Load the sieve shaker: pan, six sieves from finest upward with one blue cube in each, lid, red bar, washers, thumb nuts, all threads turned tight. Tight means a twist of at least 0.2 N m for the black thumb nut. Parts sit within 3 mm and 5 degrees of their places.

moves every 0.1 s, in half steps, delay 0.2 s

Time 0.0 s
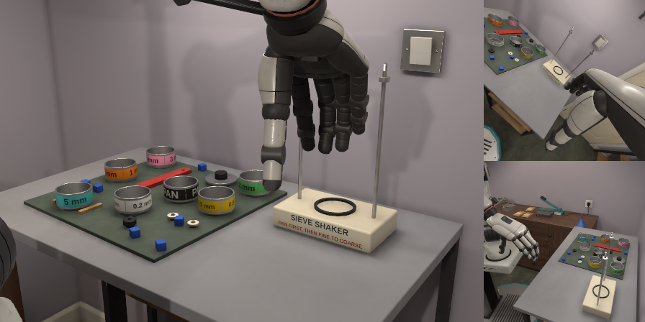C518 R516551416499600501541500591136t521485675i530648677m506649678r482650673l460647646e405481374

hold
B501504500
B505515500
B510529501
B515540501
B518549501
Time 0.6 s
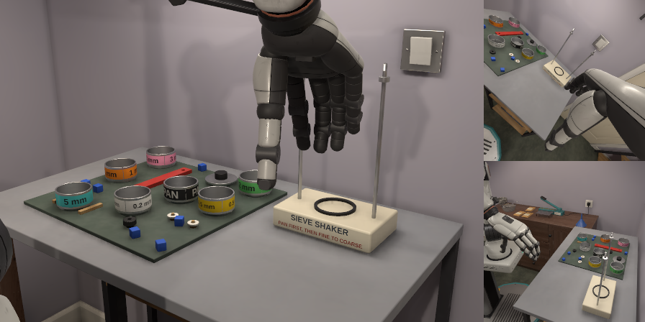C518 R514551418499600501541500591136t521484675i530648677m506649678r482650673l460647646e403481376

B519553501
B519553501
B517549501
B514540500
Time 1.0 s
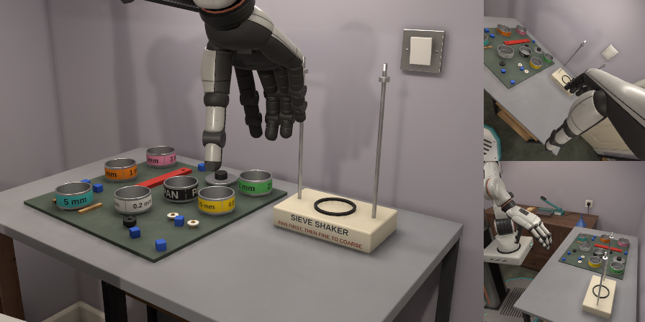C518 R496551435499600501541500591136t521484675i530648677m506649678r482650673l460647646e388481391

B510528500
B505514500
hold
hold
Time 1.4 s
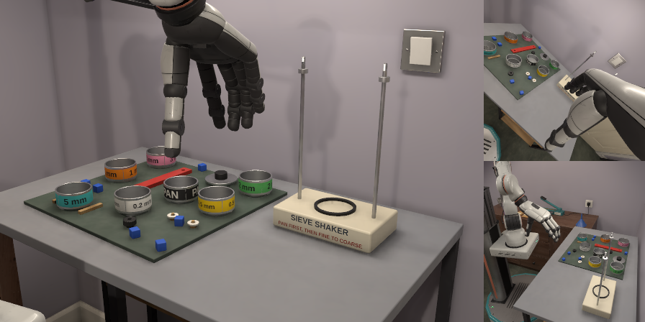C518 R484551448500600500541500591136t521484675i530648677m506649678r482650673l460647646e374481404

hold
hold
hold
Ri498500500m500488500r500497501
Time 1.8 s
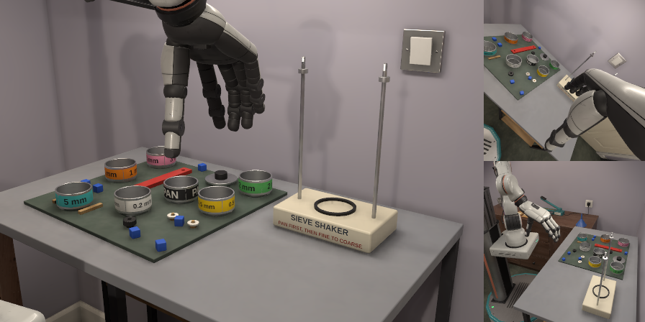C518 R484551447499600501541500591136t521484675i530648677m506649678r482650673l460647646e373481404

Ri496500500m500457491r500465500l501486506
Ri493500499m501426462r501423476l505444506
Ri494500499m503433441r503420439l510414476
Rm505464443r503451432l509431438
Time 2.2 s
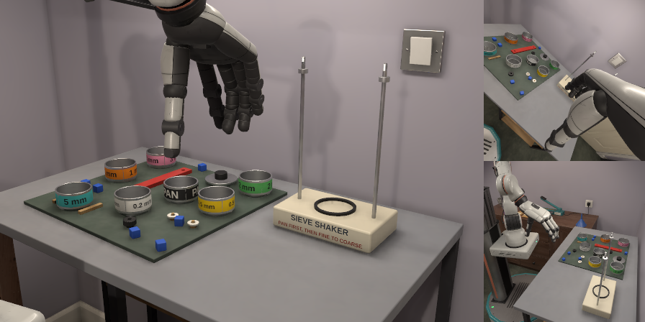C518 R484551447499600501541500591126t521485675i527648677m505615672r482624674l461636651e373481405

Rm503490470r502486455l505470441
Rm500497490l500498470
Rm500499496l500503491
Rr501500497l500502495
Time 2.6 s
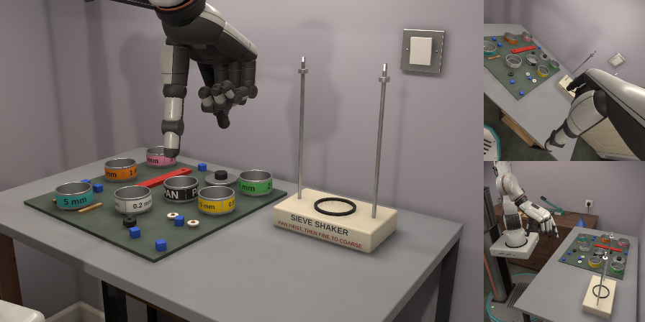C518 R484551447499600501541500591100t521484675i522648676m509563609r485556601l470554592e373481404

Rr500500497
Rm500500499r500500497l500500498
Rr500500498l500499498
Rr500501498
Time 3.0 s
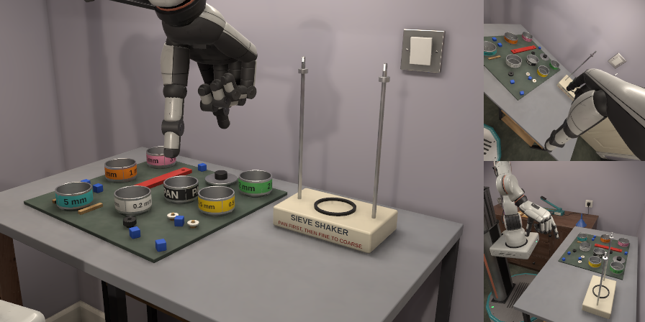C518 R484551447499600501541500591100t521484675i522648676m509562606r486556596l470556586e373481404

hold
Rl501500500
R501500502t500502501i500491502
R503504518t500507501i500485502
R506510538499502498500t500512501i500483501
R511518563499502496500t500514501i500487500
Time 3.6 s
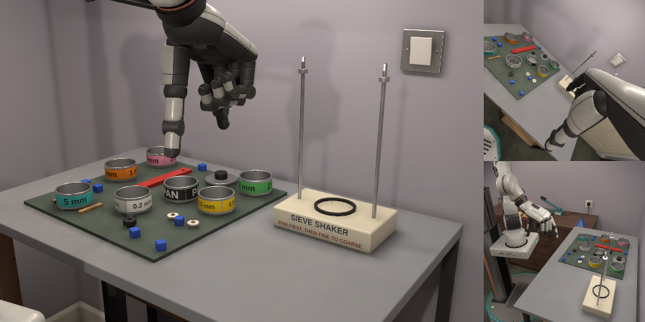C518 R484551448499600501541500591096t521485675i522642677m509562606r486557594l470556585e373481404

R514522583499502496500i500495500
R509526597498504494500i500496500
R503530603498504494500t500503498
R495532605500504494500
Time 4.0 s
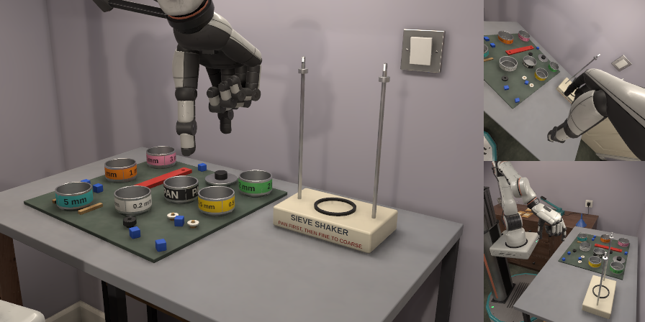C518 R487555463500600498542501591072t522501678i522627678m509562606r486557594l470556585e378480403

R489534604502504491500t500503500i500495500m500500498r500500498l500500499
R478536603502504491500i499500500m500501500r500500499l500499500
R471536601502504493500t500502500i499500500m500500501l500500501
R468536598502504493500t500504500i500502500m500500501l500500501
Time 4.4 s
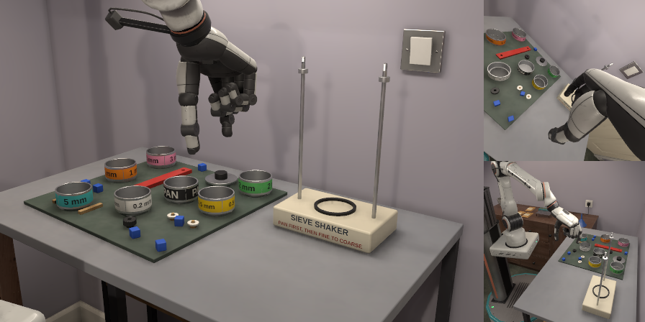C518 R485563485504600495545502589067t522504677i522622678m509562604r486557593l470556584e385479403

R465536594502504493500
R462536597502502493500
R462538597503502495500
R464538597501504496500
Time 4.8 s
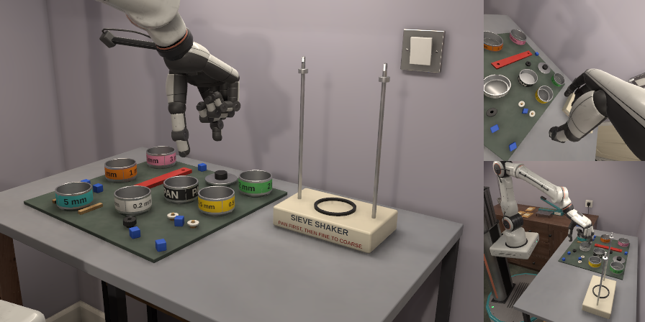C518 R478571507508600494548502588064t522508677i522624678m509562606r486557593l469555585e391479407

R464536597501504496500
R462538599501502496500
R465538594500502494500
R467538587
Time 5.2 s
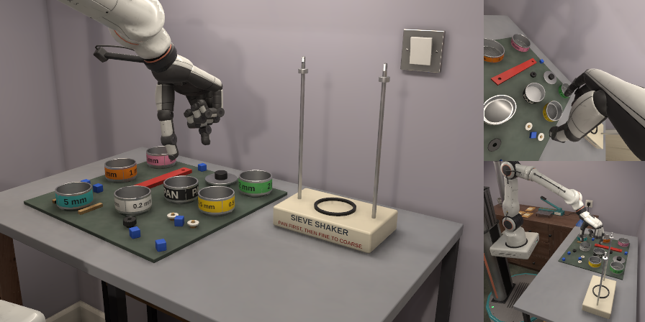C518 R471580528510599492551502586064t522508677i522624678m509562606r486557593l469555585e398480418

R471536576503502495500
R478532556
R487526530
R496514509502500499500
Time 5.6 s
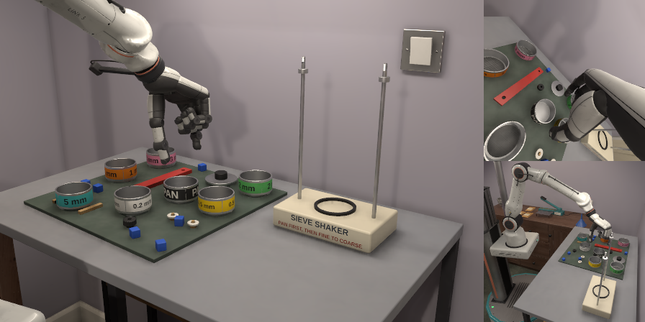C518 R464588546514599490553501585064t522508677i522624678m509562606r486557593l469555585e403484433

R498504501
hold
R499498498502500499500
hold
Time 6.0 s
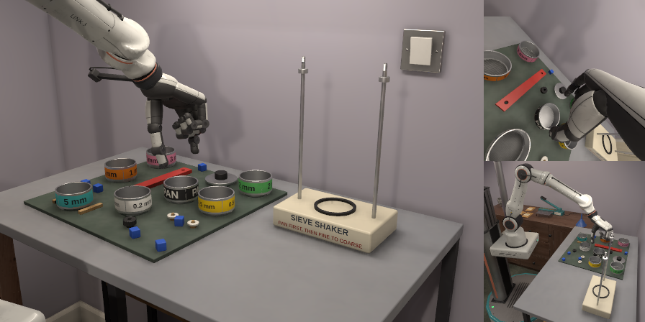C518 R463591549514599491553501585064t522508677i522624678m509562606r486557593l469555585e404485437

R501498498
hold
hold
hold
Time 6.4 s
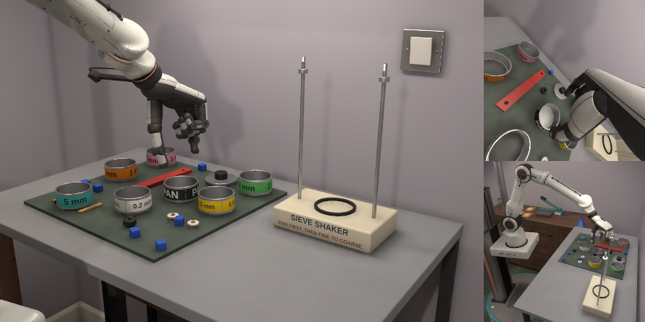C518 R463591549514599491553500585064t522508677i522624678m509562606r486557593l469555585e404485436

R501496496
hold
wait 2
R501516496
R502536493
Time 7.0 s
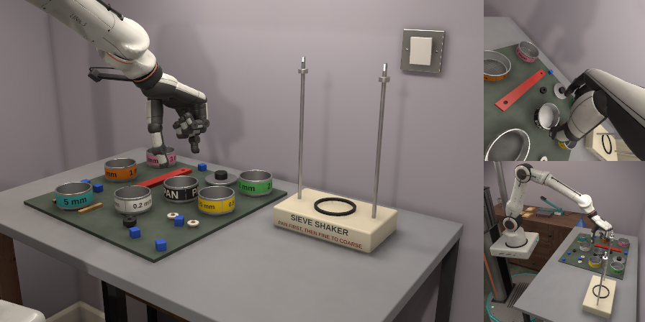C518 R463591549514599491553500585064t522508677i522624678m509562606r486557593l469555585e404485436

R504548491
R504548491
R502542493
R501536496
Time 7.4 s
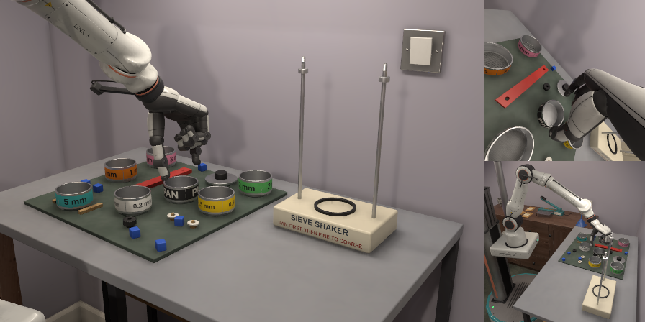C518 R464599548514599491553500585064t522508677i522624678m509562606r486557593l469555585e405486438

R501528498
R499524496
R499522496
R499520498
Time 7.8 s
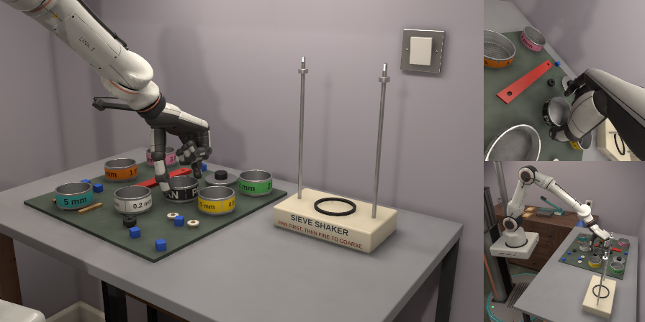C518 R465607547514599491553500585064t522508677i522624678m509562606r486557593l469555585e406488441

R499512498
hold
hold
hold
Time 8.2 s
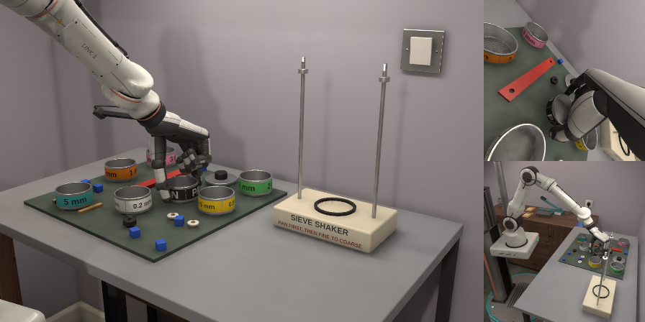C518 R464611547514599491553500585064t522508677i522624678m509562606r486557593l469555585e407489443

Rt500503500i500496500
Rt500508500i500494500
Rt500511500i500494500
Rt500504500i500494500
Rt500498500i500494500
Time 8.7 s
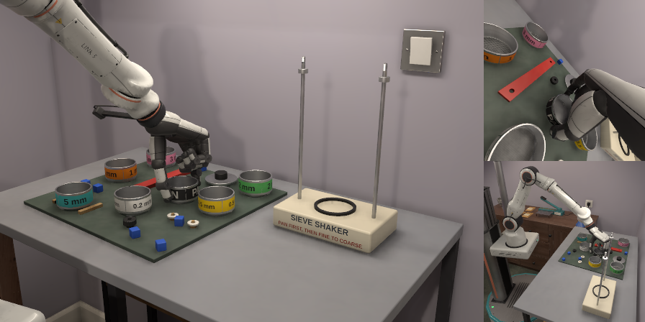C518 R464611547514599491553500585056t522513677i522620678m509562606r486557593l469555585e407489443

Rt500507500i500491500m500500498r500500499l501500499
Rt501522498i502480498m500500495r500500496l501501496
Rt501528497i502476497
R499496498t501522497i502479497m500500495r500500496l501501496
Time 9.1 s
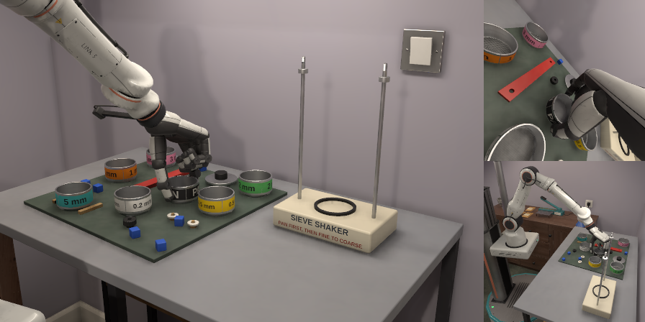C518 R464611547514599491553500585049t522517677i522613678m509562604r486557593l470555584e407489443

R500480500t501519498i501482498m500500496r500500496l501501496
R501458498t501514499i501486499m500500496r500501496
R508436490t500511499i500489499m500500496r500501496l500501497
R519428478t499508499i500492499m500500496r500501496l500501497
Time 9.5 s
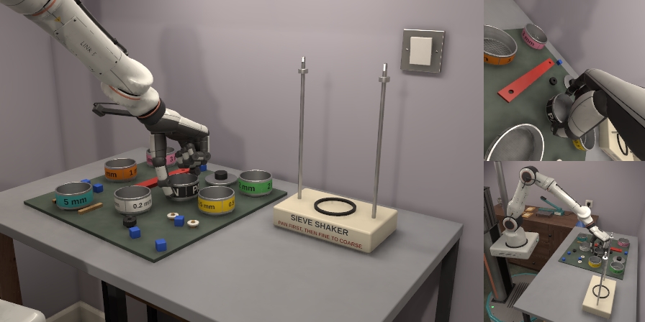C518 R464608547514599491553500585047t522519677i522613678m509562598r486557587l470557578e407489443

R541442458500502500500t499506500i500494500m500500496r500501496l500501497
R560470436t500505500i501495500m500501497r499502498
R571488423500504500500t500504500i500496500m500501500r499502500l501500500
R572494423500504500500t500505500i500494500m500500502l500499501
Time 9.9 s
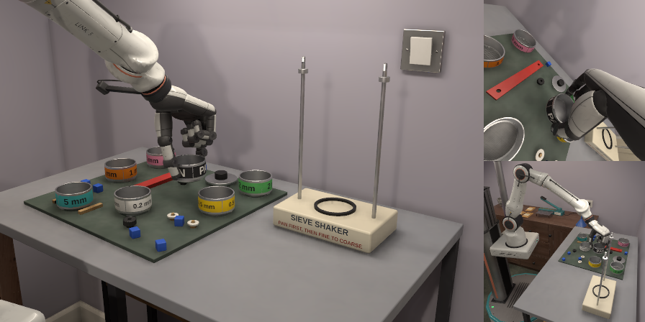C518 R471596541515599491553499585049t521518677i521614678m509562593r486558582l470558575e405485435

R572496423498504501500t500507499i500492499m500500501l500500501
R571496423t500508499i501491499m500500498r500501499l500500499
R569496424499502498500i501493499m500501497r500501498l500501498
R569496424499504498500
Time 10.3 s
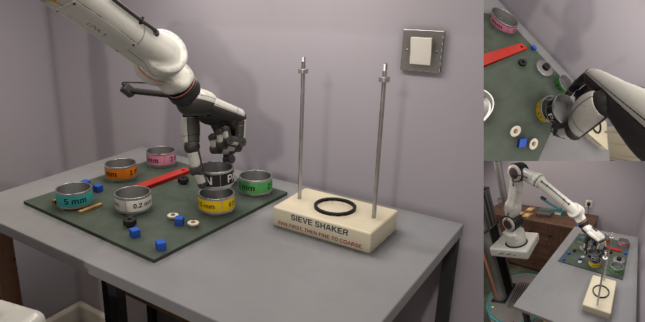C518 R487595524513599491555500583049t521517677i521613678m509563593r486560583l469558575e407483428

R571496423t501507500i501494500
R571498423498504501500m500500501l501500500
R571498423
R571498425498502499500i500493500
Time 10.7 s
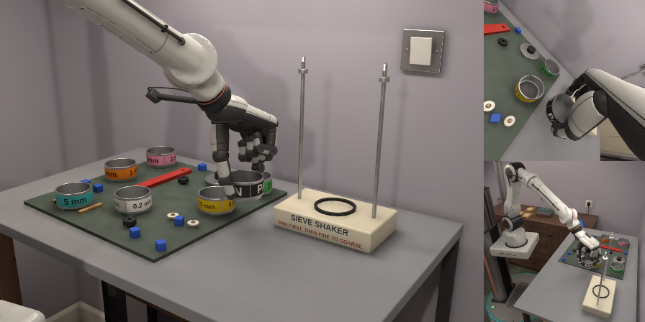C518 R503595508513599491557500582049t521518677i522613678m509564591r486560581l469559574e409483423

R577496432498504499500i500492499
R581498445m500500499
R590498474499502498500t500507499i501493499
R593498506499502498500i501494500
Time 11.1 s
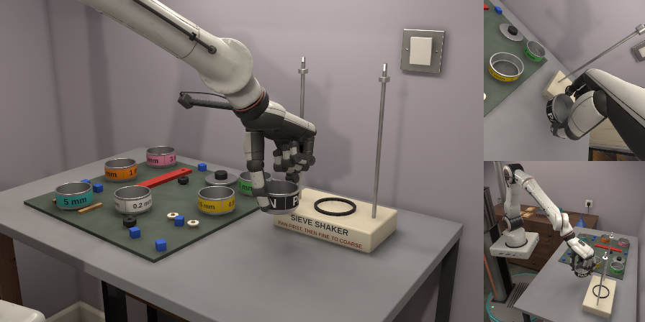C518 R519594493513599491559500581050t522517677i521613678m509564592r486560581l469559574e415484421

R582498542
R568498567
R555500574
R545504569
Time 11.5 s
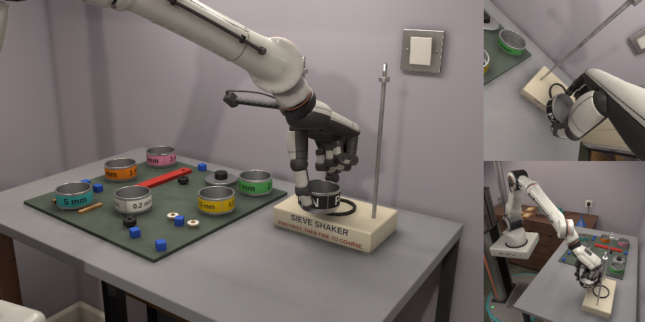C518 R539595497512599490560501580049t522518676i522614678m509564591r486560581l469559574e429490426

R531508548
R515512527
R506506513
hold
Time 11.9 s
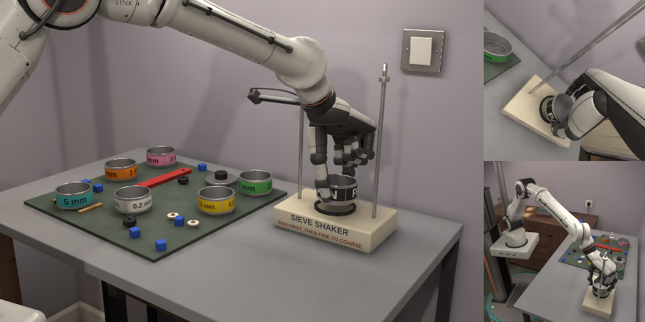C518 R548597509512599489560502580049t522518676i522614678m509564591r486560581l469559574e439499435

hold
hold
R496498501
hold
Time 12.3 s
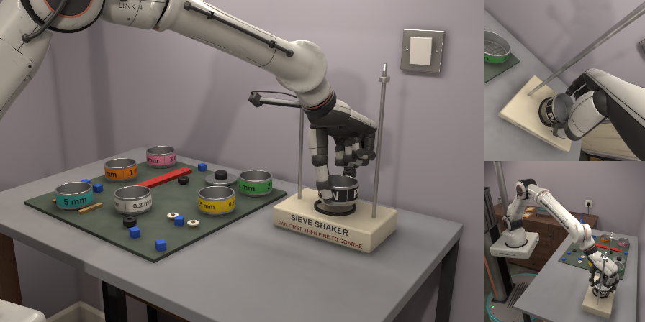C518 R548597510513599490560500580049t522518676i522614678m509564591r486560581l469559574e440500436

R496498499
R491500498
R489504499
R494506500
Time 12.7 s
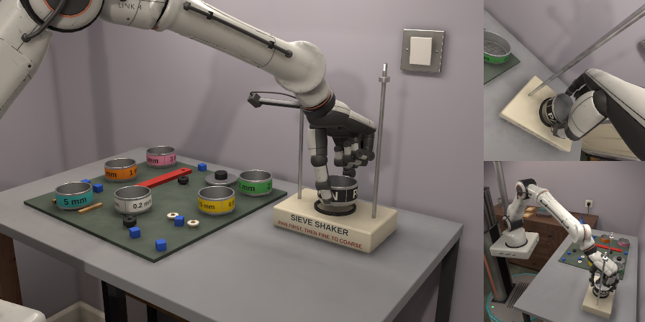C518 R548598510513599490560500580049t522518676i522614678m509564591r486560581l469559574e440500436

R496508501
R498510499
R498508499
R498508499
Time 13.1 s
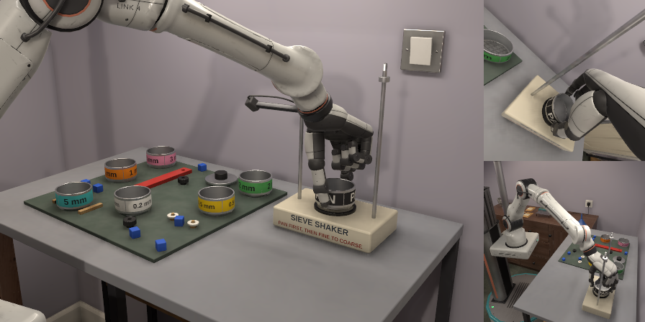C518 R547600510513599490560500580049t522518676i522614678m509564591r486560581l469559574e440500436

R498506499
hold
hold
Rt500506500m500500501r500500501l501500501
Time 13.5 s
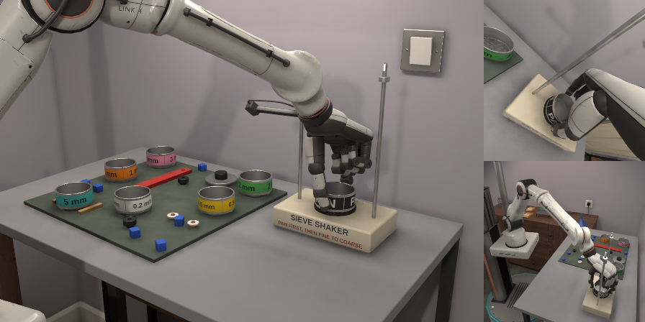C518 R547602510513599490560500580049t521518676i522613678m509564591r486560581l469559574e440501436

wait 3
R496498501
hold
hold
R496500499
hold
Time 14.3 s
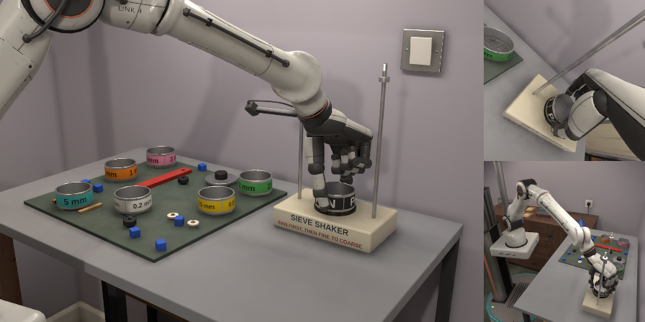C518 R547602510513599490560500580050t521517676i521613678m509564592r486560582l469559574e440501436

Rt501505500i500495500r500500499l500500499
Rt501502500i500498500l500500499
Rt500499500i500501500r500500501l500500501
Rt500498500r500500501l500500501
Rt500498500i500502500
Rt500497500i500502500
Rt500495500i500506500m500499502r500499501l501499501
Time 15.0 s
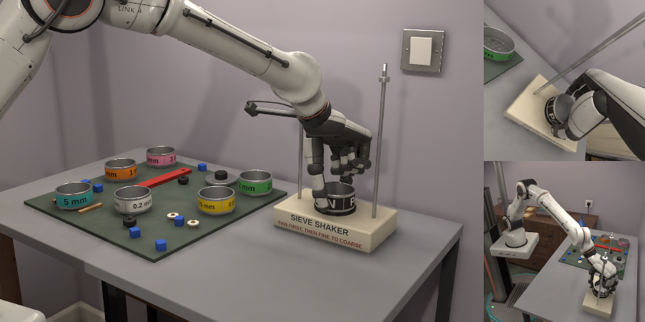C518 R547602510513599490560500580052t520516676i521615678m509564592r486560583l469559575e440501436

Rt501494500i501508500m500499507r500497504l501497504
Ri500506500m500500508r500497505l500499503
Rm500500508r500497505l500499502
R498494499m500499506r500498504l501500502
R498478499m500499505r500500503l501500502
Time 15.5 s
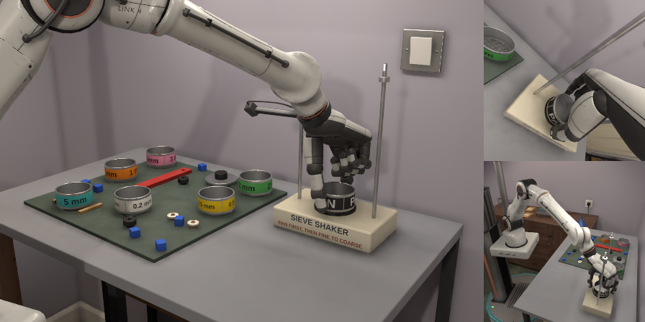C518 R547602510513599490560500580062t521510676i522623678m509563598r486557586l469556578e440501436

R499460498r500500503l501500502
R500454500l500500502
R498464499r500501502l500500502
R498480499r500501502l500500502
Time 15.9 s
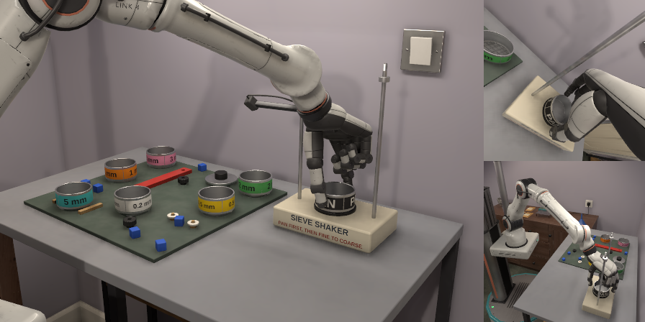C518 R547598510513599490560500580062t521509676i521623678m509562605r486556591l470556580e439499435

Rl500500502
hold
Rl501499502
R495496497t500499500i500501500
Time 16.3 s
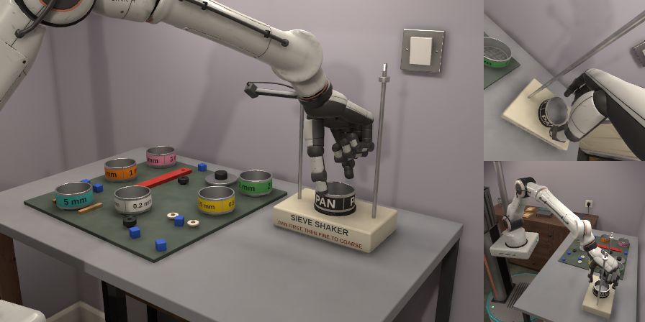C518 R547593510513599490560500580062t521509676i521623678m509562605r486557594l469556583e438499435

R483492484
R469488469
R451484449
R437482434
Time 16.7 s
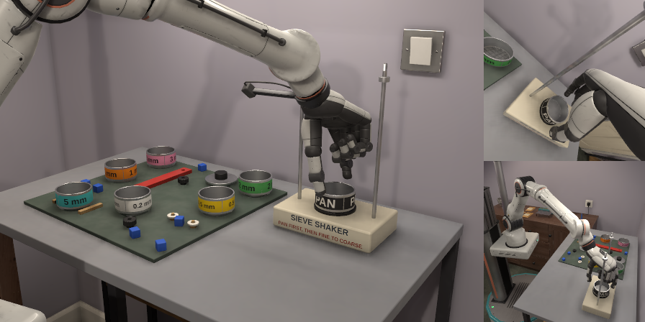C518 R545592508513599490560500580063t521508676i521624678m509562605r486557594l470555585e437497434

R425476429
R416474435498498501500
R407474454
R401474477499498502500
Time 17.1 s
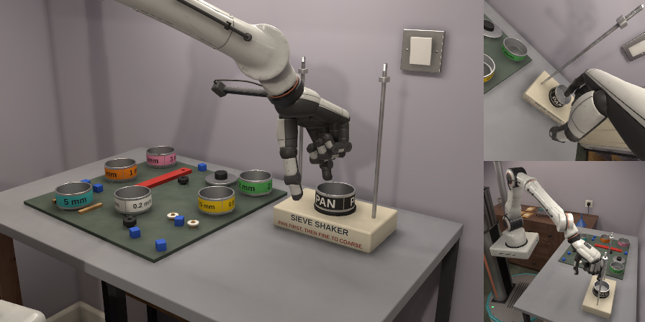C518 R531588494515599491560499580063t521508676i521624678m509562605r486557594l470555585e424488424

R402472512
R403474538497496505500
R407480554
R410486559
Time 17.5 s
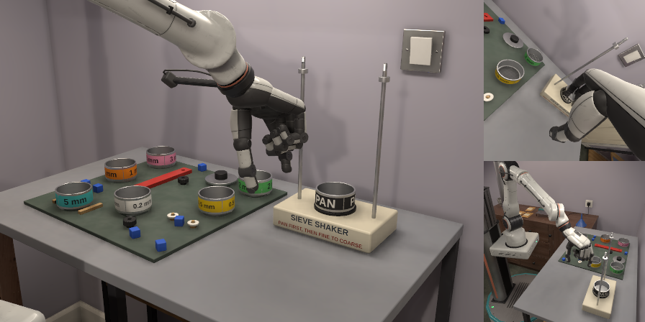C518 R509582492515598491558498581063t521508676i521624678m509562605r486557594l470555585e406481415

R407490562499498502500
R404494561501496502500
R405500556501496502500
R402506553
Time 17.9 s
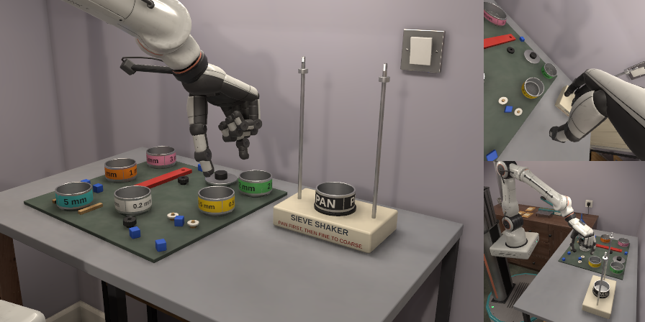C518 R489580505515598490557500582063t521508676i521624678m509562605r486557594l470555585e397479412

R406508550501498502500
R406510550501496504500
R402512551
R404512551501498502500
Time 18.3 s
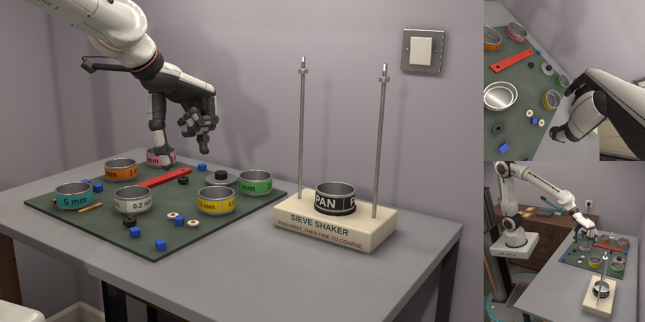C518 R468581516515598490556500583063t521508676i521624678m509562605r486557594l470555585e393479410

R404518551501496502500
R409528547
R432548533
R460562519501498502500
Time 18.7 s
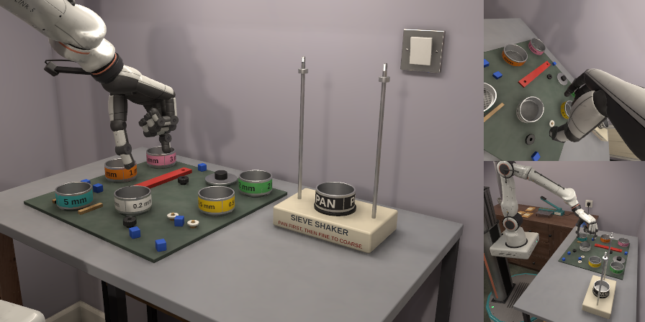C518 R447584527515598490554500584063t521508676i521624678m509562605r486557594l470555585e393479412

R483558507
R496540501503498503500
R501522498
hold
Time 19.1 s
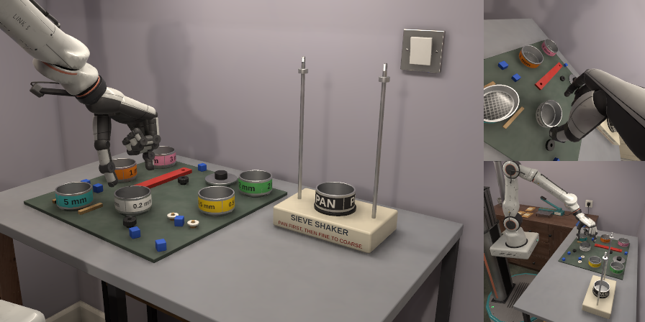C518 R439596531515598490553500585063t521508676i521624678m509562605r486557594l470555585e394480419

hold
hold
hold
hold
R501498498
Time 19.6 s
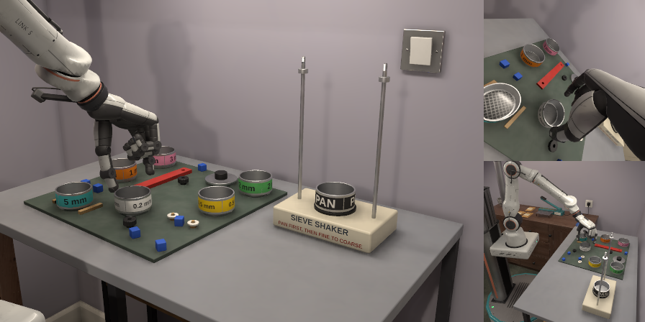C518 R439598531514599491553500585063t521508676i521624678m509562605r486557594l470555585e394480420

R504498499
hold
hold
hold
R498512494
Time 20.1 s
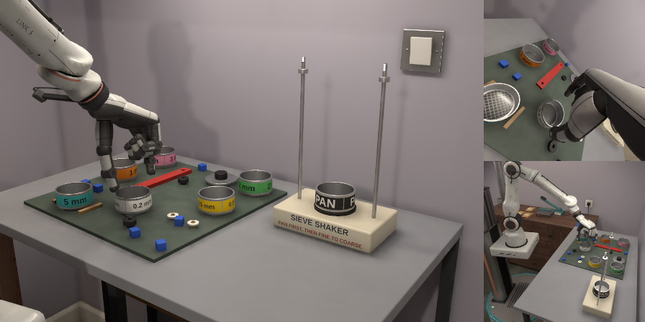C518 R439598531514599491553500585063t521508676i521624678m509562605r486557594l470555585e394480420

R496528493
R496532493
R498528494
R499526496
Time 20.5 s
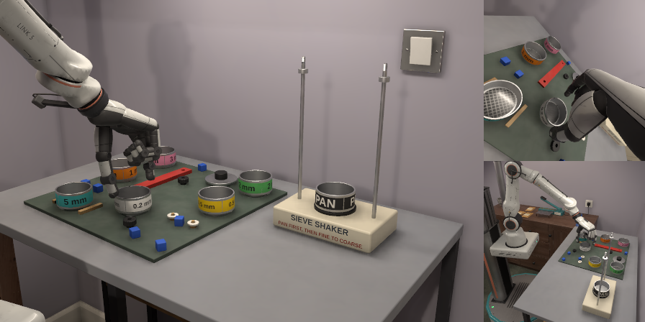C518 R439602531514599491553500585063t521508676i521624678m509562605r486557594l470555585e394480422

R499522498500500500500
R499520498
R499518498
R499510498
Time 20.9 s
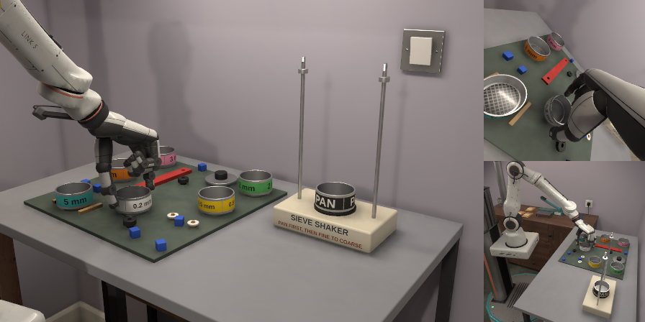C518 R439608530514599491553500585063t521508676i521624678m509562605r486557594l470555585e395481425

R501502498
hold
hold
Rt500504500i500498500
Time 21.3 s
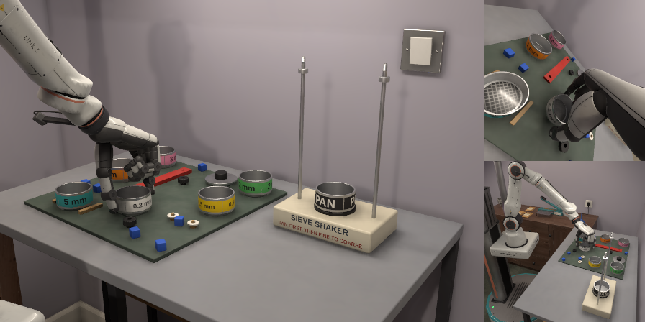C518 R439610530514599491553500585063t521508676i521624678m509562605r486557594l470555585e396482427

Rt500509500i500493500
Rt500511500i500489500
Rt501510500i501491500m500500499r500500499l500500499
Rt500500501i500500499m500500501r499500500l500501500
Rt500505500i501493500m500500499r500500499l500500499
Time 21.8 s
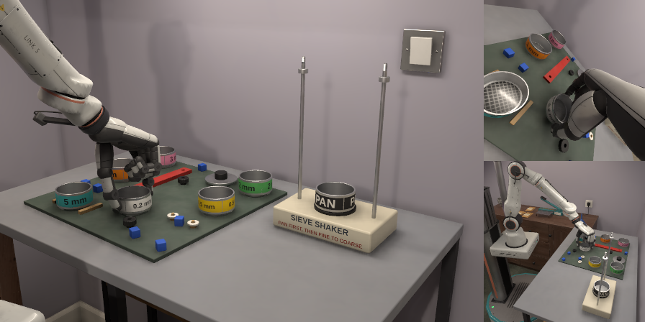C518 R439610530514599491553500585050t521518677i521616678m509562605r486557594l470555585e396482426

Rt500516498i501483498m500500496r500501497l500501497
Rt501526496i502473497r500500496l501500496
R499496498t502522497i502478497m500500495r500500496l501501496
R499478498t501516498i501483498m500500495r500500496l501501496
R501458498t501511499i501489499r500500496
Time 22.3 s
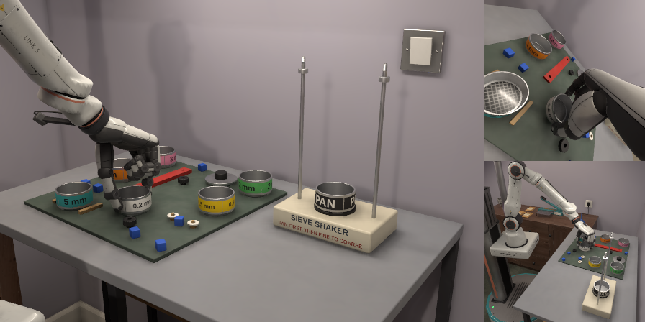C518 R439610530514599491553500585047t521520677i521613678m509562602r486557591l470556581e396482427

R511438493t500507499i500492499m500500496r500501496l500501497
R525428487t500505500i501495500m500500496r500501496l500501497
R553440473500502500500t500503500i501497500m500500496r500501496l500501497
R578464458500504500500m500501497r499502498
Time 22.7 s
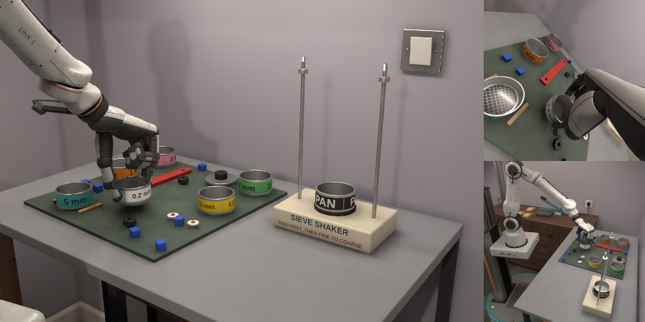C518 R439602530515599491553500585048t522519677i521614678m509562596r486557586l470557577e394480421

R590482451498504501500t500505500i500496500m500501499r499502499
R590488451t500507500i500494500m500501499r499502499
R592490450499504498500t500508499i500492499m500501498r500502498l500500499
R590490451
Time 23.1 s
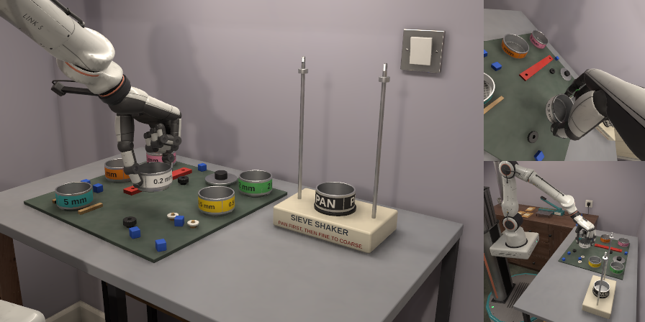C518 R454593522514599491554500584049t522518677i522614678m509563592r486559582l469559574e394479415

R594490450499504498500t500510499i500490499r500501498l500501499
R590490451499504498500t500509500i500491500m500500499l500501499
R592490449499504498500i500492500
R591488447499504496500t501507500i501493500
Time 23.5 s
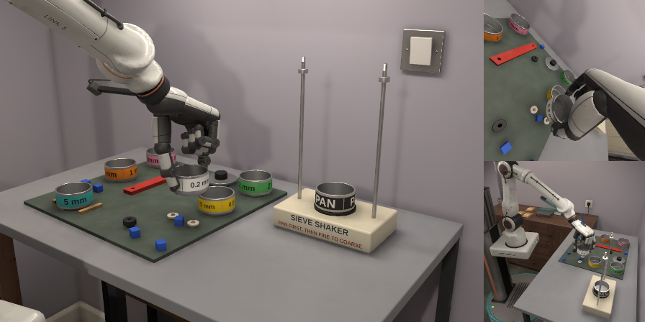C518 R475591512513599491556500583049t521518676i521613678m509564590r486561580l469559573e396480414

R589488445499504496500t501506499i501494499m500500501
R588486443m500500502r500499501l501499501
R584486442498502499500t500506500i500495500m500499503r500499502l501499502
R582482443i501494500
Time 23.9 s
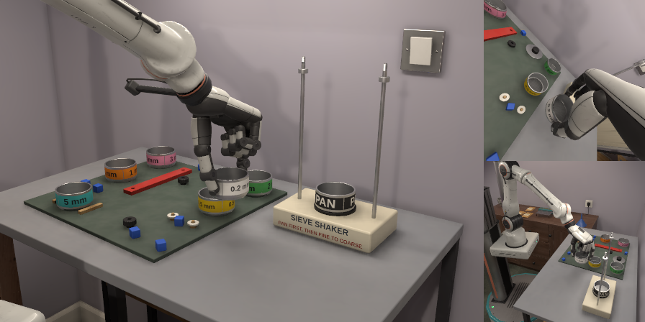C518 R495589501513599491558500581049t522518677i521614678m509564590r486561580l469560573e401480415

R589482453499502498500t500507500
R594482473499504498500t500508499i501492499m500500499
R591488507m500501498r499501499l501500499
R588490536r499501498
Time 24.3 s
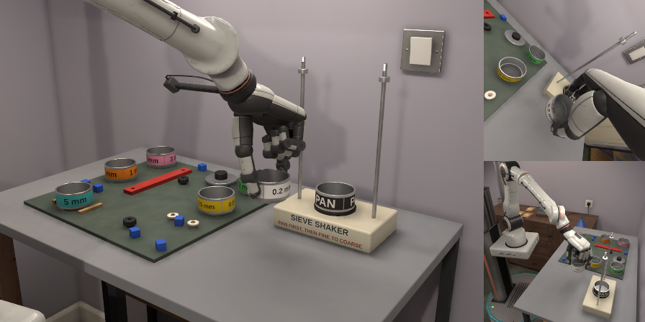C518 R515586490513599490559500581049t522518677i522614678m509563592r486560582l469559574e409482417

R580496559m500501498l500501499
R572498570t500507500i500493500m500500499
R562500570
R551502561m500500501l501499500
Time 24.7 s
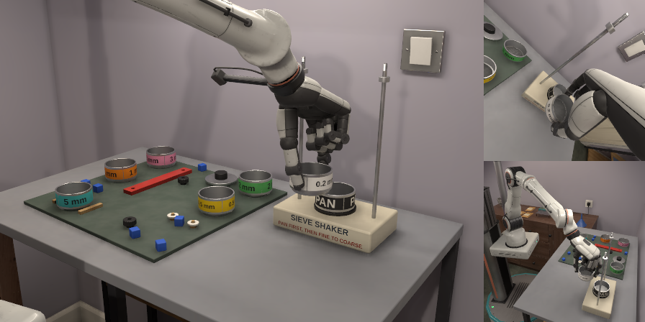C518 R534584496512599489560501580049t522518677i522614678m509564590r485561581l469559573e424488425

R532510543r500500501l501499501
R519514526i500494500m500500502
R507508512
hold
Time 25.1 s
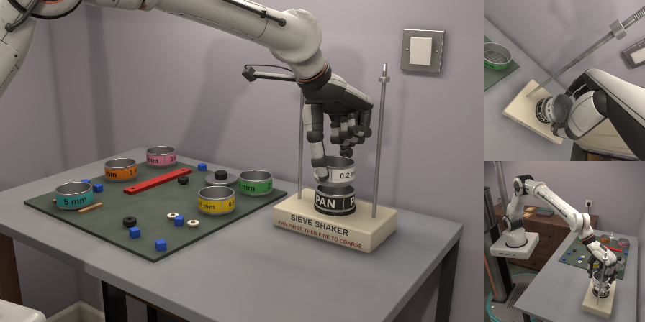C518 R546586508512599489560502580049t521518677i521614678m509564590r485561581l469559573e436497433

Ri501493499
hold
hold
hold
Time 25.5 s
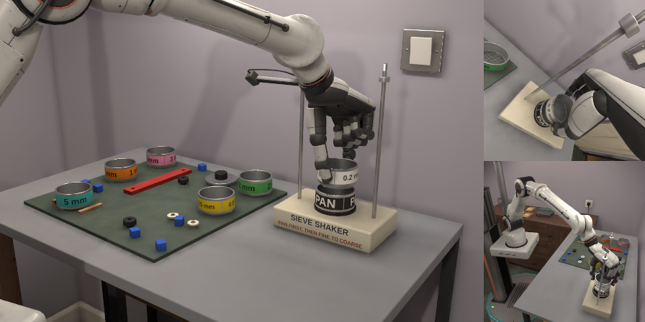C518 R547587510513599489560500580049t522519677i521614678m509564592r485561581l469559574e437498434

R496498501i500493500m500500499
R494498502r500500499
hold
Rl501500499
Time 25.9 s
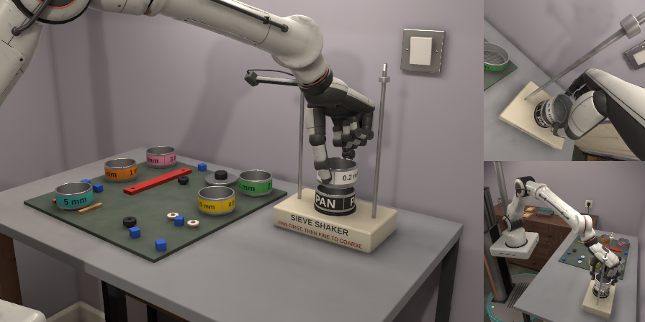C518 R547587510514598489560500580049t521519677i521614678m509564591r485561581l469559574e437498434

R498496499
hold
R497498497
R495502497
R495504497
R498506499
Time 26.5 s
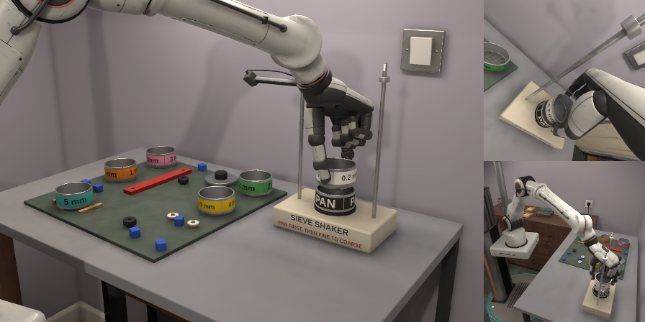C518 R547587510514598489560500580049t521519677i521614678m509564591r486560581l469558573e437497434

R498508499
R498510499
R498510499
R499510498
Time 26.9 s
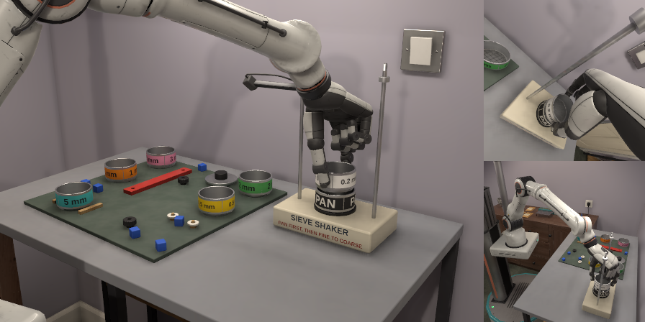C518 R546590510514598489560500580049t521519677i521614678m509564591r486560581l469558573e437498434

R499506496
hold
hold
hold
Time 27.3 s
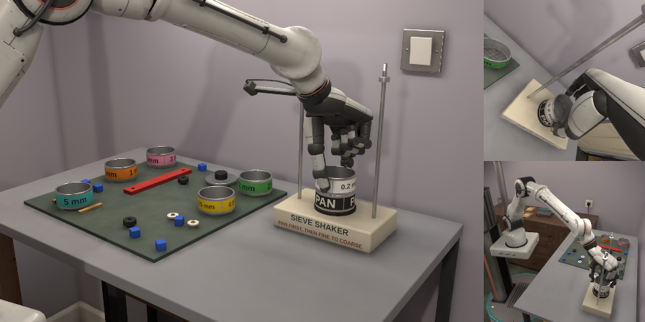C518 R546592510514598489560500580049t521519677i521614678m509564591r486560581l469558573e437498435

Rt500505500i501495500m500500501r500500501l500500501
Rt500502500i500498500m500500501r500500501
Rt500499500i500501500m500500499r500500499l500500499
Rt500499500i500501500m500500499r500500499l500500499
Rt500498500i500502500
Rt500498500i500503500l501500500
Rt500495500i500505500m500499503r500499502l501500502
Rt500493500i500507500m500499508r500500505l500500504
Rm500498510r500499504l501499504
Rm500500508r500498509l502496505
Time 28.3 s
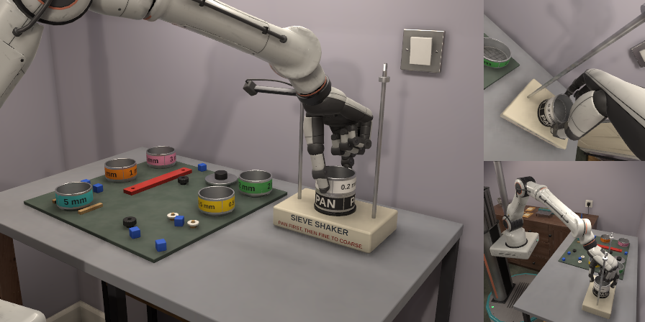C518 R546592510514598489560500580055t521515677i521618678m509563591r486560581l469558573e437498435

R498496501m500500506l501497505
R498480499m500500504r500499507l501498504
R498462499
R498454499l501500502
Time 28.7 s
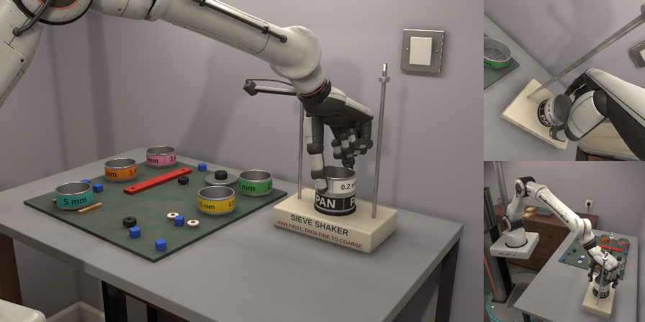C518 R547592510514598489560500580062t521509677i521623678m509562603r486557590l470555580e437498435

R498462499m500500501
R499476498l500501502
hold
R498498499
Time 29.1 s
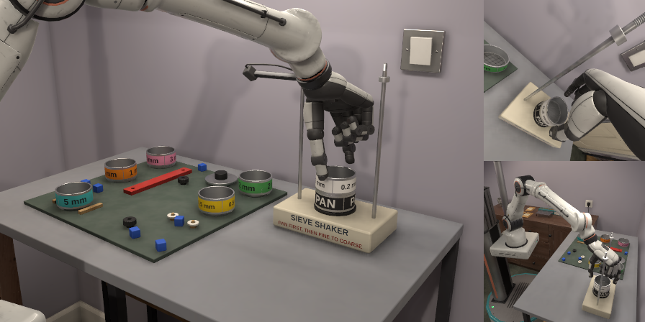C518 R546584510514598490560500580062t521509677i521623678m509562605r486557594l470555583e436497434

hold
R495498497t500501500i500498500
R483496484500496500500t500507500i500492500
R468494467500492500500t500510500i500489500
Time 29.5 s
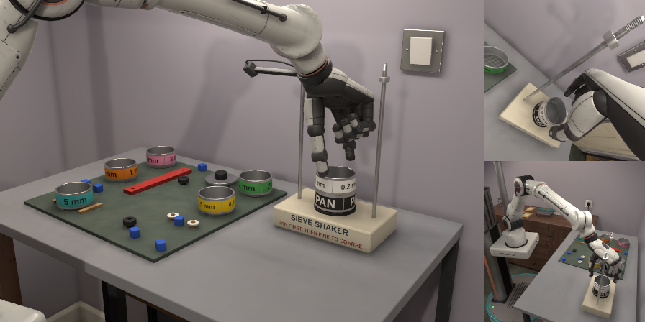C518 R546583510514598489560500580062t521509677i521624678m509562606r486557594l470555584e436497434

R451492447500490500500t500510500i500489500
R436492432500486500500t500510500i500488500
R423492429501482502500t500509500i500488500
R414492434499480502500t500509500i500488500
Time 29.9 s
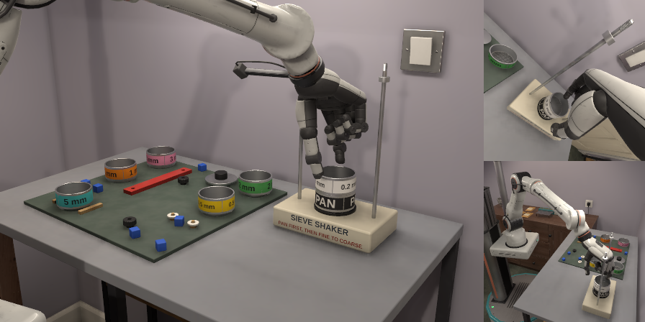C518 R540582503515598490556500583048t521518677i521613678m509562606r486557594l470555584e430491429

R403492454499474502500t500510500i500494500
R395490478499470502500t500500499
R393490512499468504500t500504499i500493499m500500497r500500498l500500498
R401492539497470505500t500504500i500498500m499500500r499500500l501500500
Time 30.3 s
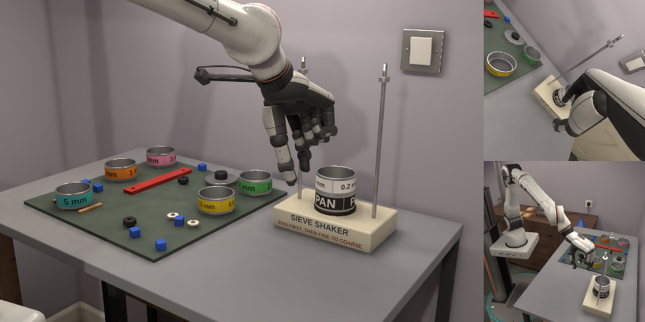C518 R522580490518598493542499591029t521530677i521599678m509562605r486557594l470555584e414483418

R401498541497468505500t500504500m500500501r500500501
R397502525499466504500t500499500i500501500r500500501l500500501
R391506502501464504500t500502500
R393510481501466504500t500502500
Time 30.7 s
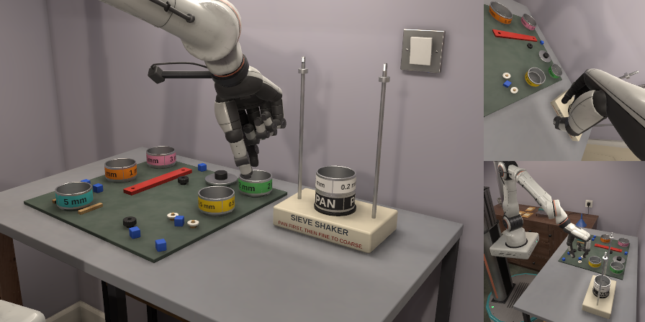C518 R500579495519598497519500598024t522534677i522597678m509561605r486557594l470555584e403480414

R397516461499466504500
R402522450499468504500
R412536449499466504500
R424552454497466505500
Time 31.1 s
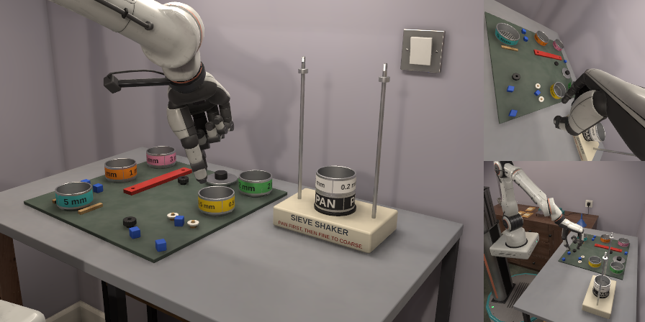C518 R477581492519598502493500600022t522535676i522597678m509561605r486557594l469555584e391479407

R451572472497470505500
R482580488499476504500
R495570497497482505500
R499542498499492502500
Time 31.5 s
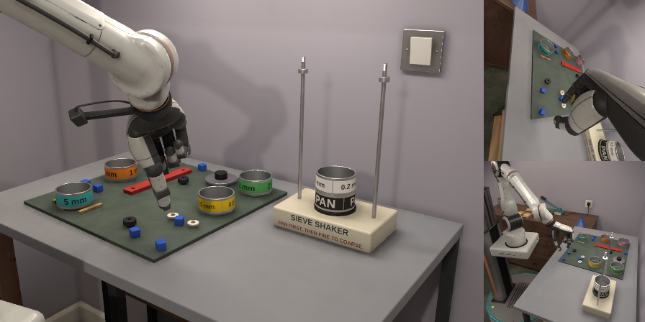C518 R461592483518598506469500595022t522535676i522597678m509561605r486557594l469555584e386479404

R499518498
R499506498
hold
hold
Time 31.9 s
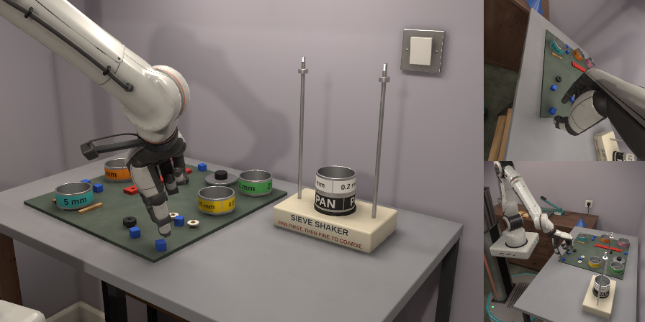C518 R461603483516598507462500592022t522536676i522597678m509561605r486557594l469555584e394479408

hold
hold
hold
R502500499
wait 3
R496514501
R494530502
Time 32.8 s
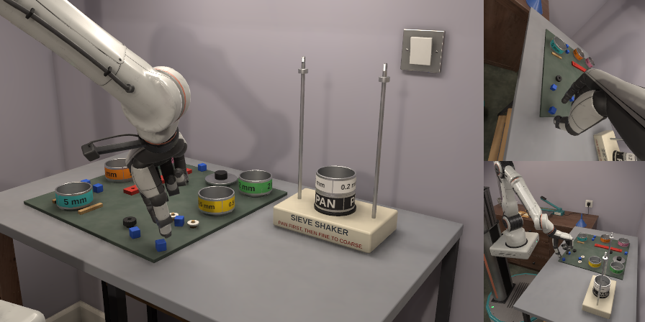C518 R461603483516598507462500592022t522536676i522597678m509561605r486557594l469555584e395479409

R496536501
R498530501
R498524501
R498518501
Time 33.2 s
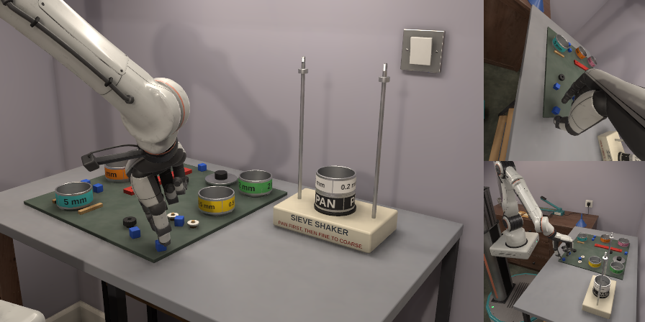C518 R460608483516598507462500592022t522536676i522597678m509561605r486557594l469555584e398479410

R499512498
hold
hold
hold
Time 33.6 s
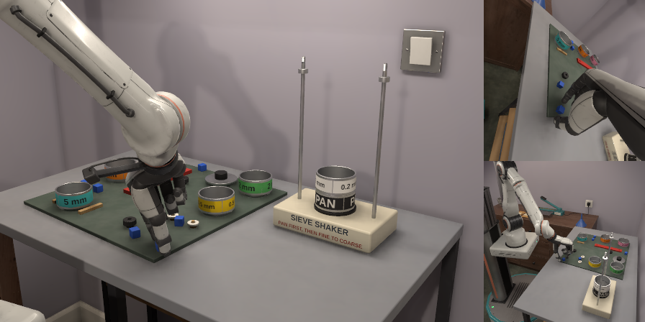C518 R460613483516598507462500592022t522536676i522597678m509561605r486557594l469555584e401480412

R500496500t500504500i500495500
hold
Rt500504500i500495500
R500498500t500504500i500495500
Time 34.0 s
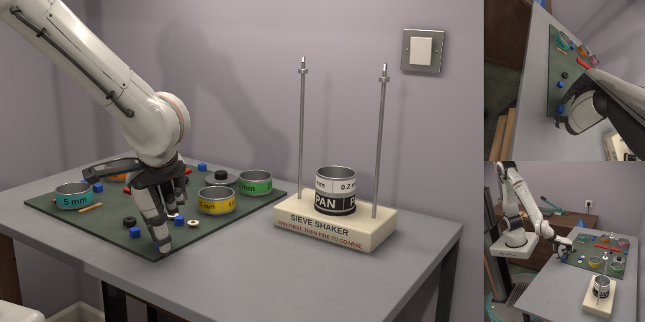C518 R460613483516598507462500592019t522538676i522594678m509561605r486557594l469555584e401480412

Ri500495500
Rt499504500i500495500
Rt499504500i500495500
Ri500494500
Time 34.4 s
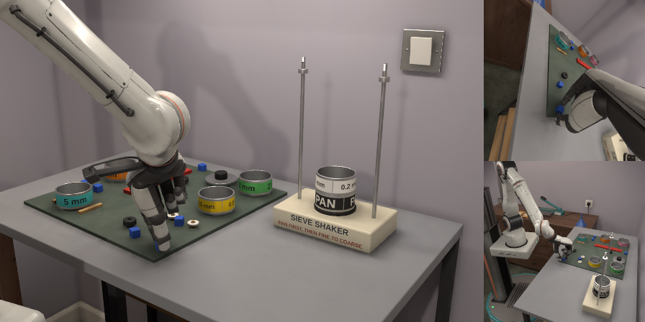C518 R460612483516598507462500592011t522542676i522588678m509561605r486557594l469555584e400480412

Rt500504500i501494500
Rt500504500i501494500
Rt500501500i500497499
Rt501505499i501494498m500500498r500500498l501500498
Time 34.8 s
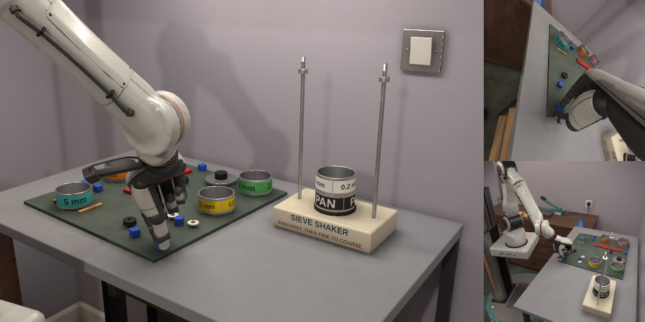C518 R460612483516598507462500592005t521546677i523583679m509562605r486557594l469555584e400480412

Rt501509497i501491496m500499495r500500496l501501496
Ri501492497r500500496
R498496501t501510497i501491497m500500495r500500496l501501496
R498480501m500500495r500500496l501501497
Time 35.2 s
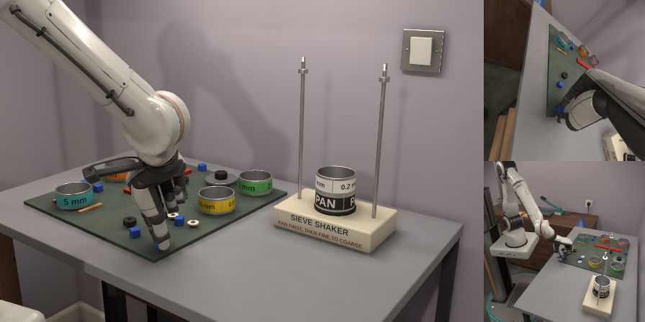C518 R460612483516598507462500592003t521546677i523581678m509561602r486557591l470556581e400480412

R502458499r500501496l501501497
R515436500500504500500t501509498m500500496r500501496l500501497
R530426502500510500500m500500496r500501496l500501497
R557436505498522501500
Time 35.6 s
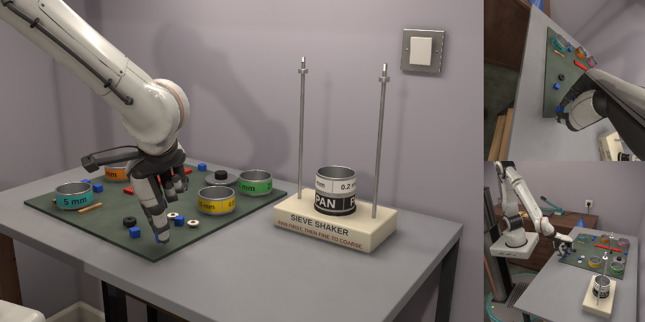C518 R461606483516598507462500593003t521547676i523581678m509561597r486558586l470557577e397479410

R585452508499532502500m500500496r499501496l500501497
R600464510501534502500
R602470510500534500500m500501497r500502498l500501498
R602472510499536498500
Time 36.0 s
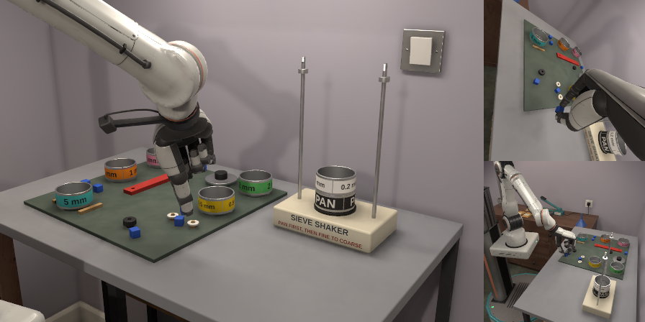C518 R475593485516599504480500598003t521547676i523581678m509562592r486559581l469559573e395479409

R602472510501538496500m500502498r500502499
R600472510501536496500
R600470510501536496500
R601470512501536496500
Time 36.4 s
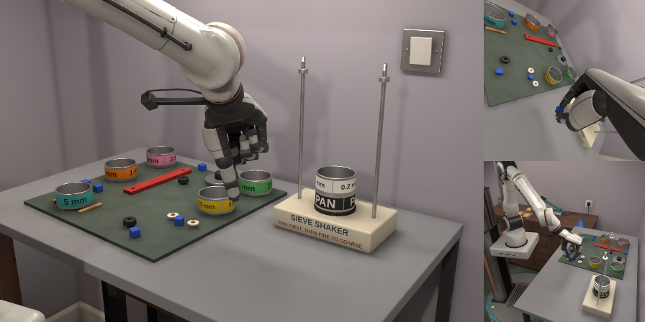C518 R498587487516599499507500600004t521547676i523581678m510564589r486560580l469559572e405480413

R601472514501536496500
R599476521501534496500
R600476533501534496500
R592480548499530496500
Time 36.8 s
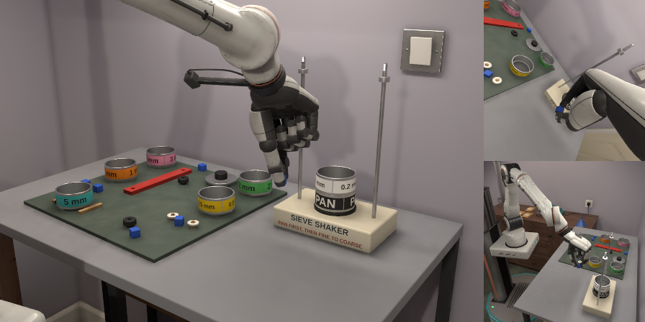C518 R520582490514599494534501594005t521547676i523581678m510564589r486561580l469559572e415483418

R583486563498526494500
R568496569500522494500
R553504567503516495500
R534510549501510496500
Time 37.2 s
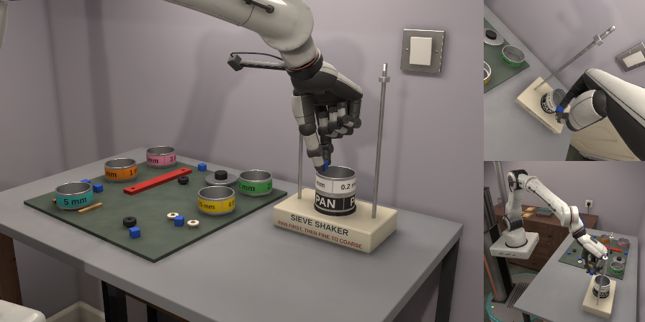C518 R540578501513599490554502584005t521547676i523581678m510564589r486561580l469559572e428490426

R518514530501506496500
R506510513
hold
hold
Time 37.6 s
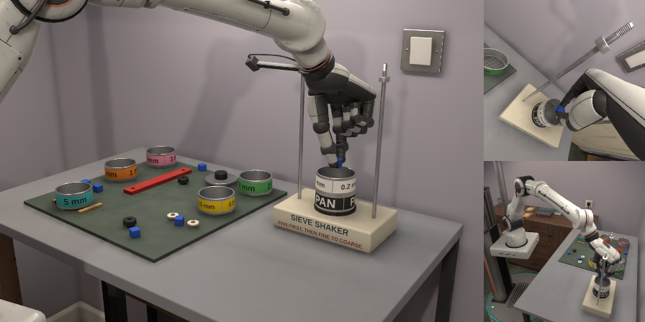C518 R547581510512599489560501580005t521547676i523581678m510564589r486561580l469559572e436497434

hold
hold
R498498499
hold
hold
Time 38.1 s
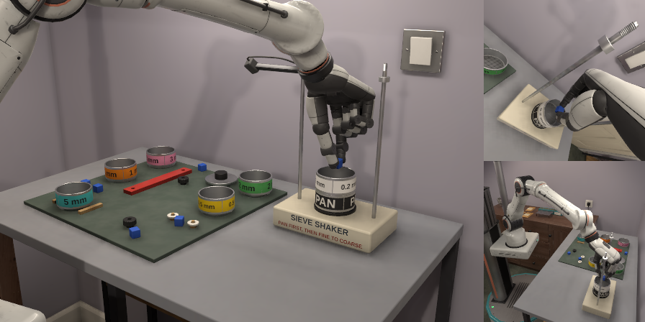C518 R547581511513599490560500580005t521547676i523581678m510564589r486561580l469559572e436497434

hold
R495512497t501508498i501493498
R495528497500502500500t501507498
R497532497i501494499m500499501r499500501l501499501
R499528498t501506499m500499503l501499502
R499522498i501494499r500499502l501499503
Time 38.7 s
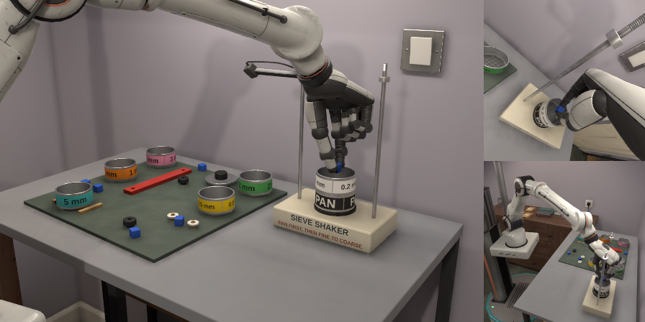C518 R547585510513599490561500580005t521547676i523581678m510564589r486561580l469559572e436497434

R498516499t501505499m499500503r500499502
R498506499i501495498m499500503r500499502l501499502
Rr500500502
Rt501505499m500499502l501500502
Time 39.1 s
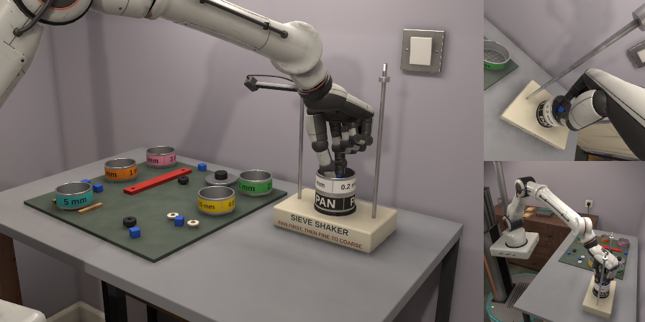C518 R547590510513599489561500579004t521547677i523582679m509563592r486560582l469558575e437498435

Rr500500501
Rt500503499i500496499m500500501l500500501
Rt500501500i500499500m500501500l500500499
Rt500499500i500501500m500501499r500500499
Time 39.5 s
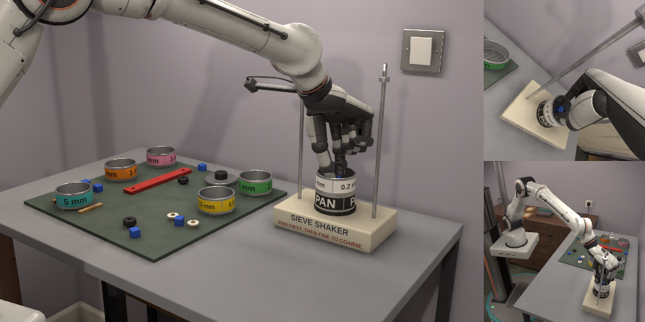C518 R547590510513599490561500579004t522546677i523582678m509562595r486560585l470558577e437498435

Rt500499500i500501500
Rt500498500i500502500
Rt500498500i500503500
Rt500495500i499507500m500499502r500500502l500499501
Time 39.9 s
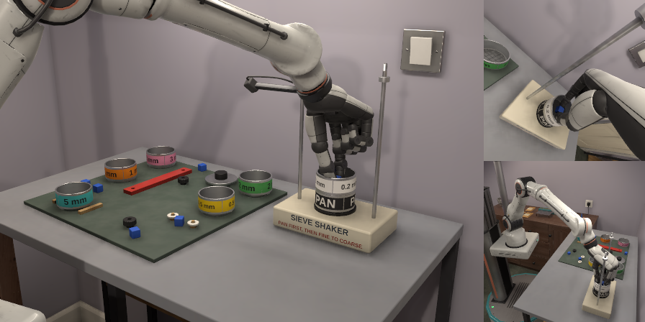C518 R547590510513599490561500579007t521545677i523582679m509563595r486559584l469558576e437498435

Ri498509500m500498505r500498504l501498504
Rt500494500i498510500m500499507r500497505l501499506
Ri498510500m500500507r500498505l501499505
Rt500493501i498510501m500500503
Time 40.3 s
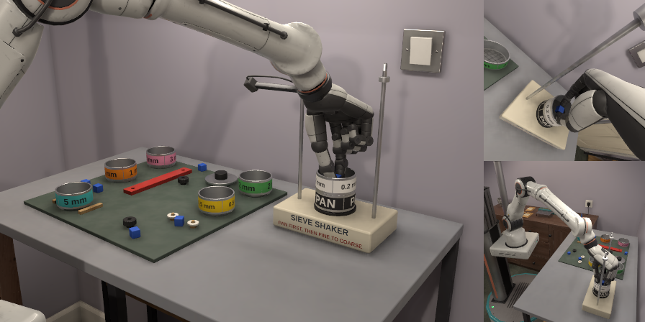C518 R547590510513599490561500579007t521545676i523584677m509562597r486559586l469556578e437498435

Rt500496501i499507502m500500503r500501504l500500503
R498500499t500499500i499504501m500500501r500501502l500500501
R498492499t500500501i500502501m500500498r500501498l500501498
R498480499m500500496r500500496l501501496
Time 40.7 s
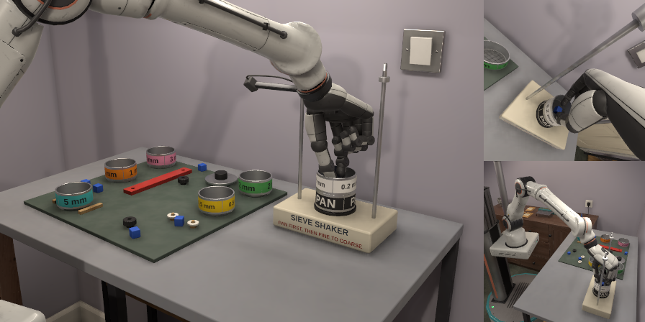C518 R547590510514599490561500579007t522546675i522586676m509562604r486557592l470555583e437498435

R498466499m500500495r500500496
R498460499t500502500i500499500m500500496r500501497l500500497
R498464499t500498501i499501501m499500503r500500503l500500503
R498476499m499500503r500498504l500500502
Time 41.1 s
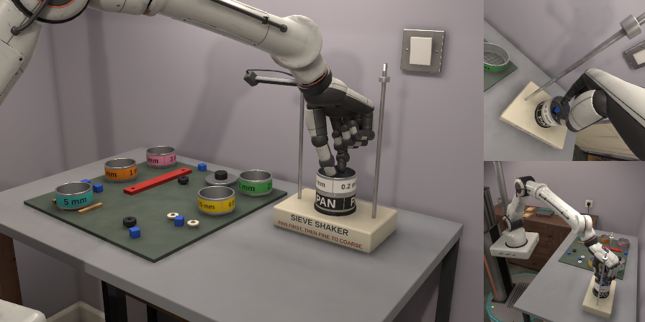C518 R547586510513599490561500579008t522546676i522588677m509562600r486557589l470557580e436497434

Rt500498500m500500503r500499504l500500502
R498494499m500500503r500500503l500500502
hold
Rm500500503l500499502
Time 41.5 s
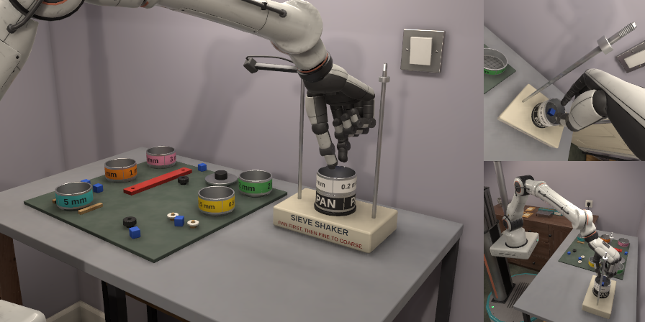C518 R547581510513599490561500579010t521544677i522589678m509562602r486556592l470556582e436497434

R497498497t500498500i500502499l501499501
R486498485500498500500t500492500i500508499
R471498470499496498500t500487500i500513500
R454496450499492498500t500484500i499516500
R442498439500490500500t500483500i499517500
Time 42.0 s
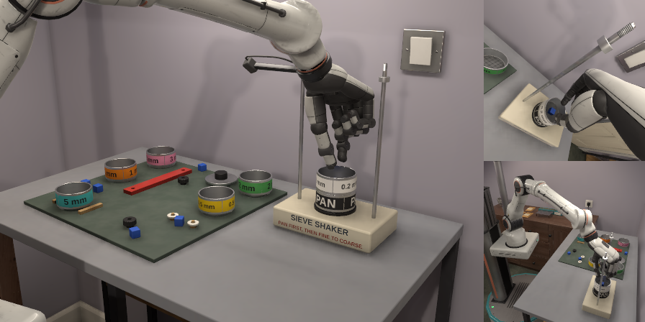C518 R546581509513599490560500580014t521541676i522592678m509562606r486557594l470555585e435496433

R432498431501488502500t500482500i500517500
R422502432499486502500t500482500i500517500
R413506445499484502500
R405510463499482502500
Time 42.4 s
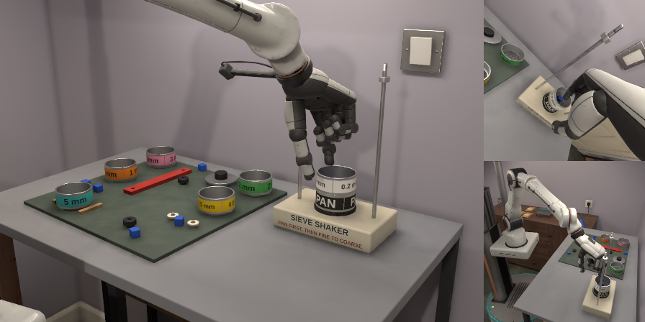C518 R534581497516598491554499584047t521520677i521614678m509562606r486557594l470555585e423487424

R408514498499482502500
R408520529499482504500
R417524553497480505500
R429522567499480502500
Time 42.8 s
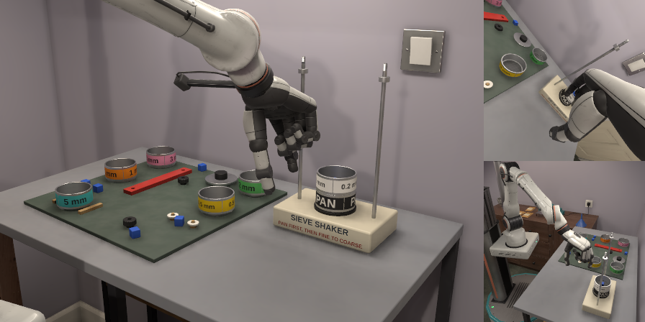C518 R515583490518598494543498590064t521508677i521625678m509562606r486557594l470555585e409482416

R438522577499482502500
R441522582501482504500
R449522586501482504500
R457520588502482501500
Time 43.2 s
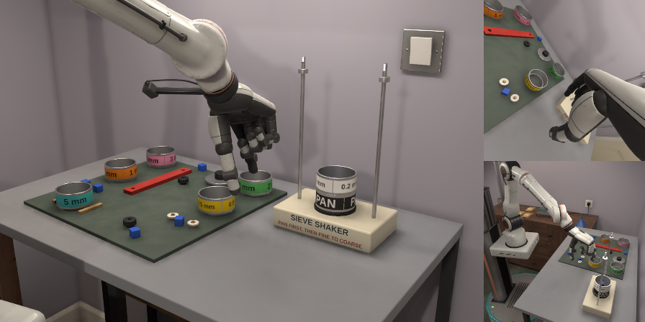C518 R498588503518598494529500596064t521508677i521625678m509562606r486557594l470555585e406481418

R464520582502484501500
R467522571502486501500
R477522547502490501500
R488520526504494499500
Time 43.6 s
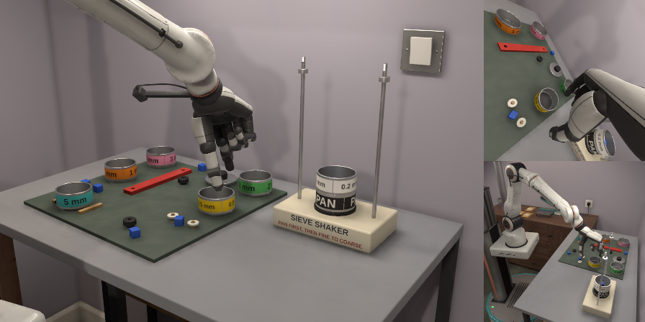C518 R488593522517598496517501599064t521508677i521625678m509562606r486557594l470555585e410483425

R493512512
hold
hold
hold
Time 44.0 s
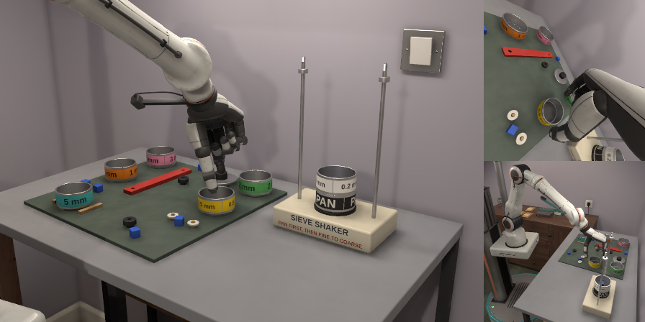C518 R485598529518598497512500599064t521508677i521625678m509562606r486557594l470555585e413485430

R499514498
R498530499
R498534499
R499526498
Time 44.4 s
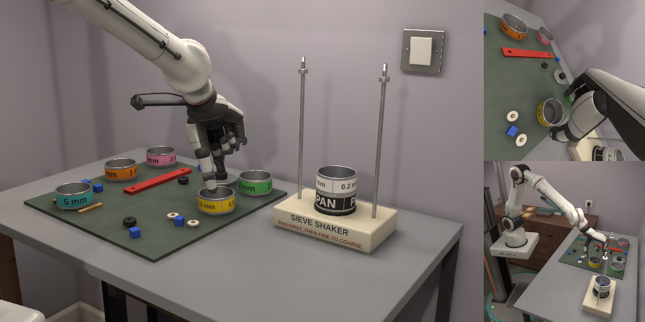C518 R485599529518598498512500599064t521508677i521625678m509562606r486557594l470555585e413485430

R499522498500500500500
R499524498
R498522499
R499518498
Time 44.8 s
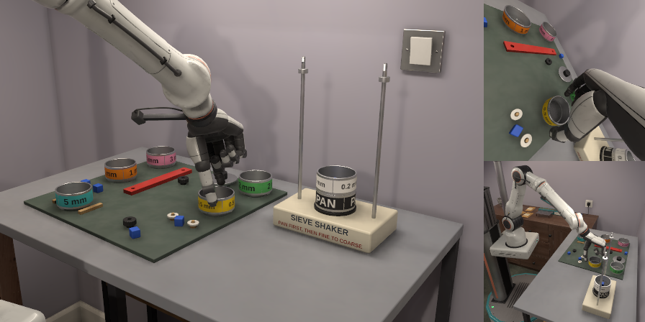C518 R485606529517598498512500599064t521508677i521625678m509562606r486557594l470555585e415487433

R499510498
hold
hold
Rt500504500i500496500
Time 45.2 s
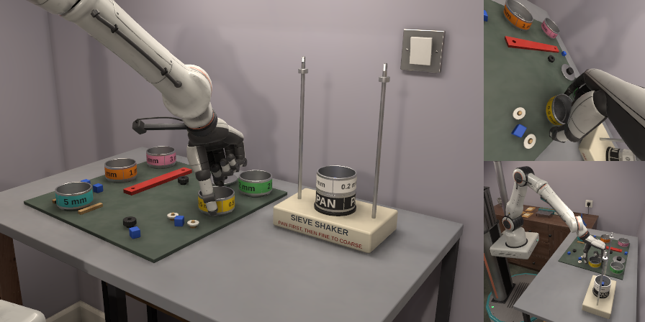C518 R485610529517598498512500599064t521508677i521625678m509562606r486557594l470555585e417488434

Rt500510500i500490500
Rt500505500i500495500m500500499
Rt501517499i501484499m500500496r499501497l500500498
Rt500503500i500496500m499500500r499500500l499500500
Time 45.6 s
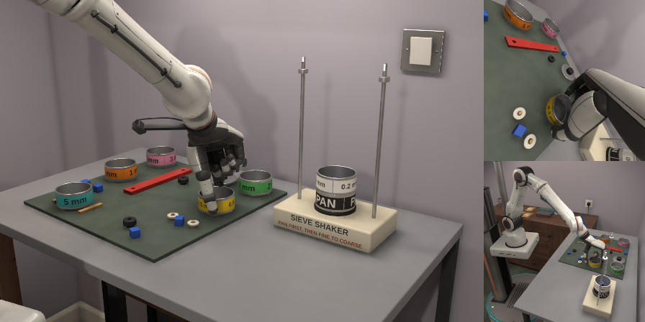C518 R485610529517598498512500599054t521514677i521618678m509562606r486557594l470555585e417488434

Rm500500501l500500501
Rt500507500i501491500m500500499r500500499l501500499
Rt500515499i501484499m500500495r500500496l501501496
R499496498t501518498i502482498l501501496
R499478498t501517498i501484498m500500495r500500496l501501496
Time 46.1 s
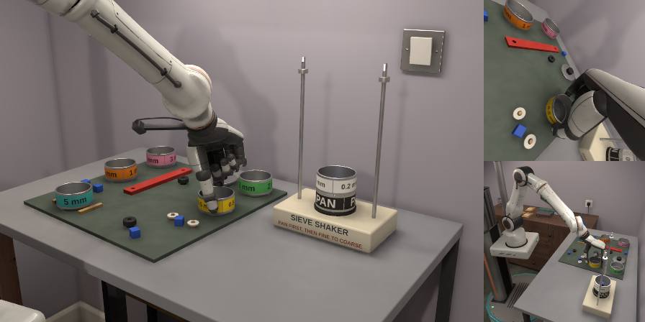C518 R485610529517598498512500599049t521517677i521614678m509562604r486557593l470555584e417488434

R499456496t501513499i501487499m500500496r500500496l501501497
R503434489500502500500t500510499i500490499m501500496r500501496l501501497
R510422475500506500500t500507500i501493500m501500496r500501496l500501497
R523430448500514500500t500506500i501494500m500500496r500501496l500501497
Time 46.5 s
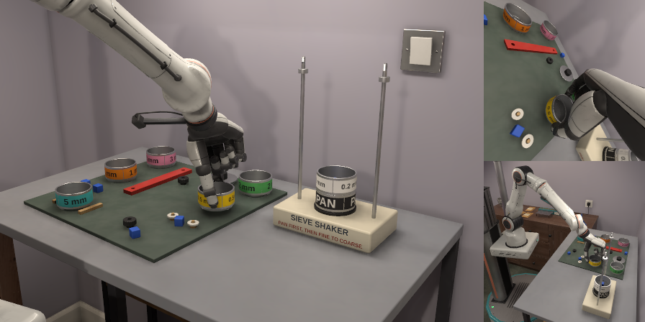C518 R485605529517598498512500599048t522518677i521613678m509562598r486557588l470557579e415487432

R534446425501522502500t500505500i501496500m500501497r500501497
R541460412499526502500t500504500m500501500r500502500l501500500
R544466410498526501500t500506499i500494499
R549468412498526499500t500508499i500493499r499501500
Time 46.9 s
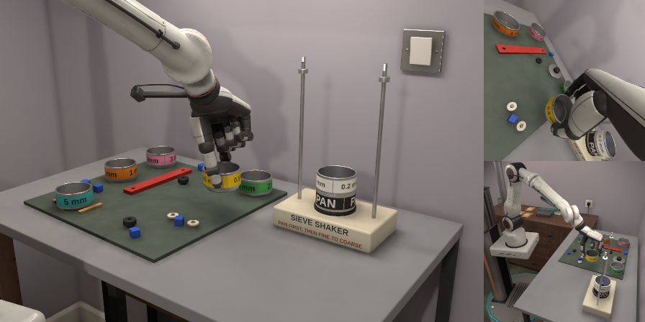C518 R489591519517599497522499598049t522518677i522613678m509562593r486558583l469558575e408483423

R558466416498526499500t500509499i500492499m500500499r499501498l500500499
R564466423498526501500t500508500m500500498r499501497l500500498
R573466431498524501500
R583466447498522499500t501507500i501493500
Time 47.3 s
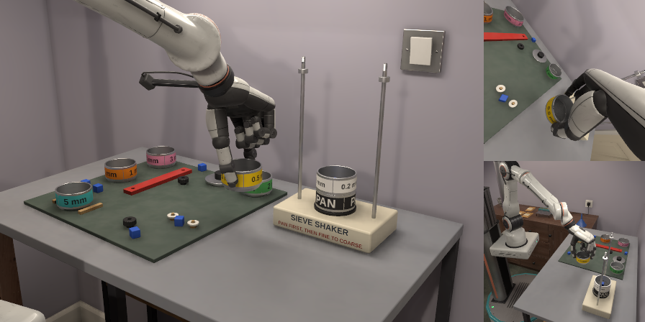C518 R501584500516599494540499591049t521518676i521613678m509563593r486559583l470558575e404481416

R591470467496520499500t501506500i501494500
R594478502498516499500m500500501r500500501l501500501
R594484533498512499500t500506500
R584492558t500507499
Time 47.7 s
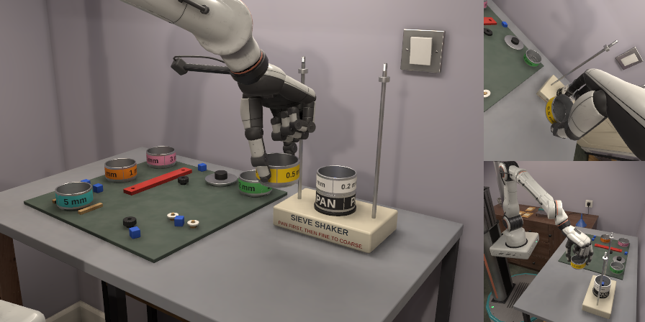C518 R518577488514599491555500583049t522518677i522613678m509563592r485560581l469558574e409482416

R577496572t500508499i500493499
R567502571501500496500m500500499r500501499l500500499
R556504564
R537510544t500507500
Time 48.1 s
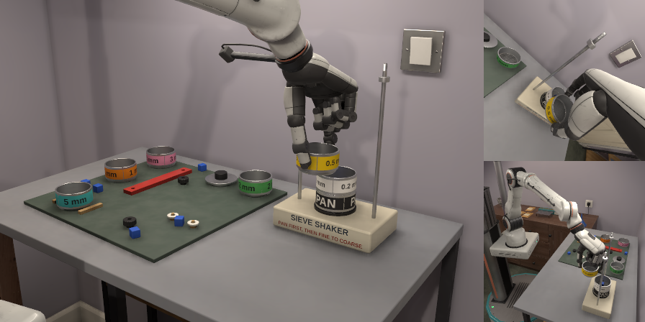C518 R537575499512599489560502580049t522518677i522613678m509563593r486560582l469558575e426489426

R522514527t500506500
R507508511i501494500l501500501
Rm500500501r500500501
hold
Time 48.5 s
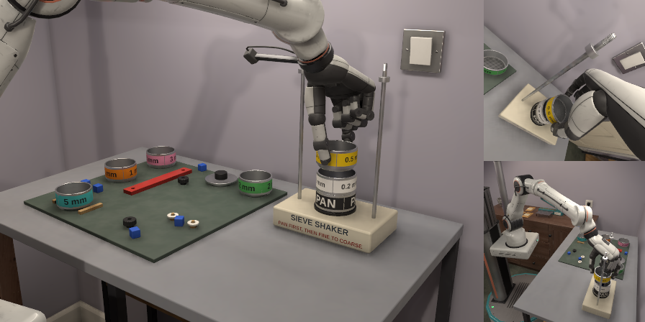C518 R547578509513599489560501580049t522518677i521613678m509563592r486560581l469558574e435496433

R498498501
Rt500508500i500492500r500500499
Rm500500499l500500499
R498500499
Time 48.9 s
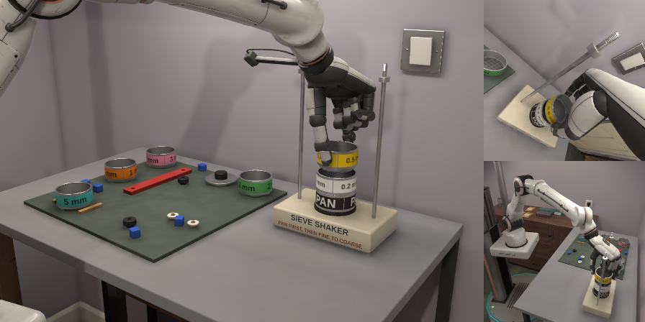C518 R547578510514598490560500580049t522518677i522613678m509563593r486560582l469558575e435496433

R496502501t500507499i501493499
R496506501t500506499i501494499l501500500
R498508501t500505499m500500501r500500501l501500501
R498508499t500506500i500494500m500500502
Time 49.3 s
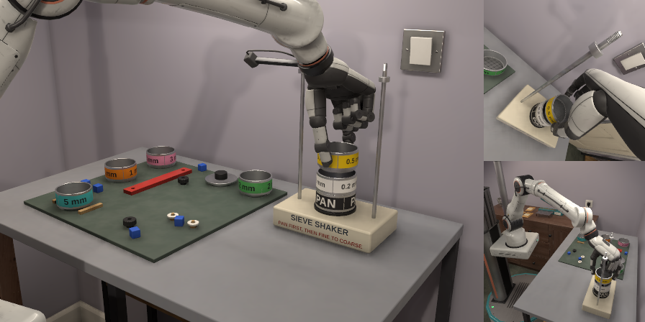C518 R547578510514598490560500580049t522518677i521613678m509563592r486560582l469558574e435496433

R498508499t500507500m500500501
R498508499t500508500i500493500
R498508499m500500499r500500499
R497504497l501500499
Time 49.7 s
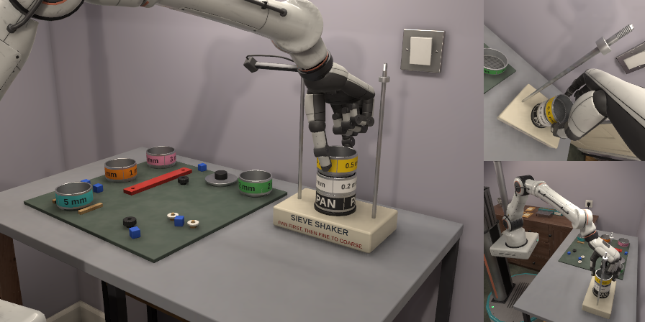C518 R547581510514598490560500580049t522518677i521613678m509563593r486560583l469558575e436497434

R499500496
hold
Rt500506499i501493499l500500501
hold
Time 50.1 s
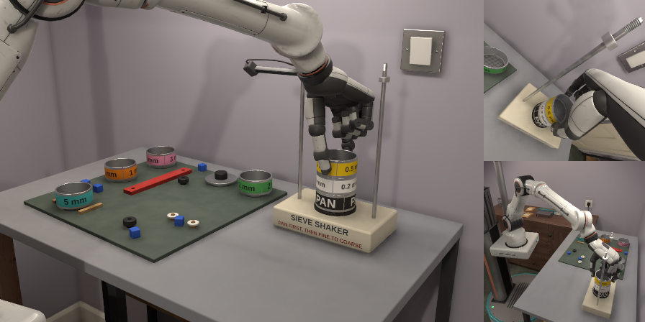C518 R547582510514598490560500580049t522518677i521613678m509563592r486560582l470558574e436497434

Rt500503500i500497500
Rt500501500i500500501l500500499
Rt500499500i500501500
Rt500499500i500502500
Rt500498500i500502500l501500500
R498498499t500497500i500503500
Rt500493500i500508500m500499505r500498504l501500502
Rm500499508r500496505l500499505
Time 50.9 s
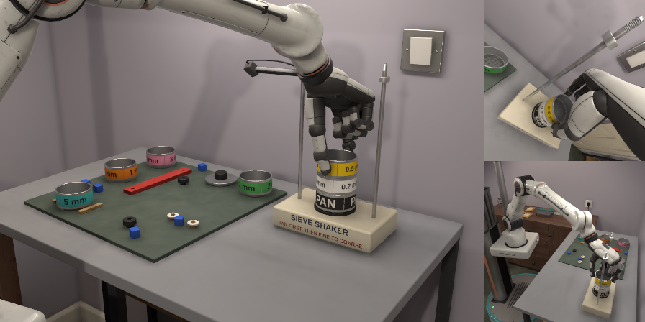C518 R547583510514598490560500580053t521515676i521616678m509563592r486560582l469558574e436497434

Rm499500509r500498509
Rt500499500m499500507l501497505
R498488501m500500505r500501505l501498504
R498468501r500500503l501499504
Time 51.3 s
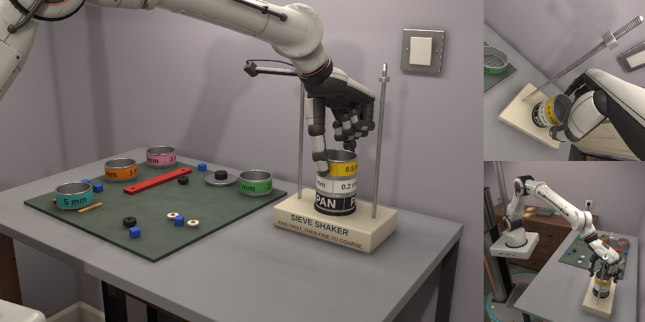C518 R547583510514598490560500580062t521509677i521623678m509562601r486557589l469557579e436497434

R498456499
R497458497l500500502
R498472499
hold
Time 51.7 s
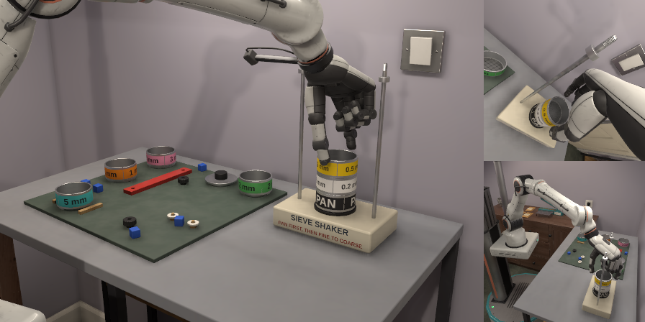C518 R547576510514598490560500580062t521509676i521623678m509562605r486557593l470555583e435496433

R498496499
R498498499
hold
R489496490t500506500i500496500
R477496475t500512500i500490500
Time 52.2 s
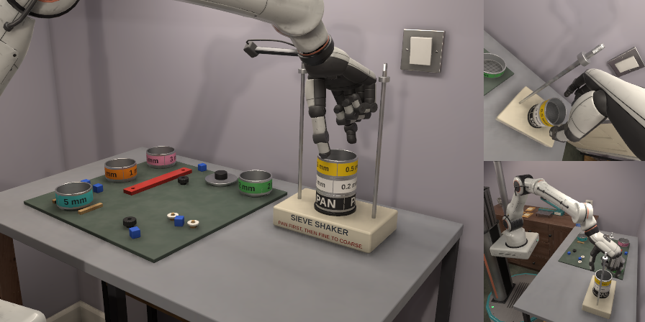C518 R547574510514598490560500580062t521509676i521623678m509562605r486557594l470555584e435496433

R460492457t500512500i500489500
R442490439t500511500i500489500
R428490430t500510500i500488500
R417490429t500509500i500487500
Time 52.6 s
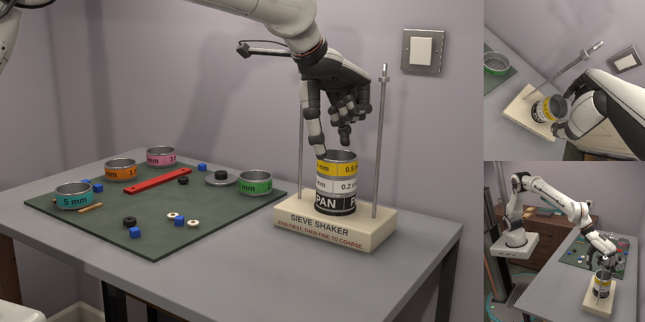C518 R542573505514598490560500580047t522519677i521614678m509562605r486557594l470555584e430492429

R408488444t500509500i500494500
R400488467499502502500t500503500
R394488499t500502500i500494499m500500499r500500499l501501499
R397488534i500496500m500500501r499500500l501500500
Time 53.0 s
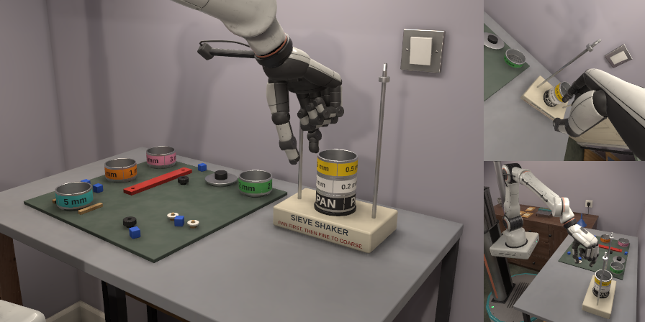C518 R525571491515598491560498580029t521531677i521601678m509562605r486557594l470555584e412482418

R405490554i500498500
R409494564t500506499i500495499m500500499r500501498l500500499
R410496567t500501500i500499500m499500500r500500501l500500501
R408498568t500503499i500496499m500500499r500500499l500500499
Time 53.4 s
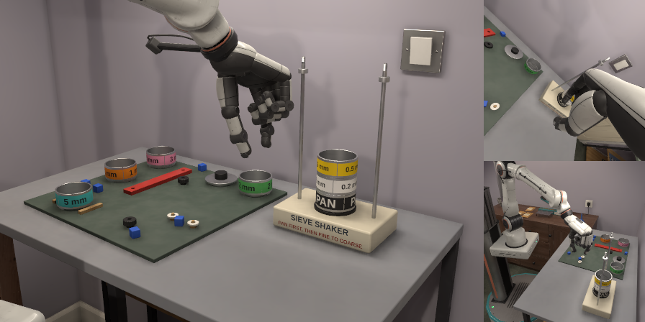C518 R503569496515598490561498579026t521533677i522598678m509561605r486557593l470555584e398479412

R409500564t500500501i500502500m500500501r500500501l500500501
R407502564
R407504564501500504500
R411504563
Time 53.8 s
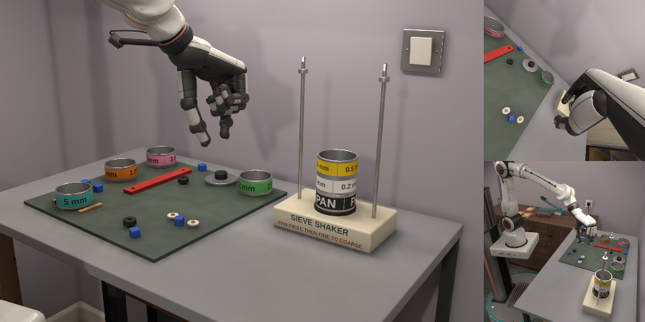C518 R484569510515598489561499579021t522536676i522595678m509561604r486557593l470555584e394479410

R409506564501500502500
R411506561
R411506561501500502500
R411504561
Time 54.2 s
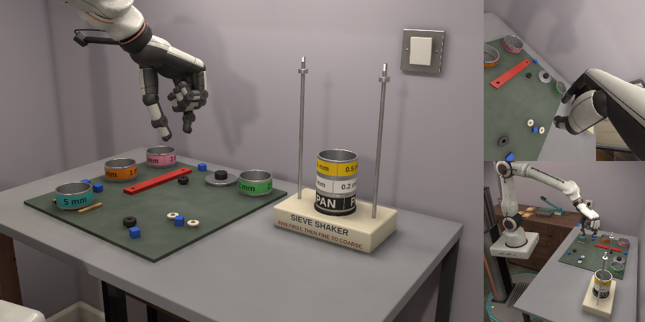C518 R463570524514598489561500579022t521536677i522597678m509561605r486557594l469555584e393479412

R409506564
R411504563
R411506563
R411506561501500502500
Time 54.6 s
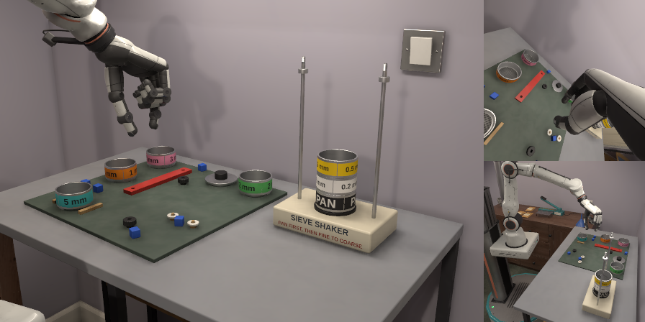C518 R443571538515598489562500579022t521536677i522597678m509561605r486557594l469555584e393480418

R412506559
R413506561502500501500
R411514561
R414528558501500502500
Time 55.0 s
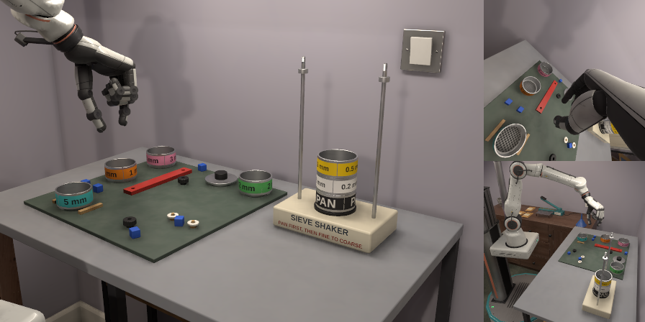C518 R423572551514598488562500578022t521536677i522597678m509561605r486557594l469555584e392482429

R430550548
R453574533
R475588515502500501500
R491592505
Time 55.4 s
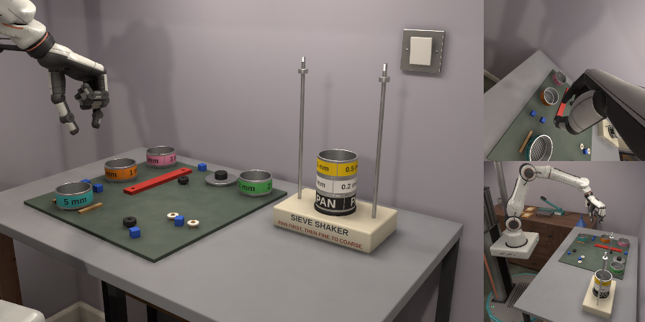C518 R404579564514598488563500578022t521536677i522597678m509561605r486557594l469555584e387487443

R501578498
R503558495
R503530495502500501500
hold
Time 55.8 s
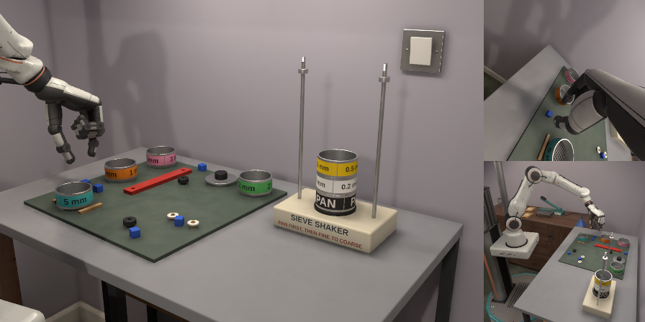C518 R401599567514598488563500578022t521536677i522597678m509561605r486557594l470555584e385492451

R501498498
hold
hold
hold
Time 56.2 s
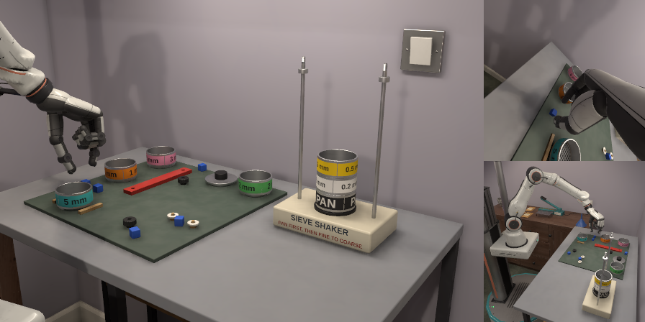C518 R401603567514598489563500578022t521536677i522597678m509561605r486557594l470555584e385492452

hold
R505498497
hold
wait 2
R502514493t500506499i500497500
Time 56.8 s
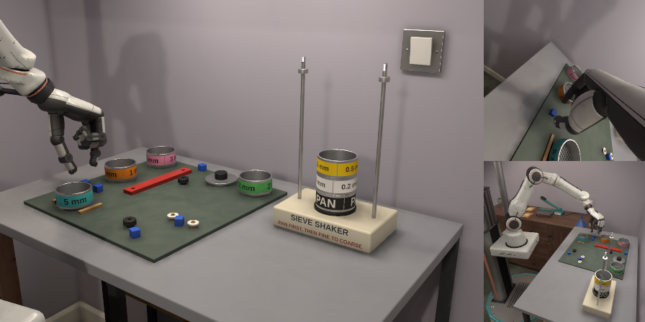C518 R401603567514598489563500578022t521536677i522597678m509561605r486557594l470555584e386492452

R504530491
R504534493i500496500
R505530495i500496500
R503524495i500499500
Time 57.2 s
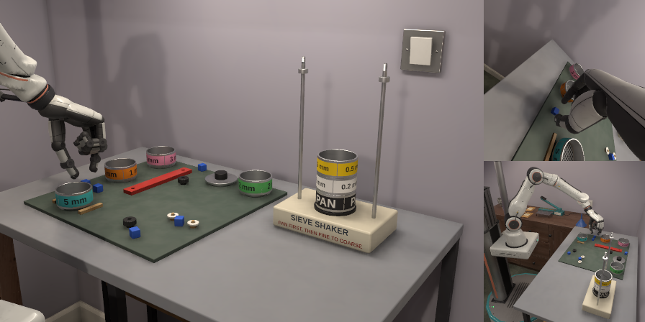C518 R402607566514598489563500578016t522541676i522595678m509561605r486557594l469555584e386493453

R501520496t500505499i500496499m500500496r500500496l501501497
Rt500499500i499500500m500501500r500500501l501500500
R501502498t500502500i500497500m500500499r500500499l500500499
Rt499498501i499501501m499500503r500500502l500499502
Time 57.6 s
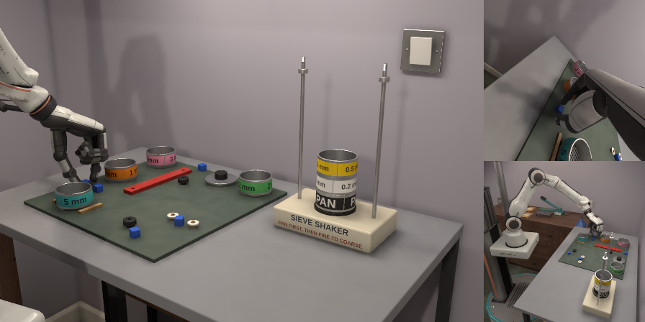C518 R402613566514598489563500578011t522544676i522591677m509562603r486557592l470556583e385494456

Rt500501500i500499500m499500501l500500501
Rt500501500i500498500m500500502
R499498498t500504500i500495500
R500498500
Rt500503500i500495500
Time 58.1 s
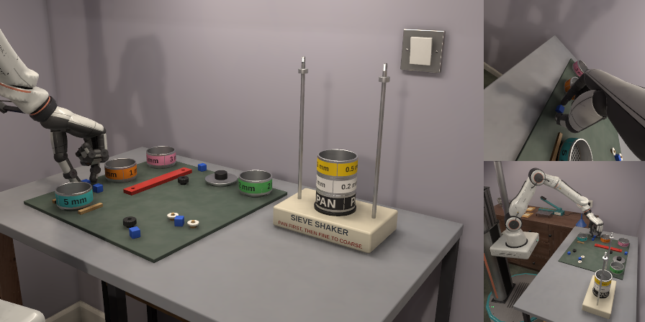C518 R402613566514598489563500578011t521544676i522590678m509561605r486557594l470555584e385494456

Rt500503500i501495500
Rt500503500i501495500
Rt500499500i500499500
Rt500503499i500496498m500500498r500500499l501500499
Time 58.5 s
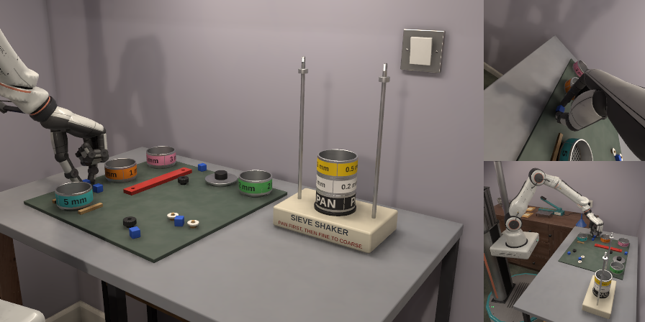C518 R402613566514598489563500578004t522547677i523584679m509561606r486557594l470555584e385495456

Rt501507498i501492497m500499495r500500496l501500496
Rt501509498
Ri501493498m500500495r500500496l501501496
Rm500500495r500500496l501501496
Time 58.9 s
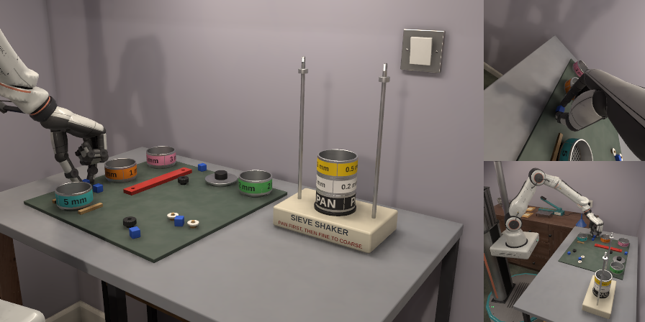C518 R402613566514598489563500578003t522547676i523582678m509561603r486557591l470556582e385495456

Rr500500496
Rm500500496r500501496l500501497
Rm500500496r500501496l500501497
R501494498
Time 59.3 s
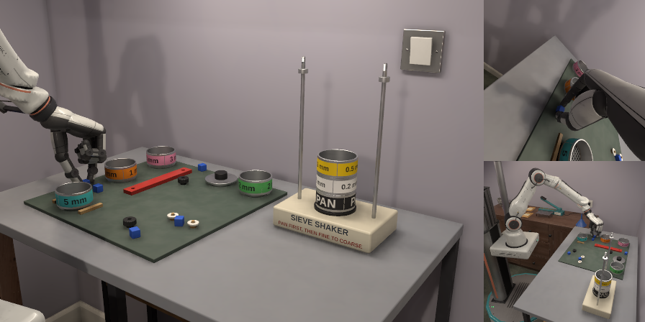C518 R402613566514598489563500578003t522548676i522583678m509561597r486557586l470557577e385495456

R501476498m500500496r499501496l500501497
R503454495
R514432490m500501497r499502498l500501498
R528424482
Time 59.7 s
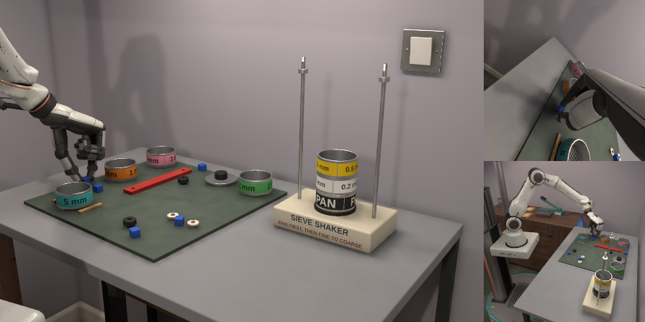C518 R402610566514598489563500578003t522548676i522583678m509562592r486558581l470558574e385494455

R555434465m500502498r500502499l500501499
R578458450
R593472444
R594478442
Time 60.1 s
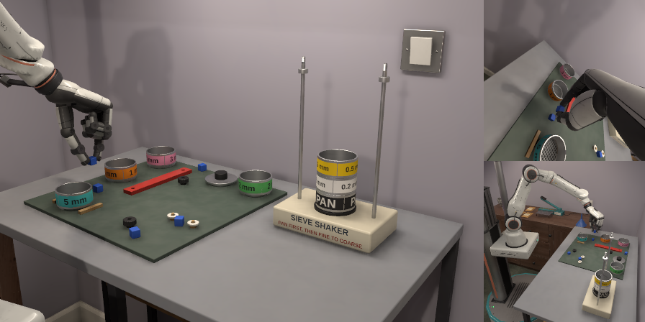C518 R411596561514598489563499578004t522548676i522583678m510564590r486560580l469559572e388488446

R590480443
R590478443
R592478442
R594478442499498498500
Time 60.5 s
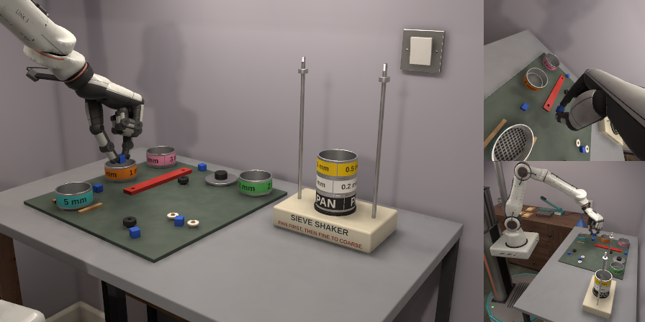C518 R431591549513599490563500578004t522548676i522583678m510564589r486560580l469560572e393484435

R591478445
R591478445
R593478444
R592478442
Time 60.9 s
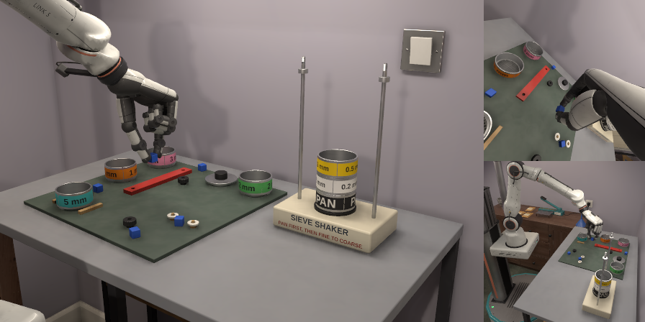C518 R452587537513599490562500579004t522548676i522583678m510564589r486560580l469560572e396481425

R592478442
R592480442
R592478442499500498500
R591476445499498498500
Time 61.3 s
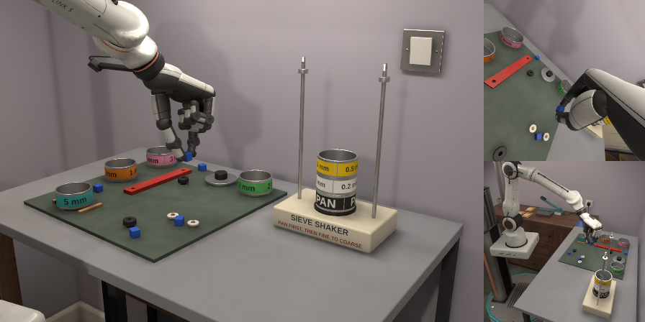C518 R472582525513599490562500579004t522548676i522583678m510564589r486560580l469560572e398480420

R593478444
R592480442
R590480443
R590478443
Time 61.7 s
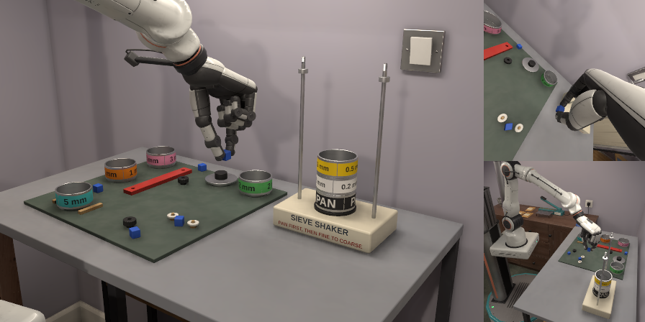C518 R493578513513599490561500579004t522548676i522583678m510564589r486560580l469560572e401480418

R593478444
R593480446
R597480453
R599480467499498498500
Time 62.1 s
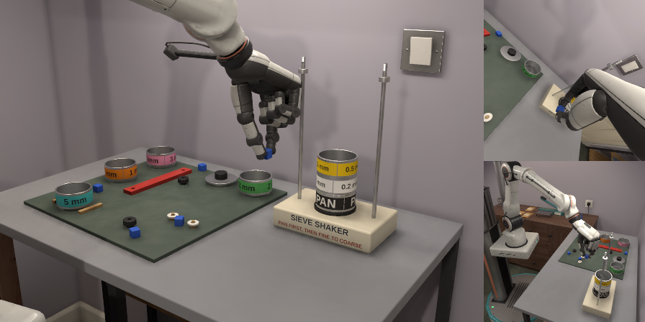C518 R514573501513599490561500580004t522548676i522583678m510564589r486560580l469560572e407482419

R596484497
R590490528
R576496552
R556504562
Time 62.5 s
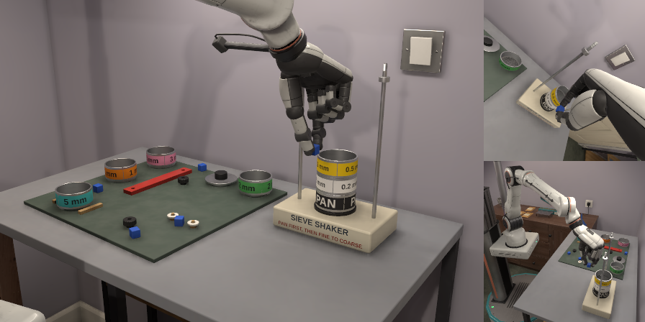C518 R535570498513599490560500580004t522548676i522583678m510564589r486560580l469560572e421486423

R534510551
R517514531
R506508513
hold
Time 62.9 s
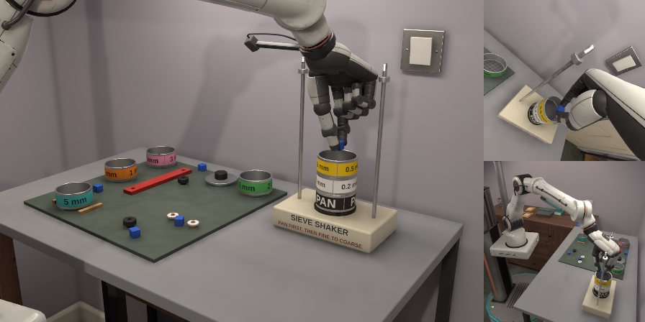C518 R547572509513599489560501580004t522548676i522583678m510564589r486560580l469560572e434495432

hold
hold
hold
R496498501
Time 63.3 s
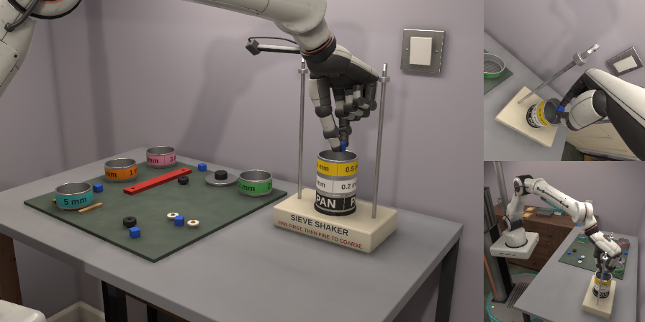C518 R548573510514599490560500580004t522548676i522583678m510564589r486560580l469560572e435496433

R494498502
R494498500
R496498499
hold
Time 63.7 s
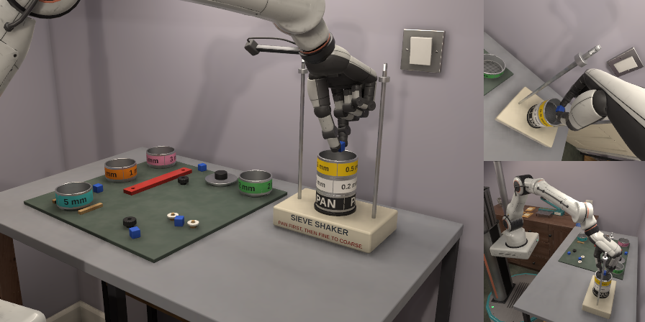C518 R547573510514599490560500580004t522548676i522583678m510564589r486560580l469560572e435496433

hold
R496512499i501494499r499501499
R496526499t501506498i501495499
R496530499i501496499m500500501r500500501l501499501
R496526499t501504499m500499502l501499502
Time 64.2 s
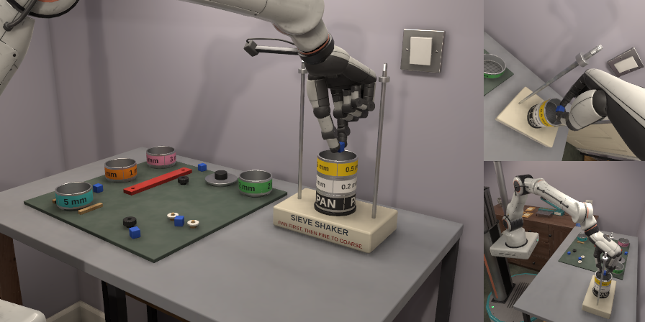C518 R547574510514599490560500580004t522548676i522583678m510564589r486560580l469560572e435496433

R498520499m500499503r500499502l501499502
R498516499t500503499m499499503r500499502l501499502
Ri500496499m499500503r500499502l501499502
Rr500500502l501499502
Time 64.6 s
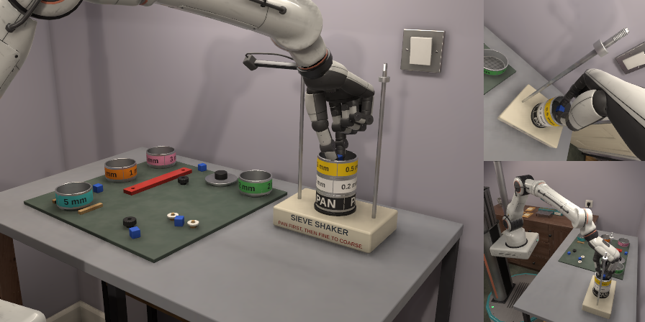C518 R546580510514599490560500580004t522548676i523584678m510563591r486560581l469559574e435496433

Ri500497499m500500502r500500502
Rl500500502
Rm500500502
Rr500500501
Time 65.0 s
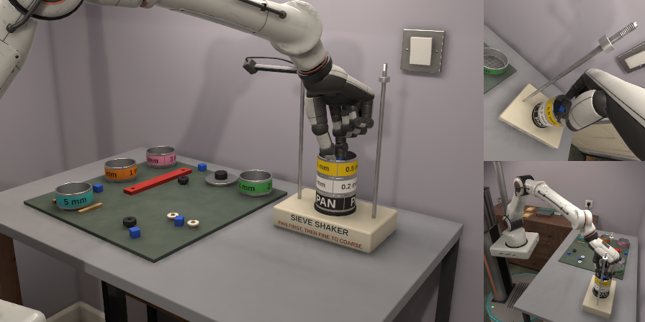C518 R546581510514599490560500580004t522548676i523584678m509563595r486559584l470557576e435496434

hold
R499498498t501503500
hold
hold
hold
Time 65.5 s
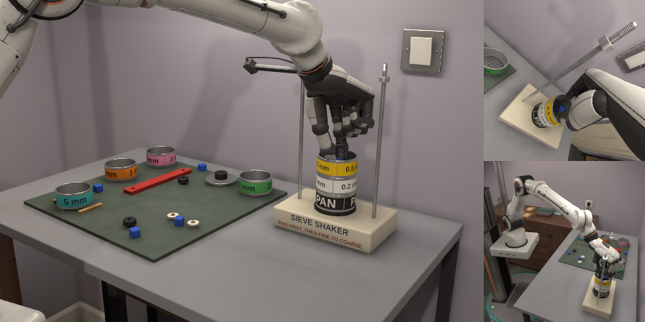C518 R547581510514599490560500580004t522548676i523584678m509563596r486559585l469558577e436496434

Rt500502499i500497499
Rt500501500i500499500
Rt500499500i500501500
Rt500499500i500502500
Rt500498500i500502500
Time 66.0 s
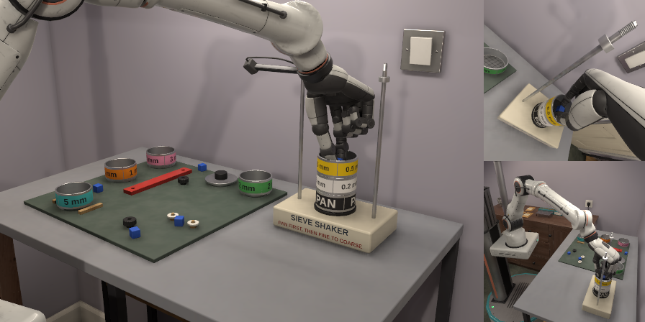C518 R547581510514599490560500580005t522547677i522584679m509563596r486559585l469558577e436496434

Rt500497500i499503500
R498498499t500495500i499505500
Rt500495500
Rt500494501i499506501
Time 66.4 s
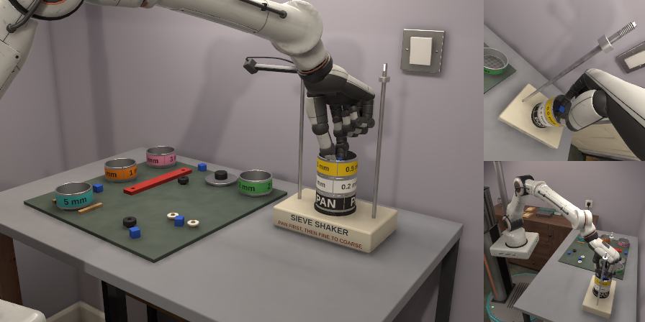C518 R547581510514599490560500580006t522546676i522585678m509563596r486559585l469558577e436496434

Rt500494501i499506501
Rt500494501i499506501
Rt500493501i499507501
R498498499
R498490499i500508501
R498478499t501492502m499500500
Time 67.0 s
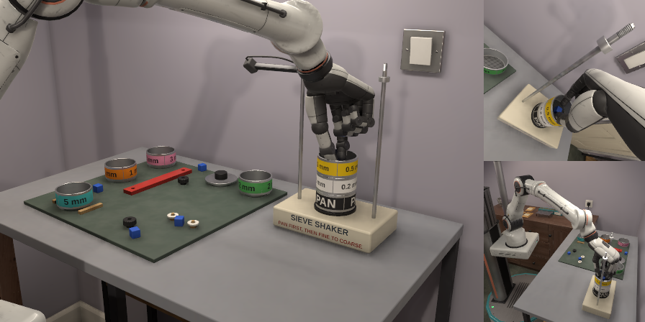C518 R547581510514599490560500580008t522545676i522586678m509563596r486559585l469558577e435496433

R498466499t500493502
R498462499t499500500i499500500m499499509r500498508l501498507
R498466499t499505499i499495499m501499506r500498505l501498505
R499474498t499507499m501500501r500500501l501500501
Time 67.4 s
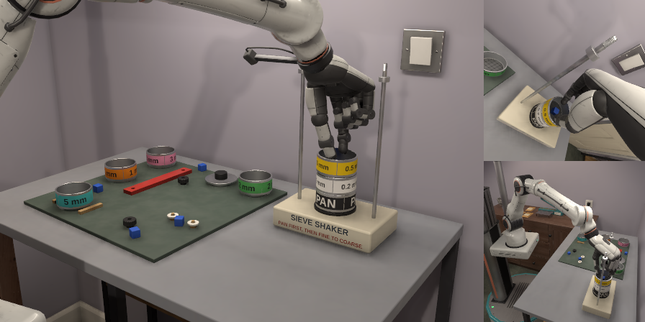C518 R547576510514599490560500580018t522539677i523593678m508563597r486559586l469557578e435496433

R499486498t500502500i500498500m500500503r500500503l500500502
Rt500502500i500499500m500500503r500500503
Rt500499500i500501500
Rm500500501r500500501
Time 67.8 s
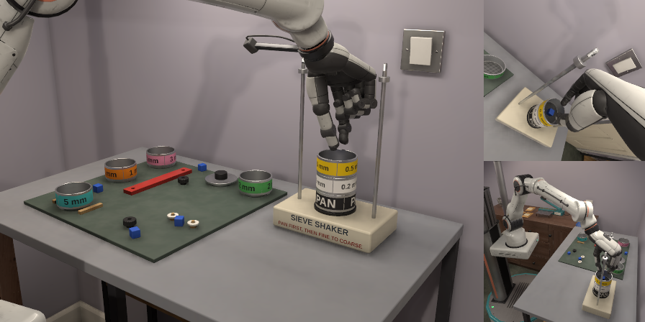C518 R547572510514599490560500580009t521544677i522589678m509561603r486557592l469556583e434496433

Rt500502500i500499500
Rt500504500i500495500
Rt500504500l501500500
Rt500504500i500496500
Rt500504500i500497500
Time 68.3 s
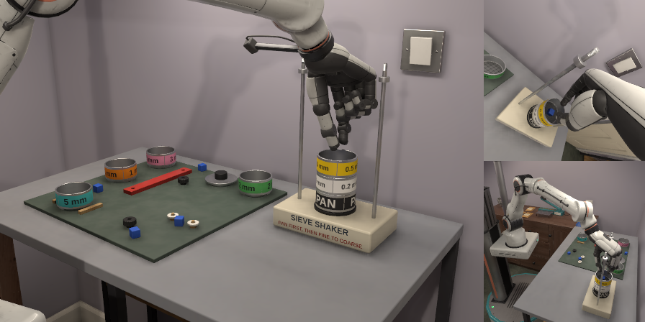C518 R547572510514599490560500580005t522547676i522586678m509561605r486557594l469556584e434496433

Rt500499500i500501500
Rt500508498i501492498m500500499r500500498l500500499
Rt500501500i500499500m500500501r499500500l500500501
Rt500506499i500496499m500500499r500500499l500500499
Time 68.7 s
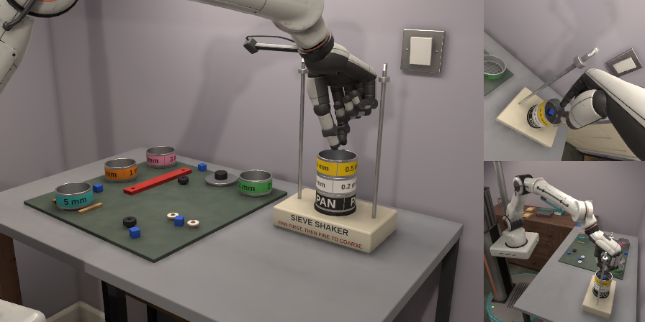C518 R547572510514599490560500580001t522550676i523583678m509561605r486557594l470556584e434496433

Rt501515495i502487495m500500496r500500497l500501497
Rt499500500i500501500m500501500r500500501l501500500
Rt501505498i501495498m500500499r500500499l501500499
R498500499t500499500i500501500m500500495r500500496l501501496
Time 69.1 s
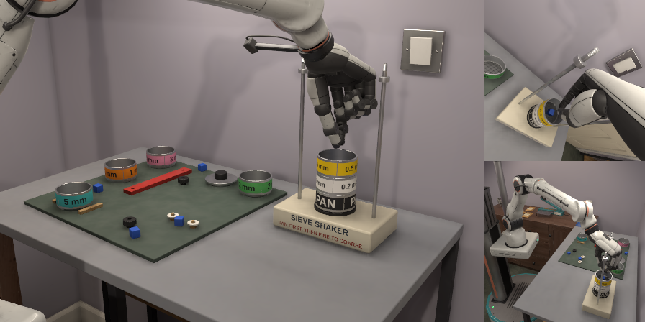C518 R547572510514599490560500580000t522559674i524576676m509562602r486557591l469556582e434496433

R496510499t501506498i501494498m500500495r500500496l501501496
R493524498t500500501i500500501m500500495r500500496l501501496
R493532498500498500500t500497501i499503501m500500496r500501496l500501497
R495532497t500494502i499506502m500500507r500500506l500499506
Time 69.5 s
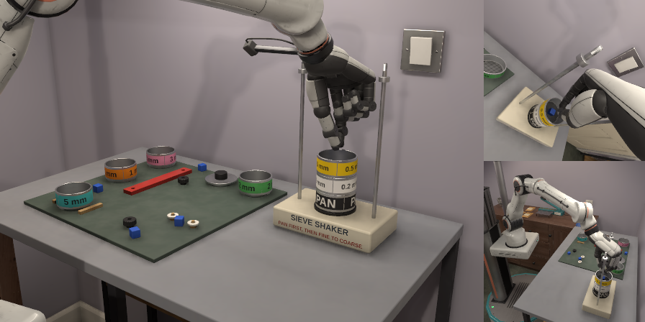C518 R546574510514599490560500580000t522558674i524576676m509562599r486557588l470557579e434496433

R498524499i499504502
R498518499
R499506498500502500500
R499502498500504500500
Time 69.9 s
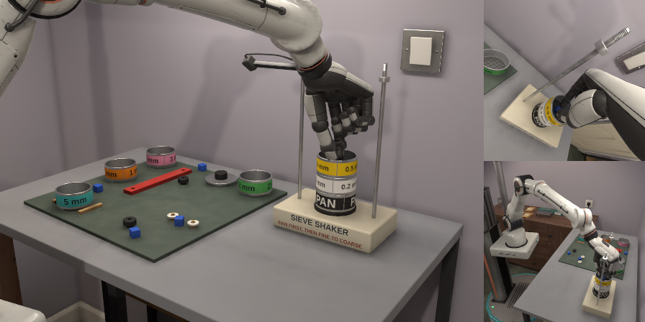C518 R546581510514599490559500581000t522553676i523581678m509562604r486557593l470556584e435496433

R501502498500504500500t499500500
R501502498500504500500
hold
R498498499t500501500
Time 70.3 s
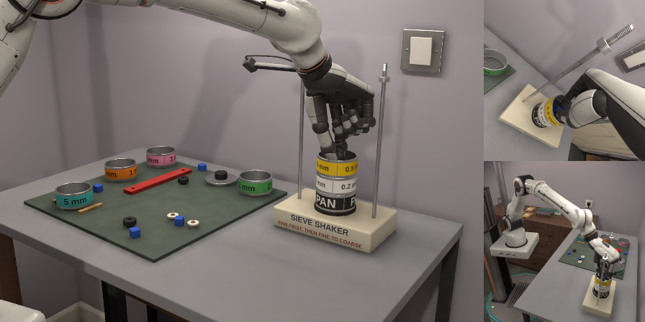C518 R546581510513599490561500579000t521552677i523581678m509562605r486557594l470556585e435496434

R498482499
R498464499
R498454499
R498460499
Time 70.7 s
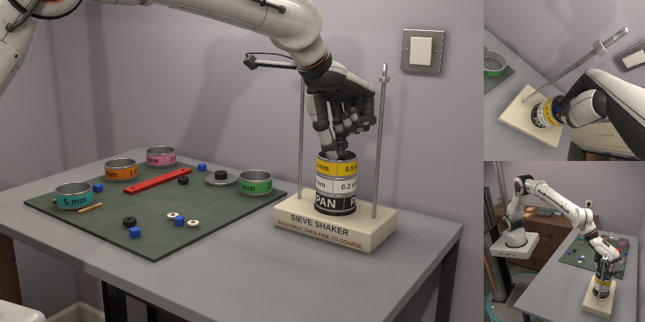C518 R547579510513599490562500579000t521552677i523581679m509562605r486557594l470556585e435496433

R499478498
R499492498
hold
hold
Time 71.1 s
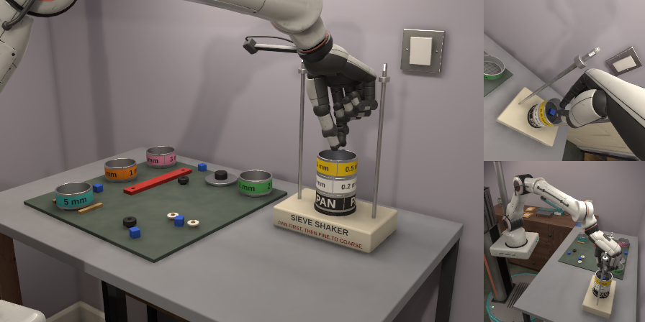C518 R547572510513599489562500579000t521553677i523581679m509562605r486557594l470556585e434495433

R483496484t500498500i500502500
R466498466t500492500i499507500
R448496446t500487500i499513500
R435498435t500483500i499516500
R422498432t500483500i499517500
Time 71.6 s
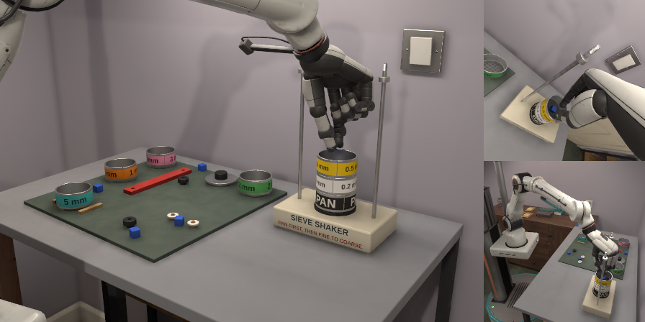C518 R544572507514599490562500579002t521550677i522583678m509562605r486557594l470556585e431493430

R411502439t500482500i499517500
R400506460t500483500i500517500
R394510485t500482500i500517500
R395514518497498503500t500486500i500514500
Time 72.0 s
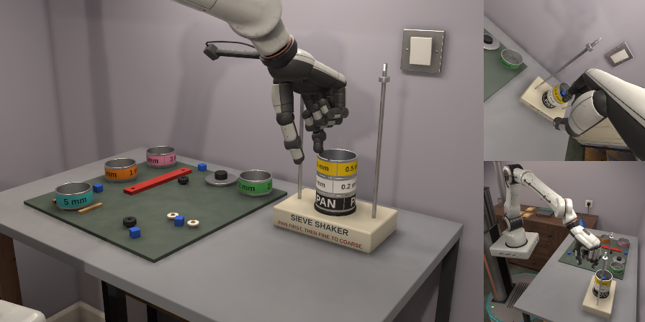C518 R528572493515598490562498579034t521528677i521605679m509562605r486557594l470556585e414483420

R403514540
R405516556
R413516563
R412516567501498502500
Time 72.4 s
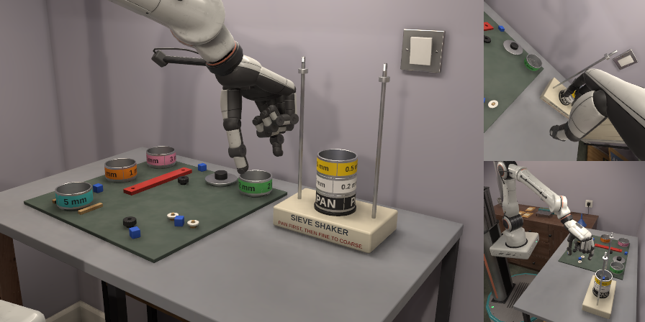C518 R505575495515598490561499579062t521510677i521623679m509562605r486557594l470556585e400480413

R414516566
R416516566
R415518568
R416516572501498502500
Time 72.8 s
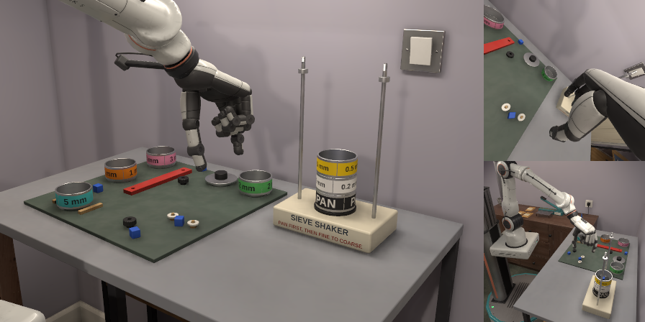C518 R486579508515598489561499579063t521509677i521624679m509562605r486557594l470556585e396479413

R422514573
R423516576
R425516576
R428516579502498501500
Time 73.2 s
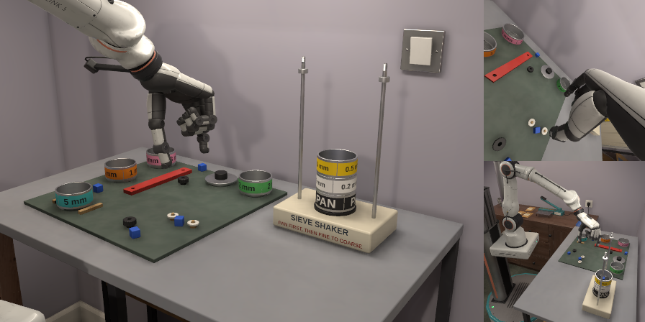C518 R468583524515598489561500579063t521509677i521624679m509562605r486557594l470556585e396480417

R432514580
R433516584501498502500
R435516584
R435514584502498501500
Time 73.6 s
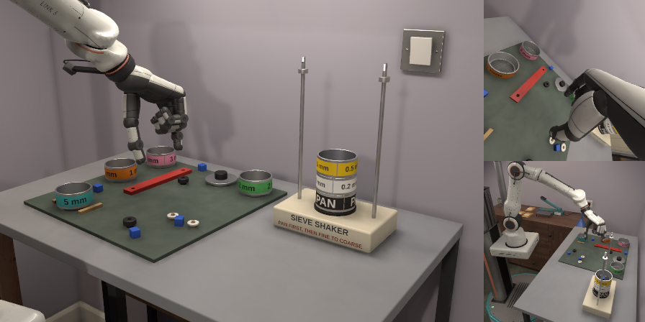C518 R451586542515598489560500580063t521509677i521624679m509562605r486557594l470556585e397482428

R435512584
R437514581502498501500
R438514579
R442516576
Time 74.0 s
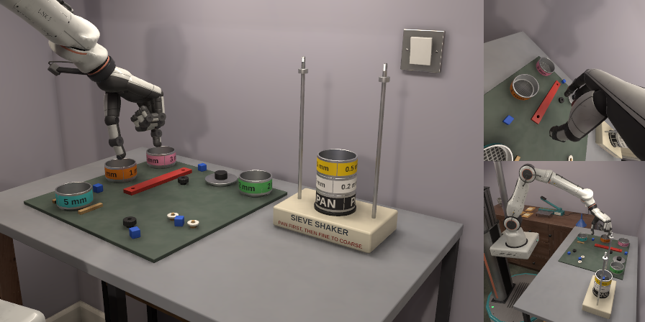C518 R436590561514598489560501580063t521509677i521624679m509562605r486557594l470556585e396487443

R447516566
R464518545
R481518524
R494510508
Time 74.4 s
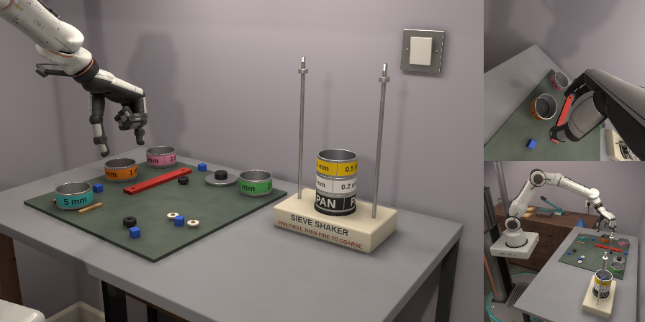C518 R423594578514598488560501580063t521509677i521624679m509562605r486557594l470556585e393496458

R500502500502498501500
hold
hold
hold
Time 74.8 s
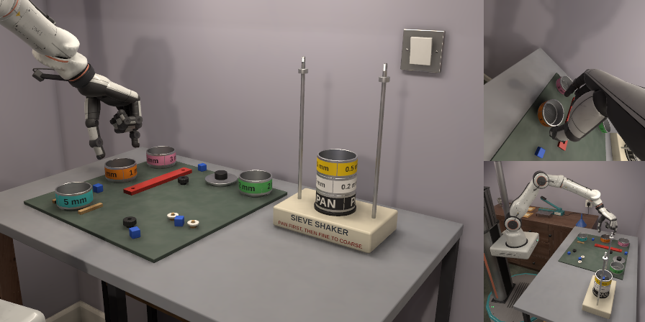C518 R420597582514598489559500581063t521509677i521624679m509562605r486557594l470556585e393498461

hold
R503498497
hold
R503498497
hold
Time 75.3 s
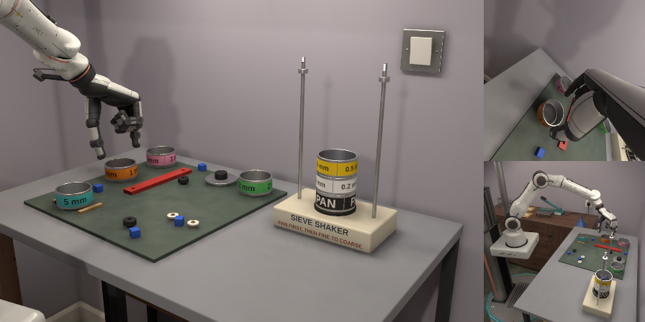C518 R421597582514599490559500581063t521509677i521624679m509562605r486557594l470556585e393498461

hold
hold
R501514496
R501530496
R499536496
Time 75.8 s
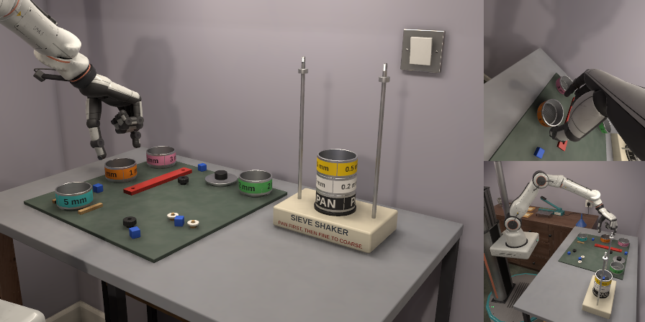C518 R421597582514599490559500581063t521509677i521624679m509562605r486557594l470556585e393498461

R499528496
R501524496
R501524496
R501522498
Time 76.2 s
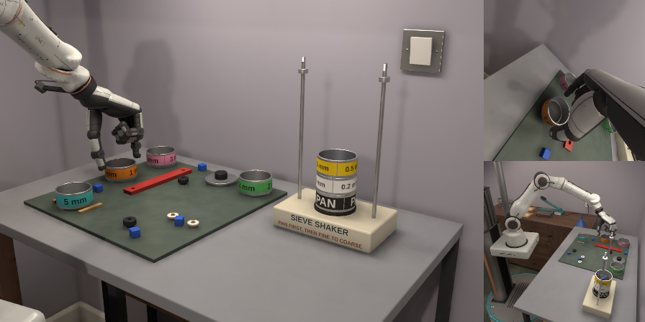C518 R421605581514599490559500581063t521509677i521624679m509562605r486557594l470556585e393499462

R499518498
R501508498
hold
R501498498
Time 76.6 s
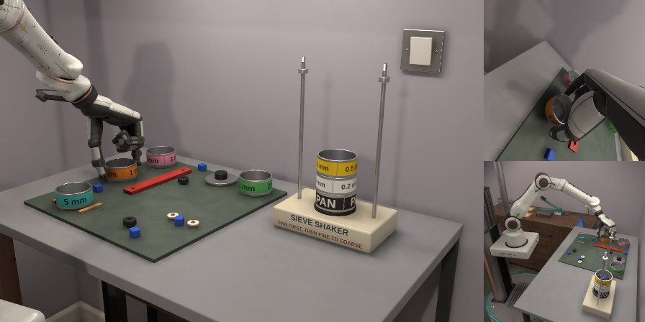C518 R421610581514599489559500581063t521509677i521624679m509562605r486557594l470556585e393501464

hold
Rt500503500
Rt500509500i500494500
Rt500510500i500490500
Rt500504500i500491500
Rt500503500i500497500
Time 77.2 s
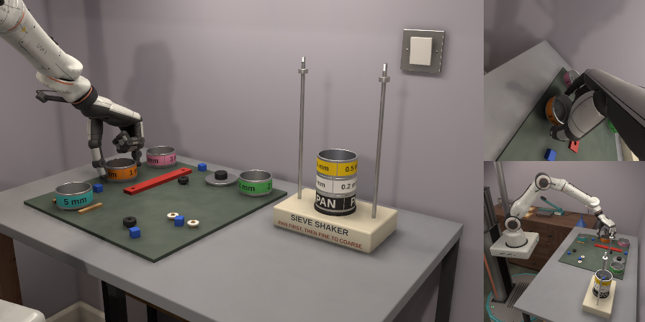C518 R421610581514599490559500581059t521512677i521623679m509562605r486557594l470556585e393501464

Rt501504499i501496499
Rt501518498i502483498m500500496r500500496l500500497
Rt502530495i503470495l501500496
R501494498t501528496i502472496m500500495r500500496
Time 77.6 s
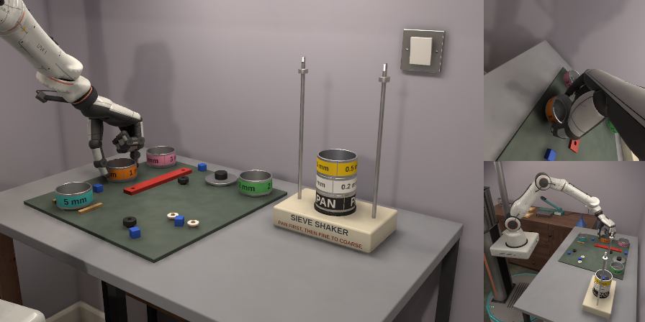C518 R421610581514599490559500581050t521518677i521616678m509562605r486557594l470556585e393501464

R501476498t501525497i502475497m500500495r500500496l501501496
R501454496t500519498i501481498r500500496
R511430487t500514499i501485499m500500496r499500496l500501497
R524420475t500511499i501489499m500500496r499501496l500501497
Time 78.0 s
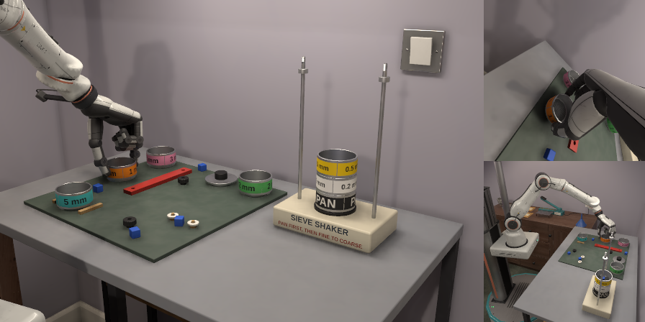C518 R421608581514599490559500581047t522519676i521614678m509562599r486557589l470556580e393500464

R548432454t500508500i501492500m500500496r500501496l500501497
R567456434t500506500i500493500m500500496r500501496l500501497
R579470425i500494500m500501497r500502498
R575476426t500507499i500492499m500501499
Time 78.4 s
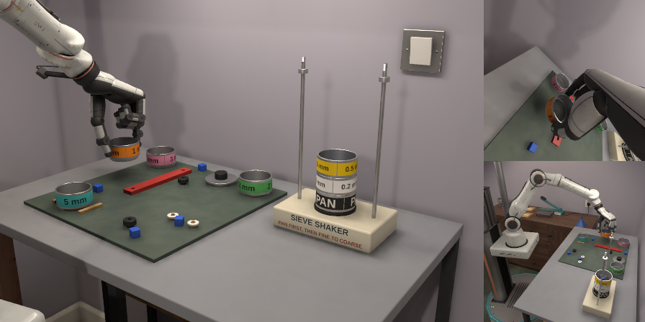C518 R426594576514599490559500581048t521519677i521614678m509562594r486558583l470558576e394494455

R575478424t500509499i501491499m500501499r499502499
R579476423l500501499
R577476424499502498500m500500499r499502498
R579476423m500500499
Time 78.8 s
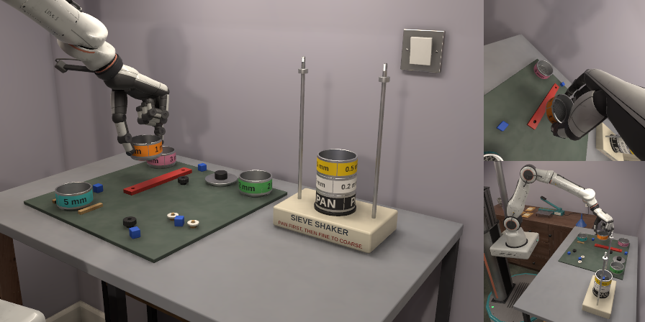C518 R443588560514599490558500581049t521518677i521614678m509563591r486560581l469558574e398487441

R577476424l500500499
R579476425
R579476423
R577476424
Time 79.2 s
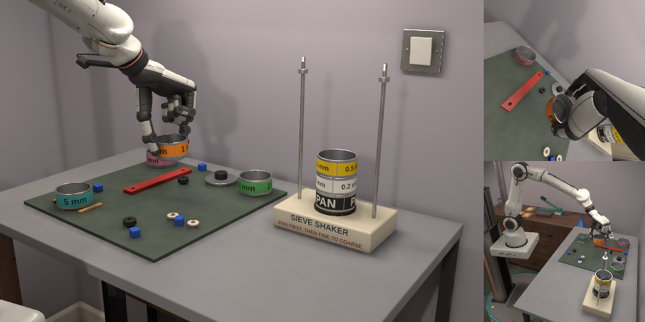C518 R461583544514599491559499581049t521518676i521614678m509564590r485561580l469559573e400483430

R577476424
R577476424498502499500
R579476423
R575476426
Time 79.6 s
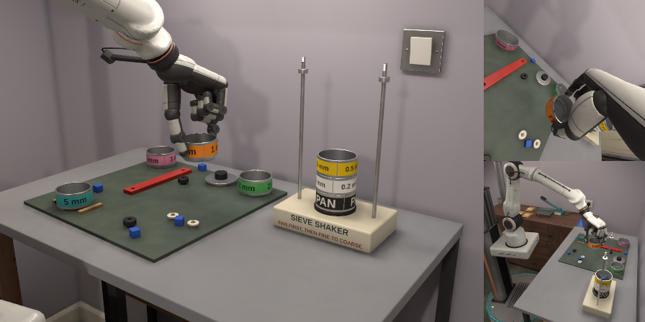C518 R478578527514599491559499581049t521518676i521614678m509564590r485561580l468559572e400481421

R577476424
R577478424
R578476421
R579476423
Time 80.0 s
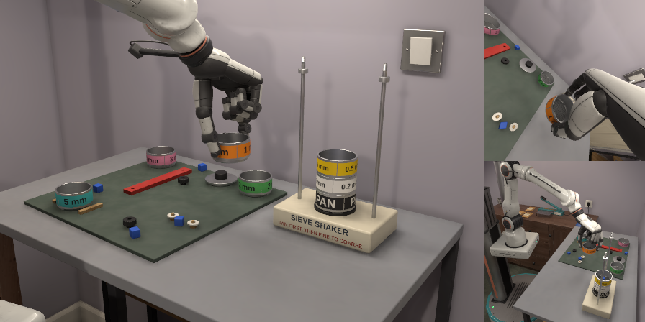C518 R495574511514599490559500581049t521518676i521614678m509564590r485561580l468559572e401480417

R581476431
R583480440498502499500
R594480464
R596482497
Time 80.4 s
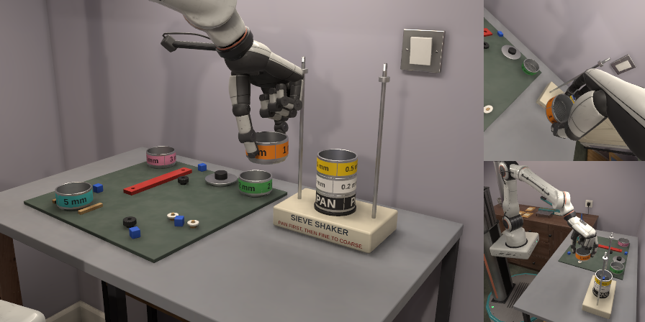C518 R513569495514599491559500581049t521518676i521614678m509564590r485561580l468559572e405481416

R592488535
R579496564
R564500576
R553504573
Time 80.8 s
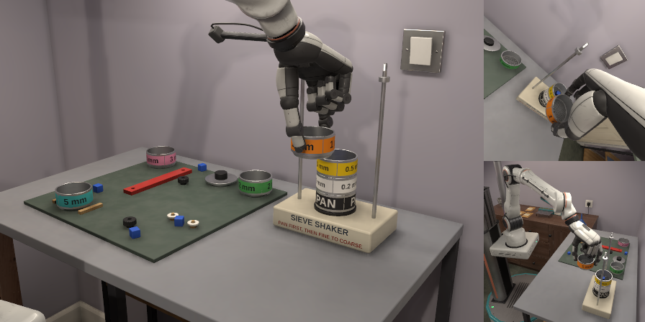C518 R534565494513599490560501580049t521518676i521614678m509564590r485561580l468559572e420486422

R532510551
R519514532
R506506513
R499500504
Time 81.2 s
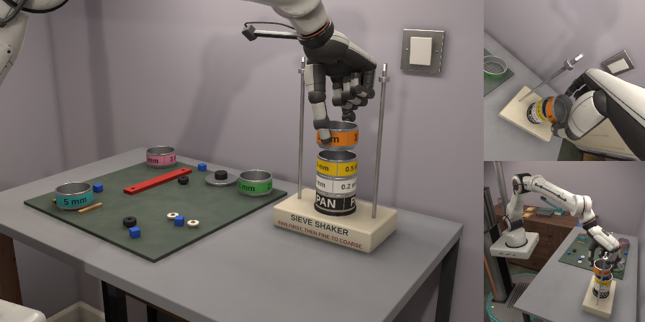C518 R546567508513599488560502580049t521518676i521614678m509564590r485561580l468559572e434495432

hold
hold
R496498499502500499500
hold
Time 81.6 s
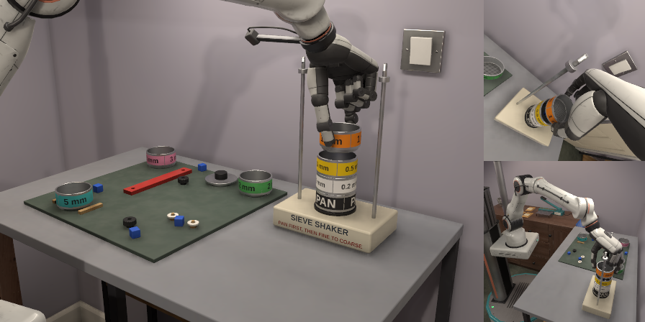C518 R547568510514598489560500580049t521518676i521614678m509564590r485561580l468559572e435496433

R496500499
R492506502
R492510502
R494508500
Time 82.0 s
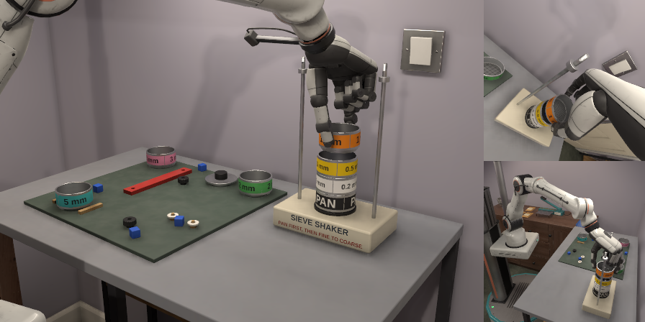C518 R547569510514599490560500580049t521518676i521614678m509564590r485561580l468559572e434495433

R496508499
R498508499
R498508499
R499508496
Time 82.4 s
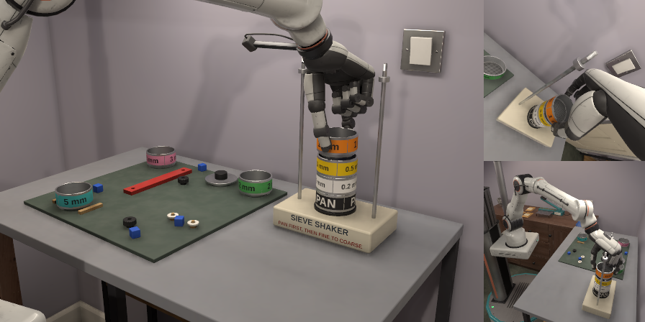C518 R546571510514598490560500580049t521518676i521614678m509564590r485561580l468559572e434495433

R499506496t501509500
R498502499
hold
hold
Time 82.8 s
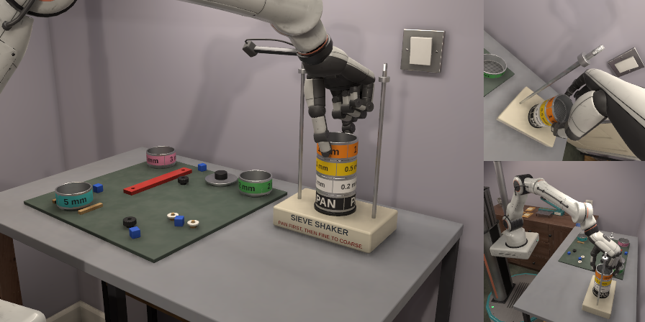C518 R546573510514599490560500580049t521518677i521614678m509564590r485561580l468559572e434495433

hold
Rt501505500i500496500
Rt501500500i500500501
Rt500499500i500501500
Rt500498500i500501500
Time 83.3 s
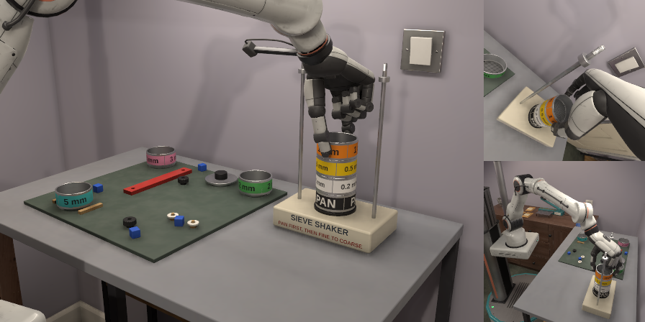C518 R546573510514599490560500580049t521518677i521614678m509564590r485561580l468559572e434495433

Rt500498500i500502499
Rt500497500i500503500
Rt500493500i500507500m500499506r500497504l501498503
Rm500498510r500498504
Rm500498510r500497509l501497508
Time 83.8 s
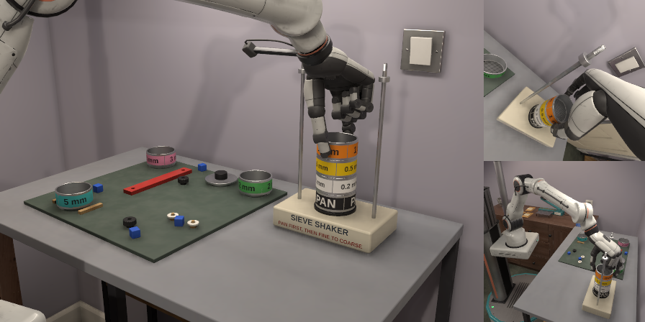C518 R546574510514599490560500580054t521515677i521618678m509564590r485561580l468559572e434495433

Rm500500508r500500506l501499505
R499488498m500500505r500499504
R499470498m500500504r500500503l501500502
R498456499l501500502
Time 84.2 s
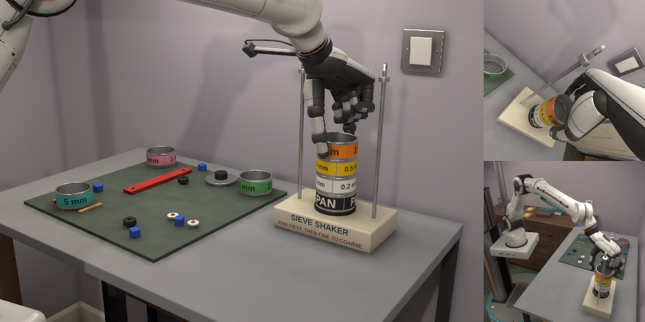C518 R546574510514599490560500580062t521509677i521623678m509561601r485558588l469556580e434495433

R498456499r500500503l501500502
R498468499r500500503l500500503
hold
Rr500499502l501499502
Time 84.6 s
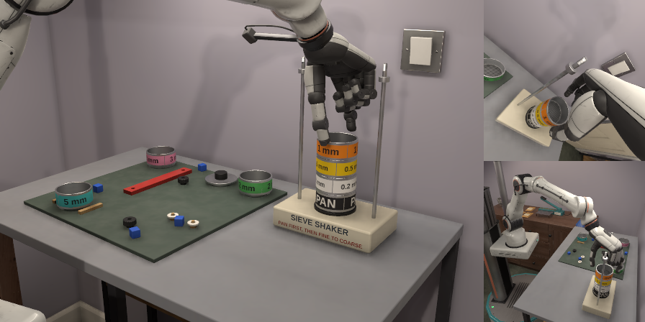C518 R546566510514599490560500580062t521509677i521623678m509561605r486558591l470556582e434495432

R498498499
hold
hold
hold
R496498499
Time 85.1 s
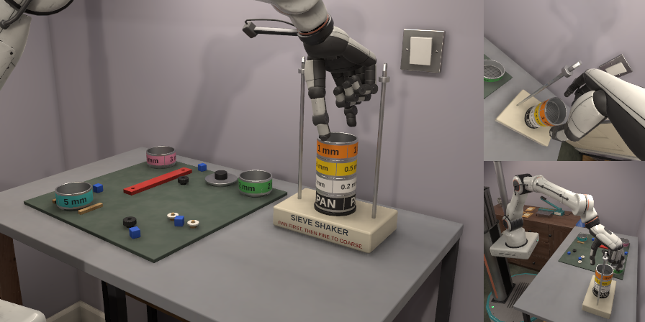C518 R546565510514599490560500580062t521509677i521623678m509561605r486557594l470555585e434495432

R494498500
hold
hold
hold
R483496484t500505500i500495500
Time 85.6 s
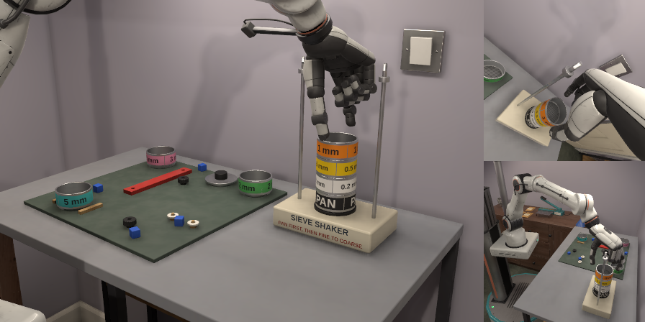C518 R546564510514598490560500580062t521509677i521623678m509561605r486557594l470555585e433495432

R468494465t500510500i500490500
R451488447t500511500i500489500
R437488436t500510500i500488500
R426488431t500509500i500488500
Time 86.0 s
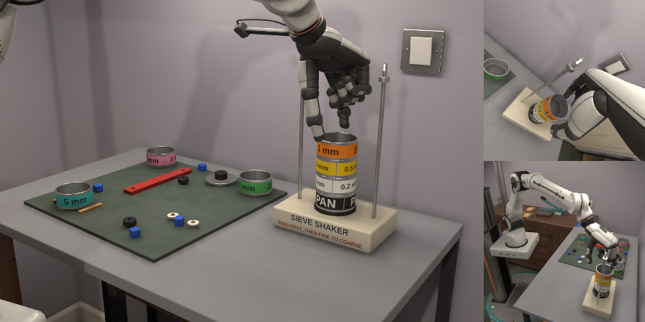C518 R541564505514598490560499580051t521516677i521616678m509561605r486557594l470555585e430492430

R416486435t500509500i500487500
R407486453t500510500i500494500
R398484475t500504500
R402486512497502503500t501503499i501494499m499501499r500500498l500501499
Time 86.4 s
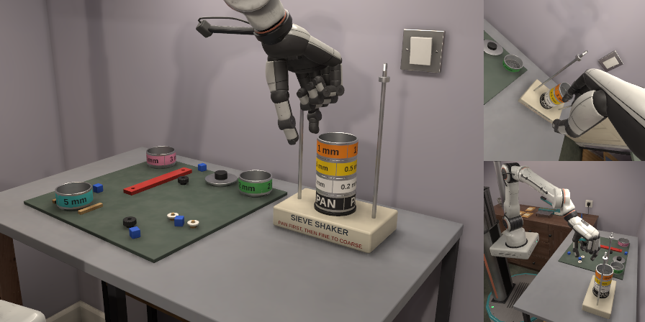C518 R525562491515598491560498580032t521528677i521601678m509561605r486557594l470555585e413483419

R405486540t500502500i500497500m499501500r500500499
R410490557t500501500
R409492564t500505499i500496499m500500499r500501498l500500499
R412494565t500501500i500499500m500500501r500500501l500500501
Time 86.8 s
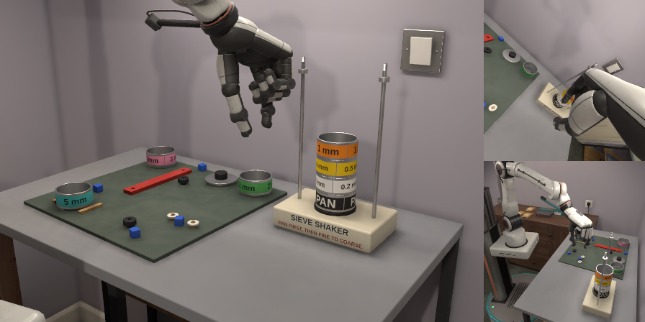C518 R503559495515598490561499579026t521533677i522597678m509562604r486557593l470556584e397479411

R411498563t500503499i500496499m501500500r500500499l501500500
R413500561t500500501i500501500m500500501r500500501l501500501
R409504562t500502500i500498500
R411506561t500505499i500496499m500500496r500501497l500500497
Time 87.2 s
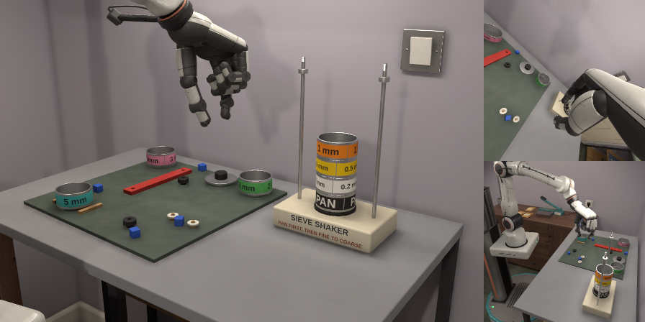C518 R484558509515598489561500579022t522536676i522595678m509562605r486557593l470556584e392479408

R411506561t499500500i499501500m500500501r500500501l500499500
R413506561501500504500l500500501
R413506561t500497501i499504501
R412506559t500499500
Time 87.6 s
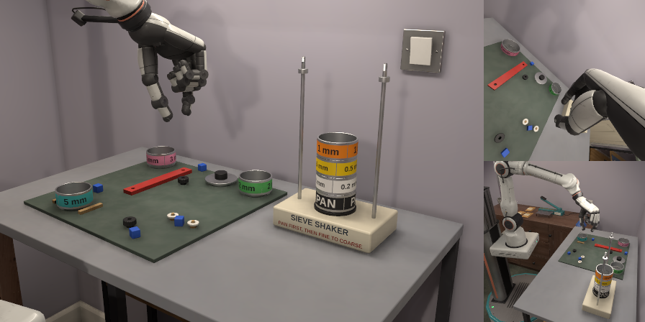C518 R464559522515598489561500579019t521537676i522595677m509561604r486557593l470555584e392479408

R412506559
R411506561
R412506559
R412506559502500501500
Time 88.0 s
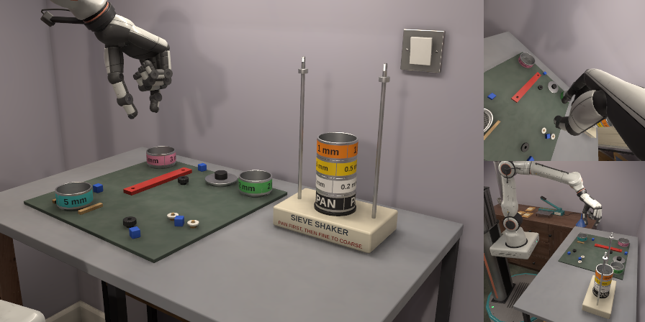C518 R444561536514598489561500579022t521536676i521597678m509562606r486557594l470556585e393479414

R412510559
R416520556501500502500
R421536554
R437560544
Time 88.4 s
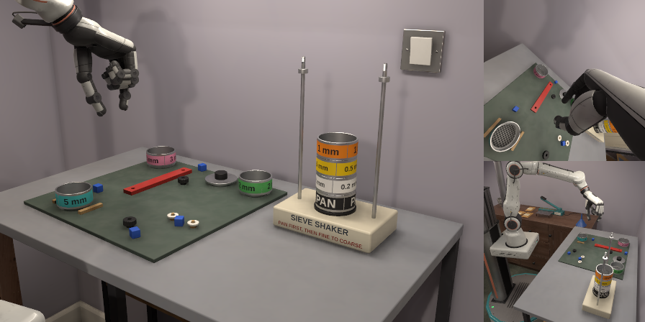C518 R424563549514598489562500579022t521536676i521597678m509562606r486557594l470556585e392481423

R452580531
R473596515
R490602503502500501500
R501596498
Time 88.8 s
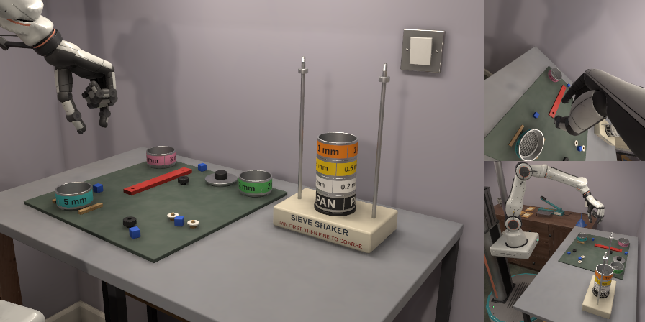C518 R411578558514598488562500579022t521536676i521597678m509562606r486557594l470556585e389484435

R503586495
R503564495
R503542495
R503518497
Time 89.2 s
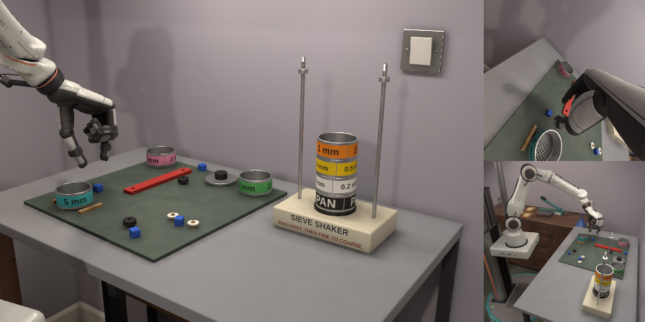C518 R410598558514598489562500578022t521536676i521597678m509562606r486557594l470556585e389487443

hold
R501498496
hold
hold
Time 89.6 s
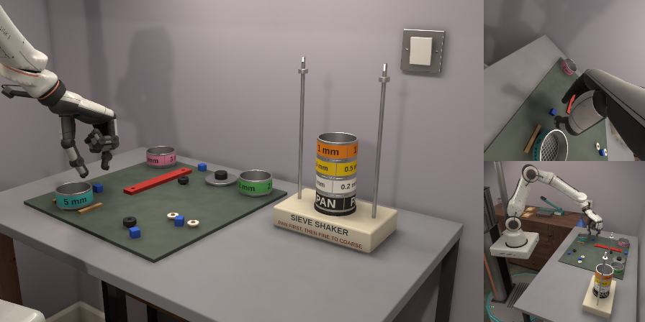C518 R411602558514598489562500579022t521536676i521597678m509562606r486557594l470556585e389488445

hold
R503498497
R505498497
hold
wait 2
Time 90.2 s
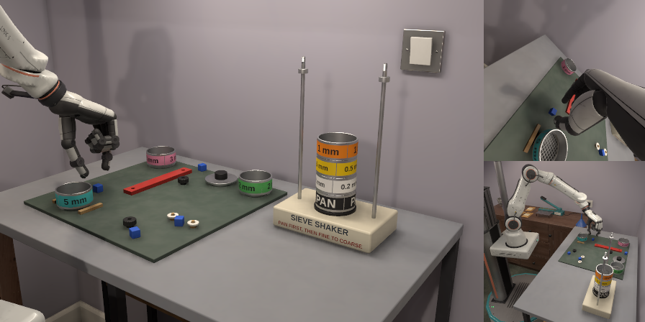C518 R411602558514598489562500579022t521536676i521597678m509562606r486557594l470556585e389488445

R501516498500502500500t500505500i500494500
R503532497
R503538497500502500500
R503530497i500497499r500500499
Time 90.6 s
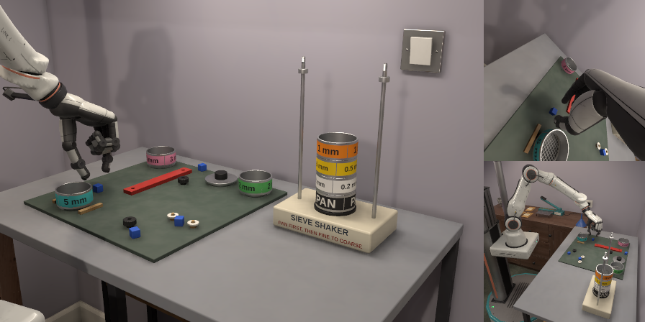C518 R411605558514598489563500578018t521538676i521595678m509562606r486557594l470556585e389488446

R501524498t501505499i501494498m500500496r500500496l501500497
R501520498t500499500i500499500m500501500r500500499l501500500
R501512496t500502500i500498500m500500499l500500499
Rt500503499i500497499m500500496r500501496l500501497
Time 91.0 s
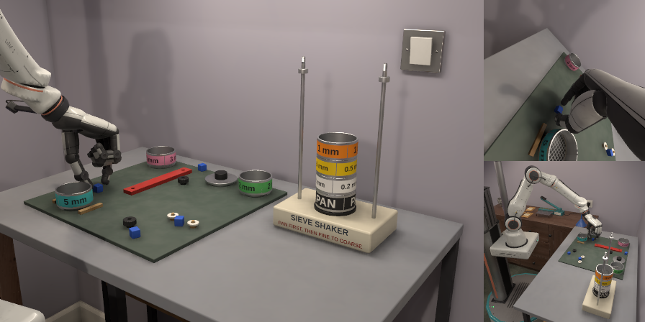C518 R412612558514598489563500578011t522543676i522588677m509562603r486557592l470556583e389490449

Rt500500501i499502500m500500501r500500501l500500501
hold
Rt500500501i500502502
R502498499t500506500i500497501
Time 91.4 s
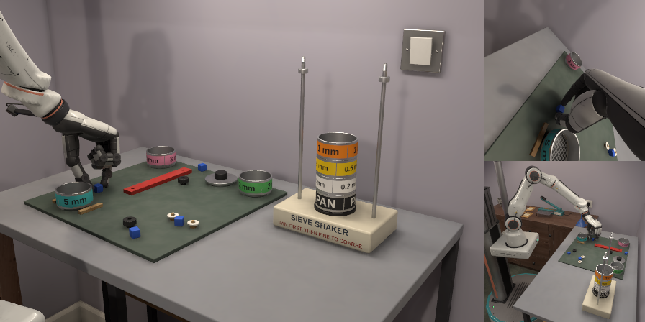C518 R412613558514598489563500578011t522543676i522589677m509562603r486557592l470556583e389491450

R502496501i500495500
Rt500506500i501493500
Rt500505500i501494500
Rt500502500i500499500
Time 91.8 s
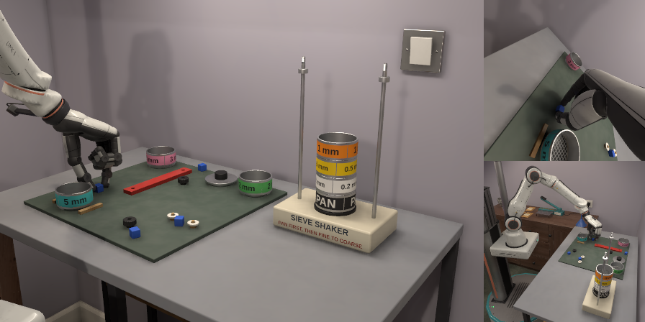C518 R412613558514598489563500578005t522548677i522587678m509562605r486557594l470556585e389491450

Rt500504498i500496498r500500499
Rt501508497i501492497m500500496r500500496l501500497
Rt501509497i502490497l501501496
Rm500500495r500500496
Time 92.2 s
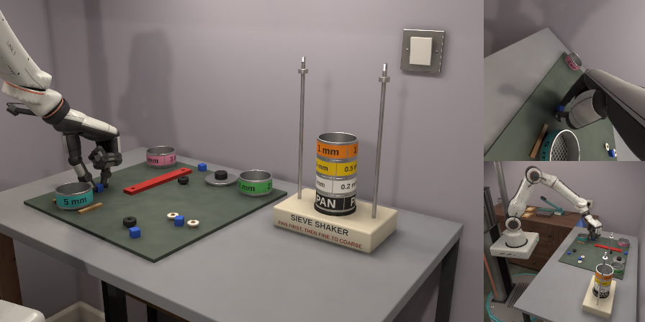C518 R412613558514598489563500578003t522549677i522584678m509562605r486557593l470556584e389491450

Rm500500495r500500496l501501496
Rr500500496
Rm500500496r500501496l500501497
Rm500500496r500501496l500501497
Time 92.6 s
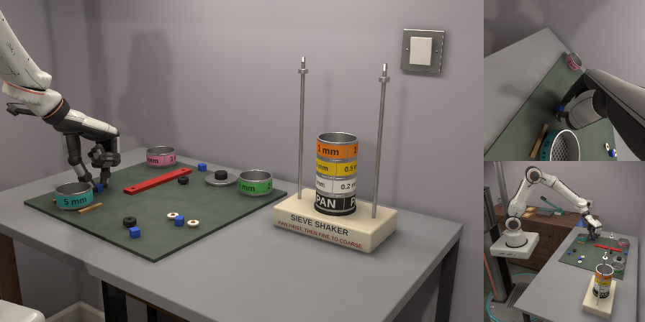C518 R412613558514598489563500578002t522549676i523584678m509562598r486557587l470557579e389491450

hold
R499494498m500500496r499501496l500501497
R499478498
R503456495m500501496r499502498l500501497
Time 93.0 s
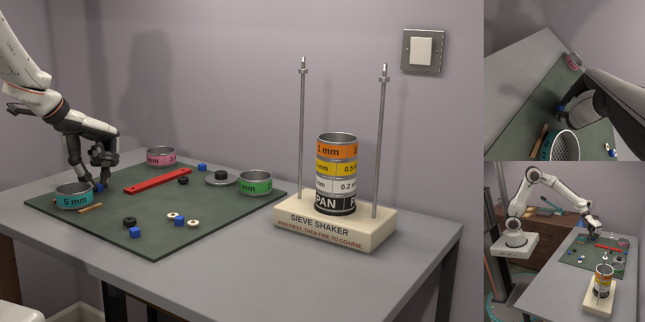C518 R412613558514598489563500578003t522549676i523584678m509563594r486558583l470558575e389491450

R514432490
R528418482r500502499
R555430467
R578450452
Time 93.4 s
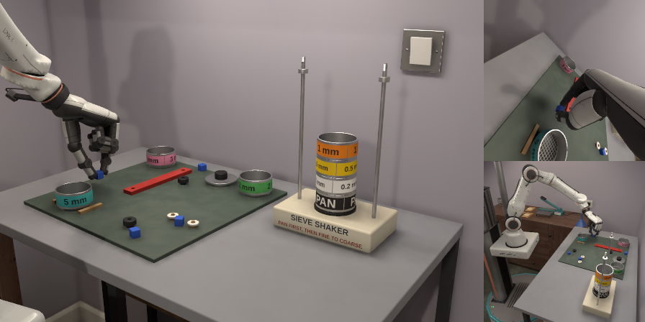C518 R414602557514598489563499578003t522549676i523584678m510564590r485560580l469559572e389488446

R593464444
R593468444
R593470444
R593470444500498500500
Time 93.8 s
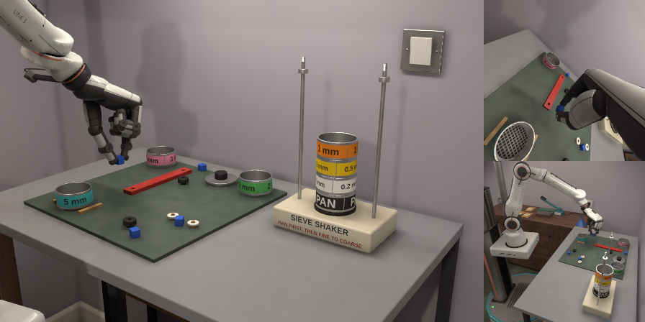C518 R431591548513599489563500578003t522549676i523584678m510564590r486561580l469559572e393483434

R594468442
R590470443
R593470444
R589470447
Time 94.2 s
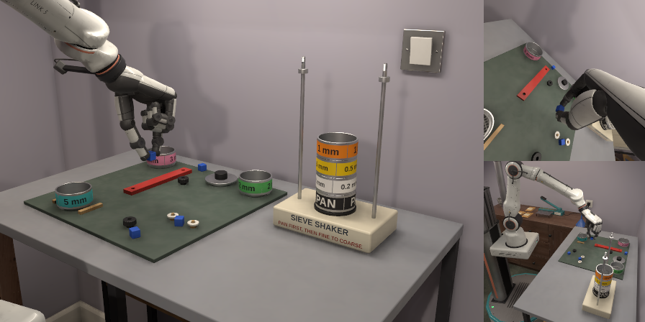C518 R451585536513599490562500579003t522549676i523584678m510564590r486561580l469559572e396481423

R591470445
R593470444499500496500
R593470444
R593468444499500498500
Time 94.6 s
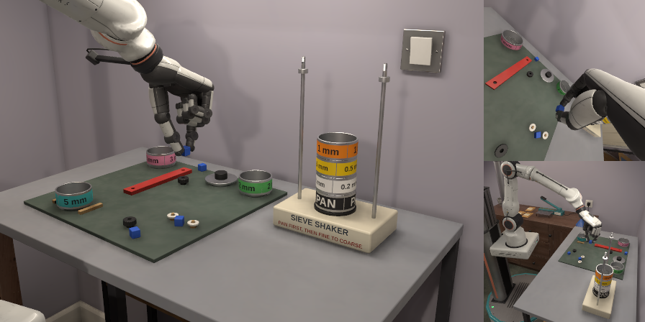C518 R471579524513599490562500579003t522549676i523584678m510564590r486561580l469559572e397480418

R593468444
R591470445498498499500
R593470444
R589472445
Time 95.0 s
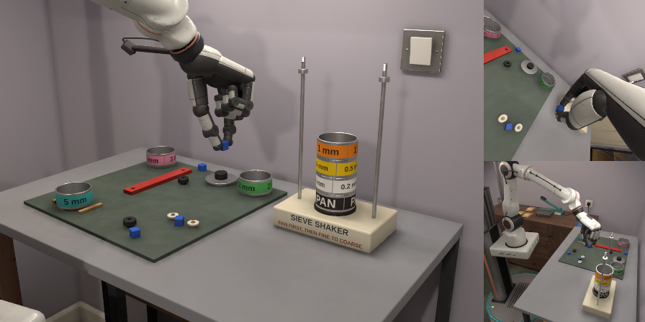C518 R492572512513599490561500579003t522549676i523584678m510564590r486561580l469559572e399480416

R591470445
R591472447t502508498i500492498r500501499
R594472456
R597472468499500498500
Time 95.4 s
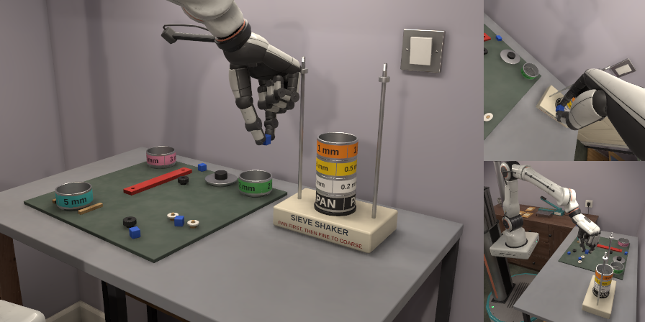C518 R513566501513599489560501580003t522549676i523584678m510564590r486561580l469559572e405481418

R596478497
R594484527
R576494552
R558502563
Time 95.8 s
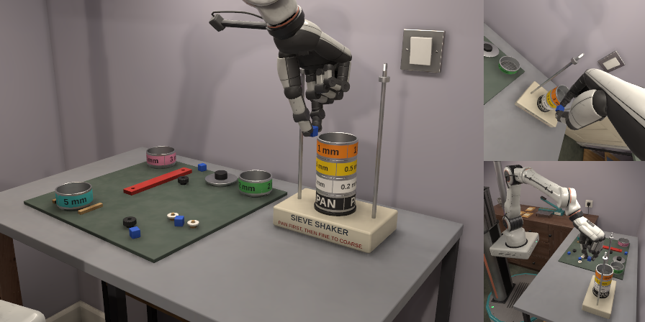C518 R534561497513599489560501580003t522549676i522584678m510563589r486561579l469559572e419485422

R537510552
R517516531
R506508513
hold
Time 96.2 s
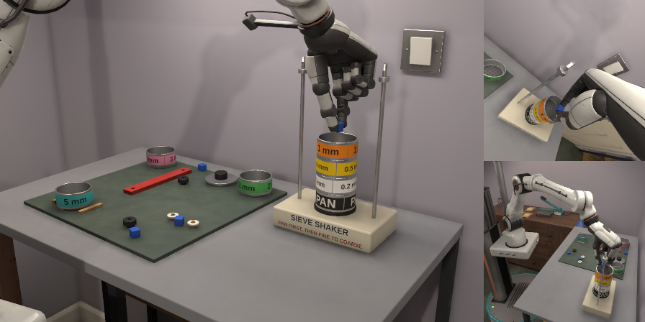C518 R546562509512599488560502580003t523549676i522584678m510563589r486561579l469559572e433494432

hold
hold
hold
hold
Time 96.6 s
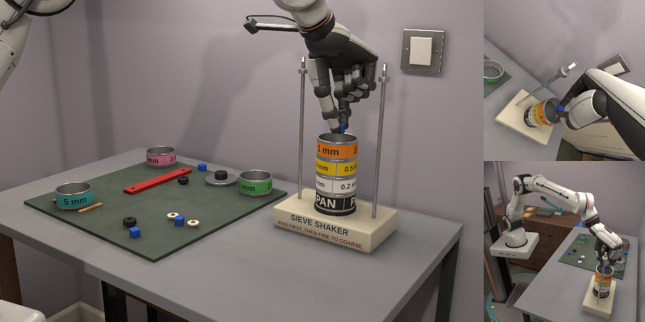C518 R547563510514598489560500580003t523549676i522584678m510563589r486561579l469559572e434495433

R496498501
R494498502
hold
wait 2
R499512498500496500500t500507498
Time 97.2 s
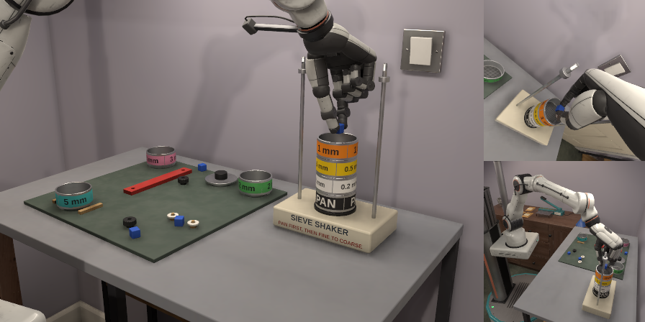C518 R546563510514598489560500580003t523549676i522584678m510563589r486561579l469559572e434495433

R499528496500492500500t500506499i501493498
R499534496t500505499i501494498m500500501r499500501l501500501
R499526496t500505499i501495498m500500502r500499502l501499502
R498522499t500505499m500500503r500499502l501499503
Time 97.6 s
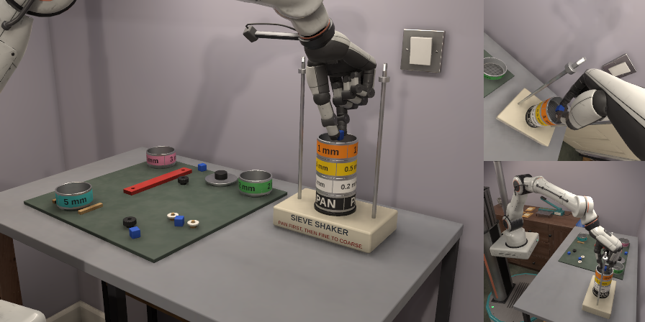C518 R546568510514598489557501582003t522549677i522584678m510563589r486561579l469559572e434495433

R499514498t500504499i500496499m499499503r500499502
R498508499m499499503r500499502l501499502
Rr500499502
Rm500500502l500499502
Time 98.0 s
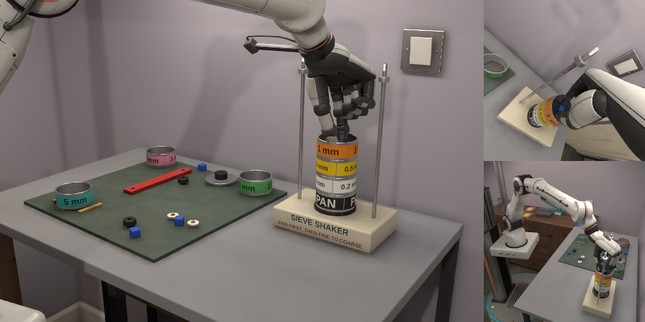C518 R547572510514598490557500582003t522549677i522585678m509563593r486560582l469558575e435496433

Rm500500502r500500501
Rt500503499i500497499
Rt500501500i500499500m500500499l501500500
Rt500499500i500501500r500500499l501500499
Rt500499500i500501500
Rt500498500i500502500
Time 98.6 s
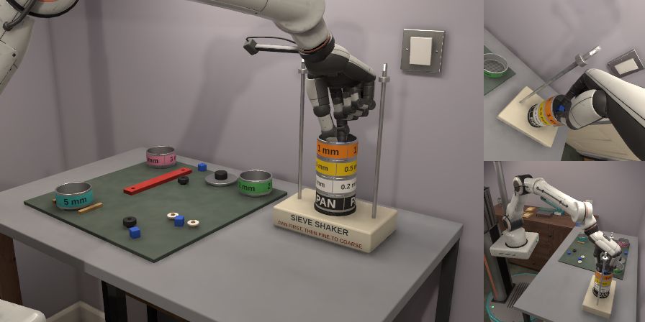C518 R546572510514598490557500582004t522548677i522585679m509562594r486559585l469557577e435496433

Rt500497500i499503500
Rt500495500i499505500
Ri499506500
Rt500494500i499507500
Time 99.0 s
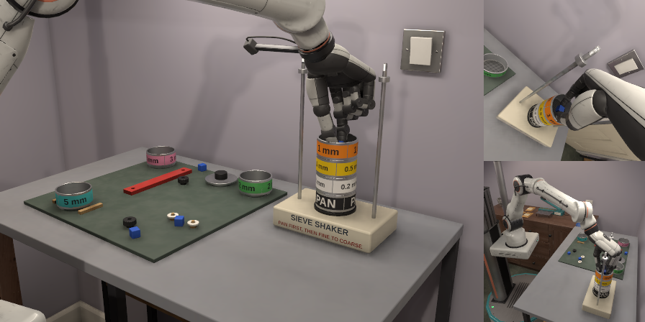C518 R547572510514598490557500582005t522547677i522585678m509562594r486559584l470557576e435496433

Ri499507501
Rt500493501i499507501
hold
R498500499t499497501i499503501m500500511r500498510l500499509
R498490499t499500500i500499500m500500508r500498507l501499506
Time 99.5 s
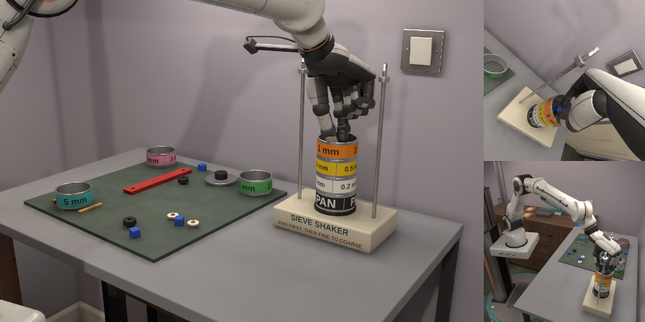C518 R547572510514598490557500582007t522547676i522587677m509562594r486559584l470557576e435496433

R498478499i500499500m500500504r500500502l501500502
R499466498t500502500m500500497l500501497
R497462497t500498501i500501501m499500503r500500503l500500503
R498464499t500497501m499500503r500500503l500499504
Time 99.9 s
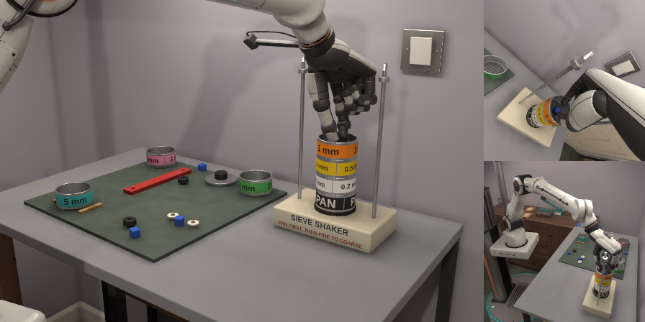C518 R547569510514598490557500582007t521546676i522587677m509562601r486558589l470556581e434495433

R498476499m500500503r500500503
R499486498m500500502r500499502
hold
R498498499
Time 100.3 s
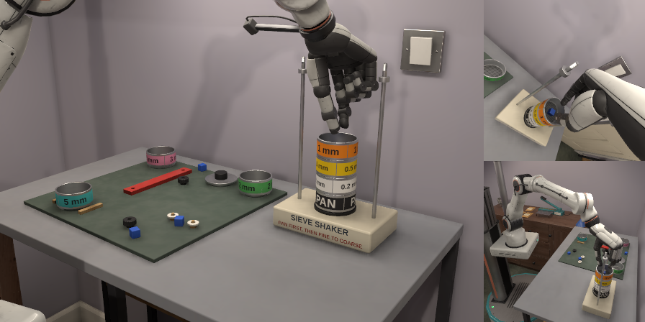C518 R547563510514598490557500582010t521544677i522589679m509561603r486558593l470555584e434495432

hold
R495498497t500498500i499502500
R483496484t500493500i499507500
R471496468t500487500i499513500
R454496450t500484500i499516500
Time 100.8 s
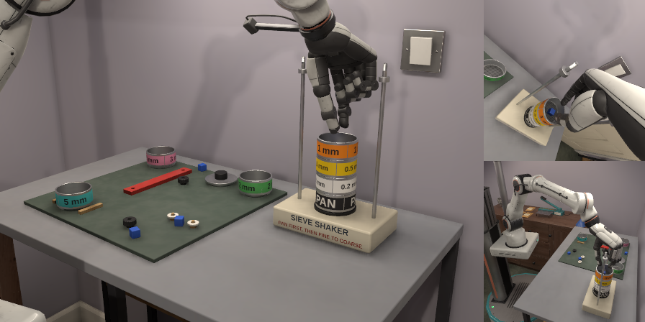C518 R546563509514598490557500582012t521543677i522590679m509561605r486557594l470555584e434495432

R437498436t500483500i500517500
R426500431t500483500i500517500
R420506434t500483500i500517500
R412516449t500488500
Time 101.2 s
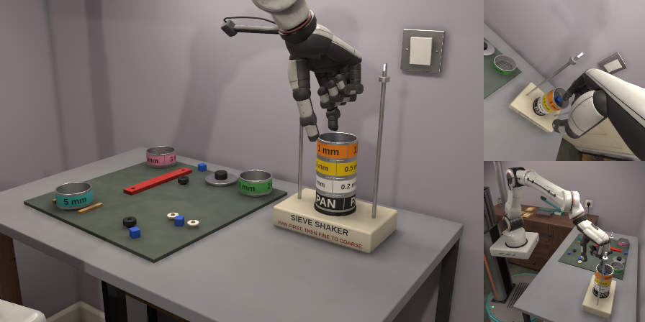C518 R535563498515598490558499582041t521523677i521610679m509562605r486557594l470555584e423487425

R407524469499502502500
R407534502
R415542531
R433546559
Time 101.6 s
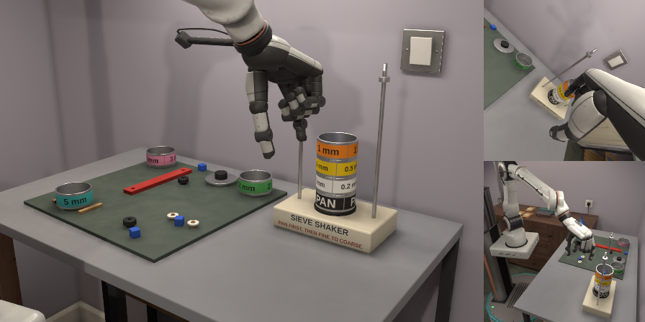C518 R516567488515598491558499581063t521509677i521624679m509562605r486557594l470555584e406481415

R446548577499500502500
R466544588
R481538592
R495534599502502501500
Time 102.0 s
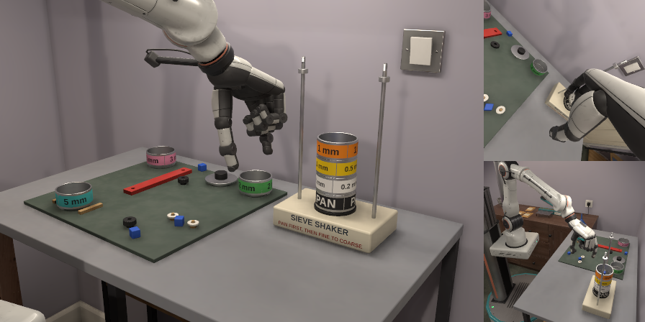C518 R502577502515598489559500581063t521508677i521624679m509561605r486557594l470555584e402480415

R507530602
R514528598
R517526601
R516524599
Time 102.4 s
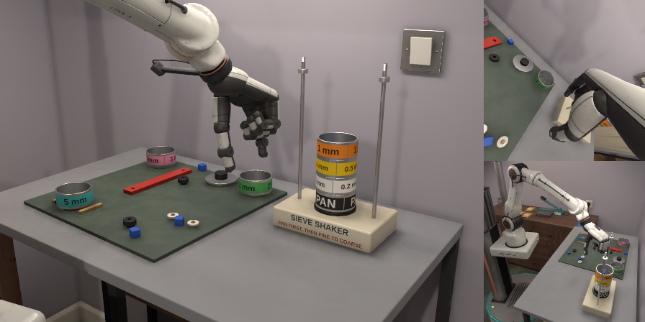C518 R502585524513598489560501580063t521508677i521624679m509562605r486557594l470555584e411484427

R516524597
R516526591
R514526577503502497500
R510524551
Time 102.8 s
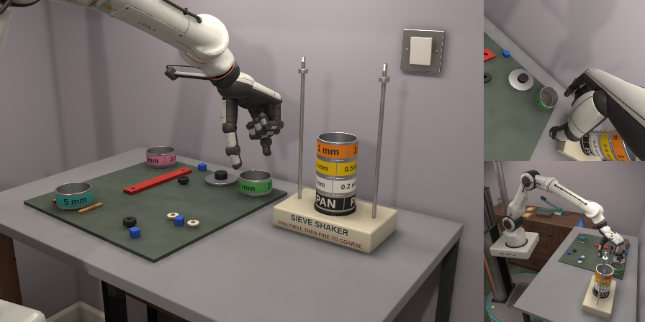C518 R505591546513598488560502580063t521508677i521624679m509562605r486557594l470555584e420493443

R505520528
R505510511
R502502501
hold
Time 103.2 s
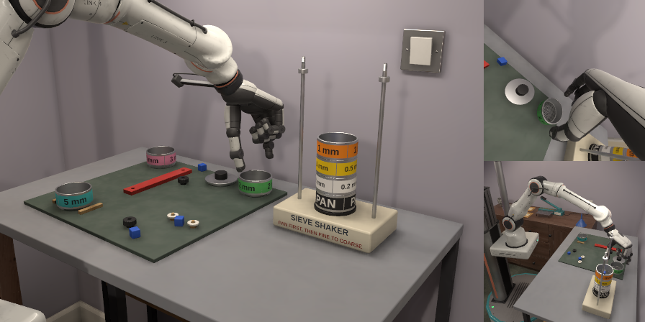C518 R507597556513598489561501580063t521508677i521624679m509562605r486557594l470555584e424500453

hold
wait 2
R501498498
hold
hold
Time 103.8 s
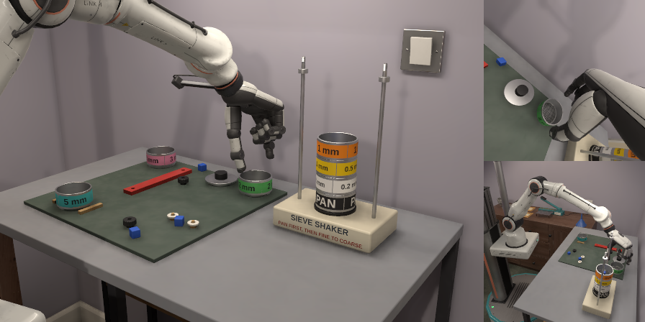C518 R507597556514598490560500580063t521508677i521624679m509562605r486557594l470555584e424501453

hold
R498514499
R496530499
R496536499
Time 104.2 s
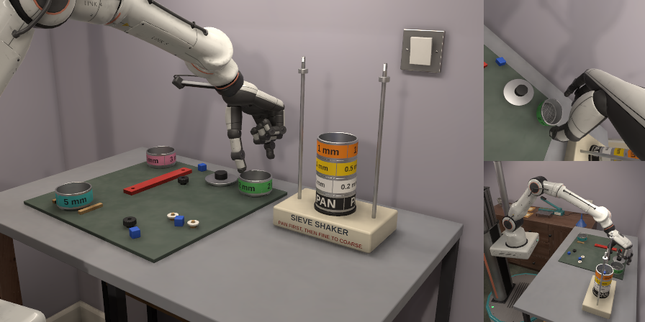C518 R507597556514598490560500580063t521508677i521624679m509561605r486557594l470555584e425501453

R498532499
R498526499
R499522498
R499520498
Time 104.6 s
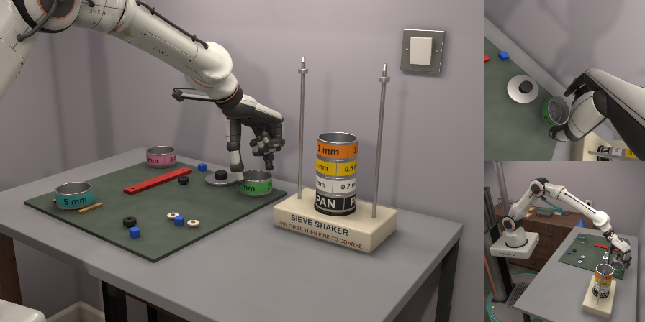C518 R507605556514598489561500580063t521508677i521624679m509562605r486557594l470555584e426502455

R499520498
R499510498
R498502499
hold
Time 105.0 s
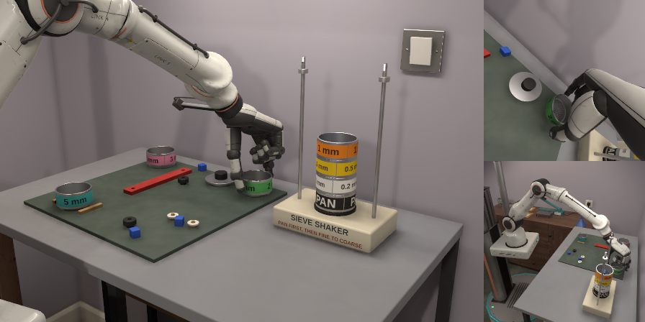C518 R507610556514598489560500580063t521508677i521624679m509562605r486557594l470555584e426504456

hold
R499498498t500503500
Rt500509500i500495500
Rt500511500i500491500
Rt500504500i500491500
Rt500503500i500497500
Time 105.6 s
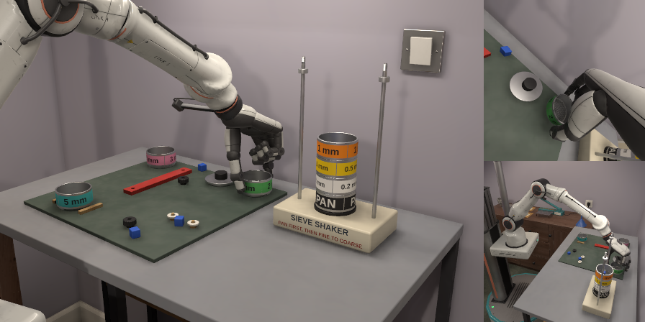C518 R507610556514598490561500580059t521512677i521623679m509562605r486557594l470555584e426504456

Rt500504499i500495499
Rt502521498i502481498m500500497r500501497l501501497
Rt502535494i503466494m500500495r500500496l501501496
R499494498t502532495i503469495r500500496
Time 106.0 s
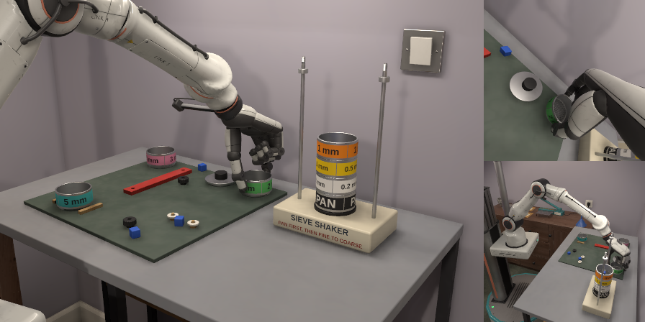C518 R507610556514598490561500580050t521518677i521616678m509562605r486557594l470555584e426504456

R499476498t501528496i502472496m500500495r500500496l501501496
R499456496t501521497i502478497m500500496r500500496
R498434484t500516498i502484498m500500496r499500496l500501497
R495422466t500512499i502488499m500500496r499501496l500500497
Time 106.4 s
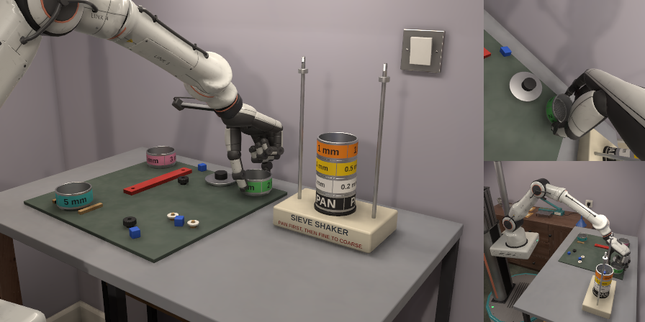C518 R507608556514598489560500580047t522520677i521614678m509562599r486557589l470557580e426503455

R490428439t500509499i501491499m500500496r500501496l500501497
R483448413t499508500i500492500m501500496r500501496l500501497
R482460401t499507500m501501497r500501497l500501497
R483462397r499502498l500501498
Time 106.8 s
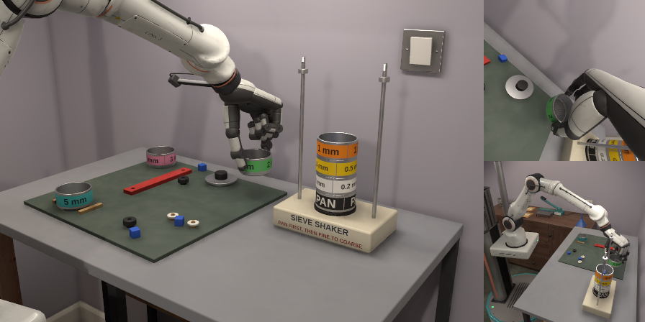C518 R506593549515598490560499580048t522519677i522615678m509562594r486557584l470558575e421495447

R482464395t501510499i501489499m500502498
R482464395497500503500t501513499i501488499r499502499
R487460398r500502499
R495458398t501511499i501489499
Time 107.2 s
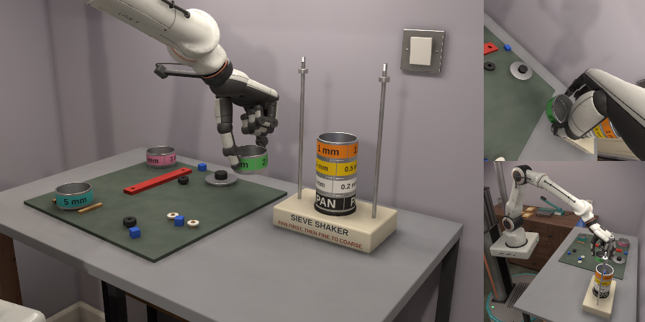C518 R502585527515598491560498580049t521519677i521615678m510563590r486559581l469559573e412485430

R507454403i501490499
R521450407
R538444417t500510499
R553442428
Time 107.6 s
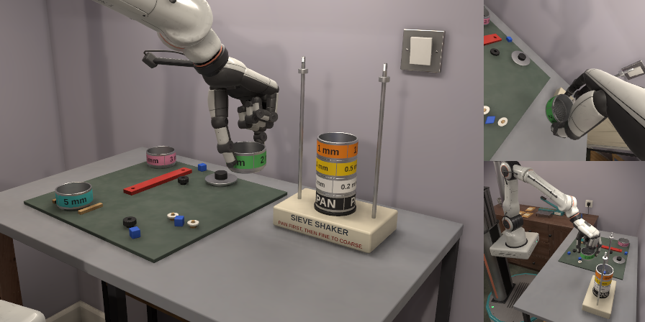C518 R501576505515599491560498580049t522519677i522615678m510564589r486561580l469559572e402480416

R570440446
R582446468i500491499
R591456500
R591468530
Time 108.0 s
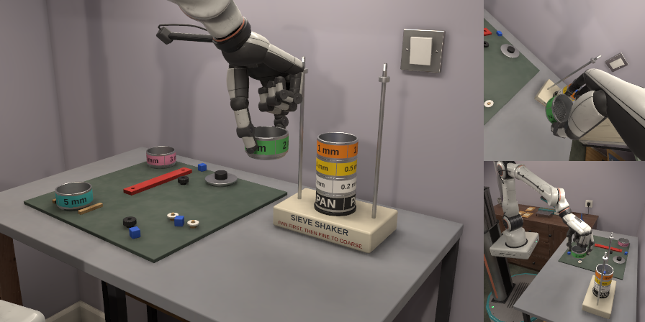C518 R512563490514599491560499580049t521519677i522615678m510564589r486561580l469559572e401480413

R585484554
R576494569
R569500571
R559504565
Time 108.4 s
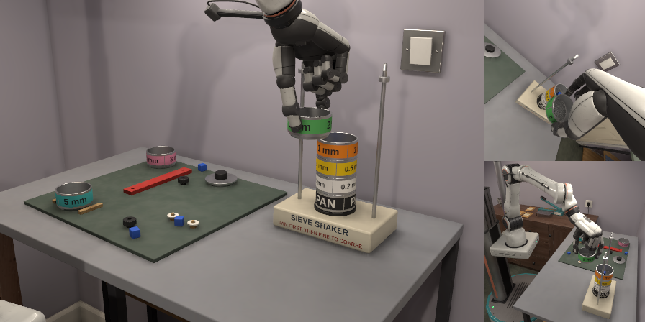C518 R532556495512599490560501580049t521519677i521615678m510564589r486561580l469559572e418485422

R539510545
R522514527
R509508512
hold
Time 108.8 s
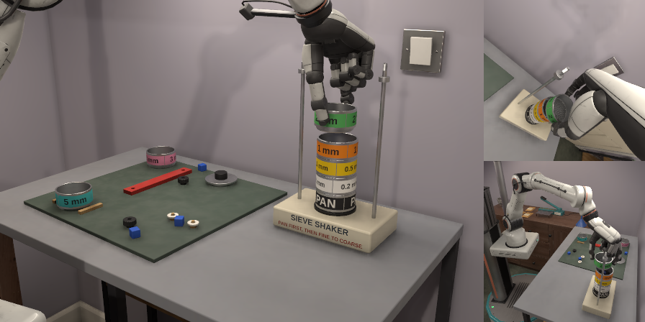C518 R545558508512599489560502580049t521519677i521615678m510564589r486561580l469559572e433494432

hold
hold
hold
hold
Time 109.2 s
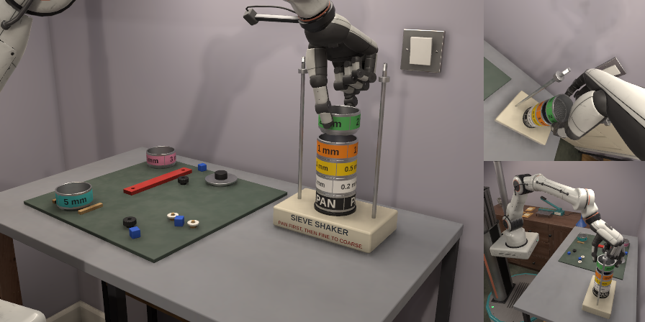C518 R546559510513599489560500580049t521519677i521615678m510564589r486561580l469559572e434495433

hold
R496498499
hold
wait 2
R498502499
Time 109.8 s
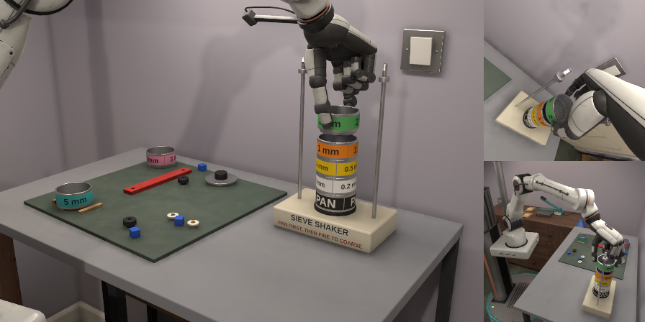C518 R546559510514599490560500580049t521519677i521615678m510564589r486561580l469559572e433495432

R498508499
R498510499
R498508499
R498508499
R498510499
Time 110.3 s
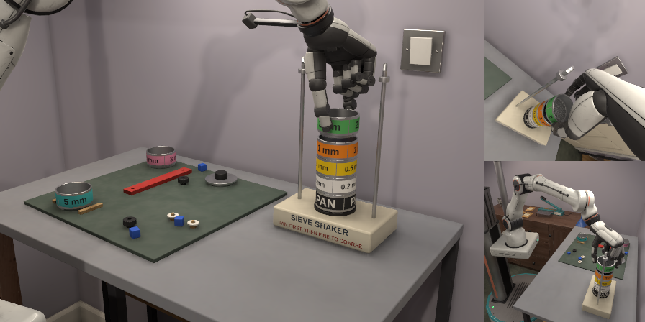C518 R546561510514599490560500580049t521519677i521615678m510564589r486561580l469559572e433495432

R498508499
R499506498
R499502498t499510499
hold
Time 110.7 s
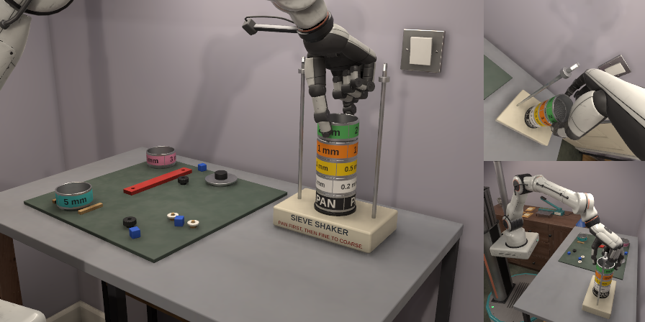C518 R546564510513599490560500580049t521519677i521615678m510564589r486561580l469559572e434495433

hold
R498498499t500505500i501495500
Rt501500500i500499500
Rt501499500i500501500
Rt501498500i500501500
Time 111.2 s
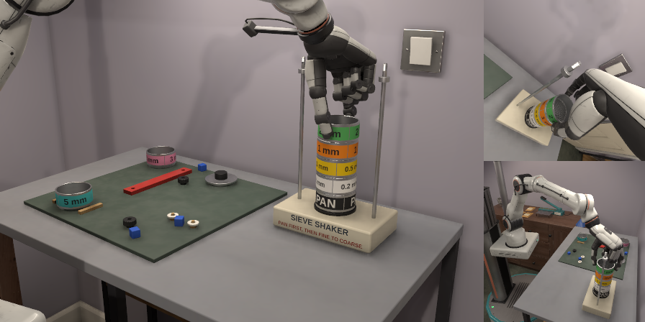C518 R546564510514599490560500580050t521519677i521615678m510564589r486561580l469559572e434495433

Rt500498500i500502500
Rt500497500i500503500
Rt500492500i500507500m500499506r500499502l501498503
Rt500493500m500499508r500497509l501496505
Ri500503500m499500508r500499507l501498507
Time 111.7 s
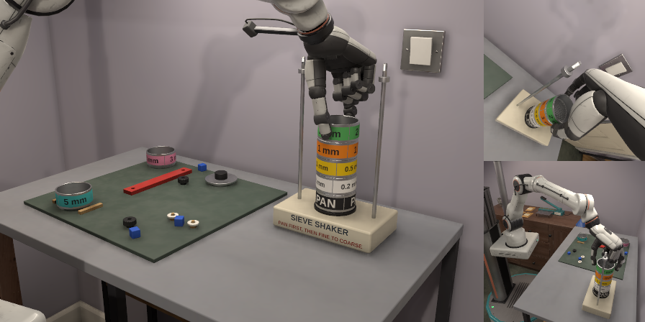C518 R546565510514599490560500580055t521515677i521619678m510564590r486561580l469559573e434495433

Rt500499500m499500508r500499504l500499505
R498488499m500499507r500500503
R498468499m500499505l500500502
R497456497m500499503r500500503l501500502
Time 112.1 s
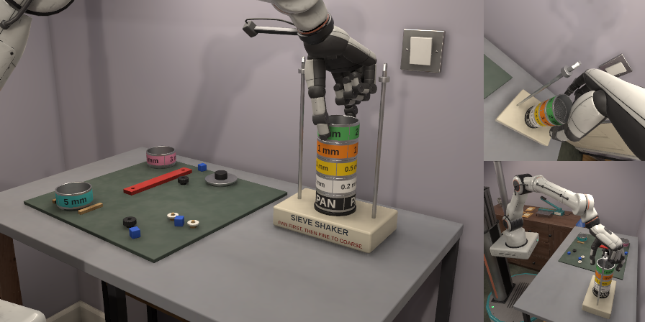C518 R546564510513599490560500580063t521509677i521624678m509563601r486558588l469556580e434495433

R497458497r500500503l501500502
R498470499r500500503l501500503
Rr500499502
Rr500499502
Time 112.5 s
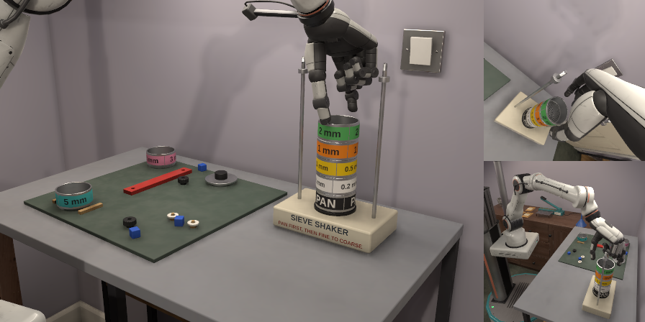C518 R546556510514599490560500580062t521509677i521624678m509562605r486558592l470556582e433495432

hold
hold
R482496488t500505500i500494500
R463496477500502500500t500511500i500488500
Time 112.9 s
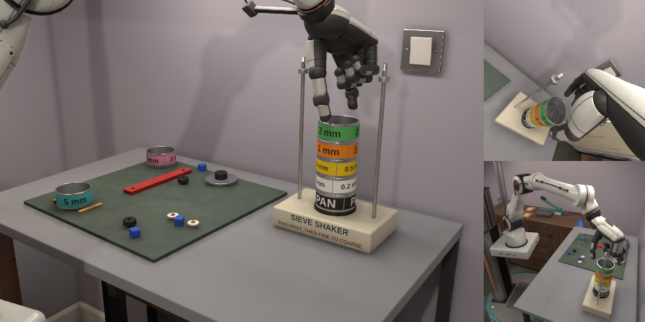C518 R546556510514599490560500580062t521509677i521624678m509561605r486557594l470556584e434495432

R443496466500506500500t500511500i500487500
R427498458500506500500t500511500i500488500
R416498450500506500500t500510500i500488500
R414496449498508501500t500509500i500488500
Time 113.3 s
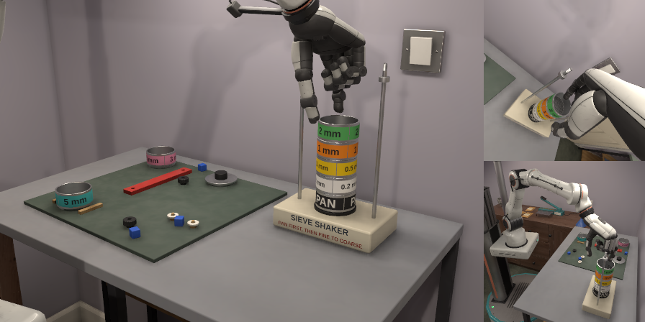C518 R537556504513599490562500578045t521520677i521611678m509561605r486557594l470556584e426490428

R411498447498508501500t500510500i500495500
R409498446499508502500t500499500
R407500448499508502500t500503499i500495499m500500499r500500498l500500499
R407506453497508503500t500502500i500498500m500501500r499500500l500499500
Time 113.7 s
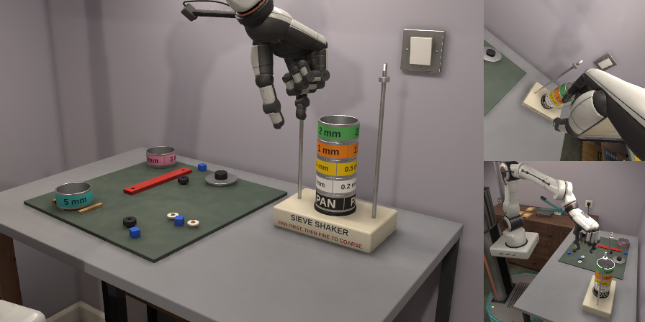C518 R519556493514598489567498575028t521532677i521600678m509561605r486557594l470556584e407481417

R408514465497508503500t500505500i500498500
R406522475497510503500t501500500i500501500r500500501l500500501
R406534488497510505500t500504499i500495499m500500499r500500498l501501499
R407544500499510504500t500502500i500499500m500500501r501500500l501500500
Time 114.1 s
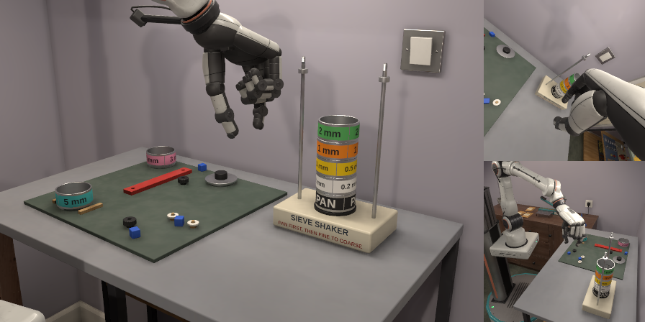C518 R498558483514598488571498570025t521534677i522598678m509562605r485557594l470555584e389479405

R415550515499510502500t500503500i500499500m499500500
R419554524499510502500t500505499i500496499m500500496r500501497l500500497
R419560530499510502500t500499500i499500500m500500501r499500500l500500501
R423558531499510502500t500501500i500499500m500500501r499500500l500500501
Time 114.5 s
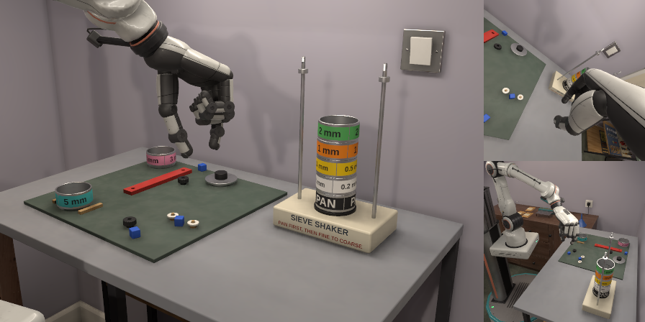C518 R478568484512598487577499564021t522537676i522597678m509562605r486557593l470555584e379480395

R423558531499508504500t500497501i500503501m500500503r500500502
R421562529501508504500
R425562528501510502500
R429564527501510502500
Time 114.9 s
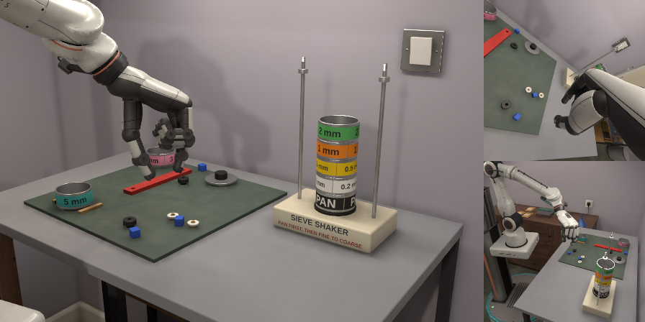C518 R461581490511598485581500558021t522537676i522597678m509562605r486557593l470555584e382480392

R442566524501508502500
R459566515
R477554508501502504500
R492536502
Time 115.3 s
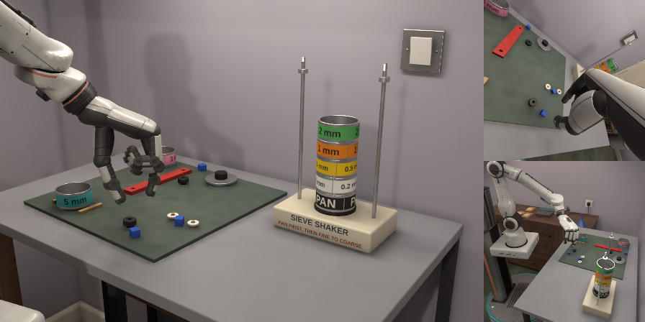C518 R447595496511598485585499552022t522536677i522597678m509562605r486557593l470555584e387479397

R500518500
hold
R499500498
hold
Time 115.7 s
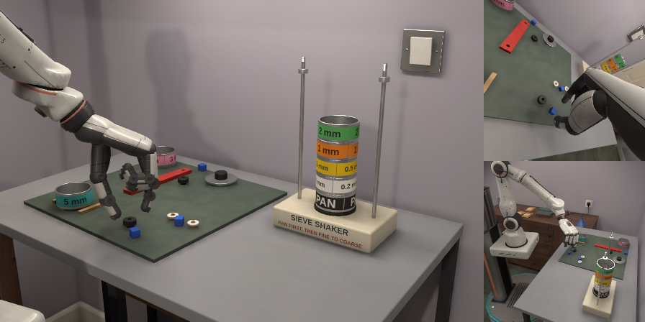C518 R445602497509598485586500552022t522536677i522597678m509562605r486557594l470555584e389479403

R501502498
R504516499
R506532498
R506536498
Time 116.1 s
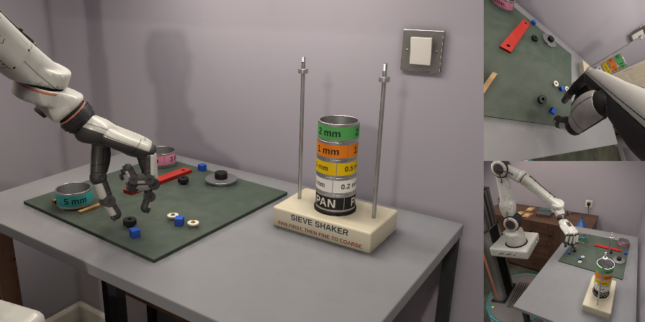C518 R445603496509598485585500552022t522536677i522597678m509562605r486557593l470555584e389479403

R504532499
R500526500
R499522498
R499510498
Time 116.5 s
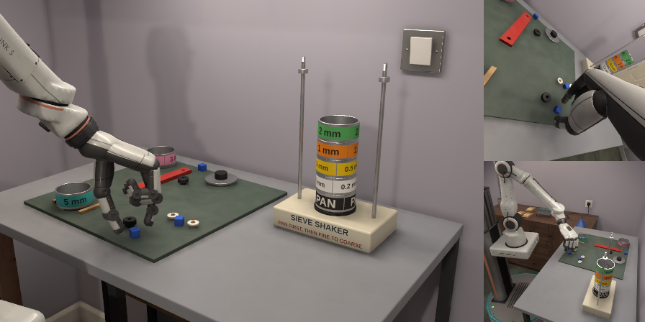C518 R446611496509598485585500552022t522536677i522597678m509562605r486557594l470555584e391479409

R499502498
hold
hold
hold
hold
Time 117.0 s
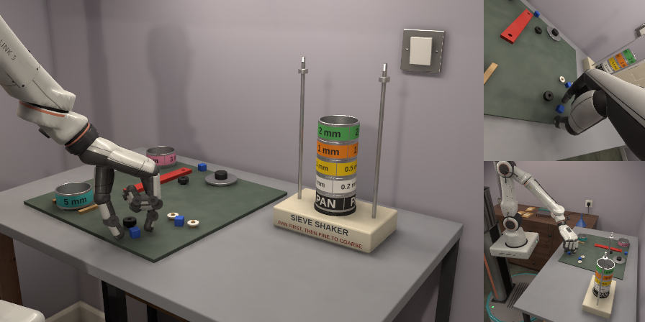C518 R446613496509598485586500552022t522536677i522597678m509562605r486557594l470555584e392479411

R504500499
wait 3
R500498500t500506500i500495500
R499498502
Ri499495500
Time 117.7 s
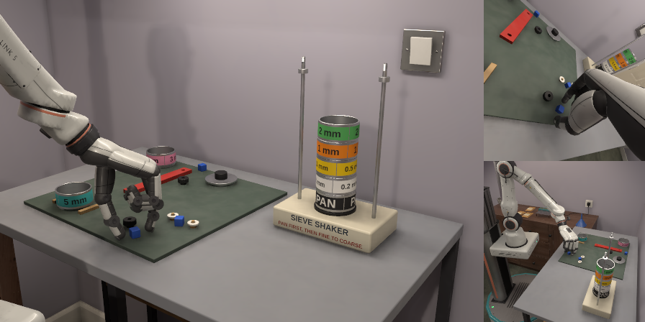C518 R446613496509598485586500552022t522536677i522597678m509562605r486557594l470555584e392479411

Rt500504500i500495500
Rt500504500i500495500
Rt499504500i500494500
Rt499504500i500494500
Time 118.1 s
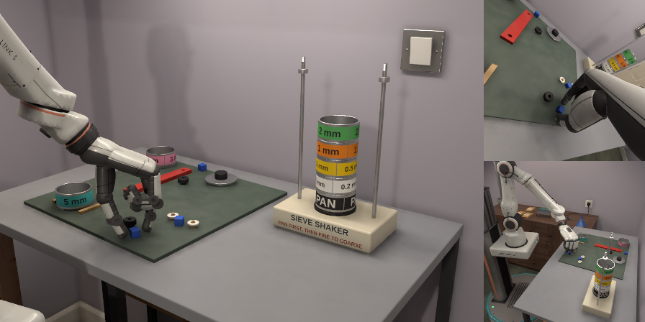C518 R446613497509598485586500552012t522543677i522591678m509562605r486557594l470555584e392479411

Rt500504500i501494500
Rt500505500i501494500
Rt500501499i500498499
Rt500504498i500495498m500500498r500500499l500500499
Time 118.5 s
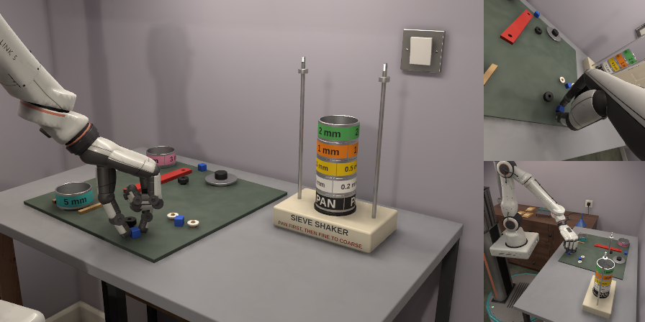C518 R446613497509598485586500552004t521547677i522584679m509562606r486557594l470555584e392479411

Rt501508497i501492497m500499495r500500496l501500496
Rt501509498l501501496
Ri501492498m500500495r500500496l501501496
R499496498m500500495r500500496l501501496
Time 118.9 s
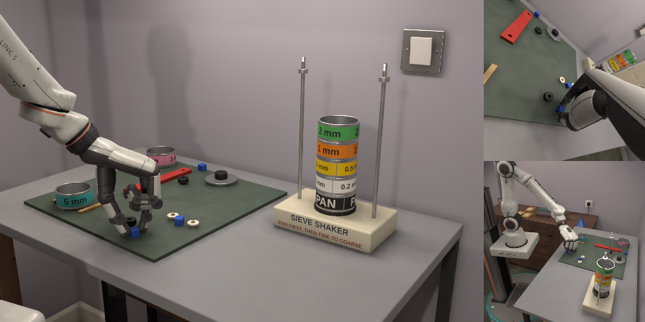C518 R446613497509598485586500552003t521548676i522583678m509561602r486557591l470555582e392479411

R499480498r500500496
R502460499m500500496r500501496l500501497
R508436500m500500496r500501496l500501497
R520422499
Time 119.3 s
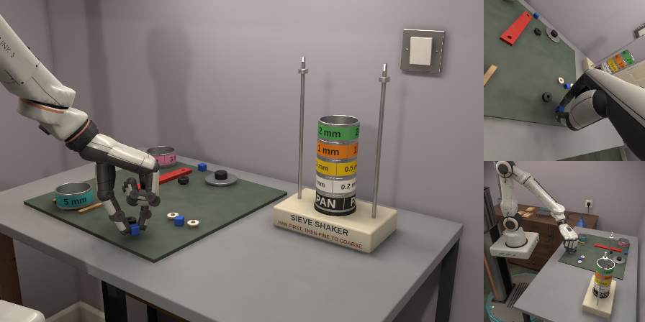C518 R446610497509598485586500552003t521548676i522583678m509561597r486557586l470557577e391479410

R545420498500496500500m500500496r499501496l500501497
R570430498498490501500
R584440496498490501500m500501497r499502498l500501498
R590444497500490500500
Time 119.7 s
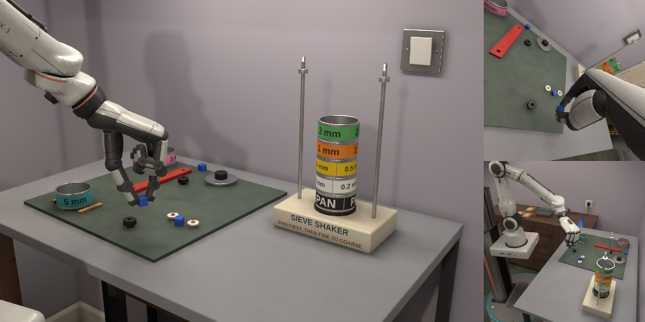C518 R453594497509599486584500554003t521548676i522582678m509562592r486558581l469558574e388479400

R590446497501488498500m500502498r500502499
R588448495501490498500
R592446494499490498500
R590448495499488496500
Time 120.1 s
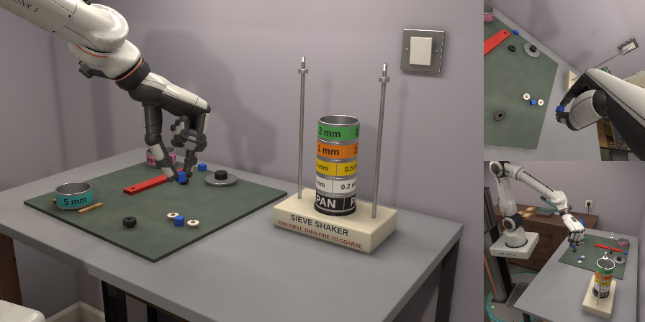C518 R472582497509599486579501561004t521548676i522583678m510564590r486560580l469559572e387479402

R590448495499488496500
R588448495501490498500
R588446497501490498500
R590446497499490498500
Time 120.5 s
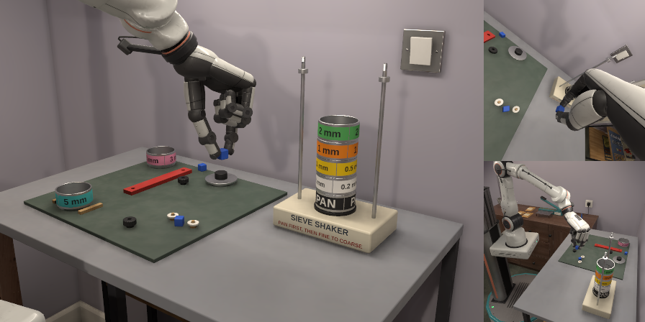C518 R492570496511599487573501568004t521548676i522583678m510564589r486561580l469559572e392479408

R588450497499490498500
R591452500501490498500
R593456508501490498500
R593462516501490498500
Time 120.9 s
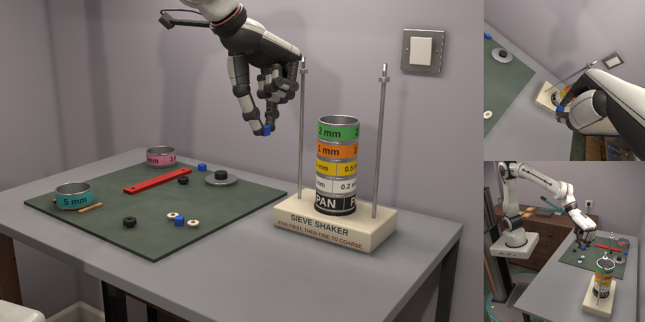C518 R512559496512599488568501574004t521548676i522583678m510564589r486561580l469559572e402480415

R593472529501492498500
R589484540501494498500
R580496545501496498500
R567504542501496498500
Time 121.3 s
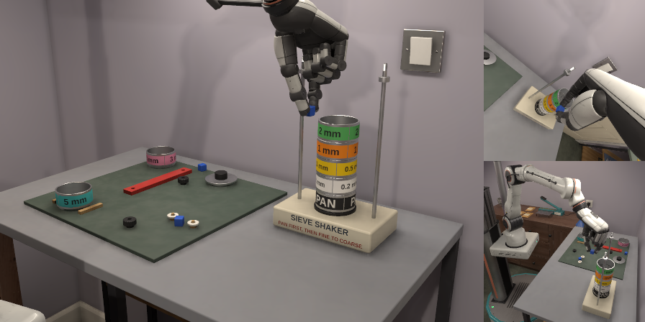C518 R533552502512599489562501578004t521548676i522583678m510564589r486561580l469559572e418485423

R543510530
R523514517
R506508507
hold
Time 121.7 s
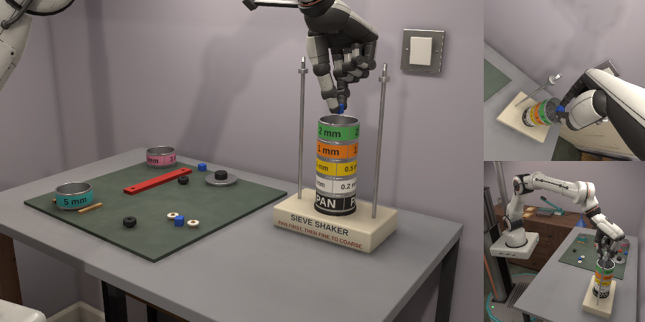C518 R546554510512599489560502580004t521548676i522583678m510564589r486561580l469559572e434495432

hold
R498498499
hold
hold
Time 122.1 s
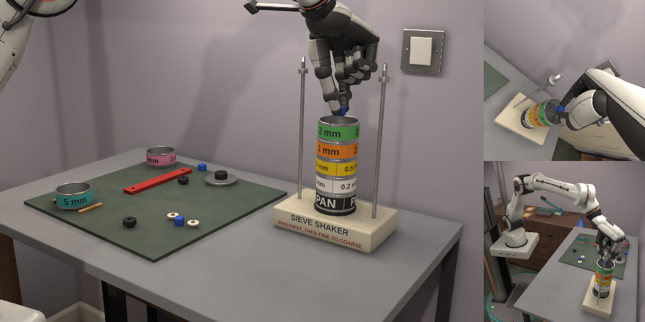C518 R547555510513599489560500580004t521548676i522583678m510564589r486561580l469559572e434495433

R496496499
hold
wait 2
R498512499500498500500t501507498i501494498
R498528499t501505499i501495498
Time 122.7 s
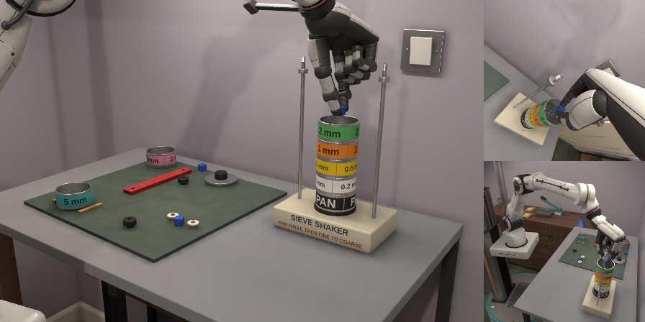C518 R547554510514599490560500580004t521548676i522583678m510564589r486561580l469559572e434495433

R498532499m500499501r500500501l500500501
R498526499t501504499i500496499m500499502r500500502l501500502
R498520499m500499503r500499502l501499502
R497516497t501504499m500499503r500499502l501499502
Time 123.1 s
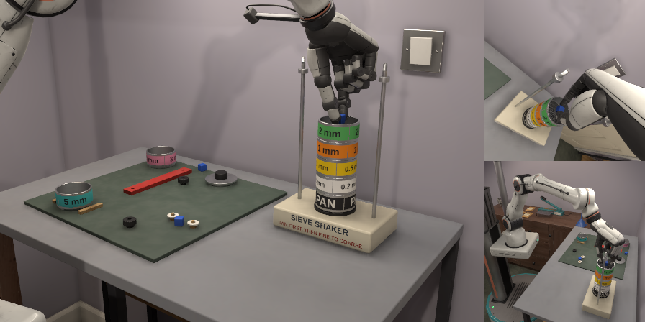C518 R547560510513599489560501580005t521548677i523583678m510564589r486560580l469559572e434495433

Rm499500503r500499502l501499502
R498498499m499500503
Rr500500502l501500502
Rt500503499
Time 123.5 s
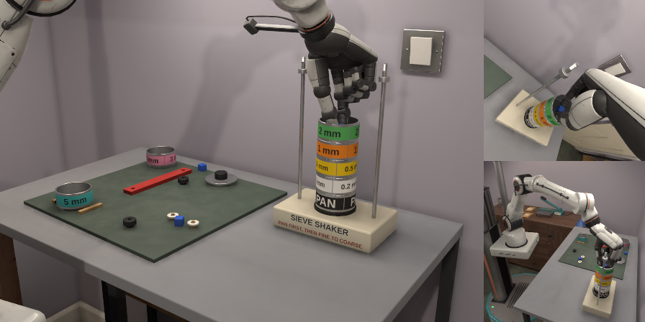C518 R547563510513599490560500580004t522548677i522583678m509563593r486559583l469558575e434495433

Rt500502499i500497499m500500501l500500501
Rt500501500i500499500m501500500r500500499l500500499
Rt501500500i500501500m500500499
Rt500499500i500502500
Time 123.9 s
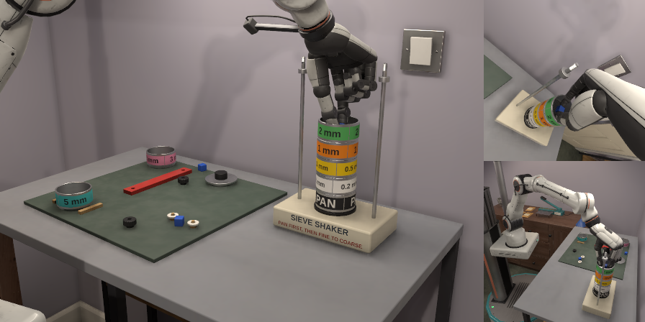C518 R547563510514599490560500580005t522547676i522583678m509563595r486559585l470558577e434495433

Rt500498500i500502500
Rt500497500i499503500
Rt500496500i499505500
R498500499t500496500i499506500
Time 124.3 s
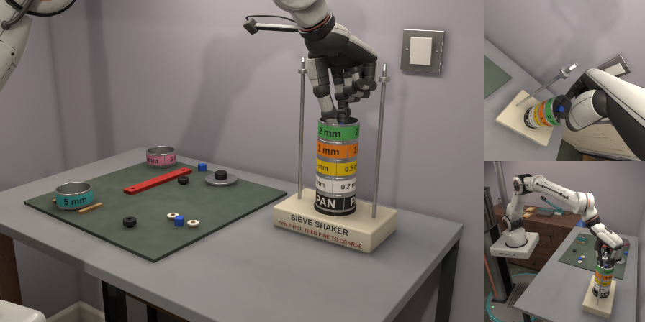C518 R547563510514599490560500580006t522546676i523584678m509563594r486559584l469558576e434495433

Rt500495500
Ri499507501
Rt500494501
Ri499507501m499500500
R498500499t500493502
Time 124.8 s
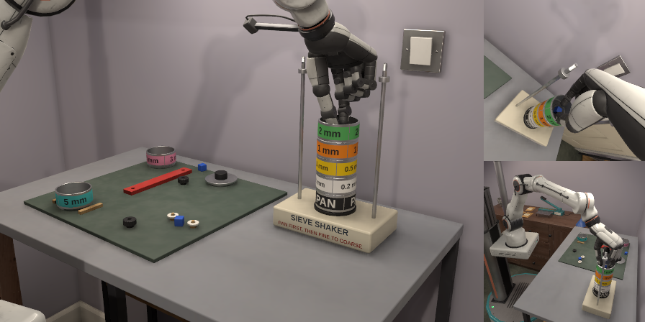C518 R547563510514599490560500580008t522545675i522586677m509563594r486559584l469558576e434495433

R498490499t500493502i499508502
R498478499t500497501i500504501m500499511r500498510l501498509
R498466499t500502500i500498500m501499508r500498507l501498506
R498462499m501500503r499500503l500500502
R498466499t499501500i499499500m500501503r499500503l500500502
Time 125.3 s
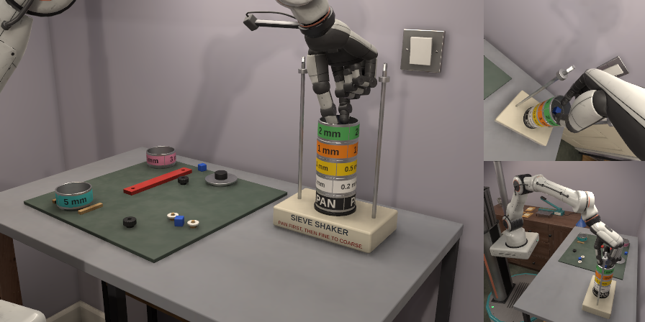C518 R547561510514599490560500580013t522542677i522591678m508562597r486558587l470557578e434495433

R499474498r500500503
hold
R498496499i500501500m500500501
hold
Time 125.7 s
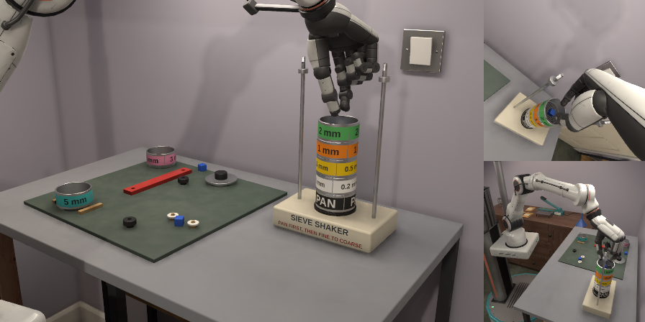C518 R547554510514599490560500580010t521544677i522588678m509562604r486557593l470556584e434495433

hold
R481496484t500498500i499502500
R465496468t500492500i499508500
R445494450t500487500i499513500
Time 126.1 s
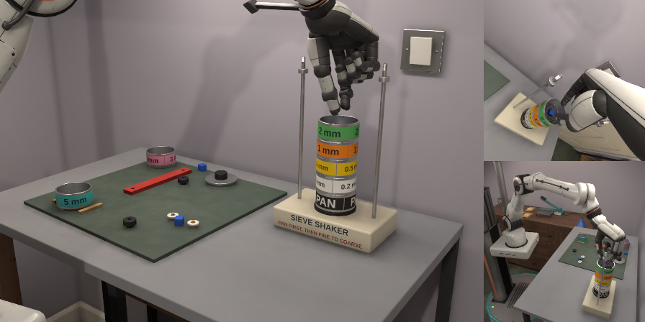C518 R546554510513599490560500580011t521543677i522589678m509562605r486558594l470555584e434495433

R430498438t500484500i500517500
R419498431t500483500i500517500
R415500432t500483500i500517500
R407504446t501483500i500516500
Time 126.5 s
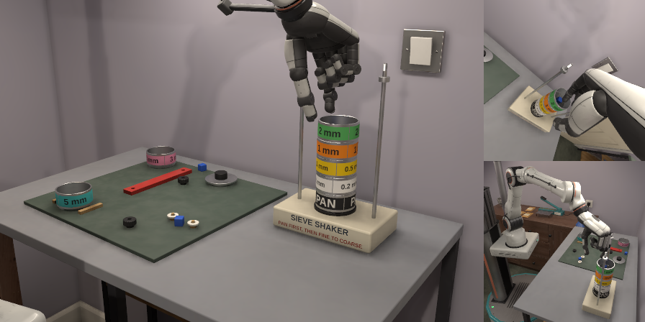C518 R534554499514598490560499580034t521528677i521605678m509562605r486558594l470555584e422487424

R399510469i500511500
R403518509t500494500
R413526548
R429530575497498503500
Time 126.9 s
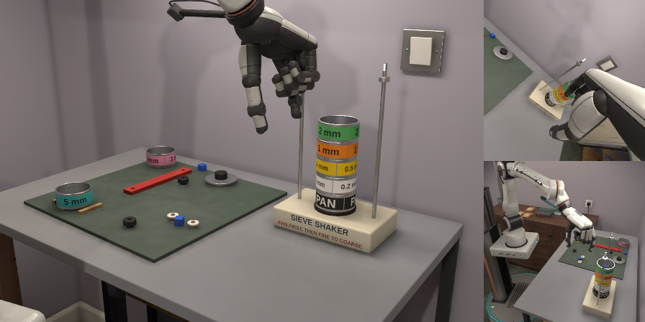C518 R513556489515598491560498580062t522509677i521624678m509562605r486558594l470555584e402480413

R441528588
R447528595
R449528594
R449528594502498501500
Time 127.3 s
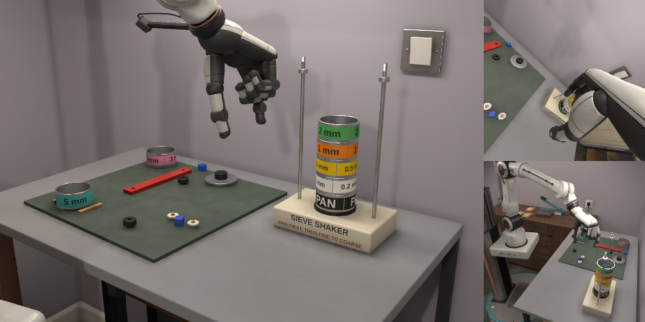C518 R498562505514598489560501580064t521508677i521624678m509562605r486558594l470555584e398480413

R449528594
R450528592
R450526592
R448526593
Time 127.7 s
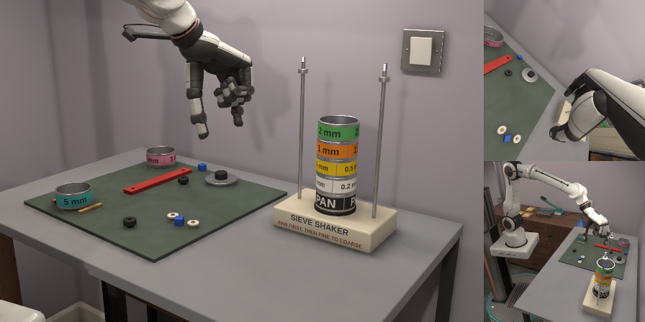C518 R487569526514598489559501581064t521508677i521624678m509562605r486558594l470555584e402481421

R448528593502498499500
R452528590
R450528592
R452526590
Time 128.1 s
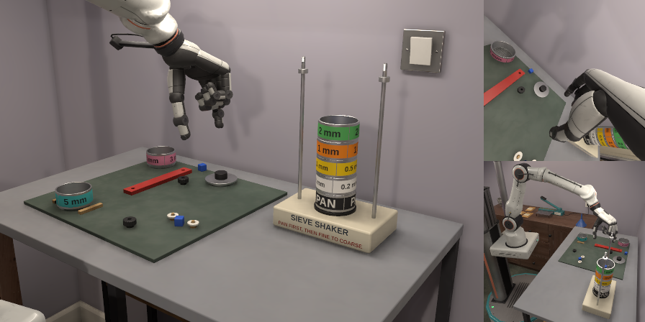C518 R475575547514598488559501581064t521508677i521624678m509562605r486558594l470555584e405485433

R450526590504498499500
R450526592
R452526592
R453528589502498501500
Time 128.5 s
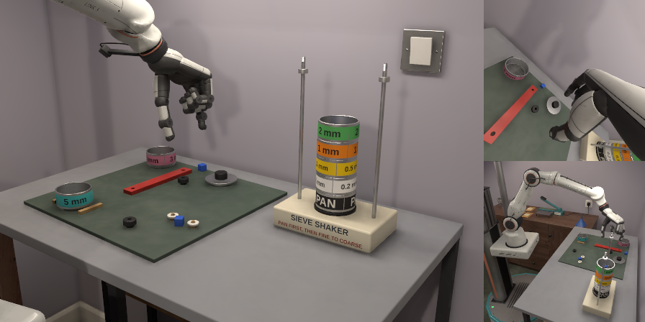C518 R464581568514598489559501581064t521508677i521624678m509562605r486558594l470555584e406491448

R452528592
R452526592
R450526592
R456526582
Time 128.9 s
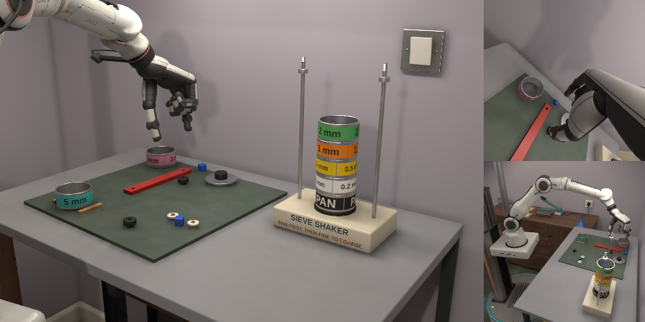C518 R453588588514598489558501581064t521508677i521624678m509562605r486558594l470555584e406502464

R461528572
R474526550
R486524526
R496512509504498499500
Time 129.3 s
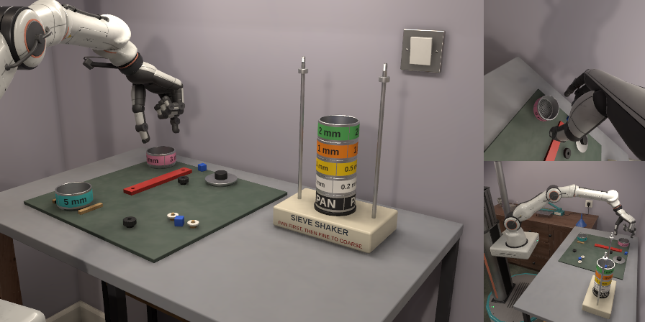C518 R443594606514598489558501581064t521508677i521624678m509562605r486558594l470555584e403520480

hold
hold
R503496497
R503500497
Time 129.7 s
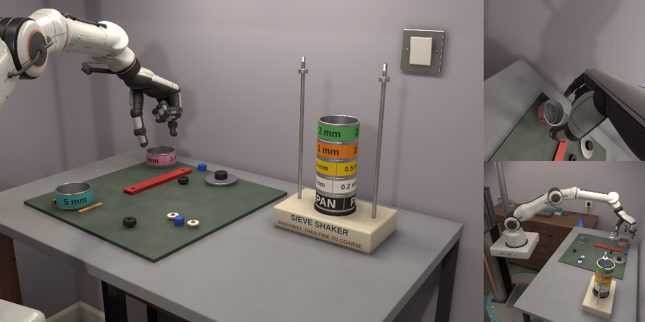C518 R442597608514598490557500582064t521508677i521624678m509562605r486558594l470555584e402524482

R503514497
R505528497
R503532497
R503528495
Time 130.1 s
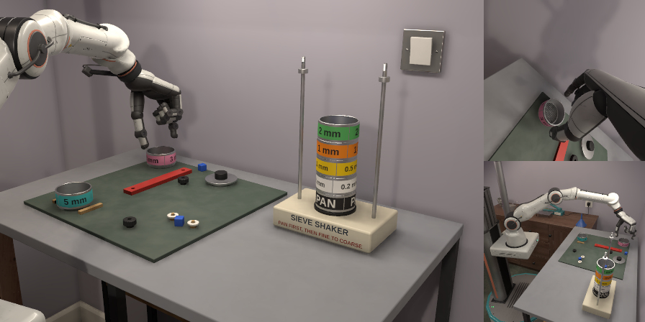C518 R442600608514598490557500582064t521508677i521624678m509562605r486558594l470555584e403524482

R501524498
R501524498
R499522498
R499518496
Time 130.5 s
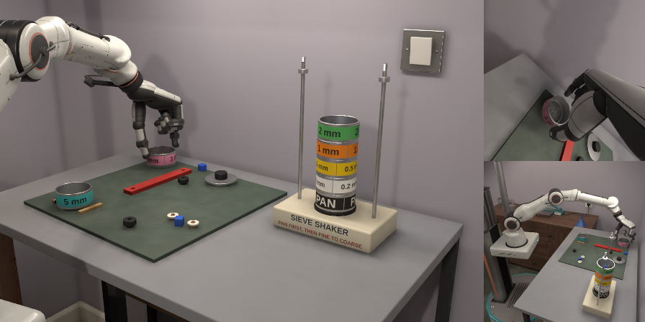C518 R443606608514598490557500582064t521508677i521624678m509562605r486558594l470555584e403525483

R499508496
R501500498
hold
R501498498
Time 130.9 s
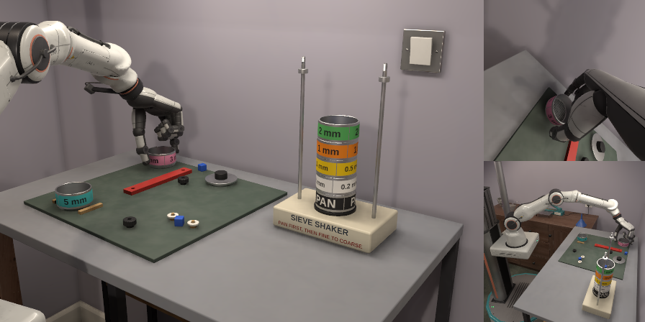C518 R443610608514598490557500582064t521508677i521624678m509562605r486558594l470555584e403526483

hold
hold
hold
R503498497
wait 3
R497496497
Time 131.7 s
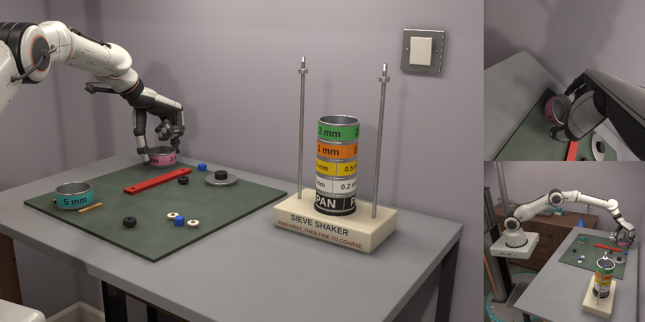C518 R443610608514598490557500582064t521508677i521624678m509562605r486558594l470555584e403526484

R495496497
hold
hold
hold
Rt500506500i500496500
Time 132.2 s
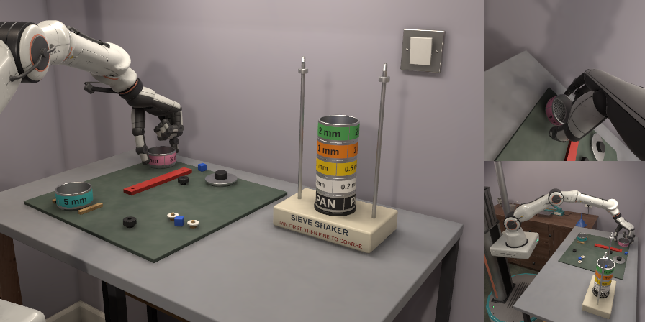C518 R442610608514598490557500582064t521508677i521624678m509562605r486558594l470555584e403526483

Rt500511500i500490500
Rt500510500i500490500
Rt501509500i501492500m500500499r500500499l500500499
Rt502522497i502479497m500500495r500500496l500501497
Rt502533494i503468494l501501496
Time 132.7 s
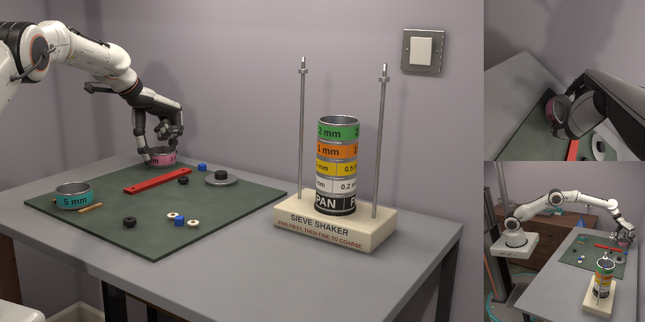C518 R443610608514598490557500582051t521517677i521616678m509562605r486558594l470555584e403526483

R499486498t501529495i502471495m500500495r500500496l501501496
R499466498t501526496i502474496m500500496r500500496l501501497
R506444484t500519498i501480498m500500496r500500496l501501497
R516434460t500514499i501486499m500500496r500501496l500501497
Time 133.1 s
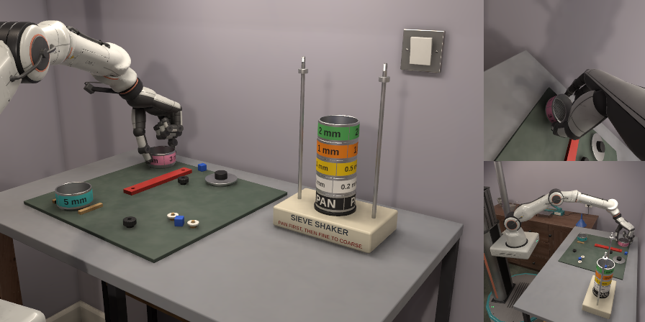C518 R442609608514598490557500582047t522520677i521614678m509562600r486558589l470557580e403526483

R528438435t499510499i501489499m500500496r500501496l500501497
R534454412t499508499i501492499m500500496r499501496l500501497
R538468401498502501500t500506500i501494500m500500496r499501496l500501497
R540472396t500505500i501495500m500501498r499502498l500500499
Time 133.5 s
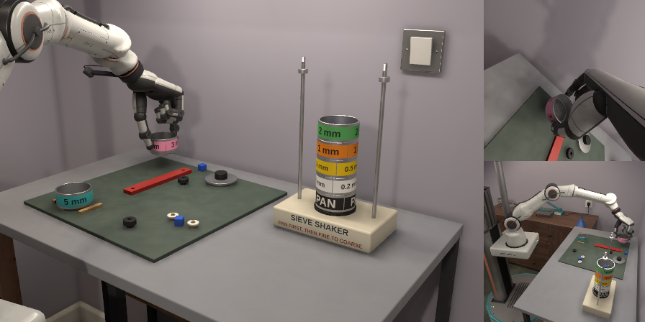C518 R446596601515598491557499582048t521519677i521614678m509562595r486558584l470558576e403514476

R541472398m500501501r500501501l500499501
R541472398t500508499i500491499r500501501
R541472398t501511499i501489499m500500499r500501499l501500500
R541472398t501512499i501489499l501501498
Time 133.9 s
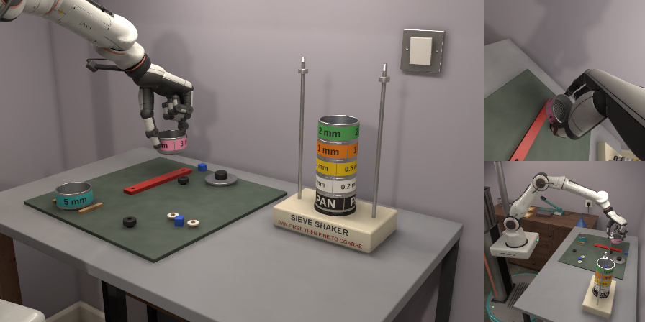C518 R455590579515599491558499582049t521519677i522615678m509563592r486560582l469558574e405497458

R541472398t501511499m500501497r500501498l500501498
R541472398t500510499i500491499r500501498
R541472398
R541472398498502501500t500509499
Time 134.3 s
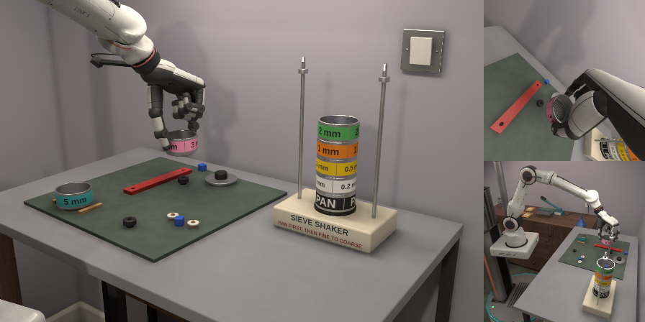C518 R464584557515599491558499582049t521519677i522614678m509563590r486561581l469559573e404487441

R541472398t500508499i501492500
R542470400496502501500
R548468400
R550466408
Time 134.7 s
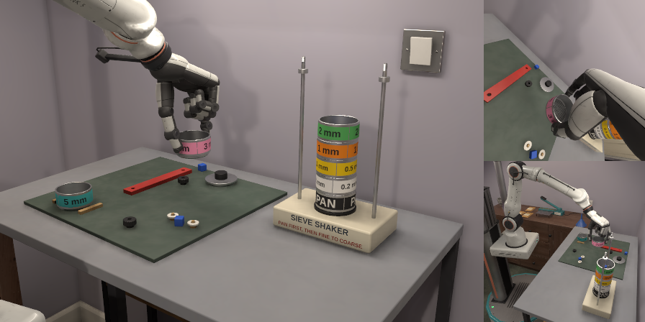C518 R473579535514599491558499581049t521519677i521614678m509564589r486561580l469559573e401482425

R557460410
R563456417498502501500
R570454421
R576450428
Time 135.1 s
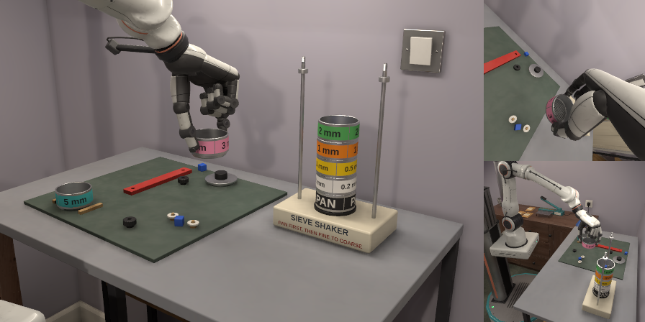C518 R484571514514599491558499581049t521519676i521615678m509564589r486561580l469559573e396479413

R577448434
R579448438498502499500
R583448445
R588450456
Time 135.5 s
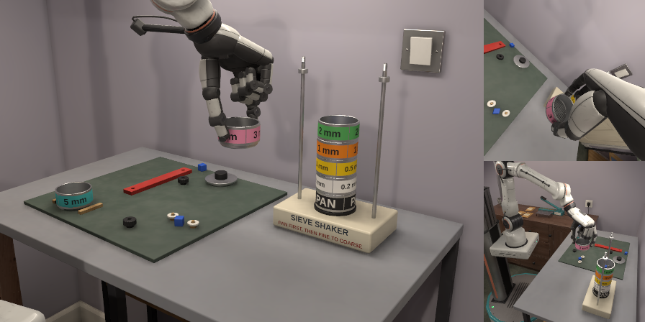C518 R500561499514599491559499581049t521519676i521615678m509564589r486561580l469559573e396479411

R593456477
R598462503
R594476535
R588486559499502498500
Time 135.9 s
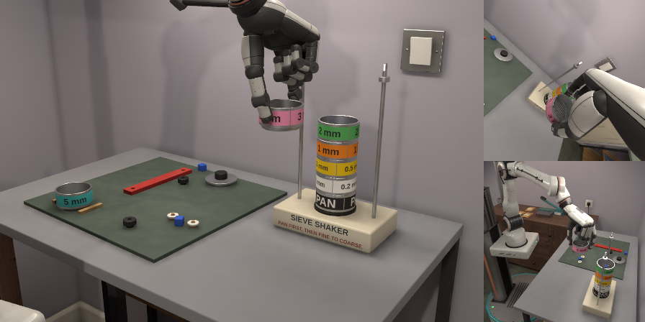C518 R519550489514599490559500581049t521519676i521615678m509564589r486561580l469559573e405481415

R577496572
R567502571
R551508559
R531514537
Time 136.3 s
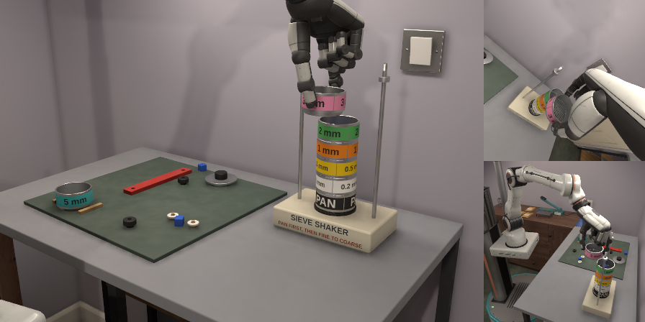C518 R539547501512599489560501580049t521519676i521615678m509564589r486561580l469559573e425489426

R513510519
hold
hold
R498498501
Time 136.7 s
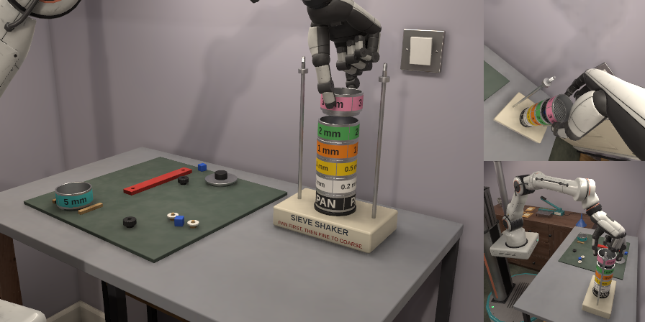C518 R547550510513599489560501580049t521519676i521615678m509564589r486561580l469559573e435496433

hold
hold
hold
hold
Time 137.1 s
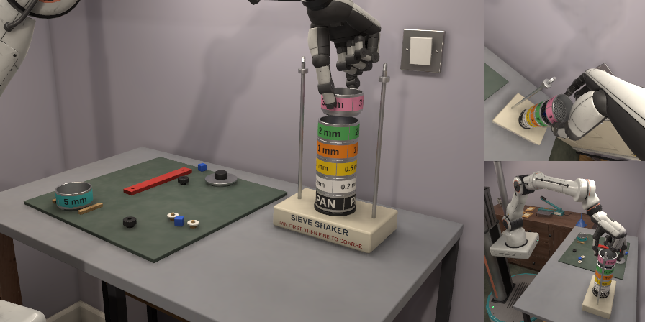C518 R547550510514598490560500580049t521519676i521615678m509564589r486561580l469559573e435496433

R494498500
hold
R496496499t501508500
hold
hold
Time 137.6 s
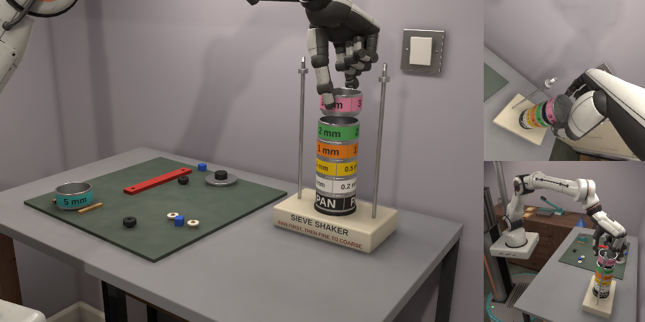C518 R547550510514598490560500580049t521519676i521615678m509564589r486561580l469559573e434495433

R493502498
R491508498t501509499i500491499
R494508500
R498508499
R498508499
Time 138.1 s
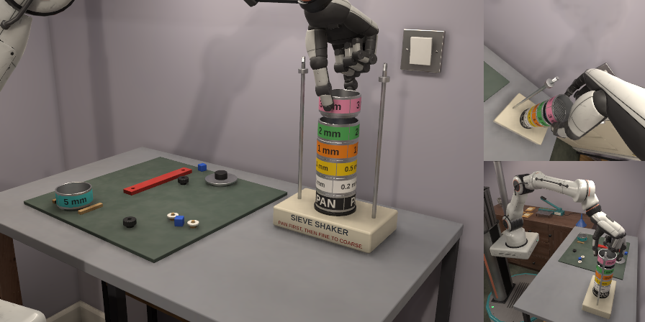C518 R546551510514598490560500580049t522519677i521615678m509564589r486561580l469559573e434495433

R498510499
R498508499t500508500i501492500
R499506496i501493500
R499502496t499507500m500499501
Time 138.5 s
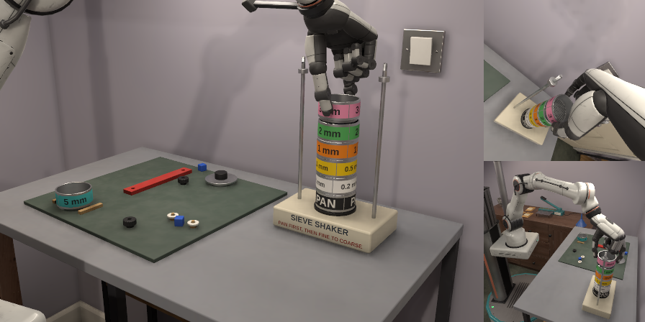C518 R546554510514598490560500580049t522519677i521614678m509564589r486561580l469559573e434495432

R498500499t500508499i501492499
Ri501491499
Rt500509499i501490499m500501499
Rt500507500i500493500
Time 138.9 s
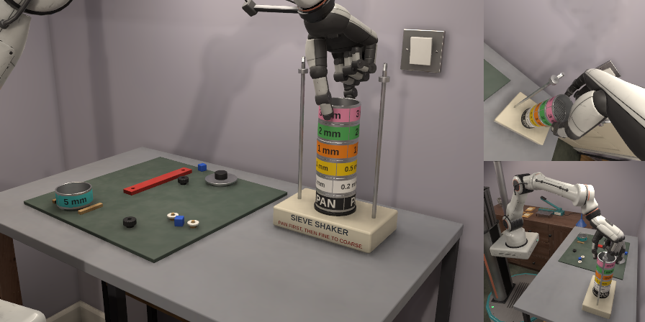C518 R546555510514598490560500580049t521519677i521615678m509563590r486561580l469559573e433495432

Rt500503500i500498500m500499500
Rt500499500i500501500m500499501
Rt500499500i500501500
Rt500498500i500502500
Rt500498500i500502500
Rt500494500i500505500m500500502r500499502l500499502
Rt500493500i500506500m500499508r500500505l500500504
Ri500505500m500500508r500499506l500499505
Rm500500509r500495506l502496505
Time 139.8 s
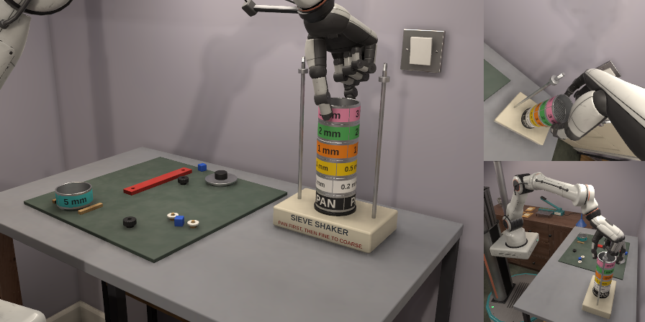C518 R546555510514598490560500580055t521515677i521619678m509563591r486561580l468559573e433495432

R498494499m500499507r500496506l502497505
R498478499m500499505r500499507l501499505
R498460499m500500503l500501504
R498456499r500500503l500500502
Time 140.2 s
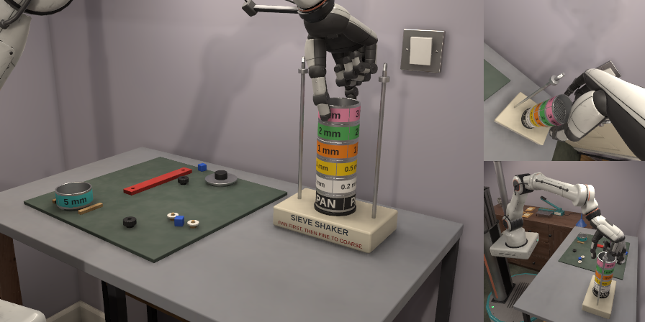C518 R546555510514598490560500580062t521510677i521623678m509562602r486556589l470555580e433495432

R498462499r500500501l501500501
R498478499
hold
Rl500500501
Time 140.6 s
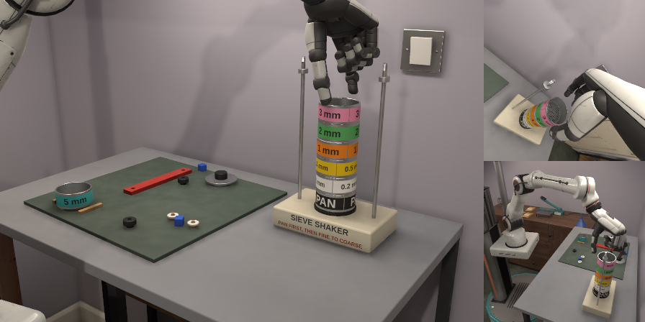C518 R546547510514598490560500580062t521509677i521623678m509562605r486557594l470555584e434495433

hold
R498494499t500502500i500497500
R498476499t500508500i500491500
R496454501t500512500i500487500
R487432512500496500500t500511500i500488500
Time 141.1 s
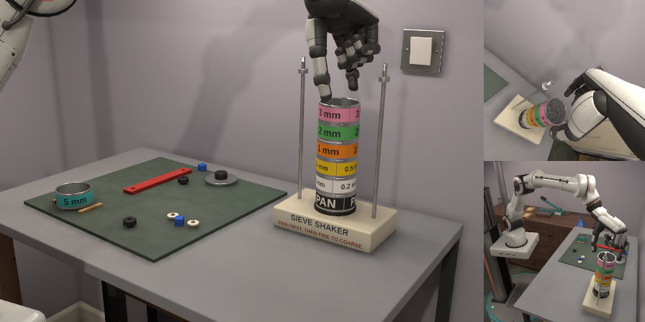C518 R546546510514598490560500580062t521510677i521623678m509562605r486557594l470556585e434495433

R474422526498490501500t500510500i500488500
R456428545498482501500t500509500i500488500
R442446561500478500500t500509500i500490500
R433468574500474500500t500510500i500495500
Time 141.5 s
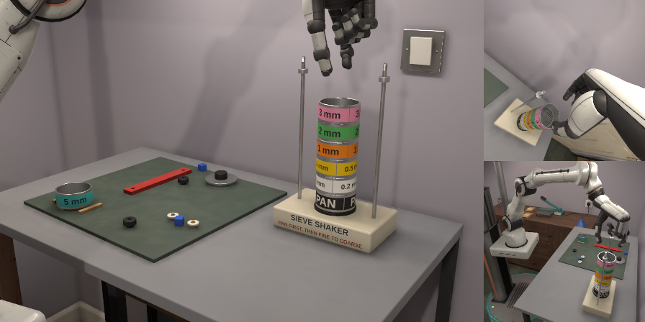C518 R544533513515598490557500582040t521523677i521607678m509562605r486557594l470556585e436498435

R426484580501472502500t500501500i500498500
R428498579501472502500t500504499i500493499m500500497r500500497l500500497
R427502582501472502500t500500499i500499500m500500501r499500500l501500500
R428510579501472502500t500505499i500497499m499500500r500500499l500500499
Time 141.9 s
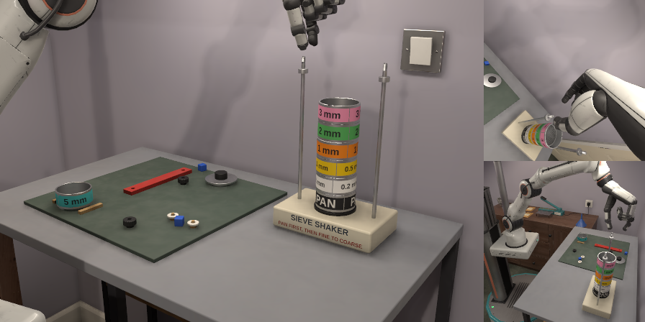C518 R530525529516598493540500592026t521533677i521598678m509562605r486557594l470556585e436500442

R428522579502470501500t500500501i500502500m499500502r500500502l500500501
R434534571502470501500t500500501i500499500r500500501
R438548568501470502500t500503500i500496500m500500497r500501497l501500498
R444564563500470500500t500501500i499501501m500500501r500500501l501500501
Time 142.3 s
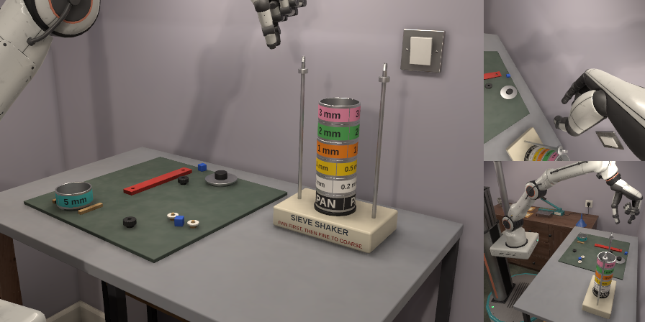C518 R514527547517598496519501598022t521536676i522595677m509562605r486557593l470556584e434503449

R449574557502470501500i499502500m500500501r500500501
R453580550502472501500
R457586547502472501500
R457586547502472501500
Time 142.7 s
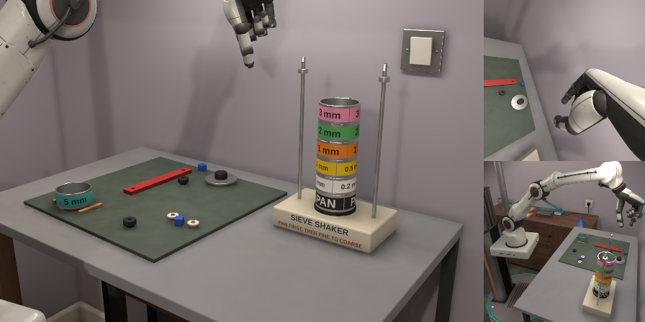C518 R501541562518598500495501600021t521536677i521596678m509562605r486557594l470555584e432505453

R459586546502474501500
R459588546502474501500
R457588547502472501500
R459586548502472499500
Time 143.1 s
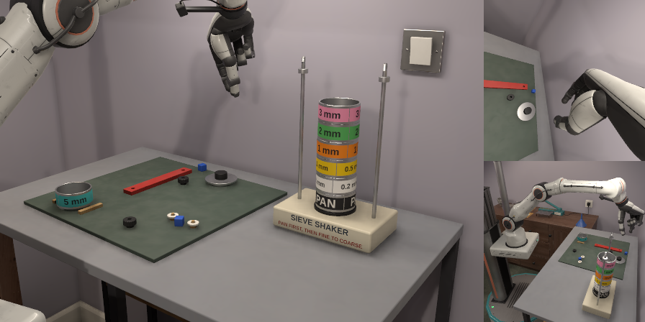C518 R491560573517598504475501597022t521536677i521597678m509562605r486557594l470556585e431509458

R459586548502472499500
R459588546501472502500i500501500
R458584544501474502500
R461580541502476501500
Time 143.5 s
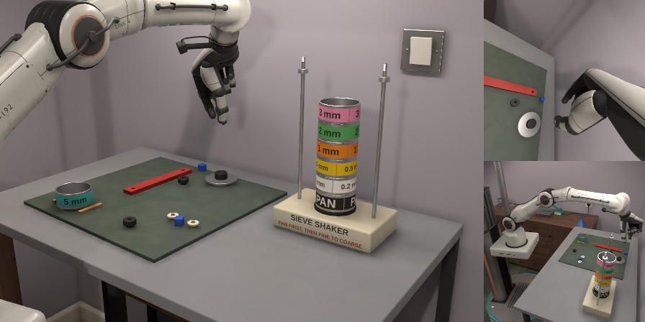C518 R482579584516598507454501589022t521536677i521597678m509562605r486557594l470556585e433519467

R468572535502480499500
R480556524502486499500
R489538511502492501500
R497516503
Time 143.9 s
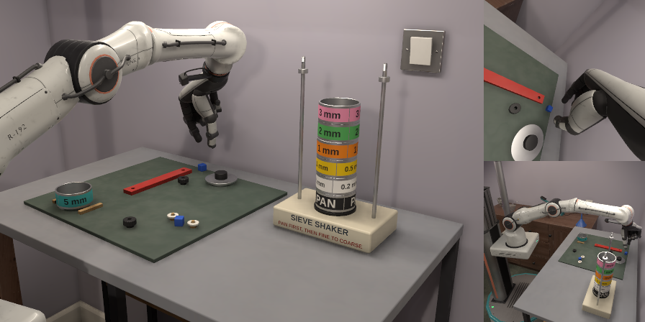C518 R473597594514598510438501579022t521536677i522597678m509562605r486557594l470556585e434535476

R499502498
R499496498500500500500
R499498498
hold
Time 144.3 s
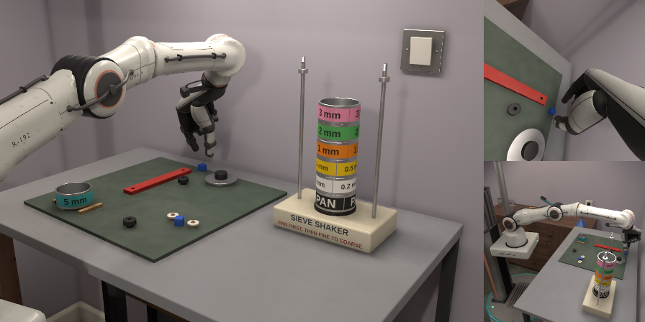C518 R472602595513598511436500576022t521536677i522597678m509562605r486557594l470556585e435539478

hold
hold
R501498496
hold
hold
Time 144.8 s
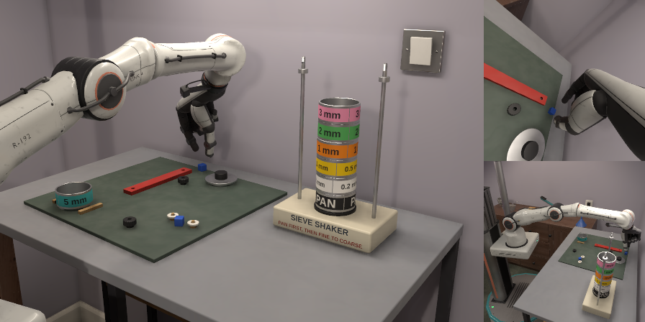C518 R472602596513599511435500576022t521536677i522597678m509562605r486557594l470556585e435540478

hold
R498516499500502500500
R496534499
R496538499
R498530501
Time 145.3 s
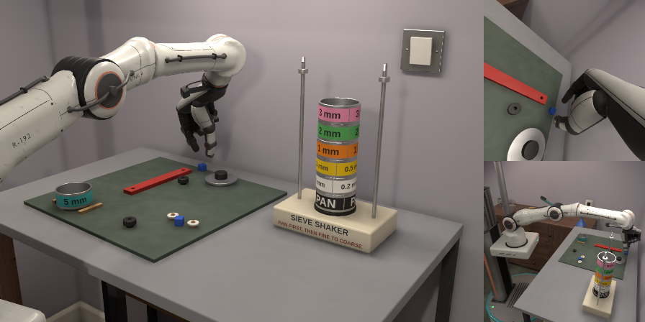C518 R472604595513599511436500577022t521536677i522597678m509562605r486557594l470556585e435540478

R498524499
R497522497
R499510498
hold
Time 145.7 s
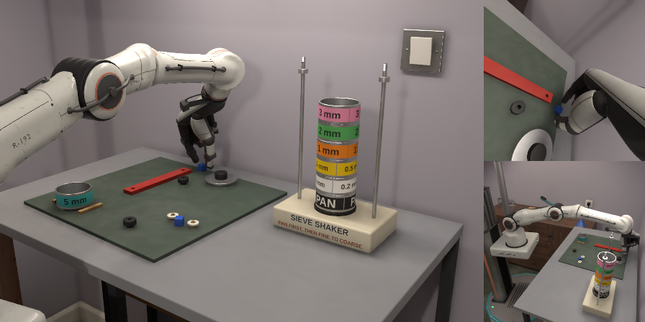C518 R471612596513599511436500577022t521536677i522597678m509562605r486557594l470556585e435540478

hold
R499498496
hold
hold
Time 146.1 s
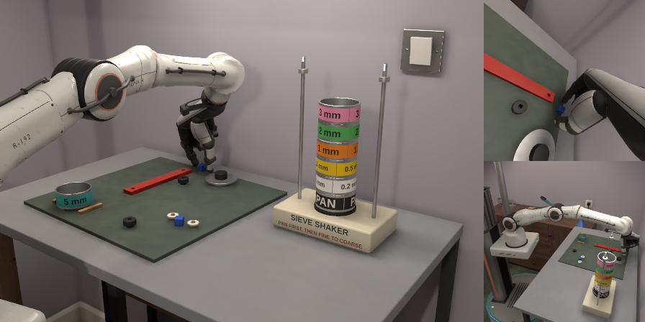C518 R471613596513599511436500577022t521536677i522597678m509562605r486557594l470556585e435541478

R498498499t500503500i500499500
R498496501t500506500i500496500
hold
R499498498t500505500i500496500
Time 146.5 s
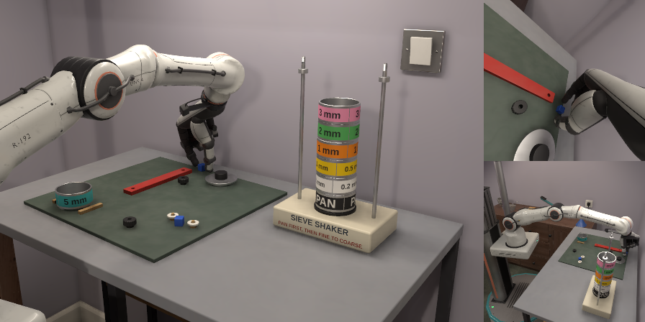C518 R471613596513599511436500577021t521537677i522597678m509562605r486557594l470556585e435540478

Rt500504500i500496500
Rt500504500i500496500
Rt500504500i500496500
Rt500504500i500496500
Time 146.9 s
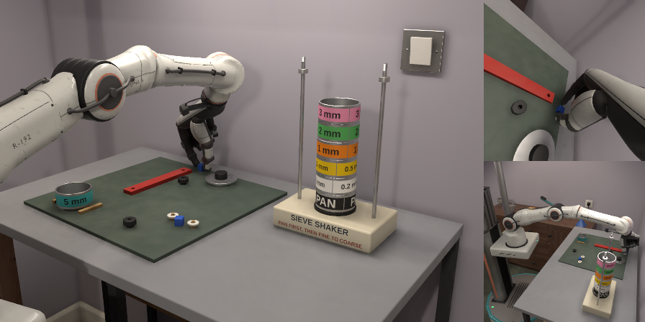C518 R471613596513599511436500577012t522544677i522592678m509562605r486557594l470556585e435541478

Rt500504500i500495500
Rt500505500i500495500
Rt500505500i500495500
Rt500501499i500498499
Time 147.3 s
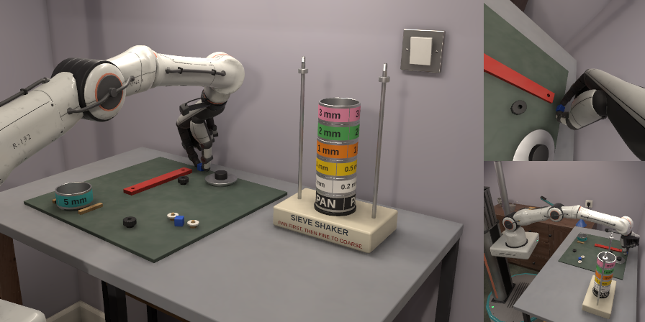C518 R471613596513599511436500577004t522549677i522587678m509562605r486557594l470556585e435541478

Rt500505498i500495498m500500498r500500498l500500498
Rt500508497i501492497m500500495r500500496l501500496
R499494498r500500496
R499478498t501509498m500500495r500500496l501501496
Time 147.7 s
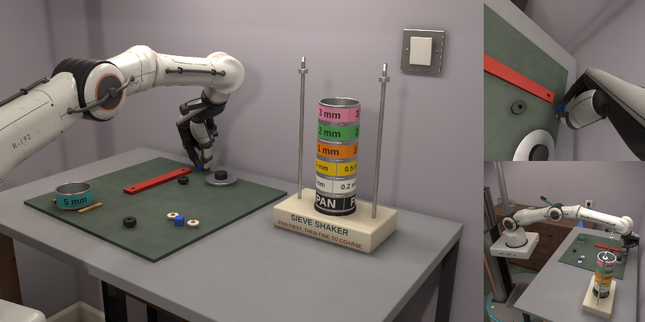C518 R471613596513599511436500577003t522550677i522585678m509562604r486557593l470556584e435541478

R500458494500502500500t501508498m500500496r500500496l501501496
R505438480500508500500m500500496r500500496
R511428462500512500500m500500496r500501496l500501497
R519434445500518500500m500500496r500501496l500501497
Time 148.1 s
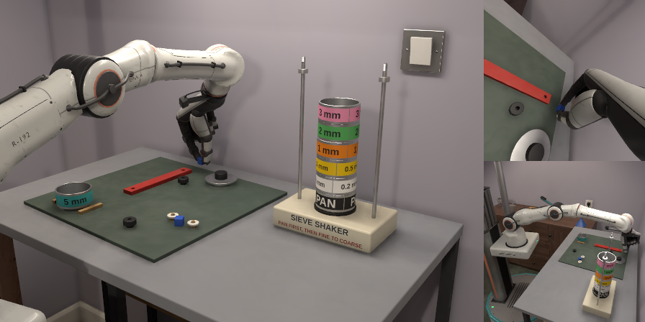C518 R472607595513599511437500578002t521550676i522585678m509562598r486557587l471557578e434539478

R523448432500524500500m500500496r500501496l500501497
R525454425500526500500m500500496r499501497l500501497
R528450418500528500500m500501496r499501497
R531450413498530501500
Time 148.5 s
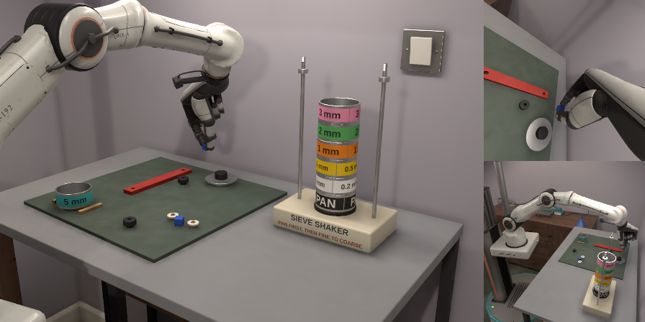C518 R476594583515598509450500587002t521550676i522585678m509563593r486558582l470558574e431518467

R530448411498532501500m500501498r500502499l500501499
R531448413498532501500
R531448413498532499500
R531450415498530499500r499502499
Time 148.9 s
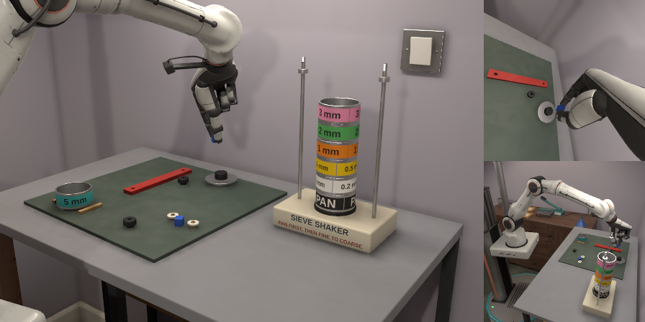C518 R483583564516598506472499596003t521550676i522585678m509564589r486559580l469559573e426500451

R533450415496530501500
R533448413496532501500
R533448413498532499500
R533448413498532499500
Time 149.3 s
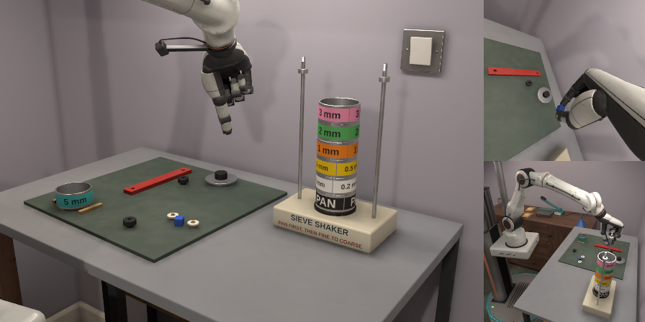C518 R491572545517599502496499600003t521550676i522585678m509564589r485561579l469560572e419490437

R533448415496532499500
R533448415496532501500
R533448413498532501500
R534448412498532499500
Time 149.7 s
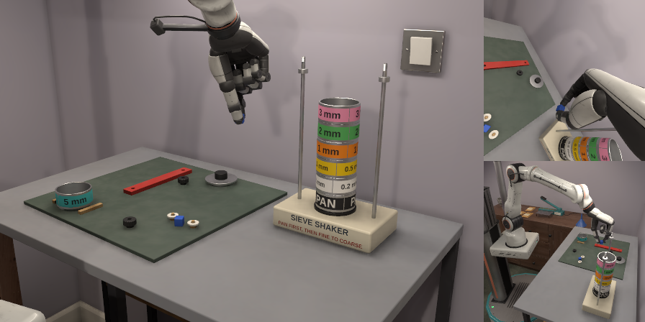C518 R498562526517599497521499598003t521550676i522585678m509564589r485561579l469560572e411484425

R535448416496530499500
R545448422496530499500
R560450430496530499500
R574458453496526501500
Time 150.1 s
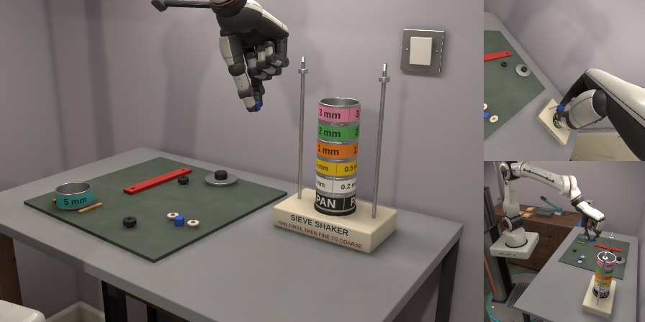C518 R506551507515599494544499590003t521550676i522585678m509564589r485561579l469560572e405481417

R591470484498520501500
R601482512498512499500
R598492532
R591500540
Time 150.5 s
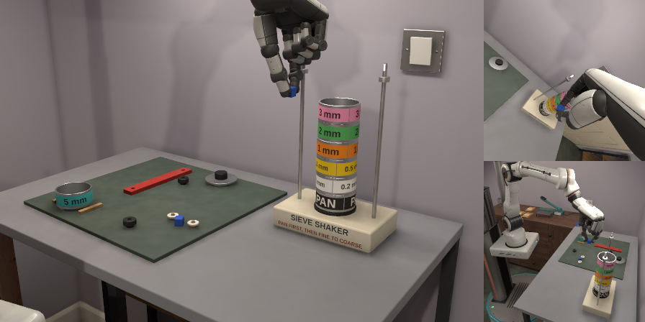C518 R524543499513599491559500581003t521550676i522585678m509564589r485561579l469560572e410482419

R583504540
R565508532
R536514519
R517510510
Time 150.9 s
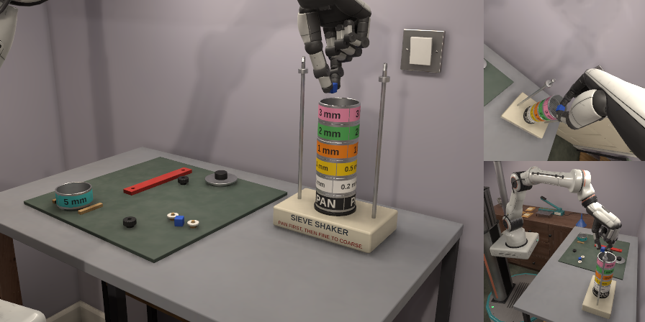C518 R543543507512599489560501580003t521550676i522585678m509564589r485561579l469560572e430492430

R505504503
hold
R498498501
hold
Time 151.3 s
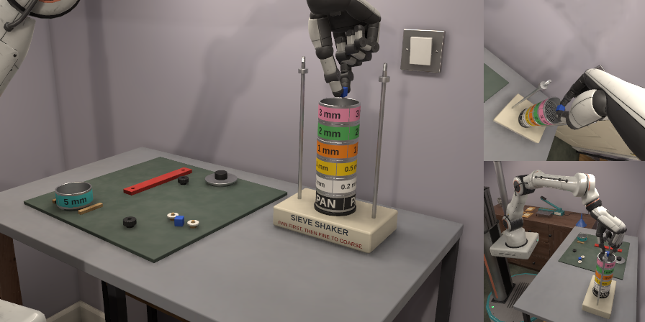C518 R547545509513599489560501580003t521550676i522585678m509564589r485561579l469560572e435496433

R496508501t502507498i501494499
R496522501500502500500t501506498i500495499
R496528501t501505499i500496499m500500502r500499501l501499501
R498528501t500504499m500499503r500499502l501499502
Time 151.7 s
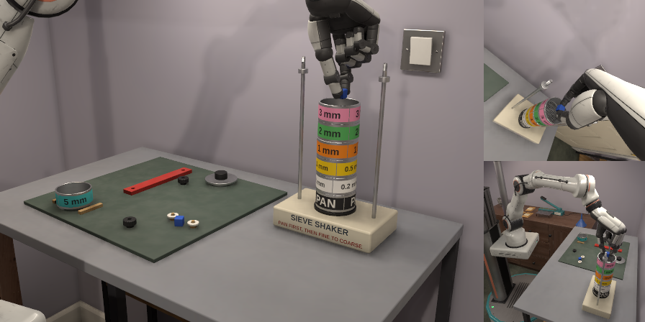C518 R546547510513599490560500580003t522551676i522586678m509564589r485561579l469560572e435496433

R498522499t500503499m500499503r500499503
R498518499m500499503l501499502
R498510499m500500503r500499502l501499502
Ri500496499r500499502l501499502
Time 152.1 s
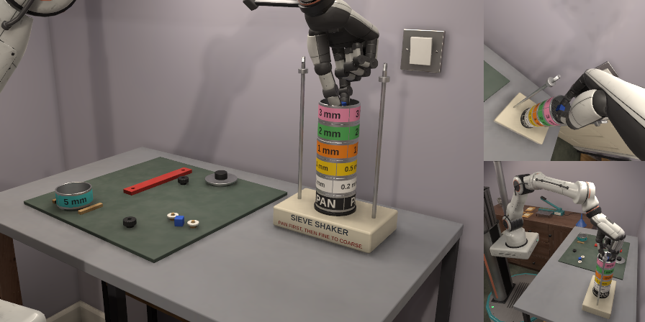C518 R546553510513599489560500580003t522550676i522586678m509563592r486560582l469559574e434495433

Rm500500502
Rr500500501
Rm500500502r500500501l500500501
Rt500503499
hold
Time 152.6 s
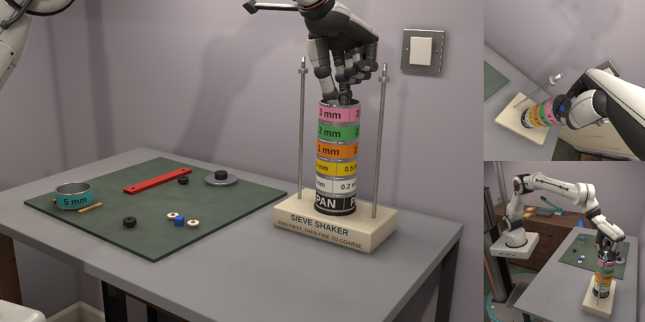C518 R546554510514599490560500580003t522550676i522586678m510562596r486559585l469557577e434495433

R496498499
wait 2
Ri500497499
Rt500502500i500499500
Rt500499500i500501500
hold
Rt500498500i500502500
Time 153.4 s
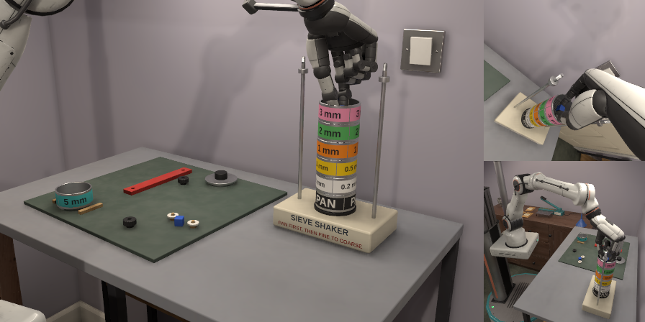C518 R546554510514599489560500580003t522550676i522586678m510562596r486559585l469557577e434495433

Rt500497500
Rt500496500i499504500
Rt500495500i499505500
Rt500495500
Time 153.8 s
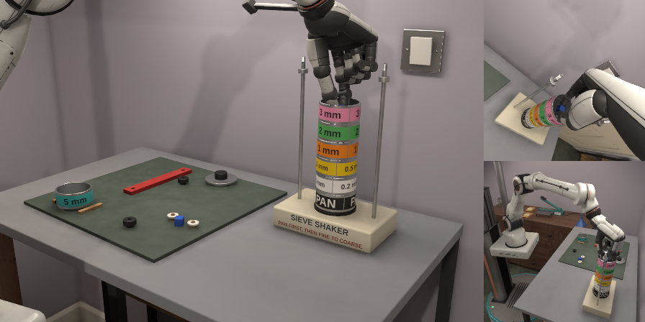C518 R546554510514599489560500580005t522549676i522587678m510563596r486559585l469557577e434495433

Rt500494501i499506501
Rt500493501
Ri499506501
Rt500493502
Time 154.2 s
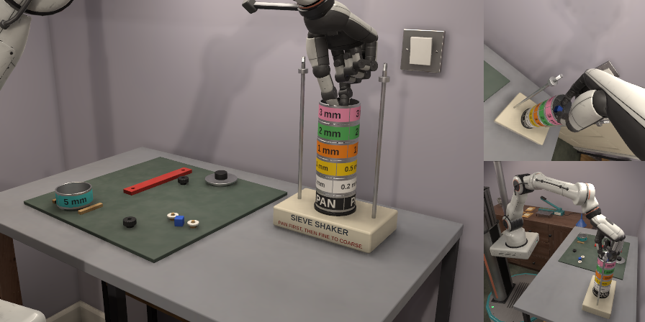C518 R546554510514599490560500580007t522547675i522588678m510563596r486559585l469557577e434495433

R498494499t500492502i499506501
R498484499i499507501
R498472499t500493502
R498462499t500495501
R499462498i499500500
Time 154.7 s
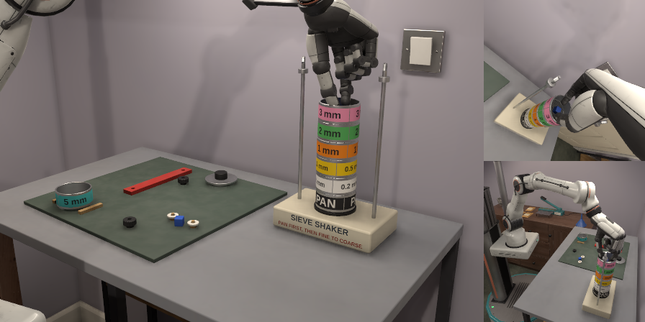C518 R546552510513599489560500580014t522543677i521593678m510563596r486559585l469557577e434495433

R498472499t500502500i500496500m500500503r500499503l500500502
R498484499t500503499m500498505r500498504
R498492499i501496499m499498505r500499506l500500504
Rm499499504r500500503
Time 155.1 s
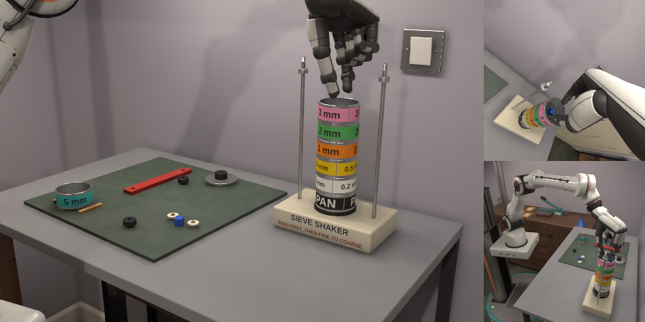C518 R546545510514599490560500580016t522541677i521593679m510562598r486558587l469557579e434496433

Rm499500503r500500503
Rt499498500i499502500m500501503r500500503l501500502
R487498491t499492500i499507500
R473498478t499487500i499512500m500501502l501499501
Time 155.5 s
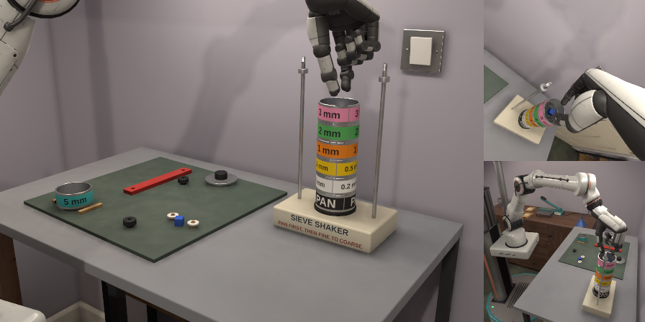C518 R546545510514599489560500580012t522542676i522591678m509560603r486557592l469557582e435496433

R453496463t500484500i500516500l501499501
R437496449t500483500i500517500
R421498445t501483500i500517500l500499501
R411502445t500484500i500515500
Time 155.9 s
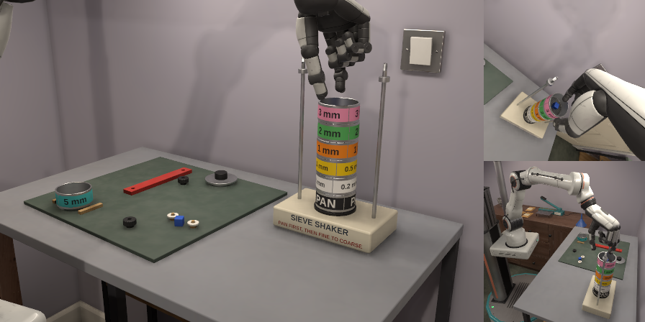C518 R539545505514598490560500580036t521527676i521606678m509562605r486557594l470556584e428491429

R406508457i500510500
R401516471
R397522488
R400526506
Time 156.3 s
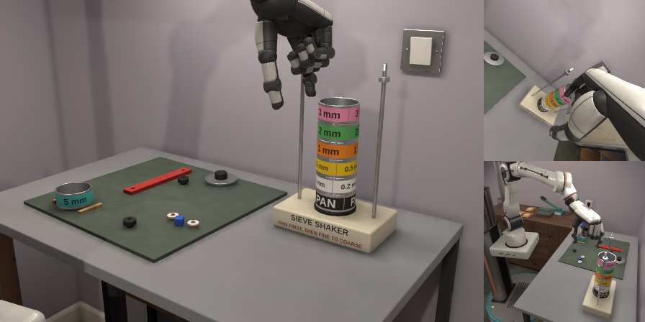C518 R520546494515598490560499580062t521509677i521624678m509562605r486557594l469555584e409482417

R402532522
R405536534
R411536538
R409538539
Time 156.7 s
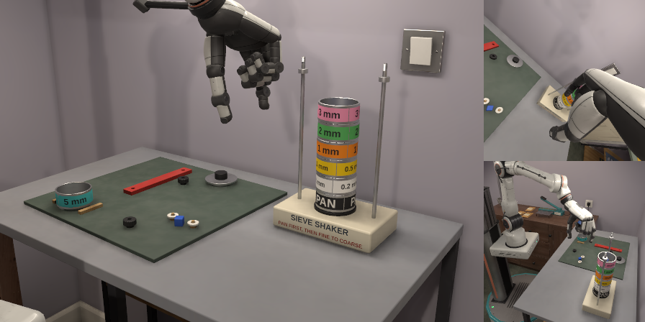C518 R498553496515598490561499580063t521508676i521624678m509562605r486557594l469555584e394479409

R409538539
R409538539
R413536538
R411536538
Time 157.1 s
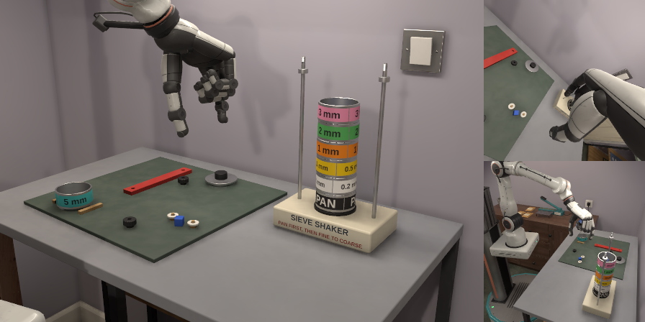C518 R478562505515598489561500579063t521508676i521624678m509562605r486557594l469555584e388479404

R411536540
R409538539
R411538538
R411538538
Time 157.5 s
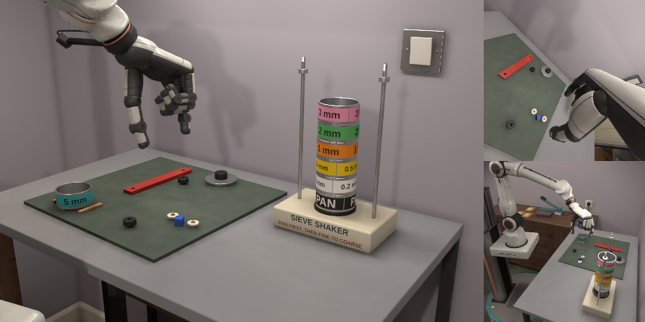C518 R458570513515598489561500579063t521508676i521624678m509562605r486557594l469555584e388479401

R413538538
R411538538
R411538538
R411538538
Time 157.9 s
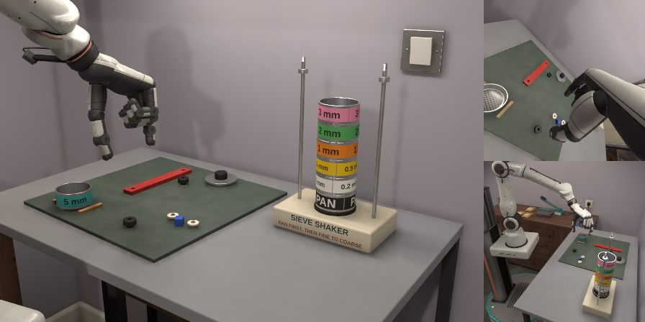C518 R438578522515598489561500579063t521508677i521624678m509562605r486557594l469555584e390479404

R413538538
R413538538
R418536534
R427534530
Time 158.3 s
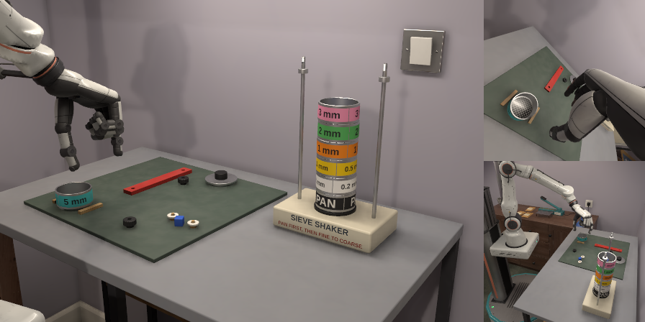C518 R418587530515598489561500579063t521508677i521624678m509562605r486557594l469555584e391479413

R444534523
R469530515
R489518505
R498506499
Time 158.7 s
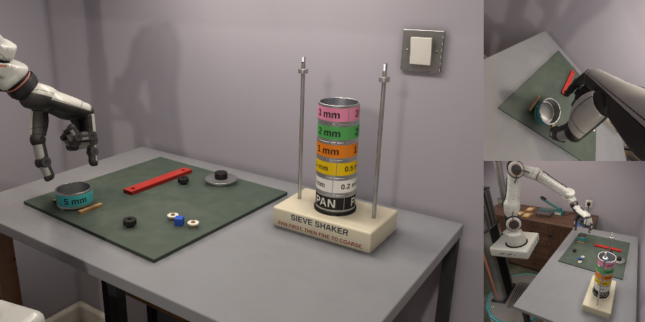C518 R404595537515598489561500579063t521508677i521624678m509562605r486557594l469555584e388481423

hold
R501498498
hold
hold
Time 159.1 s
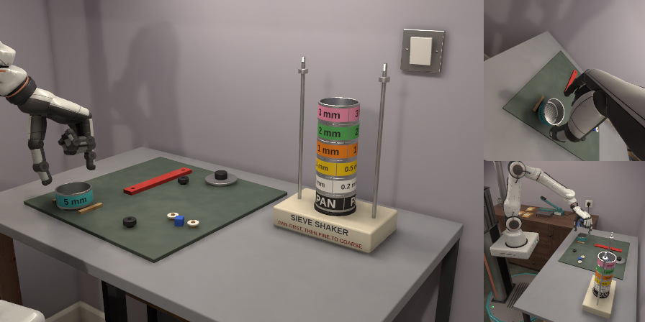C518 R403597537514598489561500579063t521508677i521624678m509562605r486557594l469555584e388481425

hold
R503498497
hold
R503500497
hold
R502498499
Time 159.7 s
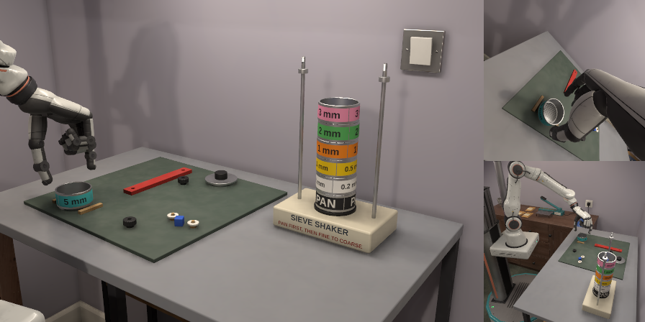C518 R403597537514598489561500579063t521508677i521624678m509562605r486557594l469555584e388481425

R502502499
R504516499
R506530498
R504534499
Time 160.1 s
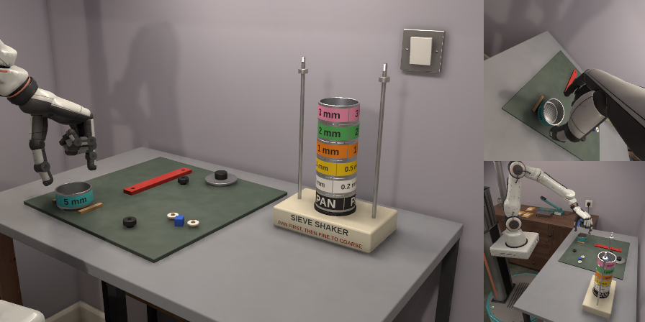C518 R403598537514598489561500579063t521508677i521624678m509562605r486557594l469555584e388481425

R503530497502500501500
R501524498
R501522498
R501522498
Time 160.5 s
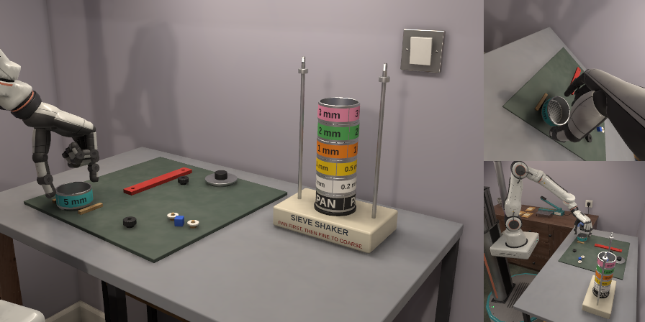C518 R404605537514598489561500579063t521508677i521624678m509562605r486557594l469555584e388482429

R501520498
R501510498
hold
hold
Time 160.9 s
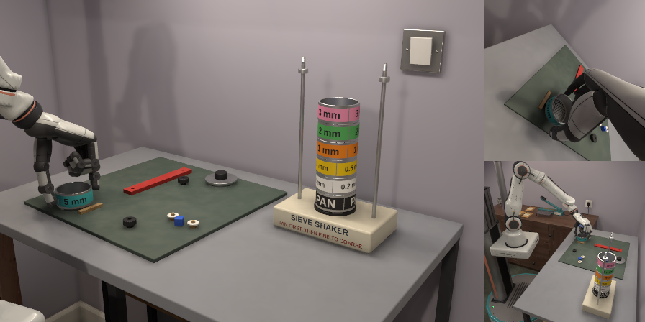C518 R404610537514599489561500579063t521508677i521624678m509562605r486557594l469555584e388483432

Rt500506500i500496500
Rt500507500i500491500
Rt500507500i500490500
Rt500505500i500495500
Rt500504500i500497500
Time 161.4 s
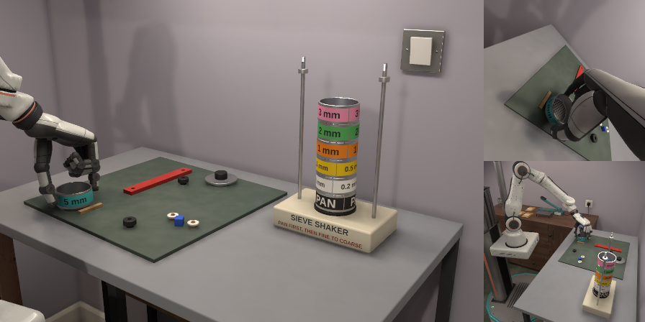C518 R404610537514599490561500579056t521513676i521620678m509562605r486557594l469555584e388483432

Rt500499500i500499500
Rt501510499i501489499m500500498r500500498l501500498
Rt501520498i502479498m500499495r500500496l501501496
R499494498t501525497i502476497r500500496
R499476498t501519498i502481498m500500495r500500496l501501496
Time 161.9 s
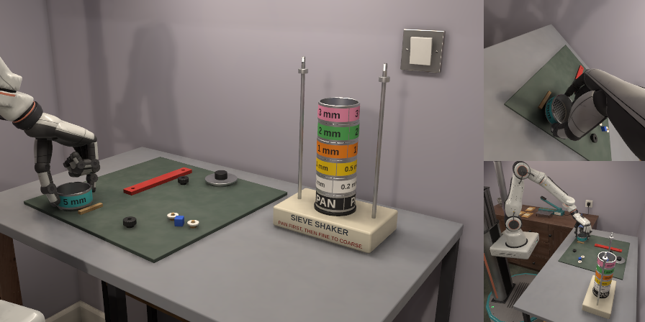C518 R404610537514599490561500579048t522518676i522613678m509562604r486557593l470555583e388483432

R507456496t501517499i501484498m500500495r500500496l501501497
R527442486t501512499i501488499r500500496l501501497
R552438476t500509499i500491499m500500496r500501496l500501497
R570442467t500507500i500494500m500500496r500501496l500501497
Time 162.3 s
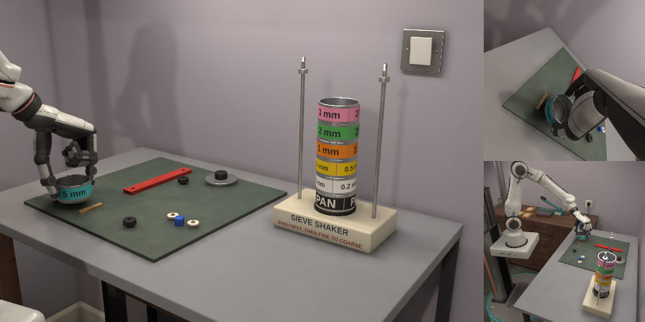C518 R405603537514599490561500579047t522518677i522612678m509561597r486557587l470557578e388482429

R583448463t500506500i500495500m500501497l500501497
R587452460t500505500i500496500m500502499r499502498l500500499
R587452460t500504500m500501502r499501501l500499502
R585452461499500498500m500500503r500500502
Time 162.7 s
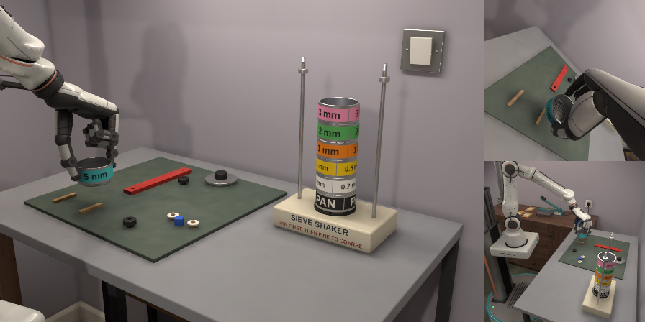C518 R421591530513599490560500580049t521517677i521613678m509562593r486558583l470558574e391480416

R589452460t500505500m500500503r500500502l501499503
R587452460t500506500i500494500m500500501l501500501
R587450460t500507499i501493499m500500499r500501499l501501499
R587450460m500500498r500501498l500501498
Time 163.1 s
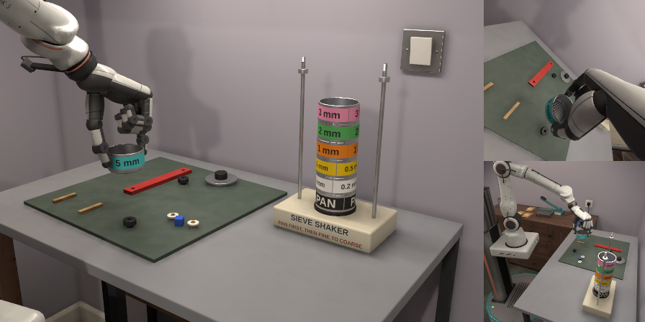C518 R440581521513599490560500580049t521517677i521613678m509562596r486559585l470557577e390479406

R585452461m500501498
R587452460t500506500i500494500
R587452460
R587452460
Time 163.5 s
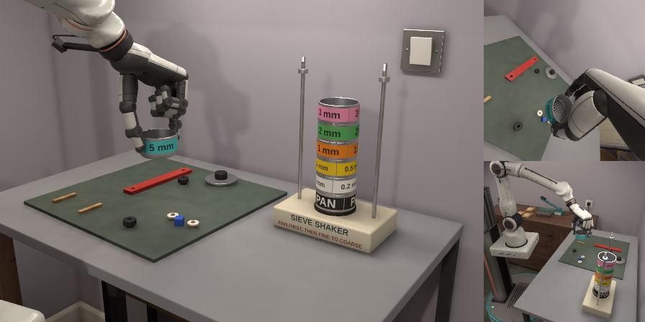C518 R459571513513599490560500580049t521517676i522613678m509563594r486560584l469558576e388479402

R587452460
R587452460
R586452458i501495500
R585454461
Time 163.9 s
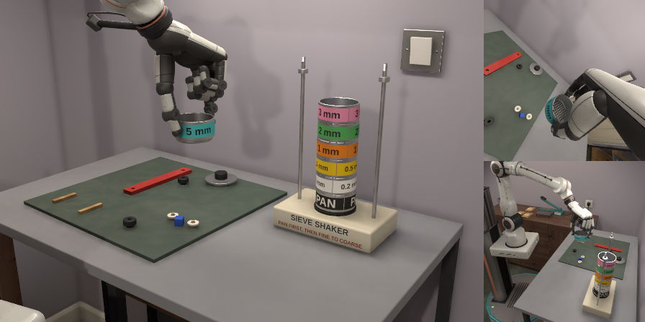C518 R479560505513599490560500580050t521517677i521613678m509563594r486560583l469558576e388479403

R587452460t500505500m500499501r500500501l501500501
R585454463
R590452466t500506500i500494499
R593456475
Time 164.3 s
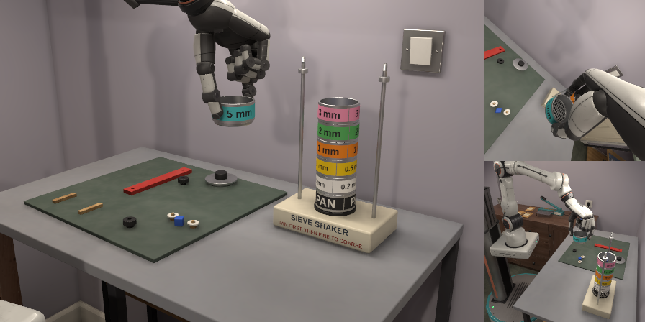C518 R498550497513599490560500580049t521517677i522613678m509563594r486560584l470558576e392479408

R592464490i500494499m500500499r500500499l500500499
R593470508499500496500t501507500
R596476526t501508500i501493500m500501498r499500498
R590488544r499501498l500500499
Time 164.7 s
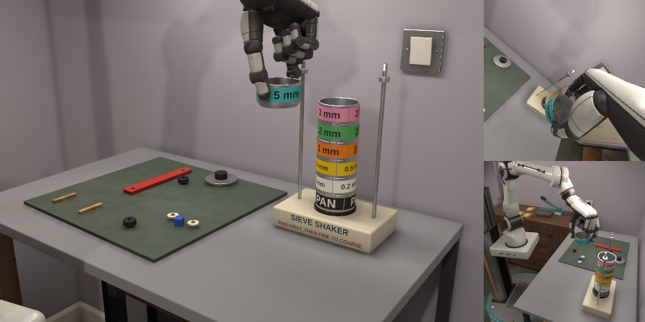C518 R519541493513599490560500580049t521517677i521613678m509562594r486560584l469558576e404481415

R585496556m500501498
R571502558t500507499l501501499
R559504550
R541510537
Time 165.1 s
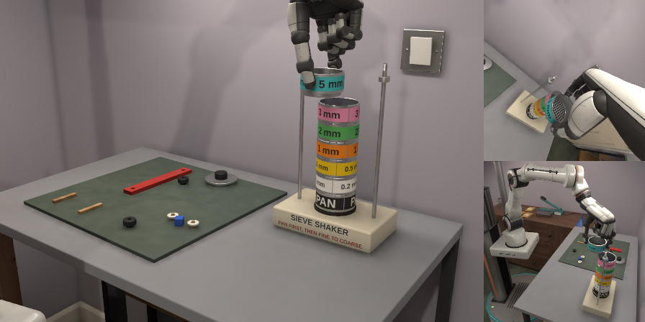C518 R538539503513599489560501580049t521518677i522613678m509563592r485560582l469558575e424488426

R522514519
R506506509
R499498502t500506500m500500501l500499500
Ri500493500
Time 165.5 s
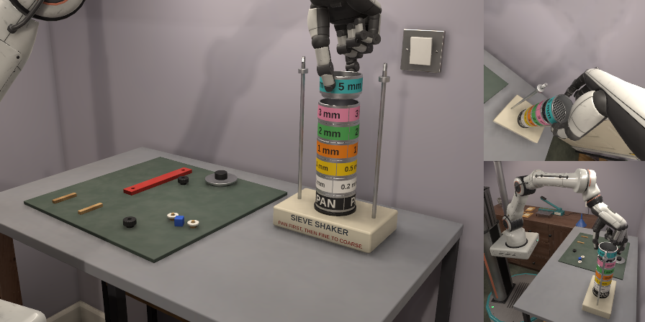C518 R547542510513599489560501580049t521518677i522613678m509564591r485560582l469559574e436497433

Ri500494500m500499502r500499501l501499501
Rt500506500
Rt500505500i500495499m500499502r500499501l501500501
R496498499r500500501l501500501
R494496500m500500502r500500502l501500502
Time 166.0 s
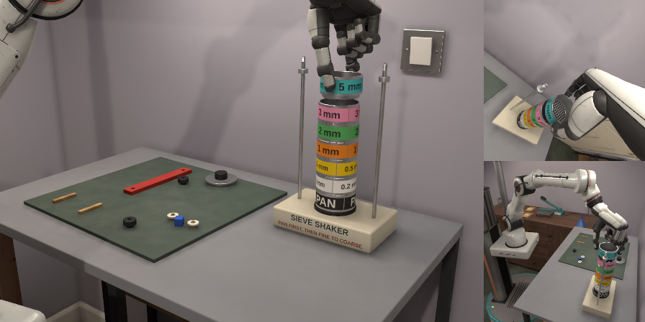C518 R547542510514599490560500580049t521517677i521613679m509563593r485559583l469558575e435496433

Rt501507500i501494500
Rt500509499i501492499m500501499r500500499l500500499
Rm500501496r500501496l500501497
Rt500508499
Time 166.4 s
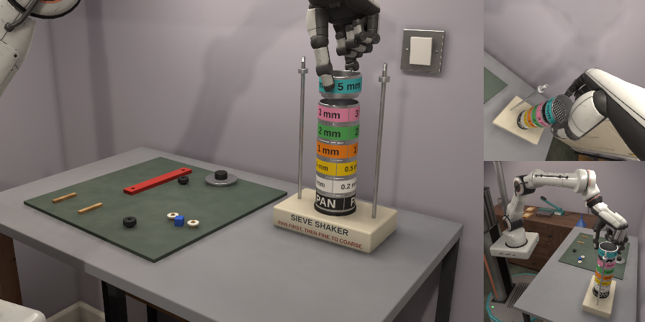C518 R546542510514599490560500580049t521517677i521613678m509562596r486559585l470558577e435496433

R498500499t500507500i500493500m500500497
R496504501
R496508501
R496508499m500500501
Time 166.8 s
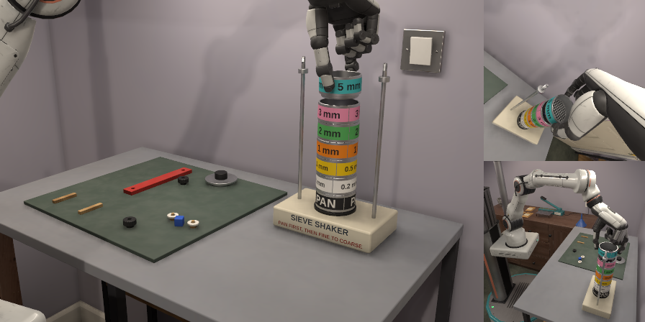C518 R546542510514599490560500580049t521517677i521613678m509563591r486560581l469558574e435496433

R498508499t500506500i501494500m500500502r500500501l501500501
R498508499t500505500
R498510499m500499502r500499502l501499502
R497508497i500495499m500499502
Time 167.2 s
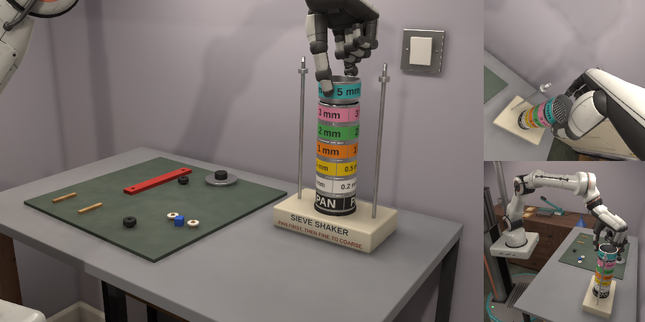C518 R546544511514599490560500580049t521517677i521613678m509563592r486560582l469558574e434496433

R499504496t500507499i500494499
Rt500508499i500493499m500501500r500500499
Rt501509499i501491499m500501498r500501498l500501498
Rm500501497r500501497
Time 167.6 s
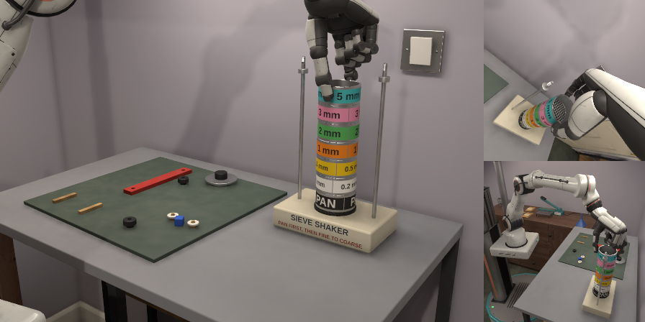C518 R546546510514599490560500580049t521517677i521613678m509562594r486559584l470557576e434495433

Rt501507500i501493500m500500497l500501498
R499498498t500507500
R501498498m500500501r499500500l501500500
R503498495t500506500i500494500l501500501
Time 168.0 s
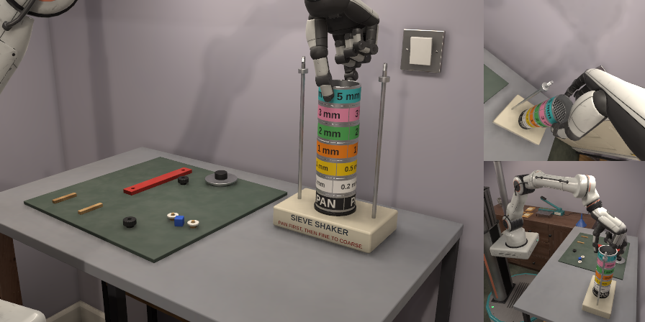C518 R546546510514599490560500580049t521517677i521613678m509563591r486560581l469559574e434495433

R503498495m500500502r500500501
R503498495r500500502l501499502
Rm500499502
Ri500495500
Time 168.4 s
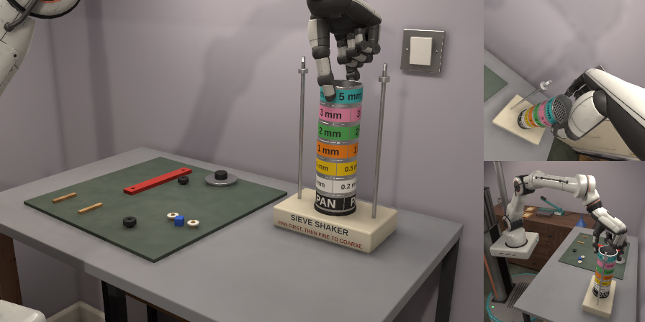C518 R547546510514599490560500580050t521517677i521613678m509563593r486560582l469559574e435496433

Rt500505500r500499501
Rm500500501l500500501
Ri501495499
R494498500m500500501r500500501
Rt500507499i501494499
Rt500509499i500492499m500500499r500501499l501500499
Rt501510499i501490499m500501497r500501497l501501498
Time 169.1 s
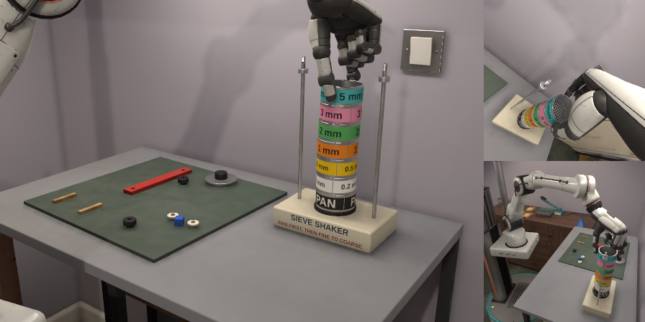C518 R547546510514599490560500580049t521517677i521613678m509562595r486559584l469558576e435496433

Rt501509500m500501496r500501496l501501497
Rt501508500i501492500l500501498
R498498499t500504500i500496500m500499500r499500500l500499500
Rt500500499i499500500m500499502r500500502l500499502
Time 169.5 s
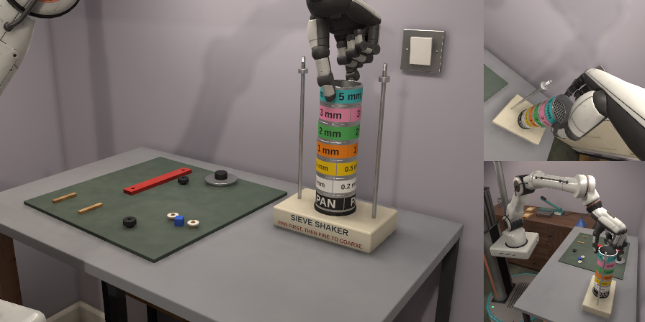C518 R547546510514599490560500580049t521518676i522613678m509563592r486560582l469558574e435496433

Rt500499500i500501500
Rt500499500i500502500
Rt500498500i500502500
Rt500497500i500503500
Rt500493500i500508500m500500505r500499503l501499503
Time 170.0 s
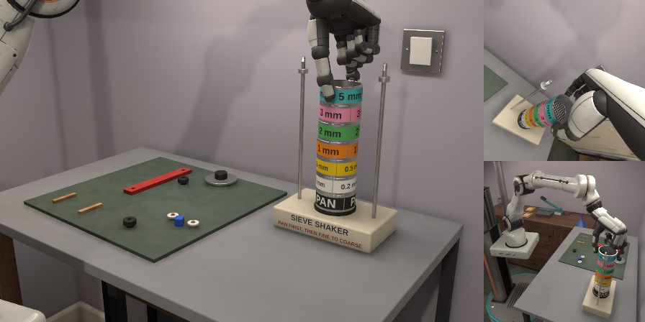C518 R547546510514599490560500580052t521516676i521615678m509562593r486560583l469558576e435496433

Rt500495500m500500508l501498506
Ri500505500m500500508
Rm500500506r500500503l501499505
Rm500500504
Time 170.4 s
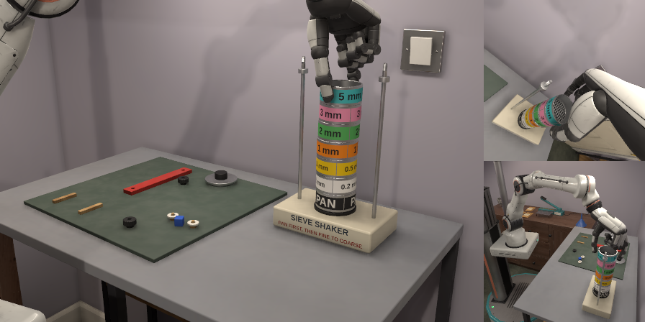C518 R547546510514599490560500580061t521510676i521622678m509562600r486559586l470556580e435496433

Rr500500503
R498486499r499500503l500500502
R498466499m500500501
R498456499r500499502
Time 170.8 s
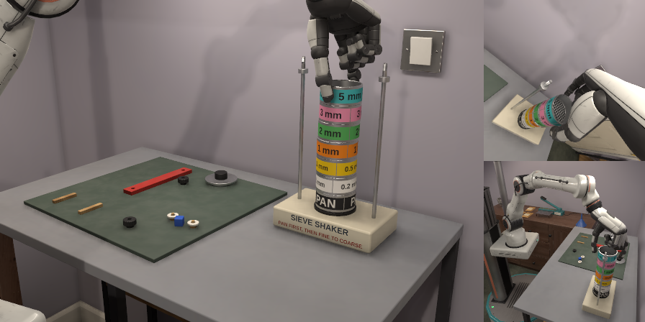C518 R547546510514599490560500580062t521509676i521623678m509562605r486559590l470555584e435496433

R498460499r500499502
R498474499
R498486499r500499502
hold
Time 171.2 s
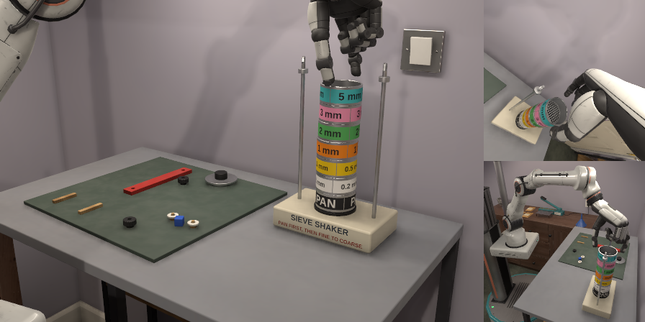C518 R547538510514599490560499580062t521509676i521623678m509562605r486558593l470555585e436497434

hold
R497496497t500502500
R495478497t500507500i500494500
R491456498t500513500i500488500
R473436499500498500500t500512500i500488500
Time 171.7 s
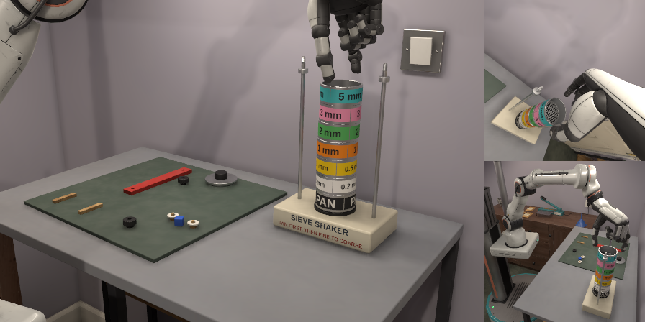C518 R547537510514599490560500580062t521510676i521623678m509562605r486557594l470555585e436497434

R450428499498494501500t500511500i500488500
R423438500498492501500t500509500i500488500
R402458499500488500500t500509500i500488500
R392486498500486500500t500509500i500495500
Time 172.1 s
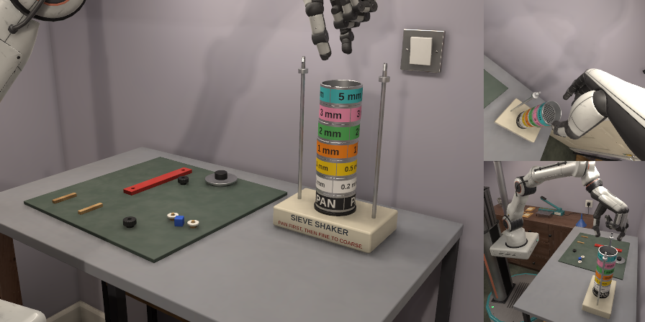C518 R542525510514598490558500581041t521524676i521609678m509562605r486557594l470555585e435496434

R390504498501486502500t500503500i500496500
R394526499499486502500t500503500
R401544500499486502500t501500500i500496500r500500499l501500499
R415562498501486502500t501505499i501493498m500500496r500500496l501501497
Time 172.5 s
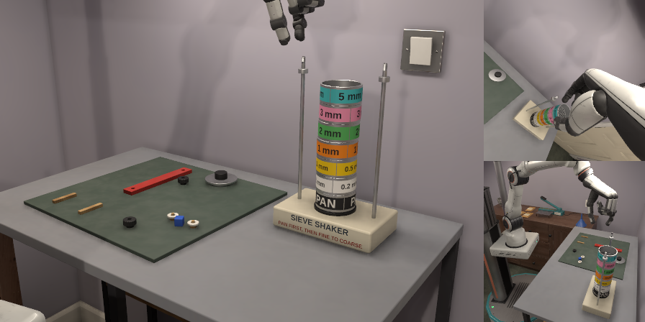C518 R519521510516598492550499587026t521534676i522600678m509562605r486557594l470555585e417485425

R425576497501486502500t501500500i500499500m500500501r501500500l501500500
R435586499501486502500t500501500m500500501r500500501l500500501
R444594499499486502500i499503501
R450594499499486502500
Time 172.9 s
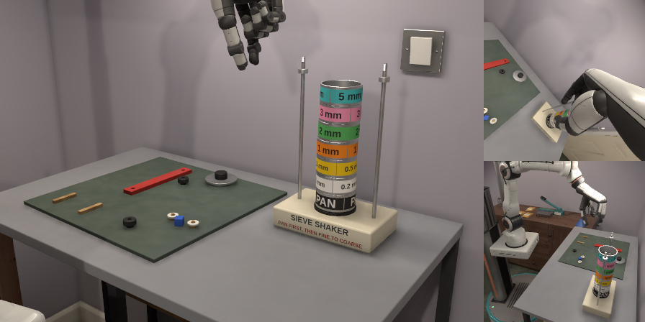C518 R500534510517598493540499591020t522536676i522594677m509562603r486557592l470556583e402480415

R452594498501488502500
R449594497501488502500
R449598497501486502500
R450596499502486501500
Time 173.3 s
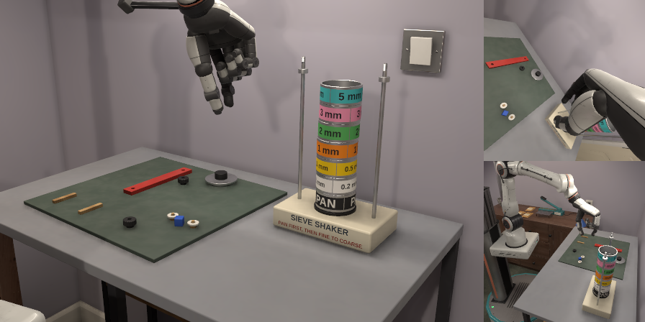C518 R489555510517598494531500595022t522536676i522597678m509562605r486557593l470555585e396479411

R452594498502488501500
R450596499500488500500
R452592498500488500500
R456588497501488502500
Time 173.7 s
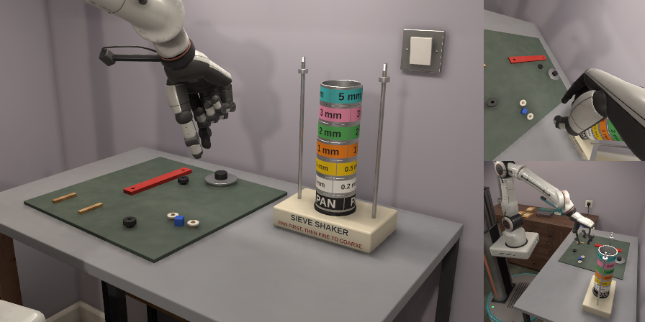C518 R477577510517598496521500598022t522536676i522597678m509562605r486557593l470555585e394479410

R464580497501490502500
R475560498
R485540500502496499500
R496516499502498499500
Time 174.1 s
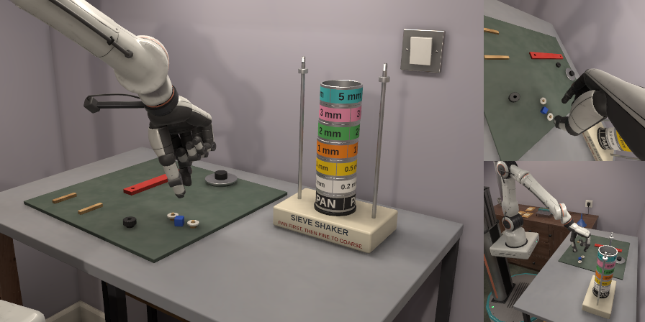C518 R468597509517598497512501599022t522536676i522597678m509562605r486557593l470555585e397479413

hold
hold
hold
hold
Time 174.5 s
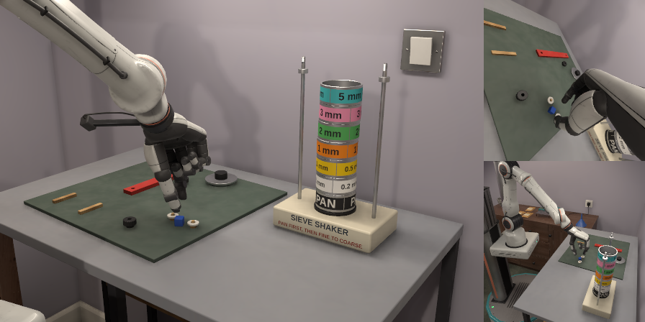C518 R466602509518598498511500599022t522536676i522597678m509562605r486557593l470555585e398480415

hold
R500500500
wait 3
R500516500
R499532502
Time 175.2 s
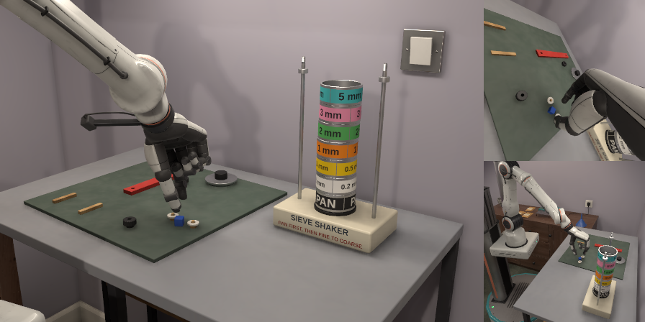C518 R466602510517598498511500599022t522536676i522597678m509562605r486557593l470555585e399480415

R497536503
R496530501
R498526499
R499522498
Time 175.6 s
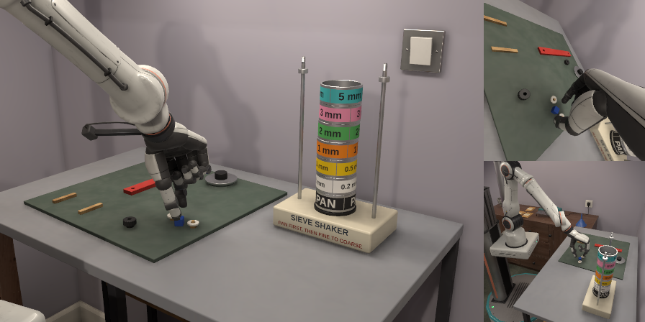C518 R466608510517598498511500599022t522536676i522597678m509562605r486557593l470555585e401480418

R499510498
R499502498
hold
hold
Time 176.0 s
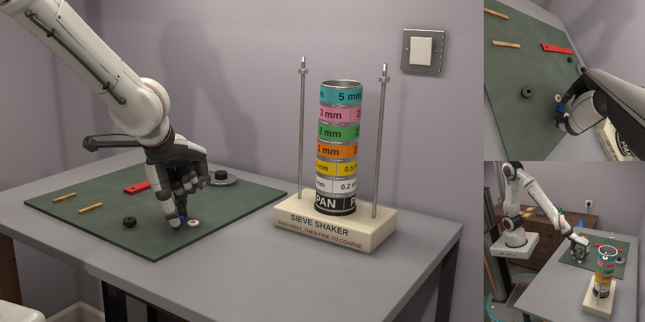C518 R466613510517598498511500599022t522536676i522597678m509562605r486557593l470555585e403481420

Rt500504501i500494500
R498498501
Rt500505500i500494500
Rt499506500i500494500
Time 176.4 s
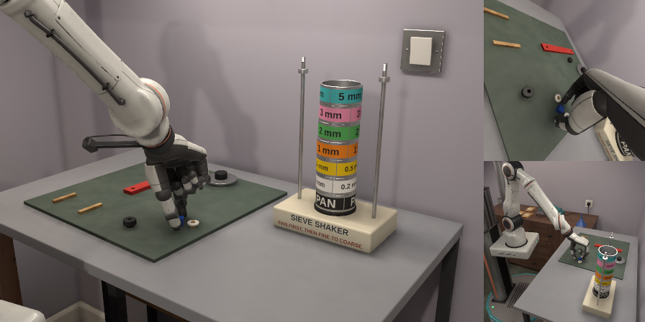C518 R466613510517598498511500599019t522538677i522594678m509562605r486557593l470555585e403481420

Rt499506500i500494500
Rt500505500i501493500
Rt500506500i500493500
Rt500506500i500493500
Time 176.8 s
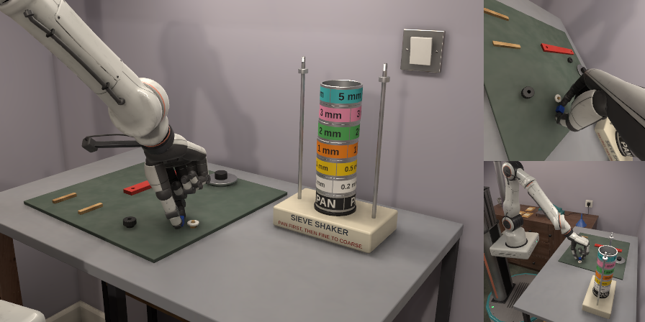C518 R466613511518598498511500599008t521545677i522587679m509562605r486557593l470555585e403481420

Rt500502499i500497499
Rt501505498i501494498m500500499r500500499l500500499
Rt501509497i502491497m500499495r500500496l501500496
Rt501510497i502491497l501501496
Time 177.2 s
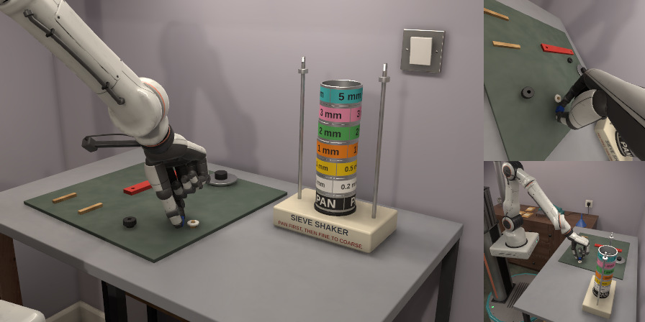C518 R466612511518598498511500599004t521547677i522583679m509562605r486557593l470555585e403481420

Rt501510497i502490497m500500495r500500496l502501496
Ri501490497m500500495r500500496l501501496
R500496500r500501496
R500478500m500500496r500501496l500501497
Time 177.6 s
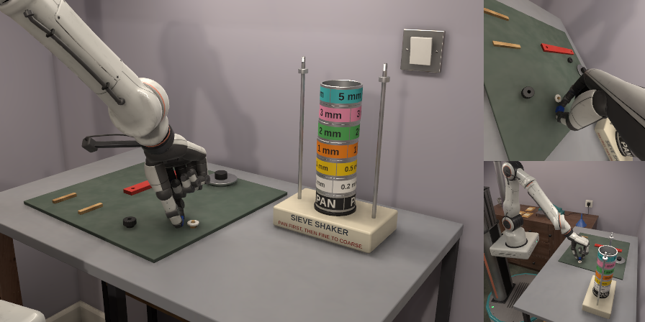C518 R466613510518598498511500599003t521548676i523582679m509562599r486557589l470556580e403481420

R502456499m500500496r500501496l500501497
R507432496
R519416495501504502500m500500496r499501496l500501497
R539406492501510502500
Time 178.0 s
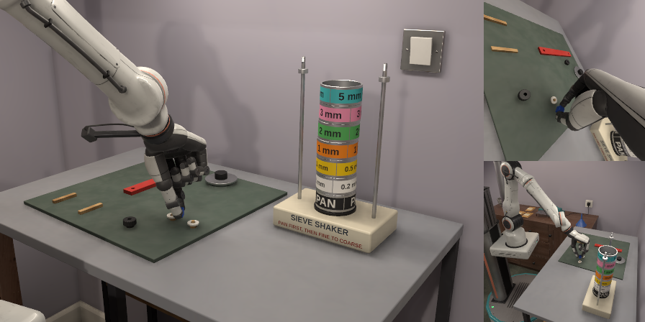C518 R466606511518598499511500599003t521548676i523582679m509562594r486558583l470558575e401480418

R555410487498514501500m500501497r499502498l500501498
R565410487498516501500
R567416486498516501500m500502498r500502499l500501499
R571412485500518500500
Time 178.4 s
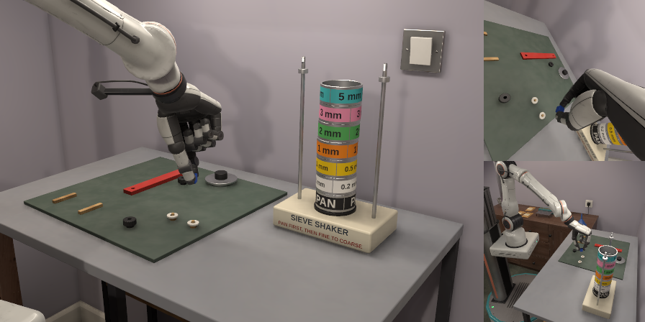C518 R475586509517599498519499598003t521548676i523582679m509563590r486559580l469559573e396479411

R569412486500518500500
R569414486498516499500
R569416486498516499500
R569414488499518498500
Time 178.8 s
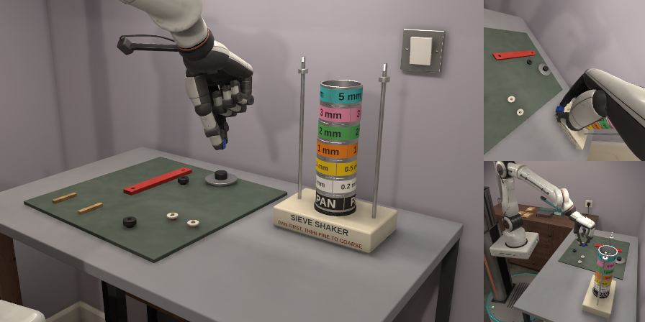C518 R490567506516599496531499595004t521548676i523582679m509564589r486561580l469560572e397479411

R569414488499516498500
R570418490498516499500
R574424491499516498500
R582430497499516498500
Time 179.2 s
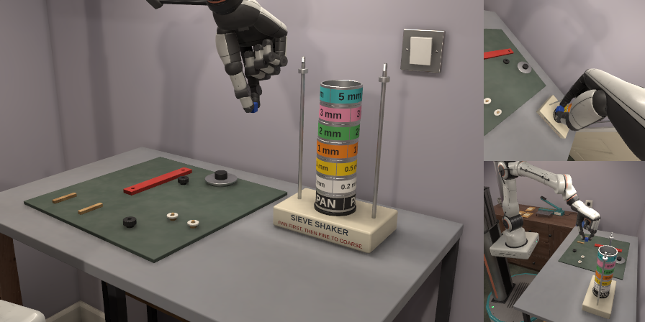C518 R506549503515599493543500590004t521548676i523582679m509564589r486561580l469560572e402480414

R590442503500516500500
R597462515499514498500
R599478523499512498500
R594494527499508498500
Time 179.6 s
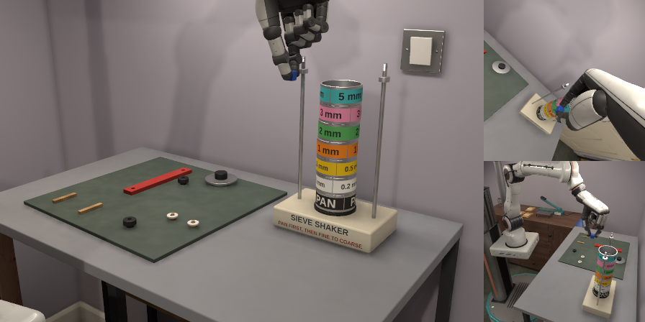C518 R525535503514599491554500584004t521548676i523582679m509564589r486561580l469560572e414483421

R583504525501506498500
R557514520501506496500
R532516512
R512508505
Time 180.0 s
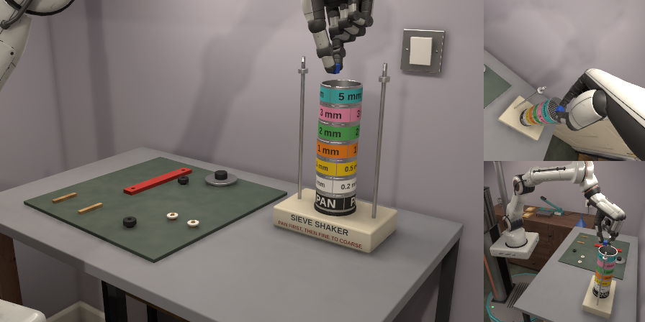C518 R544534509512599490559501581004t521548676i523582679m509564589r486561580l469560572e434495432

hold
hold
hold
hold
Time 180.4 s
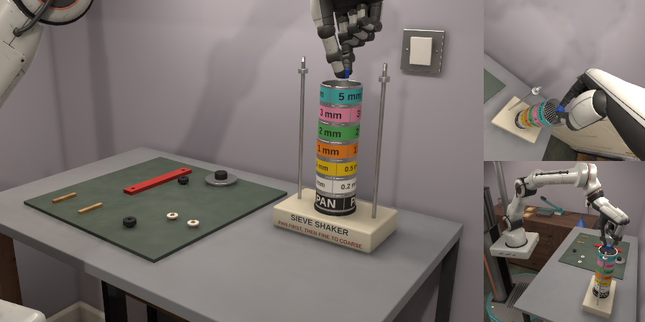C518 R547536510514598489560500580004t521548676i523582679m509564589r486561580l469560572e437498434

hold
R496498499
hold
R496498499
hold
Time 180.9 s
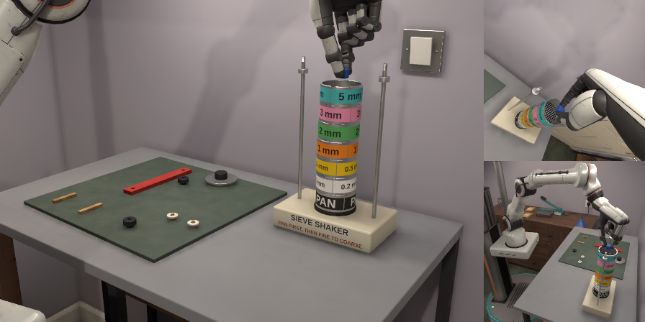C518 R547536510514598490560500580004t521548676i523582679m509564589r486561580l469560572e437498434

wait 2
R498512501500504500500t501508498i501491497
R498528501500508500500t501507499i501492498m500500501l501499501
R498532501t501506499i501493498m500499502r500500501
R498526499m500499503r500500502l501499502
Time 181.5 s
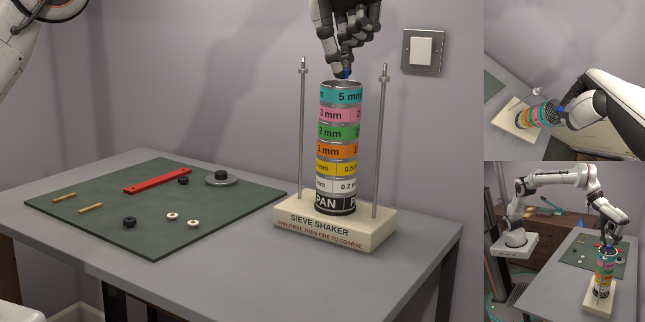C518 R547537510514598489561500579004t521548676i522582679m509564589r486561580l469560572e436497434

R498520499t501506499i501494498m500499503r500499502l501499502
R498516499m500499503r500499502l501499502
Rr500499502l501499502
Rt501505498m500500502r500500502
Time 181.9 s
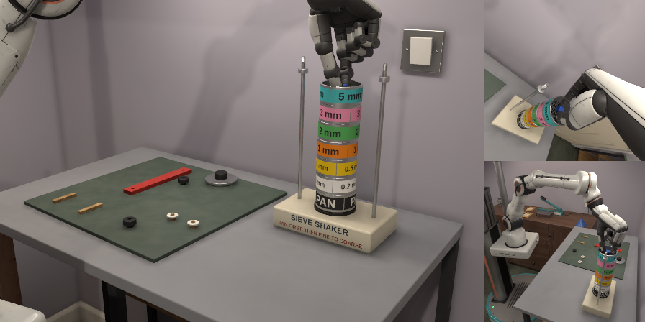C518 R547544510514598489563500578004t521547677i522582679m509563592r486560582l469558574e435496434

Rl500500502
R498498499m499500502r500500501
Rt500504499i500496499m500500501
Rt500501500i500499500m500500499l501500500
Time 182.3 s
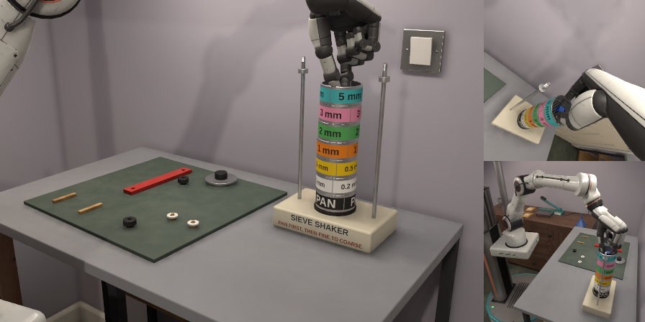C518 R547545510514598489563500578004t521547677i523582678m510563594r486559584l469557576e435496434

Rt500499500i500501500r500500499l500500499
Rt500499500i500501500m500500499
Rt500498500i500502500
Rt500498500i499503500
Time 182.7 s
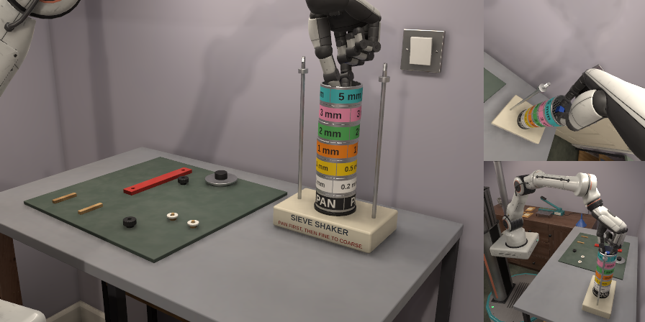C518 R547545510514598489563500578006t521546677i522583679m509563594r486559585l469558577e435496434

Rt500496500i499507500m500500502r500500502l501499501
Ri499508500m500500503r500498504l501498504
Rt500496500i499508500m499502505r500497505l501498504
Rt500495500i499508500m499501505r500498505l501498504
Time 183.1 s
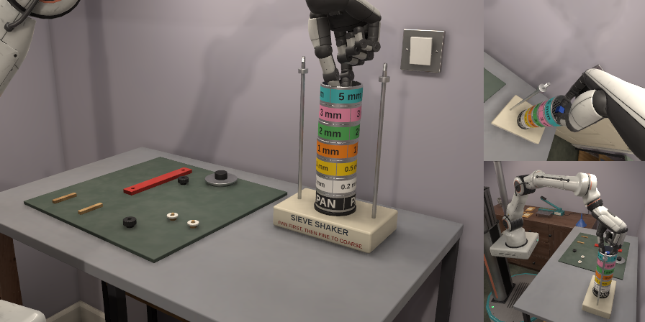C518 R547545510514598489563500578008t521544677i522584678m510563595r486559584l469557576e435496434

Ri499508501l501500502
Rt500493501i498509501m500500503r500500503l501500503
R498500499t500497501i499506501m500498505r499501503l500501503
R498490499t500500501i499502501m500498501r499501500l500501500
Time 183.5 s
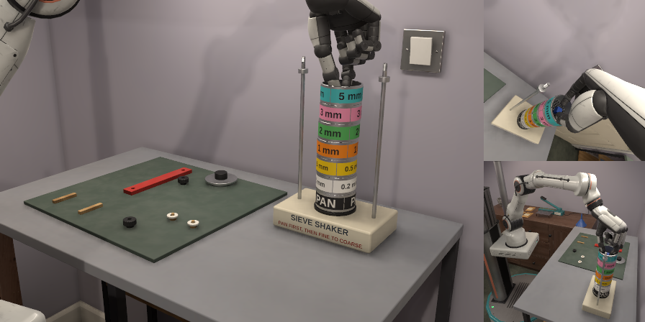C518 R547545510514598489563500578008t521545675i522586677m509564601r486556591l470555582e435496434

R498478499i500501501m500499497r500501497l500501497
R498466499t500501500r500500496
R498462499t500499500i500501500m500500503r500500503l500500502
R498468499m500500503r500500503l500500503
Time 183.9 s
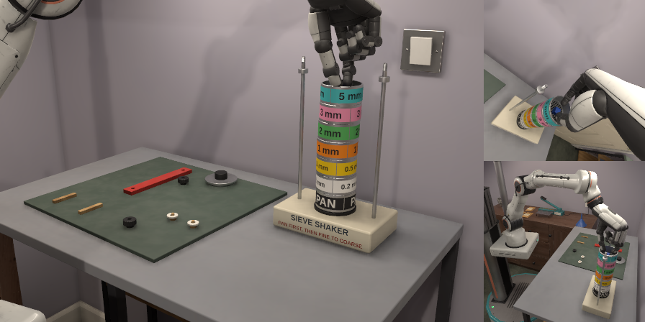C518 R547542510514598489563500578008t521545676i522588677m509562601r486557590l470556581e435496434

R498476499m500500503r500500503
R498486499m500500502r500500501l501500501
Rr500500501
hold
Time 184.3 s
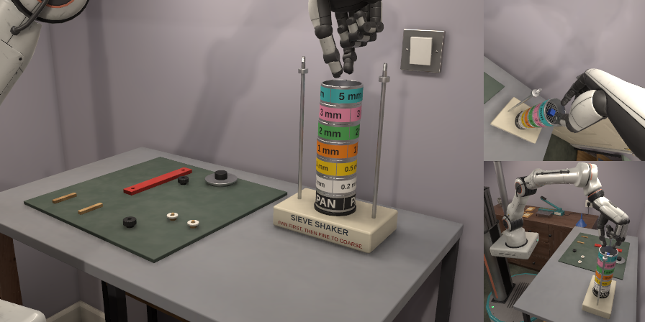C518 R547536510514598489563500578010t521544676i522589678m509562604r486557593l469556584e436497435

hold
Ri499500501
Rt500493502i499508502
Rt499476504i498524504
Rt500463503i498536502
Rt500451497i499536499
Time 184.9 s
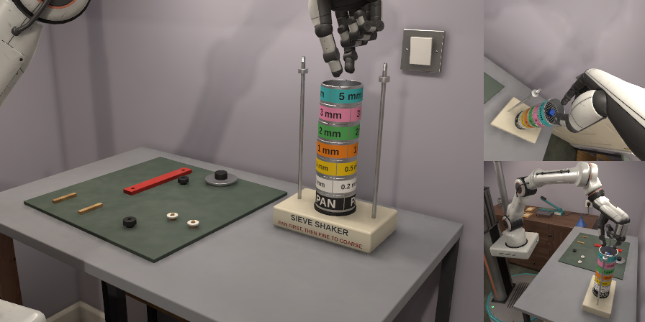C518 R547536511514598489563500578017t521540677i521595679m509562606r486557594l470556584e437498435

Rt501465495i501531495
Rt501480496i502518496
Rt500493498i501511497
hold
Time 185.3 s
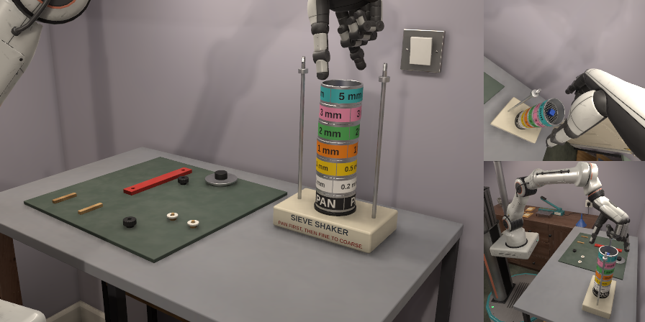C518 R547536511514598489563500578091t521489676i520639679m509562606r486557594l470556584e437498435

hold
hold
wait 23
R489484507t500509501i500496501
R480472518501500502500t500515502i500491502
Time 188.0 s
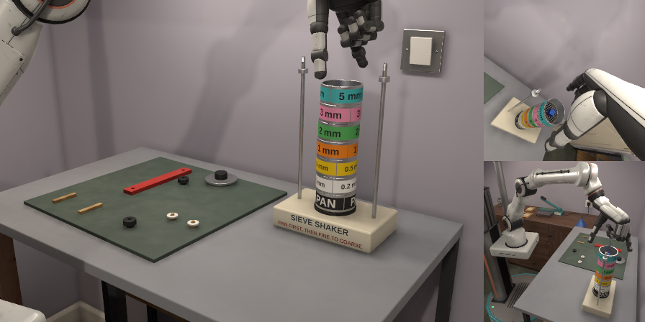C518 R547536511514598489563500578099t521484675i521648676m509562606r486557594l470556584e437498435

R462472537t500516501i500490501
R446480554502500501500t500513500i500488500
R431486566502500501500t500511500i500489500
R426492572502500501500t500512500i500488500
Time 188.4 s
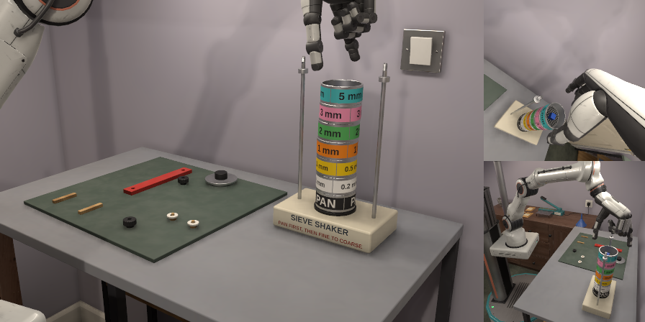C518 R543532515513599489563500578080t521499677i521639678m509562606r486557594l470556584e436498437

R428504573503500503500t500513500i500488500
R430514571503500503500t500510499i500488500
R435530565503500503500t500509495i500488496
R438544562503500503500t500508489i500488488
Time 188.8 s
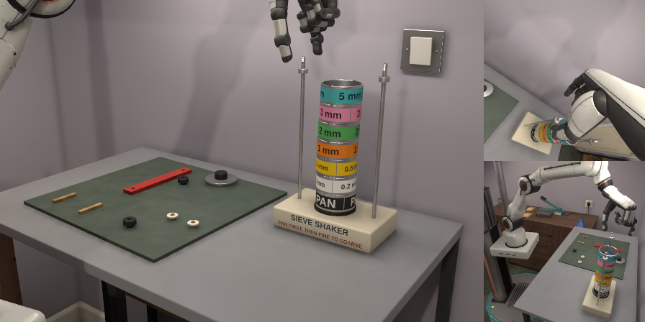C518 R527531531511599491563500578057t521514677i521623678m509562606r486557594l470556584e430496441

R443560557503500503500t501509483i502488480
R449568551505500503500t500504490i501493486
R456578543505498505500t501504491i501497492
R462582537t501504496i501498497
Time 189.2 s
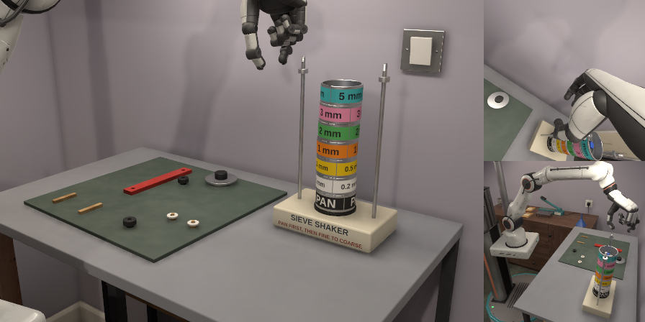C518 R514541545509599492563500577034t522528665i522604665m509562606r486557594l470556584e424495444

R464588535505500503500t501503495
R462588537505500503500t502501497
R466584534505500503500t501500499
R466586534505500503500t500500499
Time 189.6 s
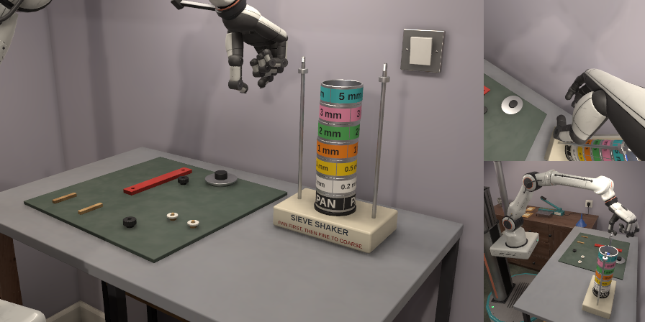C518 R505559554506600495563500578027t523532656i524600656m509562606r486557594l470556584e421495446

R464586535505500503500t499500500
R462588537503500503500
R464588536503500503500
R466584534505500503500
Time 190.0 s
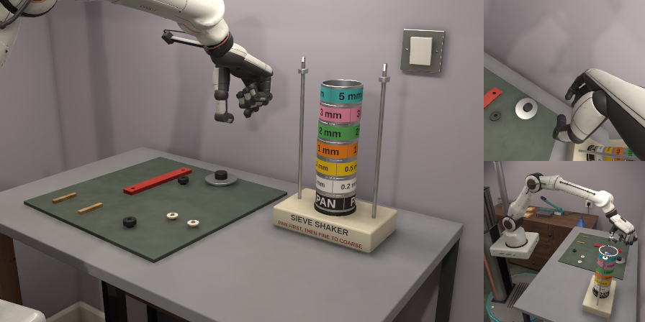C518 R497579563504600497563500578027t524533654i524600656m509562606r486557594l470556584e420497450

R468578529505500503500
R473570524505500503500
R484554517
R491534506
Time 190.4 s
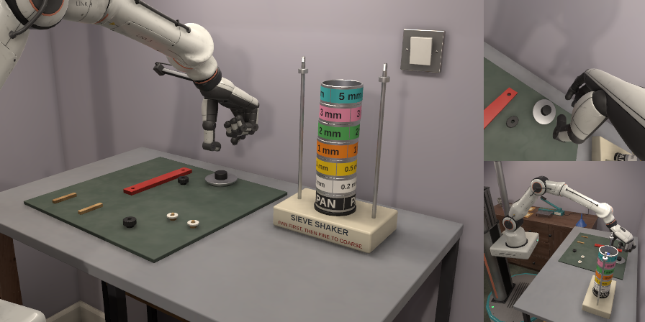C518 R489598571501600499563500578027t524532655i524600656m509562606r486557594l470556584e421502457

R498514501
R499502498
hold
hold
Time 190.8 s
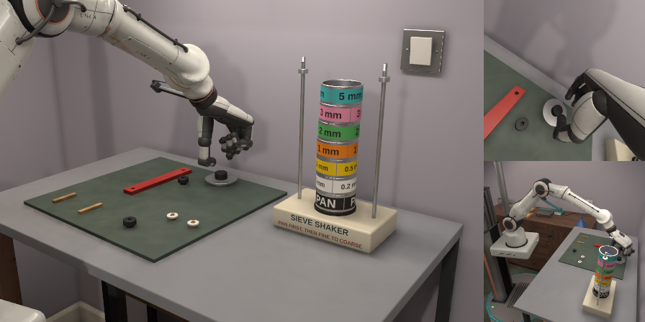C518 R486607573500600500563500578027t524532655i524600656m509562606r486557594l470556584e422504460

hold
hold
R501498498
hold
R501496498
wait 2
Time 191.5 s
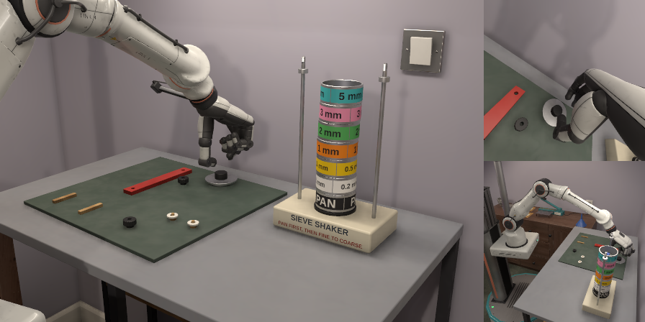C518 R487607573500600500563500578027t524532655i524600656m509562606r486557594l470556584e422504460

hold
R498516499
R496532499
R498538499
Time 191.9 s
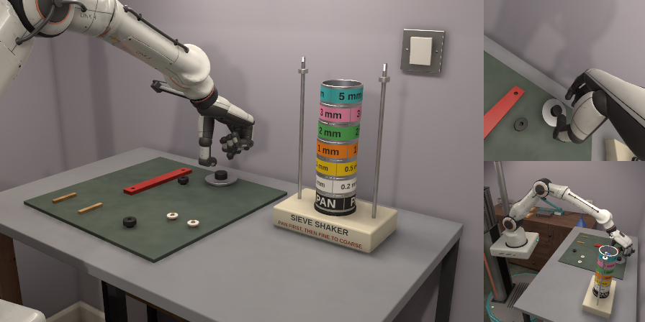C518 R487607573500600500563500578027t524532655i524600656m509562606r486557594l470556584e422504460

R499530498
R499526496
R498520499
R498512499
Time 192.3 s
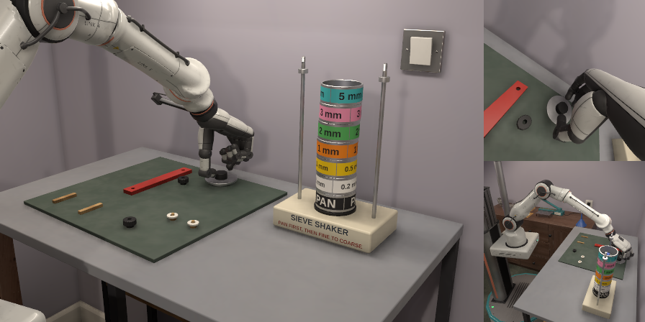C518 R486614573500600500563500578027t524532655i524600656m509562606r486557594l470556584e423507462

R499502498
hold
hold
Rt501505500i500498501
Rt501510500i501493501
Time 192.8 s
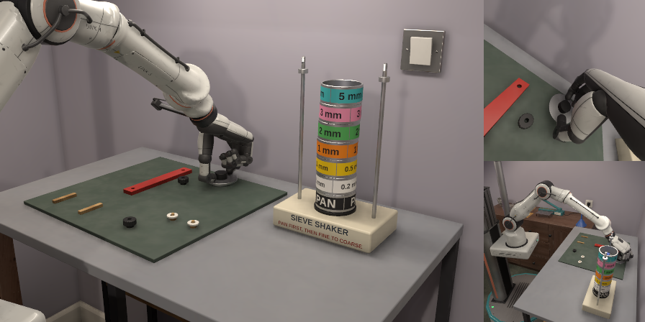C518 R486617573500600500563500578027t524532655i524600656m509562606r486557594l470556584e423508463

Rt501512500i501489501
Rt500501499i500498499m500500499
Rt500507496i501493496m500500496r500500497l500500498
Rt501516493i502486492m500499495r500500496l500500496
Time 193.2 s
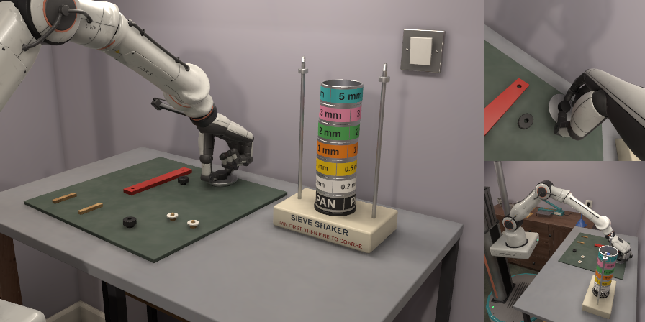C518 R486617573500600500563500577014t524542655i525592657m509562606r486557594l470556584e423508463

R499494498t502522491i503480490m500500495r500500496l501500496
R499476498i503481491m500500495r500500496l501501496
R501454496t503521492i504479491m500500496r500500496l501501497
R506434478m500500496r500501496l501501497
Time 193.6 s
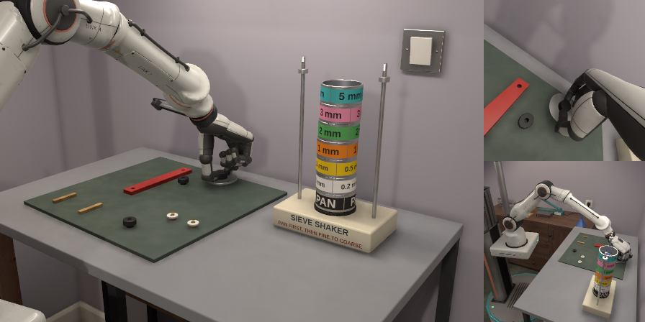C518 R486616573500600500563500578011t524544653i525591654m509562600r486557589l470556580e423507463

R515424455m500500496r500501496l500501497
R522422434t502520491i503480490m500500496r500501496l500501497
R522426422t502519491i503482491m500500496r499501496l500501497
R525428417t502518492i503483492m500501496l500501497
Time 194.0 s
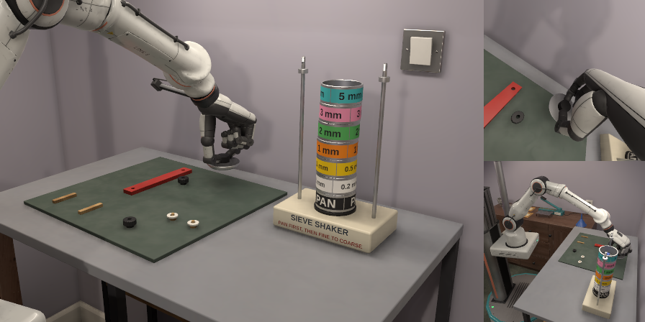C518 R489602567501600501563499577010t525544654i525591655m509562594r486558584l470558576e421501456

R526428419499498502500t502517492r499502498
R527428416t502516493m500502498r500502498
R525430417i503484493
R525430417r500502499
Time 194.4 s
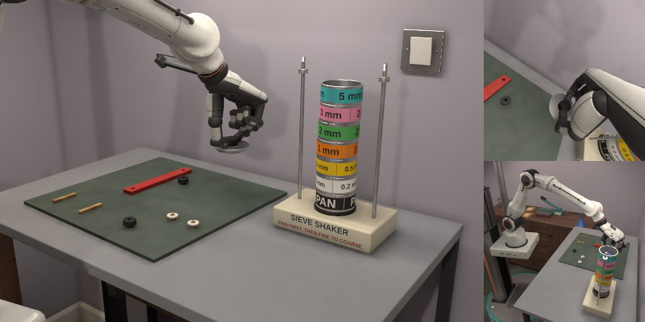C518 R494586549500600501563499578011t525544654i525591655m509563590r486559581l469559573e418492443

R526430419496498501500
R525428417
R525428417
R525428417
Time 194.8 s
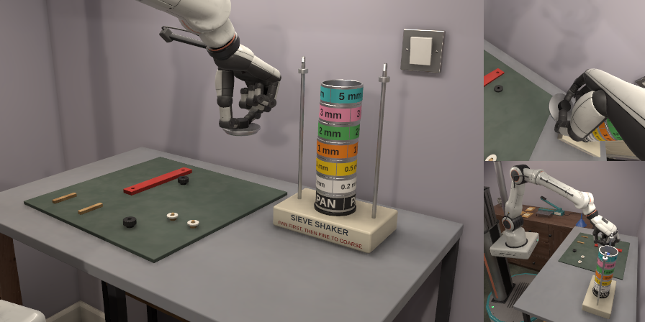C518 R500571532501600501562499579012t525544654i525591655m509564589r486561580l469559572e413485430

R526428419
R525428417498498501500
R528430420
R539430423
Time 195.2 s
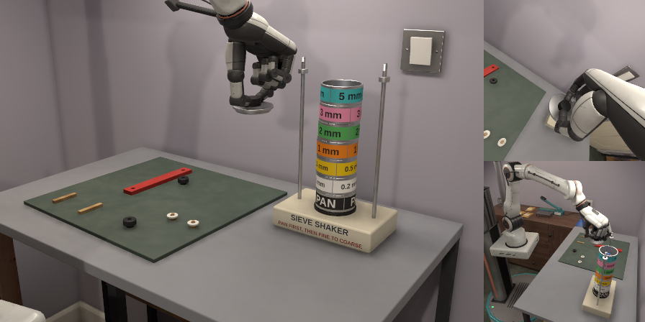C518 R506555514500600501561499579012t525544654i525591655m509564589r486561580l469559572e409482421

R551434437
R573444462
R592456488
R602478516498498501500
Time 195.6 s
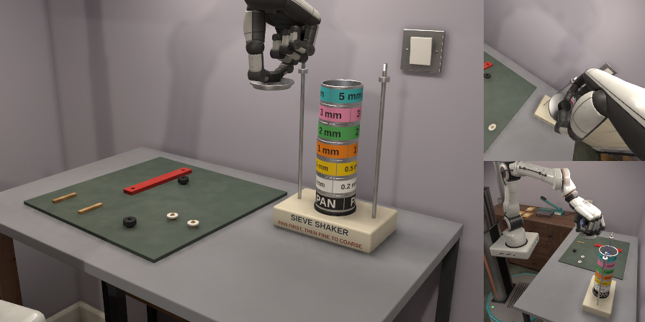C518 R516541499501600501561499579012t525544654i525591655m509564589r486561580l469559572e409482417

R599494536498498501500
R589504540
R578506537
R557512526
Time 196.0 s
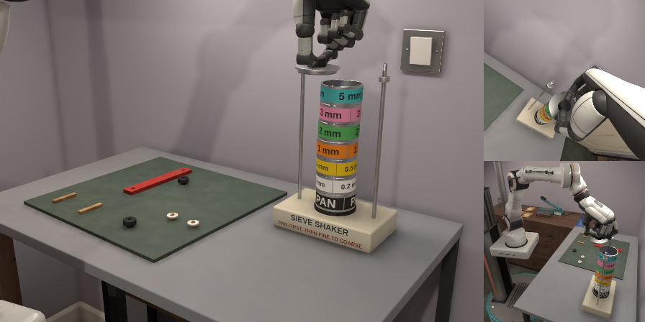C518 R537536504499600500560501580012t525544654i525591655m509564589r486561580l469559572e429491426

R531516515
R514508505
Rt502515494i503485493
hold
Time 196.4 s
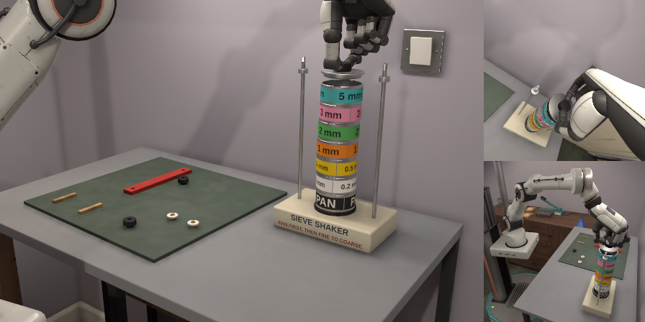C518 R548540509499600500560501580012t525544654i525591655m509564589r486561580l469559572e444503434

hold
hold
hold
R494498502
hold
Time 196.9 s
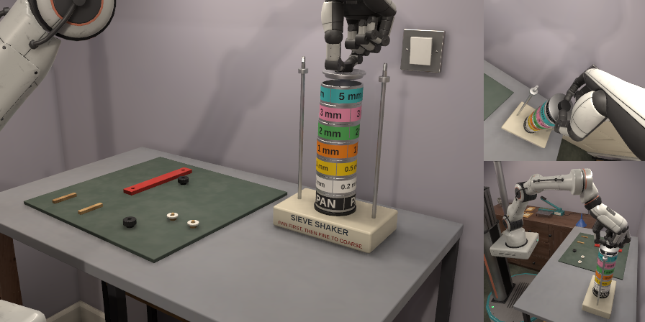C518 R548540509500600500560500580012t525544654i525591655m509564589r486561580l469559572e444503433

hold
hold
R495500497
R495504497
R495506497
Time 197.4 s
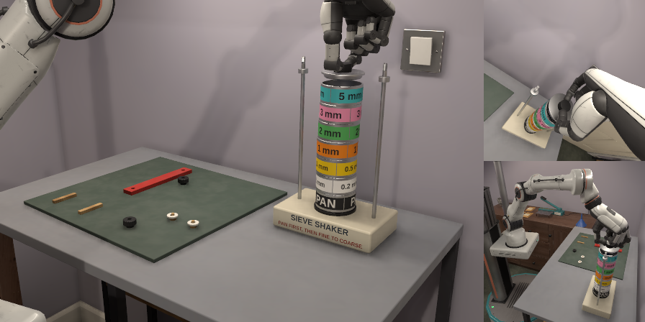C518 R548540510500600500560500580012t525544654i525591655m509564589r486561580l469559572e444502434

R495508497
R498508499
R498510499
R498510499
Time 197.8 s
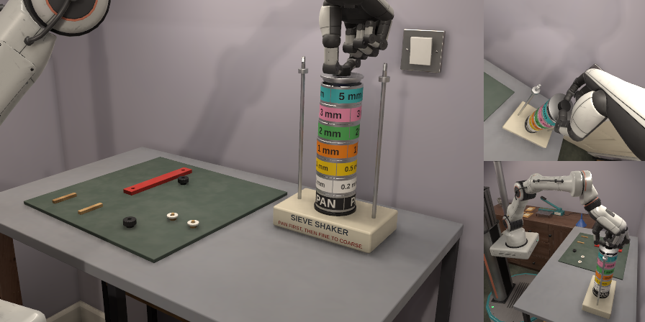C518 R547542509500600500560500580012t525544654i525591655m509564589r486561580l469559572e442501433

R498506499
hold
hold
hold
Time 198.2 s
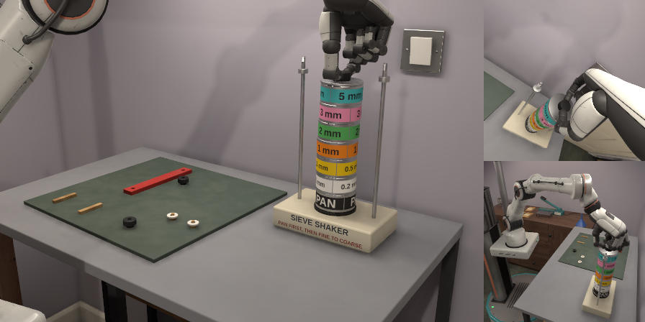C518 R548544510500600500560500580012t525544654i525591655m509564589r486561580l469559572e442501433

R495498495
hold
hold
R497498497
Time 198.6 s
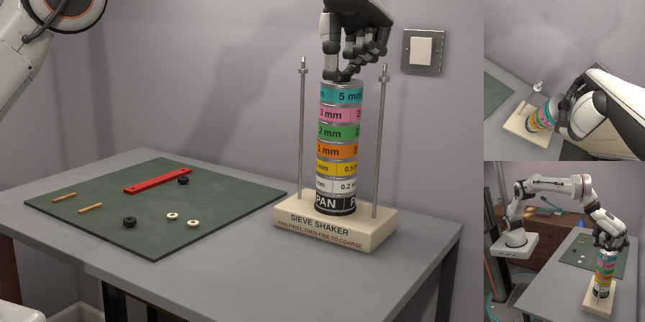C518 R547544509500600500560500580012t525544654i525591655m509564589r486561580l469559572e442500432

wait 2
Rt501512495i502488495
Rt500504499i500496499
Rt500499500i500501500
Rt500499500i500501500
Rt500498500i500501500
Rt500498500i500502500
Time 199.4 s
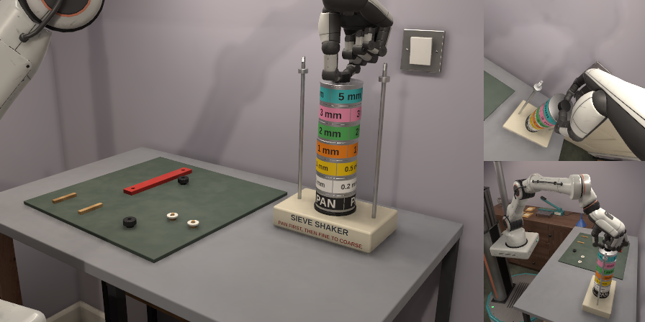C518 R547544509500600500560500580014t525543654i525592656m509564589r486561580l469559572e441500432

Rt499494500i499505500m500499503r500499502l500499502
Rt499492500i499508500m500499508r500500505l501497504
Ri498508500m500497510r500497508l501498507
Rm500499510r500498505l501499504
R498496499i499503501m500500508r500500503l500499502
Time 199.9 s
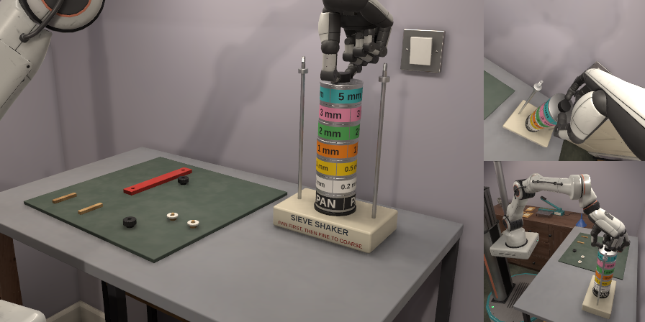C518 R547544509500600500560500580024t524535654i524599656m509563595r486560583l469557576e441500432

R498484499r500500503l500500502
R496470499i500500501
R496466499i501497500r500500503l501500502
R498472499m500500501r500500503l501500502
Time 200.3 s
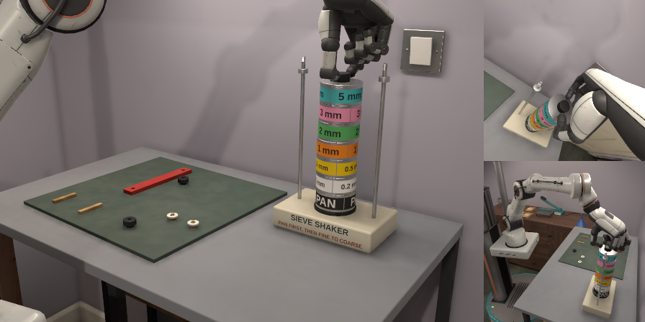C518 R547542509500600500560500580028t524533654i523603656m509562604r486559589l469556580e442500432

R498486499i500497500l500500502
R498494499r500499502l500500503
hold
Rr500499501
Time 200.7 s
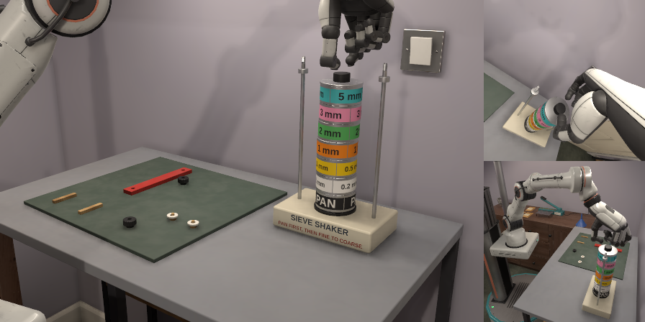C518 R547538509500600500560500580026t524533654i524600657m509562605r486559592l469556583e443502433

R496496499
R481492507500496500500
R466484519500492500500
R445476533500490500500
R430472541500486500500
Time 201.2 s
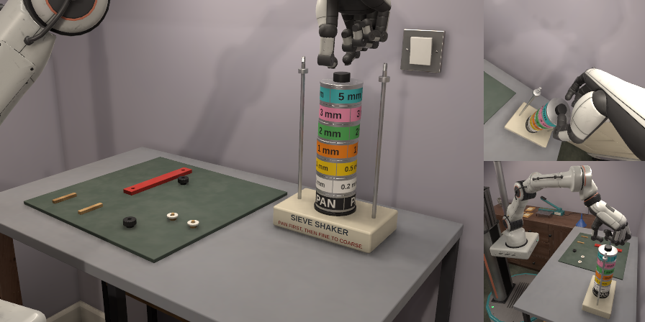C518 R545537510500600500558500581026t524534654i523599657m509562605r486557594l469556585e442501433

R417470547500484500500
R412476550500480500500
R411490553500476500500
R413506552500474500500
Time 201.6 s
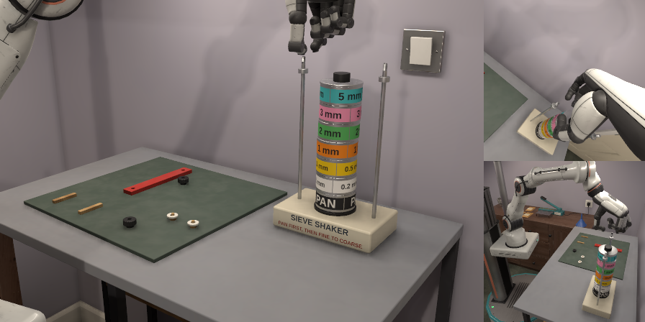C518 R529531520500600500549500587026t524534654i523599657m509562605r486557594l469556585e435496434

R416524551501472502500
R421538546501470502500
R426554542501468502500
R430564539501466502500
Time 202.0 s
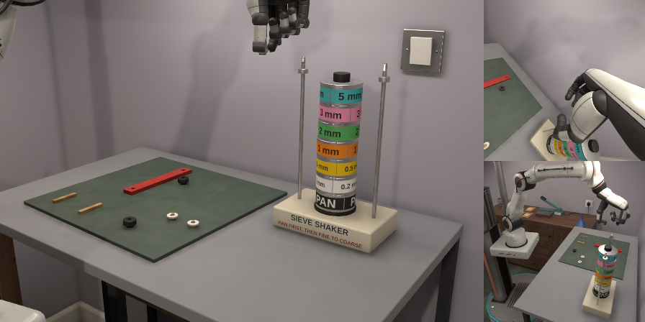C518 R511535532501600500530500595026t524534654i523599657m509562605r486557594l469556585e427492435

R438570537501468502500
R439570537502468501500
R438572537502466501500
R436574538501466502500
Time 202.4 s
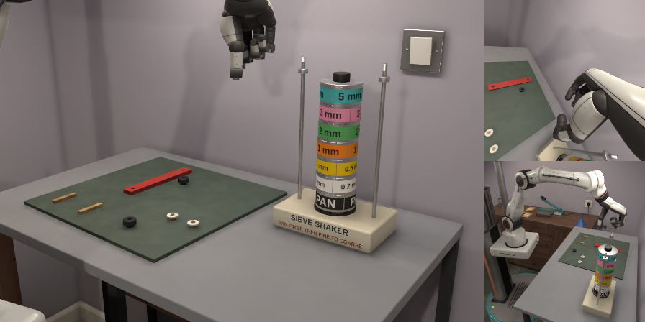C518 R496549541501600499505500600026t524534654i523599657m509562605r486557594l469556585e423491436

R438572537501468502500
R438572537501468502500
R438572537501468502500
R436572538501468502500
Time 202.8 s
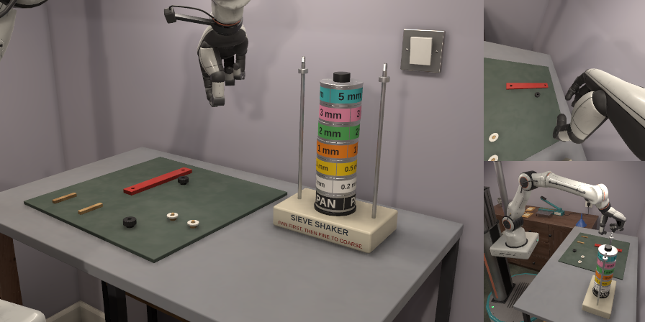C518 R482565549501600500479500598026t524534654i523599657m509562605r486557594l469556585e423493441

R436572538501466502500
R438570537502466501500
R439570537502468501500
R438572537500468500500
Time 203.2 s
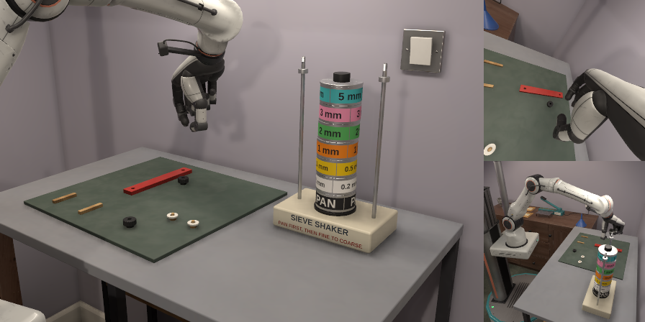C518 R468582558500600499455501589026t524534654i523599657m509562605r486557594l469556585e425498449

R436572538500468500500
R439570537501468502500
R446564531502472501500
R455558526502478501500
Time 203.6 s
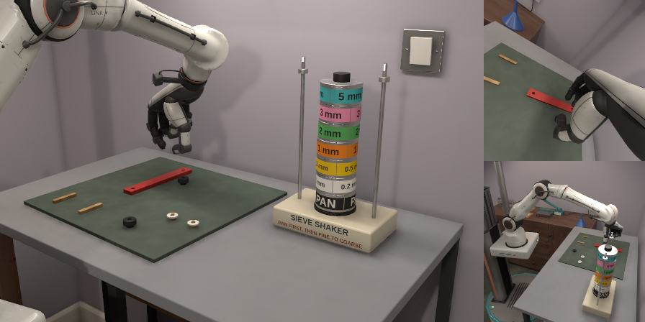C518 R453598566501600499434501575026t524534654i523599657m509562605r486557594l469556585e425506459

R467546517502484501500
R484532509501492502500
R494514502
R499504498502500499500
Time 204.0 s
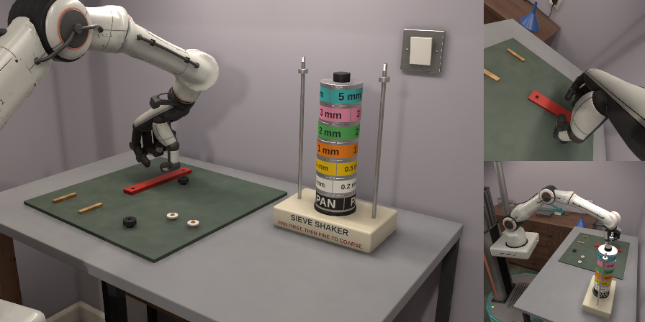C518 R445610572500600500423500563026t524534654i523599657m509562605r486557594l469556585e425515468

R501498498
hold
hold
hold
R501498498
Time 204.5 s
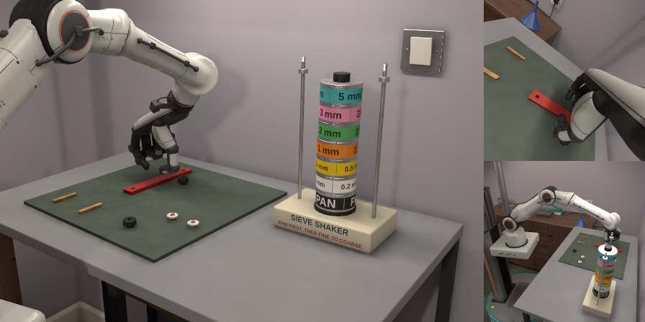C518 R444611572500600500422500563026t524534654i523599657m509562605r486557594l469556585e426515469

hold
R501498496
hold
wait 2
R500514500
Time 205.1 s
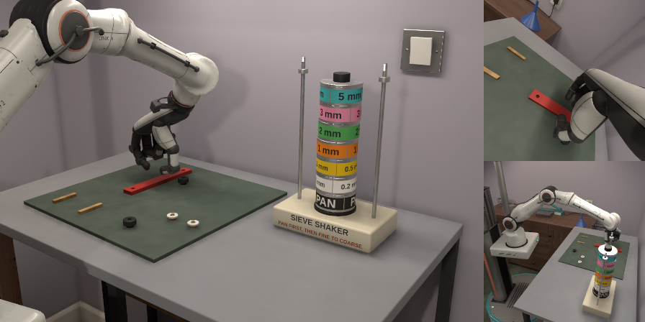C518 R445611572500600500422500563026t524534654i523599657m509562605r486557594l469556585e426515468

R499528498
R499532498
R499524498
R499520498500498500500
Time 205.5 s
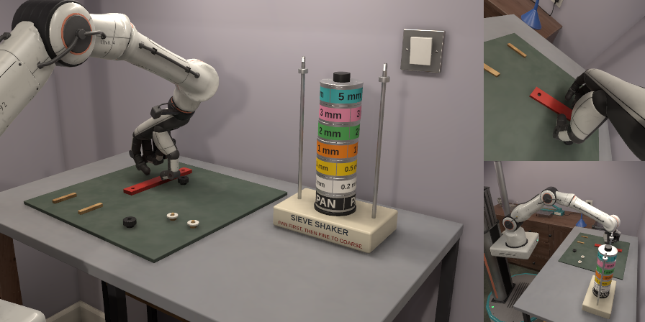C518 R445616572500600500422500563026t524534654i523599657m509562605r486557594l469556585e426517469

R499518498
R499512498
Ri500501501
hold
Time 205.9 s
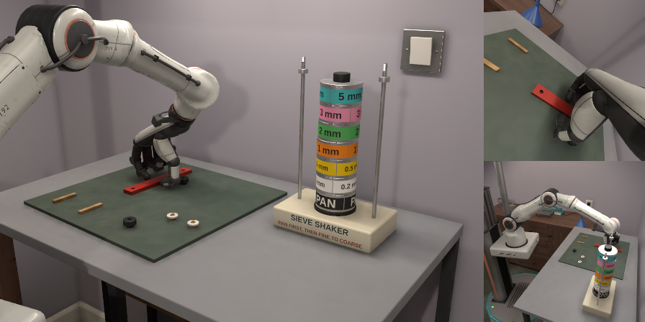C518 R444619572500600500422500562025t524534654i524598655m509562605r486557594l469556585e427519471

Ri500502502
Rt500504501i500499502
Rt500506501i500497502
R502508493
Rt500504500i500496501
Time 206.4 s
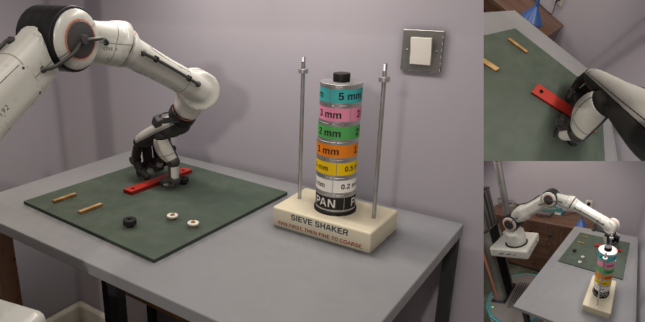C518 R444619572499600501422499563023t524536655i524598655m509562605r486557594l469556585e427519471

Ri500496501
hold
Rt501502500i501496501
hold
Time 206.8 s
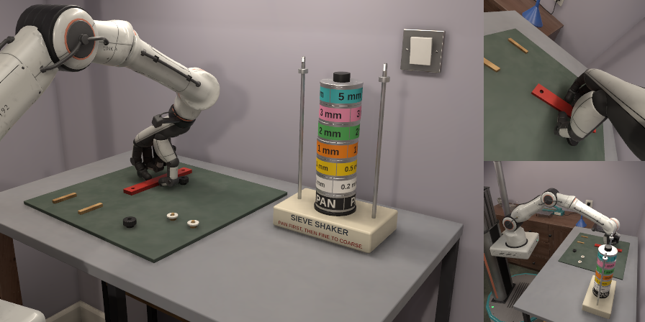C518 R444619572499600501422499563016t524540655i524594655m509562605r486557594l469556585e427519470

Rt500498500i500496501
Rt500497500i500497501
Rt501501499i500499500m500500499
R503506495t501508497i501494498m500500496r500500496l501500497
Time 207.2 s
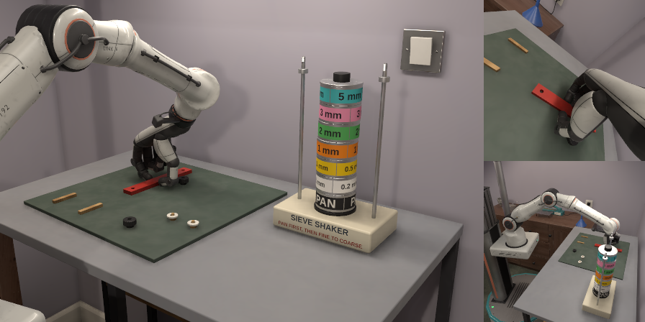C518 R444620572500600500422499563014t524541654i525590655m509562605r486557594l469556585e427519470

R502492493t502514496i502489496m500499495l501501496
R501472496t501513496i502489496m500500495r500500496
R499450498t501514495i502487495m500500495r500500496l501501496
R499440498t501514495m500500496r500500496
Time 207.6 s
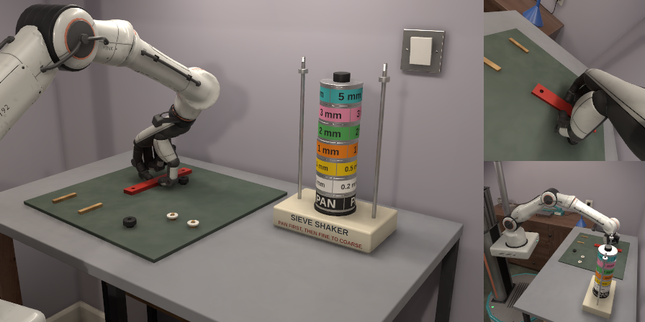C518 R445619571500600500422500562011t525543654i525589655m509561601r486557590l470556581e427519470

R499448498m500500496r500501496l500501497
R499466498m500500496r499501496l500501497
R499482498m500500496r499501496l500501497
R499492498m500500496r499501496l500501497
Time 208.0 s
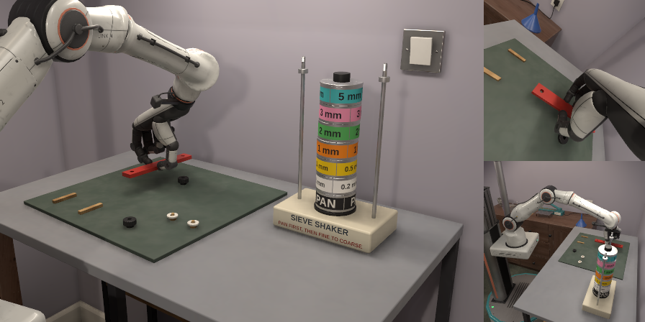C518 R445608572500600500422500563011t524543654i525589656m509562595r486558585l470558577e426515468

hold
Rm500502498r500502498l500501498
R501496498500502500500
R507484494500508500500
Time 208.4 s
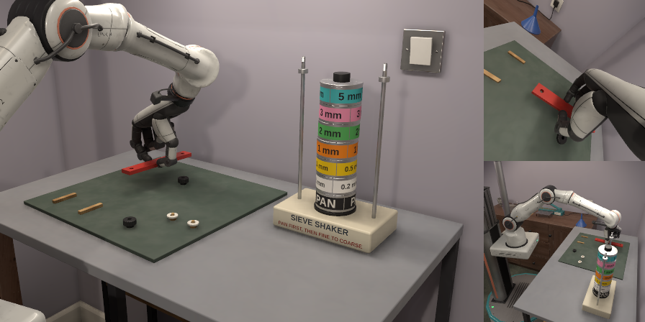C518 R445607572500600500422500562011t524543654i525589656m509562591r486559581l469559574e425514468

R514470490500516500500m500501499r500502499
R521454484502524499500
R528440480502530499500
R534432479502534499500
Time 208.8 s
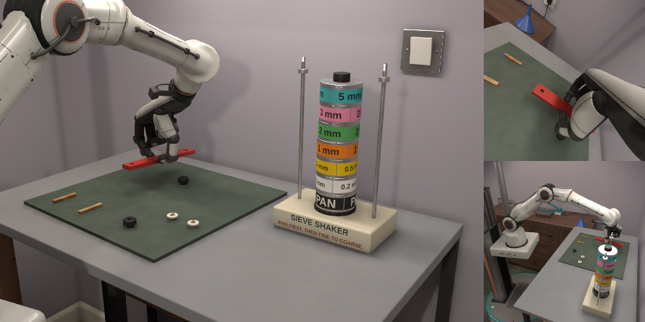C518 R447603570500600500428500569012t524543654i525589656m509564589r486561580l469560573e425512466

R534432479500536500500
R534430479499538498500
R536430478499538498500
R533430477499536498500
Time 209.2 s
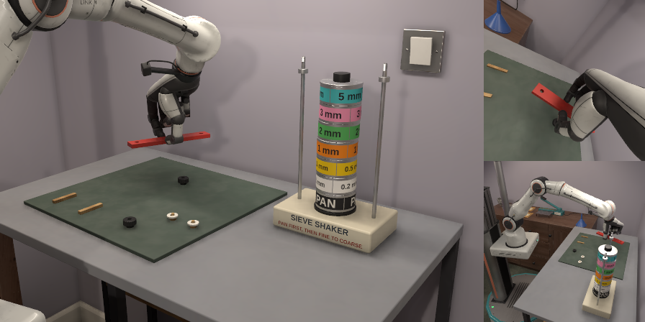C518 R454589566500600500449500586012t524543654i525589656m509564589r486562580l469560573e422502456

R533428477499536498500
R534430479501536498500
R536430478501538498500
R533430477499538498500
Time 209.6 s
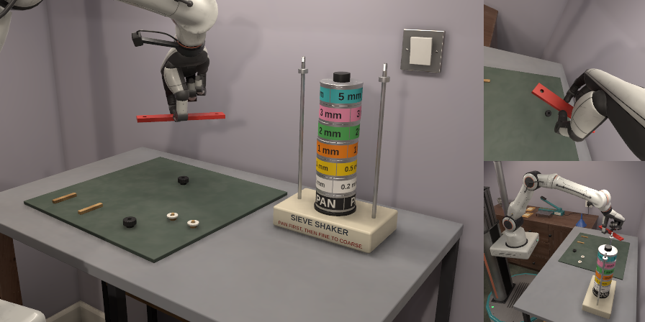C518 R462574562500600500476500597012t524543654i525589656m509564589r486562580l469560573e418494447

R532430479499536498500
R532430481499536498500
R534428479499536498500
R535428476499536498500
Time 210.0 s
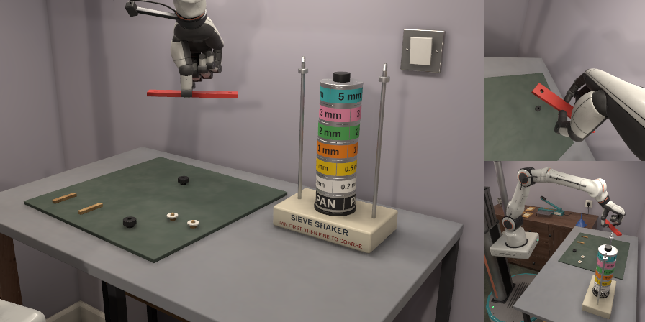C518 R470559557500600500505500600012t524543654i525589656m509564589r486562580l469560573e414489440

R535428476499538498500
R534430479499538498500
R534430479499536496500
R532434479497534497500
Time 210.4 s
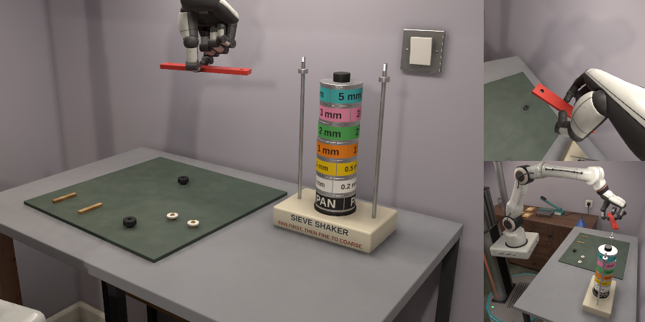C518 R478544553500600500534500594012t524543654i525589656m509564589r486562580l469560573e412487435

R526442483498530499500
R519456487498522499500
R514470490498514499500
R507486494
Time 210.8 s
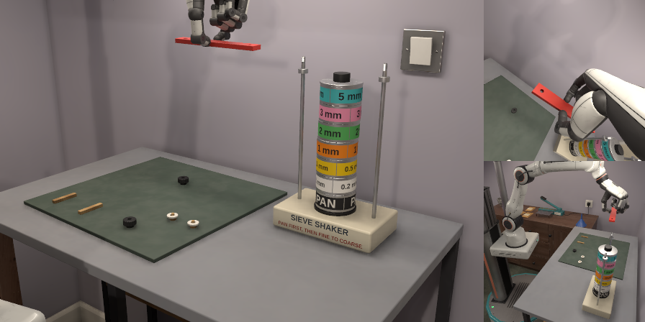C518 R484530549501600500556499583012t524543654i525589656m509564589r486562580l469560573e411486435

R501496498499502498500
hold
hold
hold
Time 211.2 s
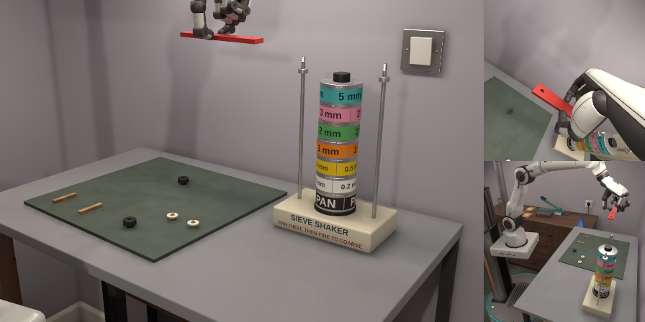C518 R486528548501600500560500580012t524543654i525589656m509564589r486562580l469560573e412487436

hold
hold
R498498499
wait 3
B499497500
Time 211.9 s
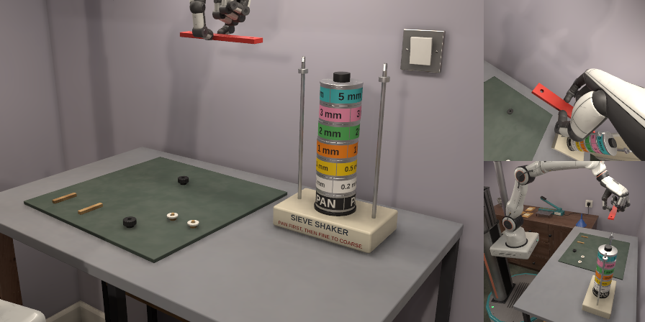C518 R486528548501600500560500580012t524543654i525589656m509564589r486562580l469560573e411487436

B498489500
B497477500
B496465500
B494455500
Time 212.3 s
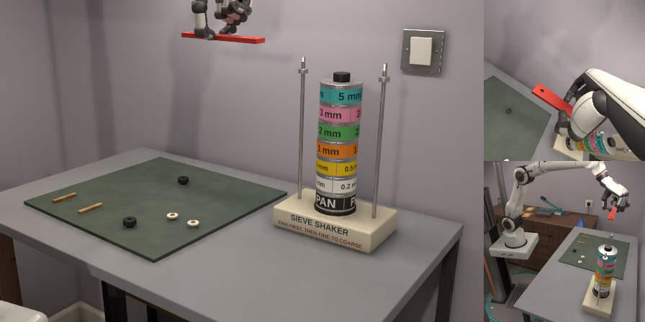C518 R488528547502600499560499580012t524543654i525589656m509564589r486562580l469560573e413487435

B492446500
B491440499
B492439499
B492439500
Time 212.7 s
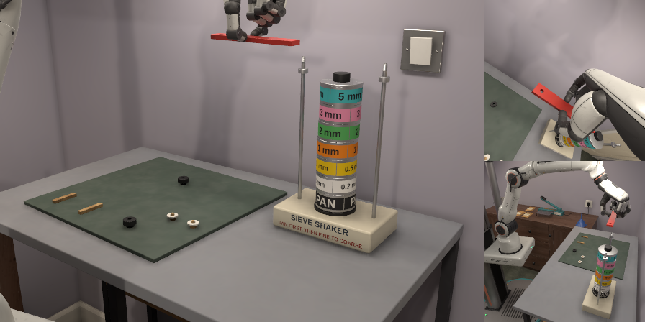C518 R507528535502600499560500580012t524543654i525589656m509564589r486562580l469560573e429487424

B492439500
B492444499
B493451499
B494461500
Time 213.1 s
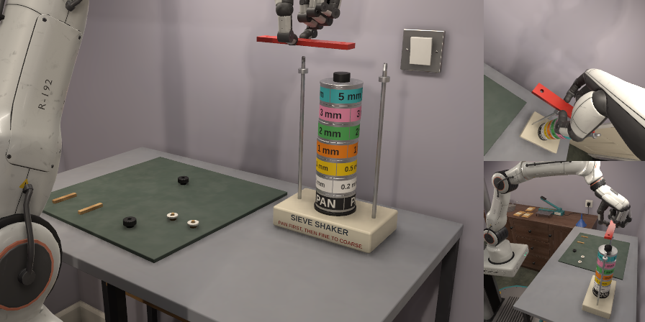C518 R530528521501600500560500580012t524543654i525589656m509564589r486562580l469560573e453487410

B496472500
B498483500
B499494500
hold
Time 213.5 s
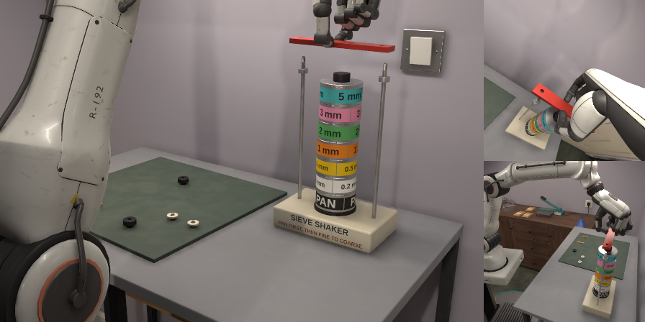C518 R544528512501600500560500580012t524543654i525589656m509564589r486562580l469560573e468487400

R495496497
hold
hold
hold
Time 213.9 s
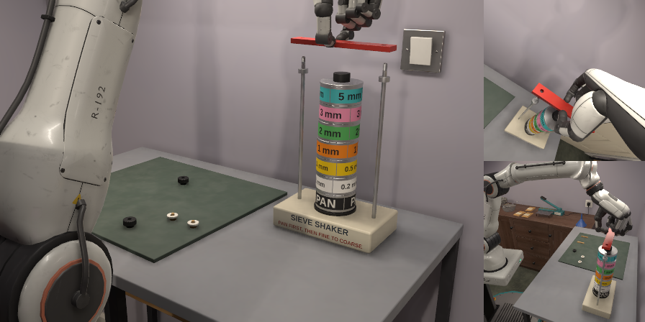C518 R544528512501600500560500580012t524543654i525589656m509564589r486562580l469560573e470487399

R499502498
R501508496499498498500
R503512495
R503510495
R503510497
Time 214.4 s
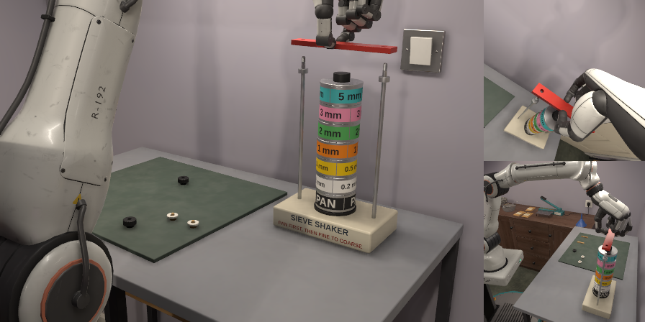C518 R544529511502600499560500580012t524543654i525589656m509564589r486562580l469560573e469487399

R501510496500498500500
hold
hold
hold
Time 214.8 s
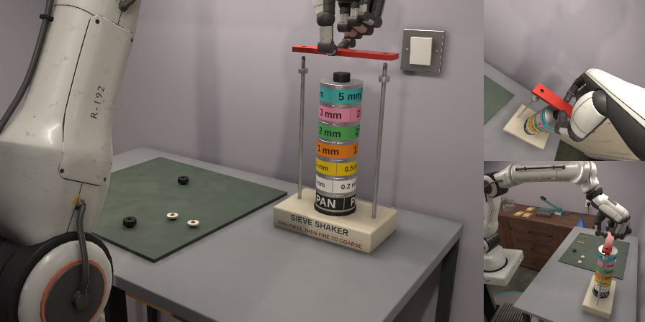C518 R545532511502600499559500581012t524543654i525589656m509564589r486562580l469560573e469486398

R499498498
hold
R499498498499500498500
R499500498
R499502498
R499502498
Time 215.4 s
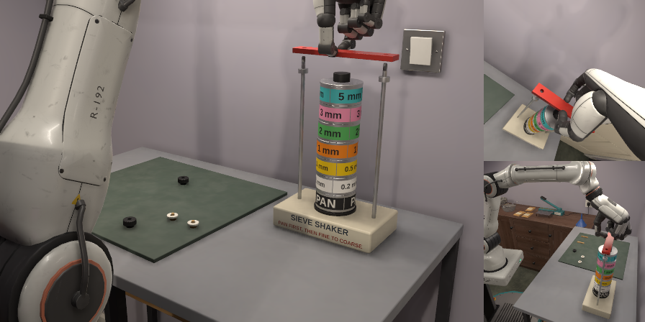C518 R545533511503600499559499581012t524543654i525589656m509564589r486562580l469560573e469486398

R499504498
R498508499
R498510499
R499508498
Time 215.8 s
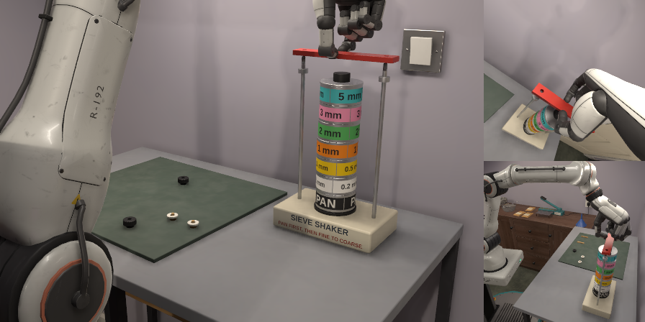C518 R545534511503600499559499581012t524543654i525589656m509564589r486562580l469560573e469486398

R499504498
hold
hold
hold
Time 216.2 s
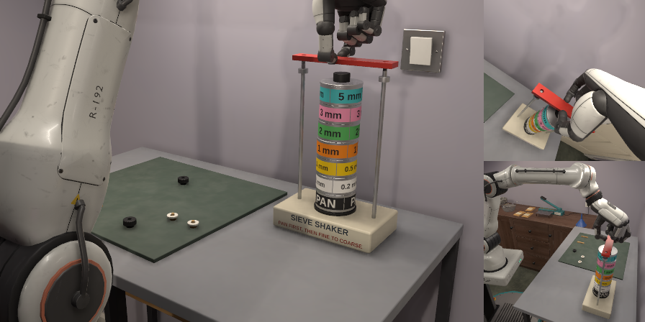C518 R545536511503600499559499581012t524543654i525589656m509564589r486562580l469560573e469486398

R499502498
R499506498
R501508498
R501504498
R499502496
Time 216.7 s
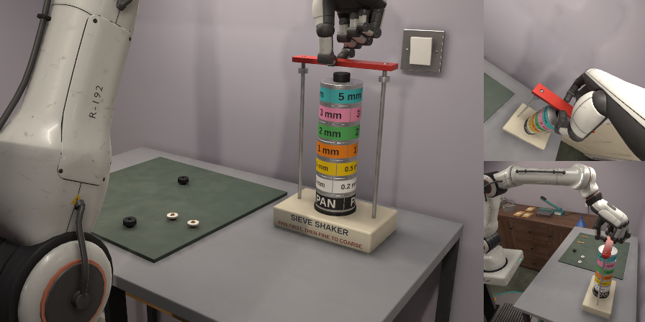C518 R545537511503600499559499581012t524543654i525589656m509564589r486562580l469560573e469486398

R497504495
hold
R498502499
R499496498500500500500
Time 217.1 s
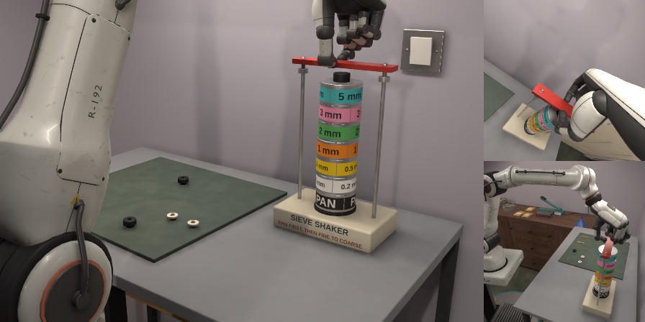C518 R545538511503600499559499581012t524543654i525589656m509564589r486562580l469560573e468486397

R503498495t500514495i502486494
R503502495
R499506498
R498504499
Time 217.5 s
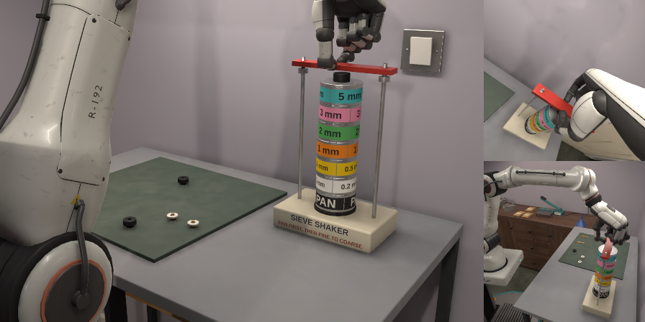C518 R545539511503600499559499581012t524543655i525589656m509564589r486562580l469560573e469486398

hold
hold
R499498498
Rt501510496i502489495
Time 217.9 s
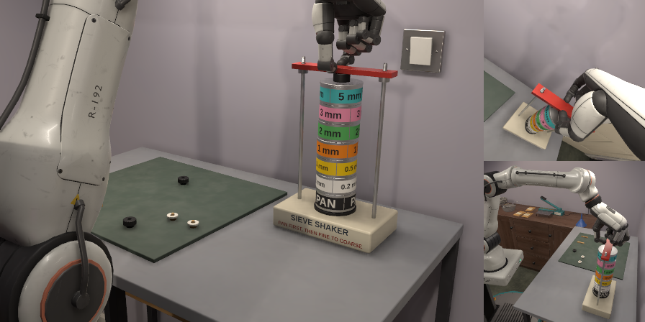C518 R545540511503600499559499581012t524543655i525588656m509564589r486562580l469560573e468486397

Rt500504499i501496499
Rt500499500i500501500
Rt500499500
Rt500498500i500502500
Rt500498500i500502500
Rt499495500i499506500m500499502r500499502l500499502
Rt499492500i498508500m500499508r500500505l500500504
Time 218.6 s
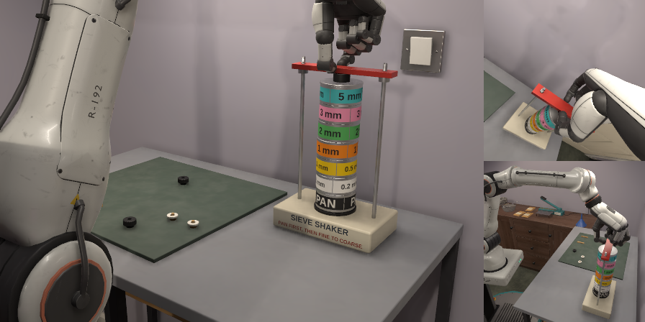C518 R545540511503600499559499581015t524541655i525590656m509564589r486562580l469560573e468486398

Rt500494500i499506500m500499508r500499506l500498505
Rm500500509r500495506l501497508
Ri500501500m499499507r500496506l502497505
Rm499499507r500498506l501498504
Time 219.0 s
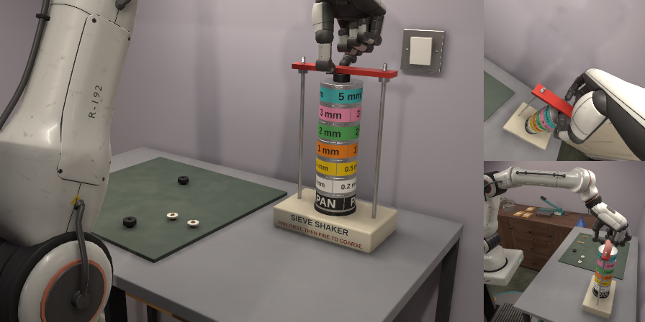C518 R545540511503600499559499581026t523534655i524598657m509563596r486561584l468559576e469486398

R499496498t500501500m500499504r500501505l501500502
R499482498r500500503l500500502
R499466498m500500501l500500502
R499460496
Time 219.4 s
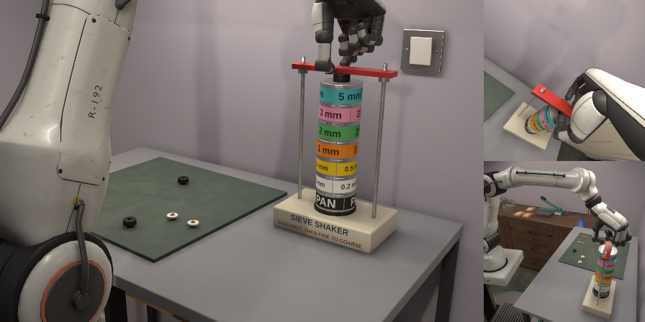C518 R545540511503600499559499581026t523533655i524599657m509562605r486557592l470555583e469486398

R499468498
R499480498
hold
hold
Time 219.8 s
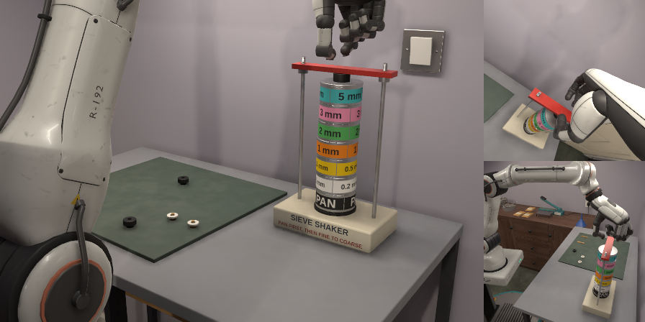C518 R545533511503600499559499581025t523534655i524599657m509562605r486557593l469555585e469486398

R483498490t500504500i500497500
R462498481t500502499i500499499l501500500
R438498471t500504499i500497499m500500497r500501498l501500498
R424500462500498500500t501500500i500499500m501500500r500500501l501500500
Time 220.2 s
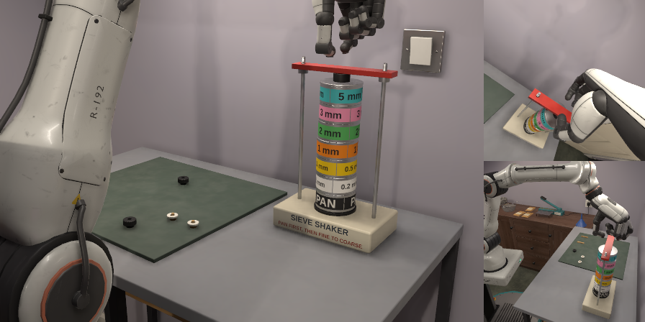C518 R544532510503600499559500581024t523535655i524599657m509562605r486557593l469555585e468486397

R412506459t500501500i500498500m500500499r499500500l500500499
R410514464t500502499i500497499m500500496r500500496l500501497
R409532470499498502500t500499500i500500501m500500501r500500501l500500501
R415546477t500501500i500498500m500500501r500500501l500500501
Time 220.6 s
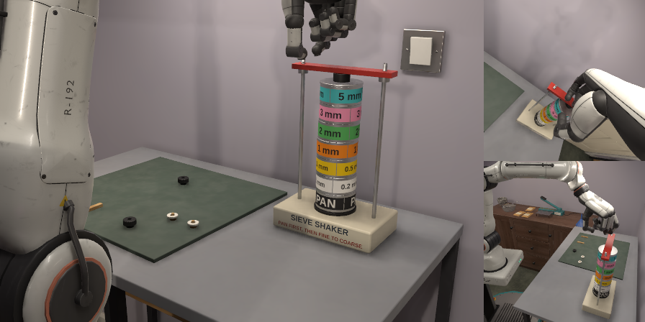C518 R528533503503600500558498581021t524537654i524596656m509562604r486557593l470555584e458481385

R424562487499496502500i500499501m500500503r500500503l500499502
R431574498i500498499r500501500
R441582505499498504500i500500501r500500501
R449586510501498504500i500501500m500500501
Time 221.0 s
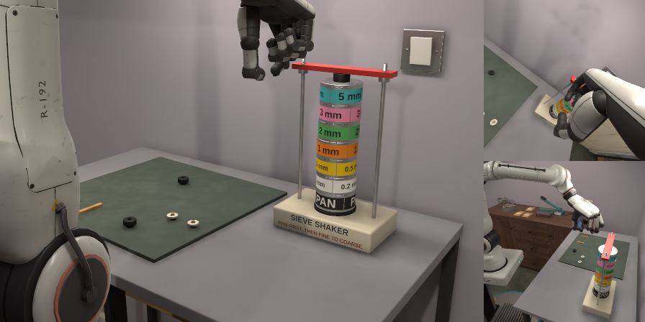C518 R509543498503600500557499582018t524538654i524594656m509562604r486557593l469556584e450479374

R454590512i500501500
R454590512501496502500
R452590513i500499500
R454588512502498501500
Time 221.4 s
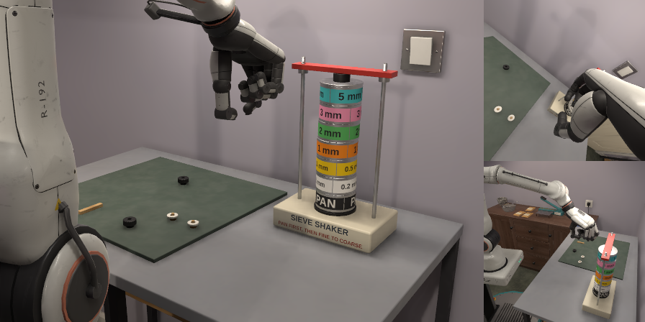C518 R498562500502600499556499583018t524539654i524595656m509562605r486557594l469555584e450479373

R454590512502498501500
R452588513
R452588513502498501500
R454588512502496501500
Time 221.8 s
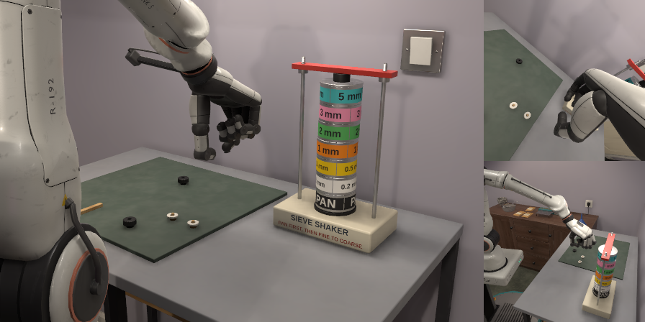C518 R487582503501600499554500584018t524539654i524594656m509562605r486557594l469555584e451479379

R461580508
R467570507501498502500
R479552506
R490534503502500501500
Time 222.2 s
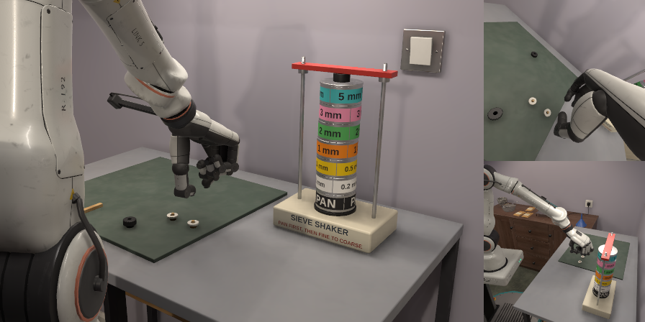C518 R477601506501600500553500585018t524539654i524594656m509562605r486557594l469555584e451481389

R498514499
hold
hold
R501498498
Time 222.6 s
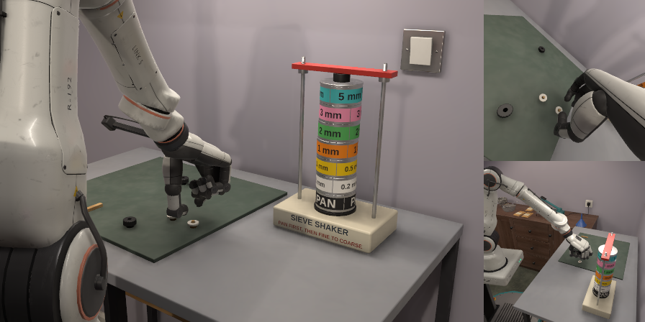C518 R474610507500600500552500585018t524539654i524594656m509562605r486557594l469555584e451483395

R501502498
R504516499
R506530498
R506532498
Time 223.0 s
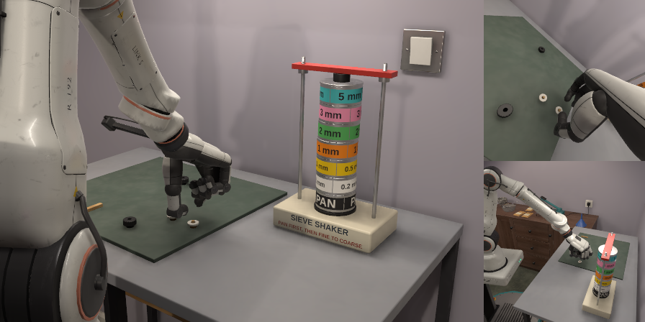C518 R474610507500600500552499585018t524539654i524594656m509562605r486557594l469555584e451483395

R504528499
R504524499
R501520498
R499510498
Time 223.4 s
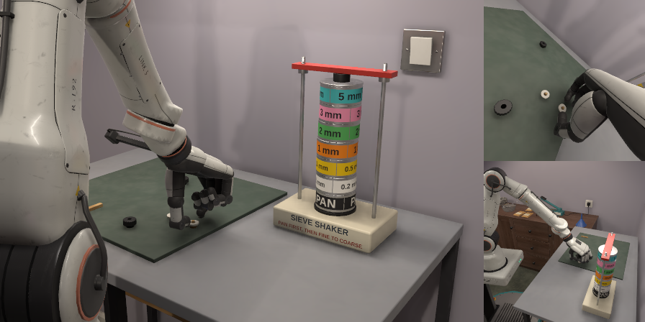C518 R475617507500600500552500585018t524539654i524594656m509562605r486557594l469555584e452484399

R499504496
Ri500501501
hold
Rt500502500i500498501
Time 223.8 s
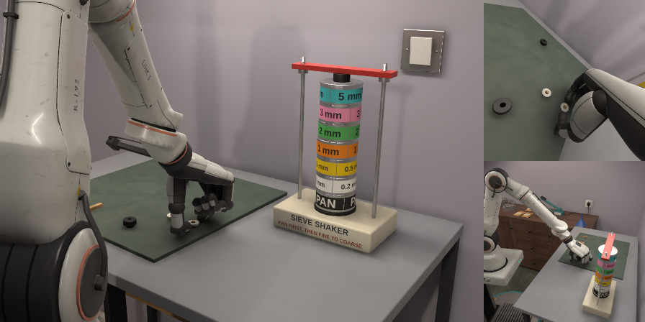C518 R475620508500600501552499585017t524539654i524594656m509562605r486557594l469555584e453485401

Rt500505501i500496501
hold
Ri500496501
Rt500502500i500496501
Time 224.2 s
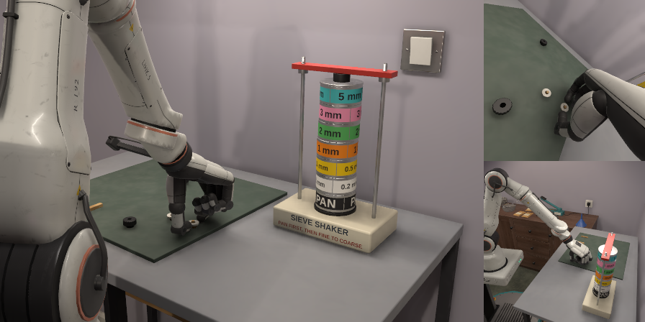C518 R475620508500600501553499585013t524542655i524592656m509562605r486557594l469555584e453485401

R499504496498500501500i500496501
Rt500498500i500495501
hold
R501504496i500495501
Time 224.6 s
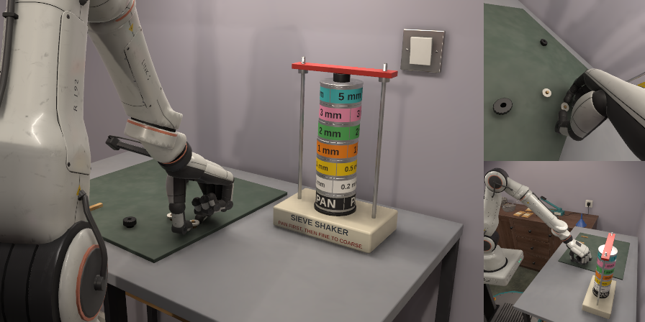C518 R475619508500600501553499585009t524544655i525588656m509562605r486557594l469555584e453485401

Ri501495501
Ri501495500
Rt501504499i500500499m500500499r500500499
Rt501507498i500499499m500500496r500501496l501501497
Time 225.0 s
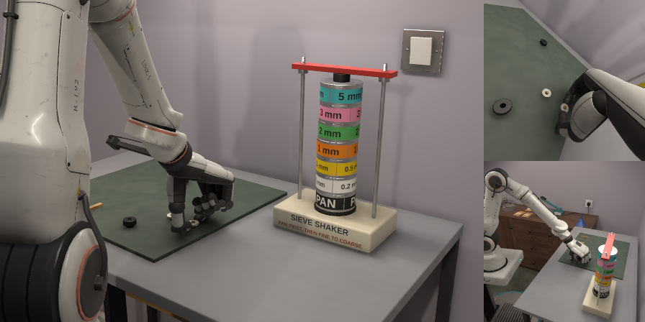C518 R475619508500600501553499585009t524541655i526583657m509562605r486557594l469555584e453485401

Rt501508498i500497499m500499495r500500496l501501496
Rm500500495r500500496
R501496496i500496499m500500495r500500496l501501496
R501488496m500500496r500500496
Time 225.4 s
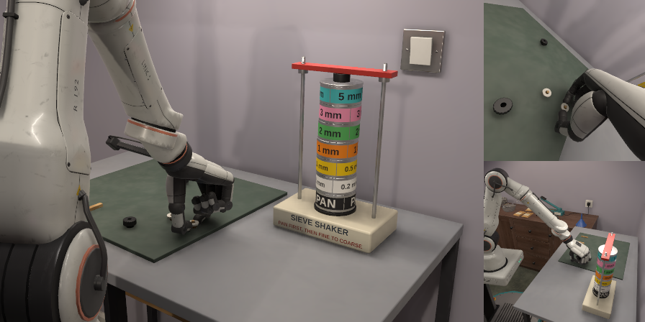C518 R475620508500600501552499585007t524544654i526583656m509561601r486557590l470556581e453485401

R501472498i501495498m500500496r500501496l501501497
R504454499m500500496r500501496l500501497
R512434497m500500496r499501496l500501497
R524416496m500500496r499501496l500501497
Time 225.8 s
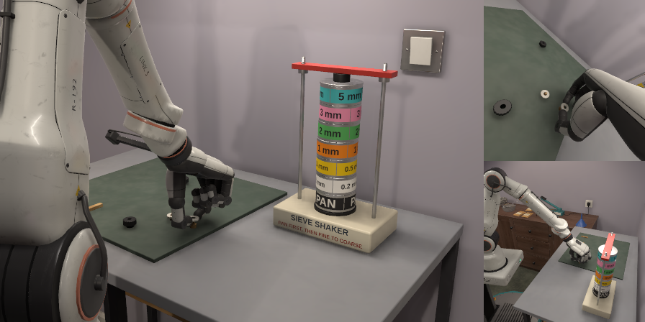C518 R475616507500600500553500585007t525545655i525584657m509561595r486557585l470557577e452484399

R535410493500502500500
R547408491m500502498r500502498l500501498
R554406492500502500500
R555406489500504500500
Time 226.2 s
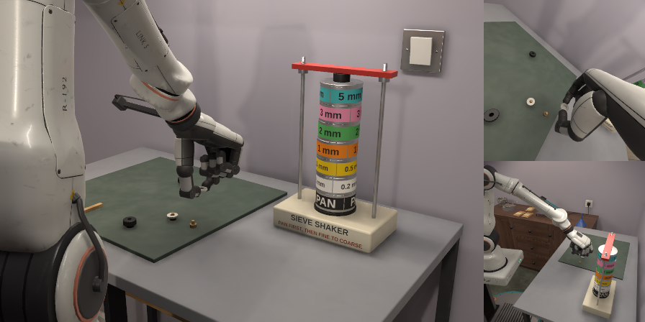C518 R481598506500600501553499585007t525545655i526584657m509562591r486558581l469559574e452481389

R555410489498504501500m500501499r499502499
R553410490
R554408492499504498500
R556408491499504498500
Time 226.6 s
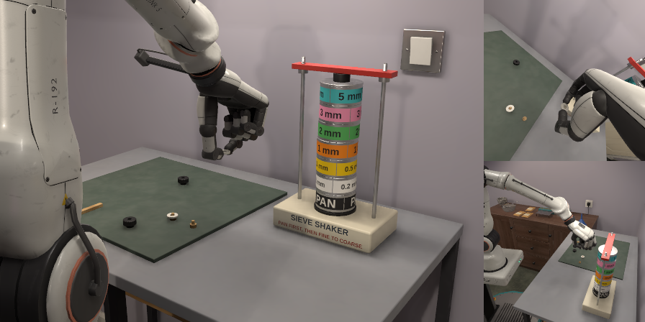C518 R493578505500600501555500583008t525545655i526584657m509564589r486561580l469559572e451480380

R555412489
R555410489498504501500
R557410489
R560412490499504498500
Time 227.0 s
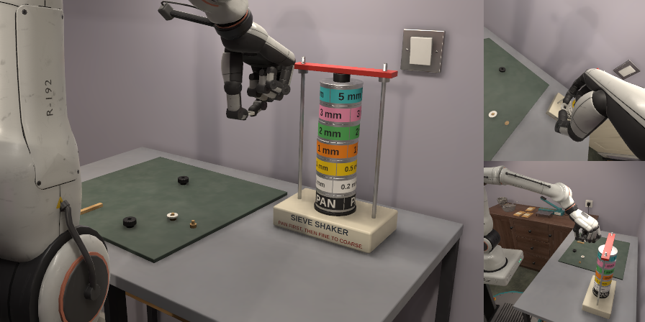C518 R505558503500600501557500582008t524545655i526584657m509564589r485561580l469559572e451479377

R565422489
R573430487
R583442486500502500500
R591454486500504500500
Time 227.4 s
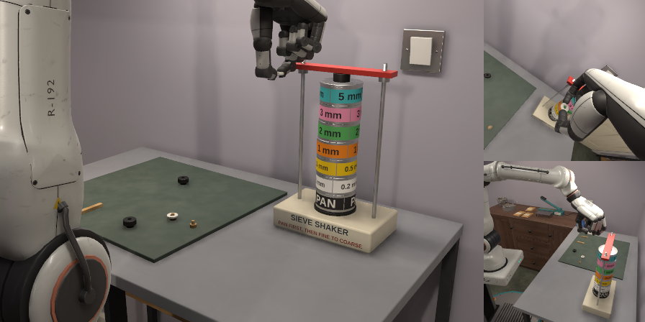C518 R518539501500600501558499581008t525545655i526584657m509564589r485561580l469559572e453480379

R599470484
R601482481
R605492482
R603498483
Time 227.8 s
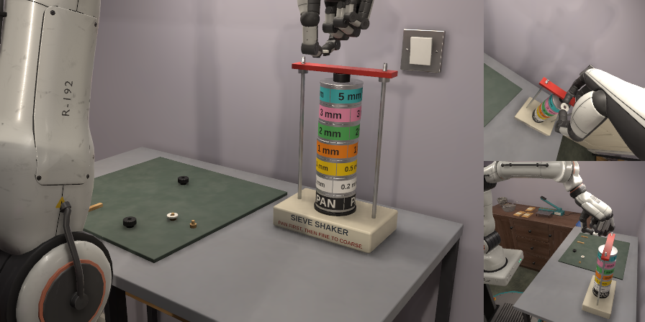C518 R539531498499600500560500580008t525545655i526584657m509564589r485561580l469559572e460481386

R593504483
R579504485
R557504489
R537506492
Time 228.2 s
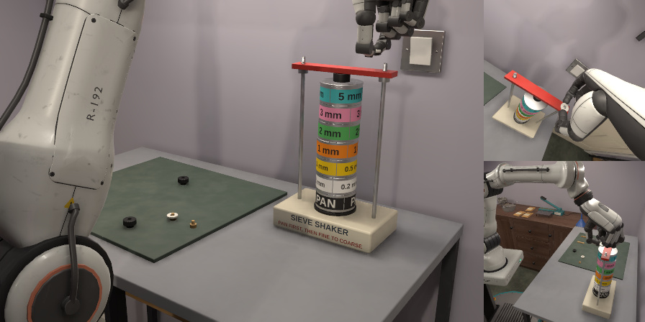C518 R561531495499600500559500580008t525545655i526584657m509564589r485561580l469559572e472485393

R517504495
hold
hold
R498496499499500498500
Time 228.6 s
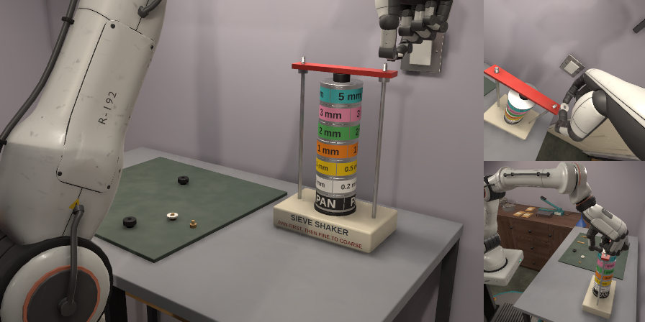C518 R568532494499600501560500580008t525545655i526584657m509564589r485561580l469559572e478488396

R498498499
R496500499
R489500505
R482500511
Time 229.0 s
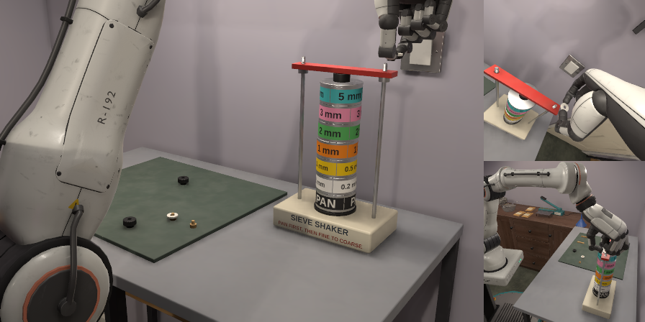C518 R568532494500600500560500580008t525545655i526584657m509564589r485561580l469559572e477488396

R480504511
R486506508
R490508503
R496508499
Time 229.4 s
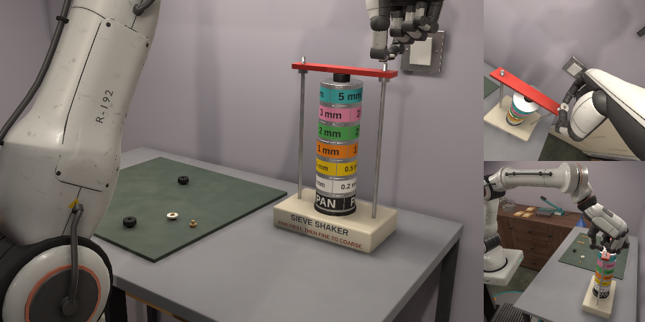C518 R565533497500600500560500580008t525545655i526584657m509564589r485561580l469559572e476487396

R498508499
R499508498
R499508498
R499510496
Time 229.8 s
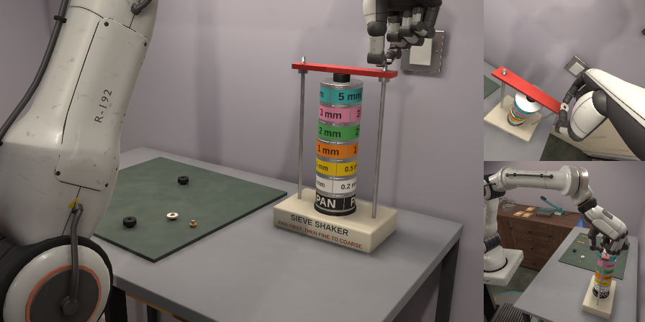C518 R564535497500600500560500580008t525545655i526584657m509564589r485561580l469559572e475487395

Rt499504499i501494497
hold
hold
hold
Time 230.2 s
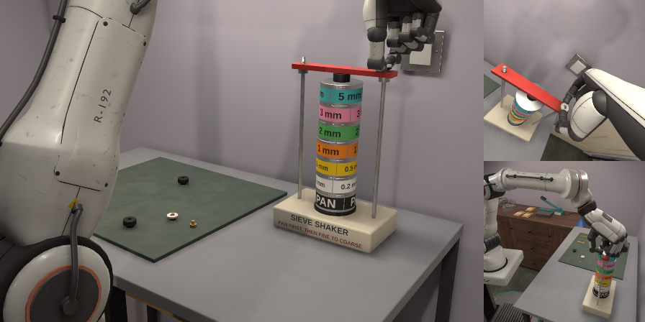C518 R564537497500600500560500580008t524545655i526583656m509564589r485561580l469559572e475487395

hold
R498496499
hold
hold
hold
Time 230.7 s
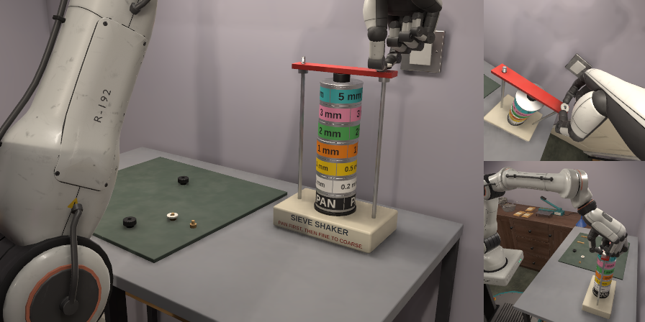C518 R564537497500600500560500580008t523544655i526583656m509564589r485561580l469559572e475487395

Rt501503499i501497499
Rt501500500i500499500
Rt500499500i500501500
Rt500498500i500502500
Rt500498500i500502500
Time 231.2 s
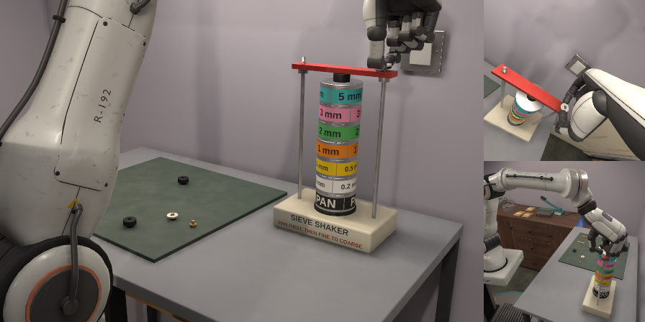C518 R564537497500600500560500580009t524543655i526584657m509564589r485561580l469559572e475487395

Rt500497500i500503500
Rt500494500i499509500m500498506r500497504l501498503
Rt500497500m500499508r501496505l501496505
Ri499505500m500500508r500498509l501497508
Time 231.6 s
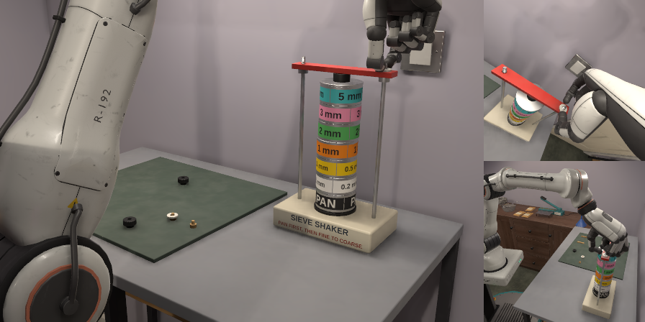C518 R564537497500600500560500580014t524540655i525587657m509564589r485561580l469559573e475487395

Rm500500509r500499507l500500505
Rm500499507r500500503l501500503
Rm499499505r500500503l501500502
R498488499m499500503r500500503l500500502
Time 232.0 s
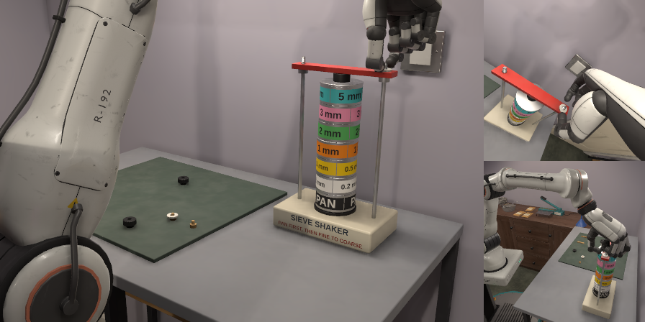C518 R564537497500600500560500580019t524538655i524594657m509562601r486557590l469556580e475487395

R498474499r500500503l500500503
R499464496m500500501r500500502
R499466496
R499476498r500500501
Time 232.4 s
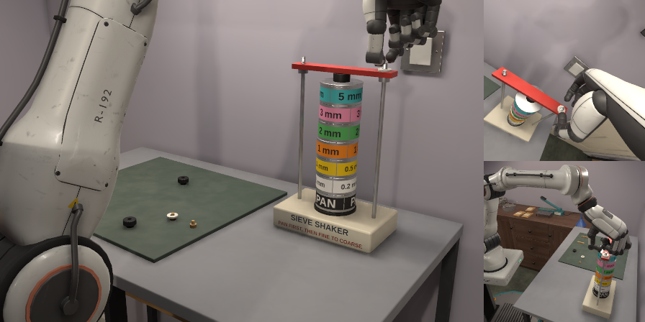C518 R564534497500600500560500580019t524538655i524594657m508562605r486557593l469556583e475487395

hold
R498496499
hold
hold
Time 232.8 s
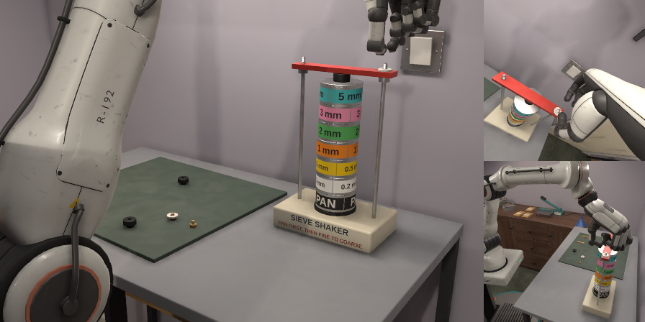C518 R564530497500600500560500580019t524538655i524594657m509562605r486557594l470556584e476488396

R480498493
R458498491
R434496485
R417498483
R404500482500498500500
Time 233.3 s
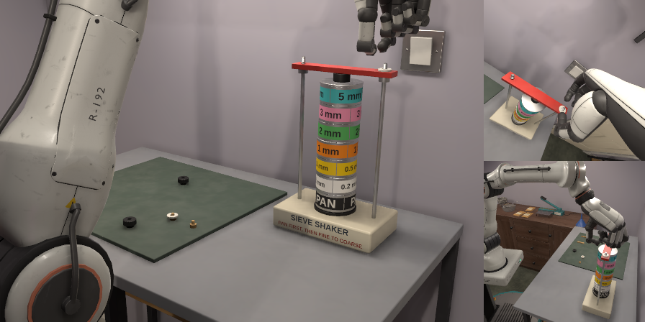C518 R558530496500600501560499580019t524538655i524594657m509562605r486557594l470556584e473486394

R400502483
R399512488
R400522491499498502500
R407536500
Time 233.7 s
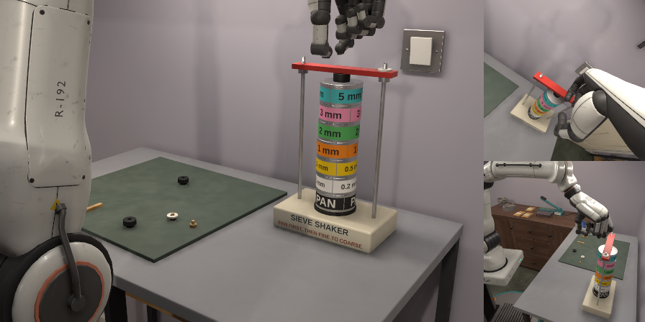C518 R537530492501600501559498581019t524538655i524594657m509562605r486557594l470556584e459481382

R411550507499498502500
R417562516499496502500
R427568522
R436572525501498502500
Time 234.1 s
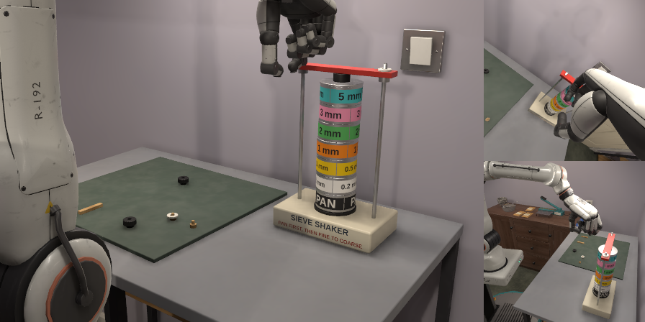C518 R517540493501600501558499581019t524538655i524594657m509562605r486557594l470556584e451479373

R437578527501498502500
R437578527
R439576527501496502500
R441574526
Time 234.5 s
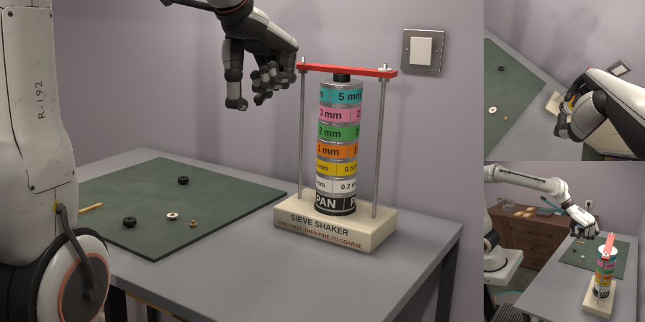C518 R502557499500600500557500582019t524538655i524594657m509562605r486557594l470556584e450479372

R439576527502498501500
R437580527
R439578529502498499500
R439578529
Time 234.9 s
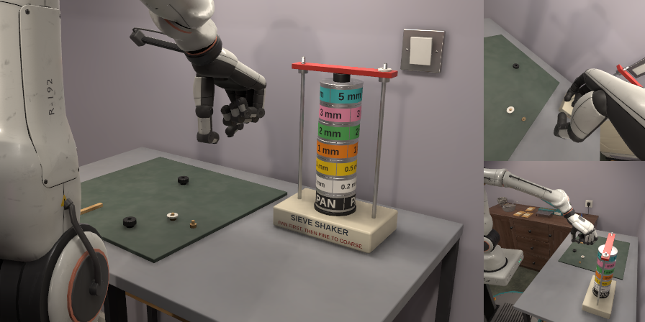C518 R488574505500600500555500583019t524538655i524594657m509562605r486557594l470556584e450479377

R439578527501496502500
R439576527
R441576526502498501500
R446570523
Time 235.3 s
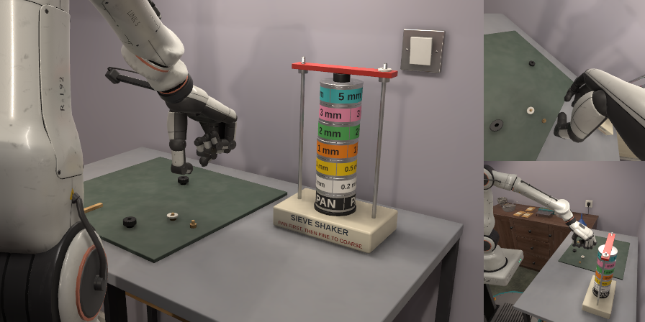C518 R475591511500600499554500584019t524538655i524594657m509562605r486557594l470556584e451481387

R455562518502498501500
R472548512
R487534506
R496516501
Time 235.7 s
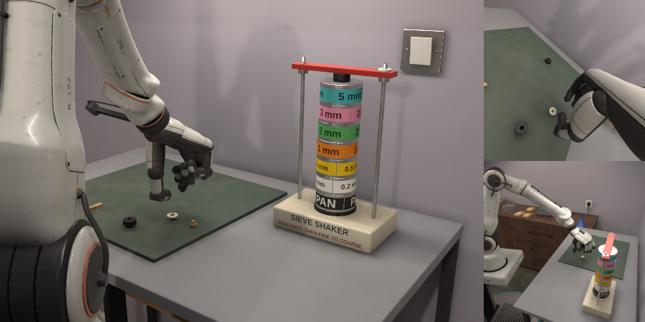C518 R463607516500600500553500585019t524538655i524594657m509562605r486557594l470556584e449484398

R500502500
hold
hold
hold
hold
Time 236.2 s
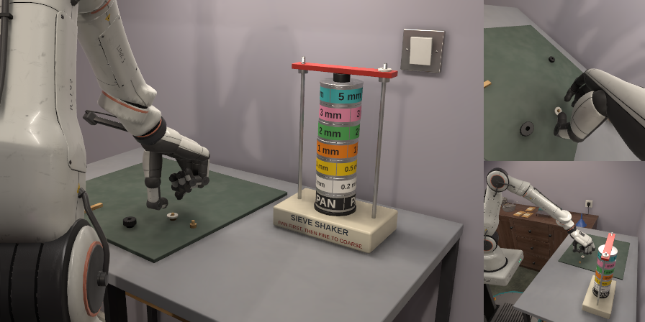C518 R462610517500600500553500585019t524538655i524594657m509562605r486557594l470556584e449485402

hold
R503498497
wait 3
R501514498
R501532498
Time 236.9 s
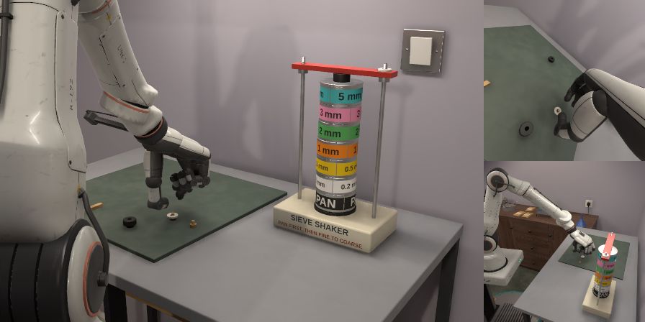C518 R463610517500600501553500585019t524538655i524594657m509562605r486557594l470556584e449485402

R501536496
R499530496500500500500
R499524498
R499520498
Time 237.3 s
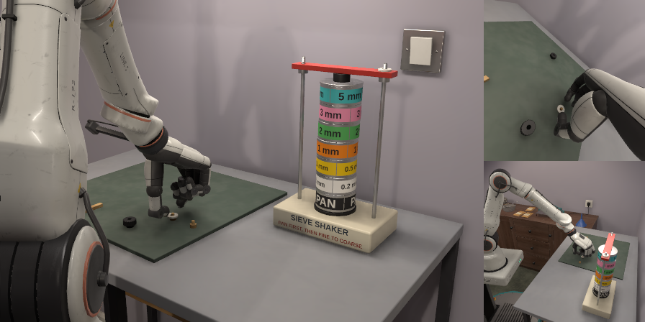C518 R463616517500600500553500585019t524538655i524594657m509562605r486557594l470556584e449486405

R501510498
hold
Rt501501499
hold
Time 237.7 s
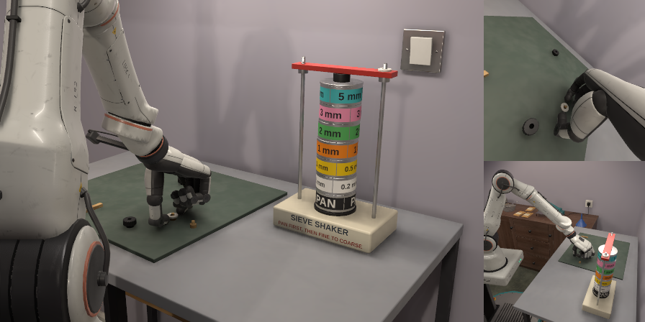C518 R463619517500600500553500585018t524538655i524594656m509562605r486557594l470556584e449487407

Rt501503500i500498501
Rt500505500i500496501
hold
Ri501495500
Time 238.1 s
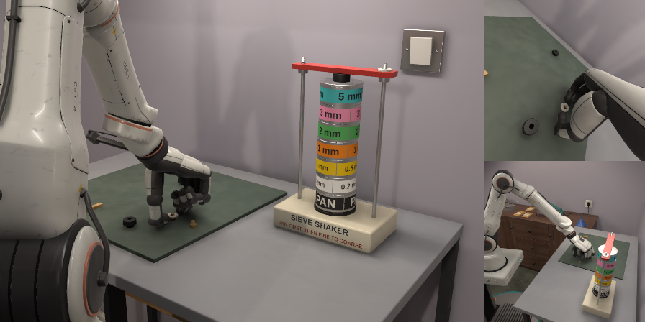C518 R463620517500600501553499585017t524539654i524594656m509562605r486557594l470556584e449487407

Rt500502500i500495500
hold
Rt500502500i500496501
Rt500498500i501496501
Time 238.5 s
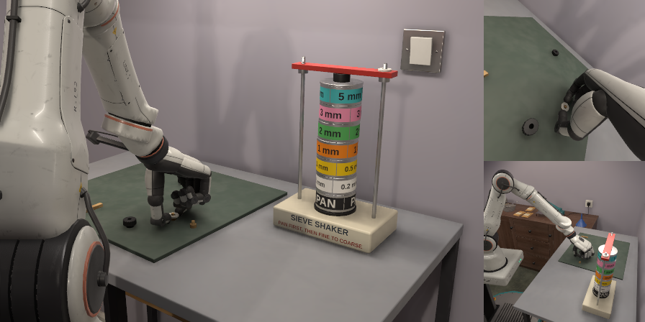C518 R463620517500600501553499585010t524544654i525589656m509562605r486557594l470556584e449487407

hold
Rt500501499i500500499r500500499
Rt501506498i500499499m500500496r500500496l501500497
Rt501507498i500498499l501501496
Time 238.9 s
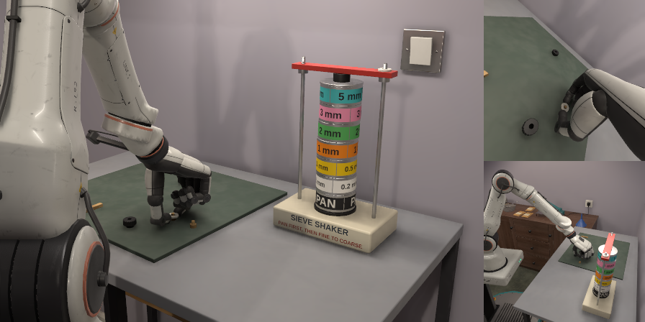C518 R463619517500600501553499585009t524543655i526585656m509561605r486557594l470556584e449487407

R499500496t500505499m500500495r500500496
R499494496i500496499m500500495r500500496l501501496
R501486498t500504499r500500496
R504470499m500500496r500501496l500501497
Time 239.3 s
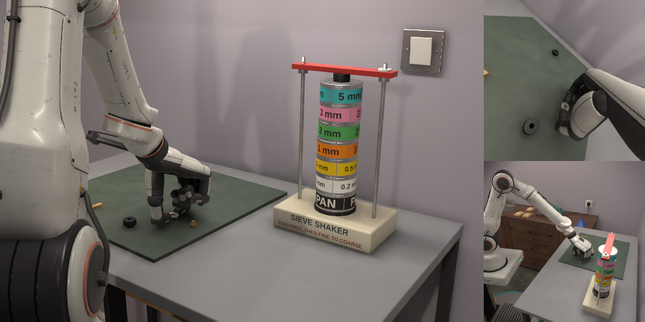C518 R463620517500600501553499585006t525546654i526586656m509562601r486557590l470557580e449487407

R508454498i501495499m500500496r500501496l500501497
R520434499
R535420499500502500500t501505498i501495498m500500496r499501496l500501497
R546410500
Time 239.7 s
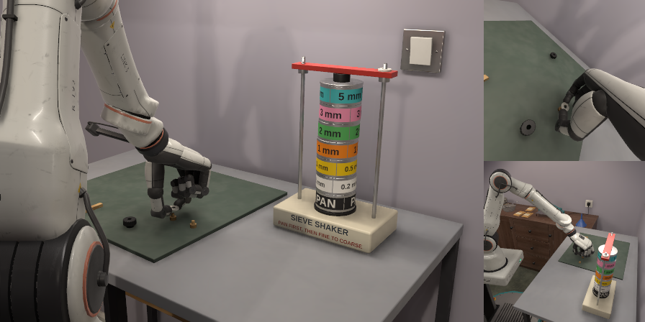C518 R463614517500600500553500585006t525546654i525585656m509562595r486558585l470558576e449486404

R551406499500502500500m500501497r499501497l500501498
R553408498m500502498r500502498
R554406500500502500500
R552408501498504501500
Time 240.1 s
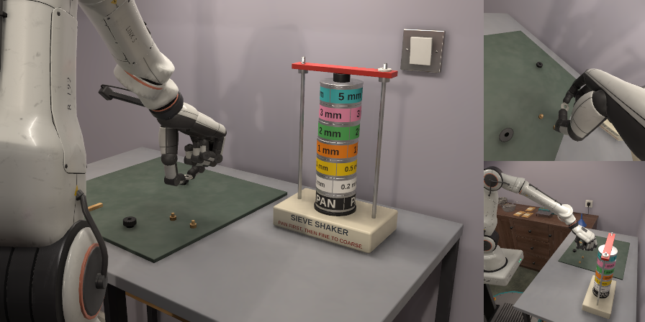C518 R472595517500600501554499584006t525546654i525585656m509562591r486559581l469559573e451483395

R554408500
R554406500499502498500
R554406500499502498500
R551410499
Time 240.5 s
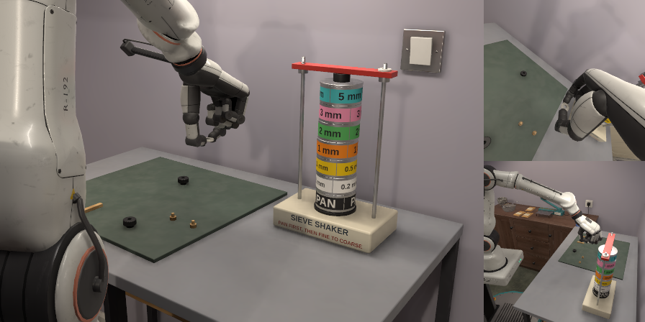C518 R484575517499600500556500583007t525546654i525585656m509564590r486560580l469559573e452481389

R556406500499504498500
R555406498
R556408500500502500500
R562414500500502500500
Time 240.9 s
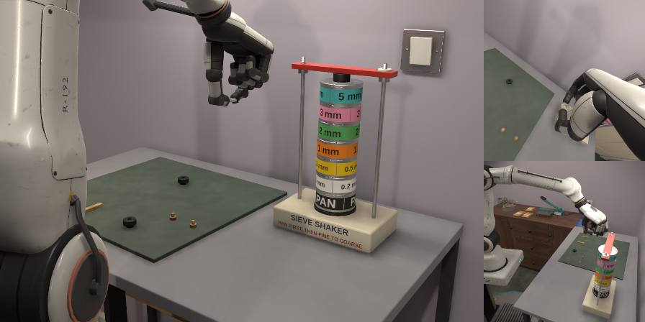C518 R496555518500600500557500582007t525546654i525585656m509564590r486560580l469559573e454481388

R568420500500504500500
R581438499
R589458501499502498500
R591482500
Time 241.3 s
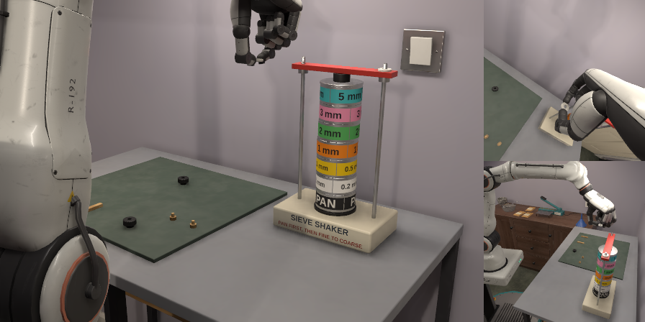C518 R509536518499600501559500581007t525546654i525585656m509564590r486560580l469559573e457482392

R582498499
R562506500
R541506499
R518504497
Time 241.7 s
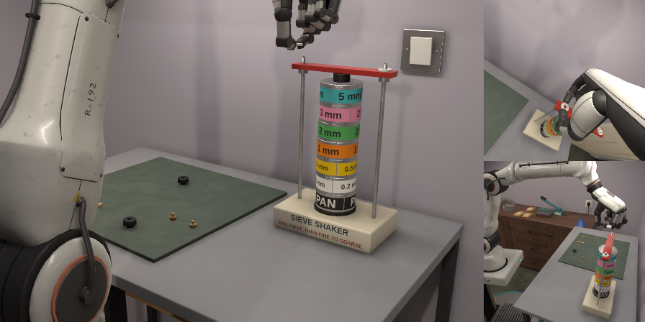C518 R528531519500600500559500581007t525546654i525585656m509564590r486560580l469559573e465486400

hold
R499498498
Rt500504499m500500499r499501499
R499500498500502500500
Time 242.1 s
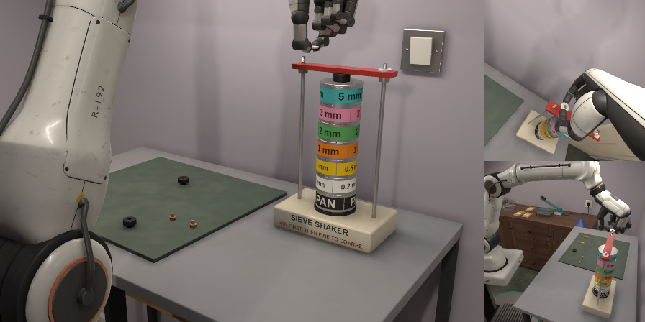C518 R534532519500600500559500581007t525546654i525585656m509564590r486560580l469559573e467487401

hold
R494500500
R485502506
R480506510
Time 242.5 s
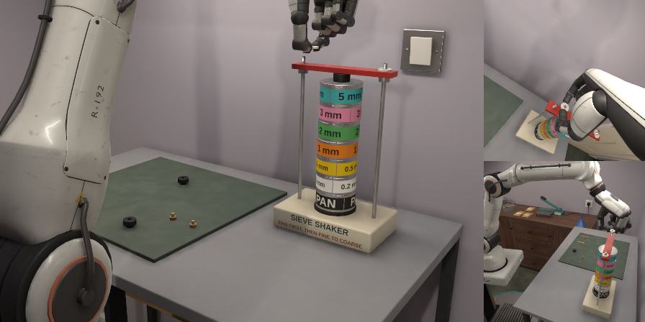C518 R534532519500600500560500580007t525546654i525585656m509564589r485561579l469559572e467487401

R482506509
R487506506
R494508502
R499510498
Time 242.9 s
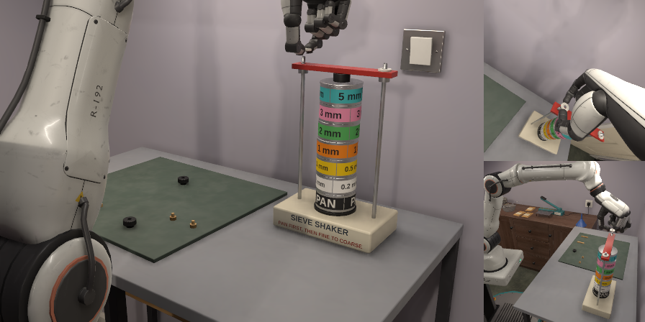C518 R530533521500600500560500580007t525546654i525585656m509564589r485561579l469559572e466487402

R501508498
R499508496
R499510496
R499508498
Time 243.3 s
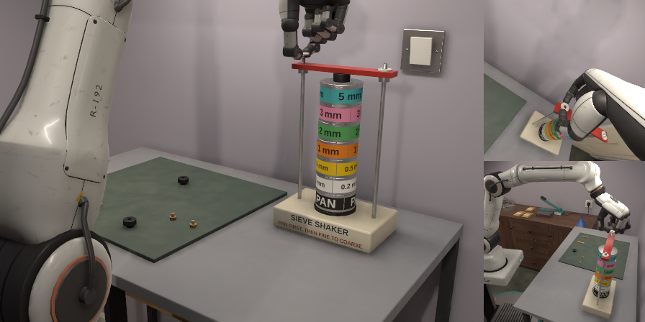C518 R530535522500600500560500580007t525546654i525585656m509564589r485561579l469559572e466487402

hold
hold
hold
hold
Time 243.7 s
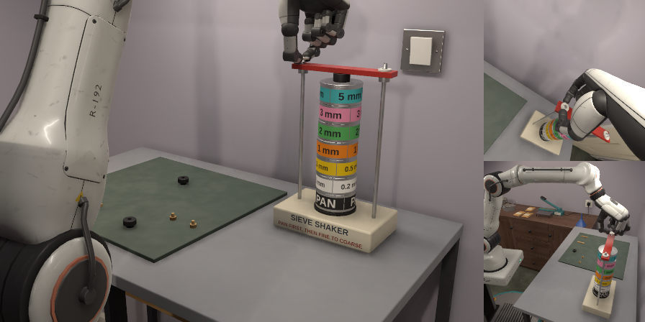C518 R530537522500600500560500580007t525546654i526585656m509564589r485561579l469559572e466487401

hold
R497498497
hold
hold
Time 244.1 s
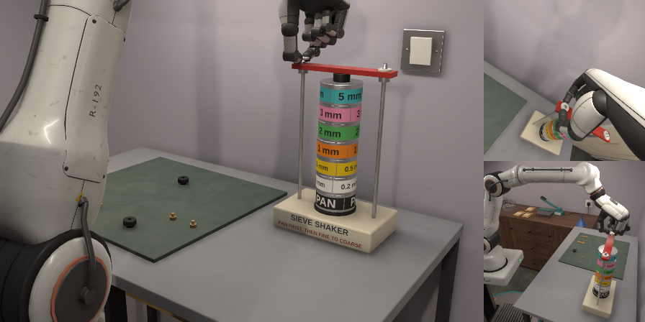C518 R530537522500600500560500580007t525546654i525585656m509564589r485561579l469559572e466487401

Rt500503499
Rt500501500i500499500
Rt500499500i500501500l500500501
Rt500499500i500501500l500500501
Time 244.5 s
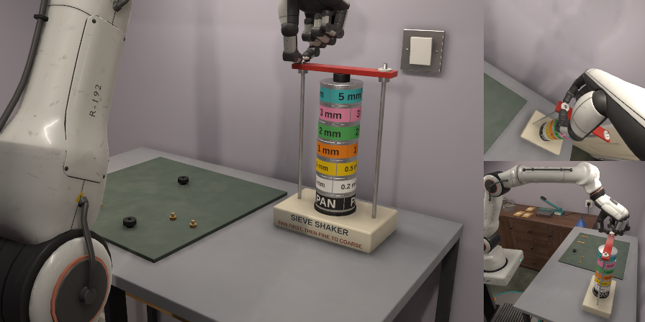C518 R530537522500600500560500580007t524546654i525585656m509564589r485561579l469559572e466487401

Rt500498500i500501500l501500500
Rt501497500i500502500l501500500
Rt500494500i499506499m500499503r500499502l501499501
Ri499507500m500499508l500499502
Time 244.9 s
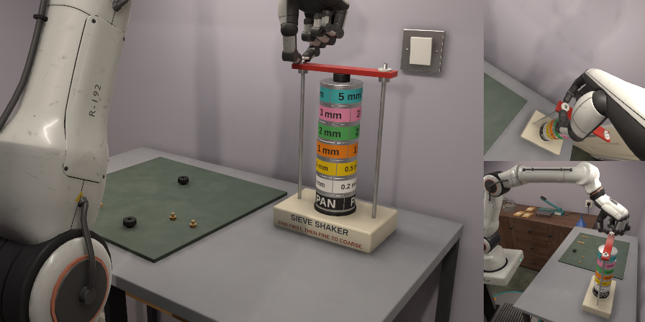C518 R530537522500600500560500580010t524544655i525587657m509564589r485561579l469559573e466487401

Ri499505500m500497510r500497509l501496505
Rm500499510r500498506l501497508
Rm500500508
Rr500500503l501500505
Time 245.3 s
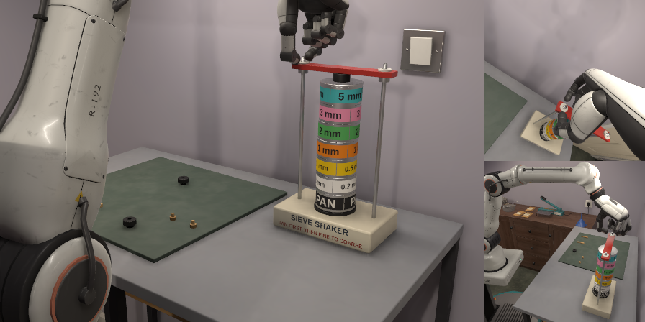C518 R529537522500600500560500580018t524539655i524594656m509561598r485558585l469556577e465487401

R499496498m500501503
R499482498r500500503l501500503
R499468498m500500501r500500503
R501464498r500500503
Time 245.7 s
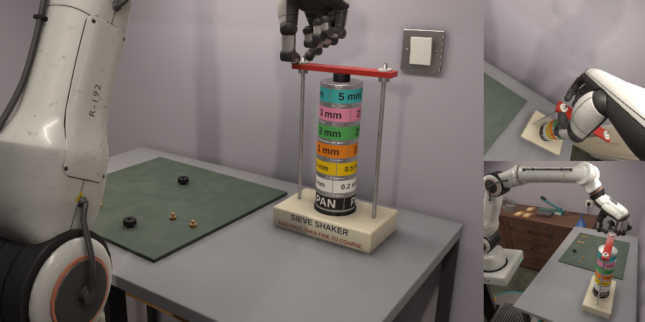C518 R529537522500600500560500580018t524539655i524595656m509562605r485558590l469555583e466487401

R499470496r500500503
R499480496
hold
hold
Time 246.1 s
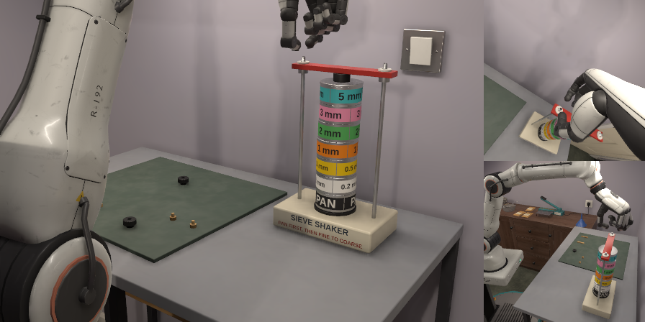C518 R530530522500600500560500580018t524539655i524595656m509562605r486557593l470555585e466487402

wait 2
Rt500497505i500504506m500500506
Rt500482517i499521518m498505529
Rt501467522i501539521m497535560
R499498498t499458514i510544511m498567560
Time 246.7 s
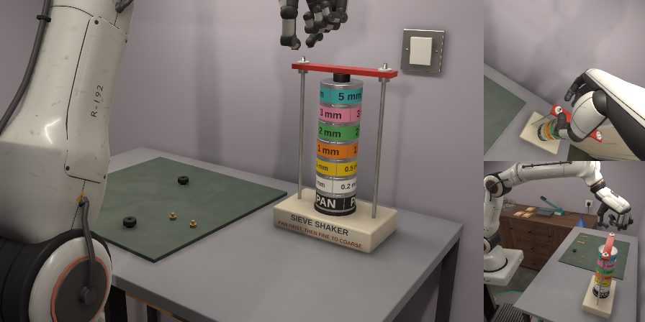C518 R530530522500600500560500580022t524536658i524598661m509561610r486557594l470555585e466487402

Rt497465503i506525502m502578537
Ri507511499m503550511
Ri503503499m502523500
hold
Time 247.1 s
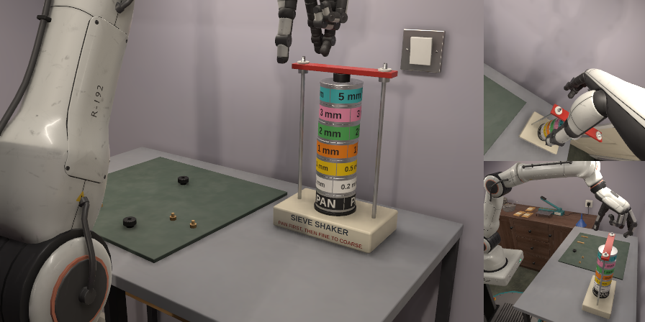C518 R530530522500600500560500580131t522489676i531646678m508637679r486557594l470555585e466487402

Rt500499500
Rm500501500
hold
R499496498t500503501i500494501m500497500
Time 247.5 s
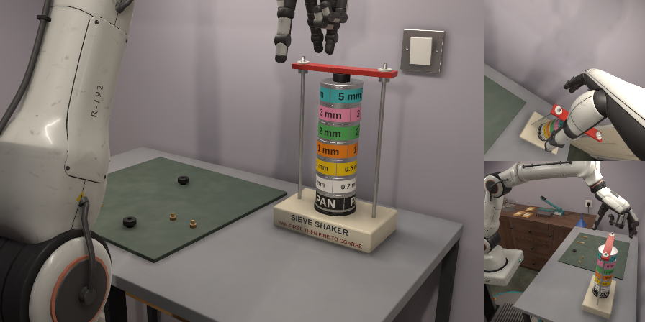C518 R530530522500600500560500580136t521484675i534649677m509649678r486557594l470555585e466487402

R495482497t500508501i500489501m500491500
R486466495t500513501i500486500m500487500
R463456491t500512500i500488500m500487500
R435458488t500511500i500488500m500487500
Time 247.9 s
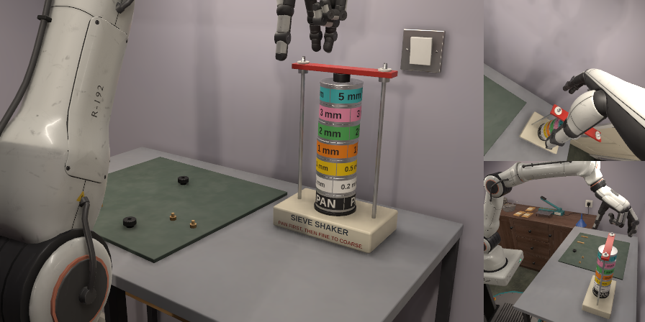C518 R529528522500600500560500580129t521491677i533639678m509643678r486557594l470555585e466487402

R411468486500498500500t500512500i500487500m500488500
R403484485t500514500i500488500m500488500
R396496484t500512500i500488500m500488500
R396506482t500511500i500488500m500488500
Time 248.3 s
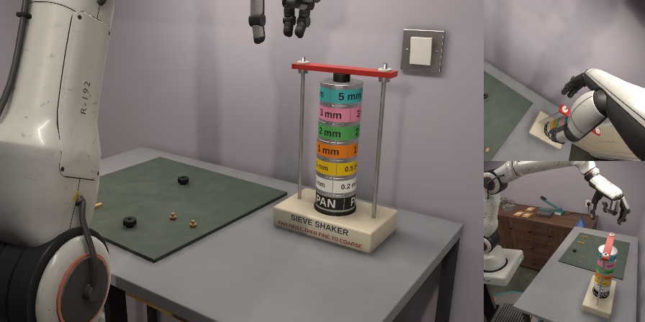C518 R514520520500600501559499580096t521507677i533622678m509626678r486558594l470555585e461485398

R402520483t500510500i500488500m500488500
R407534486499498502500t500510500i500488500m500488500
R413550486t500509500i500490500m500488500
R422562486t500509500i500495500m500490500
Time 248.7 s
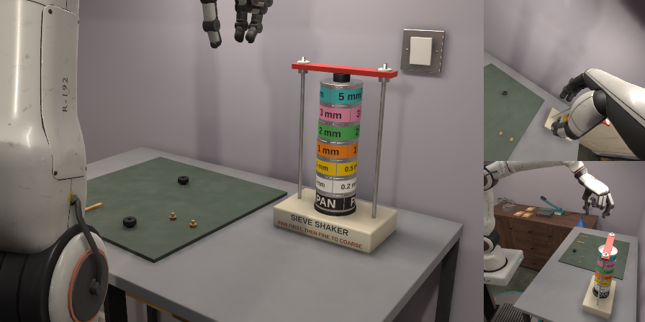C518 R492523516501600501560499580065t521521677i533606678m509610678r486558594l470555585e453481388

R433574489501498502500t500509500i500497500m500495500
R442582491t500500499m501500500
R448588491499498502500t500503499i500496499m500497499r500500497l500501497
R450590491t500502500i501500500m500499500r500499500l501500500
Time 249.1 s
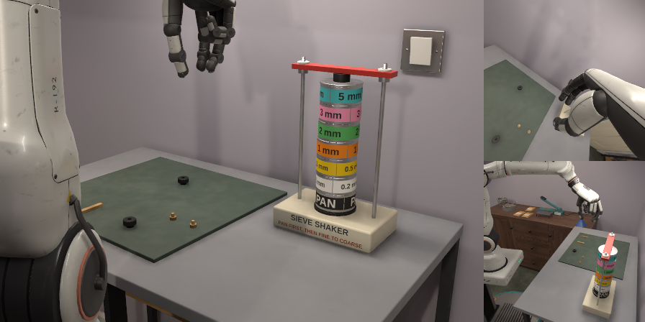C518 R475538514501600501559499581045t521532677i533598678m509599678r486558594l470555585e450480381

R452588490500498500500i500499500r500499500l501500500
R450588491t500505500i500499500m500499500r500501497l501500497
R452588490t500499500i500501500m500501500r500500501l500500501
R452588490501498502500t500500501
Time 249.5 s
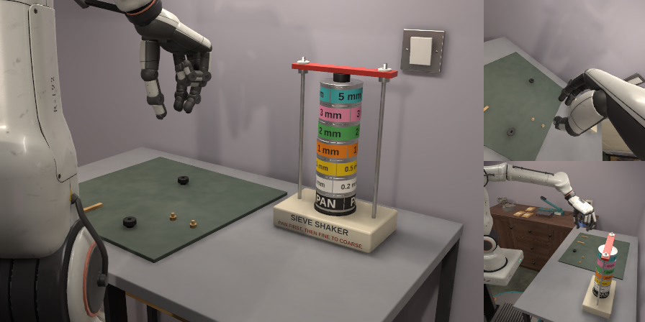C518 R464558512501600500558499582042t522534676i534597678m509598678r486557593l470555584e449479379

R452588490t500499500l500500502
R452588490
R450590491
R452586492
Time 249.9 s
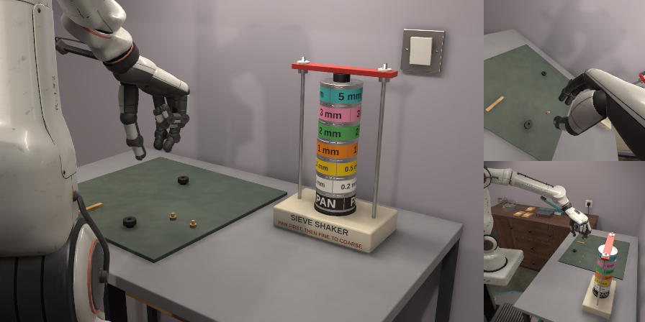C518 R453578510501600500557500582042t522535677i534598678m509599678r486557594l470555585e447480382

R459580492501498502500
R465570493
R478554494
R489536497
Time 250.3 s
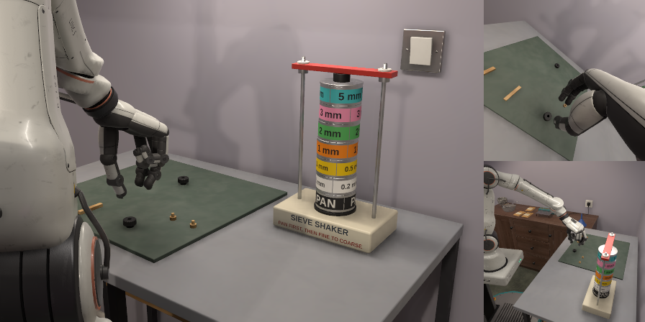C518 R443597509501600500557500582042t522535676i534598678m509599678r486557594l470556585e445481389

R497518497
hold
R501498498
hold
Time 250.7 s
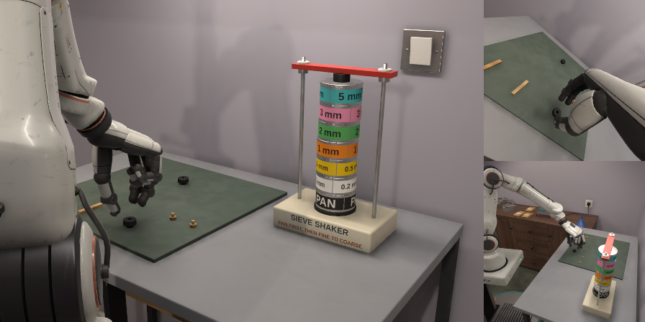C518 R440605508500600500557500582042t522535676i534598678m509599678r486557594l470556585e443482394

hold
hold
hold
R504498499
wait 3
R503514497
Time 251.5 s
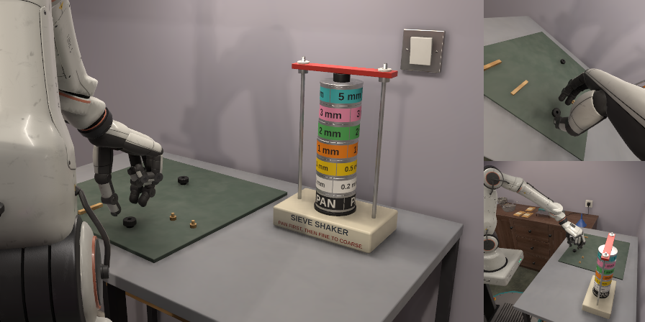C518 R440605509500600500556500583042t522535676i534598678m509599678r486557594l470556585e443482394

R505530495
R505534495
R503526497
R501522498
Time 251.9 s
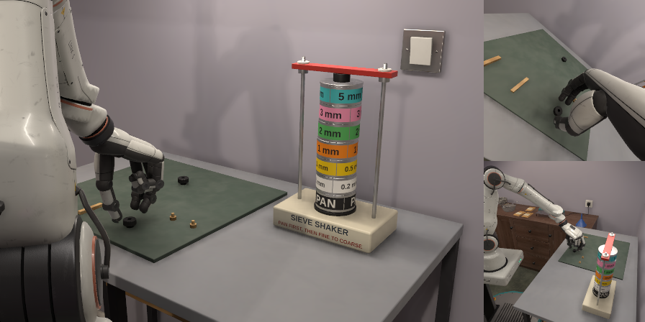C518 R441609508500600500556500583042t522535676i534598678m509599678r486557594l470556585e443483396

R501520498
R501512498
hold
Rt500502500m500499500r500500499
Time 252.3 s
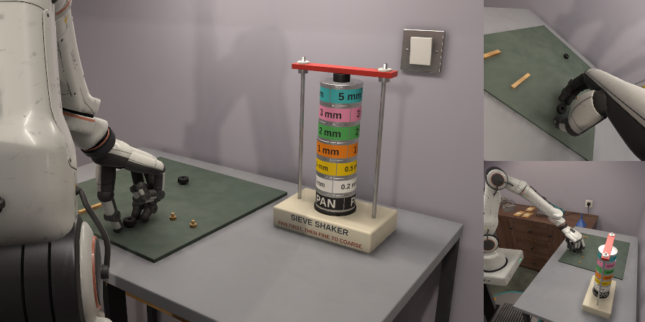C518 R441614508500600500556500583042t521535676i534598678m509599678r486557594l470556585e443484399

Rt500505500i499498500m500498500r500500496l501500497
Rt501509499i499496499m500496499
Rt502521495i499490498m500491497r500500496l501501496
Rt503534489i498484496m499484494r500500496l501501496
Rt503532488i498483495m499484494r500500496
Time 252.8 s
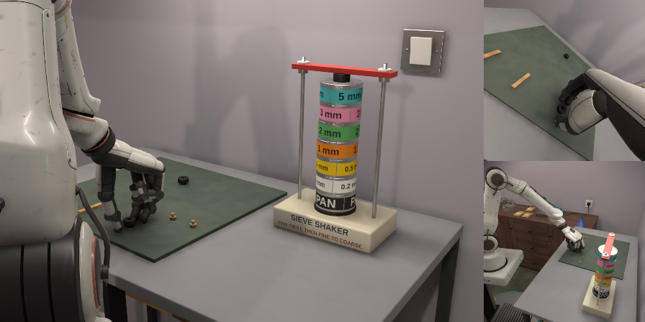C518 R441614508500600500556500583034t522540676i533595677m509595677r486557590l470556582e443484399

R501496498i498484495m499486495r500501496l500501497
R501480498i498483495r500501496l500501497
R504458499t502526490i498483495m500486495r500501496l500501497
R516436498500498500500t502528489i498482495m500485495r500501496l500501497
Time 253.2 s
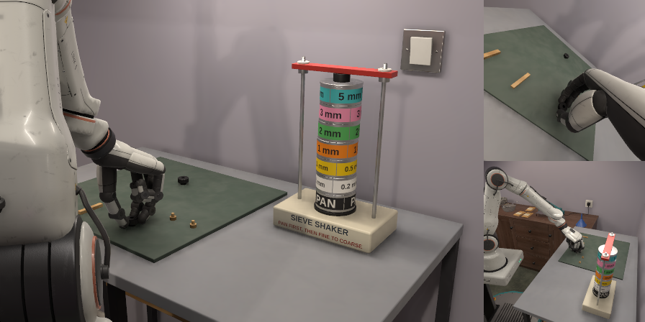C518 R441614508500600500557500582017t523552673i533590676m508589675r486557585l470557577e443484399

R534420495500496500500t502529489l500501497
R549414491500494500500t502530488i498482494m500485494r499502498
R558414491500492500500
R562414492500492500500
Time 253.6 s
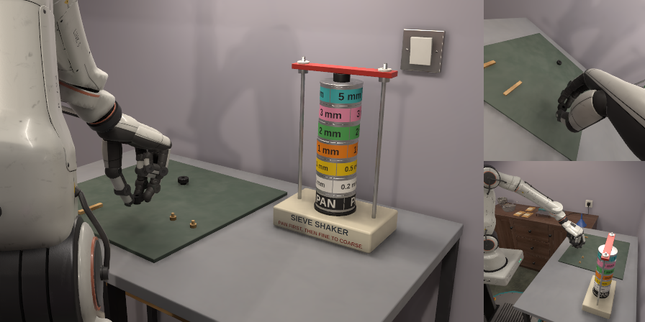C518 R446599508500600501555499584016t523551674i533589677m508588676r486558581l469559573e445482391

R564414493500494500500i497482494r500502499l500501499
R564414493498494499500
R564416491498492499500
R564416491500492500500
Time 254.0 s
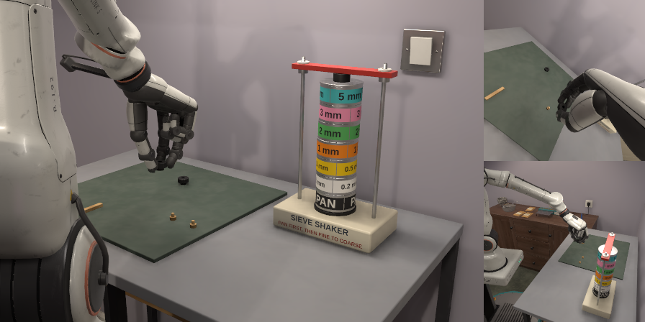C518 R459580506500600501550499587016t523551674i534589677m508588676r486560580l469560572e448479379

R566412491500494500500
R562414492499494498500
R562416492499492498500
R563418489499492498500
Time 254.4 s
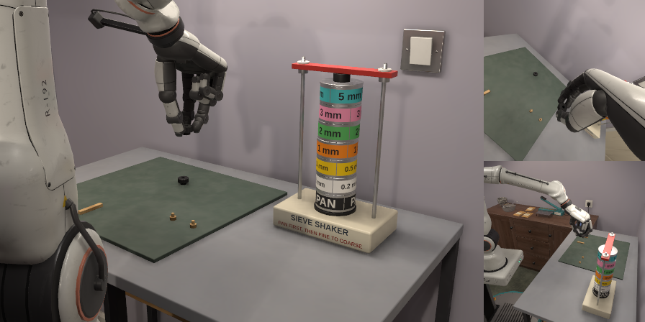C518 R473561505499600501545500589016t523551674i533589677m508588676r486561580l469560572e449479372

R564416491499494498500
R564416491499494498500
R564418491499492498500
R570420490500492500500
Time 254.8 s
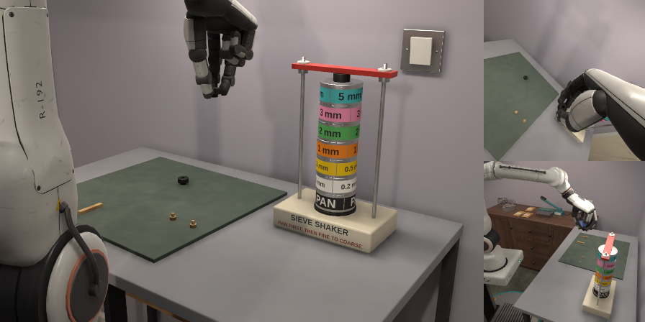C518 R487543503500600501540499592016t523551674i533589677m508588676r486561580l469560572e449479371

R576430490498494501500
R586440489498494501500
R590452488500492500500
R598464488499492498500
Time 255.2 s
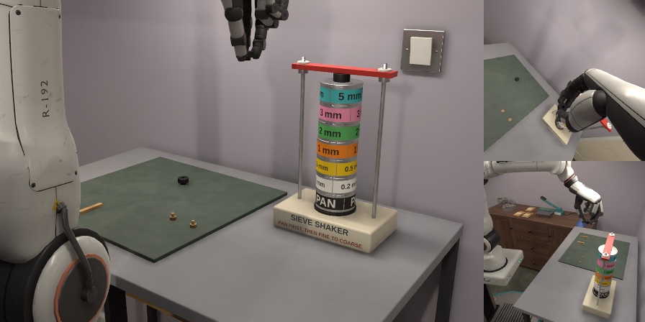C518 R503526502500600500534500594016t523551674i533589677m508588676r486561580l469560572e451479376

R600478488499494498500
R602490487500496500500
R604496487500496500500
R606500486499494498500
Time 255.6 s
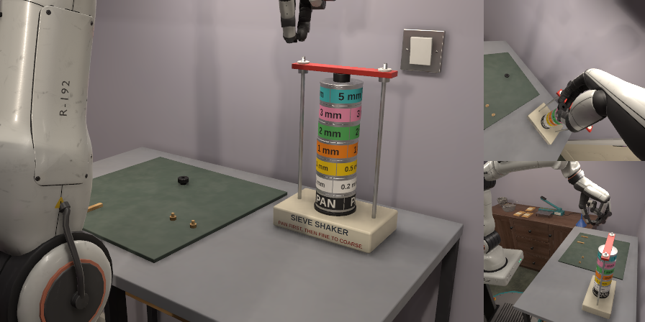C518 R524519500500600500528500596016t523551674i533589677m508588676r486561580l469560572e459481385

R604500487499494498500
R602502487500496500500
R600506486500496500500
R592516488501496498500
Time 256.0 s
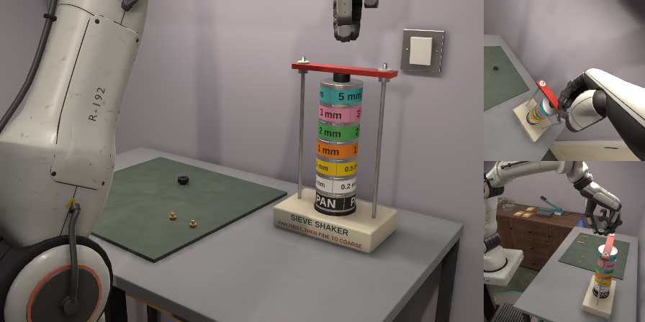C518 R548519497500600500524500597016t523551674i533589677m508588676r486561580l469560572e473486394

R578522489501496498500
R550528493
R522526496500500500500
R503514497
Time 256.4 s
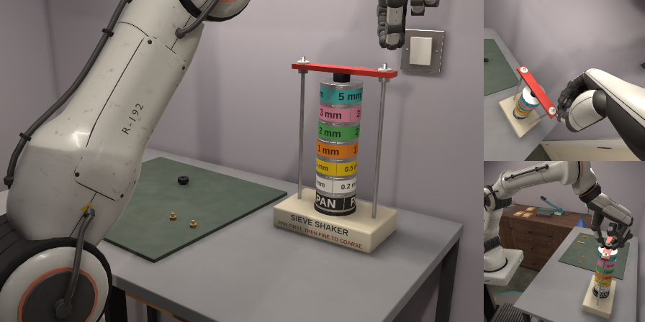C518 R567523495500600500520500598016t523551674i533589677m508588676r486561580l469560572e488495401

hold
R498498499t501530488
hold
hold
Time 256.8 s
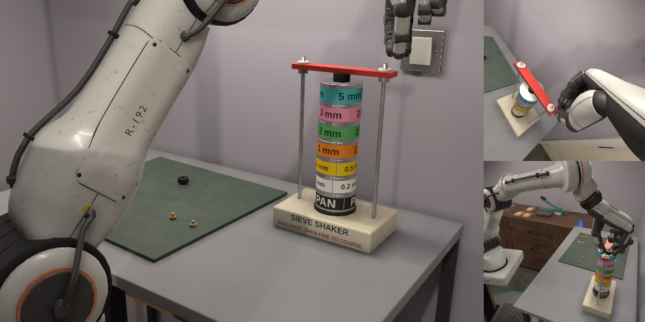C518 R569526495500600500520500598016t523551674i533589677m508588676r486561580l469560572e490496401

hold
R496498499
hold
R496498499
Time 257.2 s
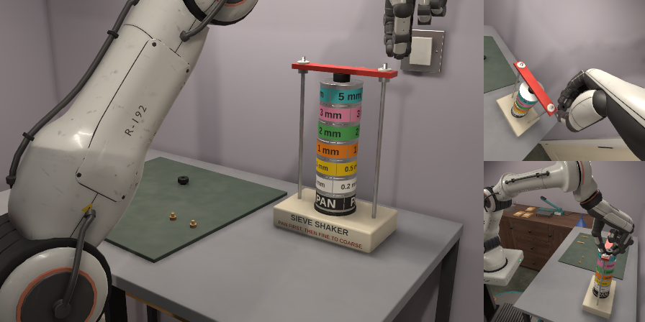C518 R569526495500600500520500598016t522551674i533588677m508588676r486561580l469560572e490496401

hold
hold
hold
R487498497
R475498498
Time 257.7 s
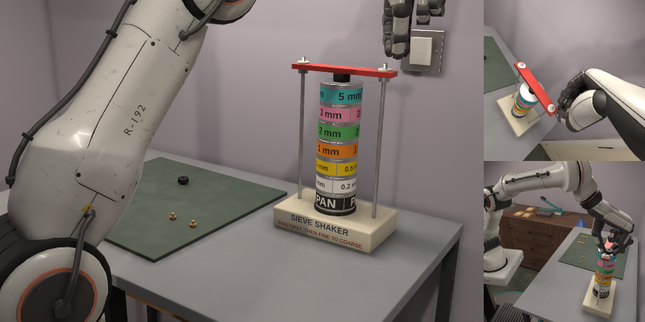C518 R568526495500600500520500598016t522551674i533588677m508588676r486561580l469560572e490496401

R473498501
R480500501
R487502499
R493504498
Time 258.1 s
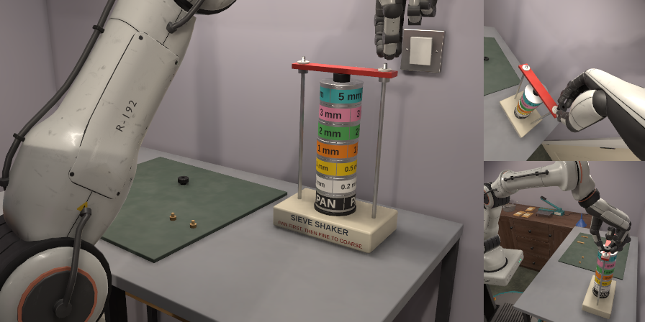C518 R564527496500600500521500598016t522551674i533588677m508588676r486561580l469560572e486493400

R498504499
R499506498
R499508498
R499508498
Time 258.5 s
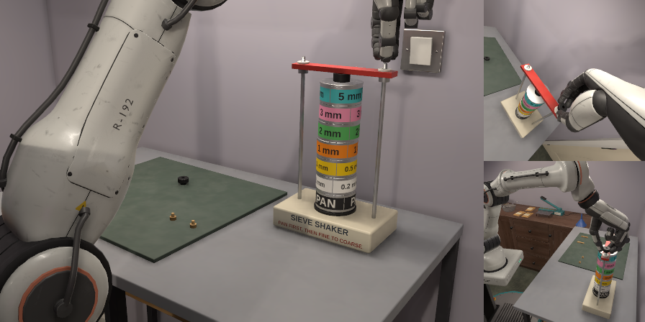C518 R563528496500600500520500598016t522551674i533588677m508588676r486561580l469560572e485492399

R498504499
hold
hold
R497496497500524500500
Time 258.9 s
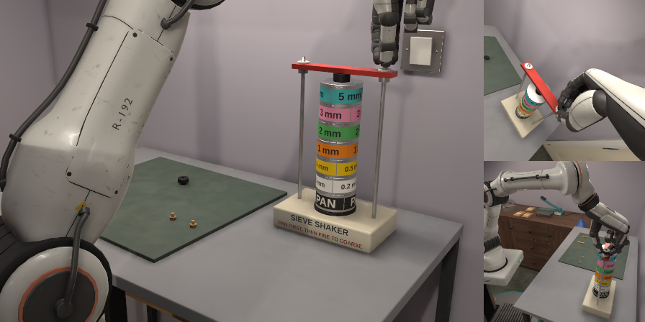C518 R563530496500600500520500598016t522550674i533588677m508588676r486561580l469560572e484492398

R497496497500548500500
R497496497499556498500
R498494499499554498500
R499494498499534498500
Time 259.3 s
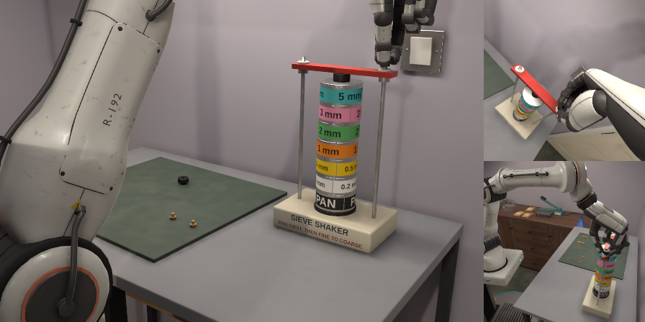C518 R563530496499600500542500591016t522550674i533588677m508588676r486561580l469560572e480489396

hold
Rt504531487i497482493m500485494
hold
Rt502524491i498486495m500489496
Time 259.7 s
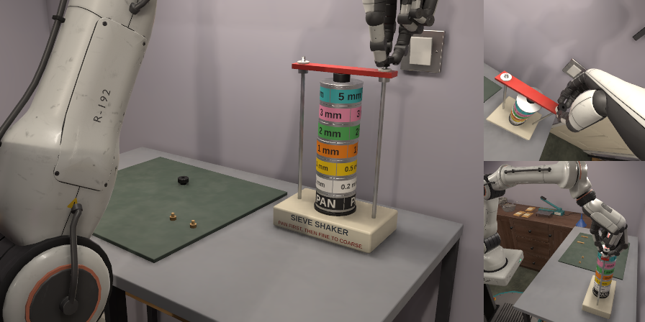C518 R563530496499600500560500580016t522550674i533588677m508588676r486561580l469560572e475487395

Rt500508498i499495499m499496499
Rt499500500i500501500m499501500
Rt499499500i500501500m500501500
Rt499499499i500502499m500502499
Rt499498499m500502499
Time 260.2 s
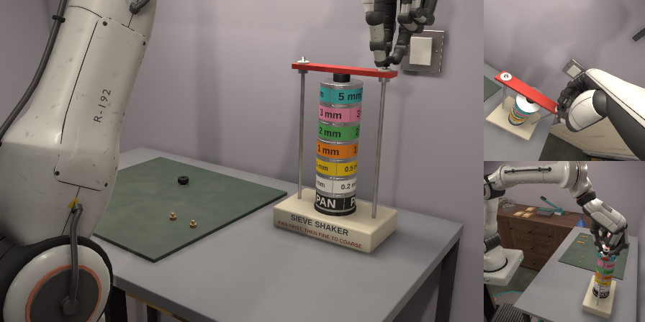C518 R563530496500600500560500580019t522548675i534589677m508589677r486561580l469560572e475487395

Ri500502500m500503500
Rm500501500
Rm500499500
R500500500t500496501m500499500r500499502l501498503
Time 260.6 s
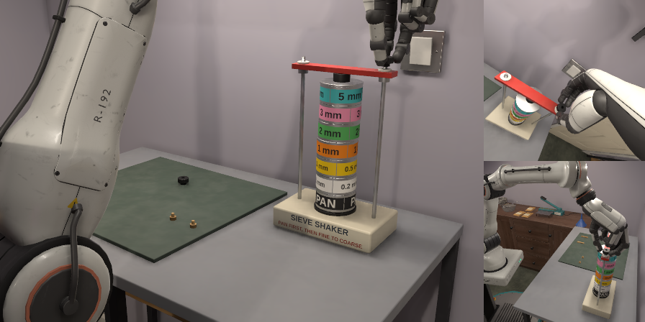C518 R563529496500600500560500580025t521546674i534592677m508592676r486561580l469560572e475487395

R501502502t500495502i500501501m500501501r500495505l500499505
R501502502t500495502m500502502r500497509l500498505
Rt500497501m501502501r500499505l502496505
Rt500498501i500501500r500500503l502497505
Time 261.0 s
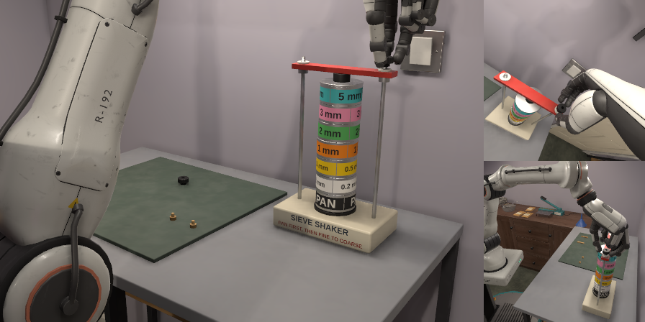C518 R564530496500600500560500580029t521542676i534593678m508592677r486557584l468558576e476487396

Rm500501500r500500503l501499506
hold
R503498503r500500503
R507498511r500500503
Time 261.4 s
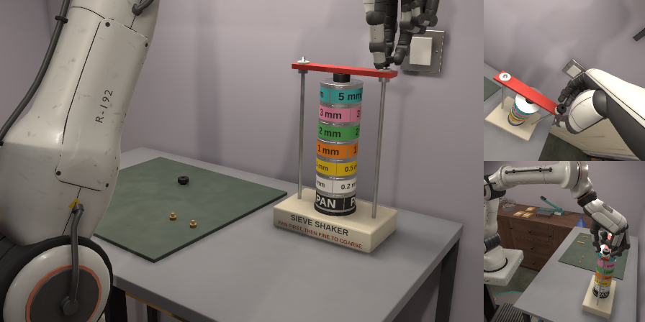C518 R564530497500600500560500580033t521539677i534594678m509594677r486557590l470555583e476487396

R499498521r500500503
R492498525
R495498528t502504499
R506498529
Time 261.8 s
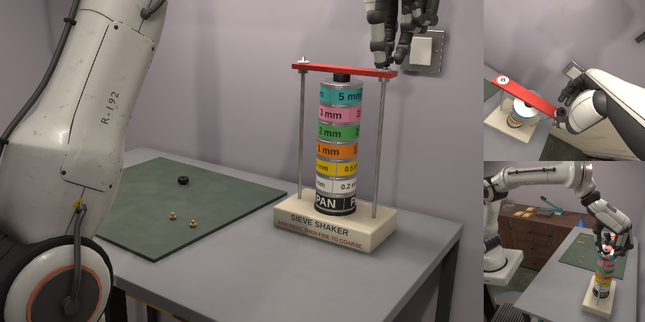C518 R564530500500600500560500580038t519534678i534594678m509594677r486557593l470556584e477489398

R515500527t502510498
R525500522t499513497
R534498510t496514497
R538498494t495509498
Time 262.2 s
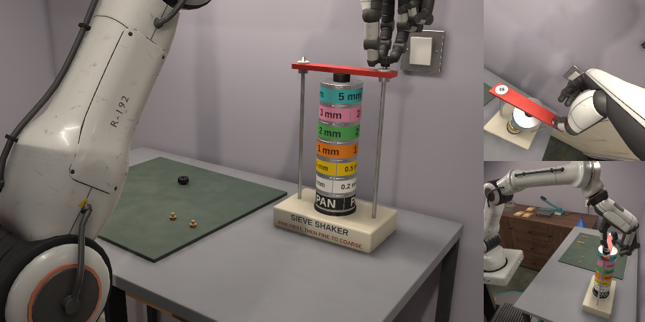C518 R565530506499600500560501580039t526533677i534594678m509594677r486557594l470556584e481492403

R533498475t493504499
R519498464t495498501
R501498465t497496501
R485498469t499494502
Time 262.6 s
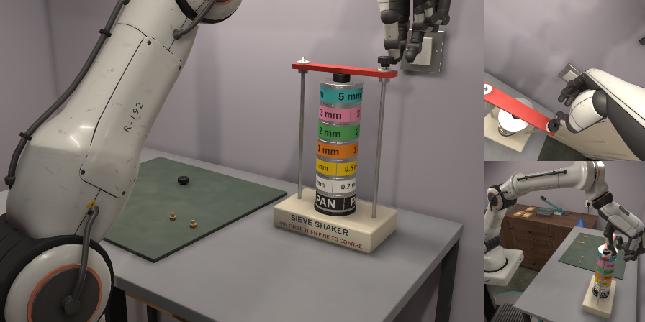C518 R572530504500600500560500580025t521547674i534594678m509594677r486557594l470556584e486496406

R477498475t500493502
R472498481t502492502
R467498492t503493501
R466496503t505495501
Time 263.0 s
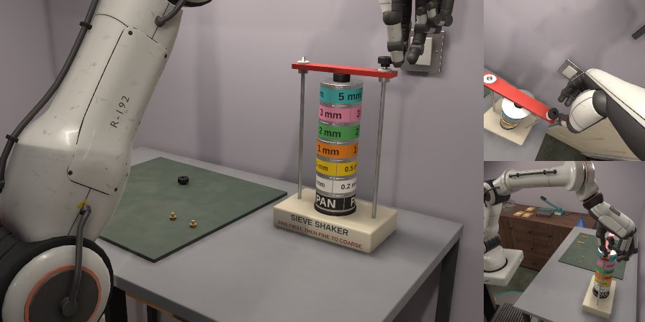C518 R570530498500600500560500580030t517543676i534594678m509594677r486557594l470556584e482491400

R473498515t505497501
R482498526t505500500
R493500529t504503500
R505498528
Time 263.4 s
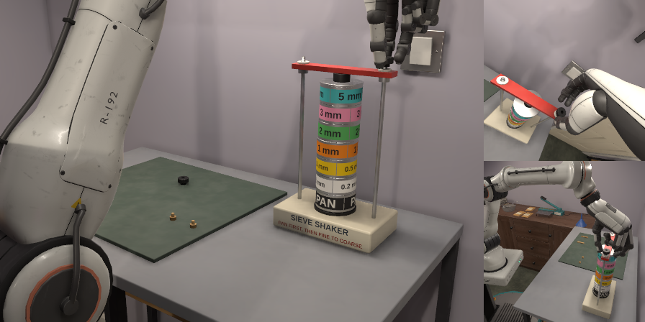C518 R564530500500600500560500580039t520534678i534594678m509594677r486557594l470556584e477489398

R515498525t501508499
R524498520t499509498
R534498510t496510498
R538498494t494508498
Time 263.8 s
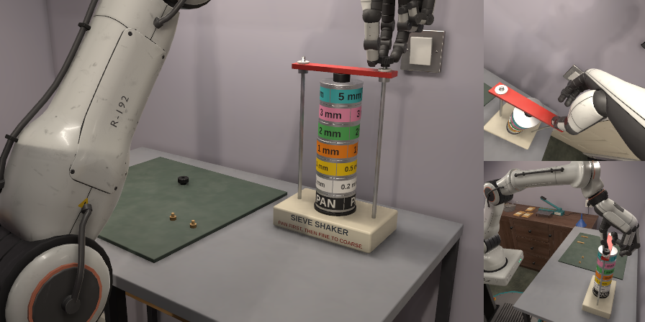C518 R565530506500600500560500580040t527533678i534594678m509594677r486557594l470556584e480492403

R533498477t491505499
R521498463t491500500
R504500462t493495501
R487498466t496492501
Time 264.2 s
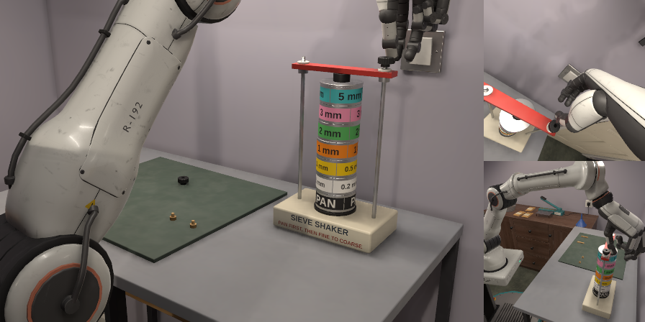C518 R572530505500600500560500580025t522547675i534594678m509594677r486557594l470556584e486496406

R477498475t499492501
R474498482t502493501
R469498492t504494502
R467496501t505496501
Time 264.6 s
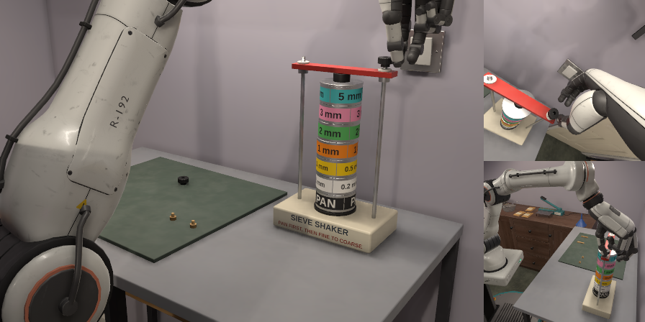C518 R570530498500600500560500580032t516541675i534594678m509594677r486557594l470556584e482491400

R475498513t505499501
R483498523
R495500528t503503500
R505498528t502505499
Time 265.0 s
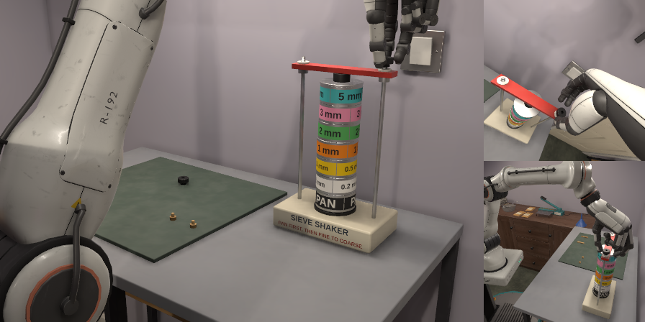C518 R564530500500600500560500580039t520533677i534594678m509594677r486557594l470556584e477489398

R517498524t501508499
R525498522t499510498
R534500510t496512498
R540498494t495509498
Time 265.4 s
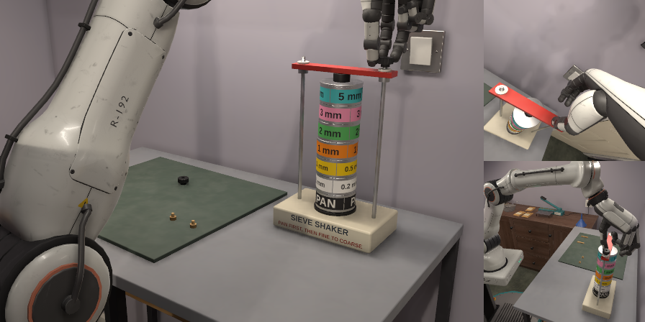C518 R565530506499600500560500580041t526532678i534594678m509594677r486557594l470556584e481492403

R535498474t493505499
R521498463t493499500
R502498462t495495501
R489498466t497493502
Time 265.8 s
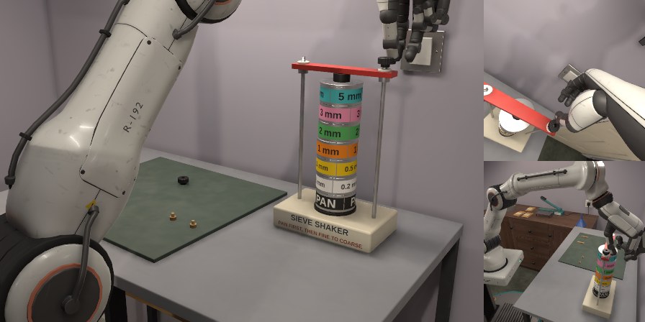C518 R572530505500600500560500580025t523548675i534594678m509594677r486557594l470556584e486496406

R478498473t499492502
R472500481t501491502
R466498490t503492501
R467496499t505494501
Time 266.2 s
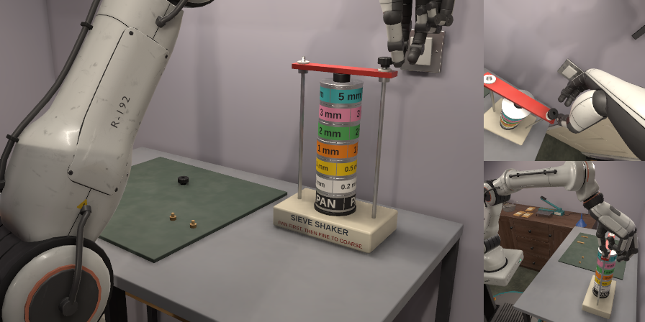C518 R570530498500600500560500580031t516542676i534594678m509594677r486557594l470556584e482491400

R477498498t505497501
R490498494t504500500
R494498491t501503499
R491498488t500504499
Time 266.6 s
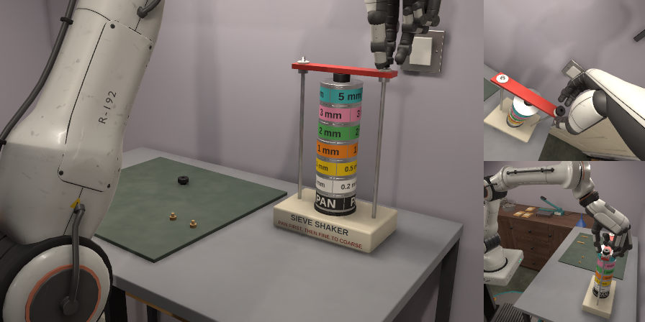C518 R565530498500600500560500580038t521535677i534594678m509594677r486557594l470556584e477488397

hold
hold
hold
hold
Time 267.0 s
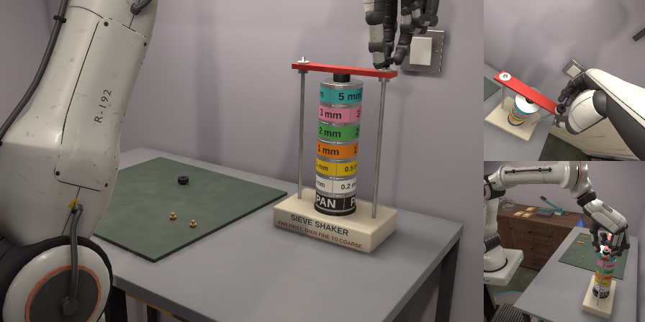C518 R564530496500600500560500580034t522538676i534594678m509594677r486557594l470556584e475487395

R503496503
R507498511
R501498520
R493498527
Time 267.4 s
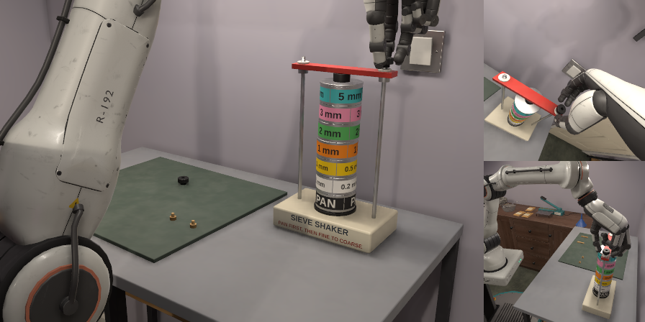C518 R564530497500600500560500580034t522539676i534594678m509594677r486557594l470556584e476488396

R496498530
R506498529t502507499
R515500527t501510499
R525500522t499513498
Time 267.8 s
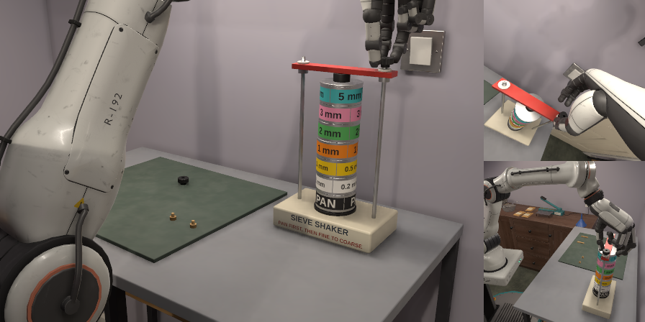C518 R564530503500600500560500580042t522531678i534594678m509594677r486557594l470556584e478490400

R536500509t496513498
R540498494t494508498
R533496475t492503499
R517498464t495499500
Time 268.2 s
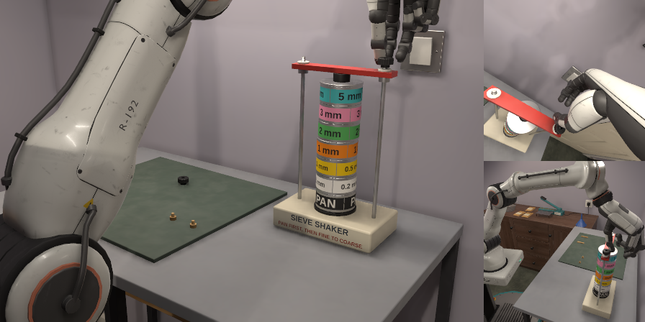C518 R569530507500600500560501580028t525545676i534594678m509594677r486557594l470556584e484495406

R499498465t499495501
R485498469t502494501
R477498475t503493501
R473498483t504492502
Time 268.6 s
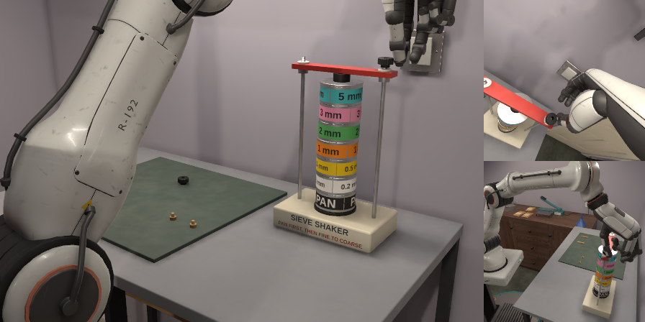C518 R572530501500600500560500580027t519545675i534594678m509594677r486557594l470556584e484494403

R467498492t505493502
R466498503t505495501
R471498516t505498500
R482498526t503501500
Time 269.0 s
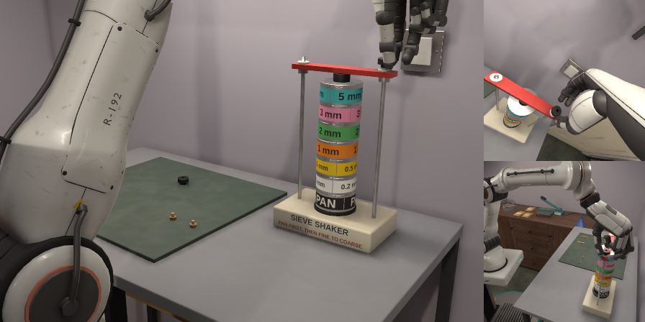C518 R567530498500600500560500580037t520536677i534594678m509594677r486557594l470556584e479489398

R495498528
R505498528t501504500
R515498525t499507499
R524498520t498509499
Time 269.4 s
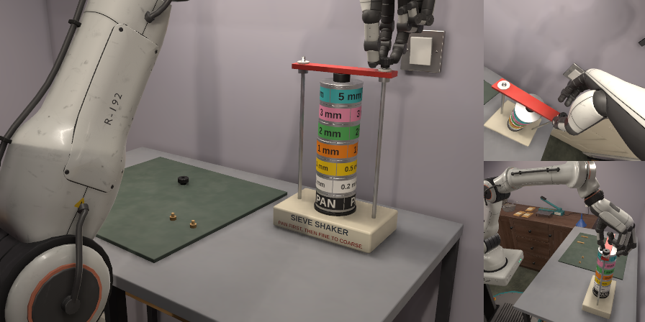C518 R564530503500600500560500580041t524532678i534594678m509594677r486557594l470556584e478490400

R533498508t496510498
R538498494t494507498
R535498476t491506498
R523498463t491500500
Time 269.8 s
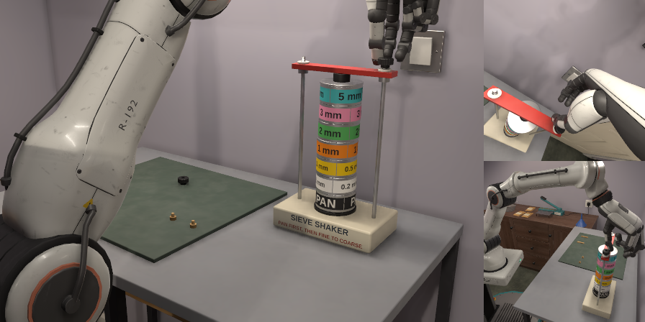C518 R568530508499600500560501580032t529540677i534594678m509594677r486557594l470556584e484495406

R502500462t494496501
R487498468t497495501
R478496473t499495501
R474498480t502494501
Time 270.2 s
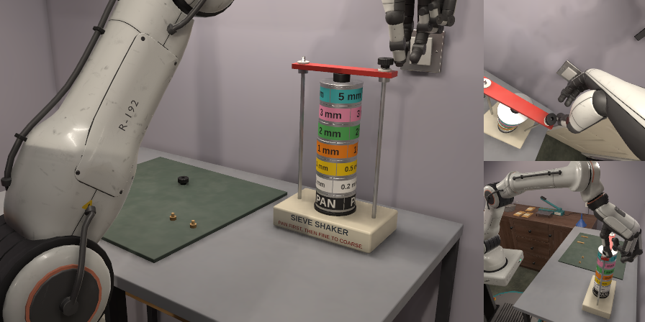C518 R572530501500600500560500580028t517545675i534594678m509594677r486557594l470556584e485494403

R469498492t503495501
R468498502t504496501
R473498514t505498501
R481498524t505501501
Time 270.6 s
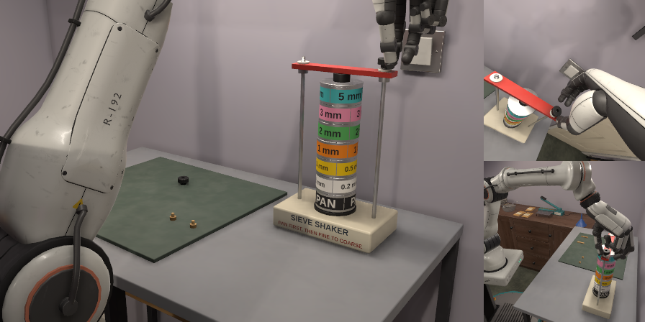C518 R567530498500600500560500580036t517537676i534594678m509594677r486557594l470556584e479489398

R495498528t504503500
R506498529t504506499
R515498527t502509499
R525500522t500511498
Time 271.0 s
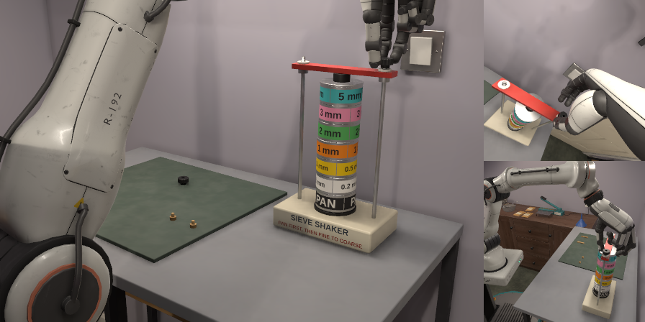C518 R564530503500600500560500580042t523531678i534594678m509594677r486557594l470556584e478490400

R536498509t497511498
R540498494t495507498
R535498476t492505499
R520498466t493499500
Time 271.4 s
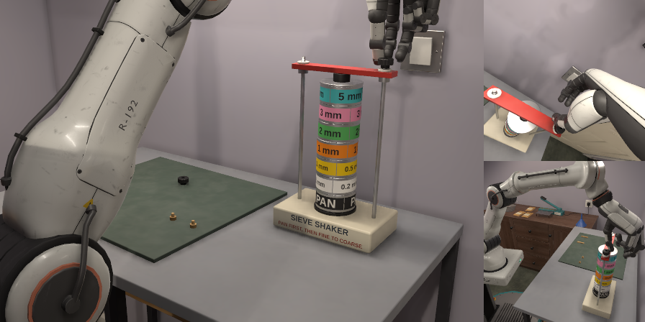C518 R569530507500600500560500580031t528542676i534594678m509594677r486557594l470556584e484495406

R501498465t496496500
R487498466t498495501
R478498473t500493501
R474498480t501493502
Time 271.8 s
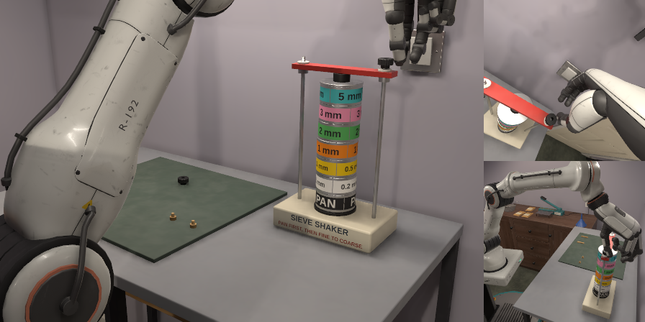C518 R572530501500600500560500580028t519545675i534594678m509594677r486557594l470556584e485494403

R469498492t503493502
R467498501t504495501
R475498500t504498500
R488498495t504500500
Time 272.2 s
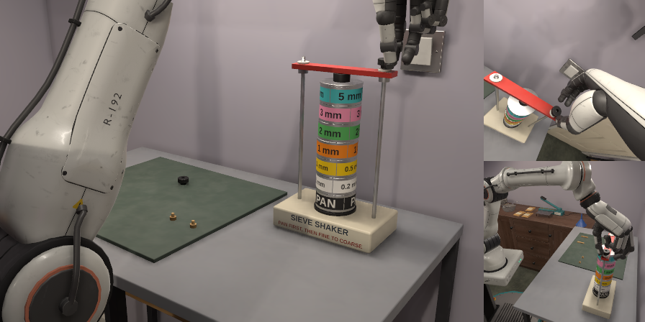C518 R567530498500600500560500580036t518537677i534594678m509594677r486557594l470556584e479489398

R494498491t502501500
R493496488t500502500
R494496491t499502500
hold
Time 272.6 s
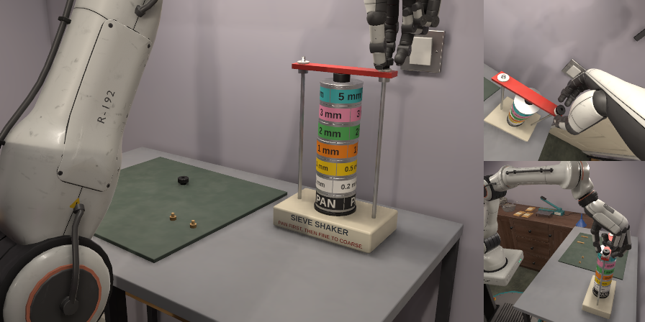C518 R564530497500600500560500580036t522537677i534594678m509594677r486557594l470556584e476488396

hold
hold
R503498503
R506498513
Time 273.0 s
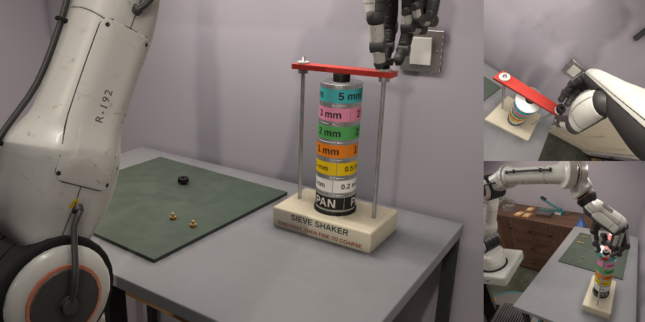C518 R564530496500600500560500580034t521538677i534594678m509594677r486557594l470556584e476487396

R499498521
R492498525
R495498528t501505499
R506498529t502507498
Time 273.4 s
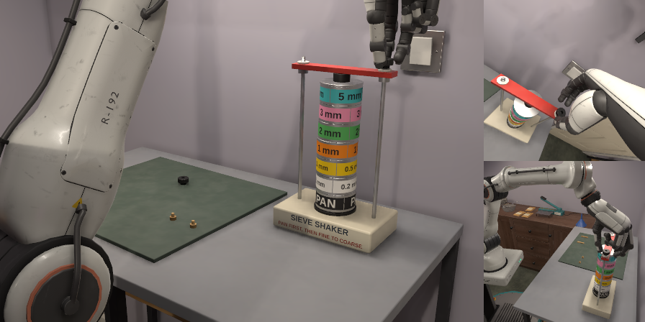C518 R564530500500600500560500580039t520534677i534594678m509594677r486557594l470556584e477489398

R515500527t502510498
R525500522t500513498
R534498510t496514498
R538498494t495509498
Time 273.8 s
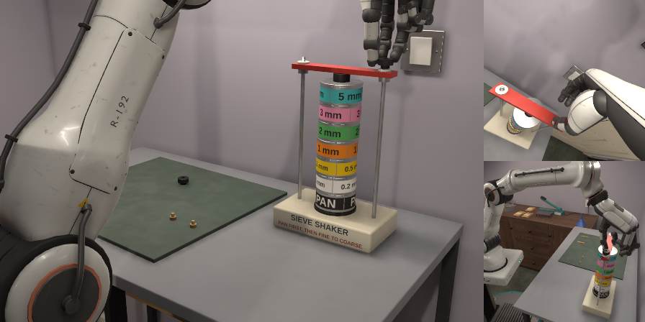C518 R565530506499600500560501580039t526533677i534594678m509594677r486557594l470556584e481492403

R533498477t493505499
R520498466t495499500
R501496465t499494501
R487496468t501493501
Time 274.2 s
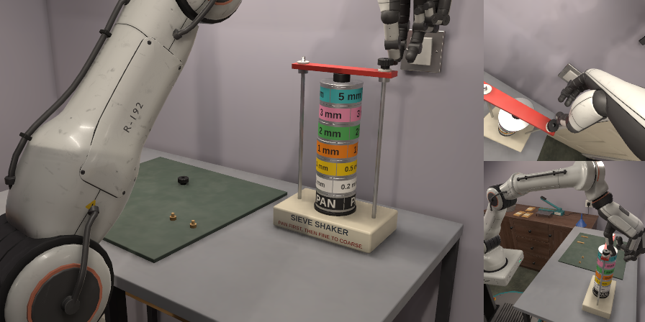C518 R572530505500600500560500580027t521546675i534594678m509594677r486557594l470556584e486496406

R477498475
R472500481t503493502
R466498490t504493502
R464498504t505495501
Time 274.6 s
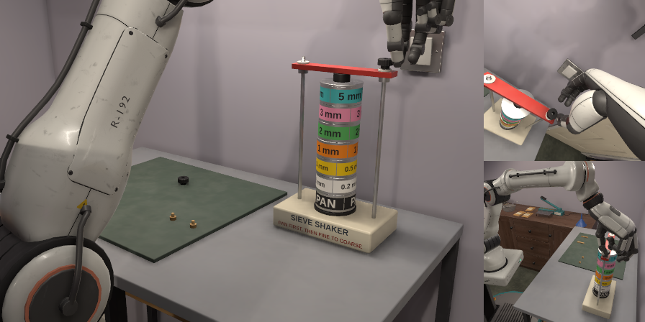C518 R570530498500600500560500580031t518542675i534594678m509594677r486557594l470556584e482491400

R471498516t504498500
R482498526t503501500
R495498528
R505500528t501504500
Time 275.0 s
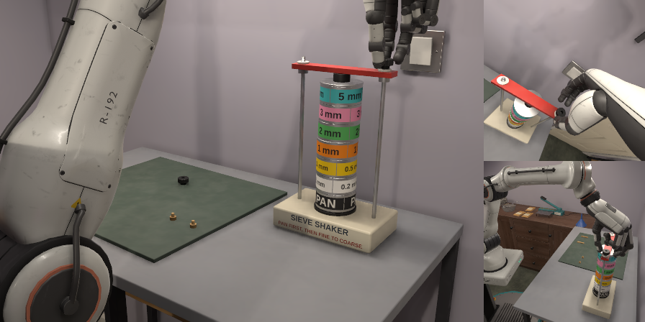C518 R564530500500600500560500580038t522534677i534594678m509594677r486557594l470556584e477489398

R515498527t500507499
R525498522t498509499
R533500508t496510498
R537498492t495507498
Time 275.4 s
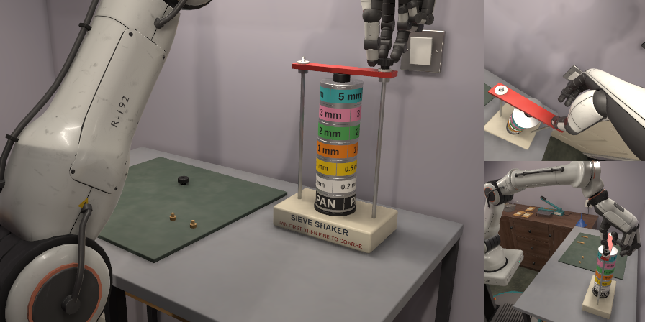C518 R565530506500600500560500580039t527533678i534594678m509594677r486557594l470556584e481492403

R535498476t491505498
R521498463t491500500
R502498462t495497501
R485498469t498495501
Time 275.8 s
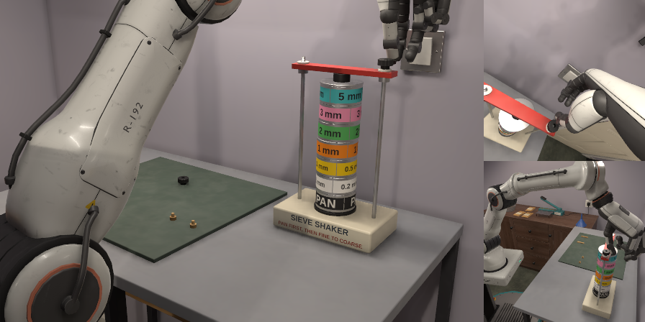C518 R572530505500600500560500580028t521545675i534594678m509594677r486557594l470556584e486496406

R477498475t500495501
R474498482t502495501
R469498492t504494502
R467498499
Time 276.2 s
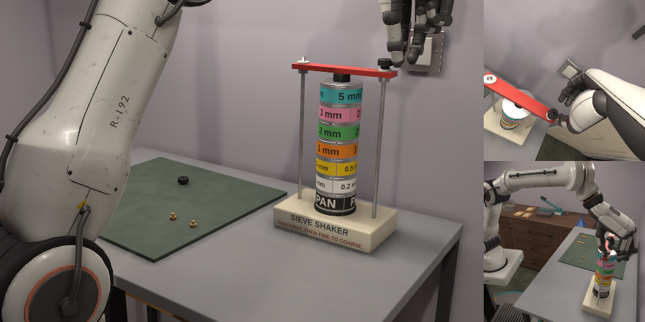C518 R570530498500600500560500580030t516543675i534594678m509594677r486557594l470556584e481491400

R477498500t506498501
R487498497
R492498492t502501499
R493496488t500502499
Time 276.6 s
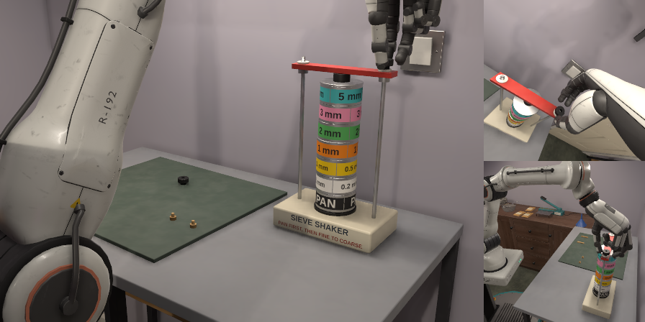C518 R565530498500600500560500580036t521536677i534594678m509594677r486557594l470556584e477488397

R495496489
Rt499501500
hold
hold
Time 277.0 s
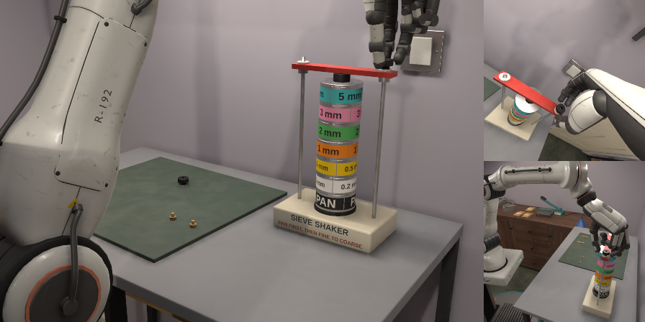C518 R564530496500600500560500580035t522538677i534594678m509594677r486557594l470556584e475487396

R515498494
R533498491
R541500499
R534498510
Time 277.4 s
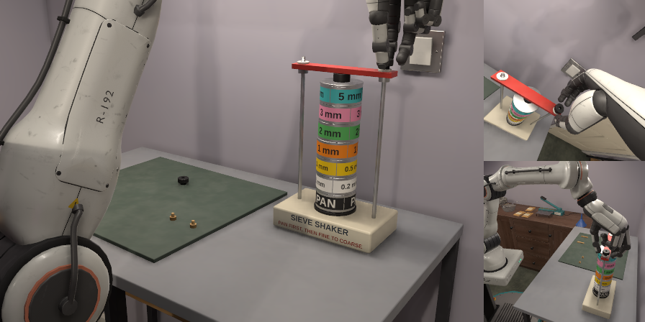C518 R566530496500600500560500580034t521539677i534594678m509594677r486557594l470556584e476488396

R512498515
R491496513
R480496501
R474498495
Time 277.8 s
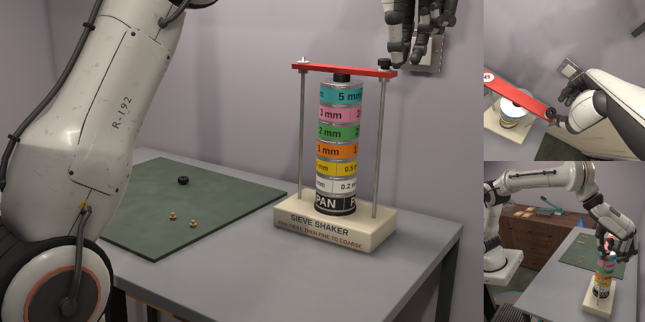C518 R571530498499600500560500580034t521538677i534594678m509594677r486557594l470556584e482492400

R470498496t504500500
R468498502
R473498514t506501500
R481498524
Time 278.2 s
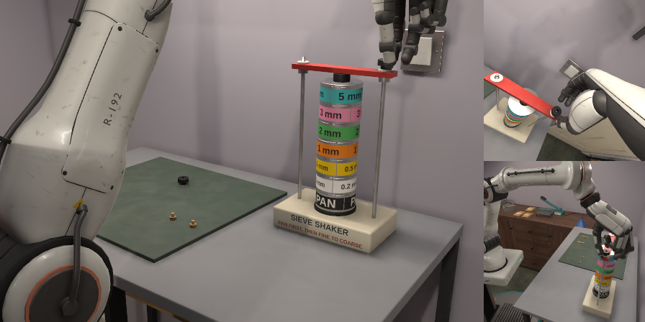C518 R567530498500600500560500580035t518537677i534594678m509594677r486557594l470556584e479489398

R493498527t505504500
R498500525t503507499
R493498520t501508499
R486498510t499509498
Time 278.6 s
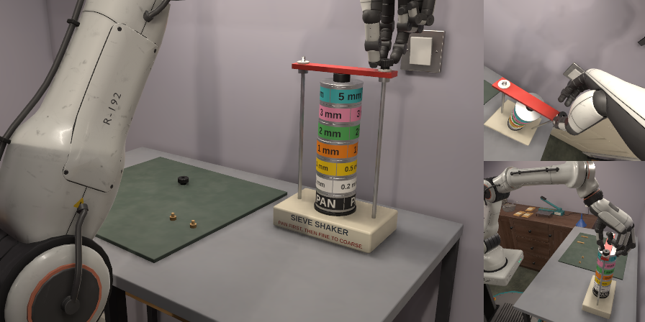C518 R564530502500600500560500580039t524533678i534594678m509594677r486557594l470556584e478490400

R484496486
R488498464t498499500
R503498458t498497501
R517498462t498497501
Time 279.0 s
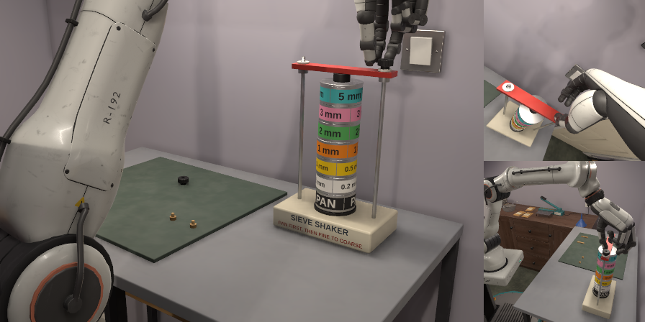C518 R561530503500600500560500580030t524542676i534594678m509594677r486557594l470556584e477489400

R513498478
hold
R498498499
hold
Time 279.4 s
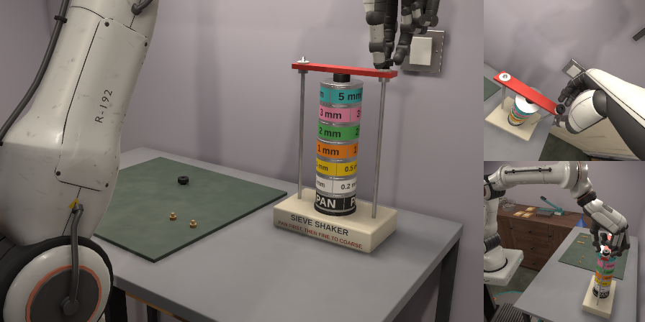C518 R564530496500600500560500580034t522539677i534594678m509594677r486557594l470556584e475487396

Rt500501500m500501500
Ri500499500m500499500
R499498498
hold
R499498498500496500500
R499498496500476500500
R499498496500454500500
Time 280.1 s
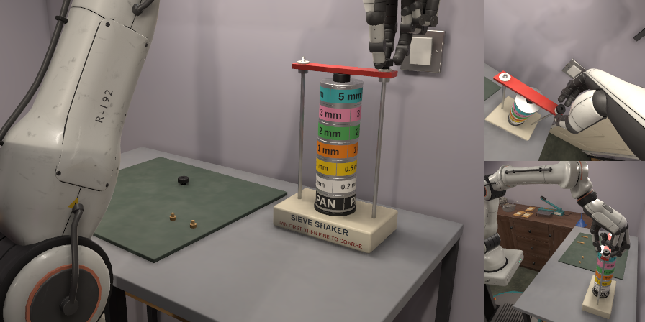C518 R564530497500600500560500580032t522540677i534593678m509593677r486557594l470556584e476487396

R501498496500446500500
R501498498501444502500
R501500498501444502500
R499500498501446502500
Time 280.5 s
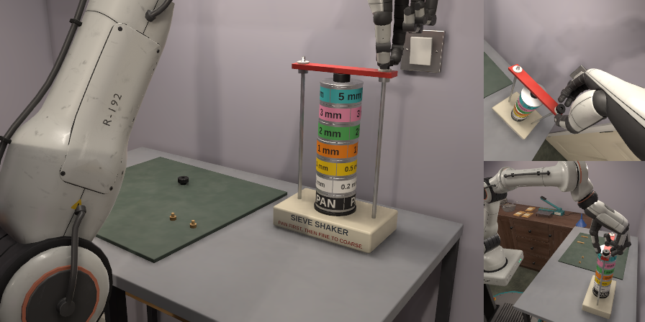C518 R564530496501600500534500594032t522540677i534593678m509593677r486557594l470556584e481490397

R499498496501450502500
R499498498501458502500
R499500498499464502500
R498500499499478502500
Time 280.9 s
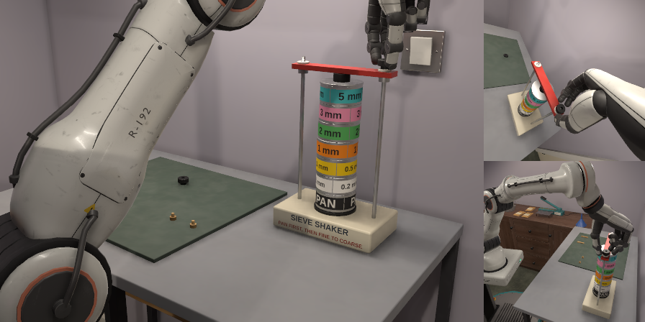C518 R564530496501600500494500600032t522540677i534593678m509593677r486557594l470556584e493499403

hold
hold
R497500497
Rt500504500i500497500m500498500
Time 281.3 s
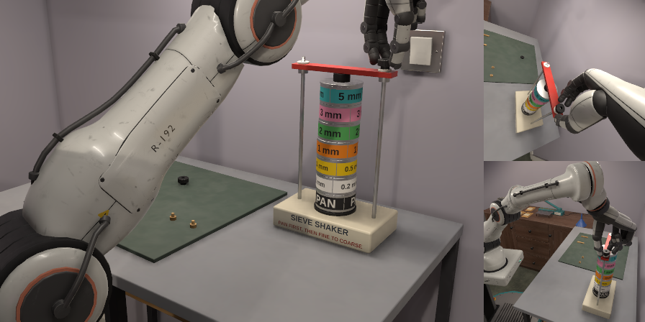C518 R564530497501600501477500597032t522540677i534593678m509593677r486557594l470556584e501507408

R493502496t500509500i500491500m500492500
R490504494t500502499i499500500m501500500
R493502496t500508498i499497499m500497499r500500498l500500499
R495500497501506502500t501517494i498493497m500493497r500500496l501500496
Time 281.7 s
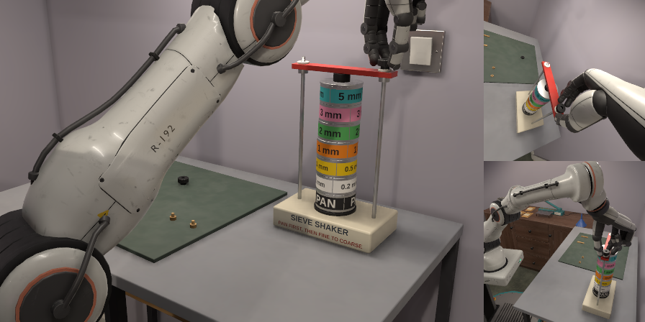C518 R564530496500600500477500597025t522544677i534590678m509590678r486557594l470556584e500507408

R498498499501522502500t502527490i498486495m499486494r500500496l501501496
R498498499500538500500i498488496r500500496l501501496
R496496499501548498500t502519494i499491498m500489496r500500496l501501496
R496496499501554498500r500501496
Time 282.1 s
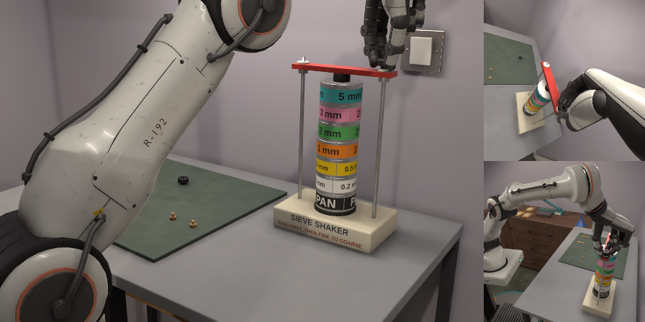C518 R563531496499600500484500599018t522549675i533587677m509589677r486557590l470556581e497502405

R496496499501560498500t502522493i498490497m500488496r500501496l500501497
R498496499501560498500t503525491i498489496m499486495r500501496l500501497
R497496497499560496500r499501496l500501497
R498496499499560496500m499486494r499501497l500501497
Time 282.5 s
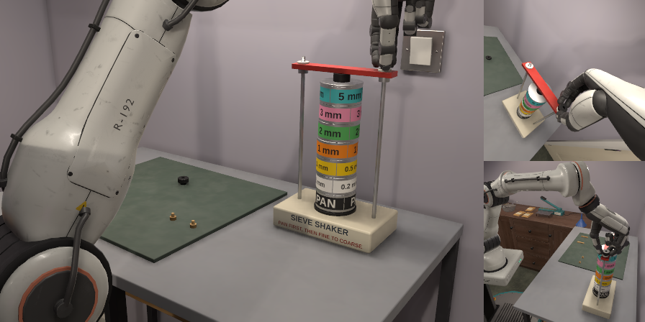C518 R563531496499600500525500597017t521549675i534586677m509589677r486557585l470557577e483491398

R498496499499560496500r499502498
R497496497499560498500
R498496499499560498500r500502499l500501499
R498496499499560498500
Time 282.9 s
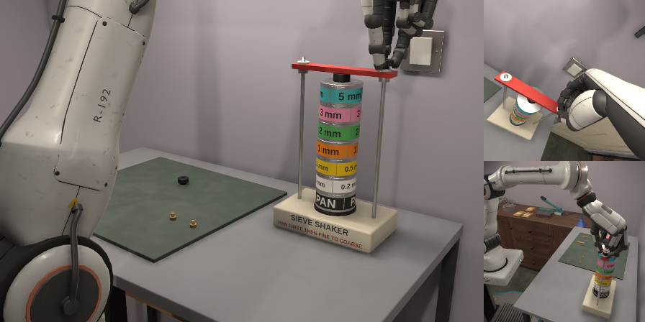C518 R563531496499600500566501575016t521550675i534587677m508589677r486559581l469559573e474487395

R499496496497546497500
R499496496497522497500
hold
hold
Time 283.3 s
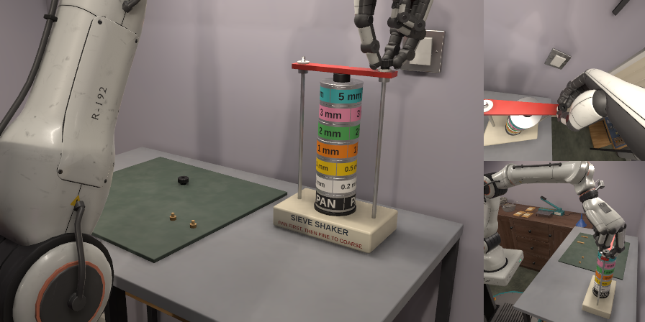C518 R562531497500600501591500542016t521550675i534587677m508589677r486560580l469560572e471487398

R501496496498498501500t503518494i498491497m500489496r500501499
Rt501506498i499497499m500496499
Rt500499500i500501500m500501500r500499500
R499496496500496500500t500499500i500501500m500501500r500499500
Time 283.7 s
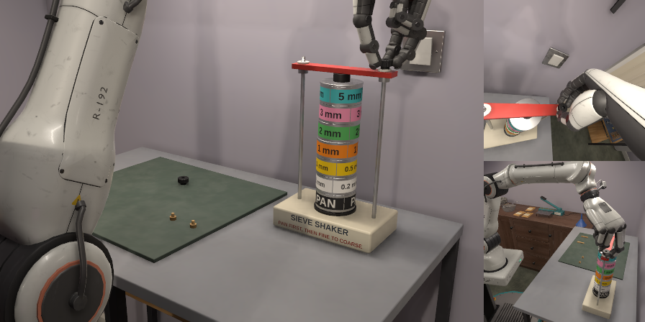C518 R562531497500600500592500540016t521550675i534587677m508589677r486561580l469560572e471487398

R499496496500476500500t500499500i500501500m500502500
R500496494500452500500t500498500i500502500m500502500
R500498494500442500500t500497500i500502500
R501498496502440499500m500502499
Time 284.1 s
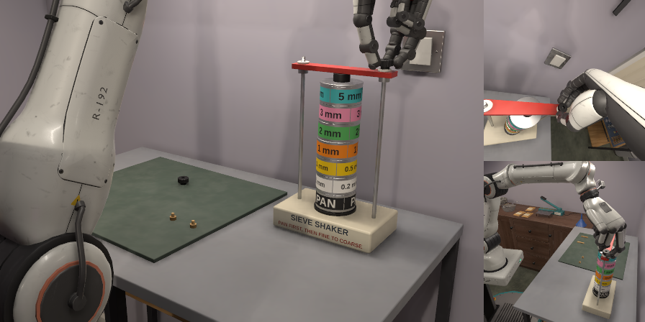C518 R562531497500600500588500547021t522548675i535589678m508591678r486560580l469560572e471487397

R501498498502440501500t500499500m500500499
R501498498502438501500t500499500m500499500r500500502l500499501
R501498498502438501500t500497501i499500500r500497504l501498505
R501498496501440502500t500496501i499501500r500498508l500498504
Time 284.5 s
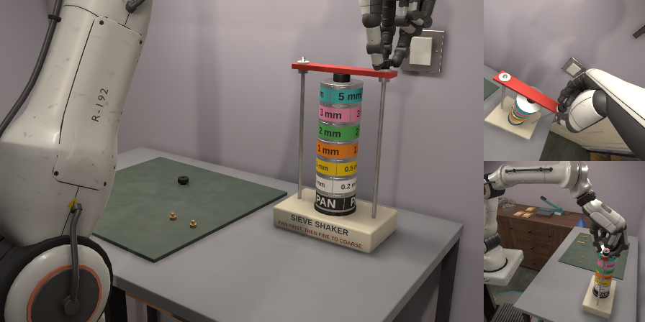C518 R562531496501600499559500581026t521546675i535591678m508594677r486560580l469560572e475487395

R501498498501440502500t500496501m501500500l502496505
R501500498501440502500r500499504l501497504
R501500498501444502500r500500503l501498504
R499498498501446502500t500499500m500501500r500500503
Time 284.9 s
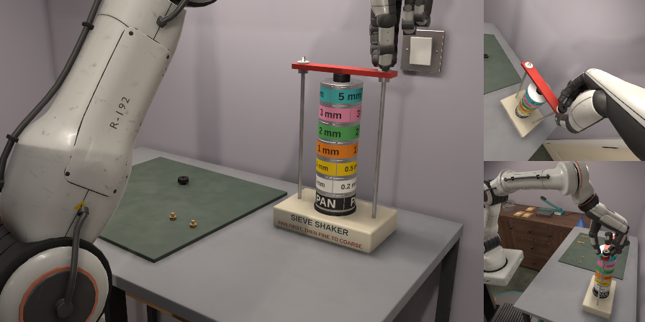C518 R563531496501600500515500599029t521542676i534592678m508592678r486558587l469556577e485492399

R499500496501462504500r500500503l501500502
Rt500499500r500500503l501500502
Ri500501500l500500502
Rr499500502
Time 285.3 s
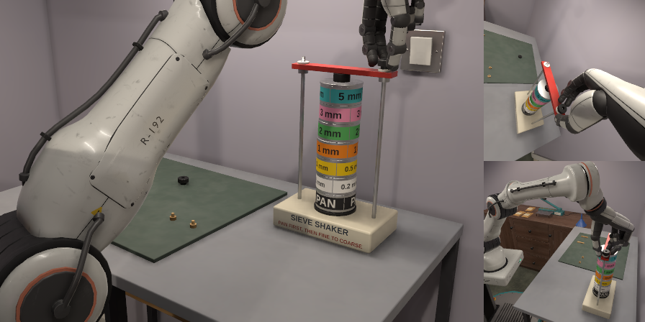C518 R563531496501600501478500598031t521540676i534592678m509593678r486557591l470554581e498503406

R498498499t500501500l500501502
R500498500t500506500i500494500m500494500r500500501
R501496502t500511500i500489500m500489500
Rt500503500i500496500m500497500
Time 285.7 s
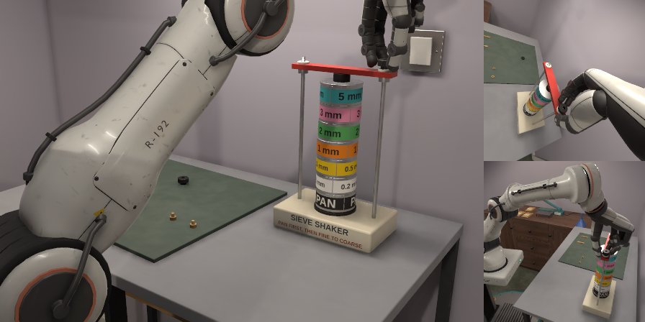C518 R563531496500600501477499597032t521540676i534593678m509593678r486557594l470555584e499505407

Rt501506498i499500499m500499498r500500498l500500499
R499498496499514498500t502518493i498496497m499494496r500500496l501500496
R498496499499534498500t503528490i498489496m499488495r500500496l501501496
R496494499502548499500t502525491r500500496l501501496
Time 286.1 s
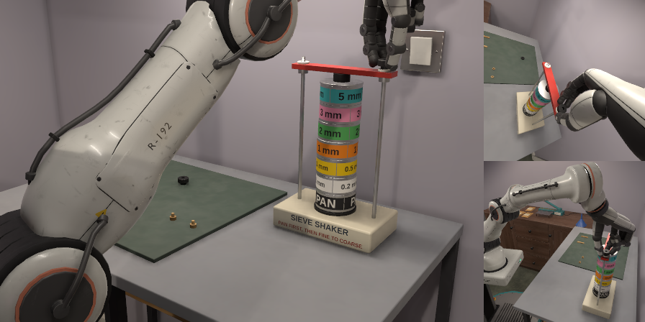C518 R563531496500600500477499597021t521546676i534587678m509589678r486557594l470555584e500506407

R496494499502556499500t503518495i499491498m500491497r500500496l501501496
R496494499501558498500t504521493i498491497m500490496r500500496
R496494499501560496500t505524492i498490497m500488495r500501496l500501497
R496494499501562496500t506526490i498489496m499487494r500501496l500501497
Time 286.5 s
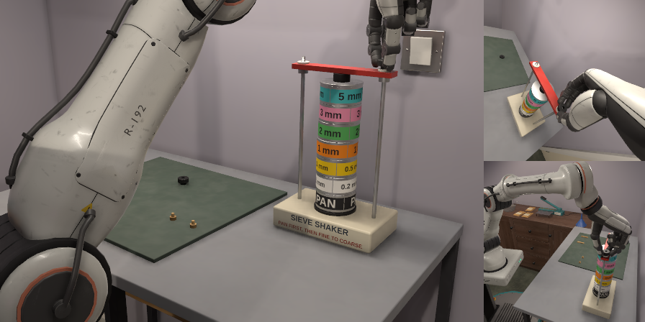C518 R563531496499600500510500599017t519549675i534587677m509588677r486557588l470556579e488494400

R498494499501562498500r499501496l500501497
R498494499499560498500m499486494r499501496l500501497
R498494501499560496500t509525491
R498494501499562496500r500502498l500501498
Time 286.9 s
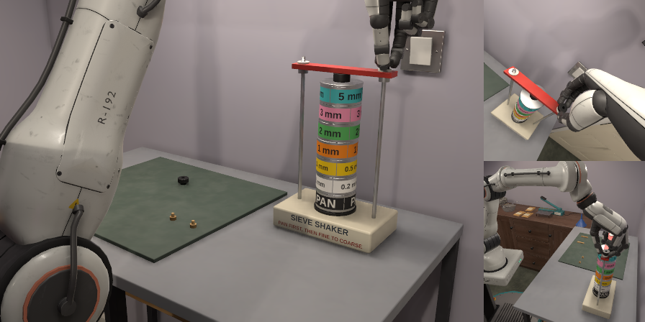C518 R563531496499600500554500584017t517549675i534586677m508588677r486558583l470558575e476488396

R499494498499562498500
R501494498498552499500r500502499
R501494496498530499500t508517494i498494498m500488495r499502499l500501500
Rt509520494i498493498m500487495
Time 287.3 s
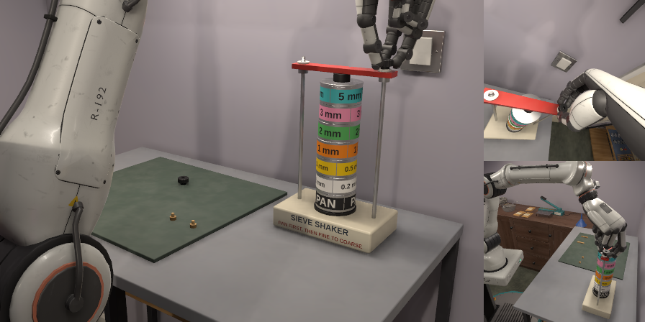C518 R562531497499600501586500552016t518550675i534585676m508589677r486560580l469559572e472486397

R501494496499502498500t510523492i498491497m499485494
Rt510525491i497489497
Rt510526491
Rt507517495i498493498m500490496
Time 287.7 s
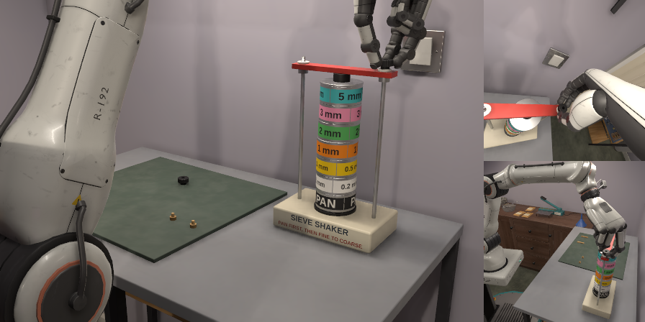C518 R563531497500600500592500540017t518549675i534585677m509589677r485561579l468560572e471487398

Rt502504499i500498499m500498499
Rt500499500i501501500m500501500
Rt500499500i500502500m500502500
R499496496498492501500t500499500i500502500m500502500
R499498496498470501500t500498500i500502500m500503500
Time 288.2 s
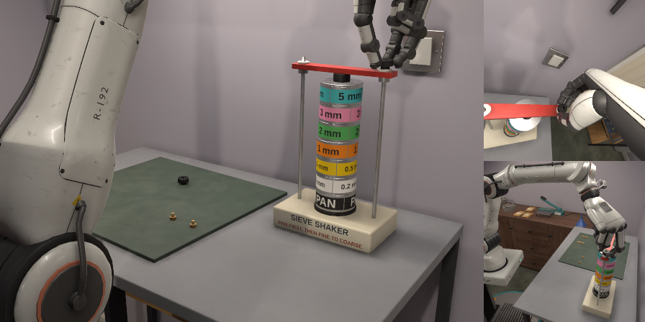C518 R563531497501600500592499540019t518547676i534586677m509590678r485561579l468560572e471487398

R499500496500450500500t500497500i500502500m500502500
R499500496502440501500t500498500m500500499
R499498498502438501500m500499500
R501500498502440501500i500500499
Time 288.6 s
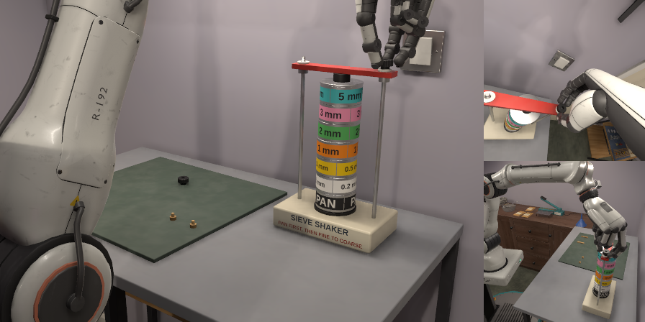C518 R563530496501600499581500558025t518545676i535590677m509593678r485561579l468560572e472486397

R501500498502440501500t501498500r501498503l500498503
R501500496501440502500t502497500i499501500m500501500r501496505
R499500496501440502500t503497501i499502501r501497509l500497507
R499500498502438501500t502498501r500499506l500499504
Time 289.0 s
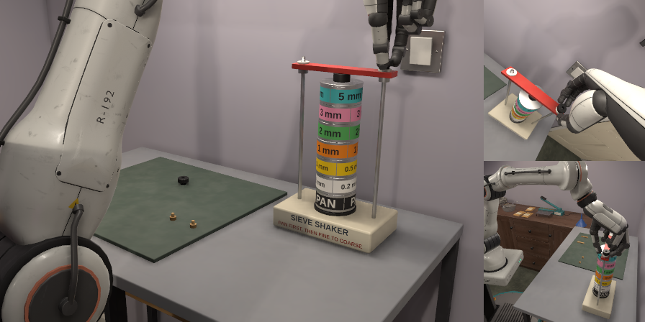C518 R563530496501600499546500589026t518544676i534590677m509592678r486560580l468559573e478488396

R499498498501440504500t501498501i500501501r499500504l502497505
R499498498501444504500r499500503l502498504
R500500500501450504500i500501500r500500503l502499504
R498502499501468504500t501500500r500500503
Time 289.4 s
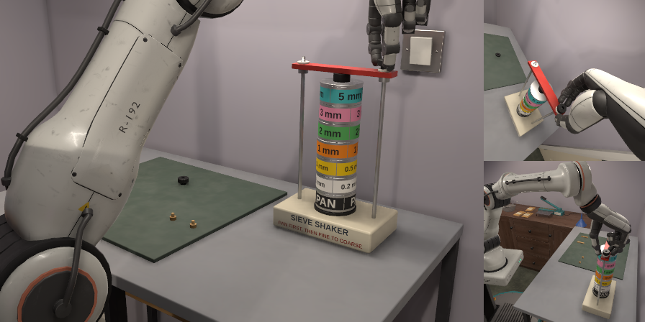C518 R563530496501600500502500600031t521540677i533592678m509593677r486558588l469556579e489496401

Rr500500503l500500502
R495498497499498502500l500500502
hold
hold
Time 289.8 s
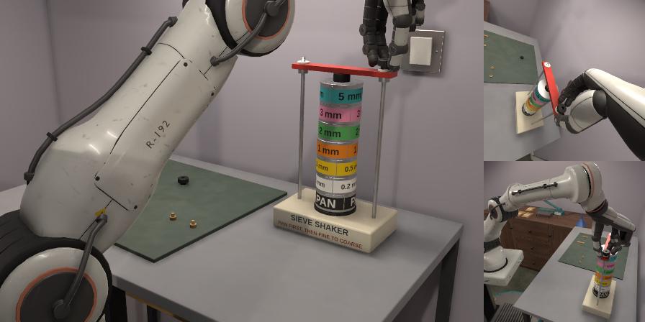C518 R564531496500600501478499597032t521540677i534593678m509593677r486557593l470555583e499505407

R498500499t500502500i500499500m500499500
Rt500508500i500494500m500494500
Rt500511500i500489500m500489500
R498498499500504500500t500507498i500497499m500497499r500500499l500501499
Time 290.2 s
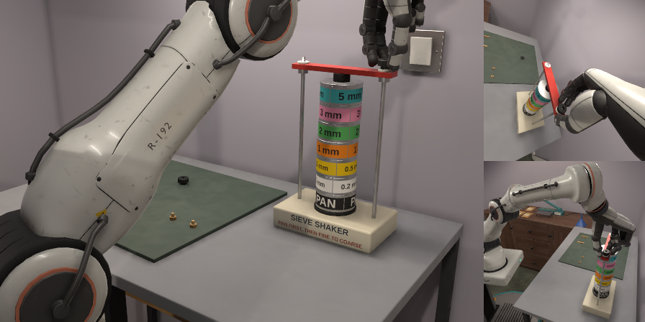C518 R564531496500600500478500597031t521540677i534593678m509593677r486557594l470555585e500506407

R498498499500520500500t501516495i499494498m500494497r500500496l501501497
R497500497500538500500t503527489i498489495m499489494l501501496
R495496497501550498500t503527490r500500496l501501496
R496496499501558498500i498488496m499487495r500500496l501501496
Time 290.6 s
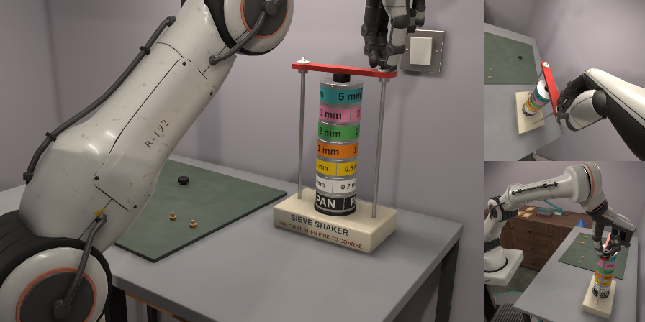C518 R564531496499600500484500599019t521547676i534587677m509588677r486557592l470556583e497503406

R496496499501552498500t507526491r500500496
R498496499501530496500m500486494r500501496l500501497
Rt511526491i497491497r500501496l500501497
hold
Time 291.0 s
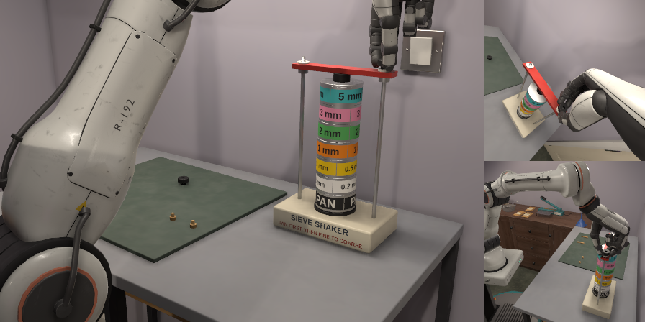C518 R563531496499600500523500597016t515549675i534585677m508588677r486557587l470557578e484492399

Rt513526491r500501496l500501497
R499496498500506500500
R499496498500518500500
R498496499500528500500t514526491r499502498l500501499
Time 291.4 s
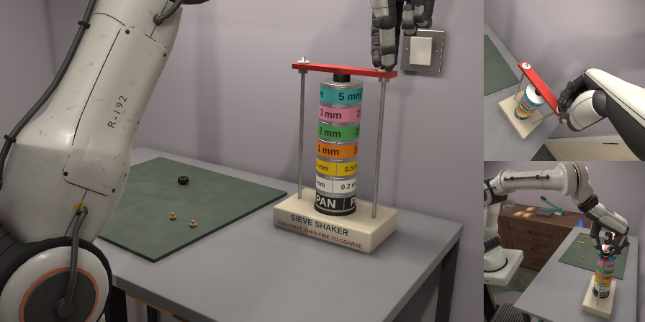C518 R563531496500600500526500597016t515549675i534585677m509588677r486558583l470558575e482491398

R498496499500530500500
R498494499501526498500t515526491i497489497r499502499
R498494499501516498500
Rt517527490i497489496m499486494
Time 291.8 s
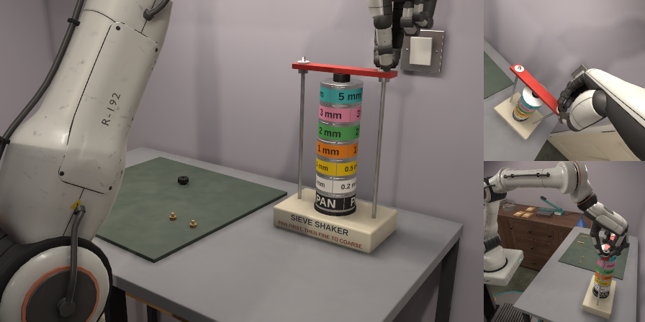C518 R563531496499600500542500591016t515549675i534585677m509588677r486560580l469560573e479489396

R499496498
hold
R499496498500506500500
R501496498500518500500t507526490
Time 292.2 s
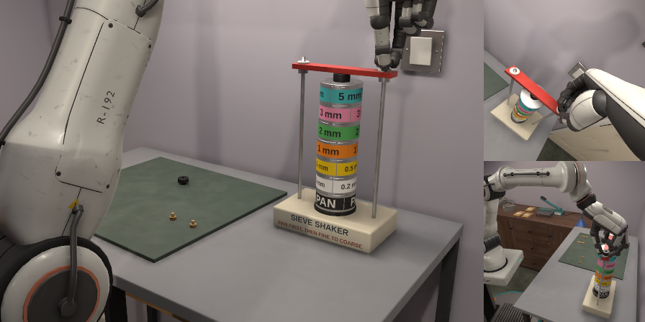C518 R563531496500600501547499588016t516549675i534585677m508588677r485561580l469560573e477488395

R499496498499528498500
R501496498499532498500t504525491i498491497m500485494
R503494495499526498500t498522492i498491497m500483493
R502494493499514498500
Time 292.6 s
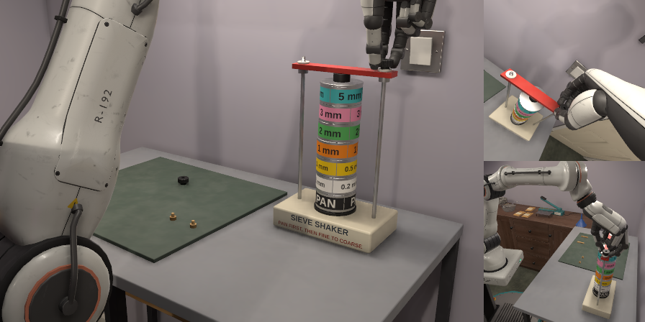C518 R562531497500600501557500582011t531553675i533583676m508588677r485561580l469560573e475487395

Rt497522492m499481492
hold
Rt495521492
Rt497513496i499495499m500488496
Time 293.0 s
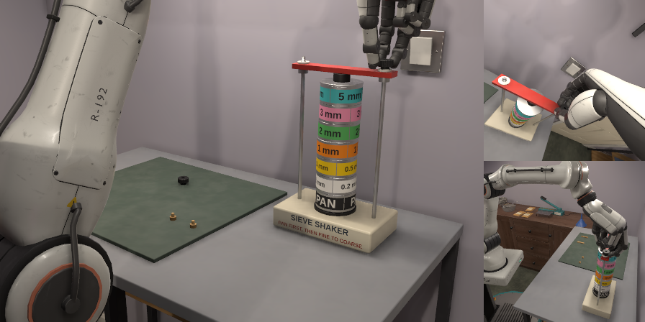C518 R562531497500600501566499575011t530554675i533582676m508589678r485561580l469560573e473486395

Rt500502500i500499500m500498500
Rt500499500i500501500m500501500
Rt500499499i500501499m500501499
R504498493498492501500t500499499i499501499m500501499
R504500493498466501500t500498499i499501499m500502499
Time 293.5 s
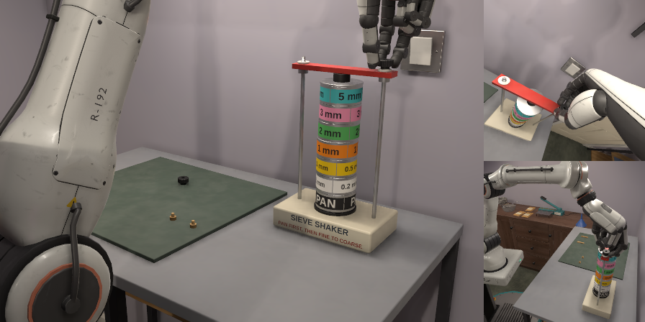C518 R562531497500600501566499575015t531552675i533585677m508591679r485561580l469560573e473486395

R505500495500446500500t499497500i499502499m500503500
R505500495500438500500t499496500
R503500495501438502500m500499500
R501500498501438502500i500499500
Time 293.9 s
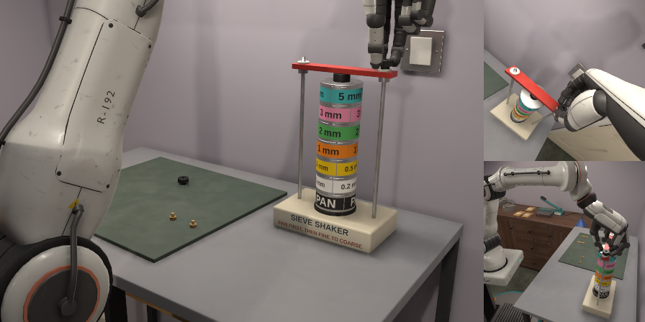C518 R563531496501600500542500591022t530548675i533589676m508594678r485561580l469560573e477488396

R501500498501440502500t500501500r501500500l499500500
R499500496501444502500
R499502496499448504500i500499500
R499502498499466504500r499500500l501500500
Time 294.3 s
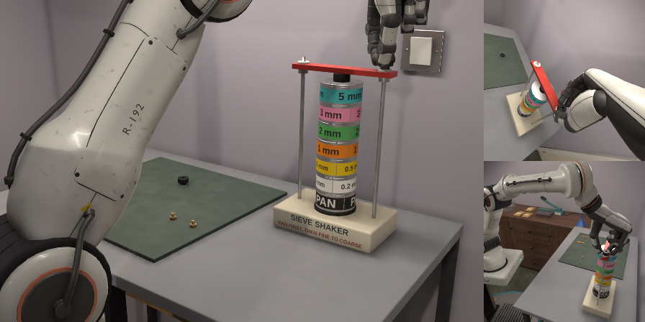C518 R563530496502600501497500600022t530547675i533589676m508592677r486561580l468560573e489495401

Ri500498500
Rt500501500
hold
hold
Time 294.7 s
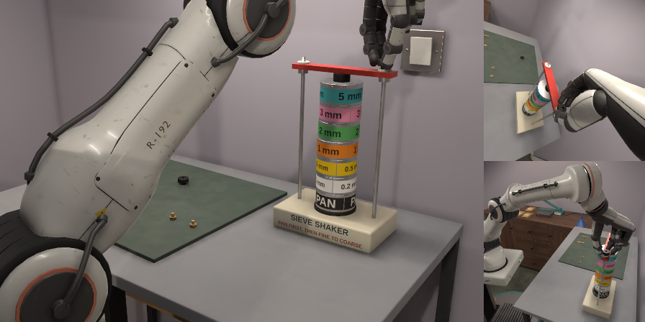C518 R563530496500600501477499597022t530547675i533588677m508592677r486561580l468560573e499505407

hold
R499498496t491494502i501504501m501497500r500496514l502496512
Rm501491501
Rt494500500i500501500m501499499
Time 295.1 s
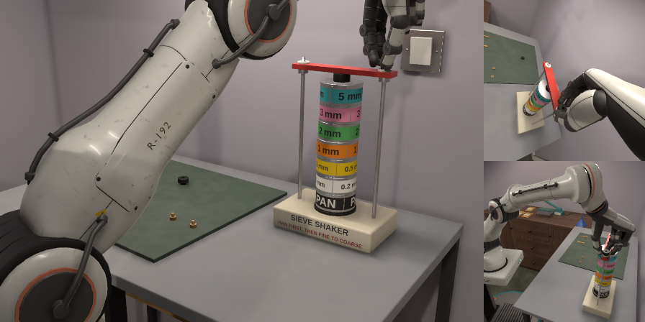C518 R563531496500600500477500597022t530547675i533588677m508592677r486560580l468559573e499506407

R498496499500504500500t500515496i499493498m500496497r500501499l501500499
R497498497500520500500t502526492i498487497m499491495r500500496l501500496
R495496497500538500500t502524492i499488497m499490496r500500496l501501496
R496496499501550498500t501517495i499491498m500493498r500500496l501501496
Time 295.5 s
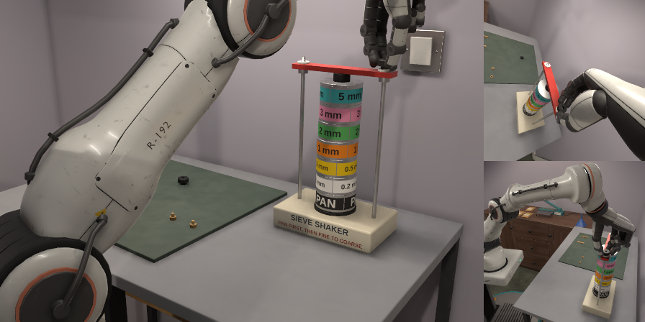C518 R564531496499600500480500598020t522547675i533589677m509588676r486557592l470556583e499505407

R496496499501558498500t503519493i498490497m500491496r500501496l501501497
R496496499501554498500t506523492i498490497m500490496r500501496l500501497
R498496499501530496500t508524491i498490496m499488495r500501496l500501497
Rt510524492r500501496l500501497
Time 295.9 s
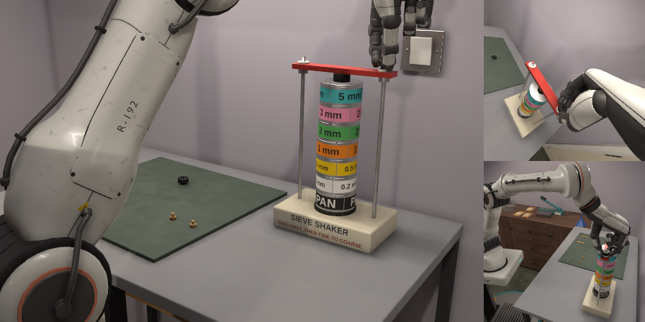C518 R563531496499600500519500598017t517549675i534586677m509589677r486557586l470557578e487493400

R501496498499502498500i498491497r500501496l500501497
Rt511524491l500501497
Rr499502498
R499496498501506498500
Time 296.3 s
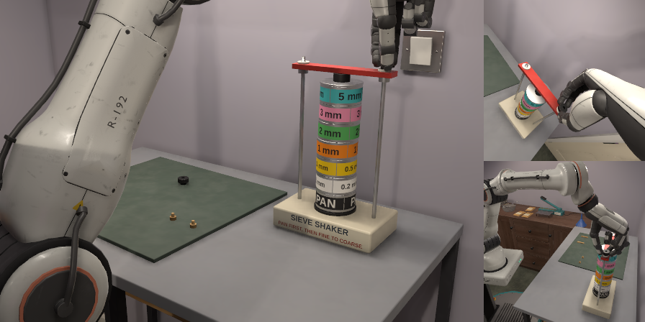C518 R563531496500600500527500596016t517550675i534585676m508589677r486558581l469559574e482491398

R499496498500518500500t512523492r499502499
R499496498500528500500
R500496500499530498500
R498494499499526498500t513524491i497489496r500501499
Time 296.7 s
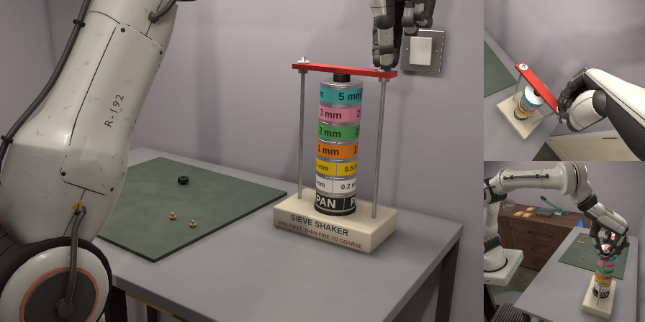C518 R563531496499600500535500594016t517550675i534586677m508588677r485560580l469559572e481490397

hold
hold
Rt515524491
hold
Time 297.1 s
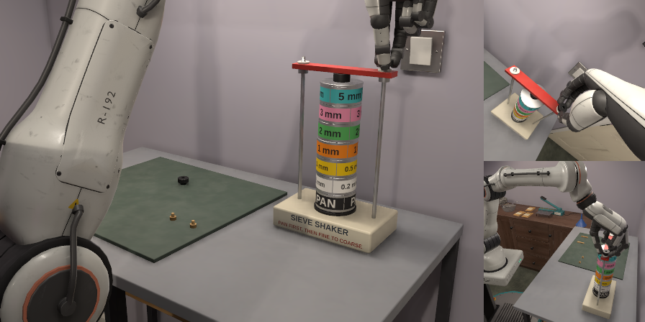C518 R563531496500600500547500588016t517550675i534586677m508588677r486561579l469559572e477488396

Rt509515496i498493498m500493497
R501496498t494502500i500499500m500499500
Rt492499500i500501500m500501500
Rt493499499i500502500m500501500
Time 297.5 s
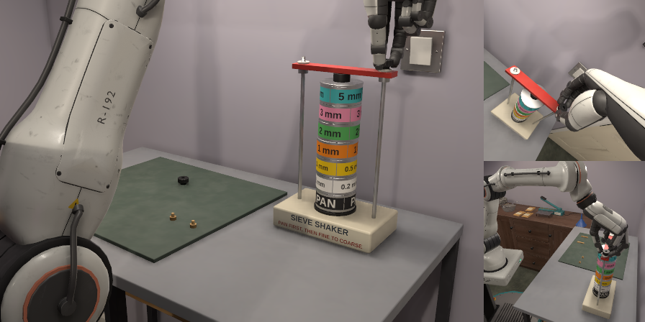C518 R563531496500600500547500588016t524550675i534586677m508589677r486561579l469559572e477488396

Rt496499499i500503500m500502499
Rt498498500i500503500m500502500
Rt500493500i500506500m500505500r500498503l501498503
Rt502491501i499506501m501503501r500499505l500498505
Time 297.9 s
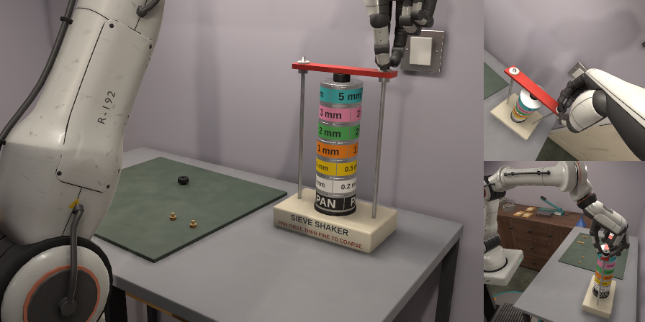C518 R563531496500600500548500588022t518546675i535589677m508591677r486561579l469559572e477488396

Rt503494501i499504501r500496507l501496506
Rt503497501r500498508l501498507
R498492499r500499506
R497480497m500501500r500501505l500501504
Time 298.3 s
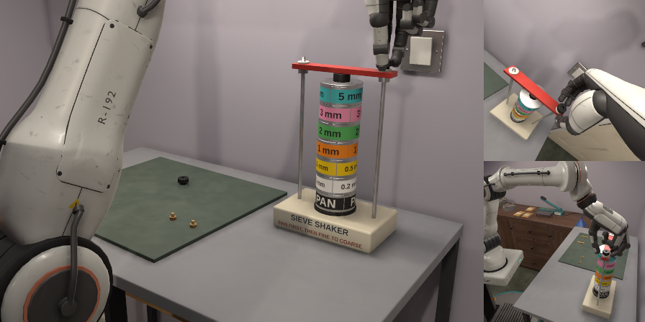C518 R563531496500600500548500588035t520538676i534595678m509595678r486557586l469555578e477488396

R497472497r500500503l501500503
R497472497r500500503
R499478498
Rr500500501
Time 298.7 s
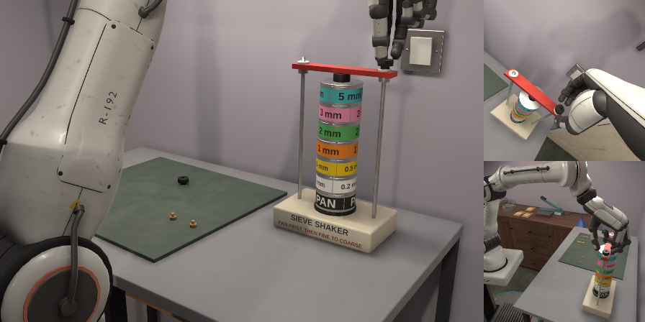C518 R563526496500600500548500588036t521538676i534595678m509595678r486557593l470555584e478488396

hold
hold
hold
R482498511t501497500i500503500m500503500
R463498524500502500500
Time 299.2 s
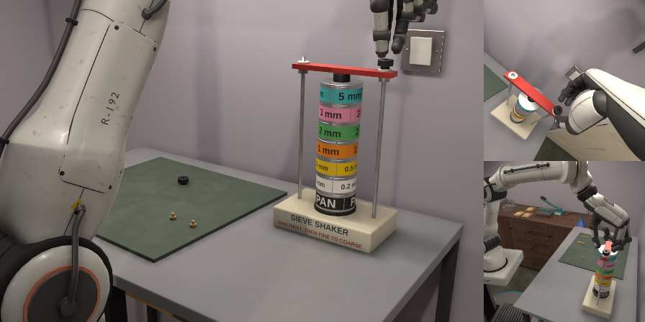C518 R563525496500600500548500588036t521538676i534595678m509595678r486557594l470555584e478489397

R441496541
R427496551
R416496558
R411496561502502499500
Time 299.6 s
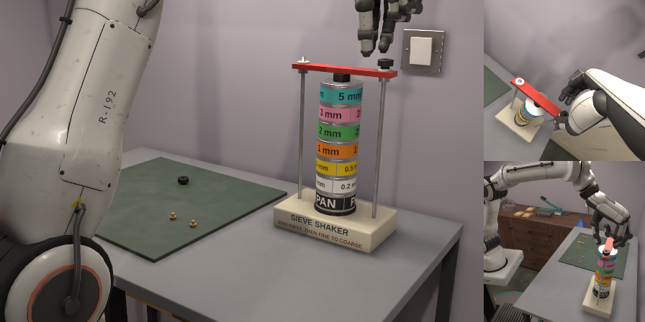C518 R556525501500600500549500587042t521535676i534598678m509598678r486557594l470555584e476488398

R411498563
R411500563
R413502563501502502500
R413508561
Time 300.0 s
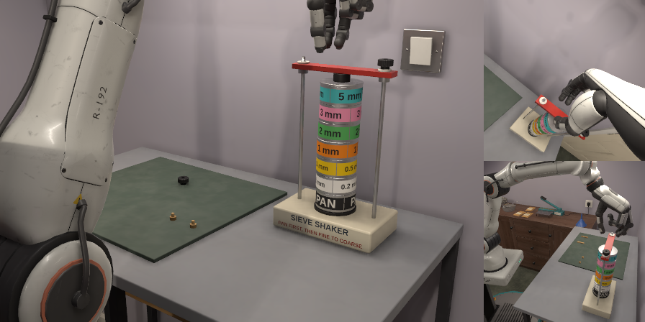C518 R537525515500600500550500587042t522535676i534598678m509598678r486557594l470555584e469487400

R419522559
R420532559502502499500
R425548553
R429560550
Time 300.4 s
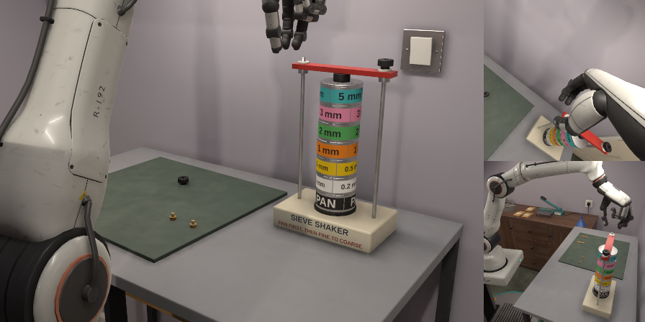C518 R518527529500600500551500586042t522535676i534598678m509598678r486557594l470555584e465489406

R435570544502502501500
R441576541
R444580540500502500500
R446582539500502500500
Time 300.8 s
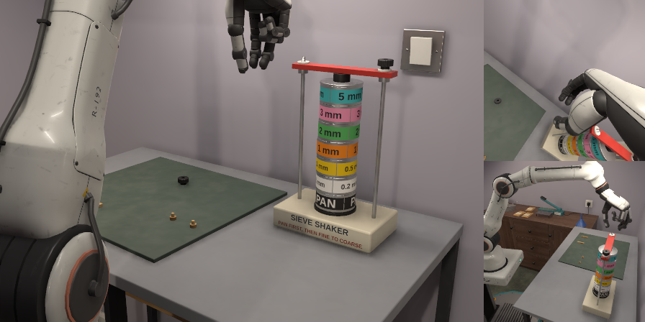C518 R502540541500600500553500585042t522535676i534598678m509598678r486557594l470555584e461490411

R448580537502502501500
R446582537502502501500
R446582537502502499500
R446580537502502499500
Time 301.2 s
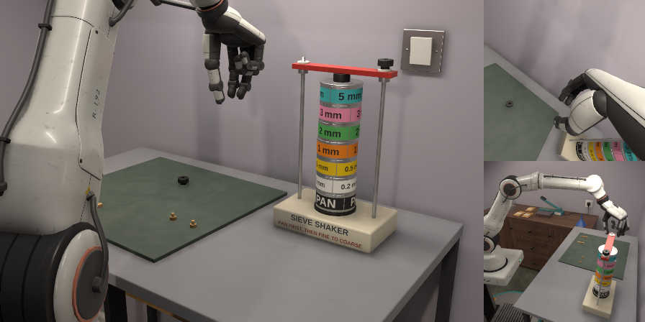C518 R490559550500600499554501584042t522535676i534598678m509598678r486557594l470555584e458493417

R448578537
R448580537502502501500
R446582539502504501500
R448580539
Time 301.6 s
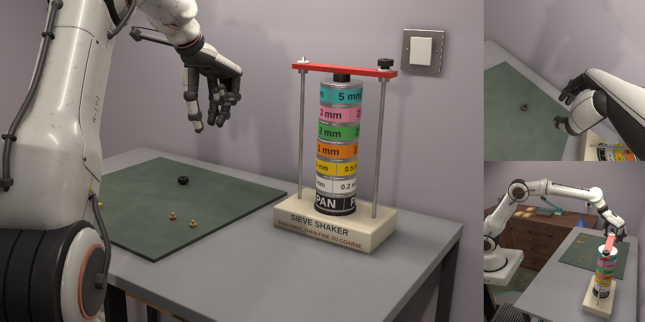C518 R478577558500600499555501583042t522535676i534598678m509598678r486557594l470555584e454499426

R451576534502502499500
R458568528
R476550517
R488534507
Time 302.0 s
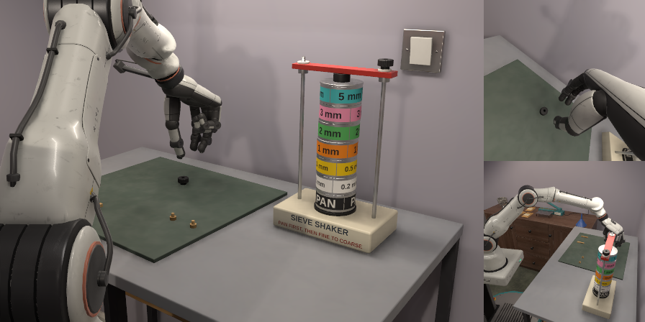C518 R465596567500600499557501582042t522535676i534598678m509598678r486557594l470555584e450509436

R496516501
hold
hold
hold
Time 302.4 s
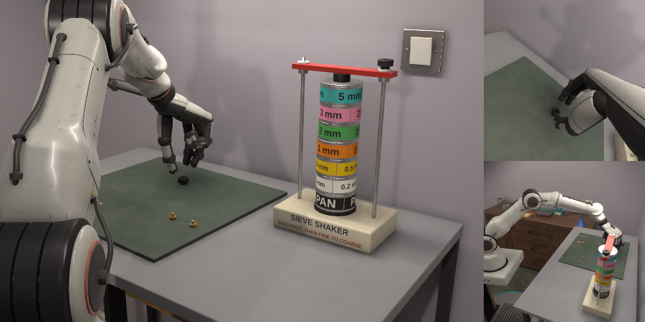C518 R461604570500600500557500582042t522535676i534598678m509598678r486557594l470555584e448513440

hold
R503498497
R505496497
hold
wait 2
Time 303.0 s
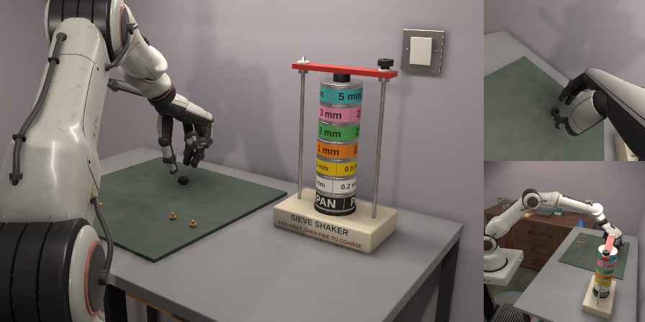C518 R462604570500600500557500582042t522535676i534598678m509598678r486557594l470555584e448513439

R501516498
R501532498
R501536498
R502526499
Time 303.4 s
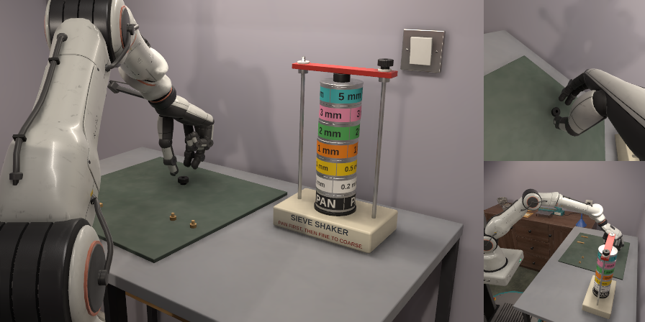C518 R462607570500600500557500582042t522535676i534598678m509598678r486557594l470555584e448513440

R501522498
R499520498
R499512498
hold
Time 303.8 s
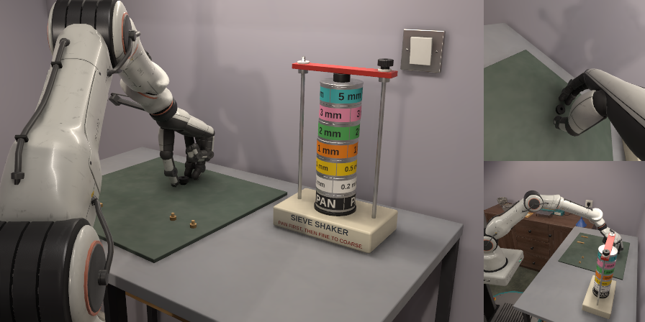C518 R462613570500600500557500582042t522535676i534598678m509598678r486557594l470555584e448515441

R501504496500502500500
hold
R501504498500500500500
hold
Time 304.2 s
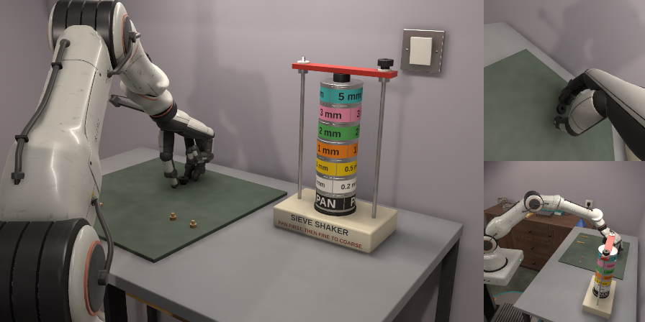C518 R462614570500600500558500582042t521535676i534598678m509598678r486557594l470555584e448516442

hold
Rt500502500i500498500m500498500
Rt500508500i500492500m500492500
Rt500512500i500489500m500488500
Ri500488500m500488500
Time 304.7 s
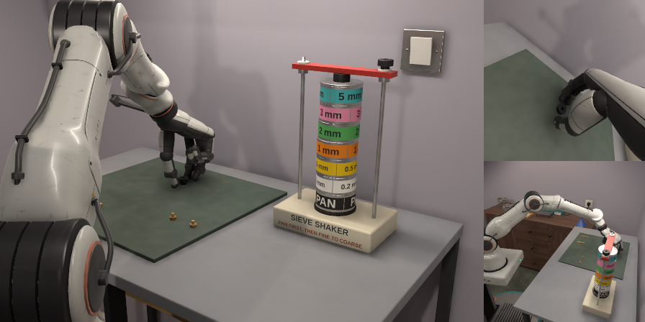C518 R462614570500600500558500582041t521535676i534597678m509597678r486557594l470555584e448516442

Rt500512500i500495500m500495500
Rt501504500i500495500m500495500
Rt501508498i499497499m500497499r500500499
Rt503522492i498490496m499490495r500500496l500501497
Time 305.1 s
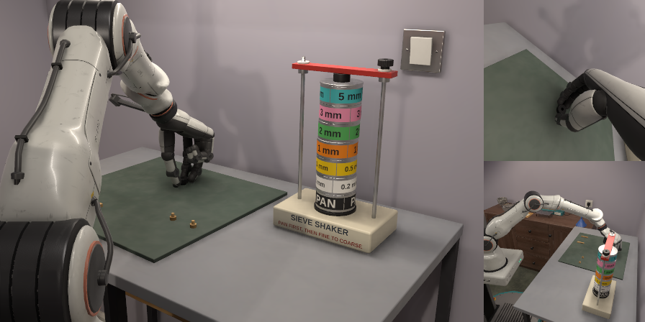C518 R462614570499600500558501582021t521543678i534586678m509586678r486557594l470555584e448516442

R501502496t504535486i497485493m499485492l501500496
R501484498t504532488i498485495r500500496l501501496
R505460497t503534487i497483494m499485493r500500496l501501496
R515430488502498499500t503535486i496481493m499484492r500500496
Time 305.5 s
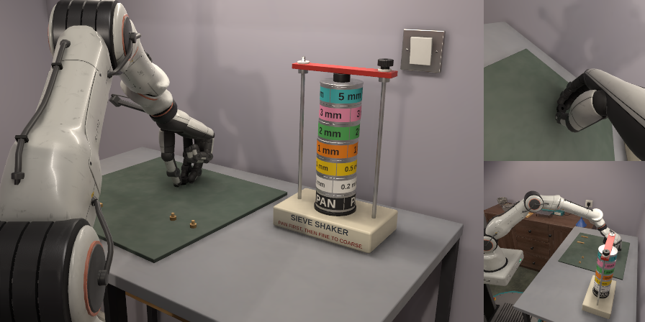C518 R462614570499600499558501582016t522546676i534585677m508583677r486557590l470555581e448516442

R527414478500494500500t503534486r500501496l500501497
R540410471500490500500t503532487m500485493r500501496l500501497
R546412465500488500500
R552408461500488500500t503530488i497481493r499501496l500501497
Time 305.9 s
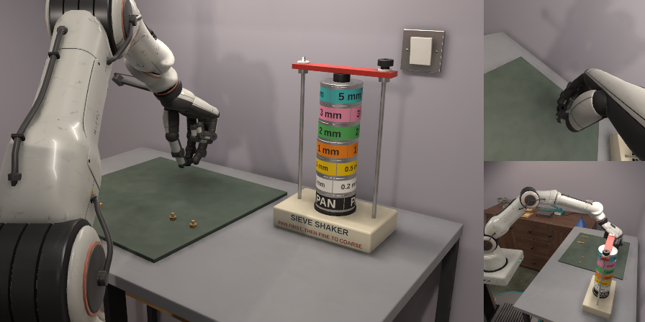C518 R466599567500600500555500583016t522547676i533585678m508583677r486558585l470557577e450510437

R552410461498488501500
R552412461498488501500
R554410463498488501500t502530489i497482493m500486493r500502498l500501499
R554410461498490501500
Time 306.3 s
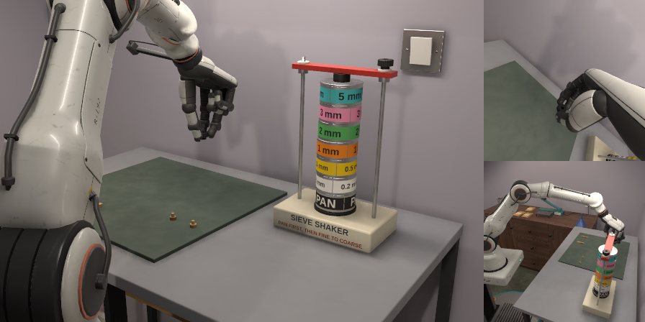C518 R477580560500600500547499588016t522547675i534585678m508583677r486559581l469558573e454500427

R554408461498490501500
R552410461500488500500t502529489m500488495r500501499
R552412463500488500500
R552412463498488501500
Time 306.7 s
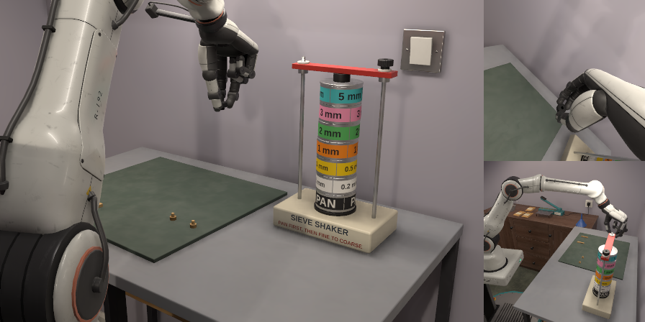C518 R489560552500600500539500592015t521547675i535585678m508582676r486560580l469559572e458494418

R552414461498488501500t503528490i495483494
R554414461499488502500
R557412458499490502500t503527490
R564424454498490501500m500488494
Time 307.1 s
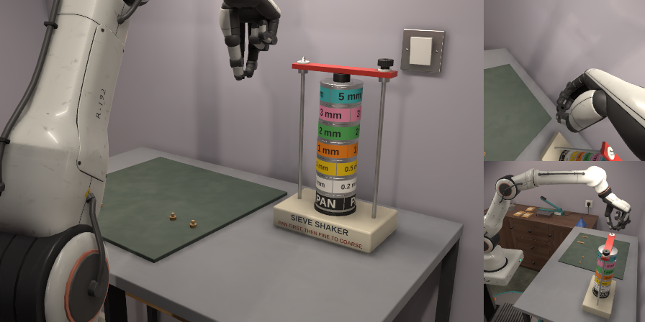C518 R500541544500600500530499595016t521547675i534585678m508583677r486561579l469559572e462492413

R571438448500490500500
R580458441500492500500
R583476438498496501500
R580496443498498501500
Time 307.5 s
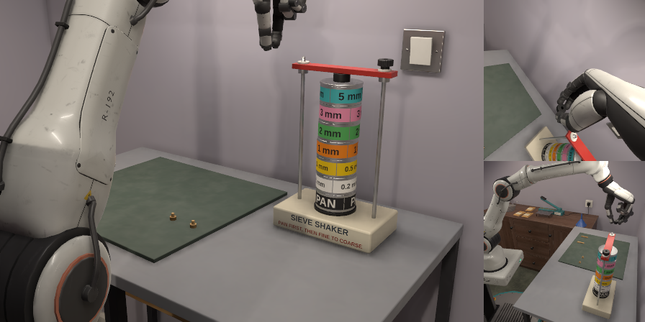C518 R515525534500600501522499598016t521547675i534585678m509583677r486561579l469559572e468492411

R570510450t502528490i497481493
R553514459498500501500
R534508472
R515504488
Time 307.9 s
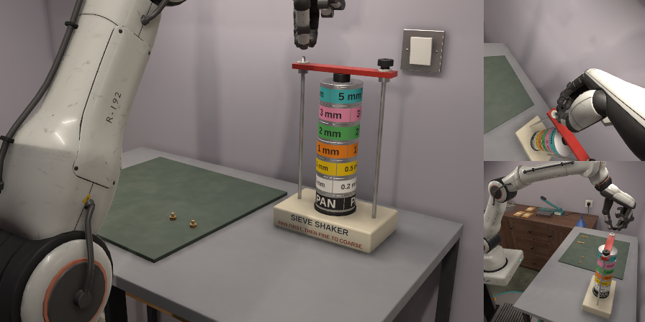C518 R531525523500600501520499598016t521547675i534585678m509583677r486561579l469559572e474491407

Rt501522493i496486495m499491497r499501499l500500499
Rt501518494i497488495m499493497
hold
R499498496l501500500
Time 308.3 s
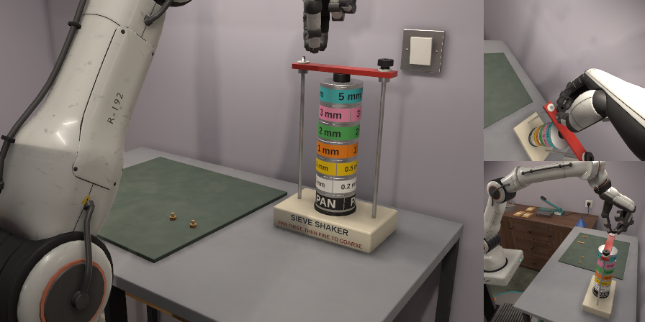C518 R535526520500600500520500598016t520546676i534585678m508583677r486561579l468559572e475491406

Rt502521493i497487495m500491496
R494498500t503524493i497486495m500490496
R480498503t503524492
R474500505i497485495
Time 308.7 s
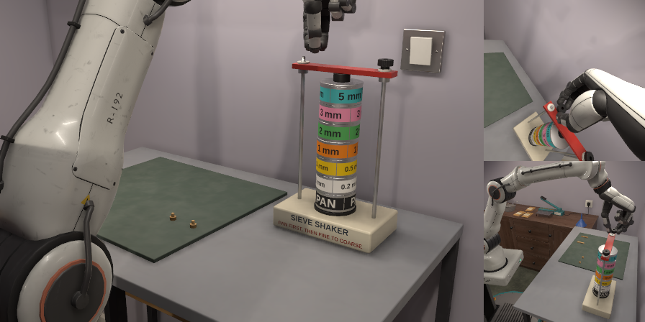C518 R535526520500600500520500598016t520546675i534584677m508583677r485561579l468559572e475491406

R476502504
R482502503
R492502500
R499504498
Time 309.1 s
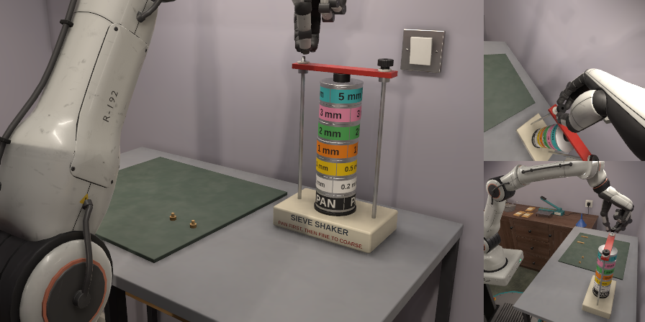C518 R530527522500600500520500598016t520546676i534584678m508583677r485561579l468559572e473490405

R501506498
R499508496
R499508496t504523493
R499506498
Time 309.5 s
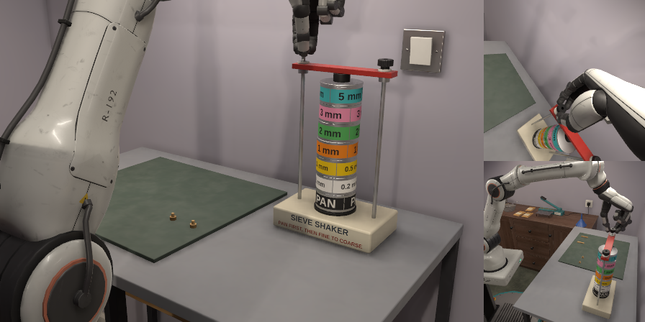C518 R529528522500600500520500598016t520546676i534584678m508583677r485561579l468559572e472490405

Rt504526491i496484494m500488495
Rt504530489i496482493m500487494
Rt505532488i496481493m500486494
R497498497t505533487i496480492m499485493
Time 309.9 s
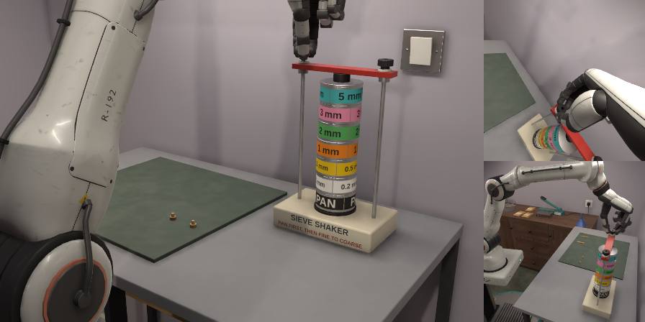C518 R530530522500600500520500598016t520546676i534584677m508583677r485561579l468559572e472490405

R497498497500512500500m499486493
R497498497500536500500t505532488
R497496497500552500500
R498496499500556500500
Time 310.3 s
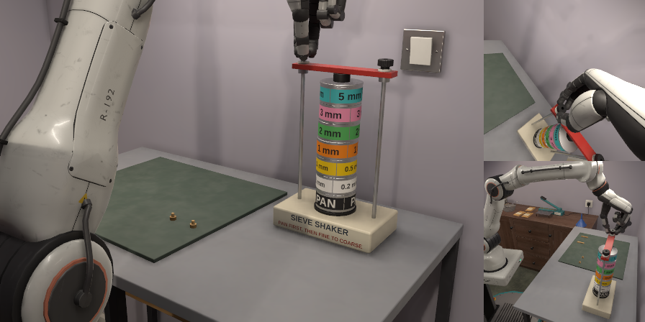C518 R530530522499600500528500596016t520547676i534584677m508583677r485561579l468559572e471489404

R498496499499544498500t505530489i496481493m500487494
R498496499499520498500
R498496499499504498500
hold
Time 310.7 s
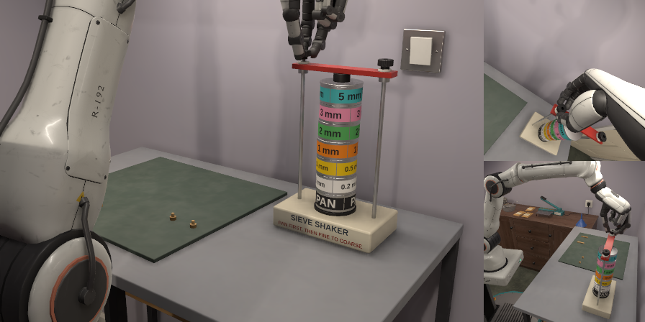C518 R530530522499600501559500581016t520546676i533584678m508583677r485561579l468559572e467487402

hold
Rt502515496i498491497m500494498
Rt500499500i500499500m500499500l500500501
Ri500501500m500501500l500500501
Rt500499500i500502500m500501500l501500500
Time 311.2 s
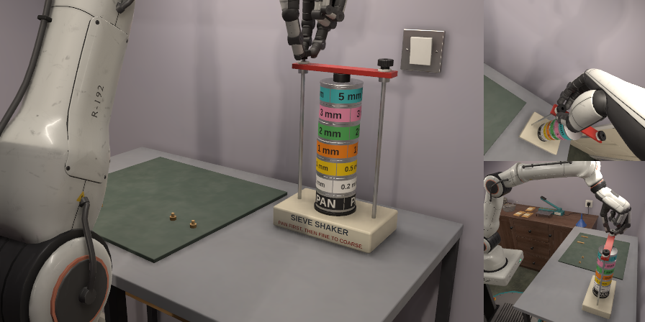C518 R530530522500600500560500580017t520545676i533585678m508583677r485561579l468559572e466487402

Rt500499499m500502499l501500500
Rt500498500i500502500m500502500
Rt501494500i500507500m500508500r500498505l501497503
Rt501496501i500507500m501509500l501498504
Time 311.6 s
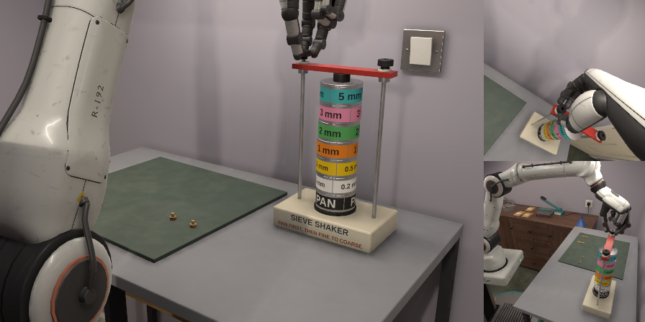C518 R529529522500600500560500580022t520543676i534587678m508586677r485562579l468559572e466487403

Rm501507500r500497510l501498508
Rm501502500r500499506l501499504
Rt501500500r500500505
R499502498m500499501r500500503l501500502
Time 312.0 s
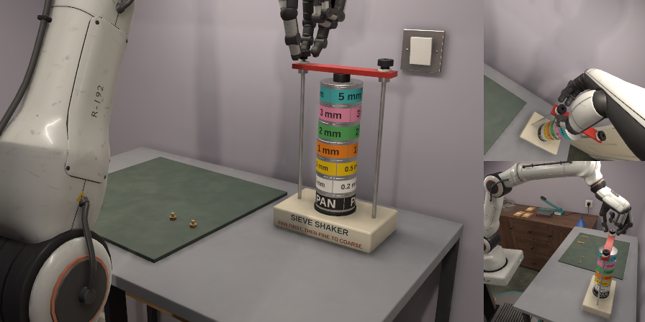C518 R529529522500600500559500580035t520539676i534594678m509595677r485558587l469557579e466487403

R499504498r500500503l500501504
Rr500500503
Rr500499502l500500502
Rl501499501
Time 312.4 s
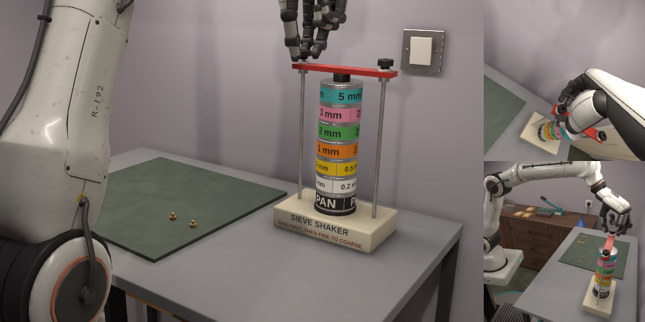C518 R529530522500600500559500580034t521539676i534594678m509594678r486558592l469557582e466487403

Rr500499501l501499501
Rl501499501
hold
R499500496
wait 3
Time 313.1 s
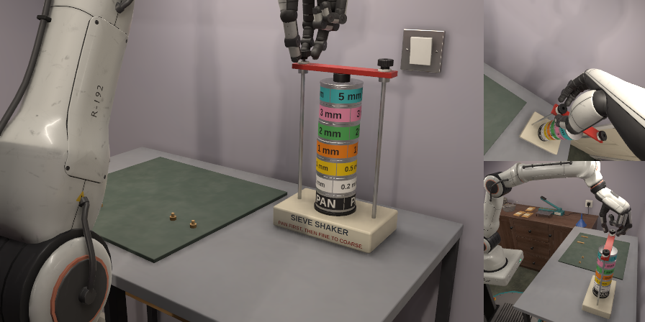C518 R529530522500600500560500580034t521539676i534594678m509594678r486557594l470555584e466487402

R505498505
R509498512
R503500518
R494498524
R495498528t501504500
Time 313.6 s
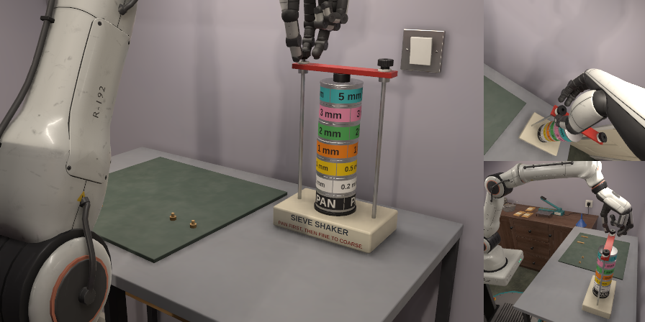C518 R530530524500600500560500580035t521538677i534594678m509594678r486557594l470555584e467488404

R506500529t502507499
R517500526t501510499
R527498522t499512498
R536498509t497511498
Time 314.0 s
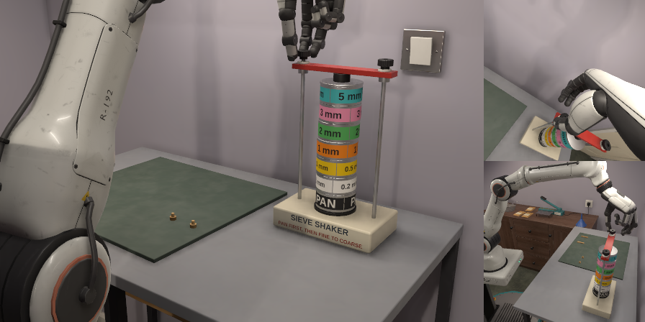C518 R529530529500600500560500580042t523531678i534594678m509594678r486557594l470555584e469491410

R539498492t496506499
R533496475t494503499
R522498465t494497500
R504498462t496493501
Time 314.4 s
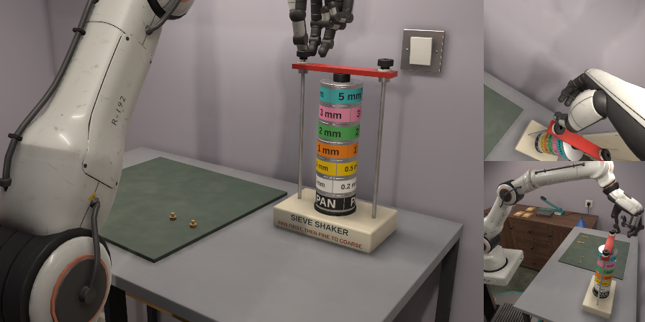C518 R536531532500600500560500580027t525546675i534594678m509594678r486557594l470555584e473496415

R487498466500500500500t497491502
R476498473t500490502
R472500481t502490502
R468498490t504491502
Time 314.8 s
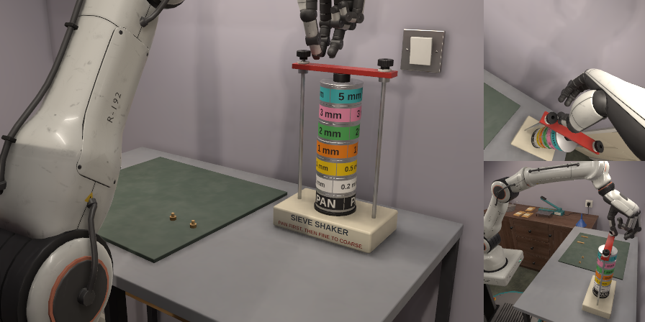C518 R538530526500600500560500580026t517547675i534594678m509594678r486557594l470555584e472492409

R465498501t506494502
R471498514t506497501
R483498523t504501500
R497498526t502503499
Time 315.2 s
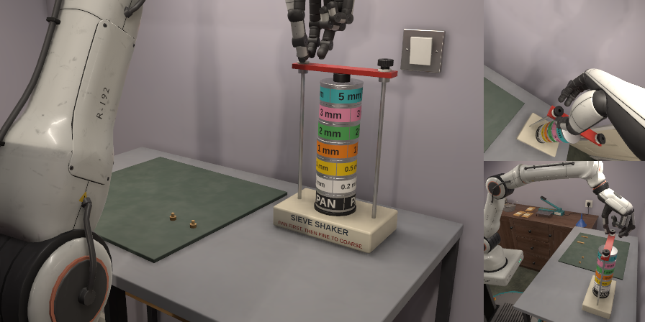C518 R532530524500600500560500580039t519534677i534594678m509594678r486557594l470555584e468489405

R507498525t501505499
R517498524t500507499
R526498520t499510499
R535498507t497510498
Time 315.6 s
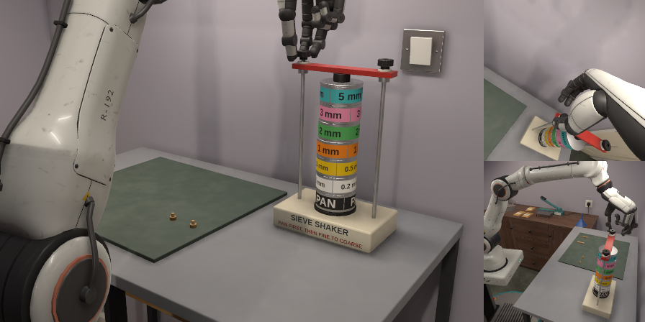C518 R530530529500600500560501580042t524531678i534594678m509594678r486557594l470555584e469492410

R539498492t495507498
R535496476t492504499
R521498463t492499500
R504500462t494495501
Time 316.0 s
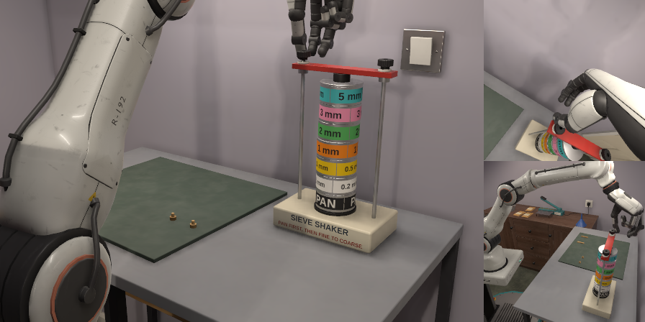C518 R535530533500600500560501580029t527544676i534594678m509594678r486557594l470555584e473496415

R488500464t496492502
R478498471t499490502
R472498479t501490502
R468498490t503492501
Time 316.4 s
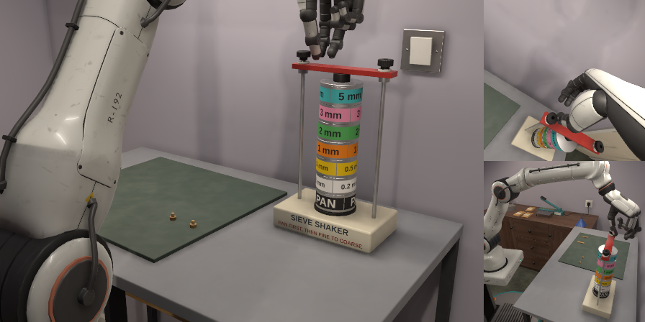C518 R538530526500600500560500580027t517546675i534594678m509594678r486557594l470555584e472492409

R467498501t505494501
R473498514t506498501
R483500523t505501500
R497500526t504503500
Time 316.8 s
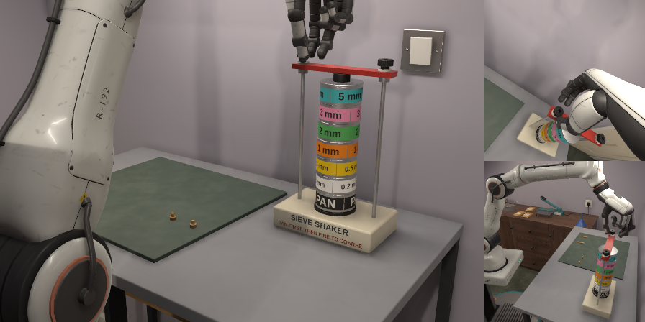C518 R532530524500600500560500580038t517534677i534594678m509594678r486557594l470555584e468489405

R507498525t502505499
R516498523t501508499
R524498520t499510499
R535496507t497510499
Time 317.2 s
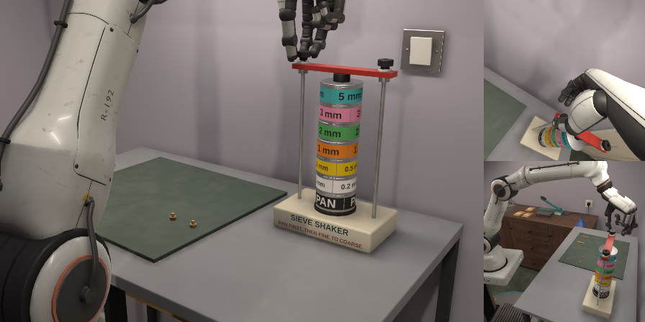C518 R530530529500600500560501580042t524531678i534594678m509594678r486557594l470555584e469492410

R539498492t496506499
R535496476t493504499
R522498465t492499499
R506498459t493494500
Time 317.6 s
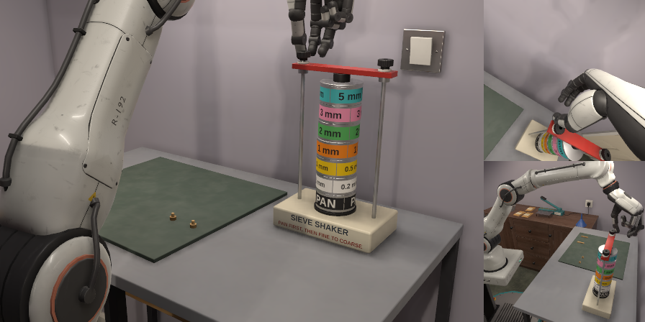C518 R535531533500600500560501580030t527543676i534594678m509594678r486557594l470555584e473496415

R488498464t495491501
R478498471t498489502
R472500479t501489503
R468500488t503491502
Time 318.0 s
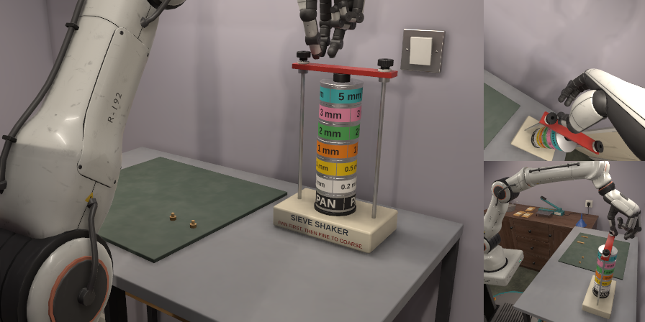C518 R538530526500600500560500580027t517546674i534594678m509594678r486557594l470555584e472492409

R466498497t505495502
R479498497t505499501
R490498494t503502500
R495498489t501504499
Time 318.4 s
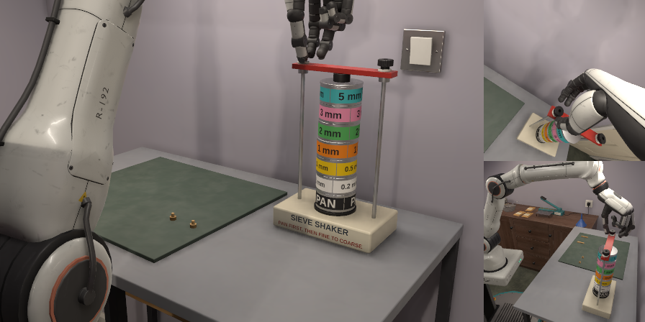C518 R531530523500600500560500580039t519534677i534594678m509594678r486557594l470555584e468488404

R493498488t500504499
hold
hold
hold
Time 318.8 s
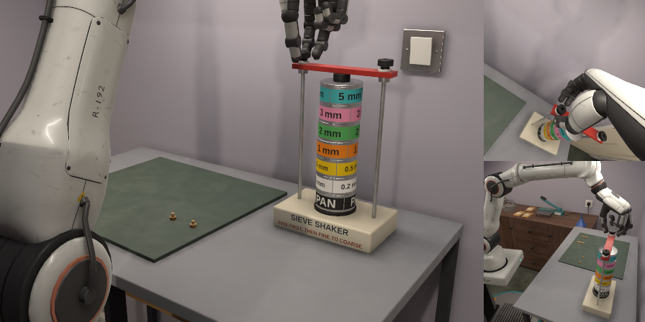C518 R530530522500600500560500580035t521538677i534594678m509594678r486557594l470555584e466487403

R499498496
R499498496
R505498503
R509498512
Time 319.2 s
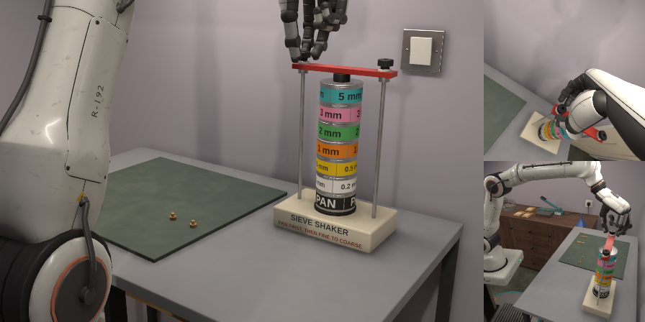C518 R529530522500600500560500580035t521538677i534594678m509594678r486557594l470555584e466487402

R503498520
R494498524
R495498528t501505499
R505498528t502508499
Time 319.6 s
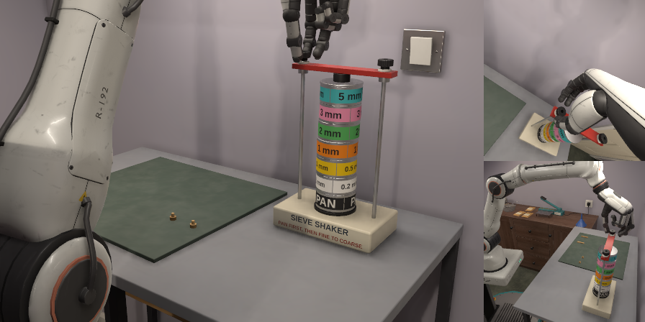C518 R530530524500600500560501580038t520535677i534594678m509594678r486557594l470555584e468489406

R517500526t502510499
R527498522t499513498
R536498509t497512498
R540498494t495507498
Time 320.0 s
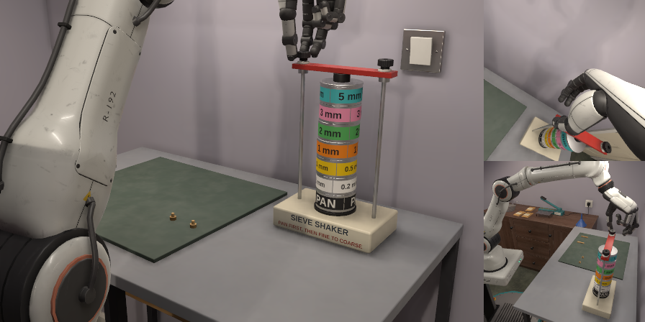C518 R530530531499600499560501580040t525533678i534594678m509594678r486557594l470555584e470493412

R535496476t493503499
R520498466t495498500
R500498463t497496501
R487496466t499495501
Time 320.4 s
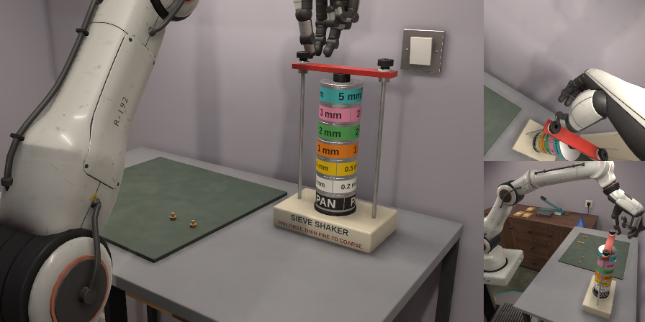C518 R538531531499600499560501580026t522547675i534594678m509594678r486557594l470555584e474495414

R479498475t501493502
R474498482t502492502
R468498490t503492502
R467498499t505494501
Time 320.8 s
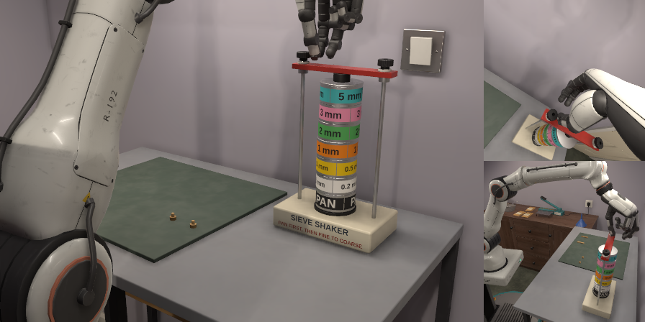C518 R537530524500600500560500580028t517545675i534594678m509594678r486557594l470555584e471490407

R475498500t506496500
R487498497t505499500
R494498491t502501500
R493498488t499503500
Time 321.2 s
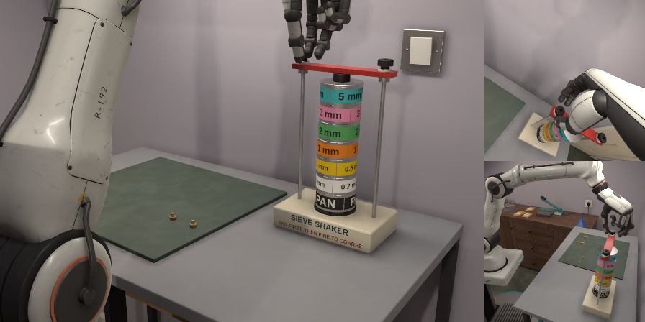C518 R531530523500600500560500580037t521536677i534594678m509594678r486557594l470555584e467488404

hold
hold
hold
R505498505
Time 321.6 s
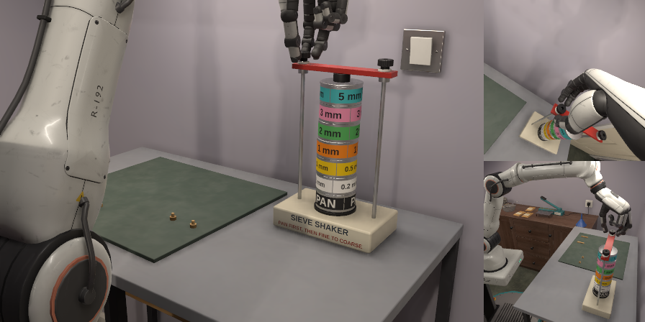C518 R530530522500600500560500580035t522538677i534594678m509594678r486557594l470555584e466487402

R509498510
R503500520
R494498524
R495498528t501505499
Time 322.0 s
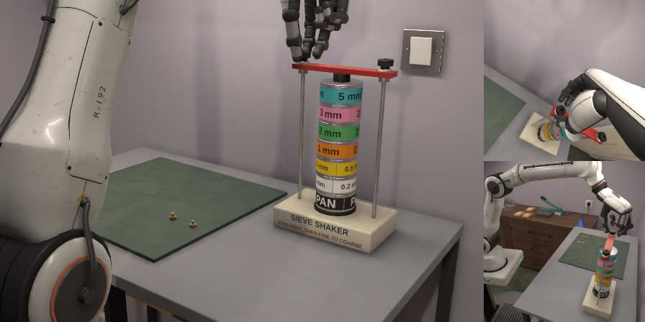C518 R531530523500600500560500580035t521538677i534594678m509594678r486557594l470555584e467488404

R506498529t502508499
R517500526t502511498
R527500522t499513498
R537498509t497513497
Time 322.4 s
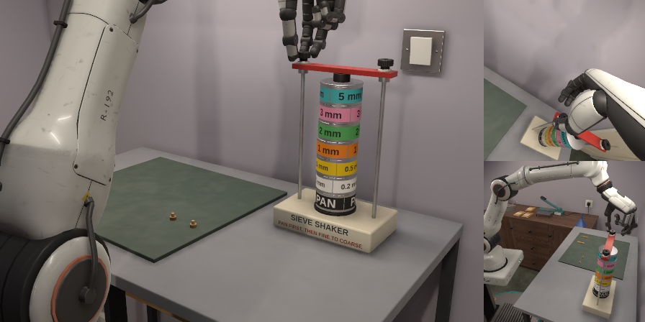C518 R530530529499600499560501580043t523530678i534594678m509594678r486557594l470555584e469492410

R540496494t494509498
R535496476t493504499
R520498466t495499500
R501498465t500494501
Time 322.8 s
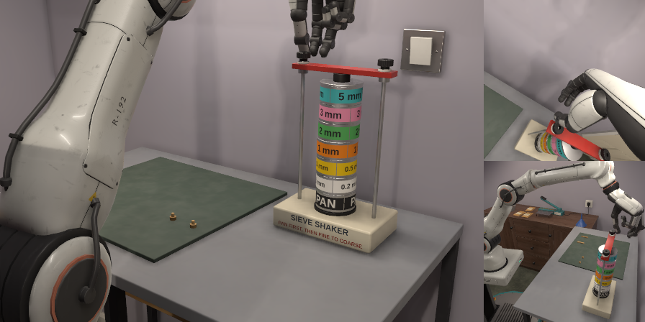C518 R536530532500600499560501580027t523546675i534594678m509594678r486557594l470555584e474496415

R485496469t501493502
R479498475t502493502
R474498480t503492502
R466498490t504493501
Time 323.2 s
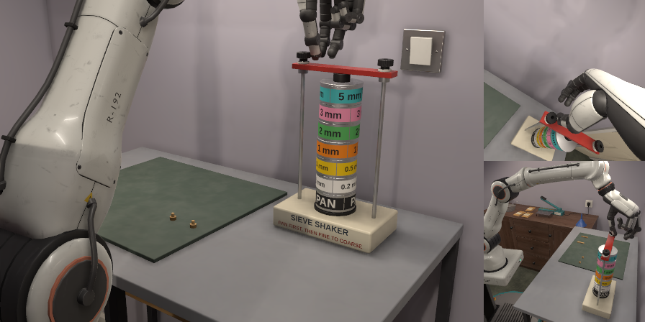C518 R538530526500600500560500580028t519545675i534594678m509594678r486557594l470555584e472491409

R465498499t505495501
R475498500t506498501
R489498497t504501500
R494498491t500503500
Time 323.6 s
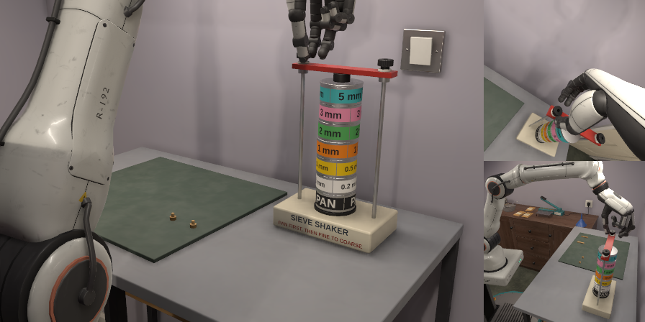C518 R532530523500600500560500580038t520535677i534594678m509594678r486557594l470555584e468488404

R493498488t498503499
hold
hold
R499500498
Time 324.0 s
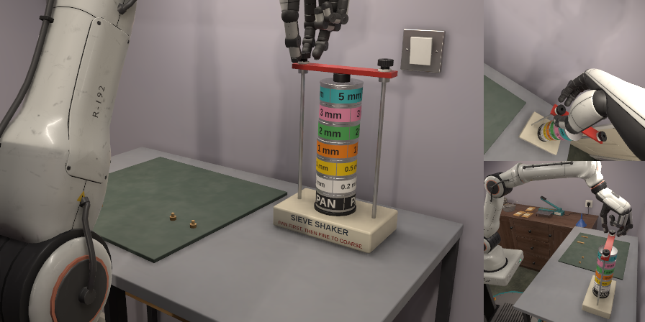C518 R530530522500600500560500580035t523538677i534594678m509594678r486557594l470555584e466487403

hold
R501498496
R519498493
R537498490
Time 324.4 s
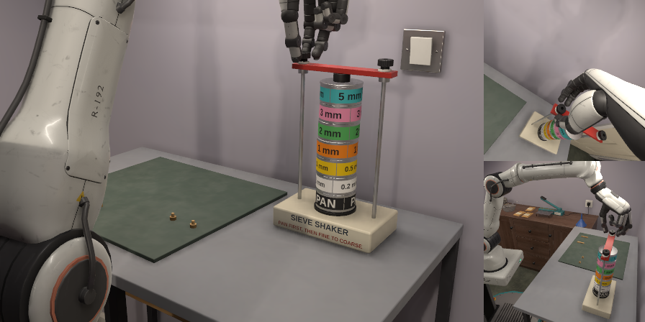C518 R530530522500600500560500580035t522538677i534594678m509594678r486557594l470555584e466487403

R544498503
R537498515
R515500519
R491498513
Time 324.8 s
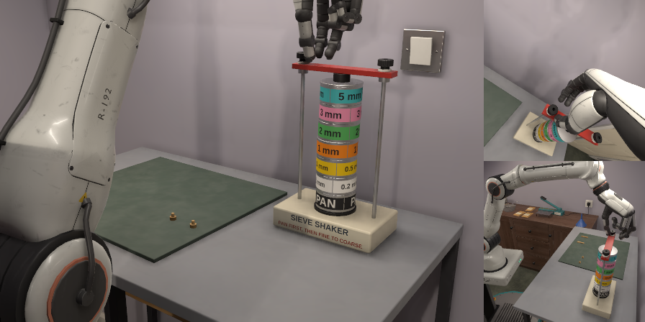C518 R537530522500600500560500580035t522538676i534594678m509594678r486557594l470555584e470489405

R477496498
R472496489
R466496490
R465498501t505500501
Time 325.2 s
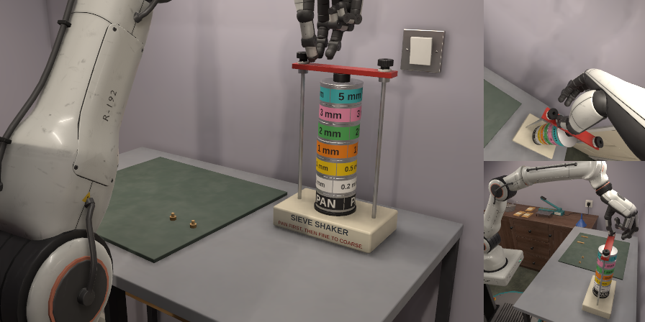C518 R536531524500600500560500580034t518539676i534594678m509594678r486557594l470555584e471491407

R471498516
R482498526t506503500
R493500529
R503500528t504508499
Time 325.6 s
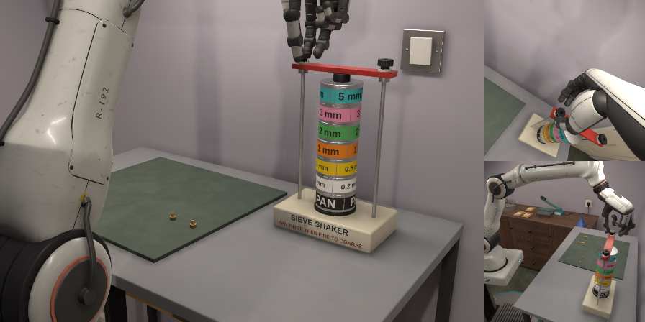C518 R530530525500600500560500580040t520533678i534594678m509594678r486557594l470555584e468489405

R499500521t501510498
R490498511t499510498
R484496486t498507499
R484496463t497499500
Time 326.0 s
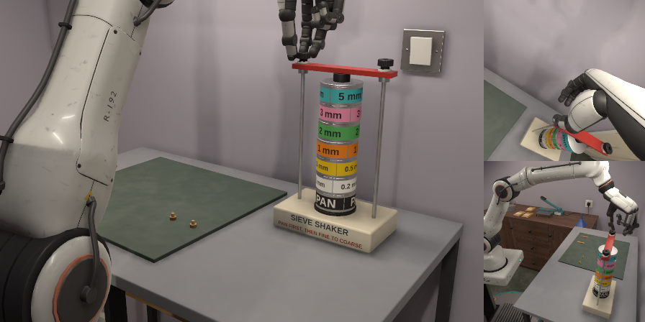C518 R529531531500600499560501580033t525540677i534594678m509594678r486557594l470555584e469492411

R500496452t497496501
R516498459
R516500475t499498500
R506500490
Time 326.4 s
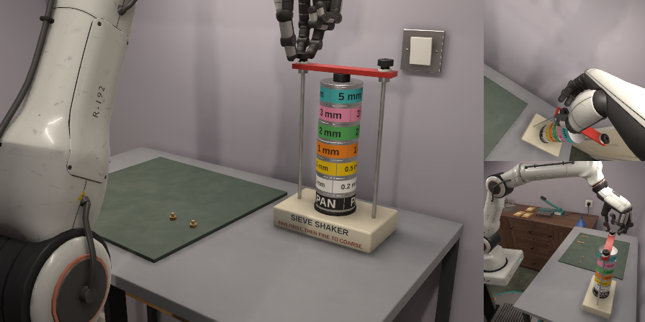C518 R528530524500600500560500580033t522540677i534594678m509594678r486557594l470555584e466488404

hold
hold
R512496491
R524496487
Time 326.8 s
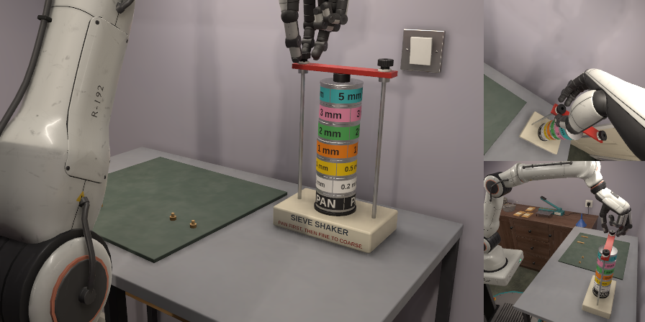C518 R530531522500600500560500580034t521539676i534594678m509594678r486557594l470555584e466487402

R529498494
R528500503
R515500510
R497498513
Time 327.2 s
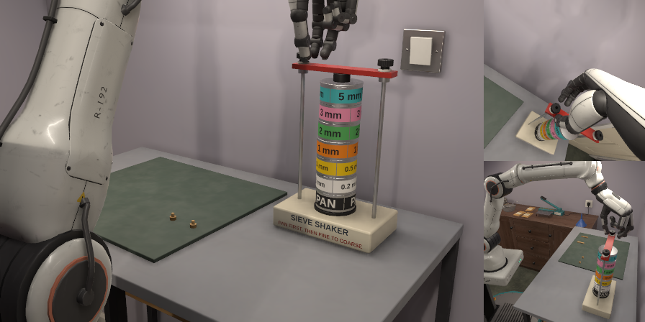C518 R535530521500600500560500580034t521539676i534594678m509594678r486557594l470555584e468488403

R483496507
R475496498
R472498503t504501500
R473498514t505501500
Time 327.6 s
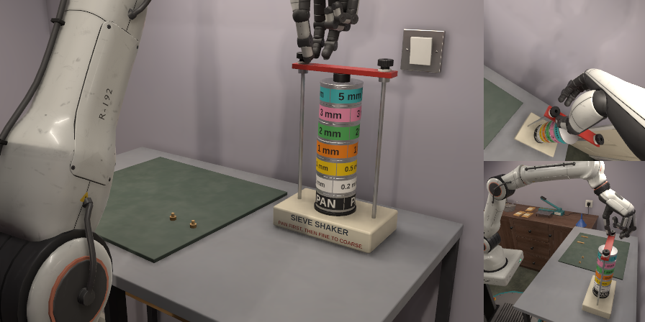C518 R534531523500600500560500580035t518538676i534594678m509594678r486557594l470555584e469489406

R483498521
R490498523t505504500
R488500516t504507500
R483498505t503509499
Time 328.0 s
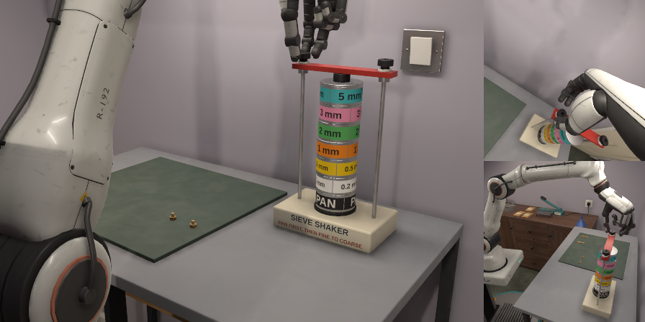C518 R530530526500600500560500580040t521533677i534594678m509594678r486557594l470555584e468489406

R488498487t501507499
R497496472t498501500
R508496469t497498500
R516498473
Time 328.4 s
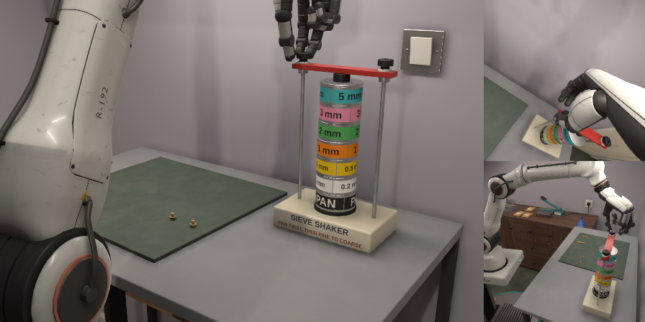C518 R527531526500600500560500580031t524542677i534594678m509594678r486557594l470555584e467489406

R512500484t499498500
hold
R499498498
hold
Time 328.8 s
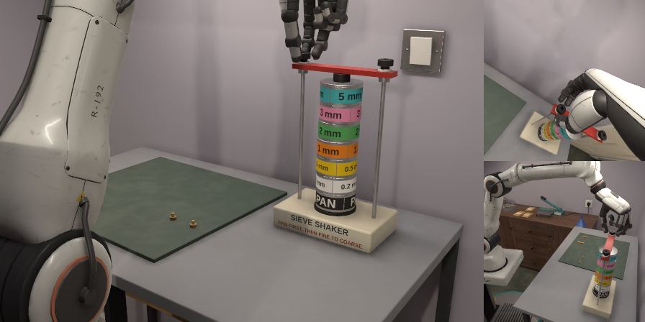C518 R530530522500600500560500580034t522539677i534594678m509594678r486557594l470555584e466487402

Rt500501500m500499500
Ri500499500
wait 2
R499498496500496500500
R499498496500476500500
R501498498500454500500
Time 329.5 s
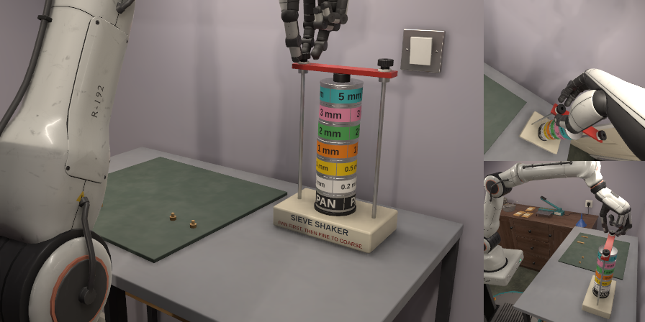C518 R530530522500600500559500581032t522540677i534593678m509593678r486557594l470555584e466487403

R503500497500444500500
R503500497501444502500
R501498496502444501500
R501498498502444501500
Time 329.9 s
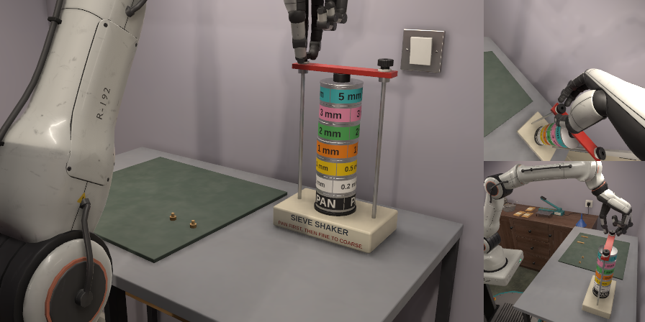C518 R530531522500600499529501596032t522540677i534593678m509593678r486557594l470555584e470488403

R501498498501444502500
R501498498499446502500
R501498498501468502500
hold
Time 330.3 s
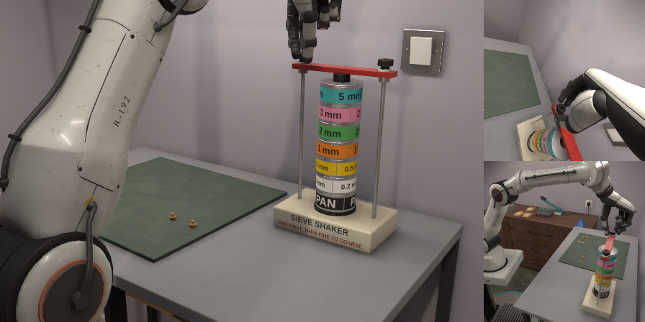C518 R530530522501600500486500599032t522540677i534593678m509593678r486557594l470555584e478494409

hold
R499500496499500502500
hold
hold
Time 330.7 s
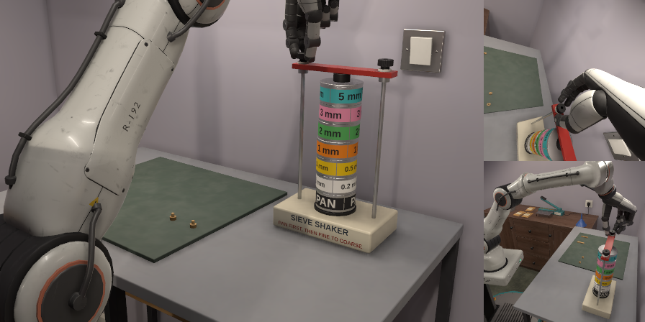C518 R530530522500600500477500597032t522540677i534593678m509593678r486557594l470555584e482497412

R498498499t500503500i500497500m500496500
R496500499t500508500i500492500m500491500
R496500499t500501500i500499500m500499500
R498498499500504500500t500509498i499496499m500496498r500500498l501500499
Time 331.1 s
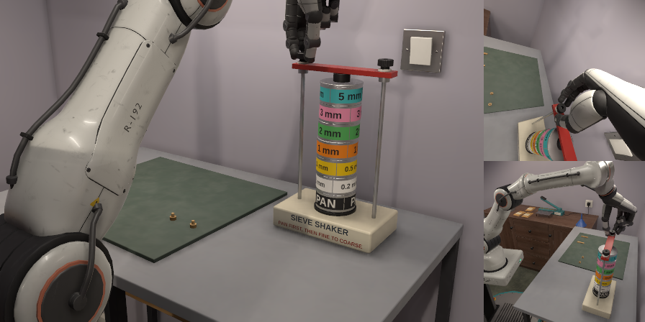C518 R530530522500600500477500597028t522542677i534592678m509591678r486557594l470555584e483498413

R498498499500526500500t501518494i499492497m499492496r500500496l501501497
R497498497500548500500t503530490i498485496m499485494r500500496l501501496
R495496497501558498500t503527491i498487496m499489496r500500496l501501496
R496496499501560498500t504528490i498486496m500488495r500500496l501501497
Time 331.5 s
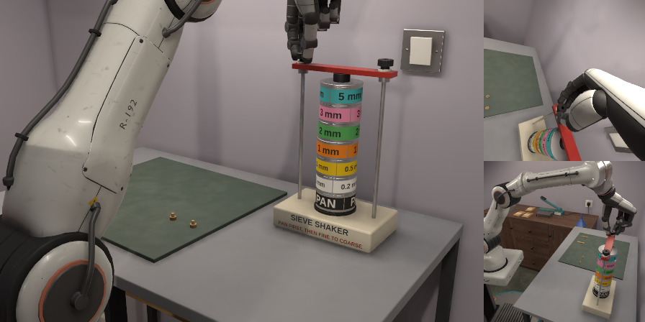C518 R530531522499600499491501600018t521547676i534587677m509586677r486557591l470556582e480496411

R496496499501562498500r500501496l501501497
R496496499501562498500r500501496l500501497
R496496501501560498500r500501496l500501497
R494494502499560498500
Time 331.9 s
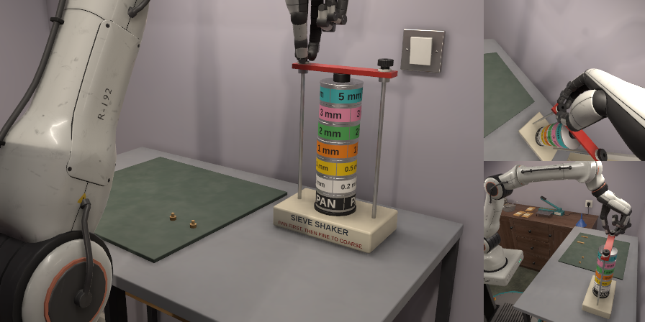C518 R530531521499600500536501593017t521548676i534587678m509585677r486558586l470557577e470489403

R494496502499560498500i497487495r500501496l500501497
R496496501499560498500
R496494501499558498500
R496494501498556499500t506528489r499502498l500501499
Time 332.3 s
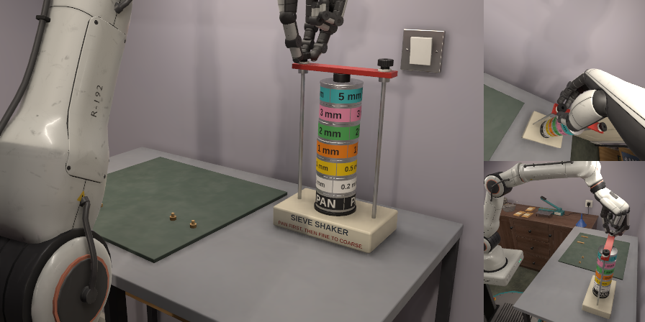C518 R529531522499600501574501567017t520548676i534586678m509585677r486558582l469559574e465487403

R496494501498534499500
hold
R498494501499502498500
hold
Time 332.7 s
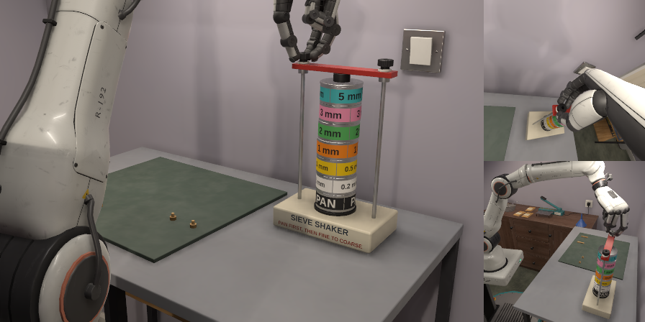C518 R529531522499600501592500540017t520548676i534586677m509586677r486560580l469560572e464490409

hold
R498494501500498500500t504521493i498490496m499491496
Rt501507498i499496499m500497499
Rt500499500i500501500m500501500
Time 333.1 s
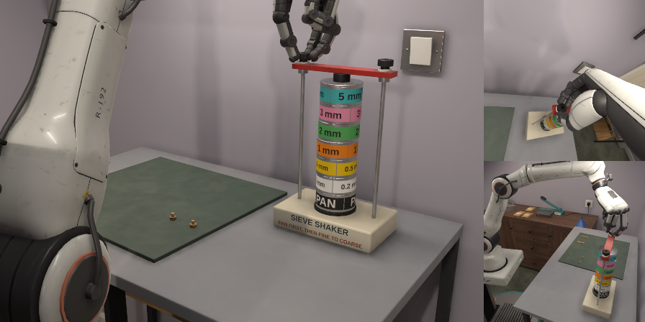C518 R529531522500600500592500539017t521548676i534587677m509585677r485560580l469560572e464490410

R498494501500496500500t500499500i500501500
R498496501500474500500t500499500i500502500m500502500
R499496498500450500500t501499500i500502500m500502500
R501496496502442499500t501497499i500503500m500503499
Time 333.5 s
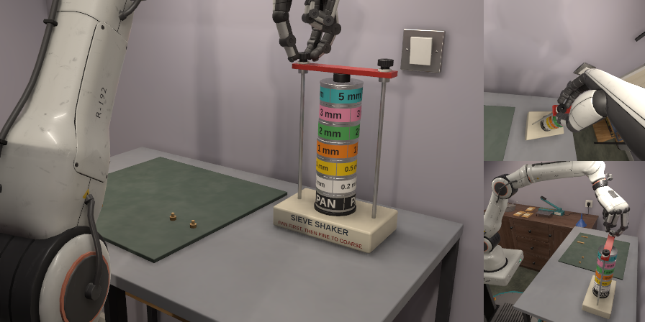C518 R529531522500600500590500543021t520545676i534588677m509588678r485560580l469560572e464490410

R501498496502440499500
R501498496502438501500t500497500m500502500r500499502l500499502
R501496496502440501500t500498501i500501500m500502501r501496504l501497506
R503498495502442501500t500498501i500501500r500498508l501498504
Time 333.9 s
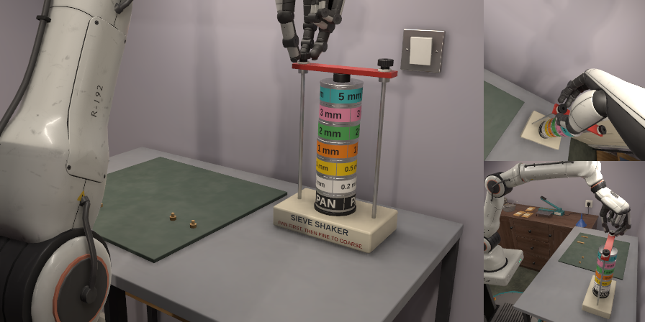C518 R529531522500600499562501578027t521543675i534591677m509591677r485560580l469560572e465487404

R503498495502440501500i500501501r500499506l501498507
R503498497502440501500r500500504l500500504
R501498498501440502500i500501500r500500503l500500504
R501498498501440502500r500500503l500500502
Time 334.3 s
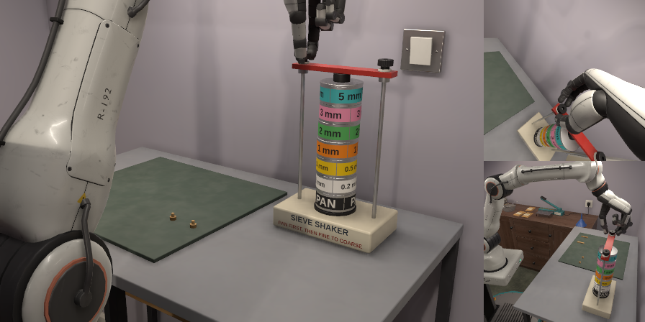C518 R529531522501600500521500598031t521540676i534592678m509593678r486557588l469557580e470489403

R501500498501442504500r500500503l501500502
R501500498501466504500r500500503l501499501
Rr500500503l501499501
Rl500499501
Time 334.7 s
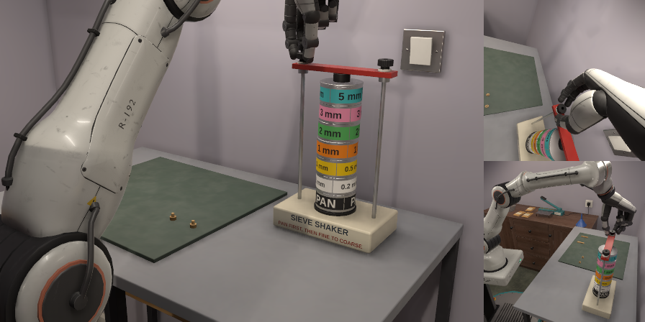C518 R530531522501600501479500598031t521540676i534593678m509593678r486557591l469557583e480496411

Rl500499501
Rt501502500i500498500m500498500
R501500496t501507500i500493500m500492500
Rt500504500i500495500m500497500l501500500
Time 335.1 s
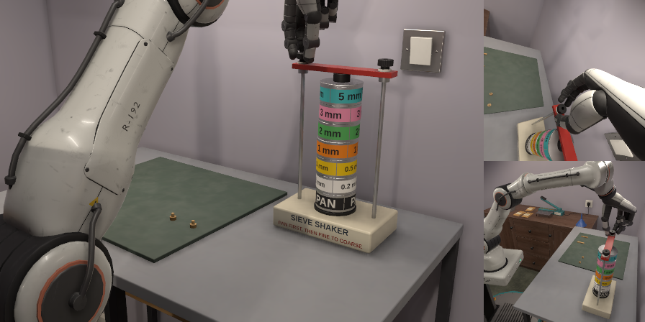C518 R529531522500600501477499597031t521540676i534593678m509593678r486557594l469555584e482497412

Rt501507499m500497499r500500498l501500499
R499498496500504500500t501516495i498493497m500493496r500500496l501501497
R497498497500526500500t502524492i498489496m500489495r500500496l501501496
R498498499499548498500i498489496r500500496l501501496
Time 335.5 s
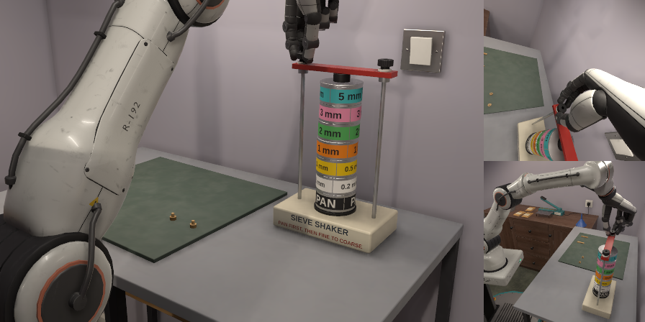C518 R530531522499600500478499598021t522546676i534588678m509588677r486557593l470555584e482497412

R498496499499556498500t503524492i498488497m499489496r500500496l501501496
R498496499501560498500t504526491i498487496m499488495r500500496
R498496499501562498500m499487495r500501496l500501497
R498496499501560498500r500501496l500501497
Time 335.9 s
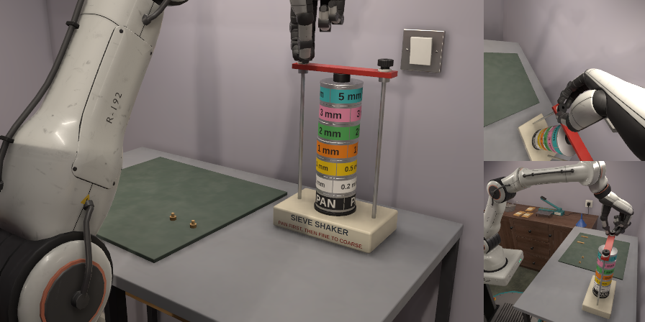C518 R529531521499600499513501599017t521548675i534587677m509586676r486557587l470557578e475491406

R498496499501558498500i497487496r499501496l500501497
R498496499499560498500t505527490r499501497l500501497
R498496499499562498500
R498496501499560496500r500502498l500501498
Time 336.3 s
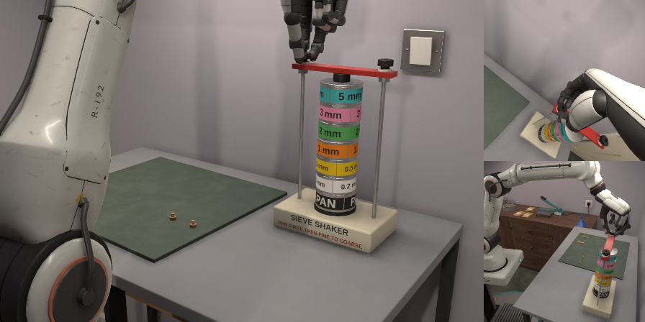C518 R529531521499600501556500583017t520549675i534587677m508586677r486558582l470558574e467487402

R498496501497560497500
R499496498498556499500
R499496498498536499500r499502499
hold
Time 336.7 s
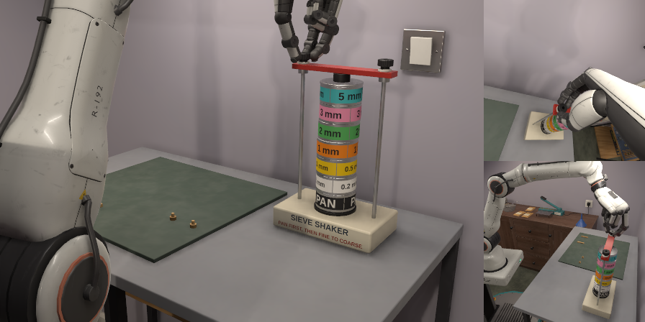C518 R529531522500600501587500549017t518549675i533586677m508587677r486560580l469560572e464488406

hold
Rt509527491m500486494
hold
Rt505514496i499494498m500493497
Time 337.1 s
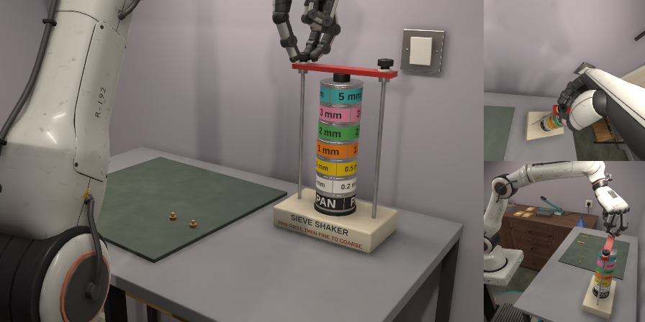C518 R529531522500600500592500540016t518549675i533586677m509587677r485561580l469560572e464490409

Rt499500500i500499500m499500500
Rt500499500i500501500m499501500
Rt500499500i500502500m500501500
R501498496500486500500t501499500i499502500m500501500
R501498496500462500500t500498500i499502500m500502500
R501498496501446502500t500496500i500503500m500503500
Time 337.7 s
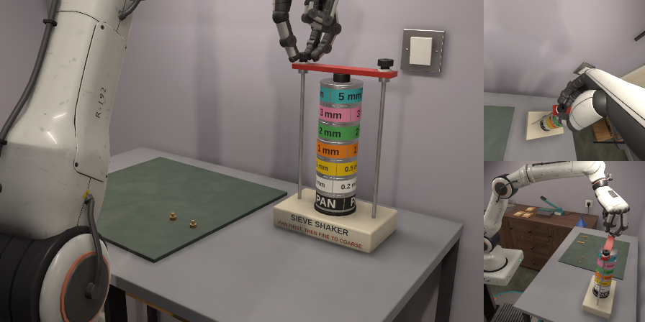C518 R529531522500600500591500541021t517546676i534588678m508589678r485561580l469560572e464490410

R501498496502440501500t500497499
R501498498502440501500m500501500
R501496496502440501500t502498500r501497504l500498505
R501498496502440501500t503498501i500501500m500501500r501497509l500498504
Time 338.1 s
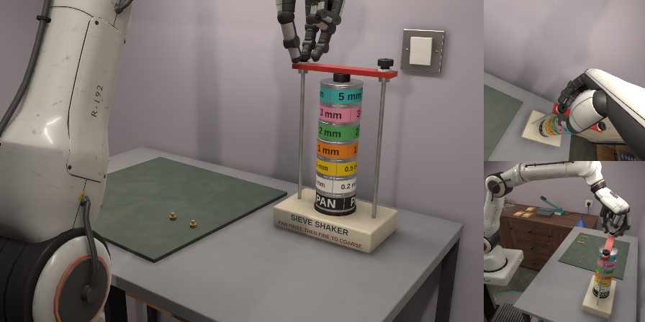C518 R529531522500600499567501574028t517543675i533591678m508592678r485561580l469560572e465488404

R501498498502442501500t503498501r501497509l500497508
R501498498502440501500t502499501r500499503l500500505
R501500498502440501500i500501500r499500503l500501504
R501500498501440504500r499500503l501500502
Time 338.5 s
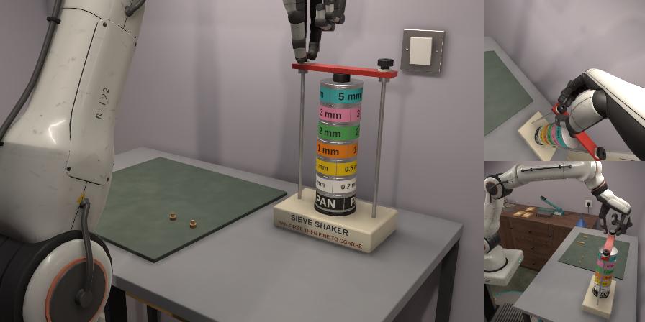C518 R529531522501600499527501596031t520540676i534592678m508593678r487557589l469556579e470488403

R501498498501440504500r500500503l501500502
R501500498501454502500r500500503
R499498498501478502500r500500503l501499501
Rr500500502
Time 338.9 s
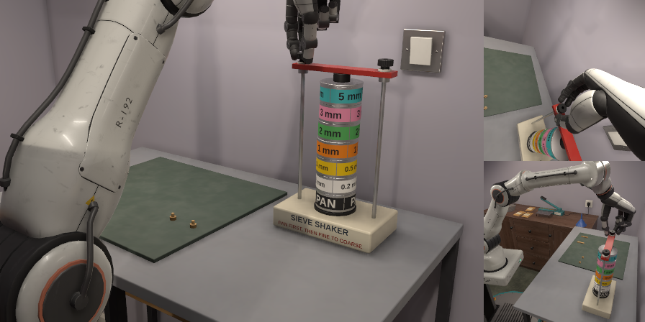C518 R530531522501600500482500598032t521540677i534593678m508593678r486557591l469557582e479494409

R499498496l500499501
Rl500499501
hold
Rt500506500i500495500m501495500
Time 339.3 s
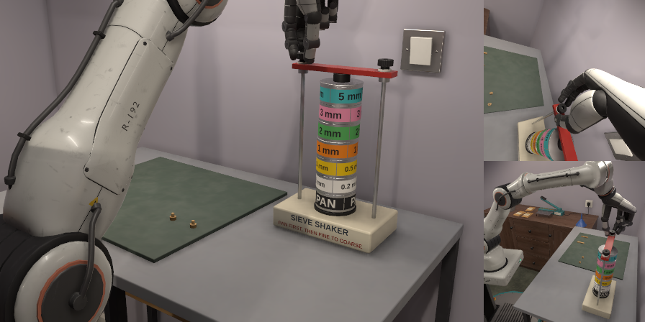C518 R530531521500600500477500597032t521540677i534593678m508593678r486557594l469556584e482497412

R498498499t500511500i500490500m501489500
Rt500504500i500499500m500499500
Rt501511496i499496498m499496497r500501497l501501498
R499500498500514500500t503522492i498491496m499491495r500500496l501501496
R498498499500540500500t503528490i498487496m499487495r500500496
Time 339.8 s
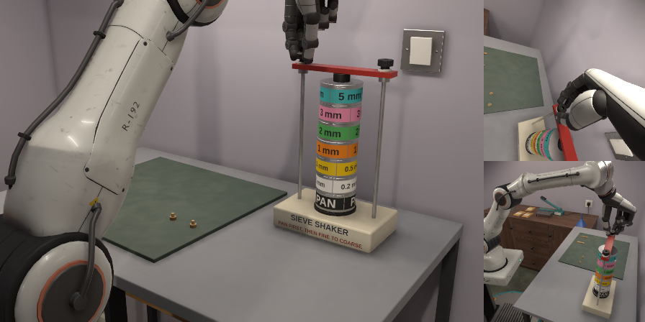C518 R530531522500600500477500597021t521546677i534588678m509588679r486557594l469555584e482497412

R496496499500560500500t502524492i498489497m500491497r500500496l501501496
R496496499501566498500t504526491i498488497m500489496r500500496l501501497
R498496499501550498500t507526491i498490497m500488495r500501496l501501497
R499496498501524498500t509526491r500501496l500501497
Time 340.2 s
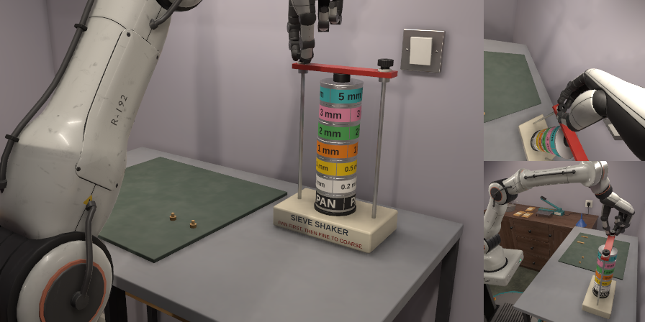C518 R529531521499600499504501600017t518549675i533586677m508587677r486557589l470557580e475492407

R501496498501506498500t511526491m499487494r500501496l500501497
hold
Rt511526491r499501497l500501497
R499496498499508498500
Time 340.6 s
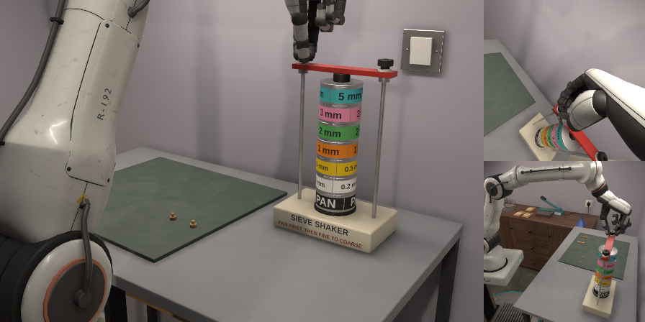C518 R529531522499600500527500596016t516549675i533585677m509588677r486558584l470558575e471489403

R499496498500520500500t512526491r499502498
R499496498500528500500
R499496498499530498500
R499496498499524498500t512526490r500502499
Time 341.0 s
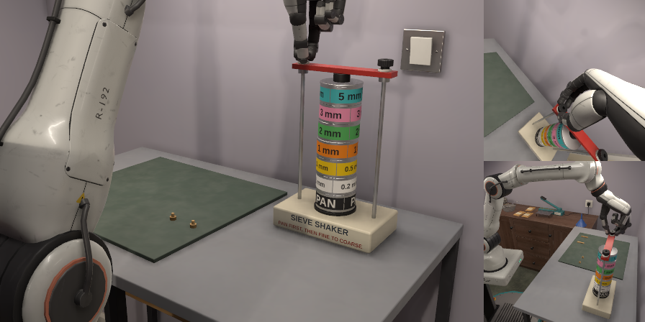C518 R529531522499600500533500594017t516549675i533585677m509588677r486559581l469559573e469488402

hold
hold
hold
R501496498500514500500t513526490
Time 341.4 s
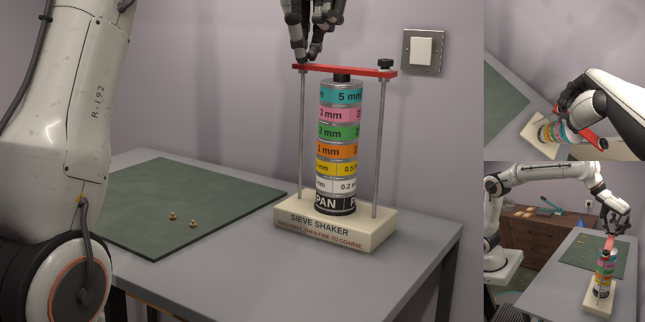C518 R529531522500600500548500588017t517549675i533585677m509588677r486561580l469559573e467487402

R499496498500526500500
R499496498500532500500
R499494498499530498500t514526491i497489496
R499494498499518498500
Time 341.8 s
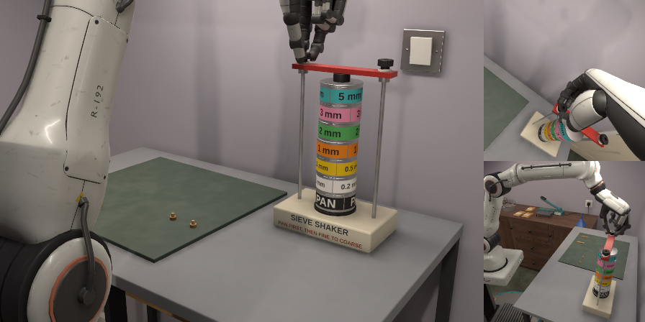C518 R529531522500600500555500583016t517549675i534586677m509588677r486561580l469559572e466487402

hold
hold
R499496498t512520494i498492497m500491497
Rt504507498i499497499m500497499
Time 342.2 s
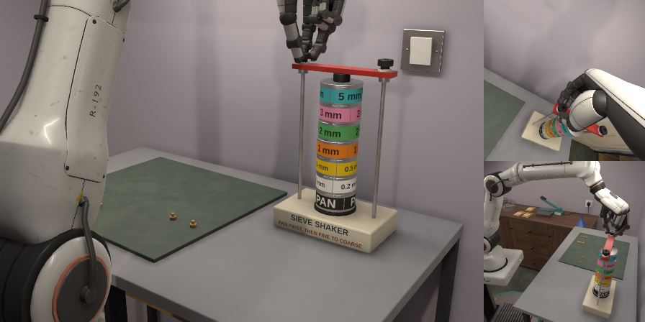C518 R529531522500600500566500575016t517549675i534586677m509587677r486561580l469559572e465487402

Rt500499500i500501500m500501500
R499496498500498500500t500499500i500501500
R499496498500476500500t501499500i500502500m500501500
R501498496500452500500t501498500i500502500m500502500
R501498496500440500500t501497500i500503500m500503500
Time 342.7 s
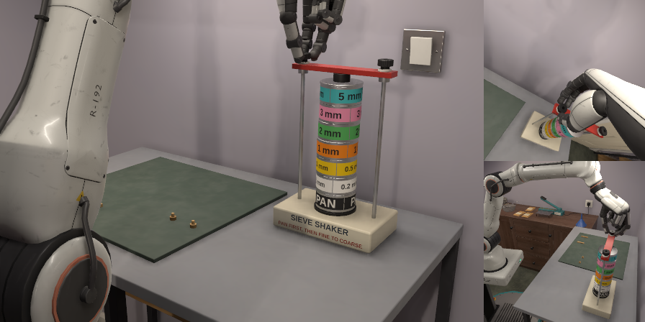C518 R529531522500600500563500578021t516547675i534588677m509589677r486561580l469559572e465487402

R501500498501438502500m500503499
R501502498501438502500t501497500m500501500r500499502l500499502
R503500497501438502500t503497501r500497505l501497504
R501498496501438504500t503497501i500501501m500500501r500495506l501497508
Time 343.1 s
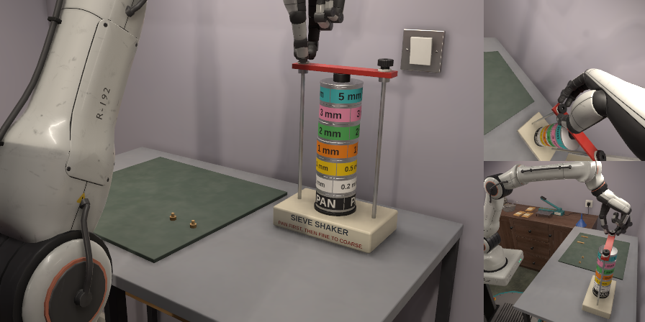C518 R529531522501600499522500597027t517544675i534591677m509593677r486561580l469559573e470488403

R501500498501442504500t503498501i500502501r500498508l500499505
R501502498501466502500l500500503
R499502498499488502500r500501505l500500502
Rr500500503l501500502
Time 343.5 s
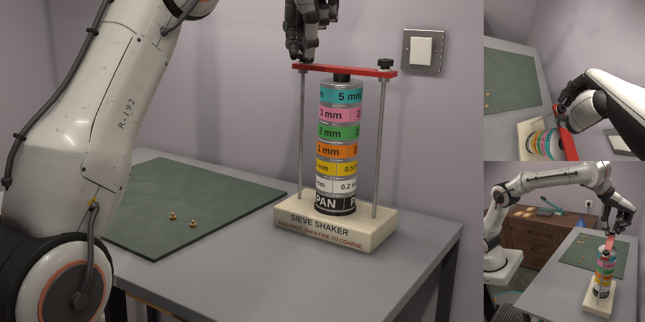C518 R530531522501600501479500598031t520540676i534592678m509593678r486557589l469556580e480495410

Rr500500503l501500502
Rt501503500i500496500m500498500l501499503
Rt501509500i500491500m500492500
Rt500510500i500494500m500490500
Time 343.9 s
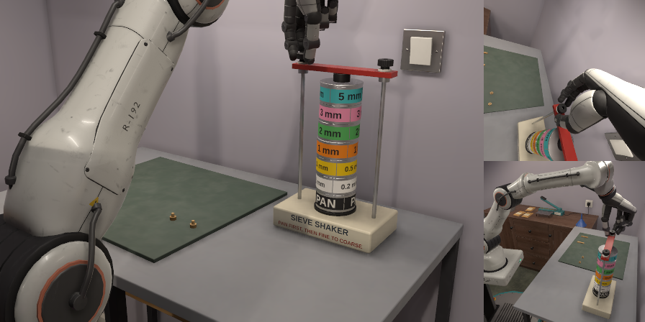C518 R530531522500600500477500597031t521540677i534593678m509593678r486557593l470556582e482497412

Rt500504500i500494500m500495500
R499498496500506500500t500504498i499495498
R497498497500528500500t501516494i498490496m500493496r500500497l500501497
R497498497500552500500t503526491i497486495m500488494r500500496l501501496
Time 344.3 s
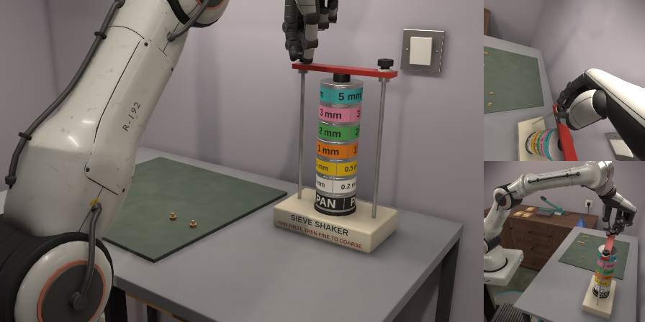C518 R529531522500600500477500597020t521546677i535587679m509587679r486557594l470555584e482497412

R497496497502564499500t504529490i497485495m499487494r500500496
R497494497501562498500t507529489m499485493r500500496l501501496
R499494496501538498500r500500496
Rt512528490r500501496l500501497
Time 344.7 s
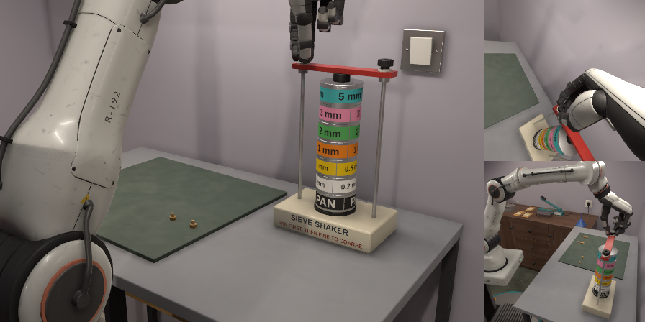C518 R529531522498600500516501599016t516548675i534584678m509588678r486557589l470556580e474491406

Rt514528490m499484492r500501496l500501497
hold
R501494498499504498500t515528490r499501496l500501497
R499494498499514498500
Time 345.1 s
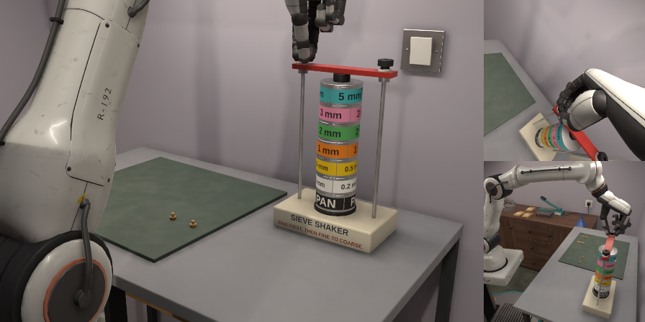C518 R529531522499600500526500597015t515549675i535583678m508587678r486558584l470558576e471489403

R499494498499526498500
R499494498502532499500t516529489i496487495m500485493r500502498l500501499
R501494498502530499500
R503494497499518498500t509528490m500483493
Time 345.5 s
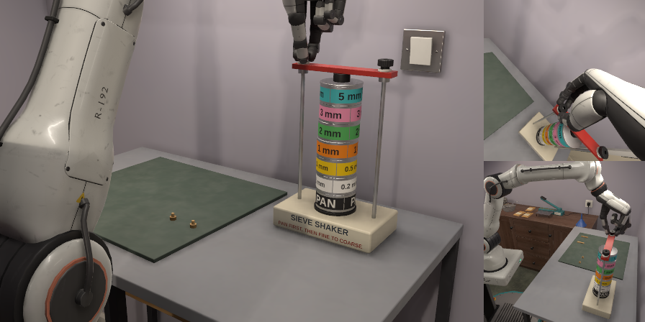C518 R529531522499600500538500593015t518549676i535582677m508588677r486559581l469559573e469488402

hold
Rt503526490m500481492
Rt500525491
Rt499519493i498492497m500485494
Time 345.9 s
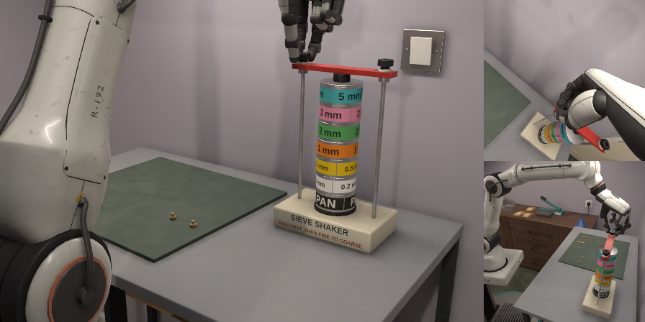C518 R528531522499600500547500588012t528552675i533581677m509588678r486560580l469560573e467487402

Rt500506498i499497499m500495498
Rt500499500i500501500m499500500
Rt500499500i500501500m499501500
Rt500499500i500502500m500502500
Rt500499500m500502500
Rt498494500i499506500m500505500r500499502l500499502
Rt495490500i499510500m500505500r500498506l500500504
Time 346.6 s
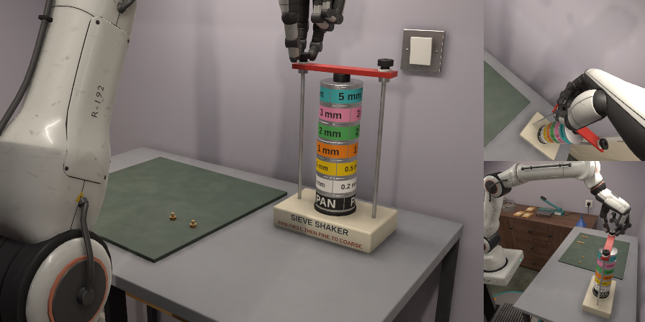C518 R529531522500600500548500588018t529548676i534585678m508590678r486560580l469560573e467487402

Rt493490501i499511500m501503500r500499505l500498505
Rt495495501i500505501r500498509l501497508
Rl502497505
R499486496i500498500r500499506l501498504
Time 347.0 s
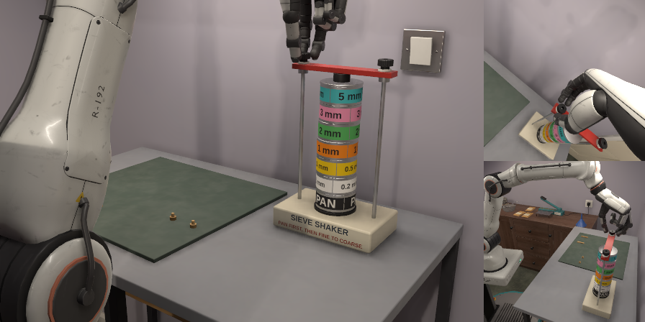C518 R529531522500600500548500588035t524539676i533595678m508596678r486559585l468559577e467487402

R499474496r500500503l501500502
R499470496l500500502
R499476498
R499486498l500500501
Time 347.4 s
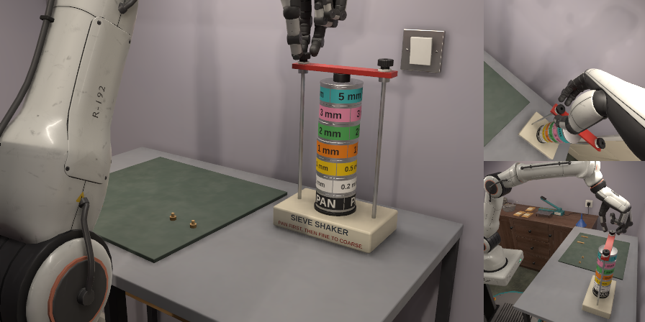C518 R529528521500600500548500588036t522538677i533595678m509596678r486557593l470555583e468487402

hold
hold
R491486488500502500500t499498500i500503500m500502500
R480478472t499492500i500508500m500508500
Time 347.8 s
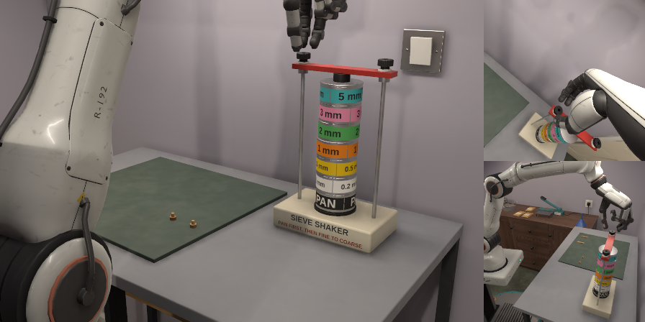C518 R529525522500600500548500588036t522538677i533595678m509596678r486557593l469556584e468488403

R464478450500502500500t500488500i500512500m500511500
R451488434500504500500
R442496424500504500500
R440506421498504501500
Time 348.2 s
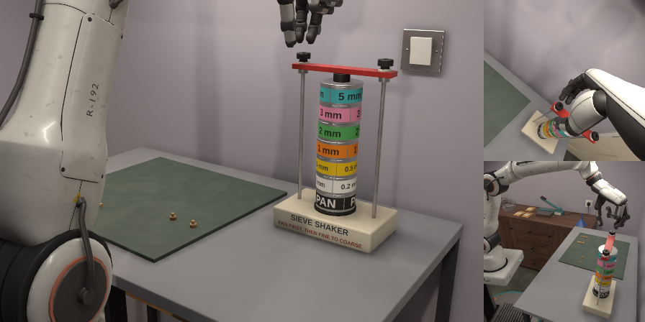C518 R525522516500600500549500587051t521530677i533603678m509603678r486557593l469556584e464485397

R444512424498506501500
R451512432
R464508452498502501500
R477506469496502501500
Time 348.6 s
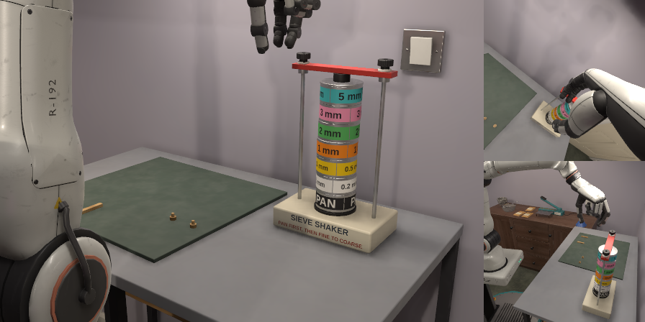C518 R512523499500600501553499585060t522526677i533607678m509607678r486557593l469556584e452479377

R490504484
hold
hold
hold
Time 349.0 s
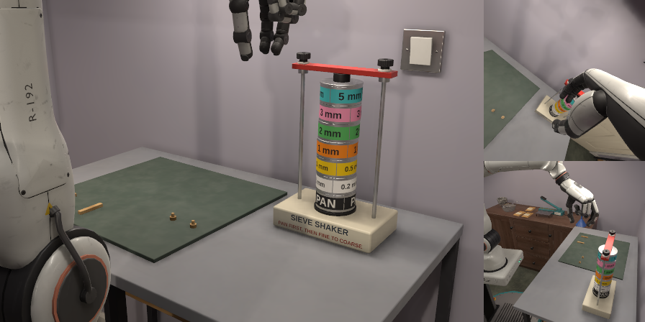C518 R507525491501600500554499584060t522526677i533607678m509607678r486557593l469556584e448479369

hold
hold
R499498498
hold
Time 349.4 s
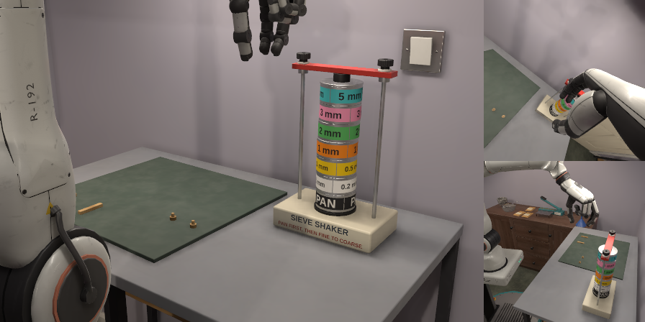C518 R507525492500600500554500584060t522526677i533607678m509607678r486557593l469556584e448479369

hold
hold
hold
hold
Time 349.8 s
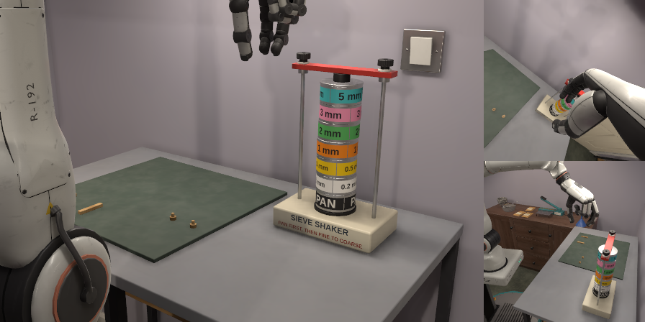C518 R507525491500600500554500584060t522526677i533607678m509607678r486557593l469556584e448479369

hold
hold
hold
hold
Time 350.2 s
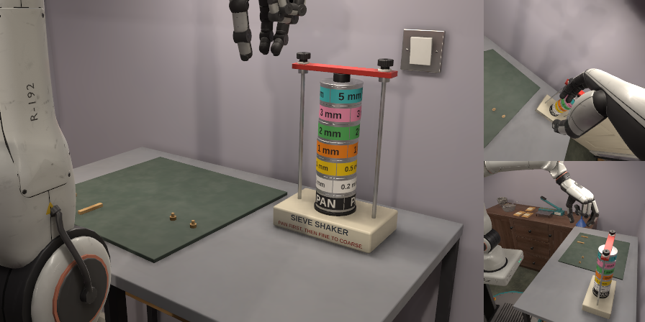C518 R507525491500600500554500584060t522526677i533607678m509607678r486557593l469556584e448479369

done
